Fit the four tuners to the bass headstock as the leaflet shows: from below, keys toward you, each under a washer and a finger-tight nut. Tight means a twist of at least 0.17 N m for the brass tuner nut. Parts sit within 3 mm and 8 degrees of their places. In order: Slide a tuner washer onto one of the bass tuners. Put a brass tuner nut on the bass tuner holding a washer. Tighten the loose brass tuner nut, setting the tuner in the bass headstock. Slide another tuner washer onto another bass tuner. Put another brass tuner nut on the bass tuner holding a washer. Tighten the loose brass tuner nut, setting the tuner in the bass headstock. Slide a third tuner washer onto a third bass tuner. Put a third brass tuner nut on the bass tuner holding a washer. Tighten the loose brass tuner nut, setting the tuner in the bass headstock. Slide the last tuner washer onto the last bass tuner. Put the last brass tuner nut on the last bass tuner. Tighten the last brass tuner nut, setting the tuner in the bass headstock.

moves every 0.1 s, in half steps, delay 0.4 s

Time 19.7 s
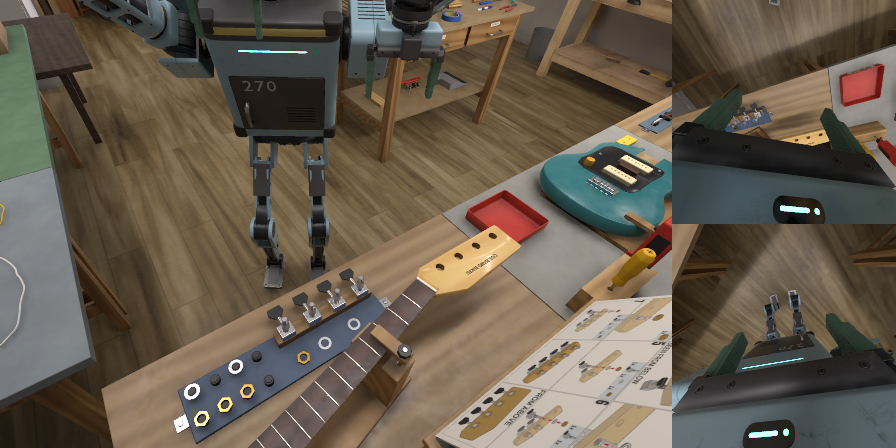C547 R450573449500600499400500498110e376540451 L537588422500600500600500504110e584539484

hold
B501499502
B503496507
B505492514
B508488521
B512485527
B515482534
B517478540
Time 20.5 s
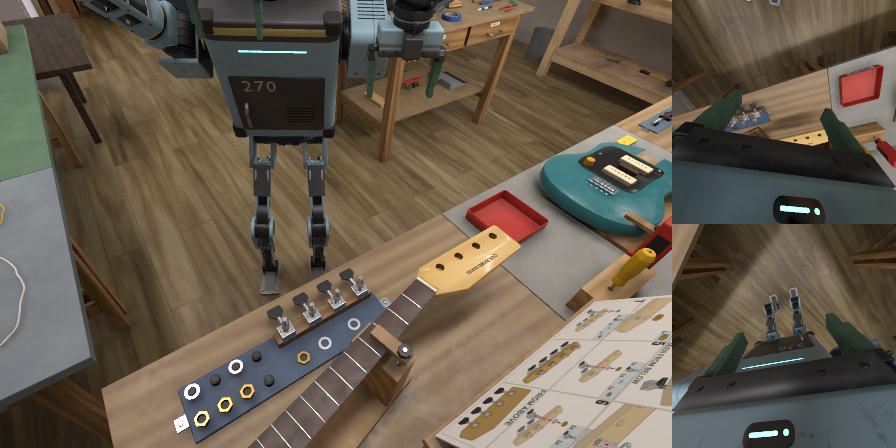C547 R450573449500600499400500496110e376540449 L538588423500600500600500505110e583539484

B519475546
B521473551
B524470556
B525468559
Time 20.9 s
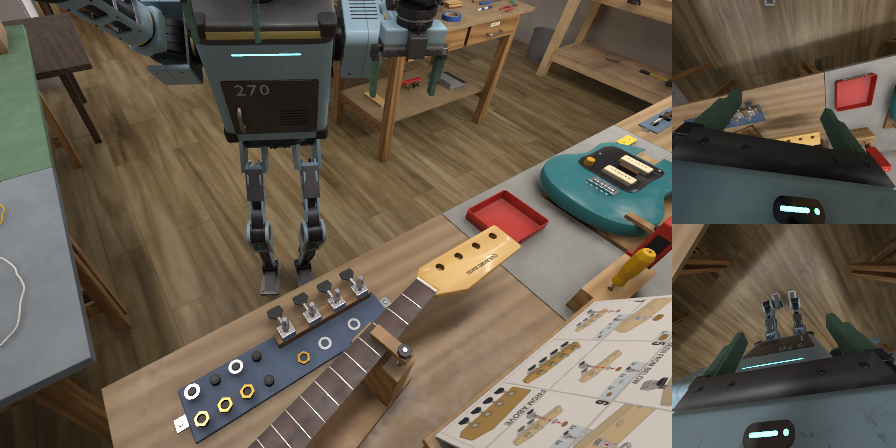C547 R450573442500600499401500487110e377540438 L540588424500600500599500514110e580539489

B527467562
B528466565
B529465567
B530463569
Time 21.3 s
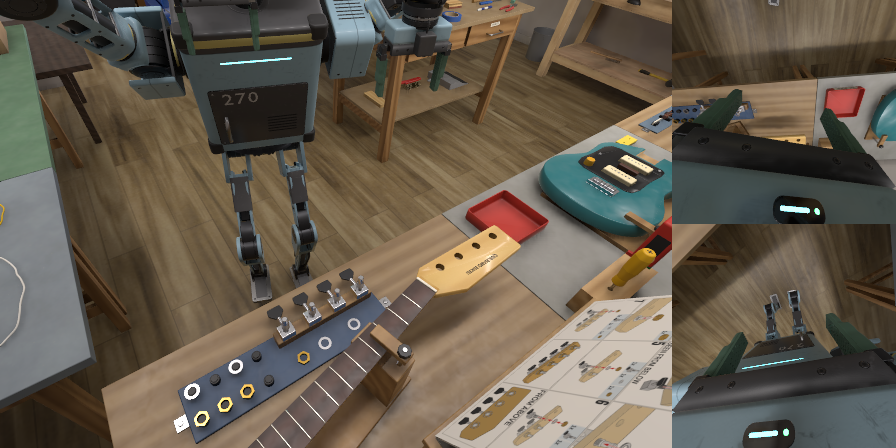C547 R451573430500600499404500472110e379540415 L543588427500600500596500530110e573539497

B530463570
B530464569
B529464568
B528464567
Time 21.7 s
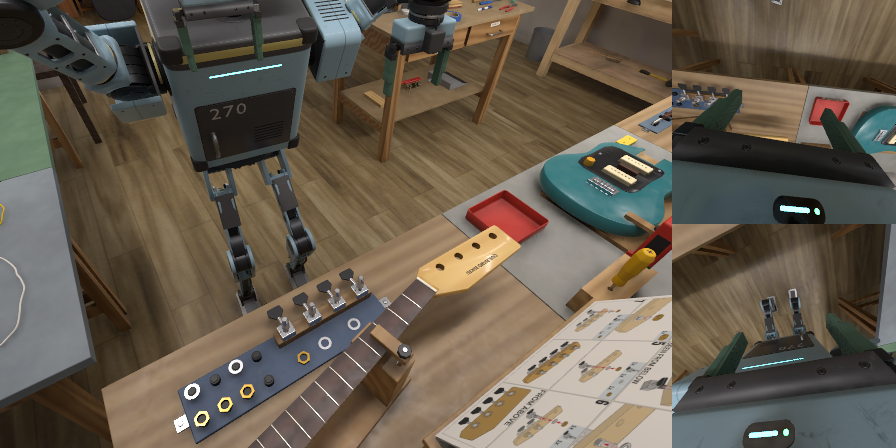C547 R455573416500600499412500453110e388540388 L546588431500600500588500548110e562539505

B527466564
B527468561
B525469558
B523471553
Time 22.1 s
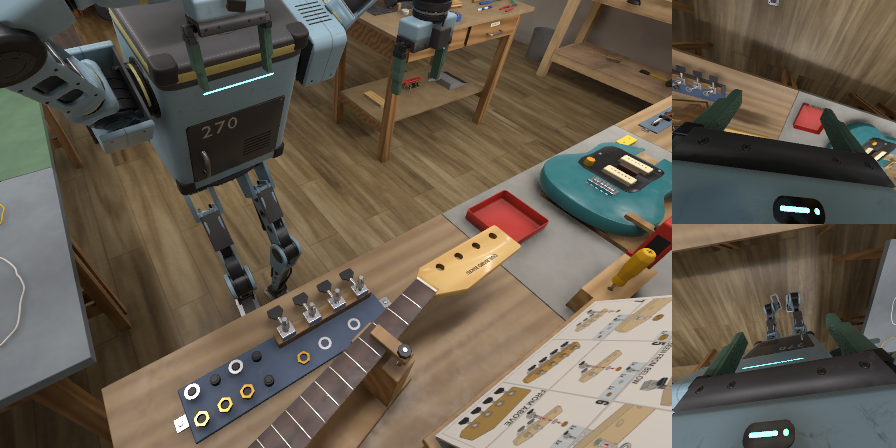C547 R464573400500600499425500434110e407540354 L549588436500600500574500567110e545539513

B520474549
B518477544
B516480538
B513483531
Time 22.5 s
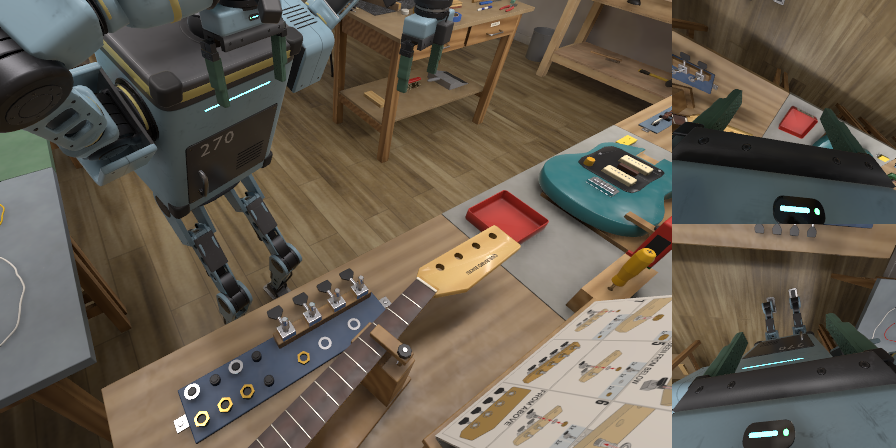C547 R473573390500600500438500422110e425540335 L550589440500600500561500579110e532539516

B510486525
B507490518
B504494511
hold
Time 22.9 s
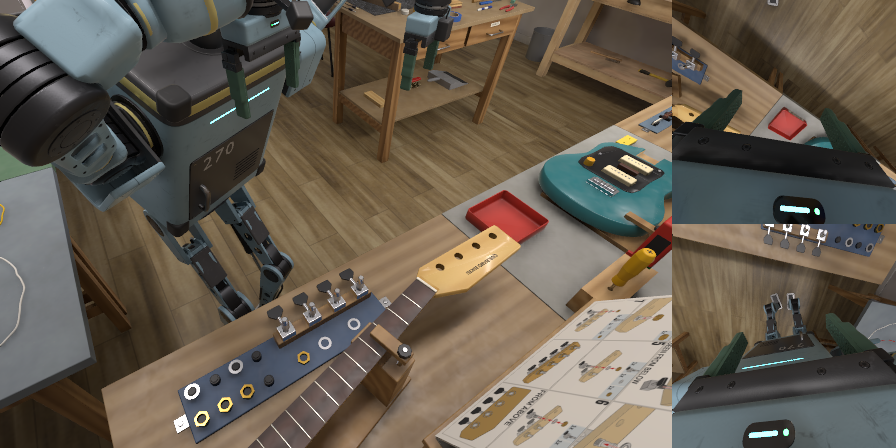C547 R479573385500600500447500415110e436540326 L550588443500600500552500585110e526539516

hold
hold
hold
hold
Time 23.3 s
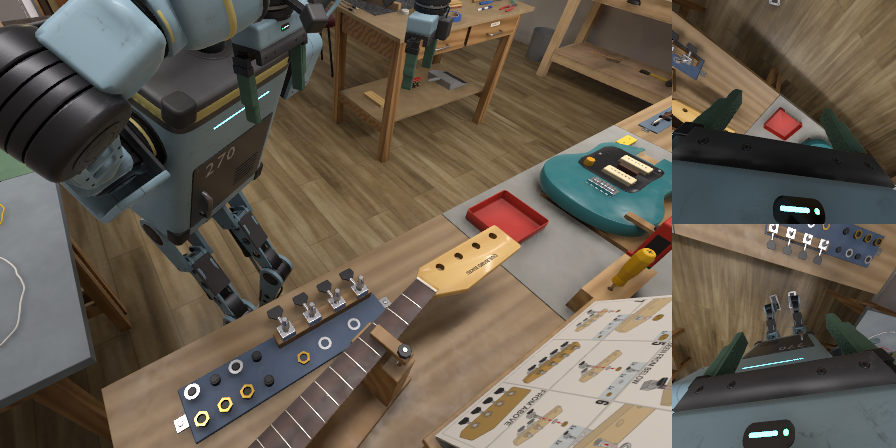C547 R482573383500600500451500413110e443540321 L550588445500600500548500588110e521539516

R493516484500502500460 L495518511485504492460
R487532468500506500460 L490536524469508484460
R481542457500508500460 L484546531459510482460e479582614
R477548447500508500460 L481550528455512481460
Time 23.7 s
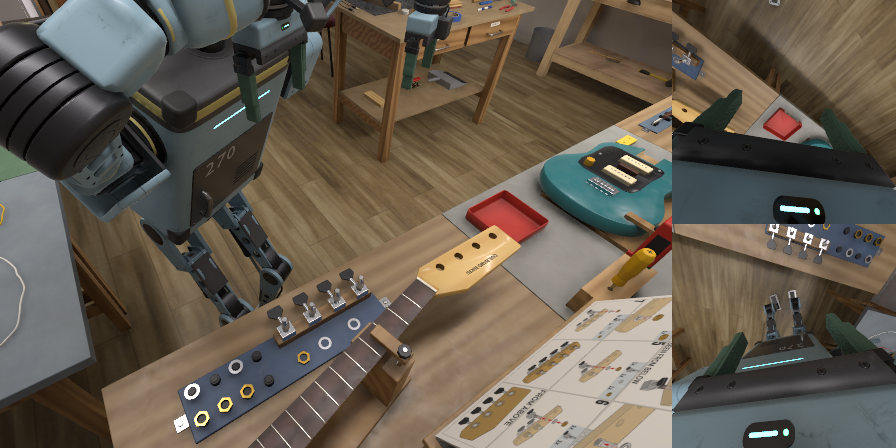C547 R482573384500600500451500413110e443540321 L550588445500600500548500588110e521539516

R476552443500510500460e456534451 L480548522455516483460
R478548444500510500471 L484542515456518486460
R479546448500508500500 L485538513460518486469
R481548448500508502500 L484538507462518489500
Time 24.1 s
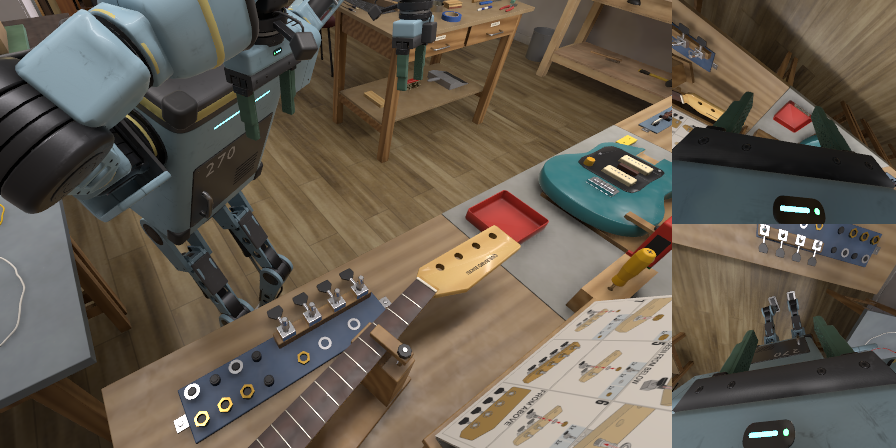C547 R478582375500600500446500416064e438547312 L547598451512595472555517582067e518556538

R480548446500508502500 L484538498457522490500
R476552443500510500500e449544465 L483540492455526489500
R474560436500510500500e436548464 L484544480451530489500
R471564430498512500500e432554467 L482548465448532486500e439668463
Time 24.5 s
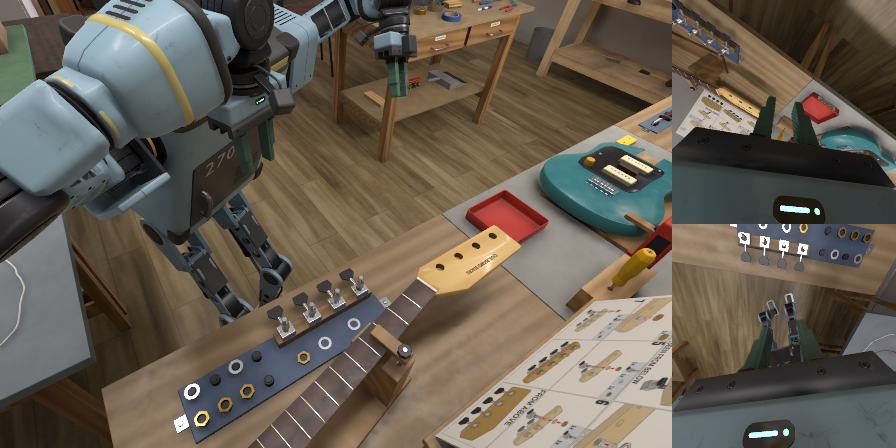C547 R474591364501600500441500419035e430553305 L544605453515582446567532567022e515583551

R470566425498512500500e427560470 L480552446451530482500e442642451
R470566427500512500500e425560478 L478552429458528478500
R470566427500512500500 L475548416467524474500
R470568427500512500500 L472544411478520472500
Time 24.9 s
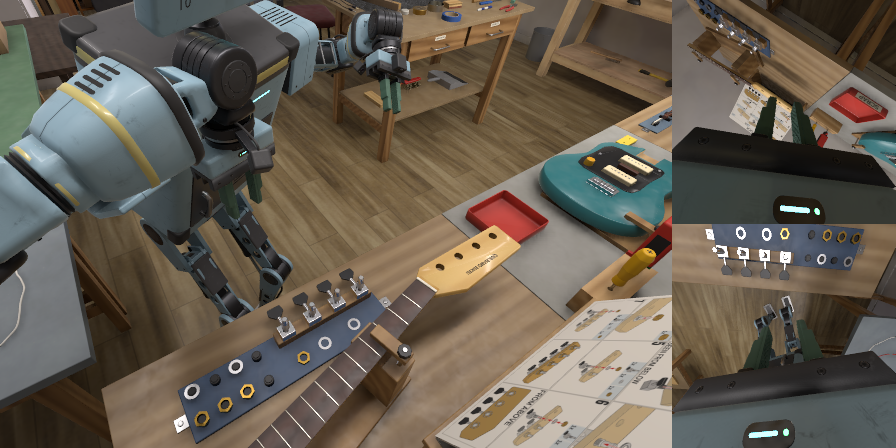C547 R469603351500600500436500424035e419563297 L540615450507557418581545538022e507622551

R470568425498512500500 L471540407490518471500e525538446
R472568426498512500500 L470538402503518470500e551524440
R472568428500512502500 L468534402516518467500e572512431
R472566428500512500500 L467532406525516465500e581506416
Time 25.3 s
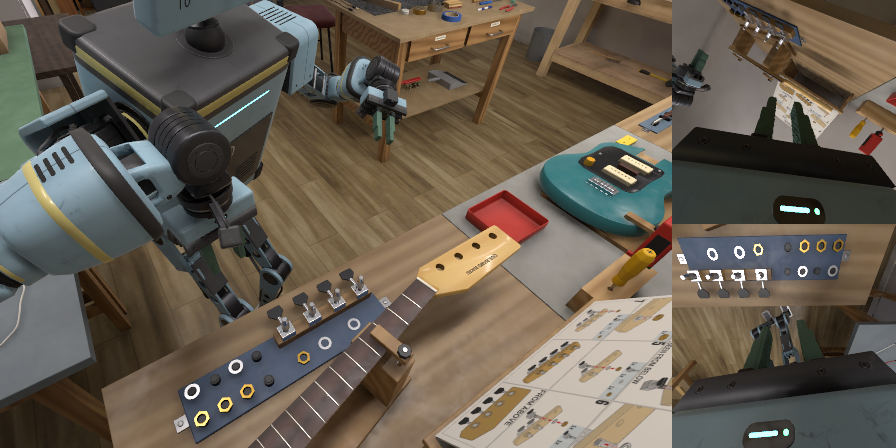C547 R461620333500600500428500431035e398579292 L534627431496529404594534506022e498650538

R470568427498512500500 L464532407529514464500e579506400
R469568429498512500500 L461532411532510460500e571506383
R471570440500512500500 L457532412531506454500e557504370
R472572454500510500500 L452530417530504452500e542502364
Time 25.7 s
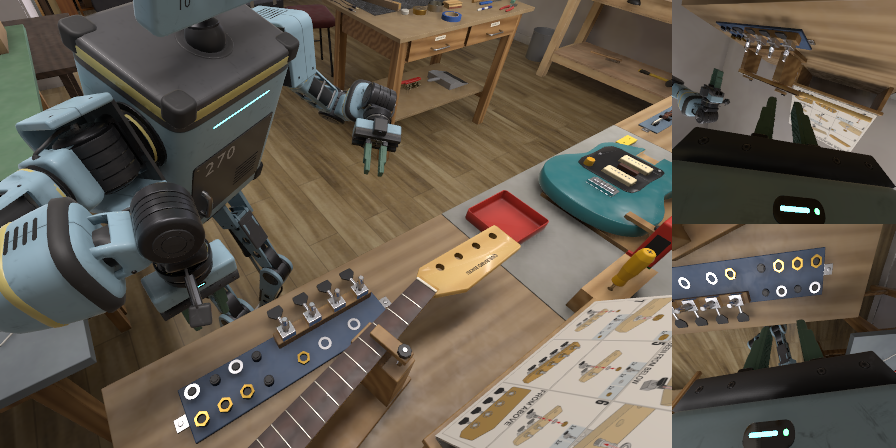C547 R456633319500600500423500437035e386587293 L528634412490536407599513495022e507654527

R473572475498508500500 L447526422525500446500
R475570494 L441524428520496441500
R477562509 L437522436515494438500
R482554514 L436520440507494434500
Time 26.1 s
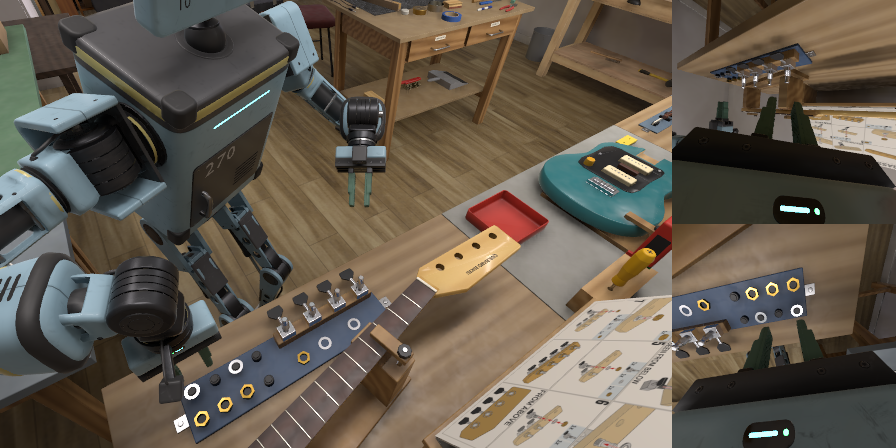C547 R449650304500600500417500444035e372595297 L517642390501560420597479486022e524656495

R489538514 L435520444499498434500
R493526513 L436522448493500433500
R496512507 L438522450489504434500
L439520453485508435500e480492446
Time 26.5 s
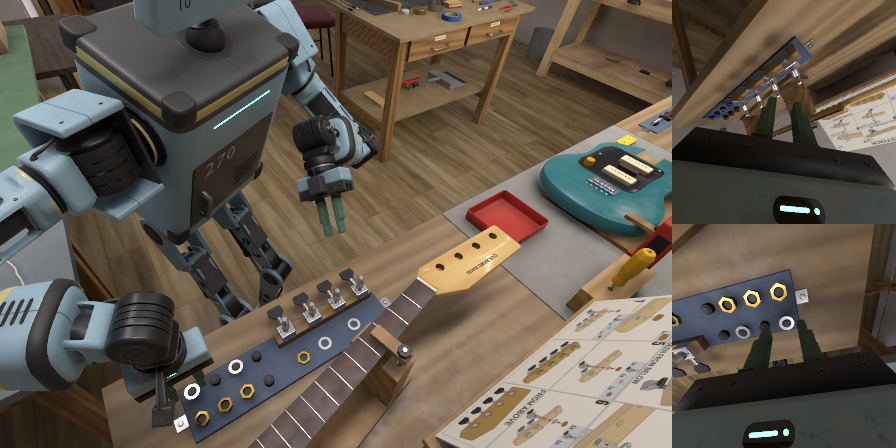C547 R444663305500600499416499446035e369596299 L505646377528562427582444484022e524656473

R500500500 L441520455480510436500e484490453
L440524457479512440500e481492460
L443534462482512453500e475500465
L451546466489510469500
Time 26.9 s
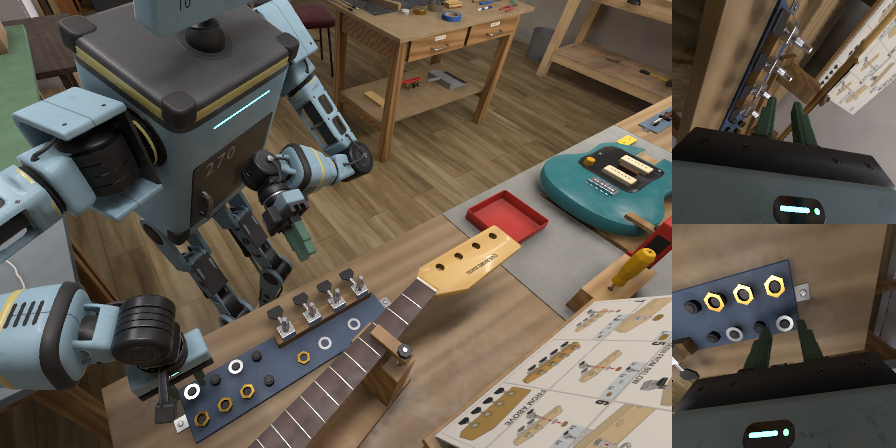C547 R443667307500600499416499446035e368597299 L492651365553537424544411487022e518656456

L460554470495506485500
L469550474499502496500
L477542482
L486528489
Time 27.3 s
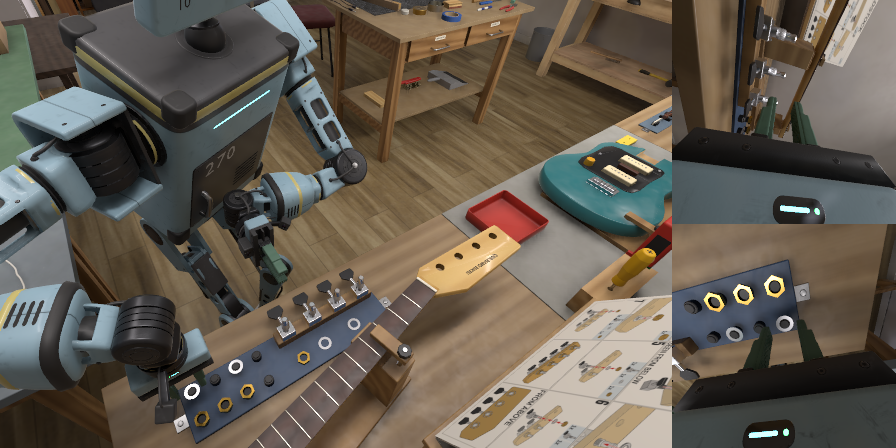C547 R443668307500600499416499446035e368597299 L479657356555504417505400499022e514654447

L493516494
L499506498500500500500
L500500500
hold
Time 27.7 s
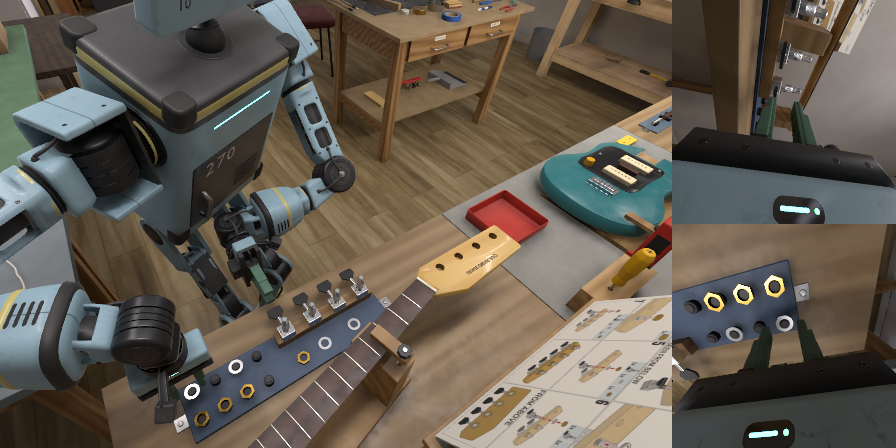C547 R443667307500600499416500446035e368597299 L473667351554500416500400500022e506658443

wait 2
R500512502 L509506488500498500500
R497522503 L516510477500496500500e497492487
R498526501502500500500 L517508473
R498522500 L516502475
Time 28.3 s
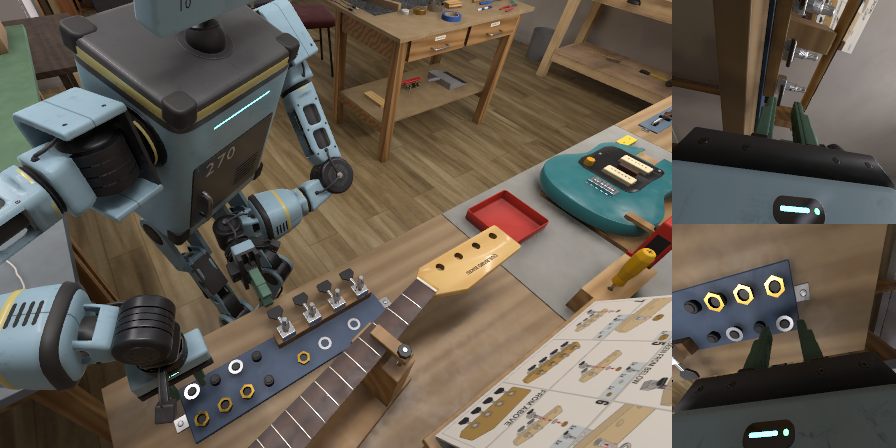C547 R443667307500600499416500446035e368597299 L472668351554500416500400500022e504659443

R500516500 L516500477
R500512502 L513500478
L507500487
R500502500 L503500497
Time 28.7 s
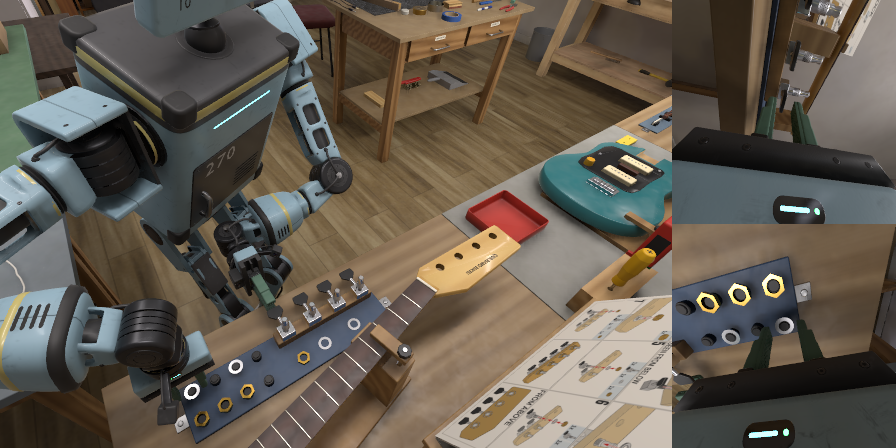C547 R442671307500600500416500446035e369597299 L475669347555500417500400500022e504657441

hold
R500500500500500500486 L500500500500500500478
L500500500
hold
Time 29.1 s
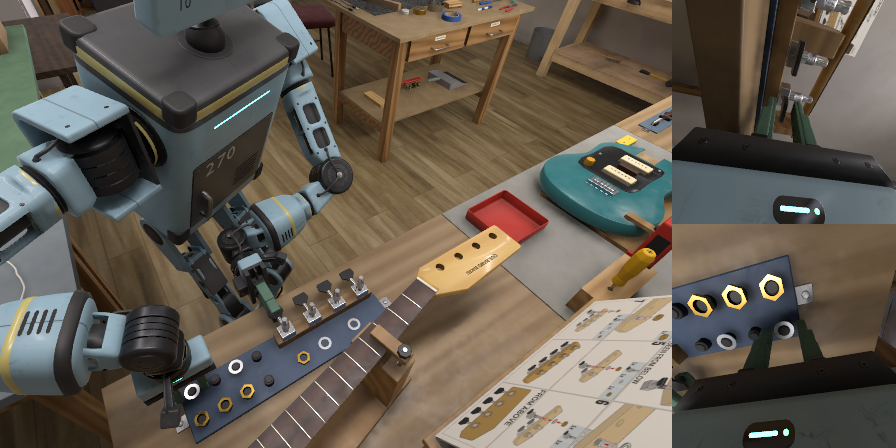C547 R442674307500600500416500446035e369597299 L478669343555500417500400500022e504656440

hold
hold
R500500500500500500492
hold
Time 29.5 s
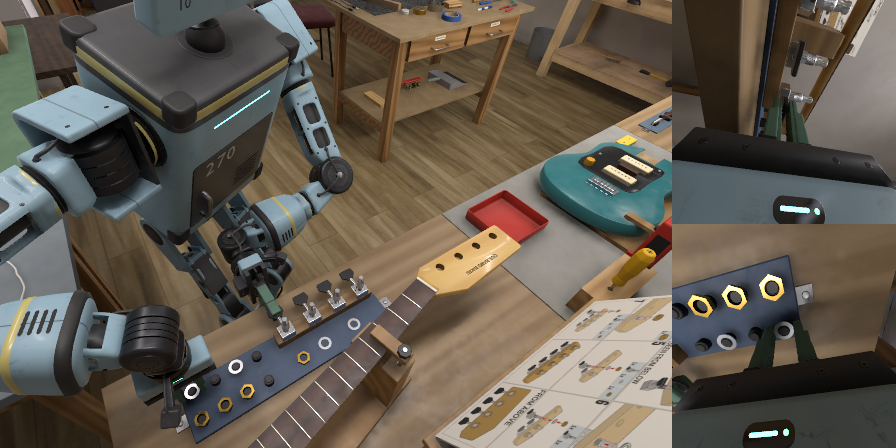C547 R442674307500600500416500446026e369597299 L478669343555500417500400500005e504656440

hold
R506478493 L500476500
R512454484 L501448502
R518432477 L509428506e527476492
R526420477500500500500 L522424511
R538422486 L549446526
R549434501 L574476542
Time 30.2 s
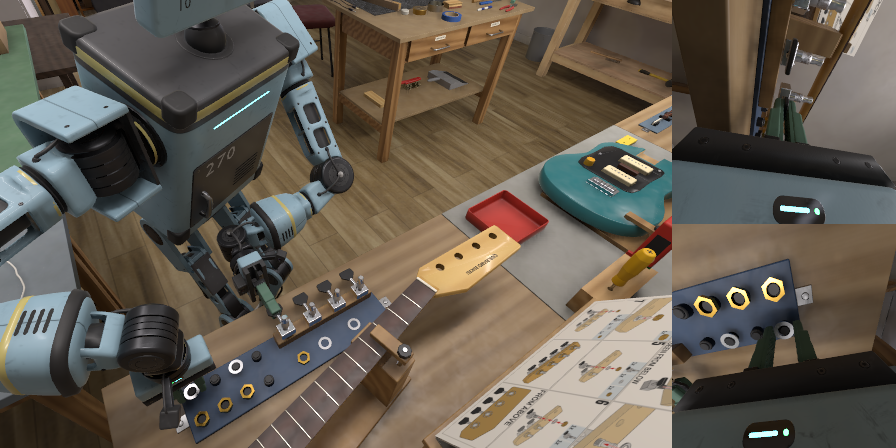C547 R444669305500600500416500446026e369597299 L478664343555500417500400500004e506655439

R564444517 L590492552e577480565
R573456530e578474473 L592498553e576472571
R581464540 L592500553500502498500e569472580
R586468547 L594500553e562468585
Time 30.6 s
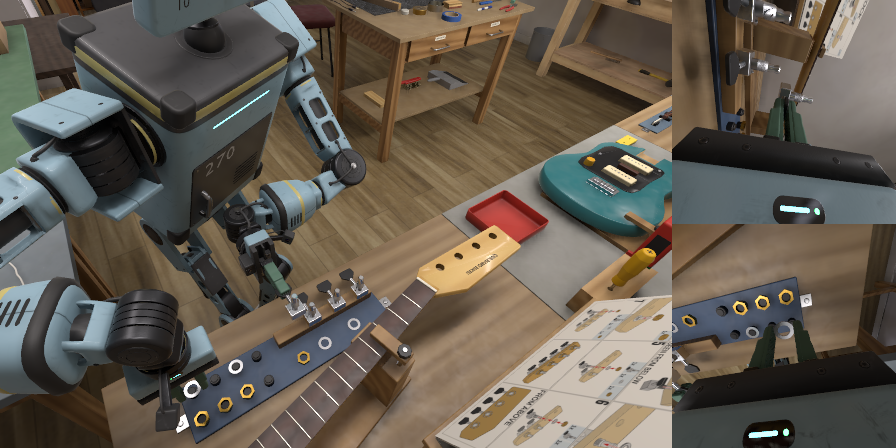C547 R451653303500600500416500446026e375595296 L488653349555501417500400500004e516651445

R587472549 L594502555e555466587
R589470550 L594500555e549462588
R589472550 L592506555e539462589
R589472548 L590510552e529464587
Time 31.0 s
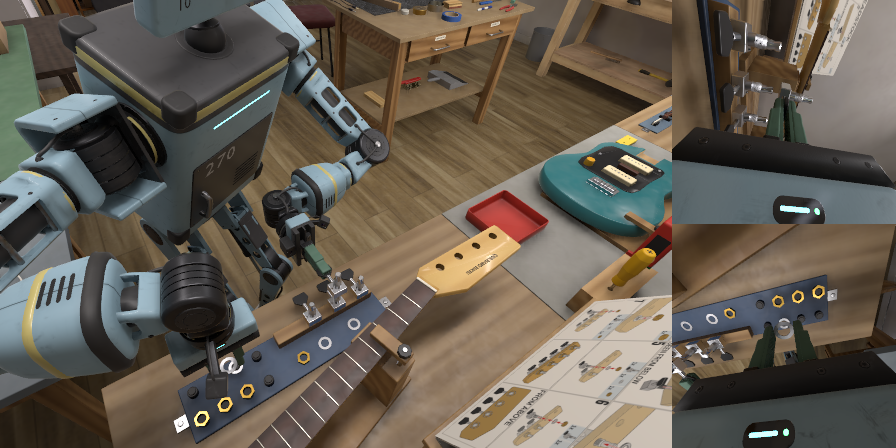C547 R466645309500600500416500446026e389590292 L505653359554500416500400499004e529646457

R587472549 L583514542498500500500e520470571
R585472549 L569518529e513478550
R587470547 L556512505e509484523
R589470548 L547506484e506488499
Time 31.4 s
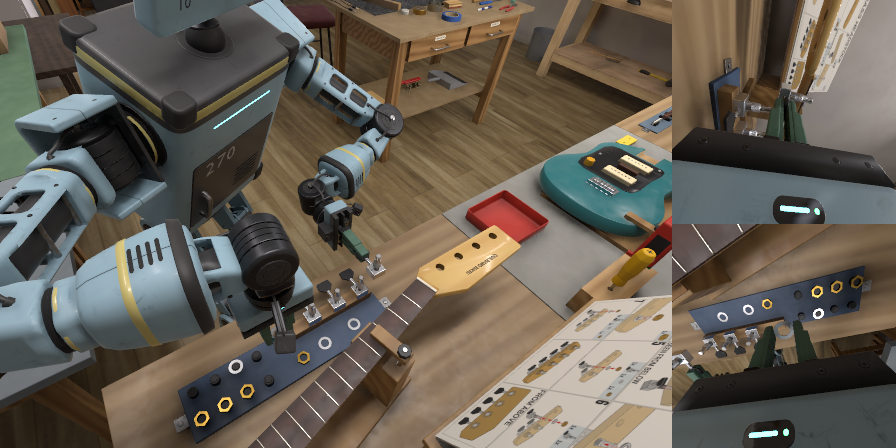C547 R485639320500600500416500446026e412584291 L526654371554500416500400499004e539638476

R587474547 L541504466e505492481
R588474545 L537500455e503494468
R588478543 L532500452e502494464
R591482540 L531500454
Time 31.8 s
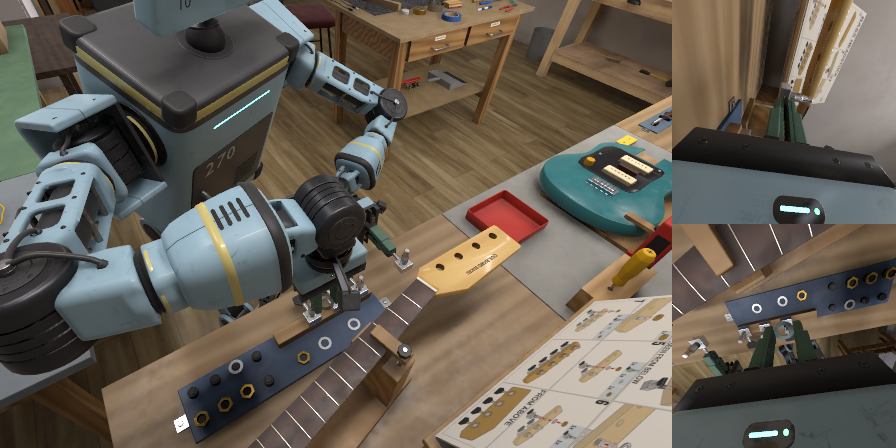C547 R504633330499600500416500446026e433579296 L540657375554500416500400500004e542633487

R595488535 L525498463
R596494529 L517500473
R595498524 L509498488
R591500522 L503498497
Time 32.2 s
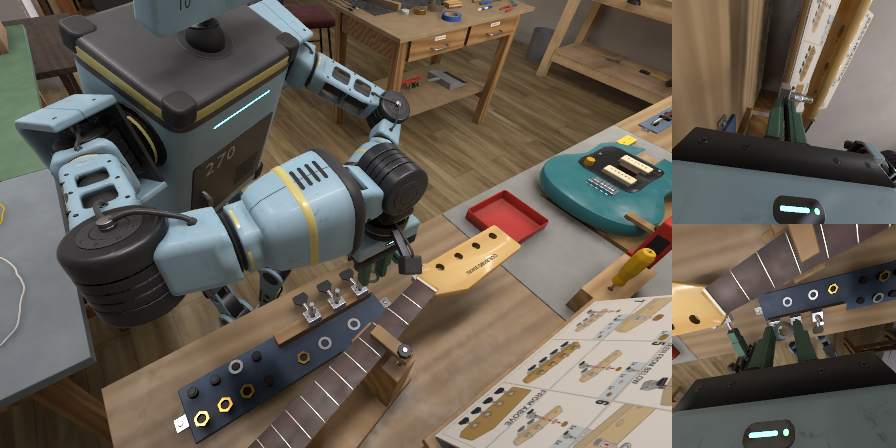C547 R527627341499600500416500446026e457575310 L549657364554500416500400500004e543631479

R578502516
R563502513
R546502507
R530502503
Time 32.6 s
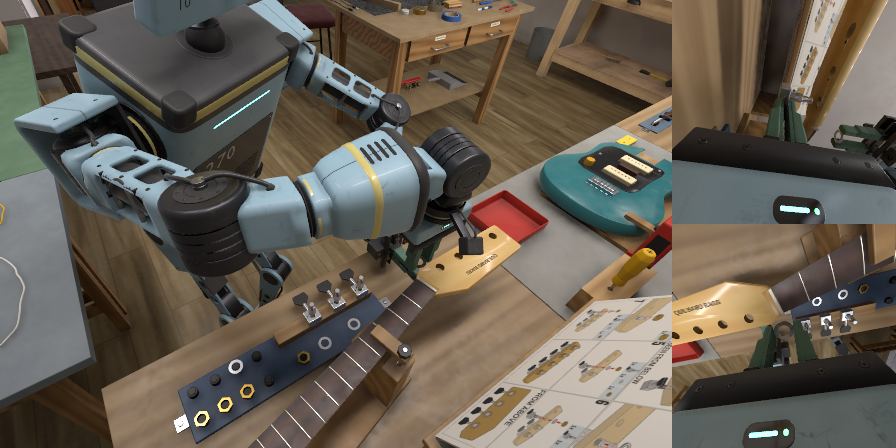C547 R545626346499600500416500446026e470576322 L551657361554500416500400500004e543631476

R515502499
hold
R500500498
hold
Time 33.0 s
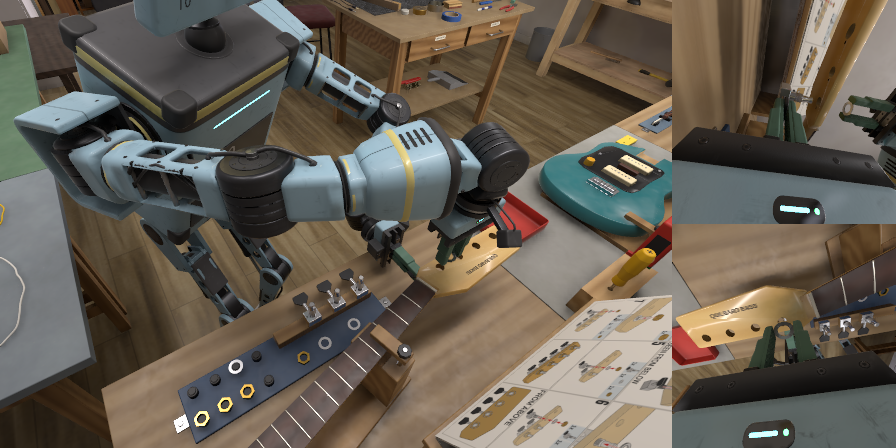C547 R558626349500600500416500446026e482579341 L551657361554500416500400500004e543631476

hold
L500494502
L500486502
L500478500
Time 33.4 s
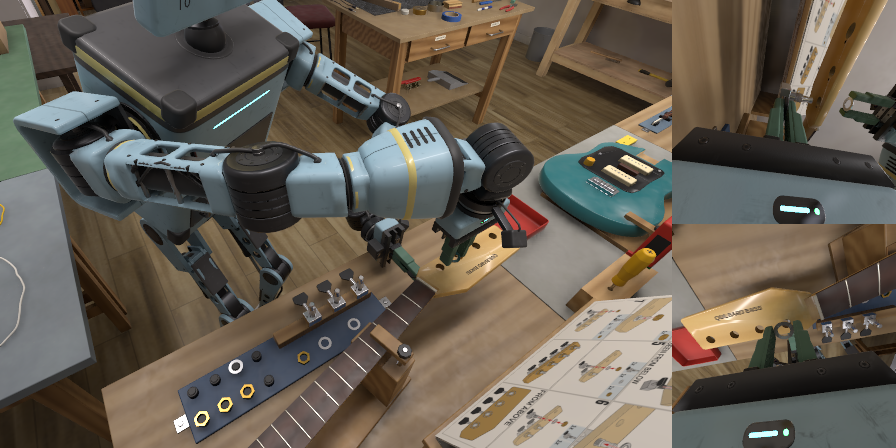C547 R558626349500600500416500446026e482579342 L551657361554500416500400500004e543631476

L500476500
L500476500
L498478500
L500478500e509484498
L500480500
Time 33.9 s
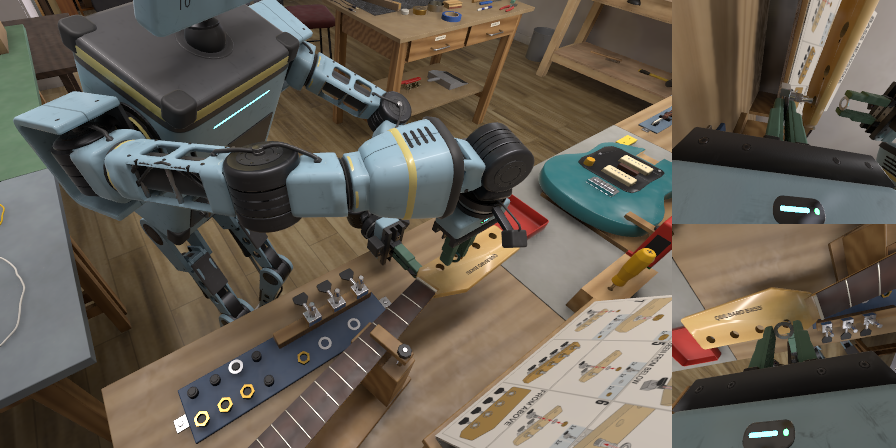C547 R558626349500600500416500446026e482579342 L551654361554500416500400500004e544629477

L500482500
L500482500
L500484500
L500484500
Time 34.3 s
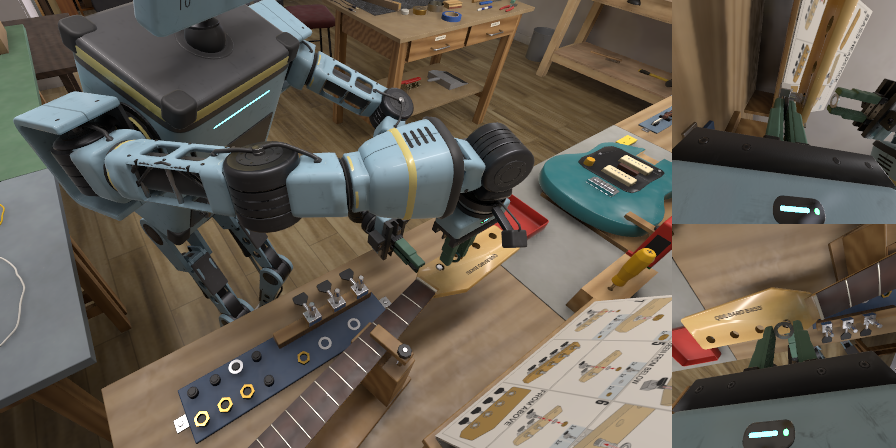C547 R558626349500600500416500446026e482579342 L551650361555500416500400500004e545627477

L500488500
L500492500
L500494500
hold
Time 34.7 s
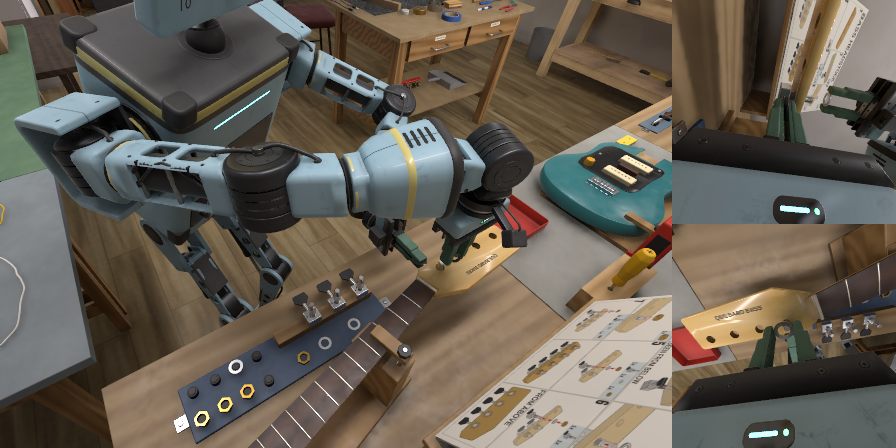C547 R558626349500600500416500446026e482579341 L551646361554500416500400500004e546625478

hold
R491508510
R486518517
R489524514
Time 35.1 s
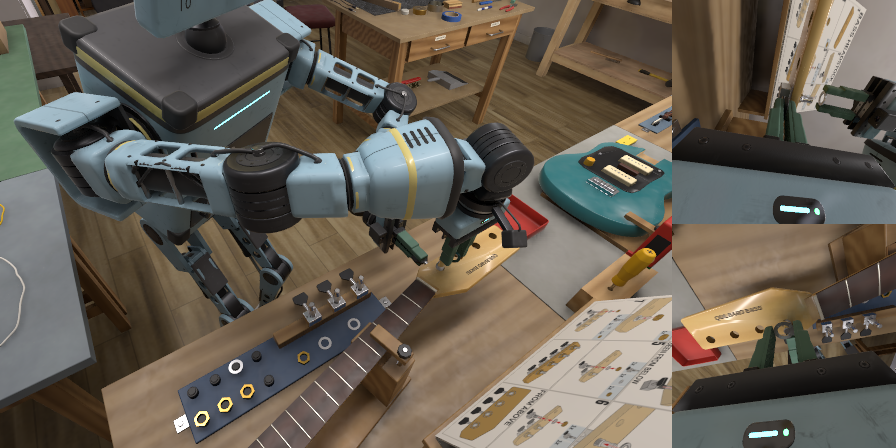C547 R558626349500600500416500446026e482579341 L551644361555500416500400500004e546624478

R492524508502500500500
R497526503
R500526502
R500524502
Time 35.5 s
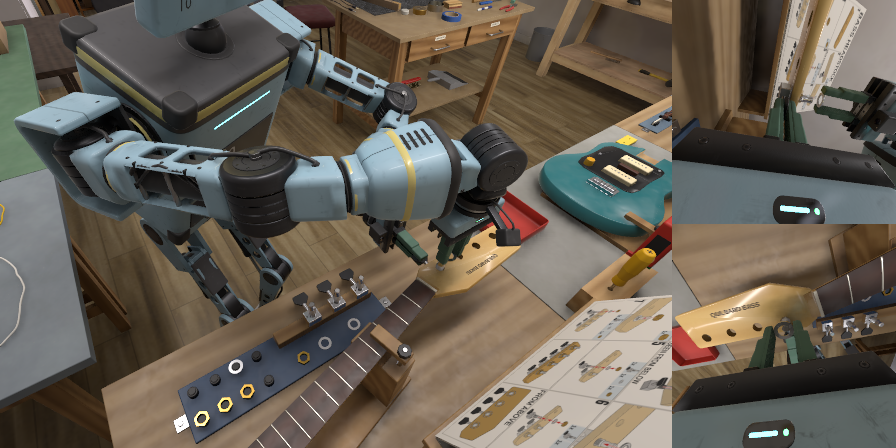C547 R557629351500600500416500446026e481580338 L551644361554500416500400500004e546624478

R500518500
R500516500
R500514500
R500508500
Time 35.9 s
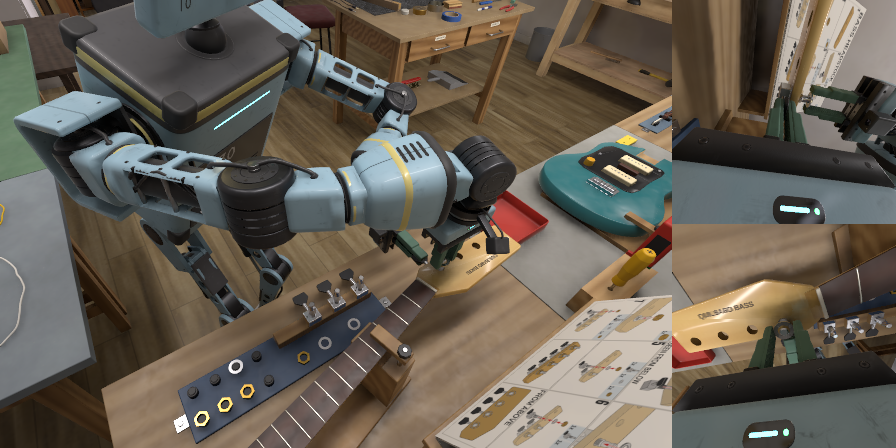C547 R556634352500600500416500446026e481582337 L551644361554500416500400500004e546624478

hold
R500502500
hold
R500502500500500500510
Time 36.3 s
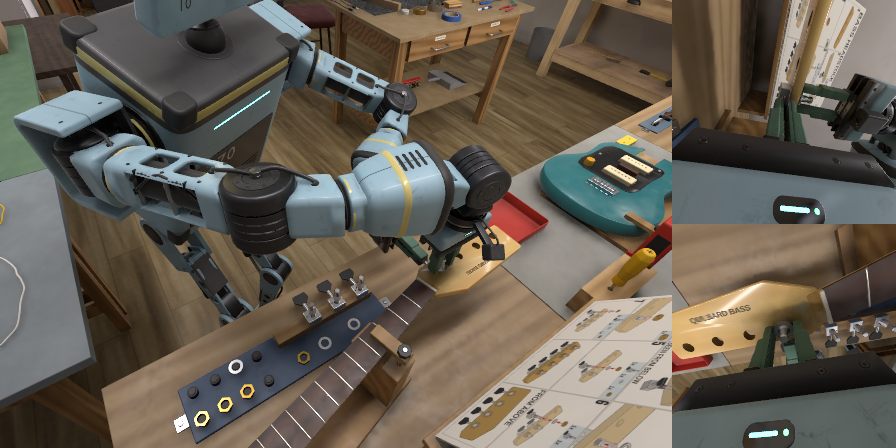C547 R556637352500600500416500446026e481584336 L551644361555500416500400500004e546624478

R500502500500500500508
hold
hold
hold
hold
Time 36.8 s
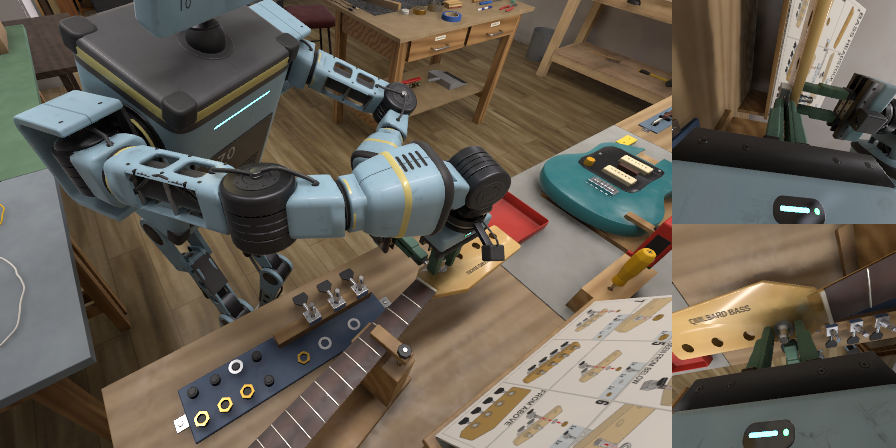C547 R556637352500600500416500446035e481584336 L551644361554500416500400500004e546624478

R500482500
R498460500
R495446497500500498497
R485452492500500500497
R458470478
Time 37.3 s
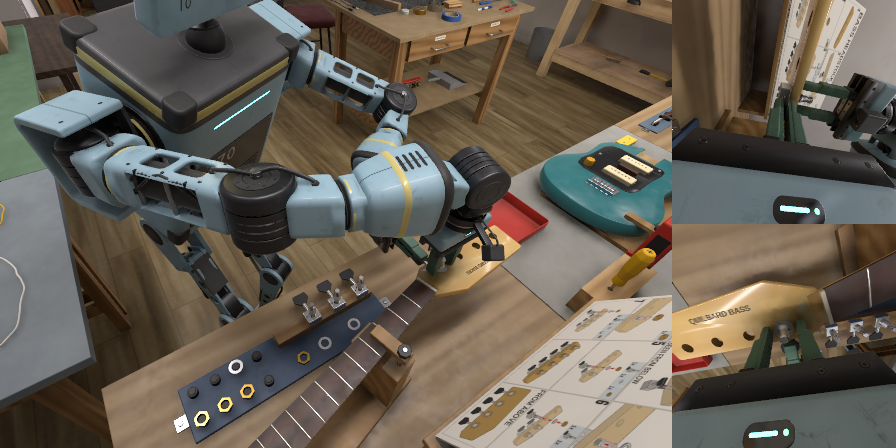C547 R556636352500600500416500446034e481584337 L551644361554500416500400500004e546624478

R430488465e440480416
R412496455e427480407
R406500453
R406502453
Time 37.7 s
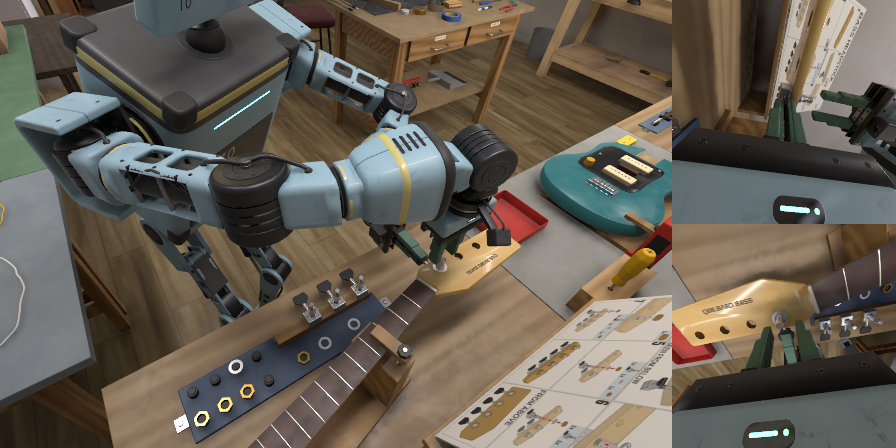C547 R553627351500600500416500446031e479579335 L551644361554500416500400500004e546624478

R406502453
R406502453
R406502453
R406500453
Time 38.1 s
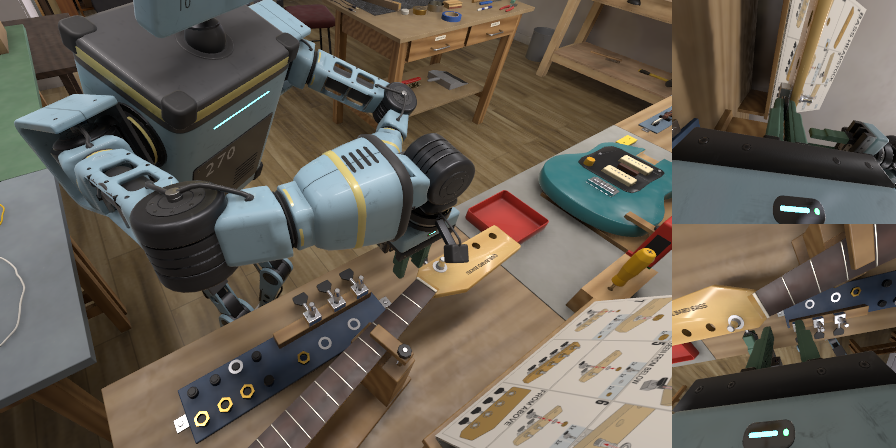C547 R532627340501600500416500446031e461575313 L551644361555500416500400500004e546624478

R406500453e404504455
R406502453500500500500e404504463
R406502453e405510469
R407500451e401514475
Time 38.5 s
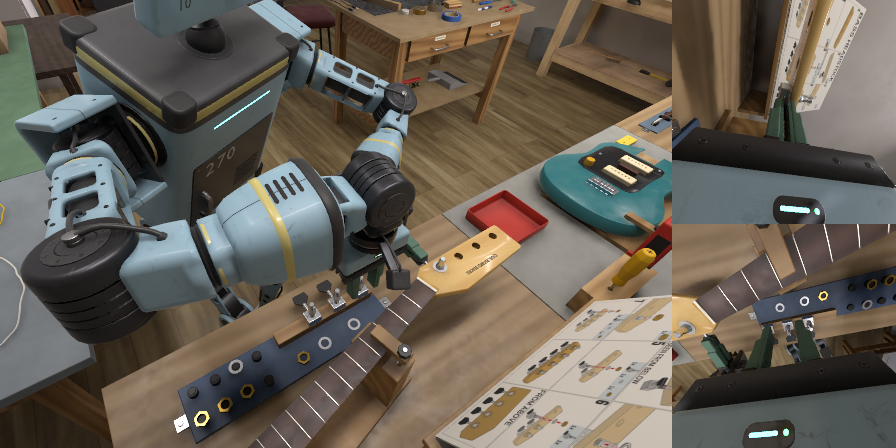C547 R515627331501600500416501446031e447576302 L551644361554500416500400500004e546624478

R406504453e400520480
R410510454e402522487
R414516453e405524494
R420532454e410530499
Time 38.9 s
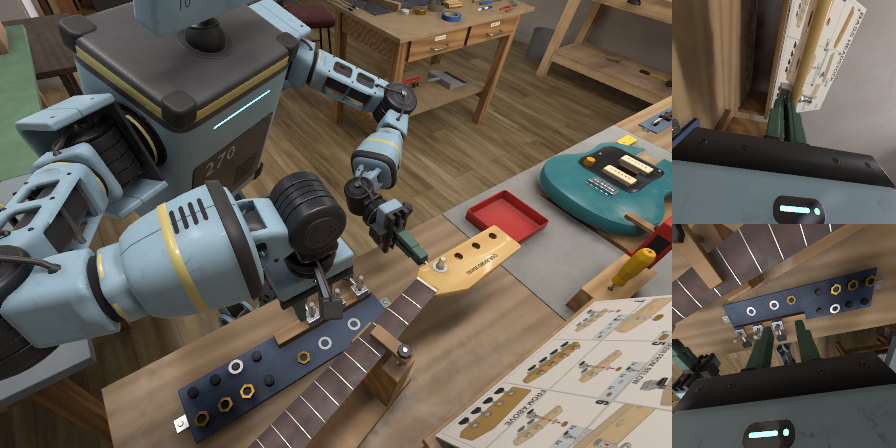C547 R494627321501600500416501446031e425578294 L551644361554500416500400500004e546624478

R424544455e412534506
R428554456
R430562457
R434568458
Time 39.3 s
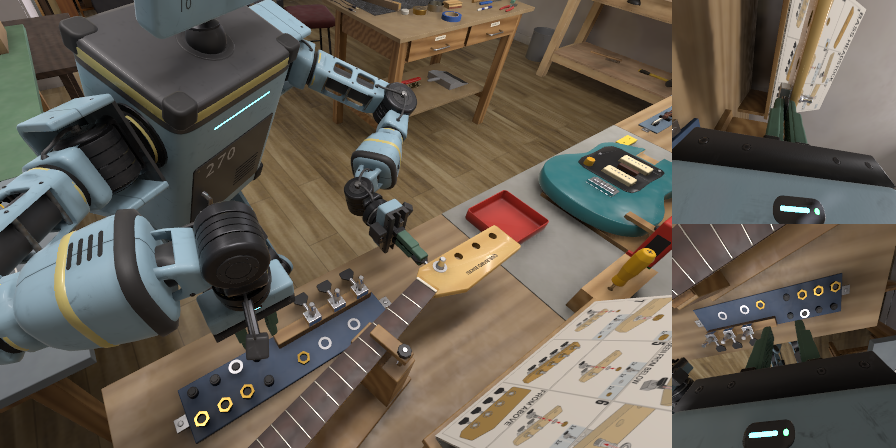C547 R473631310501600500416501446031e399584291 L551644361554500416500400500004e546625478

R441568461
R454572471
R466574480
R480568487
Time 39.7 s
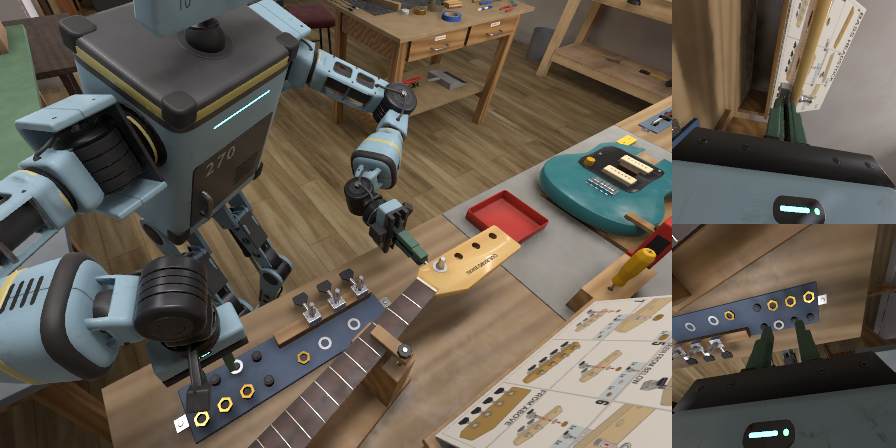C547 R460642302501600501416501446031e385590293 L551644361554500416500400500004e546624478

R491558494
R496544499
R500530500
R500514500
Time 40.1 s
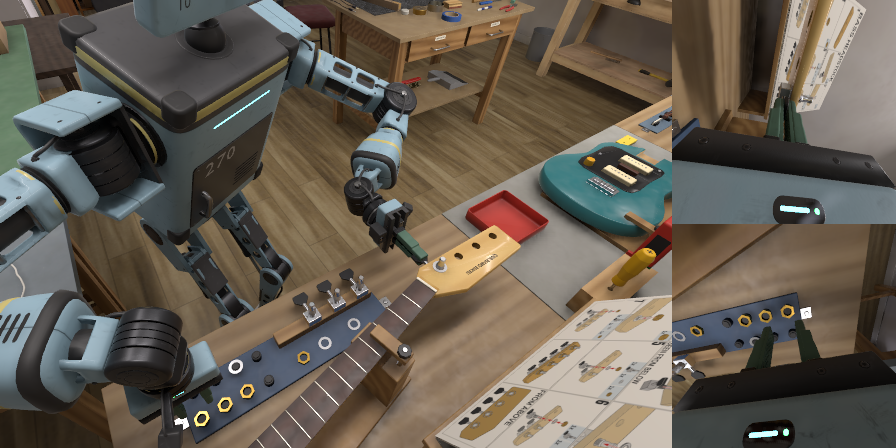C547 R450658296500600501416501446031e374595296 L551644361555500416500400500004e546624478

hold
hold
hold
hold
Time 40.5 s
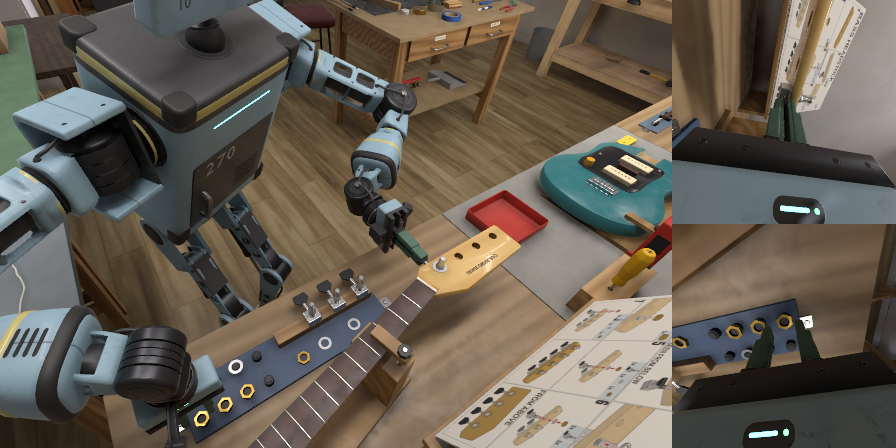C547 R450667296500600500416501446031e374596296 L551644361554500416500400500004e546624478

R500510498498500500500
R500522498
R500526500
R500522500
R500518500
R500512500
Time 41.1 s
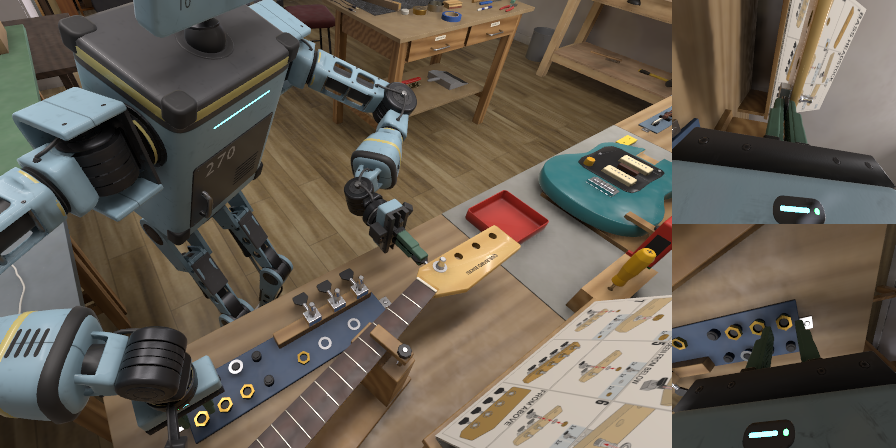C547 R450667295501600500416500446031e374596296 L551644361554500416500400500004e546624478

R500506500
hold
hold
R500500500500498500485
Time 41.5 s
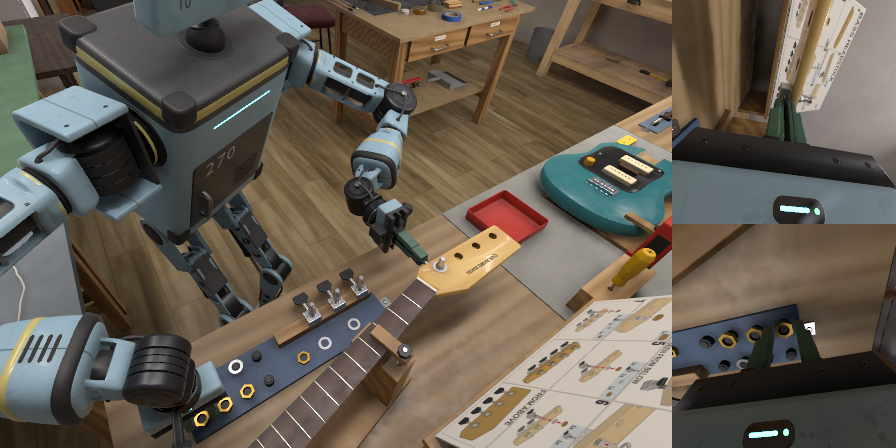C547 R450672295501600500416500446031e376597296 L551644361554500416500400500004e546624478

hold
hold
hold
hold
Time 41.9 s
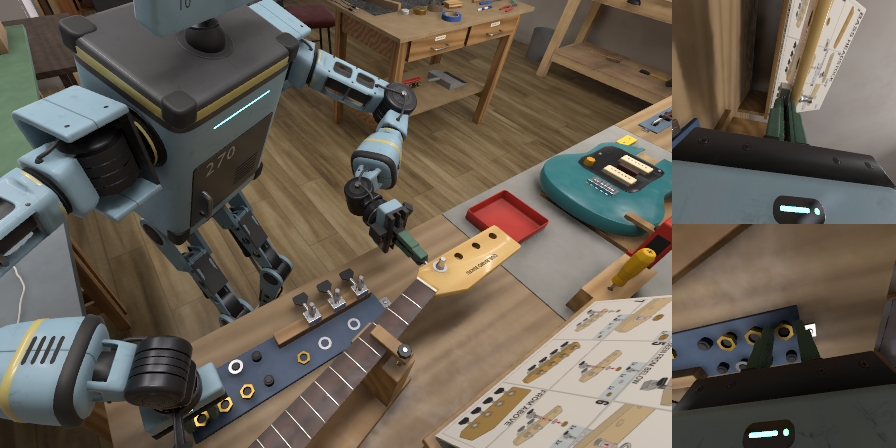C547 R450673295501600500416500446031e376597296 L551644361554500416500400500004e546624478

hold
R500476500500500500490
R500452502
R505430505500498500500
R513418507500492502500
R527420517500488502500
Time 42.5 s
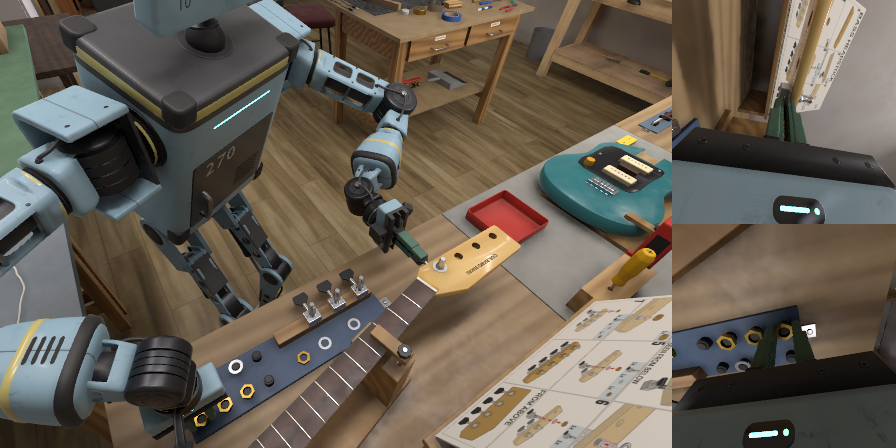C547 R450671295501600499417500445022e375597296 L551644361554500416500400500004e546624478

R541432526500484500500
R558448534500484500500e563476478
R570460543500484500500
R579466547500482500500
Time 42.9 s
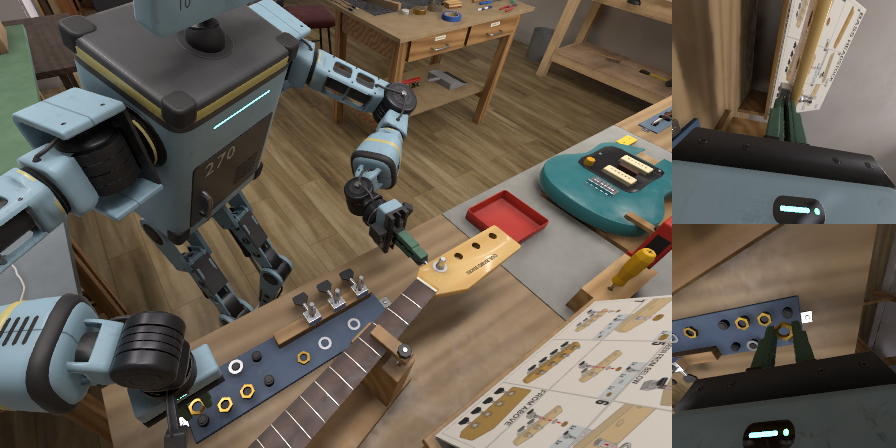C547 R452657296501600499419500442022e375595296 L551644361555500416500400500004e546624478

R584470553502482500500
R584472553500482500500
R584472553500484500500
R584472553500484500500e599468507
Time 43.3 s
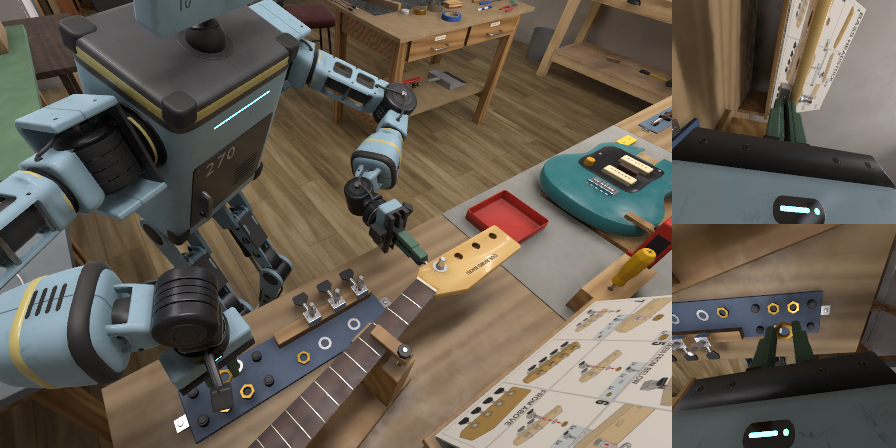C547 R465646305500600499426500432022e387591292 L551644361555500416500400500004e546624478

R584472553500482498500
R584470553500482498500
R584474553500484500500
R585470551500484500500
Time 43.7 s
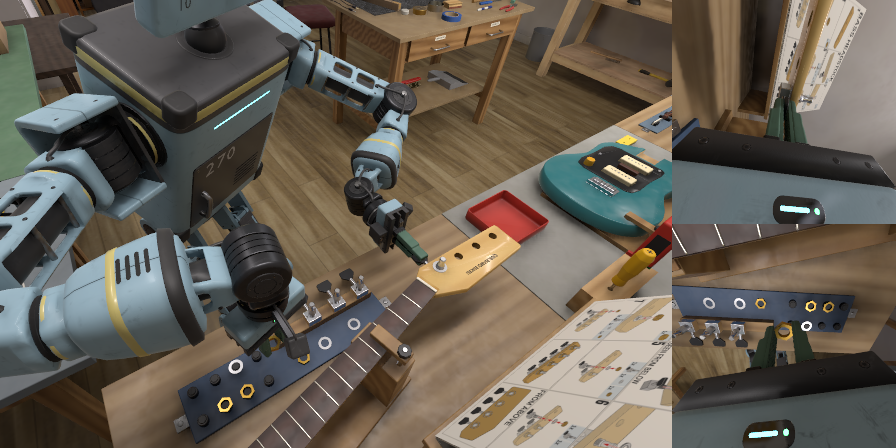C547 R486639317500600499437499422022e414584291 L551644361555500416500400500004e546624478

R585470551500482498500
R584472553500482498500e584478543
R585474551500482498500
R587478547500482500500
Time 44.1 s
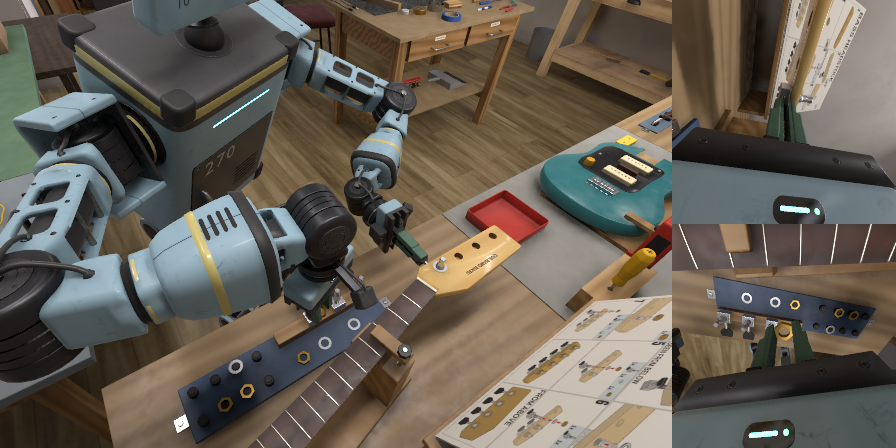C547 R504633329500600499448499415022e435579296 L551644361554500416500400500004e546624478

R591482542500484500500
R592492538500484498500
R595496535499482498500
R594498528499482498500
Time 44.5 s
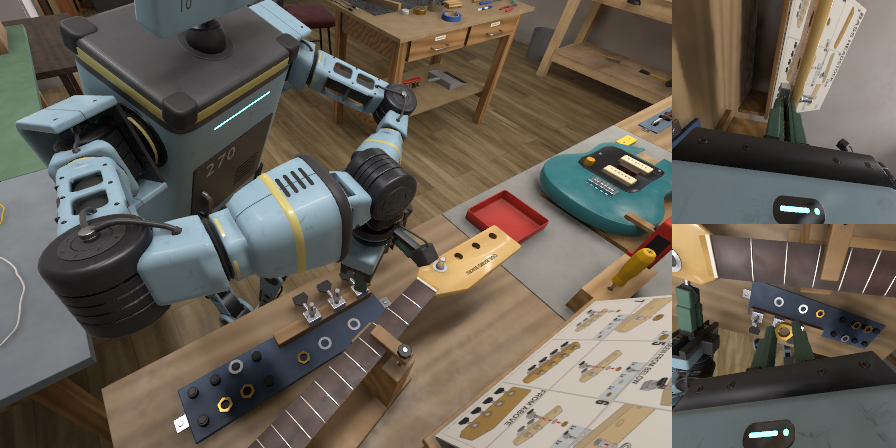C547 R521628338500600500458500409022e449576304 L551644361555500416500400500004e546625478

R589500525500484498500
R575502520500484498500
R562502517499484498500
R545502511499488498500
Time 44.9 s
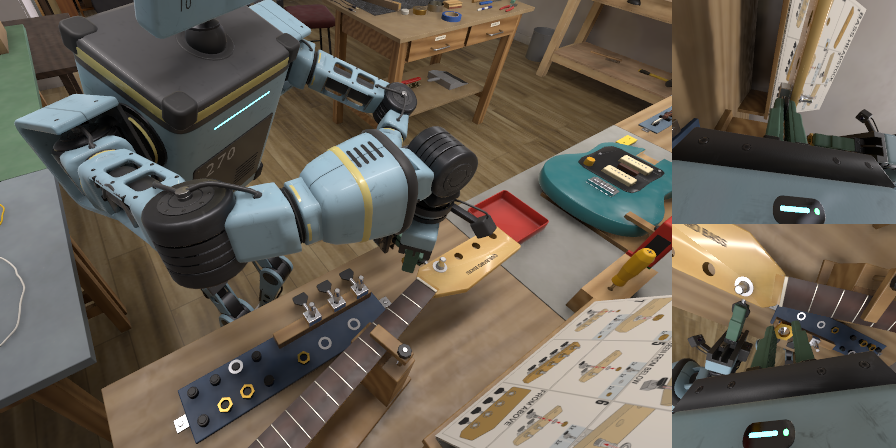C547 R541626346500600500471500404022e467576318 L551644361555500416500400500004e546624478

R530502505498492500500
R515502499
hold
hold
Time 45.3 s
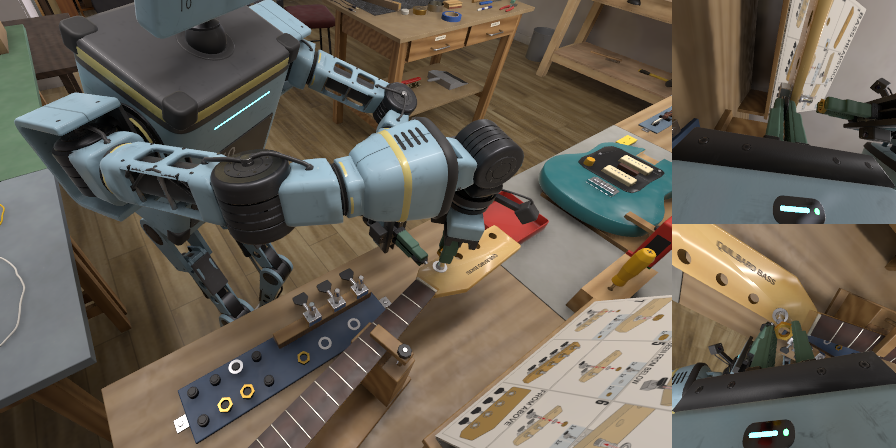C547 R557626351500600500483500401022e481579340 L551644361554500416500400500004e546624478

hold
hold
hold
R489510502
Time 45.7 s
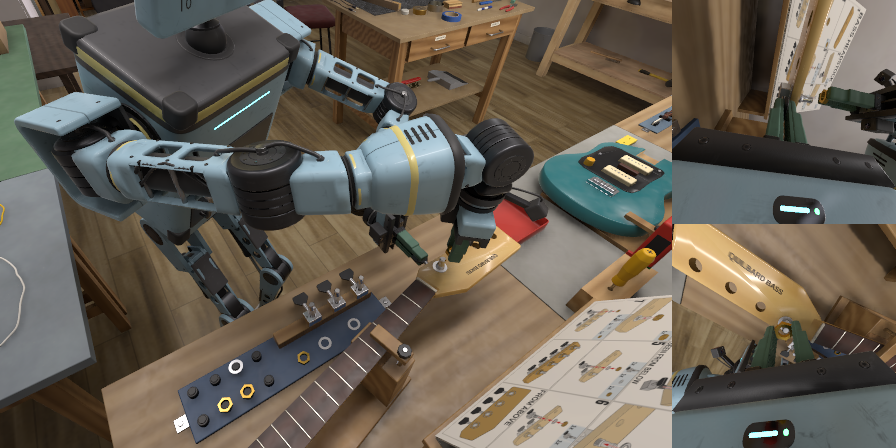C547 R559626351500600500484500401022e483580343 L551644361554500416500400500004e546624478

R481520504
R485524503502500500500
R493524503
R498526501
R498524500
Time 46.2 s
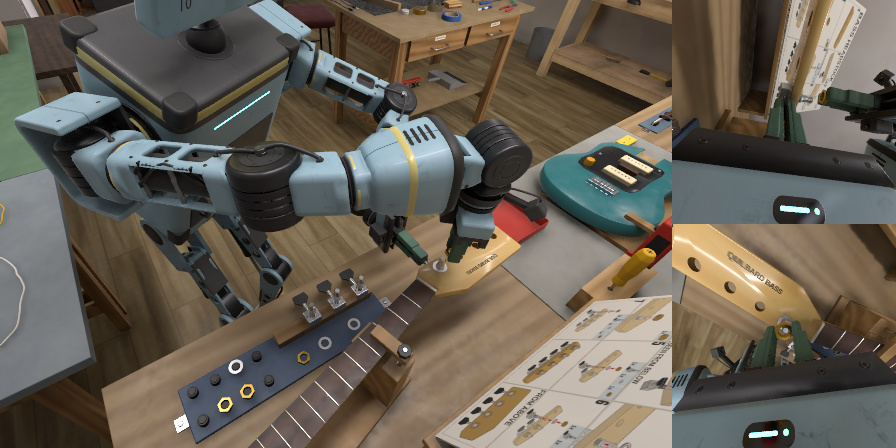C547 R558627352500600499484499401022e482580341 L551644361554500416500400500004e546624478

R500520500
R500514500
R500510500
R500506500
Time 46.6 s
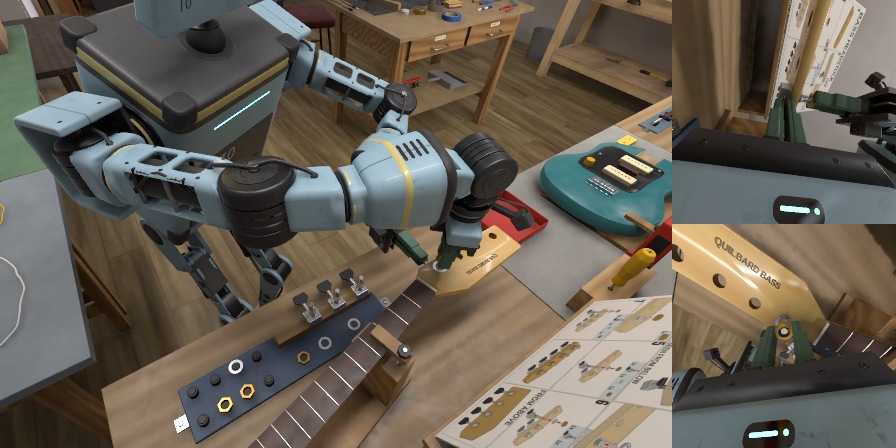C547 R556632352500600500484500401022e481582337 L551644361554500416500400500004e546624478

hold
R500502500
hold
hold
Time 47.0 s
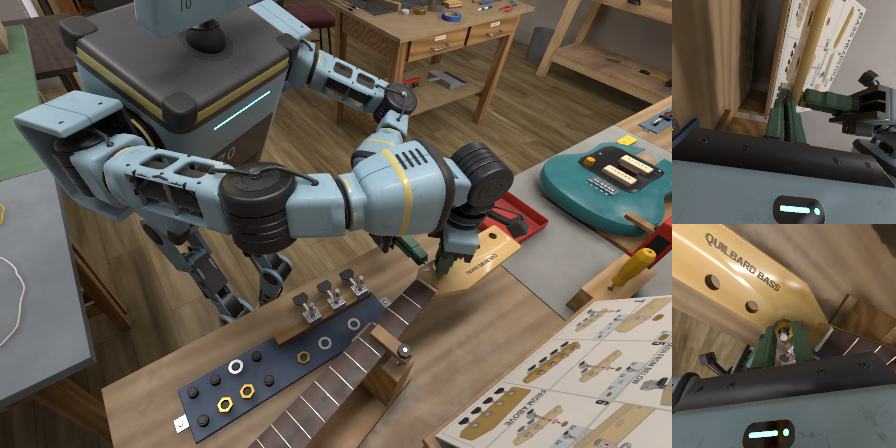C547 R556636352500600500484500401022e481584336 L551644361554500416500400500004e546624478

R500500500500546500500
R500500500500590500500
R500500500500608502500e497490503
R500502500500608502500
R500500500500608500500
R498502500500608500500
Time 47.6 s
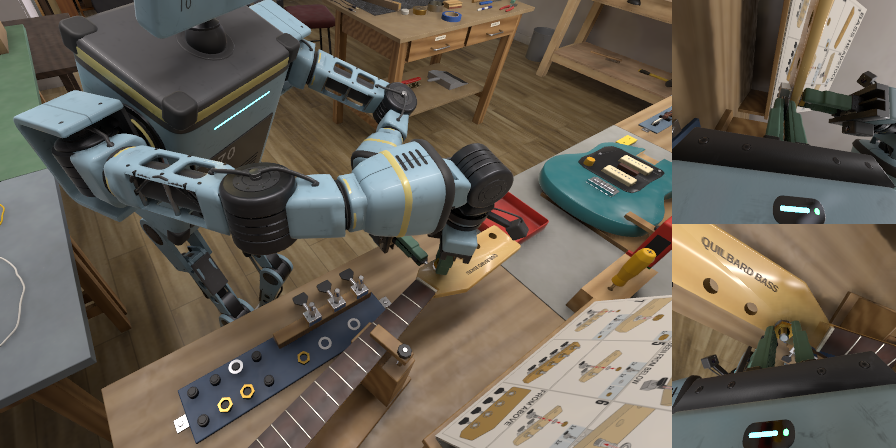C547 R556636352500600500462500407022e481584336 L551644361554500416500400500004e546624478

R498500500500608500500
R500500500502608500500
R500500500502608500500
R500502500500608500500
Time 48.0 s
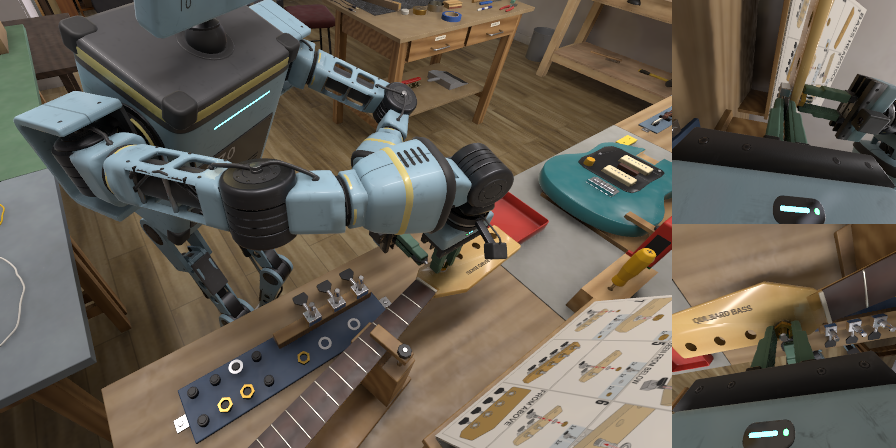C547 R556636352500600500407500464022e481582337 L551644361554500416500400500004e546624478

R500502502500608500500
R500500502502608500500
R500500500502608500500e500490502
R500500500500608500500
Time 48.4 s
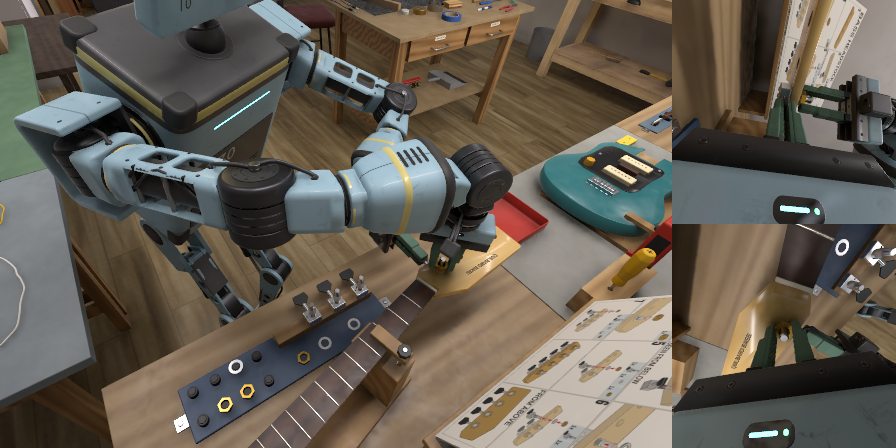C547 R556636352500600500409500542022e481582337 L551644361554501416500400499004e546624478

R500500500500610500500
R501502502500608500500
R502500500500608500500
R500500500500608500500
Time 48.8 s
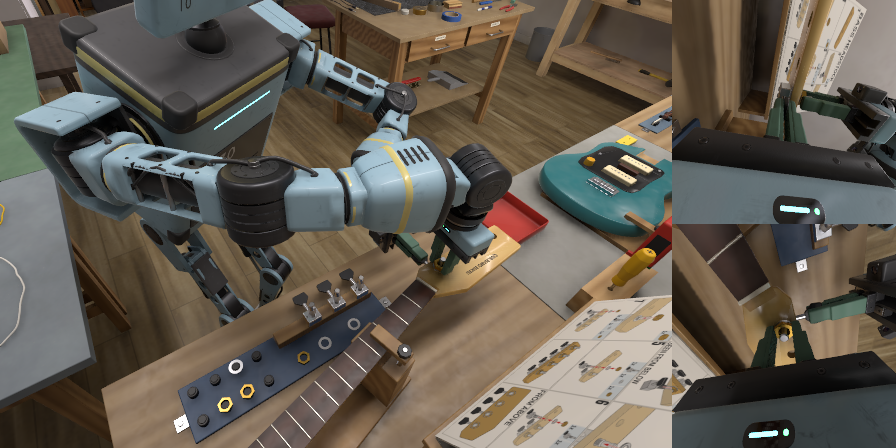C547 R556636352500600500468500595022e480580337 L551644361554501416500400499004e546624478

R500500500500608500500
R500502500500608500500
R502502500500608500500
R502502500500608500500e499490506
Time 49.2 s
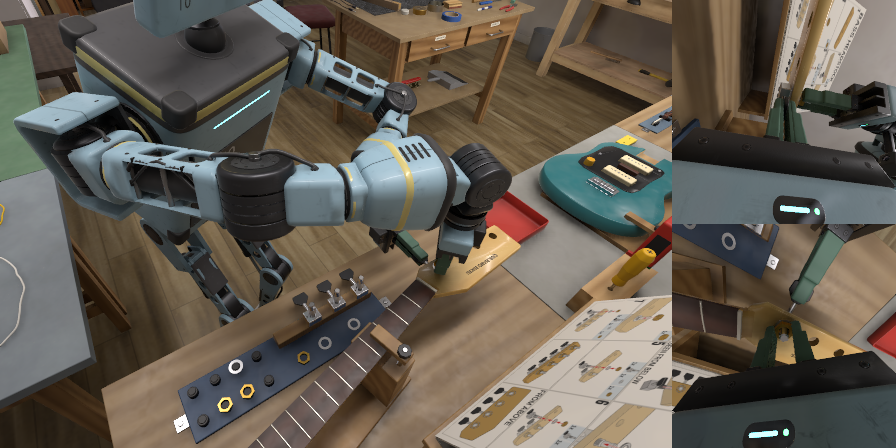C547 R556636352500600500548500588022e480579337 L551644361555500416500400500004e546624478

R500500500500608500500
R500500500500608500500
R500502500500608500500
R500502500500600500500
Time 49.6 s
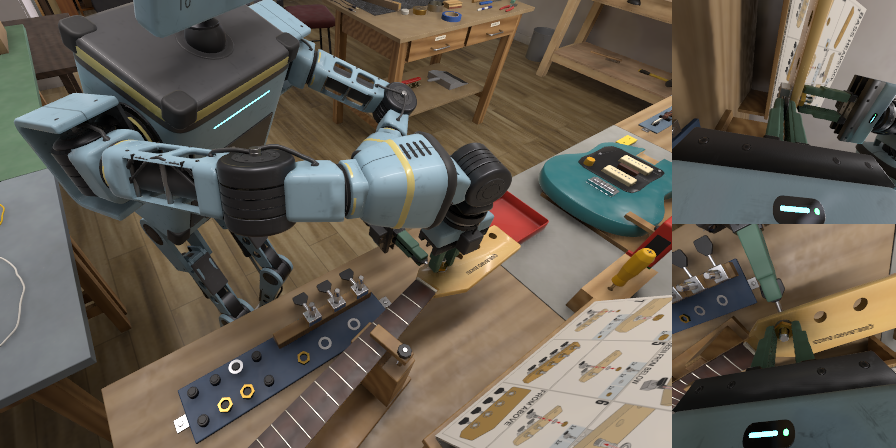C547 R556636352500600500593500536022e480578338 L551644361555500416500400500004e546624478

R500502500500562500500
hold
R500500500500504498500
hold
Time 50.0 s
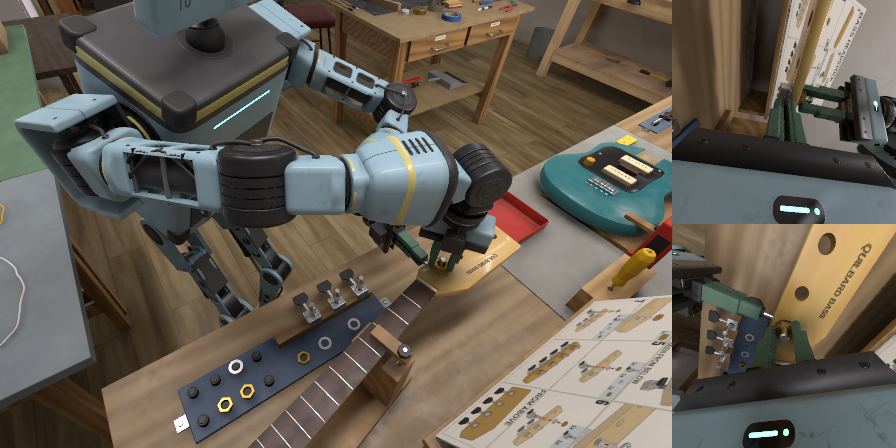C547 R556636352500600500590500456022e481576339 L551644361554500416500400500004e546624478

hold
R500502500500500500511
hold
hold
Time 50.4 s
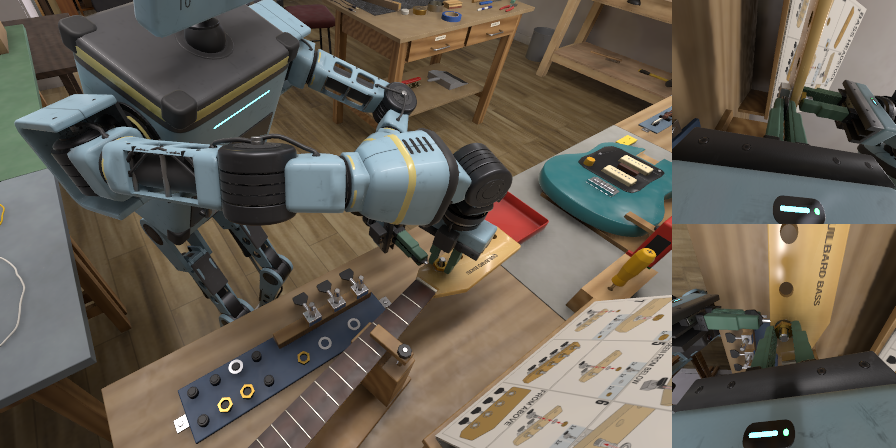C547 R556636352500600500575500433022e480575339 L551644361554500416500400500004e546624478

hold
R500498498500492500500
R500498498500452500500
R500500500500408500500
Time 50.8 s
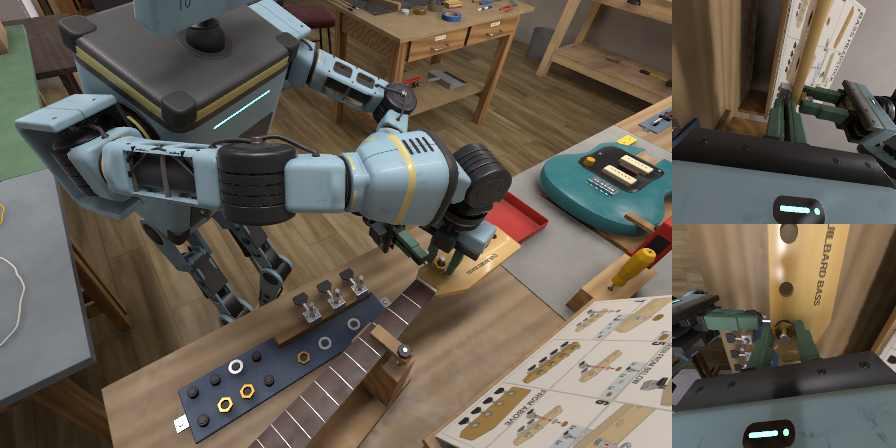C547 R556636352500600500574500433033e480575339 L551644361554500416500400500004e546624478

R500500500500388498500
R500500500500384498500
R498500500498384500500
R500500500498384500500
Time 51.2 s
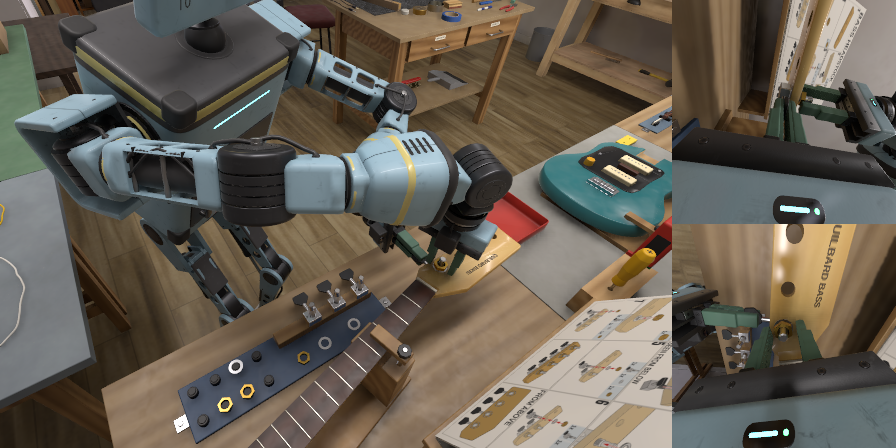C547 R556636352500600500584500445033e480576339 L551644361554500416500400500004e546624478

R500500500500384498500e501504496
R500500500500384498500
R500500500498384500500
R500500502498384500500
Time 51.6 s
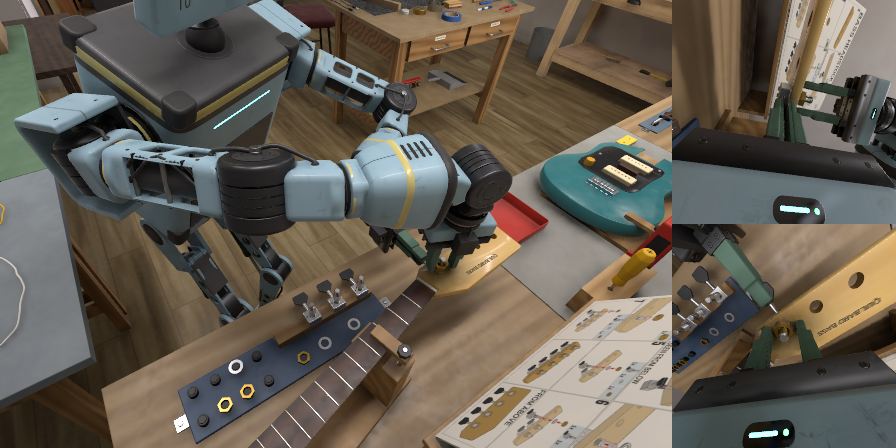C547 R556636352500600500596500527033e480578338 L551644361555500416500400500004e546624478

R500500502500384500500
R500500500500384500500
R500500500500384500500
R500500500500384500500
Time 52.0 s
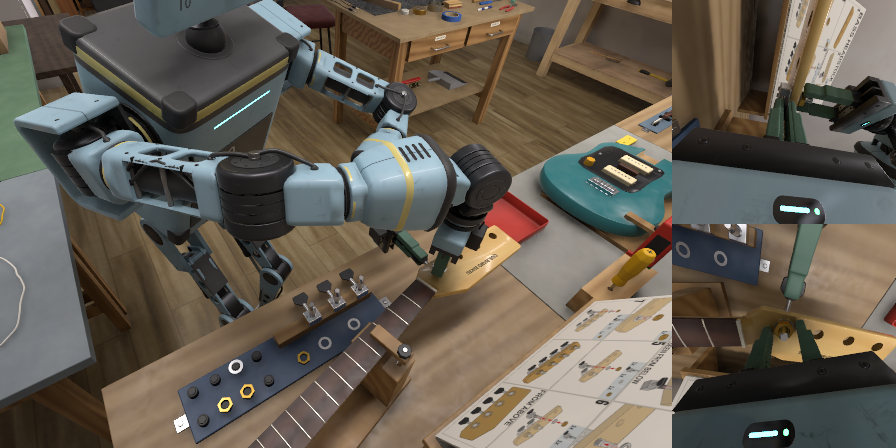C547 R556636352500600500531500595033e481580337 L551644361555500416500400500004e546624478

R500500500500384498500
R500500500500384498500
R500500500500382500500e500500502
R500500500500384500500
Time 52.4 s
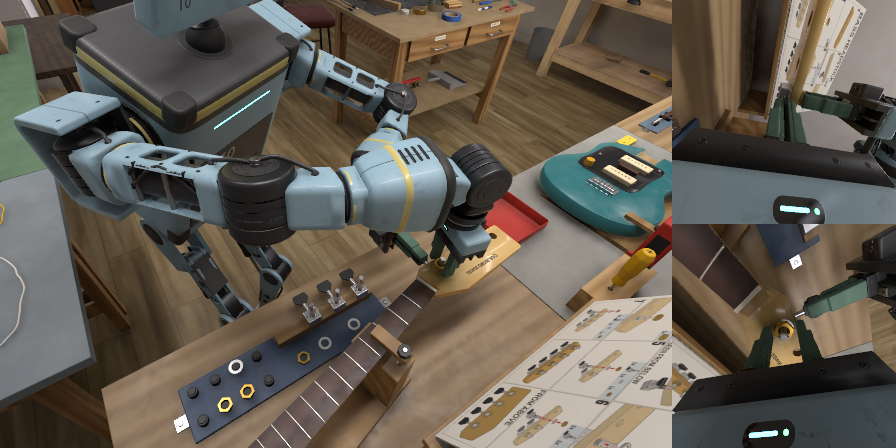C547 R556636352500600500457500590033e481581337 L551644361554500416500400500004e546624478

R500500500500384500500
R498500500500384500500
R500500500500384498500
R500500500500384498500
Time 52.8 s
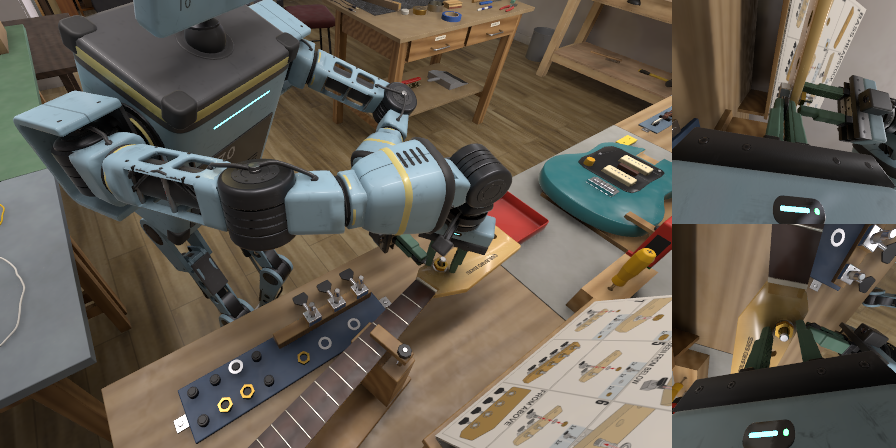C547 R556636352500600500401500514033e481582337 L551644361554500416500400500004e546624478

R500500500498382500500
R500500500498392500483
R500500500500432500500
R498500500500476500500
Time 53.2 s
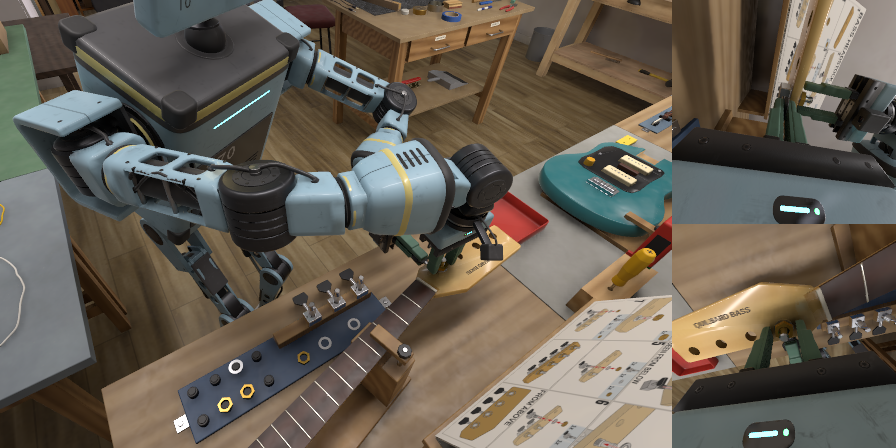C547 R556636352500600501426501433033e481584336 L551644361554500416500400500004e546624478

hold
R500500500500508500500
R500500500500548500500
R500500500500592500490
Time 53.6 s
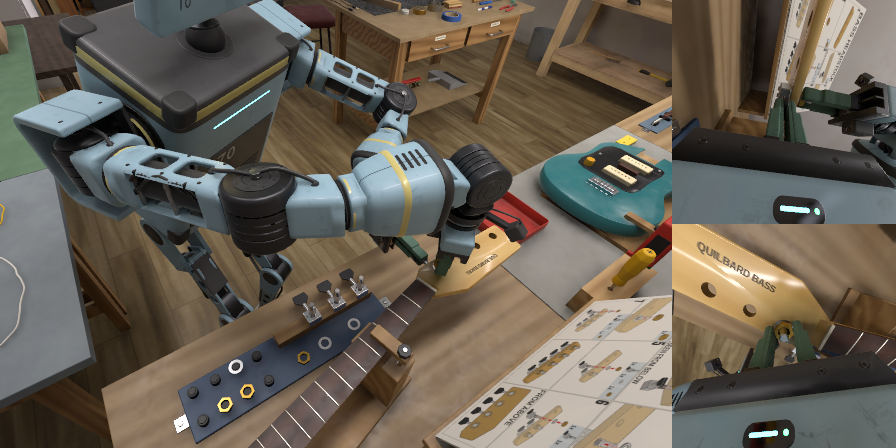C547 R556636352500600500478500402023e481584336 L551644361554500416500400500004e546624478

R500500500500612500500
R500500500502616500500e501488502
R500500500502616500500
R500500500500618500500
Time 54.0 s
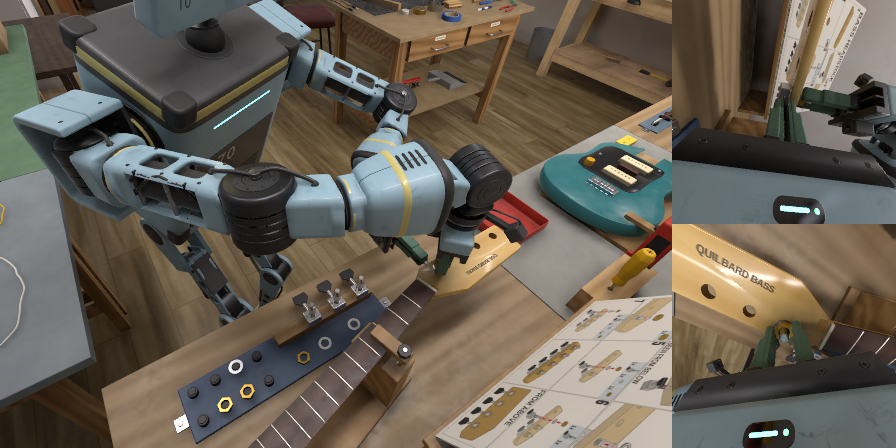C547 R556636352500600500465500406022e481584336 L551644361554500416500400500004e546624478

R500500502500618500500
R500500502502616500500
R500500500502616500500
R500500500502616500500
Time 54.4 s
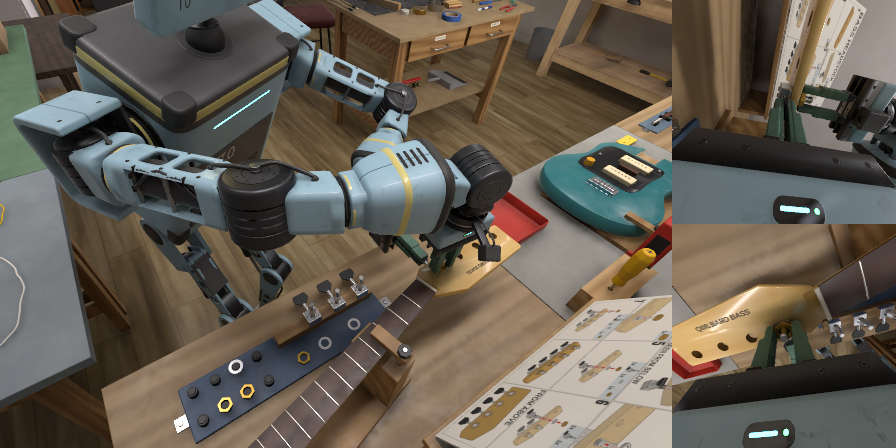C547 R556636352500600500403500475022e481582337 L551644361554500416500400500004e546624478

R500500500500616500500
R500500500500616500500
R500500500502616500500
R502500500502616500500
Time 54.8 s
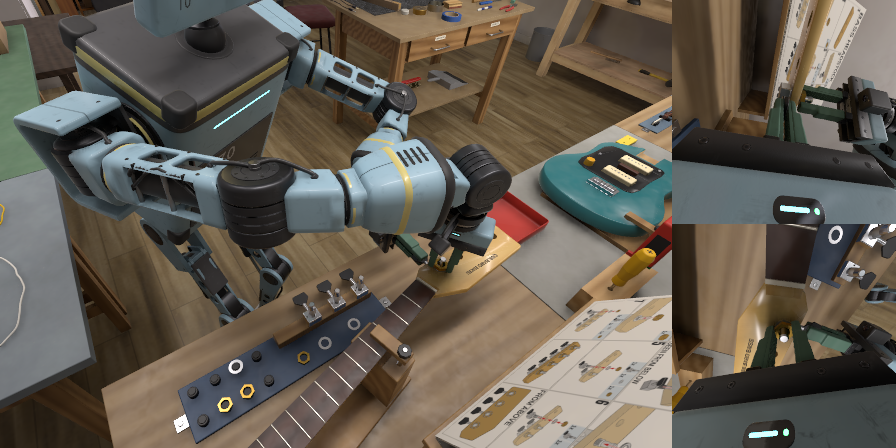C547 R556636352500600500413500549022e481581337 L551644361555500416500400499004e546624478

R502500500500616500500
R500500500500616500500e499484504
R500500500500616500500
R500500500500618500500
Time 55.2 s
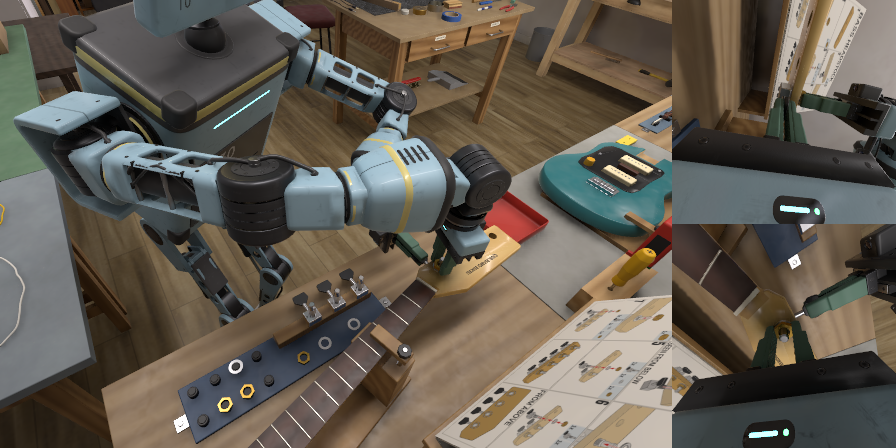C547 R556636352500600500492500600022e480580337 L551644361555500416500400499004e546624478

R502500500500616500500
R500500500500616500500
R500500500500616500500
R500500500500616500500
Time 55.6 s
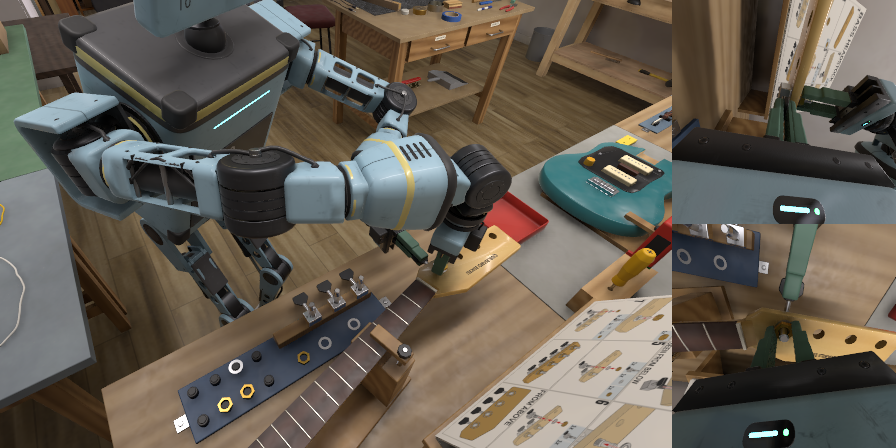C547 R556636352500600500571500570022e480578338 L551644361555500416500400500004e546624478

R500500498500616500500
R500500498500608500500
R500500500500568500500
R500500500500524500500
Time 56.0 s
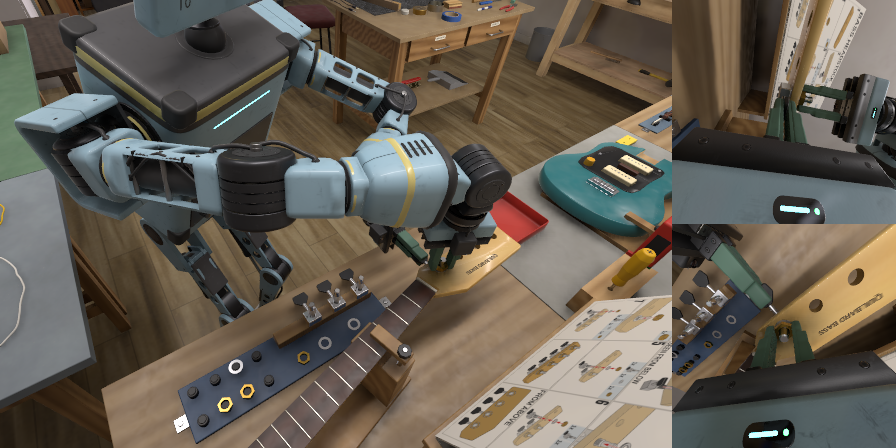C547 R556636352500600500600500490022e480576339 L551644361554500416500400500004e546624478

hold
hold
R500500500500500500511
hold
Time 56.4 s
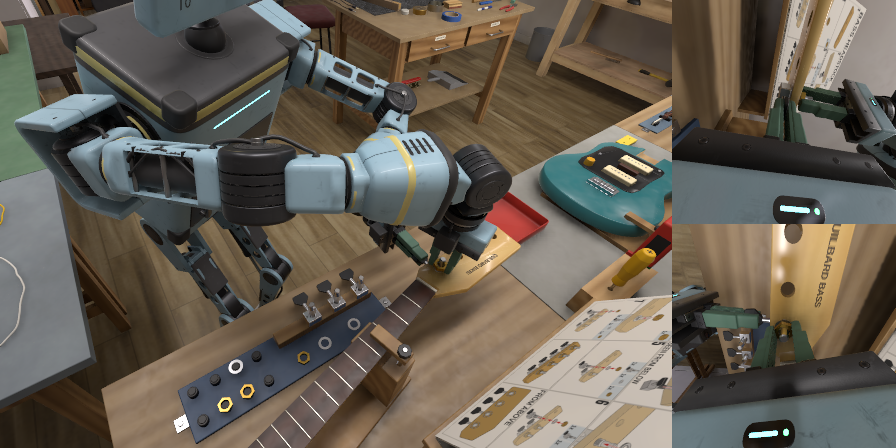C547 R556636352500600500575500434022e481576339 L551644361554500416500400500004e546624478

hold
hold
R500500500500474498500
R500500500500428498500
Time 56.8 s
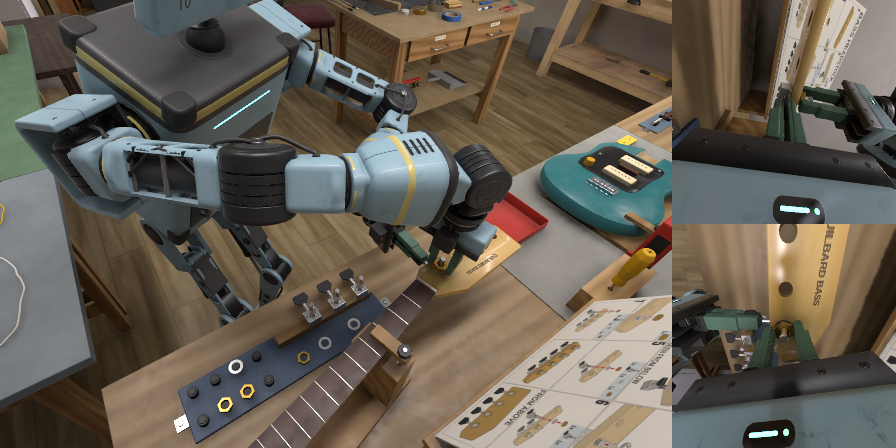C547 R556636352500600500575500433033e481576339 L551644361554500416500400500004e546624478

R498500500498396500500
R500500500498386500500
R500500500500384500500
R500500500500384500500
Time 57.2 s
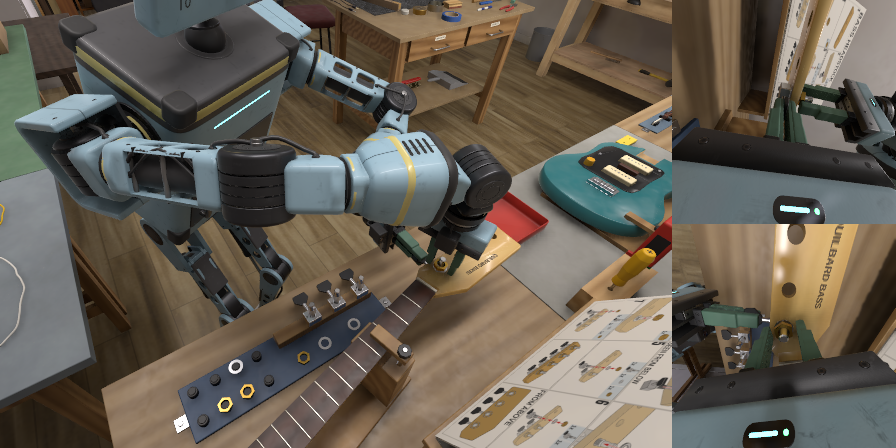C547 R556636352500600500584500445033e480576339 L551644361554500416500400500004e546624478

R500500500500384498500
R500500500500384498500
R500500500498382500500
R500500500498384500500e501500502
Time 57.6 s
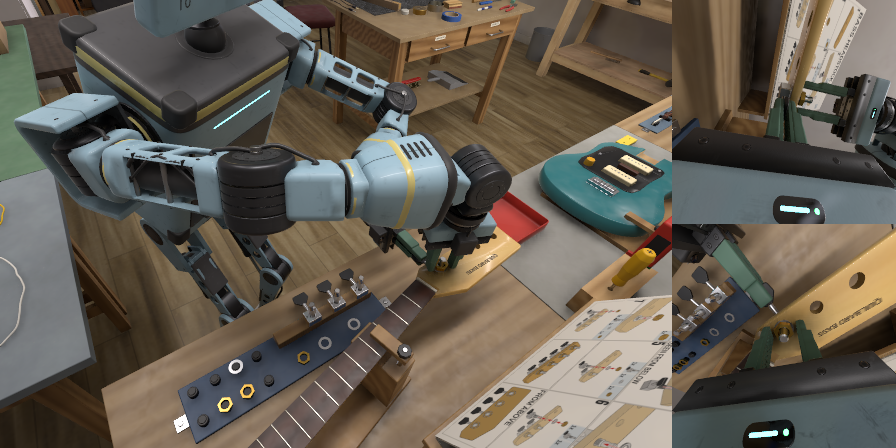C547 R556636352500600500593500538033e481578338 L551644361554500416500400500004e546624478

R500500500500384500500
R500498500500384500500
R500500502500384500500
R500500502500384498500
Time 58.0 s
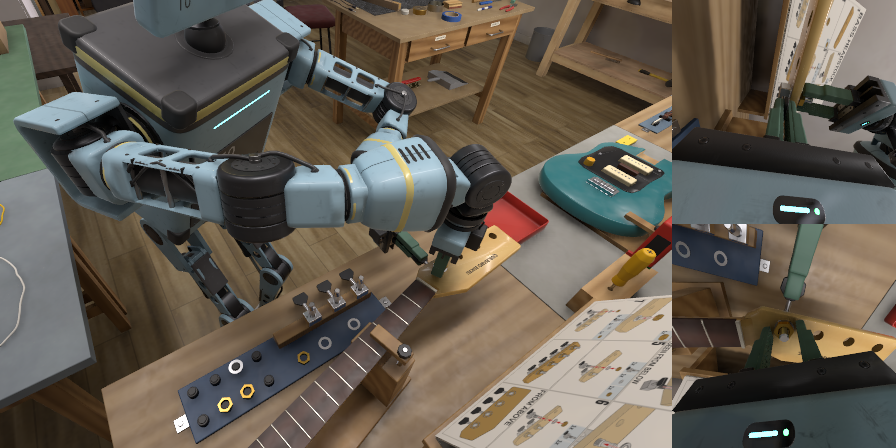C547 R556637352500600500531500595033e481580337 L551644361554500416500400500004e546624478

R500502500500384498500
R500500498500384500500
R500500498500384500500
R500500502500384500500
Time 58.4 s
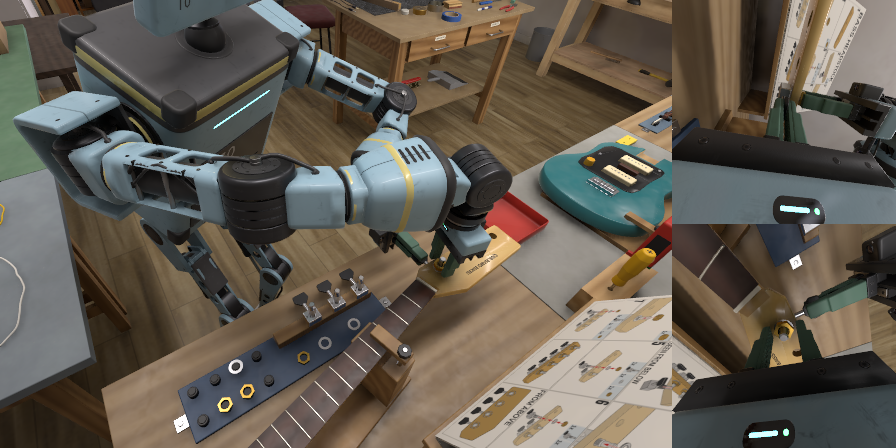C547 R556636352500600500447500585033e481581337 L551644361554500416500400500004e546624478

R498500500500384500500
R500500500500384498500
R500500500500384498500
R500500500498384500500
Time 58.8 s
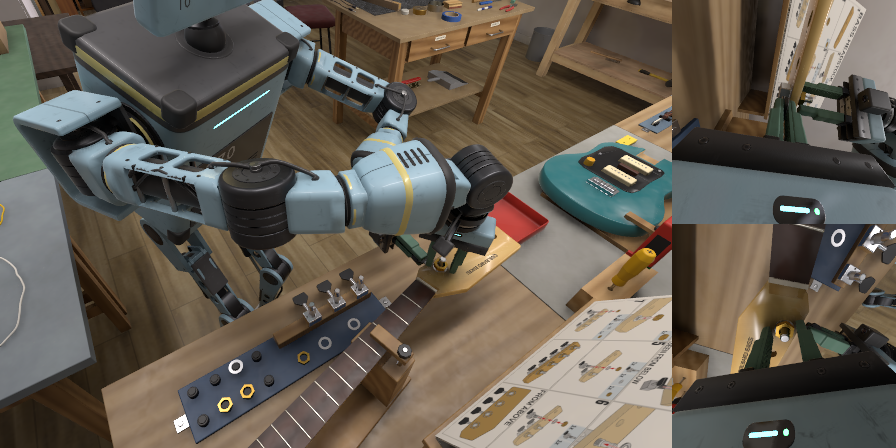C547 R556637352500600500401500514033e481583337 L551644361554500416500400500004e546624478

R500500500498384500500
R500500500500384500500
R498500500500410500483
R500500502500456500500
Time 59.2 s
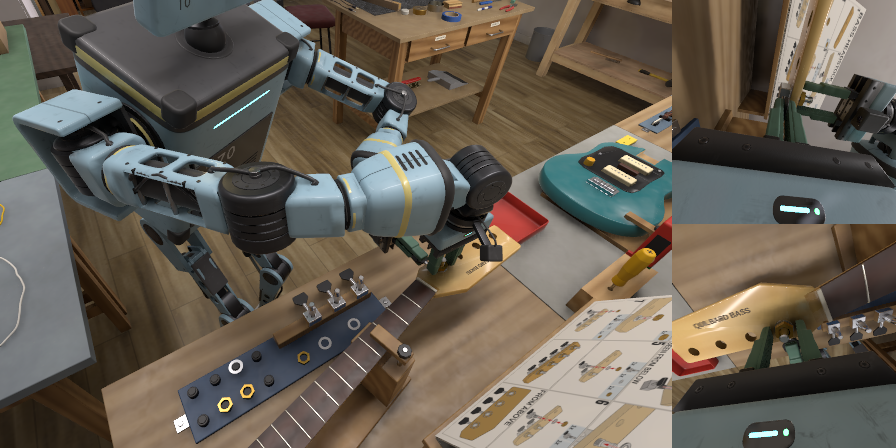C547 R556637352500600500419500442033e481584336 L551644361555500416500400500004e546624478

R500500500500488500500
hold
R500500500500526500500
R500500500500574500500e500490500
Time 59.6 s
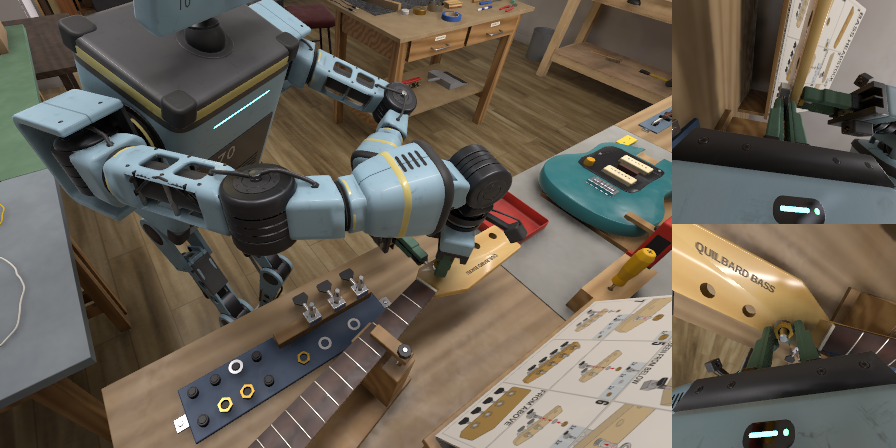C547 R556636352500600500478500402023e481585336 L551644361554500416500400500004e546624478

R500500500500606500490
R500500500500614500500
R500498500500616500500
R500500500502618500500
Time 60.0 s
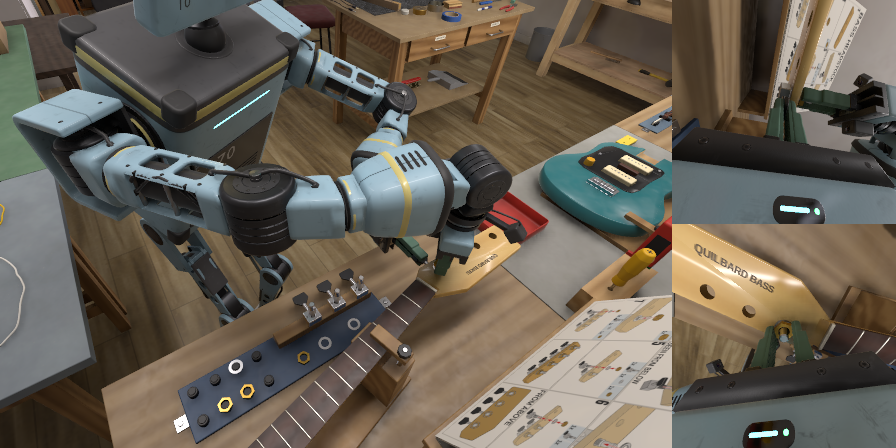C547 R556637352500600500466500406022e481585336 L551644361554500416500400500004e546624478

R500500500502616500500
R500500500500616500500
R500500500500616500500
R500500500500616500500
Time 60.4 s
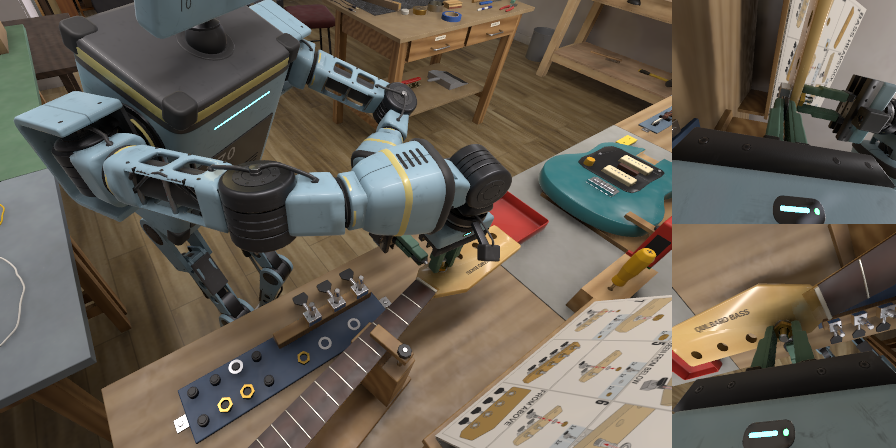C547 R556637352500600500406500465022e481583336 L551644361554500416500400500004e546624478

R500500500502616500500
R500500500502616500500e501486504
R500500500500616500500
R500500500500616500500
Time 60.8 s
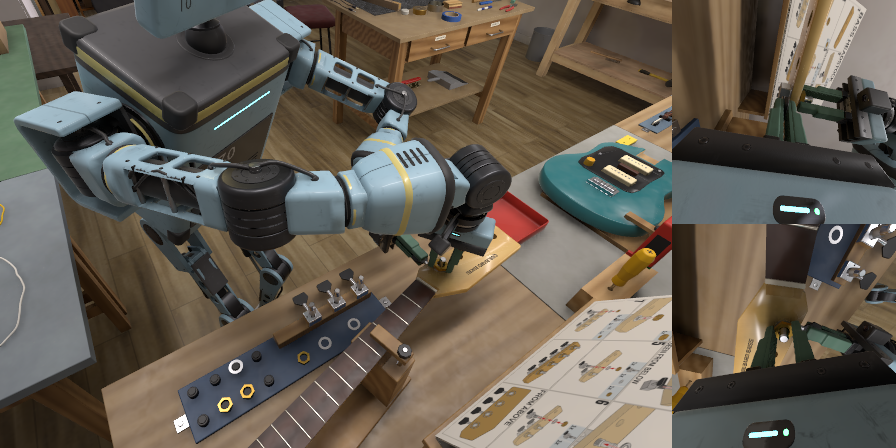C547 R556637352500600500419500559022e481582336 L551644361554500416500400500004e546624478

R500500500502616500500
R500500500500616500500
R500500500500616500500
R500500500500616500500
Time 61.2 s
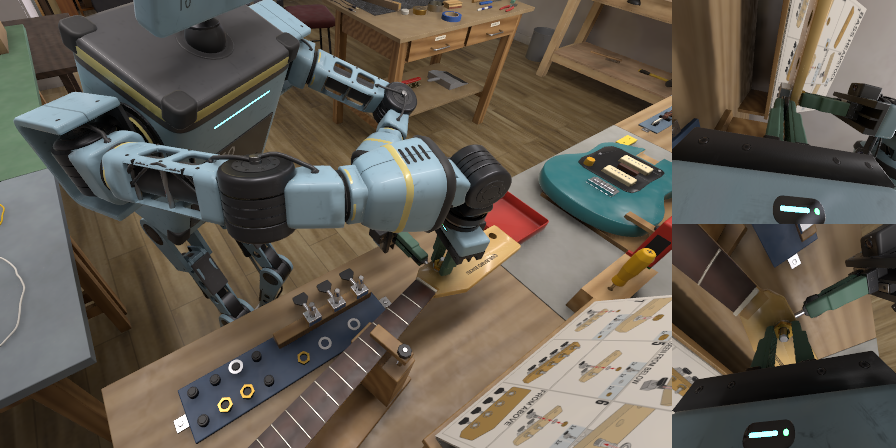C547 R556637352500600500482500598022e480580337 L551644361554500416500400500004e546624478

R500500500500616500500
R500500500500616500500
R500500500502616500500
R500500500500616500500
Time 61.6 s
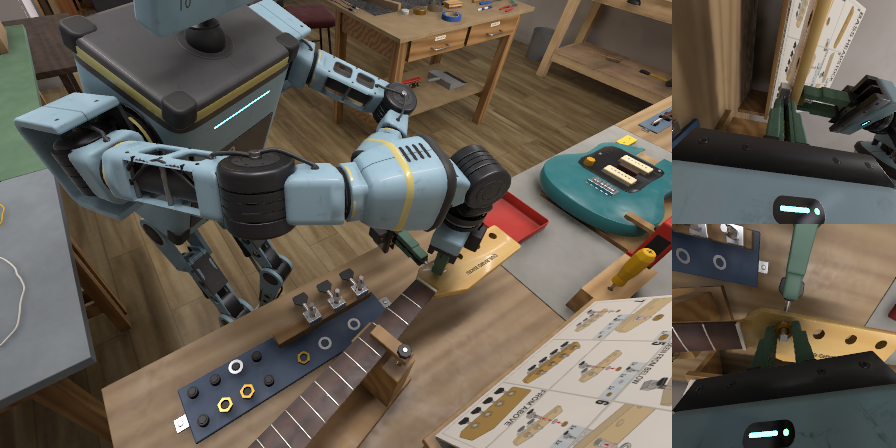C547 R556637352500600500563500577022e480579337 L551644361554500416500400500004e546624478

R500500500500618500500
R500500500500616500500
R500500500500590500500
R500500500500544500500
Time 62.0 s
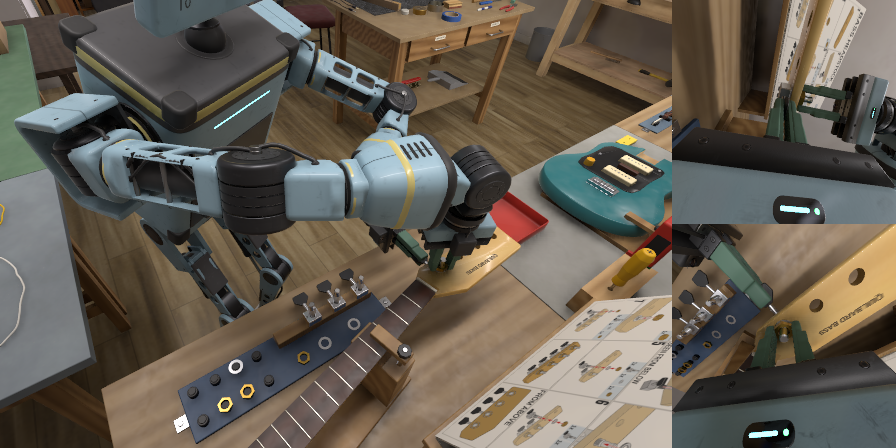C547 R556637352500600500600500490022e480577338 L551644361554500416500400500004e546624478

hold
hold
R500500500500500500511
hold
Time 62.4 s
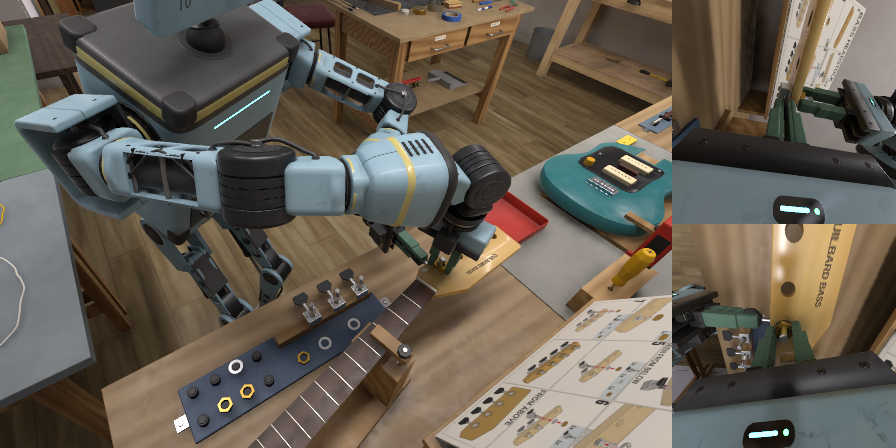C547 R556637352500600500575500434022e480576339 L551644361554500416500400500004e546624478

hold
hold
R500500500500492500500
R500500500500452498500
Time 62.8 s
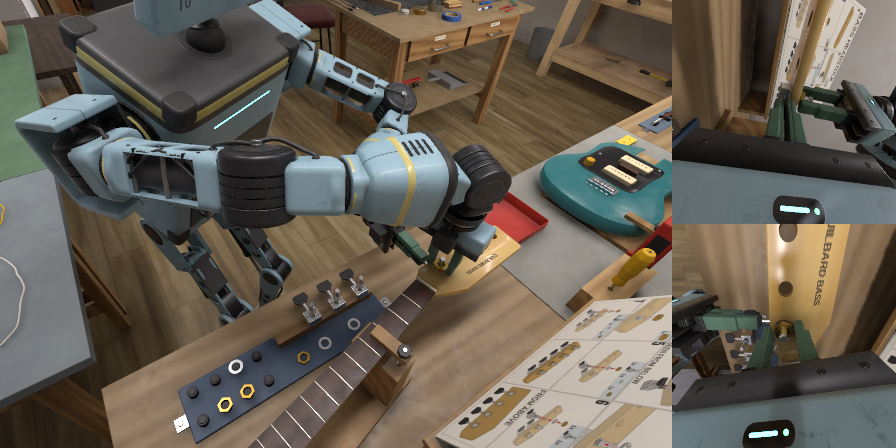C547 R556637352500600500574500433033e480576339 L551644361554500416500400500004e546624478

R500500500500408498500
R500500500500388500500
R500500500498384500500e502502500
R500500500498384500500
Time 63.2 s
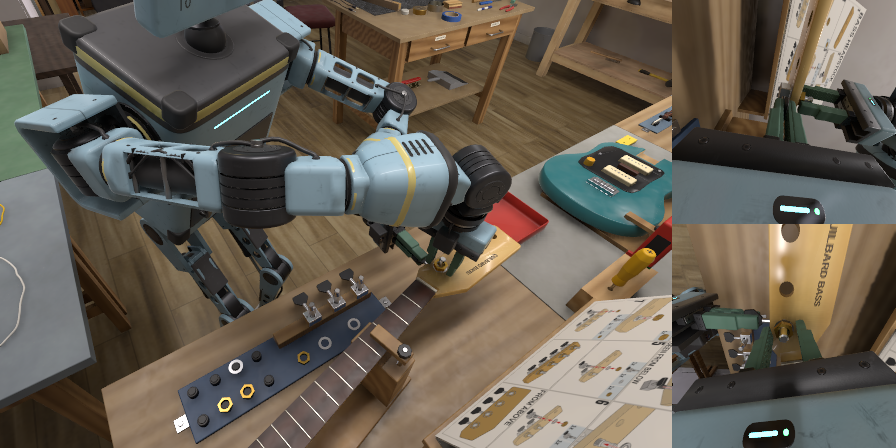C547 R556637352500600500579500438033e481576339 L551644361554500416500400500004e546624478

R500500500500384500500
R500500500500384500500
R500500500500384498500
R500500500500384498500
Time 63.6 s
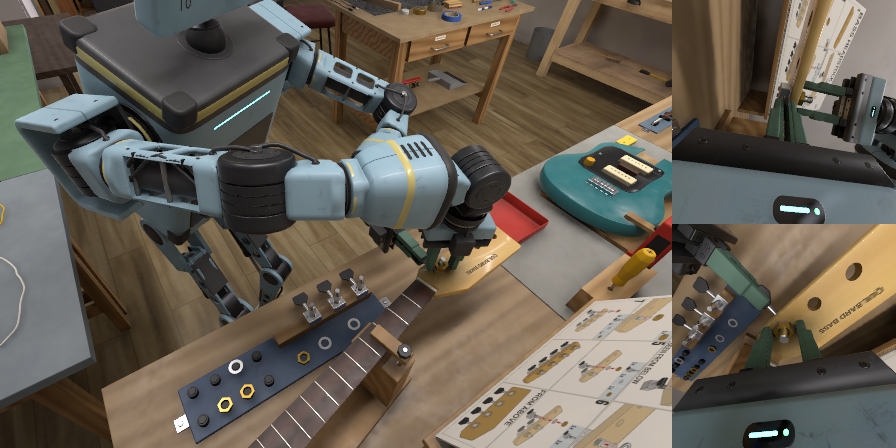C547 R556637352500600500599500517033e480577338 L551644361554500416500400500004e546624478

R500500500500384500500
R500500500500384500500
R500500502500384498500
R500500500500384498500
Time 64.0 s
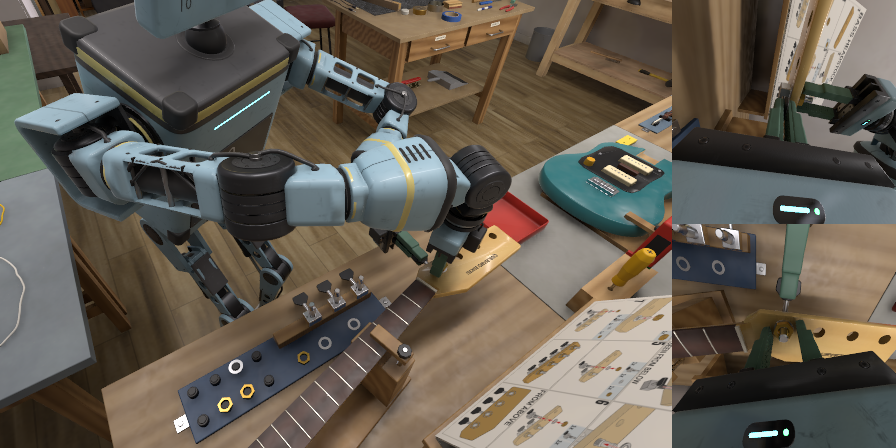C547 R556637352500600500541500591033e480580337 L551644361554500416500400500004e546624478

R500500500498384500500
R500500500498384500500
R500500502500384500500e498498501
R500500500500384500500
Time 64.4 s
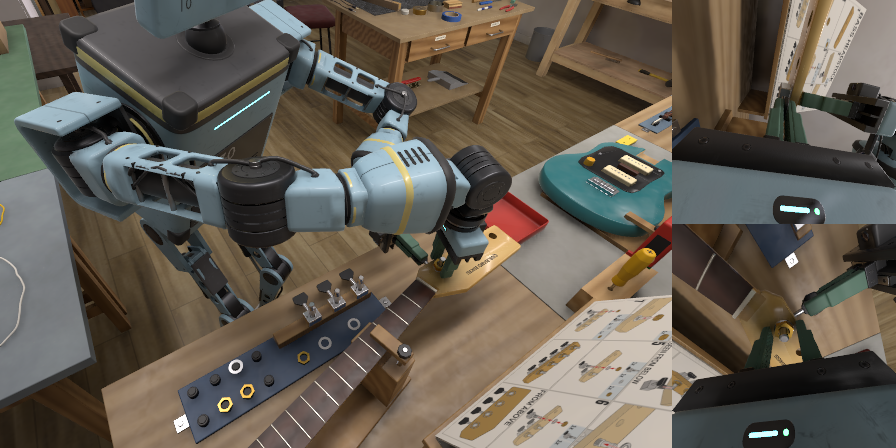C547 R556637352500600501456499590033e481582337 L551644361554500416500400500004e546624478

R500498500500384498500
R498502500500384500500
R498500500500384500500
R500500500500384500500
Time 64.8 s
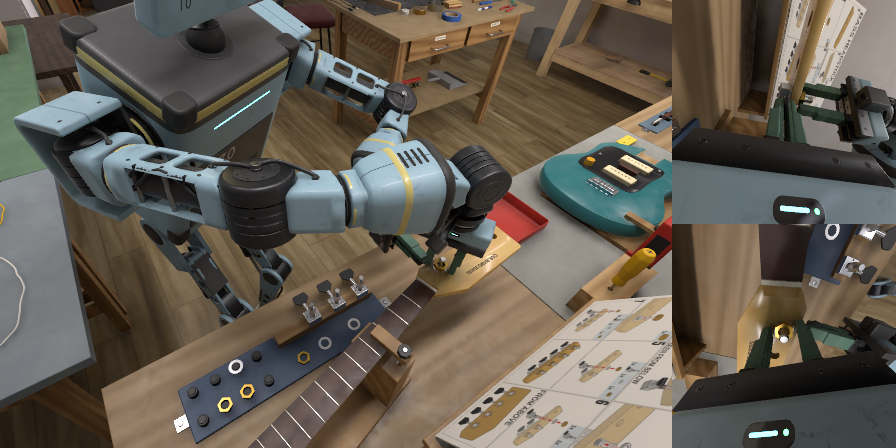C547 R556637352500600500403500525033e481582337 L551644361554500416500400500004e546624478

R500500500500384498500
R500500500500384500500
R500500500500390500483
R500500500500432500500
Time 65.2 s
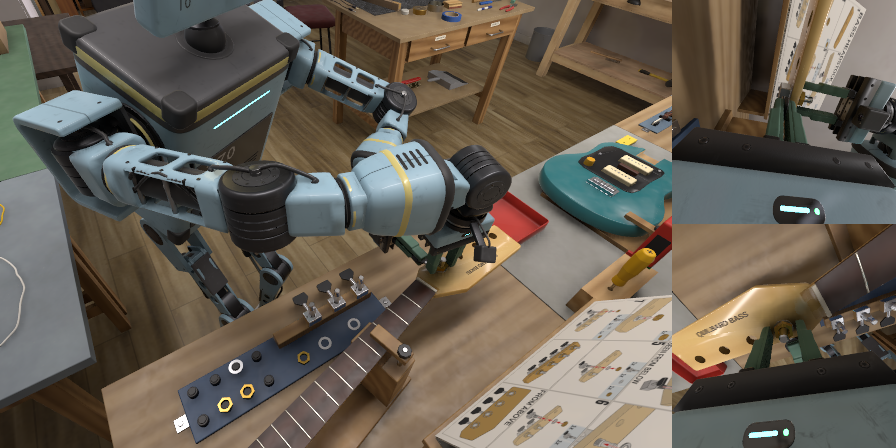C547 R556637352500600500419500441033e481583336 L551644361554500416500400500004e546624478

hold
hold
R500500500500508500500
R500500500500548500500
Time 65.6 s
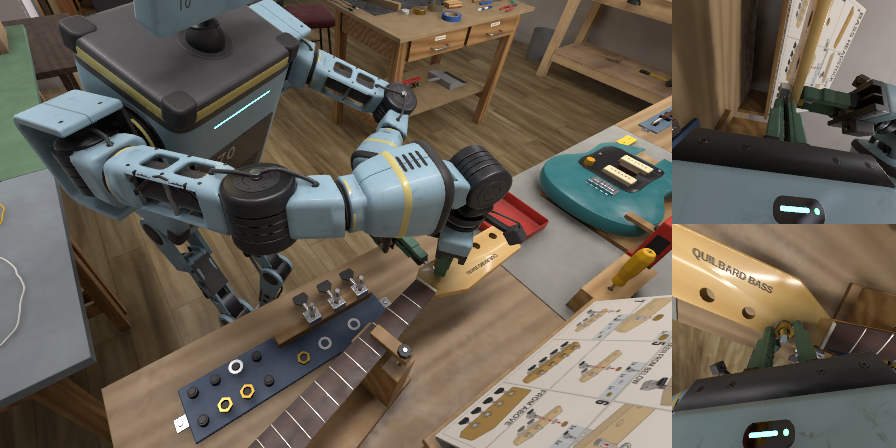C547 R556637352500600500478500402023e481584336 L551644361554500416500400500004e546624478

R500500500500592500490
R500500500500612500500
R500500500500616500500
R500500500500616502500e497490503
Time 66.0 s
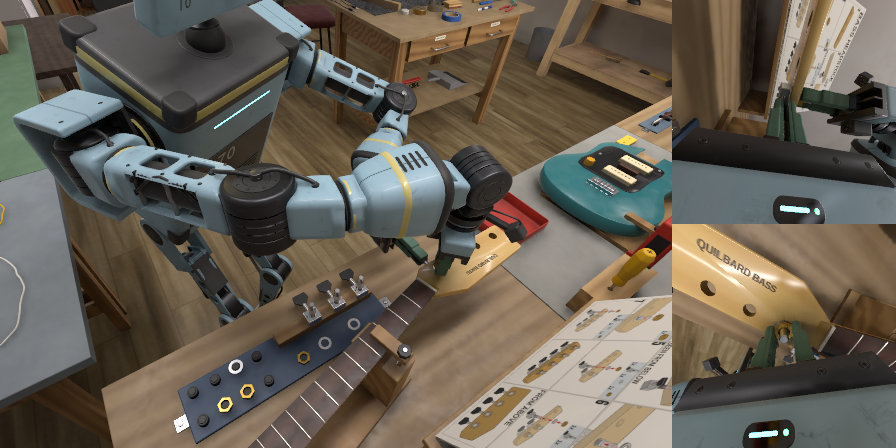C547 R556637352500600500465500406022e481584336 L551644361554500416500400500004e546624478

R500500500500616502500
R500500500500616500500
R500500500500616500500
R500500500502616500500
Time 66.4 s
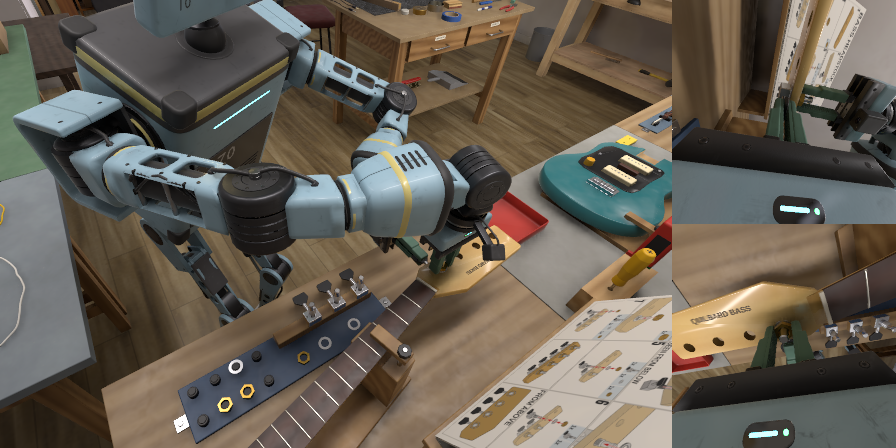C547 R556637352500600500411500455022e481584336 L551644361554500416500400500004e546624478

R500500500502616500500
R500500500500616500500
R500500500500616500500
R500500500502616500500
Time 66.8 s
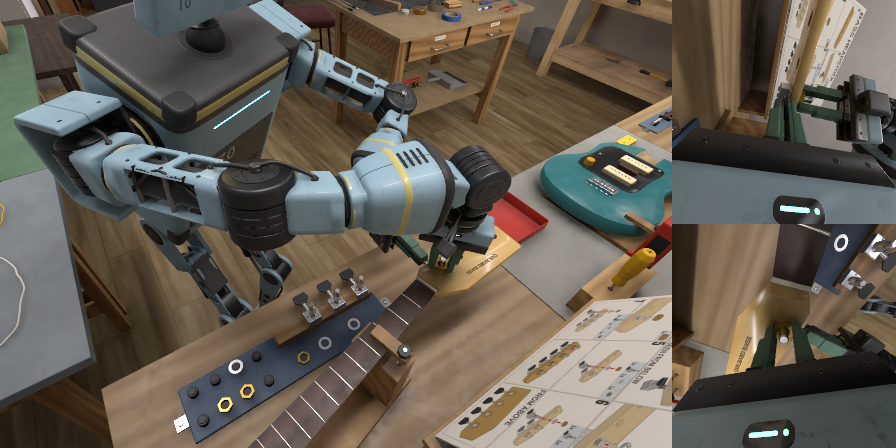C547 R556637352500600500413500549022e481582337 L551644361555500416500400500004e546624478

R500500500502616500500e501486504
R500498500502616500500
R500500502500618500500
R500500500500616500500
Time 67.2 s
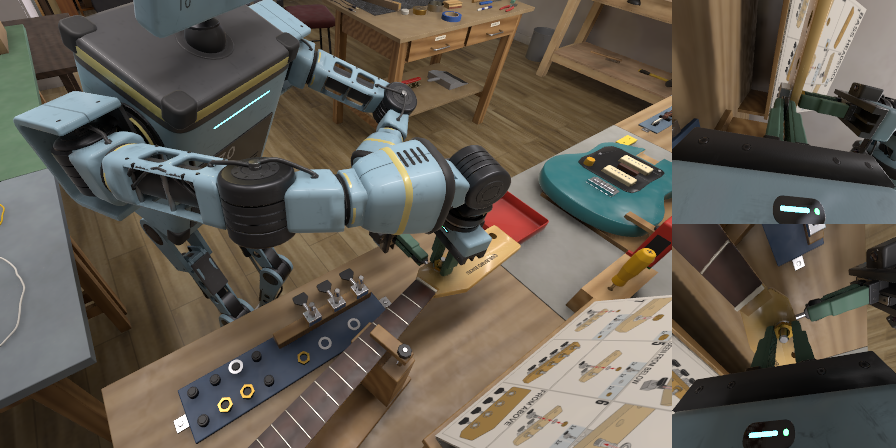C547 R556637352500600500471500596022e480581337 L551644361555500416500400499004e546624478

R502500500502616500500
R502498500502616500500
R500498500500616500500
R500498500500616500500
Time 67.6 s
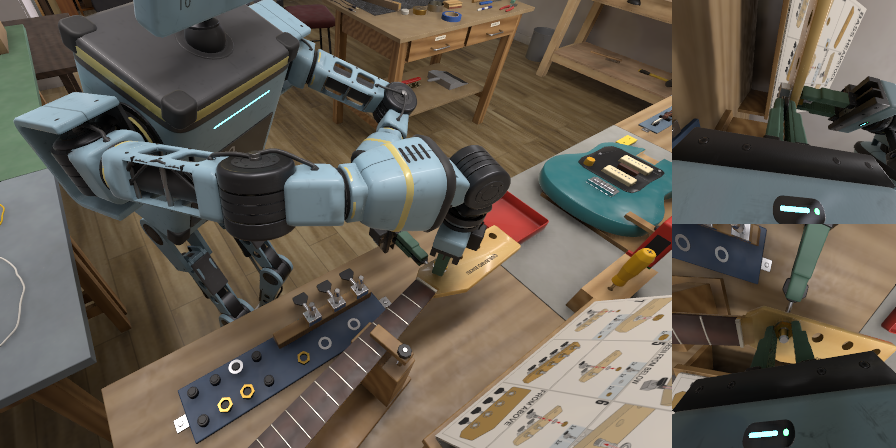C547 R556637352500600500555500584022e480579337 L551644361555500416500400500004e546624478

R500498500502616500500
R500498500500616500500
R500498500500608500500
R500498500500568498500
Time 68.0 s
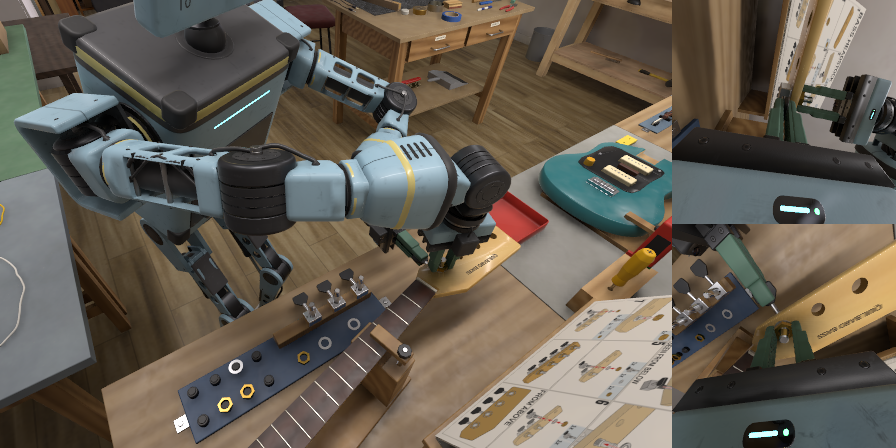C547 R556637352500600500599500512022e480578338 L551644361555500416500400500004e546624478

R500498500500526498500
hold
R500498500500500500500
hold
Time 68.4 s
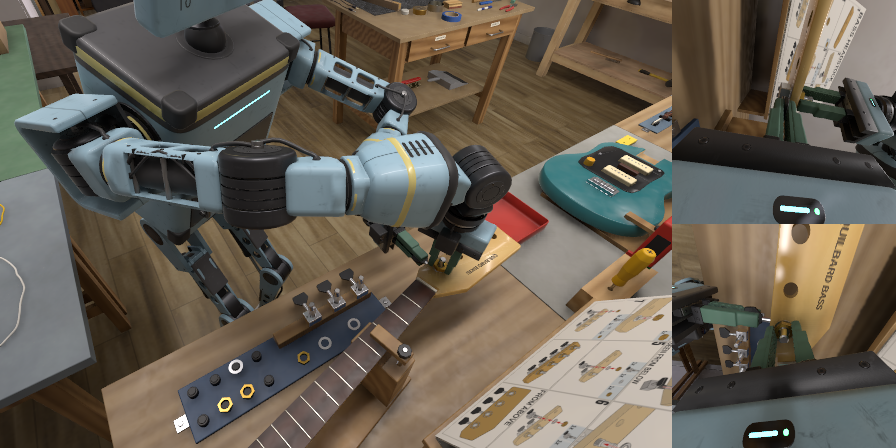C547 R556637352500600500578500437022e481576339 L551644361554500416500400500004e546624478

hold
hold
hold
hold
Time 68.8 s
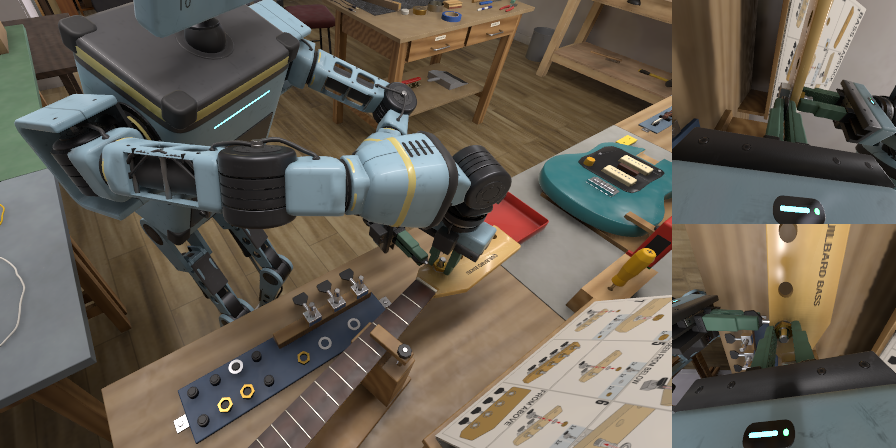C547 R556637352500600500574500433022e481576339 L551644361554500416500400500004e546624478

hold
hold
R500496500500500500511
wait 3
R500502500500474498500
R500502500500428498500
R498500500500396500500
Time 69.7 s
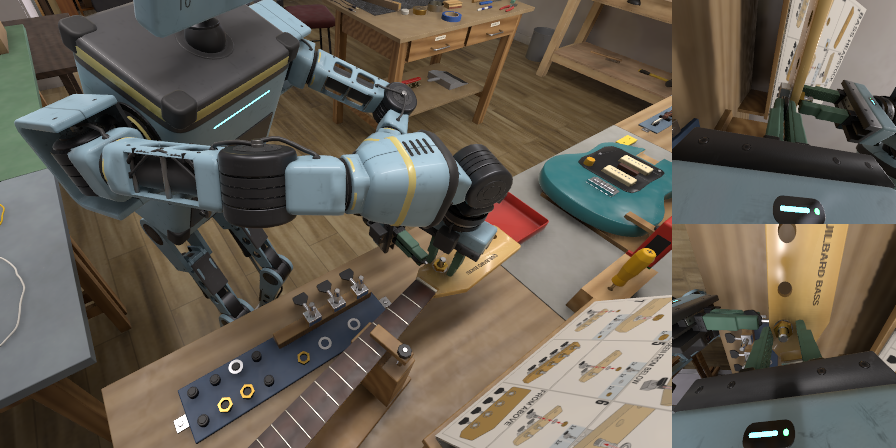C547 R556636352500600500574500433033e481576339 L551644361554500416500400500004e546624478

R498500500500386500500
R500500500498384500500
R500500500498382500500
R500500502500384498500e500498498
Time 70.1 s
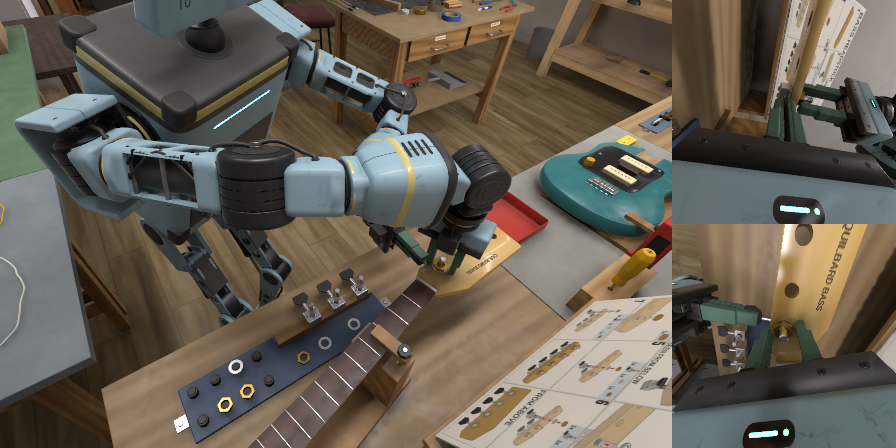C547 R556637352500600500593500463033e480577338 L551644361555500416500400500004e546624478

R500500500500384498500
R500498500500384500500
R500500500500384500500
R500500500500384498500
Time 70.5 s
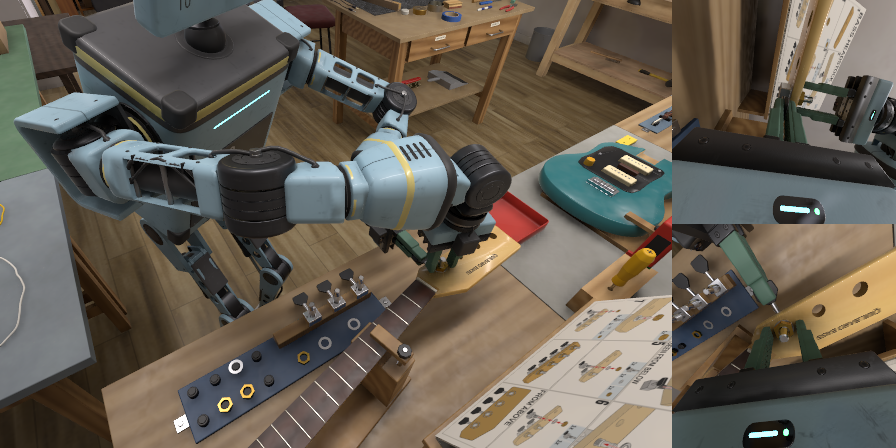C547 R556637352500600500593500538033e481579338 L551644361554500416500400500004e546624478

R500500500500384498500
R500500500498384500500
R500500500498384500500
R500500502500384500500
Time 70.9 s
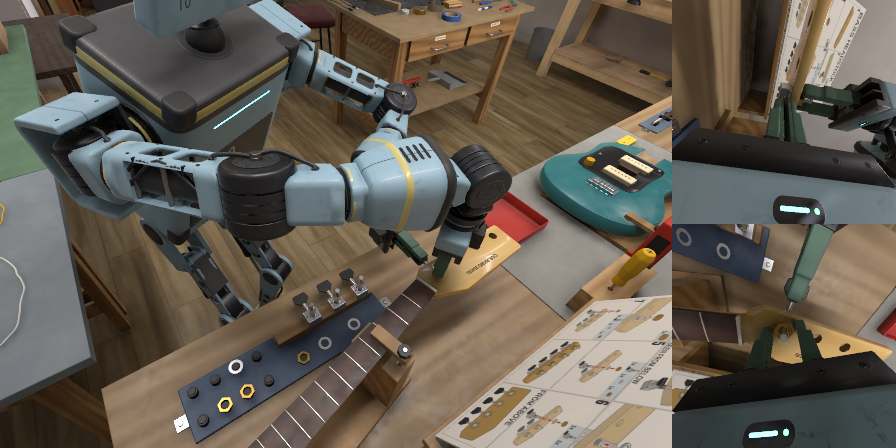C547 R556637352500600500520499598033e480580337 L551644361554500416500400500004e546624478

R500500500500384500500
R500500500500384498500
R500500500500384498500
R498500500500384500500
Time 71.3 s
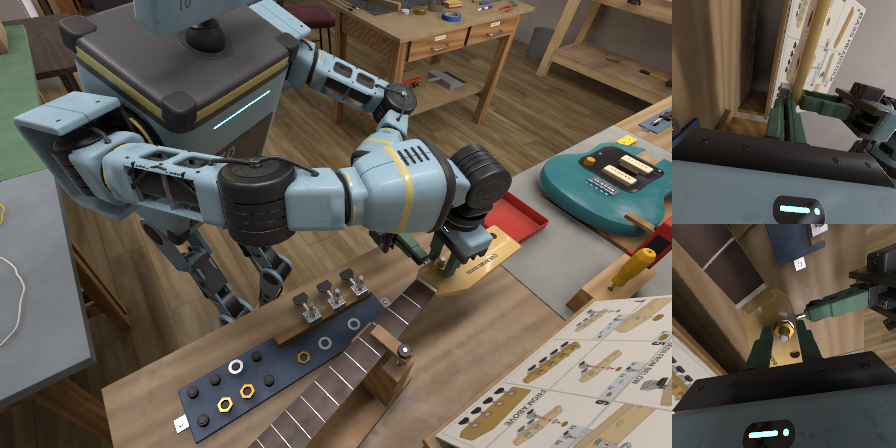C547 R556637352500600500447500585033e481581337 L551644361554500416500400500004e546624478

R500500500500384500500
R500500500500384500500
R500500500500384500500
R500500500500382498500
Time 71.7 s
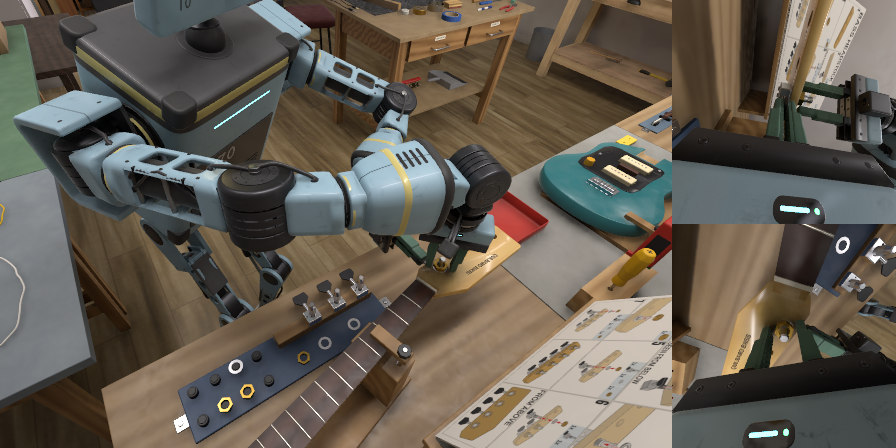C547 R556637352500600500400500503033e481583336 L551644361554500416500400500004e546624478

R500500500499382498500
R500500500498410500479
R500500500500456500500e500494502
hold
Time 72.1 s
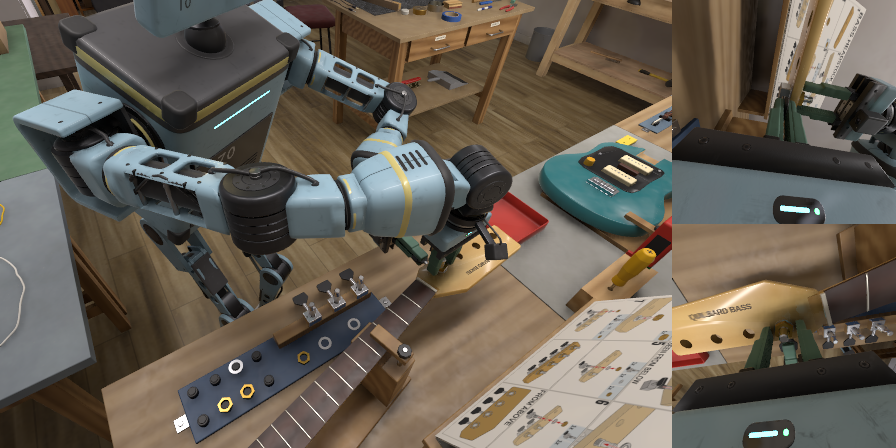C547 R556637352500600500433500425033e481584336 L551644361554500416500400500004e546624478

hold
R500500500500526500500
R500500500500572500500
R500500500500604500500
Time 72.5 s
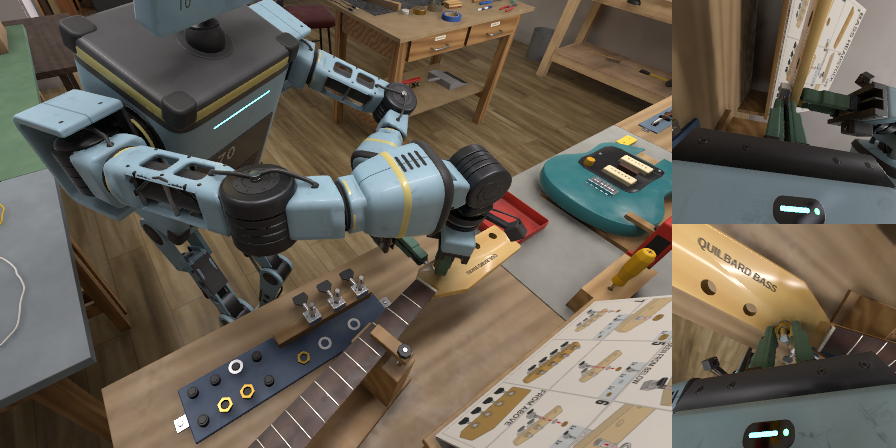C547 R556637352500600500480500402022e481584336 L551644361555500416500400500004e546624478

R500500500500612500500
R500500500502612500500
R500500500502612500500
R500500500502614500500
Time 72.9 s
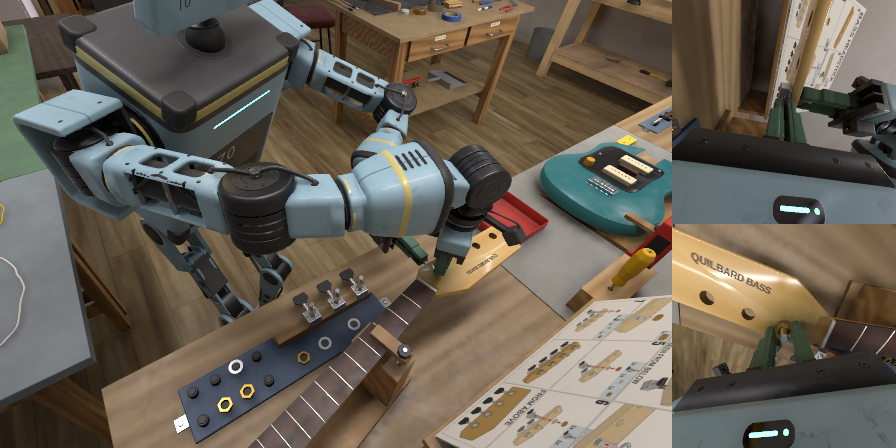C547 R556637352500600500456500410022e481584336 L551644361554500416500400500004e546624478

R500500500500614502500
R500500500500614502500
R500500500500614500500
R500500502500614500500e500488502
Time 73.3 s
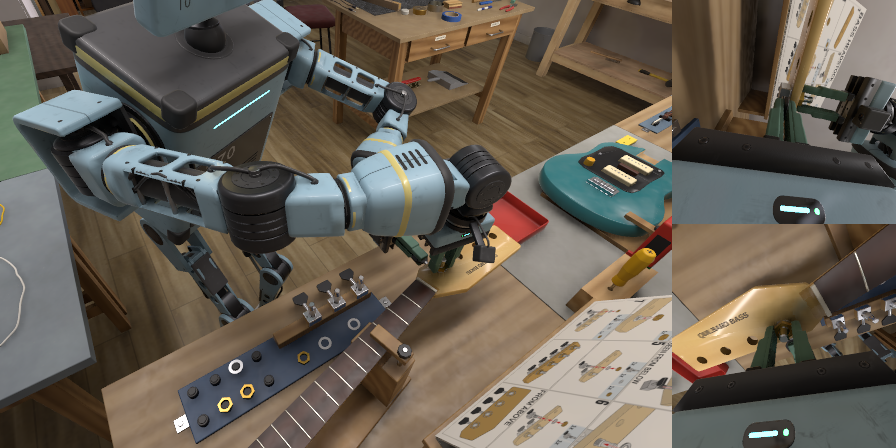C547 R556637352500600500401500483022e481583336 L551644361554500416500400499004e546624478

R500500502502612500500
R500500502502614500500
R500500500500614500500
R500500500500614500500
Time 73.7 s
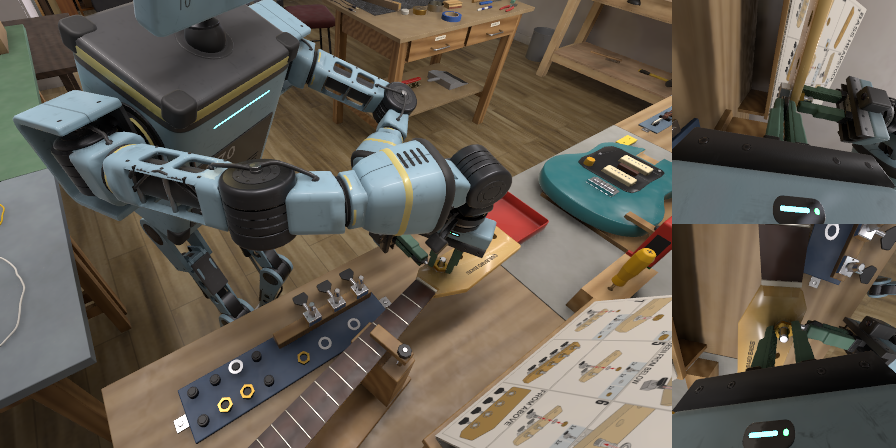C547 R556637352500600500416500555022e481582337 L551644361554500416500400500004e546624478

R500500500502614500500
R500500500502598500500
R500498500500574500500
R500498500500558500500
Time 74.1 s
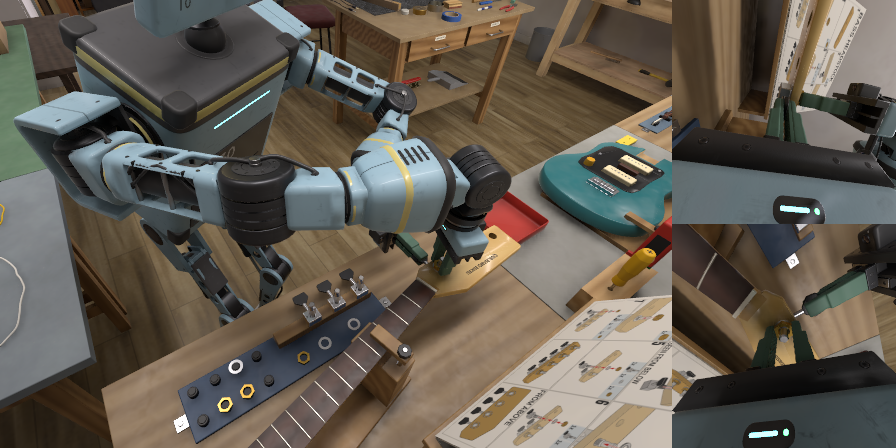C547 R556637352500600500496500600022e480580337 L551644361555500416500400500004e546624478

R500498500502552500500
R500498500500550500500
R500498500500550500500
R500498500500552500500
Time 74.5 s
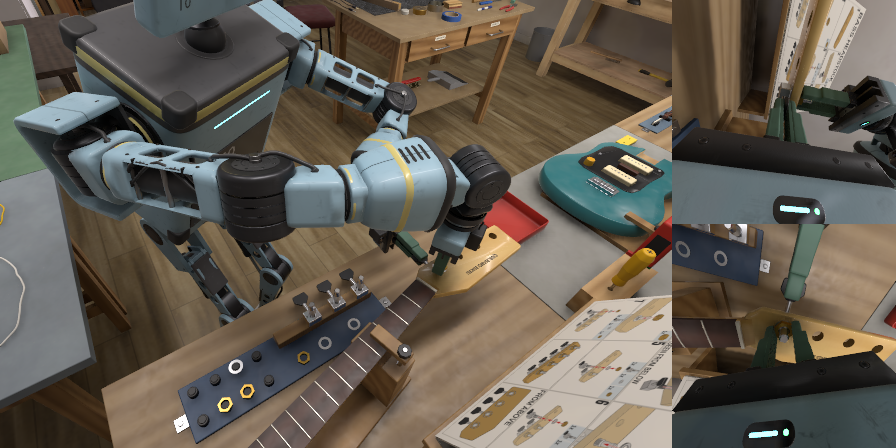C547 R556637352500600500554500584022e480580337 L551644361554500416500400500004e546624478

R500498500500552500500
R500498500500552500500
R500498500500550500500e499490504
R500498500500544500500
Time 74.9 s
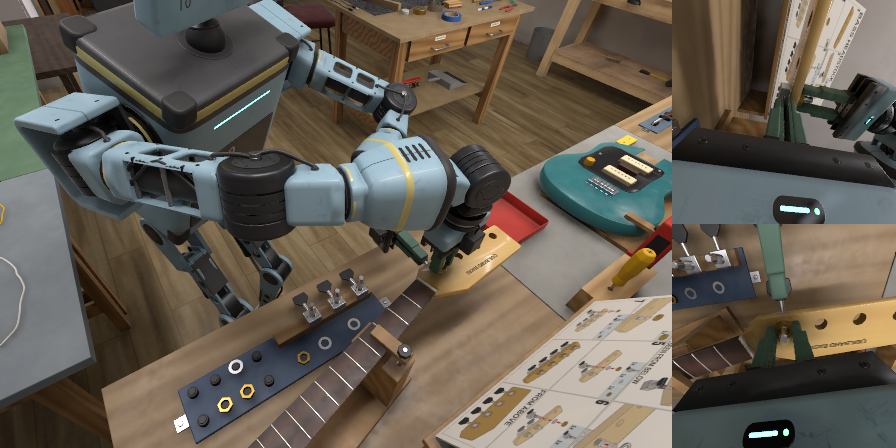C547 R556637352500600500585500553022e480579337 L551644361554500416500400500004e546624478

R500498500500532500500
R500498500500520500500
R500498500500518500500
R500498500500518500500
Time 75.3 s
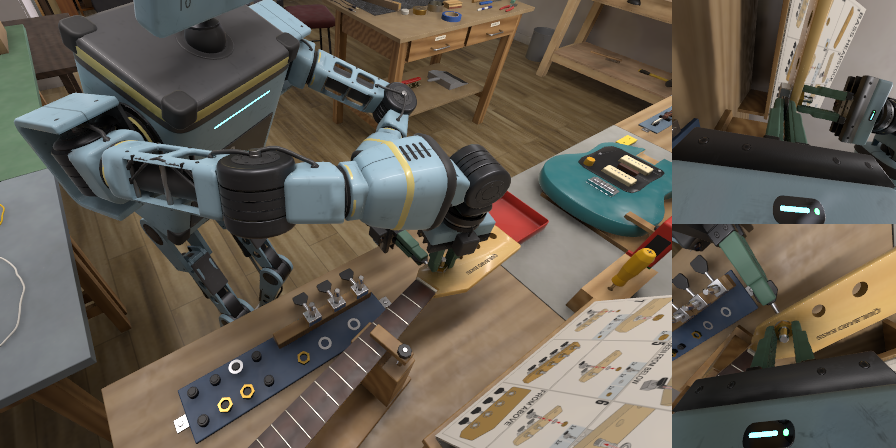C547 R556637352500600500597500523022e480578338 L551644361554500416500400500004e546624478

R500498500500518500500
R500498500500518500500
R500500500500496500500
R500500500500490500500
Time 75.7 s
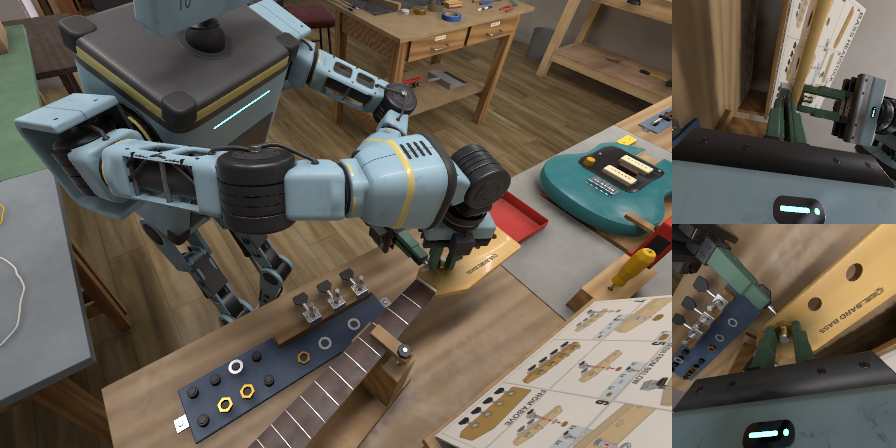C547 R556637352500600500600500503022e480577338 L551644361554500416500400500004e546624478

hold
hold
hold
R500500500500506500500
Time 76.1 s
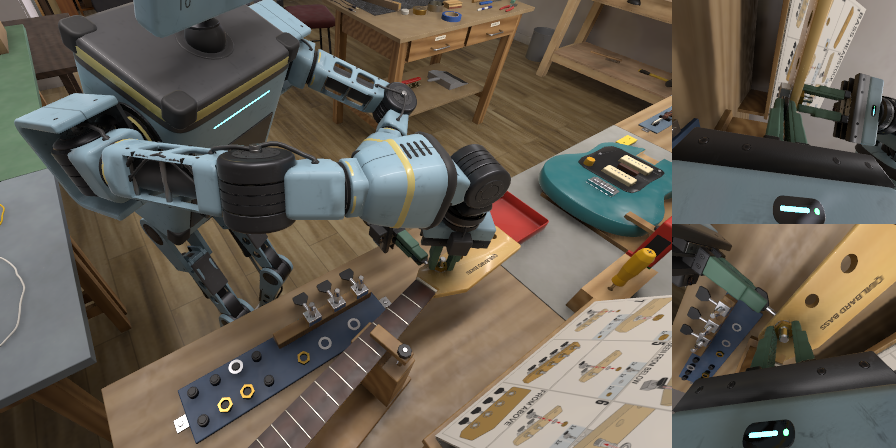C547 R556637352500600500600500499022e480577338 L551644361554500416500400500004e546624478

R500498498500512500500
R500498498500512500500
hold
hold
R500498498500502500511 L500500500500500500514
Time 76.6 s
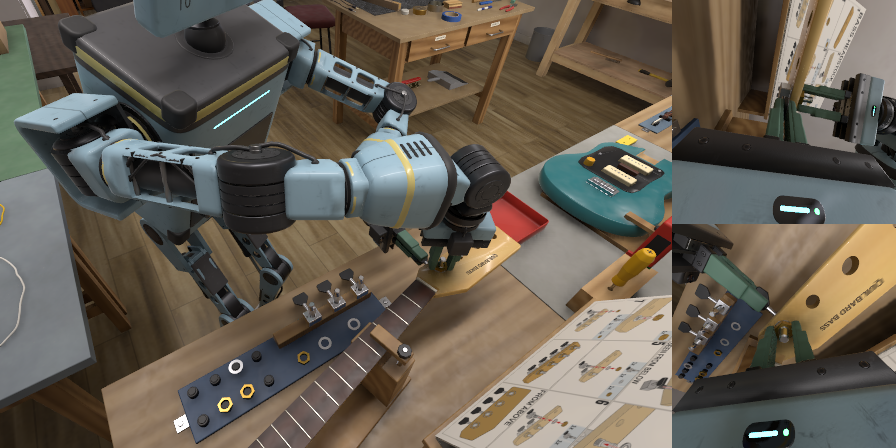C547 R556637352500600500600500496022e480577338 L551644361554500416500400500004e546624478

hold
hold
hold
hold
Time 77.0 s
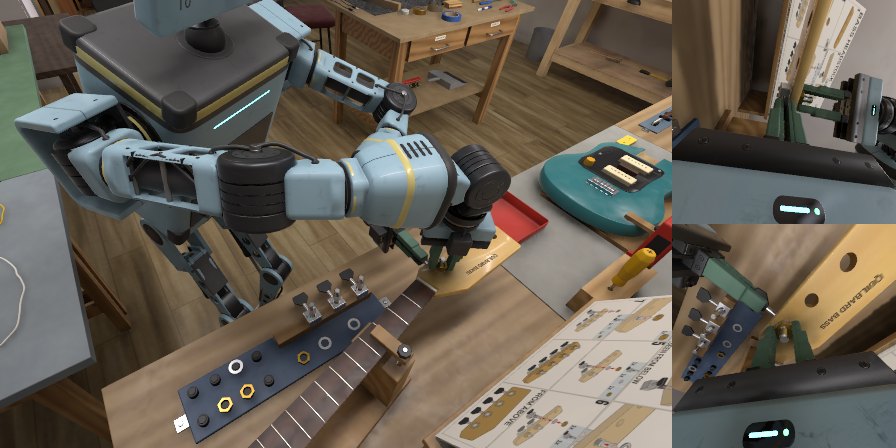C547 R556637352500600500600500494023e480577338 L551644361554500416500400500004e546624478

hold
hold
hold
R500502500
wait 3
R500478500500454500500 L487500520500500500504
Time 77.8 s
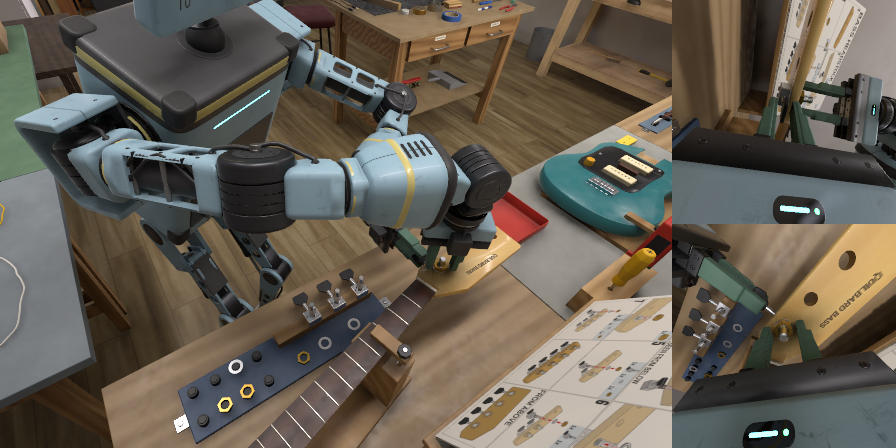C547 R556637352500600500600500493033e480577338 L551644361554500416500400500018e546624478

R498456500500408500500 L475500537
R490448498500390498500 L459502544
R477456493500388500500 L445508540e493514519
R451474480500394500500 L429518522e489524495
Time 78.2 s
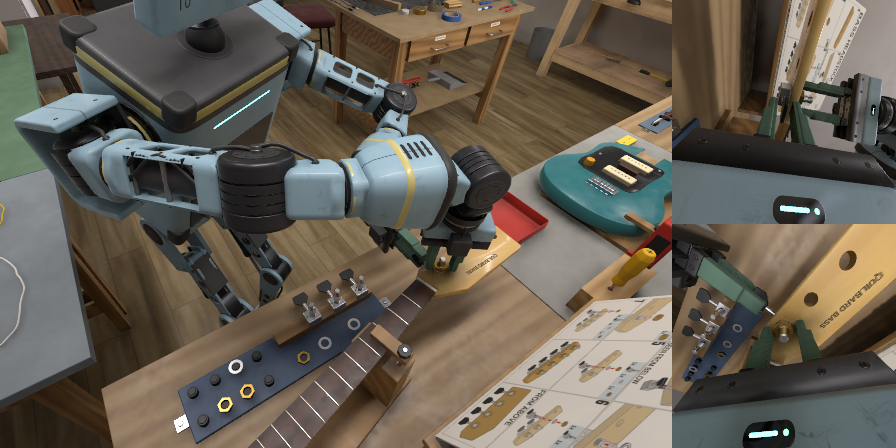C547 R556637352500600500600500497033e480577338 L551644361554500416500400500018e546624478

R429492471500400500500 L419524505e483538475
R412502463500398500500 L410528497e476548463
R404502463500392500500 L404528498e471552458
R400500462500390500500 L402528497e464554454
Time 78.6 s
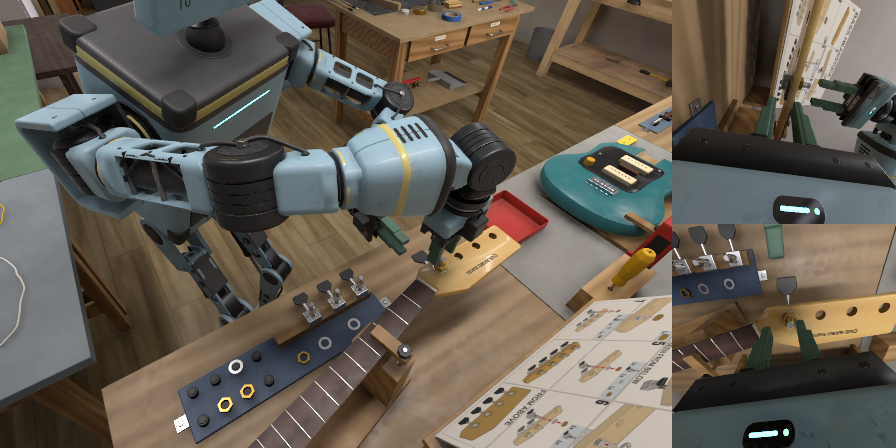C547 R551626350500600500564500577033e476572332 L539646371554500416500400500022e545628483

R398502462500388502500 L400532497e458556453
R399500460500388502500 L403534492e452554450
R399502460501388502500 L409540485
R400502462501388502500 L420542473
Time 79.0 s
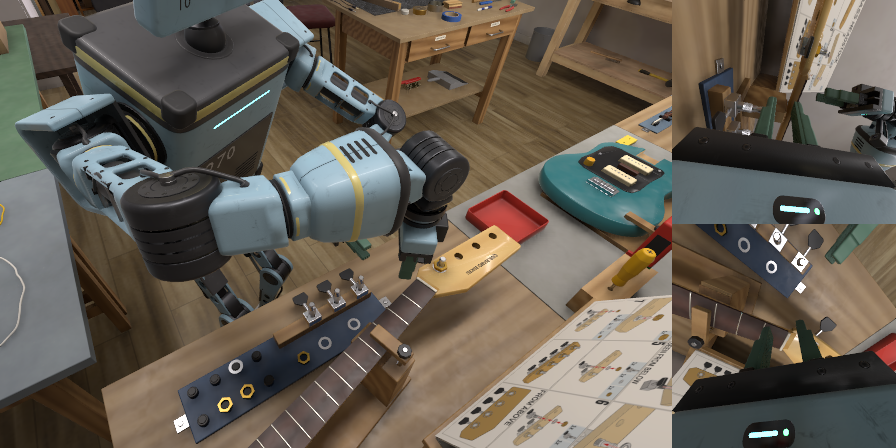C547 R530627342501600500490500599033e459572313 L518652370554500416500400500022e538639474

R400504462500388502500e408514456 L428546465
R402510461500390500500e402520461 L438544465
R407518460500390500500e405528467 L450536470e455522463
R415532459500392502500e411532475 L464528477e467512474
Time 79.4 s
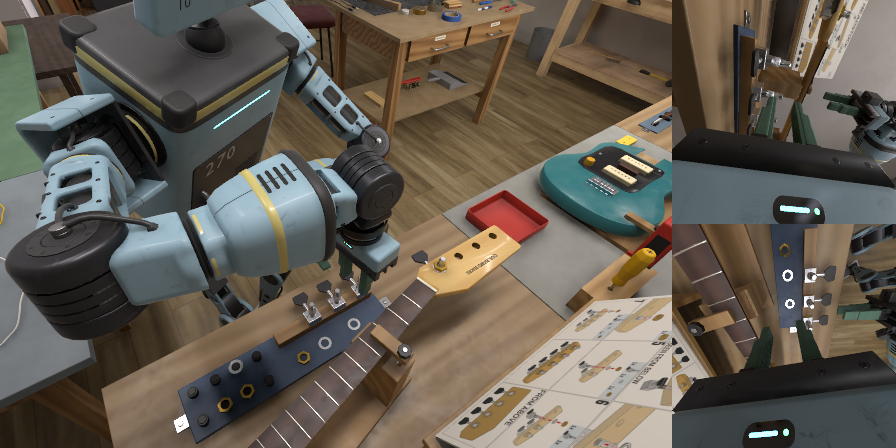C547 R511627335500600500425500566033e445574302 L501659368554500416500400500022e530648466

R425542460500396502500e418532483 L477518484
R430554459500420502500 L487514493
R432560457500462500500
R433568460
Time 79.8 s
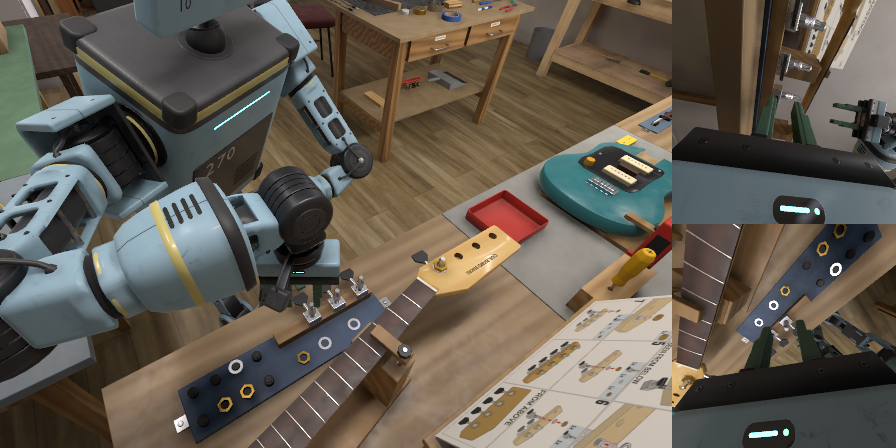C547 R489630325501600499402501480033e419580292 L487668360554499416499400500022e517656454

R436572468 L500500500
R443572480
R451574497
R463570510
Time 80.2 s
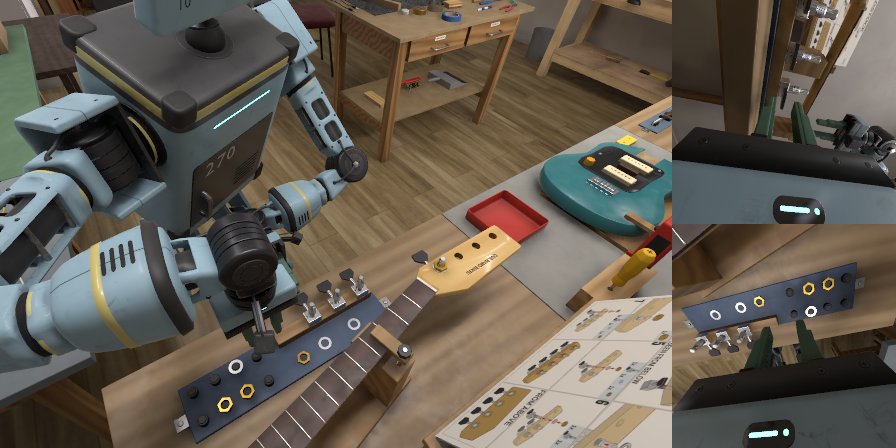C547 R475642317501600500416501446033e405586290 L486669359554500416500400500022e515657453

R473560518
R481546518
R488532516
R493520511
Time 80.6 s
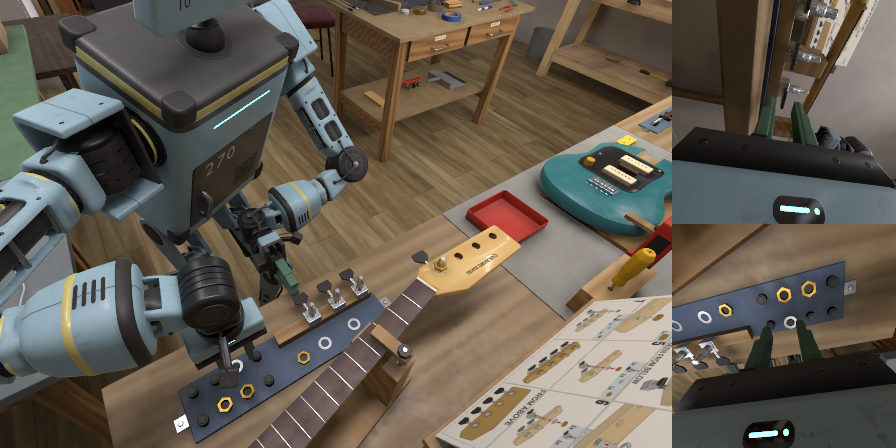C547 R464658314501600500416500446033e392593291 L486669359554500416500400500022e515657453

hold
hold
hold
hold
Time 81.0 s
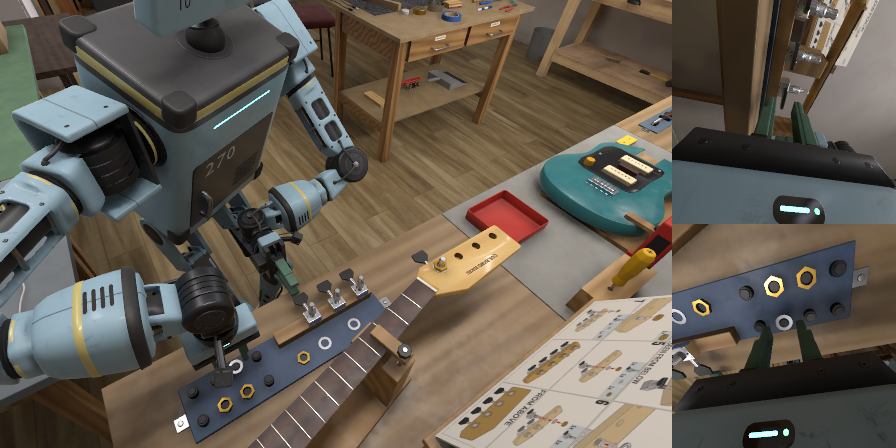C547 R460667318501600500416500446033e389596292 L486669359554500416500400500022e515657453

hold
R500512500500498502500 L505500487
R502522500 L512500476501498502500
R502526500e509502498 L515500473
R500524500e507496497 L514500477
R500516500e504500499 L513500478
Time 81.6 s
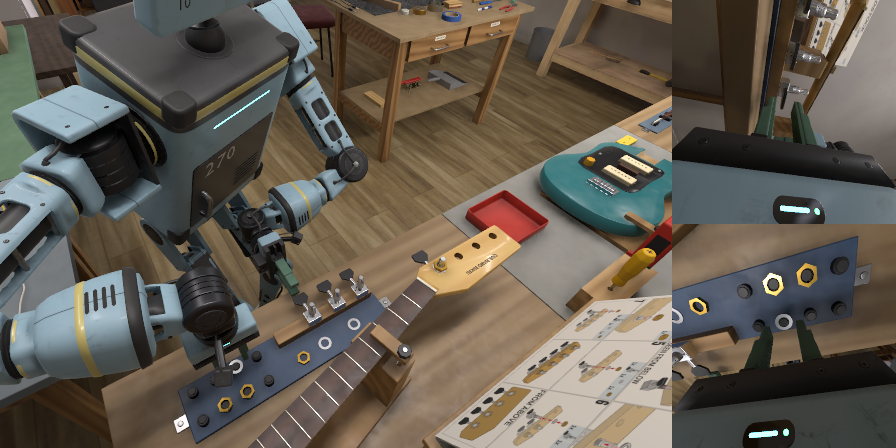C547 R460667318501600500416500446033e390597292 L486670359554500416500400500022e515657453

R500512500 L512500482
L509496488
L503502497
hold
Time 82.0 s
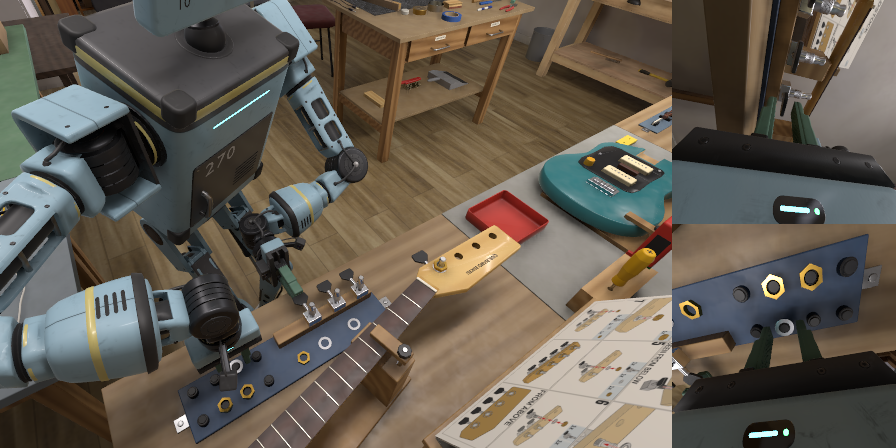C547 R460672318500600500416500446033e391597291 L489669354555501417501400499022e515656451

R500500500500500500488 L500500502500500500478
R500500500
hold
hold
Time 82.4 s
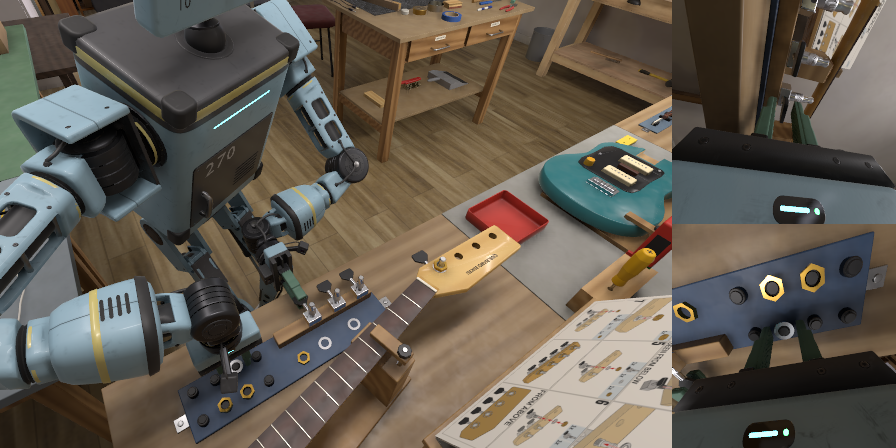C547 R460674318500600500416500446033e392597291 L490670351555501417501400499022e515655450

R500500500500500500492
hold
hold
hold
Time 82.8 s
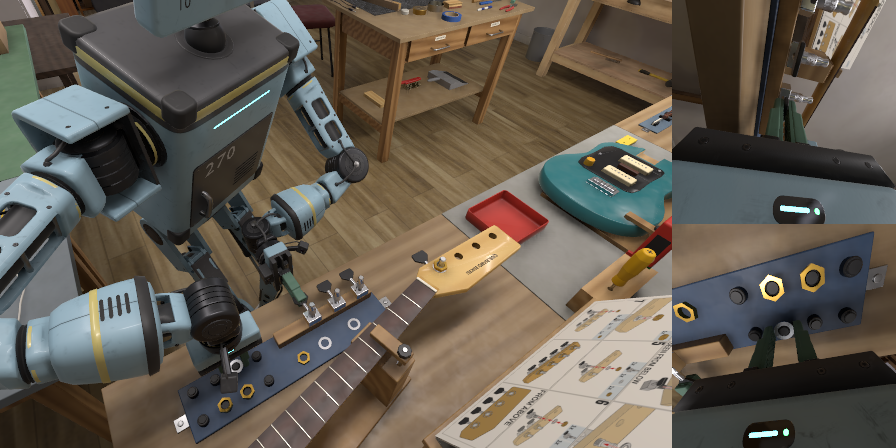C547 R460674318500600500416500446026e392597291 L490669351555501417501400499005e515655450

R500476500
R500448500
R500420500 L500500500500500500500
R500402500 L500498500
R500394500 L500482500
R500394500 L500462500
R500396500 L500442500e515480489
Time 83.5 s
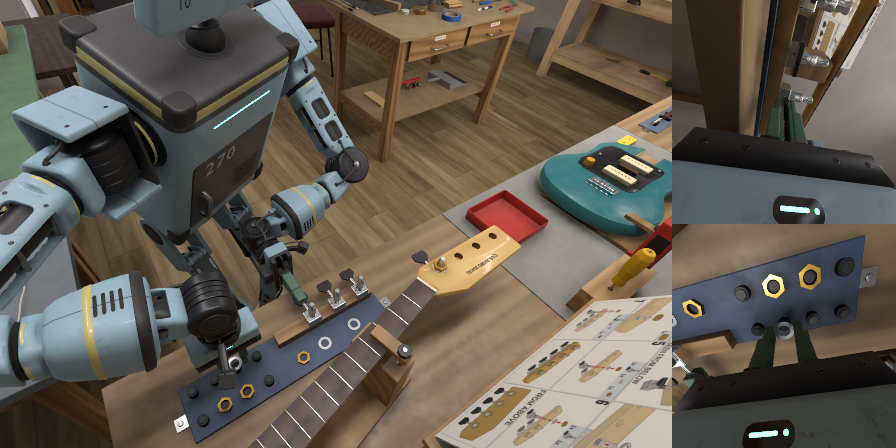C547 R460668318500600500416500446026e390596291 L490669351555501417501400499004e515655450

R500398500 L500430500e518476486
R500418500 L500440500
R500444500 L500460500
R500472500 L500478500
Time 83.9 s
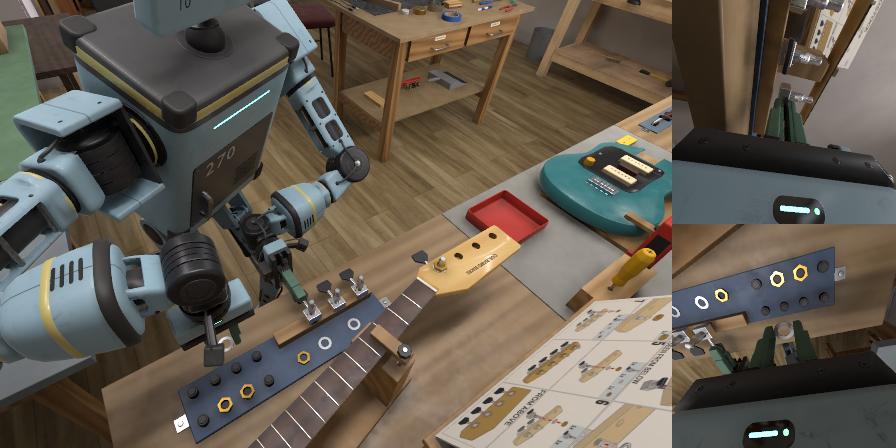C547 R460646318500600500416500446026e388592292 L490666351555501416501400499004e516655450

L498492500
hold
hold
hold
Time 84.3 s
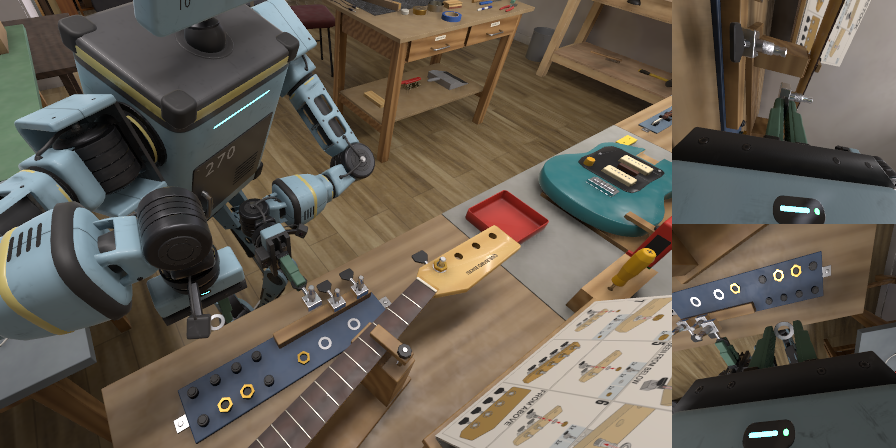C547 R460629318500600500416500446026e389587292 L490654351555501417501400499004e519651448

B503505506
B508513517
B513521528
B516527535
B517529538
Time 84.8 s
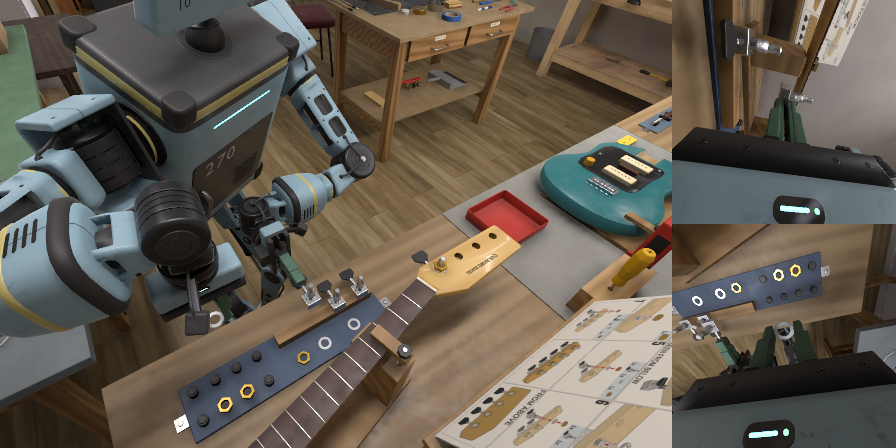C547 R460628318500600500416500446026e391587292 L490653351555501417501400499004e519651448

L500498500 B516528537
B514524531
B510518523
B505509512
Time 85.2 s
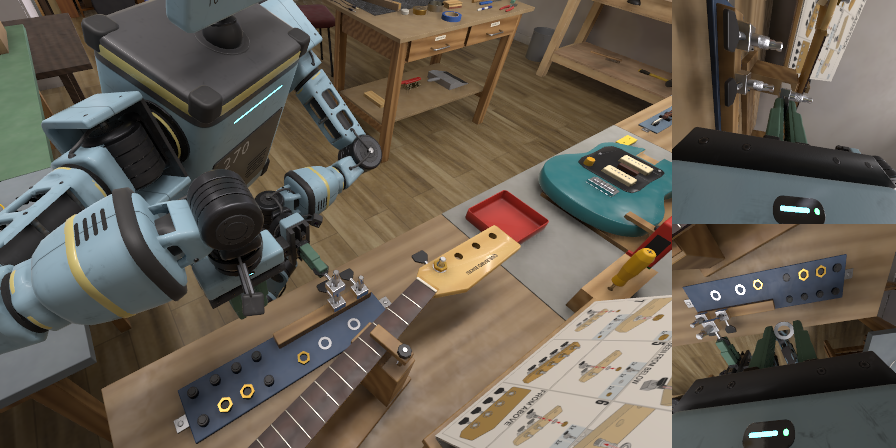C547 R477628325500600500420500440026e408587294 L504653361561501421501400499004e525651459

hold
hold
hold
hold
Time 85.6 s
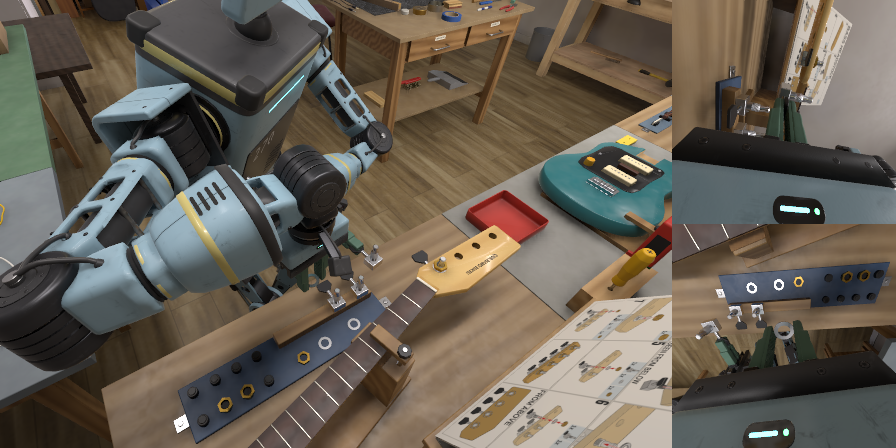C547 R498628338499600499426499432026e432587300 L522653375568501427501400500004e533651475

hold
hold
hold
hold
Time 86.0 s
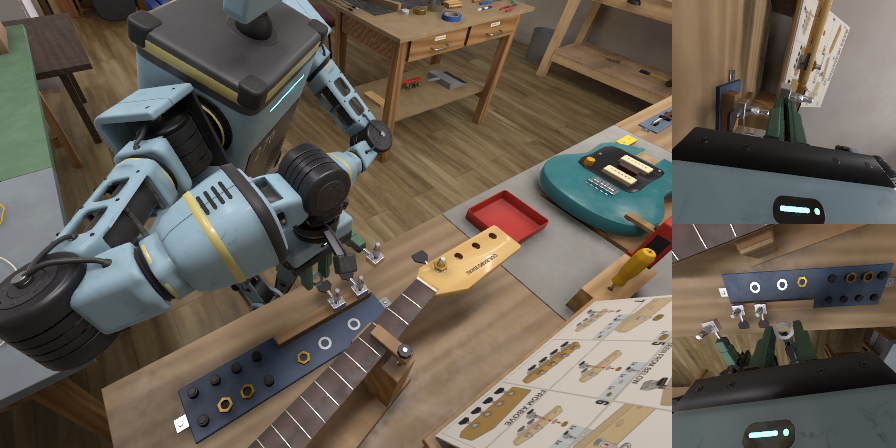C547 R497628337500600500427500432026e433587300 L522653375569501427501400499004e533651475

hold
R521500507 L519502508500504500500
R544500513500502500500 L539504515500508500500
R570498518500504500500 L562508523500510500500
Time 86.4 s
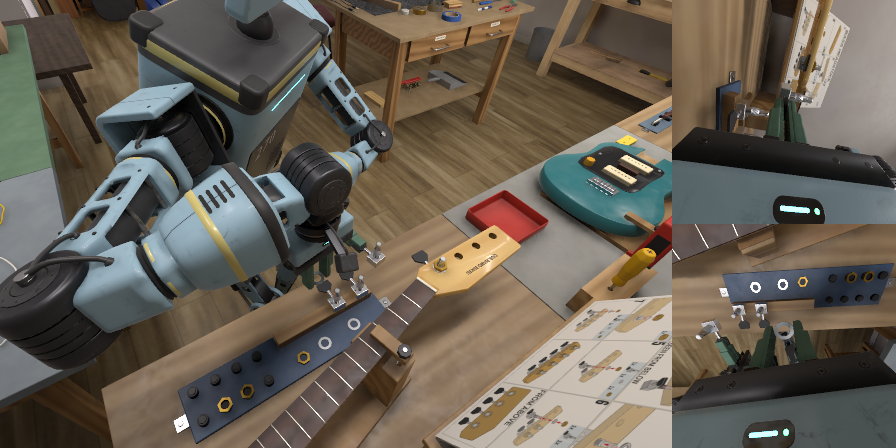C547 R498628338500600500427500432026e433587300 L522653376569501427501400499004e533651475

R583498522500506500500 L578508529498514500500e551462570
R589498523500506500500 L581508529498516500500e552456576
R589498525500506498500 L578508525500514498500e541458569
R589498525500506498500 L565508511500512498500e528466548
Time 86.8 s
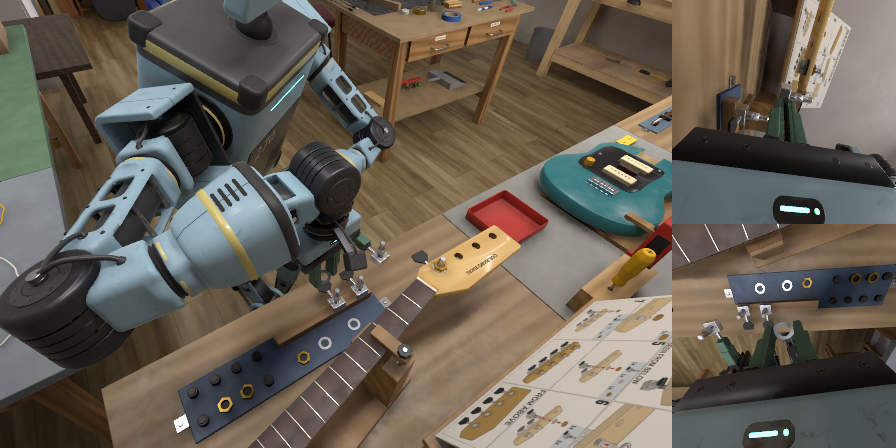C547 R502628339500600500426500432026e438586300 L526653377567501425501400499004e536649480

R589498523499506498500 L552504496500508500500e519474523
R589500523498506500500 L543502483500504500500e510484500
R589498523500506500500 L537500472e506490485
R589498523500506498500 L533500463e503492472
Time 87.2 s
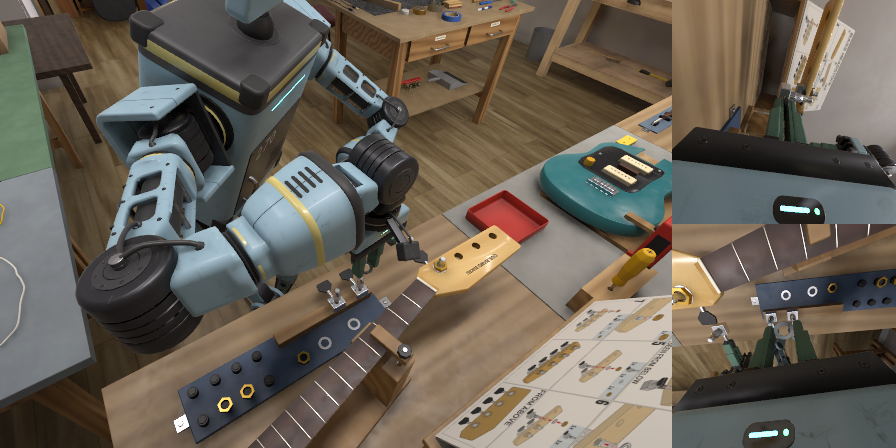C547 R521627344499600500423499436026e458583303 L543655383558501419500400500004e547641495

R589498523500506498500 L531502456
R583498522500506498500 L529500455
R575498520500506498500 L526498459
R564498517499506498500 L520498468
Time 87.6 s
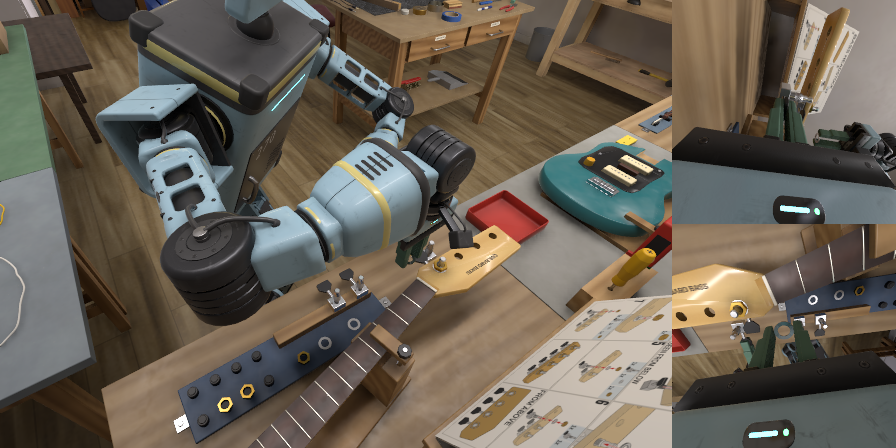C547 R543627350499600500420499440026e480581313 L554656379555500417500400500004e549636494

R552498514499506498500 L513500478
R538498511 L508500492
R525500506
R514500503 L500498500
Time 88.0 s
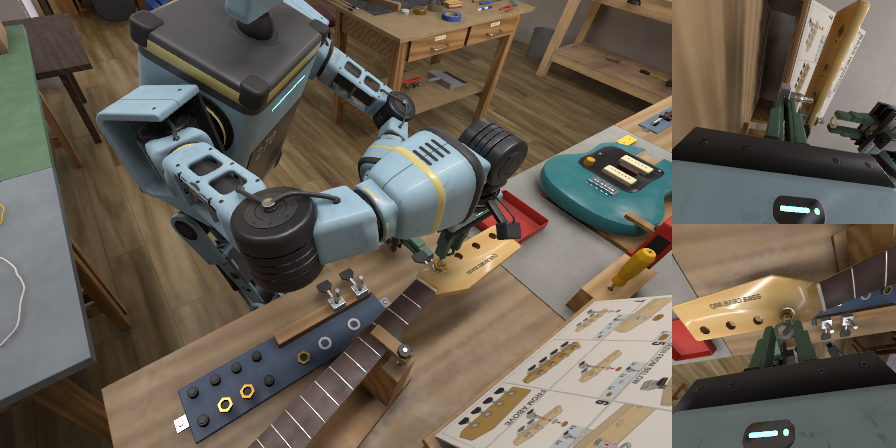C547 R559627354499600500418499443026e490580321 L560656371555500417500400500004e549636489

hold
hold
hold
hold
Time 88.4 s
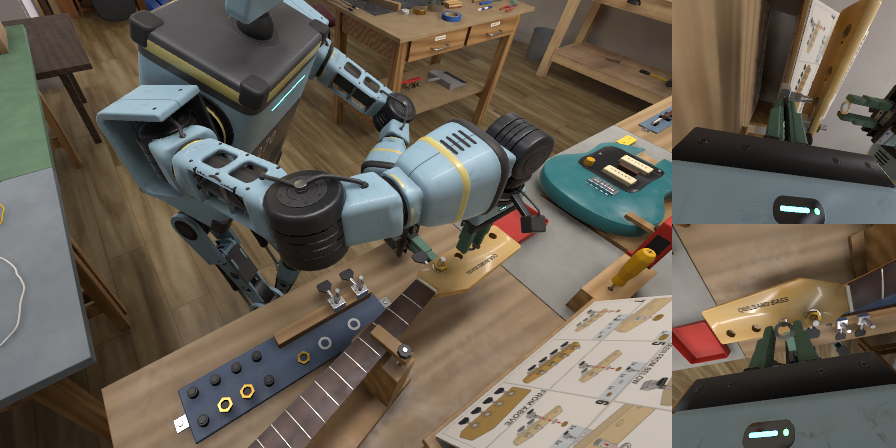C547 R568626356500600500416500445026e497580328 L562656368555500417500400499004e549636486

L500490500498502500500
L500482500
L500476502e510482500
L500474502
L500474500
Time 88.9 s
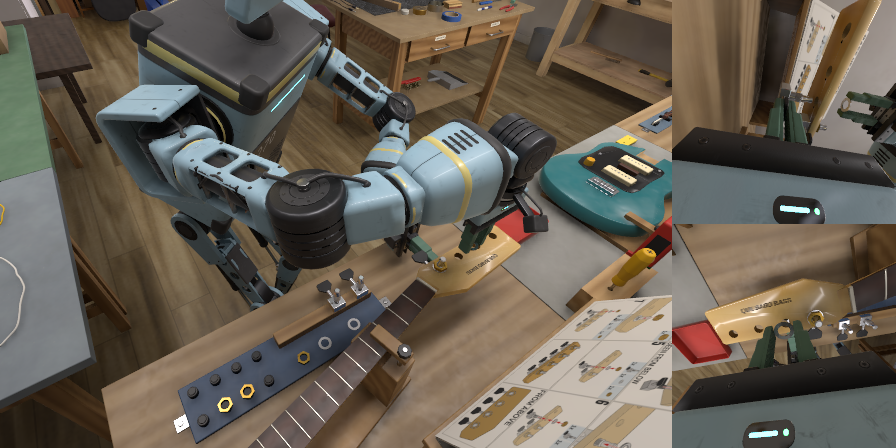C547 R568626356500600500416500445026e498580328 L562656368555500417500400500004e549635486

L500478500
L500480500
L500480500
L500482500
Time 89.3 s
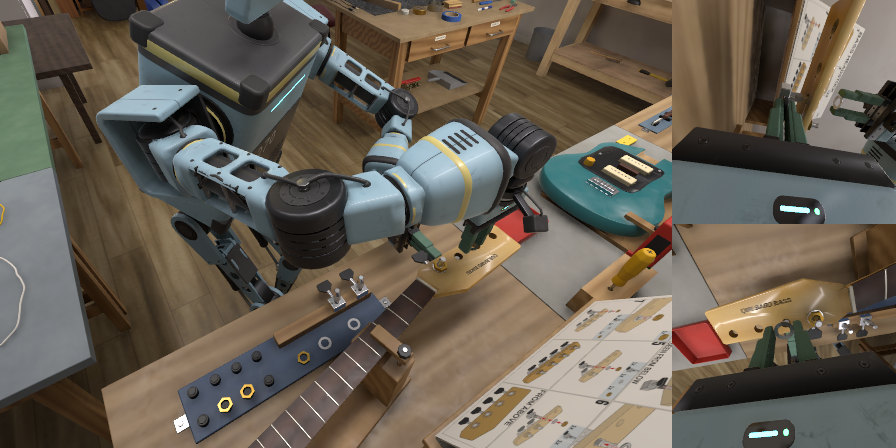C547 R568626356500600500416500445026e497580328 L562651368554500416500400500004e550633487

L500484500
L500488500
L500492500
L500494500
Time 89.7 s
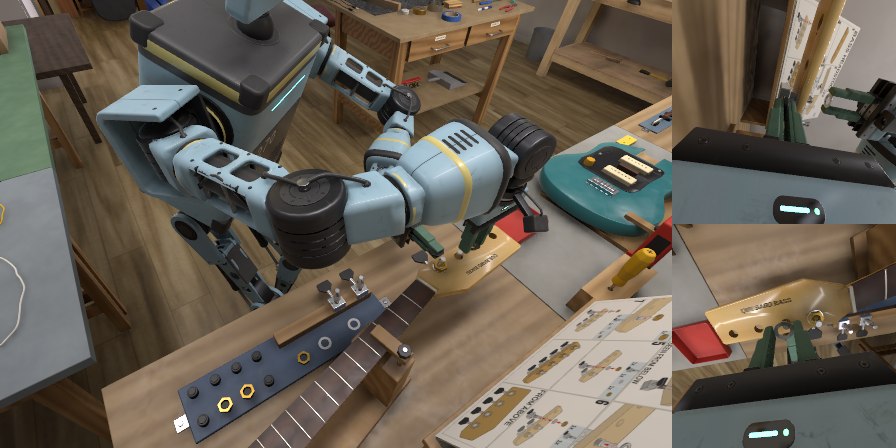C547 R568626356500600500416500445026e497580328 L562646368555500416500400500004e552630487

hold
hold
R494508509502502500500e497496497
R488518516
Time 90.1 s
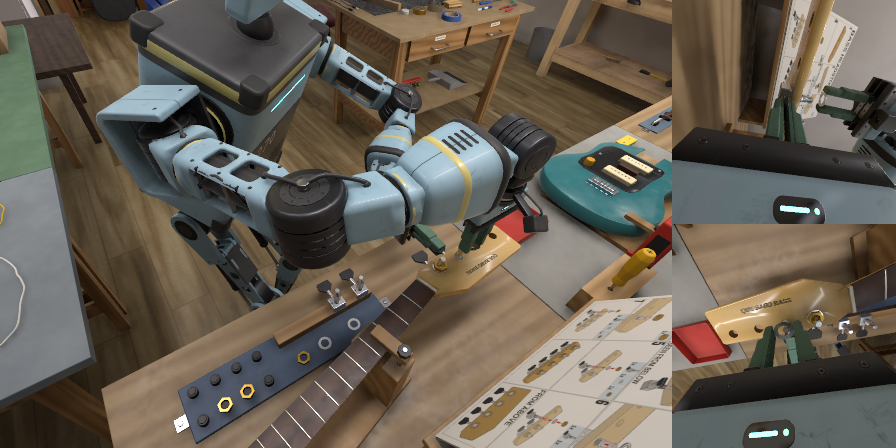C547 R568626356500600500416500445026e497580328 L562644368555500416500400500004e552629487

R489522512
R495524505
R498526501
R500526502
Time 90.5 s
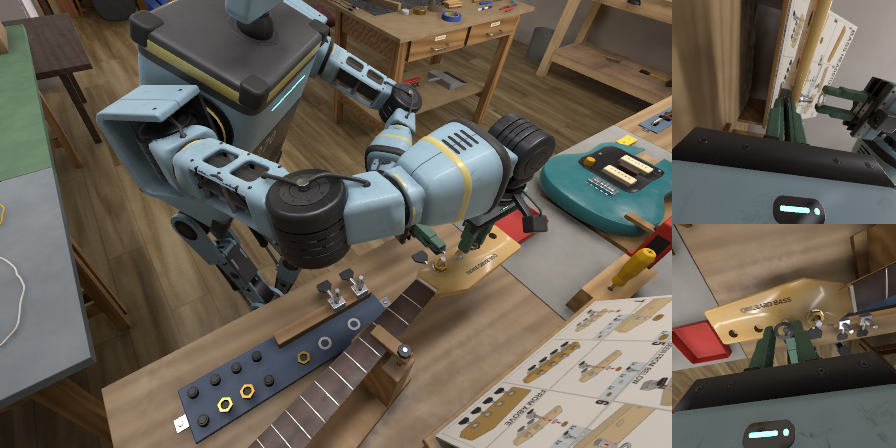C547 R568627357500600500416500446026e497580328 L562644368555500416500400500004e552629487

R500522500
R500518500
R500516500
R500514500
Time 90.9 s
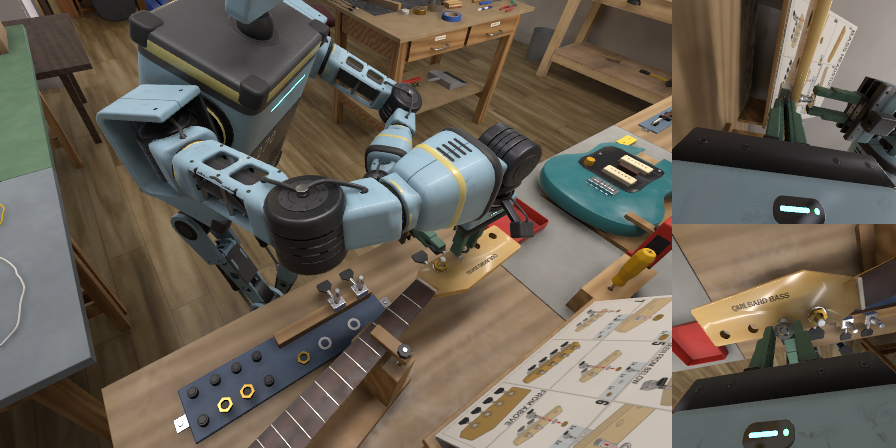C547 R566632359500600500416500446026e497582327 L562644368555500416500400500004e552629487

R500508500
hold
hold
R500500500500500500510
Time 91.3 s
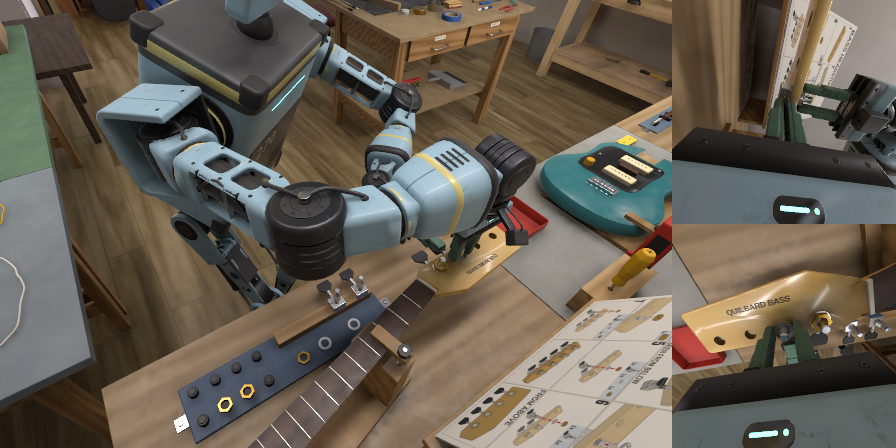C547 R566636359500600500416500446026e497584327 L562644368555500416500400500004e552629487

R500500500500500500508
hold
hold
hold
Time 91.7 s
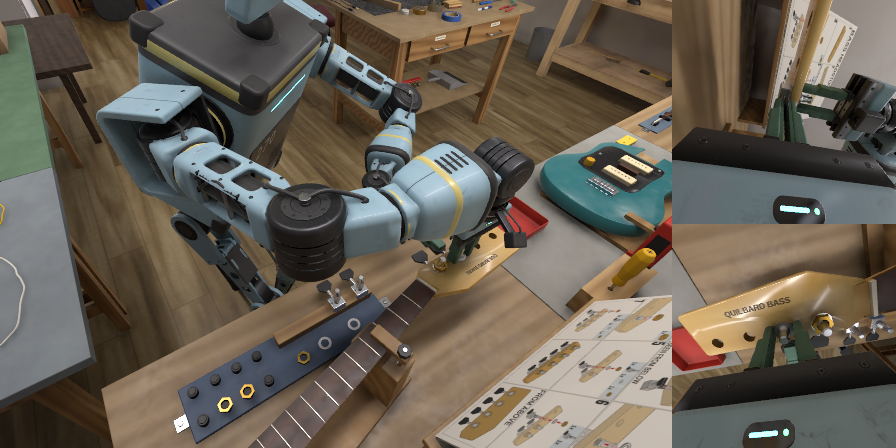C547 R566637359500600500416500446026e497585327 L562644368555500416500400500004e552629487

hold
R500480502
R498458500500500500497
R495448497
R483452492
R456468477
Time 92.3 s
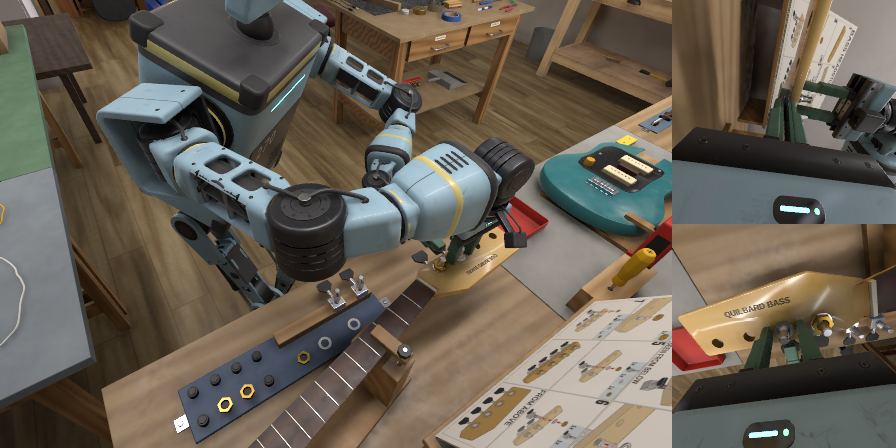C547 R566636359500600500416500446034e497584327 L562644368555500416500400500004e552629487

R429488463
R410500454
R406500453
R407500451e414500447
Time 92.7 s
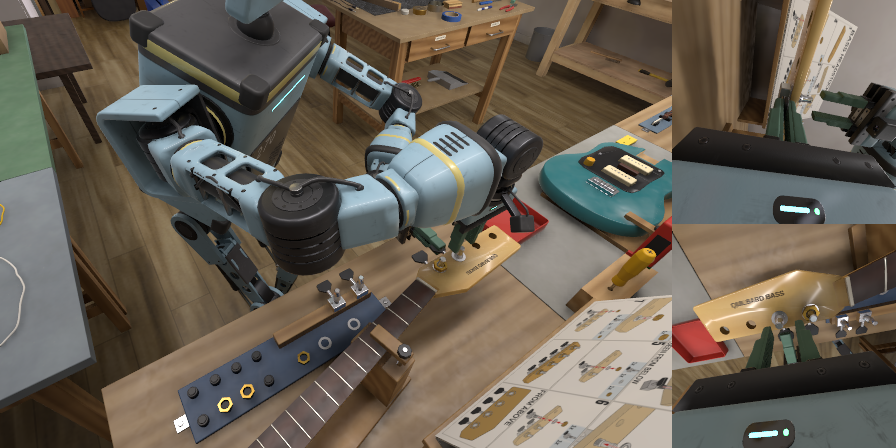C547 R564627358500600500416500446031e495580326 L562644368554500416500400500004e552629487

R409500452
R406500453
R404502453
R406500453
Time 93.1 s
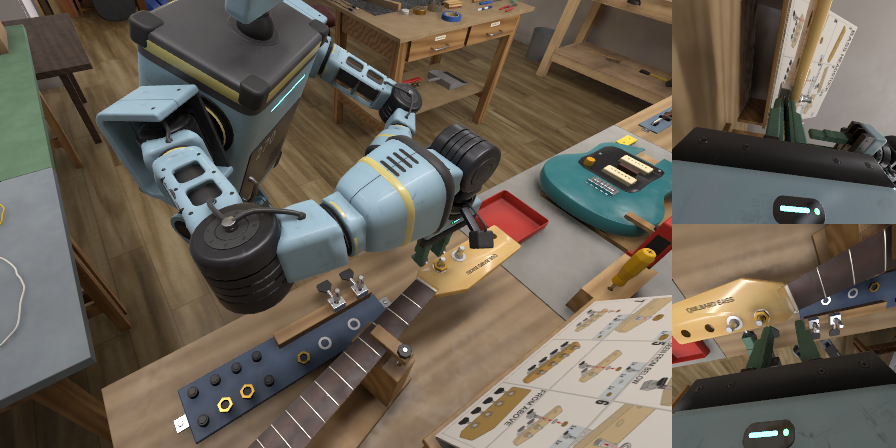C547 R545626348500600500416500446031e480581313 L562644368555500416500400500004e552629487

R407500451
R407500451
R406500453
R406500453
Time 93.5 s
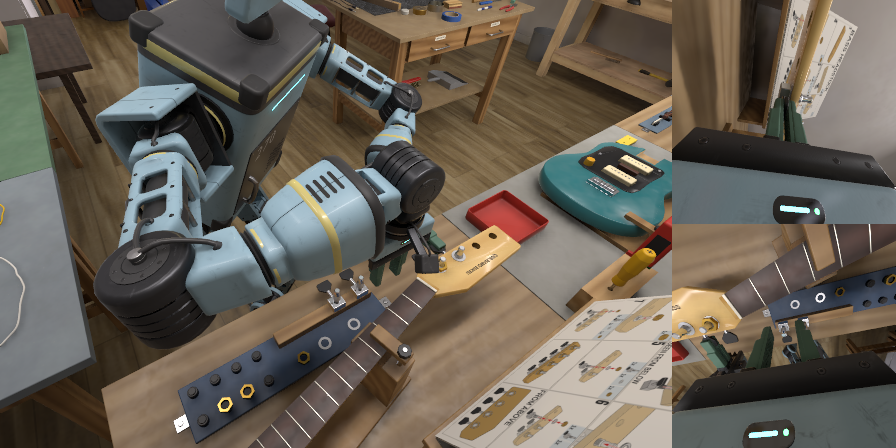C547 R524627338501600500416501446031e459583304 L562644368555500416500400500004e552629487

R407502451
R409508452
R413516453
R418530454
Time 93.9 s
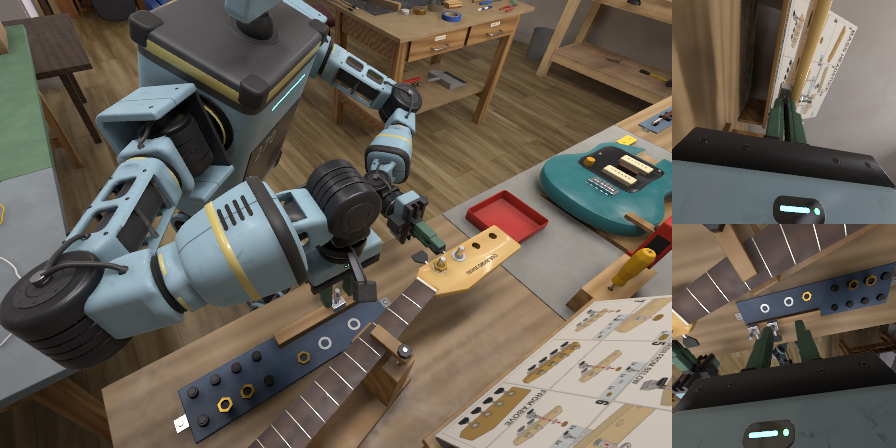C547 R501627326501600500416501446031e431588300 L562644368555500416500400500004e552629487

R424542455e413528529
R427554454e418530534
R431562455e421526539
R434566458498500500500e429522541
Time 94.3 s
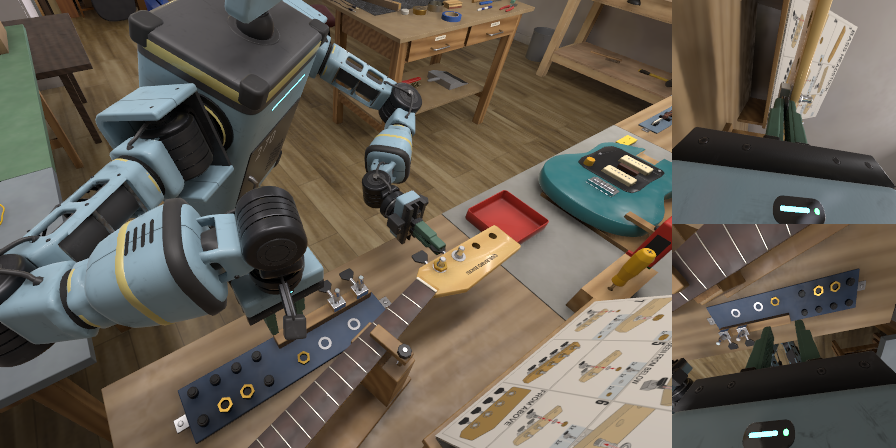C547 R484629317500600501416501446031e414593302 L562644368555500416500400500004e552629487

R439568461e439520539
R452572468
R464576477
R478568487
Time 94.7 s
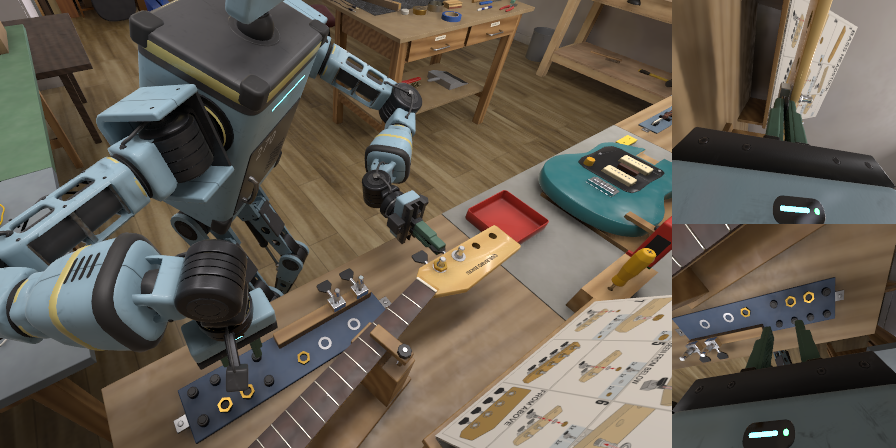C547 R467643306500600500416500446031e391600312 L562644368555500416500400500004e552629487

R489558493
R497544497e498504501
R500530500
R500514500
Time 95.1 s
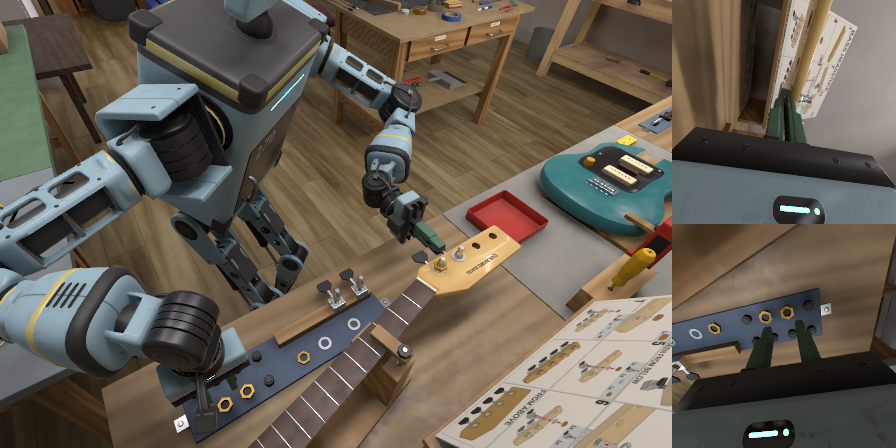C547 R459657301500600500416500446031e385601317 L562644368555500416500400500004e552629487

hold
hold
hold
hold
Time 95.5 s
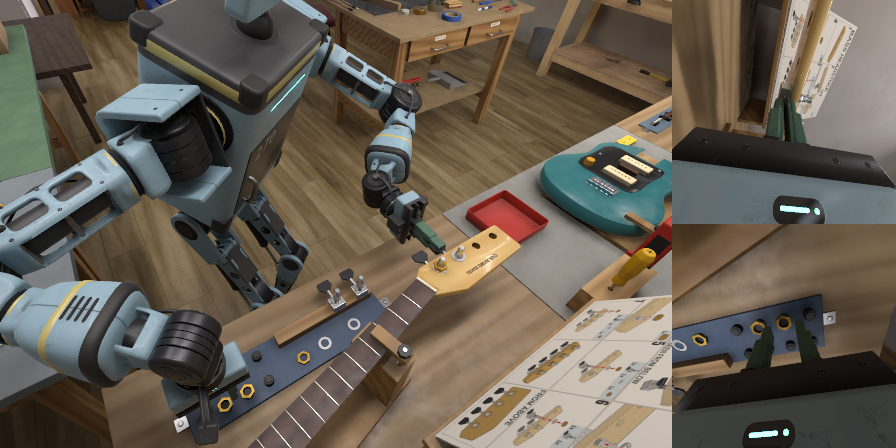C547 R459666301500600500416500446031e384601318 L562644368555500416500400500004e552629487

R501512502
R501524502
R500528502
R500524502498498500500
R500518502
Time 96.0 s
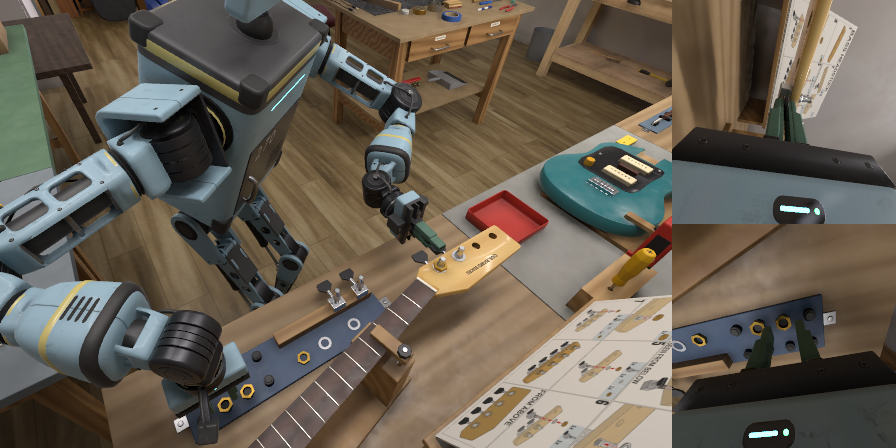C547 R459666301500600500416500446031e384601318 L562644368555500416500400500004e552629487

R500514500500500500500
hold
hold
hold
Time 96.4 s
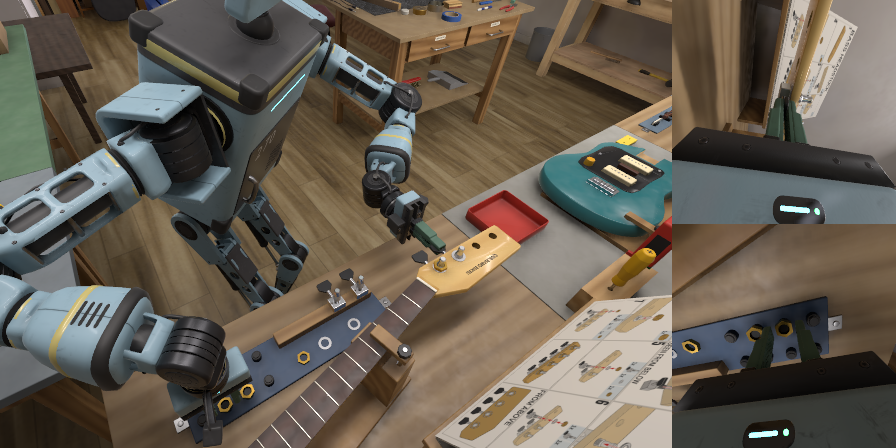C547 R459672301500600499416500445031e385601317 L562644368555500416500400500004e552629487

R500500500500500500485
hold
hold
hold
hold
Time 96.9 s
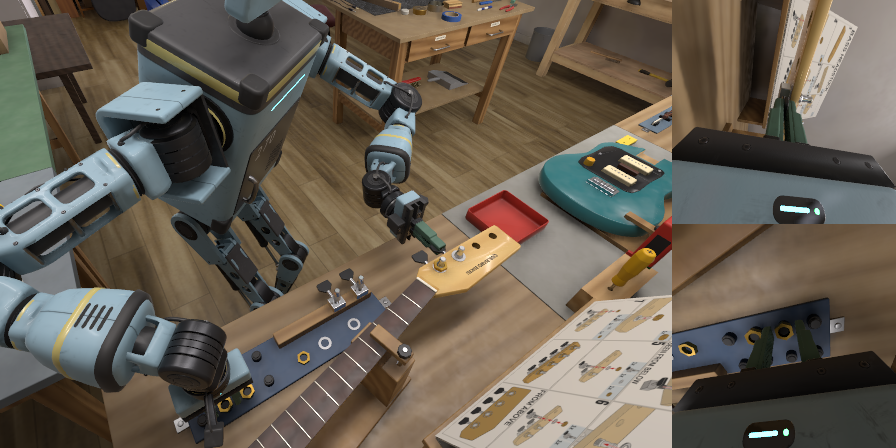C547 R459673301500600500416500446031e386600317 L562644368555500416500400500004e552629487

hold
R500476502500500500490e492508506
R501450502
R505428503500494500500
R513418507500490500500
R527420517500484500500e522500485
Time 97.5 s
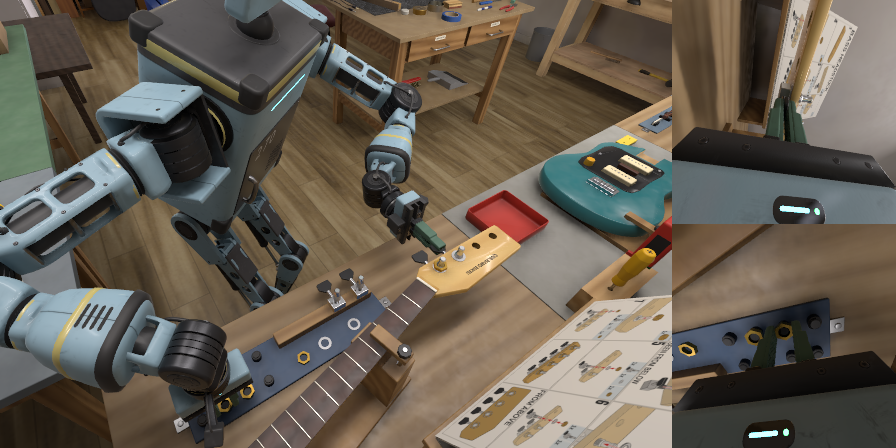C547 R459673301500600500416500446022e386600317 L562644368555500416500400500004e552629487

R543430527500480500500
R559446537502478500500
R571458546501478502500
R581464550500478500500
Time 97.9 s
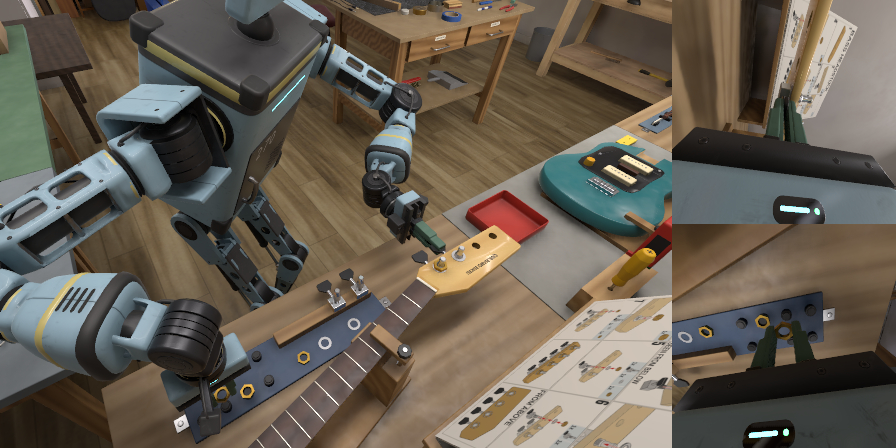C547 R461657303501600499419500441022e386601316 L562644368555500416500400500004e552629487

R585466551500476500500
R585468551500476500500
R586468553500478498500
R586468553502478499500
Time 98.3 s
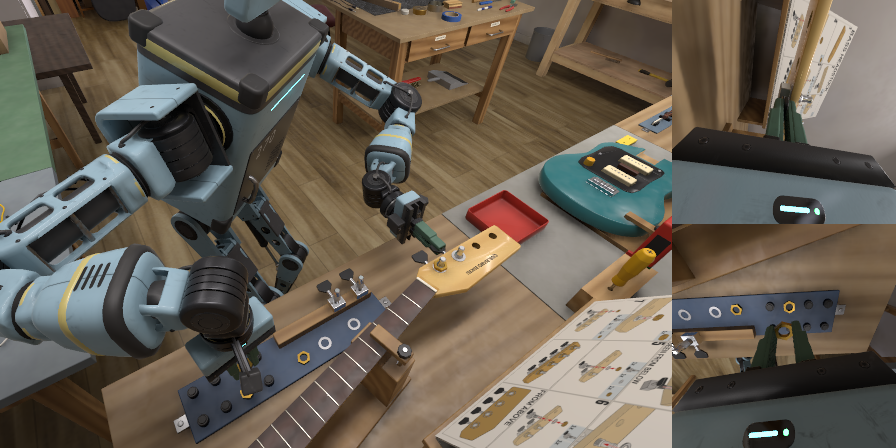C547 R472646309500600500428500430022e396598310 L562644368555500416500400500004e552629487

R584468553502478500500
R584468553500478500500
R586468553500478498500e606462502
R585468551500476498500e601464509
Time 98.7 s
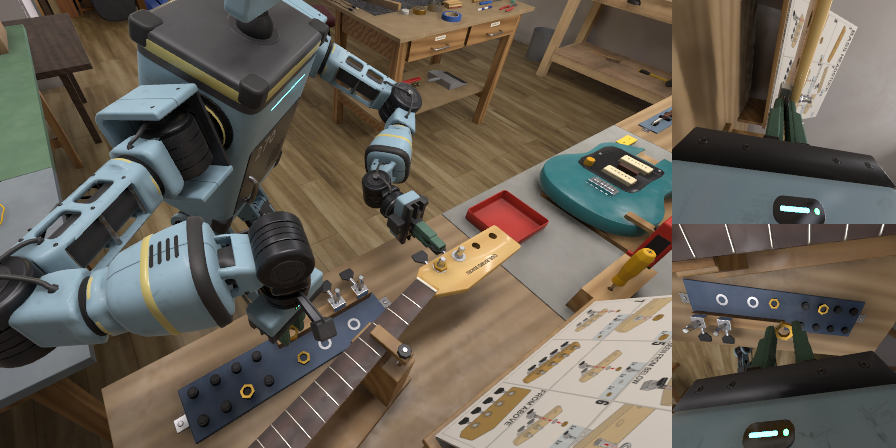C547 R490639321500600499441499419022e417593302 L562644368555500416500400500004e552629487

R585470549500476500500e599472515
R587476547500478500500e601474524
R589480548500478498500
R592490544500478498500
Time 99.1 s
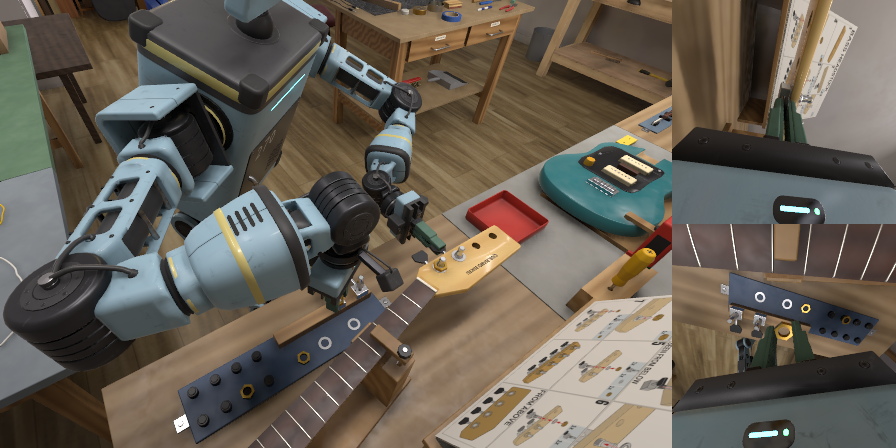C547 R512631333500600500458500409022e446584301 L562644368555500416500400500004e552629487

R593496540500478500500
R596498539500478500500
R596500539499478498500
R594500537499478498500
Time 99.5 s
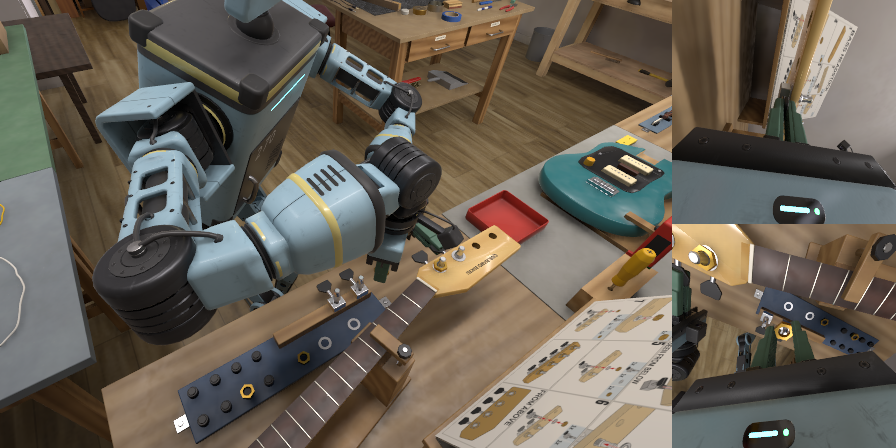C547 R531626344500600500474500403022e467580307 L562644368555500416500400500004e552629487

R589502533500476498500
R574502528500476498500
R559502522500480498500
R541500516499486498500
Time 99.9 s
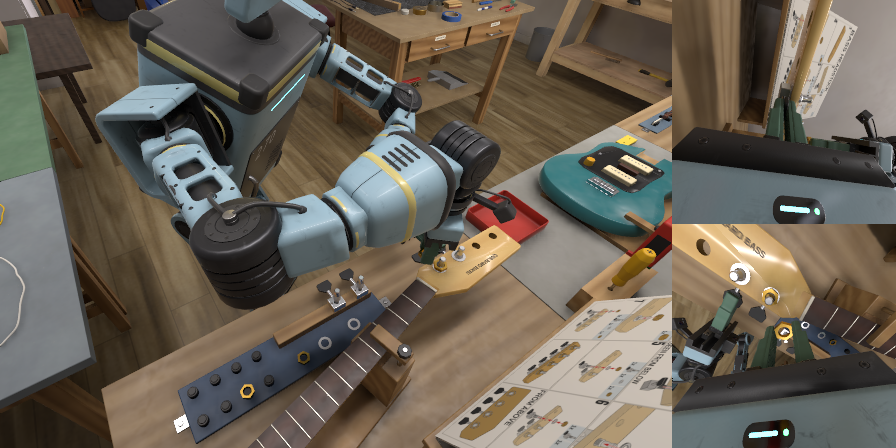C547 R549626351499600500489500401022e482579315 L562644368555500416500400500004e552629487

R528500511499490498500
R514500503
hold
R500500500
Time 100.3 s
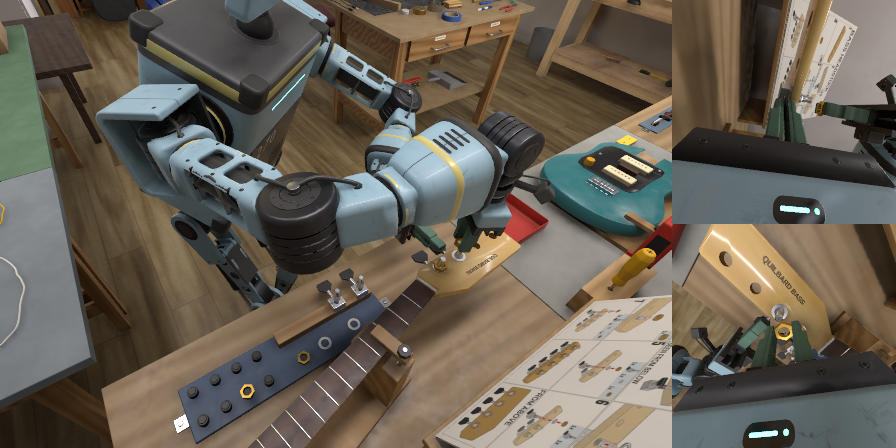C547 R566626358500600500506500400022e496580327 L562644368555500416500400500004e552629487

R500500500
Re501490502
hold
hold
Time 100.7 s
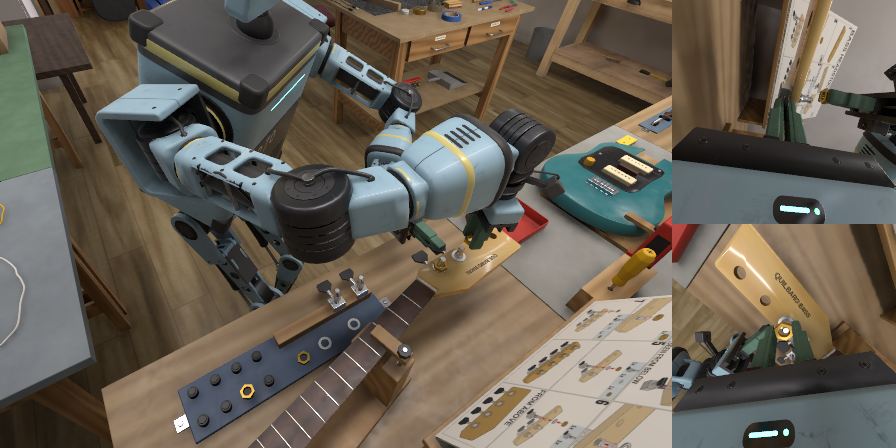C547 R569626359501600500510500401022e499580330 L562644368555500416500400500004e552629487

hold
R490508498502500500500
R482518498
R484524498
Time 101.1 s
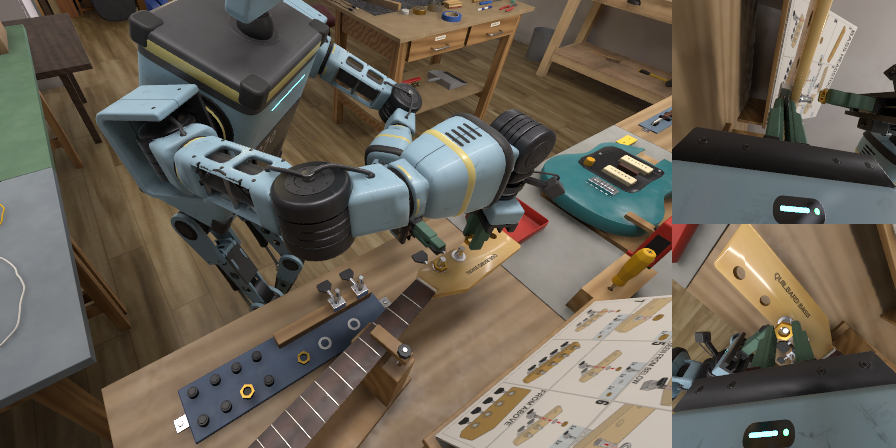C547 R569626359500600500510500400022e499579330 L562644368555500416500400500004e552629487

R492526498500500502500
R498526500
R500524500
R500518500
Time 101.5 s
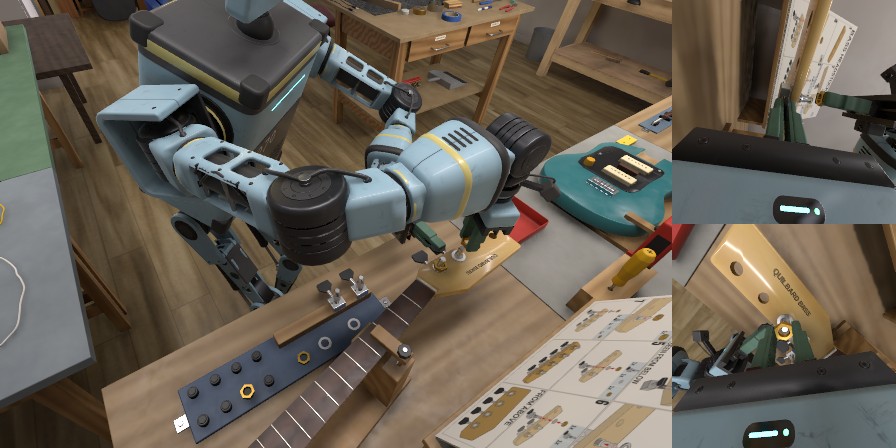C547 R567629359500600500510500400022e497580328 L562644368555500416500400500004e552629487

R500514500
R500510500
R500508500
hold
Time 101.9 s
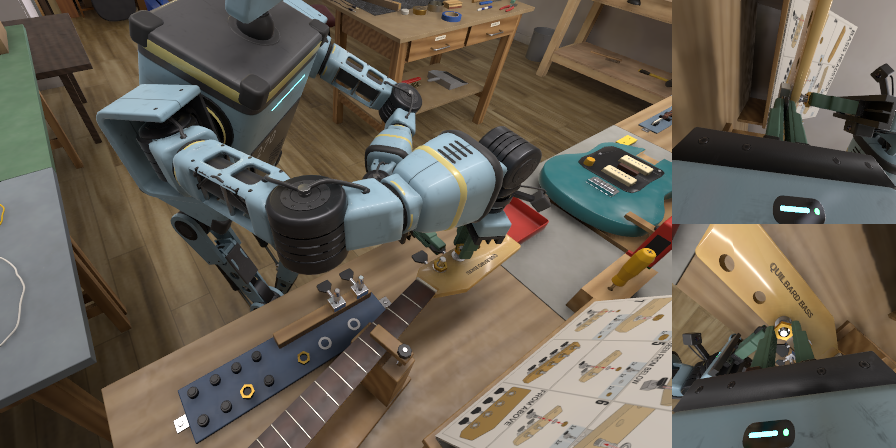C547 R567634359499600500510500401022e497582327 L562644368555500416500400500004e552629487

hold
R500500500500544500500
R500500500500590500500
R500500500500608500500
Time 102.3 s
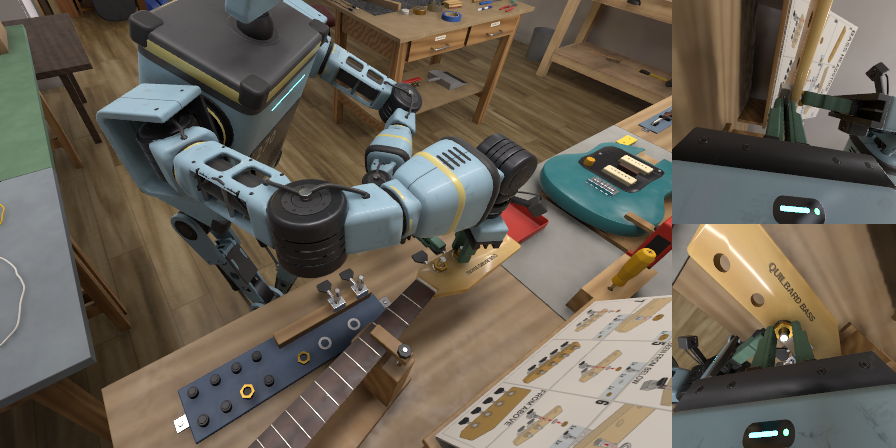C547 R567636359499600500510500401022e497583327 L562644368555500416500400500004e552629487

R500500500500608500500
R500500500500608500500e498490500
R500500500500608500500
R500500500500610500500
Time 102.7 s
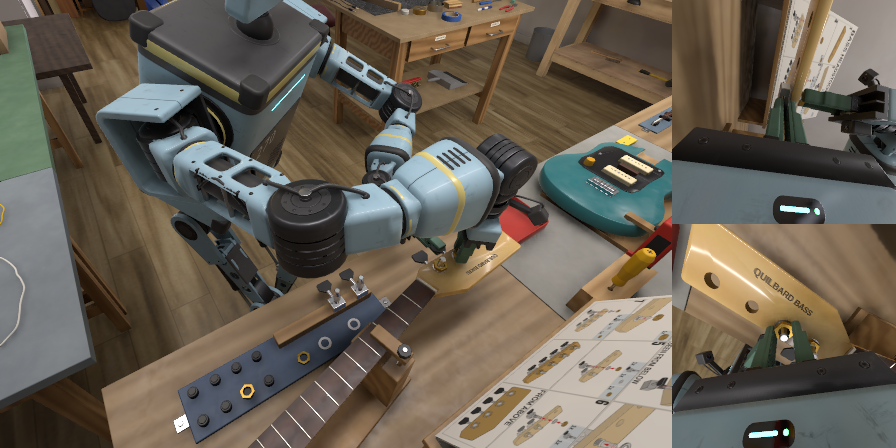C547 R567636359500600500477500403022e497583327 L562644368555500416500400500004e552629487

R500500500500610500500
R500502500500608500500
R500502500500608500500e500490502
R500500500500608500500
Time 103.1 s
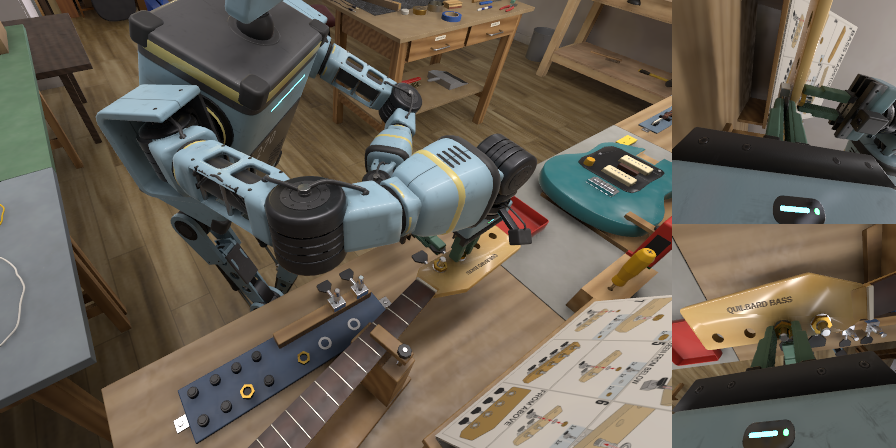C547 R567636359500600500409500459022e497582327 L562644368555500416500400500004e552629487

R500500500500608500500 L498498500
R500502500500610500500
R502500500500610500500e498490501
R502500500500608500500
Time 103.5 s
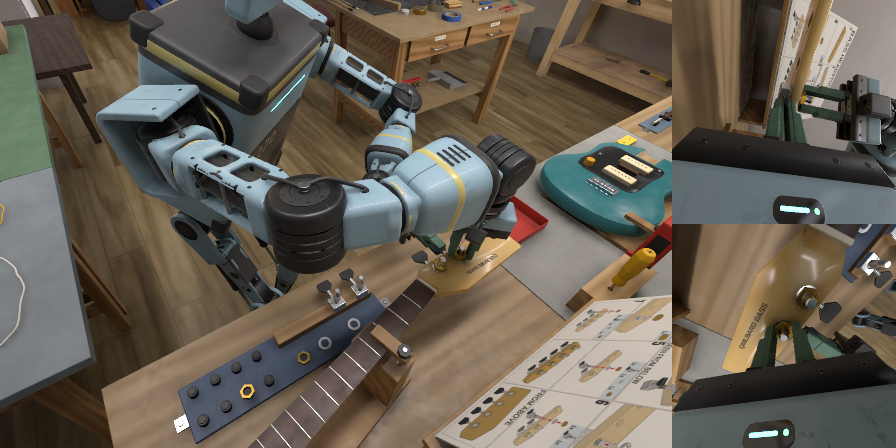C547 R567636359500600500408500538022e496580327 L562644368555500416500400500004e552629487

R502500500500610500500
R500500500500610500500
R500500500500608500500e496486501
R502500500500608500500
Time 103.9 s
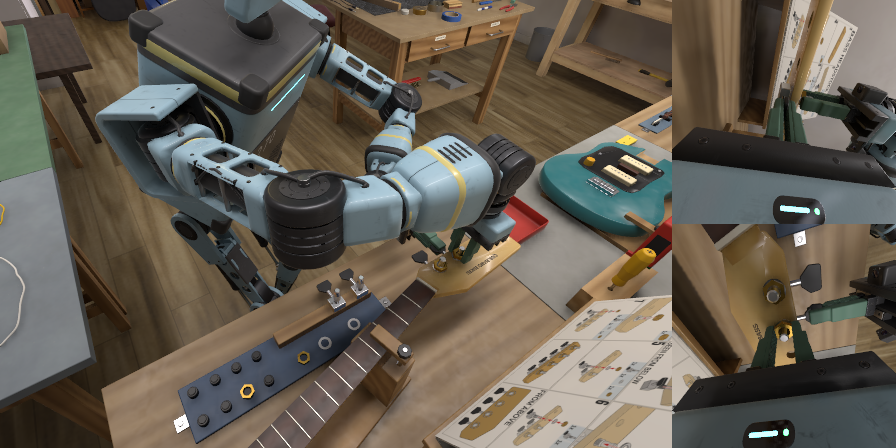C547 R566636359500600500455500590022e496579328 L562644368555500416500400500004e552629487

R502500500500610500500
R502500500500610498500
R502500500500608500500
R502500500500608500500e499484506
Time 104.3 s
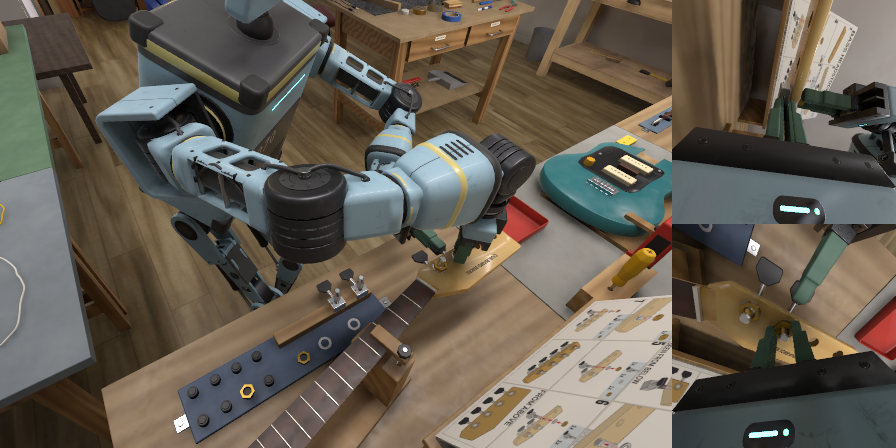C547 R566636359500600500535500594022e496577328 L562644368555500416500400500004e552629487

R502500500500610500500
R502500499500610500500
R500502498500602500500
R500500498498562500500
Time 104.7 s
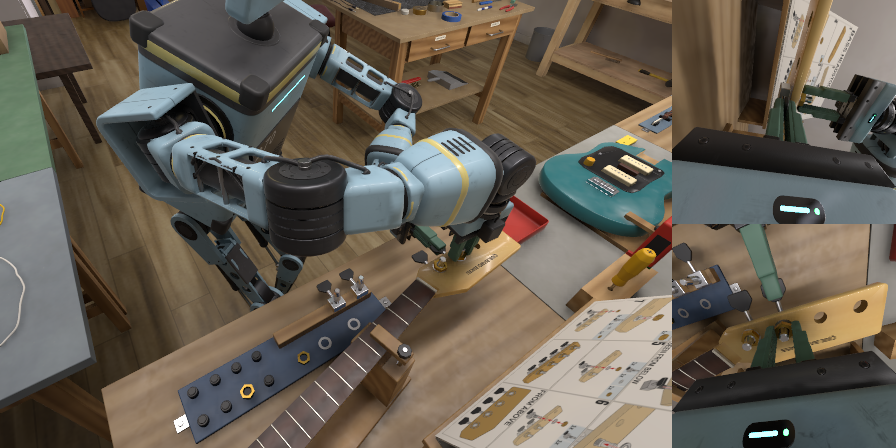C547 R566636359499600500596501529022e496574329 L562644368555500416500400500004e552629487

R500500500498522500500
hold
hold
R500500498500500498511
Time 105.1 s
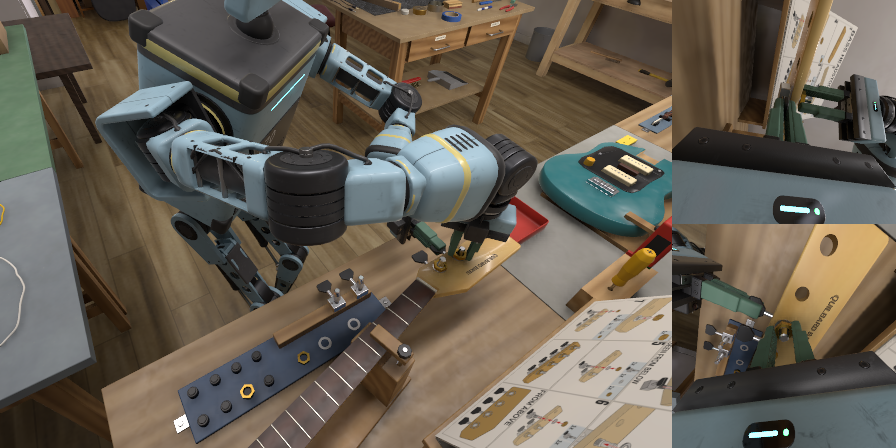C547 R567636359499600500592501461022e496572330 L562644368555500416500400500004e552629487

hold
R500500500500500500500
hold
R500500500500492500500
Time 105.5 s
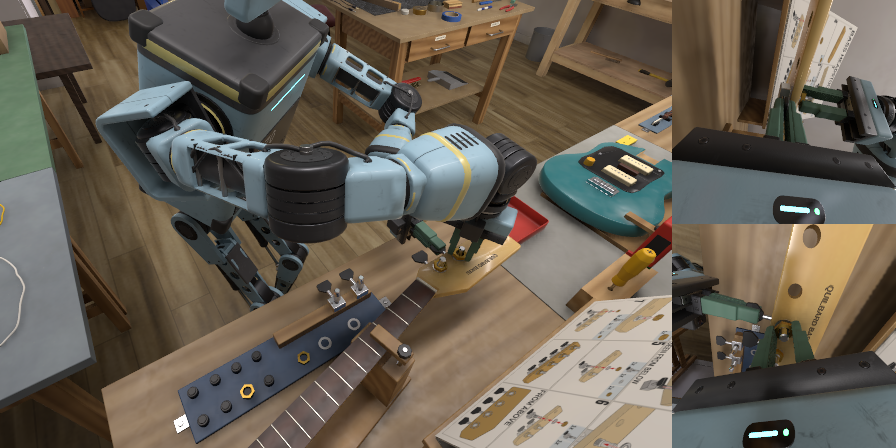C547 R567636359499600500588500452022e496571330 L562644368555500416500400500004e552629487

R500500500500452500500
R500500500500408500500
R500500500500388500500
R499500498500384498500e501506496
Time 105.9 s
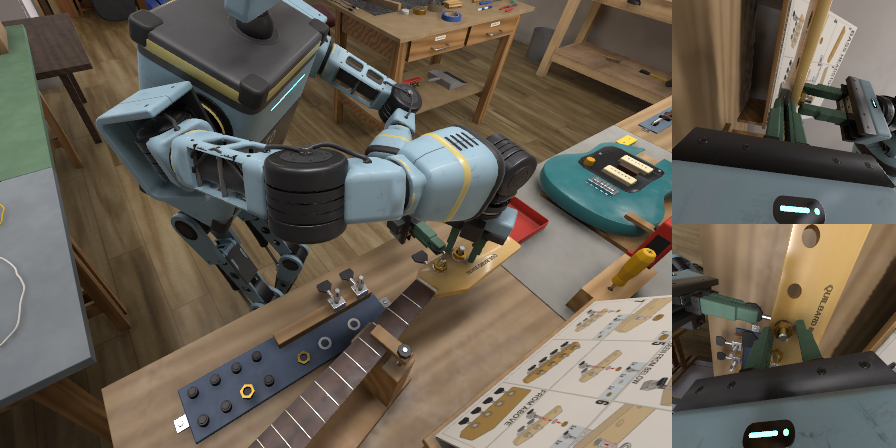C547 R567636359500600500588500452033e496572330 L562644368555500416500400500004e552629487

R500500500500384498500
R500500500500384498500
R500498500500384500500
R500500500500384500500
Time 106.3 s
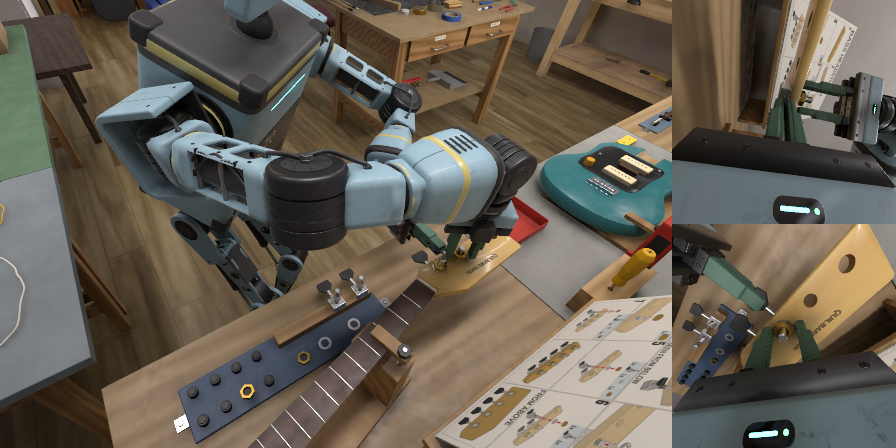C547 R567636359499600500600501506033e497574330 L562644368555500416500400500004e552629487

R500500500500384498500
R500500500500384498500e500506498
R498500500498384500500
R500500500498382500500
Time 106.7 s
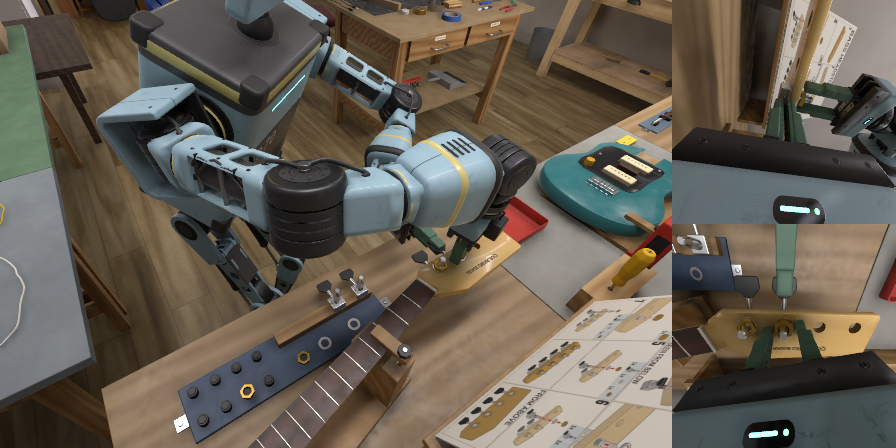C547 R567636359500600500550500586033e497577328 L562644368555500416500400500004e552629487

R500502500500384500500
R500500500502384499500
R500500500500384498500e500504498
R498500500500384500500
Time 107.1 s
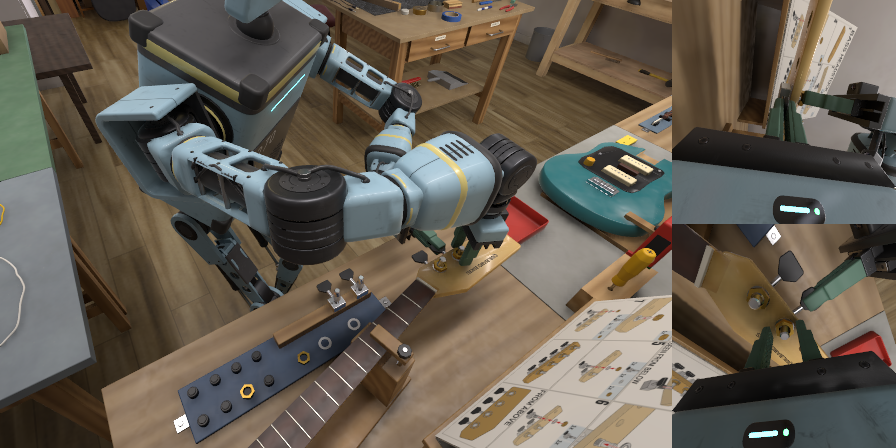C547 R567636359500600499466501594033e497579328 L562644368555500416500400500004e552629487

R500500502500384500500
R500500500500384500500
R500500500500384500500
R500500500500384500500
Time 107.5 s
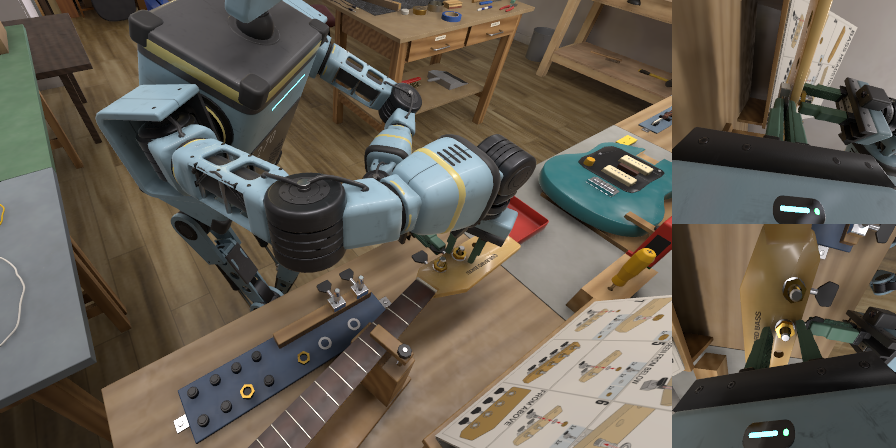C547 R567636359501600500410500544033e496580327 L562644368555500416500400500004e552629487

R500500500500382500500e498502500
R498500500500384498500
R500500500500384498500
R500502500500392500483
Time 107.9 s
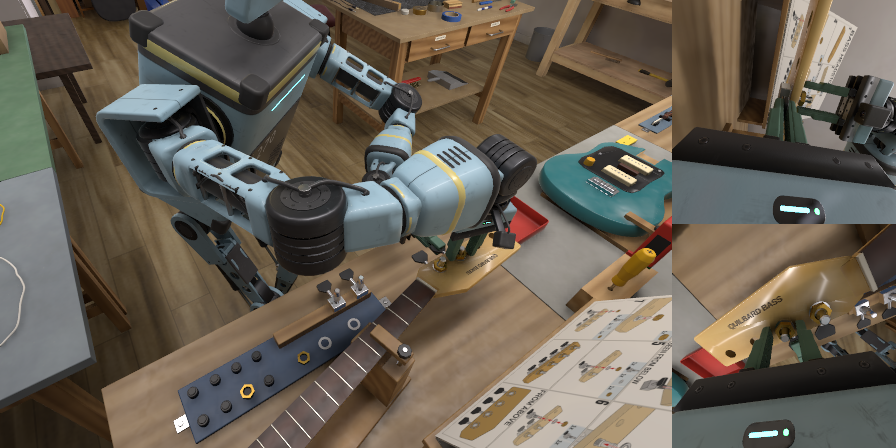C547 R567636359500600500408500460033e497582327 L562644368555500416500400500004e552629487

R500500500500432500500
hold
hold
R498500500500508500500
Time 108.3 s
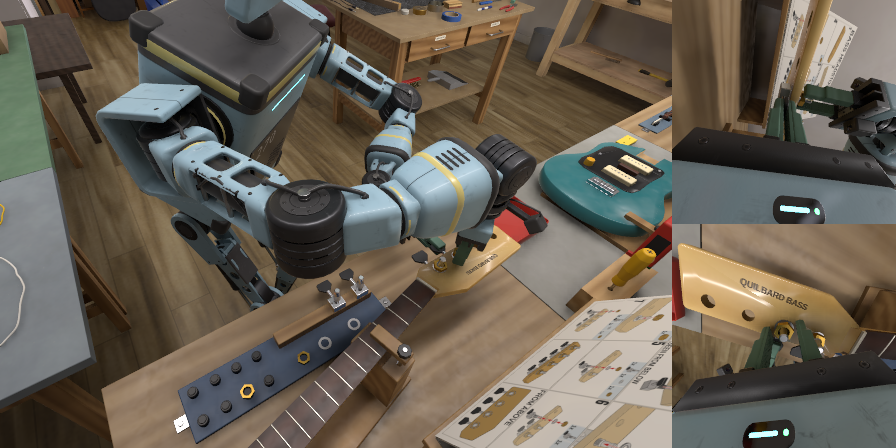C547 R567636359500600501472501404033e497584327 L562644368555500416500400500004e552629487

R498500500500548500500
R498500500500592502490e500488502
R498500500500612502500
R500500500500616502500
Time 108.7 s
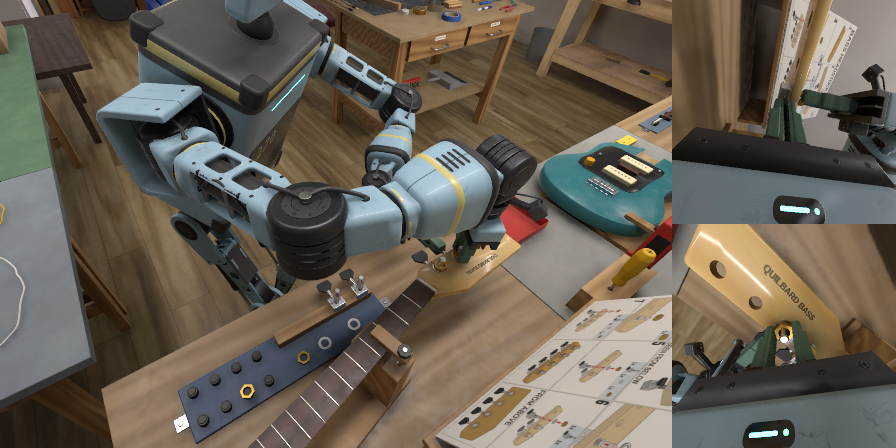C547 R567636359500600501502501400022e497584327 L562644368555500416500400500004e552629487

R500500500500616500500
R500500500500618500500
R500500502500616500500
R500500502502616500500e501488502
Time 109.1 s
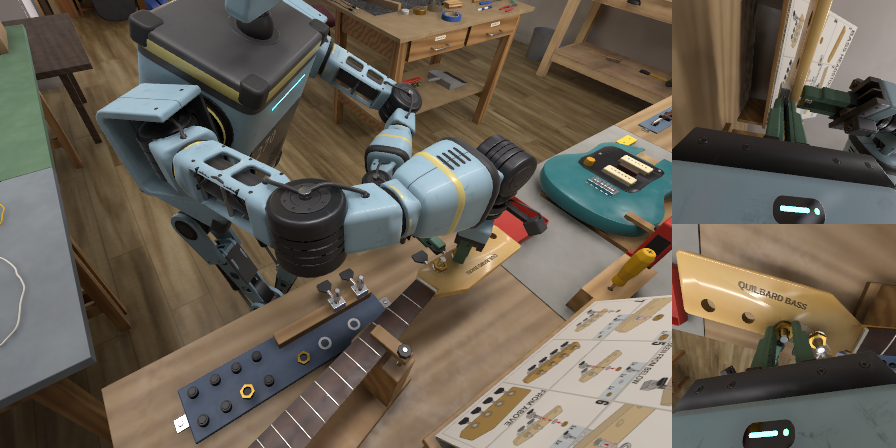C547 R567636359500600500439500421022e497583327 L562644368555500416500400500004e552629487

R500500502502616500500
R502498500500618500500
R502500500500616500500
R502500500502616500500
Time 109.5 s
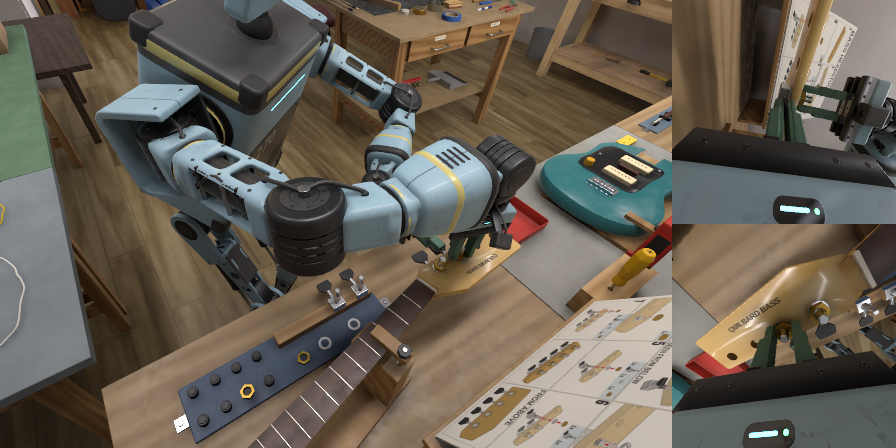C547 R567636359500600500400500496022e496581327 L562644368555500416500400500004e552629487

R502500500502616500500e498488501
R502498500500616500500
R502498500500616500500
R502498499500616500500
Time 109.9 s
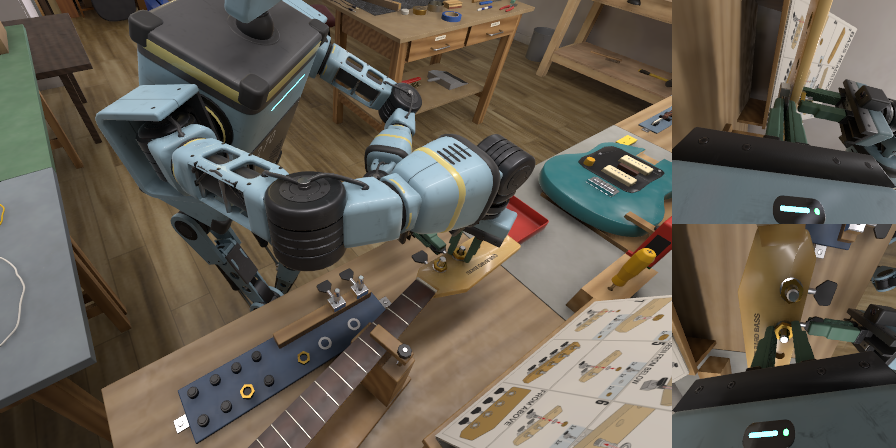C547 R567636359500600500425500566022e496580327 L562644368555500417500400500004e552629487

R502498499500618500500
R502498499500618498500e501486504
R502498499500616498500 L498500500498502500500
R503500497500616500500
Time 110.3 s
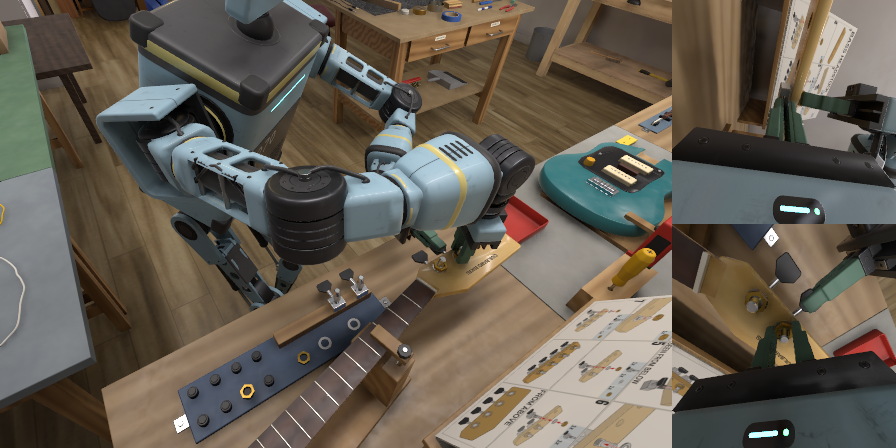C547 R566637359500600500513500599022e497577328 L562644368555500417500400500004e552629487

R503500497500616500500
R503498497500616500500e497486503
R501498496500616498500 L498498501
R501498496500610500500
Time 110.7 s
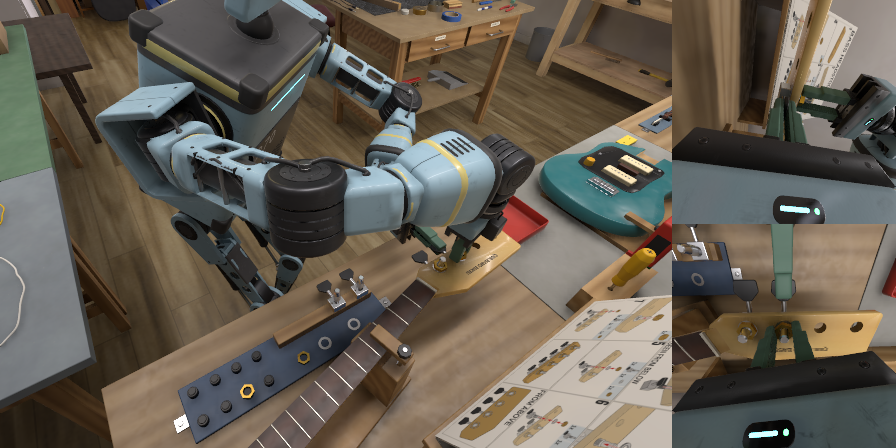C547 R566636359500600500578500562022e496575329 L562644368555500416500400500004e552629487

R501500496500570500500
hold
hold
hold
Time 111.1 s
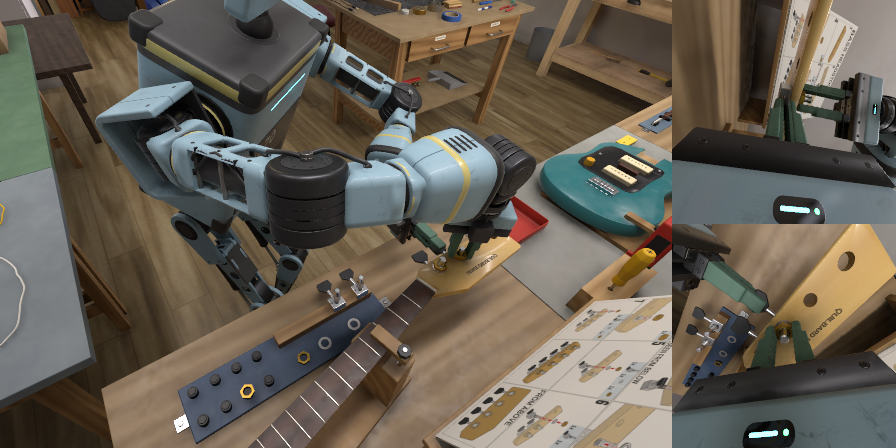C547 R567637359499600500598500481022e496573330 L562644368554500416500400500004e552629487

R500500498498500500511
hold
hold
hold
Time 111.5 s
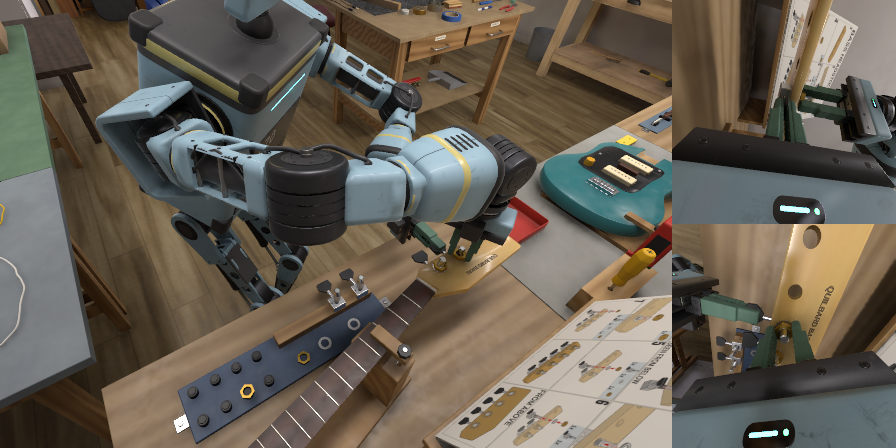C547 R567637359499600500588501452022e497572330 L562644368554500416500400500004e552629487

R498500500500474500500
R498500500500428500500
R500500500500394498500e499506496
R500500500500384498500
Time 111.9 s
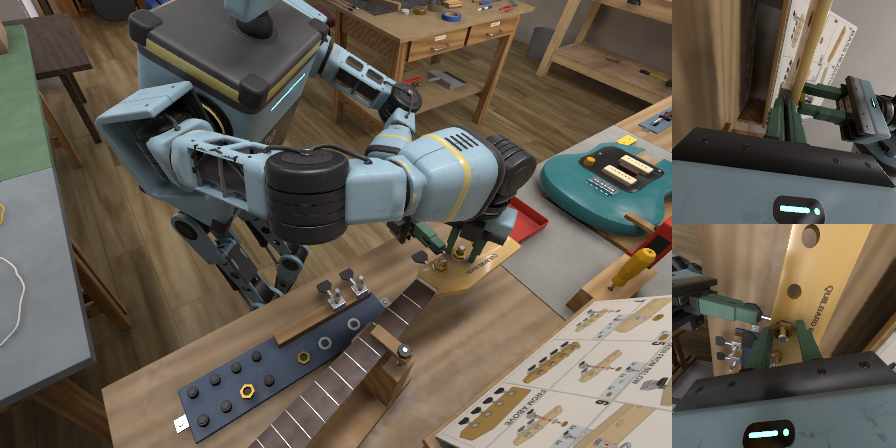C547 R567637359499600499587500452033e497572330 L562644368555500416500400500004e552629487

R500498500500384500500
R500500500500384500500
R500500500500384500500
R500500500500384500500
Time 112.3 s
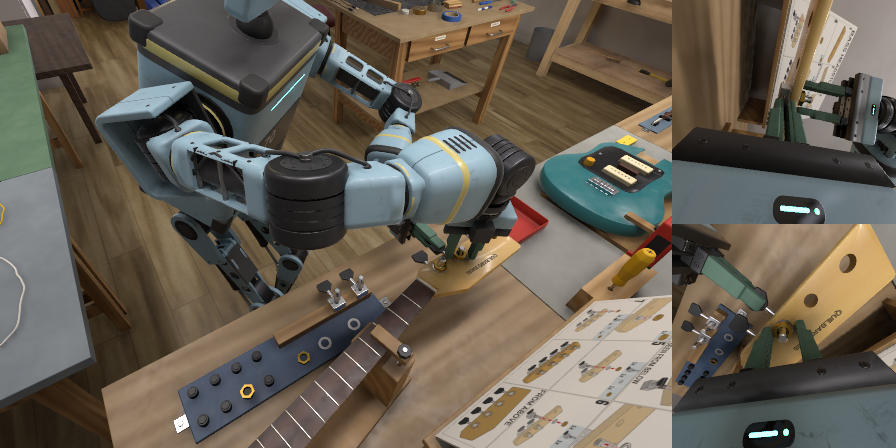C547 R567637359500600500600500507033e496573330 L562644368555500416500400500004e552629487

R500500500500384500500
R500500500500384498500e499508496
R500500500500384498500
R498500500500384500500
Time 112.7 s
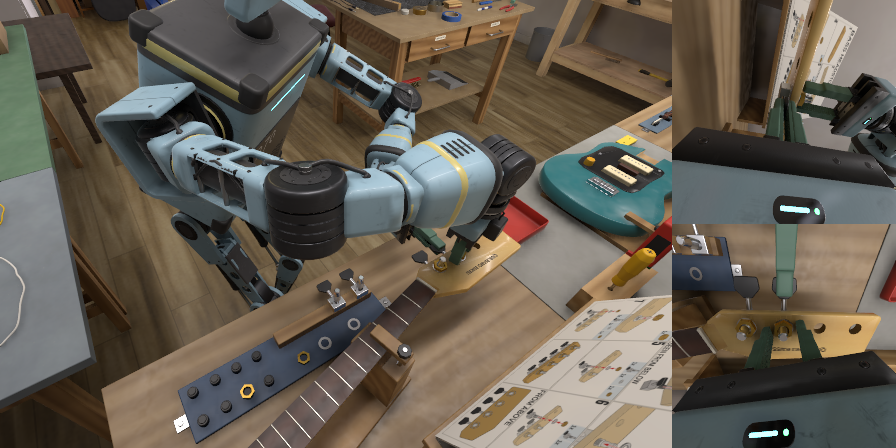C547 R567636359500600500550500587033e497577328 L562644368554500416500400500004e552629487

R498500500500384500500
R500500500500384498500e500504498
R500500500500384498500
R500498500500384500500
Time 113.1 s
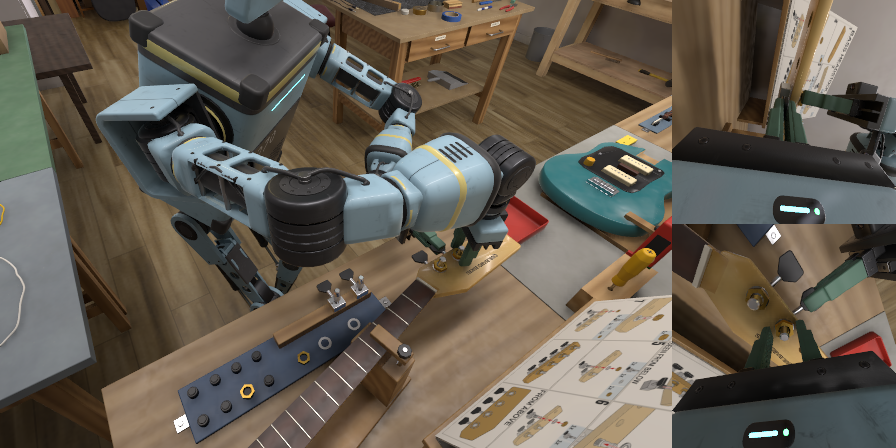C547 R567637359500600500476500597033e496578328 L562644368555500416500400500004e552629487

R500500500500384500500
R500502500500384500500
R500500500500384498500e502502500
R500500500500382498500
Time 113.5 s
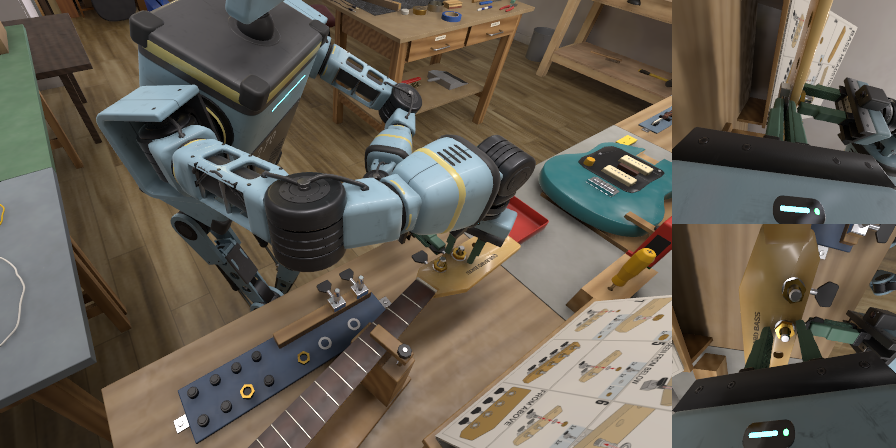C547 R567636359500600500406500534033e497581327 L562644368555500416500400500004e552629487

R498500500500384500500
R498502500500384500500
R500498500500384500500
R500500500500384498500
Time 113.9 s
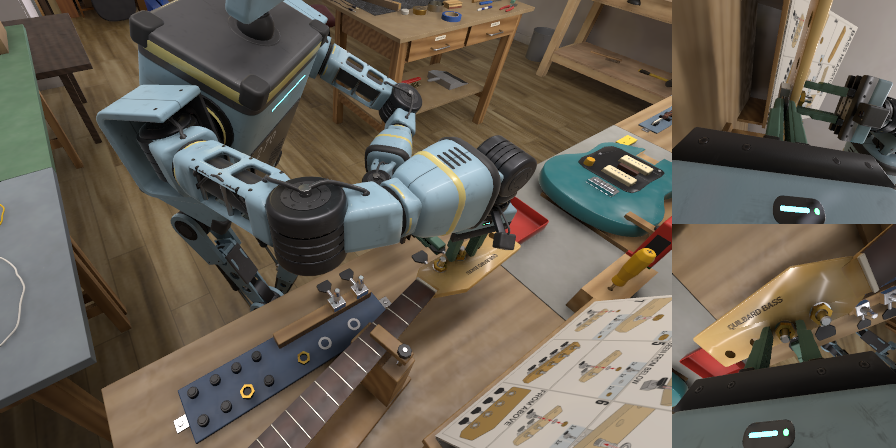C547 R567636359500600501408500460033e497582327 L562644368554500416500400500004e552629487

R500500502500410498483e500498500
R498500500498456500500
hold
hold
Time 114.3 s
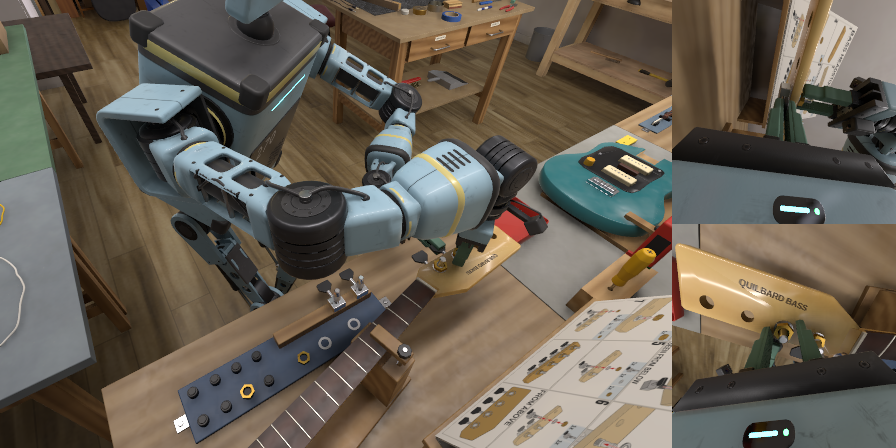C547 R567636359499600501472500404033e497584327 L562644368554500416500400500004e552629487

R500498498500526500500
R500498498500572500500
R500498498500606500490
R500498500500616500500
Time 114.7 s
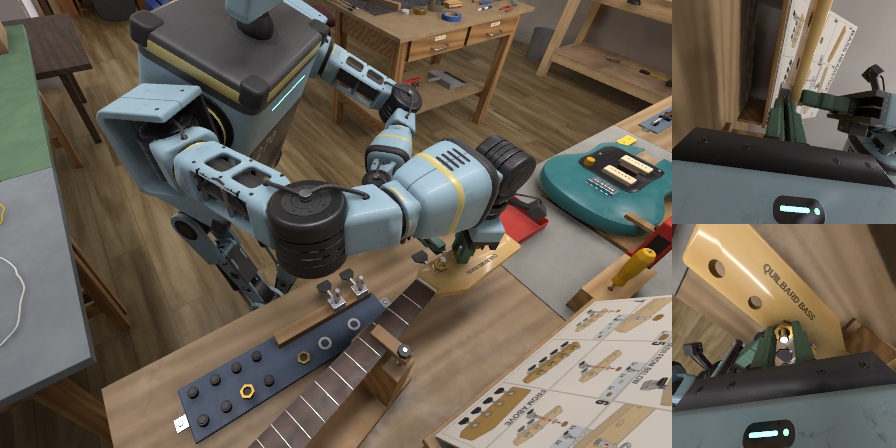C547 R567637359500600500502500400022e497584327 L562644368554500416500400500004e552629487

R500498500500616502500
R500498500500614502500e498490501
R500498500500616500500
R500498500500616500500
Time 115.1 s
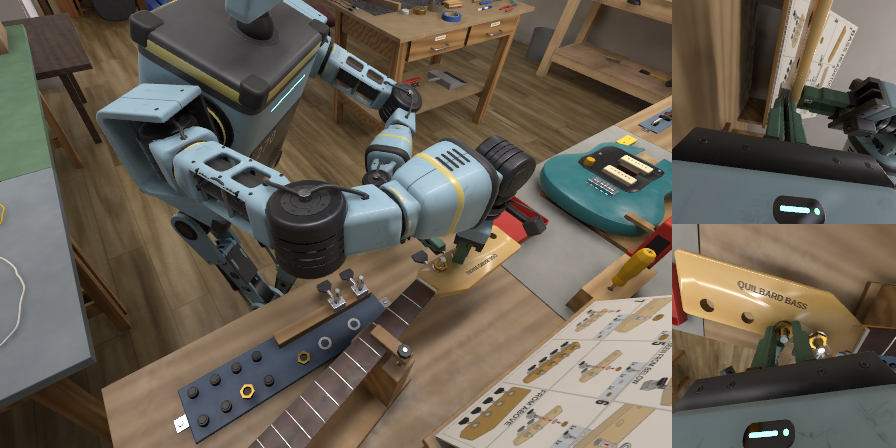C547 R567637359500600500447500415022e497583327 L562644368554500416500400500004e552629487

R502498500500616500500
R502498500502616500500e500488502
R502498500502616500500
R502498500500616500500
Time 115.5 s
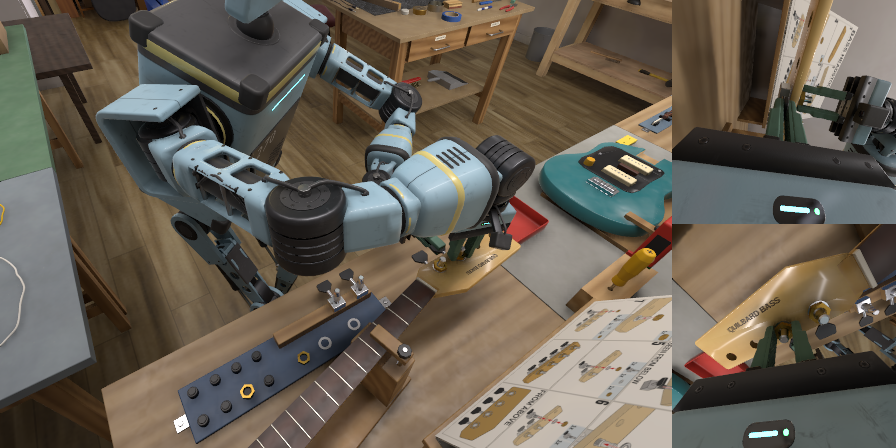C547 R566637359500600500400500496022e497582327 L562644368554500416500400500004e552629487

R502498500500618500500
R502498500500616498500
R502498500500616498500e498486501
R502498500500618500500
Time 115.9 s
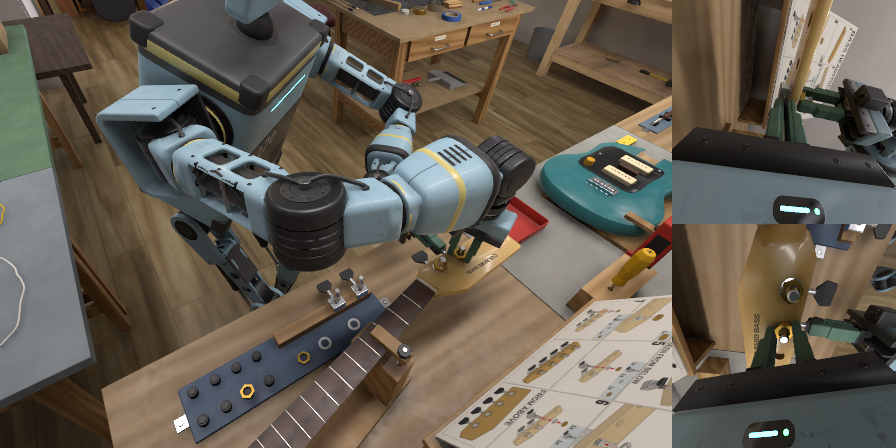C547 R566637359500600500425500566022e497580327 L562644368555500416501400500004e552629487

R502500499500618500500
R502500499500616500500
R502500499500616498500
R502500499500616498500e499482504
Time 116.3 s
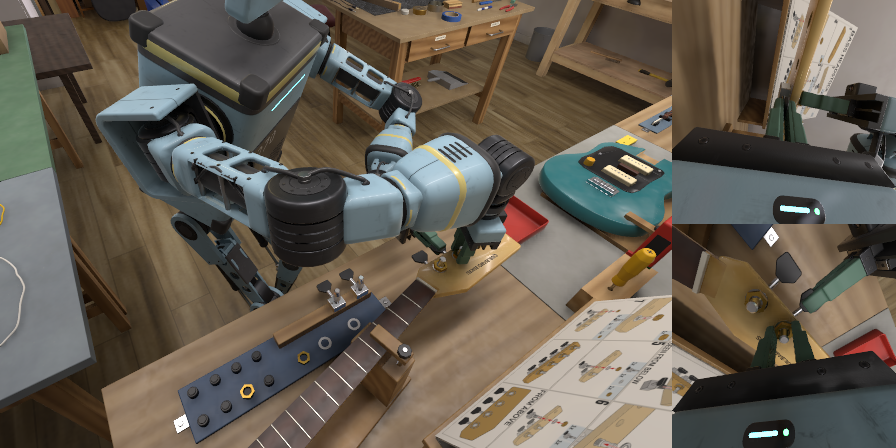C547 R566637359500600500503500600022e496578328 L562644368555500416500400500004e552629487

R500500498500616500500
R500498498500616500500
R502498499500616500500
R502500499500616500500
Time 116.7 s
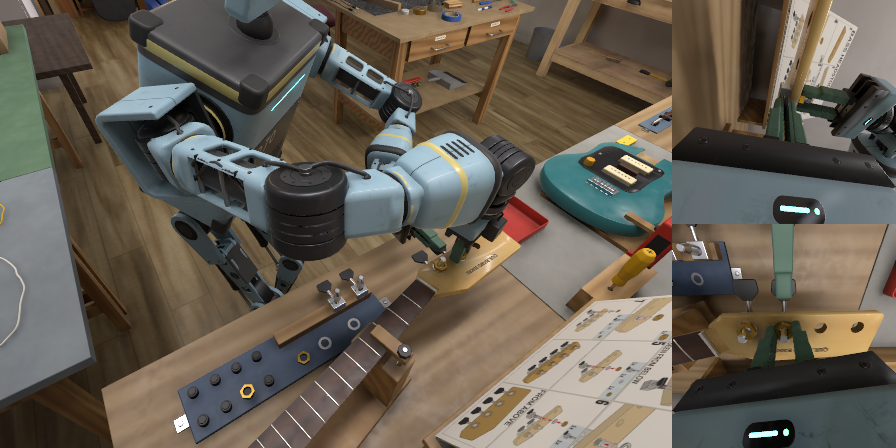C547 R566637359500600500578500562022e497577329 L562644368555500416500400500004e552629487

R500500498498590500500
R500500498499544498500
R500500498500512498500
hold
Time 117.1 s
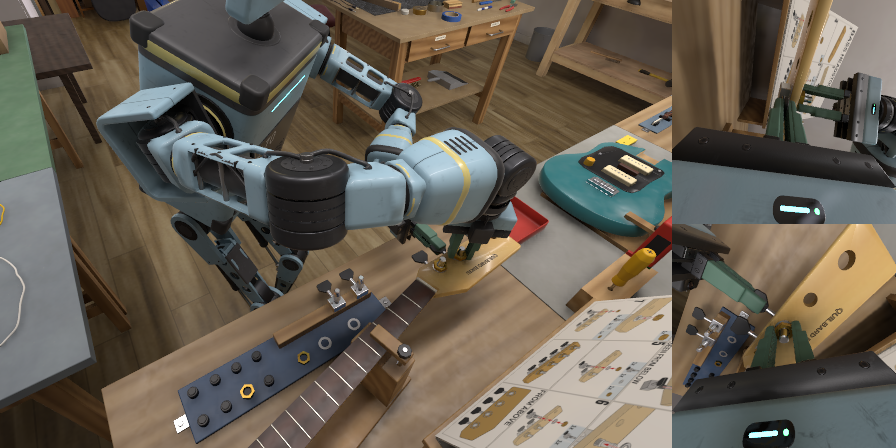C547 R567637359499600500595501470022e497573330 L562644368555500416500400500004e552629487

hold
R500500498500500500511
hold
hold
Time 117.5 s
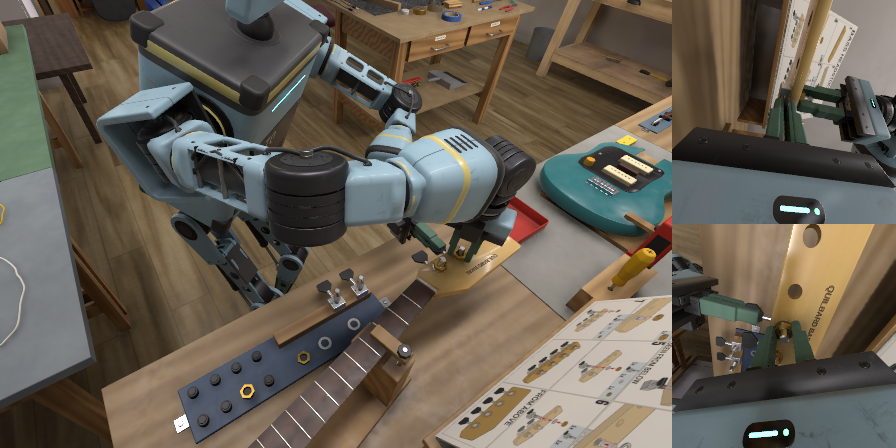C547 R567637359499600500587501452022e497572330 L562644368554500416500400500004e552629487

hold
R498500500500472500500
R500500500500426500500
R500500500500396498500
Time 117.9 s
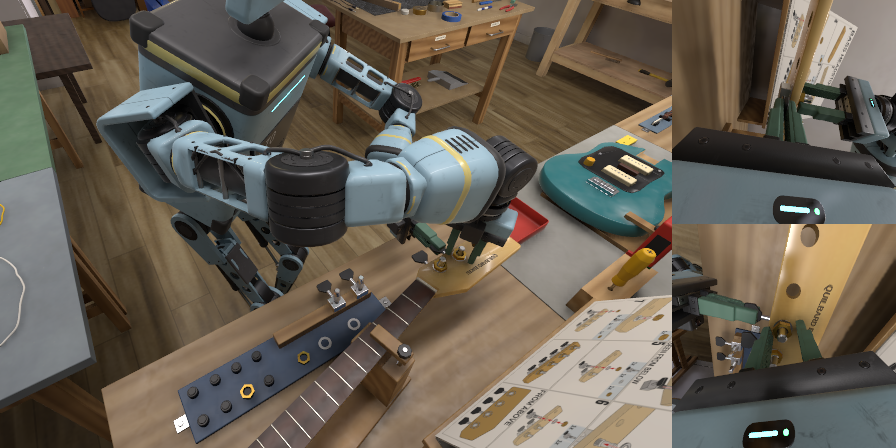C547 R567637359499600500587501451033e497572330 L562644368555500416500400500004e552629487

R500500500500386498500e497506495
R498498501498384500500
R500500502498384500500
R500500500500384500500
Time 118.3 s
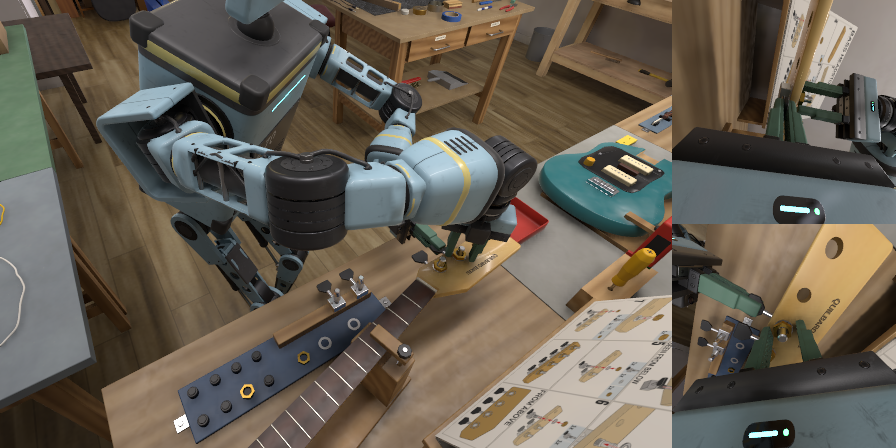C547 R567637359499600500599501485033e497574330 L562644368555500416500400500004e552629487

R500500500500384498500
R500500500500384498500
R500500500500384500500e499508498
R500500500500384500500
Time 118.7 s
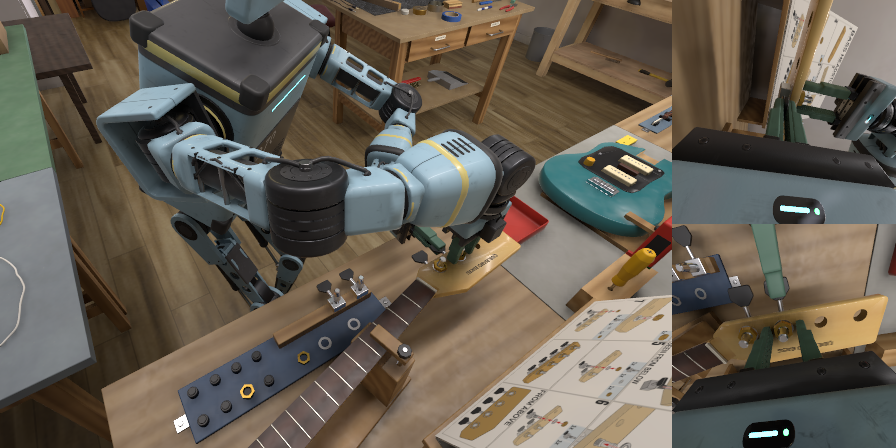C547 R567637359500600500568501574033e497576329 L562644368554500416500400500004e552629487

R500500500500384500500
R498502500500384500500
R500498500500384498500e500504498
R500500500500384498500
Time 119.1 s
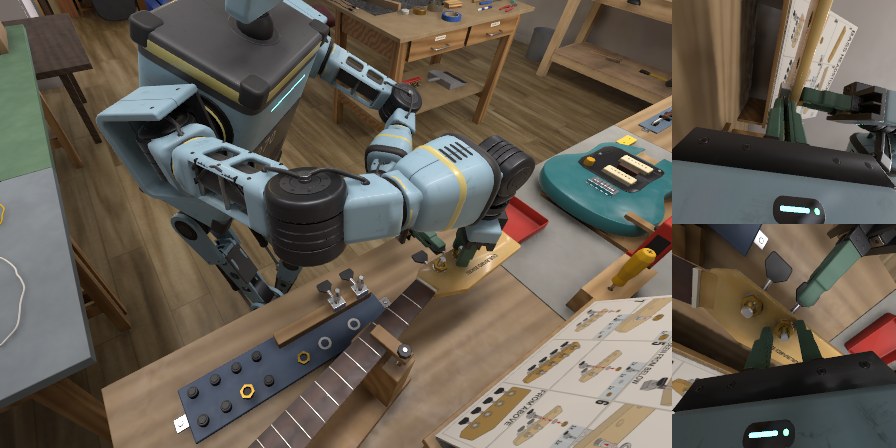C547 R567636359501600500487500599033e496578328 L562644368554500416500400500004e552629487

R500500500500384500500
R500500500500384500500
R500500500500384500500
R500500500500384500500e498502500
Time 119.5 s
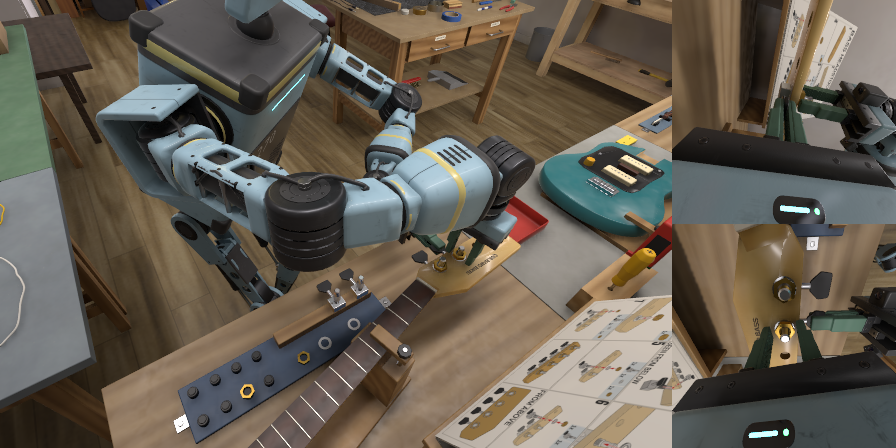C547 R567637359500600500422500562033e496580327 L562644368555500416500400500004e552629487

R498500500500384500500
R500498502500384498500
R500500500500384498500
R498500500500384500500
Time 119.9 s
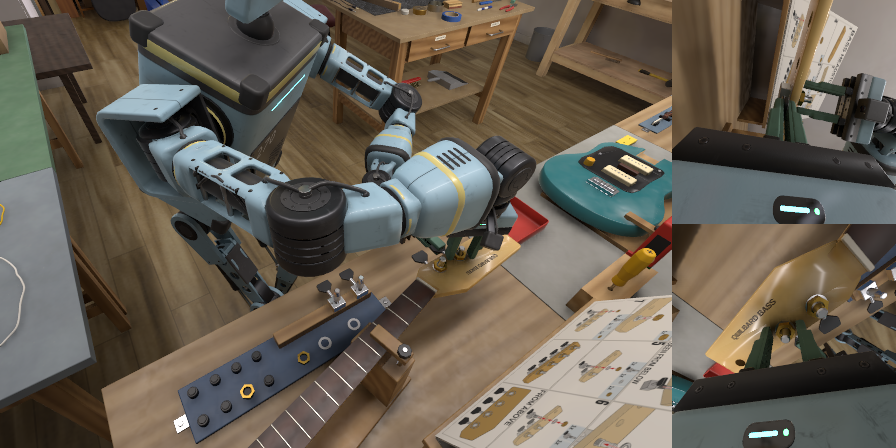C547 R567637359500600500402500481033e497582327 L562644368554500416500400500004e552629487

R498500500500384500500
R500500500500410500483e501498502
R500502500498456500500
hold
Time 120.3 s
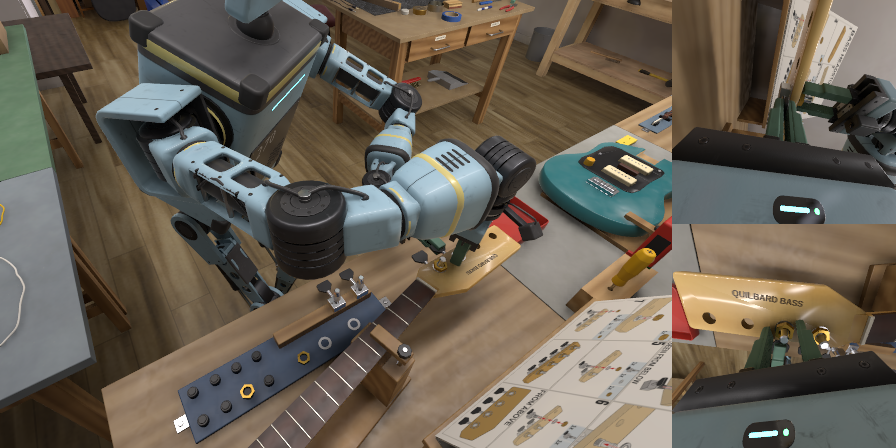C547 R567637359500600501452501412033e497584327 L562644368554500416500400500004e552629487

hold
R500500498500528500500
R500500498500574500500
R500500500500604500490
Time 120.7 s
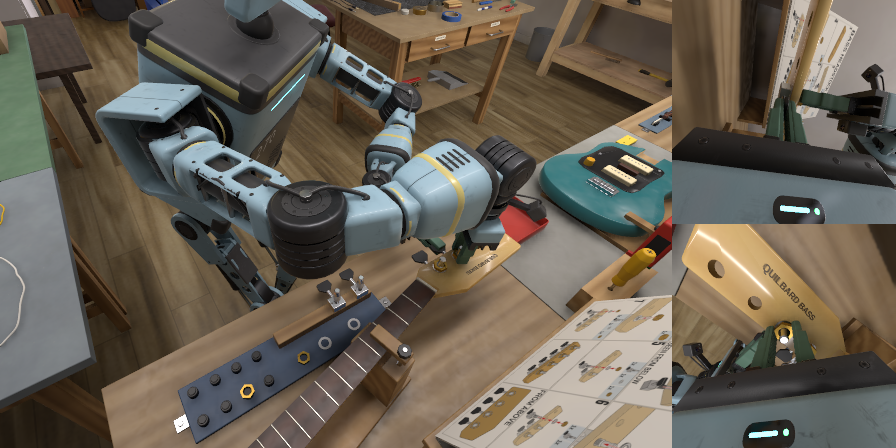C547 R567637359500600500503500400023e497584327 L562644368554500416500400500004e552629487

R500500500500614500500
R500500500500616500500
R500500500500616500500e498488500
R500500500500616500500
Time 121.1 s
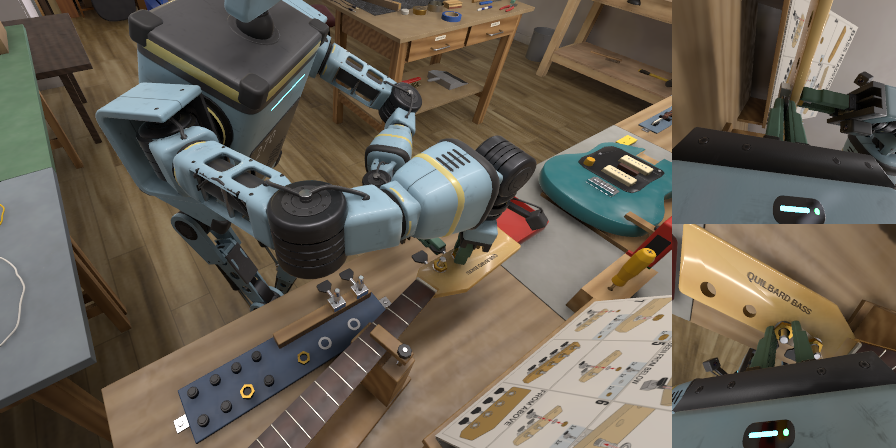C547 R567637359500600500467500406022e497584327 L562644368554500416500400500004e552629487

R500500500502618500500
R502498500502616500500
R502500500500616500500
R502500500500616500500e498488501
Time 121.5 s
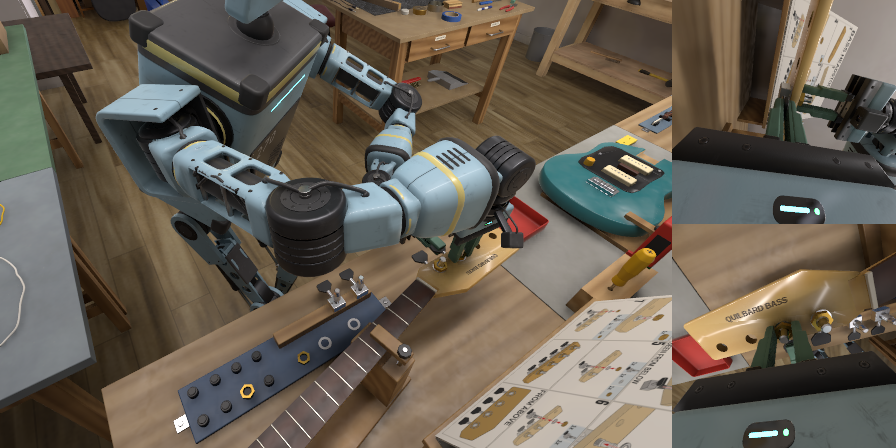C547 R567637359500600500403500474022e497582327 L562644368555500416500400500004e552629487

R502500500500616500500
R500498500500616500500
R502500500500618498500
R502500500500618498500
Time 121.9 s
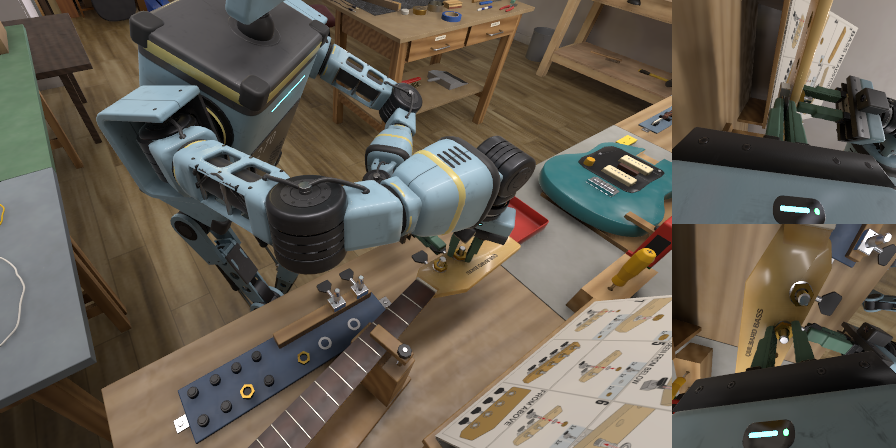C547 R567637359500600500412500548022e497581327 L562644368555500416500400500004e552629487

R502500500500616500500e499488504
R502498499500616500500
R502498499500616500500
R500498498500616498500
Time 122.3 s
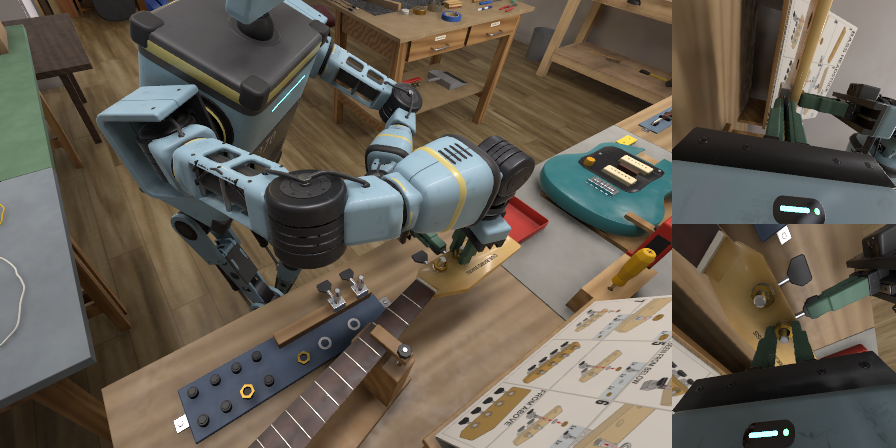C547 R567637359500600500481500598022e497579328 L562644368555500416500400500004e552629487

R500498498499618498500e496484501
R500498498500618500500
R502498499500616500500
R502498499500616500500
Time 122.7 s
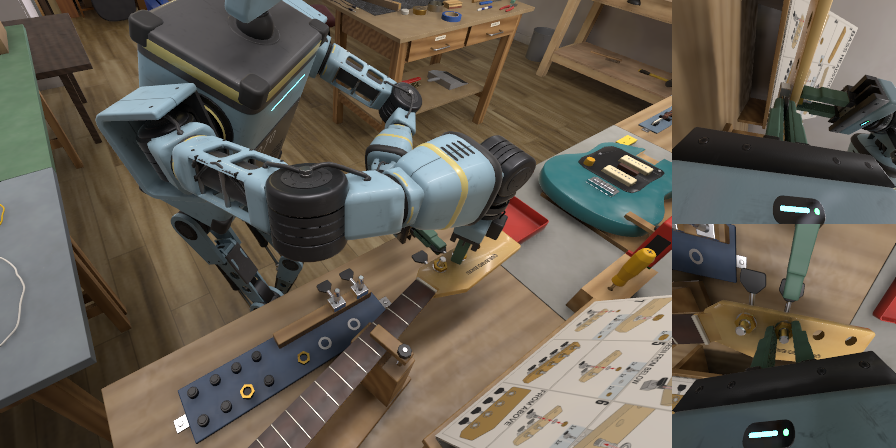C547 R566637359500600500571500571022e497577328 L562644368555500416500400500004e552629487

R500498498500616500500e501482506
R500498498500592500500
R500498498498544500500
hold
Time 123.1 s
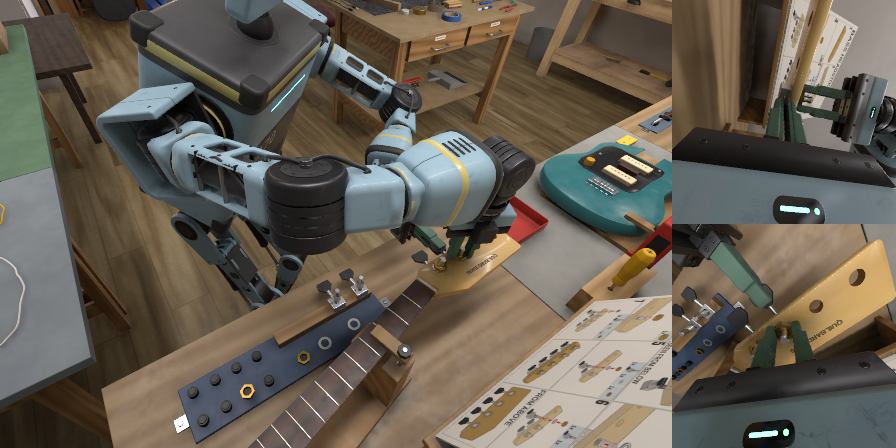C547 R567637359499600500600501491022e497574329 L562644368554500416500400500004e552629487

hold
R500498498500500500511
hold
hold
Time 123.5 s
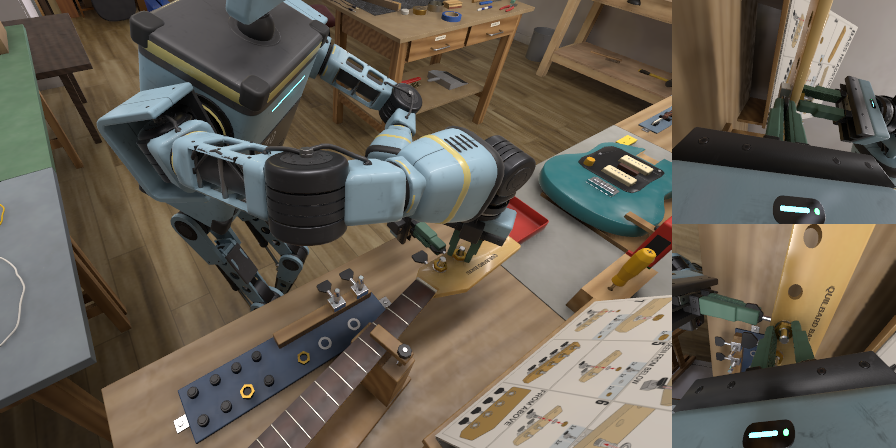C547 R567637359500600500588500452022e496572330 L562644368554500416500400500004e552629487

hold
R498500500500492500500
R498500500500452500500
R500500500500408500500
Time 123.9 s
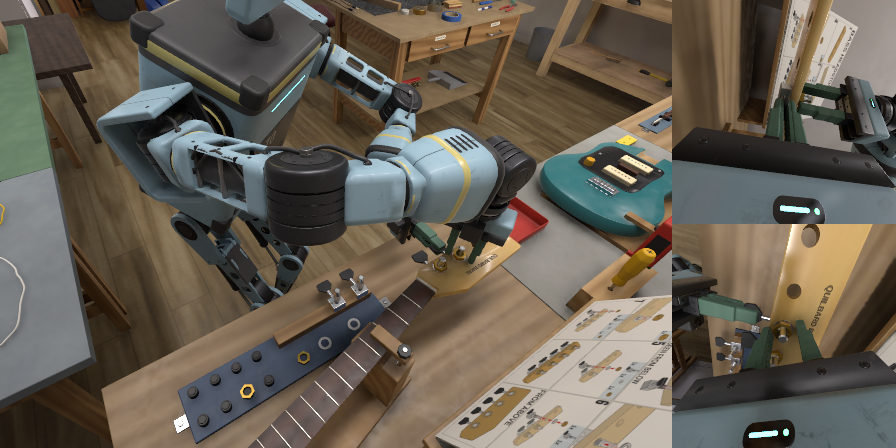C547 R567637359500600500587500452033e496572330 L562644368555500416500400500004e552629487

R500502502500386500500
R500502500500384498500
R500500500500384498500
R500500500500384500500e499508498
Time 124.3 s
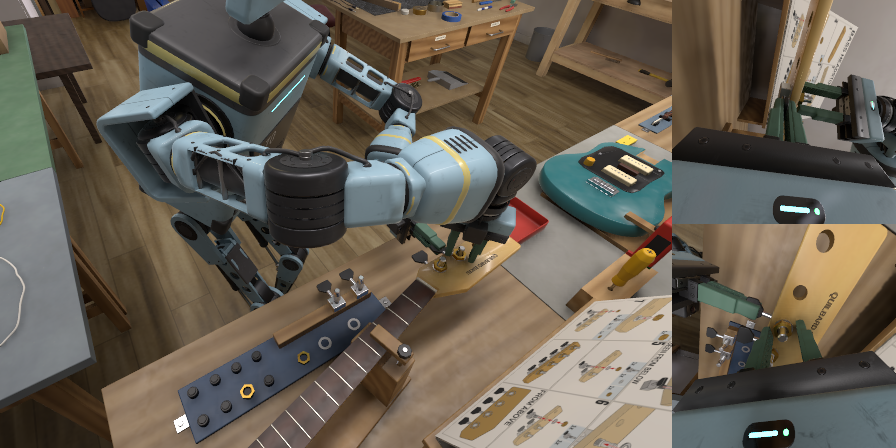C547 R567637359500600500599500485033e496573329 L562644368555500416500400500004e552629487

R500500502498384500500
R500498502499382498500
R498502500500384500500
R500500498500384500500
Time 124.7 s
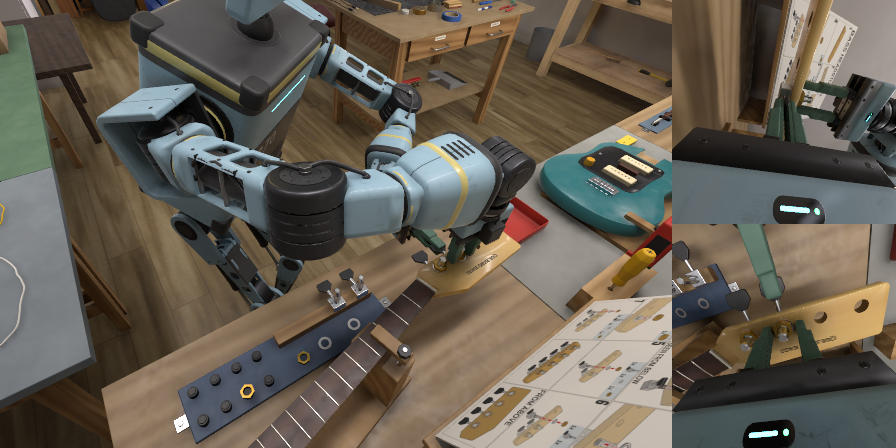C547 R567637359500600500575500566033e497576328 L562644368554500416500400500004e552629487

R500500500500384500500e499506498
R500500502500384500500
R500498500500384498500
R500500500500384498500
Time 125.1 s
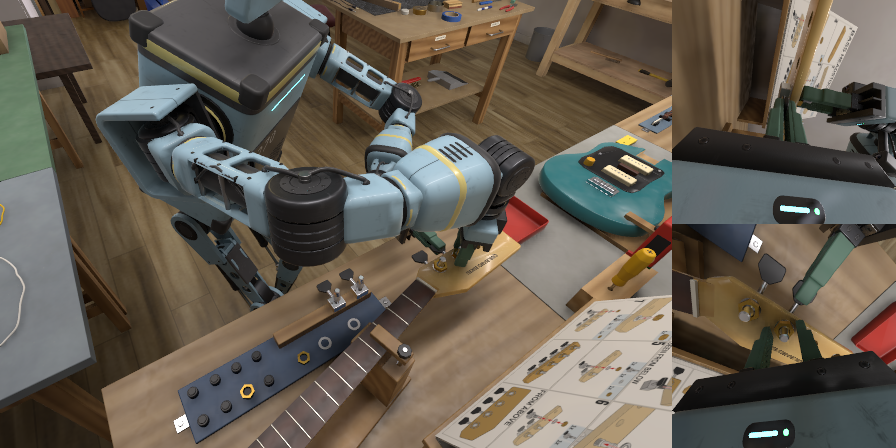C547 R567637359500600500498500600033e497579328 L562644368555500416500400500004e552629487

R500500500500384500500e500504500
R500500500500384500500
R500500500500384500500
R498502500500384500500
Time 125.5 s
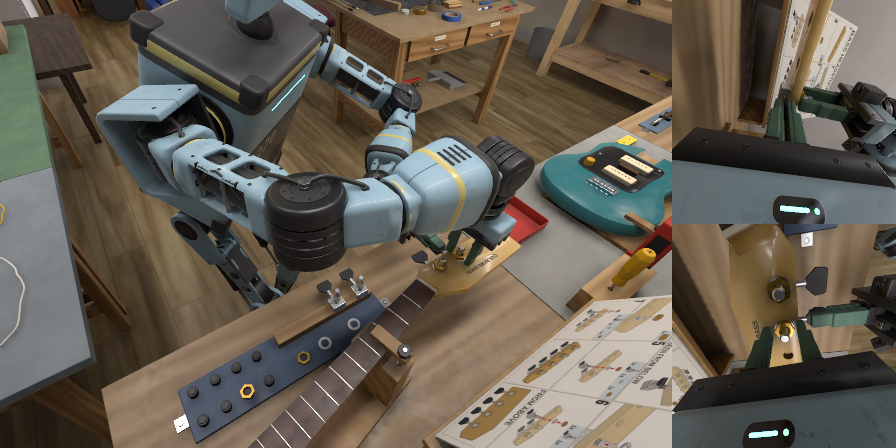C547 R567637359501600500429501571033e497580327 L562644368554500416500400500004e552629487

R500498500500384500500
R500500500500384500500
R500500502500384500500e498500500
R498500500500384498500
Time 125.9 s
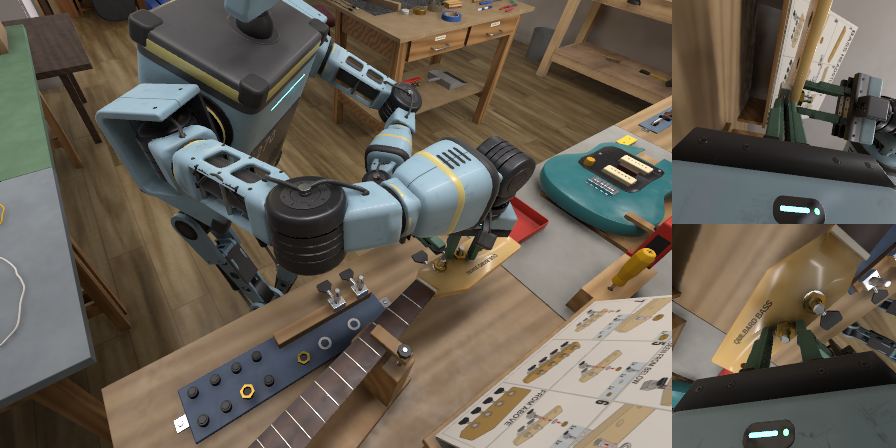C547 R567637359500600500402500480033e497582327 L562644368554500416500400500004e552629487

R500498500500384498500
R500500500500392500479
R500500500500432500500
R500500500500476500500
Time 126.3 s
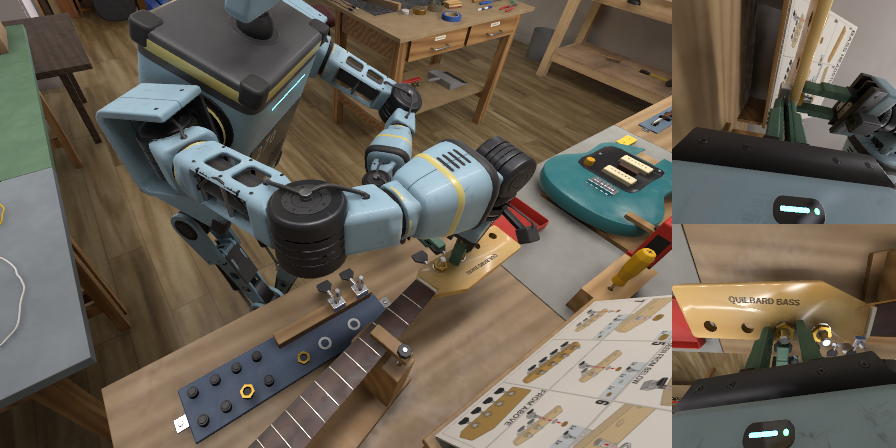C547 R567637359500600501452501412033e497583327 L562644368554500416500400500004e552629487

hold
R498500500498508500500
R498500500498548500500
R498500500500590502500
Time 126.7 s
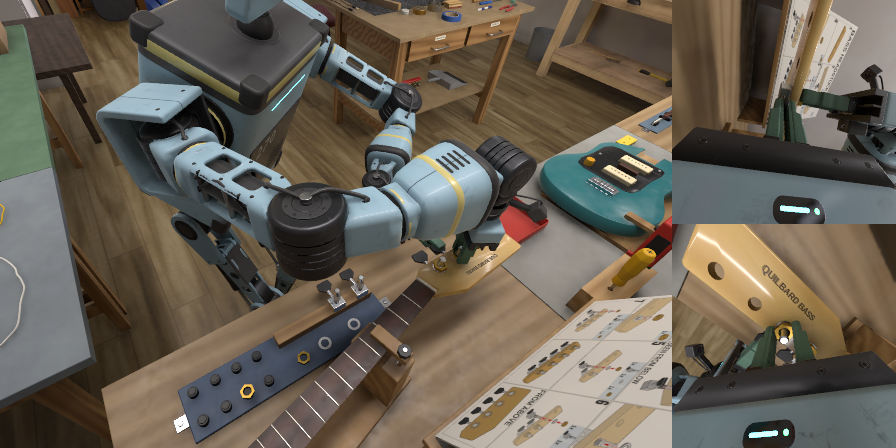C547 R567637359500600501502501400022e497585327 L562644368554500416500400500004e552629487

R498500500500608502500e500490502
R498500500500610500500
R500500500500612500500
R500500500501612502500
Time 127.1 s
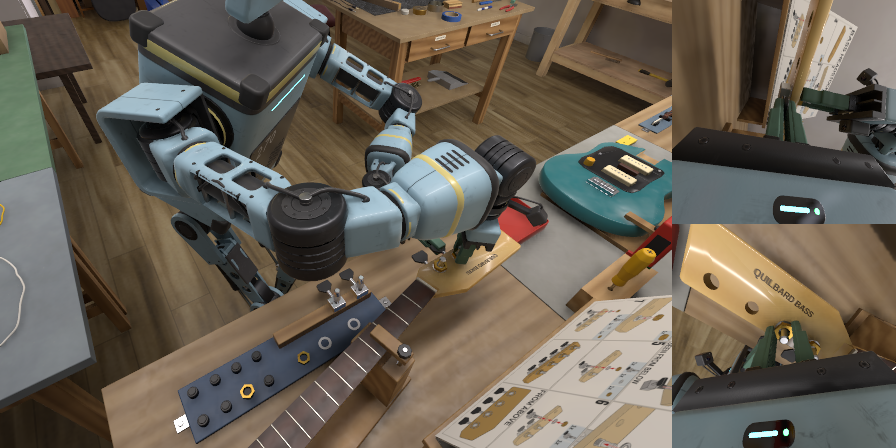C547 R567637359500600500468500405022e497584327 L562644368554500416500400500004e552629487

R500500502502612500500e498490500
R500500502500612500500
R500500502500612500500
R502500500502614500500
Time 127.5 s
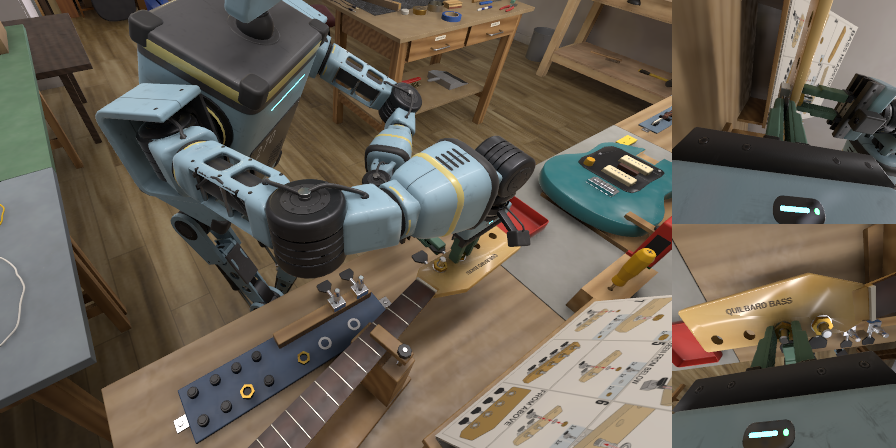C547 R567637359500600500413500451022e497583327 L562644368555500416500400500004e552629487

R502500500502614500500
R502500500500612500500e498488501
R504500501500612500500
R504500499500612500500
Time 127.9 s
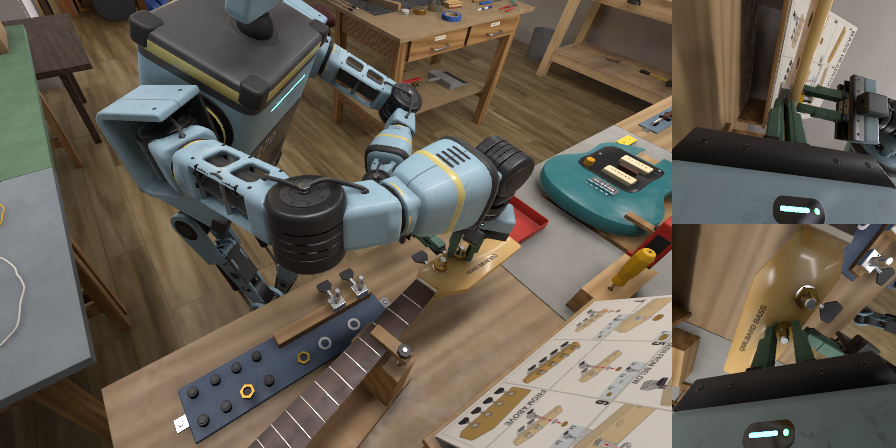C547 R566637359500600500409500542022e496581327 L562644368555500416500400500004e552629487

R504500499500612500500
R504500499500608500500
R505500497500588498500
R505500497500566498500e498488501
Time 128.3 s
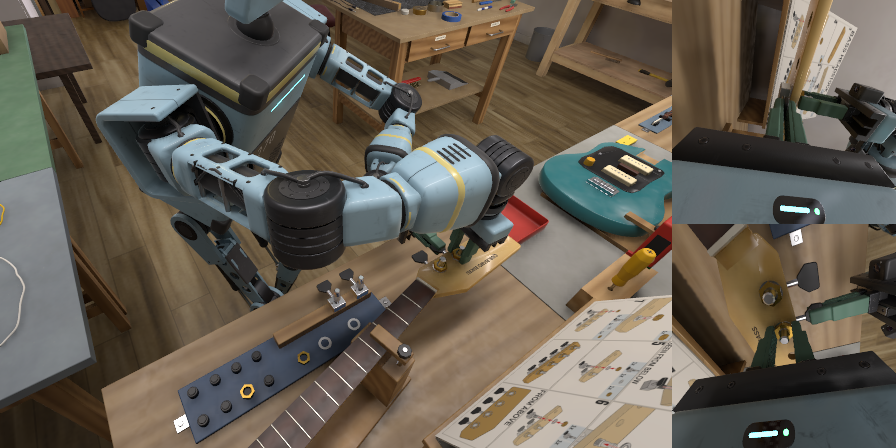C547 R566637359500600500461500592022e496579327 L562644368555500416500400500004e552629487

R505500497500556500500
R505500497500552500500
R505500495499552498500
R505500495499552498500
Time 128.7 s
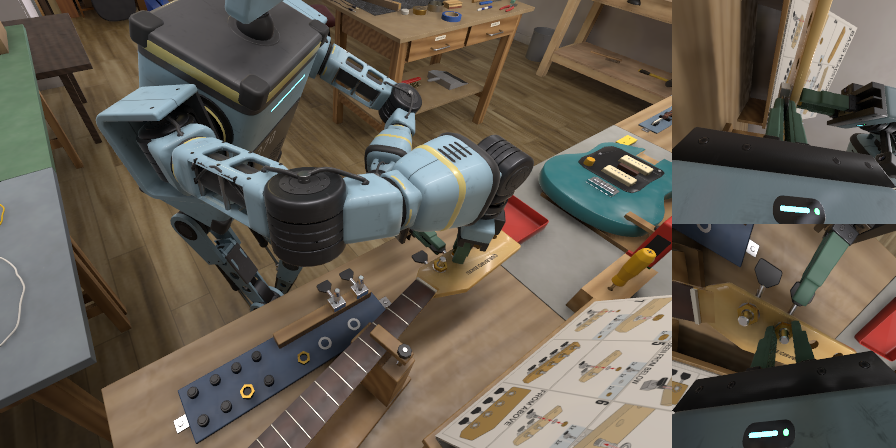C547 R566637359500600500536500593022e496578328 L562644368555500416500400500004e552629487

R505500495498554500500
R503500495498554500500
R503500495498552500500
R503500495498550500500
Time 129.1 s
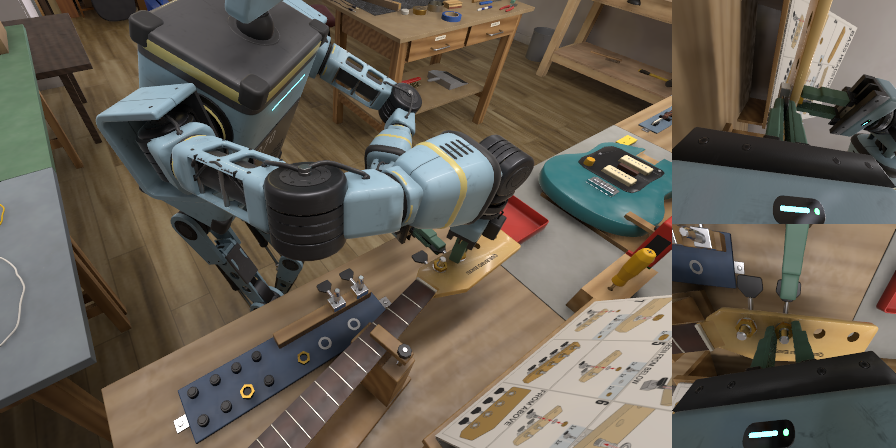C547 R566637359500600500565500576022e496577328 L562644368555500416500400500004e552629487

R503500495499540498500
R503500495499526498500
R503500495500520500500
R503500495500518500500
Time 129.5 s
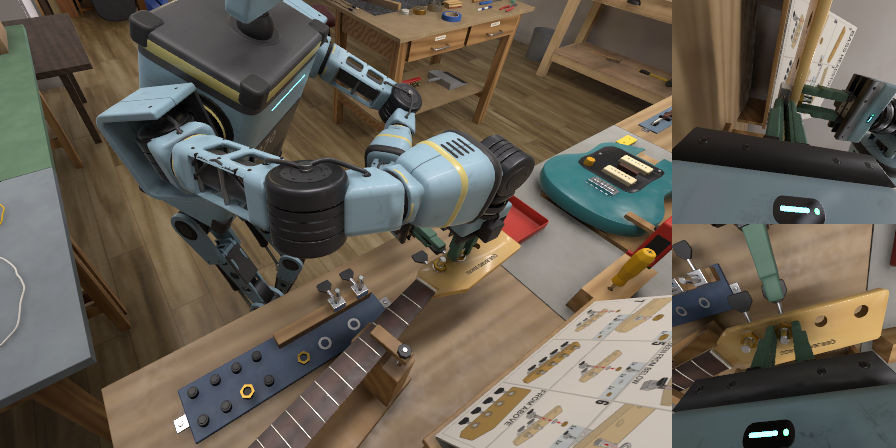C547 R566637359499600500591501543022e497576329 L562644368555500416500400500004e552629487

R503500495498518500500
R501500494498520500500
R501500494498520500500
R501500494498518500500
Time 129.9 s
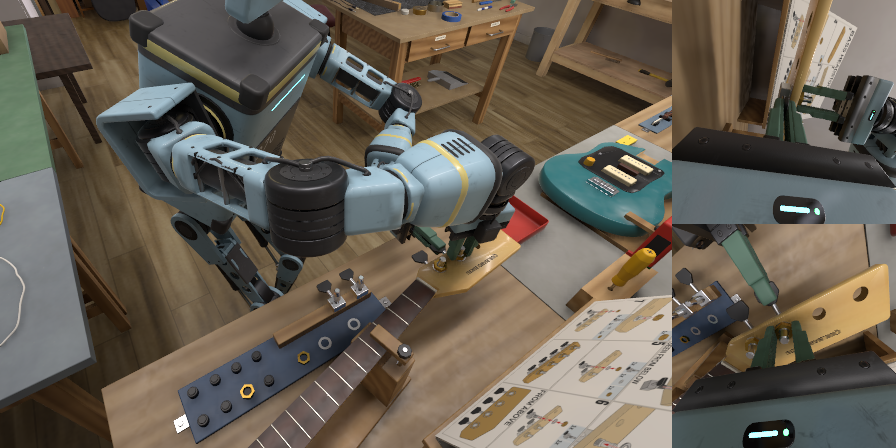C547 R566637359499600500596500527022e497576329 L562644368555500416500400500004e552629487

R501500494498518500500
R501500494498520500500
R500500500500494500500 L500500500
hold
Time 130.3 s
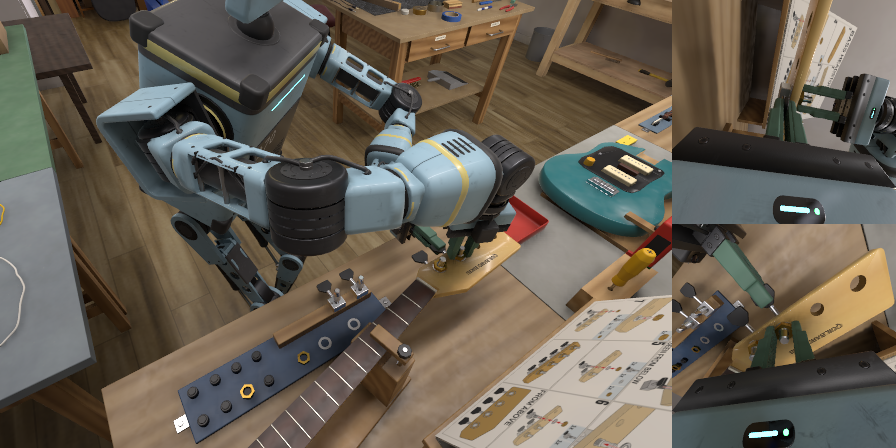C547 R566637359499600500599501516022e497575329 L562644368555500416500400500004e552629487

L500500500500500500500
hold
hold
R501500496500506500500
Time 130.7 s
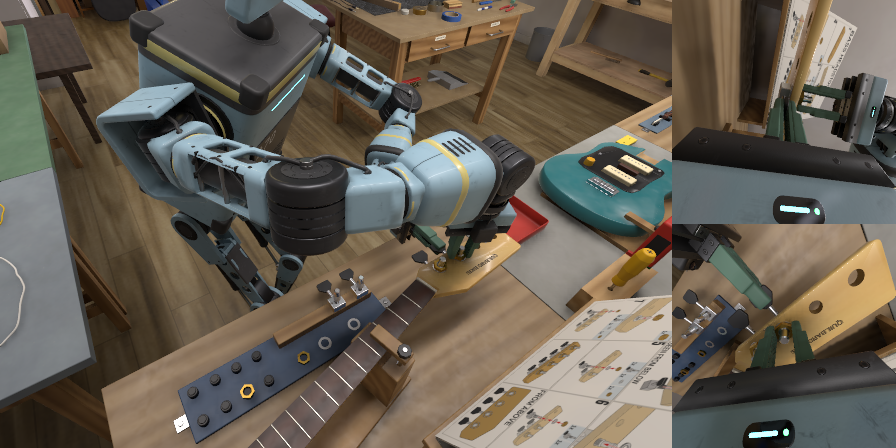C547 R566637359499600500599501513022e497575329 L562644368555500416500400500004e552629487

R501498496500512498500
R501498494500512498500
hold
hold
R500500500500500500500
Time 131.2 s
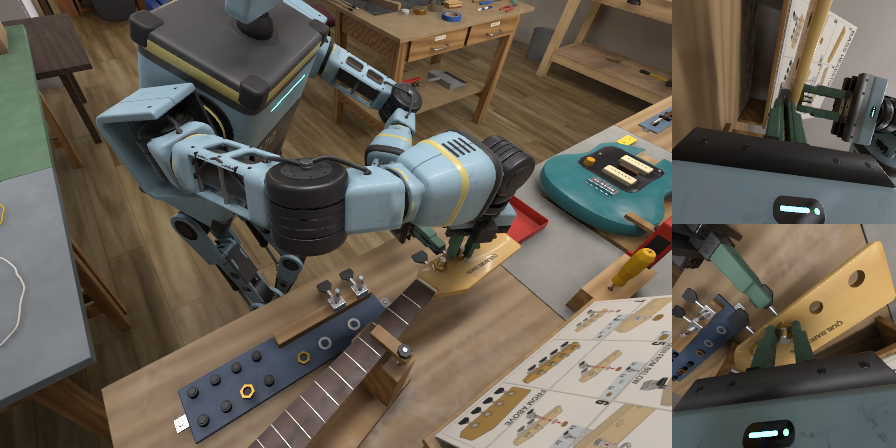C547 R566637359499600500599501511022e497575329 L562644368555500416500400500004e552629487

hold
hold
hold
R500500500500500500511 L500500498500500500514
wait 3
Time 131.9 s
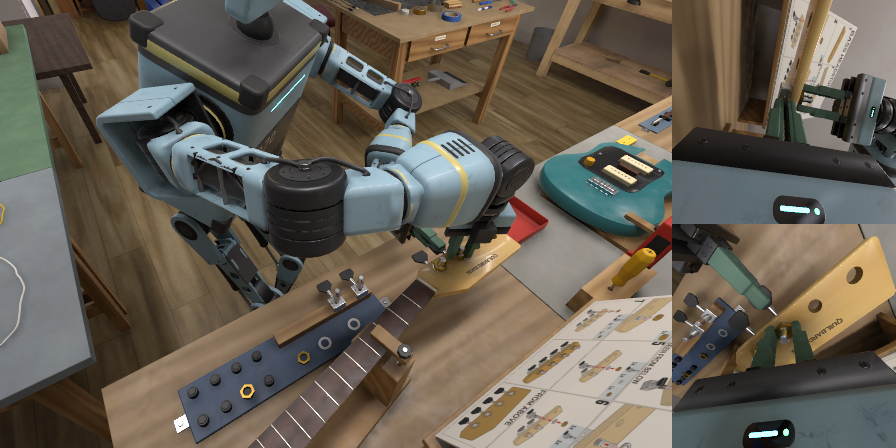C547 R566637359500600501600500508022e496575329 L562644368555500416500400500004e552629487

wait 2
R501476496498458500500 L487500520500500500504
R499454496498412500500 L475500537
R491448496500396498500 L461504544
R479458495500394498500 L447510541e496516524
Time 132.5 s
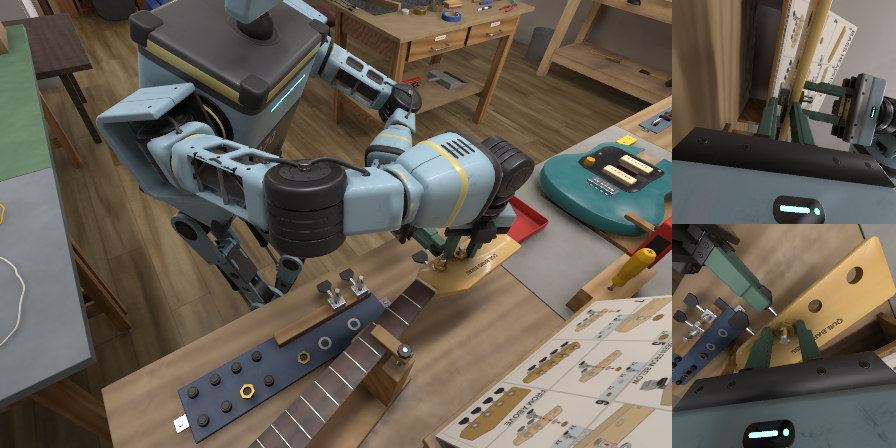C547 R566637359500600501600500508033e496575329 L562644368555500416500400500018e552629487

R456474486500392500500 L428518526e487526503
R437490479500392500500 L412526508e476538482
R428500475500394500500 L403530500e468546470
R426502474500394500500 L402530499e465548467
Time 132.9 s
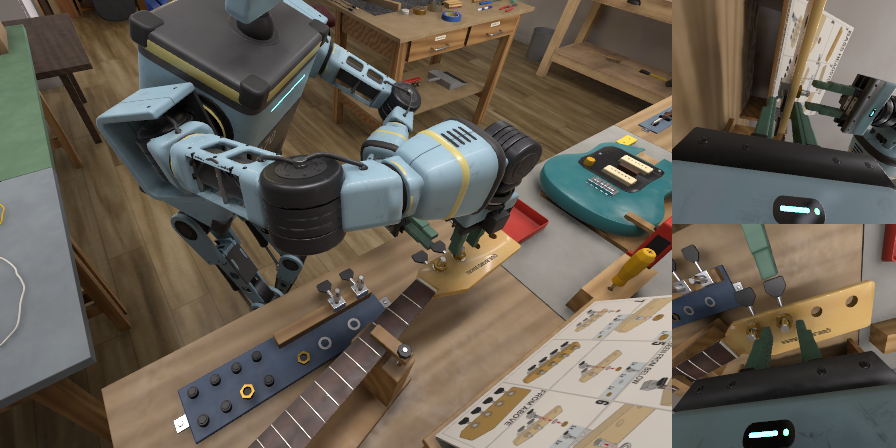C547 R565628359500600501577499564033e494573327 L555645375555500416500400500022e552632493

R427502477500392500500 L403532502e461548466
R429500477500392500500 L405530500e457546465
R427502477500394500500 L410536491500502500500e451546462
R427504477502394500500 L416540480e446544459
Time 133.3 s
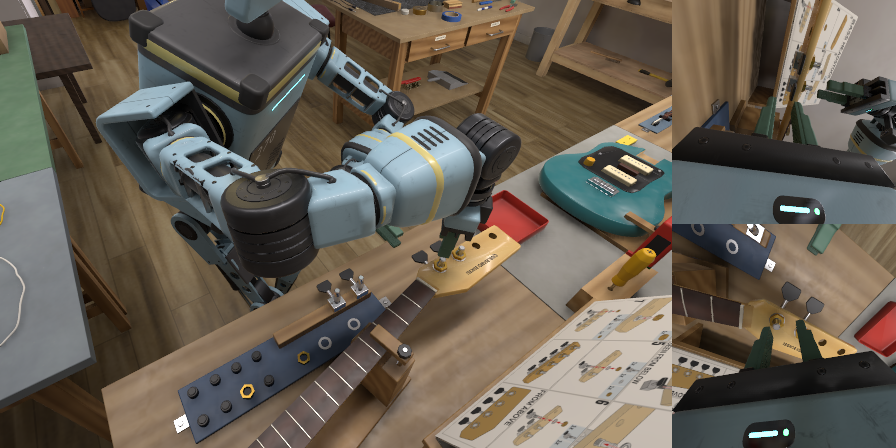C547 R554626355500600500517500599033e486574319 L539649378555500416500400500022e548638490

R432510476500392502500 L424544472e443540454
R434516474500392502500 L432544465e443532454
R433530472500394502500 L444542466e448524459
R432540465500394500500 L457534471
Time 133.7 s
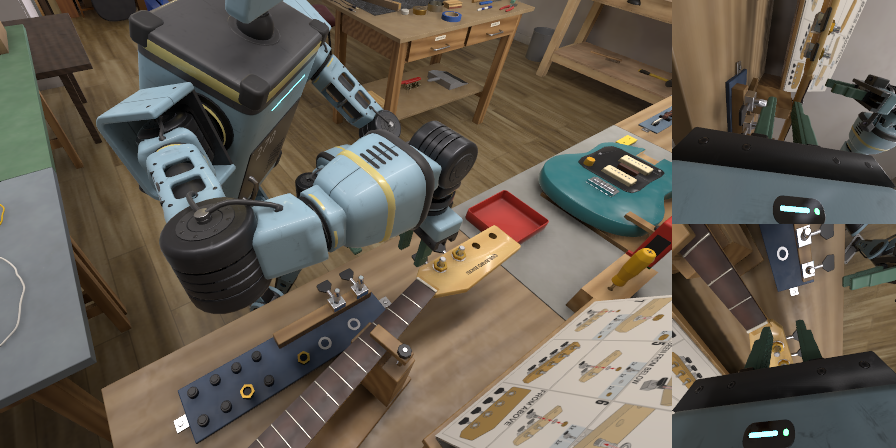C547 R536627349500600500432500574033e469578308 L516658376554500416500400500022e535651480

R433556462500394500500 L470526481
R437566461500400500500e420532483 L478516487
R443574464500436500500 L489508493
R448580467500476500500
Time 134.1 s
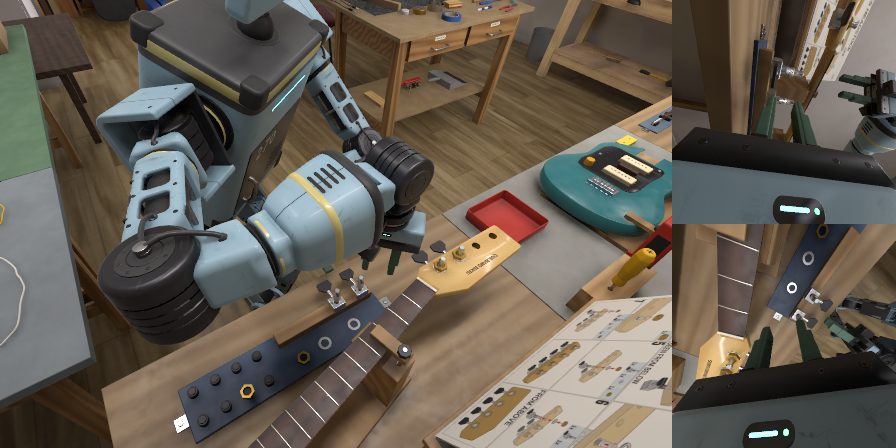C547 R523630344500600500401500512033e458582304 L503665370554500416500400500022e526656472

R459586474
R472584481
R484576488
R493566494
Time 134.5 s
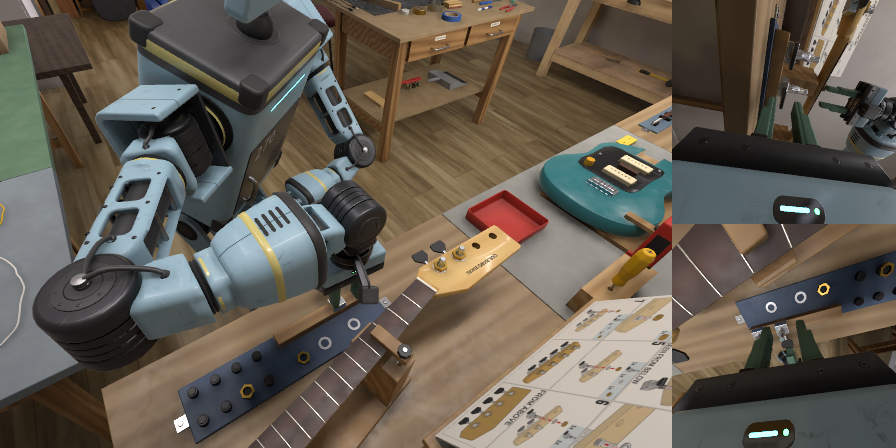C547 R509644336500600500414500448033e442589300 L498669367554500416500400500022e521658469

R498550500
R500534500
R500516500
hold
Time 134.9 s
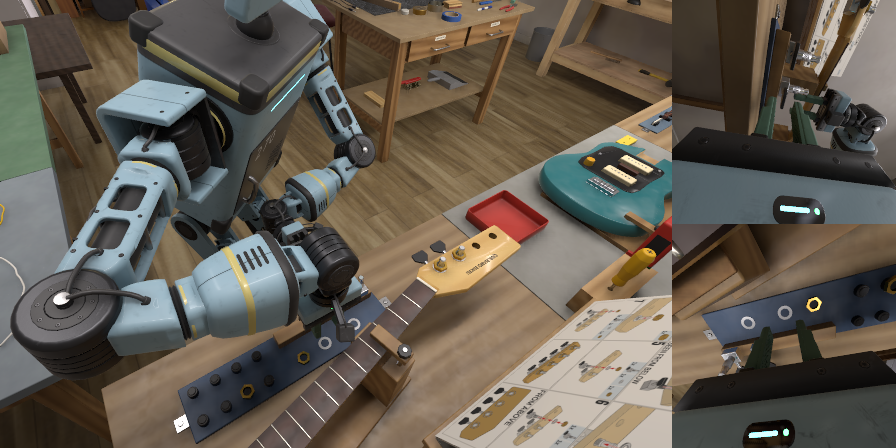C547 R502662332500600500415500447033e434595300 L498669367554500416500400500022e521658469

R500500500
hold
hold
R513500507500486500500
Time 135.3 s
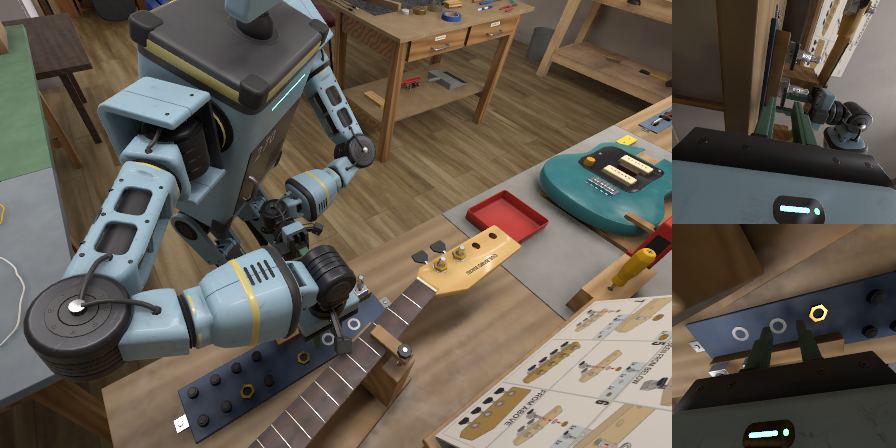C547 R502670331500600500415500447033e435597300 L498669367554500416500400500022e521658469

R523500516500474500500e533492500
R530500521500468500500
R531500524500468500500
R531500524500468500500
R530500521500466500500
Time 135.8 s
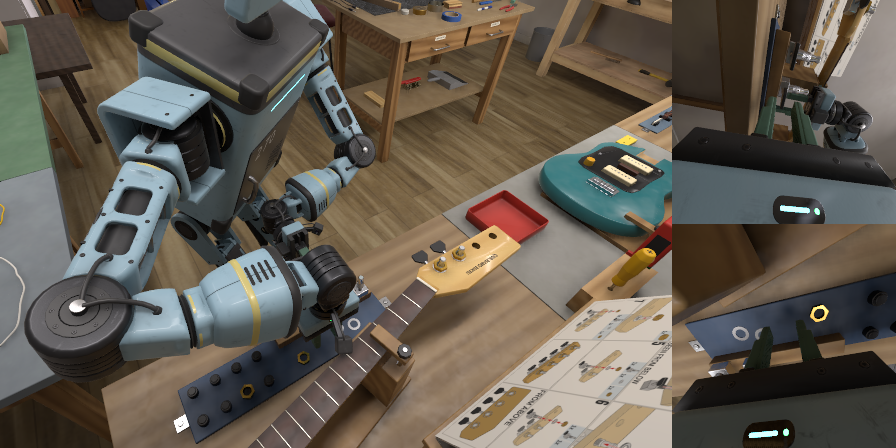C547 R503670332500600500417500444033e436597300 L498669367554500416500400500022e521658469

R530500521500466500500
R529502523500468500500
R526502519500472500500
R519500515500478500500
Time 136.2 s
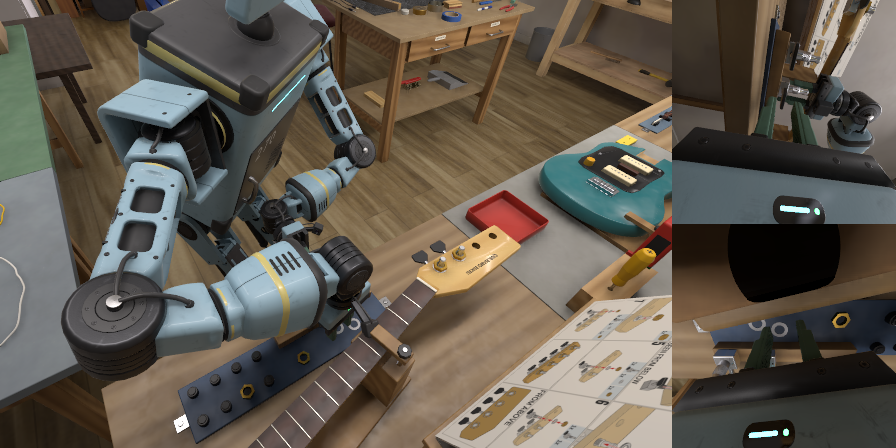C547 R510670337500600500433500425033e445596300 L498669367554500416500400500022e521658469

R510500509
hold
hold
hold
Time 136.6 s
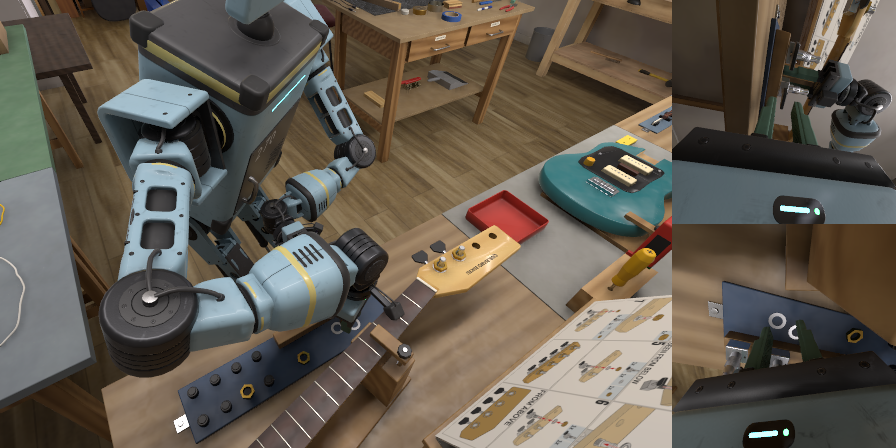C547 R517670342500600500455499411033e455597302 L498669367554500416500400500022e521658469

hold
R500512500500498498500 L505500487500496500500
R500522500 L512500476
R500526498 L515500473500498502500
R500522498 L516500475
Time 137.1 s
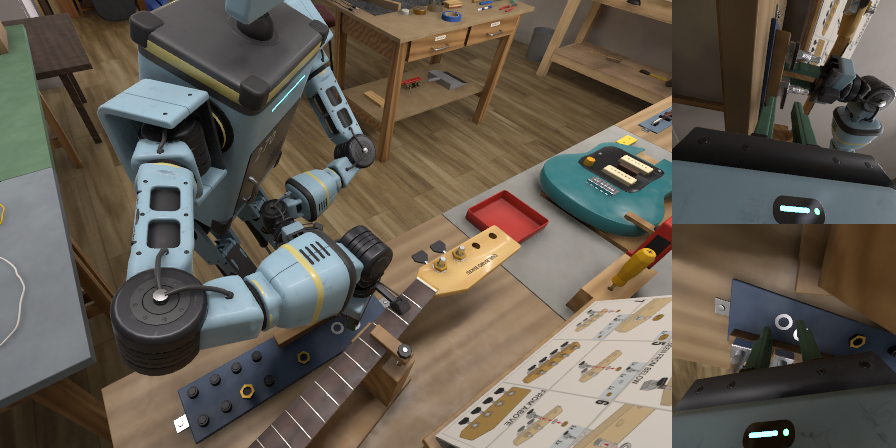C547 R517670342500600500457499410033e455597302 L498669367554500416500400500022e521658469

R500518500 L513500478
R500512500 L513500480
R500506500
R500504500 L503500497
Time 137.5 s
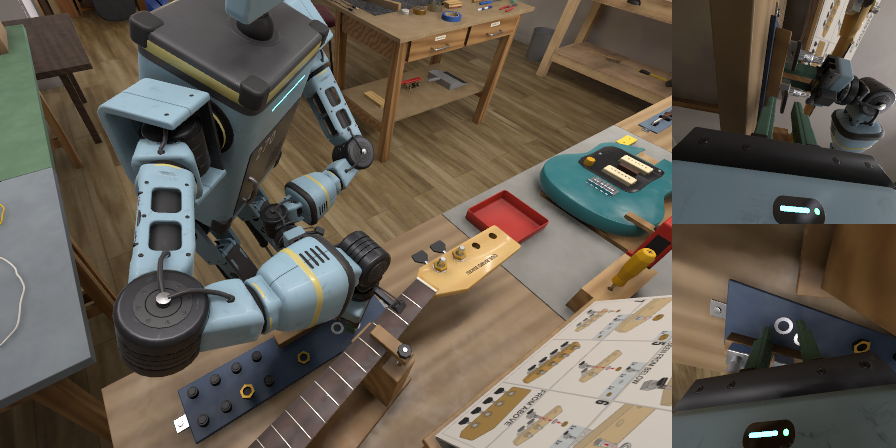C547 R517675342500600500458500409033e456599302 L501669362555500417501400500022e520657466

hold
R500504500500500500488 L500500500500500500478
hold
hold
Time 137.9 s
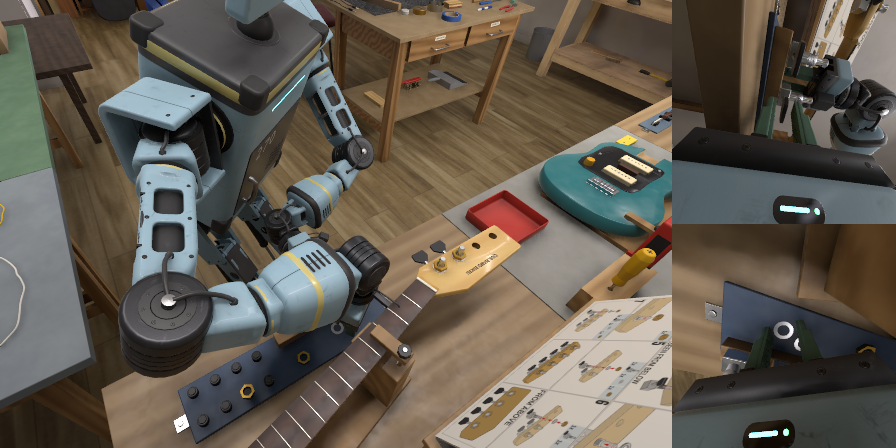C547 R517676342501600500458500409033e456599302 L503669359555500417501400500022e520656465

hold
hold
hold
hold
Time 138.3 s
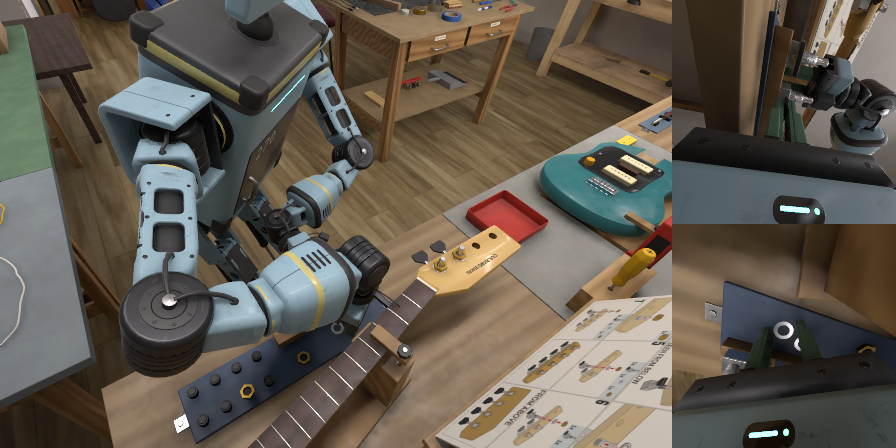C547 R517676342500600499458500409033e456599302 L503669359555500417501400500005e520657465

R500504500502500500495
hold
hold
R500480500
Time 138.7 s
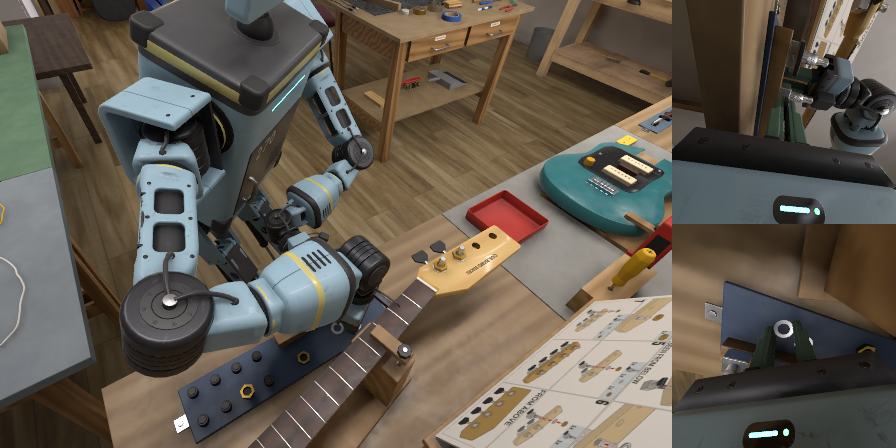C547 R517676342501600499458500409025e456599302 L503669359555500417501400500004e520657465

R500452500 L500496500
R502420500e488466497 L500478500e508488494
R501402502500502500500e490458498 L502454500e516482492
R508392502500504500500 L507432504e522478495
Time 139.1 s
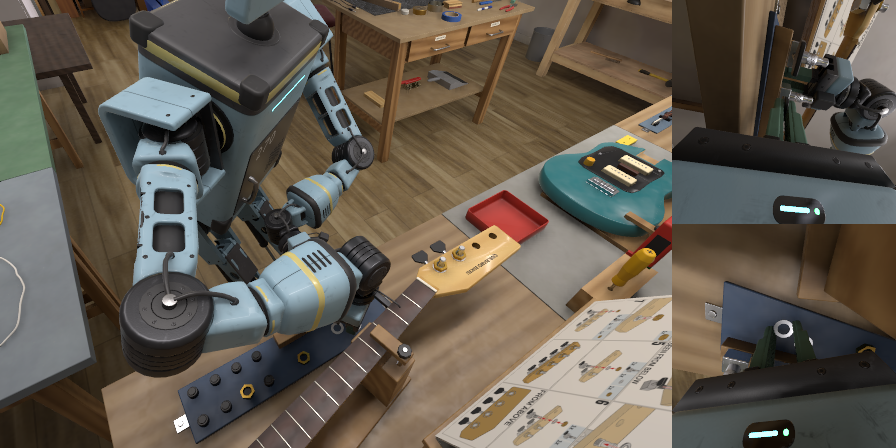C547 R517675342500600500458500409024e456599302 L503669359555500417500400500004e520657465

R512394501500508502500 L519426508e530478503
R521396499500514502500 L544442521e544478523
R529402501500518500500 L568472535e555480546
R542412506500518500500 L586490545e559478563
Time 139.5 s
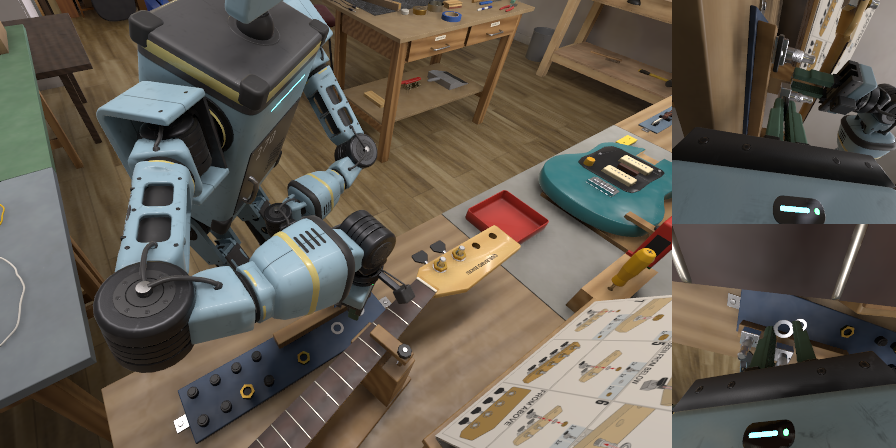C547 R518658342501600500457501410024e454593301 L503663359555501417501400500004e522654464

R553428512500518500500 L589498548e557476571
R567450520500518500500 L591504550500500498500e552476574
R580468527500518500500 L590504552e548474577
R591486534500520500500 L590506554e541474580
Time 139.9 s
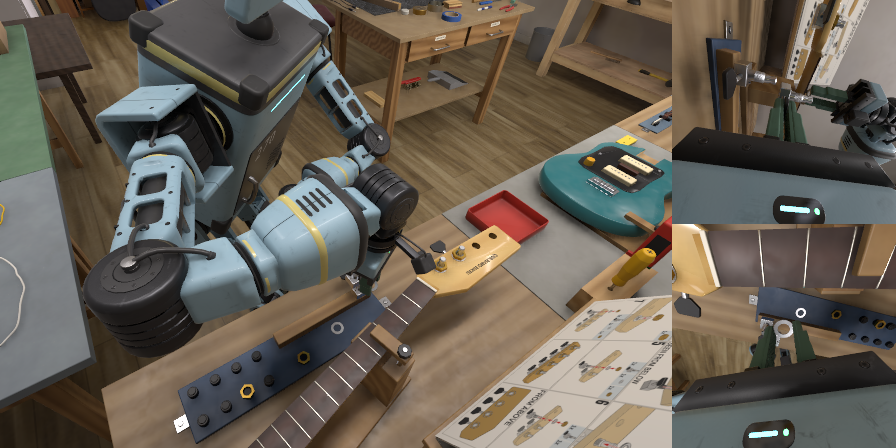C547 R523636342501600500448501415024e456585303 L514653365555501417501400500004e531650469

R598496539500520500500 L590506556e535472580
R599504540500518500500 L588508556e529470579
R599504540499518498500 L584506553e524470573
R598504538499518498500 L575506538e516474555
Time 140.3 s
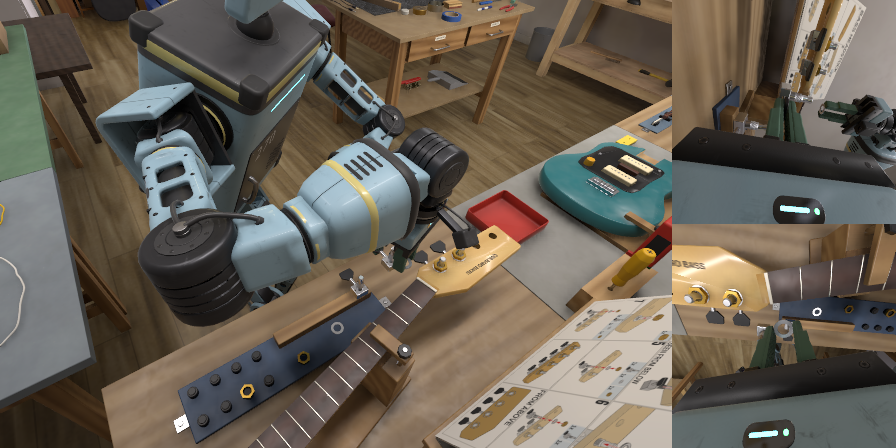C547 R538626347500600500436500423024e470578308 L534654376555501417500400499004e542644485

R592504536500520498500 L563504521e511480533
R579502531500520498500 L552502498e508486508
R564502523499518498500 L543502481e507490489
R545502517499512498500 L537500466e504494472
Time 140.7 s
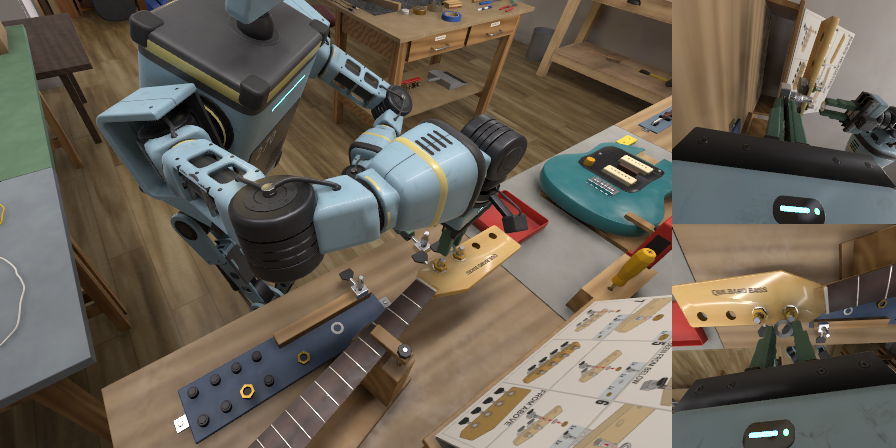C547 R563626357500600500425500434024e493577325 L554656388555501417500400499004e550637505

R528502511500508500500 L533498456e503494462
R514502503 L530500452e502496457
L531500454e499496459
R500502500 L525500465e497498469
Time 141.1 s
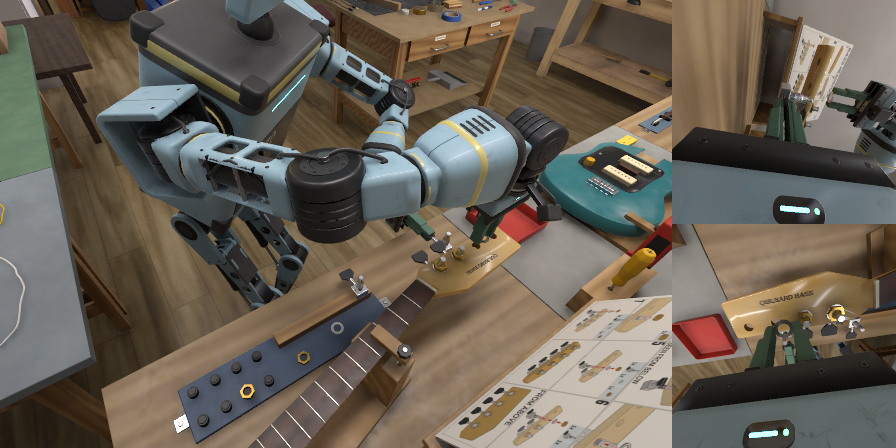C547 R577626363500600500417500444024e504577338 L565656385555500417500400500004e551634503

R500500500 L516498477e499498477
L507500489
R500500500 L503500497
hold
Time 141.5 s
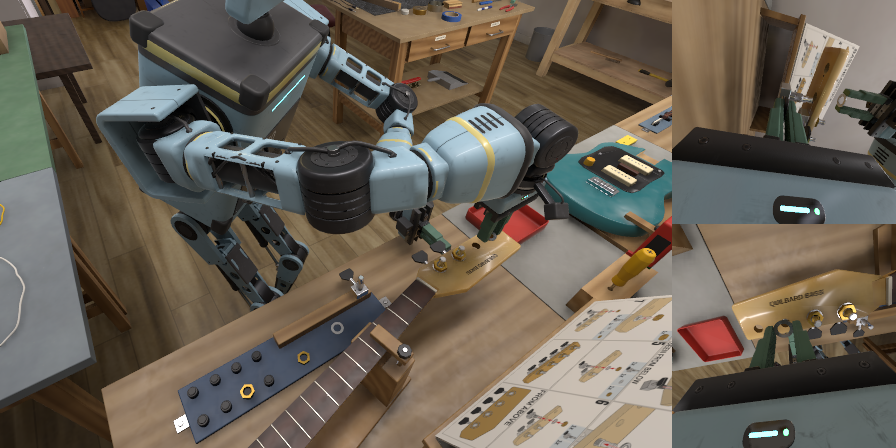C547 R579626363500600500416500446024e506577340 L571656376555500417500400500004e551634496

hold
hold
L500492500498500500500
L501482502496502499500
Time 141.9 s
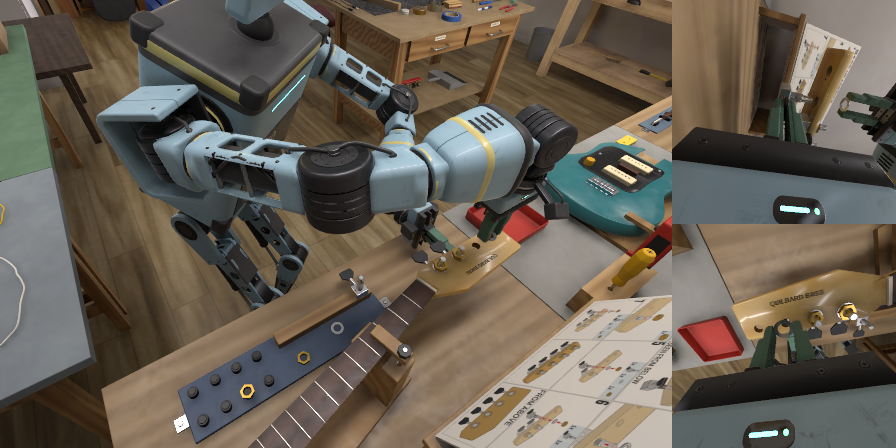C547 R579626363500600500416500446024e506578340 L572656374555501417500400499004e551633493

L501474502
L500472500
L500474500
L500480500
L502480500
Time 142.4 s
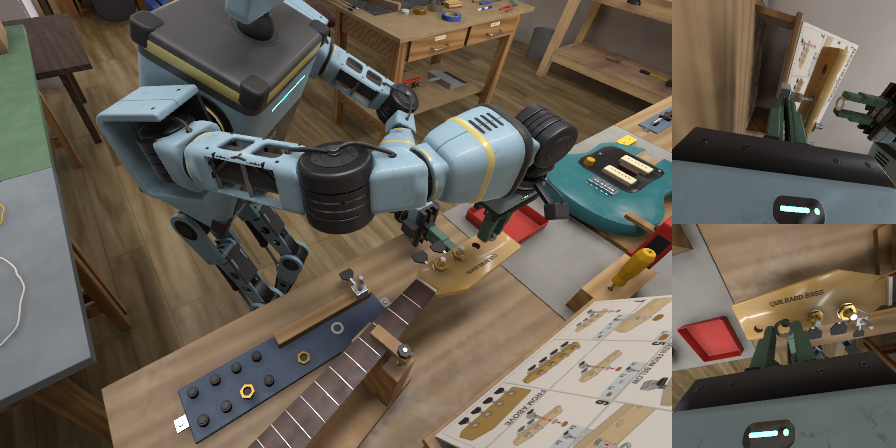C547 R579626363500600500416500446024e506578340 L572653374555499416500400501004e551633494

L500480500
L500482500
L500484500e506484499
L500486500
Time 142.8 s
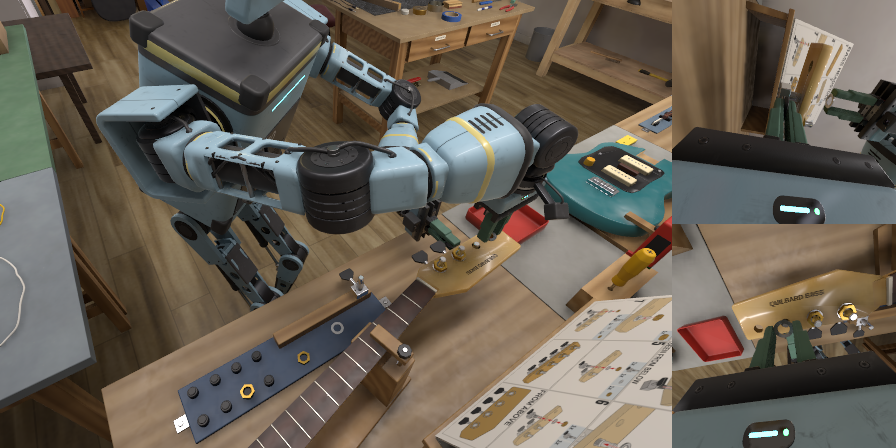C547 R579626363500600500416500446024e506578340 L572648374555499416500400501004e553630495

L500490500
hold
hold
R494508509
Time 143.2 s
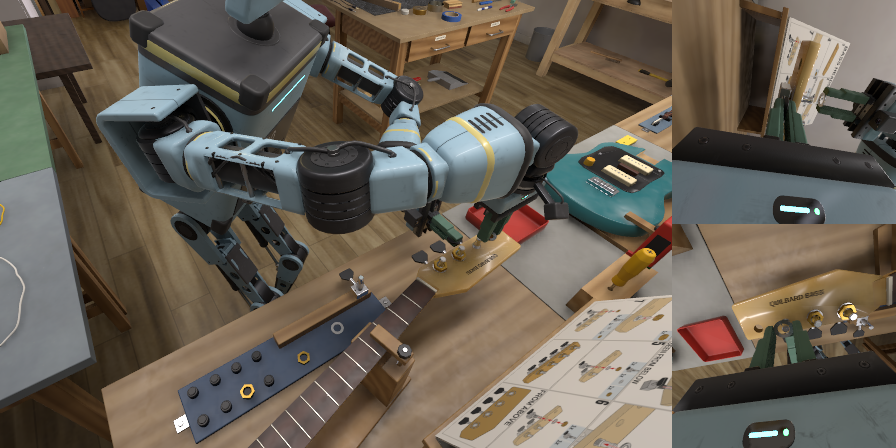C547 R579626363500600500416500446024e506577340 L573644374555499416500400501004e554627495

R490516516
R490522514
R496524507
R499526504
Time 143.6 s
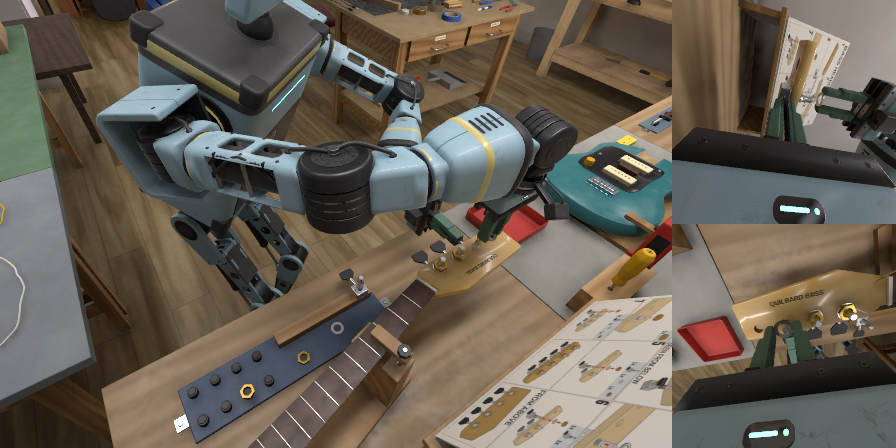C547 R578627364500600500416500446024e505578340 L572644374555500416500400500004e554626495

R500526502
R498524500
R498520500
R500516500
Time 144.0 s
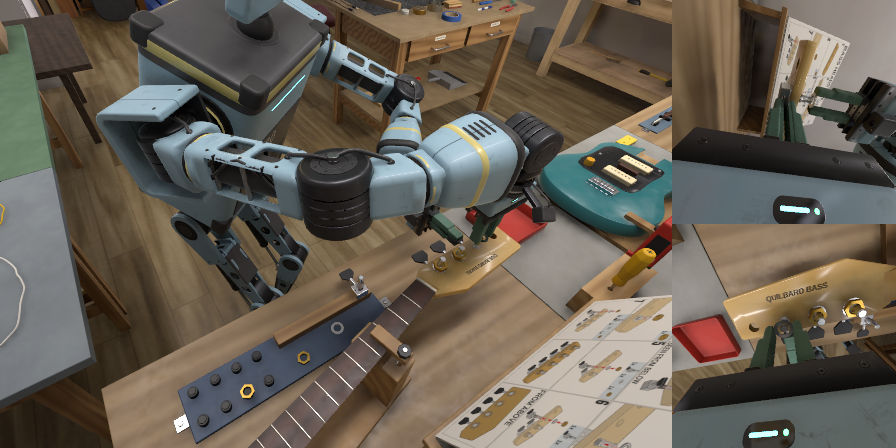C547 R577632366500600500416500446024e505580339 L572644374555500416500400500004e554626495

R500514500
hold
hold
R500502500500500500510
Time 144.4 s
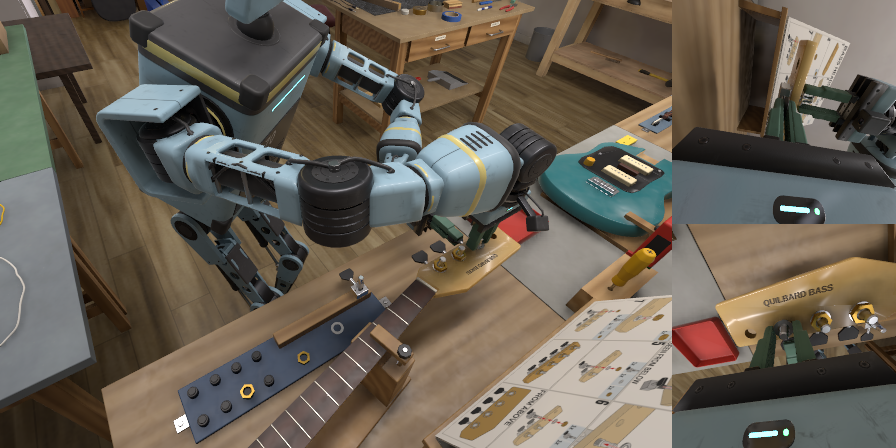C547 R577636366500600500416500446024e505582338 L572644374555500416500400500004e554626495

hold
hold
hold
hold
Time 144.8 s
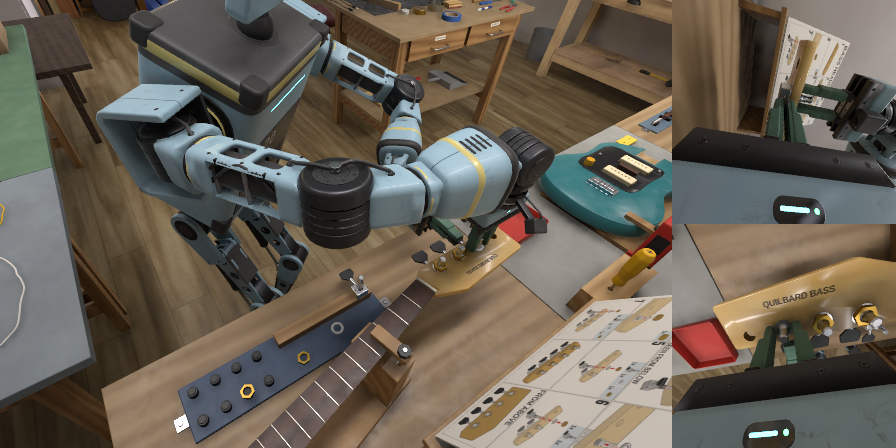C547 R577637366500600500416500446029e505583338 L572644374555500416500400500004e554626495

hold
R498480500
R498460500500500500497
R494446499
R483452494
R454468477
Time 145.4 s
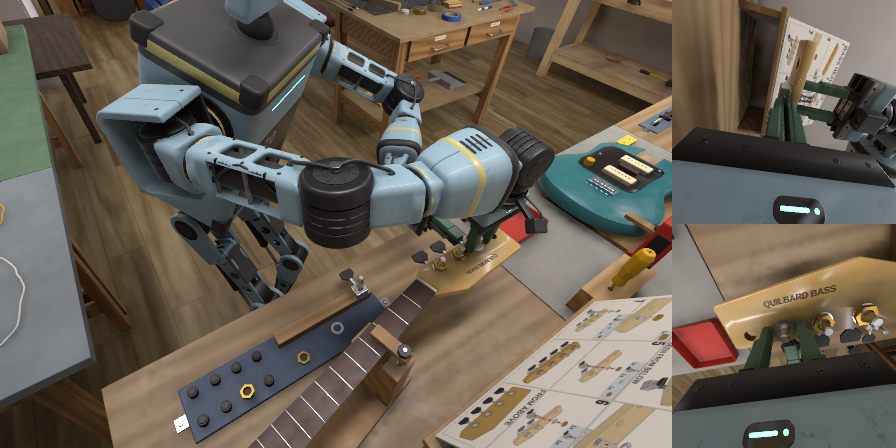C547 R577637366500600500416500446034e506583338 L573644374555500416500400500004e554626495

R425488460
R409498452
R404500453500500500500
R404500453
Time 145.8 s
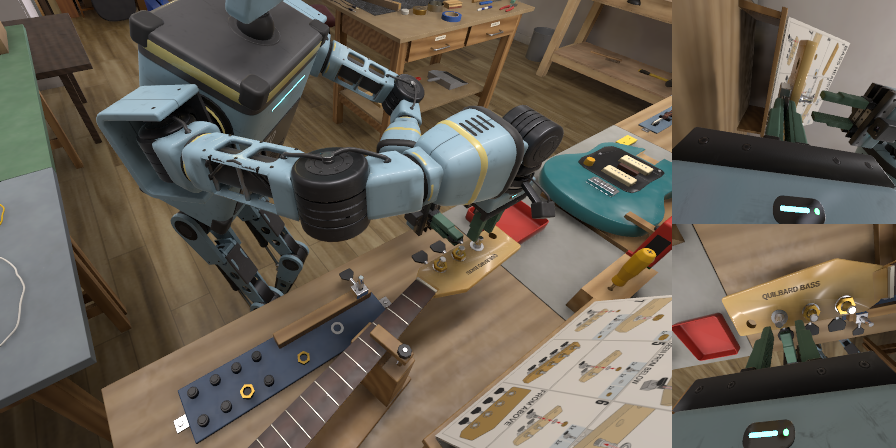C547 R572627364500600500416500446031e501577334 L573644374555500416500400500004e554626495

R404500453e414496439
R404500453e409500443
R404500453
R405502451
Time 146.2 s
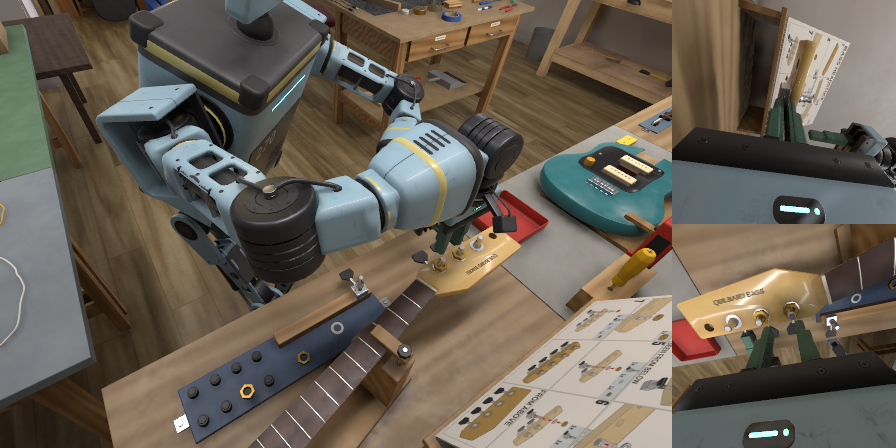C547 R552626353501600499416501446031e485577317 L573644374555500416500400500004e554626495

R405500451
R404500453
R404500453
R403502450
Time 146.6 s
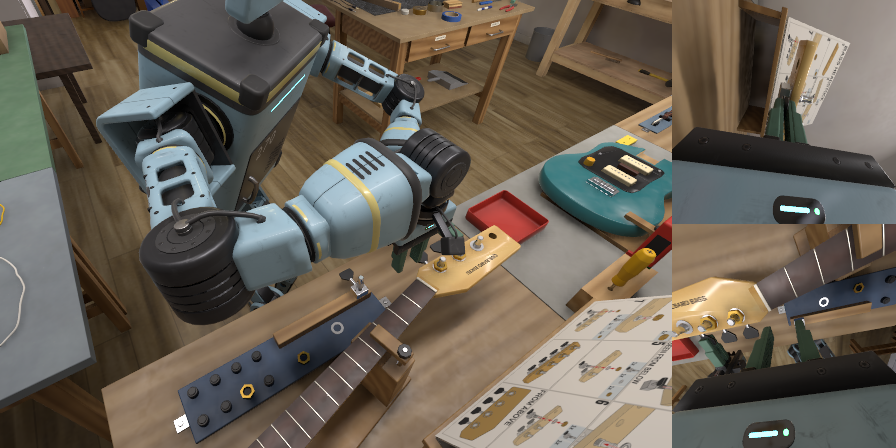C547 R534627345501600500416501446031e470578308 L573644374555500416500400500004e554626495

R405502451
R406506453
R410514454
R416528454
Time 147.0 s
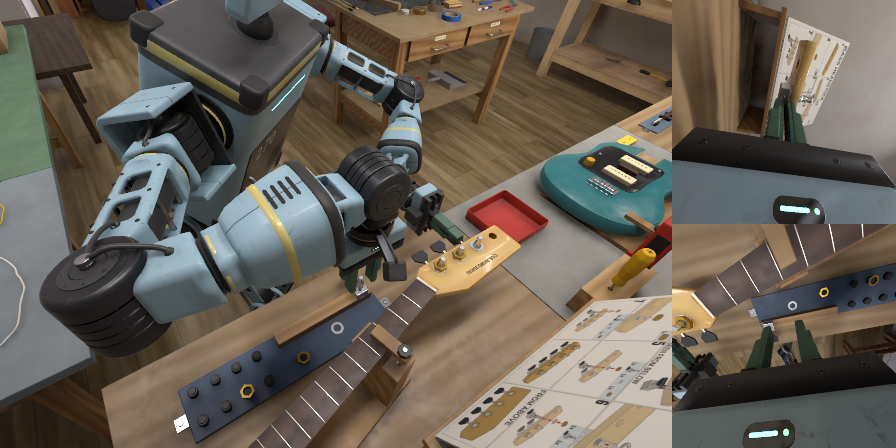C547 R511627333501600500416501446031e442584300 L573644374555500416500400500004e554626495

R420540454
R425552453
R429562454e413536531
R432568457498500500500e418536536 Le502506500
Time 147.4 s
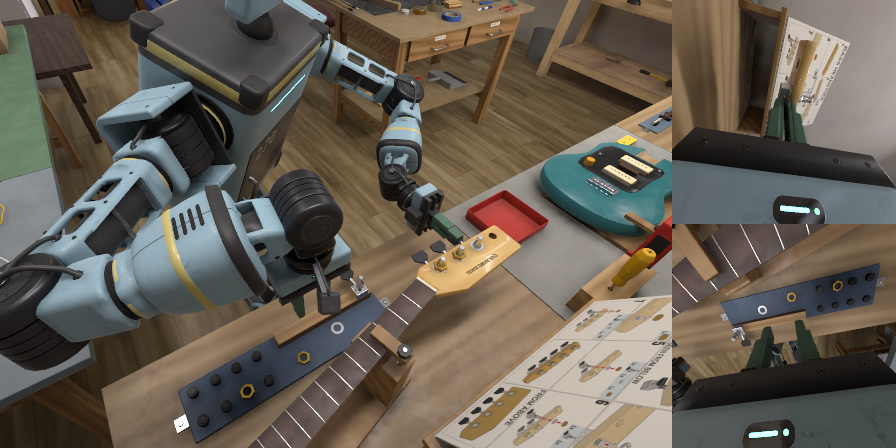C547 R492630323501600500416501446031e419591301 L573644374555500416500400500004e554626495

R437570461e428528534
R450570468e444516530
R462574477e462510522
R478568487e479506511
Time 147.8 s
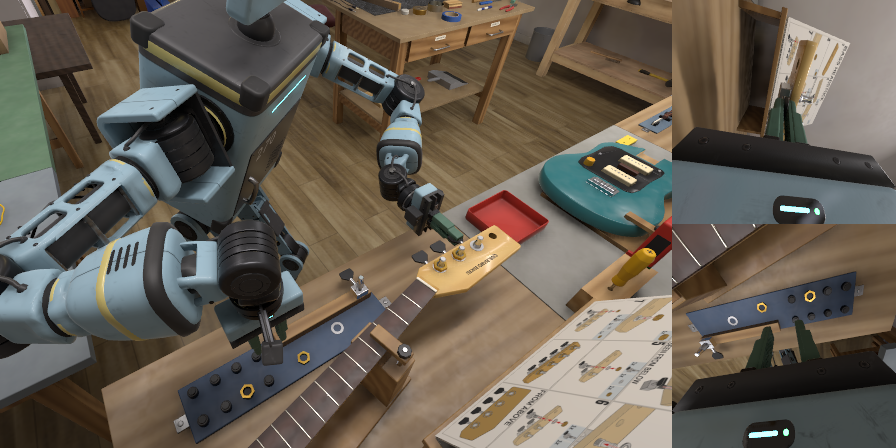C547 R476643313501600500416500445031e400599308 L572644374555500416500400501004e555627495

R489560493e493502503
R497546497
R500530500
R500516500
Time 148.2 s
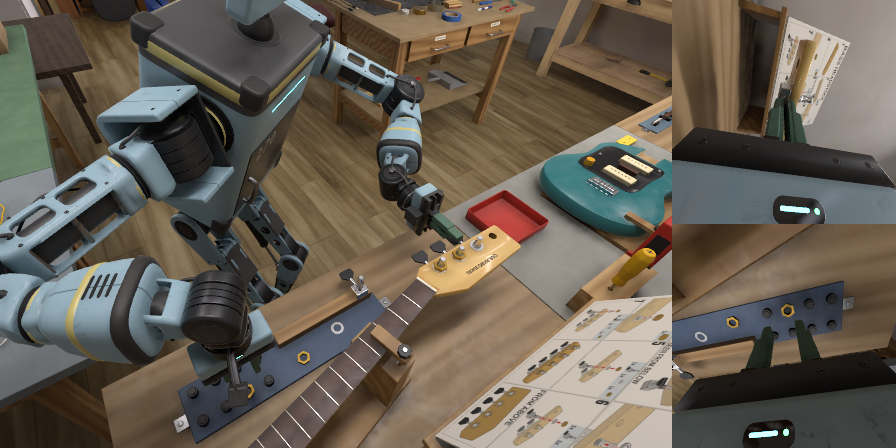C547 R468659308501600500416500445031e391602313 L572644374555500416500400500004e555627495

hold
hold
hold
hold
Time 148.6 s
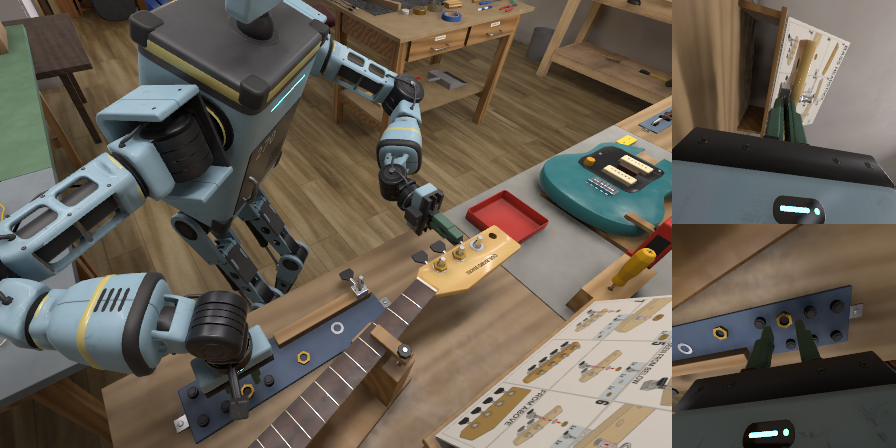C547 R467666307501600499416500445031e391601313 L572644374555500416500400500004e554627495

R500512500
R500524498501500502500
R500528498
R500524500
R500518502
R500512500
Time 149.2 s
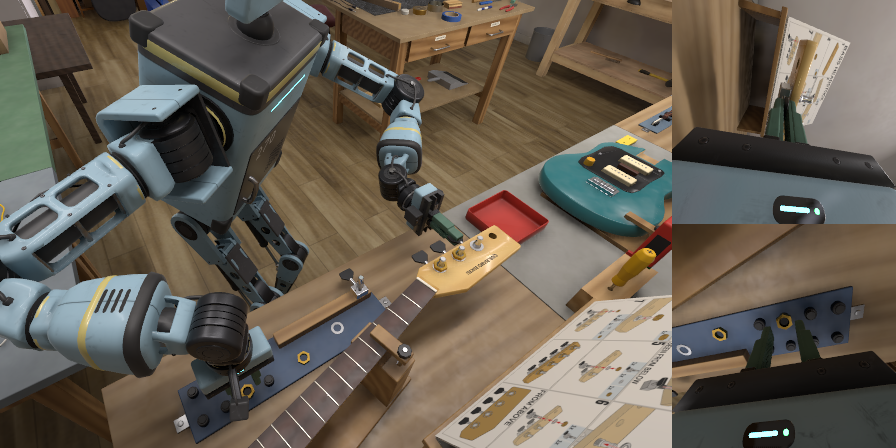C547 R467668307501600499416500445031e392601312 L572644374555500416500400500004e554627495

R500506500
R500502500
hold
R500500500500500500485
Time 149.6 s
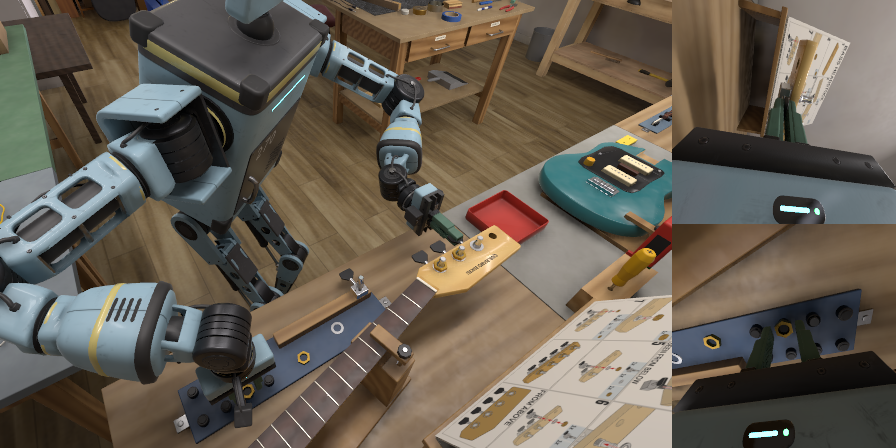C547 R467673307500600500416500445031e393600312 L572644374555500416500400500004e554627495

hold
hold
hold
hold
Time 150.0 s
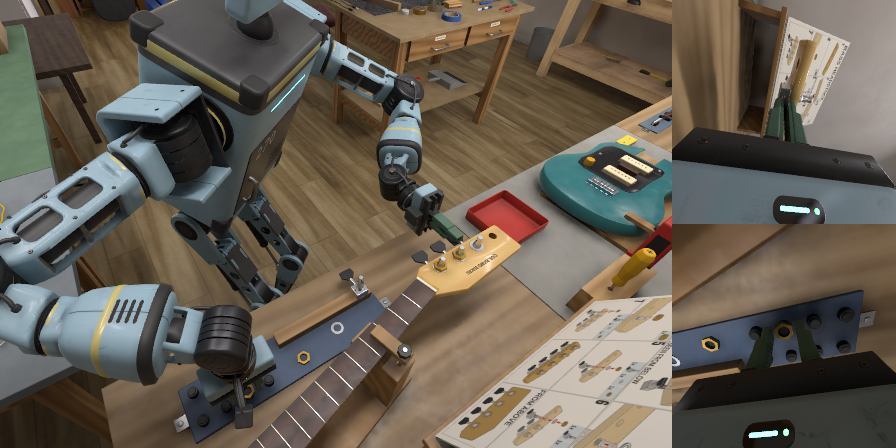C547 R467673307500600500416500445024e393600311 L572644374555500416500400500004e554627495

hold
R500476500500500500490e490508506
R500450502
R505426505500496500500
R514414510500490500500
R529420517500486500500
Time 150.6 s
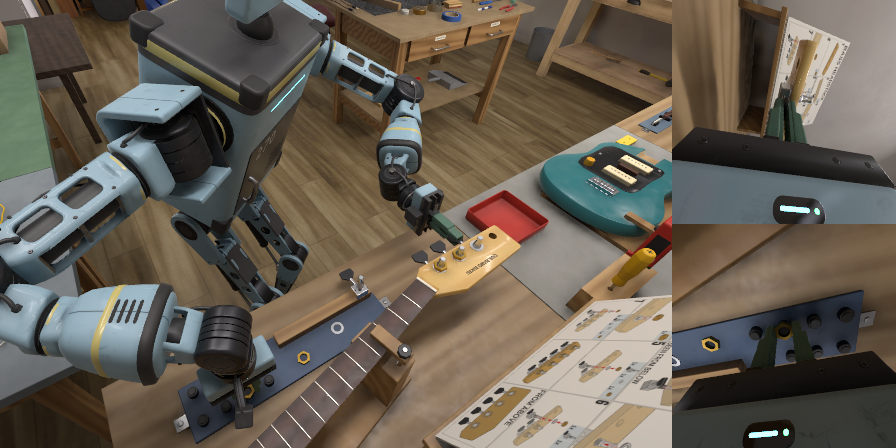C547 R467673307500600500416500445022e393600311 L572644374555500416500400500004e554627495

R543428527500482500500
R559442537500478502500
R574452544500478502500
R581460548502480500500
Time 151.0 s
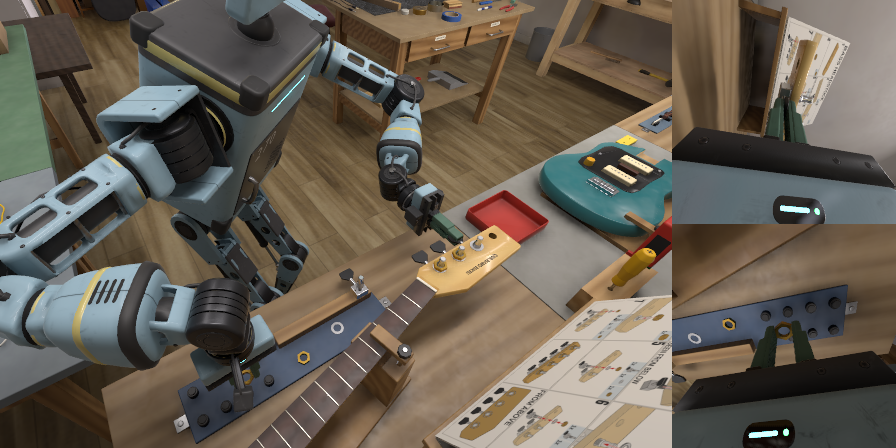C547 R470656308500600500419500442022e392601312 L572644374555500416500400500004e555627495

R585462551502480499500
R585464551500478500500e603466475
R586462553500478500500e607458482
R586462553500480500500
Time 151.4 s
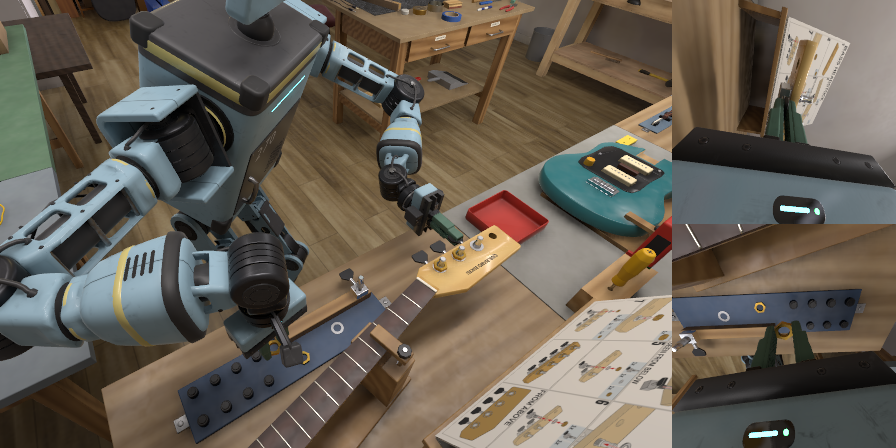C547 R486643318500600500430499428022e411595303 L572644374555500416500400500004e555627495

R585464551500480500500
R585466551500478498500
R585468551500478498500
R587472549500480500500e595466523
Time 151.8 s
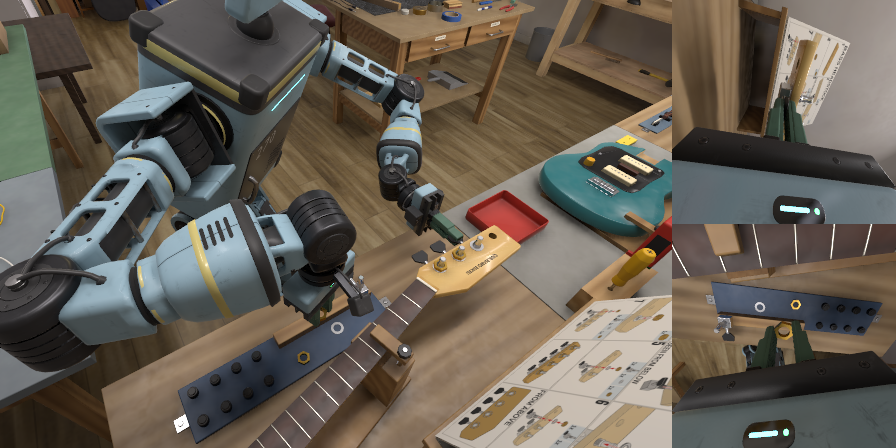C547 R504635329499600500442499418022e434587300 L572644374555500416500400500004e554627495

R589478548500480500500
R592486546500480498500
R594492545500478498500
R597498543500478498500
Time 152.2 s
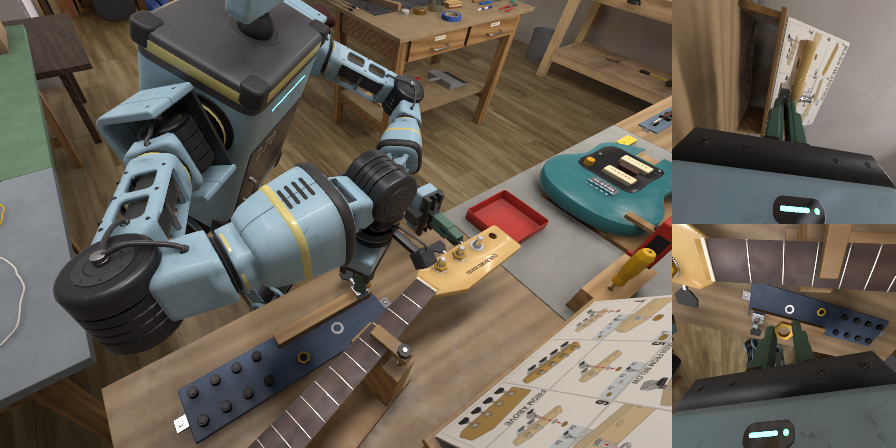C547 R523628340499600500456499410022e457580303 L572644374555500416500400500004e554627495

R597502541500478500500
R597502541500480500500e584494561
R595502541500480498500e579494566
R593500540499478498500
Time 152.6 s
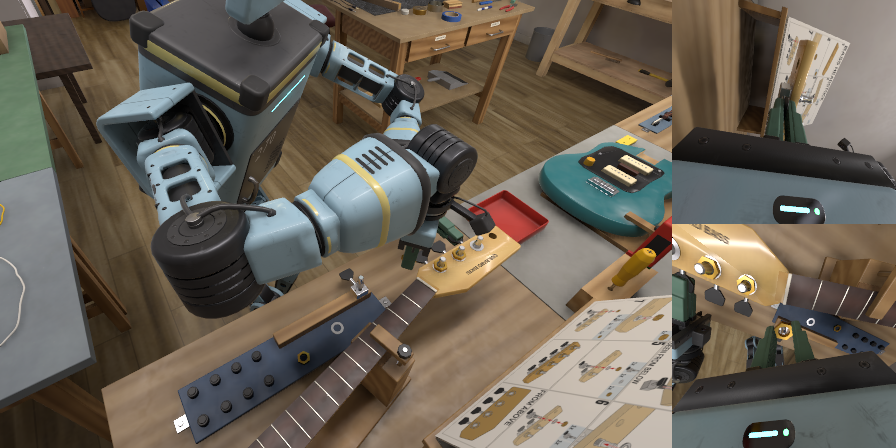C547 R541626349499600500469500405022e472577310 L573644374555500416500400500004e554627495

R588502537499478498500
R575502530500480498500
R560502524500480498500
R543502516498486500500
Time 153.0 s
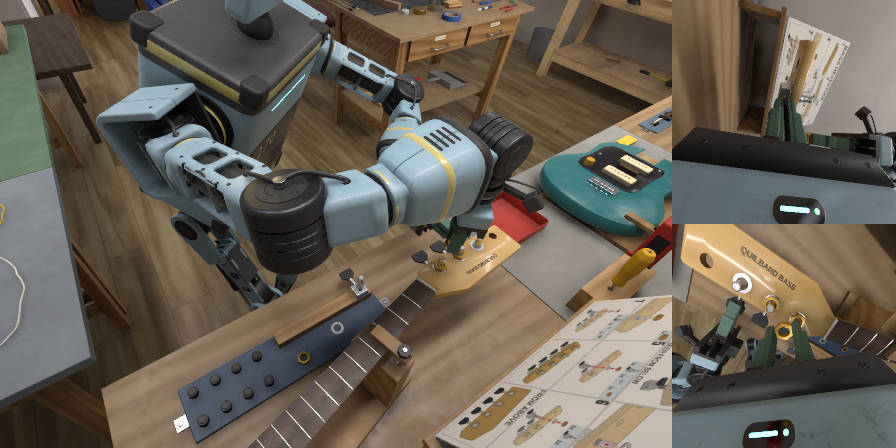C547 R562626358499600500485500401022e491576323 L573644374555500416500400500004e554626495

R530500511498492500500
R516500504
hold
hold
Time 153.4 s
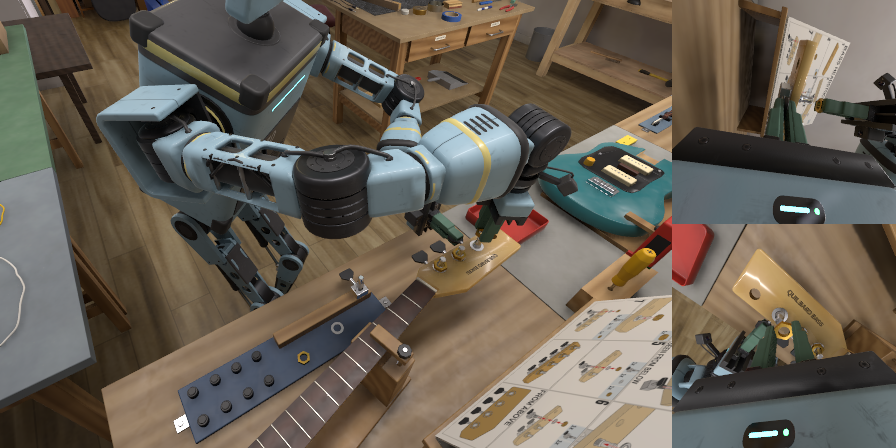C547 R578627365499600500501500400022e506578341 L573644374555500416500400500004e554627495

hold
hold
R490506500500498498500
R482514500
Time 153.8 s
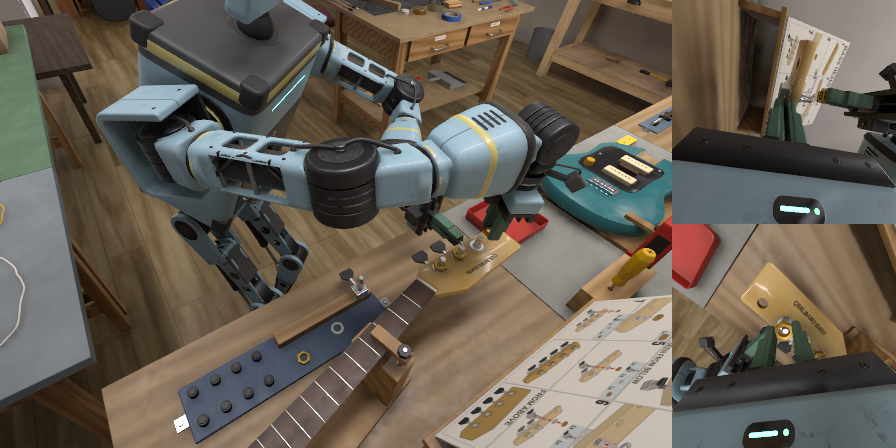C547 R580627365499600499502499400022e508578343 L573644374555500416500400500004e554627495

R484522500502500499500
R492524500
R498524500
R498524501
R498518501
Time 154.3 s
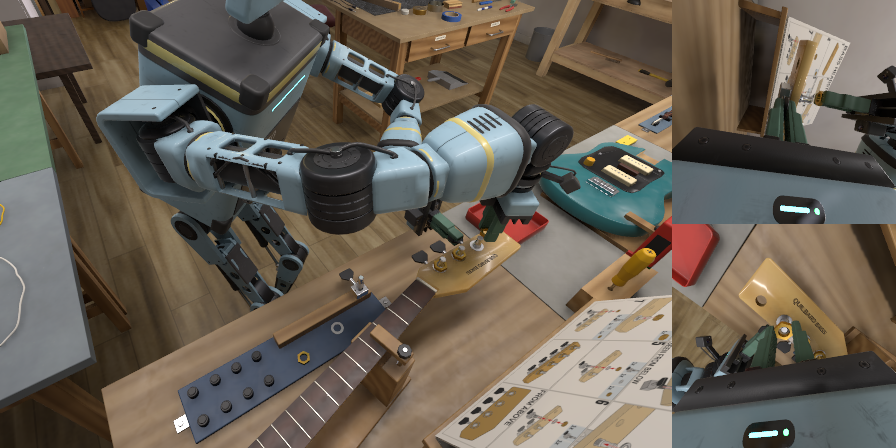C547 R578628365500600499503499400022e506579340 L573644374555500416500400500004e554627495

R500512500
R500510500
R500508500
hold
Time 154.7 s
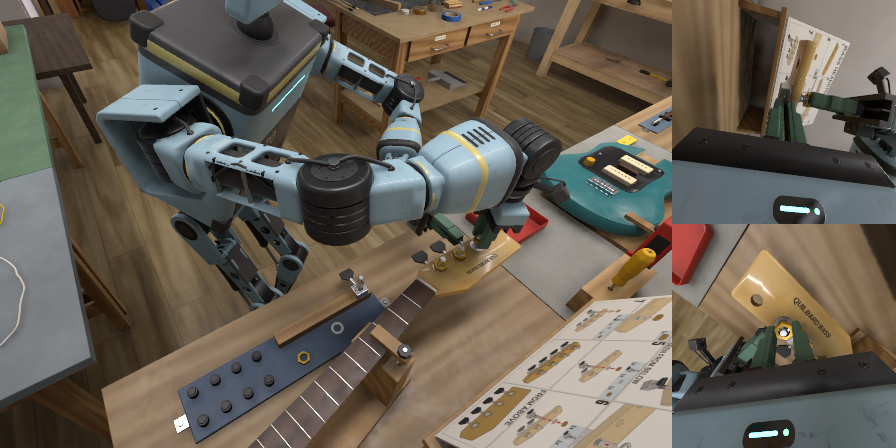C547 R577634365500600500503500400022e505582338 L573644374555500416500400500004e554627495

hold
R498502500
R498502501
hold
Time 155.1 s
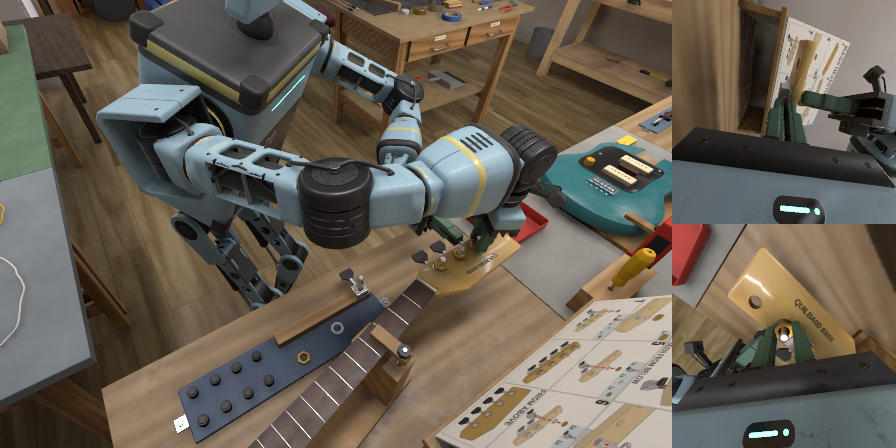C547 R577636365500600500503500400022e505582338 L572644374555500416500400500004e554626495

hold
hold
hold
hold
hold
R500502500
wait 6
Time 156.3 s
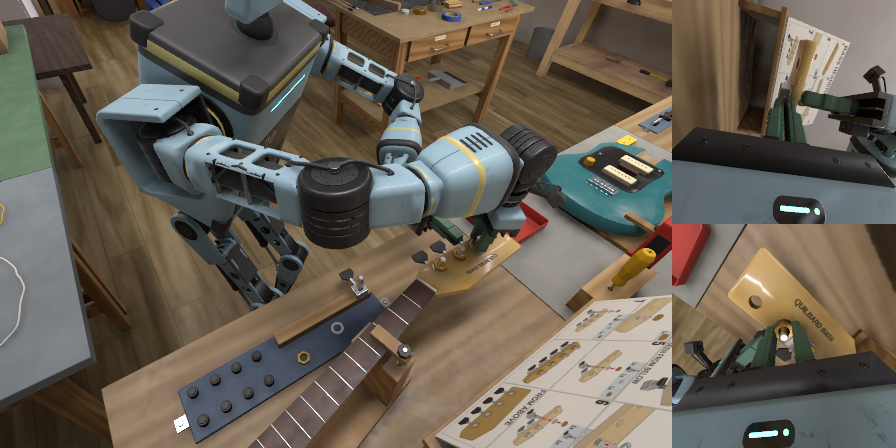C547 R577636365500600500503500400022e505582338 L572644374555500416500400500004e554627495

R500502500
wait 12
R500502500500544500500
R500502500500590500500
R500502500500608500500
R500502500500610500500e498488501
R500502500500610500500
R500502500500610500500
R500502500500608498500
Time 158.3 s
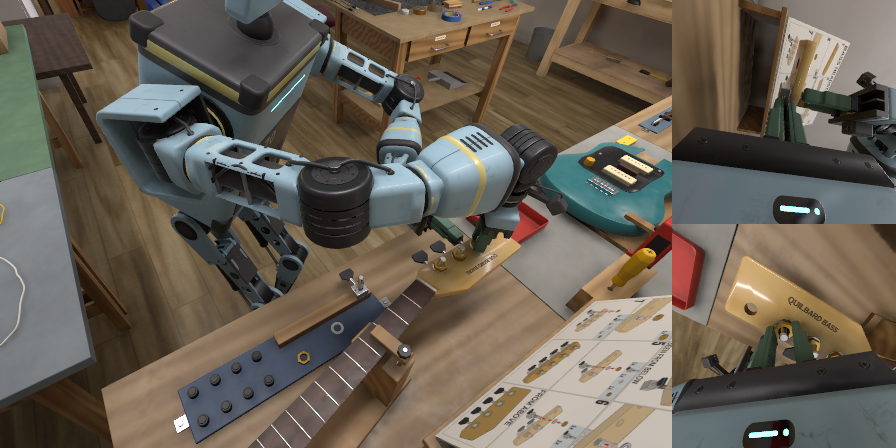C547 R577636365500600500471500404022e505582338 L572644374555500416500400500004e554627495

R500502500500608498500
R500504500500608500500
R500504500500608500500e501488504
R500502500498608500500
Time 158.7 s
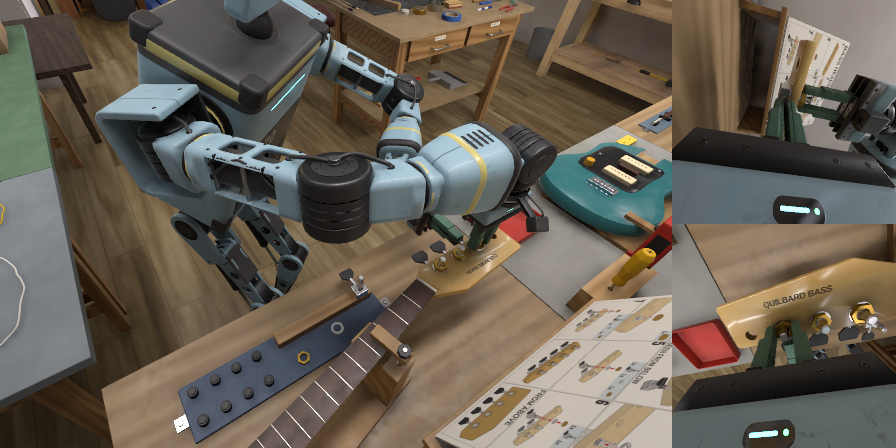C547 R577636365500600500410500456022e505580339 L573644374555500416500400500004e554626495

R500502500499608498500
R500502498500608498500
R500504498500610500500
R500504498498610500500
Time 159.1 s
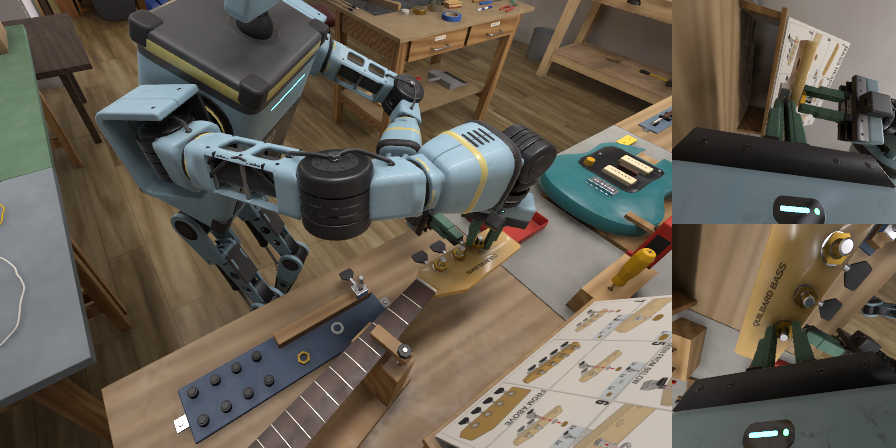C547 R577636365500600499406500535022e505579339 L573644374555500416500400500004e554626495

R500502498498608500500
R500502498498610500500e499486506
R500502498499608498500
R500504498499608498500
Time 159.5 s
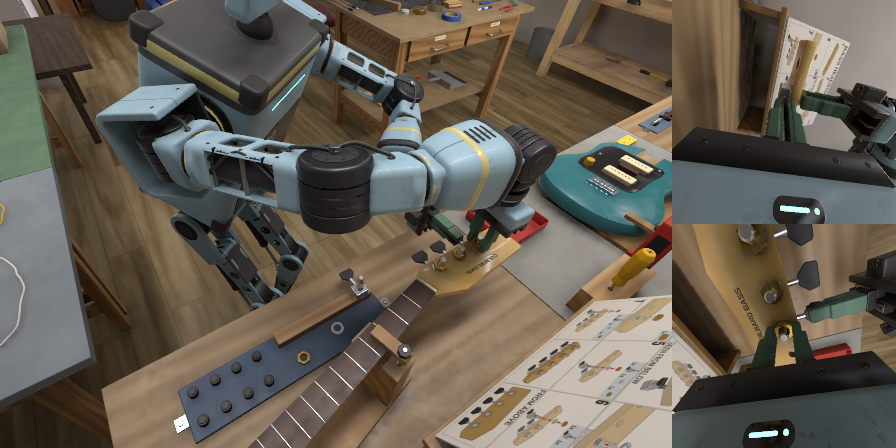C547 R577636365499600499471501596022e505577340 L572644374555500416500400500004e554626495

R500504498500610500500
R502502499500610500500
R502502499498610500500
R500502498498608500500e498482508
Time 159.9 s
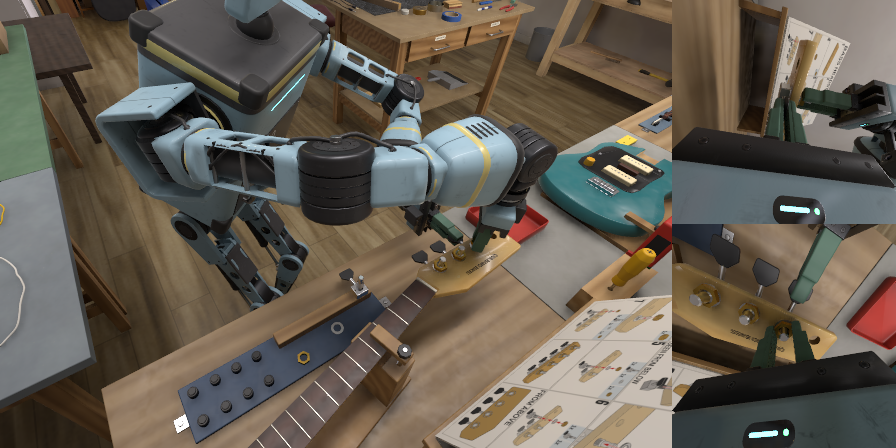C547 R577636366499600499541501591022e505575341 L572644374555500416500400500004e554626495

R500504498500608500500
R500504498500608500500
R500502498500602500500
R500502498498564500500
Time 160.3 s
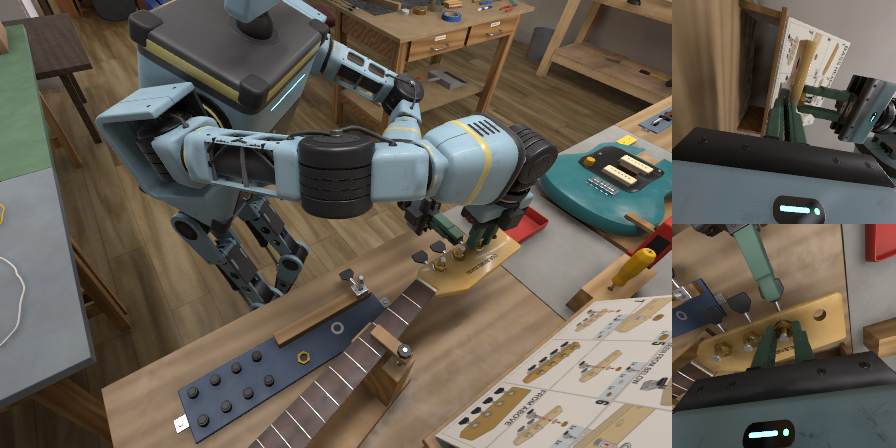C547 R577636366499600499595501532022e505573342 L572644374555500416500400500004e554626495

hold
hold
R500504500500500498500
hold
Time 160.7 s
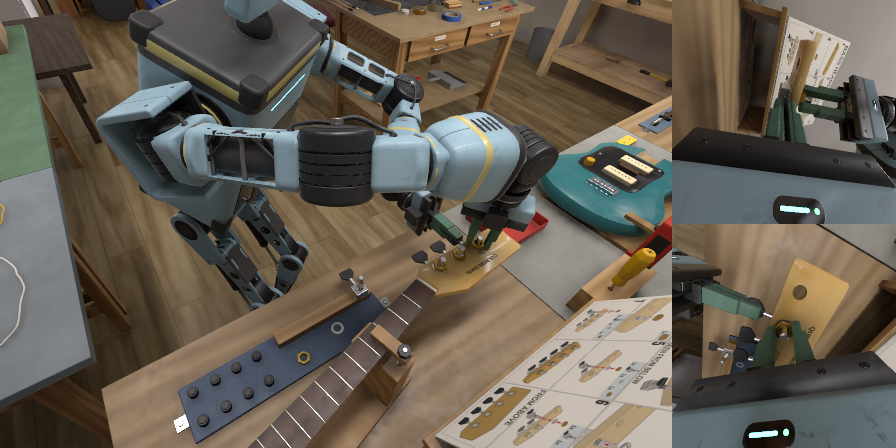C547 R577636366499600500586501450022e505570343 L572644374555500416500400500004e554626495

hold
R500500500500500500500
hold
hold
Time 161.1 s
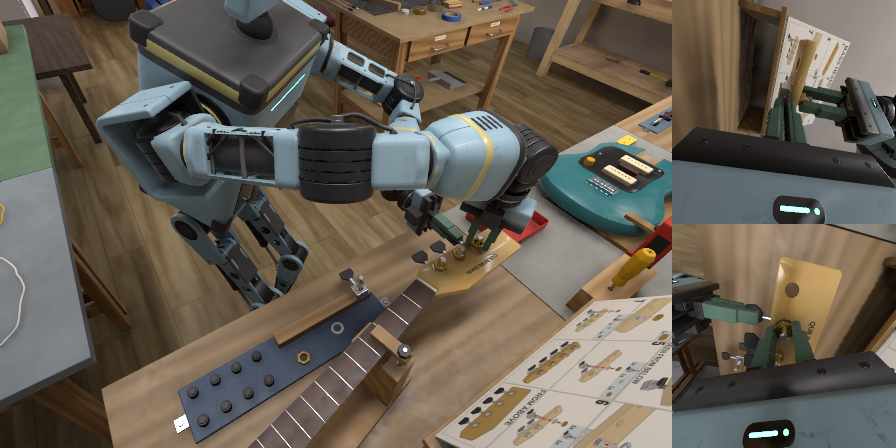C547 R577636366499600500584501446022e505570343 L572644374555500416500400500004e554626495

hold
R500500500500500500511
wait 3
R500500500500496500500
R500500500500460500500
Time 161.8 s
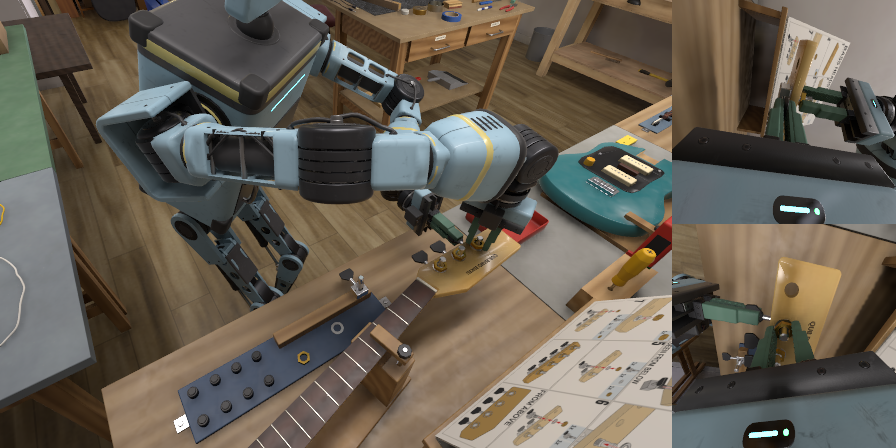C547 R577636366499600500584501446026e505570343 L572644374555500416500400500004e554626495

R500502500500418500500
R500502500500394500500
R500500500500386500500
R500500500500384500500
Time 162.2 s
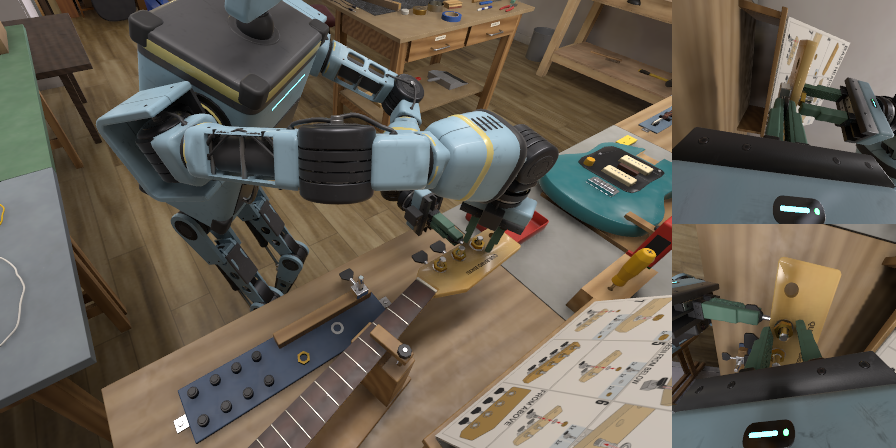C547 R577636365499600500584501446033e505570343 L572644374555500416500400500004e554626495

R500500500500384500500
R498500500500384500500
R500500500500384500500e497506495
R500500500500384500500
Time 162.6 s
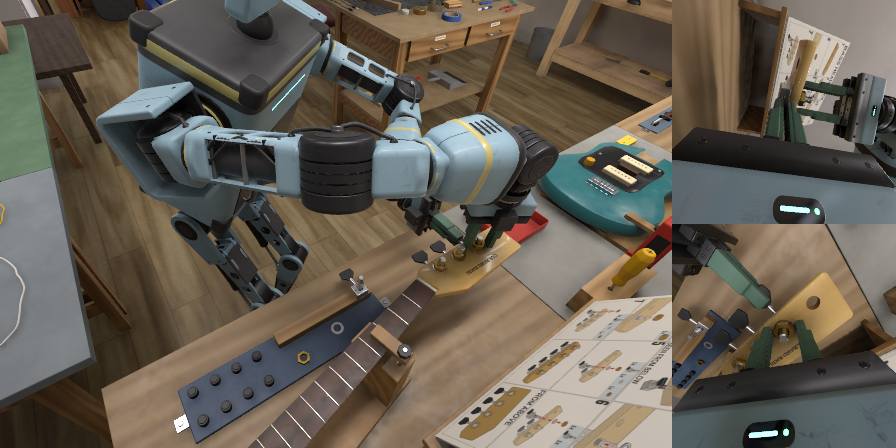C547 R577636366499600500599501516033e505573342 L572644374555500416500400500004e554626495

R500500502500384500500
R500500500500384500500
R500500500500384500500
R500500500500384500500
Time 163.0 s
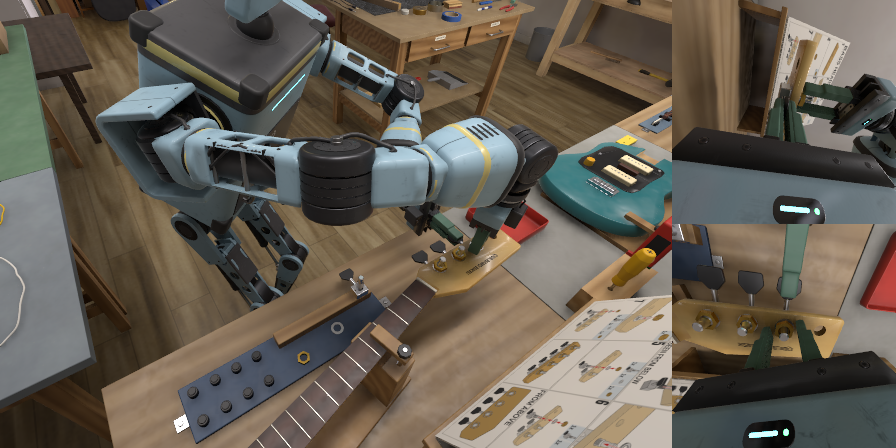C547 R577636365499600499552502586033e505575341 L572644374555500416500400500004e554626495

R500500500500384500500e497506495
R500500500500384500500
R500498502500384500500
R500502502500384500500
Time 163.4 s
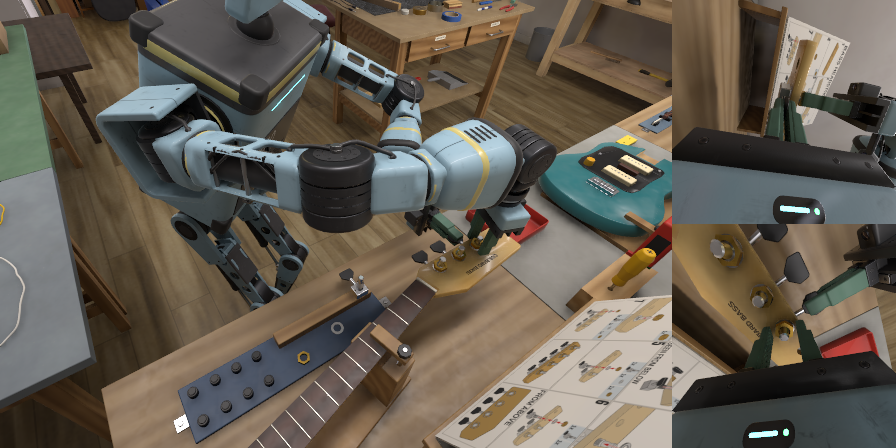C547 R577636365500600498458502591033e505578340 L572644374555500416500400500004e554627495

R500500500500384500500
R500500500500384502500e498502500
R500500500500384502500
R500500502500384500500
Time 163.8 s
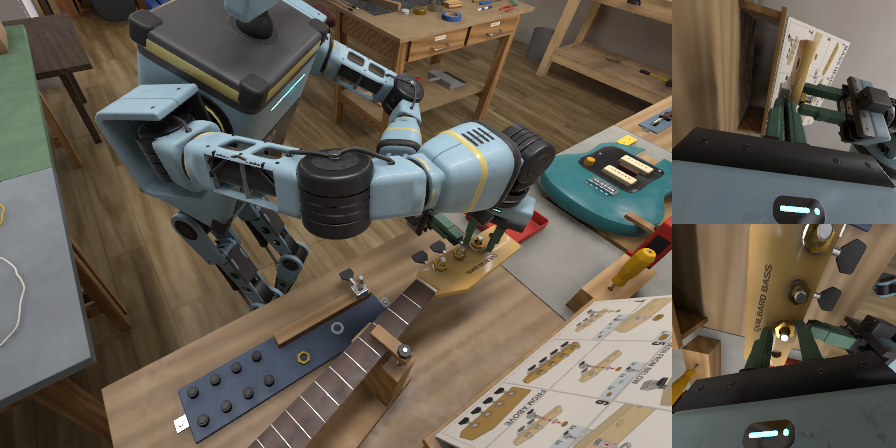C547 R577636365501600499403501526033e505580339 L572644374555500416500400500004e554626495

R500500502500382500500
R498500500500384500500
R500500500500386500483
R500500500500418500500
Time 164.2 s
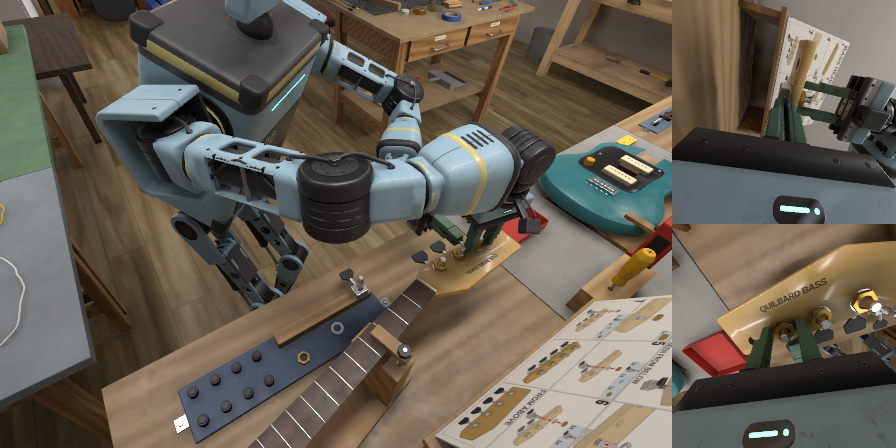C547 R577636365501600499412500452033e505581339 L572644374555500416500400500004e554627495

R500500500500466500500
hold
hold
R500500500500534500500
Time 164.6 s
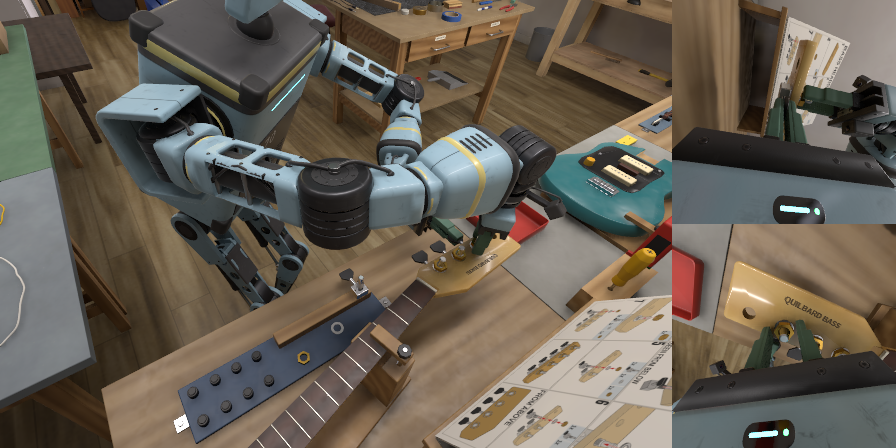C547 R577636365501600500480500402029e505583338 L572644374555500416500400500004e554626495

R500500500500582500490e500488502
R500500500500608500500
R500500500500616500500
R500500500500616500500
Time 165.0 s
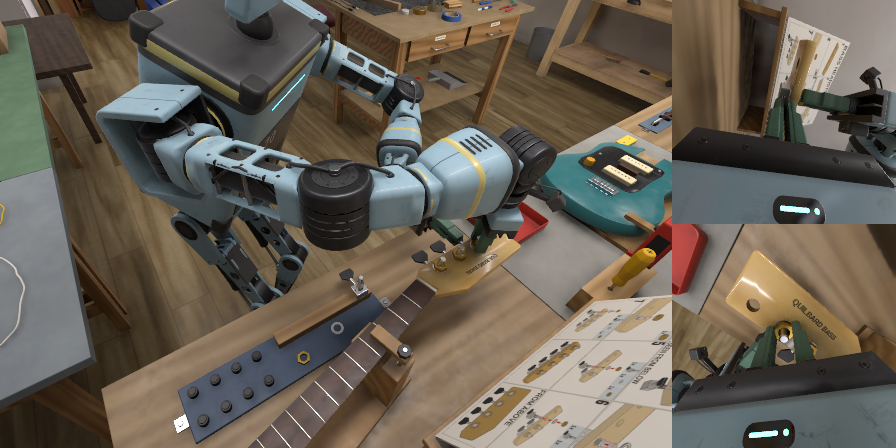C547 R577636365500600500492500400022e505583338 L572644374555500416500400500004e554626495

R500500500500616500500
R500500502500616500500
R500500500500618498500
R500500500500616498500e500486502
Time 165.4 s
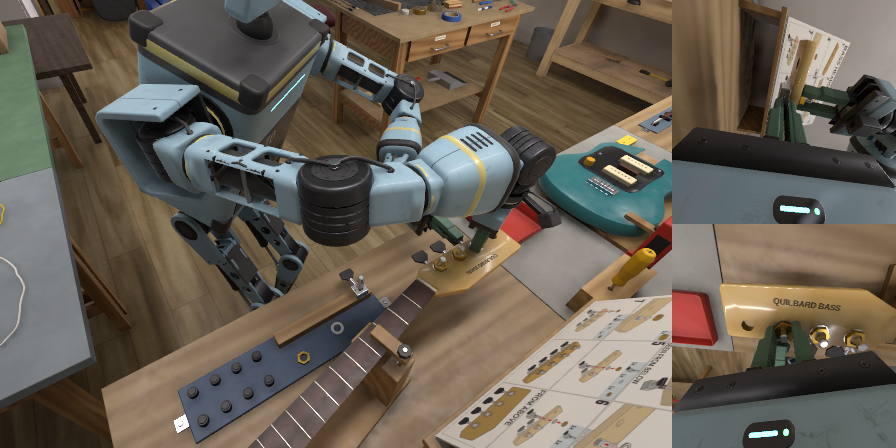C547 R577636365501600500431500428022e505581338 L572644374555500416500400500004e554626495

R500500500500616500500
R502500500500616500500
R502500500500616498500
R500500500499616498500
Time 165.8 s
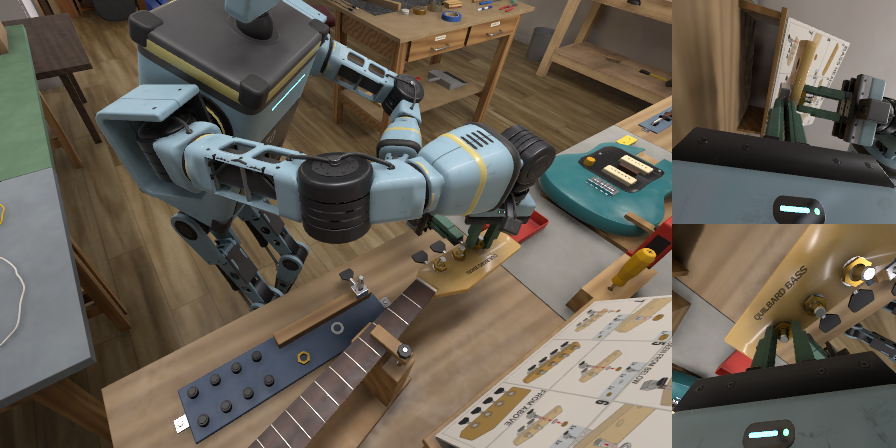C547 R577637365501600499402501518022e505579339 L573644374555500416500400500004e554626495

R500500500499616498500
R500500498500616498500e499484504
R500500498500616498500
R500500498498616500500
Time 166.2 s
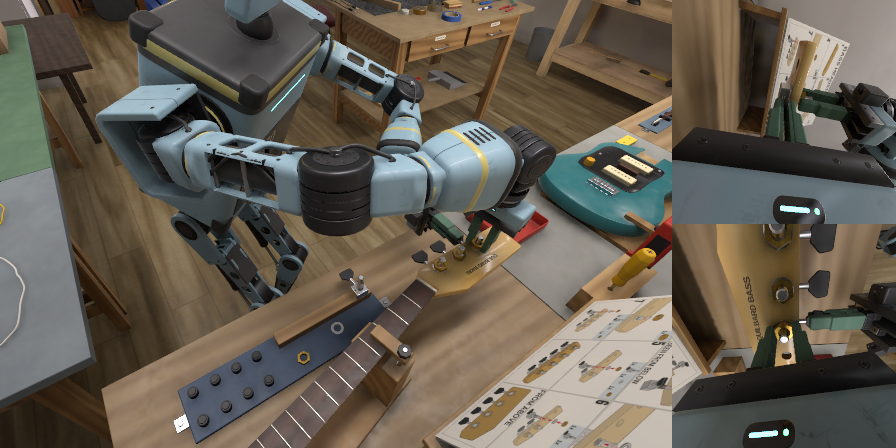C547 R577637365500600499441501581022e505578340 L573644375555500417500400500004e554627495

R500500498498616500500
R500500498498616500500
R500500498498618500500
R500500498500616500500
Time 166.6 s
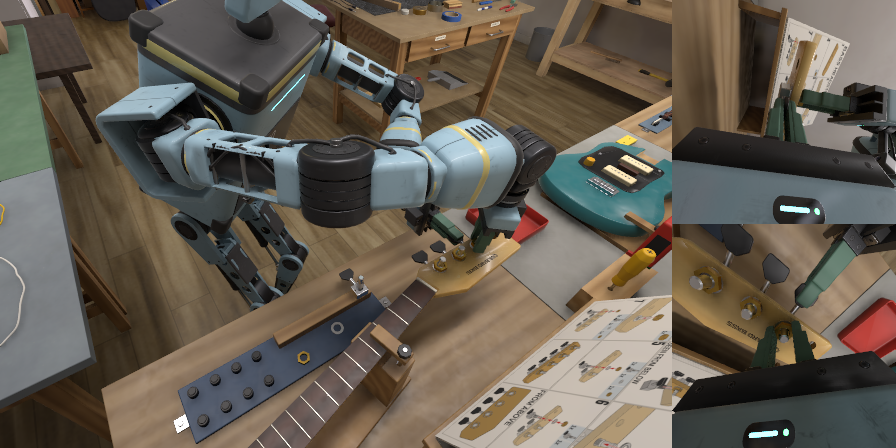C547 R577637366499600499524501597022e505575340 L573644374555500417500400500004e554626495

R500500498500616500500
R500500498498616500500e498482508
R500500498498616500500
R500500498500582500500
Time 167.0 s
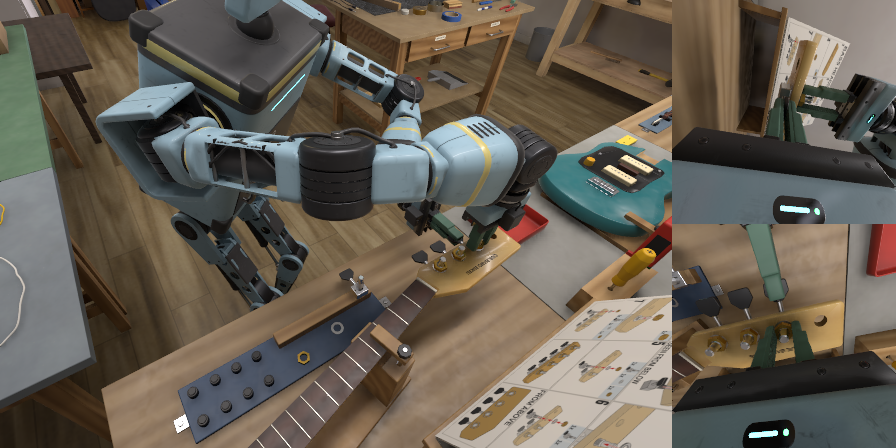C547 R577637366499600499590501544022e505574342 L573644374555500416500400500004e554627495

R500500498500536500500
hold
hold
R500500498498498500511
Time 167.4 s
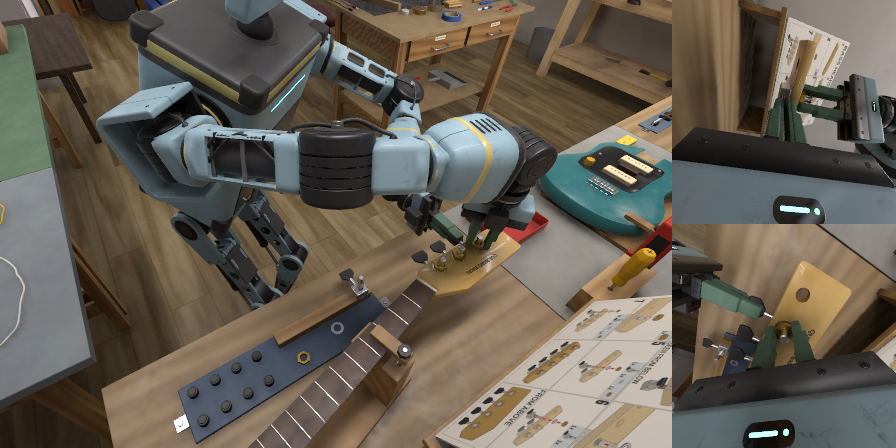C547 R577637366499600500592501460022e505571343 L572644374555500416500400500004e554627495

hold
R500498500500498500500
R500498502500466500500
R498500500500418500500
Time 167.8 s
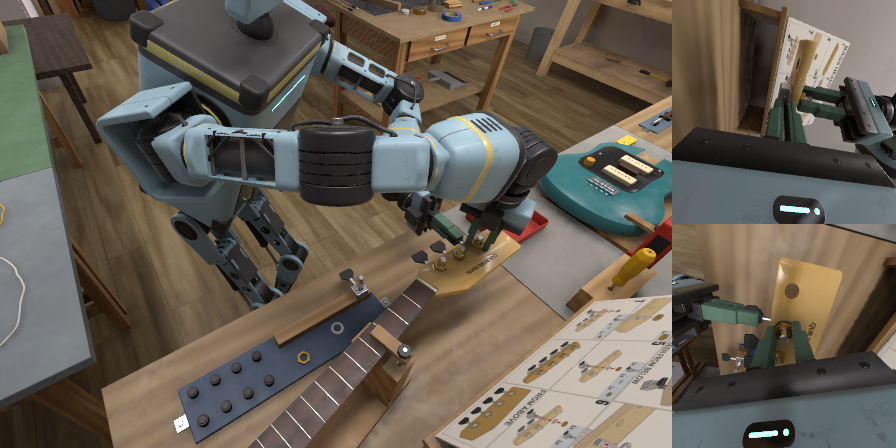C547 R577637366499600500584501446022e505570343 L572644374555500416500400500004e554627495

R498502500500390500500
R500500500500384500500
R500500500500384500500
R500500500500384500500
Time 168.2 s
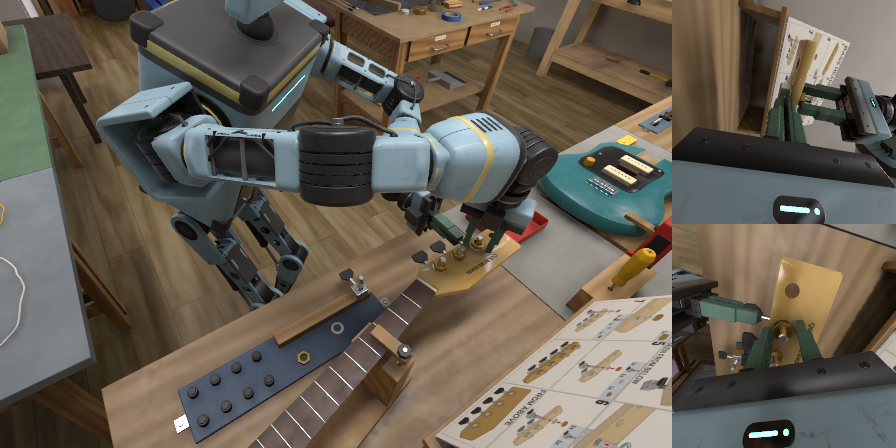C547 R577636365499600500589500455033e505571343 L572644374555500416500400500004e554627495

R498500500500384500500e501508496
R500500502500384500500
R500500502500384500500
R500502500500384500500
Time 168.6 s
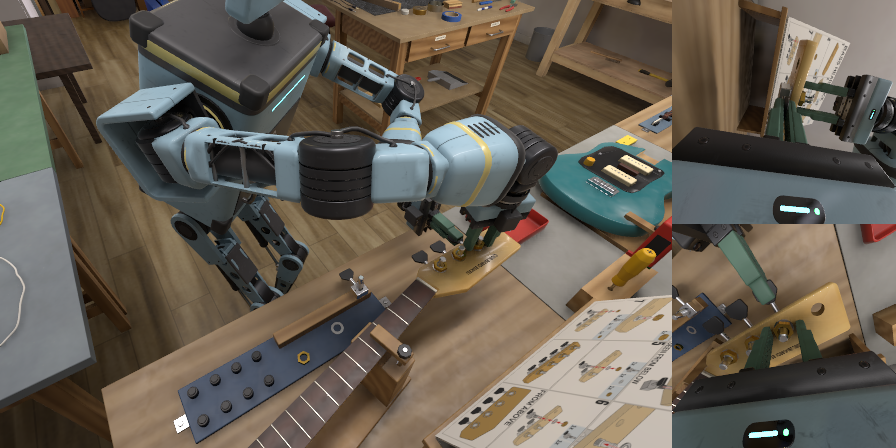C547 R577637365499600499593501537033e505574341 L572644374555500416500400500004e554627495

R500500498500384500500
R500498500500384500500e500504498
R500500502500384500500
R500500502500384500500
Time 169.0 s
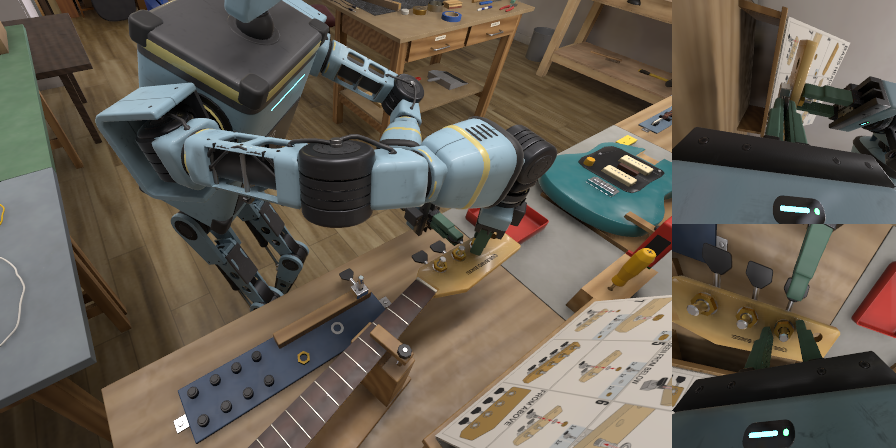C547 R577637365500600499521501598033e505577340 L572644374555500416500400500004e554626495

R500500500500384500500
R500500500500384500500
R500500500500384500500
R500500502500384500500e502502500
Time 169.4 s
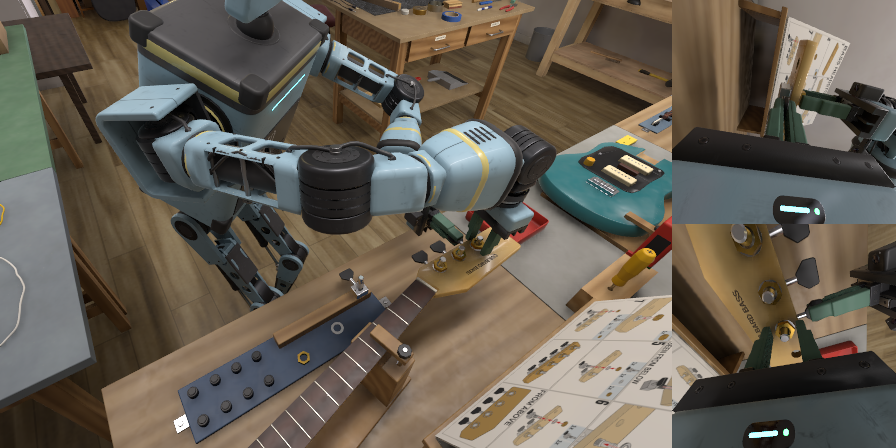C547 R577637365500600499448501585033e505578340 L572644374555500416500400500004e554627495

R500500502500384500500
R500498502500384500500
R498502500500384500500
R500500500500382500500
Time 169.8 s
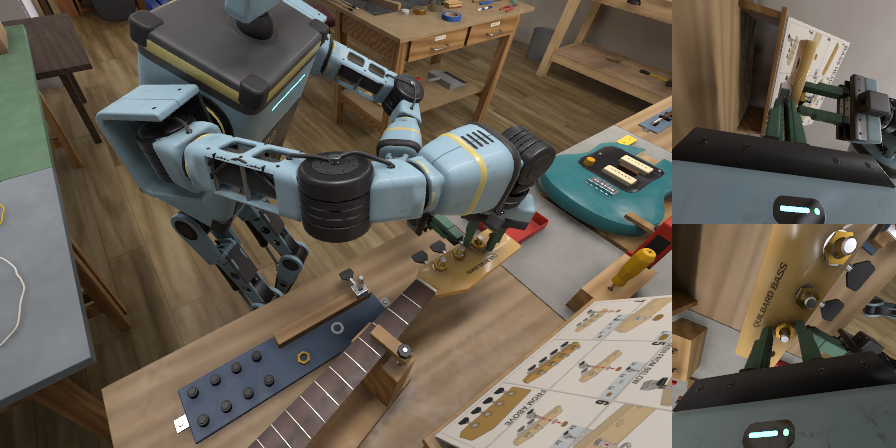C547 R577637365501600499401501515033e505580339 L572644374555500416500400500004e554626495

R500500500500384500500
R500500500500386500483
R498500500500418500500
R500498500500464500500
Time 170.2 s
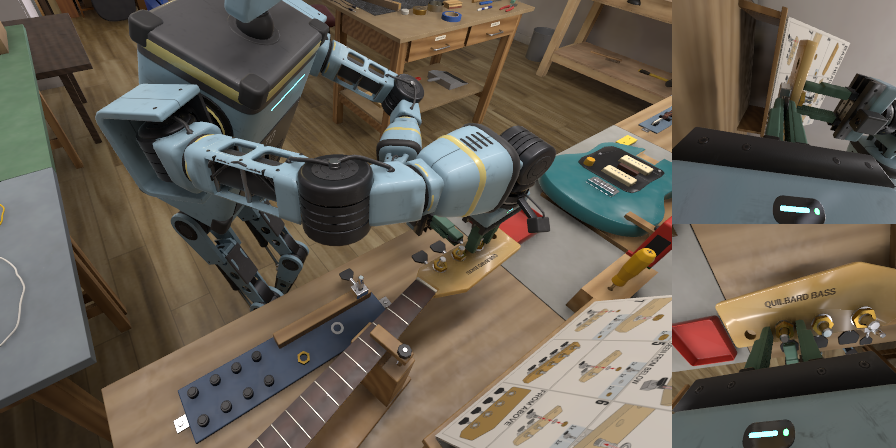C547 R577637365501600500433501426033e505582338 L572644374555500416500400500004e554626495

hold
hold
R500498500500536500500e500490502
R500498500500582500490
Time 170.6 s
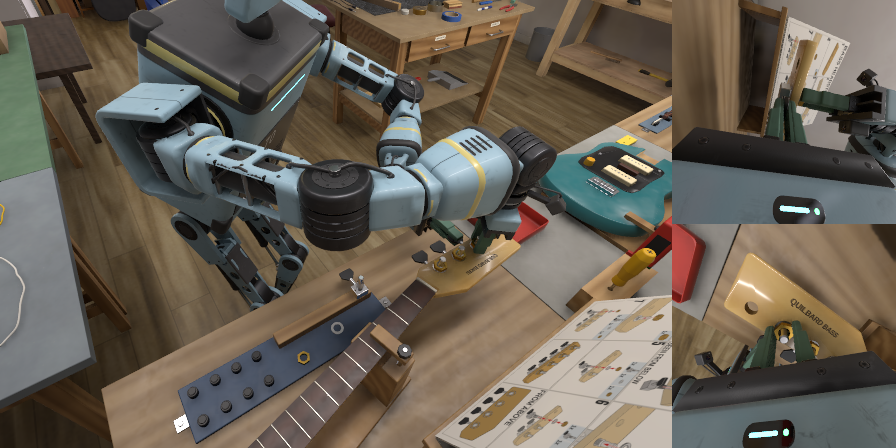C547 R577637365500600501492501400023e505583338 L572644374555500416500400500004e554626495

R500498500498608500500
R500498500500616500500
R500498500500618500500
R500498500500616500500
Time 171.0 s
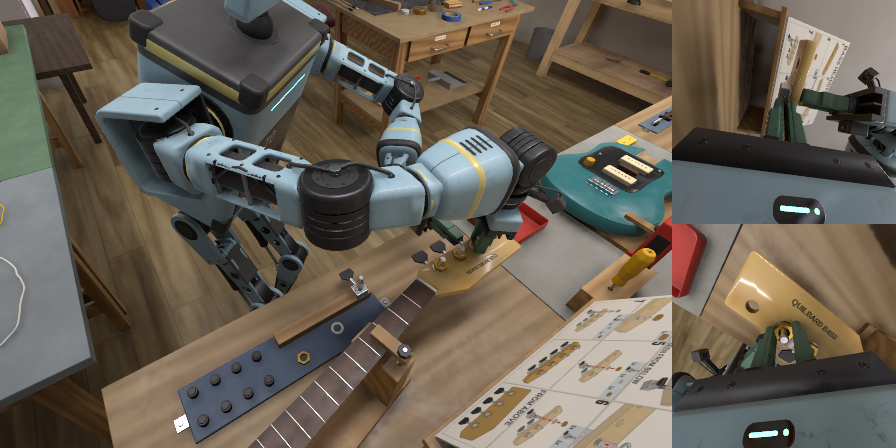C547 R577637365500600501486501401022e505583338 L572644374555500416500400500004e554626495

R500498502500616500500e498488501
R500498502500616500500
R502498500500616500500
R502498500500616498500
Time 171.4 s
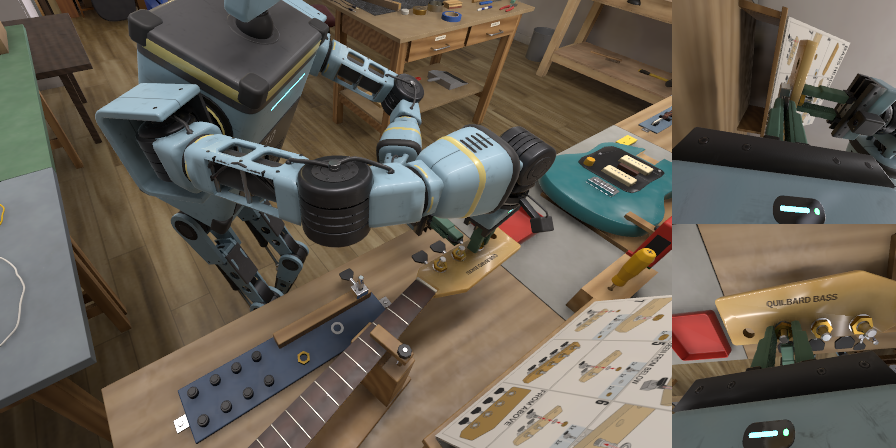C547 R577637365500600500411500454022e505581338 L572644374555500416500400500004e554626495

R502498500500618498500
R502498500500616498500e501486504
R502498500500616500500
R502498500500618500500
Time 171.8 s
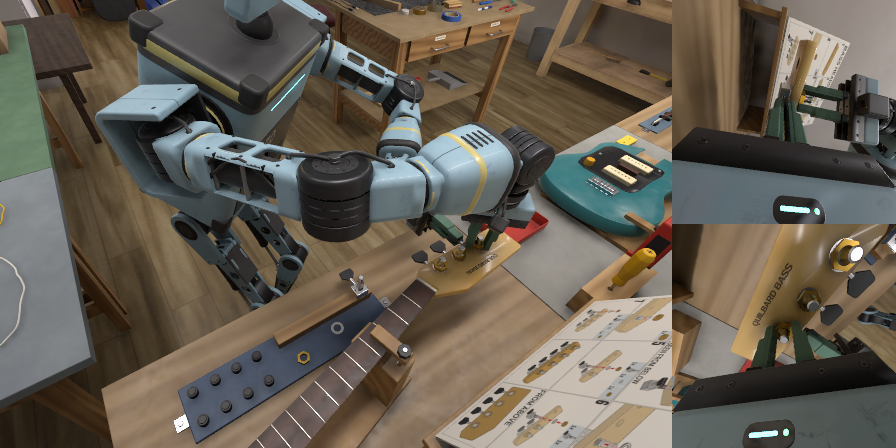C547 R577637365500600499408500538022e505579339 L572644374555500416500400500004e554626495

R502498500499618498500
R502498499499616498500
R502498499500616498500
R502498499500616498500e501488504
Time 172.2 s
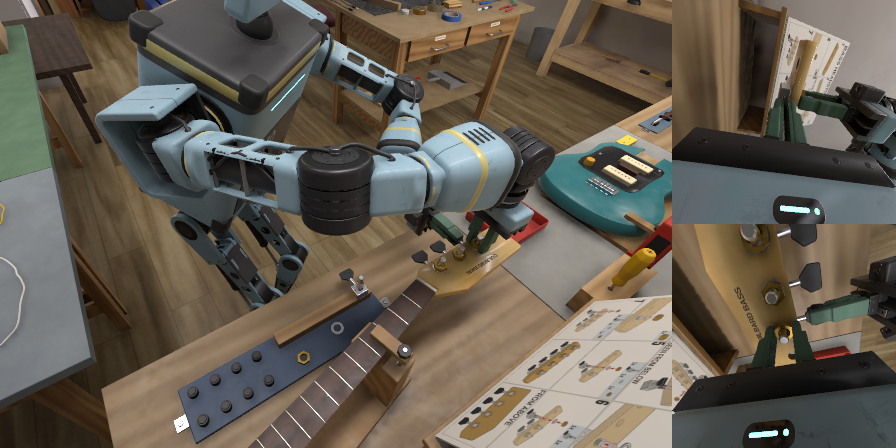C547 R577637365499600499470501595022e505577340 L572644374555500416500400500004e554626495

R502500499498616500500
R502500499498618500500
R502500499499618498500
R502500499500616498500e499482506
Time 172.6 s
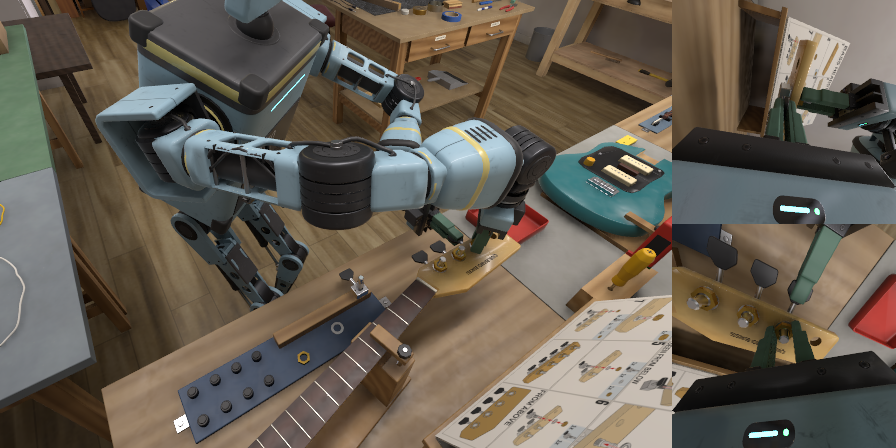C547 R577637366499600499544501590022e505576340 L573644374555500416500400500004e554626495

R500500498500616500500
R500500498498616500500
R500500498500582500500
R500500498500536500500
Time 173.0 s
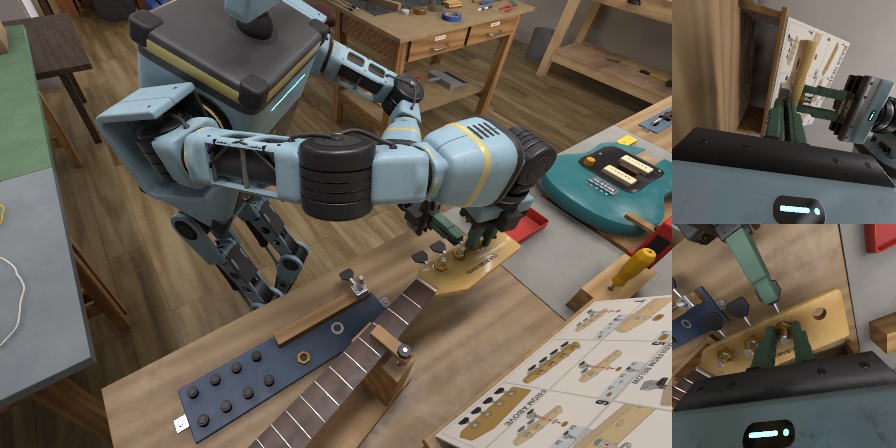C547 R577637366499600500599501513022e505573342 L573644374555500416500400500004e554626495

hold
hold
R500498498500500500511
hold
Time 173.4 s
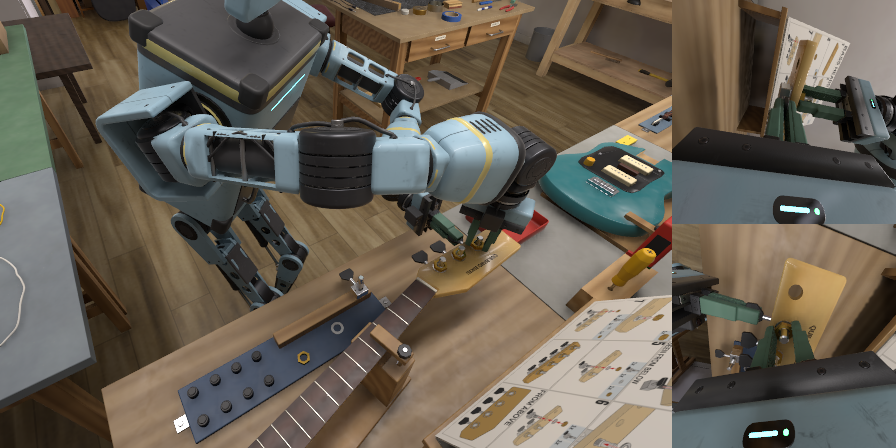C547 R577637366499600500586501450022e505571343 L573644374555500416500400500004e554626495

hold
hold
R498500500500498500500
R498500500500464500500
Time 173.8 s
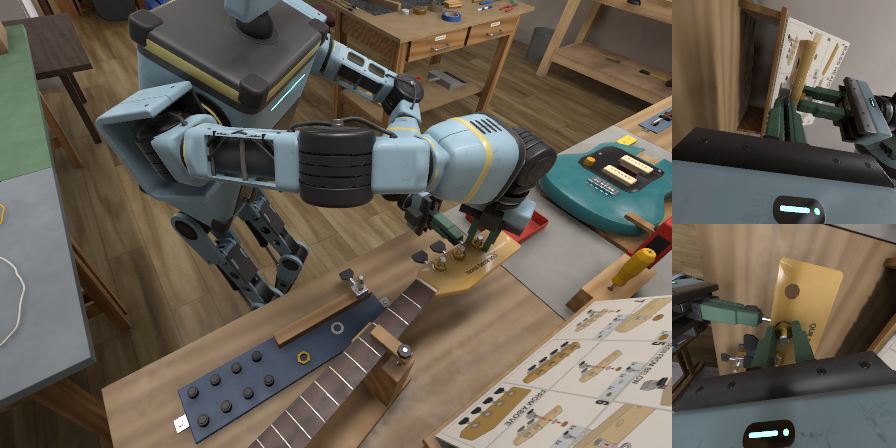C547 R577637366499600500584501446032e505571343 L573644374555500416500400500004e554626495

R500500500500418500500
R500500500500392500500
R500500502500386500500
R500500502498384500500
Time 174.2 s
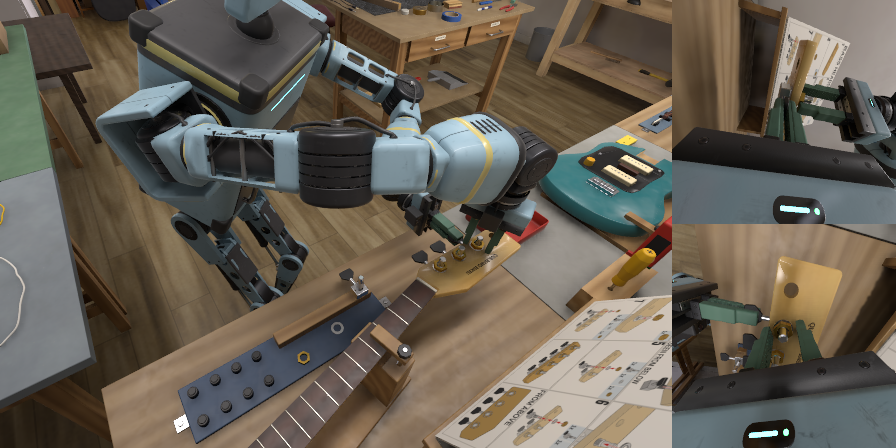C547 R577637365499600500589501455033e505571342 L573644374555500416500400500004e554626495

R500502500498382500500
R498500500500384500500
R500498500500384500500e499506496
R500500500500384500500
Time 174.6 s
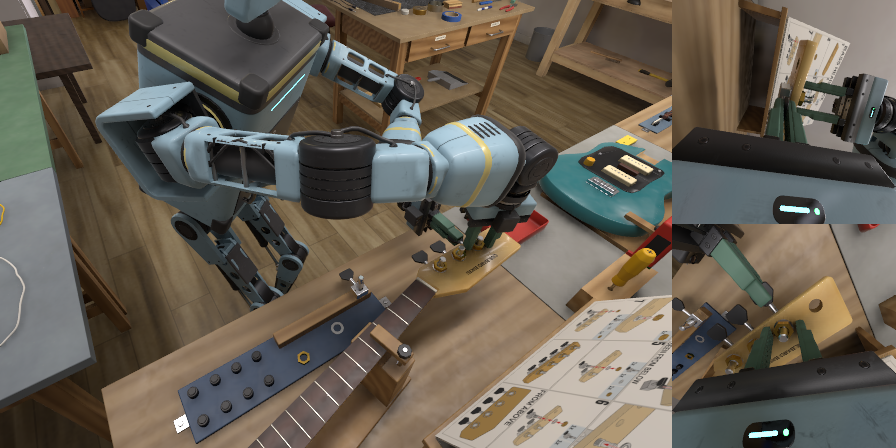C547 R577637365499600500597501526033e505573342 L573644374555500416500400500004e554626495

R500500500500384500500
R500500500500384500500
R500500500500384500500
R500500502500384500500e500504498
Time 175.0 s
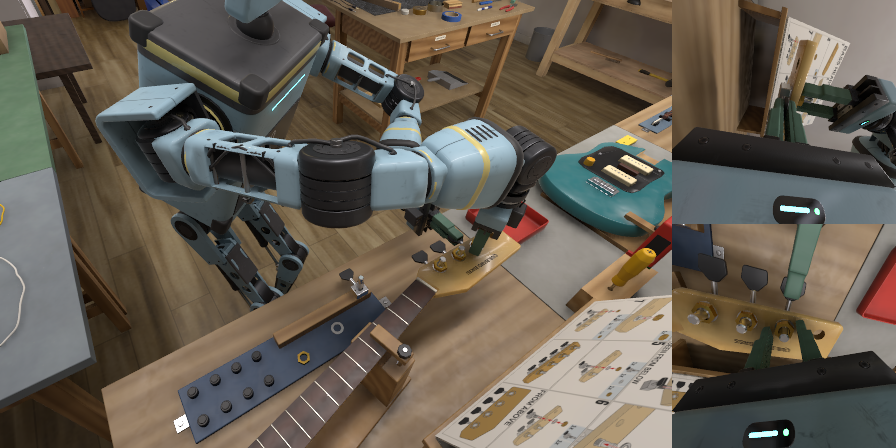C547 R577637365500600499532501595033e505576340 L573644374555500416500400500004e554627495

R500500502500384500500
R500498500500384500500
R498500500500384500500
R500500500500384500500
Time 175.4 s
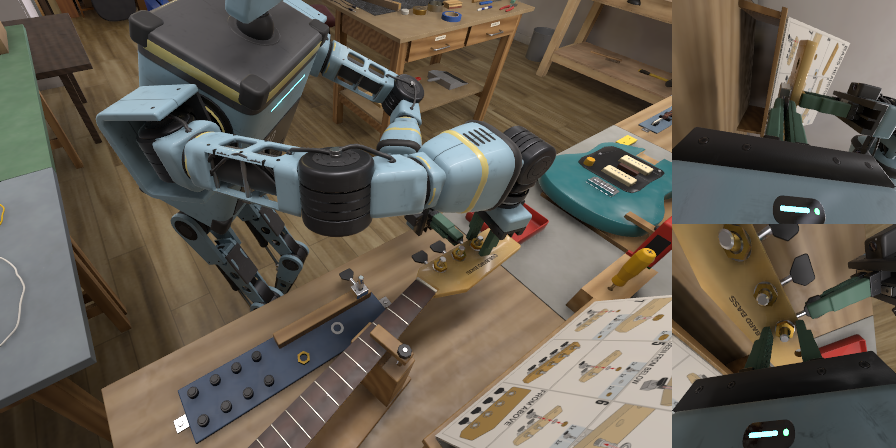C547 R577637365500600499458501591033e505578339 L573644374555500416500400500004e554627495

R500500502500384500500
R500500502500384500500e500502500
R500500500500384500500
R500498500500384500500
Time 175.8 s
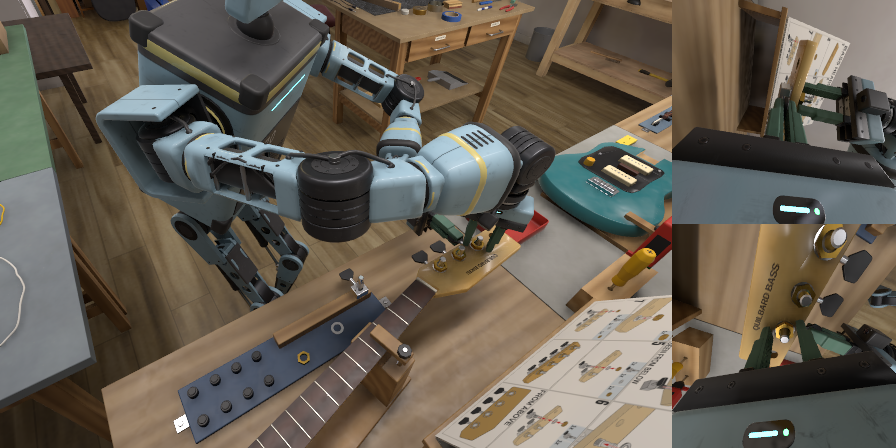C547 R577637365501600499401501515033e505580338 L573644374555500416500400500004e554627495

R500502500500384500500
R500500500500384500500
R498500500500386500483
R498500500498418500500
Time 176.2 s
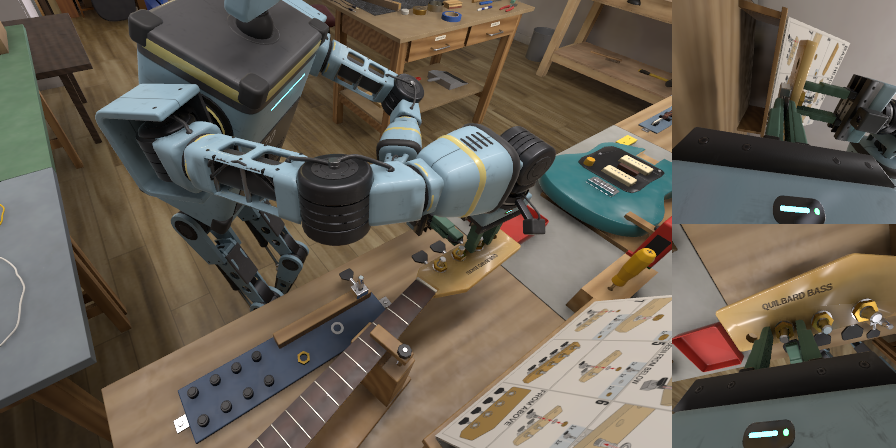C547 R577637365501600500425501434033e505582338 L573644374555500416500400500004e554626495

R500500500498466500500
hold
hold
R500500500500534500500
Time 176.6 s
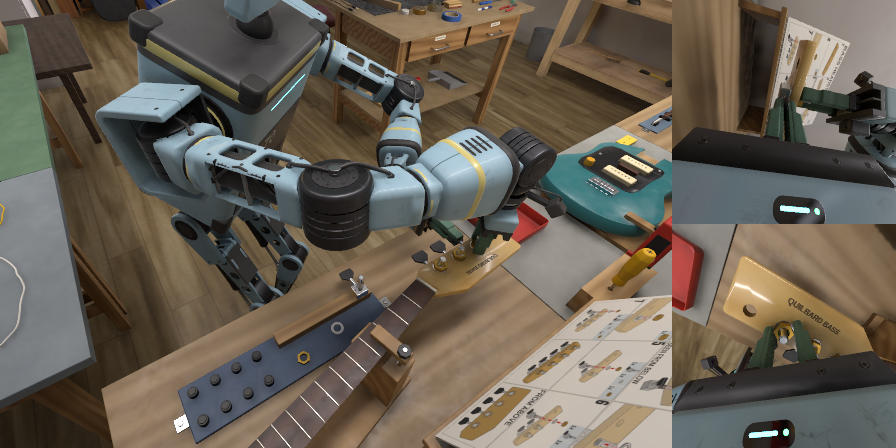C547 R577637365500600500493500400023e505583338 L572644374555500416500400500004e554626495

R500500500500582500490e498490500
R500500500500610500500
R500500500500616500500
R500500500500616500500
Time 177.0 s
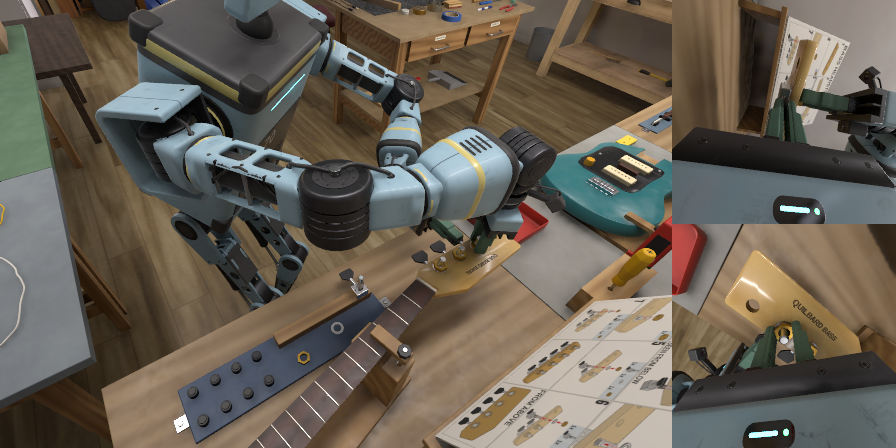C547 R577637365500600500493500400022e505583338 L572644374555500416500400500004e554626495

R500500502500616500500
R500500502500616498500
R500500502500616498500e500488502
R501500502500616500500
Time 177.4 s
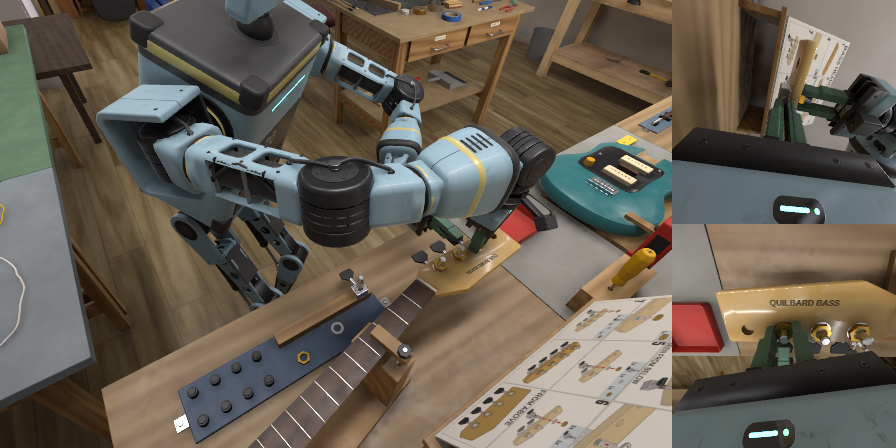C547 R577637365500600500423500436022e505582338 L572644374555500416500400500004e554627495

R501500502500618498500
R502500500499618498500
R502500500499616498500
R502500500499616498500e501486504
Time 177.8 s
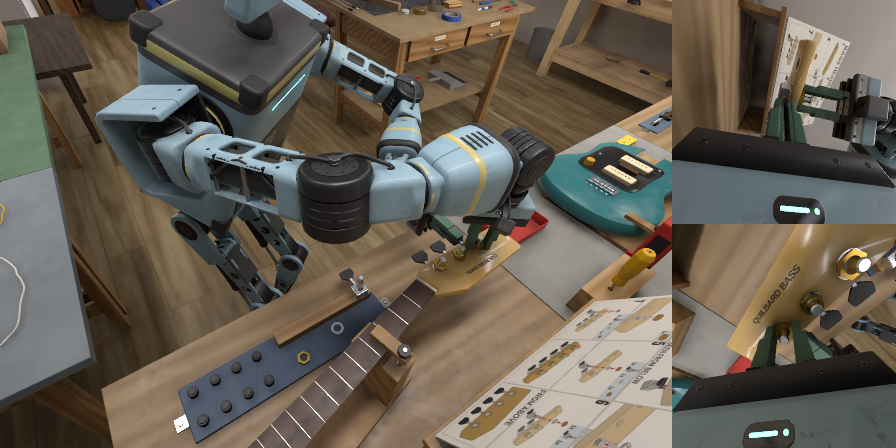C547 R577637365500600499401500517022e505580339 L572644374555500416500400500004e554626495

R504500501499618498500
R504500501499618498500
R504500499499616498500
R504500499498618500500
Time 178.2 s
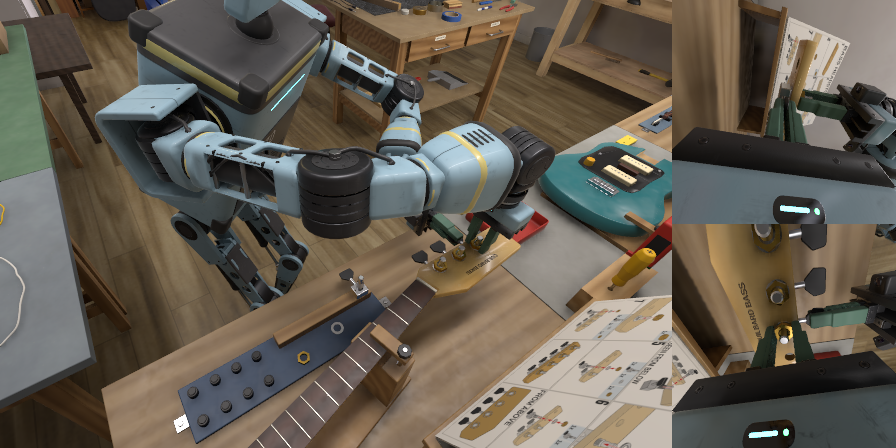C547 R577637365499600499459501591022e505578340 L572644374555500416500400500004e554627495

R502500499498618500500
R502500499498618500500e499486506
R502500499498616500500
R503500497498616500500
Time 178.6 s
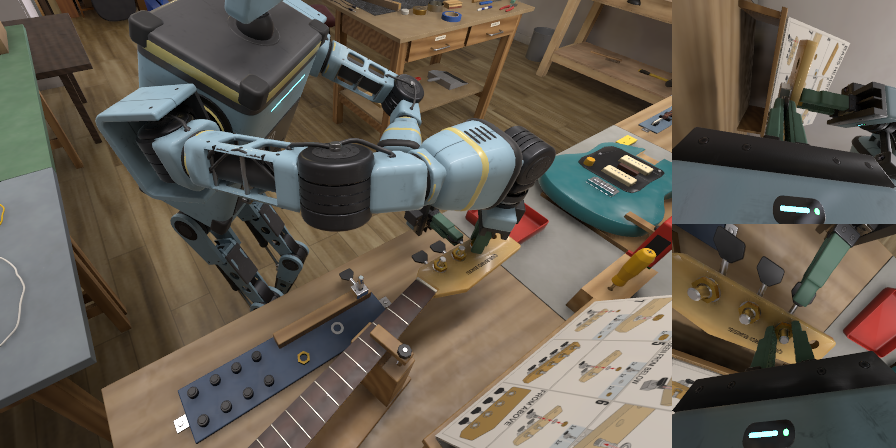C547 R577637366499600499533501594022e505577340 L572644374555500416500400500004e554627495

R503500497498618500500
R501500496500618500500
R501500496500616500500e500482508
R500500498500582502500
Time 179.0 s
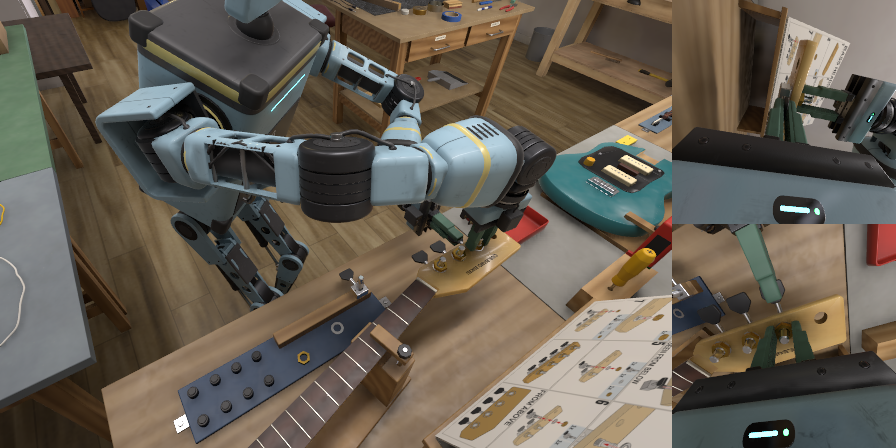C547 R577637366499600500594501535022e505574341 L572644374555500416500400500004e554627495

R500500498500536500500
R500500498500508500500
hold
R499500498500500500511
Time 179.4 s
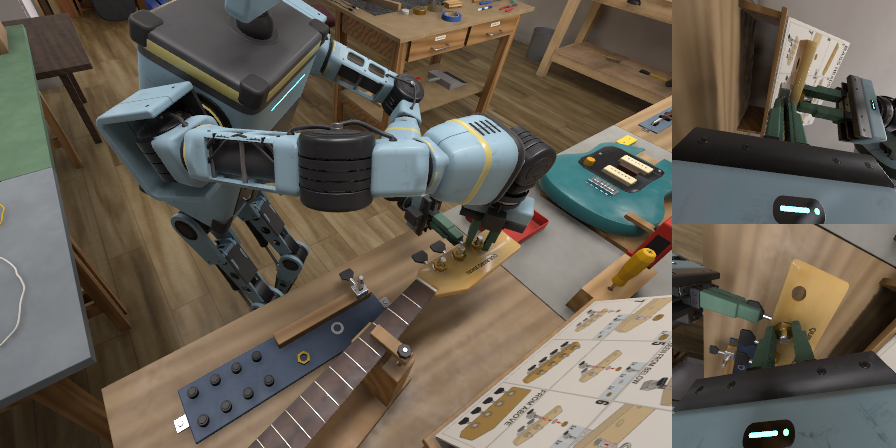C547 R577637366500600500588500453022e505572342 L572644374555500416500400500004e554626495

hold
hold
R500500500
hold
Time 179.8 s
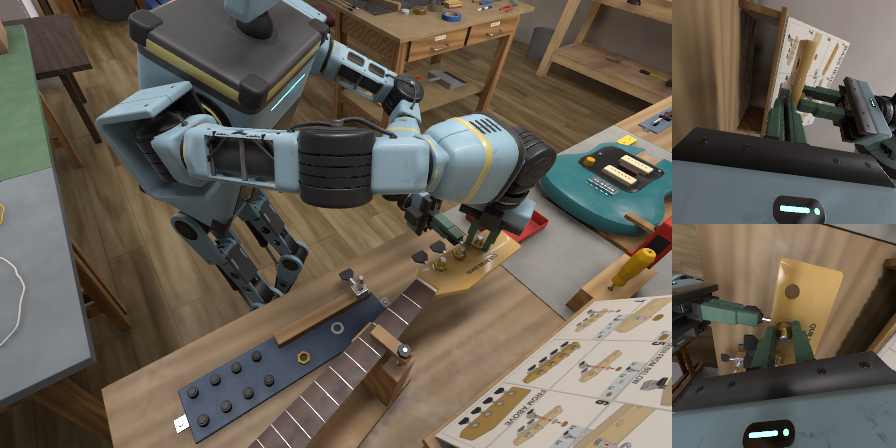C547 R577637366500600500584500446022e505571343 L572644374555500416500400500004e554626495

R500500500500466500500
R500500500500418500500
R500500500498392501500
R500500502498386500500
R500500502500382500500
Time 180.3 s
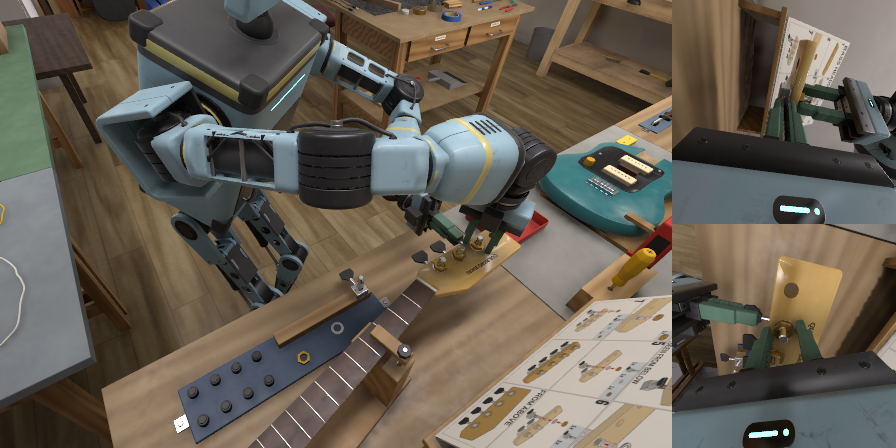C547 R577637365500600500589500455033e505571342 L572644374555500416500400500004e554626495

R498500500500384500500
R500500500500384500500
R500500500500384500500
R500500500500384500500e500504498
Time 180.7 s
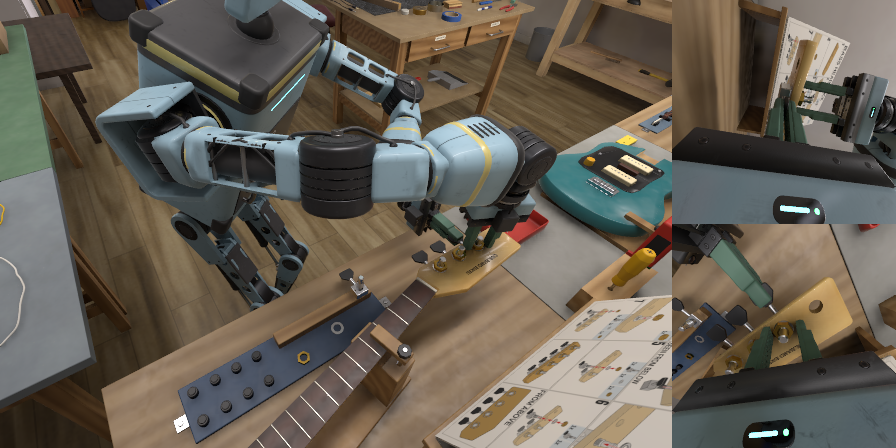C547 R577637365499600499593501537033e505574341 L572644374555500416500400500004e554626495

R500500500500384500500
R500498500500384500500
R500500500500384500500
R500500500500384500500
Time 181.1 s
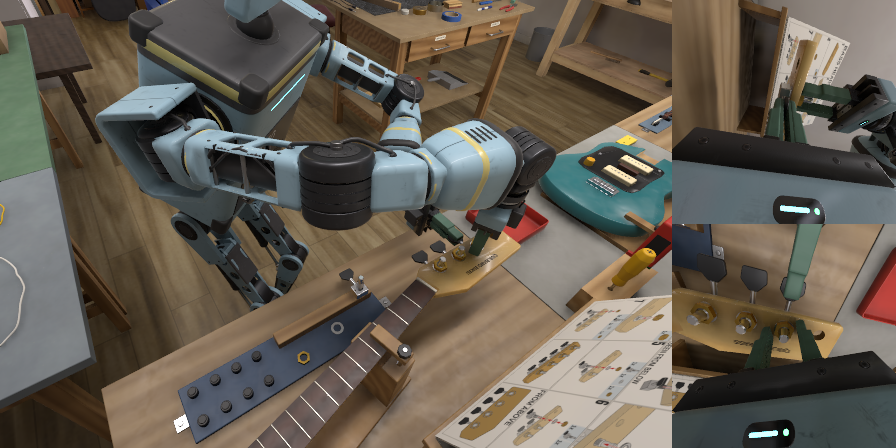C547 R577637365499600499542501591033e505576340 L572644374555500416500400500004e554626495

R500500502500384500500
R500500502500384500500
R500500500500384500500
R500500500500384500500e499502498
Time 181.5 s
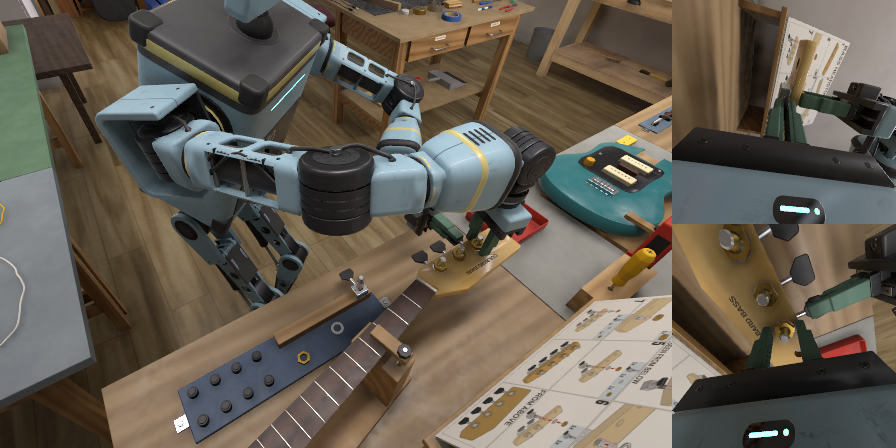C547 R577637365500600499448501585033e505579339 L572644374555500416500400500004e554626495

R500500500500384500500
R500500502500384500500
R500500500500384500500
R500498500500382500500
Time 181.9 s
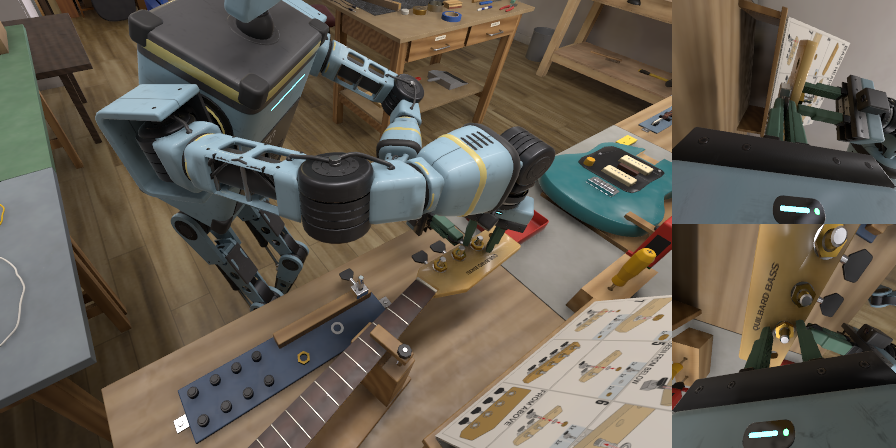C547 R577637365501600499403501526033e505580339 L572644374555500416500400500004e554626495

R498500500500384500500
R498500501500384500500
R500500500498386500479e501500502
R500500500500418500500
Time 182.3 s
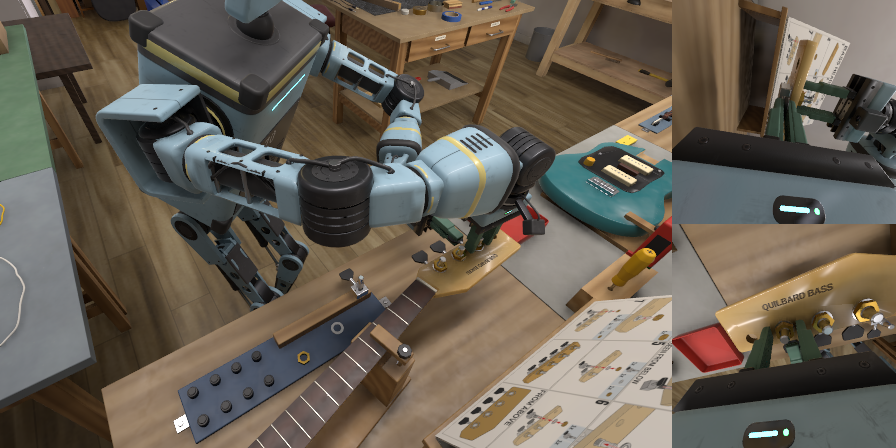C547 R577637365501600500425501434033e505582338 L572644374555500416500400500004e554626495

R500498502500464500500
R498502500
R498502500500502500500
R498502500500534500500
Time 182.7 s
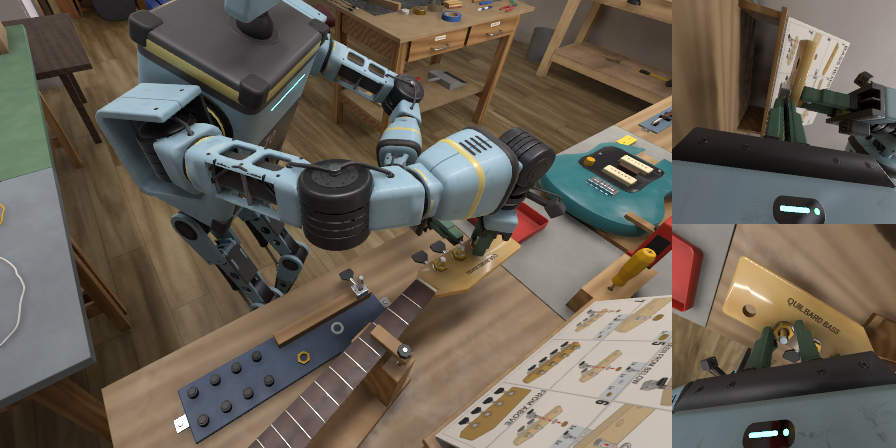C547 R577637365500600500488500401026e505583338 L573644374555500416500400500005e554626495

R500502500500580500500
R500502500500606500500
R500502500500612500500
R500502502500614500500
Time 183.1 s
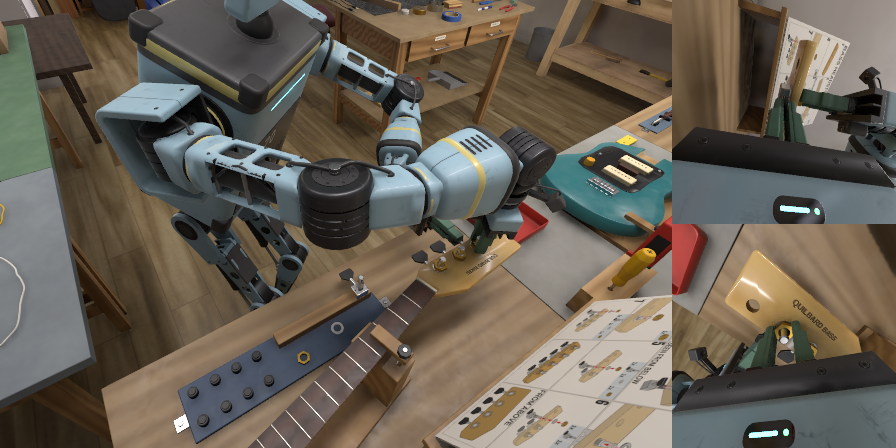C547 R577637365501600500486500401022e505583338 L573644374555500416500400500004e554626495

R500502502500614500500e500488502
R500502502500612500500
R500502502500612498500
R500500500500614498500
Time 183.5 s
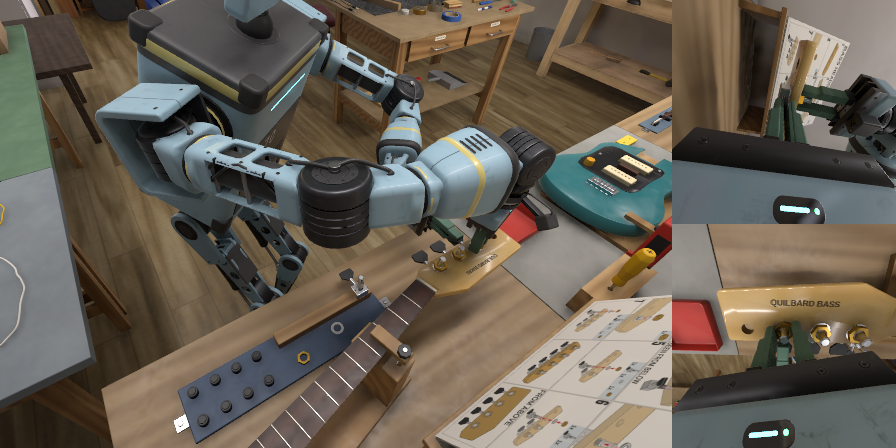C547 R577637365501600500425500434022e505582338 L573644374555500416500400500004e554626495

R500502500500614498500
R502502500500612498500
R502502500500612498500
R502500500500614498500e503486507
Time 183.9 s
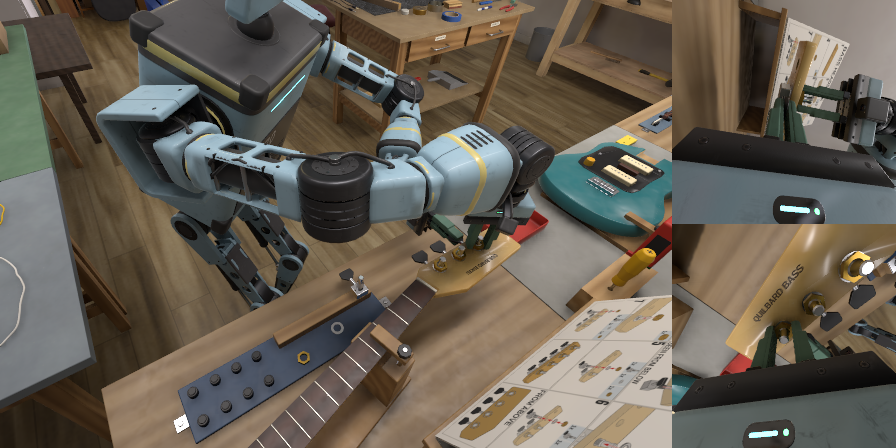C547 R577637365500600499403501523022e505580339 L573644375555500417500400500004e554627495

R502500500500612498500
R502500500500612498500
R502500499499612498500
R502500499499594498500
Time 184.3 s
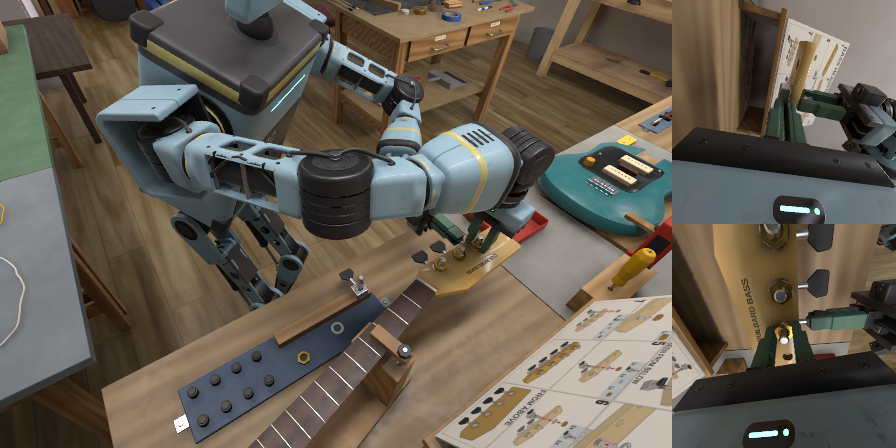C547 R577637365500600499453501588022e505578340 L573644375555500417500400500004e554627495

R502500499500570498500
R503500497500556500500
R503500497498552500500
R501500496498552500500
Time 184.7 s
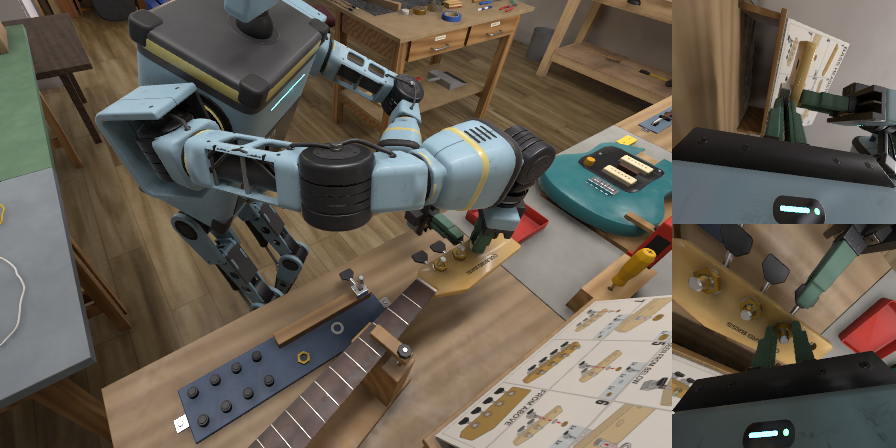C547 R577637366499600499522501598022e505577340 L573644375555500417500400500004e554626495

R501500496498552500500
R501500496498552500500e497488503
R501500496498552500500
R501500496498552500500
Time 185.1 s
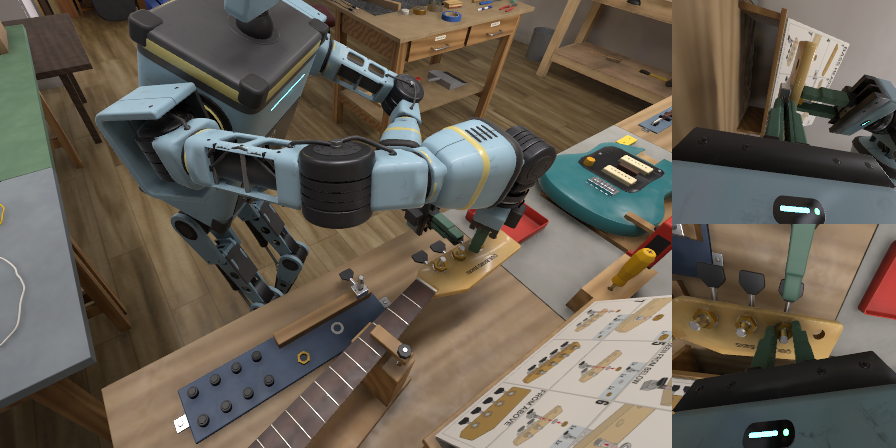C547 R577637366499600499564501577022e505576341 L573644375555500417500400500004e554626495

R501500496498554500500
R500500500500500500500 L500500500500500500500
hold
hold
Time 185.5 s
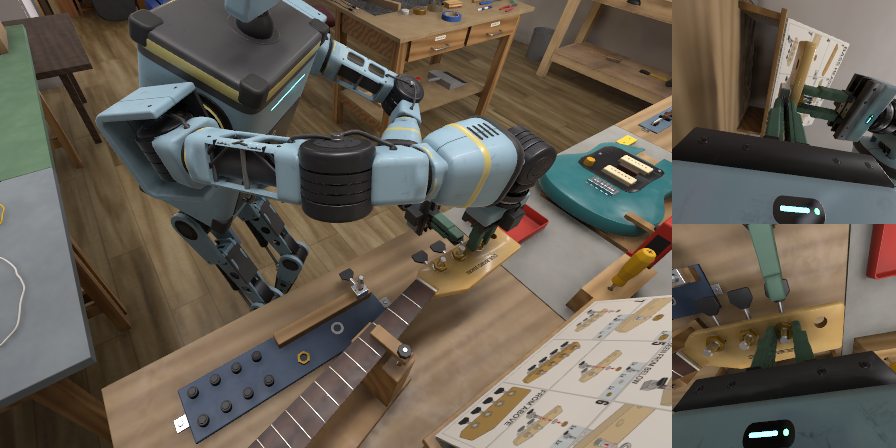C547 R577637366499600500586501551022e505575341 L573644375555500417500400500004e554626495

hold
hold
R500500500500502500500
R500498498500508498500
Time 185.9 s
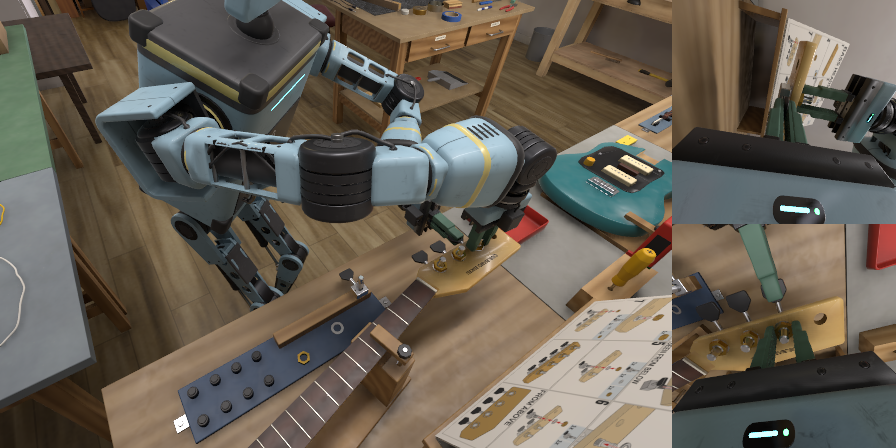C547 R577637366499600500588501548023e505575341 L573644375555500417500400500004e554626495

R499498496500516498500
hold
R499498498500508500500
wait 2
R500500500500500500500
hold
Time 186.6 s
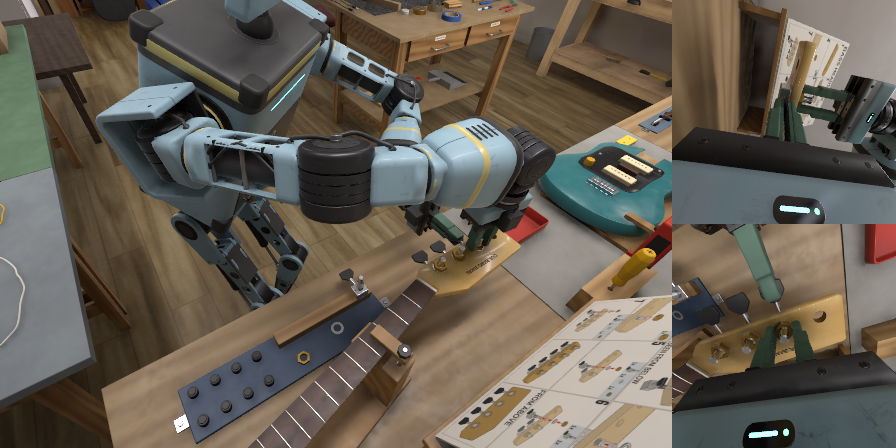C547 R577637366500600500590500543023e505574341 L573644375555500417500400500004e554626495

hold
hold
R498500500500500500510 L498500500500500500514
hold
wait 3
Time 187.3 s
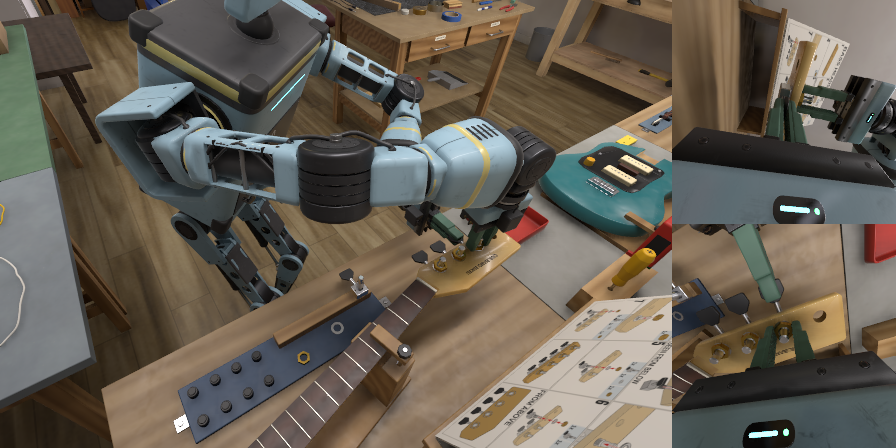C547 R577637366500600500591500542023e505574341 L573644375555500417500400500004e554626495

hold
R502496499500490500500
R502494499500482500479 L500500500500500500482
R502496500500486500500
hold
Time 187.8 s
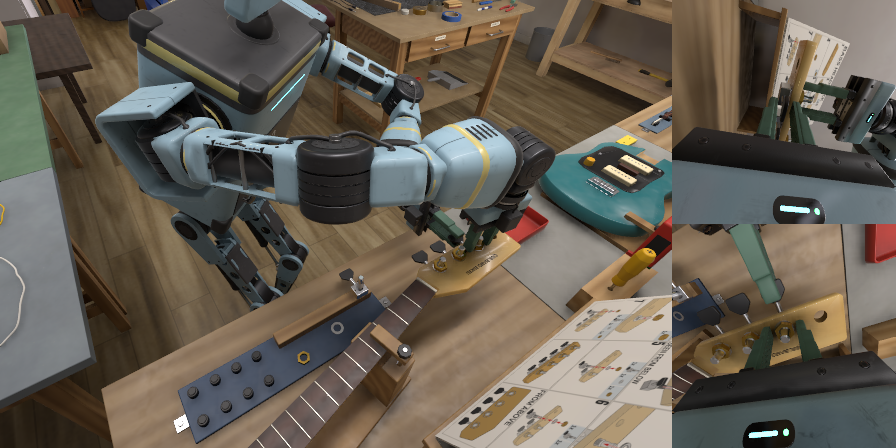C547 R577637366500600500591500542033e505574340 L572644375555500417500400500018e554626495

hold
hold
hold
R500500500500522500500
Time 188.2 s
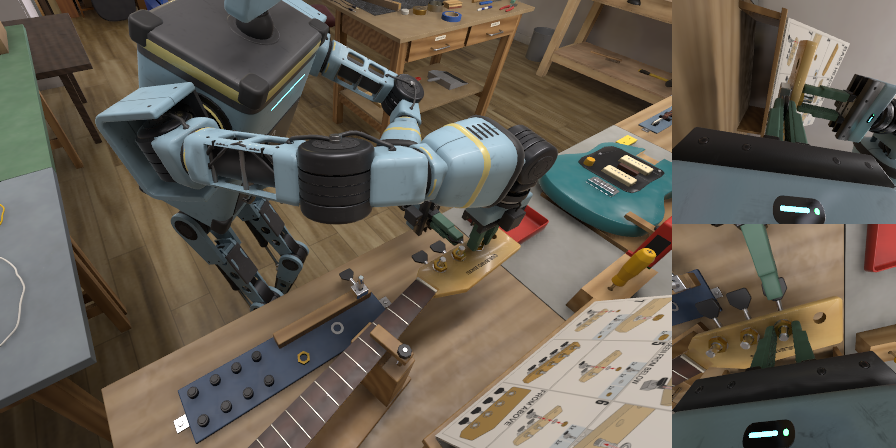C547 R577636365500600500586500550022e505574341 L572644375555500417500400500005e554626495

R500500500500544500500
R500500500500500500500
hold
hold
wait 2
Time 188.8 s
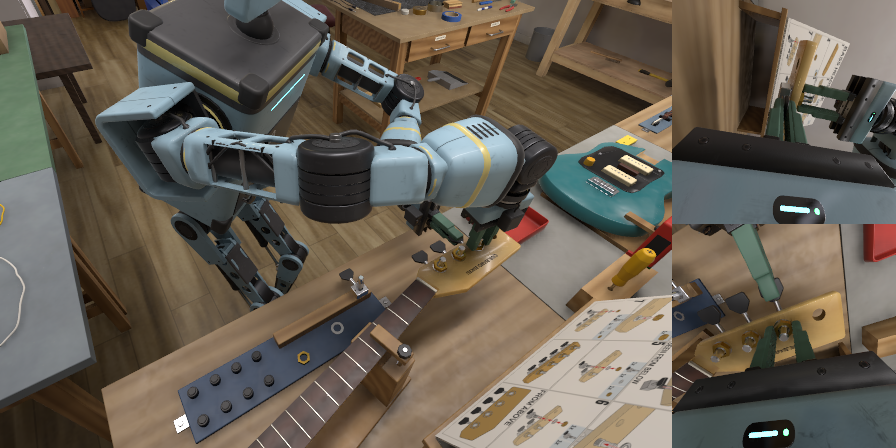C547 R577636365500600500593500537024e505574341 L572644375555500417500400500004e554626495

R500500500500502500500
R500502500500508500500
R500502502500516500500
hold
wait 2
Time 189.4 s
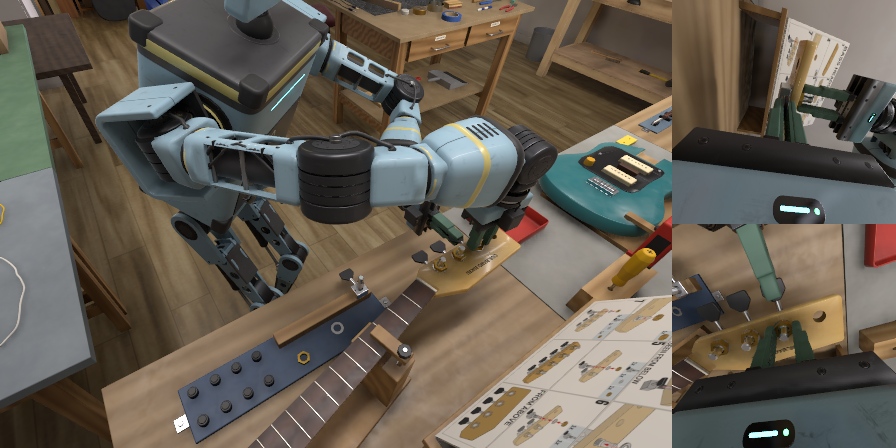C547 R577636366500600500589500545023e505575341 L572644375555500417500400500004e554626495

R500502500500476500500
R500502500500452500500
R500502500500446500500
R500502500500454500500
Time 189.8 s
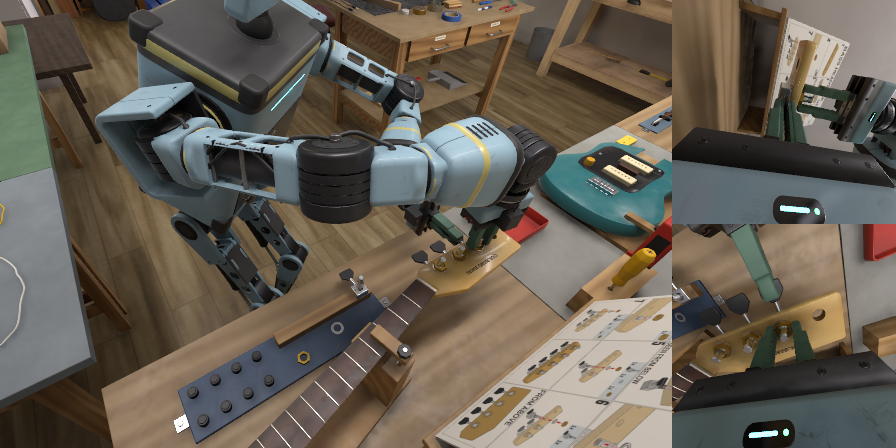C547 R577636366500600500591500541023e505574341 L572644375555500417500400500004e554626495

R500502500500472500500
hold
hold
R500502500500510500500
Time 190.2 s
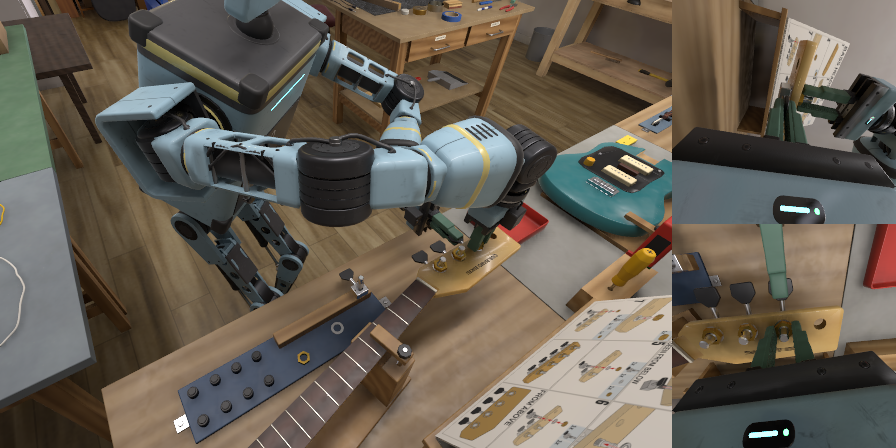C547 R577636366500600500572500570022e505576340 L572644375555500417500400500004e554626495

R500502500500520500500
R500502500500522500500
R500502500500520500500
R500502500500516500500
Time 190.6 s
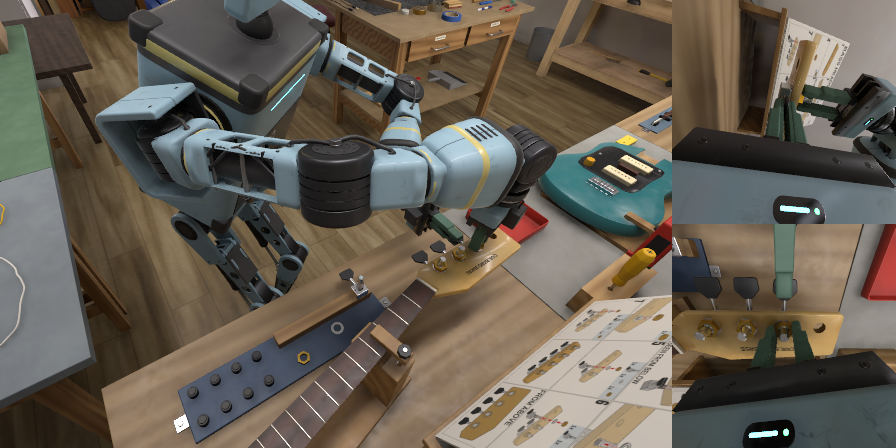C547 R577636366500600500569500572022e505576340 L572644375555500417500400500004e554626495

R500502500500512500500
hold
hold
R500502500500512500500
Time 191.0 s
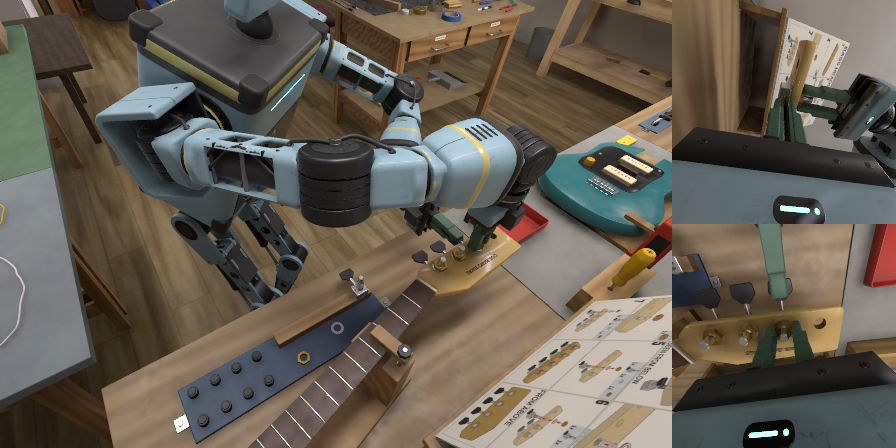C547 R577636366500600500579500561022e505575340 L572644375555500417500400500004e554626495

R500502500500522500500
R500502500500524500500
R500502500500526500500
R500502500500528500500
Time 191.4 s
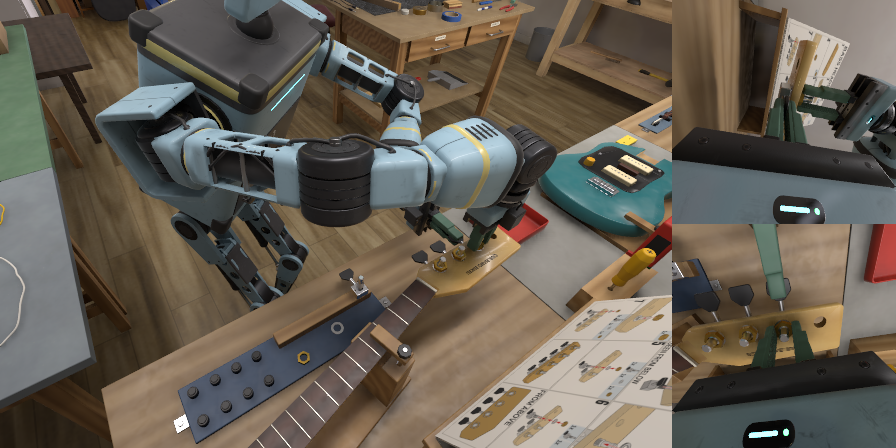C547 R577636366500600500581500558022e505575340 L572644375555500417500400500004e554626495

R500500500500492500500
hold
hold
hold
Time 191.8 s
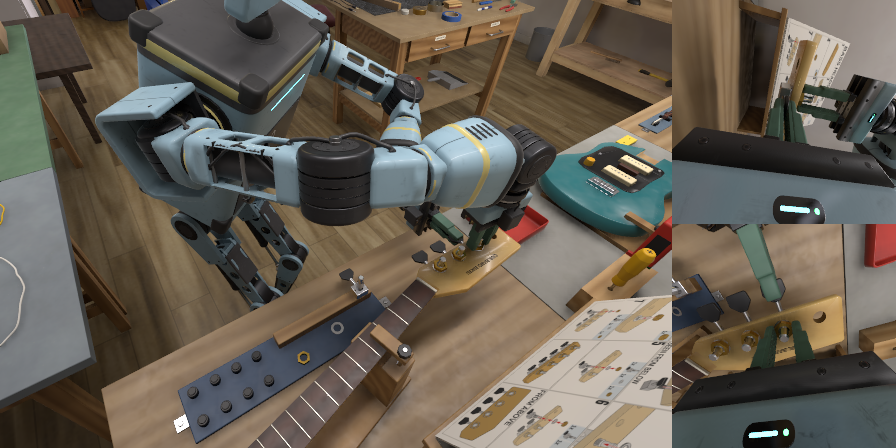C547 R577636366500600500590500544023e505575341 L572644375555500417500400500004e554626495

hold
R500500500500502500511 L500500500500500500514
hold
hold
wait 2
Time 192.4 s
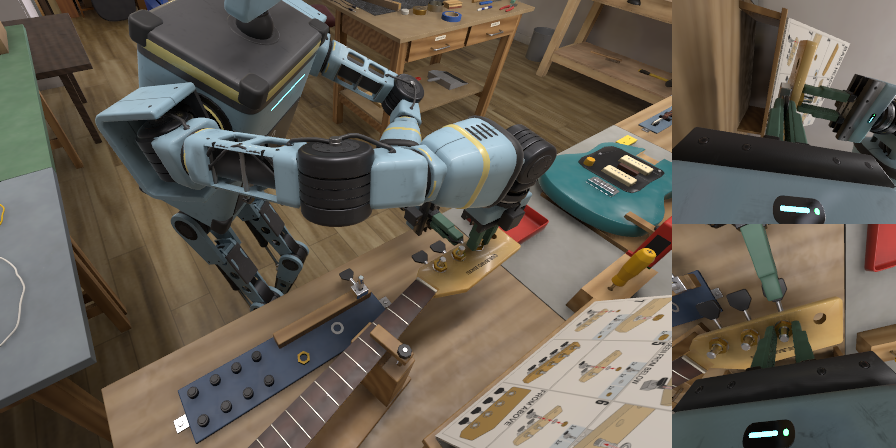C547 R577636366500600500587500550022e505575340 L572644375555500417500400500004e554626495

hold
R500478500500458500500 L488500518500500500504
R498458500500416500500 L475500535
R486452497500400500500 L463504545
R469460491500400500500 L451508542e497512532
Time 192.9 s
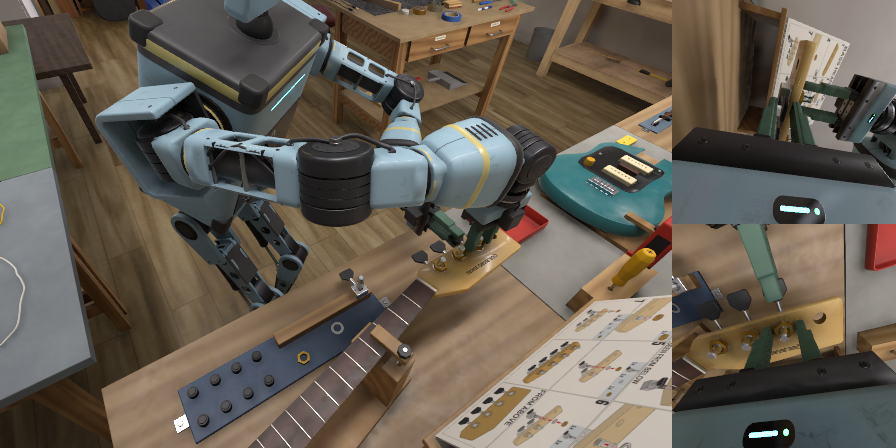C547 R577636366500600500587500549033e505575340 L573644375555500417500400500018e554626495

R439476479500400500500 L432518527e491522512
R411494469500400500500 L415526513e483534494
R399500466500400500500 L406530505e477544482
R397502467500400500500 L405530502500502500500e474546478
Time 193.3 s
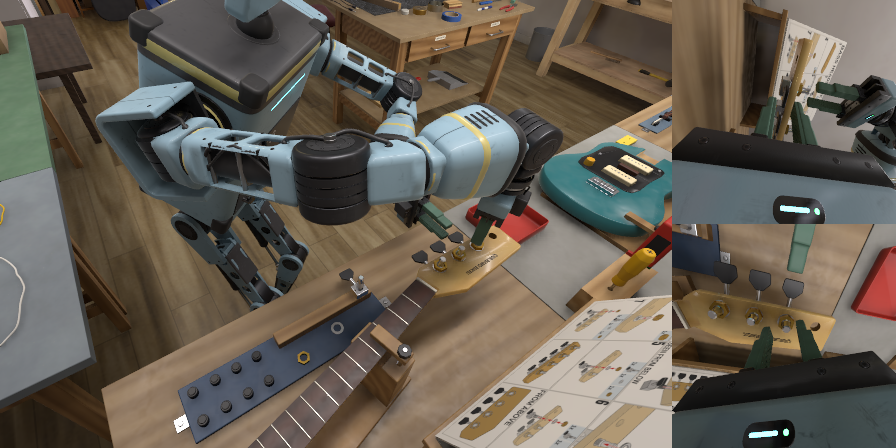C547 R575628365500600500545500589033e504573340 L566645382555500417500400500022e554628500

R396504469500398502500 L407532503e471548475
R399502468500398502500 L407532501e466548471
R399502468501400502500 L412536491e461550464
R399506468501400502500 L416542482e457550457
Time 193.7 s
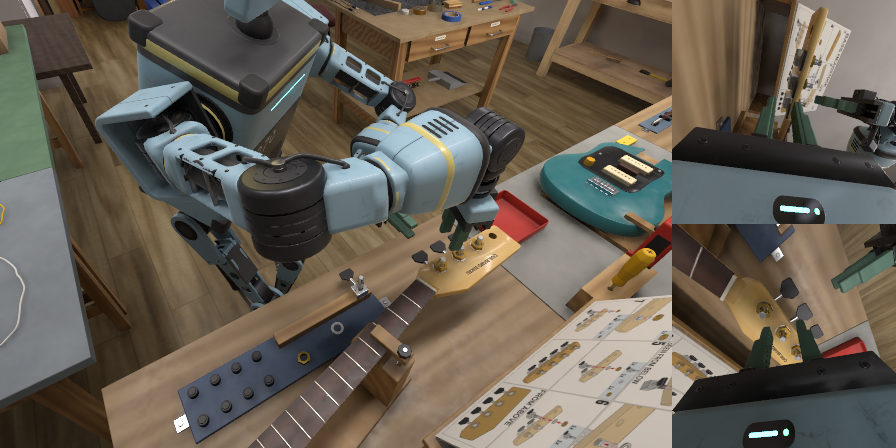C547 R556626359501600499472501596033e491572325 L548650385555500416500400500022e551634500

R407520468500400500500 L426546472e453546454
R417536468500400500500 L438544467e453538454
R429556469500400502500 L448540469e458530459
R440574467500406502500 L459532474
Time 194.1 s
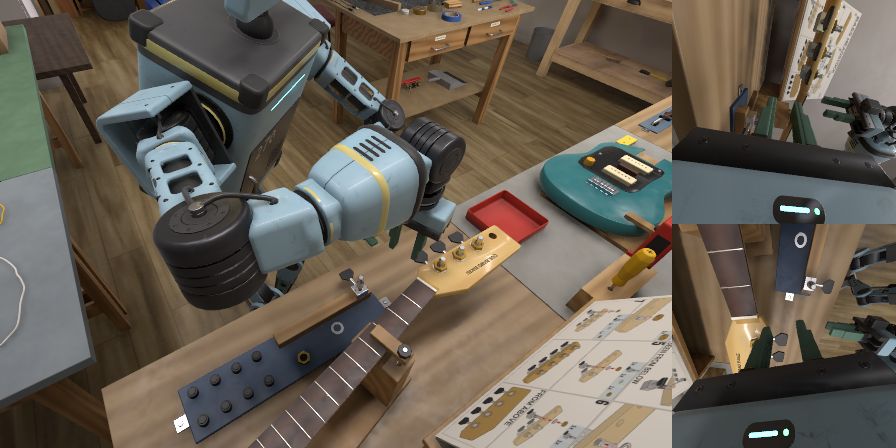C547 R534627352501600500413501550033e473575311 L528657384554500416500400500022e544645494

R452586470500440502500 L470524481
R458590476e455534489 L480516487
R469592482e470528495 L491508494
R480590487e481528495
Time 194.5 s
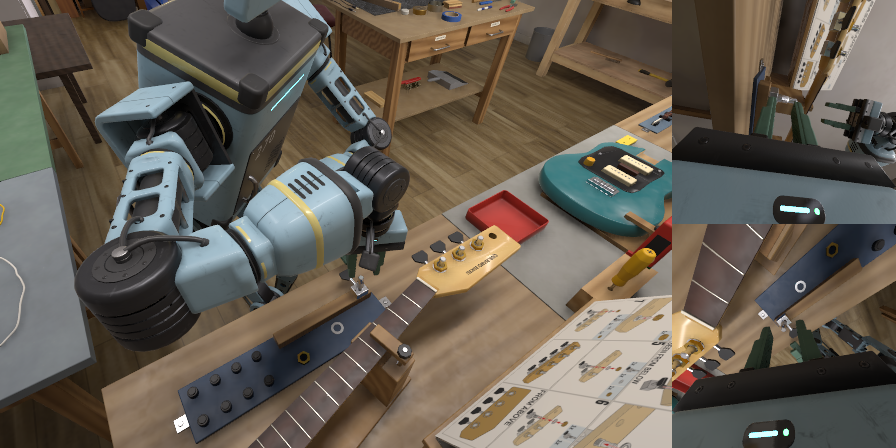C547 R517636345501600500403501478033e455582303 L515666378554500416500400500022e534653484

R489582493e496524499
R495568497
R500546498
R500532500
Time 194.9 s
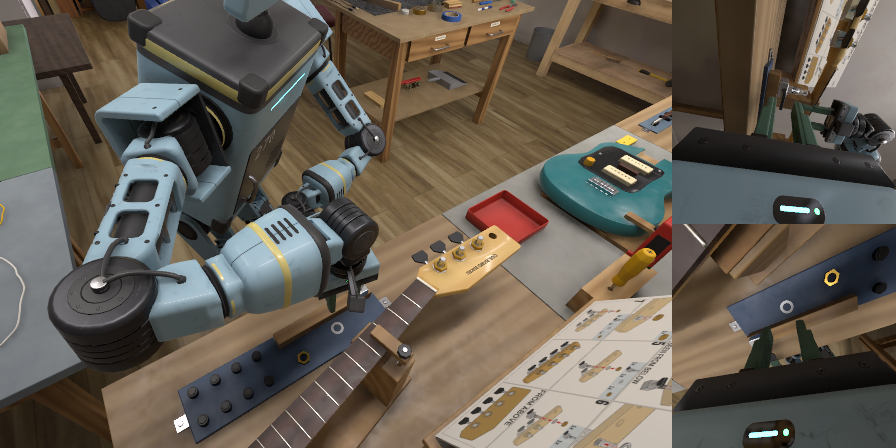C547 R509656341500600500408500461033e445590300 L511669375554500416500400500022e529656480

R500516500
hold
hold
hold
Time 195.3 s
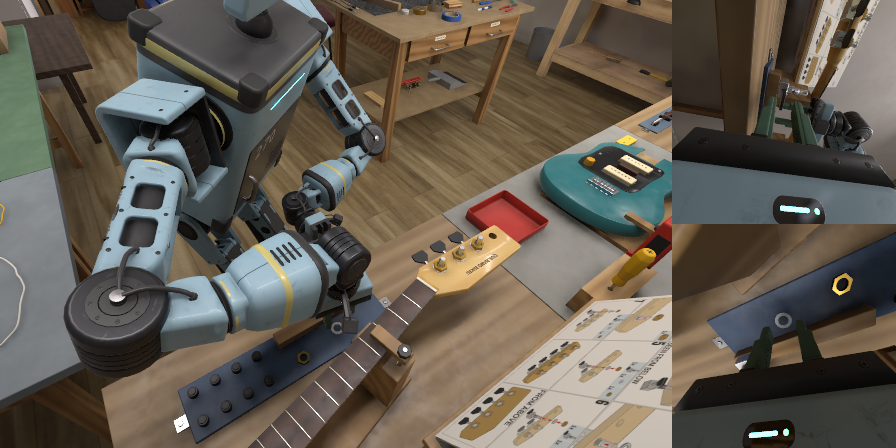C547 R508670340500600500408500461033e446595300 L511669375554500416500400500022e529656481

hold
R502510500 L505502487500498500500
R501522502 L508502475
R502526500 L510502474500498500500
R502524500 L514500477
R500518500 L513500478
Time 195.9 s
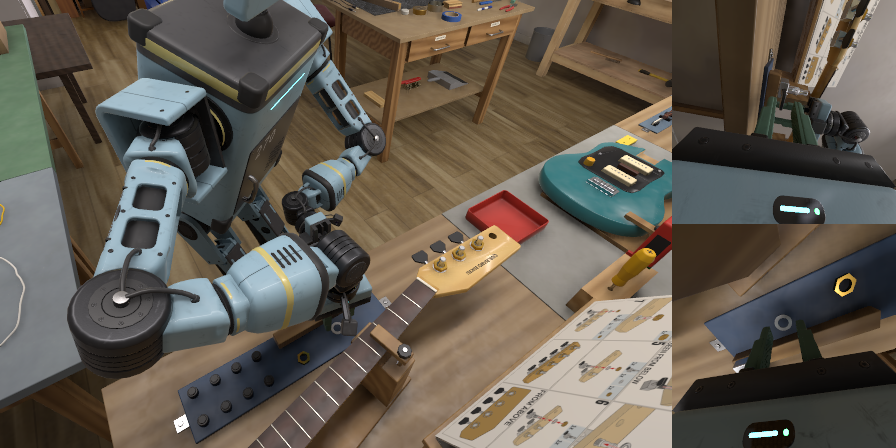C547 R508671340500600500408500461033e446595300 L511669375554500416500400500022e529656480

R500512500 L513500480
hold
L503500497
hold
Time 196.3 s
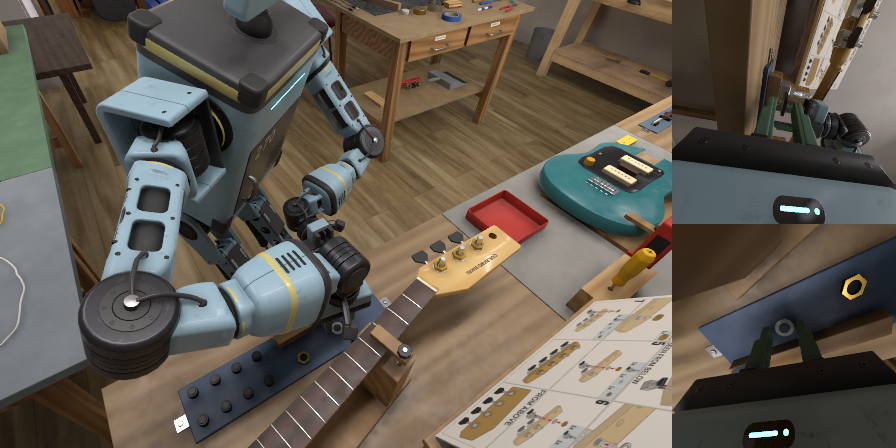C547 R509675340500600500408500461033e447597300 L514670370556500417500400500022e528655477

R500504500502500499488 L500500500500500500478
hold
hold
R502504500500500500500
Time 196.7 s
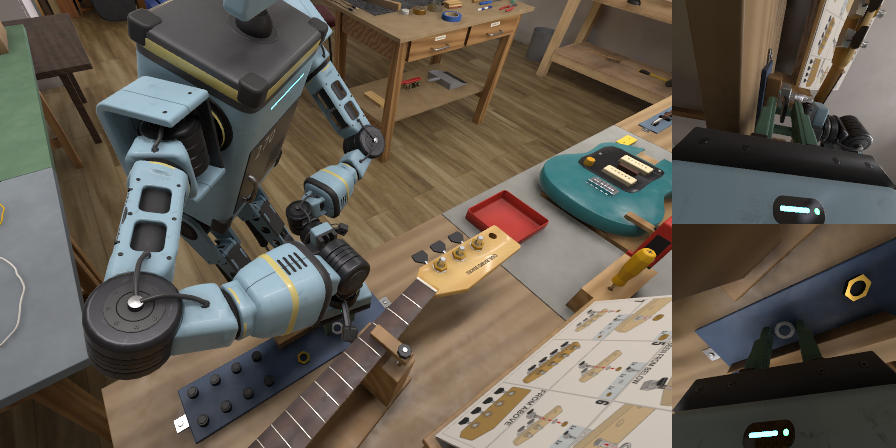C547 R509676340500600500408500461033e448597300 L515670367555500417500400500022e528655476

hold
R500504500500500500492
hold
hold
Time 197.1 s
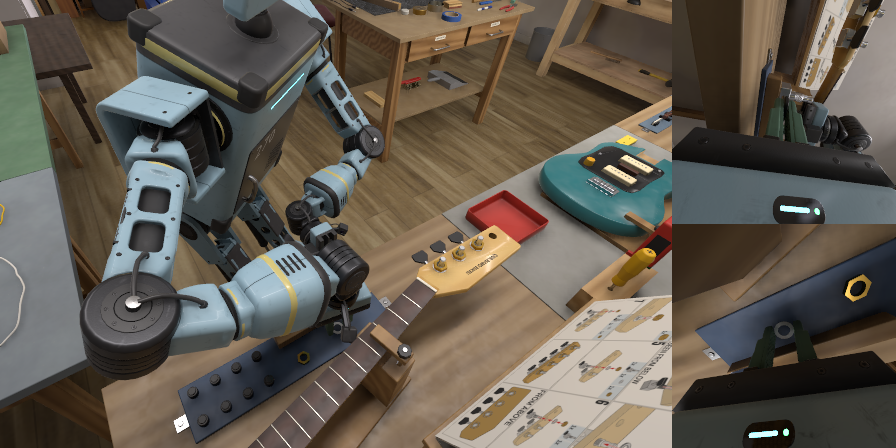C547 R509676340500600500408500461026e447597300 L515670367555500417500400500005e528655476

R500480500 L500476500e512492495
R500454500 L503452503e521484497
R500426500 L522442511e532476512
R503408503 L543448525
R512402503500498500500e501464502 L567466538
R520404503e510462502 L585486549
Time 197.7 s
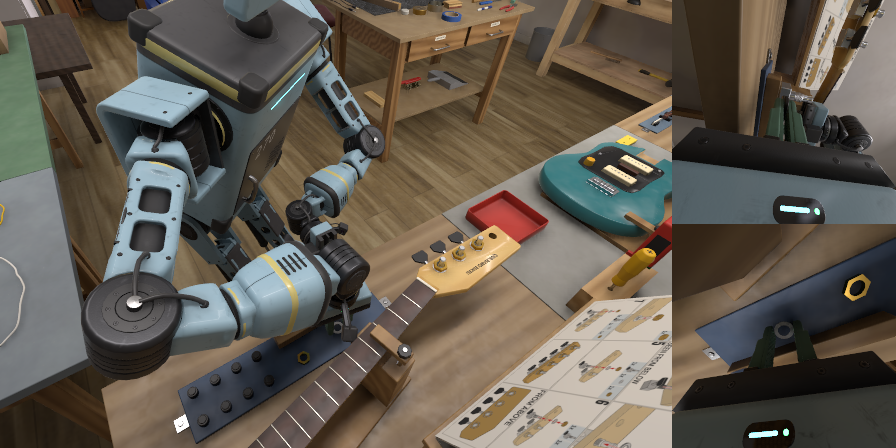C547 R509675340500600500408500461026e447597300 L515668367555500417500400500004e529654475

R532408503500496502500 L592494555
R542412506500496502500 L592498555e543466578
R553416509500496500500 L592494553e537458577
R559426510500496500500 L592496553e530460575
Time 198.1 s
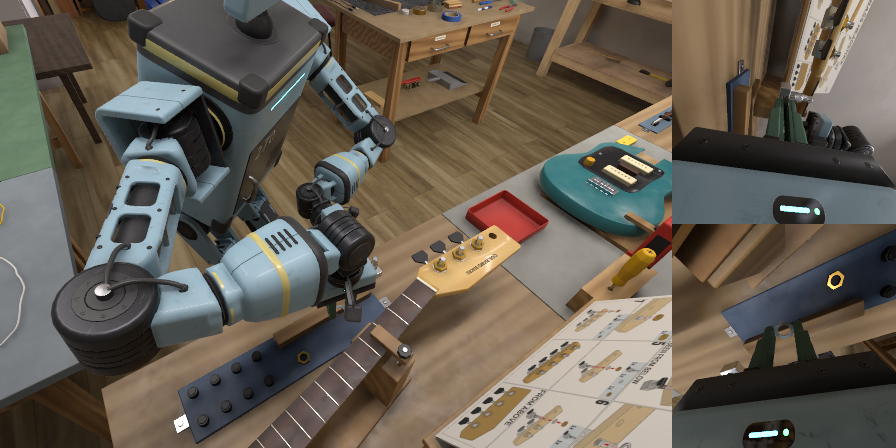C547 R510656340501600500408501461026e445591300 L524658372556501417500400499004e537648481

R568438516500494500500 L592496555e523462575
R575454522500494500500 L590498552e518464570
R581470529500496500500 L583498540e512468554
R586484535500496500500 L572498525e508476535
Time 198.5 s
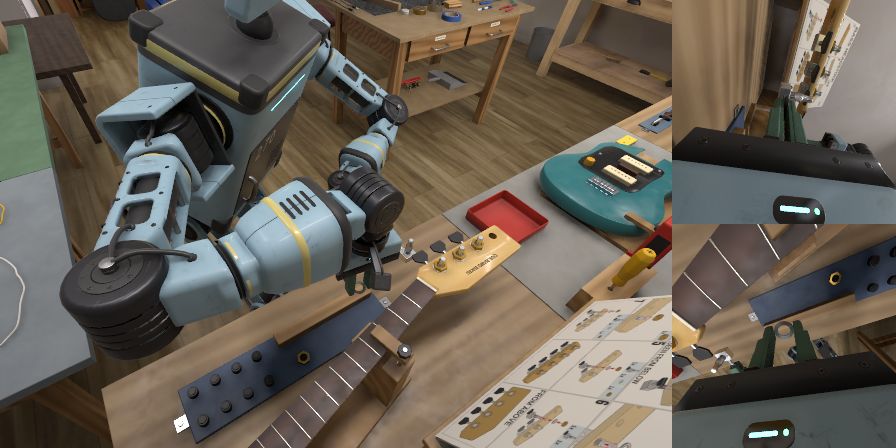C547 R520635342500600500409500458026e456581303 L547656386555500417500400500004e548639502

R590496538500496498500 L559498504e506484510
R593502540500496498500 L547498484e507490489
R595502541500494498500 L539498466e507494471
R593504540 L535502457e505498460
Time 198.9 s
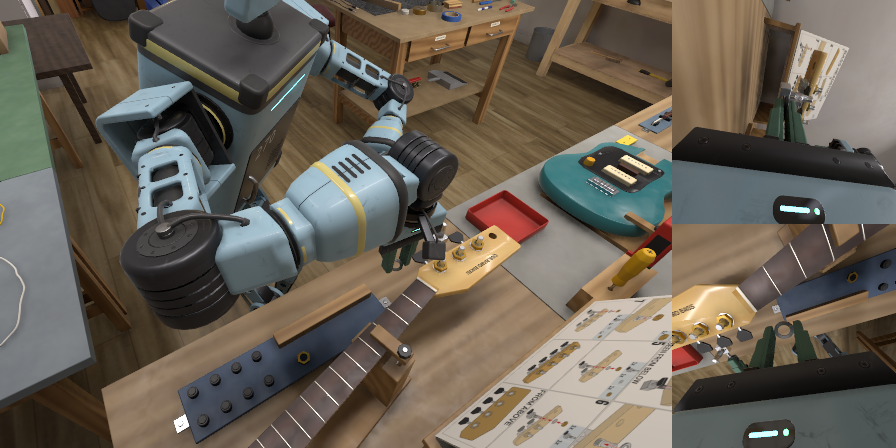C547 R537626347500600500411500455026e473576310 L565656396555500417500400500004e551632514

R595502541499496498500 L534498451e505498454
R595502541499494498500 L532498452e502498455
R589502540 L525500463e502500466
R584502536500496498500 L516500475e502500476
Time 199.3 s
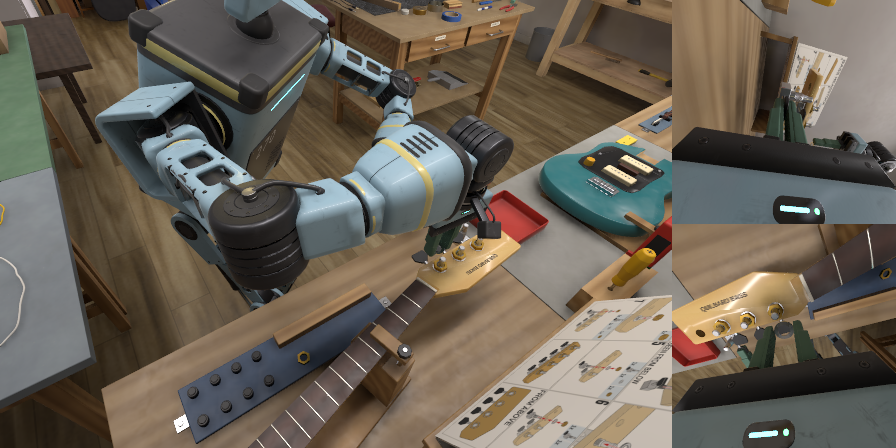C547 R557626356499600501413500451026e491576323 L576656391555500417500400500004e552631508

R571502529500494500500 L507500487e501500488
R558500524 Le499498498
R543500516499498498500
R528502511499498498500
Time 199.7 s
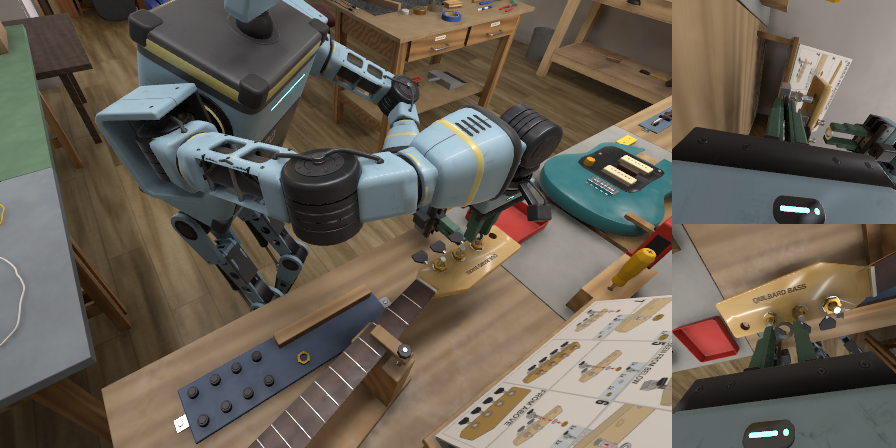C547 R577626365500600501414500449026e506577342 L582656382556500417500400500004e553631500

R514504503
hold
hold
hold
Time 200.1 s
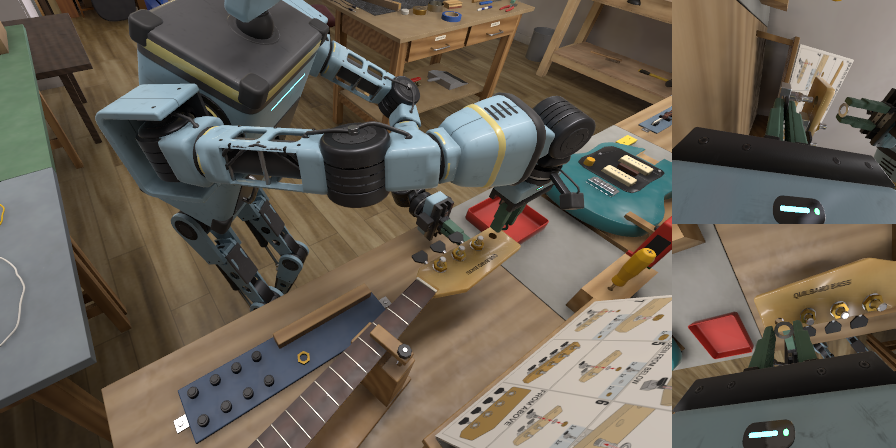C547 R588626370500600501416500446026e514579357 L583656381556500417500400500004e553630500

hold
L501492502499502498500
L501482504
L499476504
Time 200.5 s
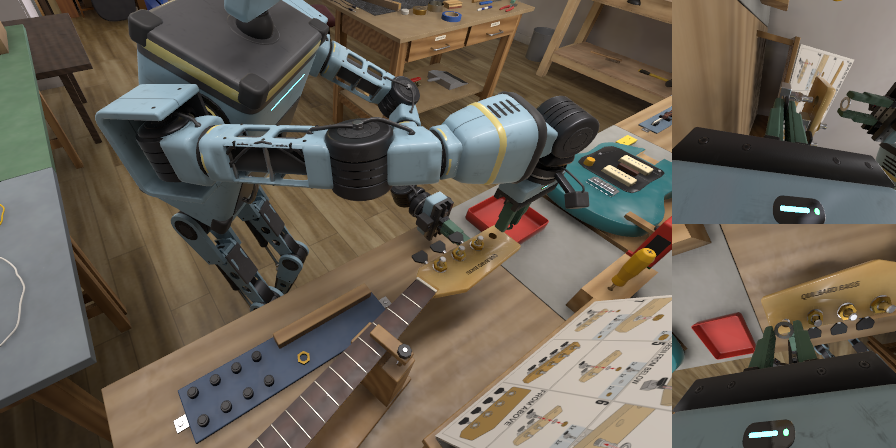C547 R589626370500600501416500446026e514579358 L582656381556500417500400500004e553630500

L498474500
L500474498
L500478500
L500480500
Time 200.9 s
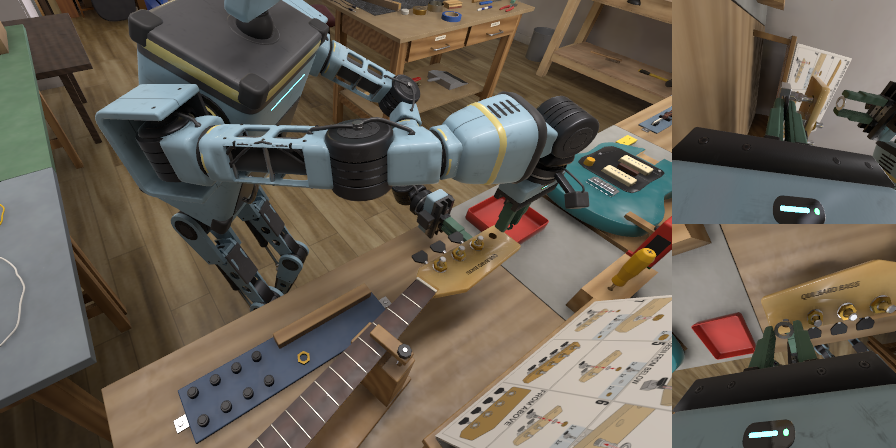C547 R589626370500600501416500446026e514579358 L583653382555500416499400500004e553630501

L500478500
L500482502
L500486502e506486501
L500488500
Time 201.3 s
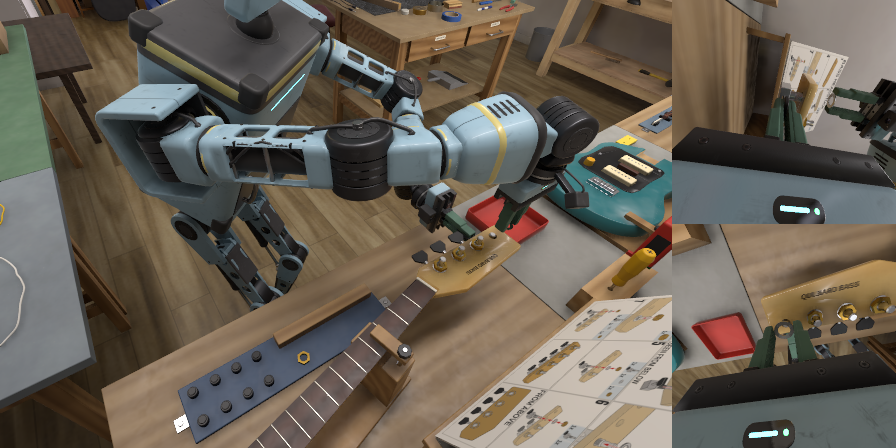C547 R589626370500600501416500446026e514579358 L582649381555500416500400499004e554627502

L500490500
hold
hold
hold
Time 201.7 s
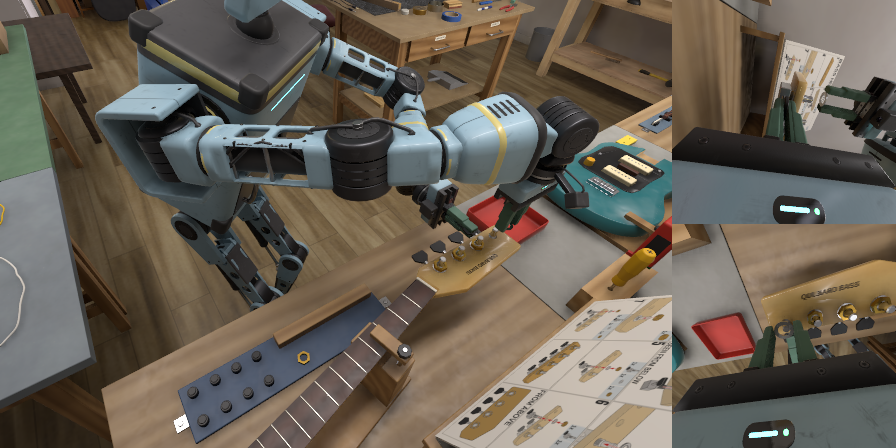C547 R589626370500600501416500446026e514579358 L583645381555500416499400500004e555624502

R494508509
R490516518498500500500
R490522514
R494524507
R498526501
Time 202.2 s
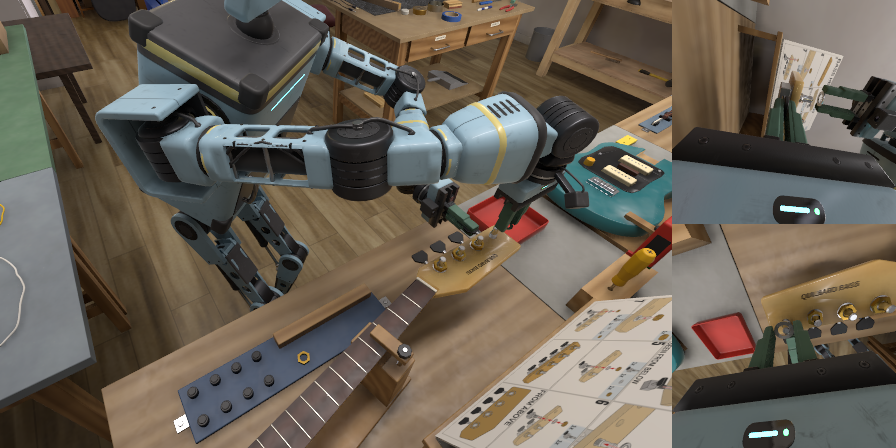C547 R589626370500600501416500446026e514579358 L583644381555499416499400500004e556623502

R500526500
R500522500
R500518500
R500516500
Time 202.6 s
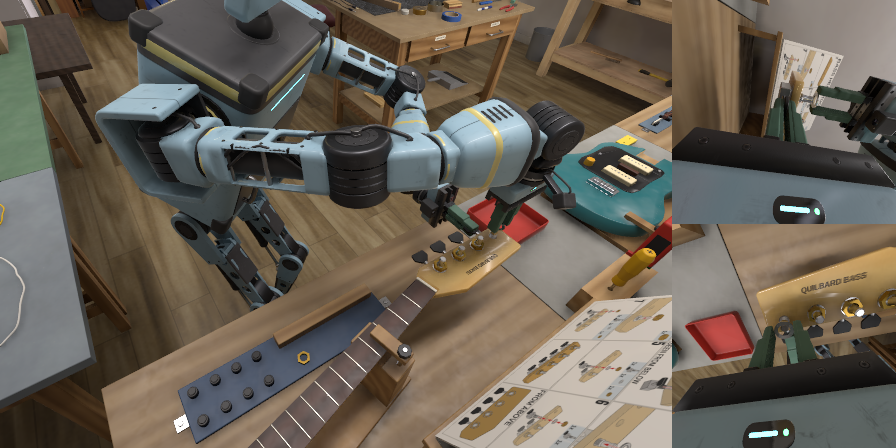C547 R588631373500600500416500446026e513581355 L583644381555500416499400500004e556623502

R500514500
R500508500
hold
hold
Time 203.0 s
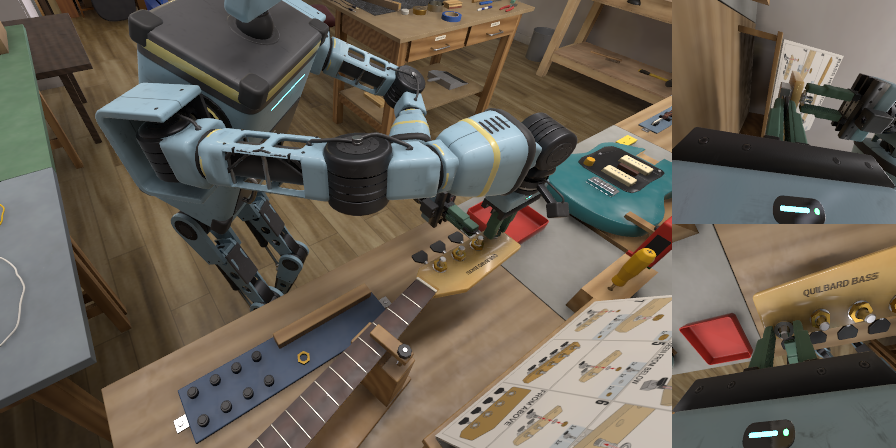C547 R588635373500600500416500446026e513583354 L583644381555500416499400500004e556623502

R500500502500500500510
R500500502500500500508
hold
R500500500
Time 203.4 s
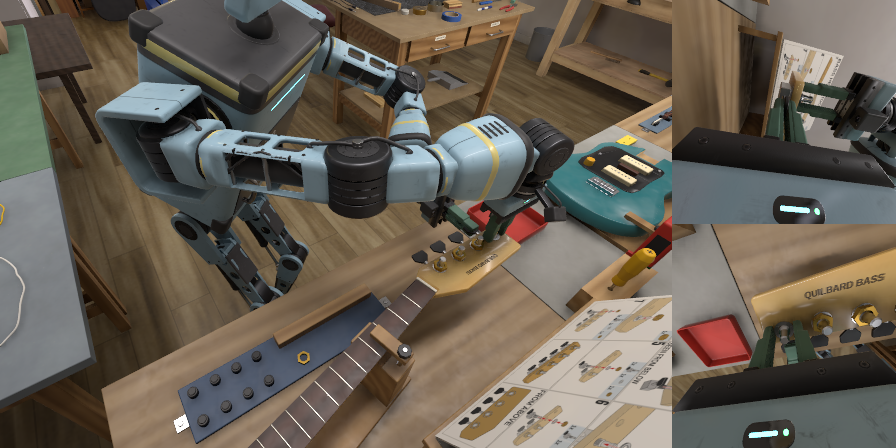C547 R588637372500600500416500446026e513584353 L583644381555500416499400500004e556623502

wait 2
R500480500
R498458500500500500497
R494446499500498500497
R485450492500496500500
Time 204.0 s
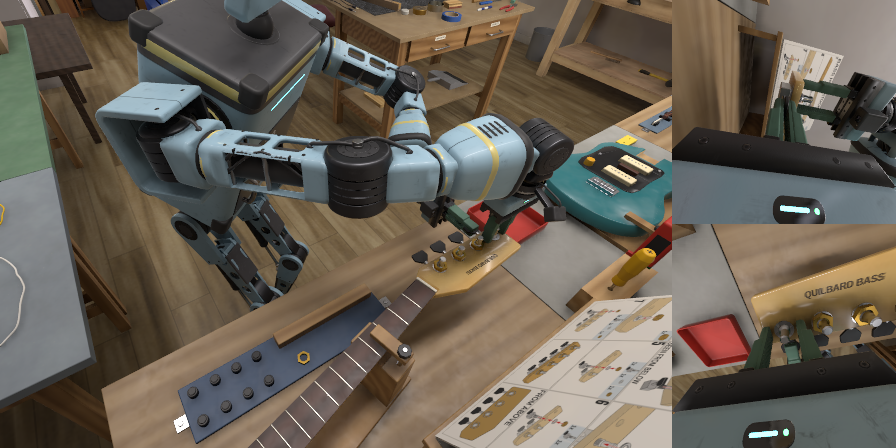C547 R588637373500600500416500446034e513584354 L583644381555500416499400500004e556623502

R459470480500490500500
R434488468500484500500
R415498459500480500500
R408500456500476500500 L498498500
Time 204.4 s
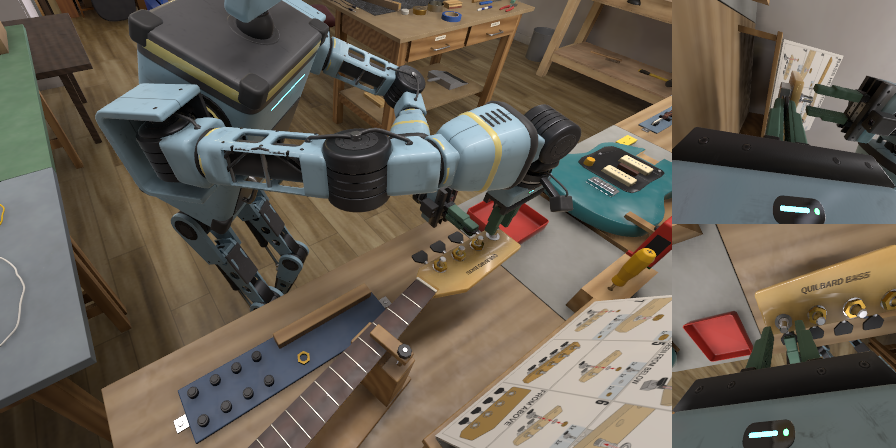C547 R587630373500600500416500445031e513580354 L583644381555500416499400500004e556623502

R406502455502476500500
R403502457501476502500e422496420
R403502457500476502500
R404502455500476502500
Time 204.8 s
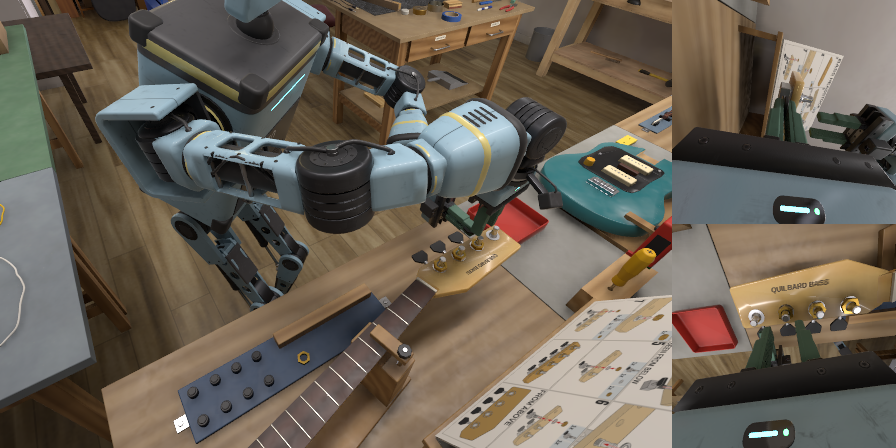C547 R574626366501600499423500437031e503577337 L583644381555500416499400500004e556623502

R404502455500476502500
R404502455500476500500
R405502457502476500500
R406502455501476502500
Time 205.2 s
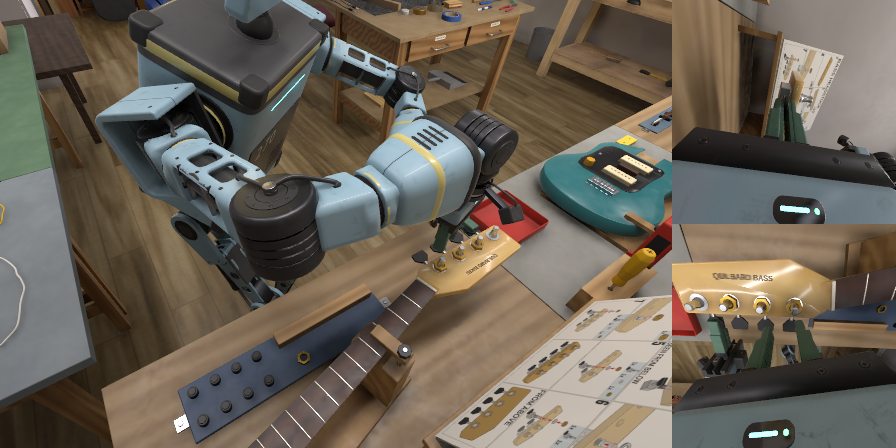C547 R551627356501600499437500422031e482577316 L583644381555500416499400500004e556623502

R408510456500478502500e405516465
R412522455500482502500e402520471
R418536456500488502500e407526478
R424548455
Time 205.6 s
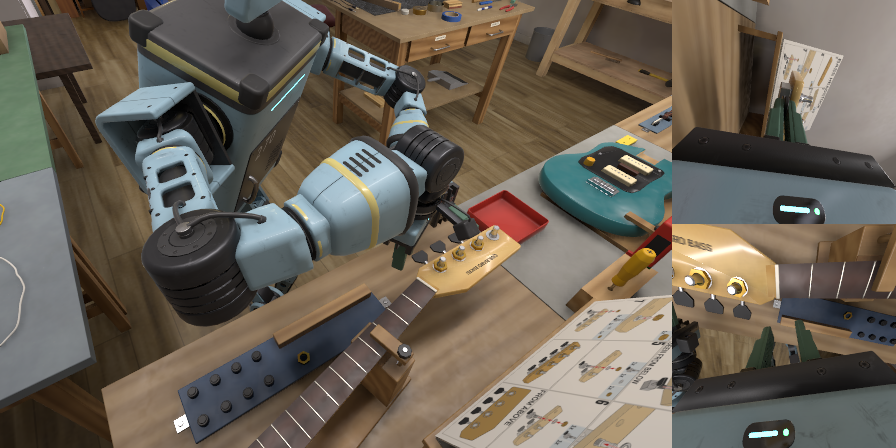C547 R533627347501600500450501413031e468579307 L583644381555500416499400500004e556623502

R428560456
R430564457
R435568460
R445572464
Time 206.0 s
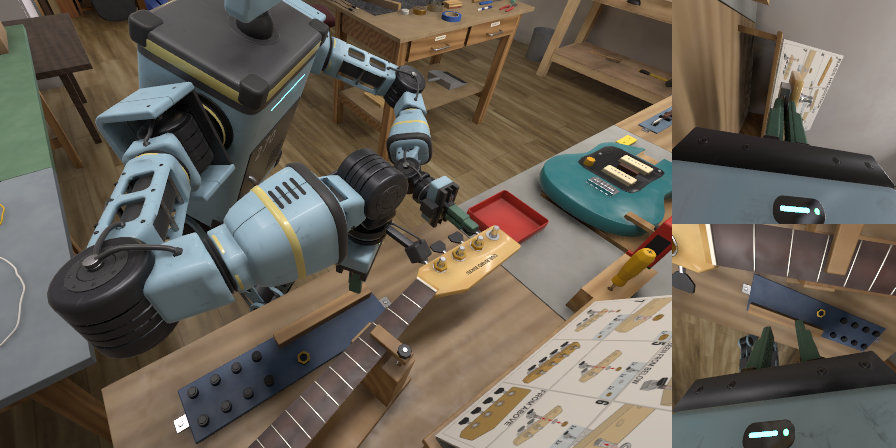C547 R512633337501600500462500407031e442586300 L583644381555500416499400500004e556623502

R459576472
R470578481
R482572490
R491562496
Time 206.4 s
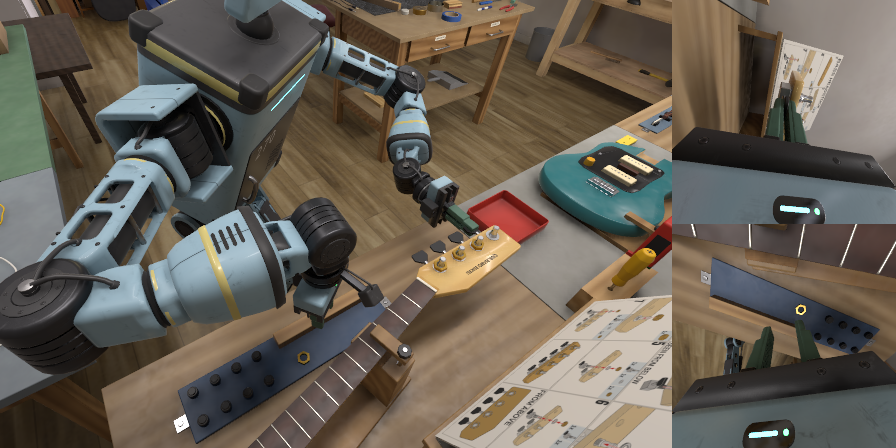C547 R498647328500600500462500407031e424593300 L583644381555500416499400500004e556623502

R497548497
R500534500
R500518502
hold
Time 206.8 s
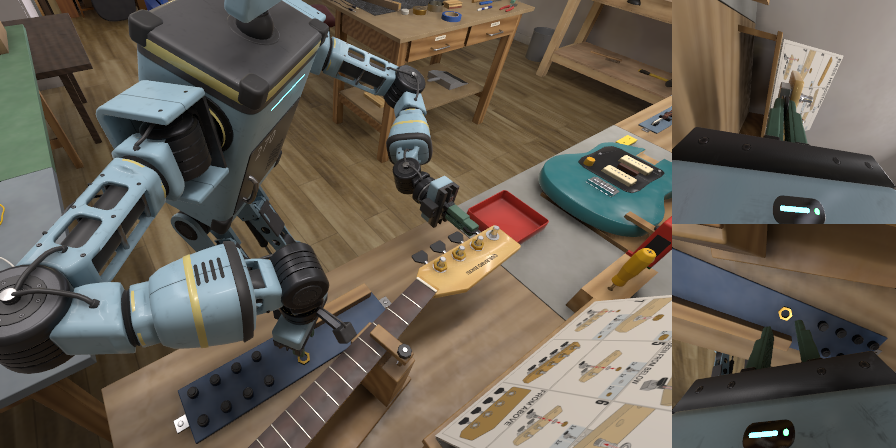C547 R492663324500600500462500407031e420596301 L583644381555500416499400500004e556623502

hold
hold
hold
R500510498
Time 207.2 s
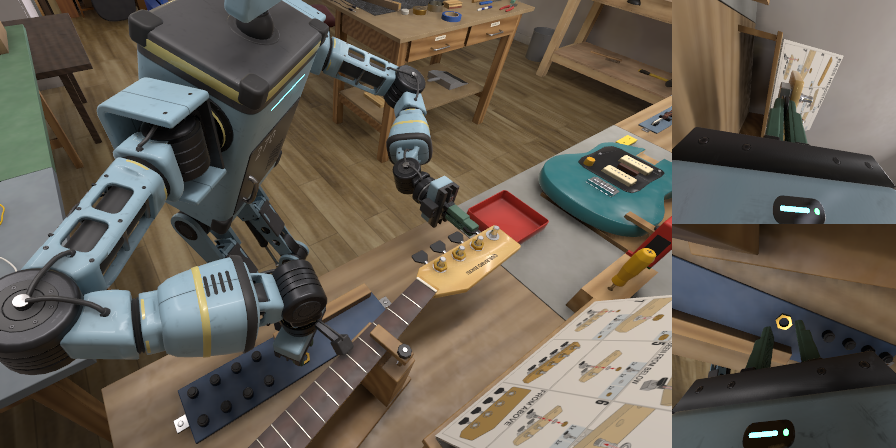C547 R492669324500600500462500407031e421596301 L583644381555500416499400500004e556623502

R500522498
R500526500
R500524500
R500518500
R500512500
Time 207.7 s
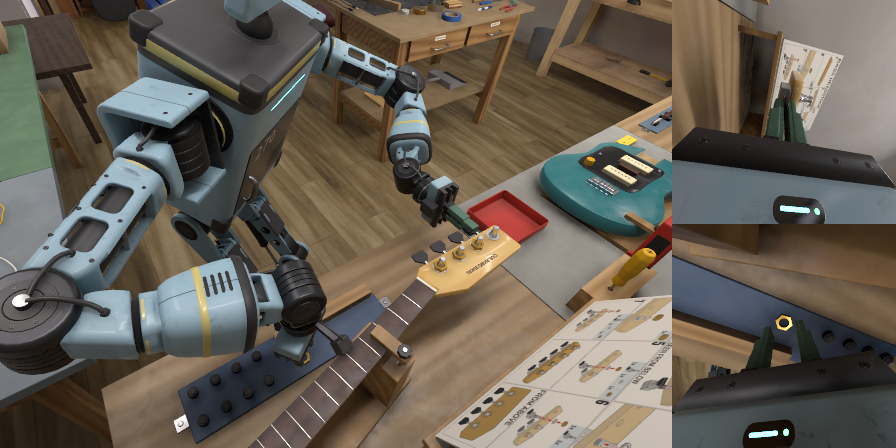C547 R492671324500600500462500407031e421597301 L583644381555500416499400500004e556623502

hold
hold
R500500502500500500485
hold
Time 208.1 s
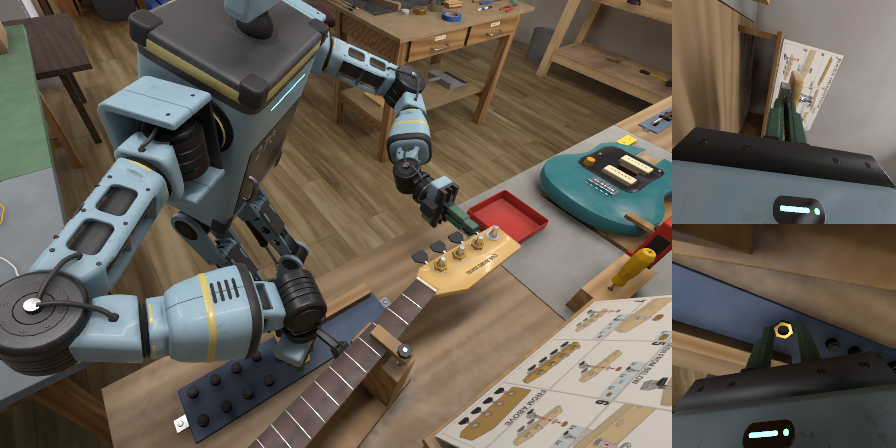C547 R492675324500600500462500407031e422597301 L583644381555500416499400500004e556623502

hold
hold
hold
R500500500500500500490
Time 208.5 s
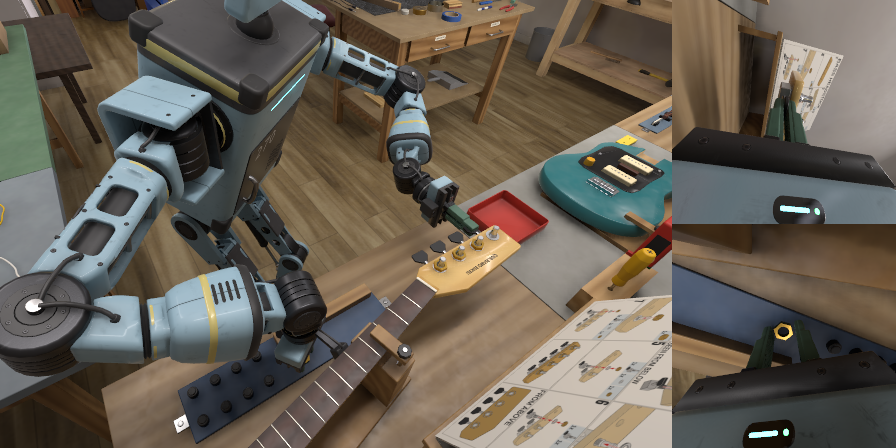C547 R492676324500600500462500407023e422597301 L583644381555500416499400500004e556623502

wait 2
R500476500
R500450500
R504424501
R507408504
R520406511500498500500
R533414518500496500500e535478492
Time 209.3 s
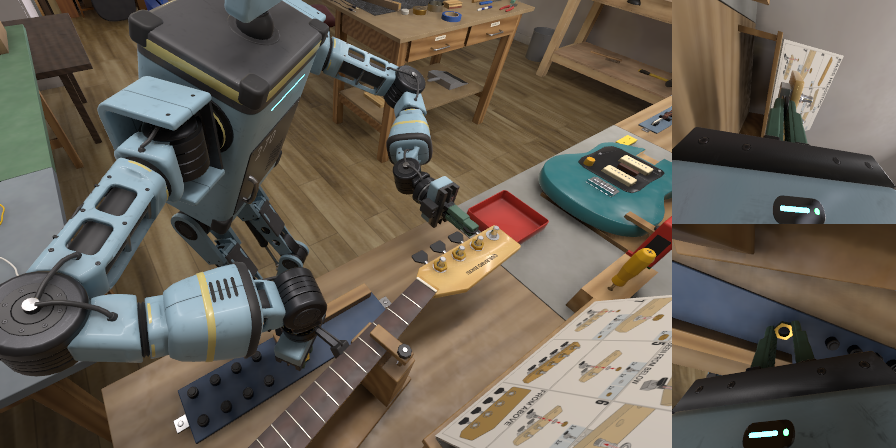C547 R492671324500600500462500407022e421597301 L583644381555500416499400500004e556623502

R549424526500496500500
R562430533500496500500
R571440539501494502500
R576442543500492500500
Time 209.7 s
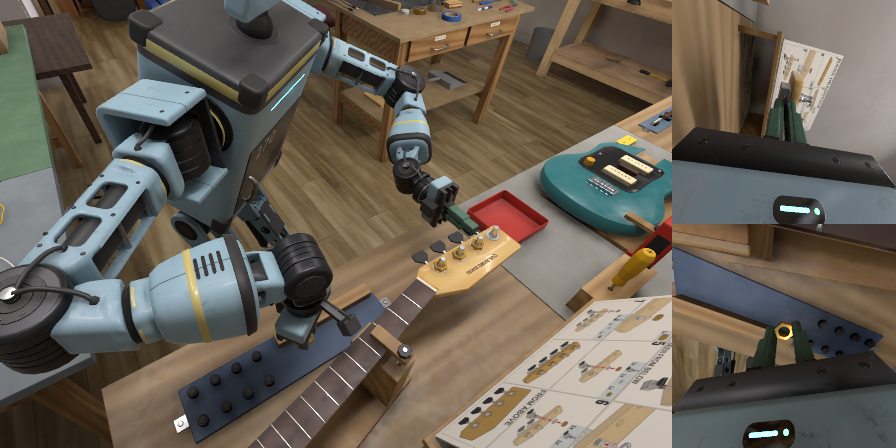C547 R495653325501600500463500407022e421595301 L583644381555500416499400500004e556623502

R578444543500492500500
R580446544500494500500e594460518
R583456542500494498500
R584466543500494498500
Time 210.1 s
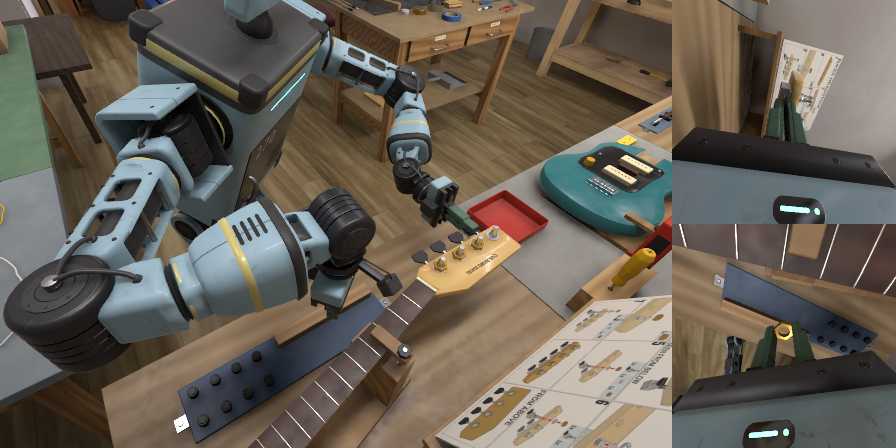C547 R511637334500600500468500405022e442587300 L583644381555500416499400500004e556623502

R588478543500494500500
R592488544500494500500
R596496545500492498500
R596500545500492498500e588488556
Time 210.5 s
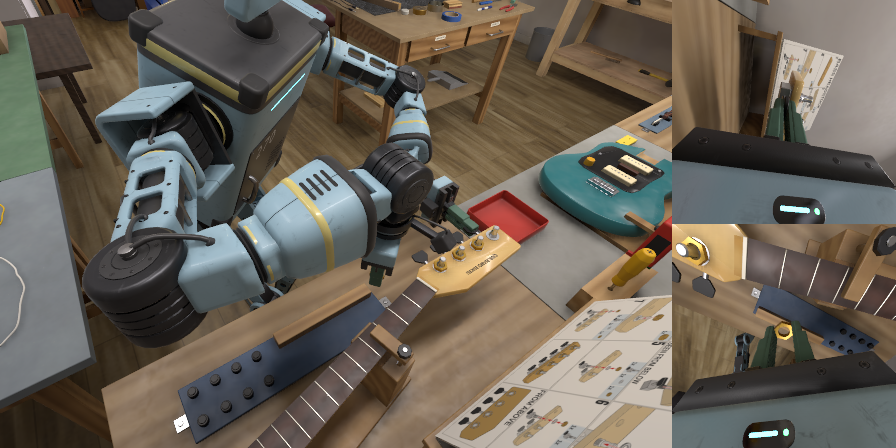C547 R526628342500600500472500404022e457581303 L583644381555500416499400500004e556623502

R596502545499494498500
R596500545499494498500
R597502543500494498500
R597502543500494498500
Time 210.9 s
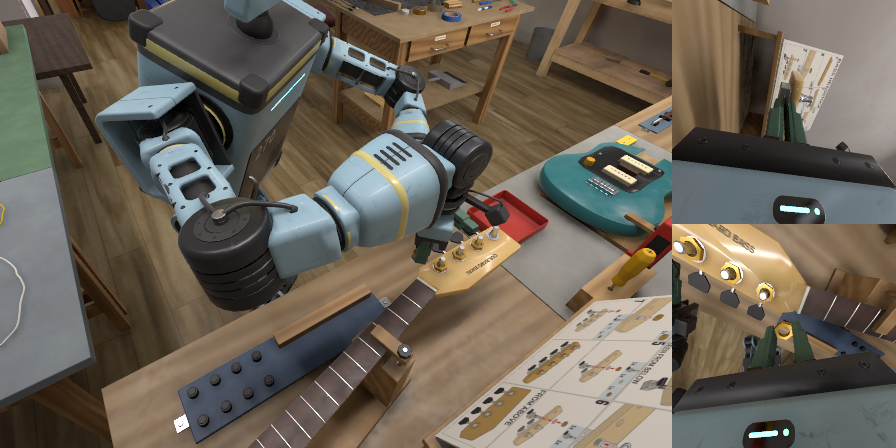C547 R549626353499600501477500403022e483577316 L583644381555500416499400500004e556623502

R593502542499494498500
R587502539499492498500
R577500532499492498500
R561500527500494498500
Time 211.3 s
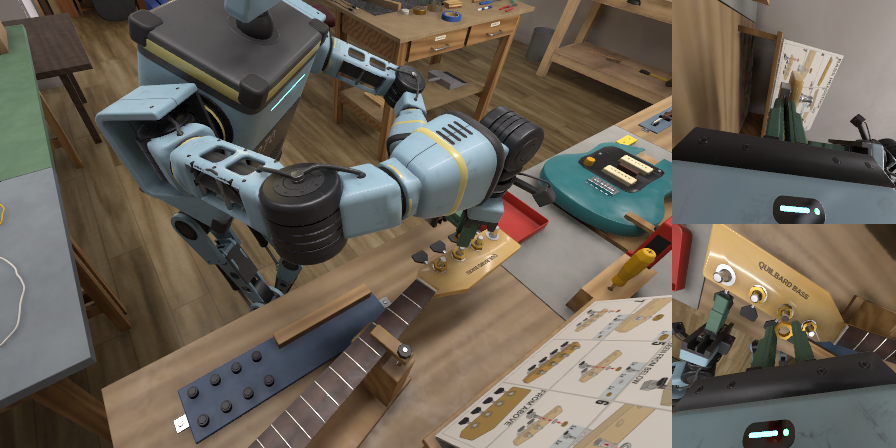C547 R570626363500600501482501402022e500578332 L583644381555500416499400500004e556623502

R545502519
R528502511498498500500
R514500501
hold
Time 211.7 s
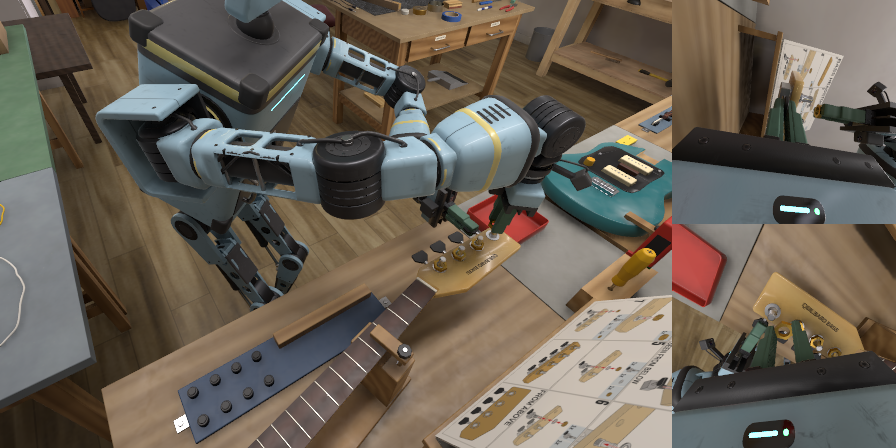C547 R587626371500600501487501401022e512579353 L583644381555500416499400500004e556623502

R500500498
hold
hold
R489508502
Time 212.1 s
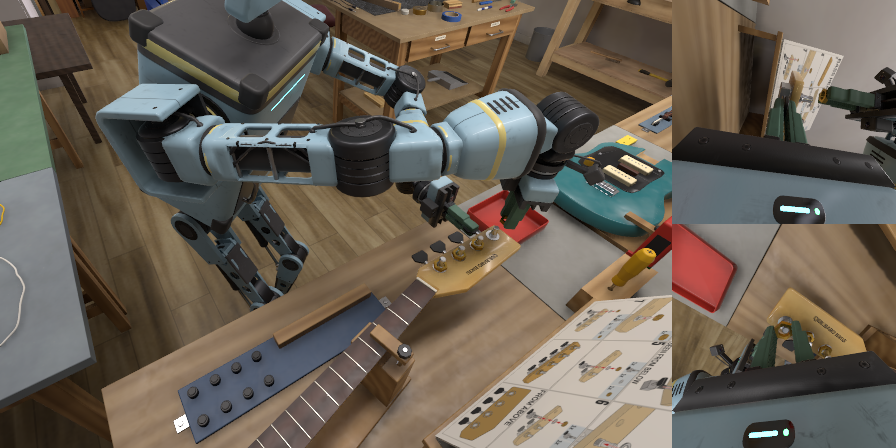C547 R591626372500600500488500401022e515580361 L583644381555500416499400500004e556623502

R481518504
R484524500
R492524500
R498526501
R500526502
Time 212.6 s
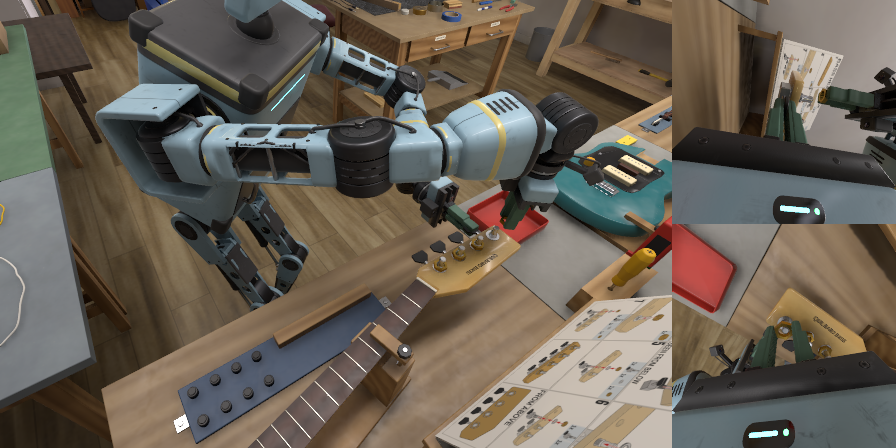C547 R589627372500600500488500401022e514581356 L583644381555500416499400500004e556623502

R500520500
R500512500
R500508500
R500508500
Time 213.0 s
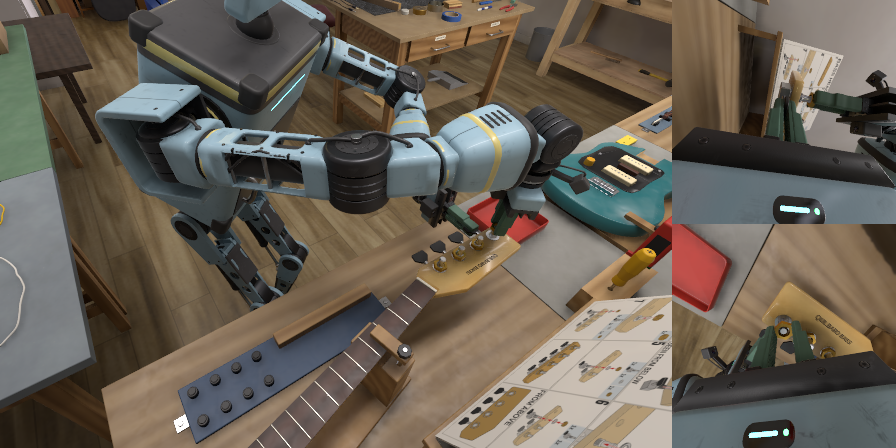C547 R588632372500600500488500401022e513582354 L583644381555500416499400500004e556623502

hold
hold
hold
R500500500500548500500
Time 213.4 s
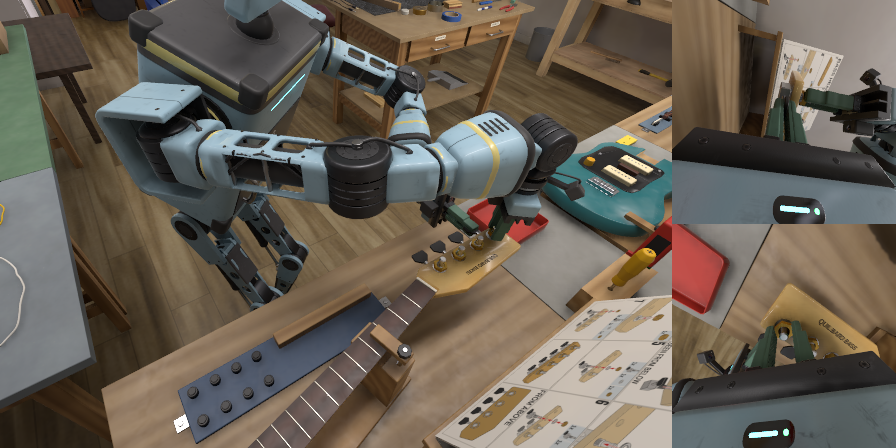C547 R588635372500600500488500401022e513584354 L583644381555500417499400500005e556623502

R500502500500596500500
R500502500500614500500
R500502500500616500500
R500502500500618500500
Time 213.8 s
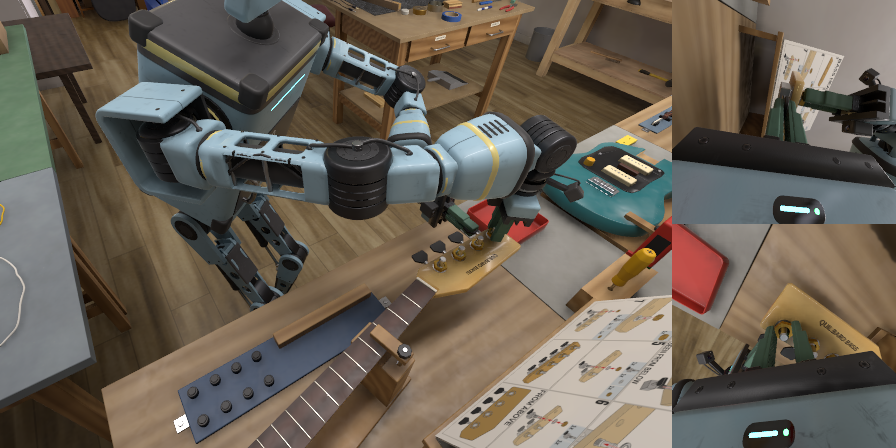C547 R588636372500600500484500401022e513584353 L583644381555500416500400500004e556623502

R500500500500618502500e497492503
R500500500500616502500
R500500500500616500500
R500502500500618500500
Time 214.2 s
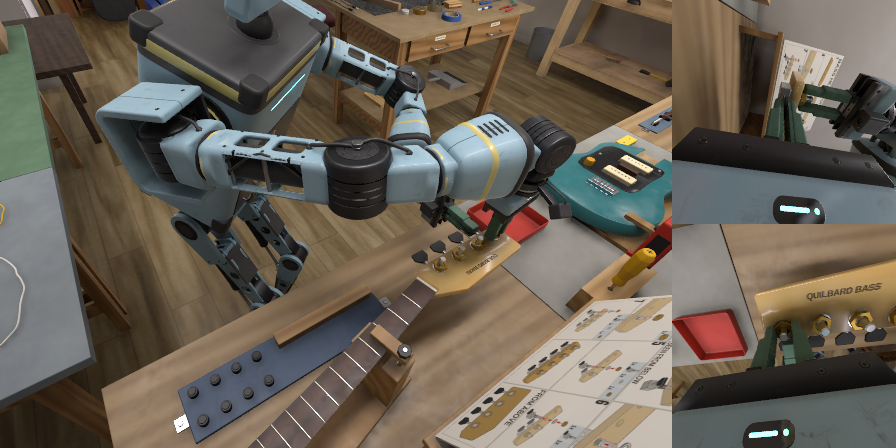C547 R588636372500600500409500458022e513584353 L583644381555500416500400500004e556623502

R500502500500618500500
R500502500500616502500
R500500502500616502500
R500500502500618500500
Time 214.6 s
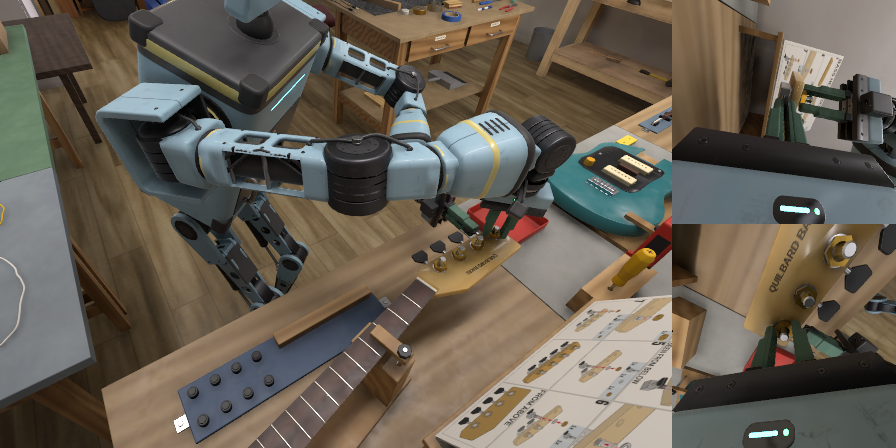C547 R588636372500600500409500542022e513583353 L583644381555500416500400500004e556623502

R500500500500618500500e496492499
R500502500502616500500
R500502500502618500500
R500502502500618500500
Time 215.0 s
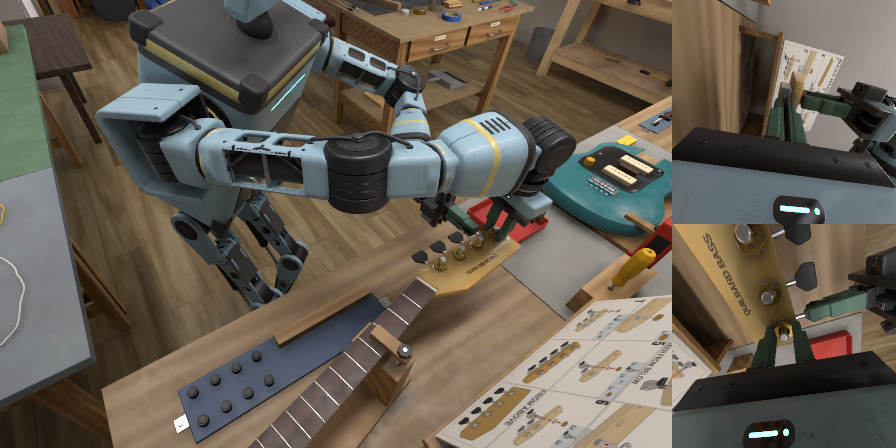C547 R587636373500600500475500597022e513582354 L583644382555500417500400500004e556623502

R502500500500618500500
R502500500500616500500
R502500500500616500500e499490504
R500502500500618500500 L498498501498502500500
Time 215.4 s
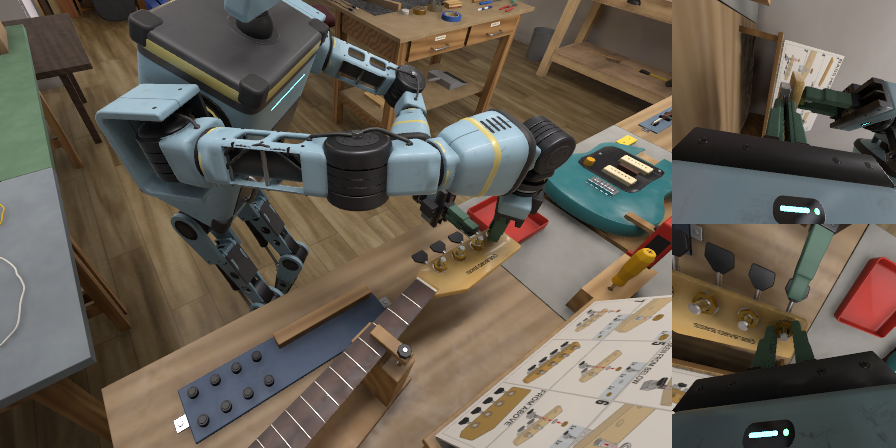C547 R587636373500600500558500581022e513581354 L583644381555500416500400499004e556623502

R500502500500618500500
R502500500500616500500
R502500500500608500500
R502502500500568500500
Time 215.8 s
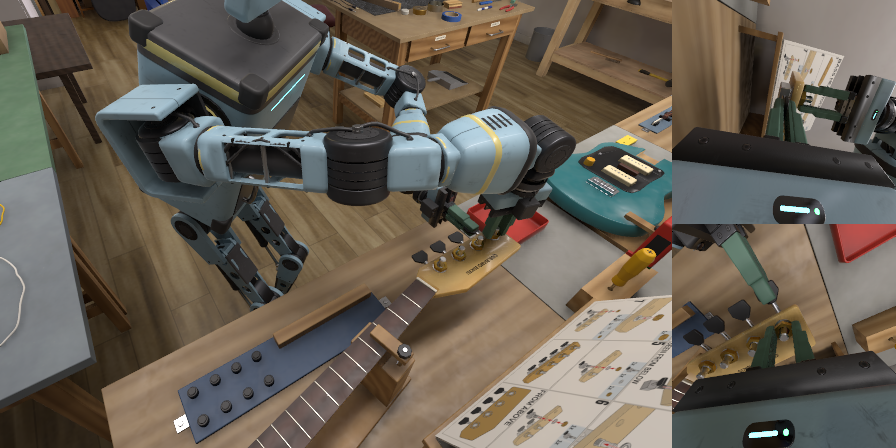C547 R587636373500600500598500518022e513580355 L583644381555500416499400500004e556623502

R500502500500526498500
hold
hold
R502502500500498500511
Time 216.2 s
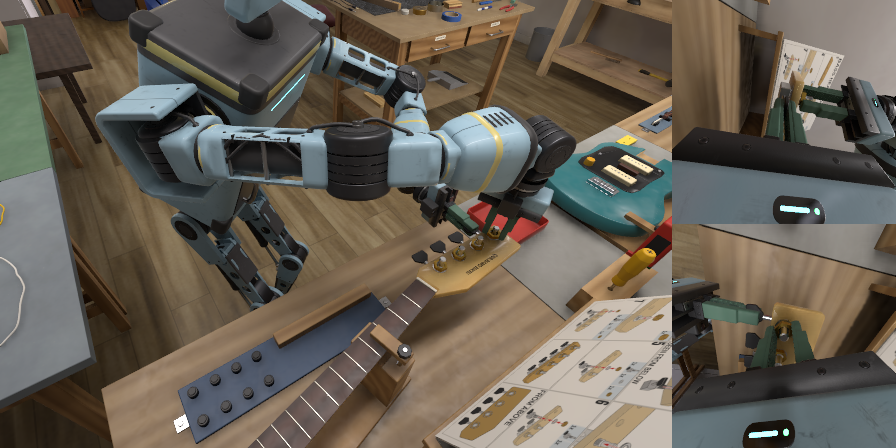C547 R588636373500600500581500441022e513578355 L583644382555500416500400500004e556623502

hold
hold
hold
R498498500500492500500 L500500502
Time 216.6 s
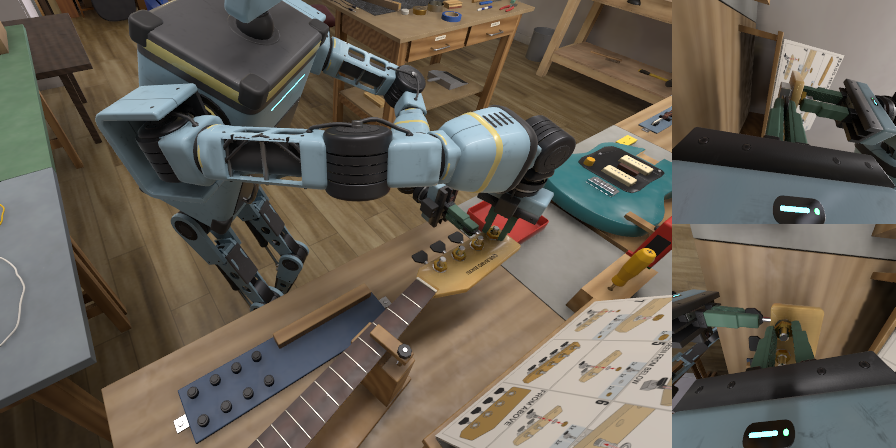C547 R587636373500600500578500437022e513578355 L583644381555500416499400500004e556623502

R498498500500452500500
R500498500500408498500
R500500500500388498500
R500500500500384500500
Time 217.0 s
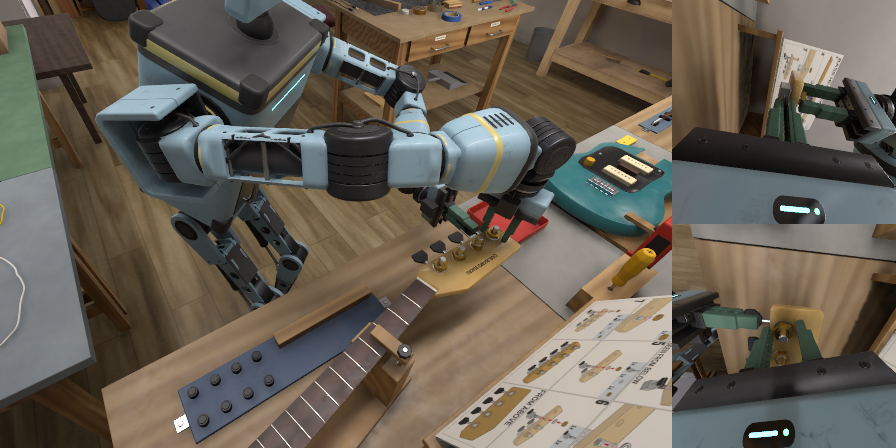C547 R588636373500600500579500439033e513578355 L583644381554500416499400500004e556623502

R500500500498384500500
R500500502500384498500
R498500501500384498500
R498500500500384500500e500498502
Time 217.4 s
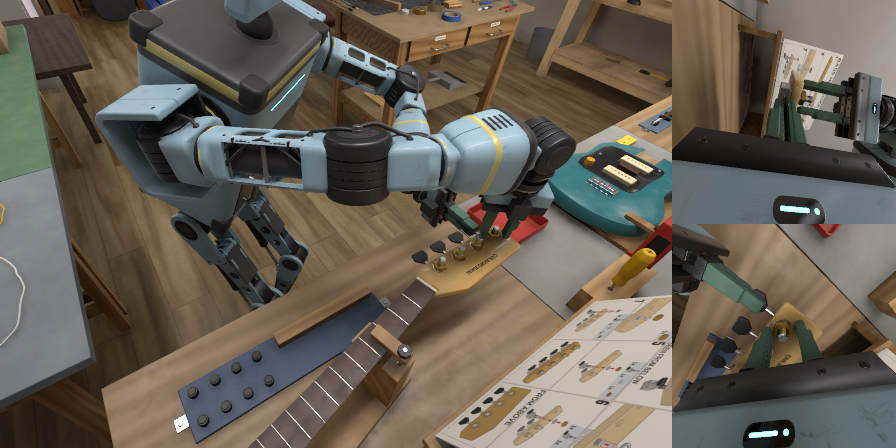C547 R588636372500600501599500511033e513580355 L583644381554500416499400500004e556623502

R500498500498382500500
R502498500500384498500
R500502500500384500500
R500500500500384500500
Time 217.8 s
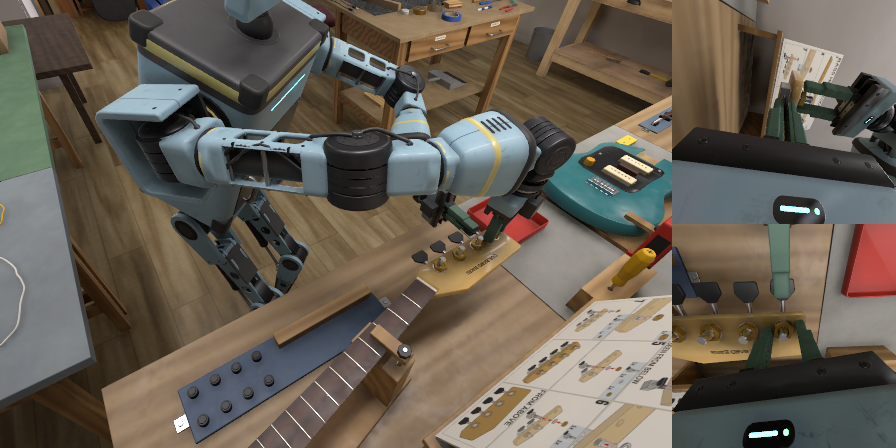C547 R587636372499600501555500583033e513581354 L583644381554499416499400500004e556623502

R500500502500384498500
R500500500500384498500
R500500500500384500500
R500500500500384500500
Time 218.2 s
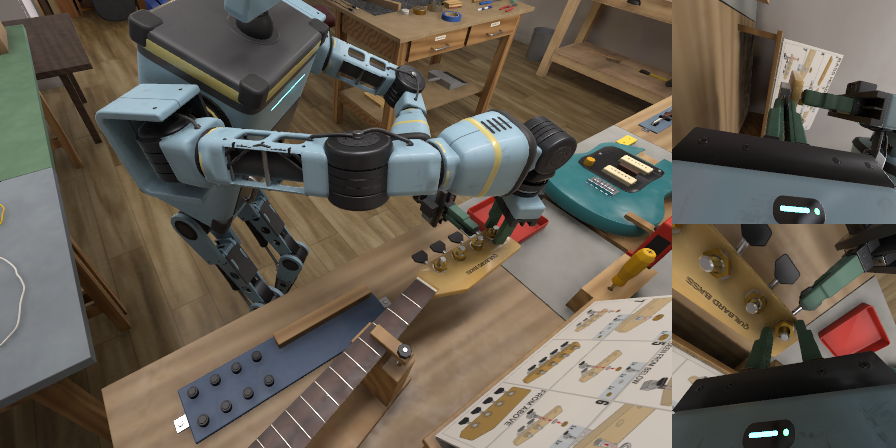C547 R588636372499600500482500598033e513581354 L583644381554499416499400500004e556623502

R500500502500384498500
R500498500500384498500
R500498500500384500500
R500500502500384500500
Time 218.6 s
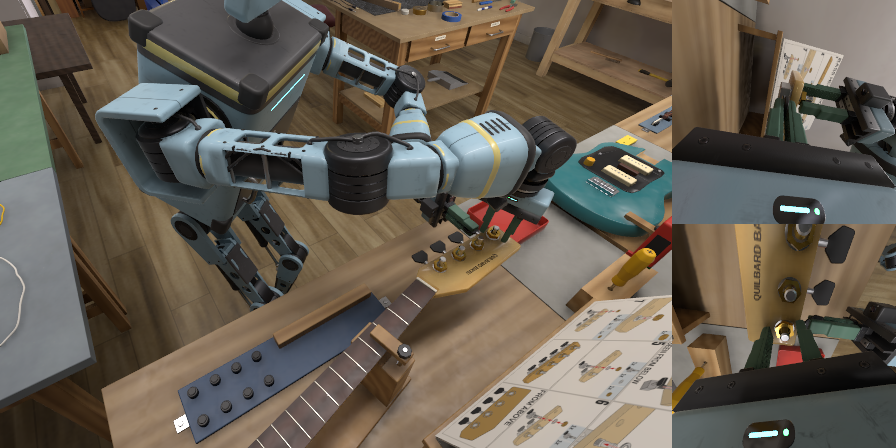C547 R588636373499600500413500550033e513583354 L583644381554499416499400500004e556623502

R500502502500384498500
R500500500500384498500
R500500500500384500500
R500500502498392500483
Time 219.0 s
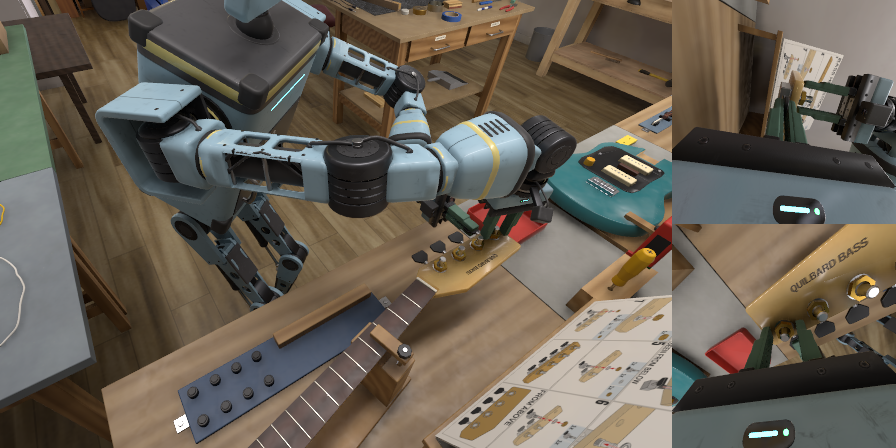C547 R588636373500600500406500465033e513584354 L583644381554500416499400500004e556623502

R500500502498432500500
R498498500500476500500
hold
R500498500500508500500
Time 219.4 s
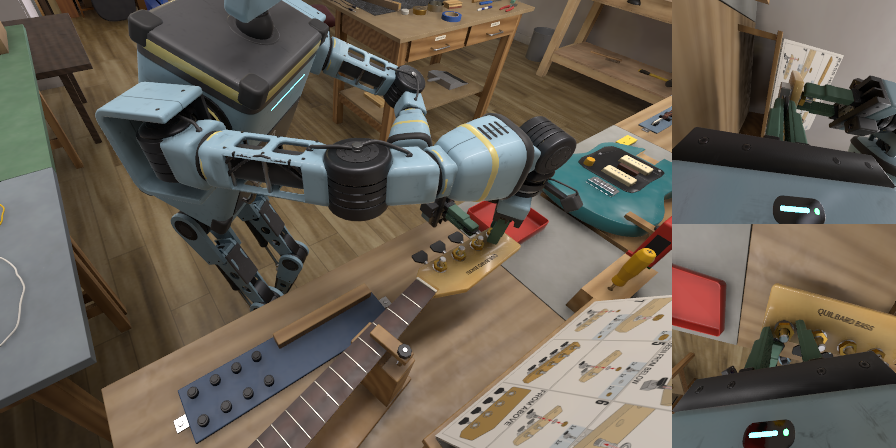C547 R588636373500600500475500403028e513585353 L583644381554499416499400500004e556623502

R500500500500548500500
R500500500500592500490e500490502
R500500500500614500500
R500498500500616500500
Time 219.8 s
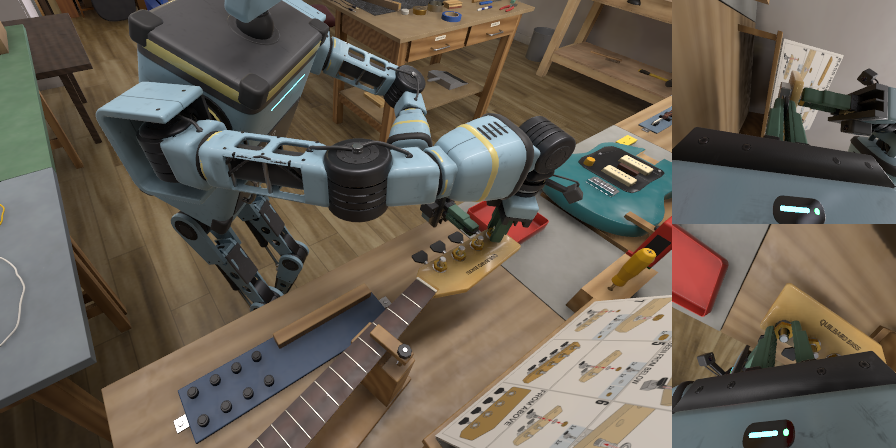C547 R588636373500600500485500401022e513585353 L583644381554500416499400500004e556623502

R500500500500616502500
R500500502500616502500
R500500502500616500500
R500498500502616500500
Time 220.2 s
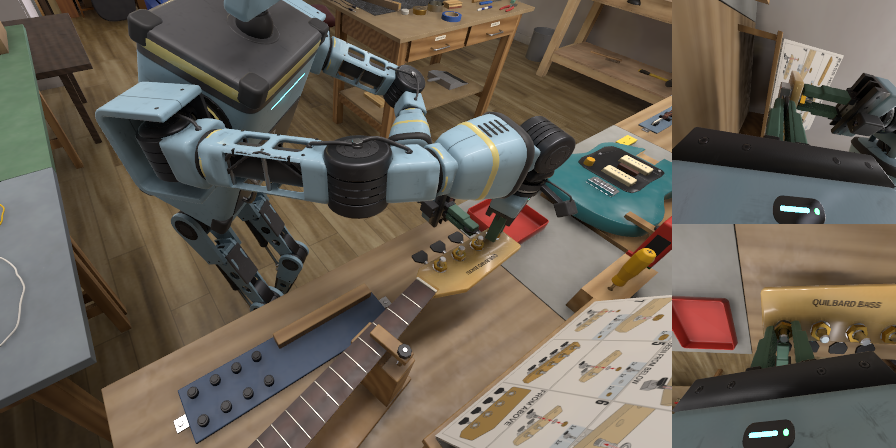C547 R588636372500600500419500441022e513584353 L583644382554500416500400500004e556623502

R500498500502618500500
R500498500500616500500
R500500500500616502500 L498500500
R500500500501616502500
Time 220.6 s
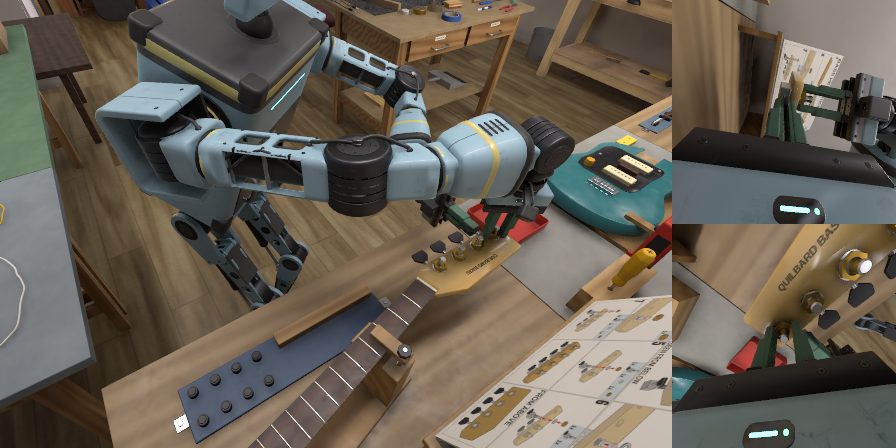C547 R588636372500600499401500513022e513583354 L583644382555500416500400500004e556623502

R500498500502616500500e500490500
R500498500500616500500
R500498500500616500500
R500498500502616500500
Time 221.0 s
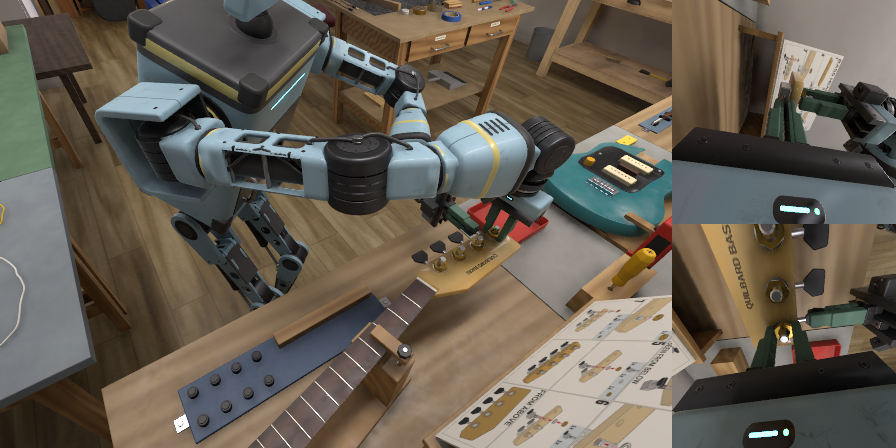C547 R588637373500600500446500584022e513583354 L583644382555500416500400500004e556623502

R500498500502618500500
R500498500502618500500
R502498500500616502500
R502500500500616502500
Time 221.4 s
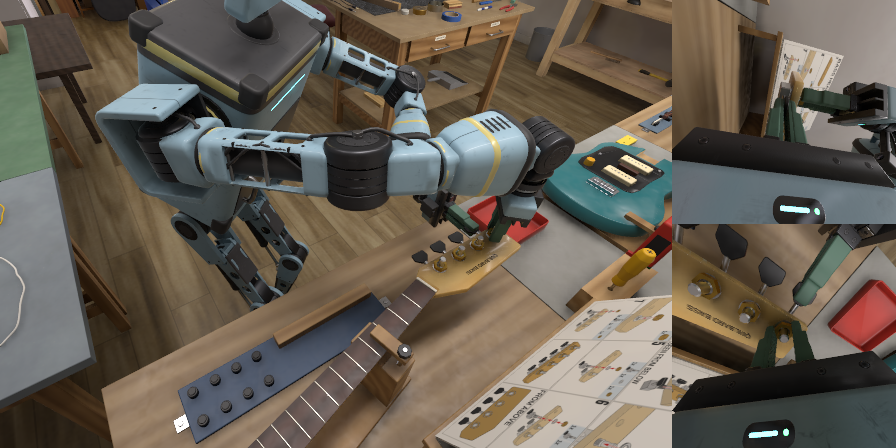C547 R587637373500600500540500592022e513581354 L583644382555500416500400500004e556623502

R500500500500616500500
R500500498500618500500
R500500498502616500500e499488504
R500498500502608500500
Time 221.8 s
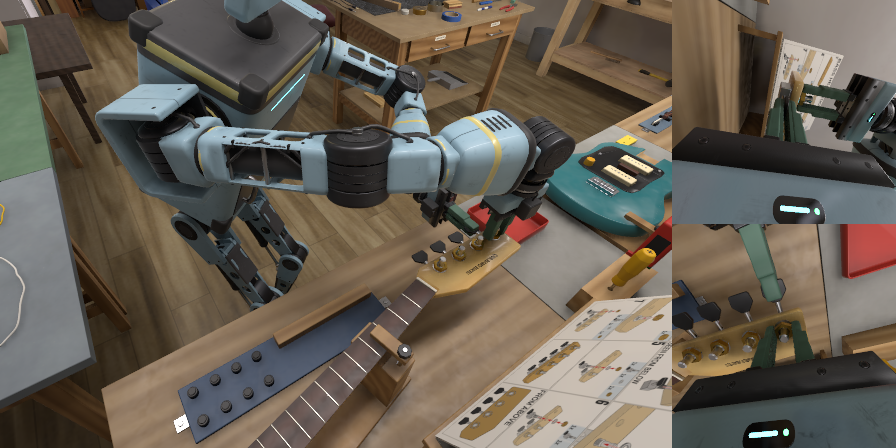C547 R588636373500600500592500539022e513580354 L583644381555500416500400500004e556623502

R500498500500568500500
hold
hold
hold
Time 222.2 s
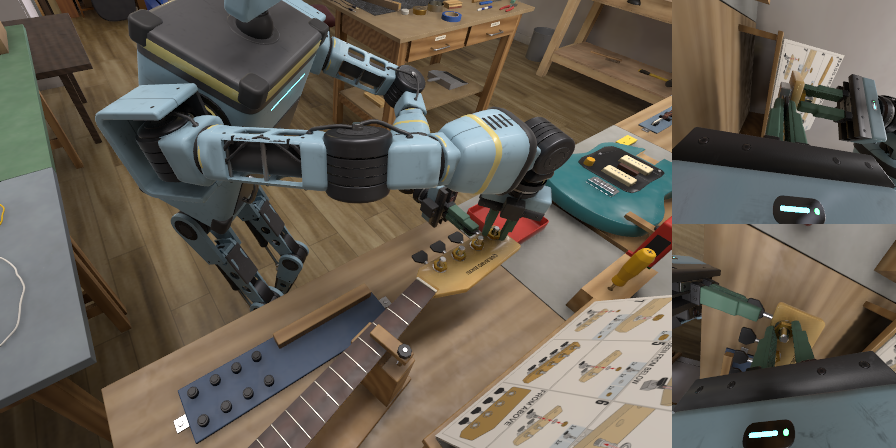C547 R588637373500600500584500446022e513578355 L583644381554500416499400500004e556623502

R500498500500500500511
hold
hold
hold
R500502502502474500500
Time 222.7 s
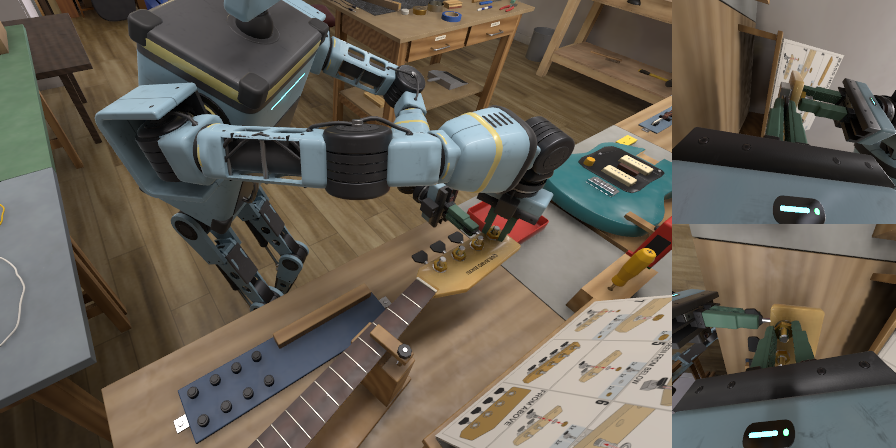C547 R588637373500600500578500438022e513578355 L583644381554500416500400500004e556623502

R500502500500428500500
R500500500500396500500
R500500500500386500500
R500500500500384500500
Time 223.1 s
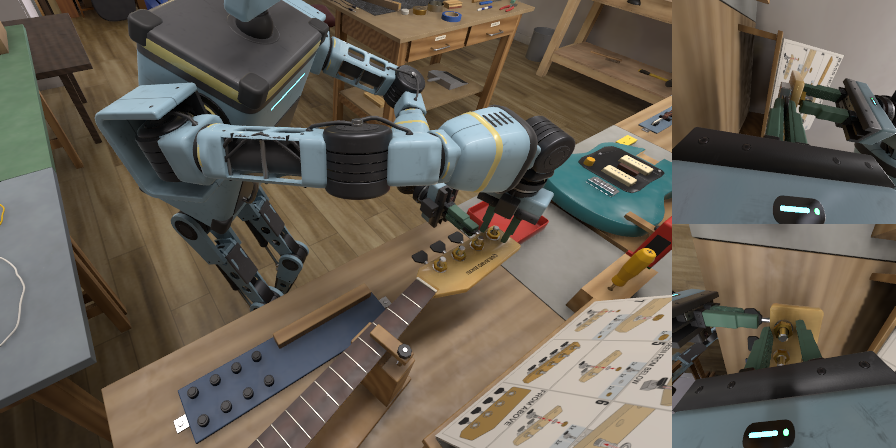C547 R588636372501600500578500438033e513578355 L583644381554500416499400500004e556623502

R500500500499384498500
R500500502500382498500
R500500500500384500500
R500500500500384500500
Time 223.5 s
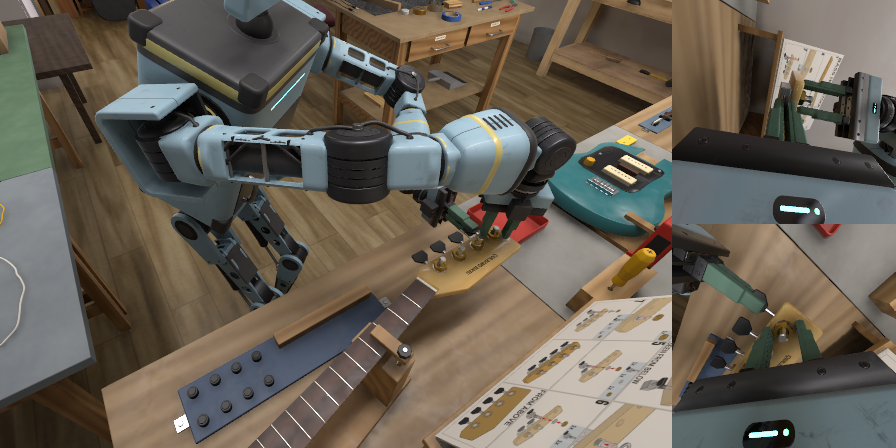C547 R588637373500600501599500511033e513580355 L583644381554500416499400500004e556623502

R500500500500384498500
R498500500500384498500
R498500500500384498500
R500500500500384500500
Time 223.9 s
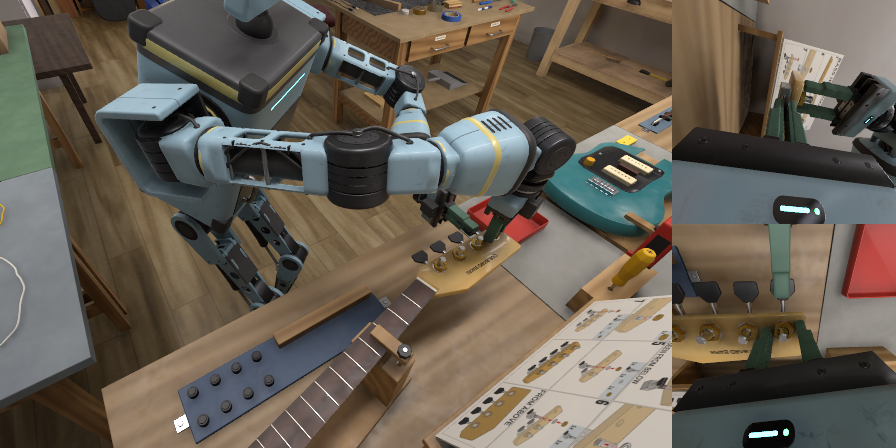C547 R588637373499600500564500577033e513581355 L583644381554500416499400500004e556623502

R500500500498384500500
R500500500500384498500
R500500500500384498500
R500500500500384500500
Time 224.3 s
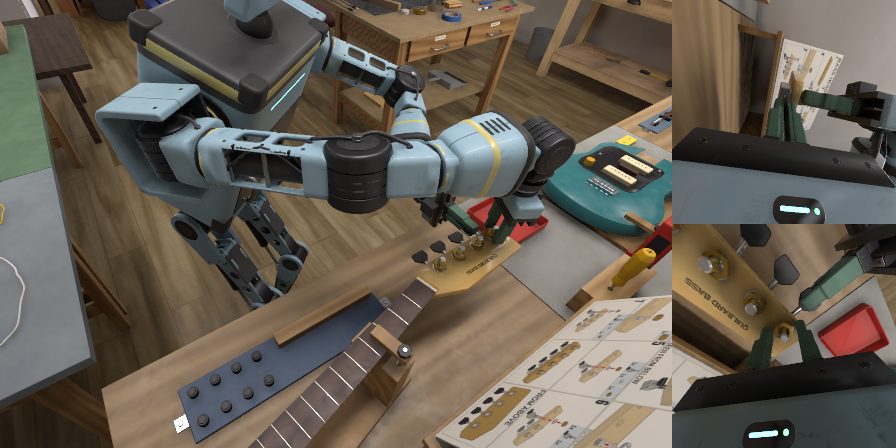C547 R587636373500600500482499598033e513582354 L583644381554500416499400500004e556623502

R500500502500384500500
R500500500500384500500
R500500498500384500500e500494502
R500500500500384498500
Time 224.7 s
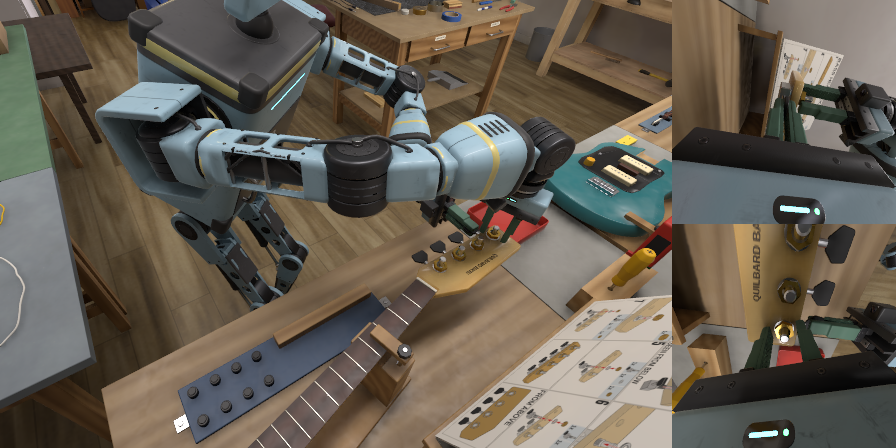C547 R588637372500600500408500540033e513584354 L583644381554500416499400500004e556623502

R500498502500384498500
R500498500500384500500
R500500500500384500500
R500502500500410500483
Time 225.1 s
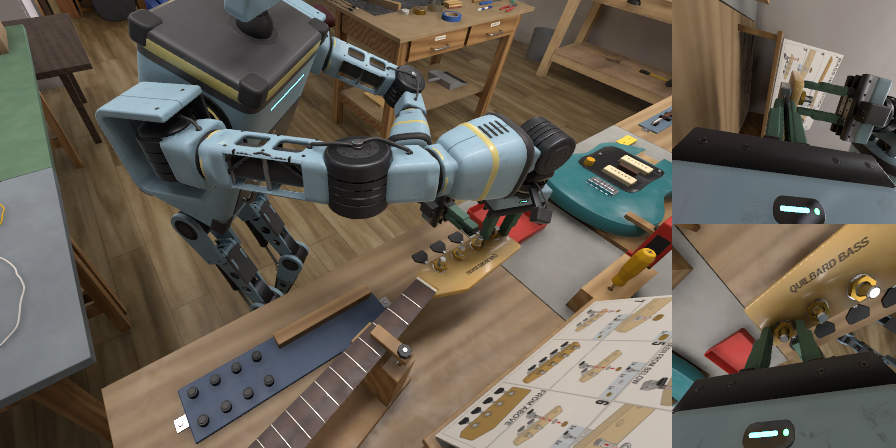C547 R588637372500600500410500456033e513583353 L583644381554500416499400500004e556623502

R500500500500456500500
hold
hold
R500500500500526500500
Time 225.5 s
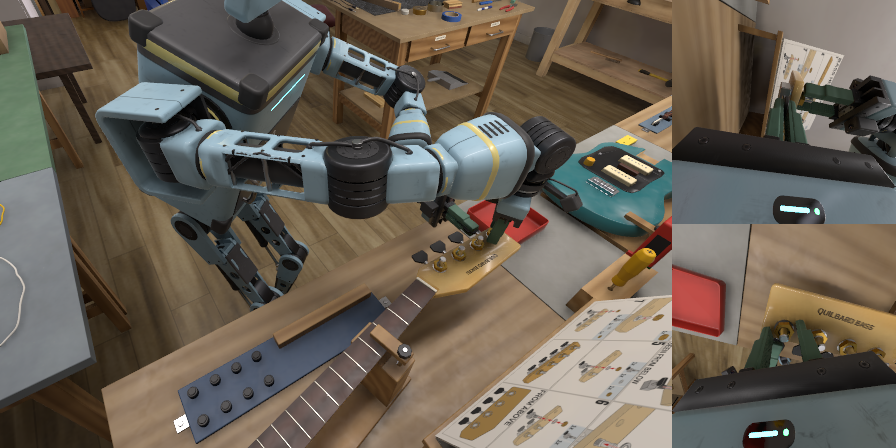C547 R588636373500600500466500406033e513584353 L583644381554500416499400500004e556623502

R500500500500572500500
R500500500500604500490
R500500500500616500500
R500500500500616502500
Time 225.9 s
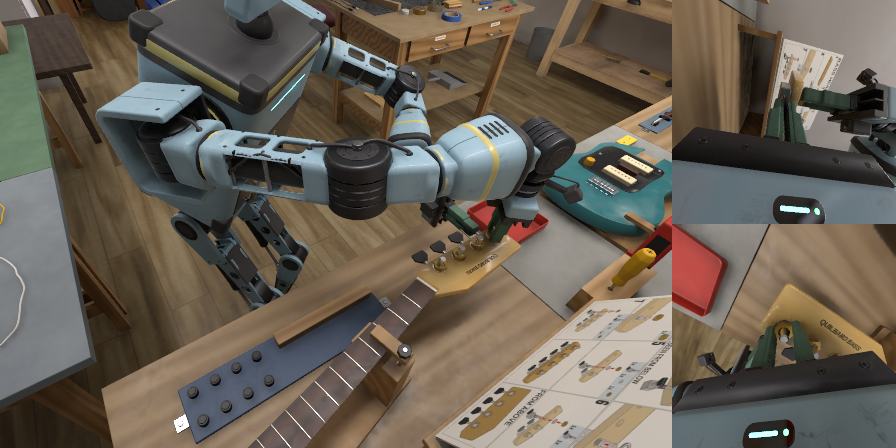C547 R588636372500600500483500402022e513584353 L583644381554499416499400500004e556623502

R500500502500616502500
R500500502500616502500
R500500500500616500500
R500500500500616500500
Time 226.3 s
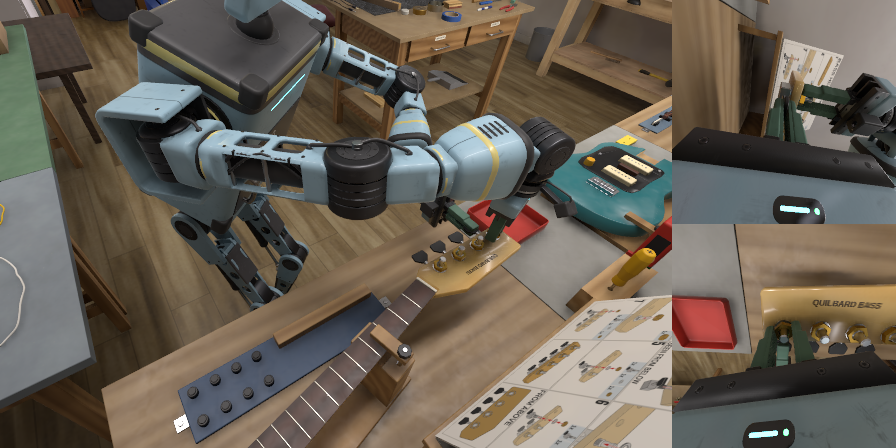C547 R588637372500600500426500432022e513584353 L583644381554500416500400500004e556623502

R500500500501618502500
R500500500501618502500e501490506
R500498500500616500500
R500498500500616500500
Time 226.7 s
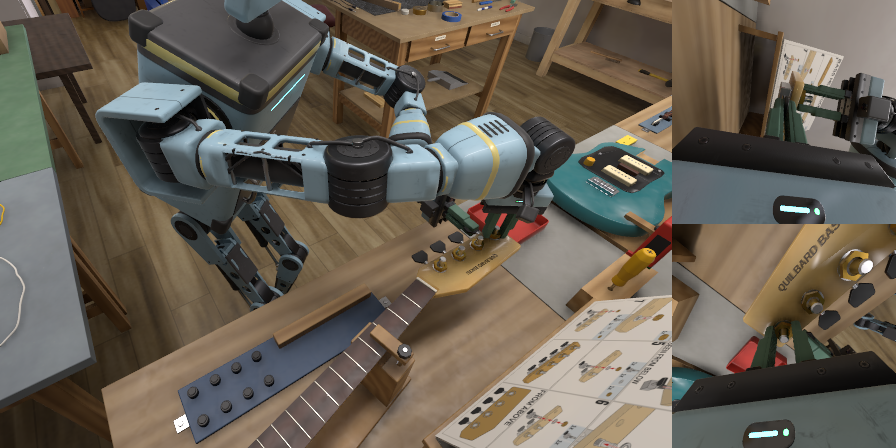C547 R588637372500600500401500512022e513584353 L583644382555500416500400500004e556623502

R500500500502616500500
R500500500501616502500
R500498500501616502500
R500498500500616500500
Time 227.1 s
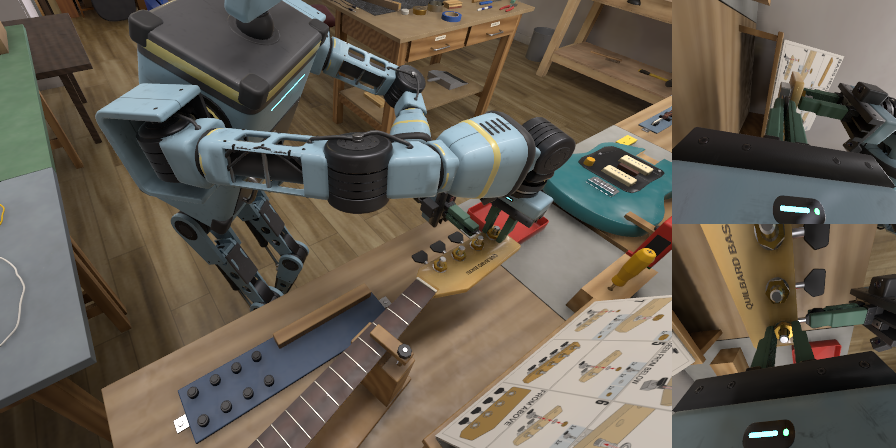C547 R588637372500600500446500584022e513582354 L583644382555500416500400500004e556623502

R500498500500616500500
R500500500500618500500
R502500500500616500500
R502500500502616500500
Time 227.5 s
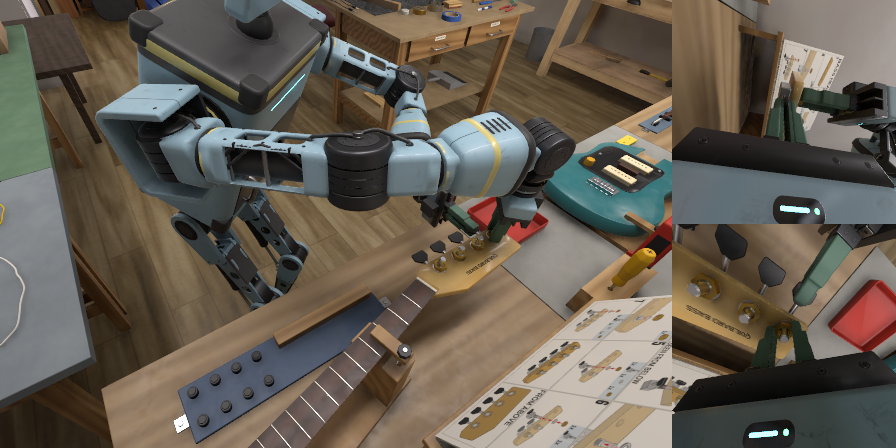C547 R587637373499600500530500595022e513581354 L583644382555500416500400500004e556623502

R500500500502618500500
R500500498500616500500
R500500498500616502500e498488508
R500498500500592500500
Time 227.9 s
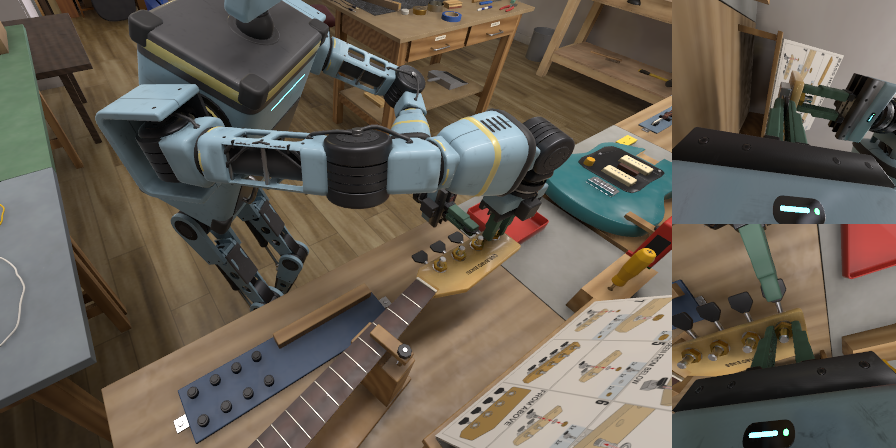C547 R587637373500600500592500539022e513580354 L583644381555500416500400500004e556623502

R500498500500544500500
hold
hold
R500500500502500500511
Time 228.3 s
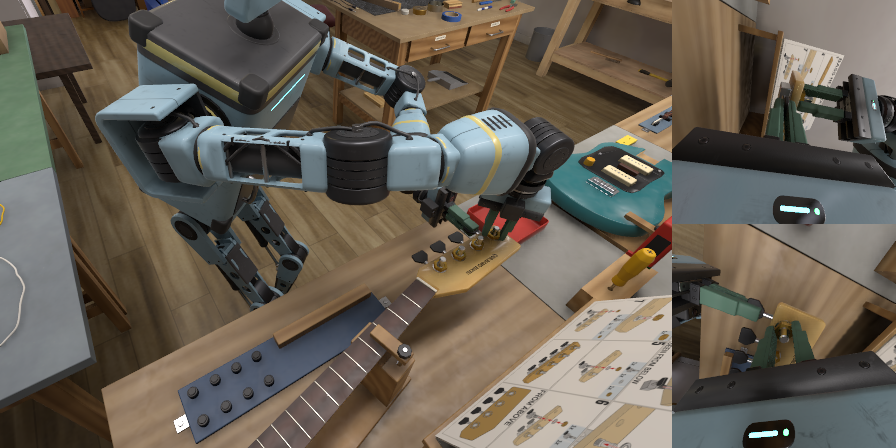C547 R588637373500600500584500446022e513578355 L583644381554500416500400500004e556623502

hold
hold
hold
R500500502500492500500
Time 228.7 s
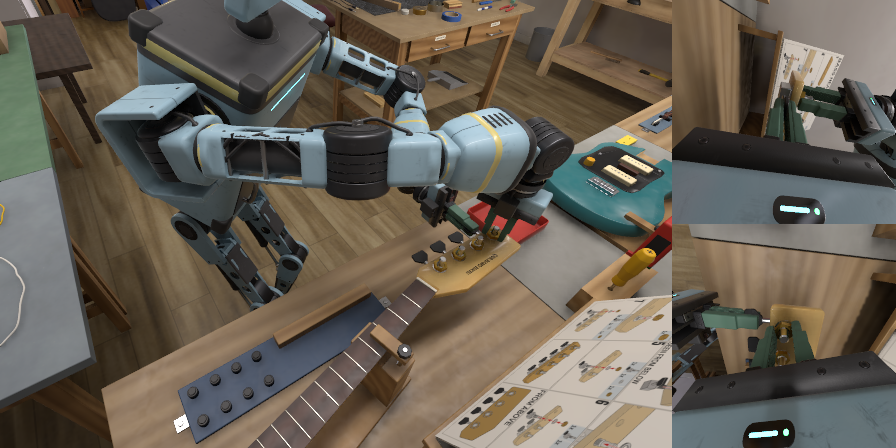C547 R588637373500600500578500438022e513578355 L583644381554500416500400500004e556623502

R500500502500452500500
R500500500498408500500
R500500500498388500500
R500500500500384500500
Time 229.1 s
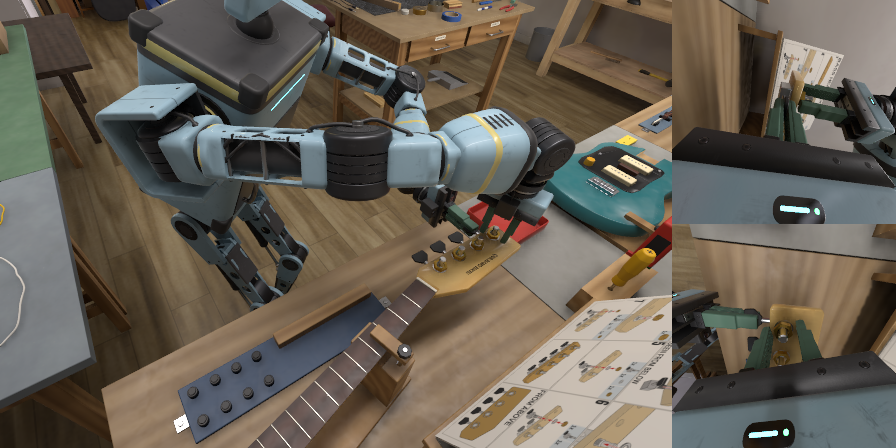C547 R588637372500600501579500438033e513578355 L583644381554500416499400500004e556623502

R500500500500384498500
R500500500500384498500
R500500500500384500500
R500500500500384500500
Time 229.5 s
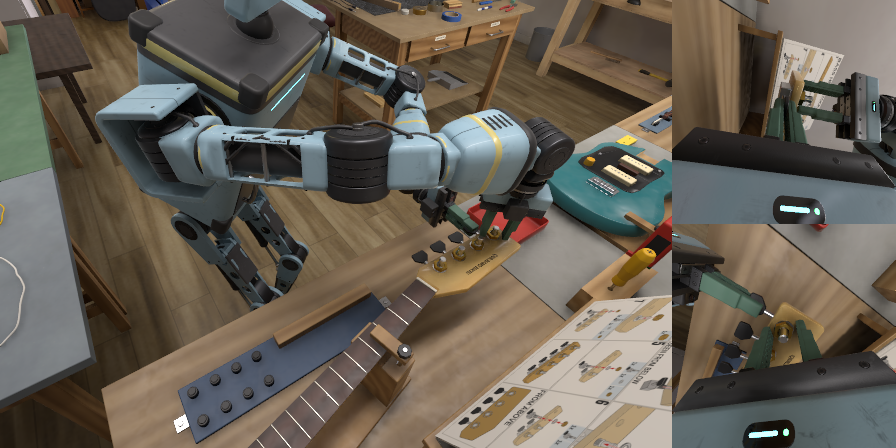C547 R588637373500600500599500489033e513579355 L583644381554500416499400500004e556623502

R500500500500384498500
R500500500500384498500
R498500500500382500500
R500500500500384500500
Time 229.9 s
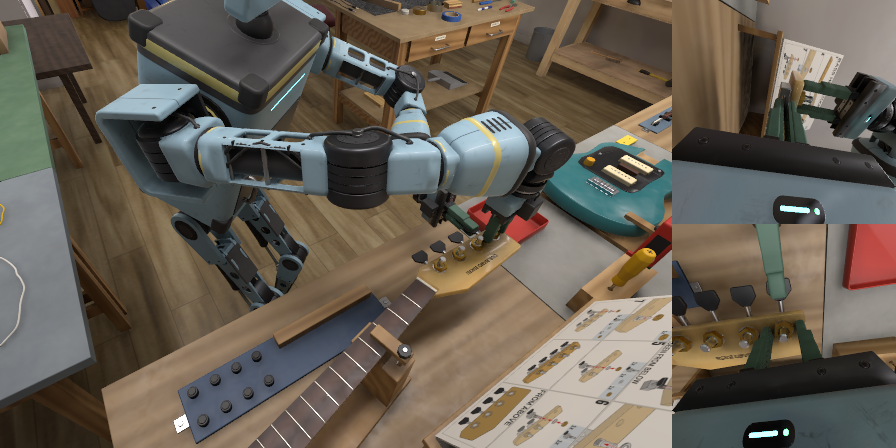C547 R588637373499600501564500577033e513581355 L583644381554500416499400500004e556623502

R500500500500384498500
R500500500500384498500
R500498500500384498500
R500500500500384500500
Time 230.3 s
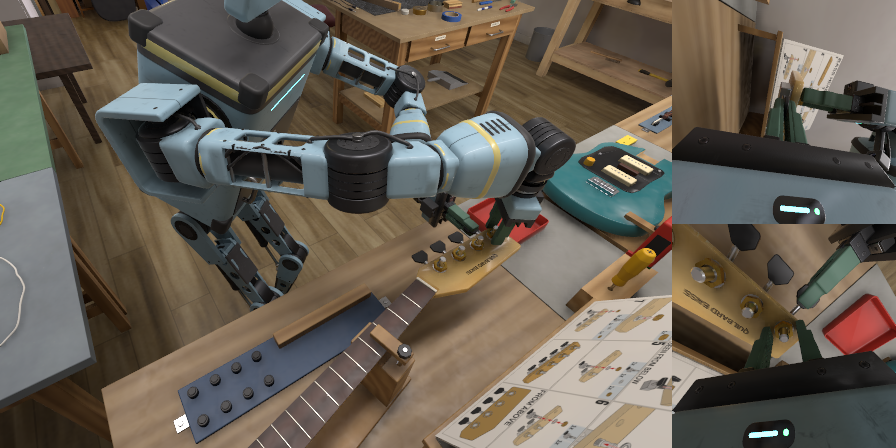C547 R587637373499600500482500598033e513583354 L583644381554500416499400500004e556623502

R500500500498384500500
R500500502500384498500
R500500500500384498500e497496495
R500500500500384500500
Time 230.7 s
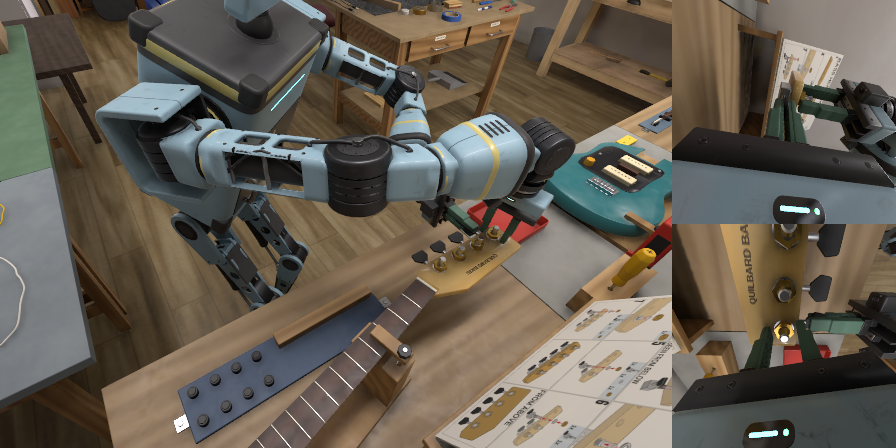C547 R588637373500600500419500558033e513583354 L583644381554499416499400500004e556623502

R500500500500384500500
R500500500500384500500
R500500500500384498500
R500500502500392498483
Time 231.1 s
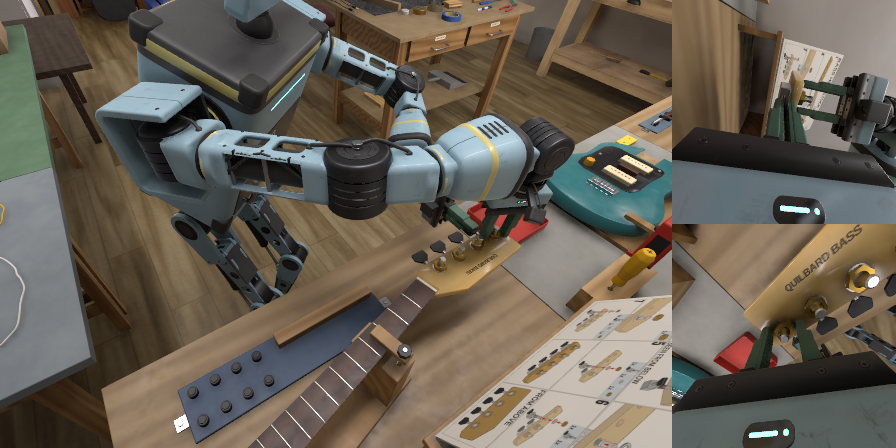C547 R588637372500600500406500465033e513584353 L583644381554500416499400500004e556623502

R500500500500432500500
hold
hold
hold
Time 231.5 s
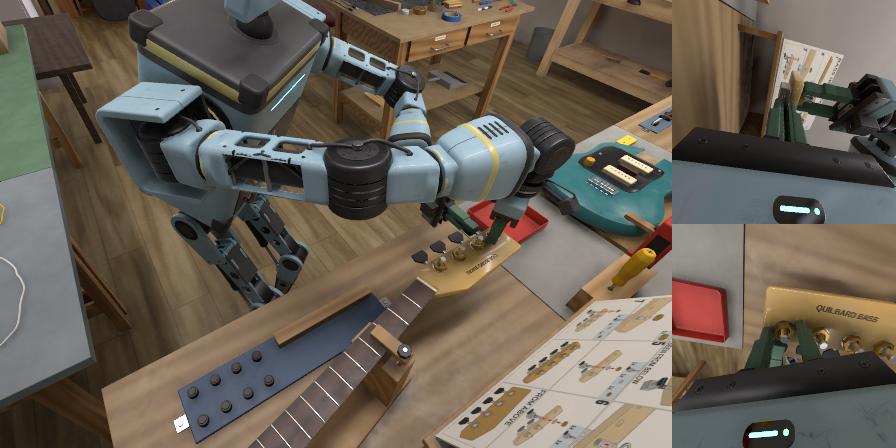C547 R588637373500600501466501406033e513585353 L583644381554500416499400500004e556623502

hold
hold
hold
R500500500500508500500
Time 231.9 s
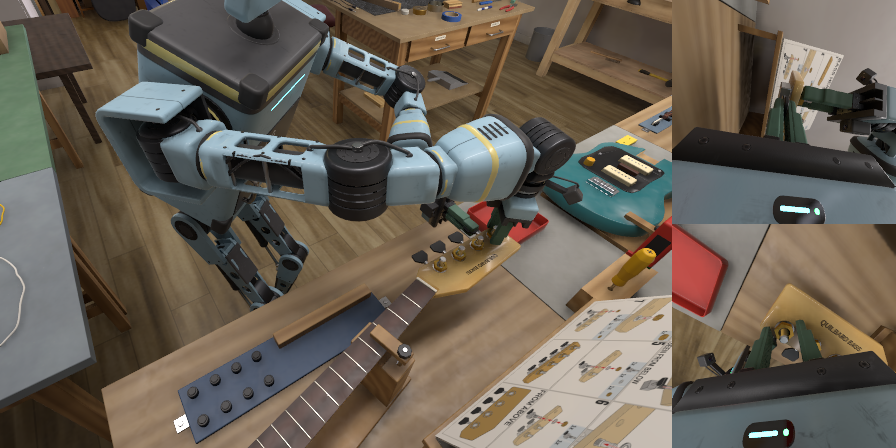C547 R588637373500600500485500401023e513585353 L583644381554500416499400500004e556623502

R500500500500548500490
R500500500500592500500
R500500500500612500500
R500500500500614502500
R500500502500616502500
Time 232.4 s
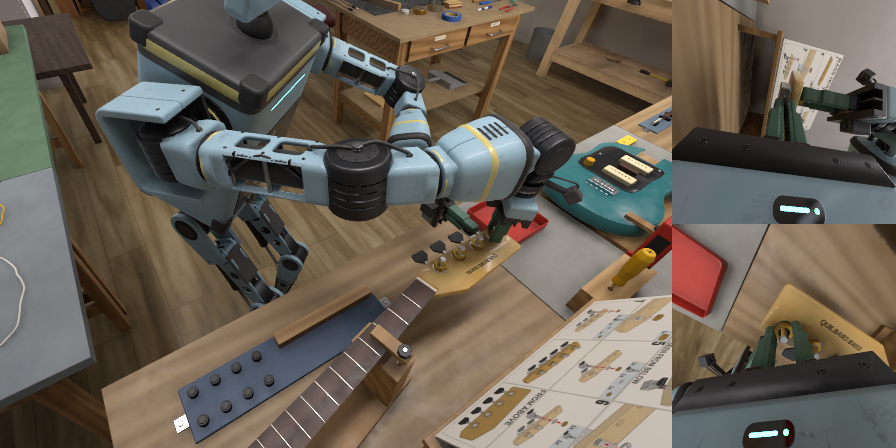C547 R588637373500600500483500402022e513585353 L583644381554500416499400500004e556623502

R500498502500616502500
R498498501500616500500e500488500
R500500502500616500500
R500500500501616502500
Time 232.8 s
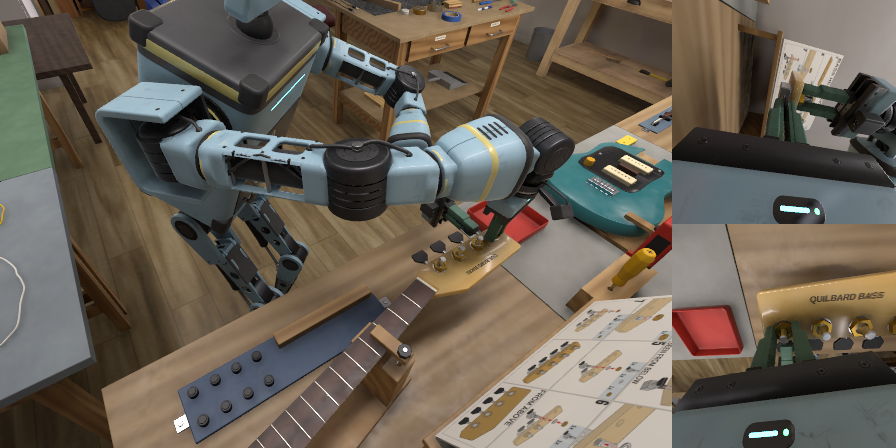C547 R588637372500600500414500450022e513584353 L583644382555500416500400500004e556623502

R500498500501616502500
R500498500500616500500
R500498500500616500500
R500498500502616500500
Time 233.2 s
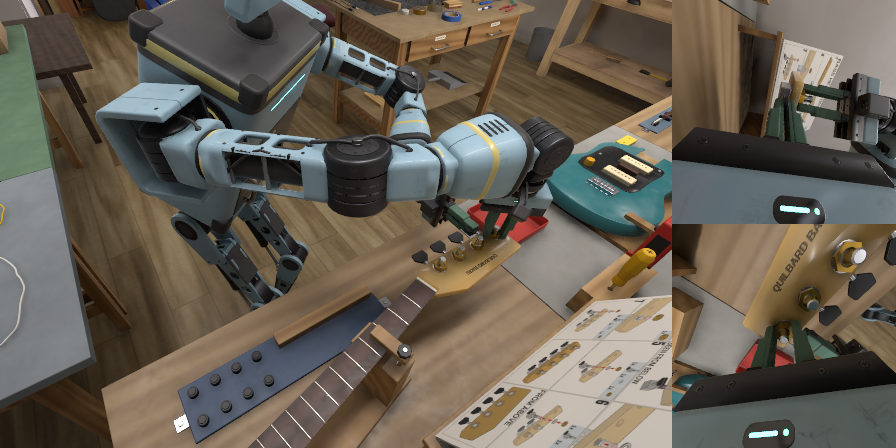C547 R588637372500600499406500534022e513583354 L583644382555500416500400500004e556623502

R500498500502618500500
R500498500502618500500
R500498500502616500500
R500498500502616500500
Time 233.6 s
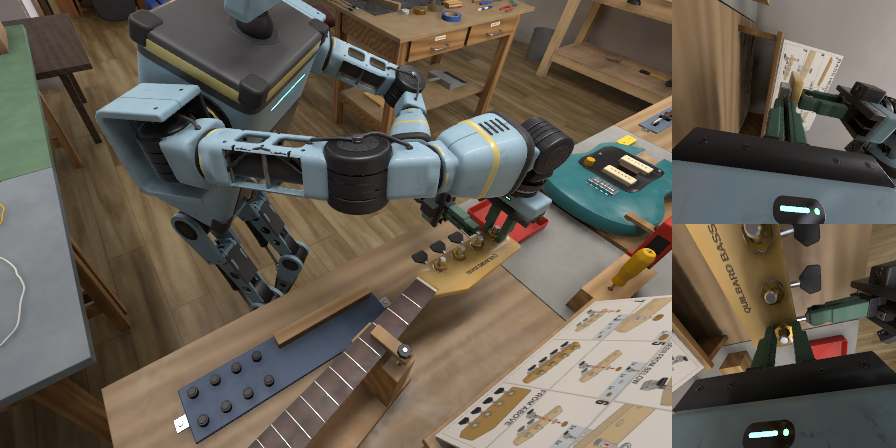C547 R587637373500600499465501594022e513582354 L583644382555500416500400500004e556623502

R500498500501616502500
R502498500501618502500e498488508
R502498500500616500500
R500498500500616500500
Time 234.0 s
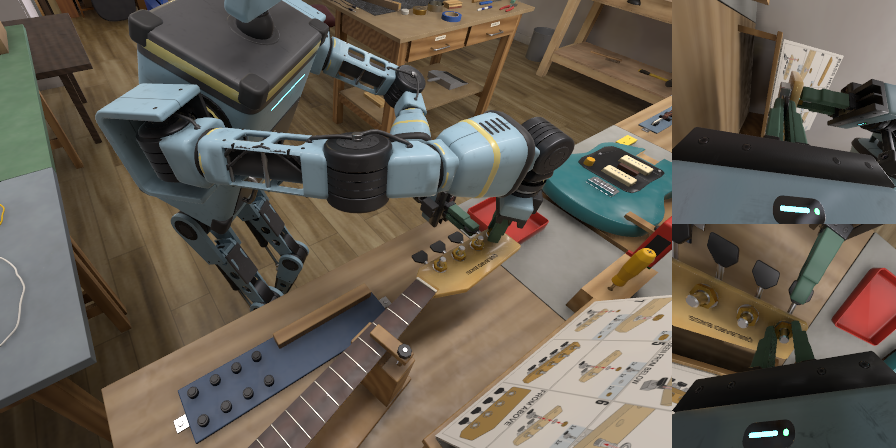C547 R587637373500600500550500587022e513581354 L583644381555500416499400500004e556623502

R500498498500616500500
R500498498500616502500
R500498498500610502500
R500498500500568500500
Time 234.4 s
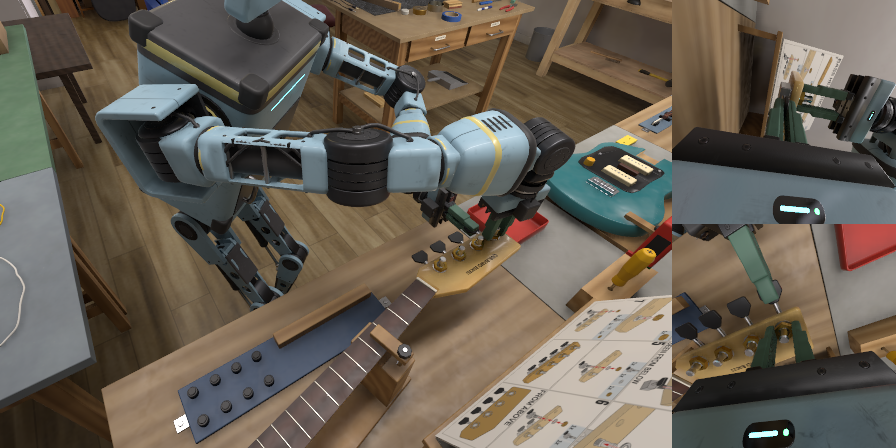C547 R588637373500600500596500528022e513580354 L583644381555500416500400500004e556623502

R500498500502524500500
hold
hold
R500498500500500500511
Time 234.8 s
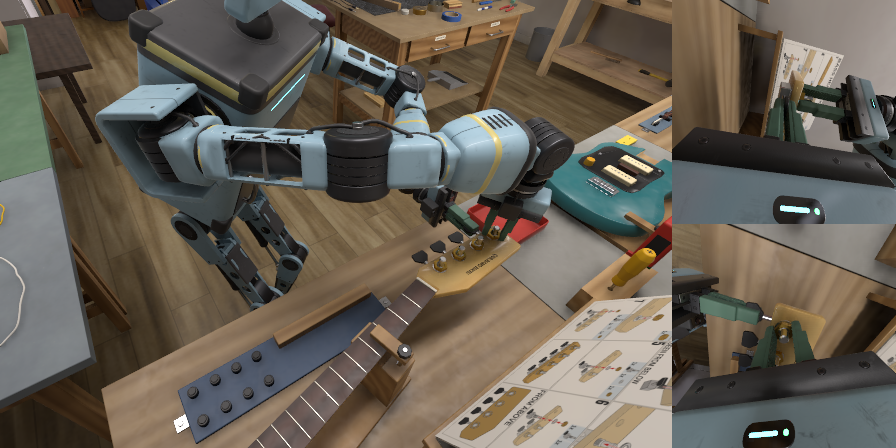C547 R588637373500600500584500446022e513578355 L583644381554500416500400500004e556623502

hold
hold
hold
R500502502500492502500
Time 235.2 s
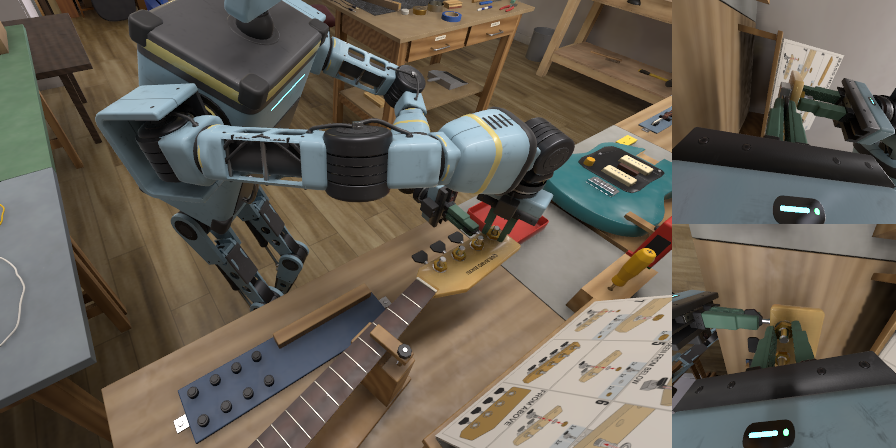C547 R588637373500600500578500437022e513578355 L583644381554500416500400500004e556623502

R500500500500452500500
R500500500500408500500
R498500500500388500500
R500500502500384500500
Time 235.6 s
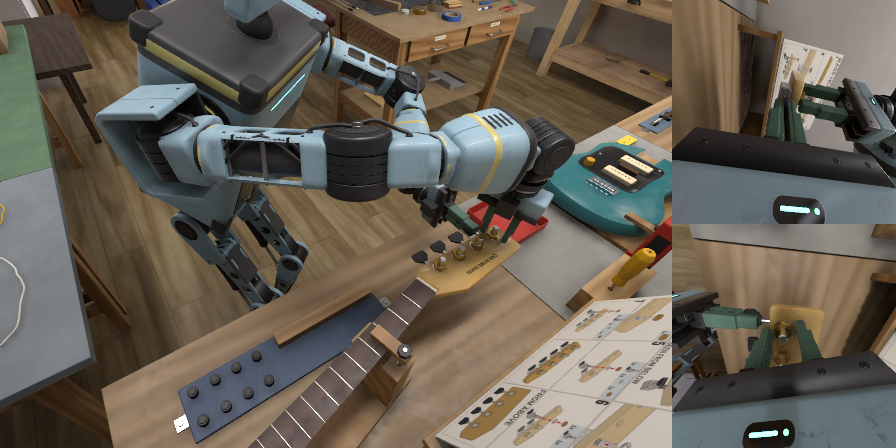C547 R588637372500600500578500438033e513578355 L583644381554499416499400500004e556623502

R500500500500384498500
R500500500500384498500
R500500500500384498500
R500500500500384500500
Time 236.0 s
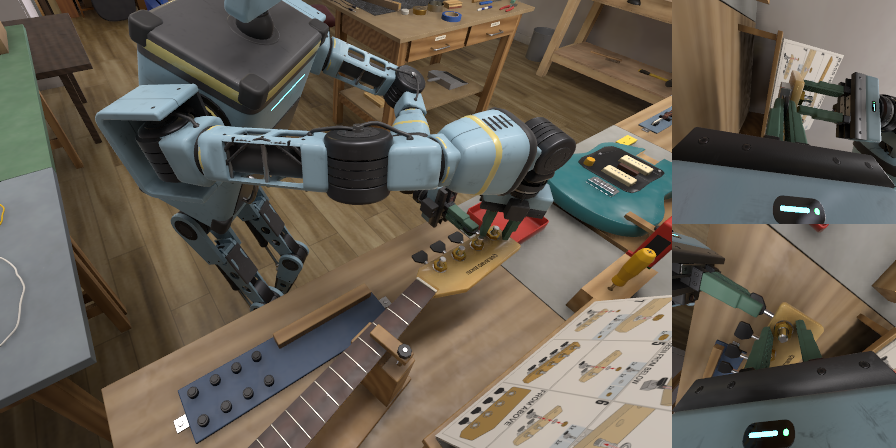C547 R588637373500600500599500489033e513580355 L583644381554500416499400500004e556623502

R500500500498382500500
R500500500500384498500
R500500500500384498500
R498500500500384500500
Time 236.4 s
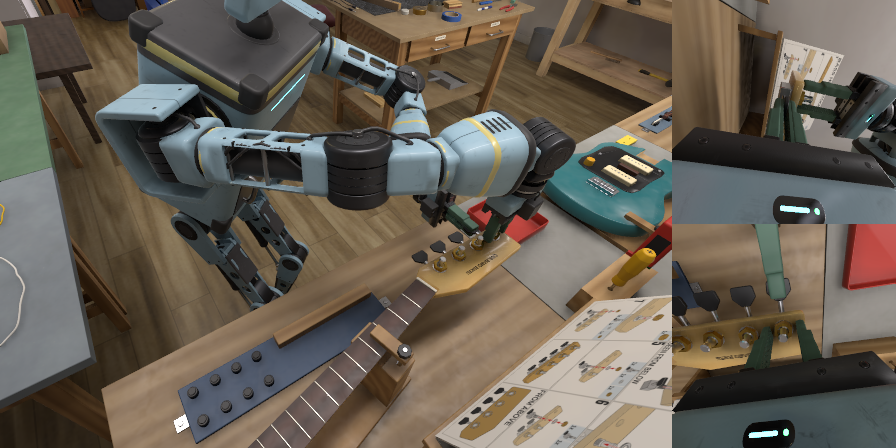C547 R588637373500600501572500569033e513581354 L583644381554500416499400500004e556623502

R500500500500384500500
R500500500500384500500
R500500500500384498500e499496498
R500500500500384498500
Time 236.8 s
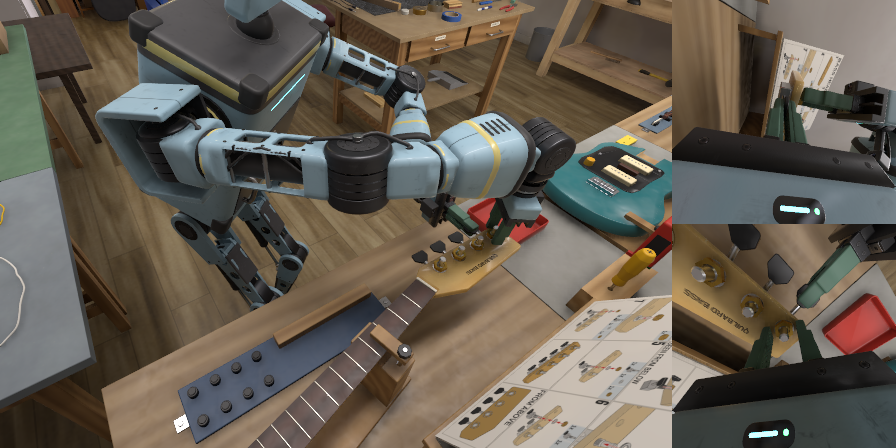C547 R588637373500600500493500600033e513582354 L583644381554500416499400500004e556623502

R500498500500384500500
R500500502500384500500
R500500500500384498500
R500500500500384498500
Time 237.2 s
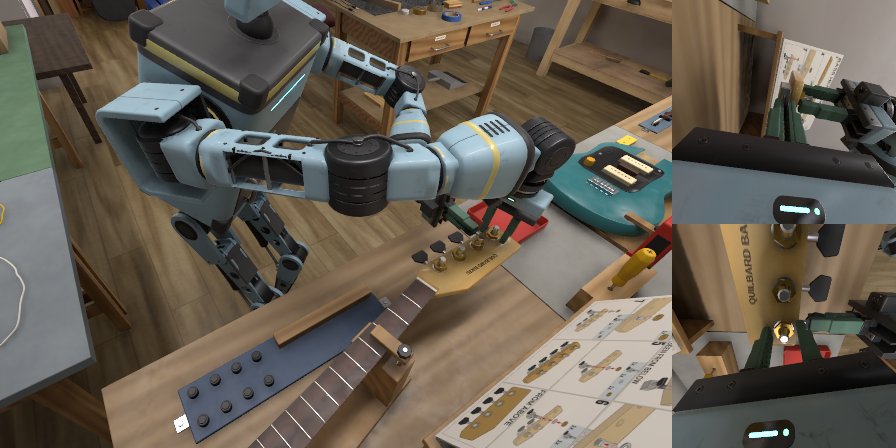C547 R588637373500600500419500559033e513583354 L583644382554499416499400500004e556623502

R500500500500382500500
R500502502498382500500
R500500502500384500500
R500500500500394500479
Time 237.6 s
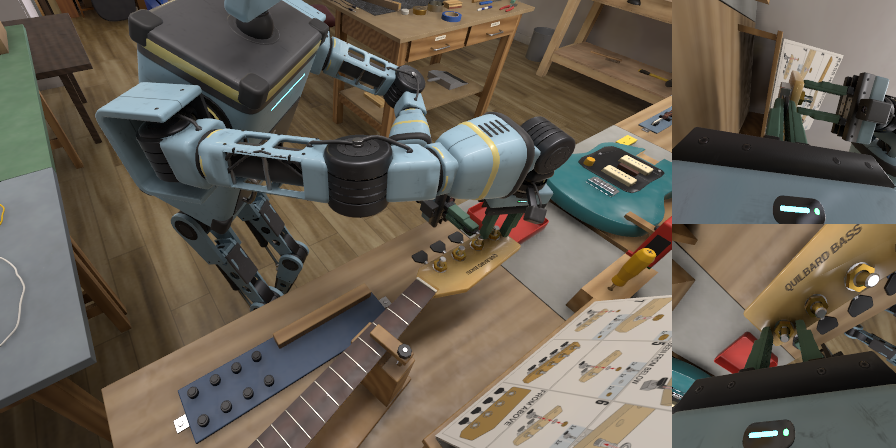C547 R588637372500600500406500466033e513584353 L583644381554499416499400500004e556623502

R500500500500432500500
hold
R500500500500496500500
R500500500500508500500
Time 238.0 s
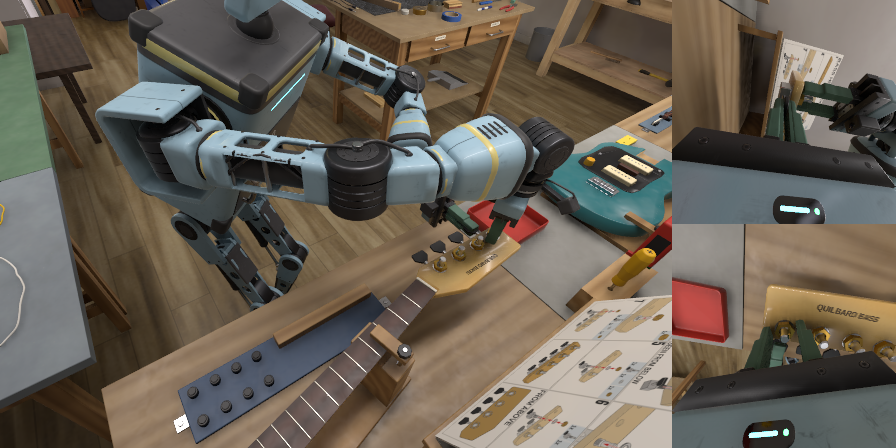C547 R588637373500600500456500410033e513585353 L583644381554499416499400500004e556623502

R500500500500548500500
R500500500500590500500
R500498500500610500500
R500498500500614500500
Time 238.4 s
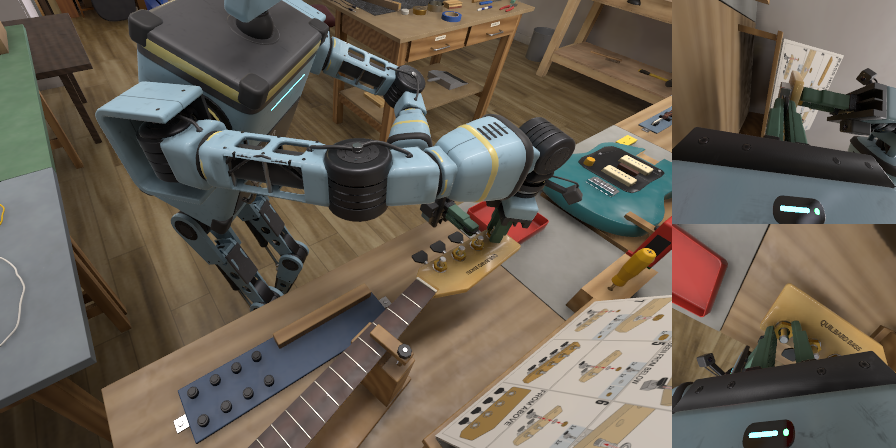C547 R588637373500600500485500401022e513585353 L583644382554500416499400500004e556623502

R500500500500614500500e501488502
R500500500500614500500
R500498502500614502500
R500498500501614502500
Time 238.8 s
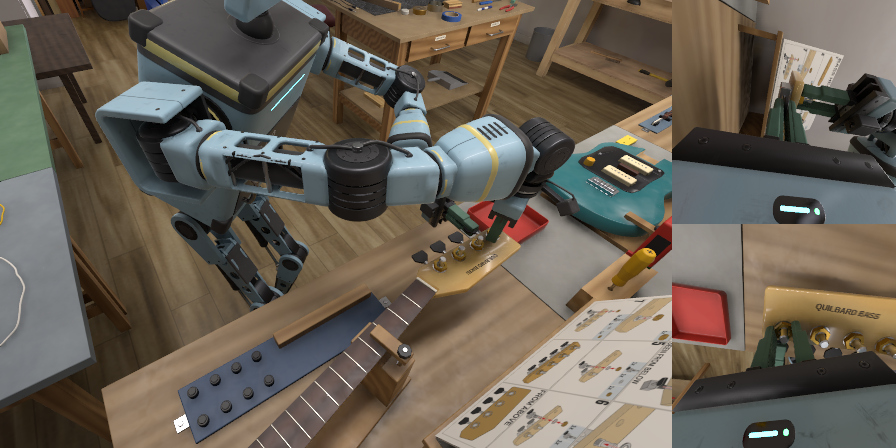C547 R588637372500600500435500424022e513585353 L583644382554499416500400500004e556623502

R500498500502614500500
R500498500500614500500
R500498500500614502500
R500498500501614502500
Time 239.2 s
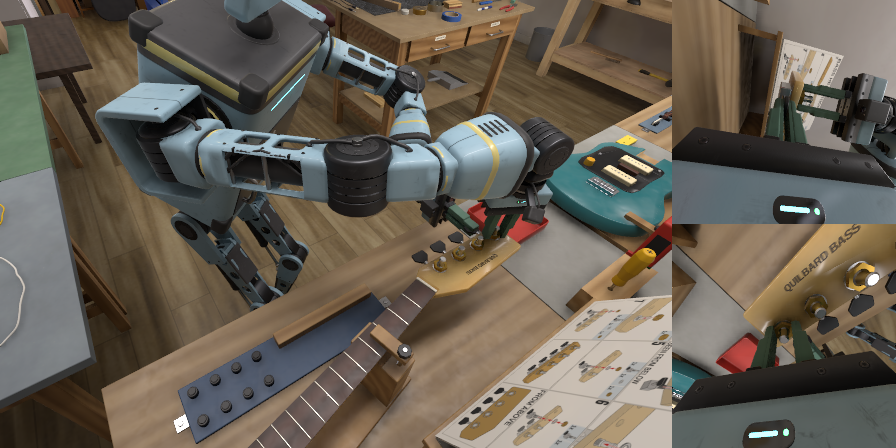C547 R588637373500600500401500510022e513583354 L583644382555500416500400500004e556623502

R500498500502614500500
R500498500500614500500
R500498500500616502500
R500498500501610502500
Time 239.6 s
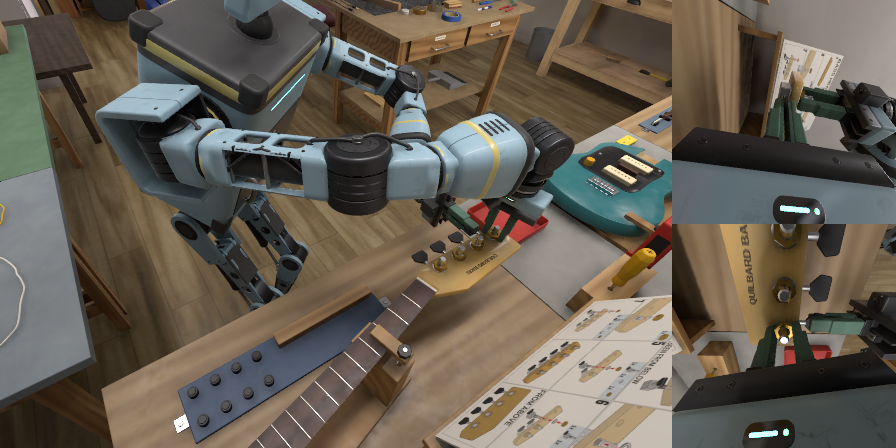C547 R588637373500600500434500575022e513583354 L583644382555500416500400500004e556623502

R500498500500588500500
R500498500500564500500
R500498500500554500500
R500498500500550500500
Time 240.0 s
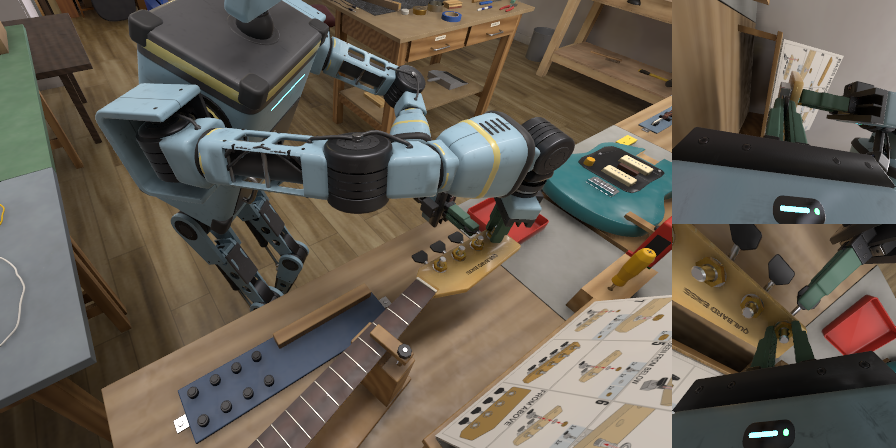C547 R588637373500600500513500599022e513582354 L583644381555500416500400500004e556623502

R500498500500550500500
R500498500500550500500
R500498500500550500500
R500498500500550502500
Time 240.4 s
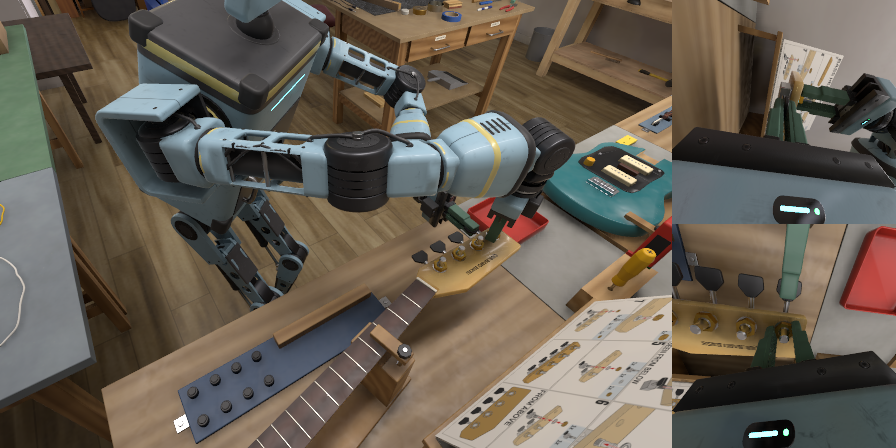C547 R588637373500600500567500574022e513581354 L583644381555500416499400500004e556623502

R500498500500552502500e500490508
R500498500500550500500
R500498500500536500500
R500498498500524500500
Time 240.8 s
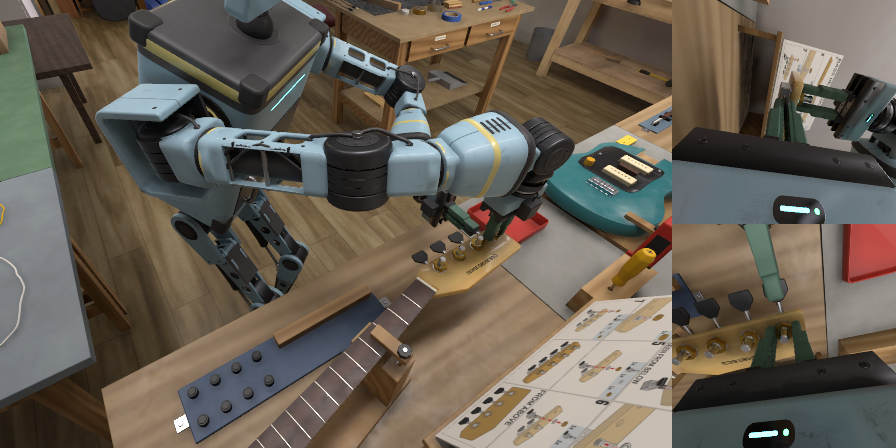C547 R588637373500600500589500545022e513581354 L583644381555500416499400500004e556623502

R500498500500520500500
R500498500500518500500
R500498500500518500500
R500498500500518500500
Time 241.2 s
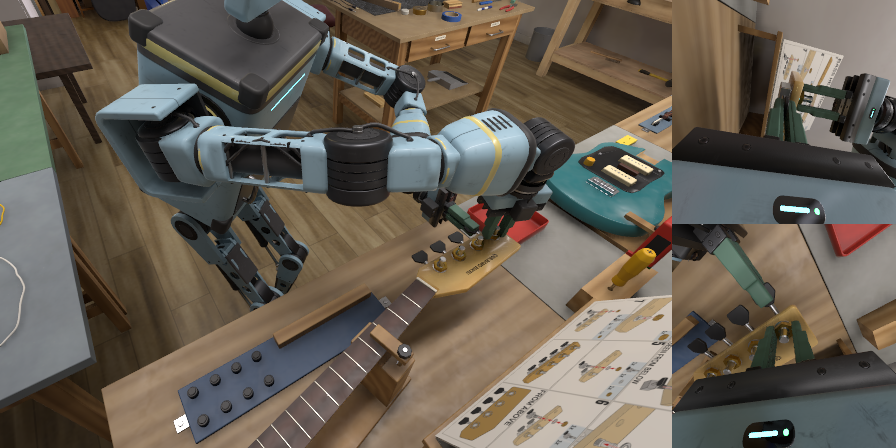C547 R588637373500600500598500518022e513580354 L583644381555500416499400500004e556623502

R500498500500518500500
R500498500500518500500
R500498500500518500500
R500498500500518500500
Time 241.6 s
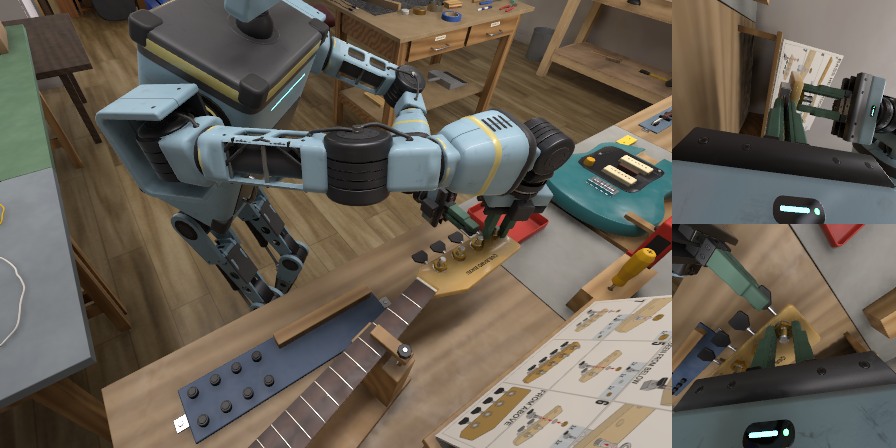C547 R588637373500600501600500503022e513579354 L583644381555500416499400500004e556623502

R500498500500518500500
R500500500500498500500 L500500500
hold
hold
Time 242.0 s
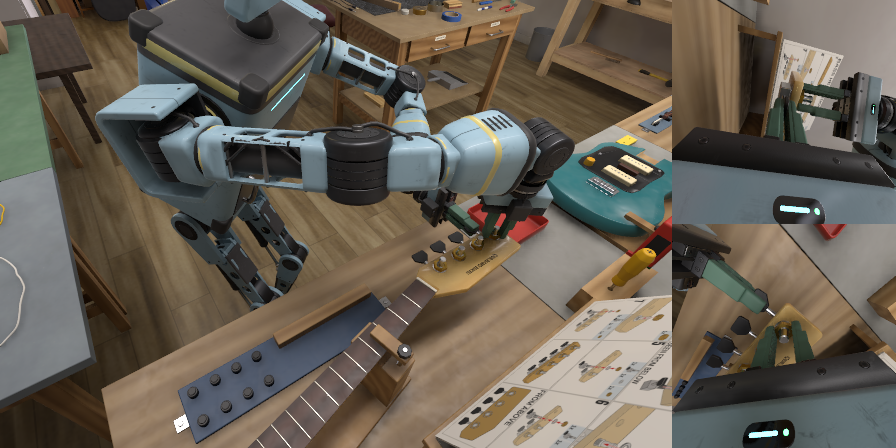C547 R588637373500600501600500492022e513579354 L583644381555500416499400500004e556623502

hold
hold
R500498500500506500500
R500496498498512500500
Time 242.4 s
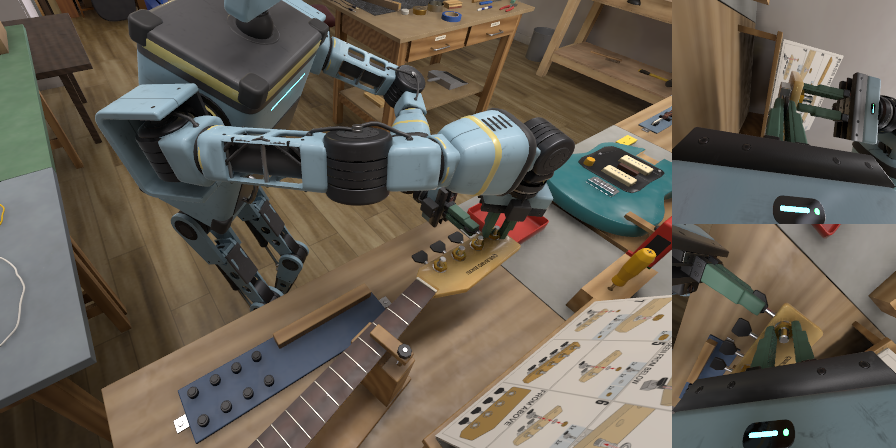C547 R588637373500600501599500489022e513579354 L583644381555500416499400500004e556623502

R500496498498512500500
hold
hold
R500500500500500500500
hold
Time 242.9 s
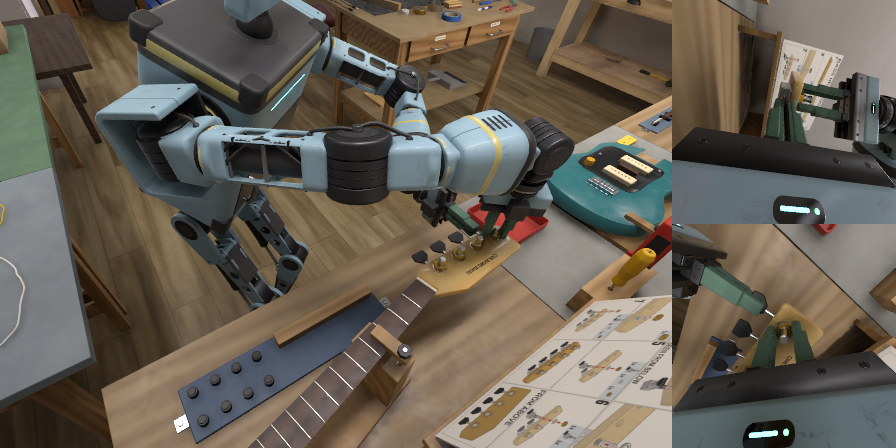C547 R588637373500600500599500484022e513579355 L583644381555500416500400500004e556623502

hold
hold
R500500500500500500511 L500500500500500500514
hold
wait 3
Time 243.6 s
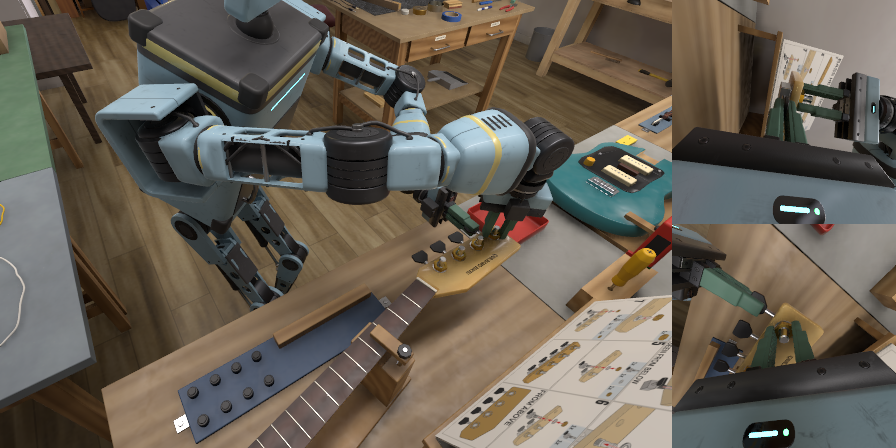C547 R588637373500600500599500484022e513579355 L583644381555500416500400500004e556623502

hold
R500478500500502500500 L487500520
R499454498 L471500543
R492432498 L458500566
R481424495 L451500577e492500570
R462426485 L458500566e492496560
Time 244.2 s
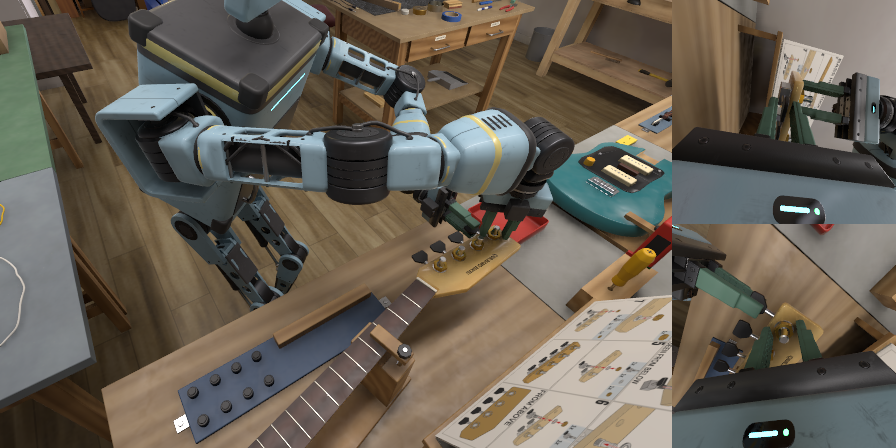C547 R588637373500600500599500484033e513579355 L583644382555500416500400500018e556623502

R448438477 L471500545
R454454479 L485500521
R466468486
R482486496500500502500
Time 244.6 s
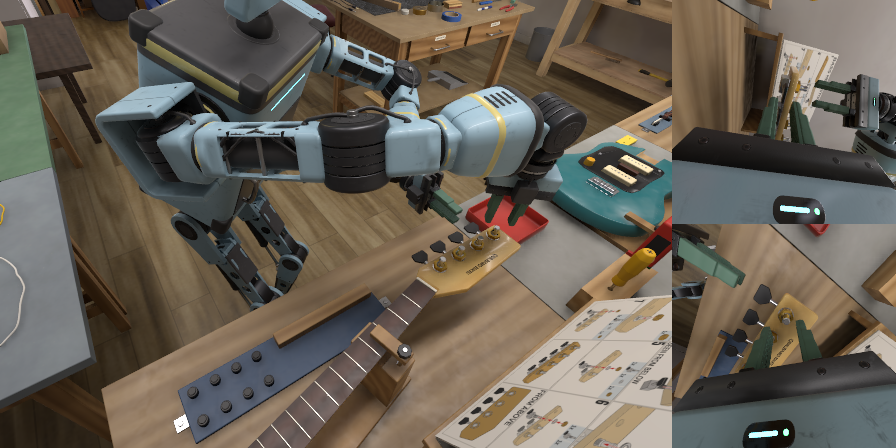C547 R586624372501600500599499483033e511572354 L575644394555500416500400500018e555624514

R496496501
hold
hold
hold
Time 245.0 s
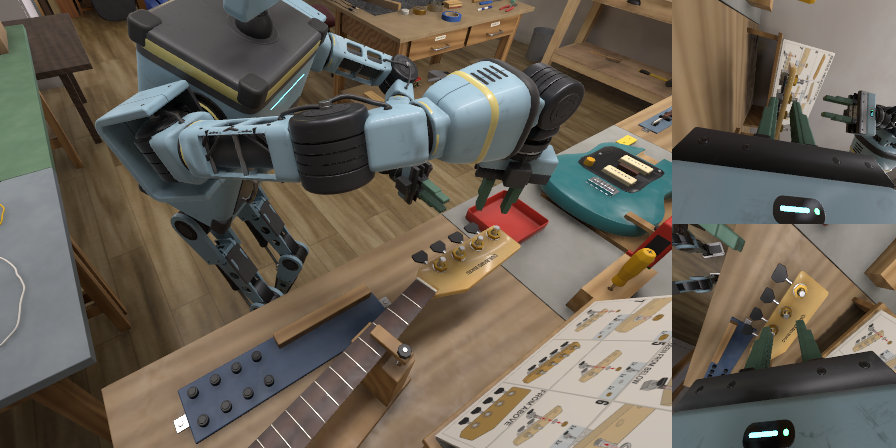C547 R576613368501600500599499483033e503565344 L570644400555500416500400500018e553623520

hold
hold
hold
hold
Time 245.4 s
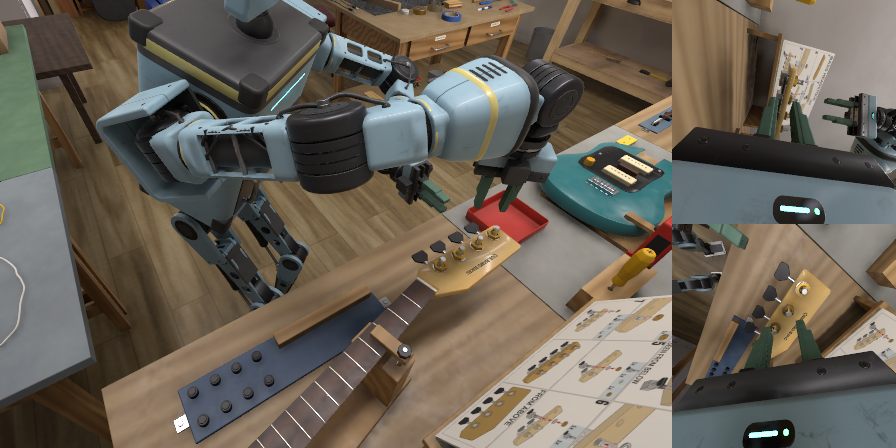C547 R576613368500600500599500483033e503564344 L571644400555500416500400500018e554623520

hold
hold
hold
hold
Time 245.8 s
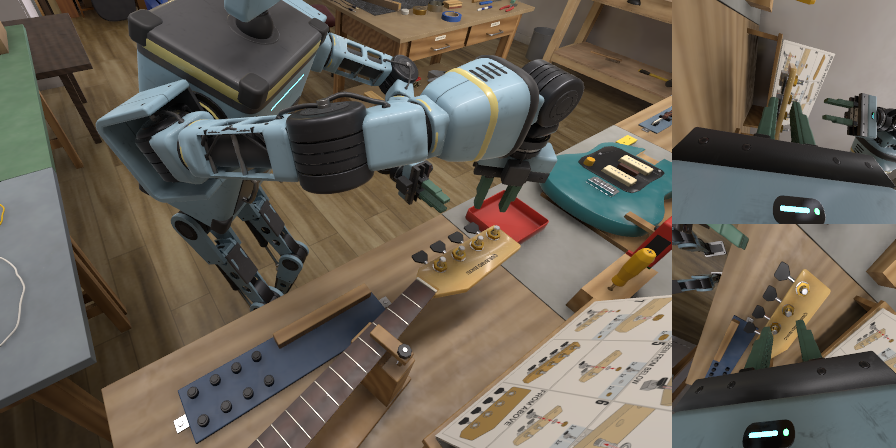C547 R576613368500600500599500483033e503564344 L571644400555500416500400500018e554623520

hold
hold
hold
hold
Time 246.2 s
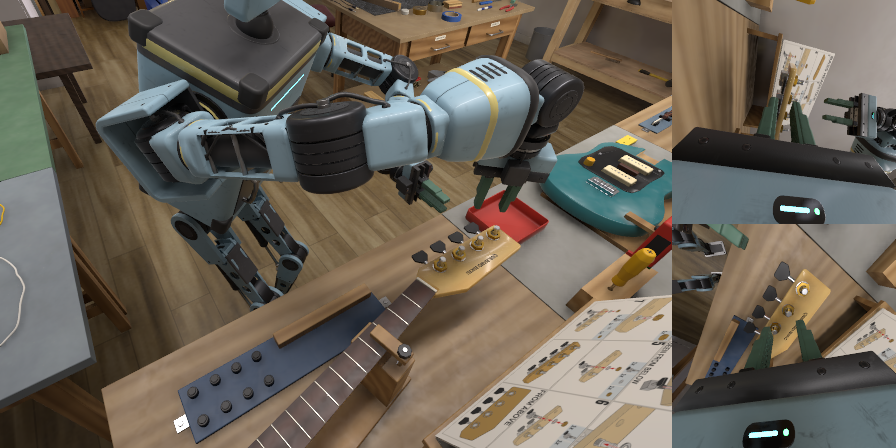C547 R576613368500600500599500483033e503564344 L571644400555500416500400500018e554623520

done
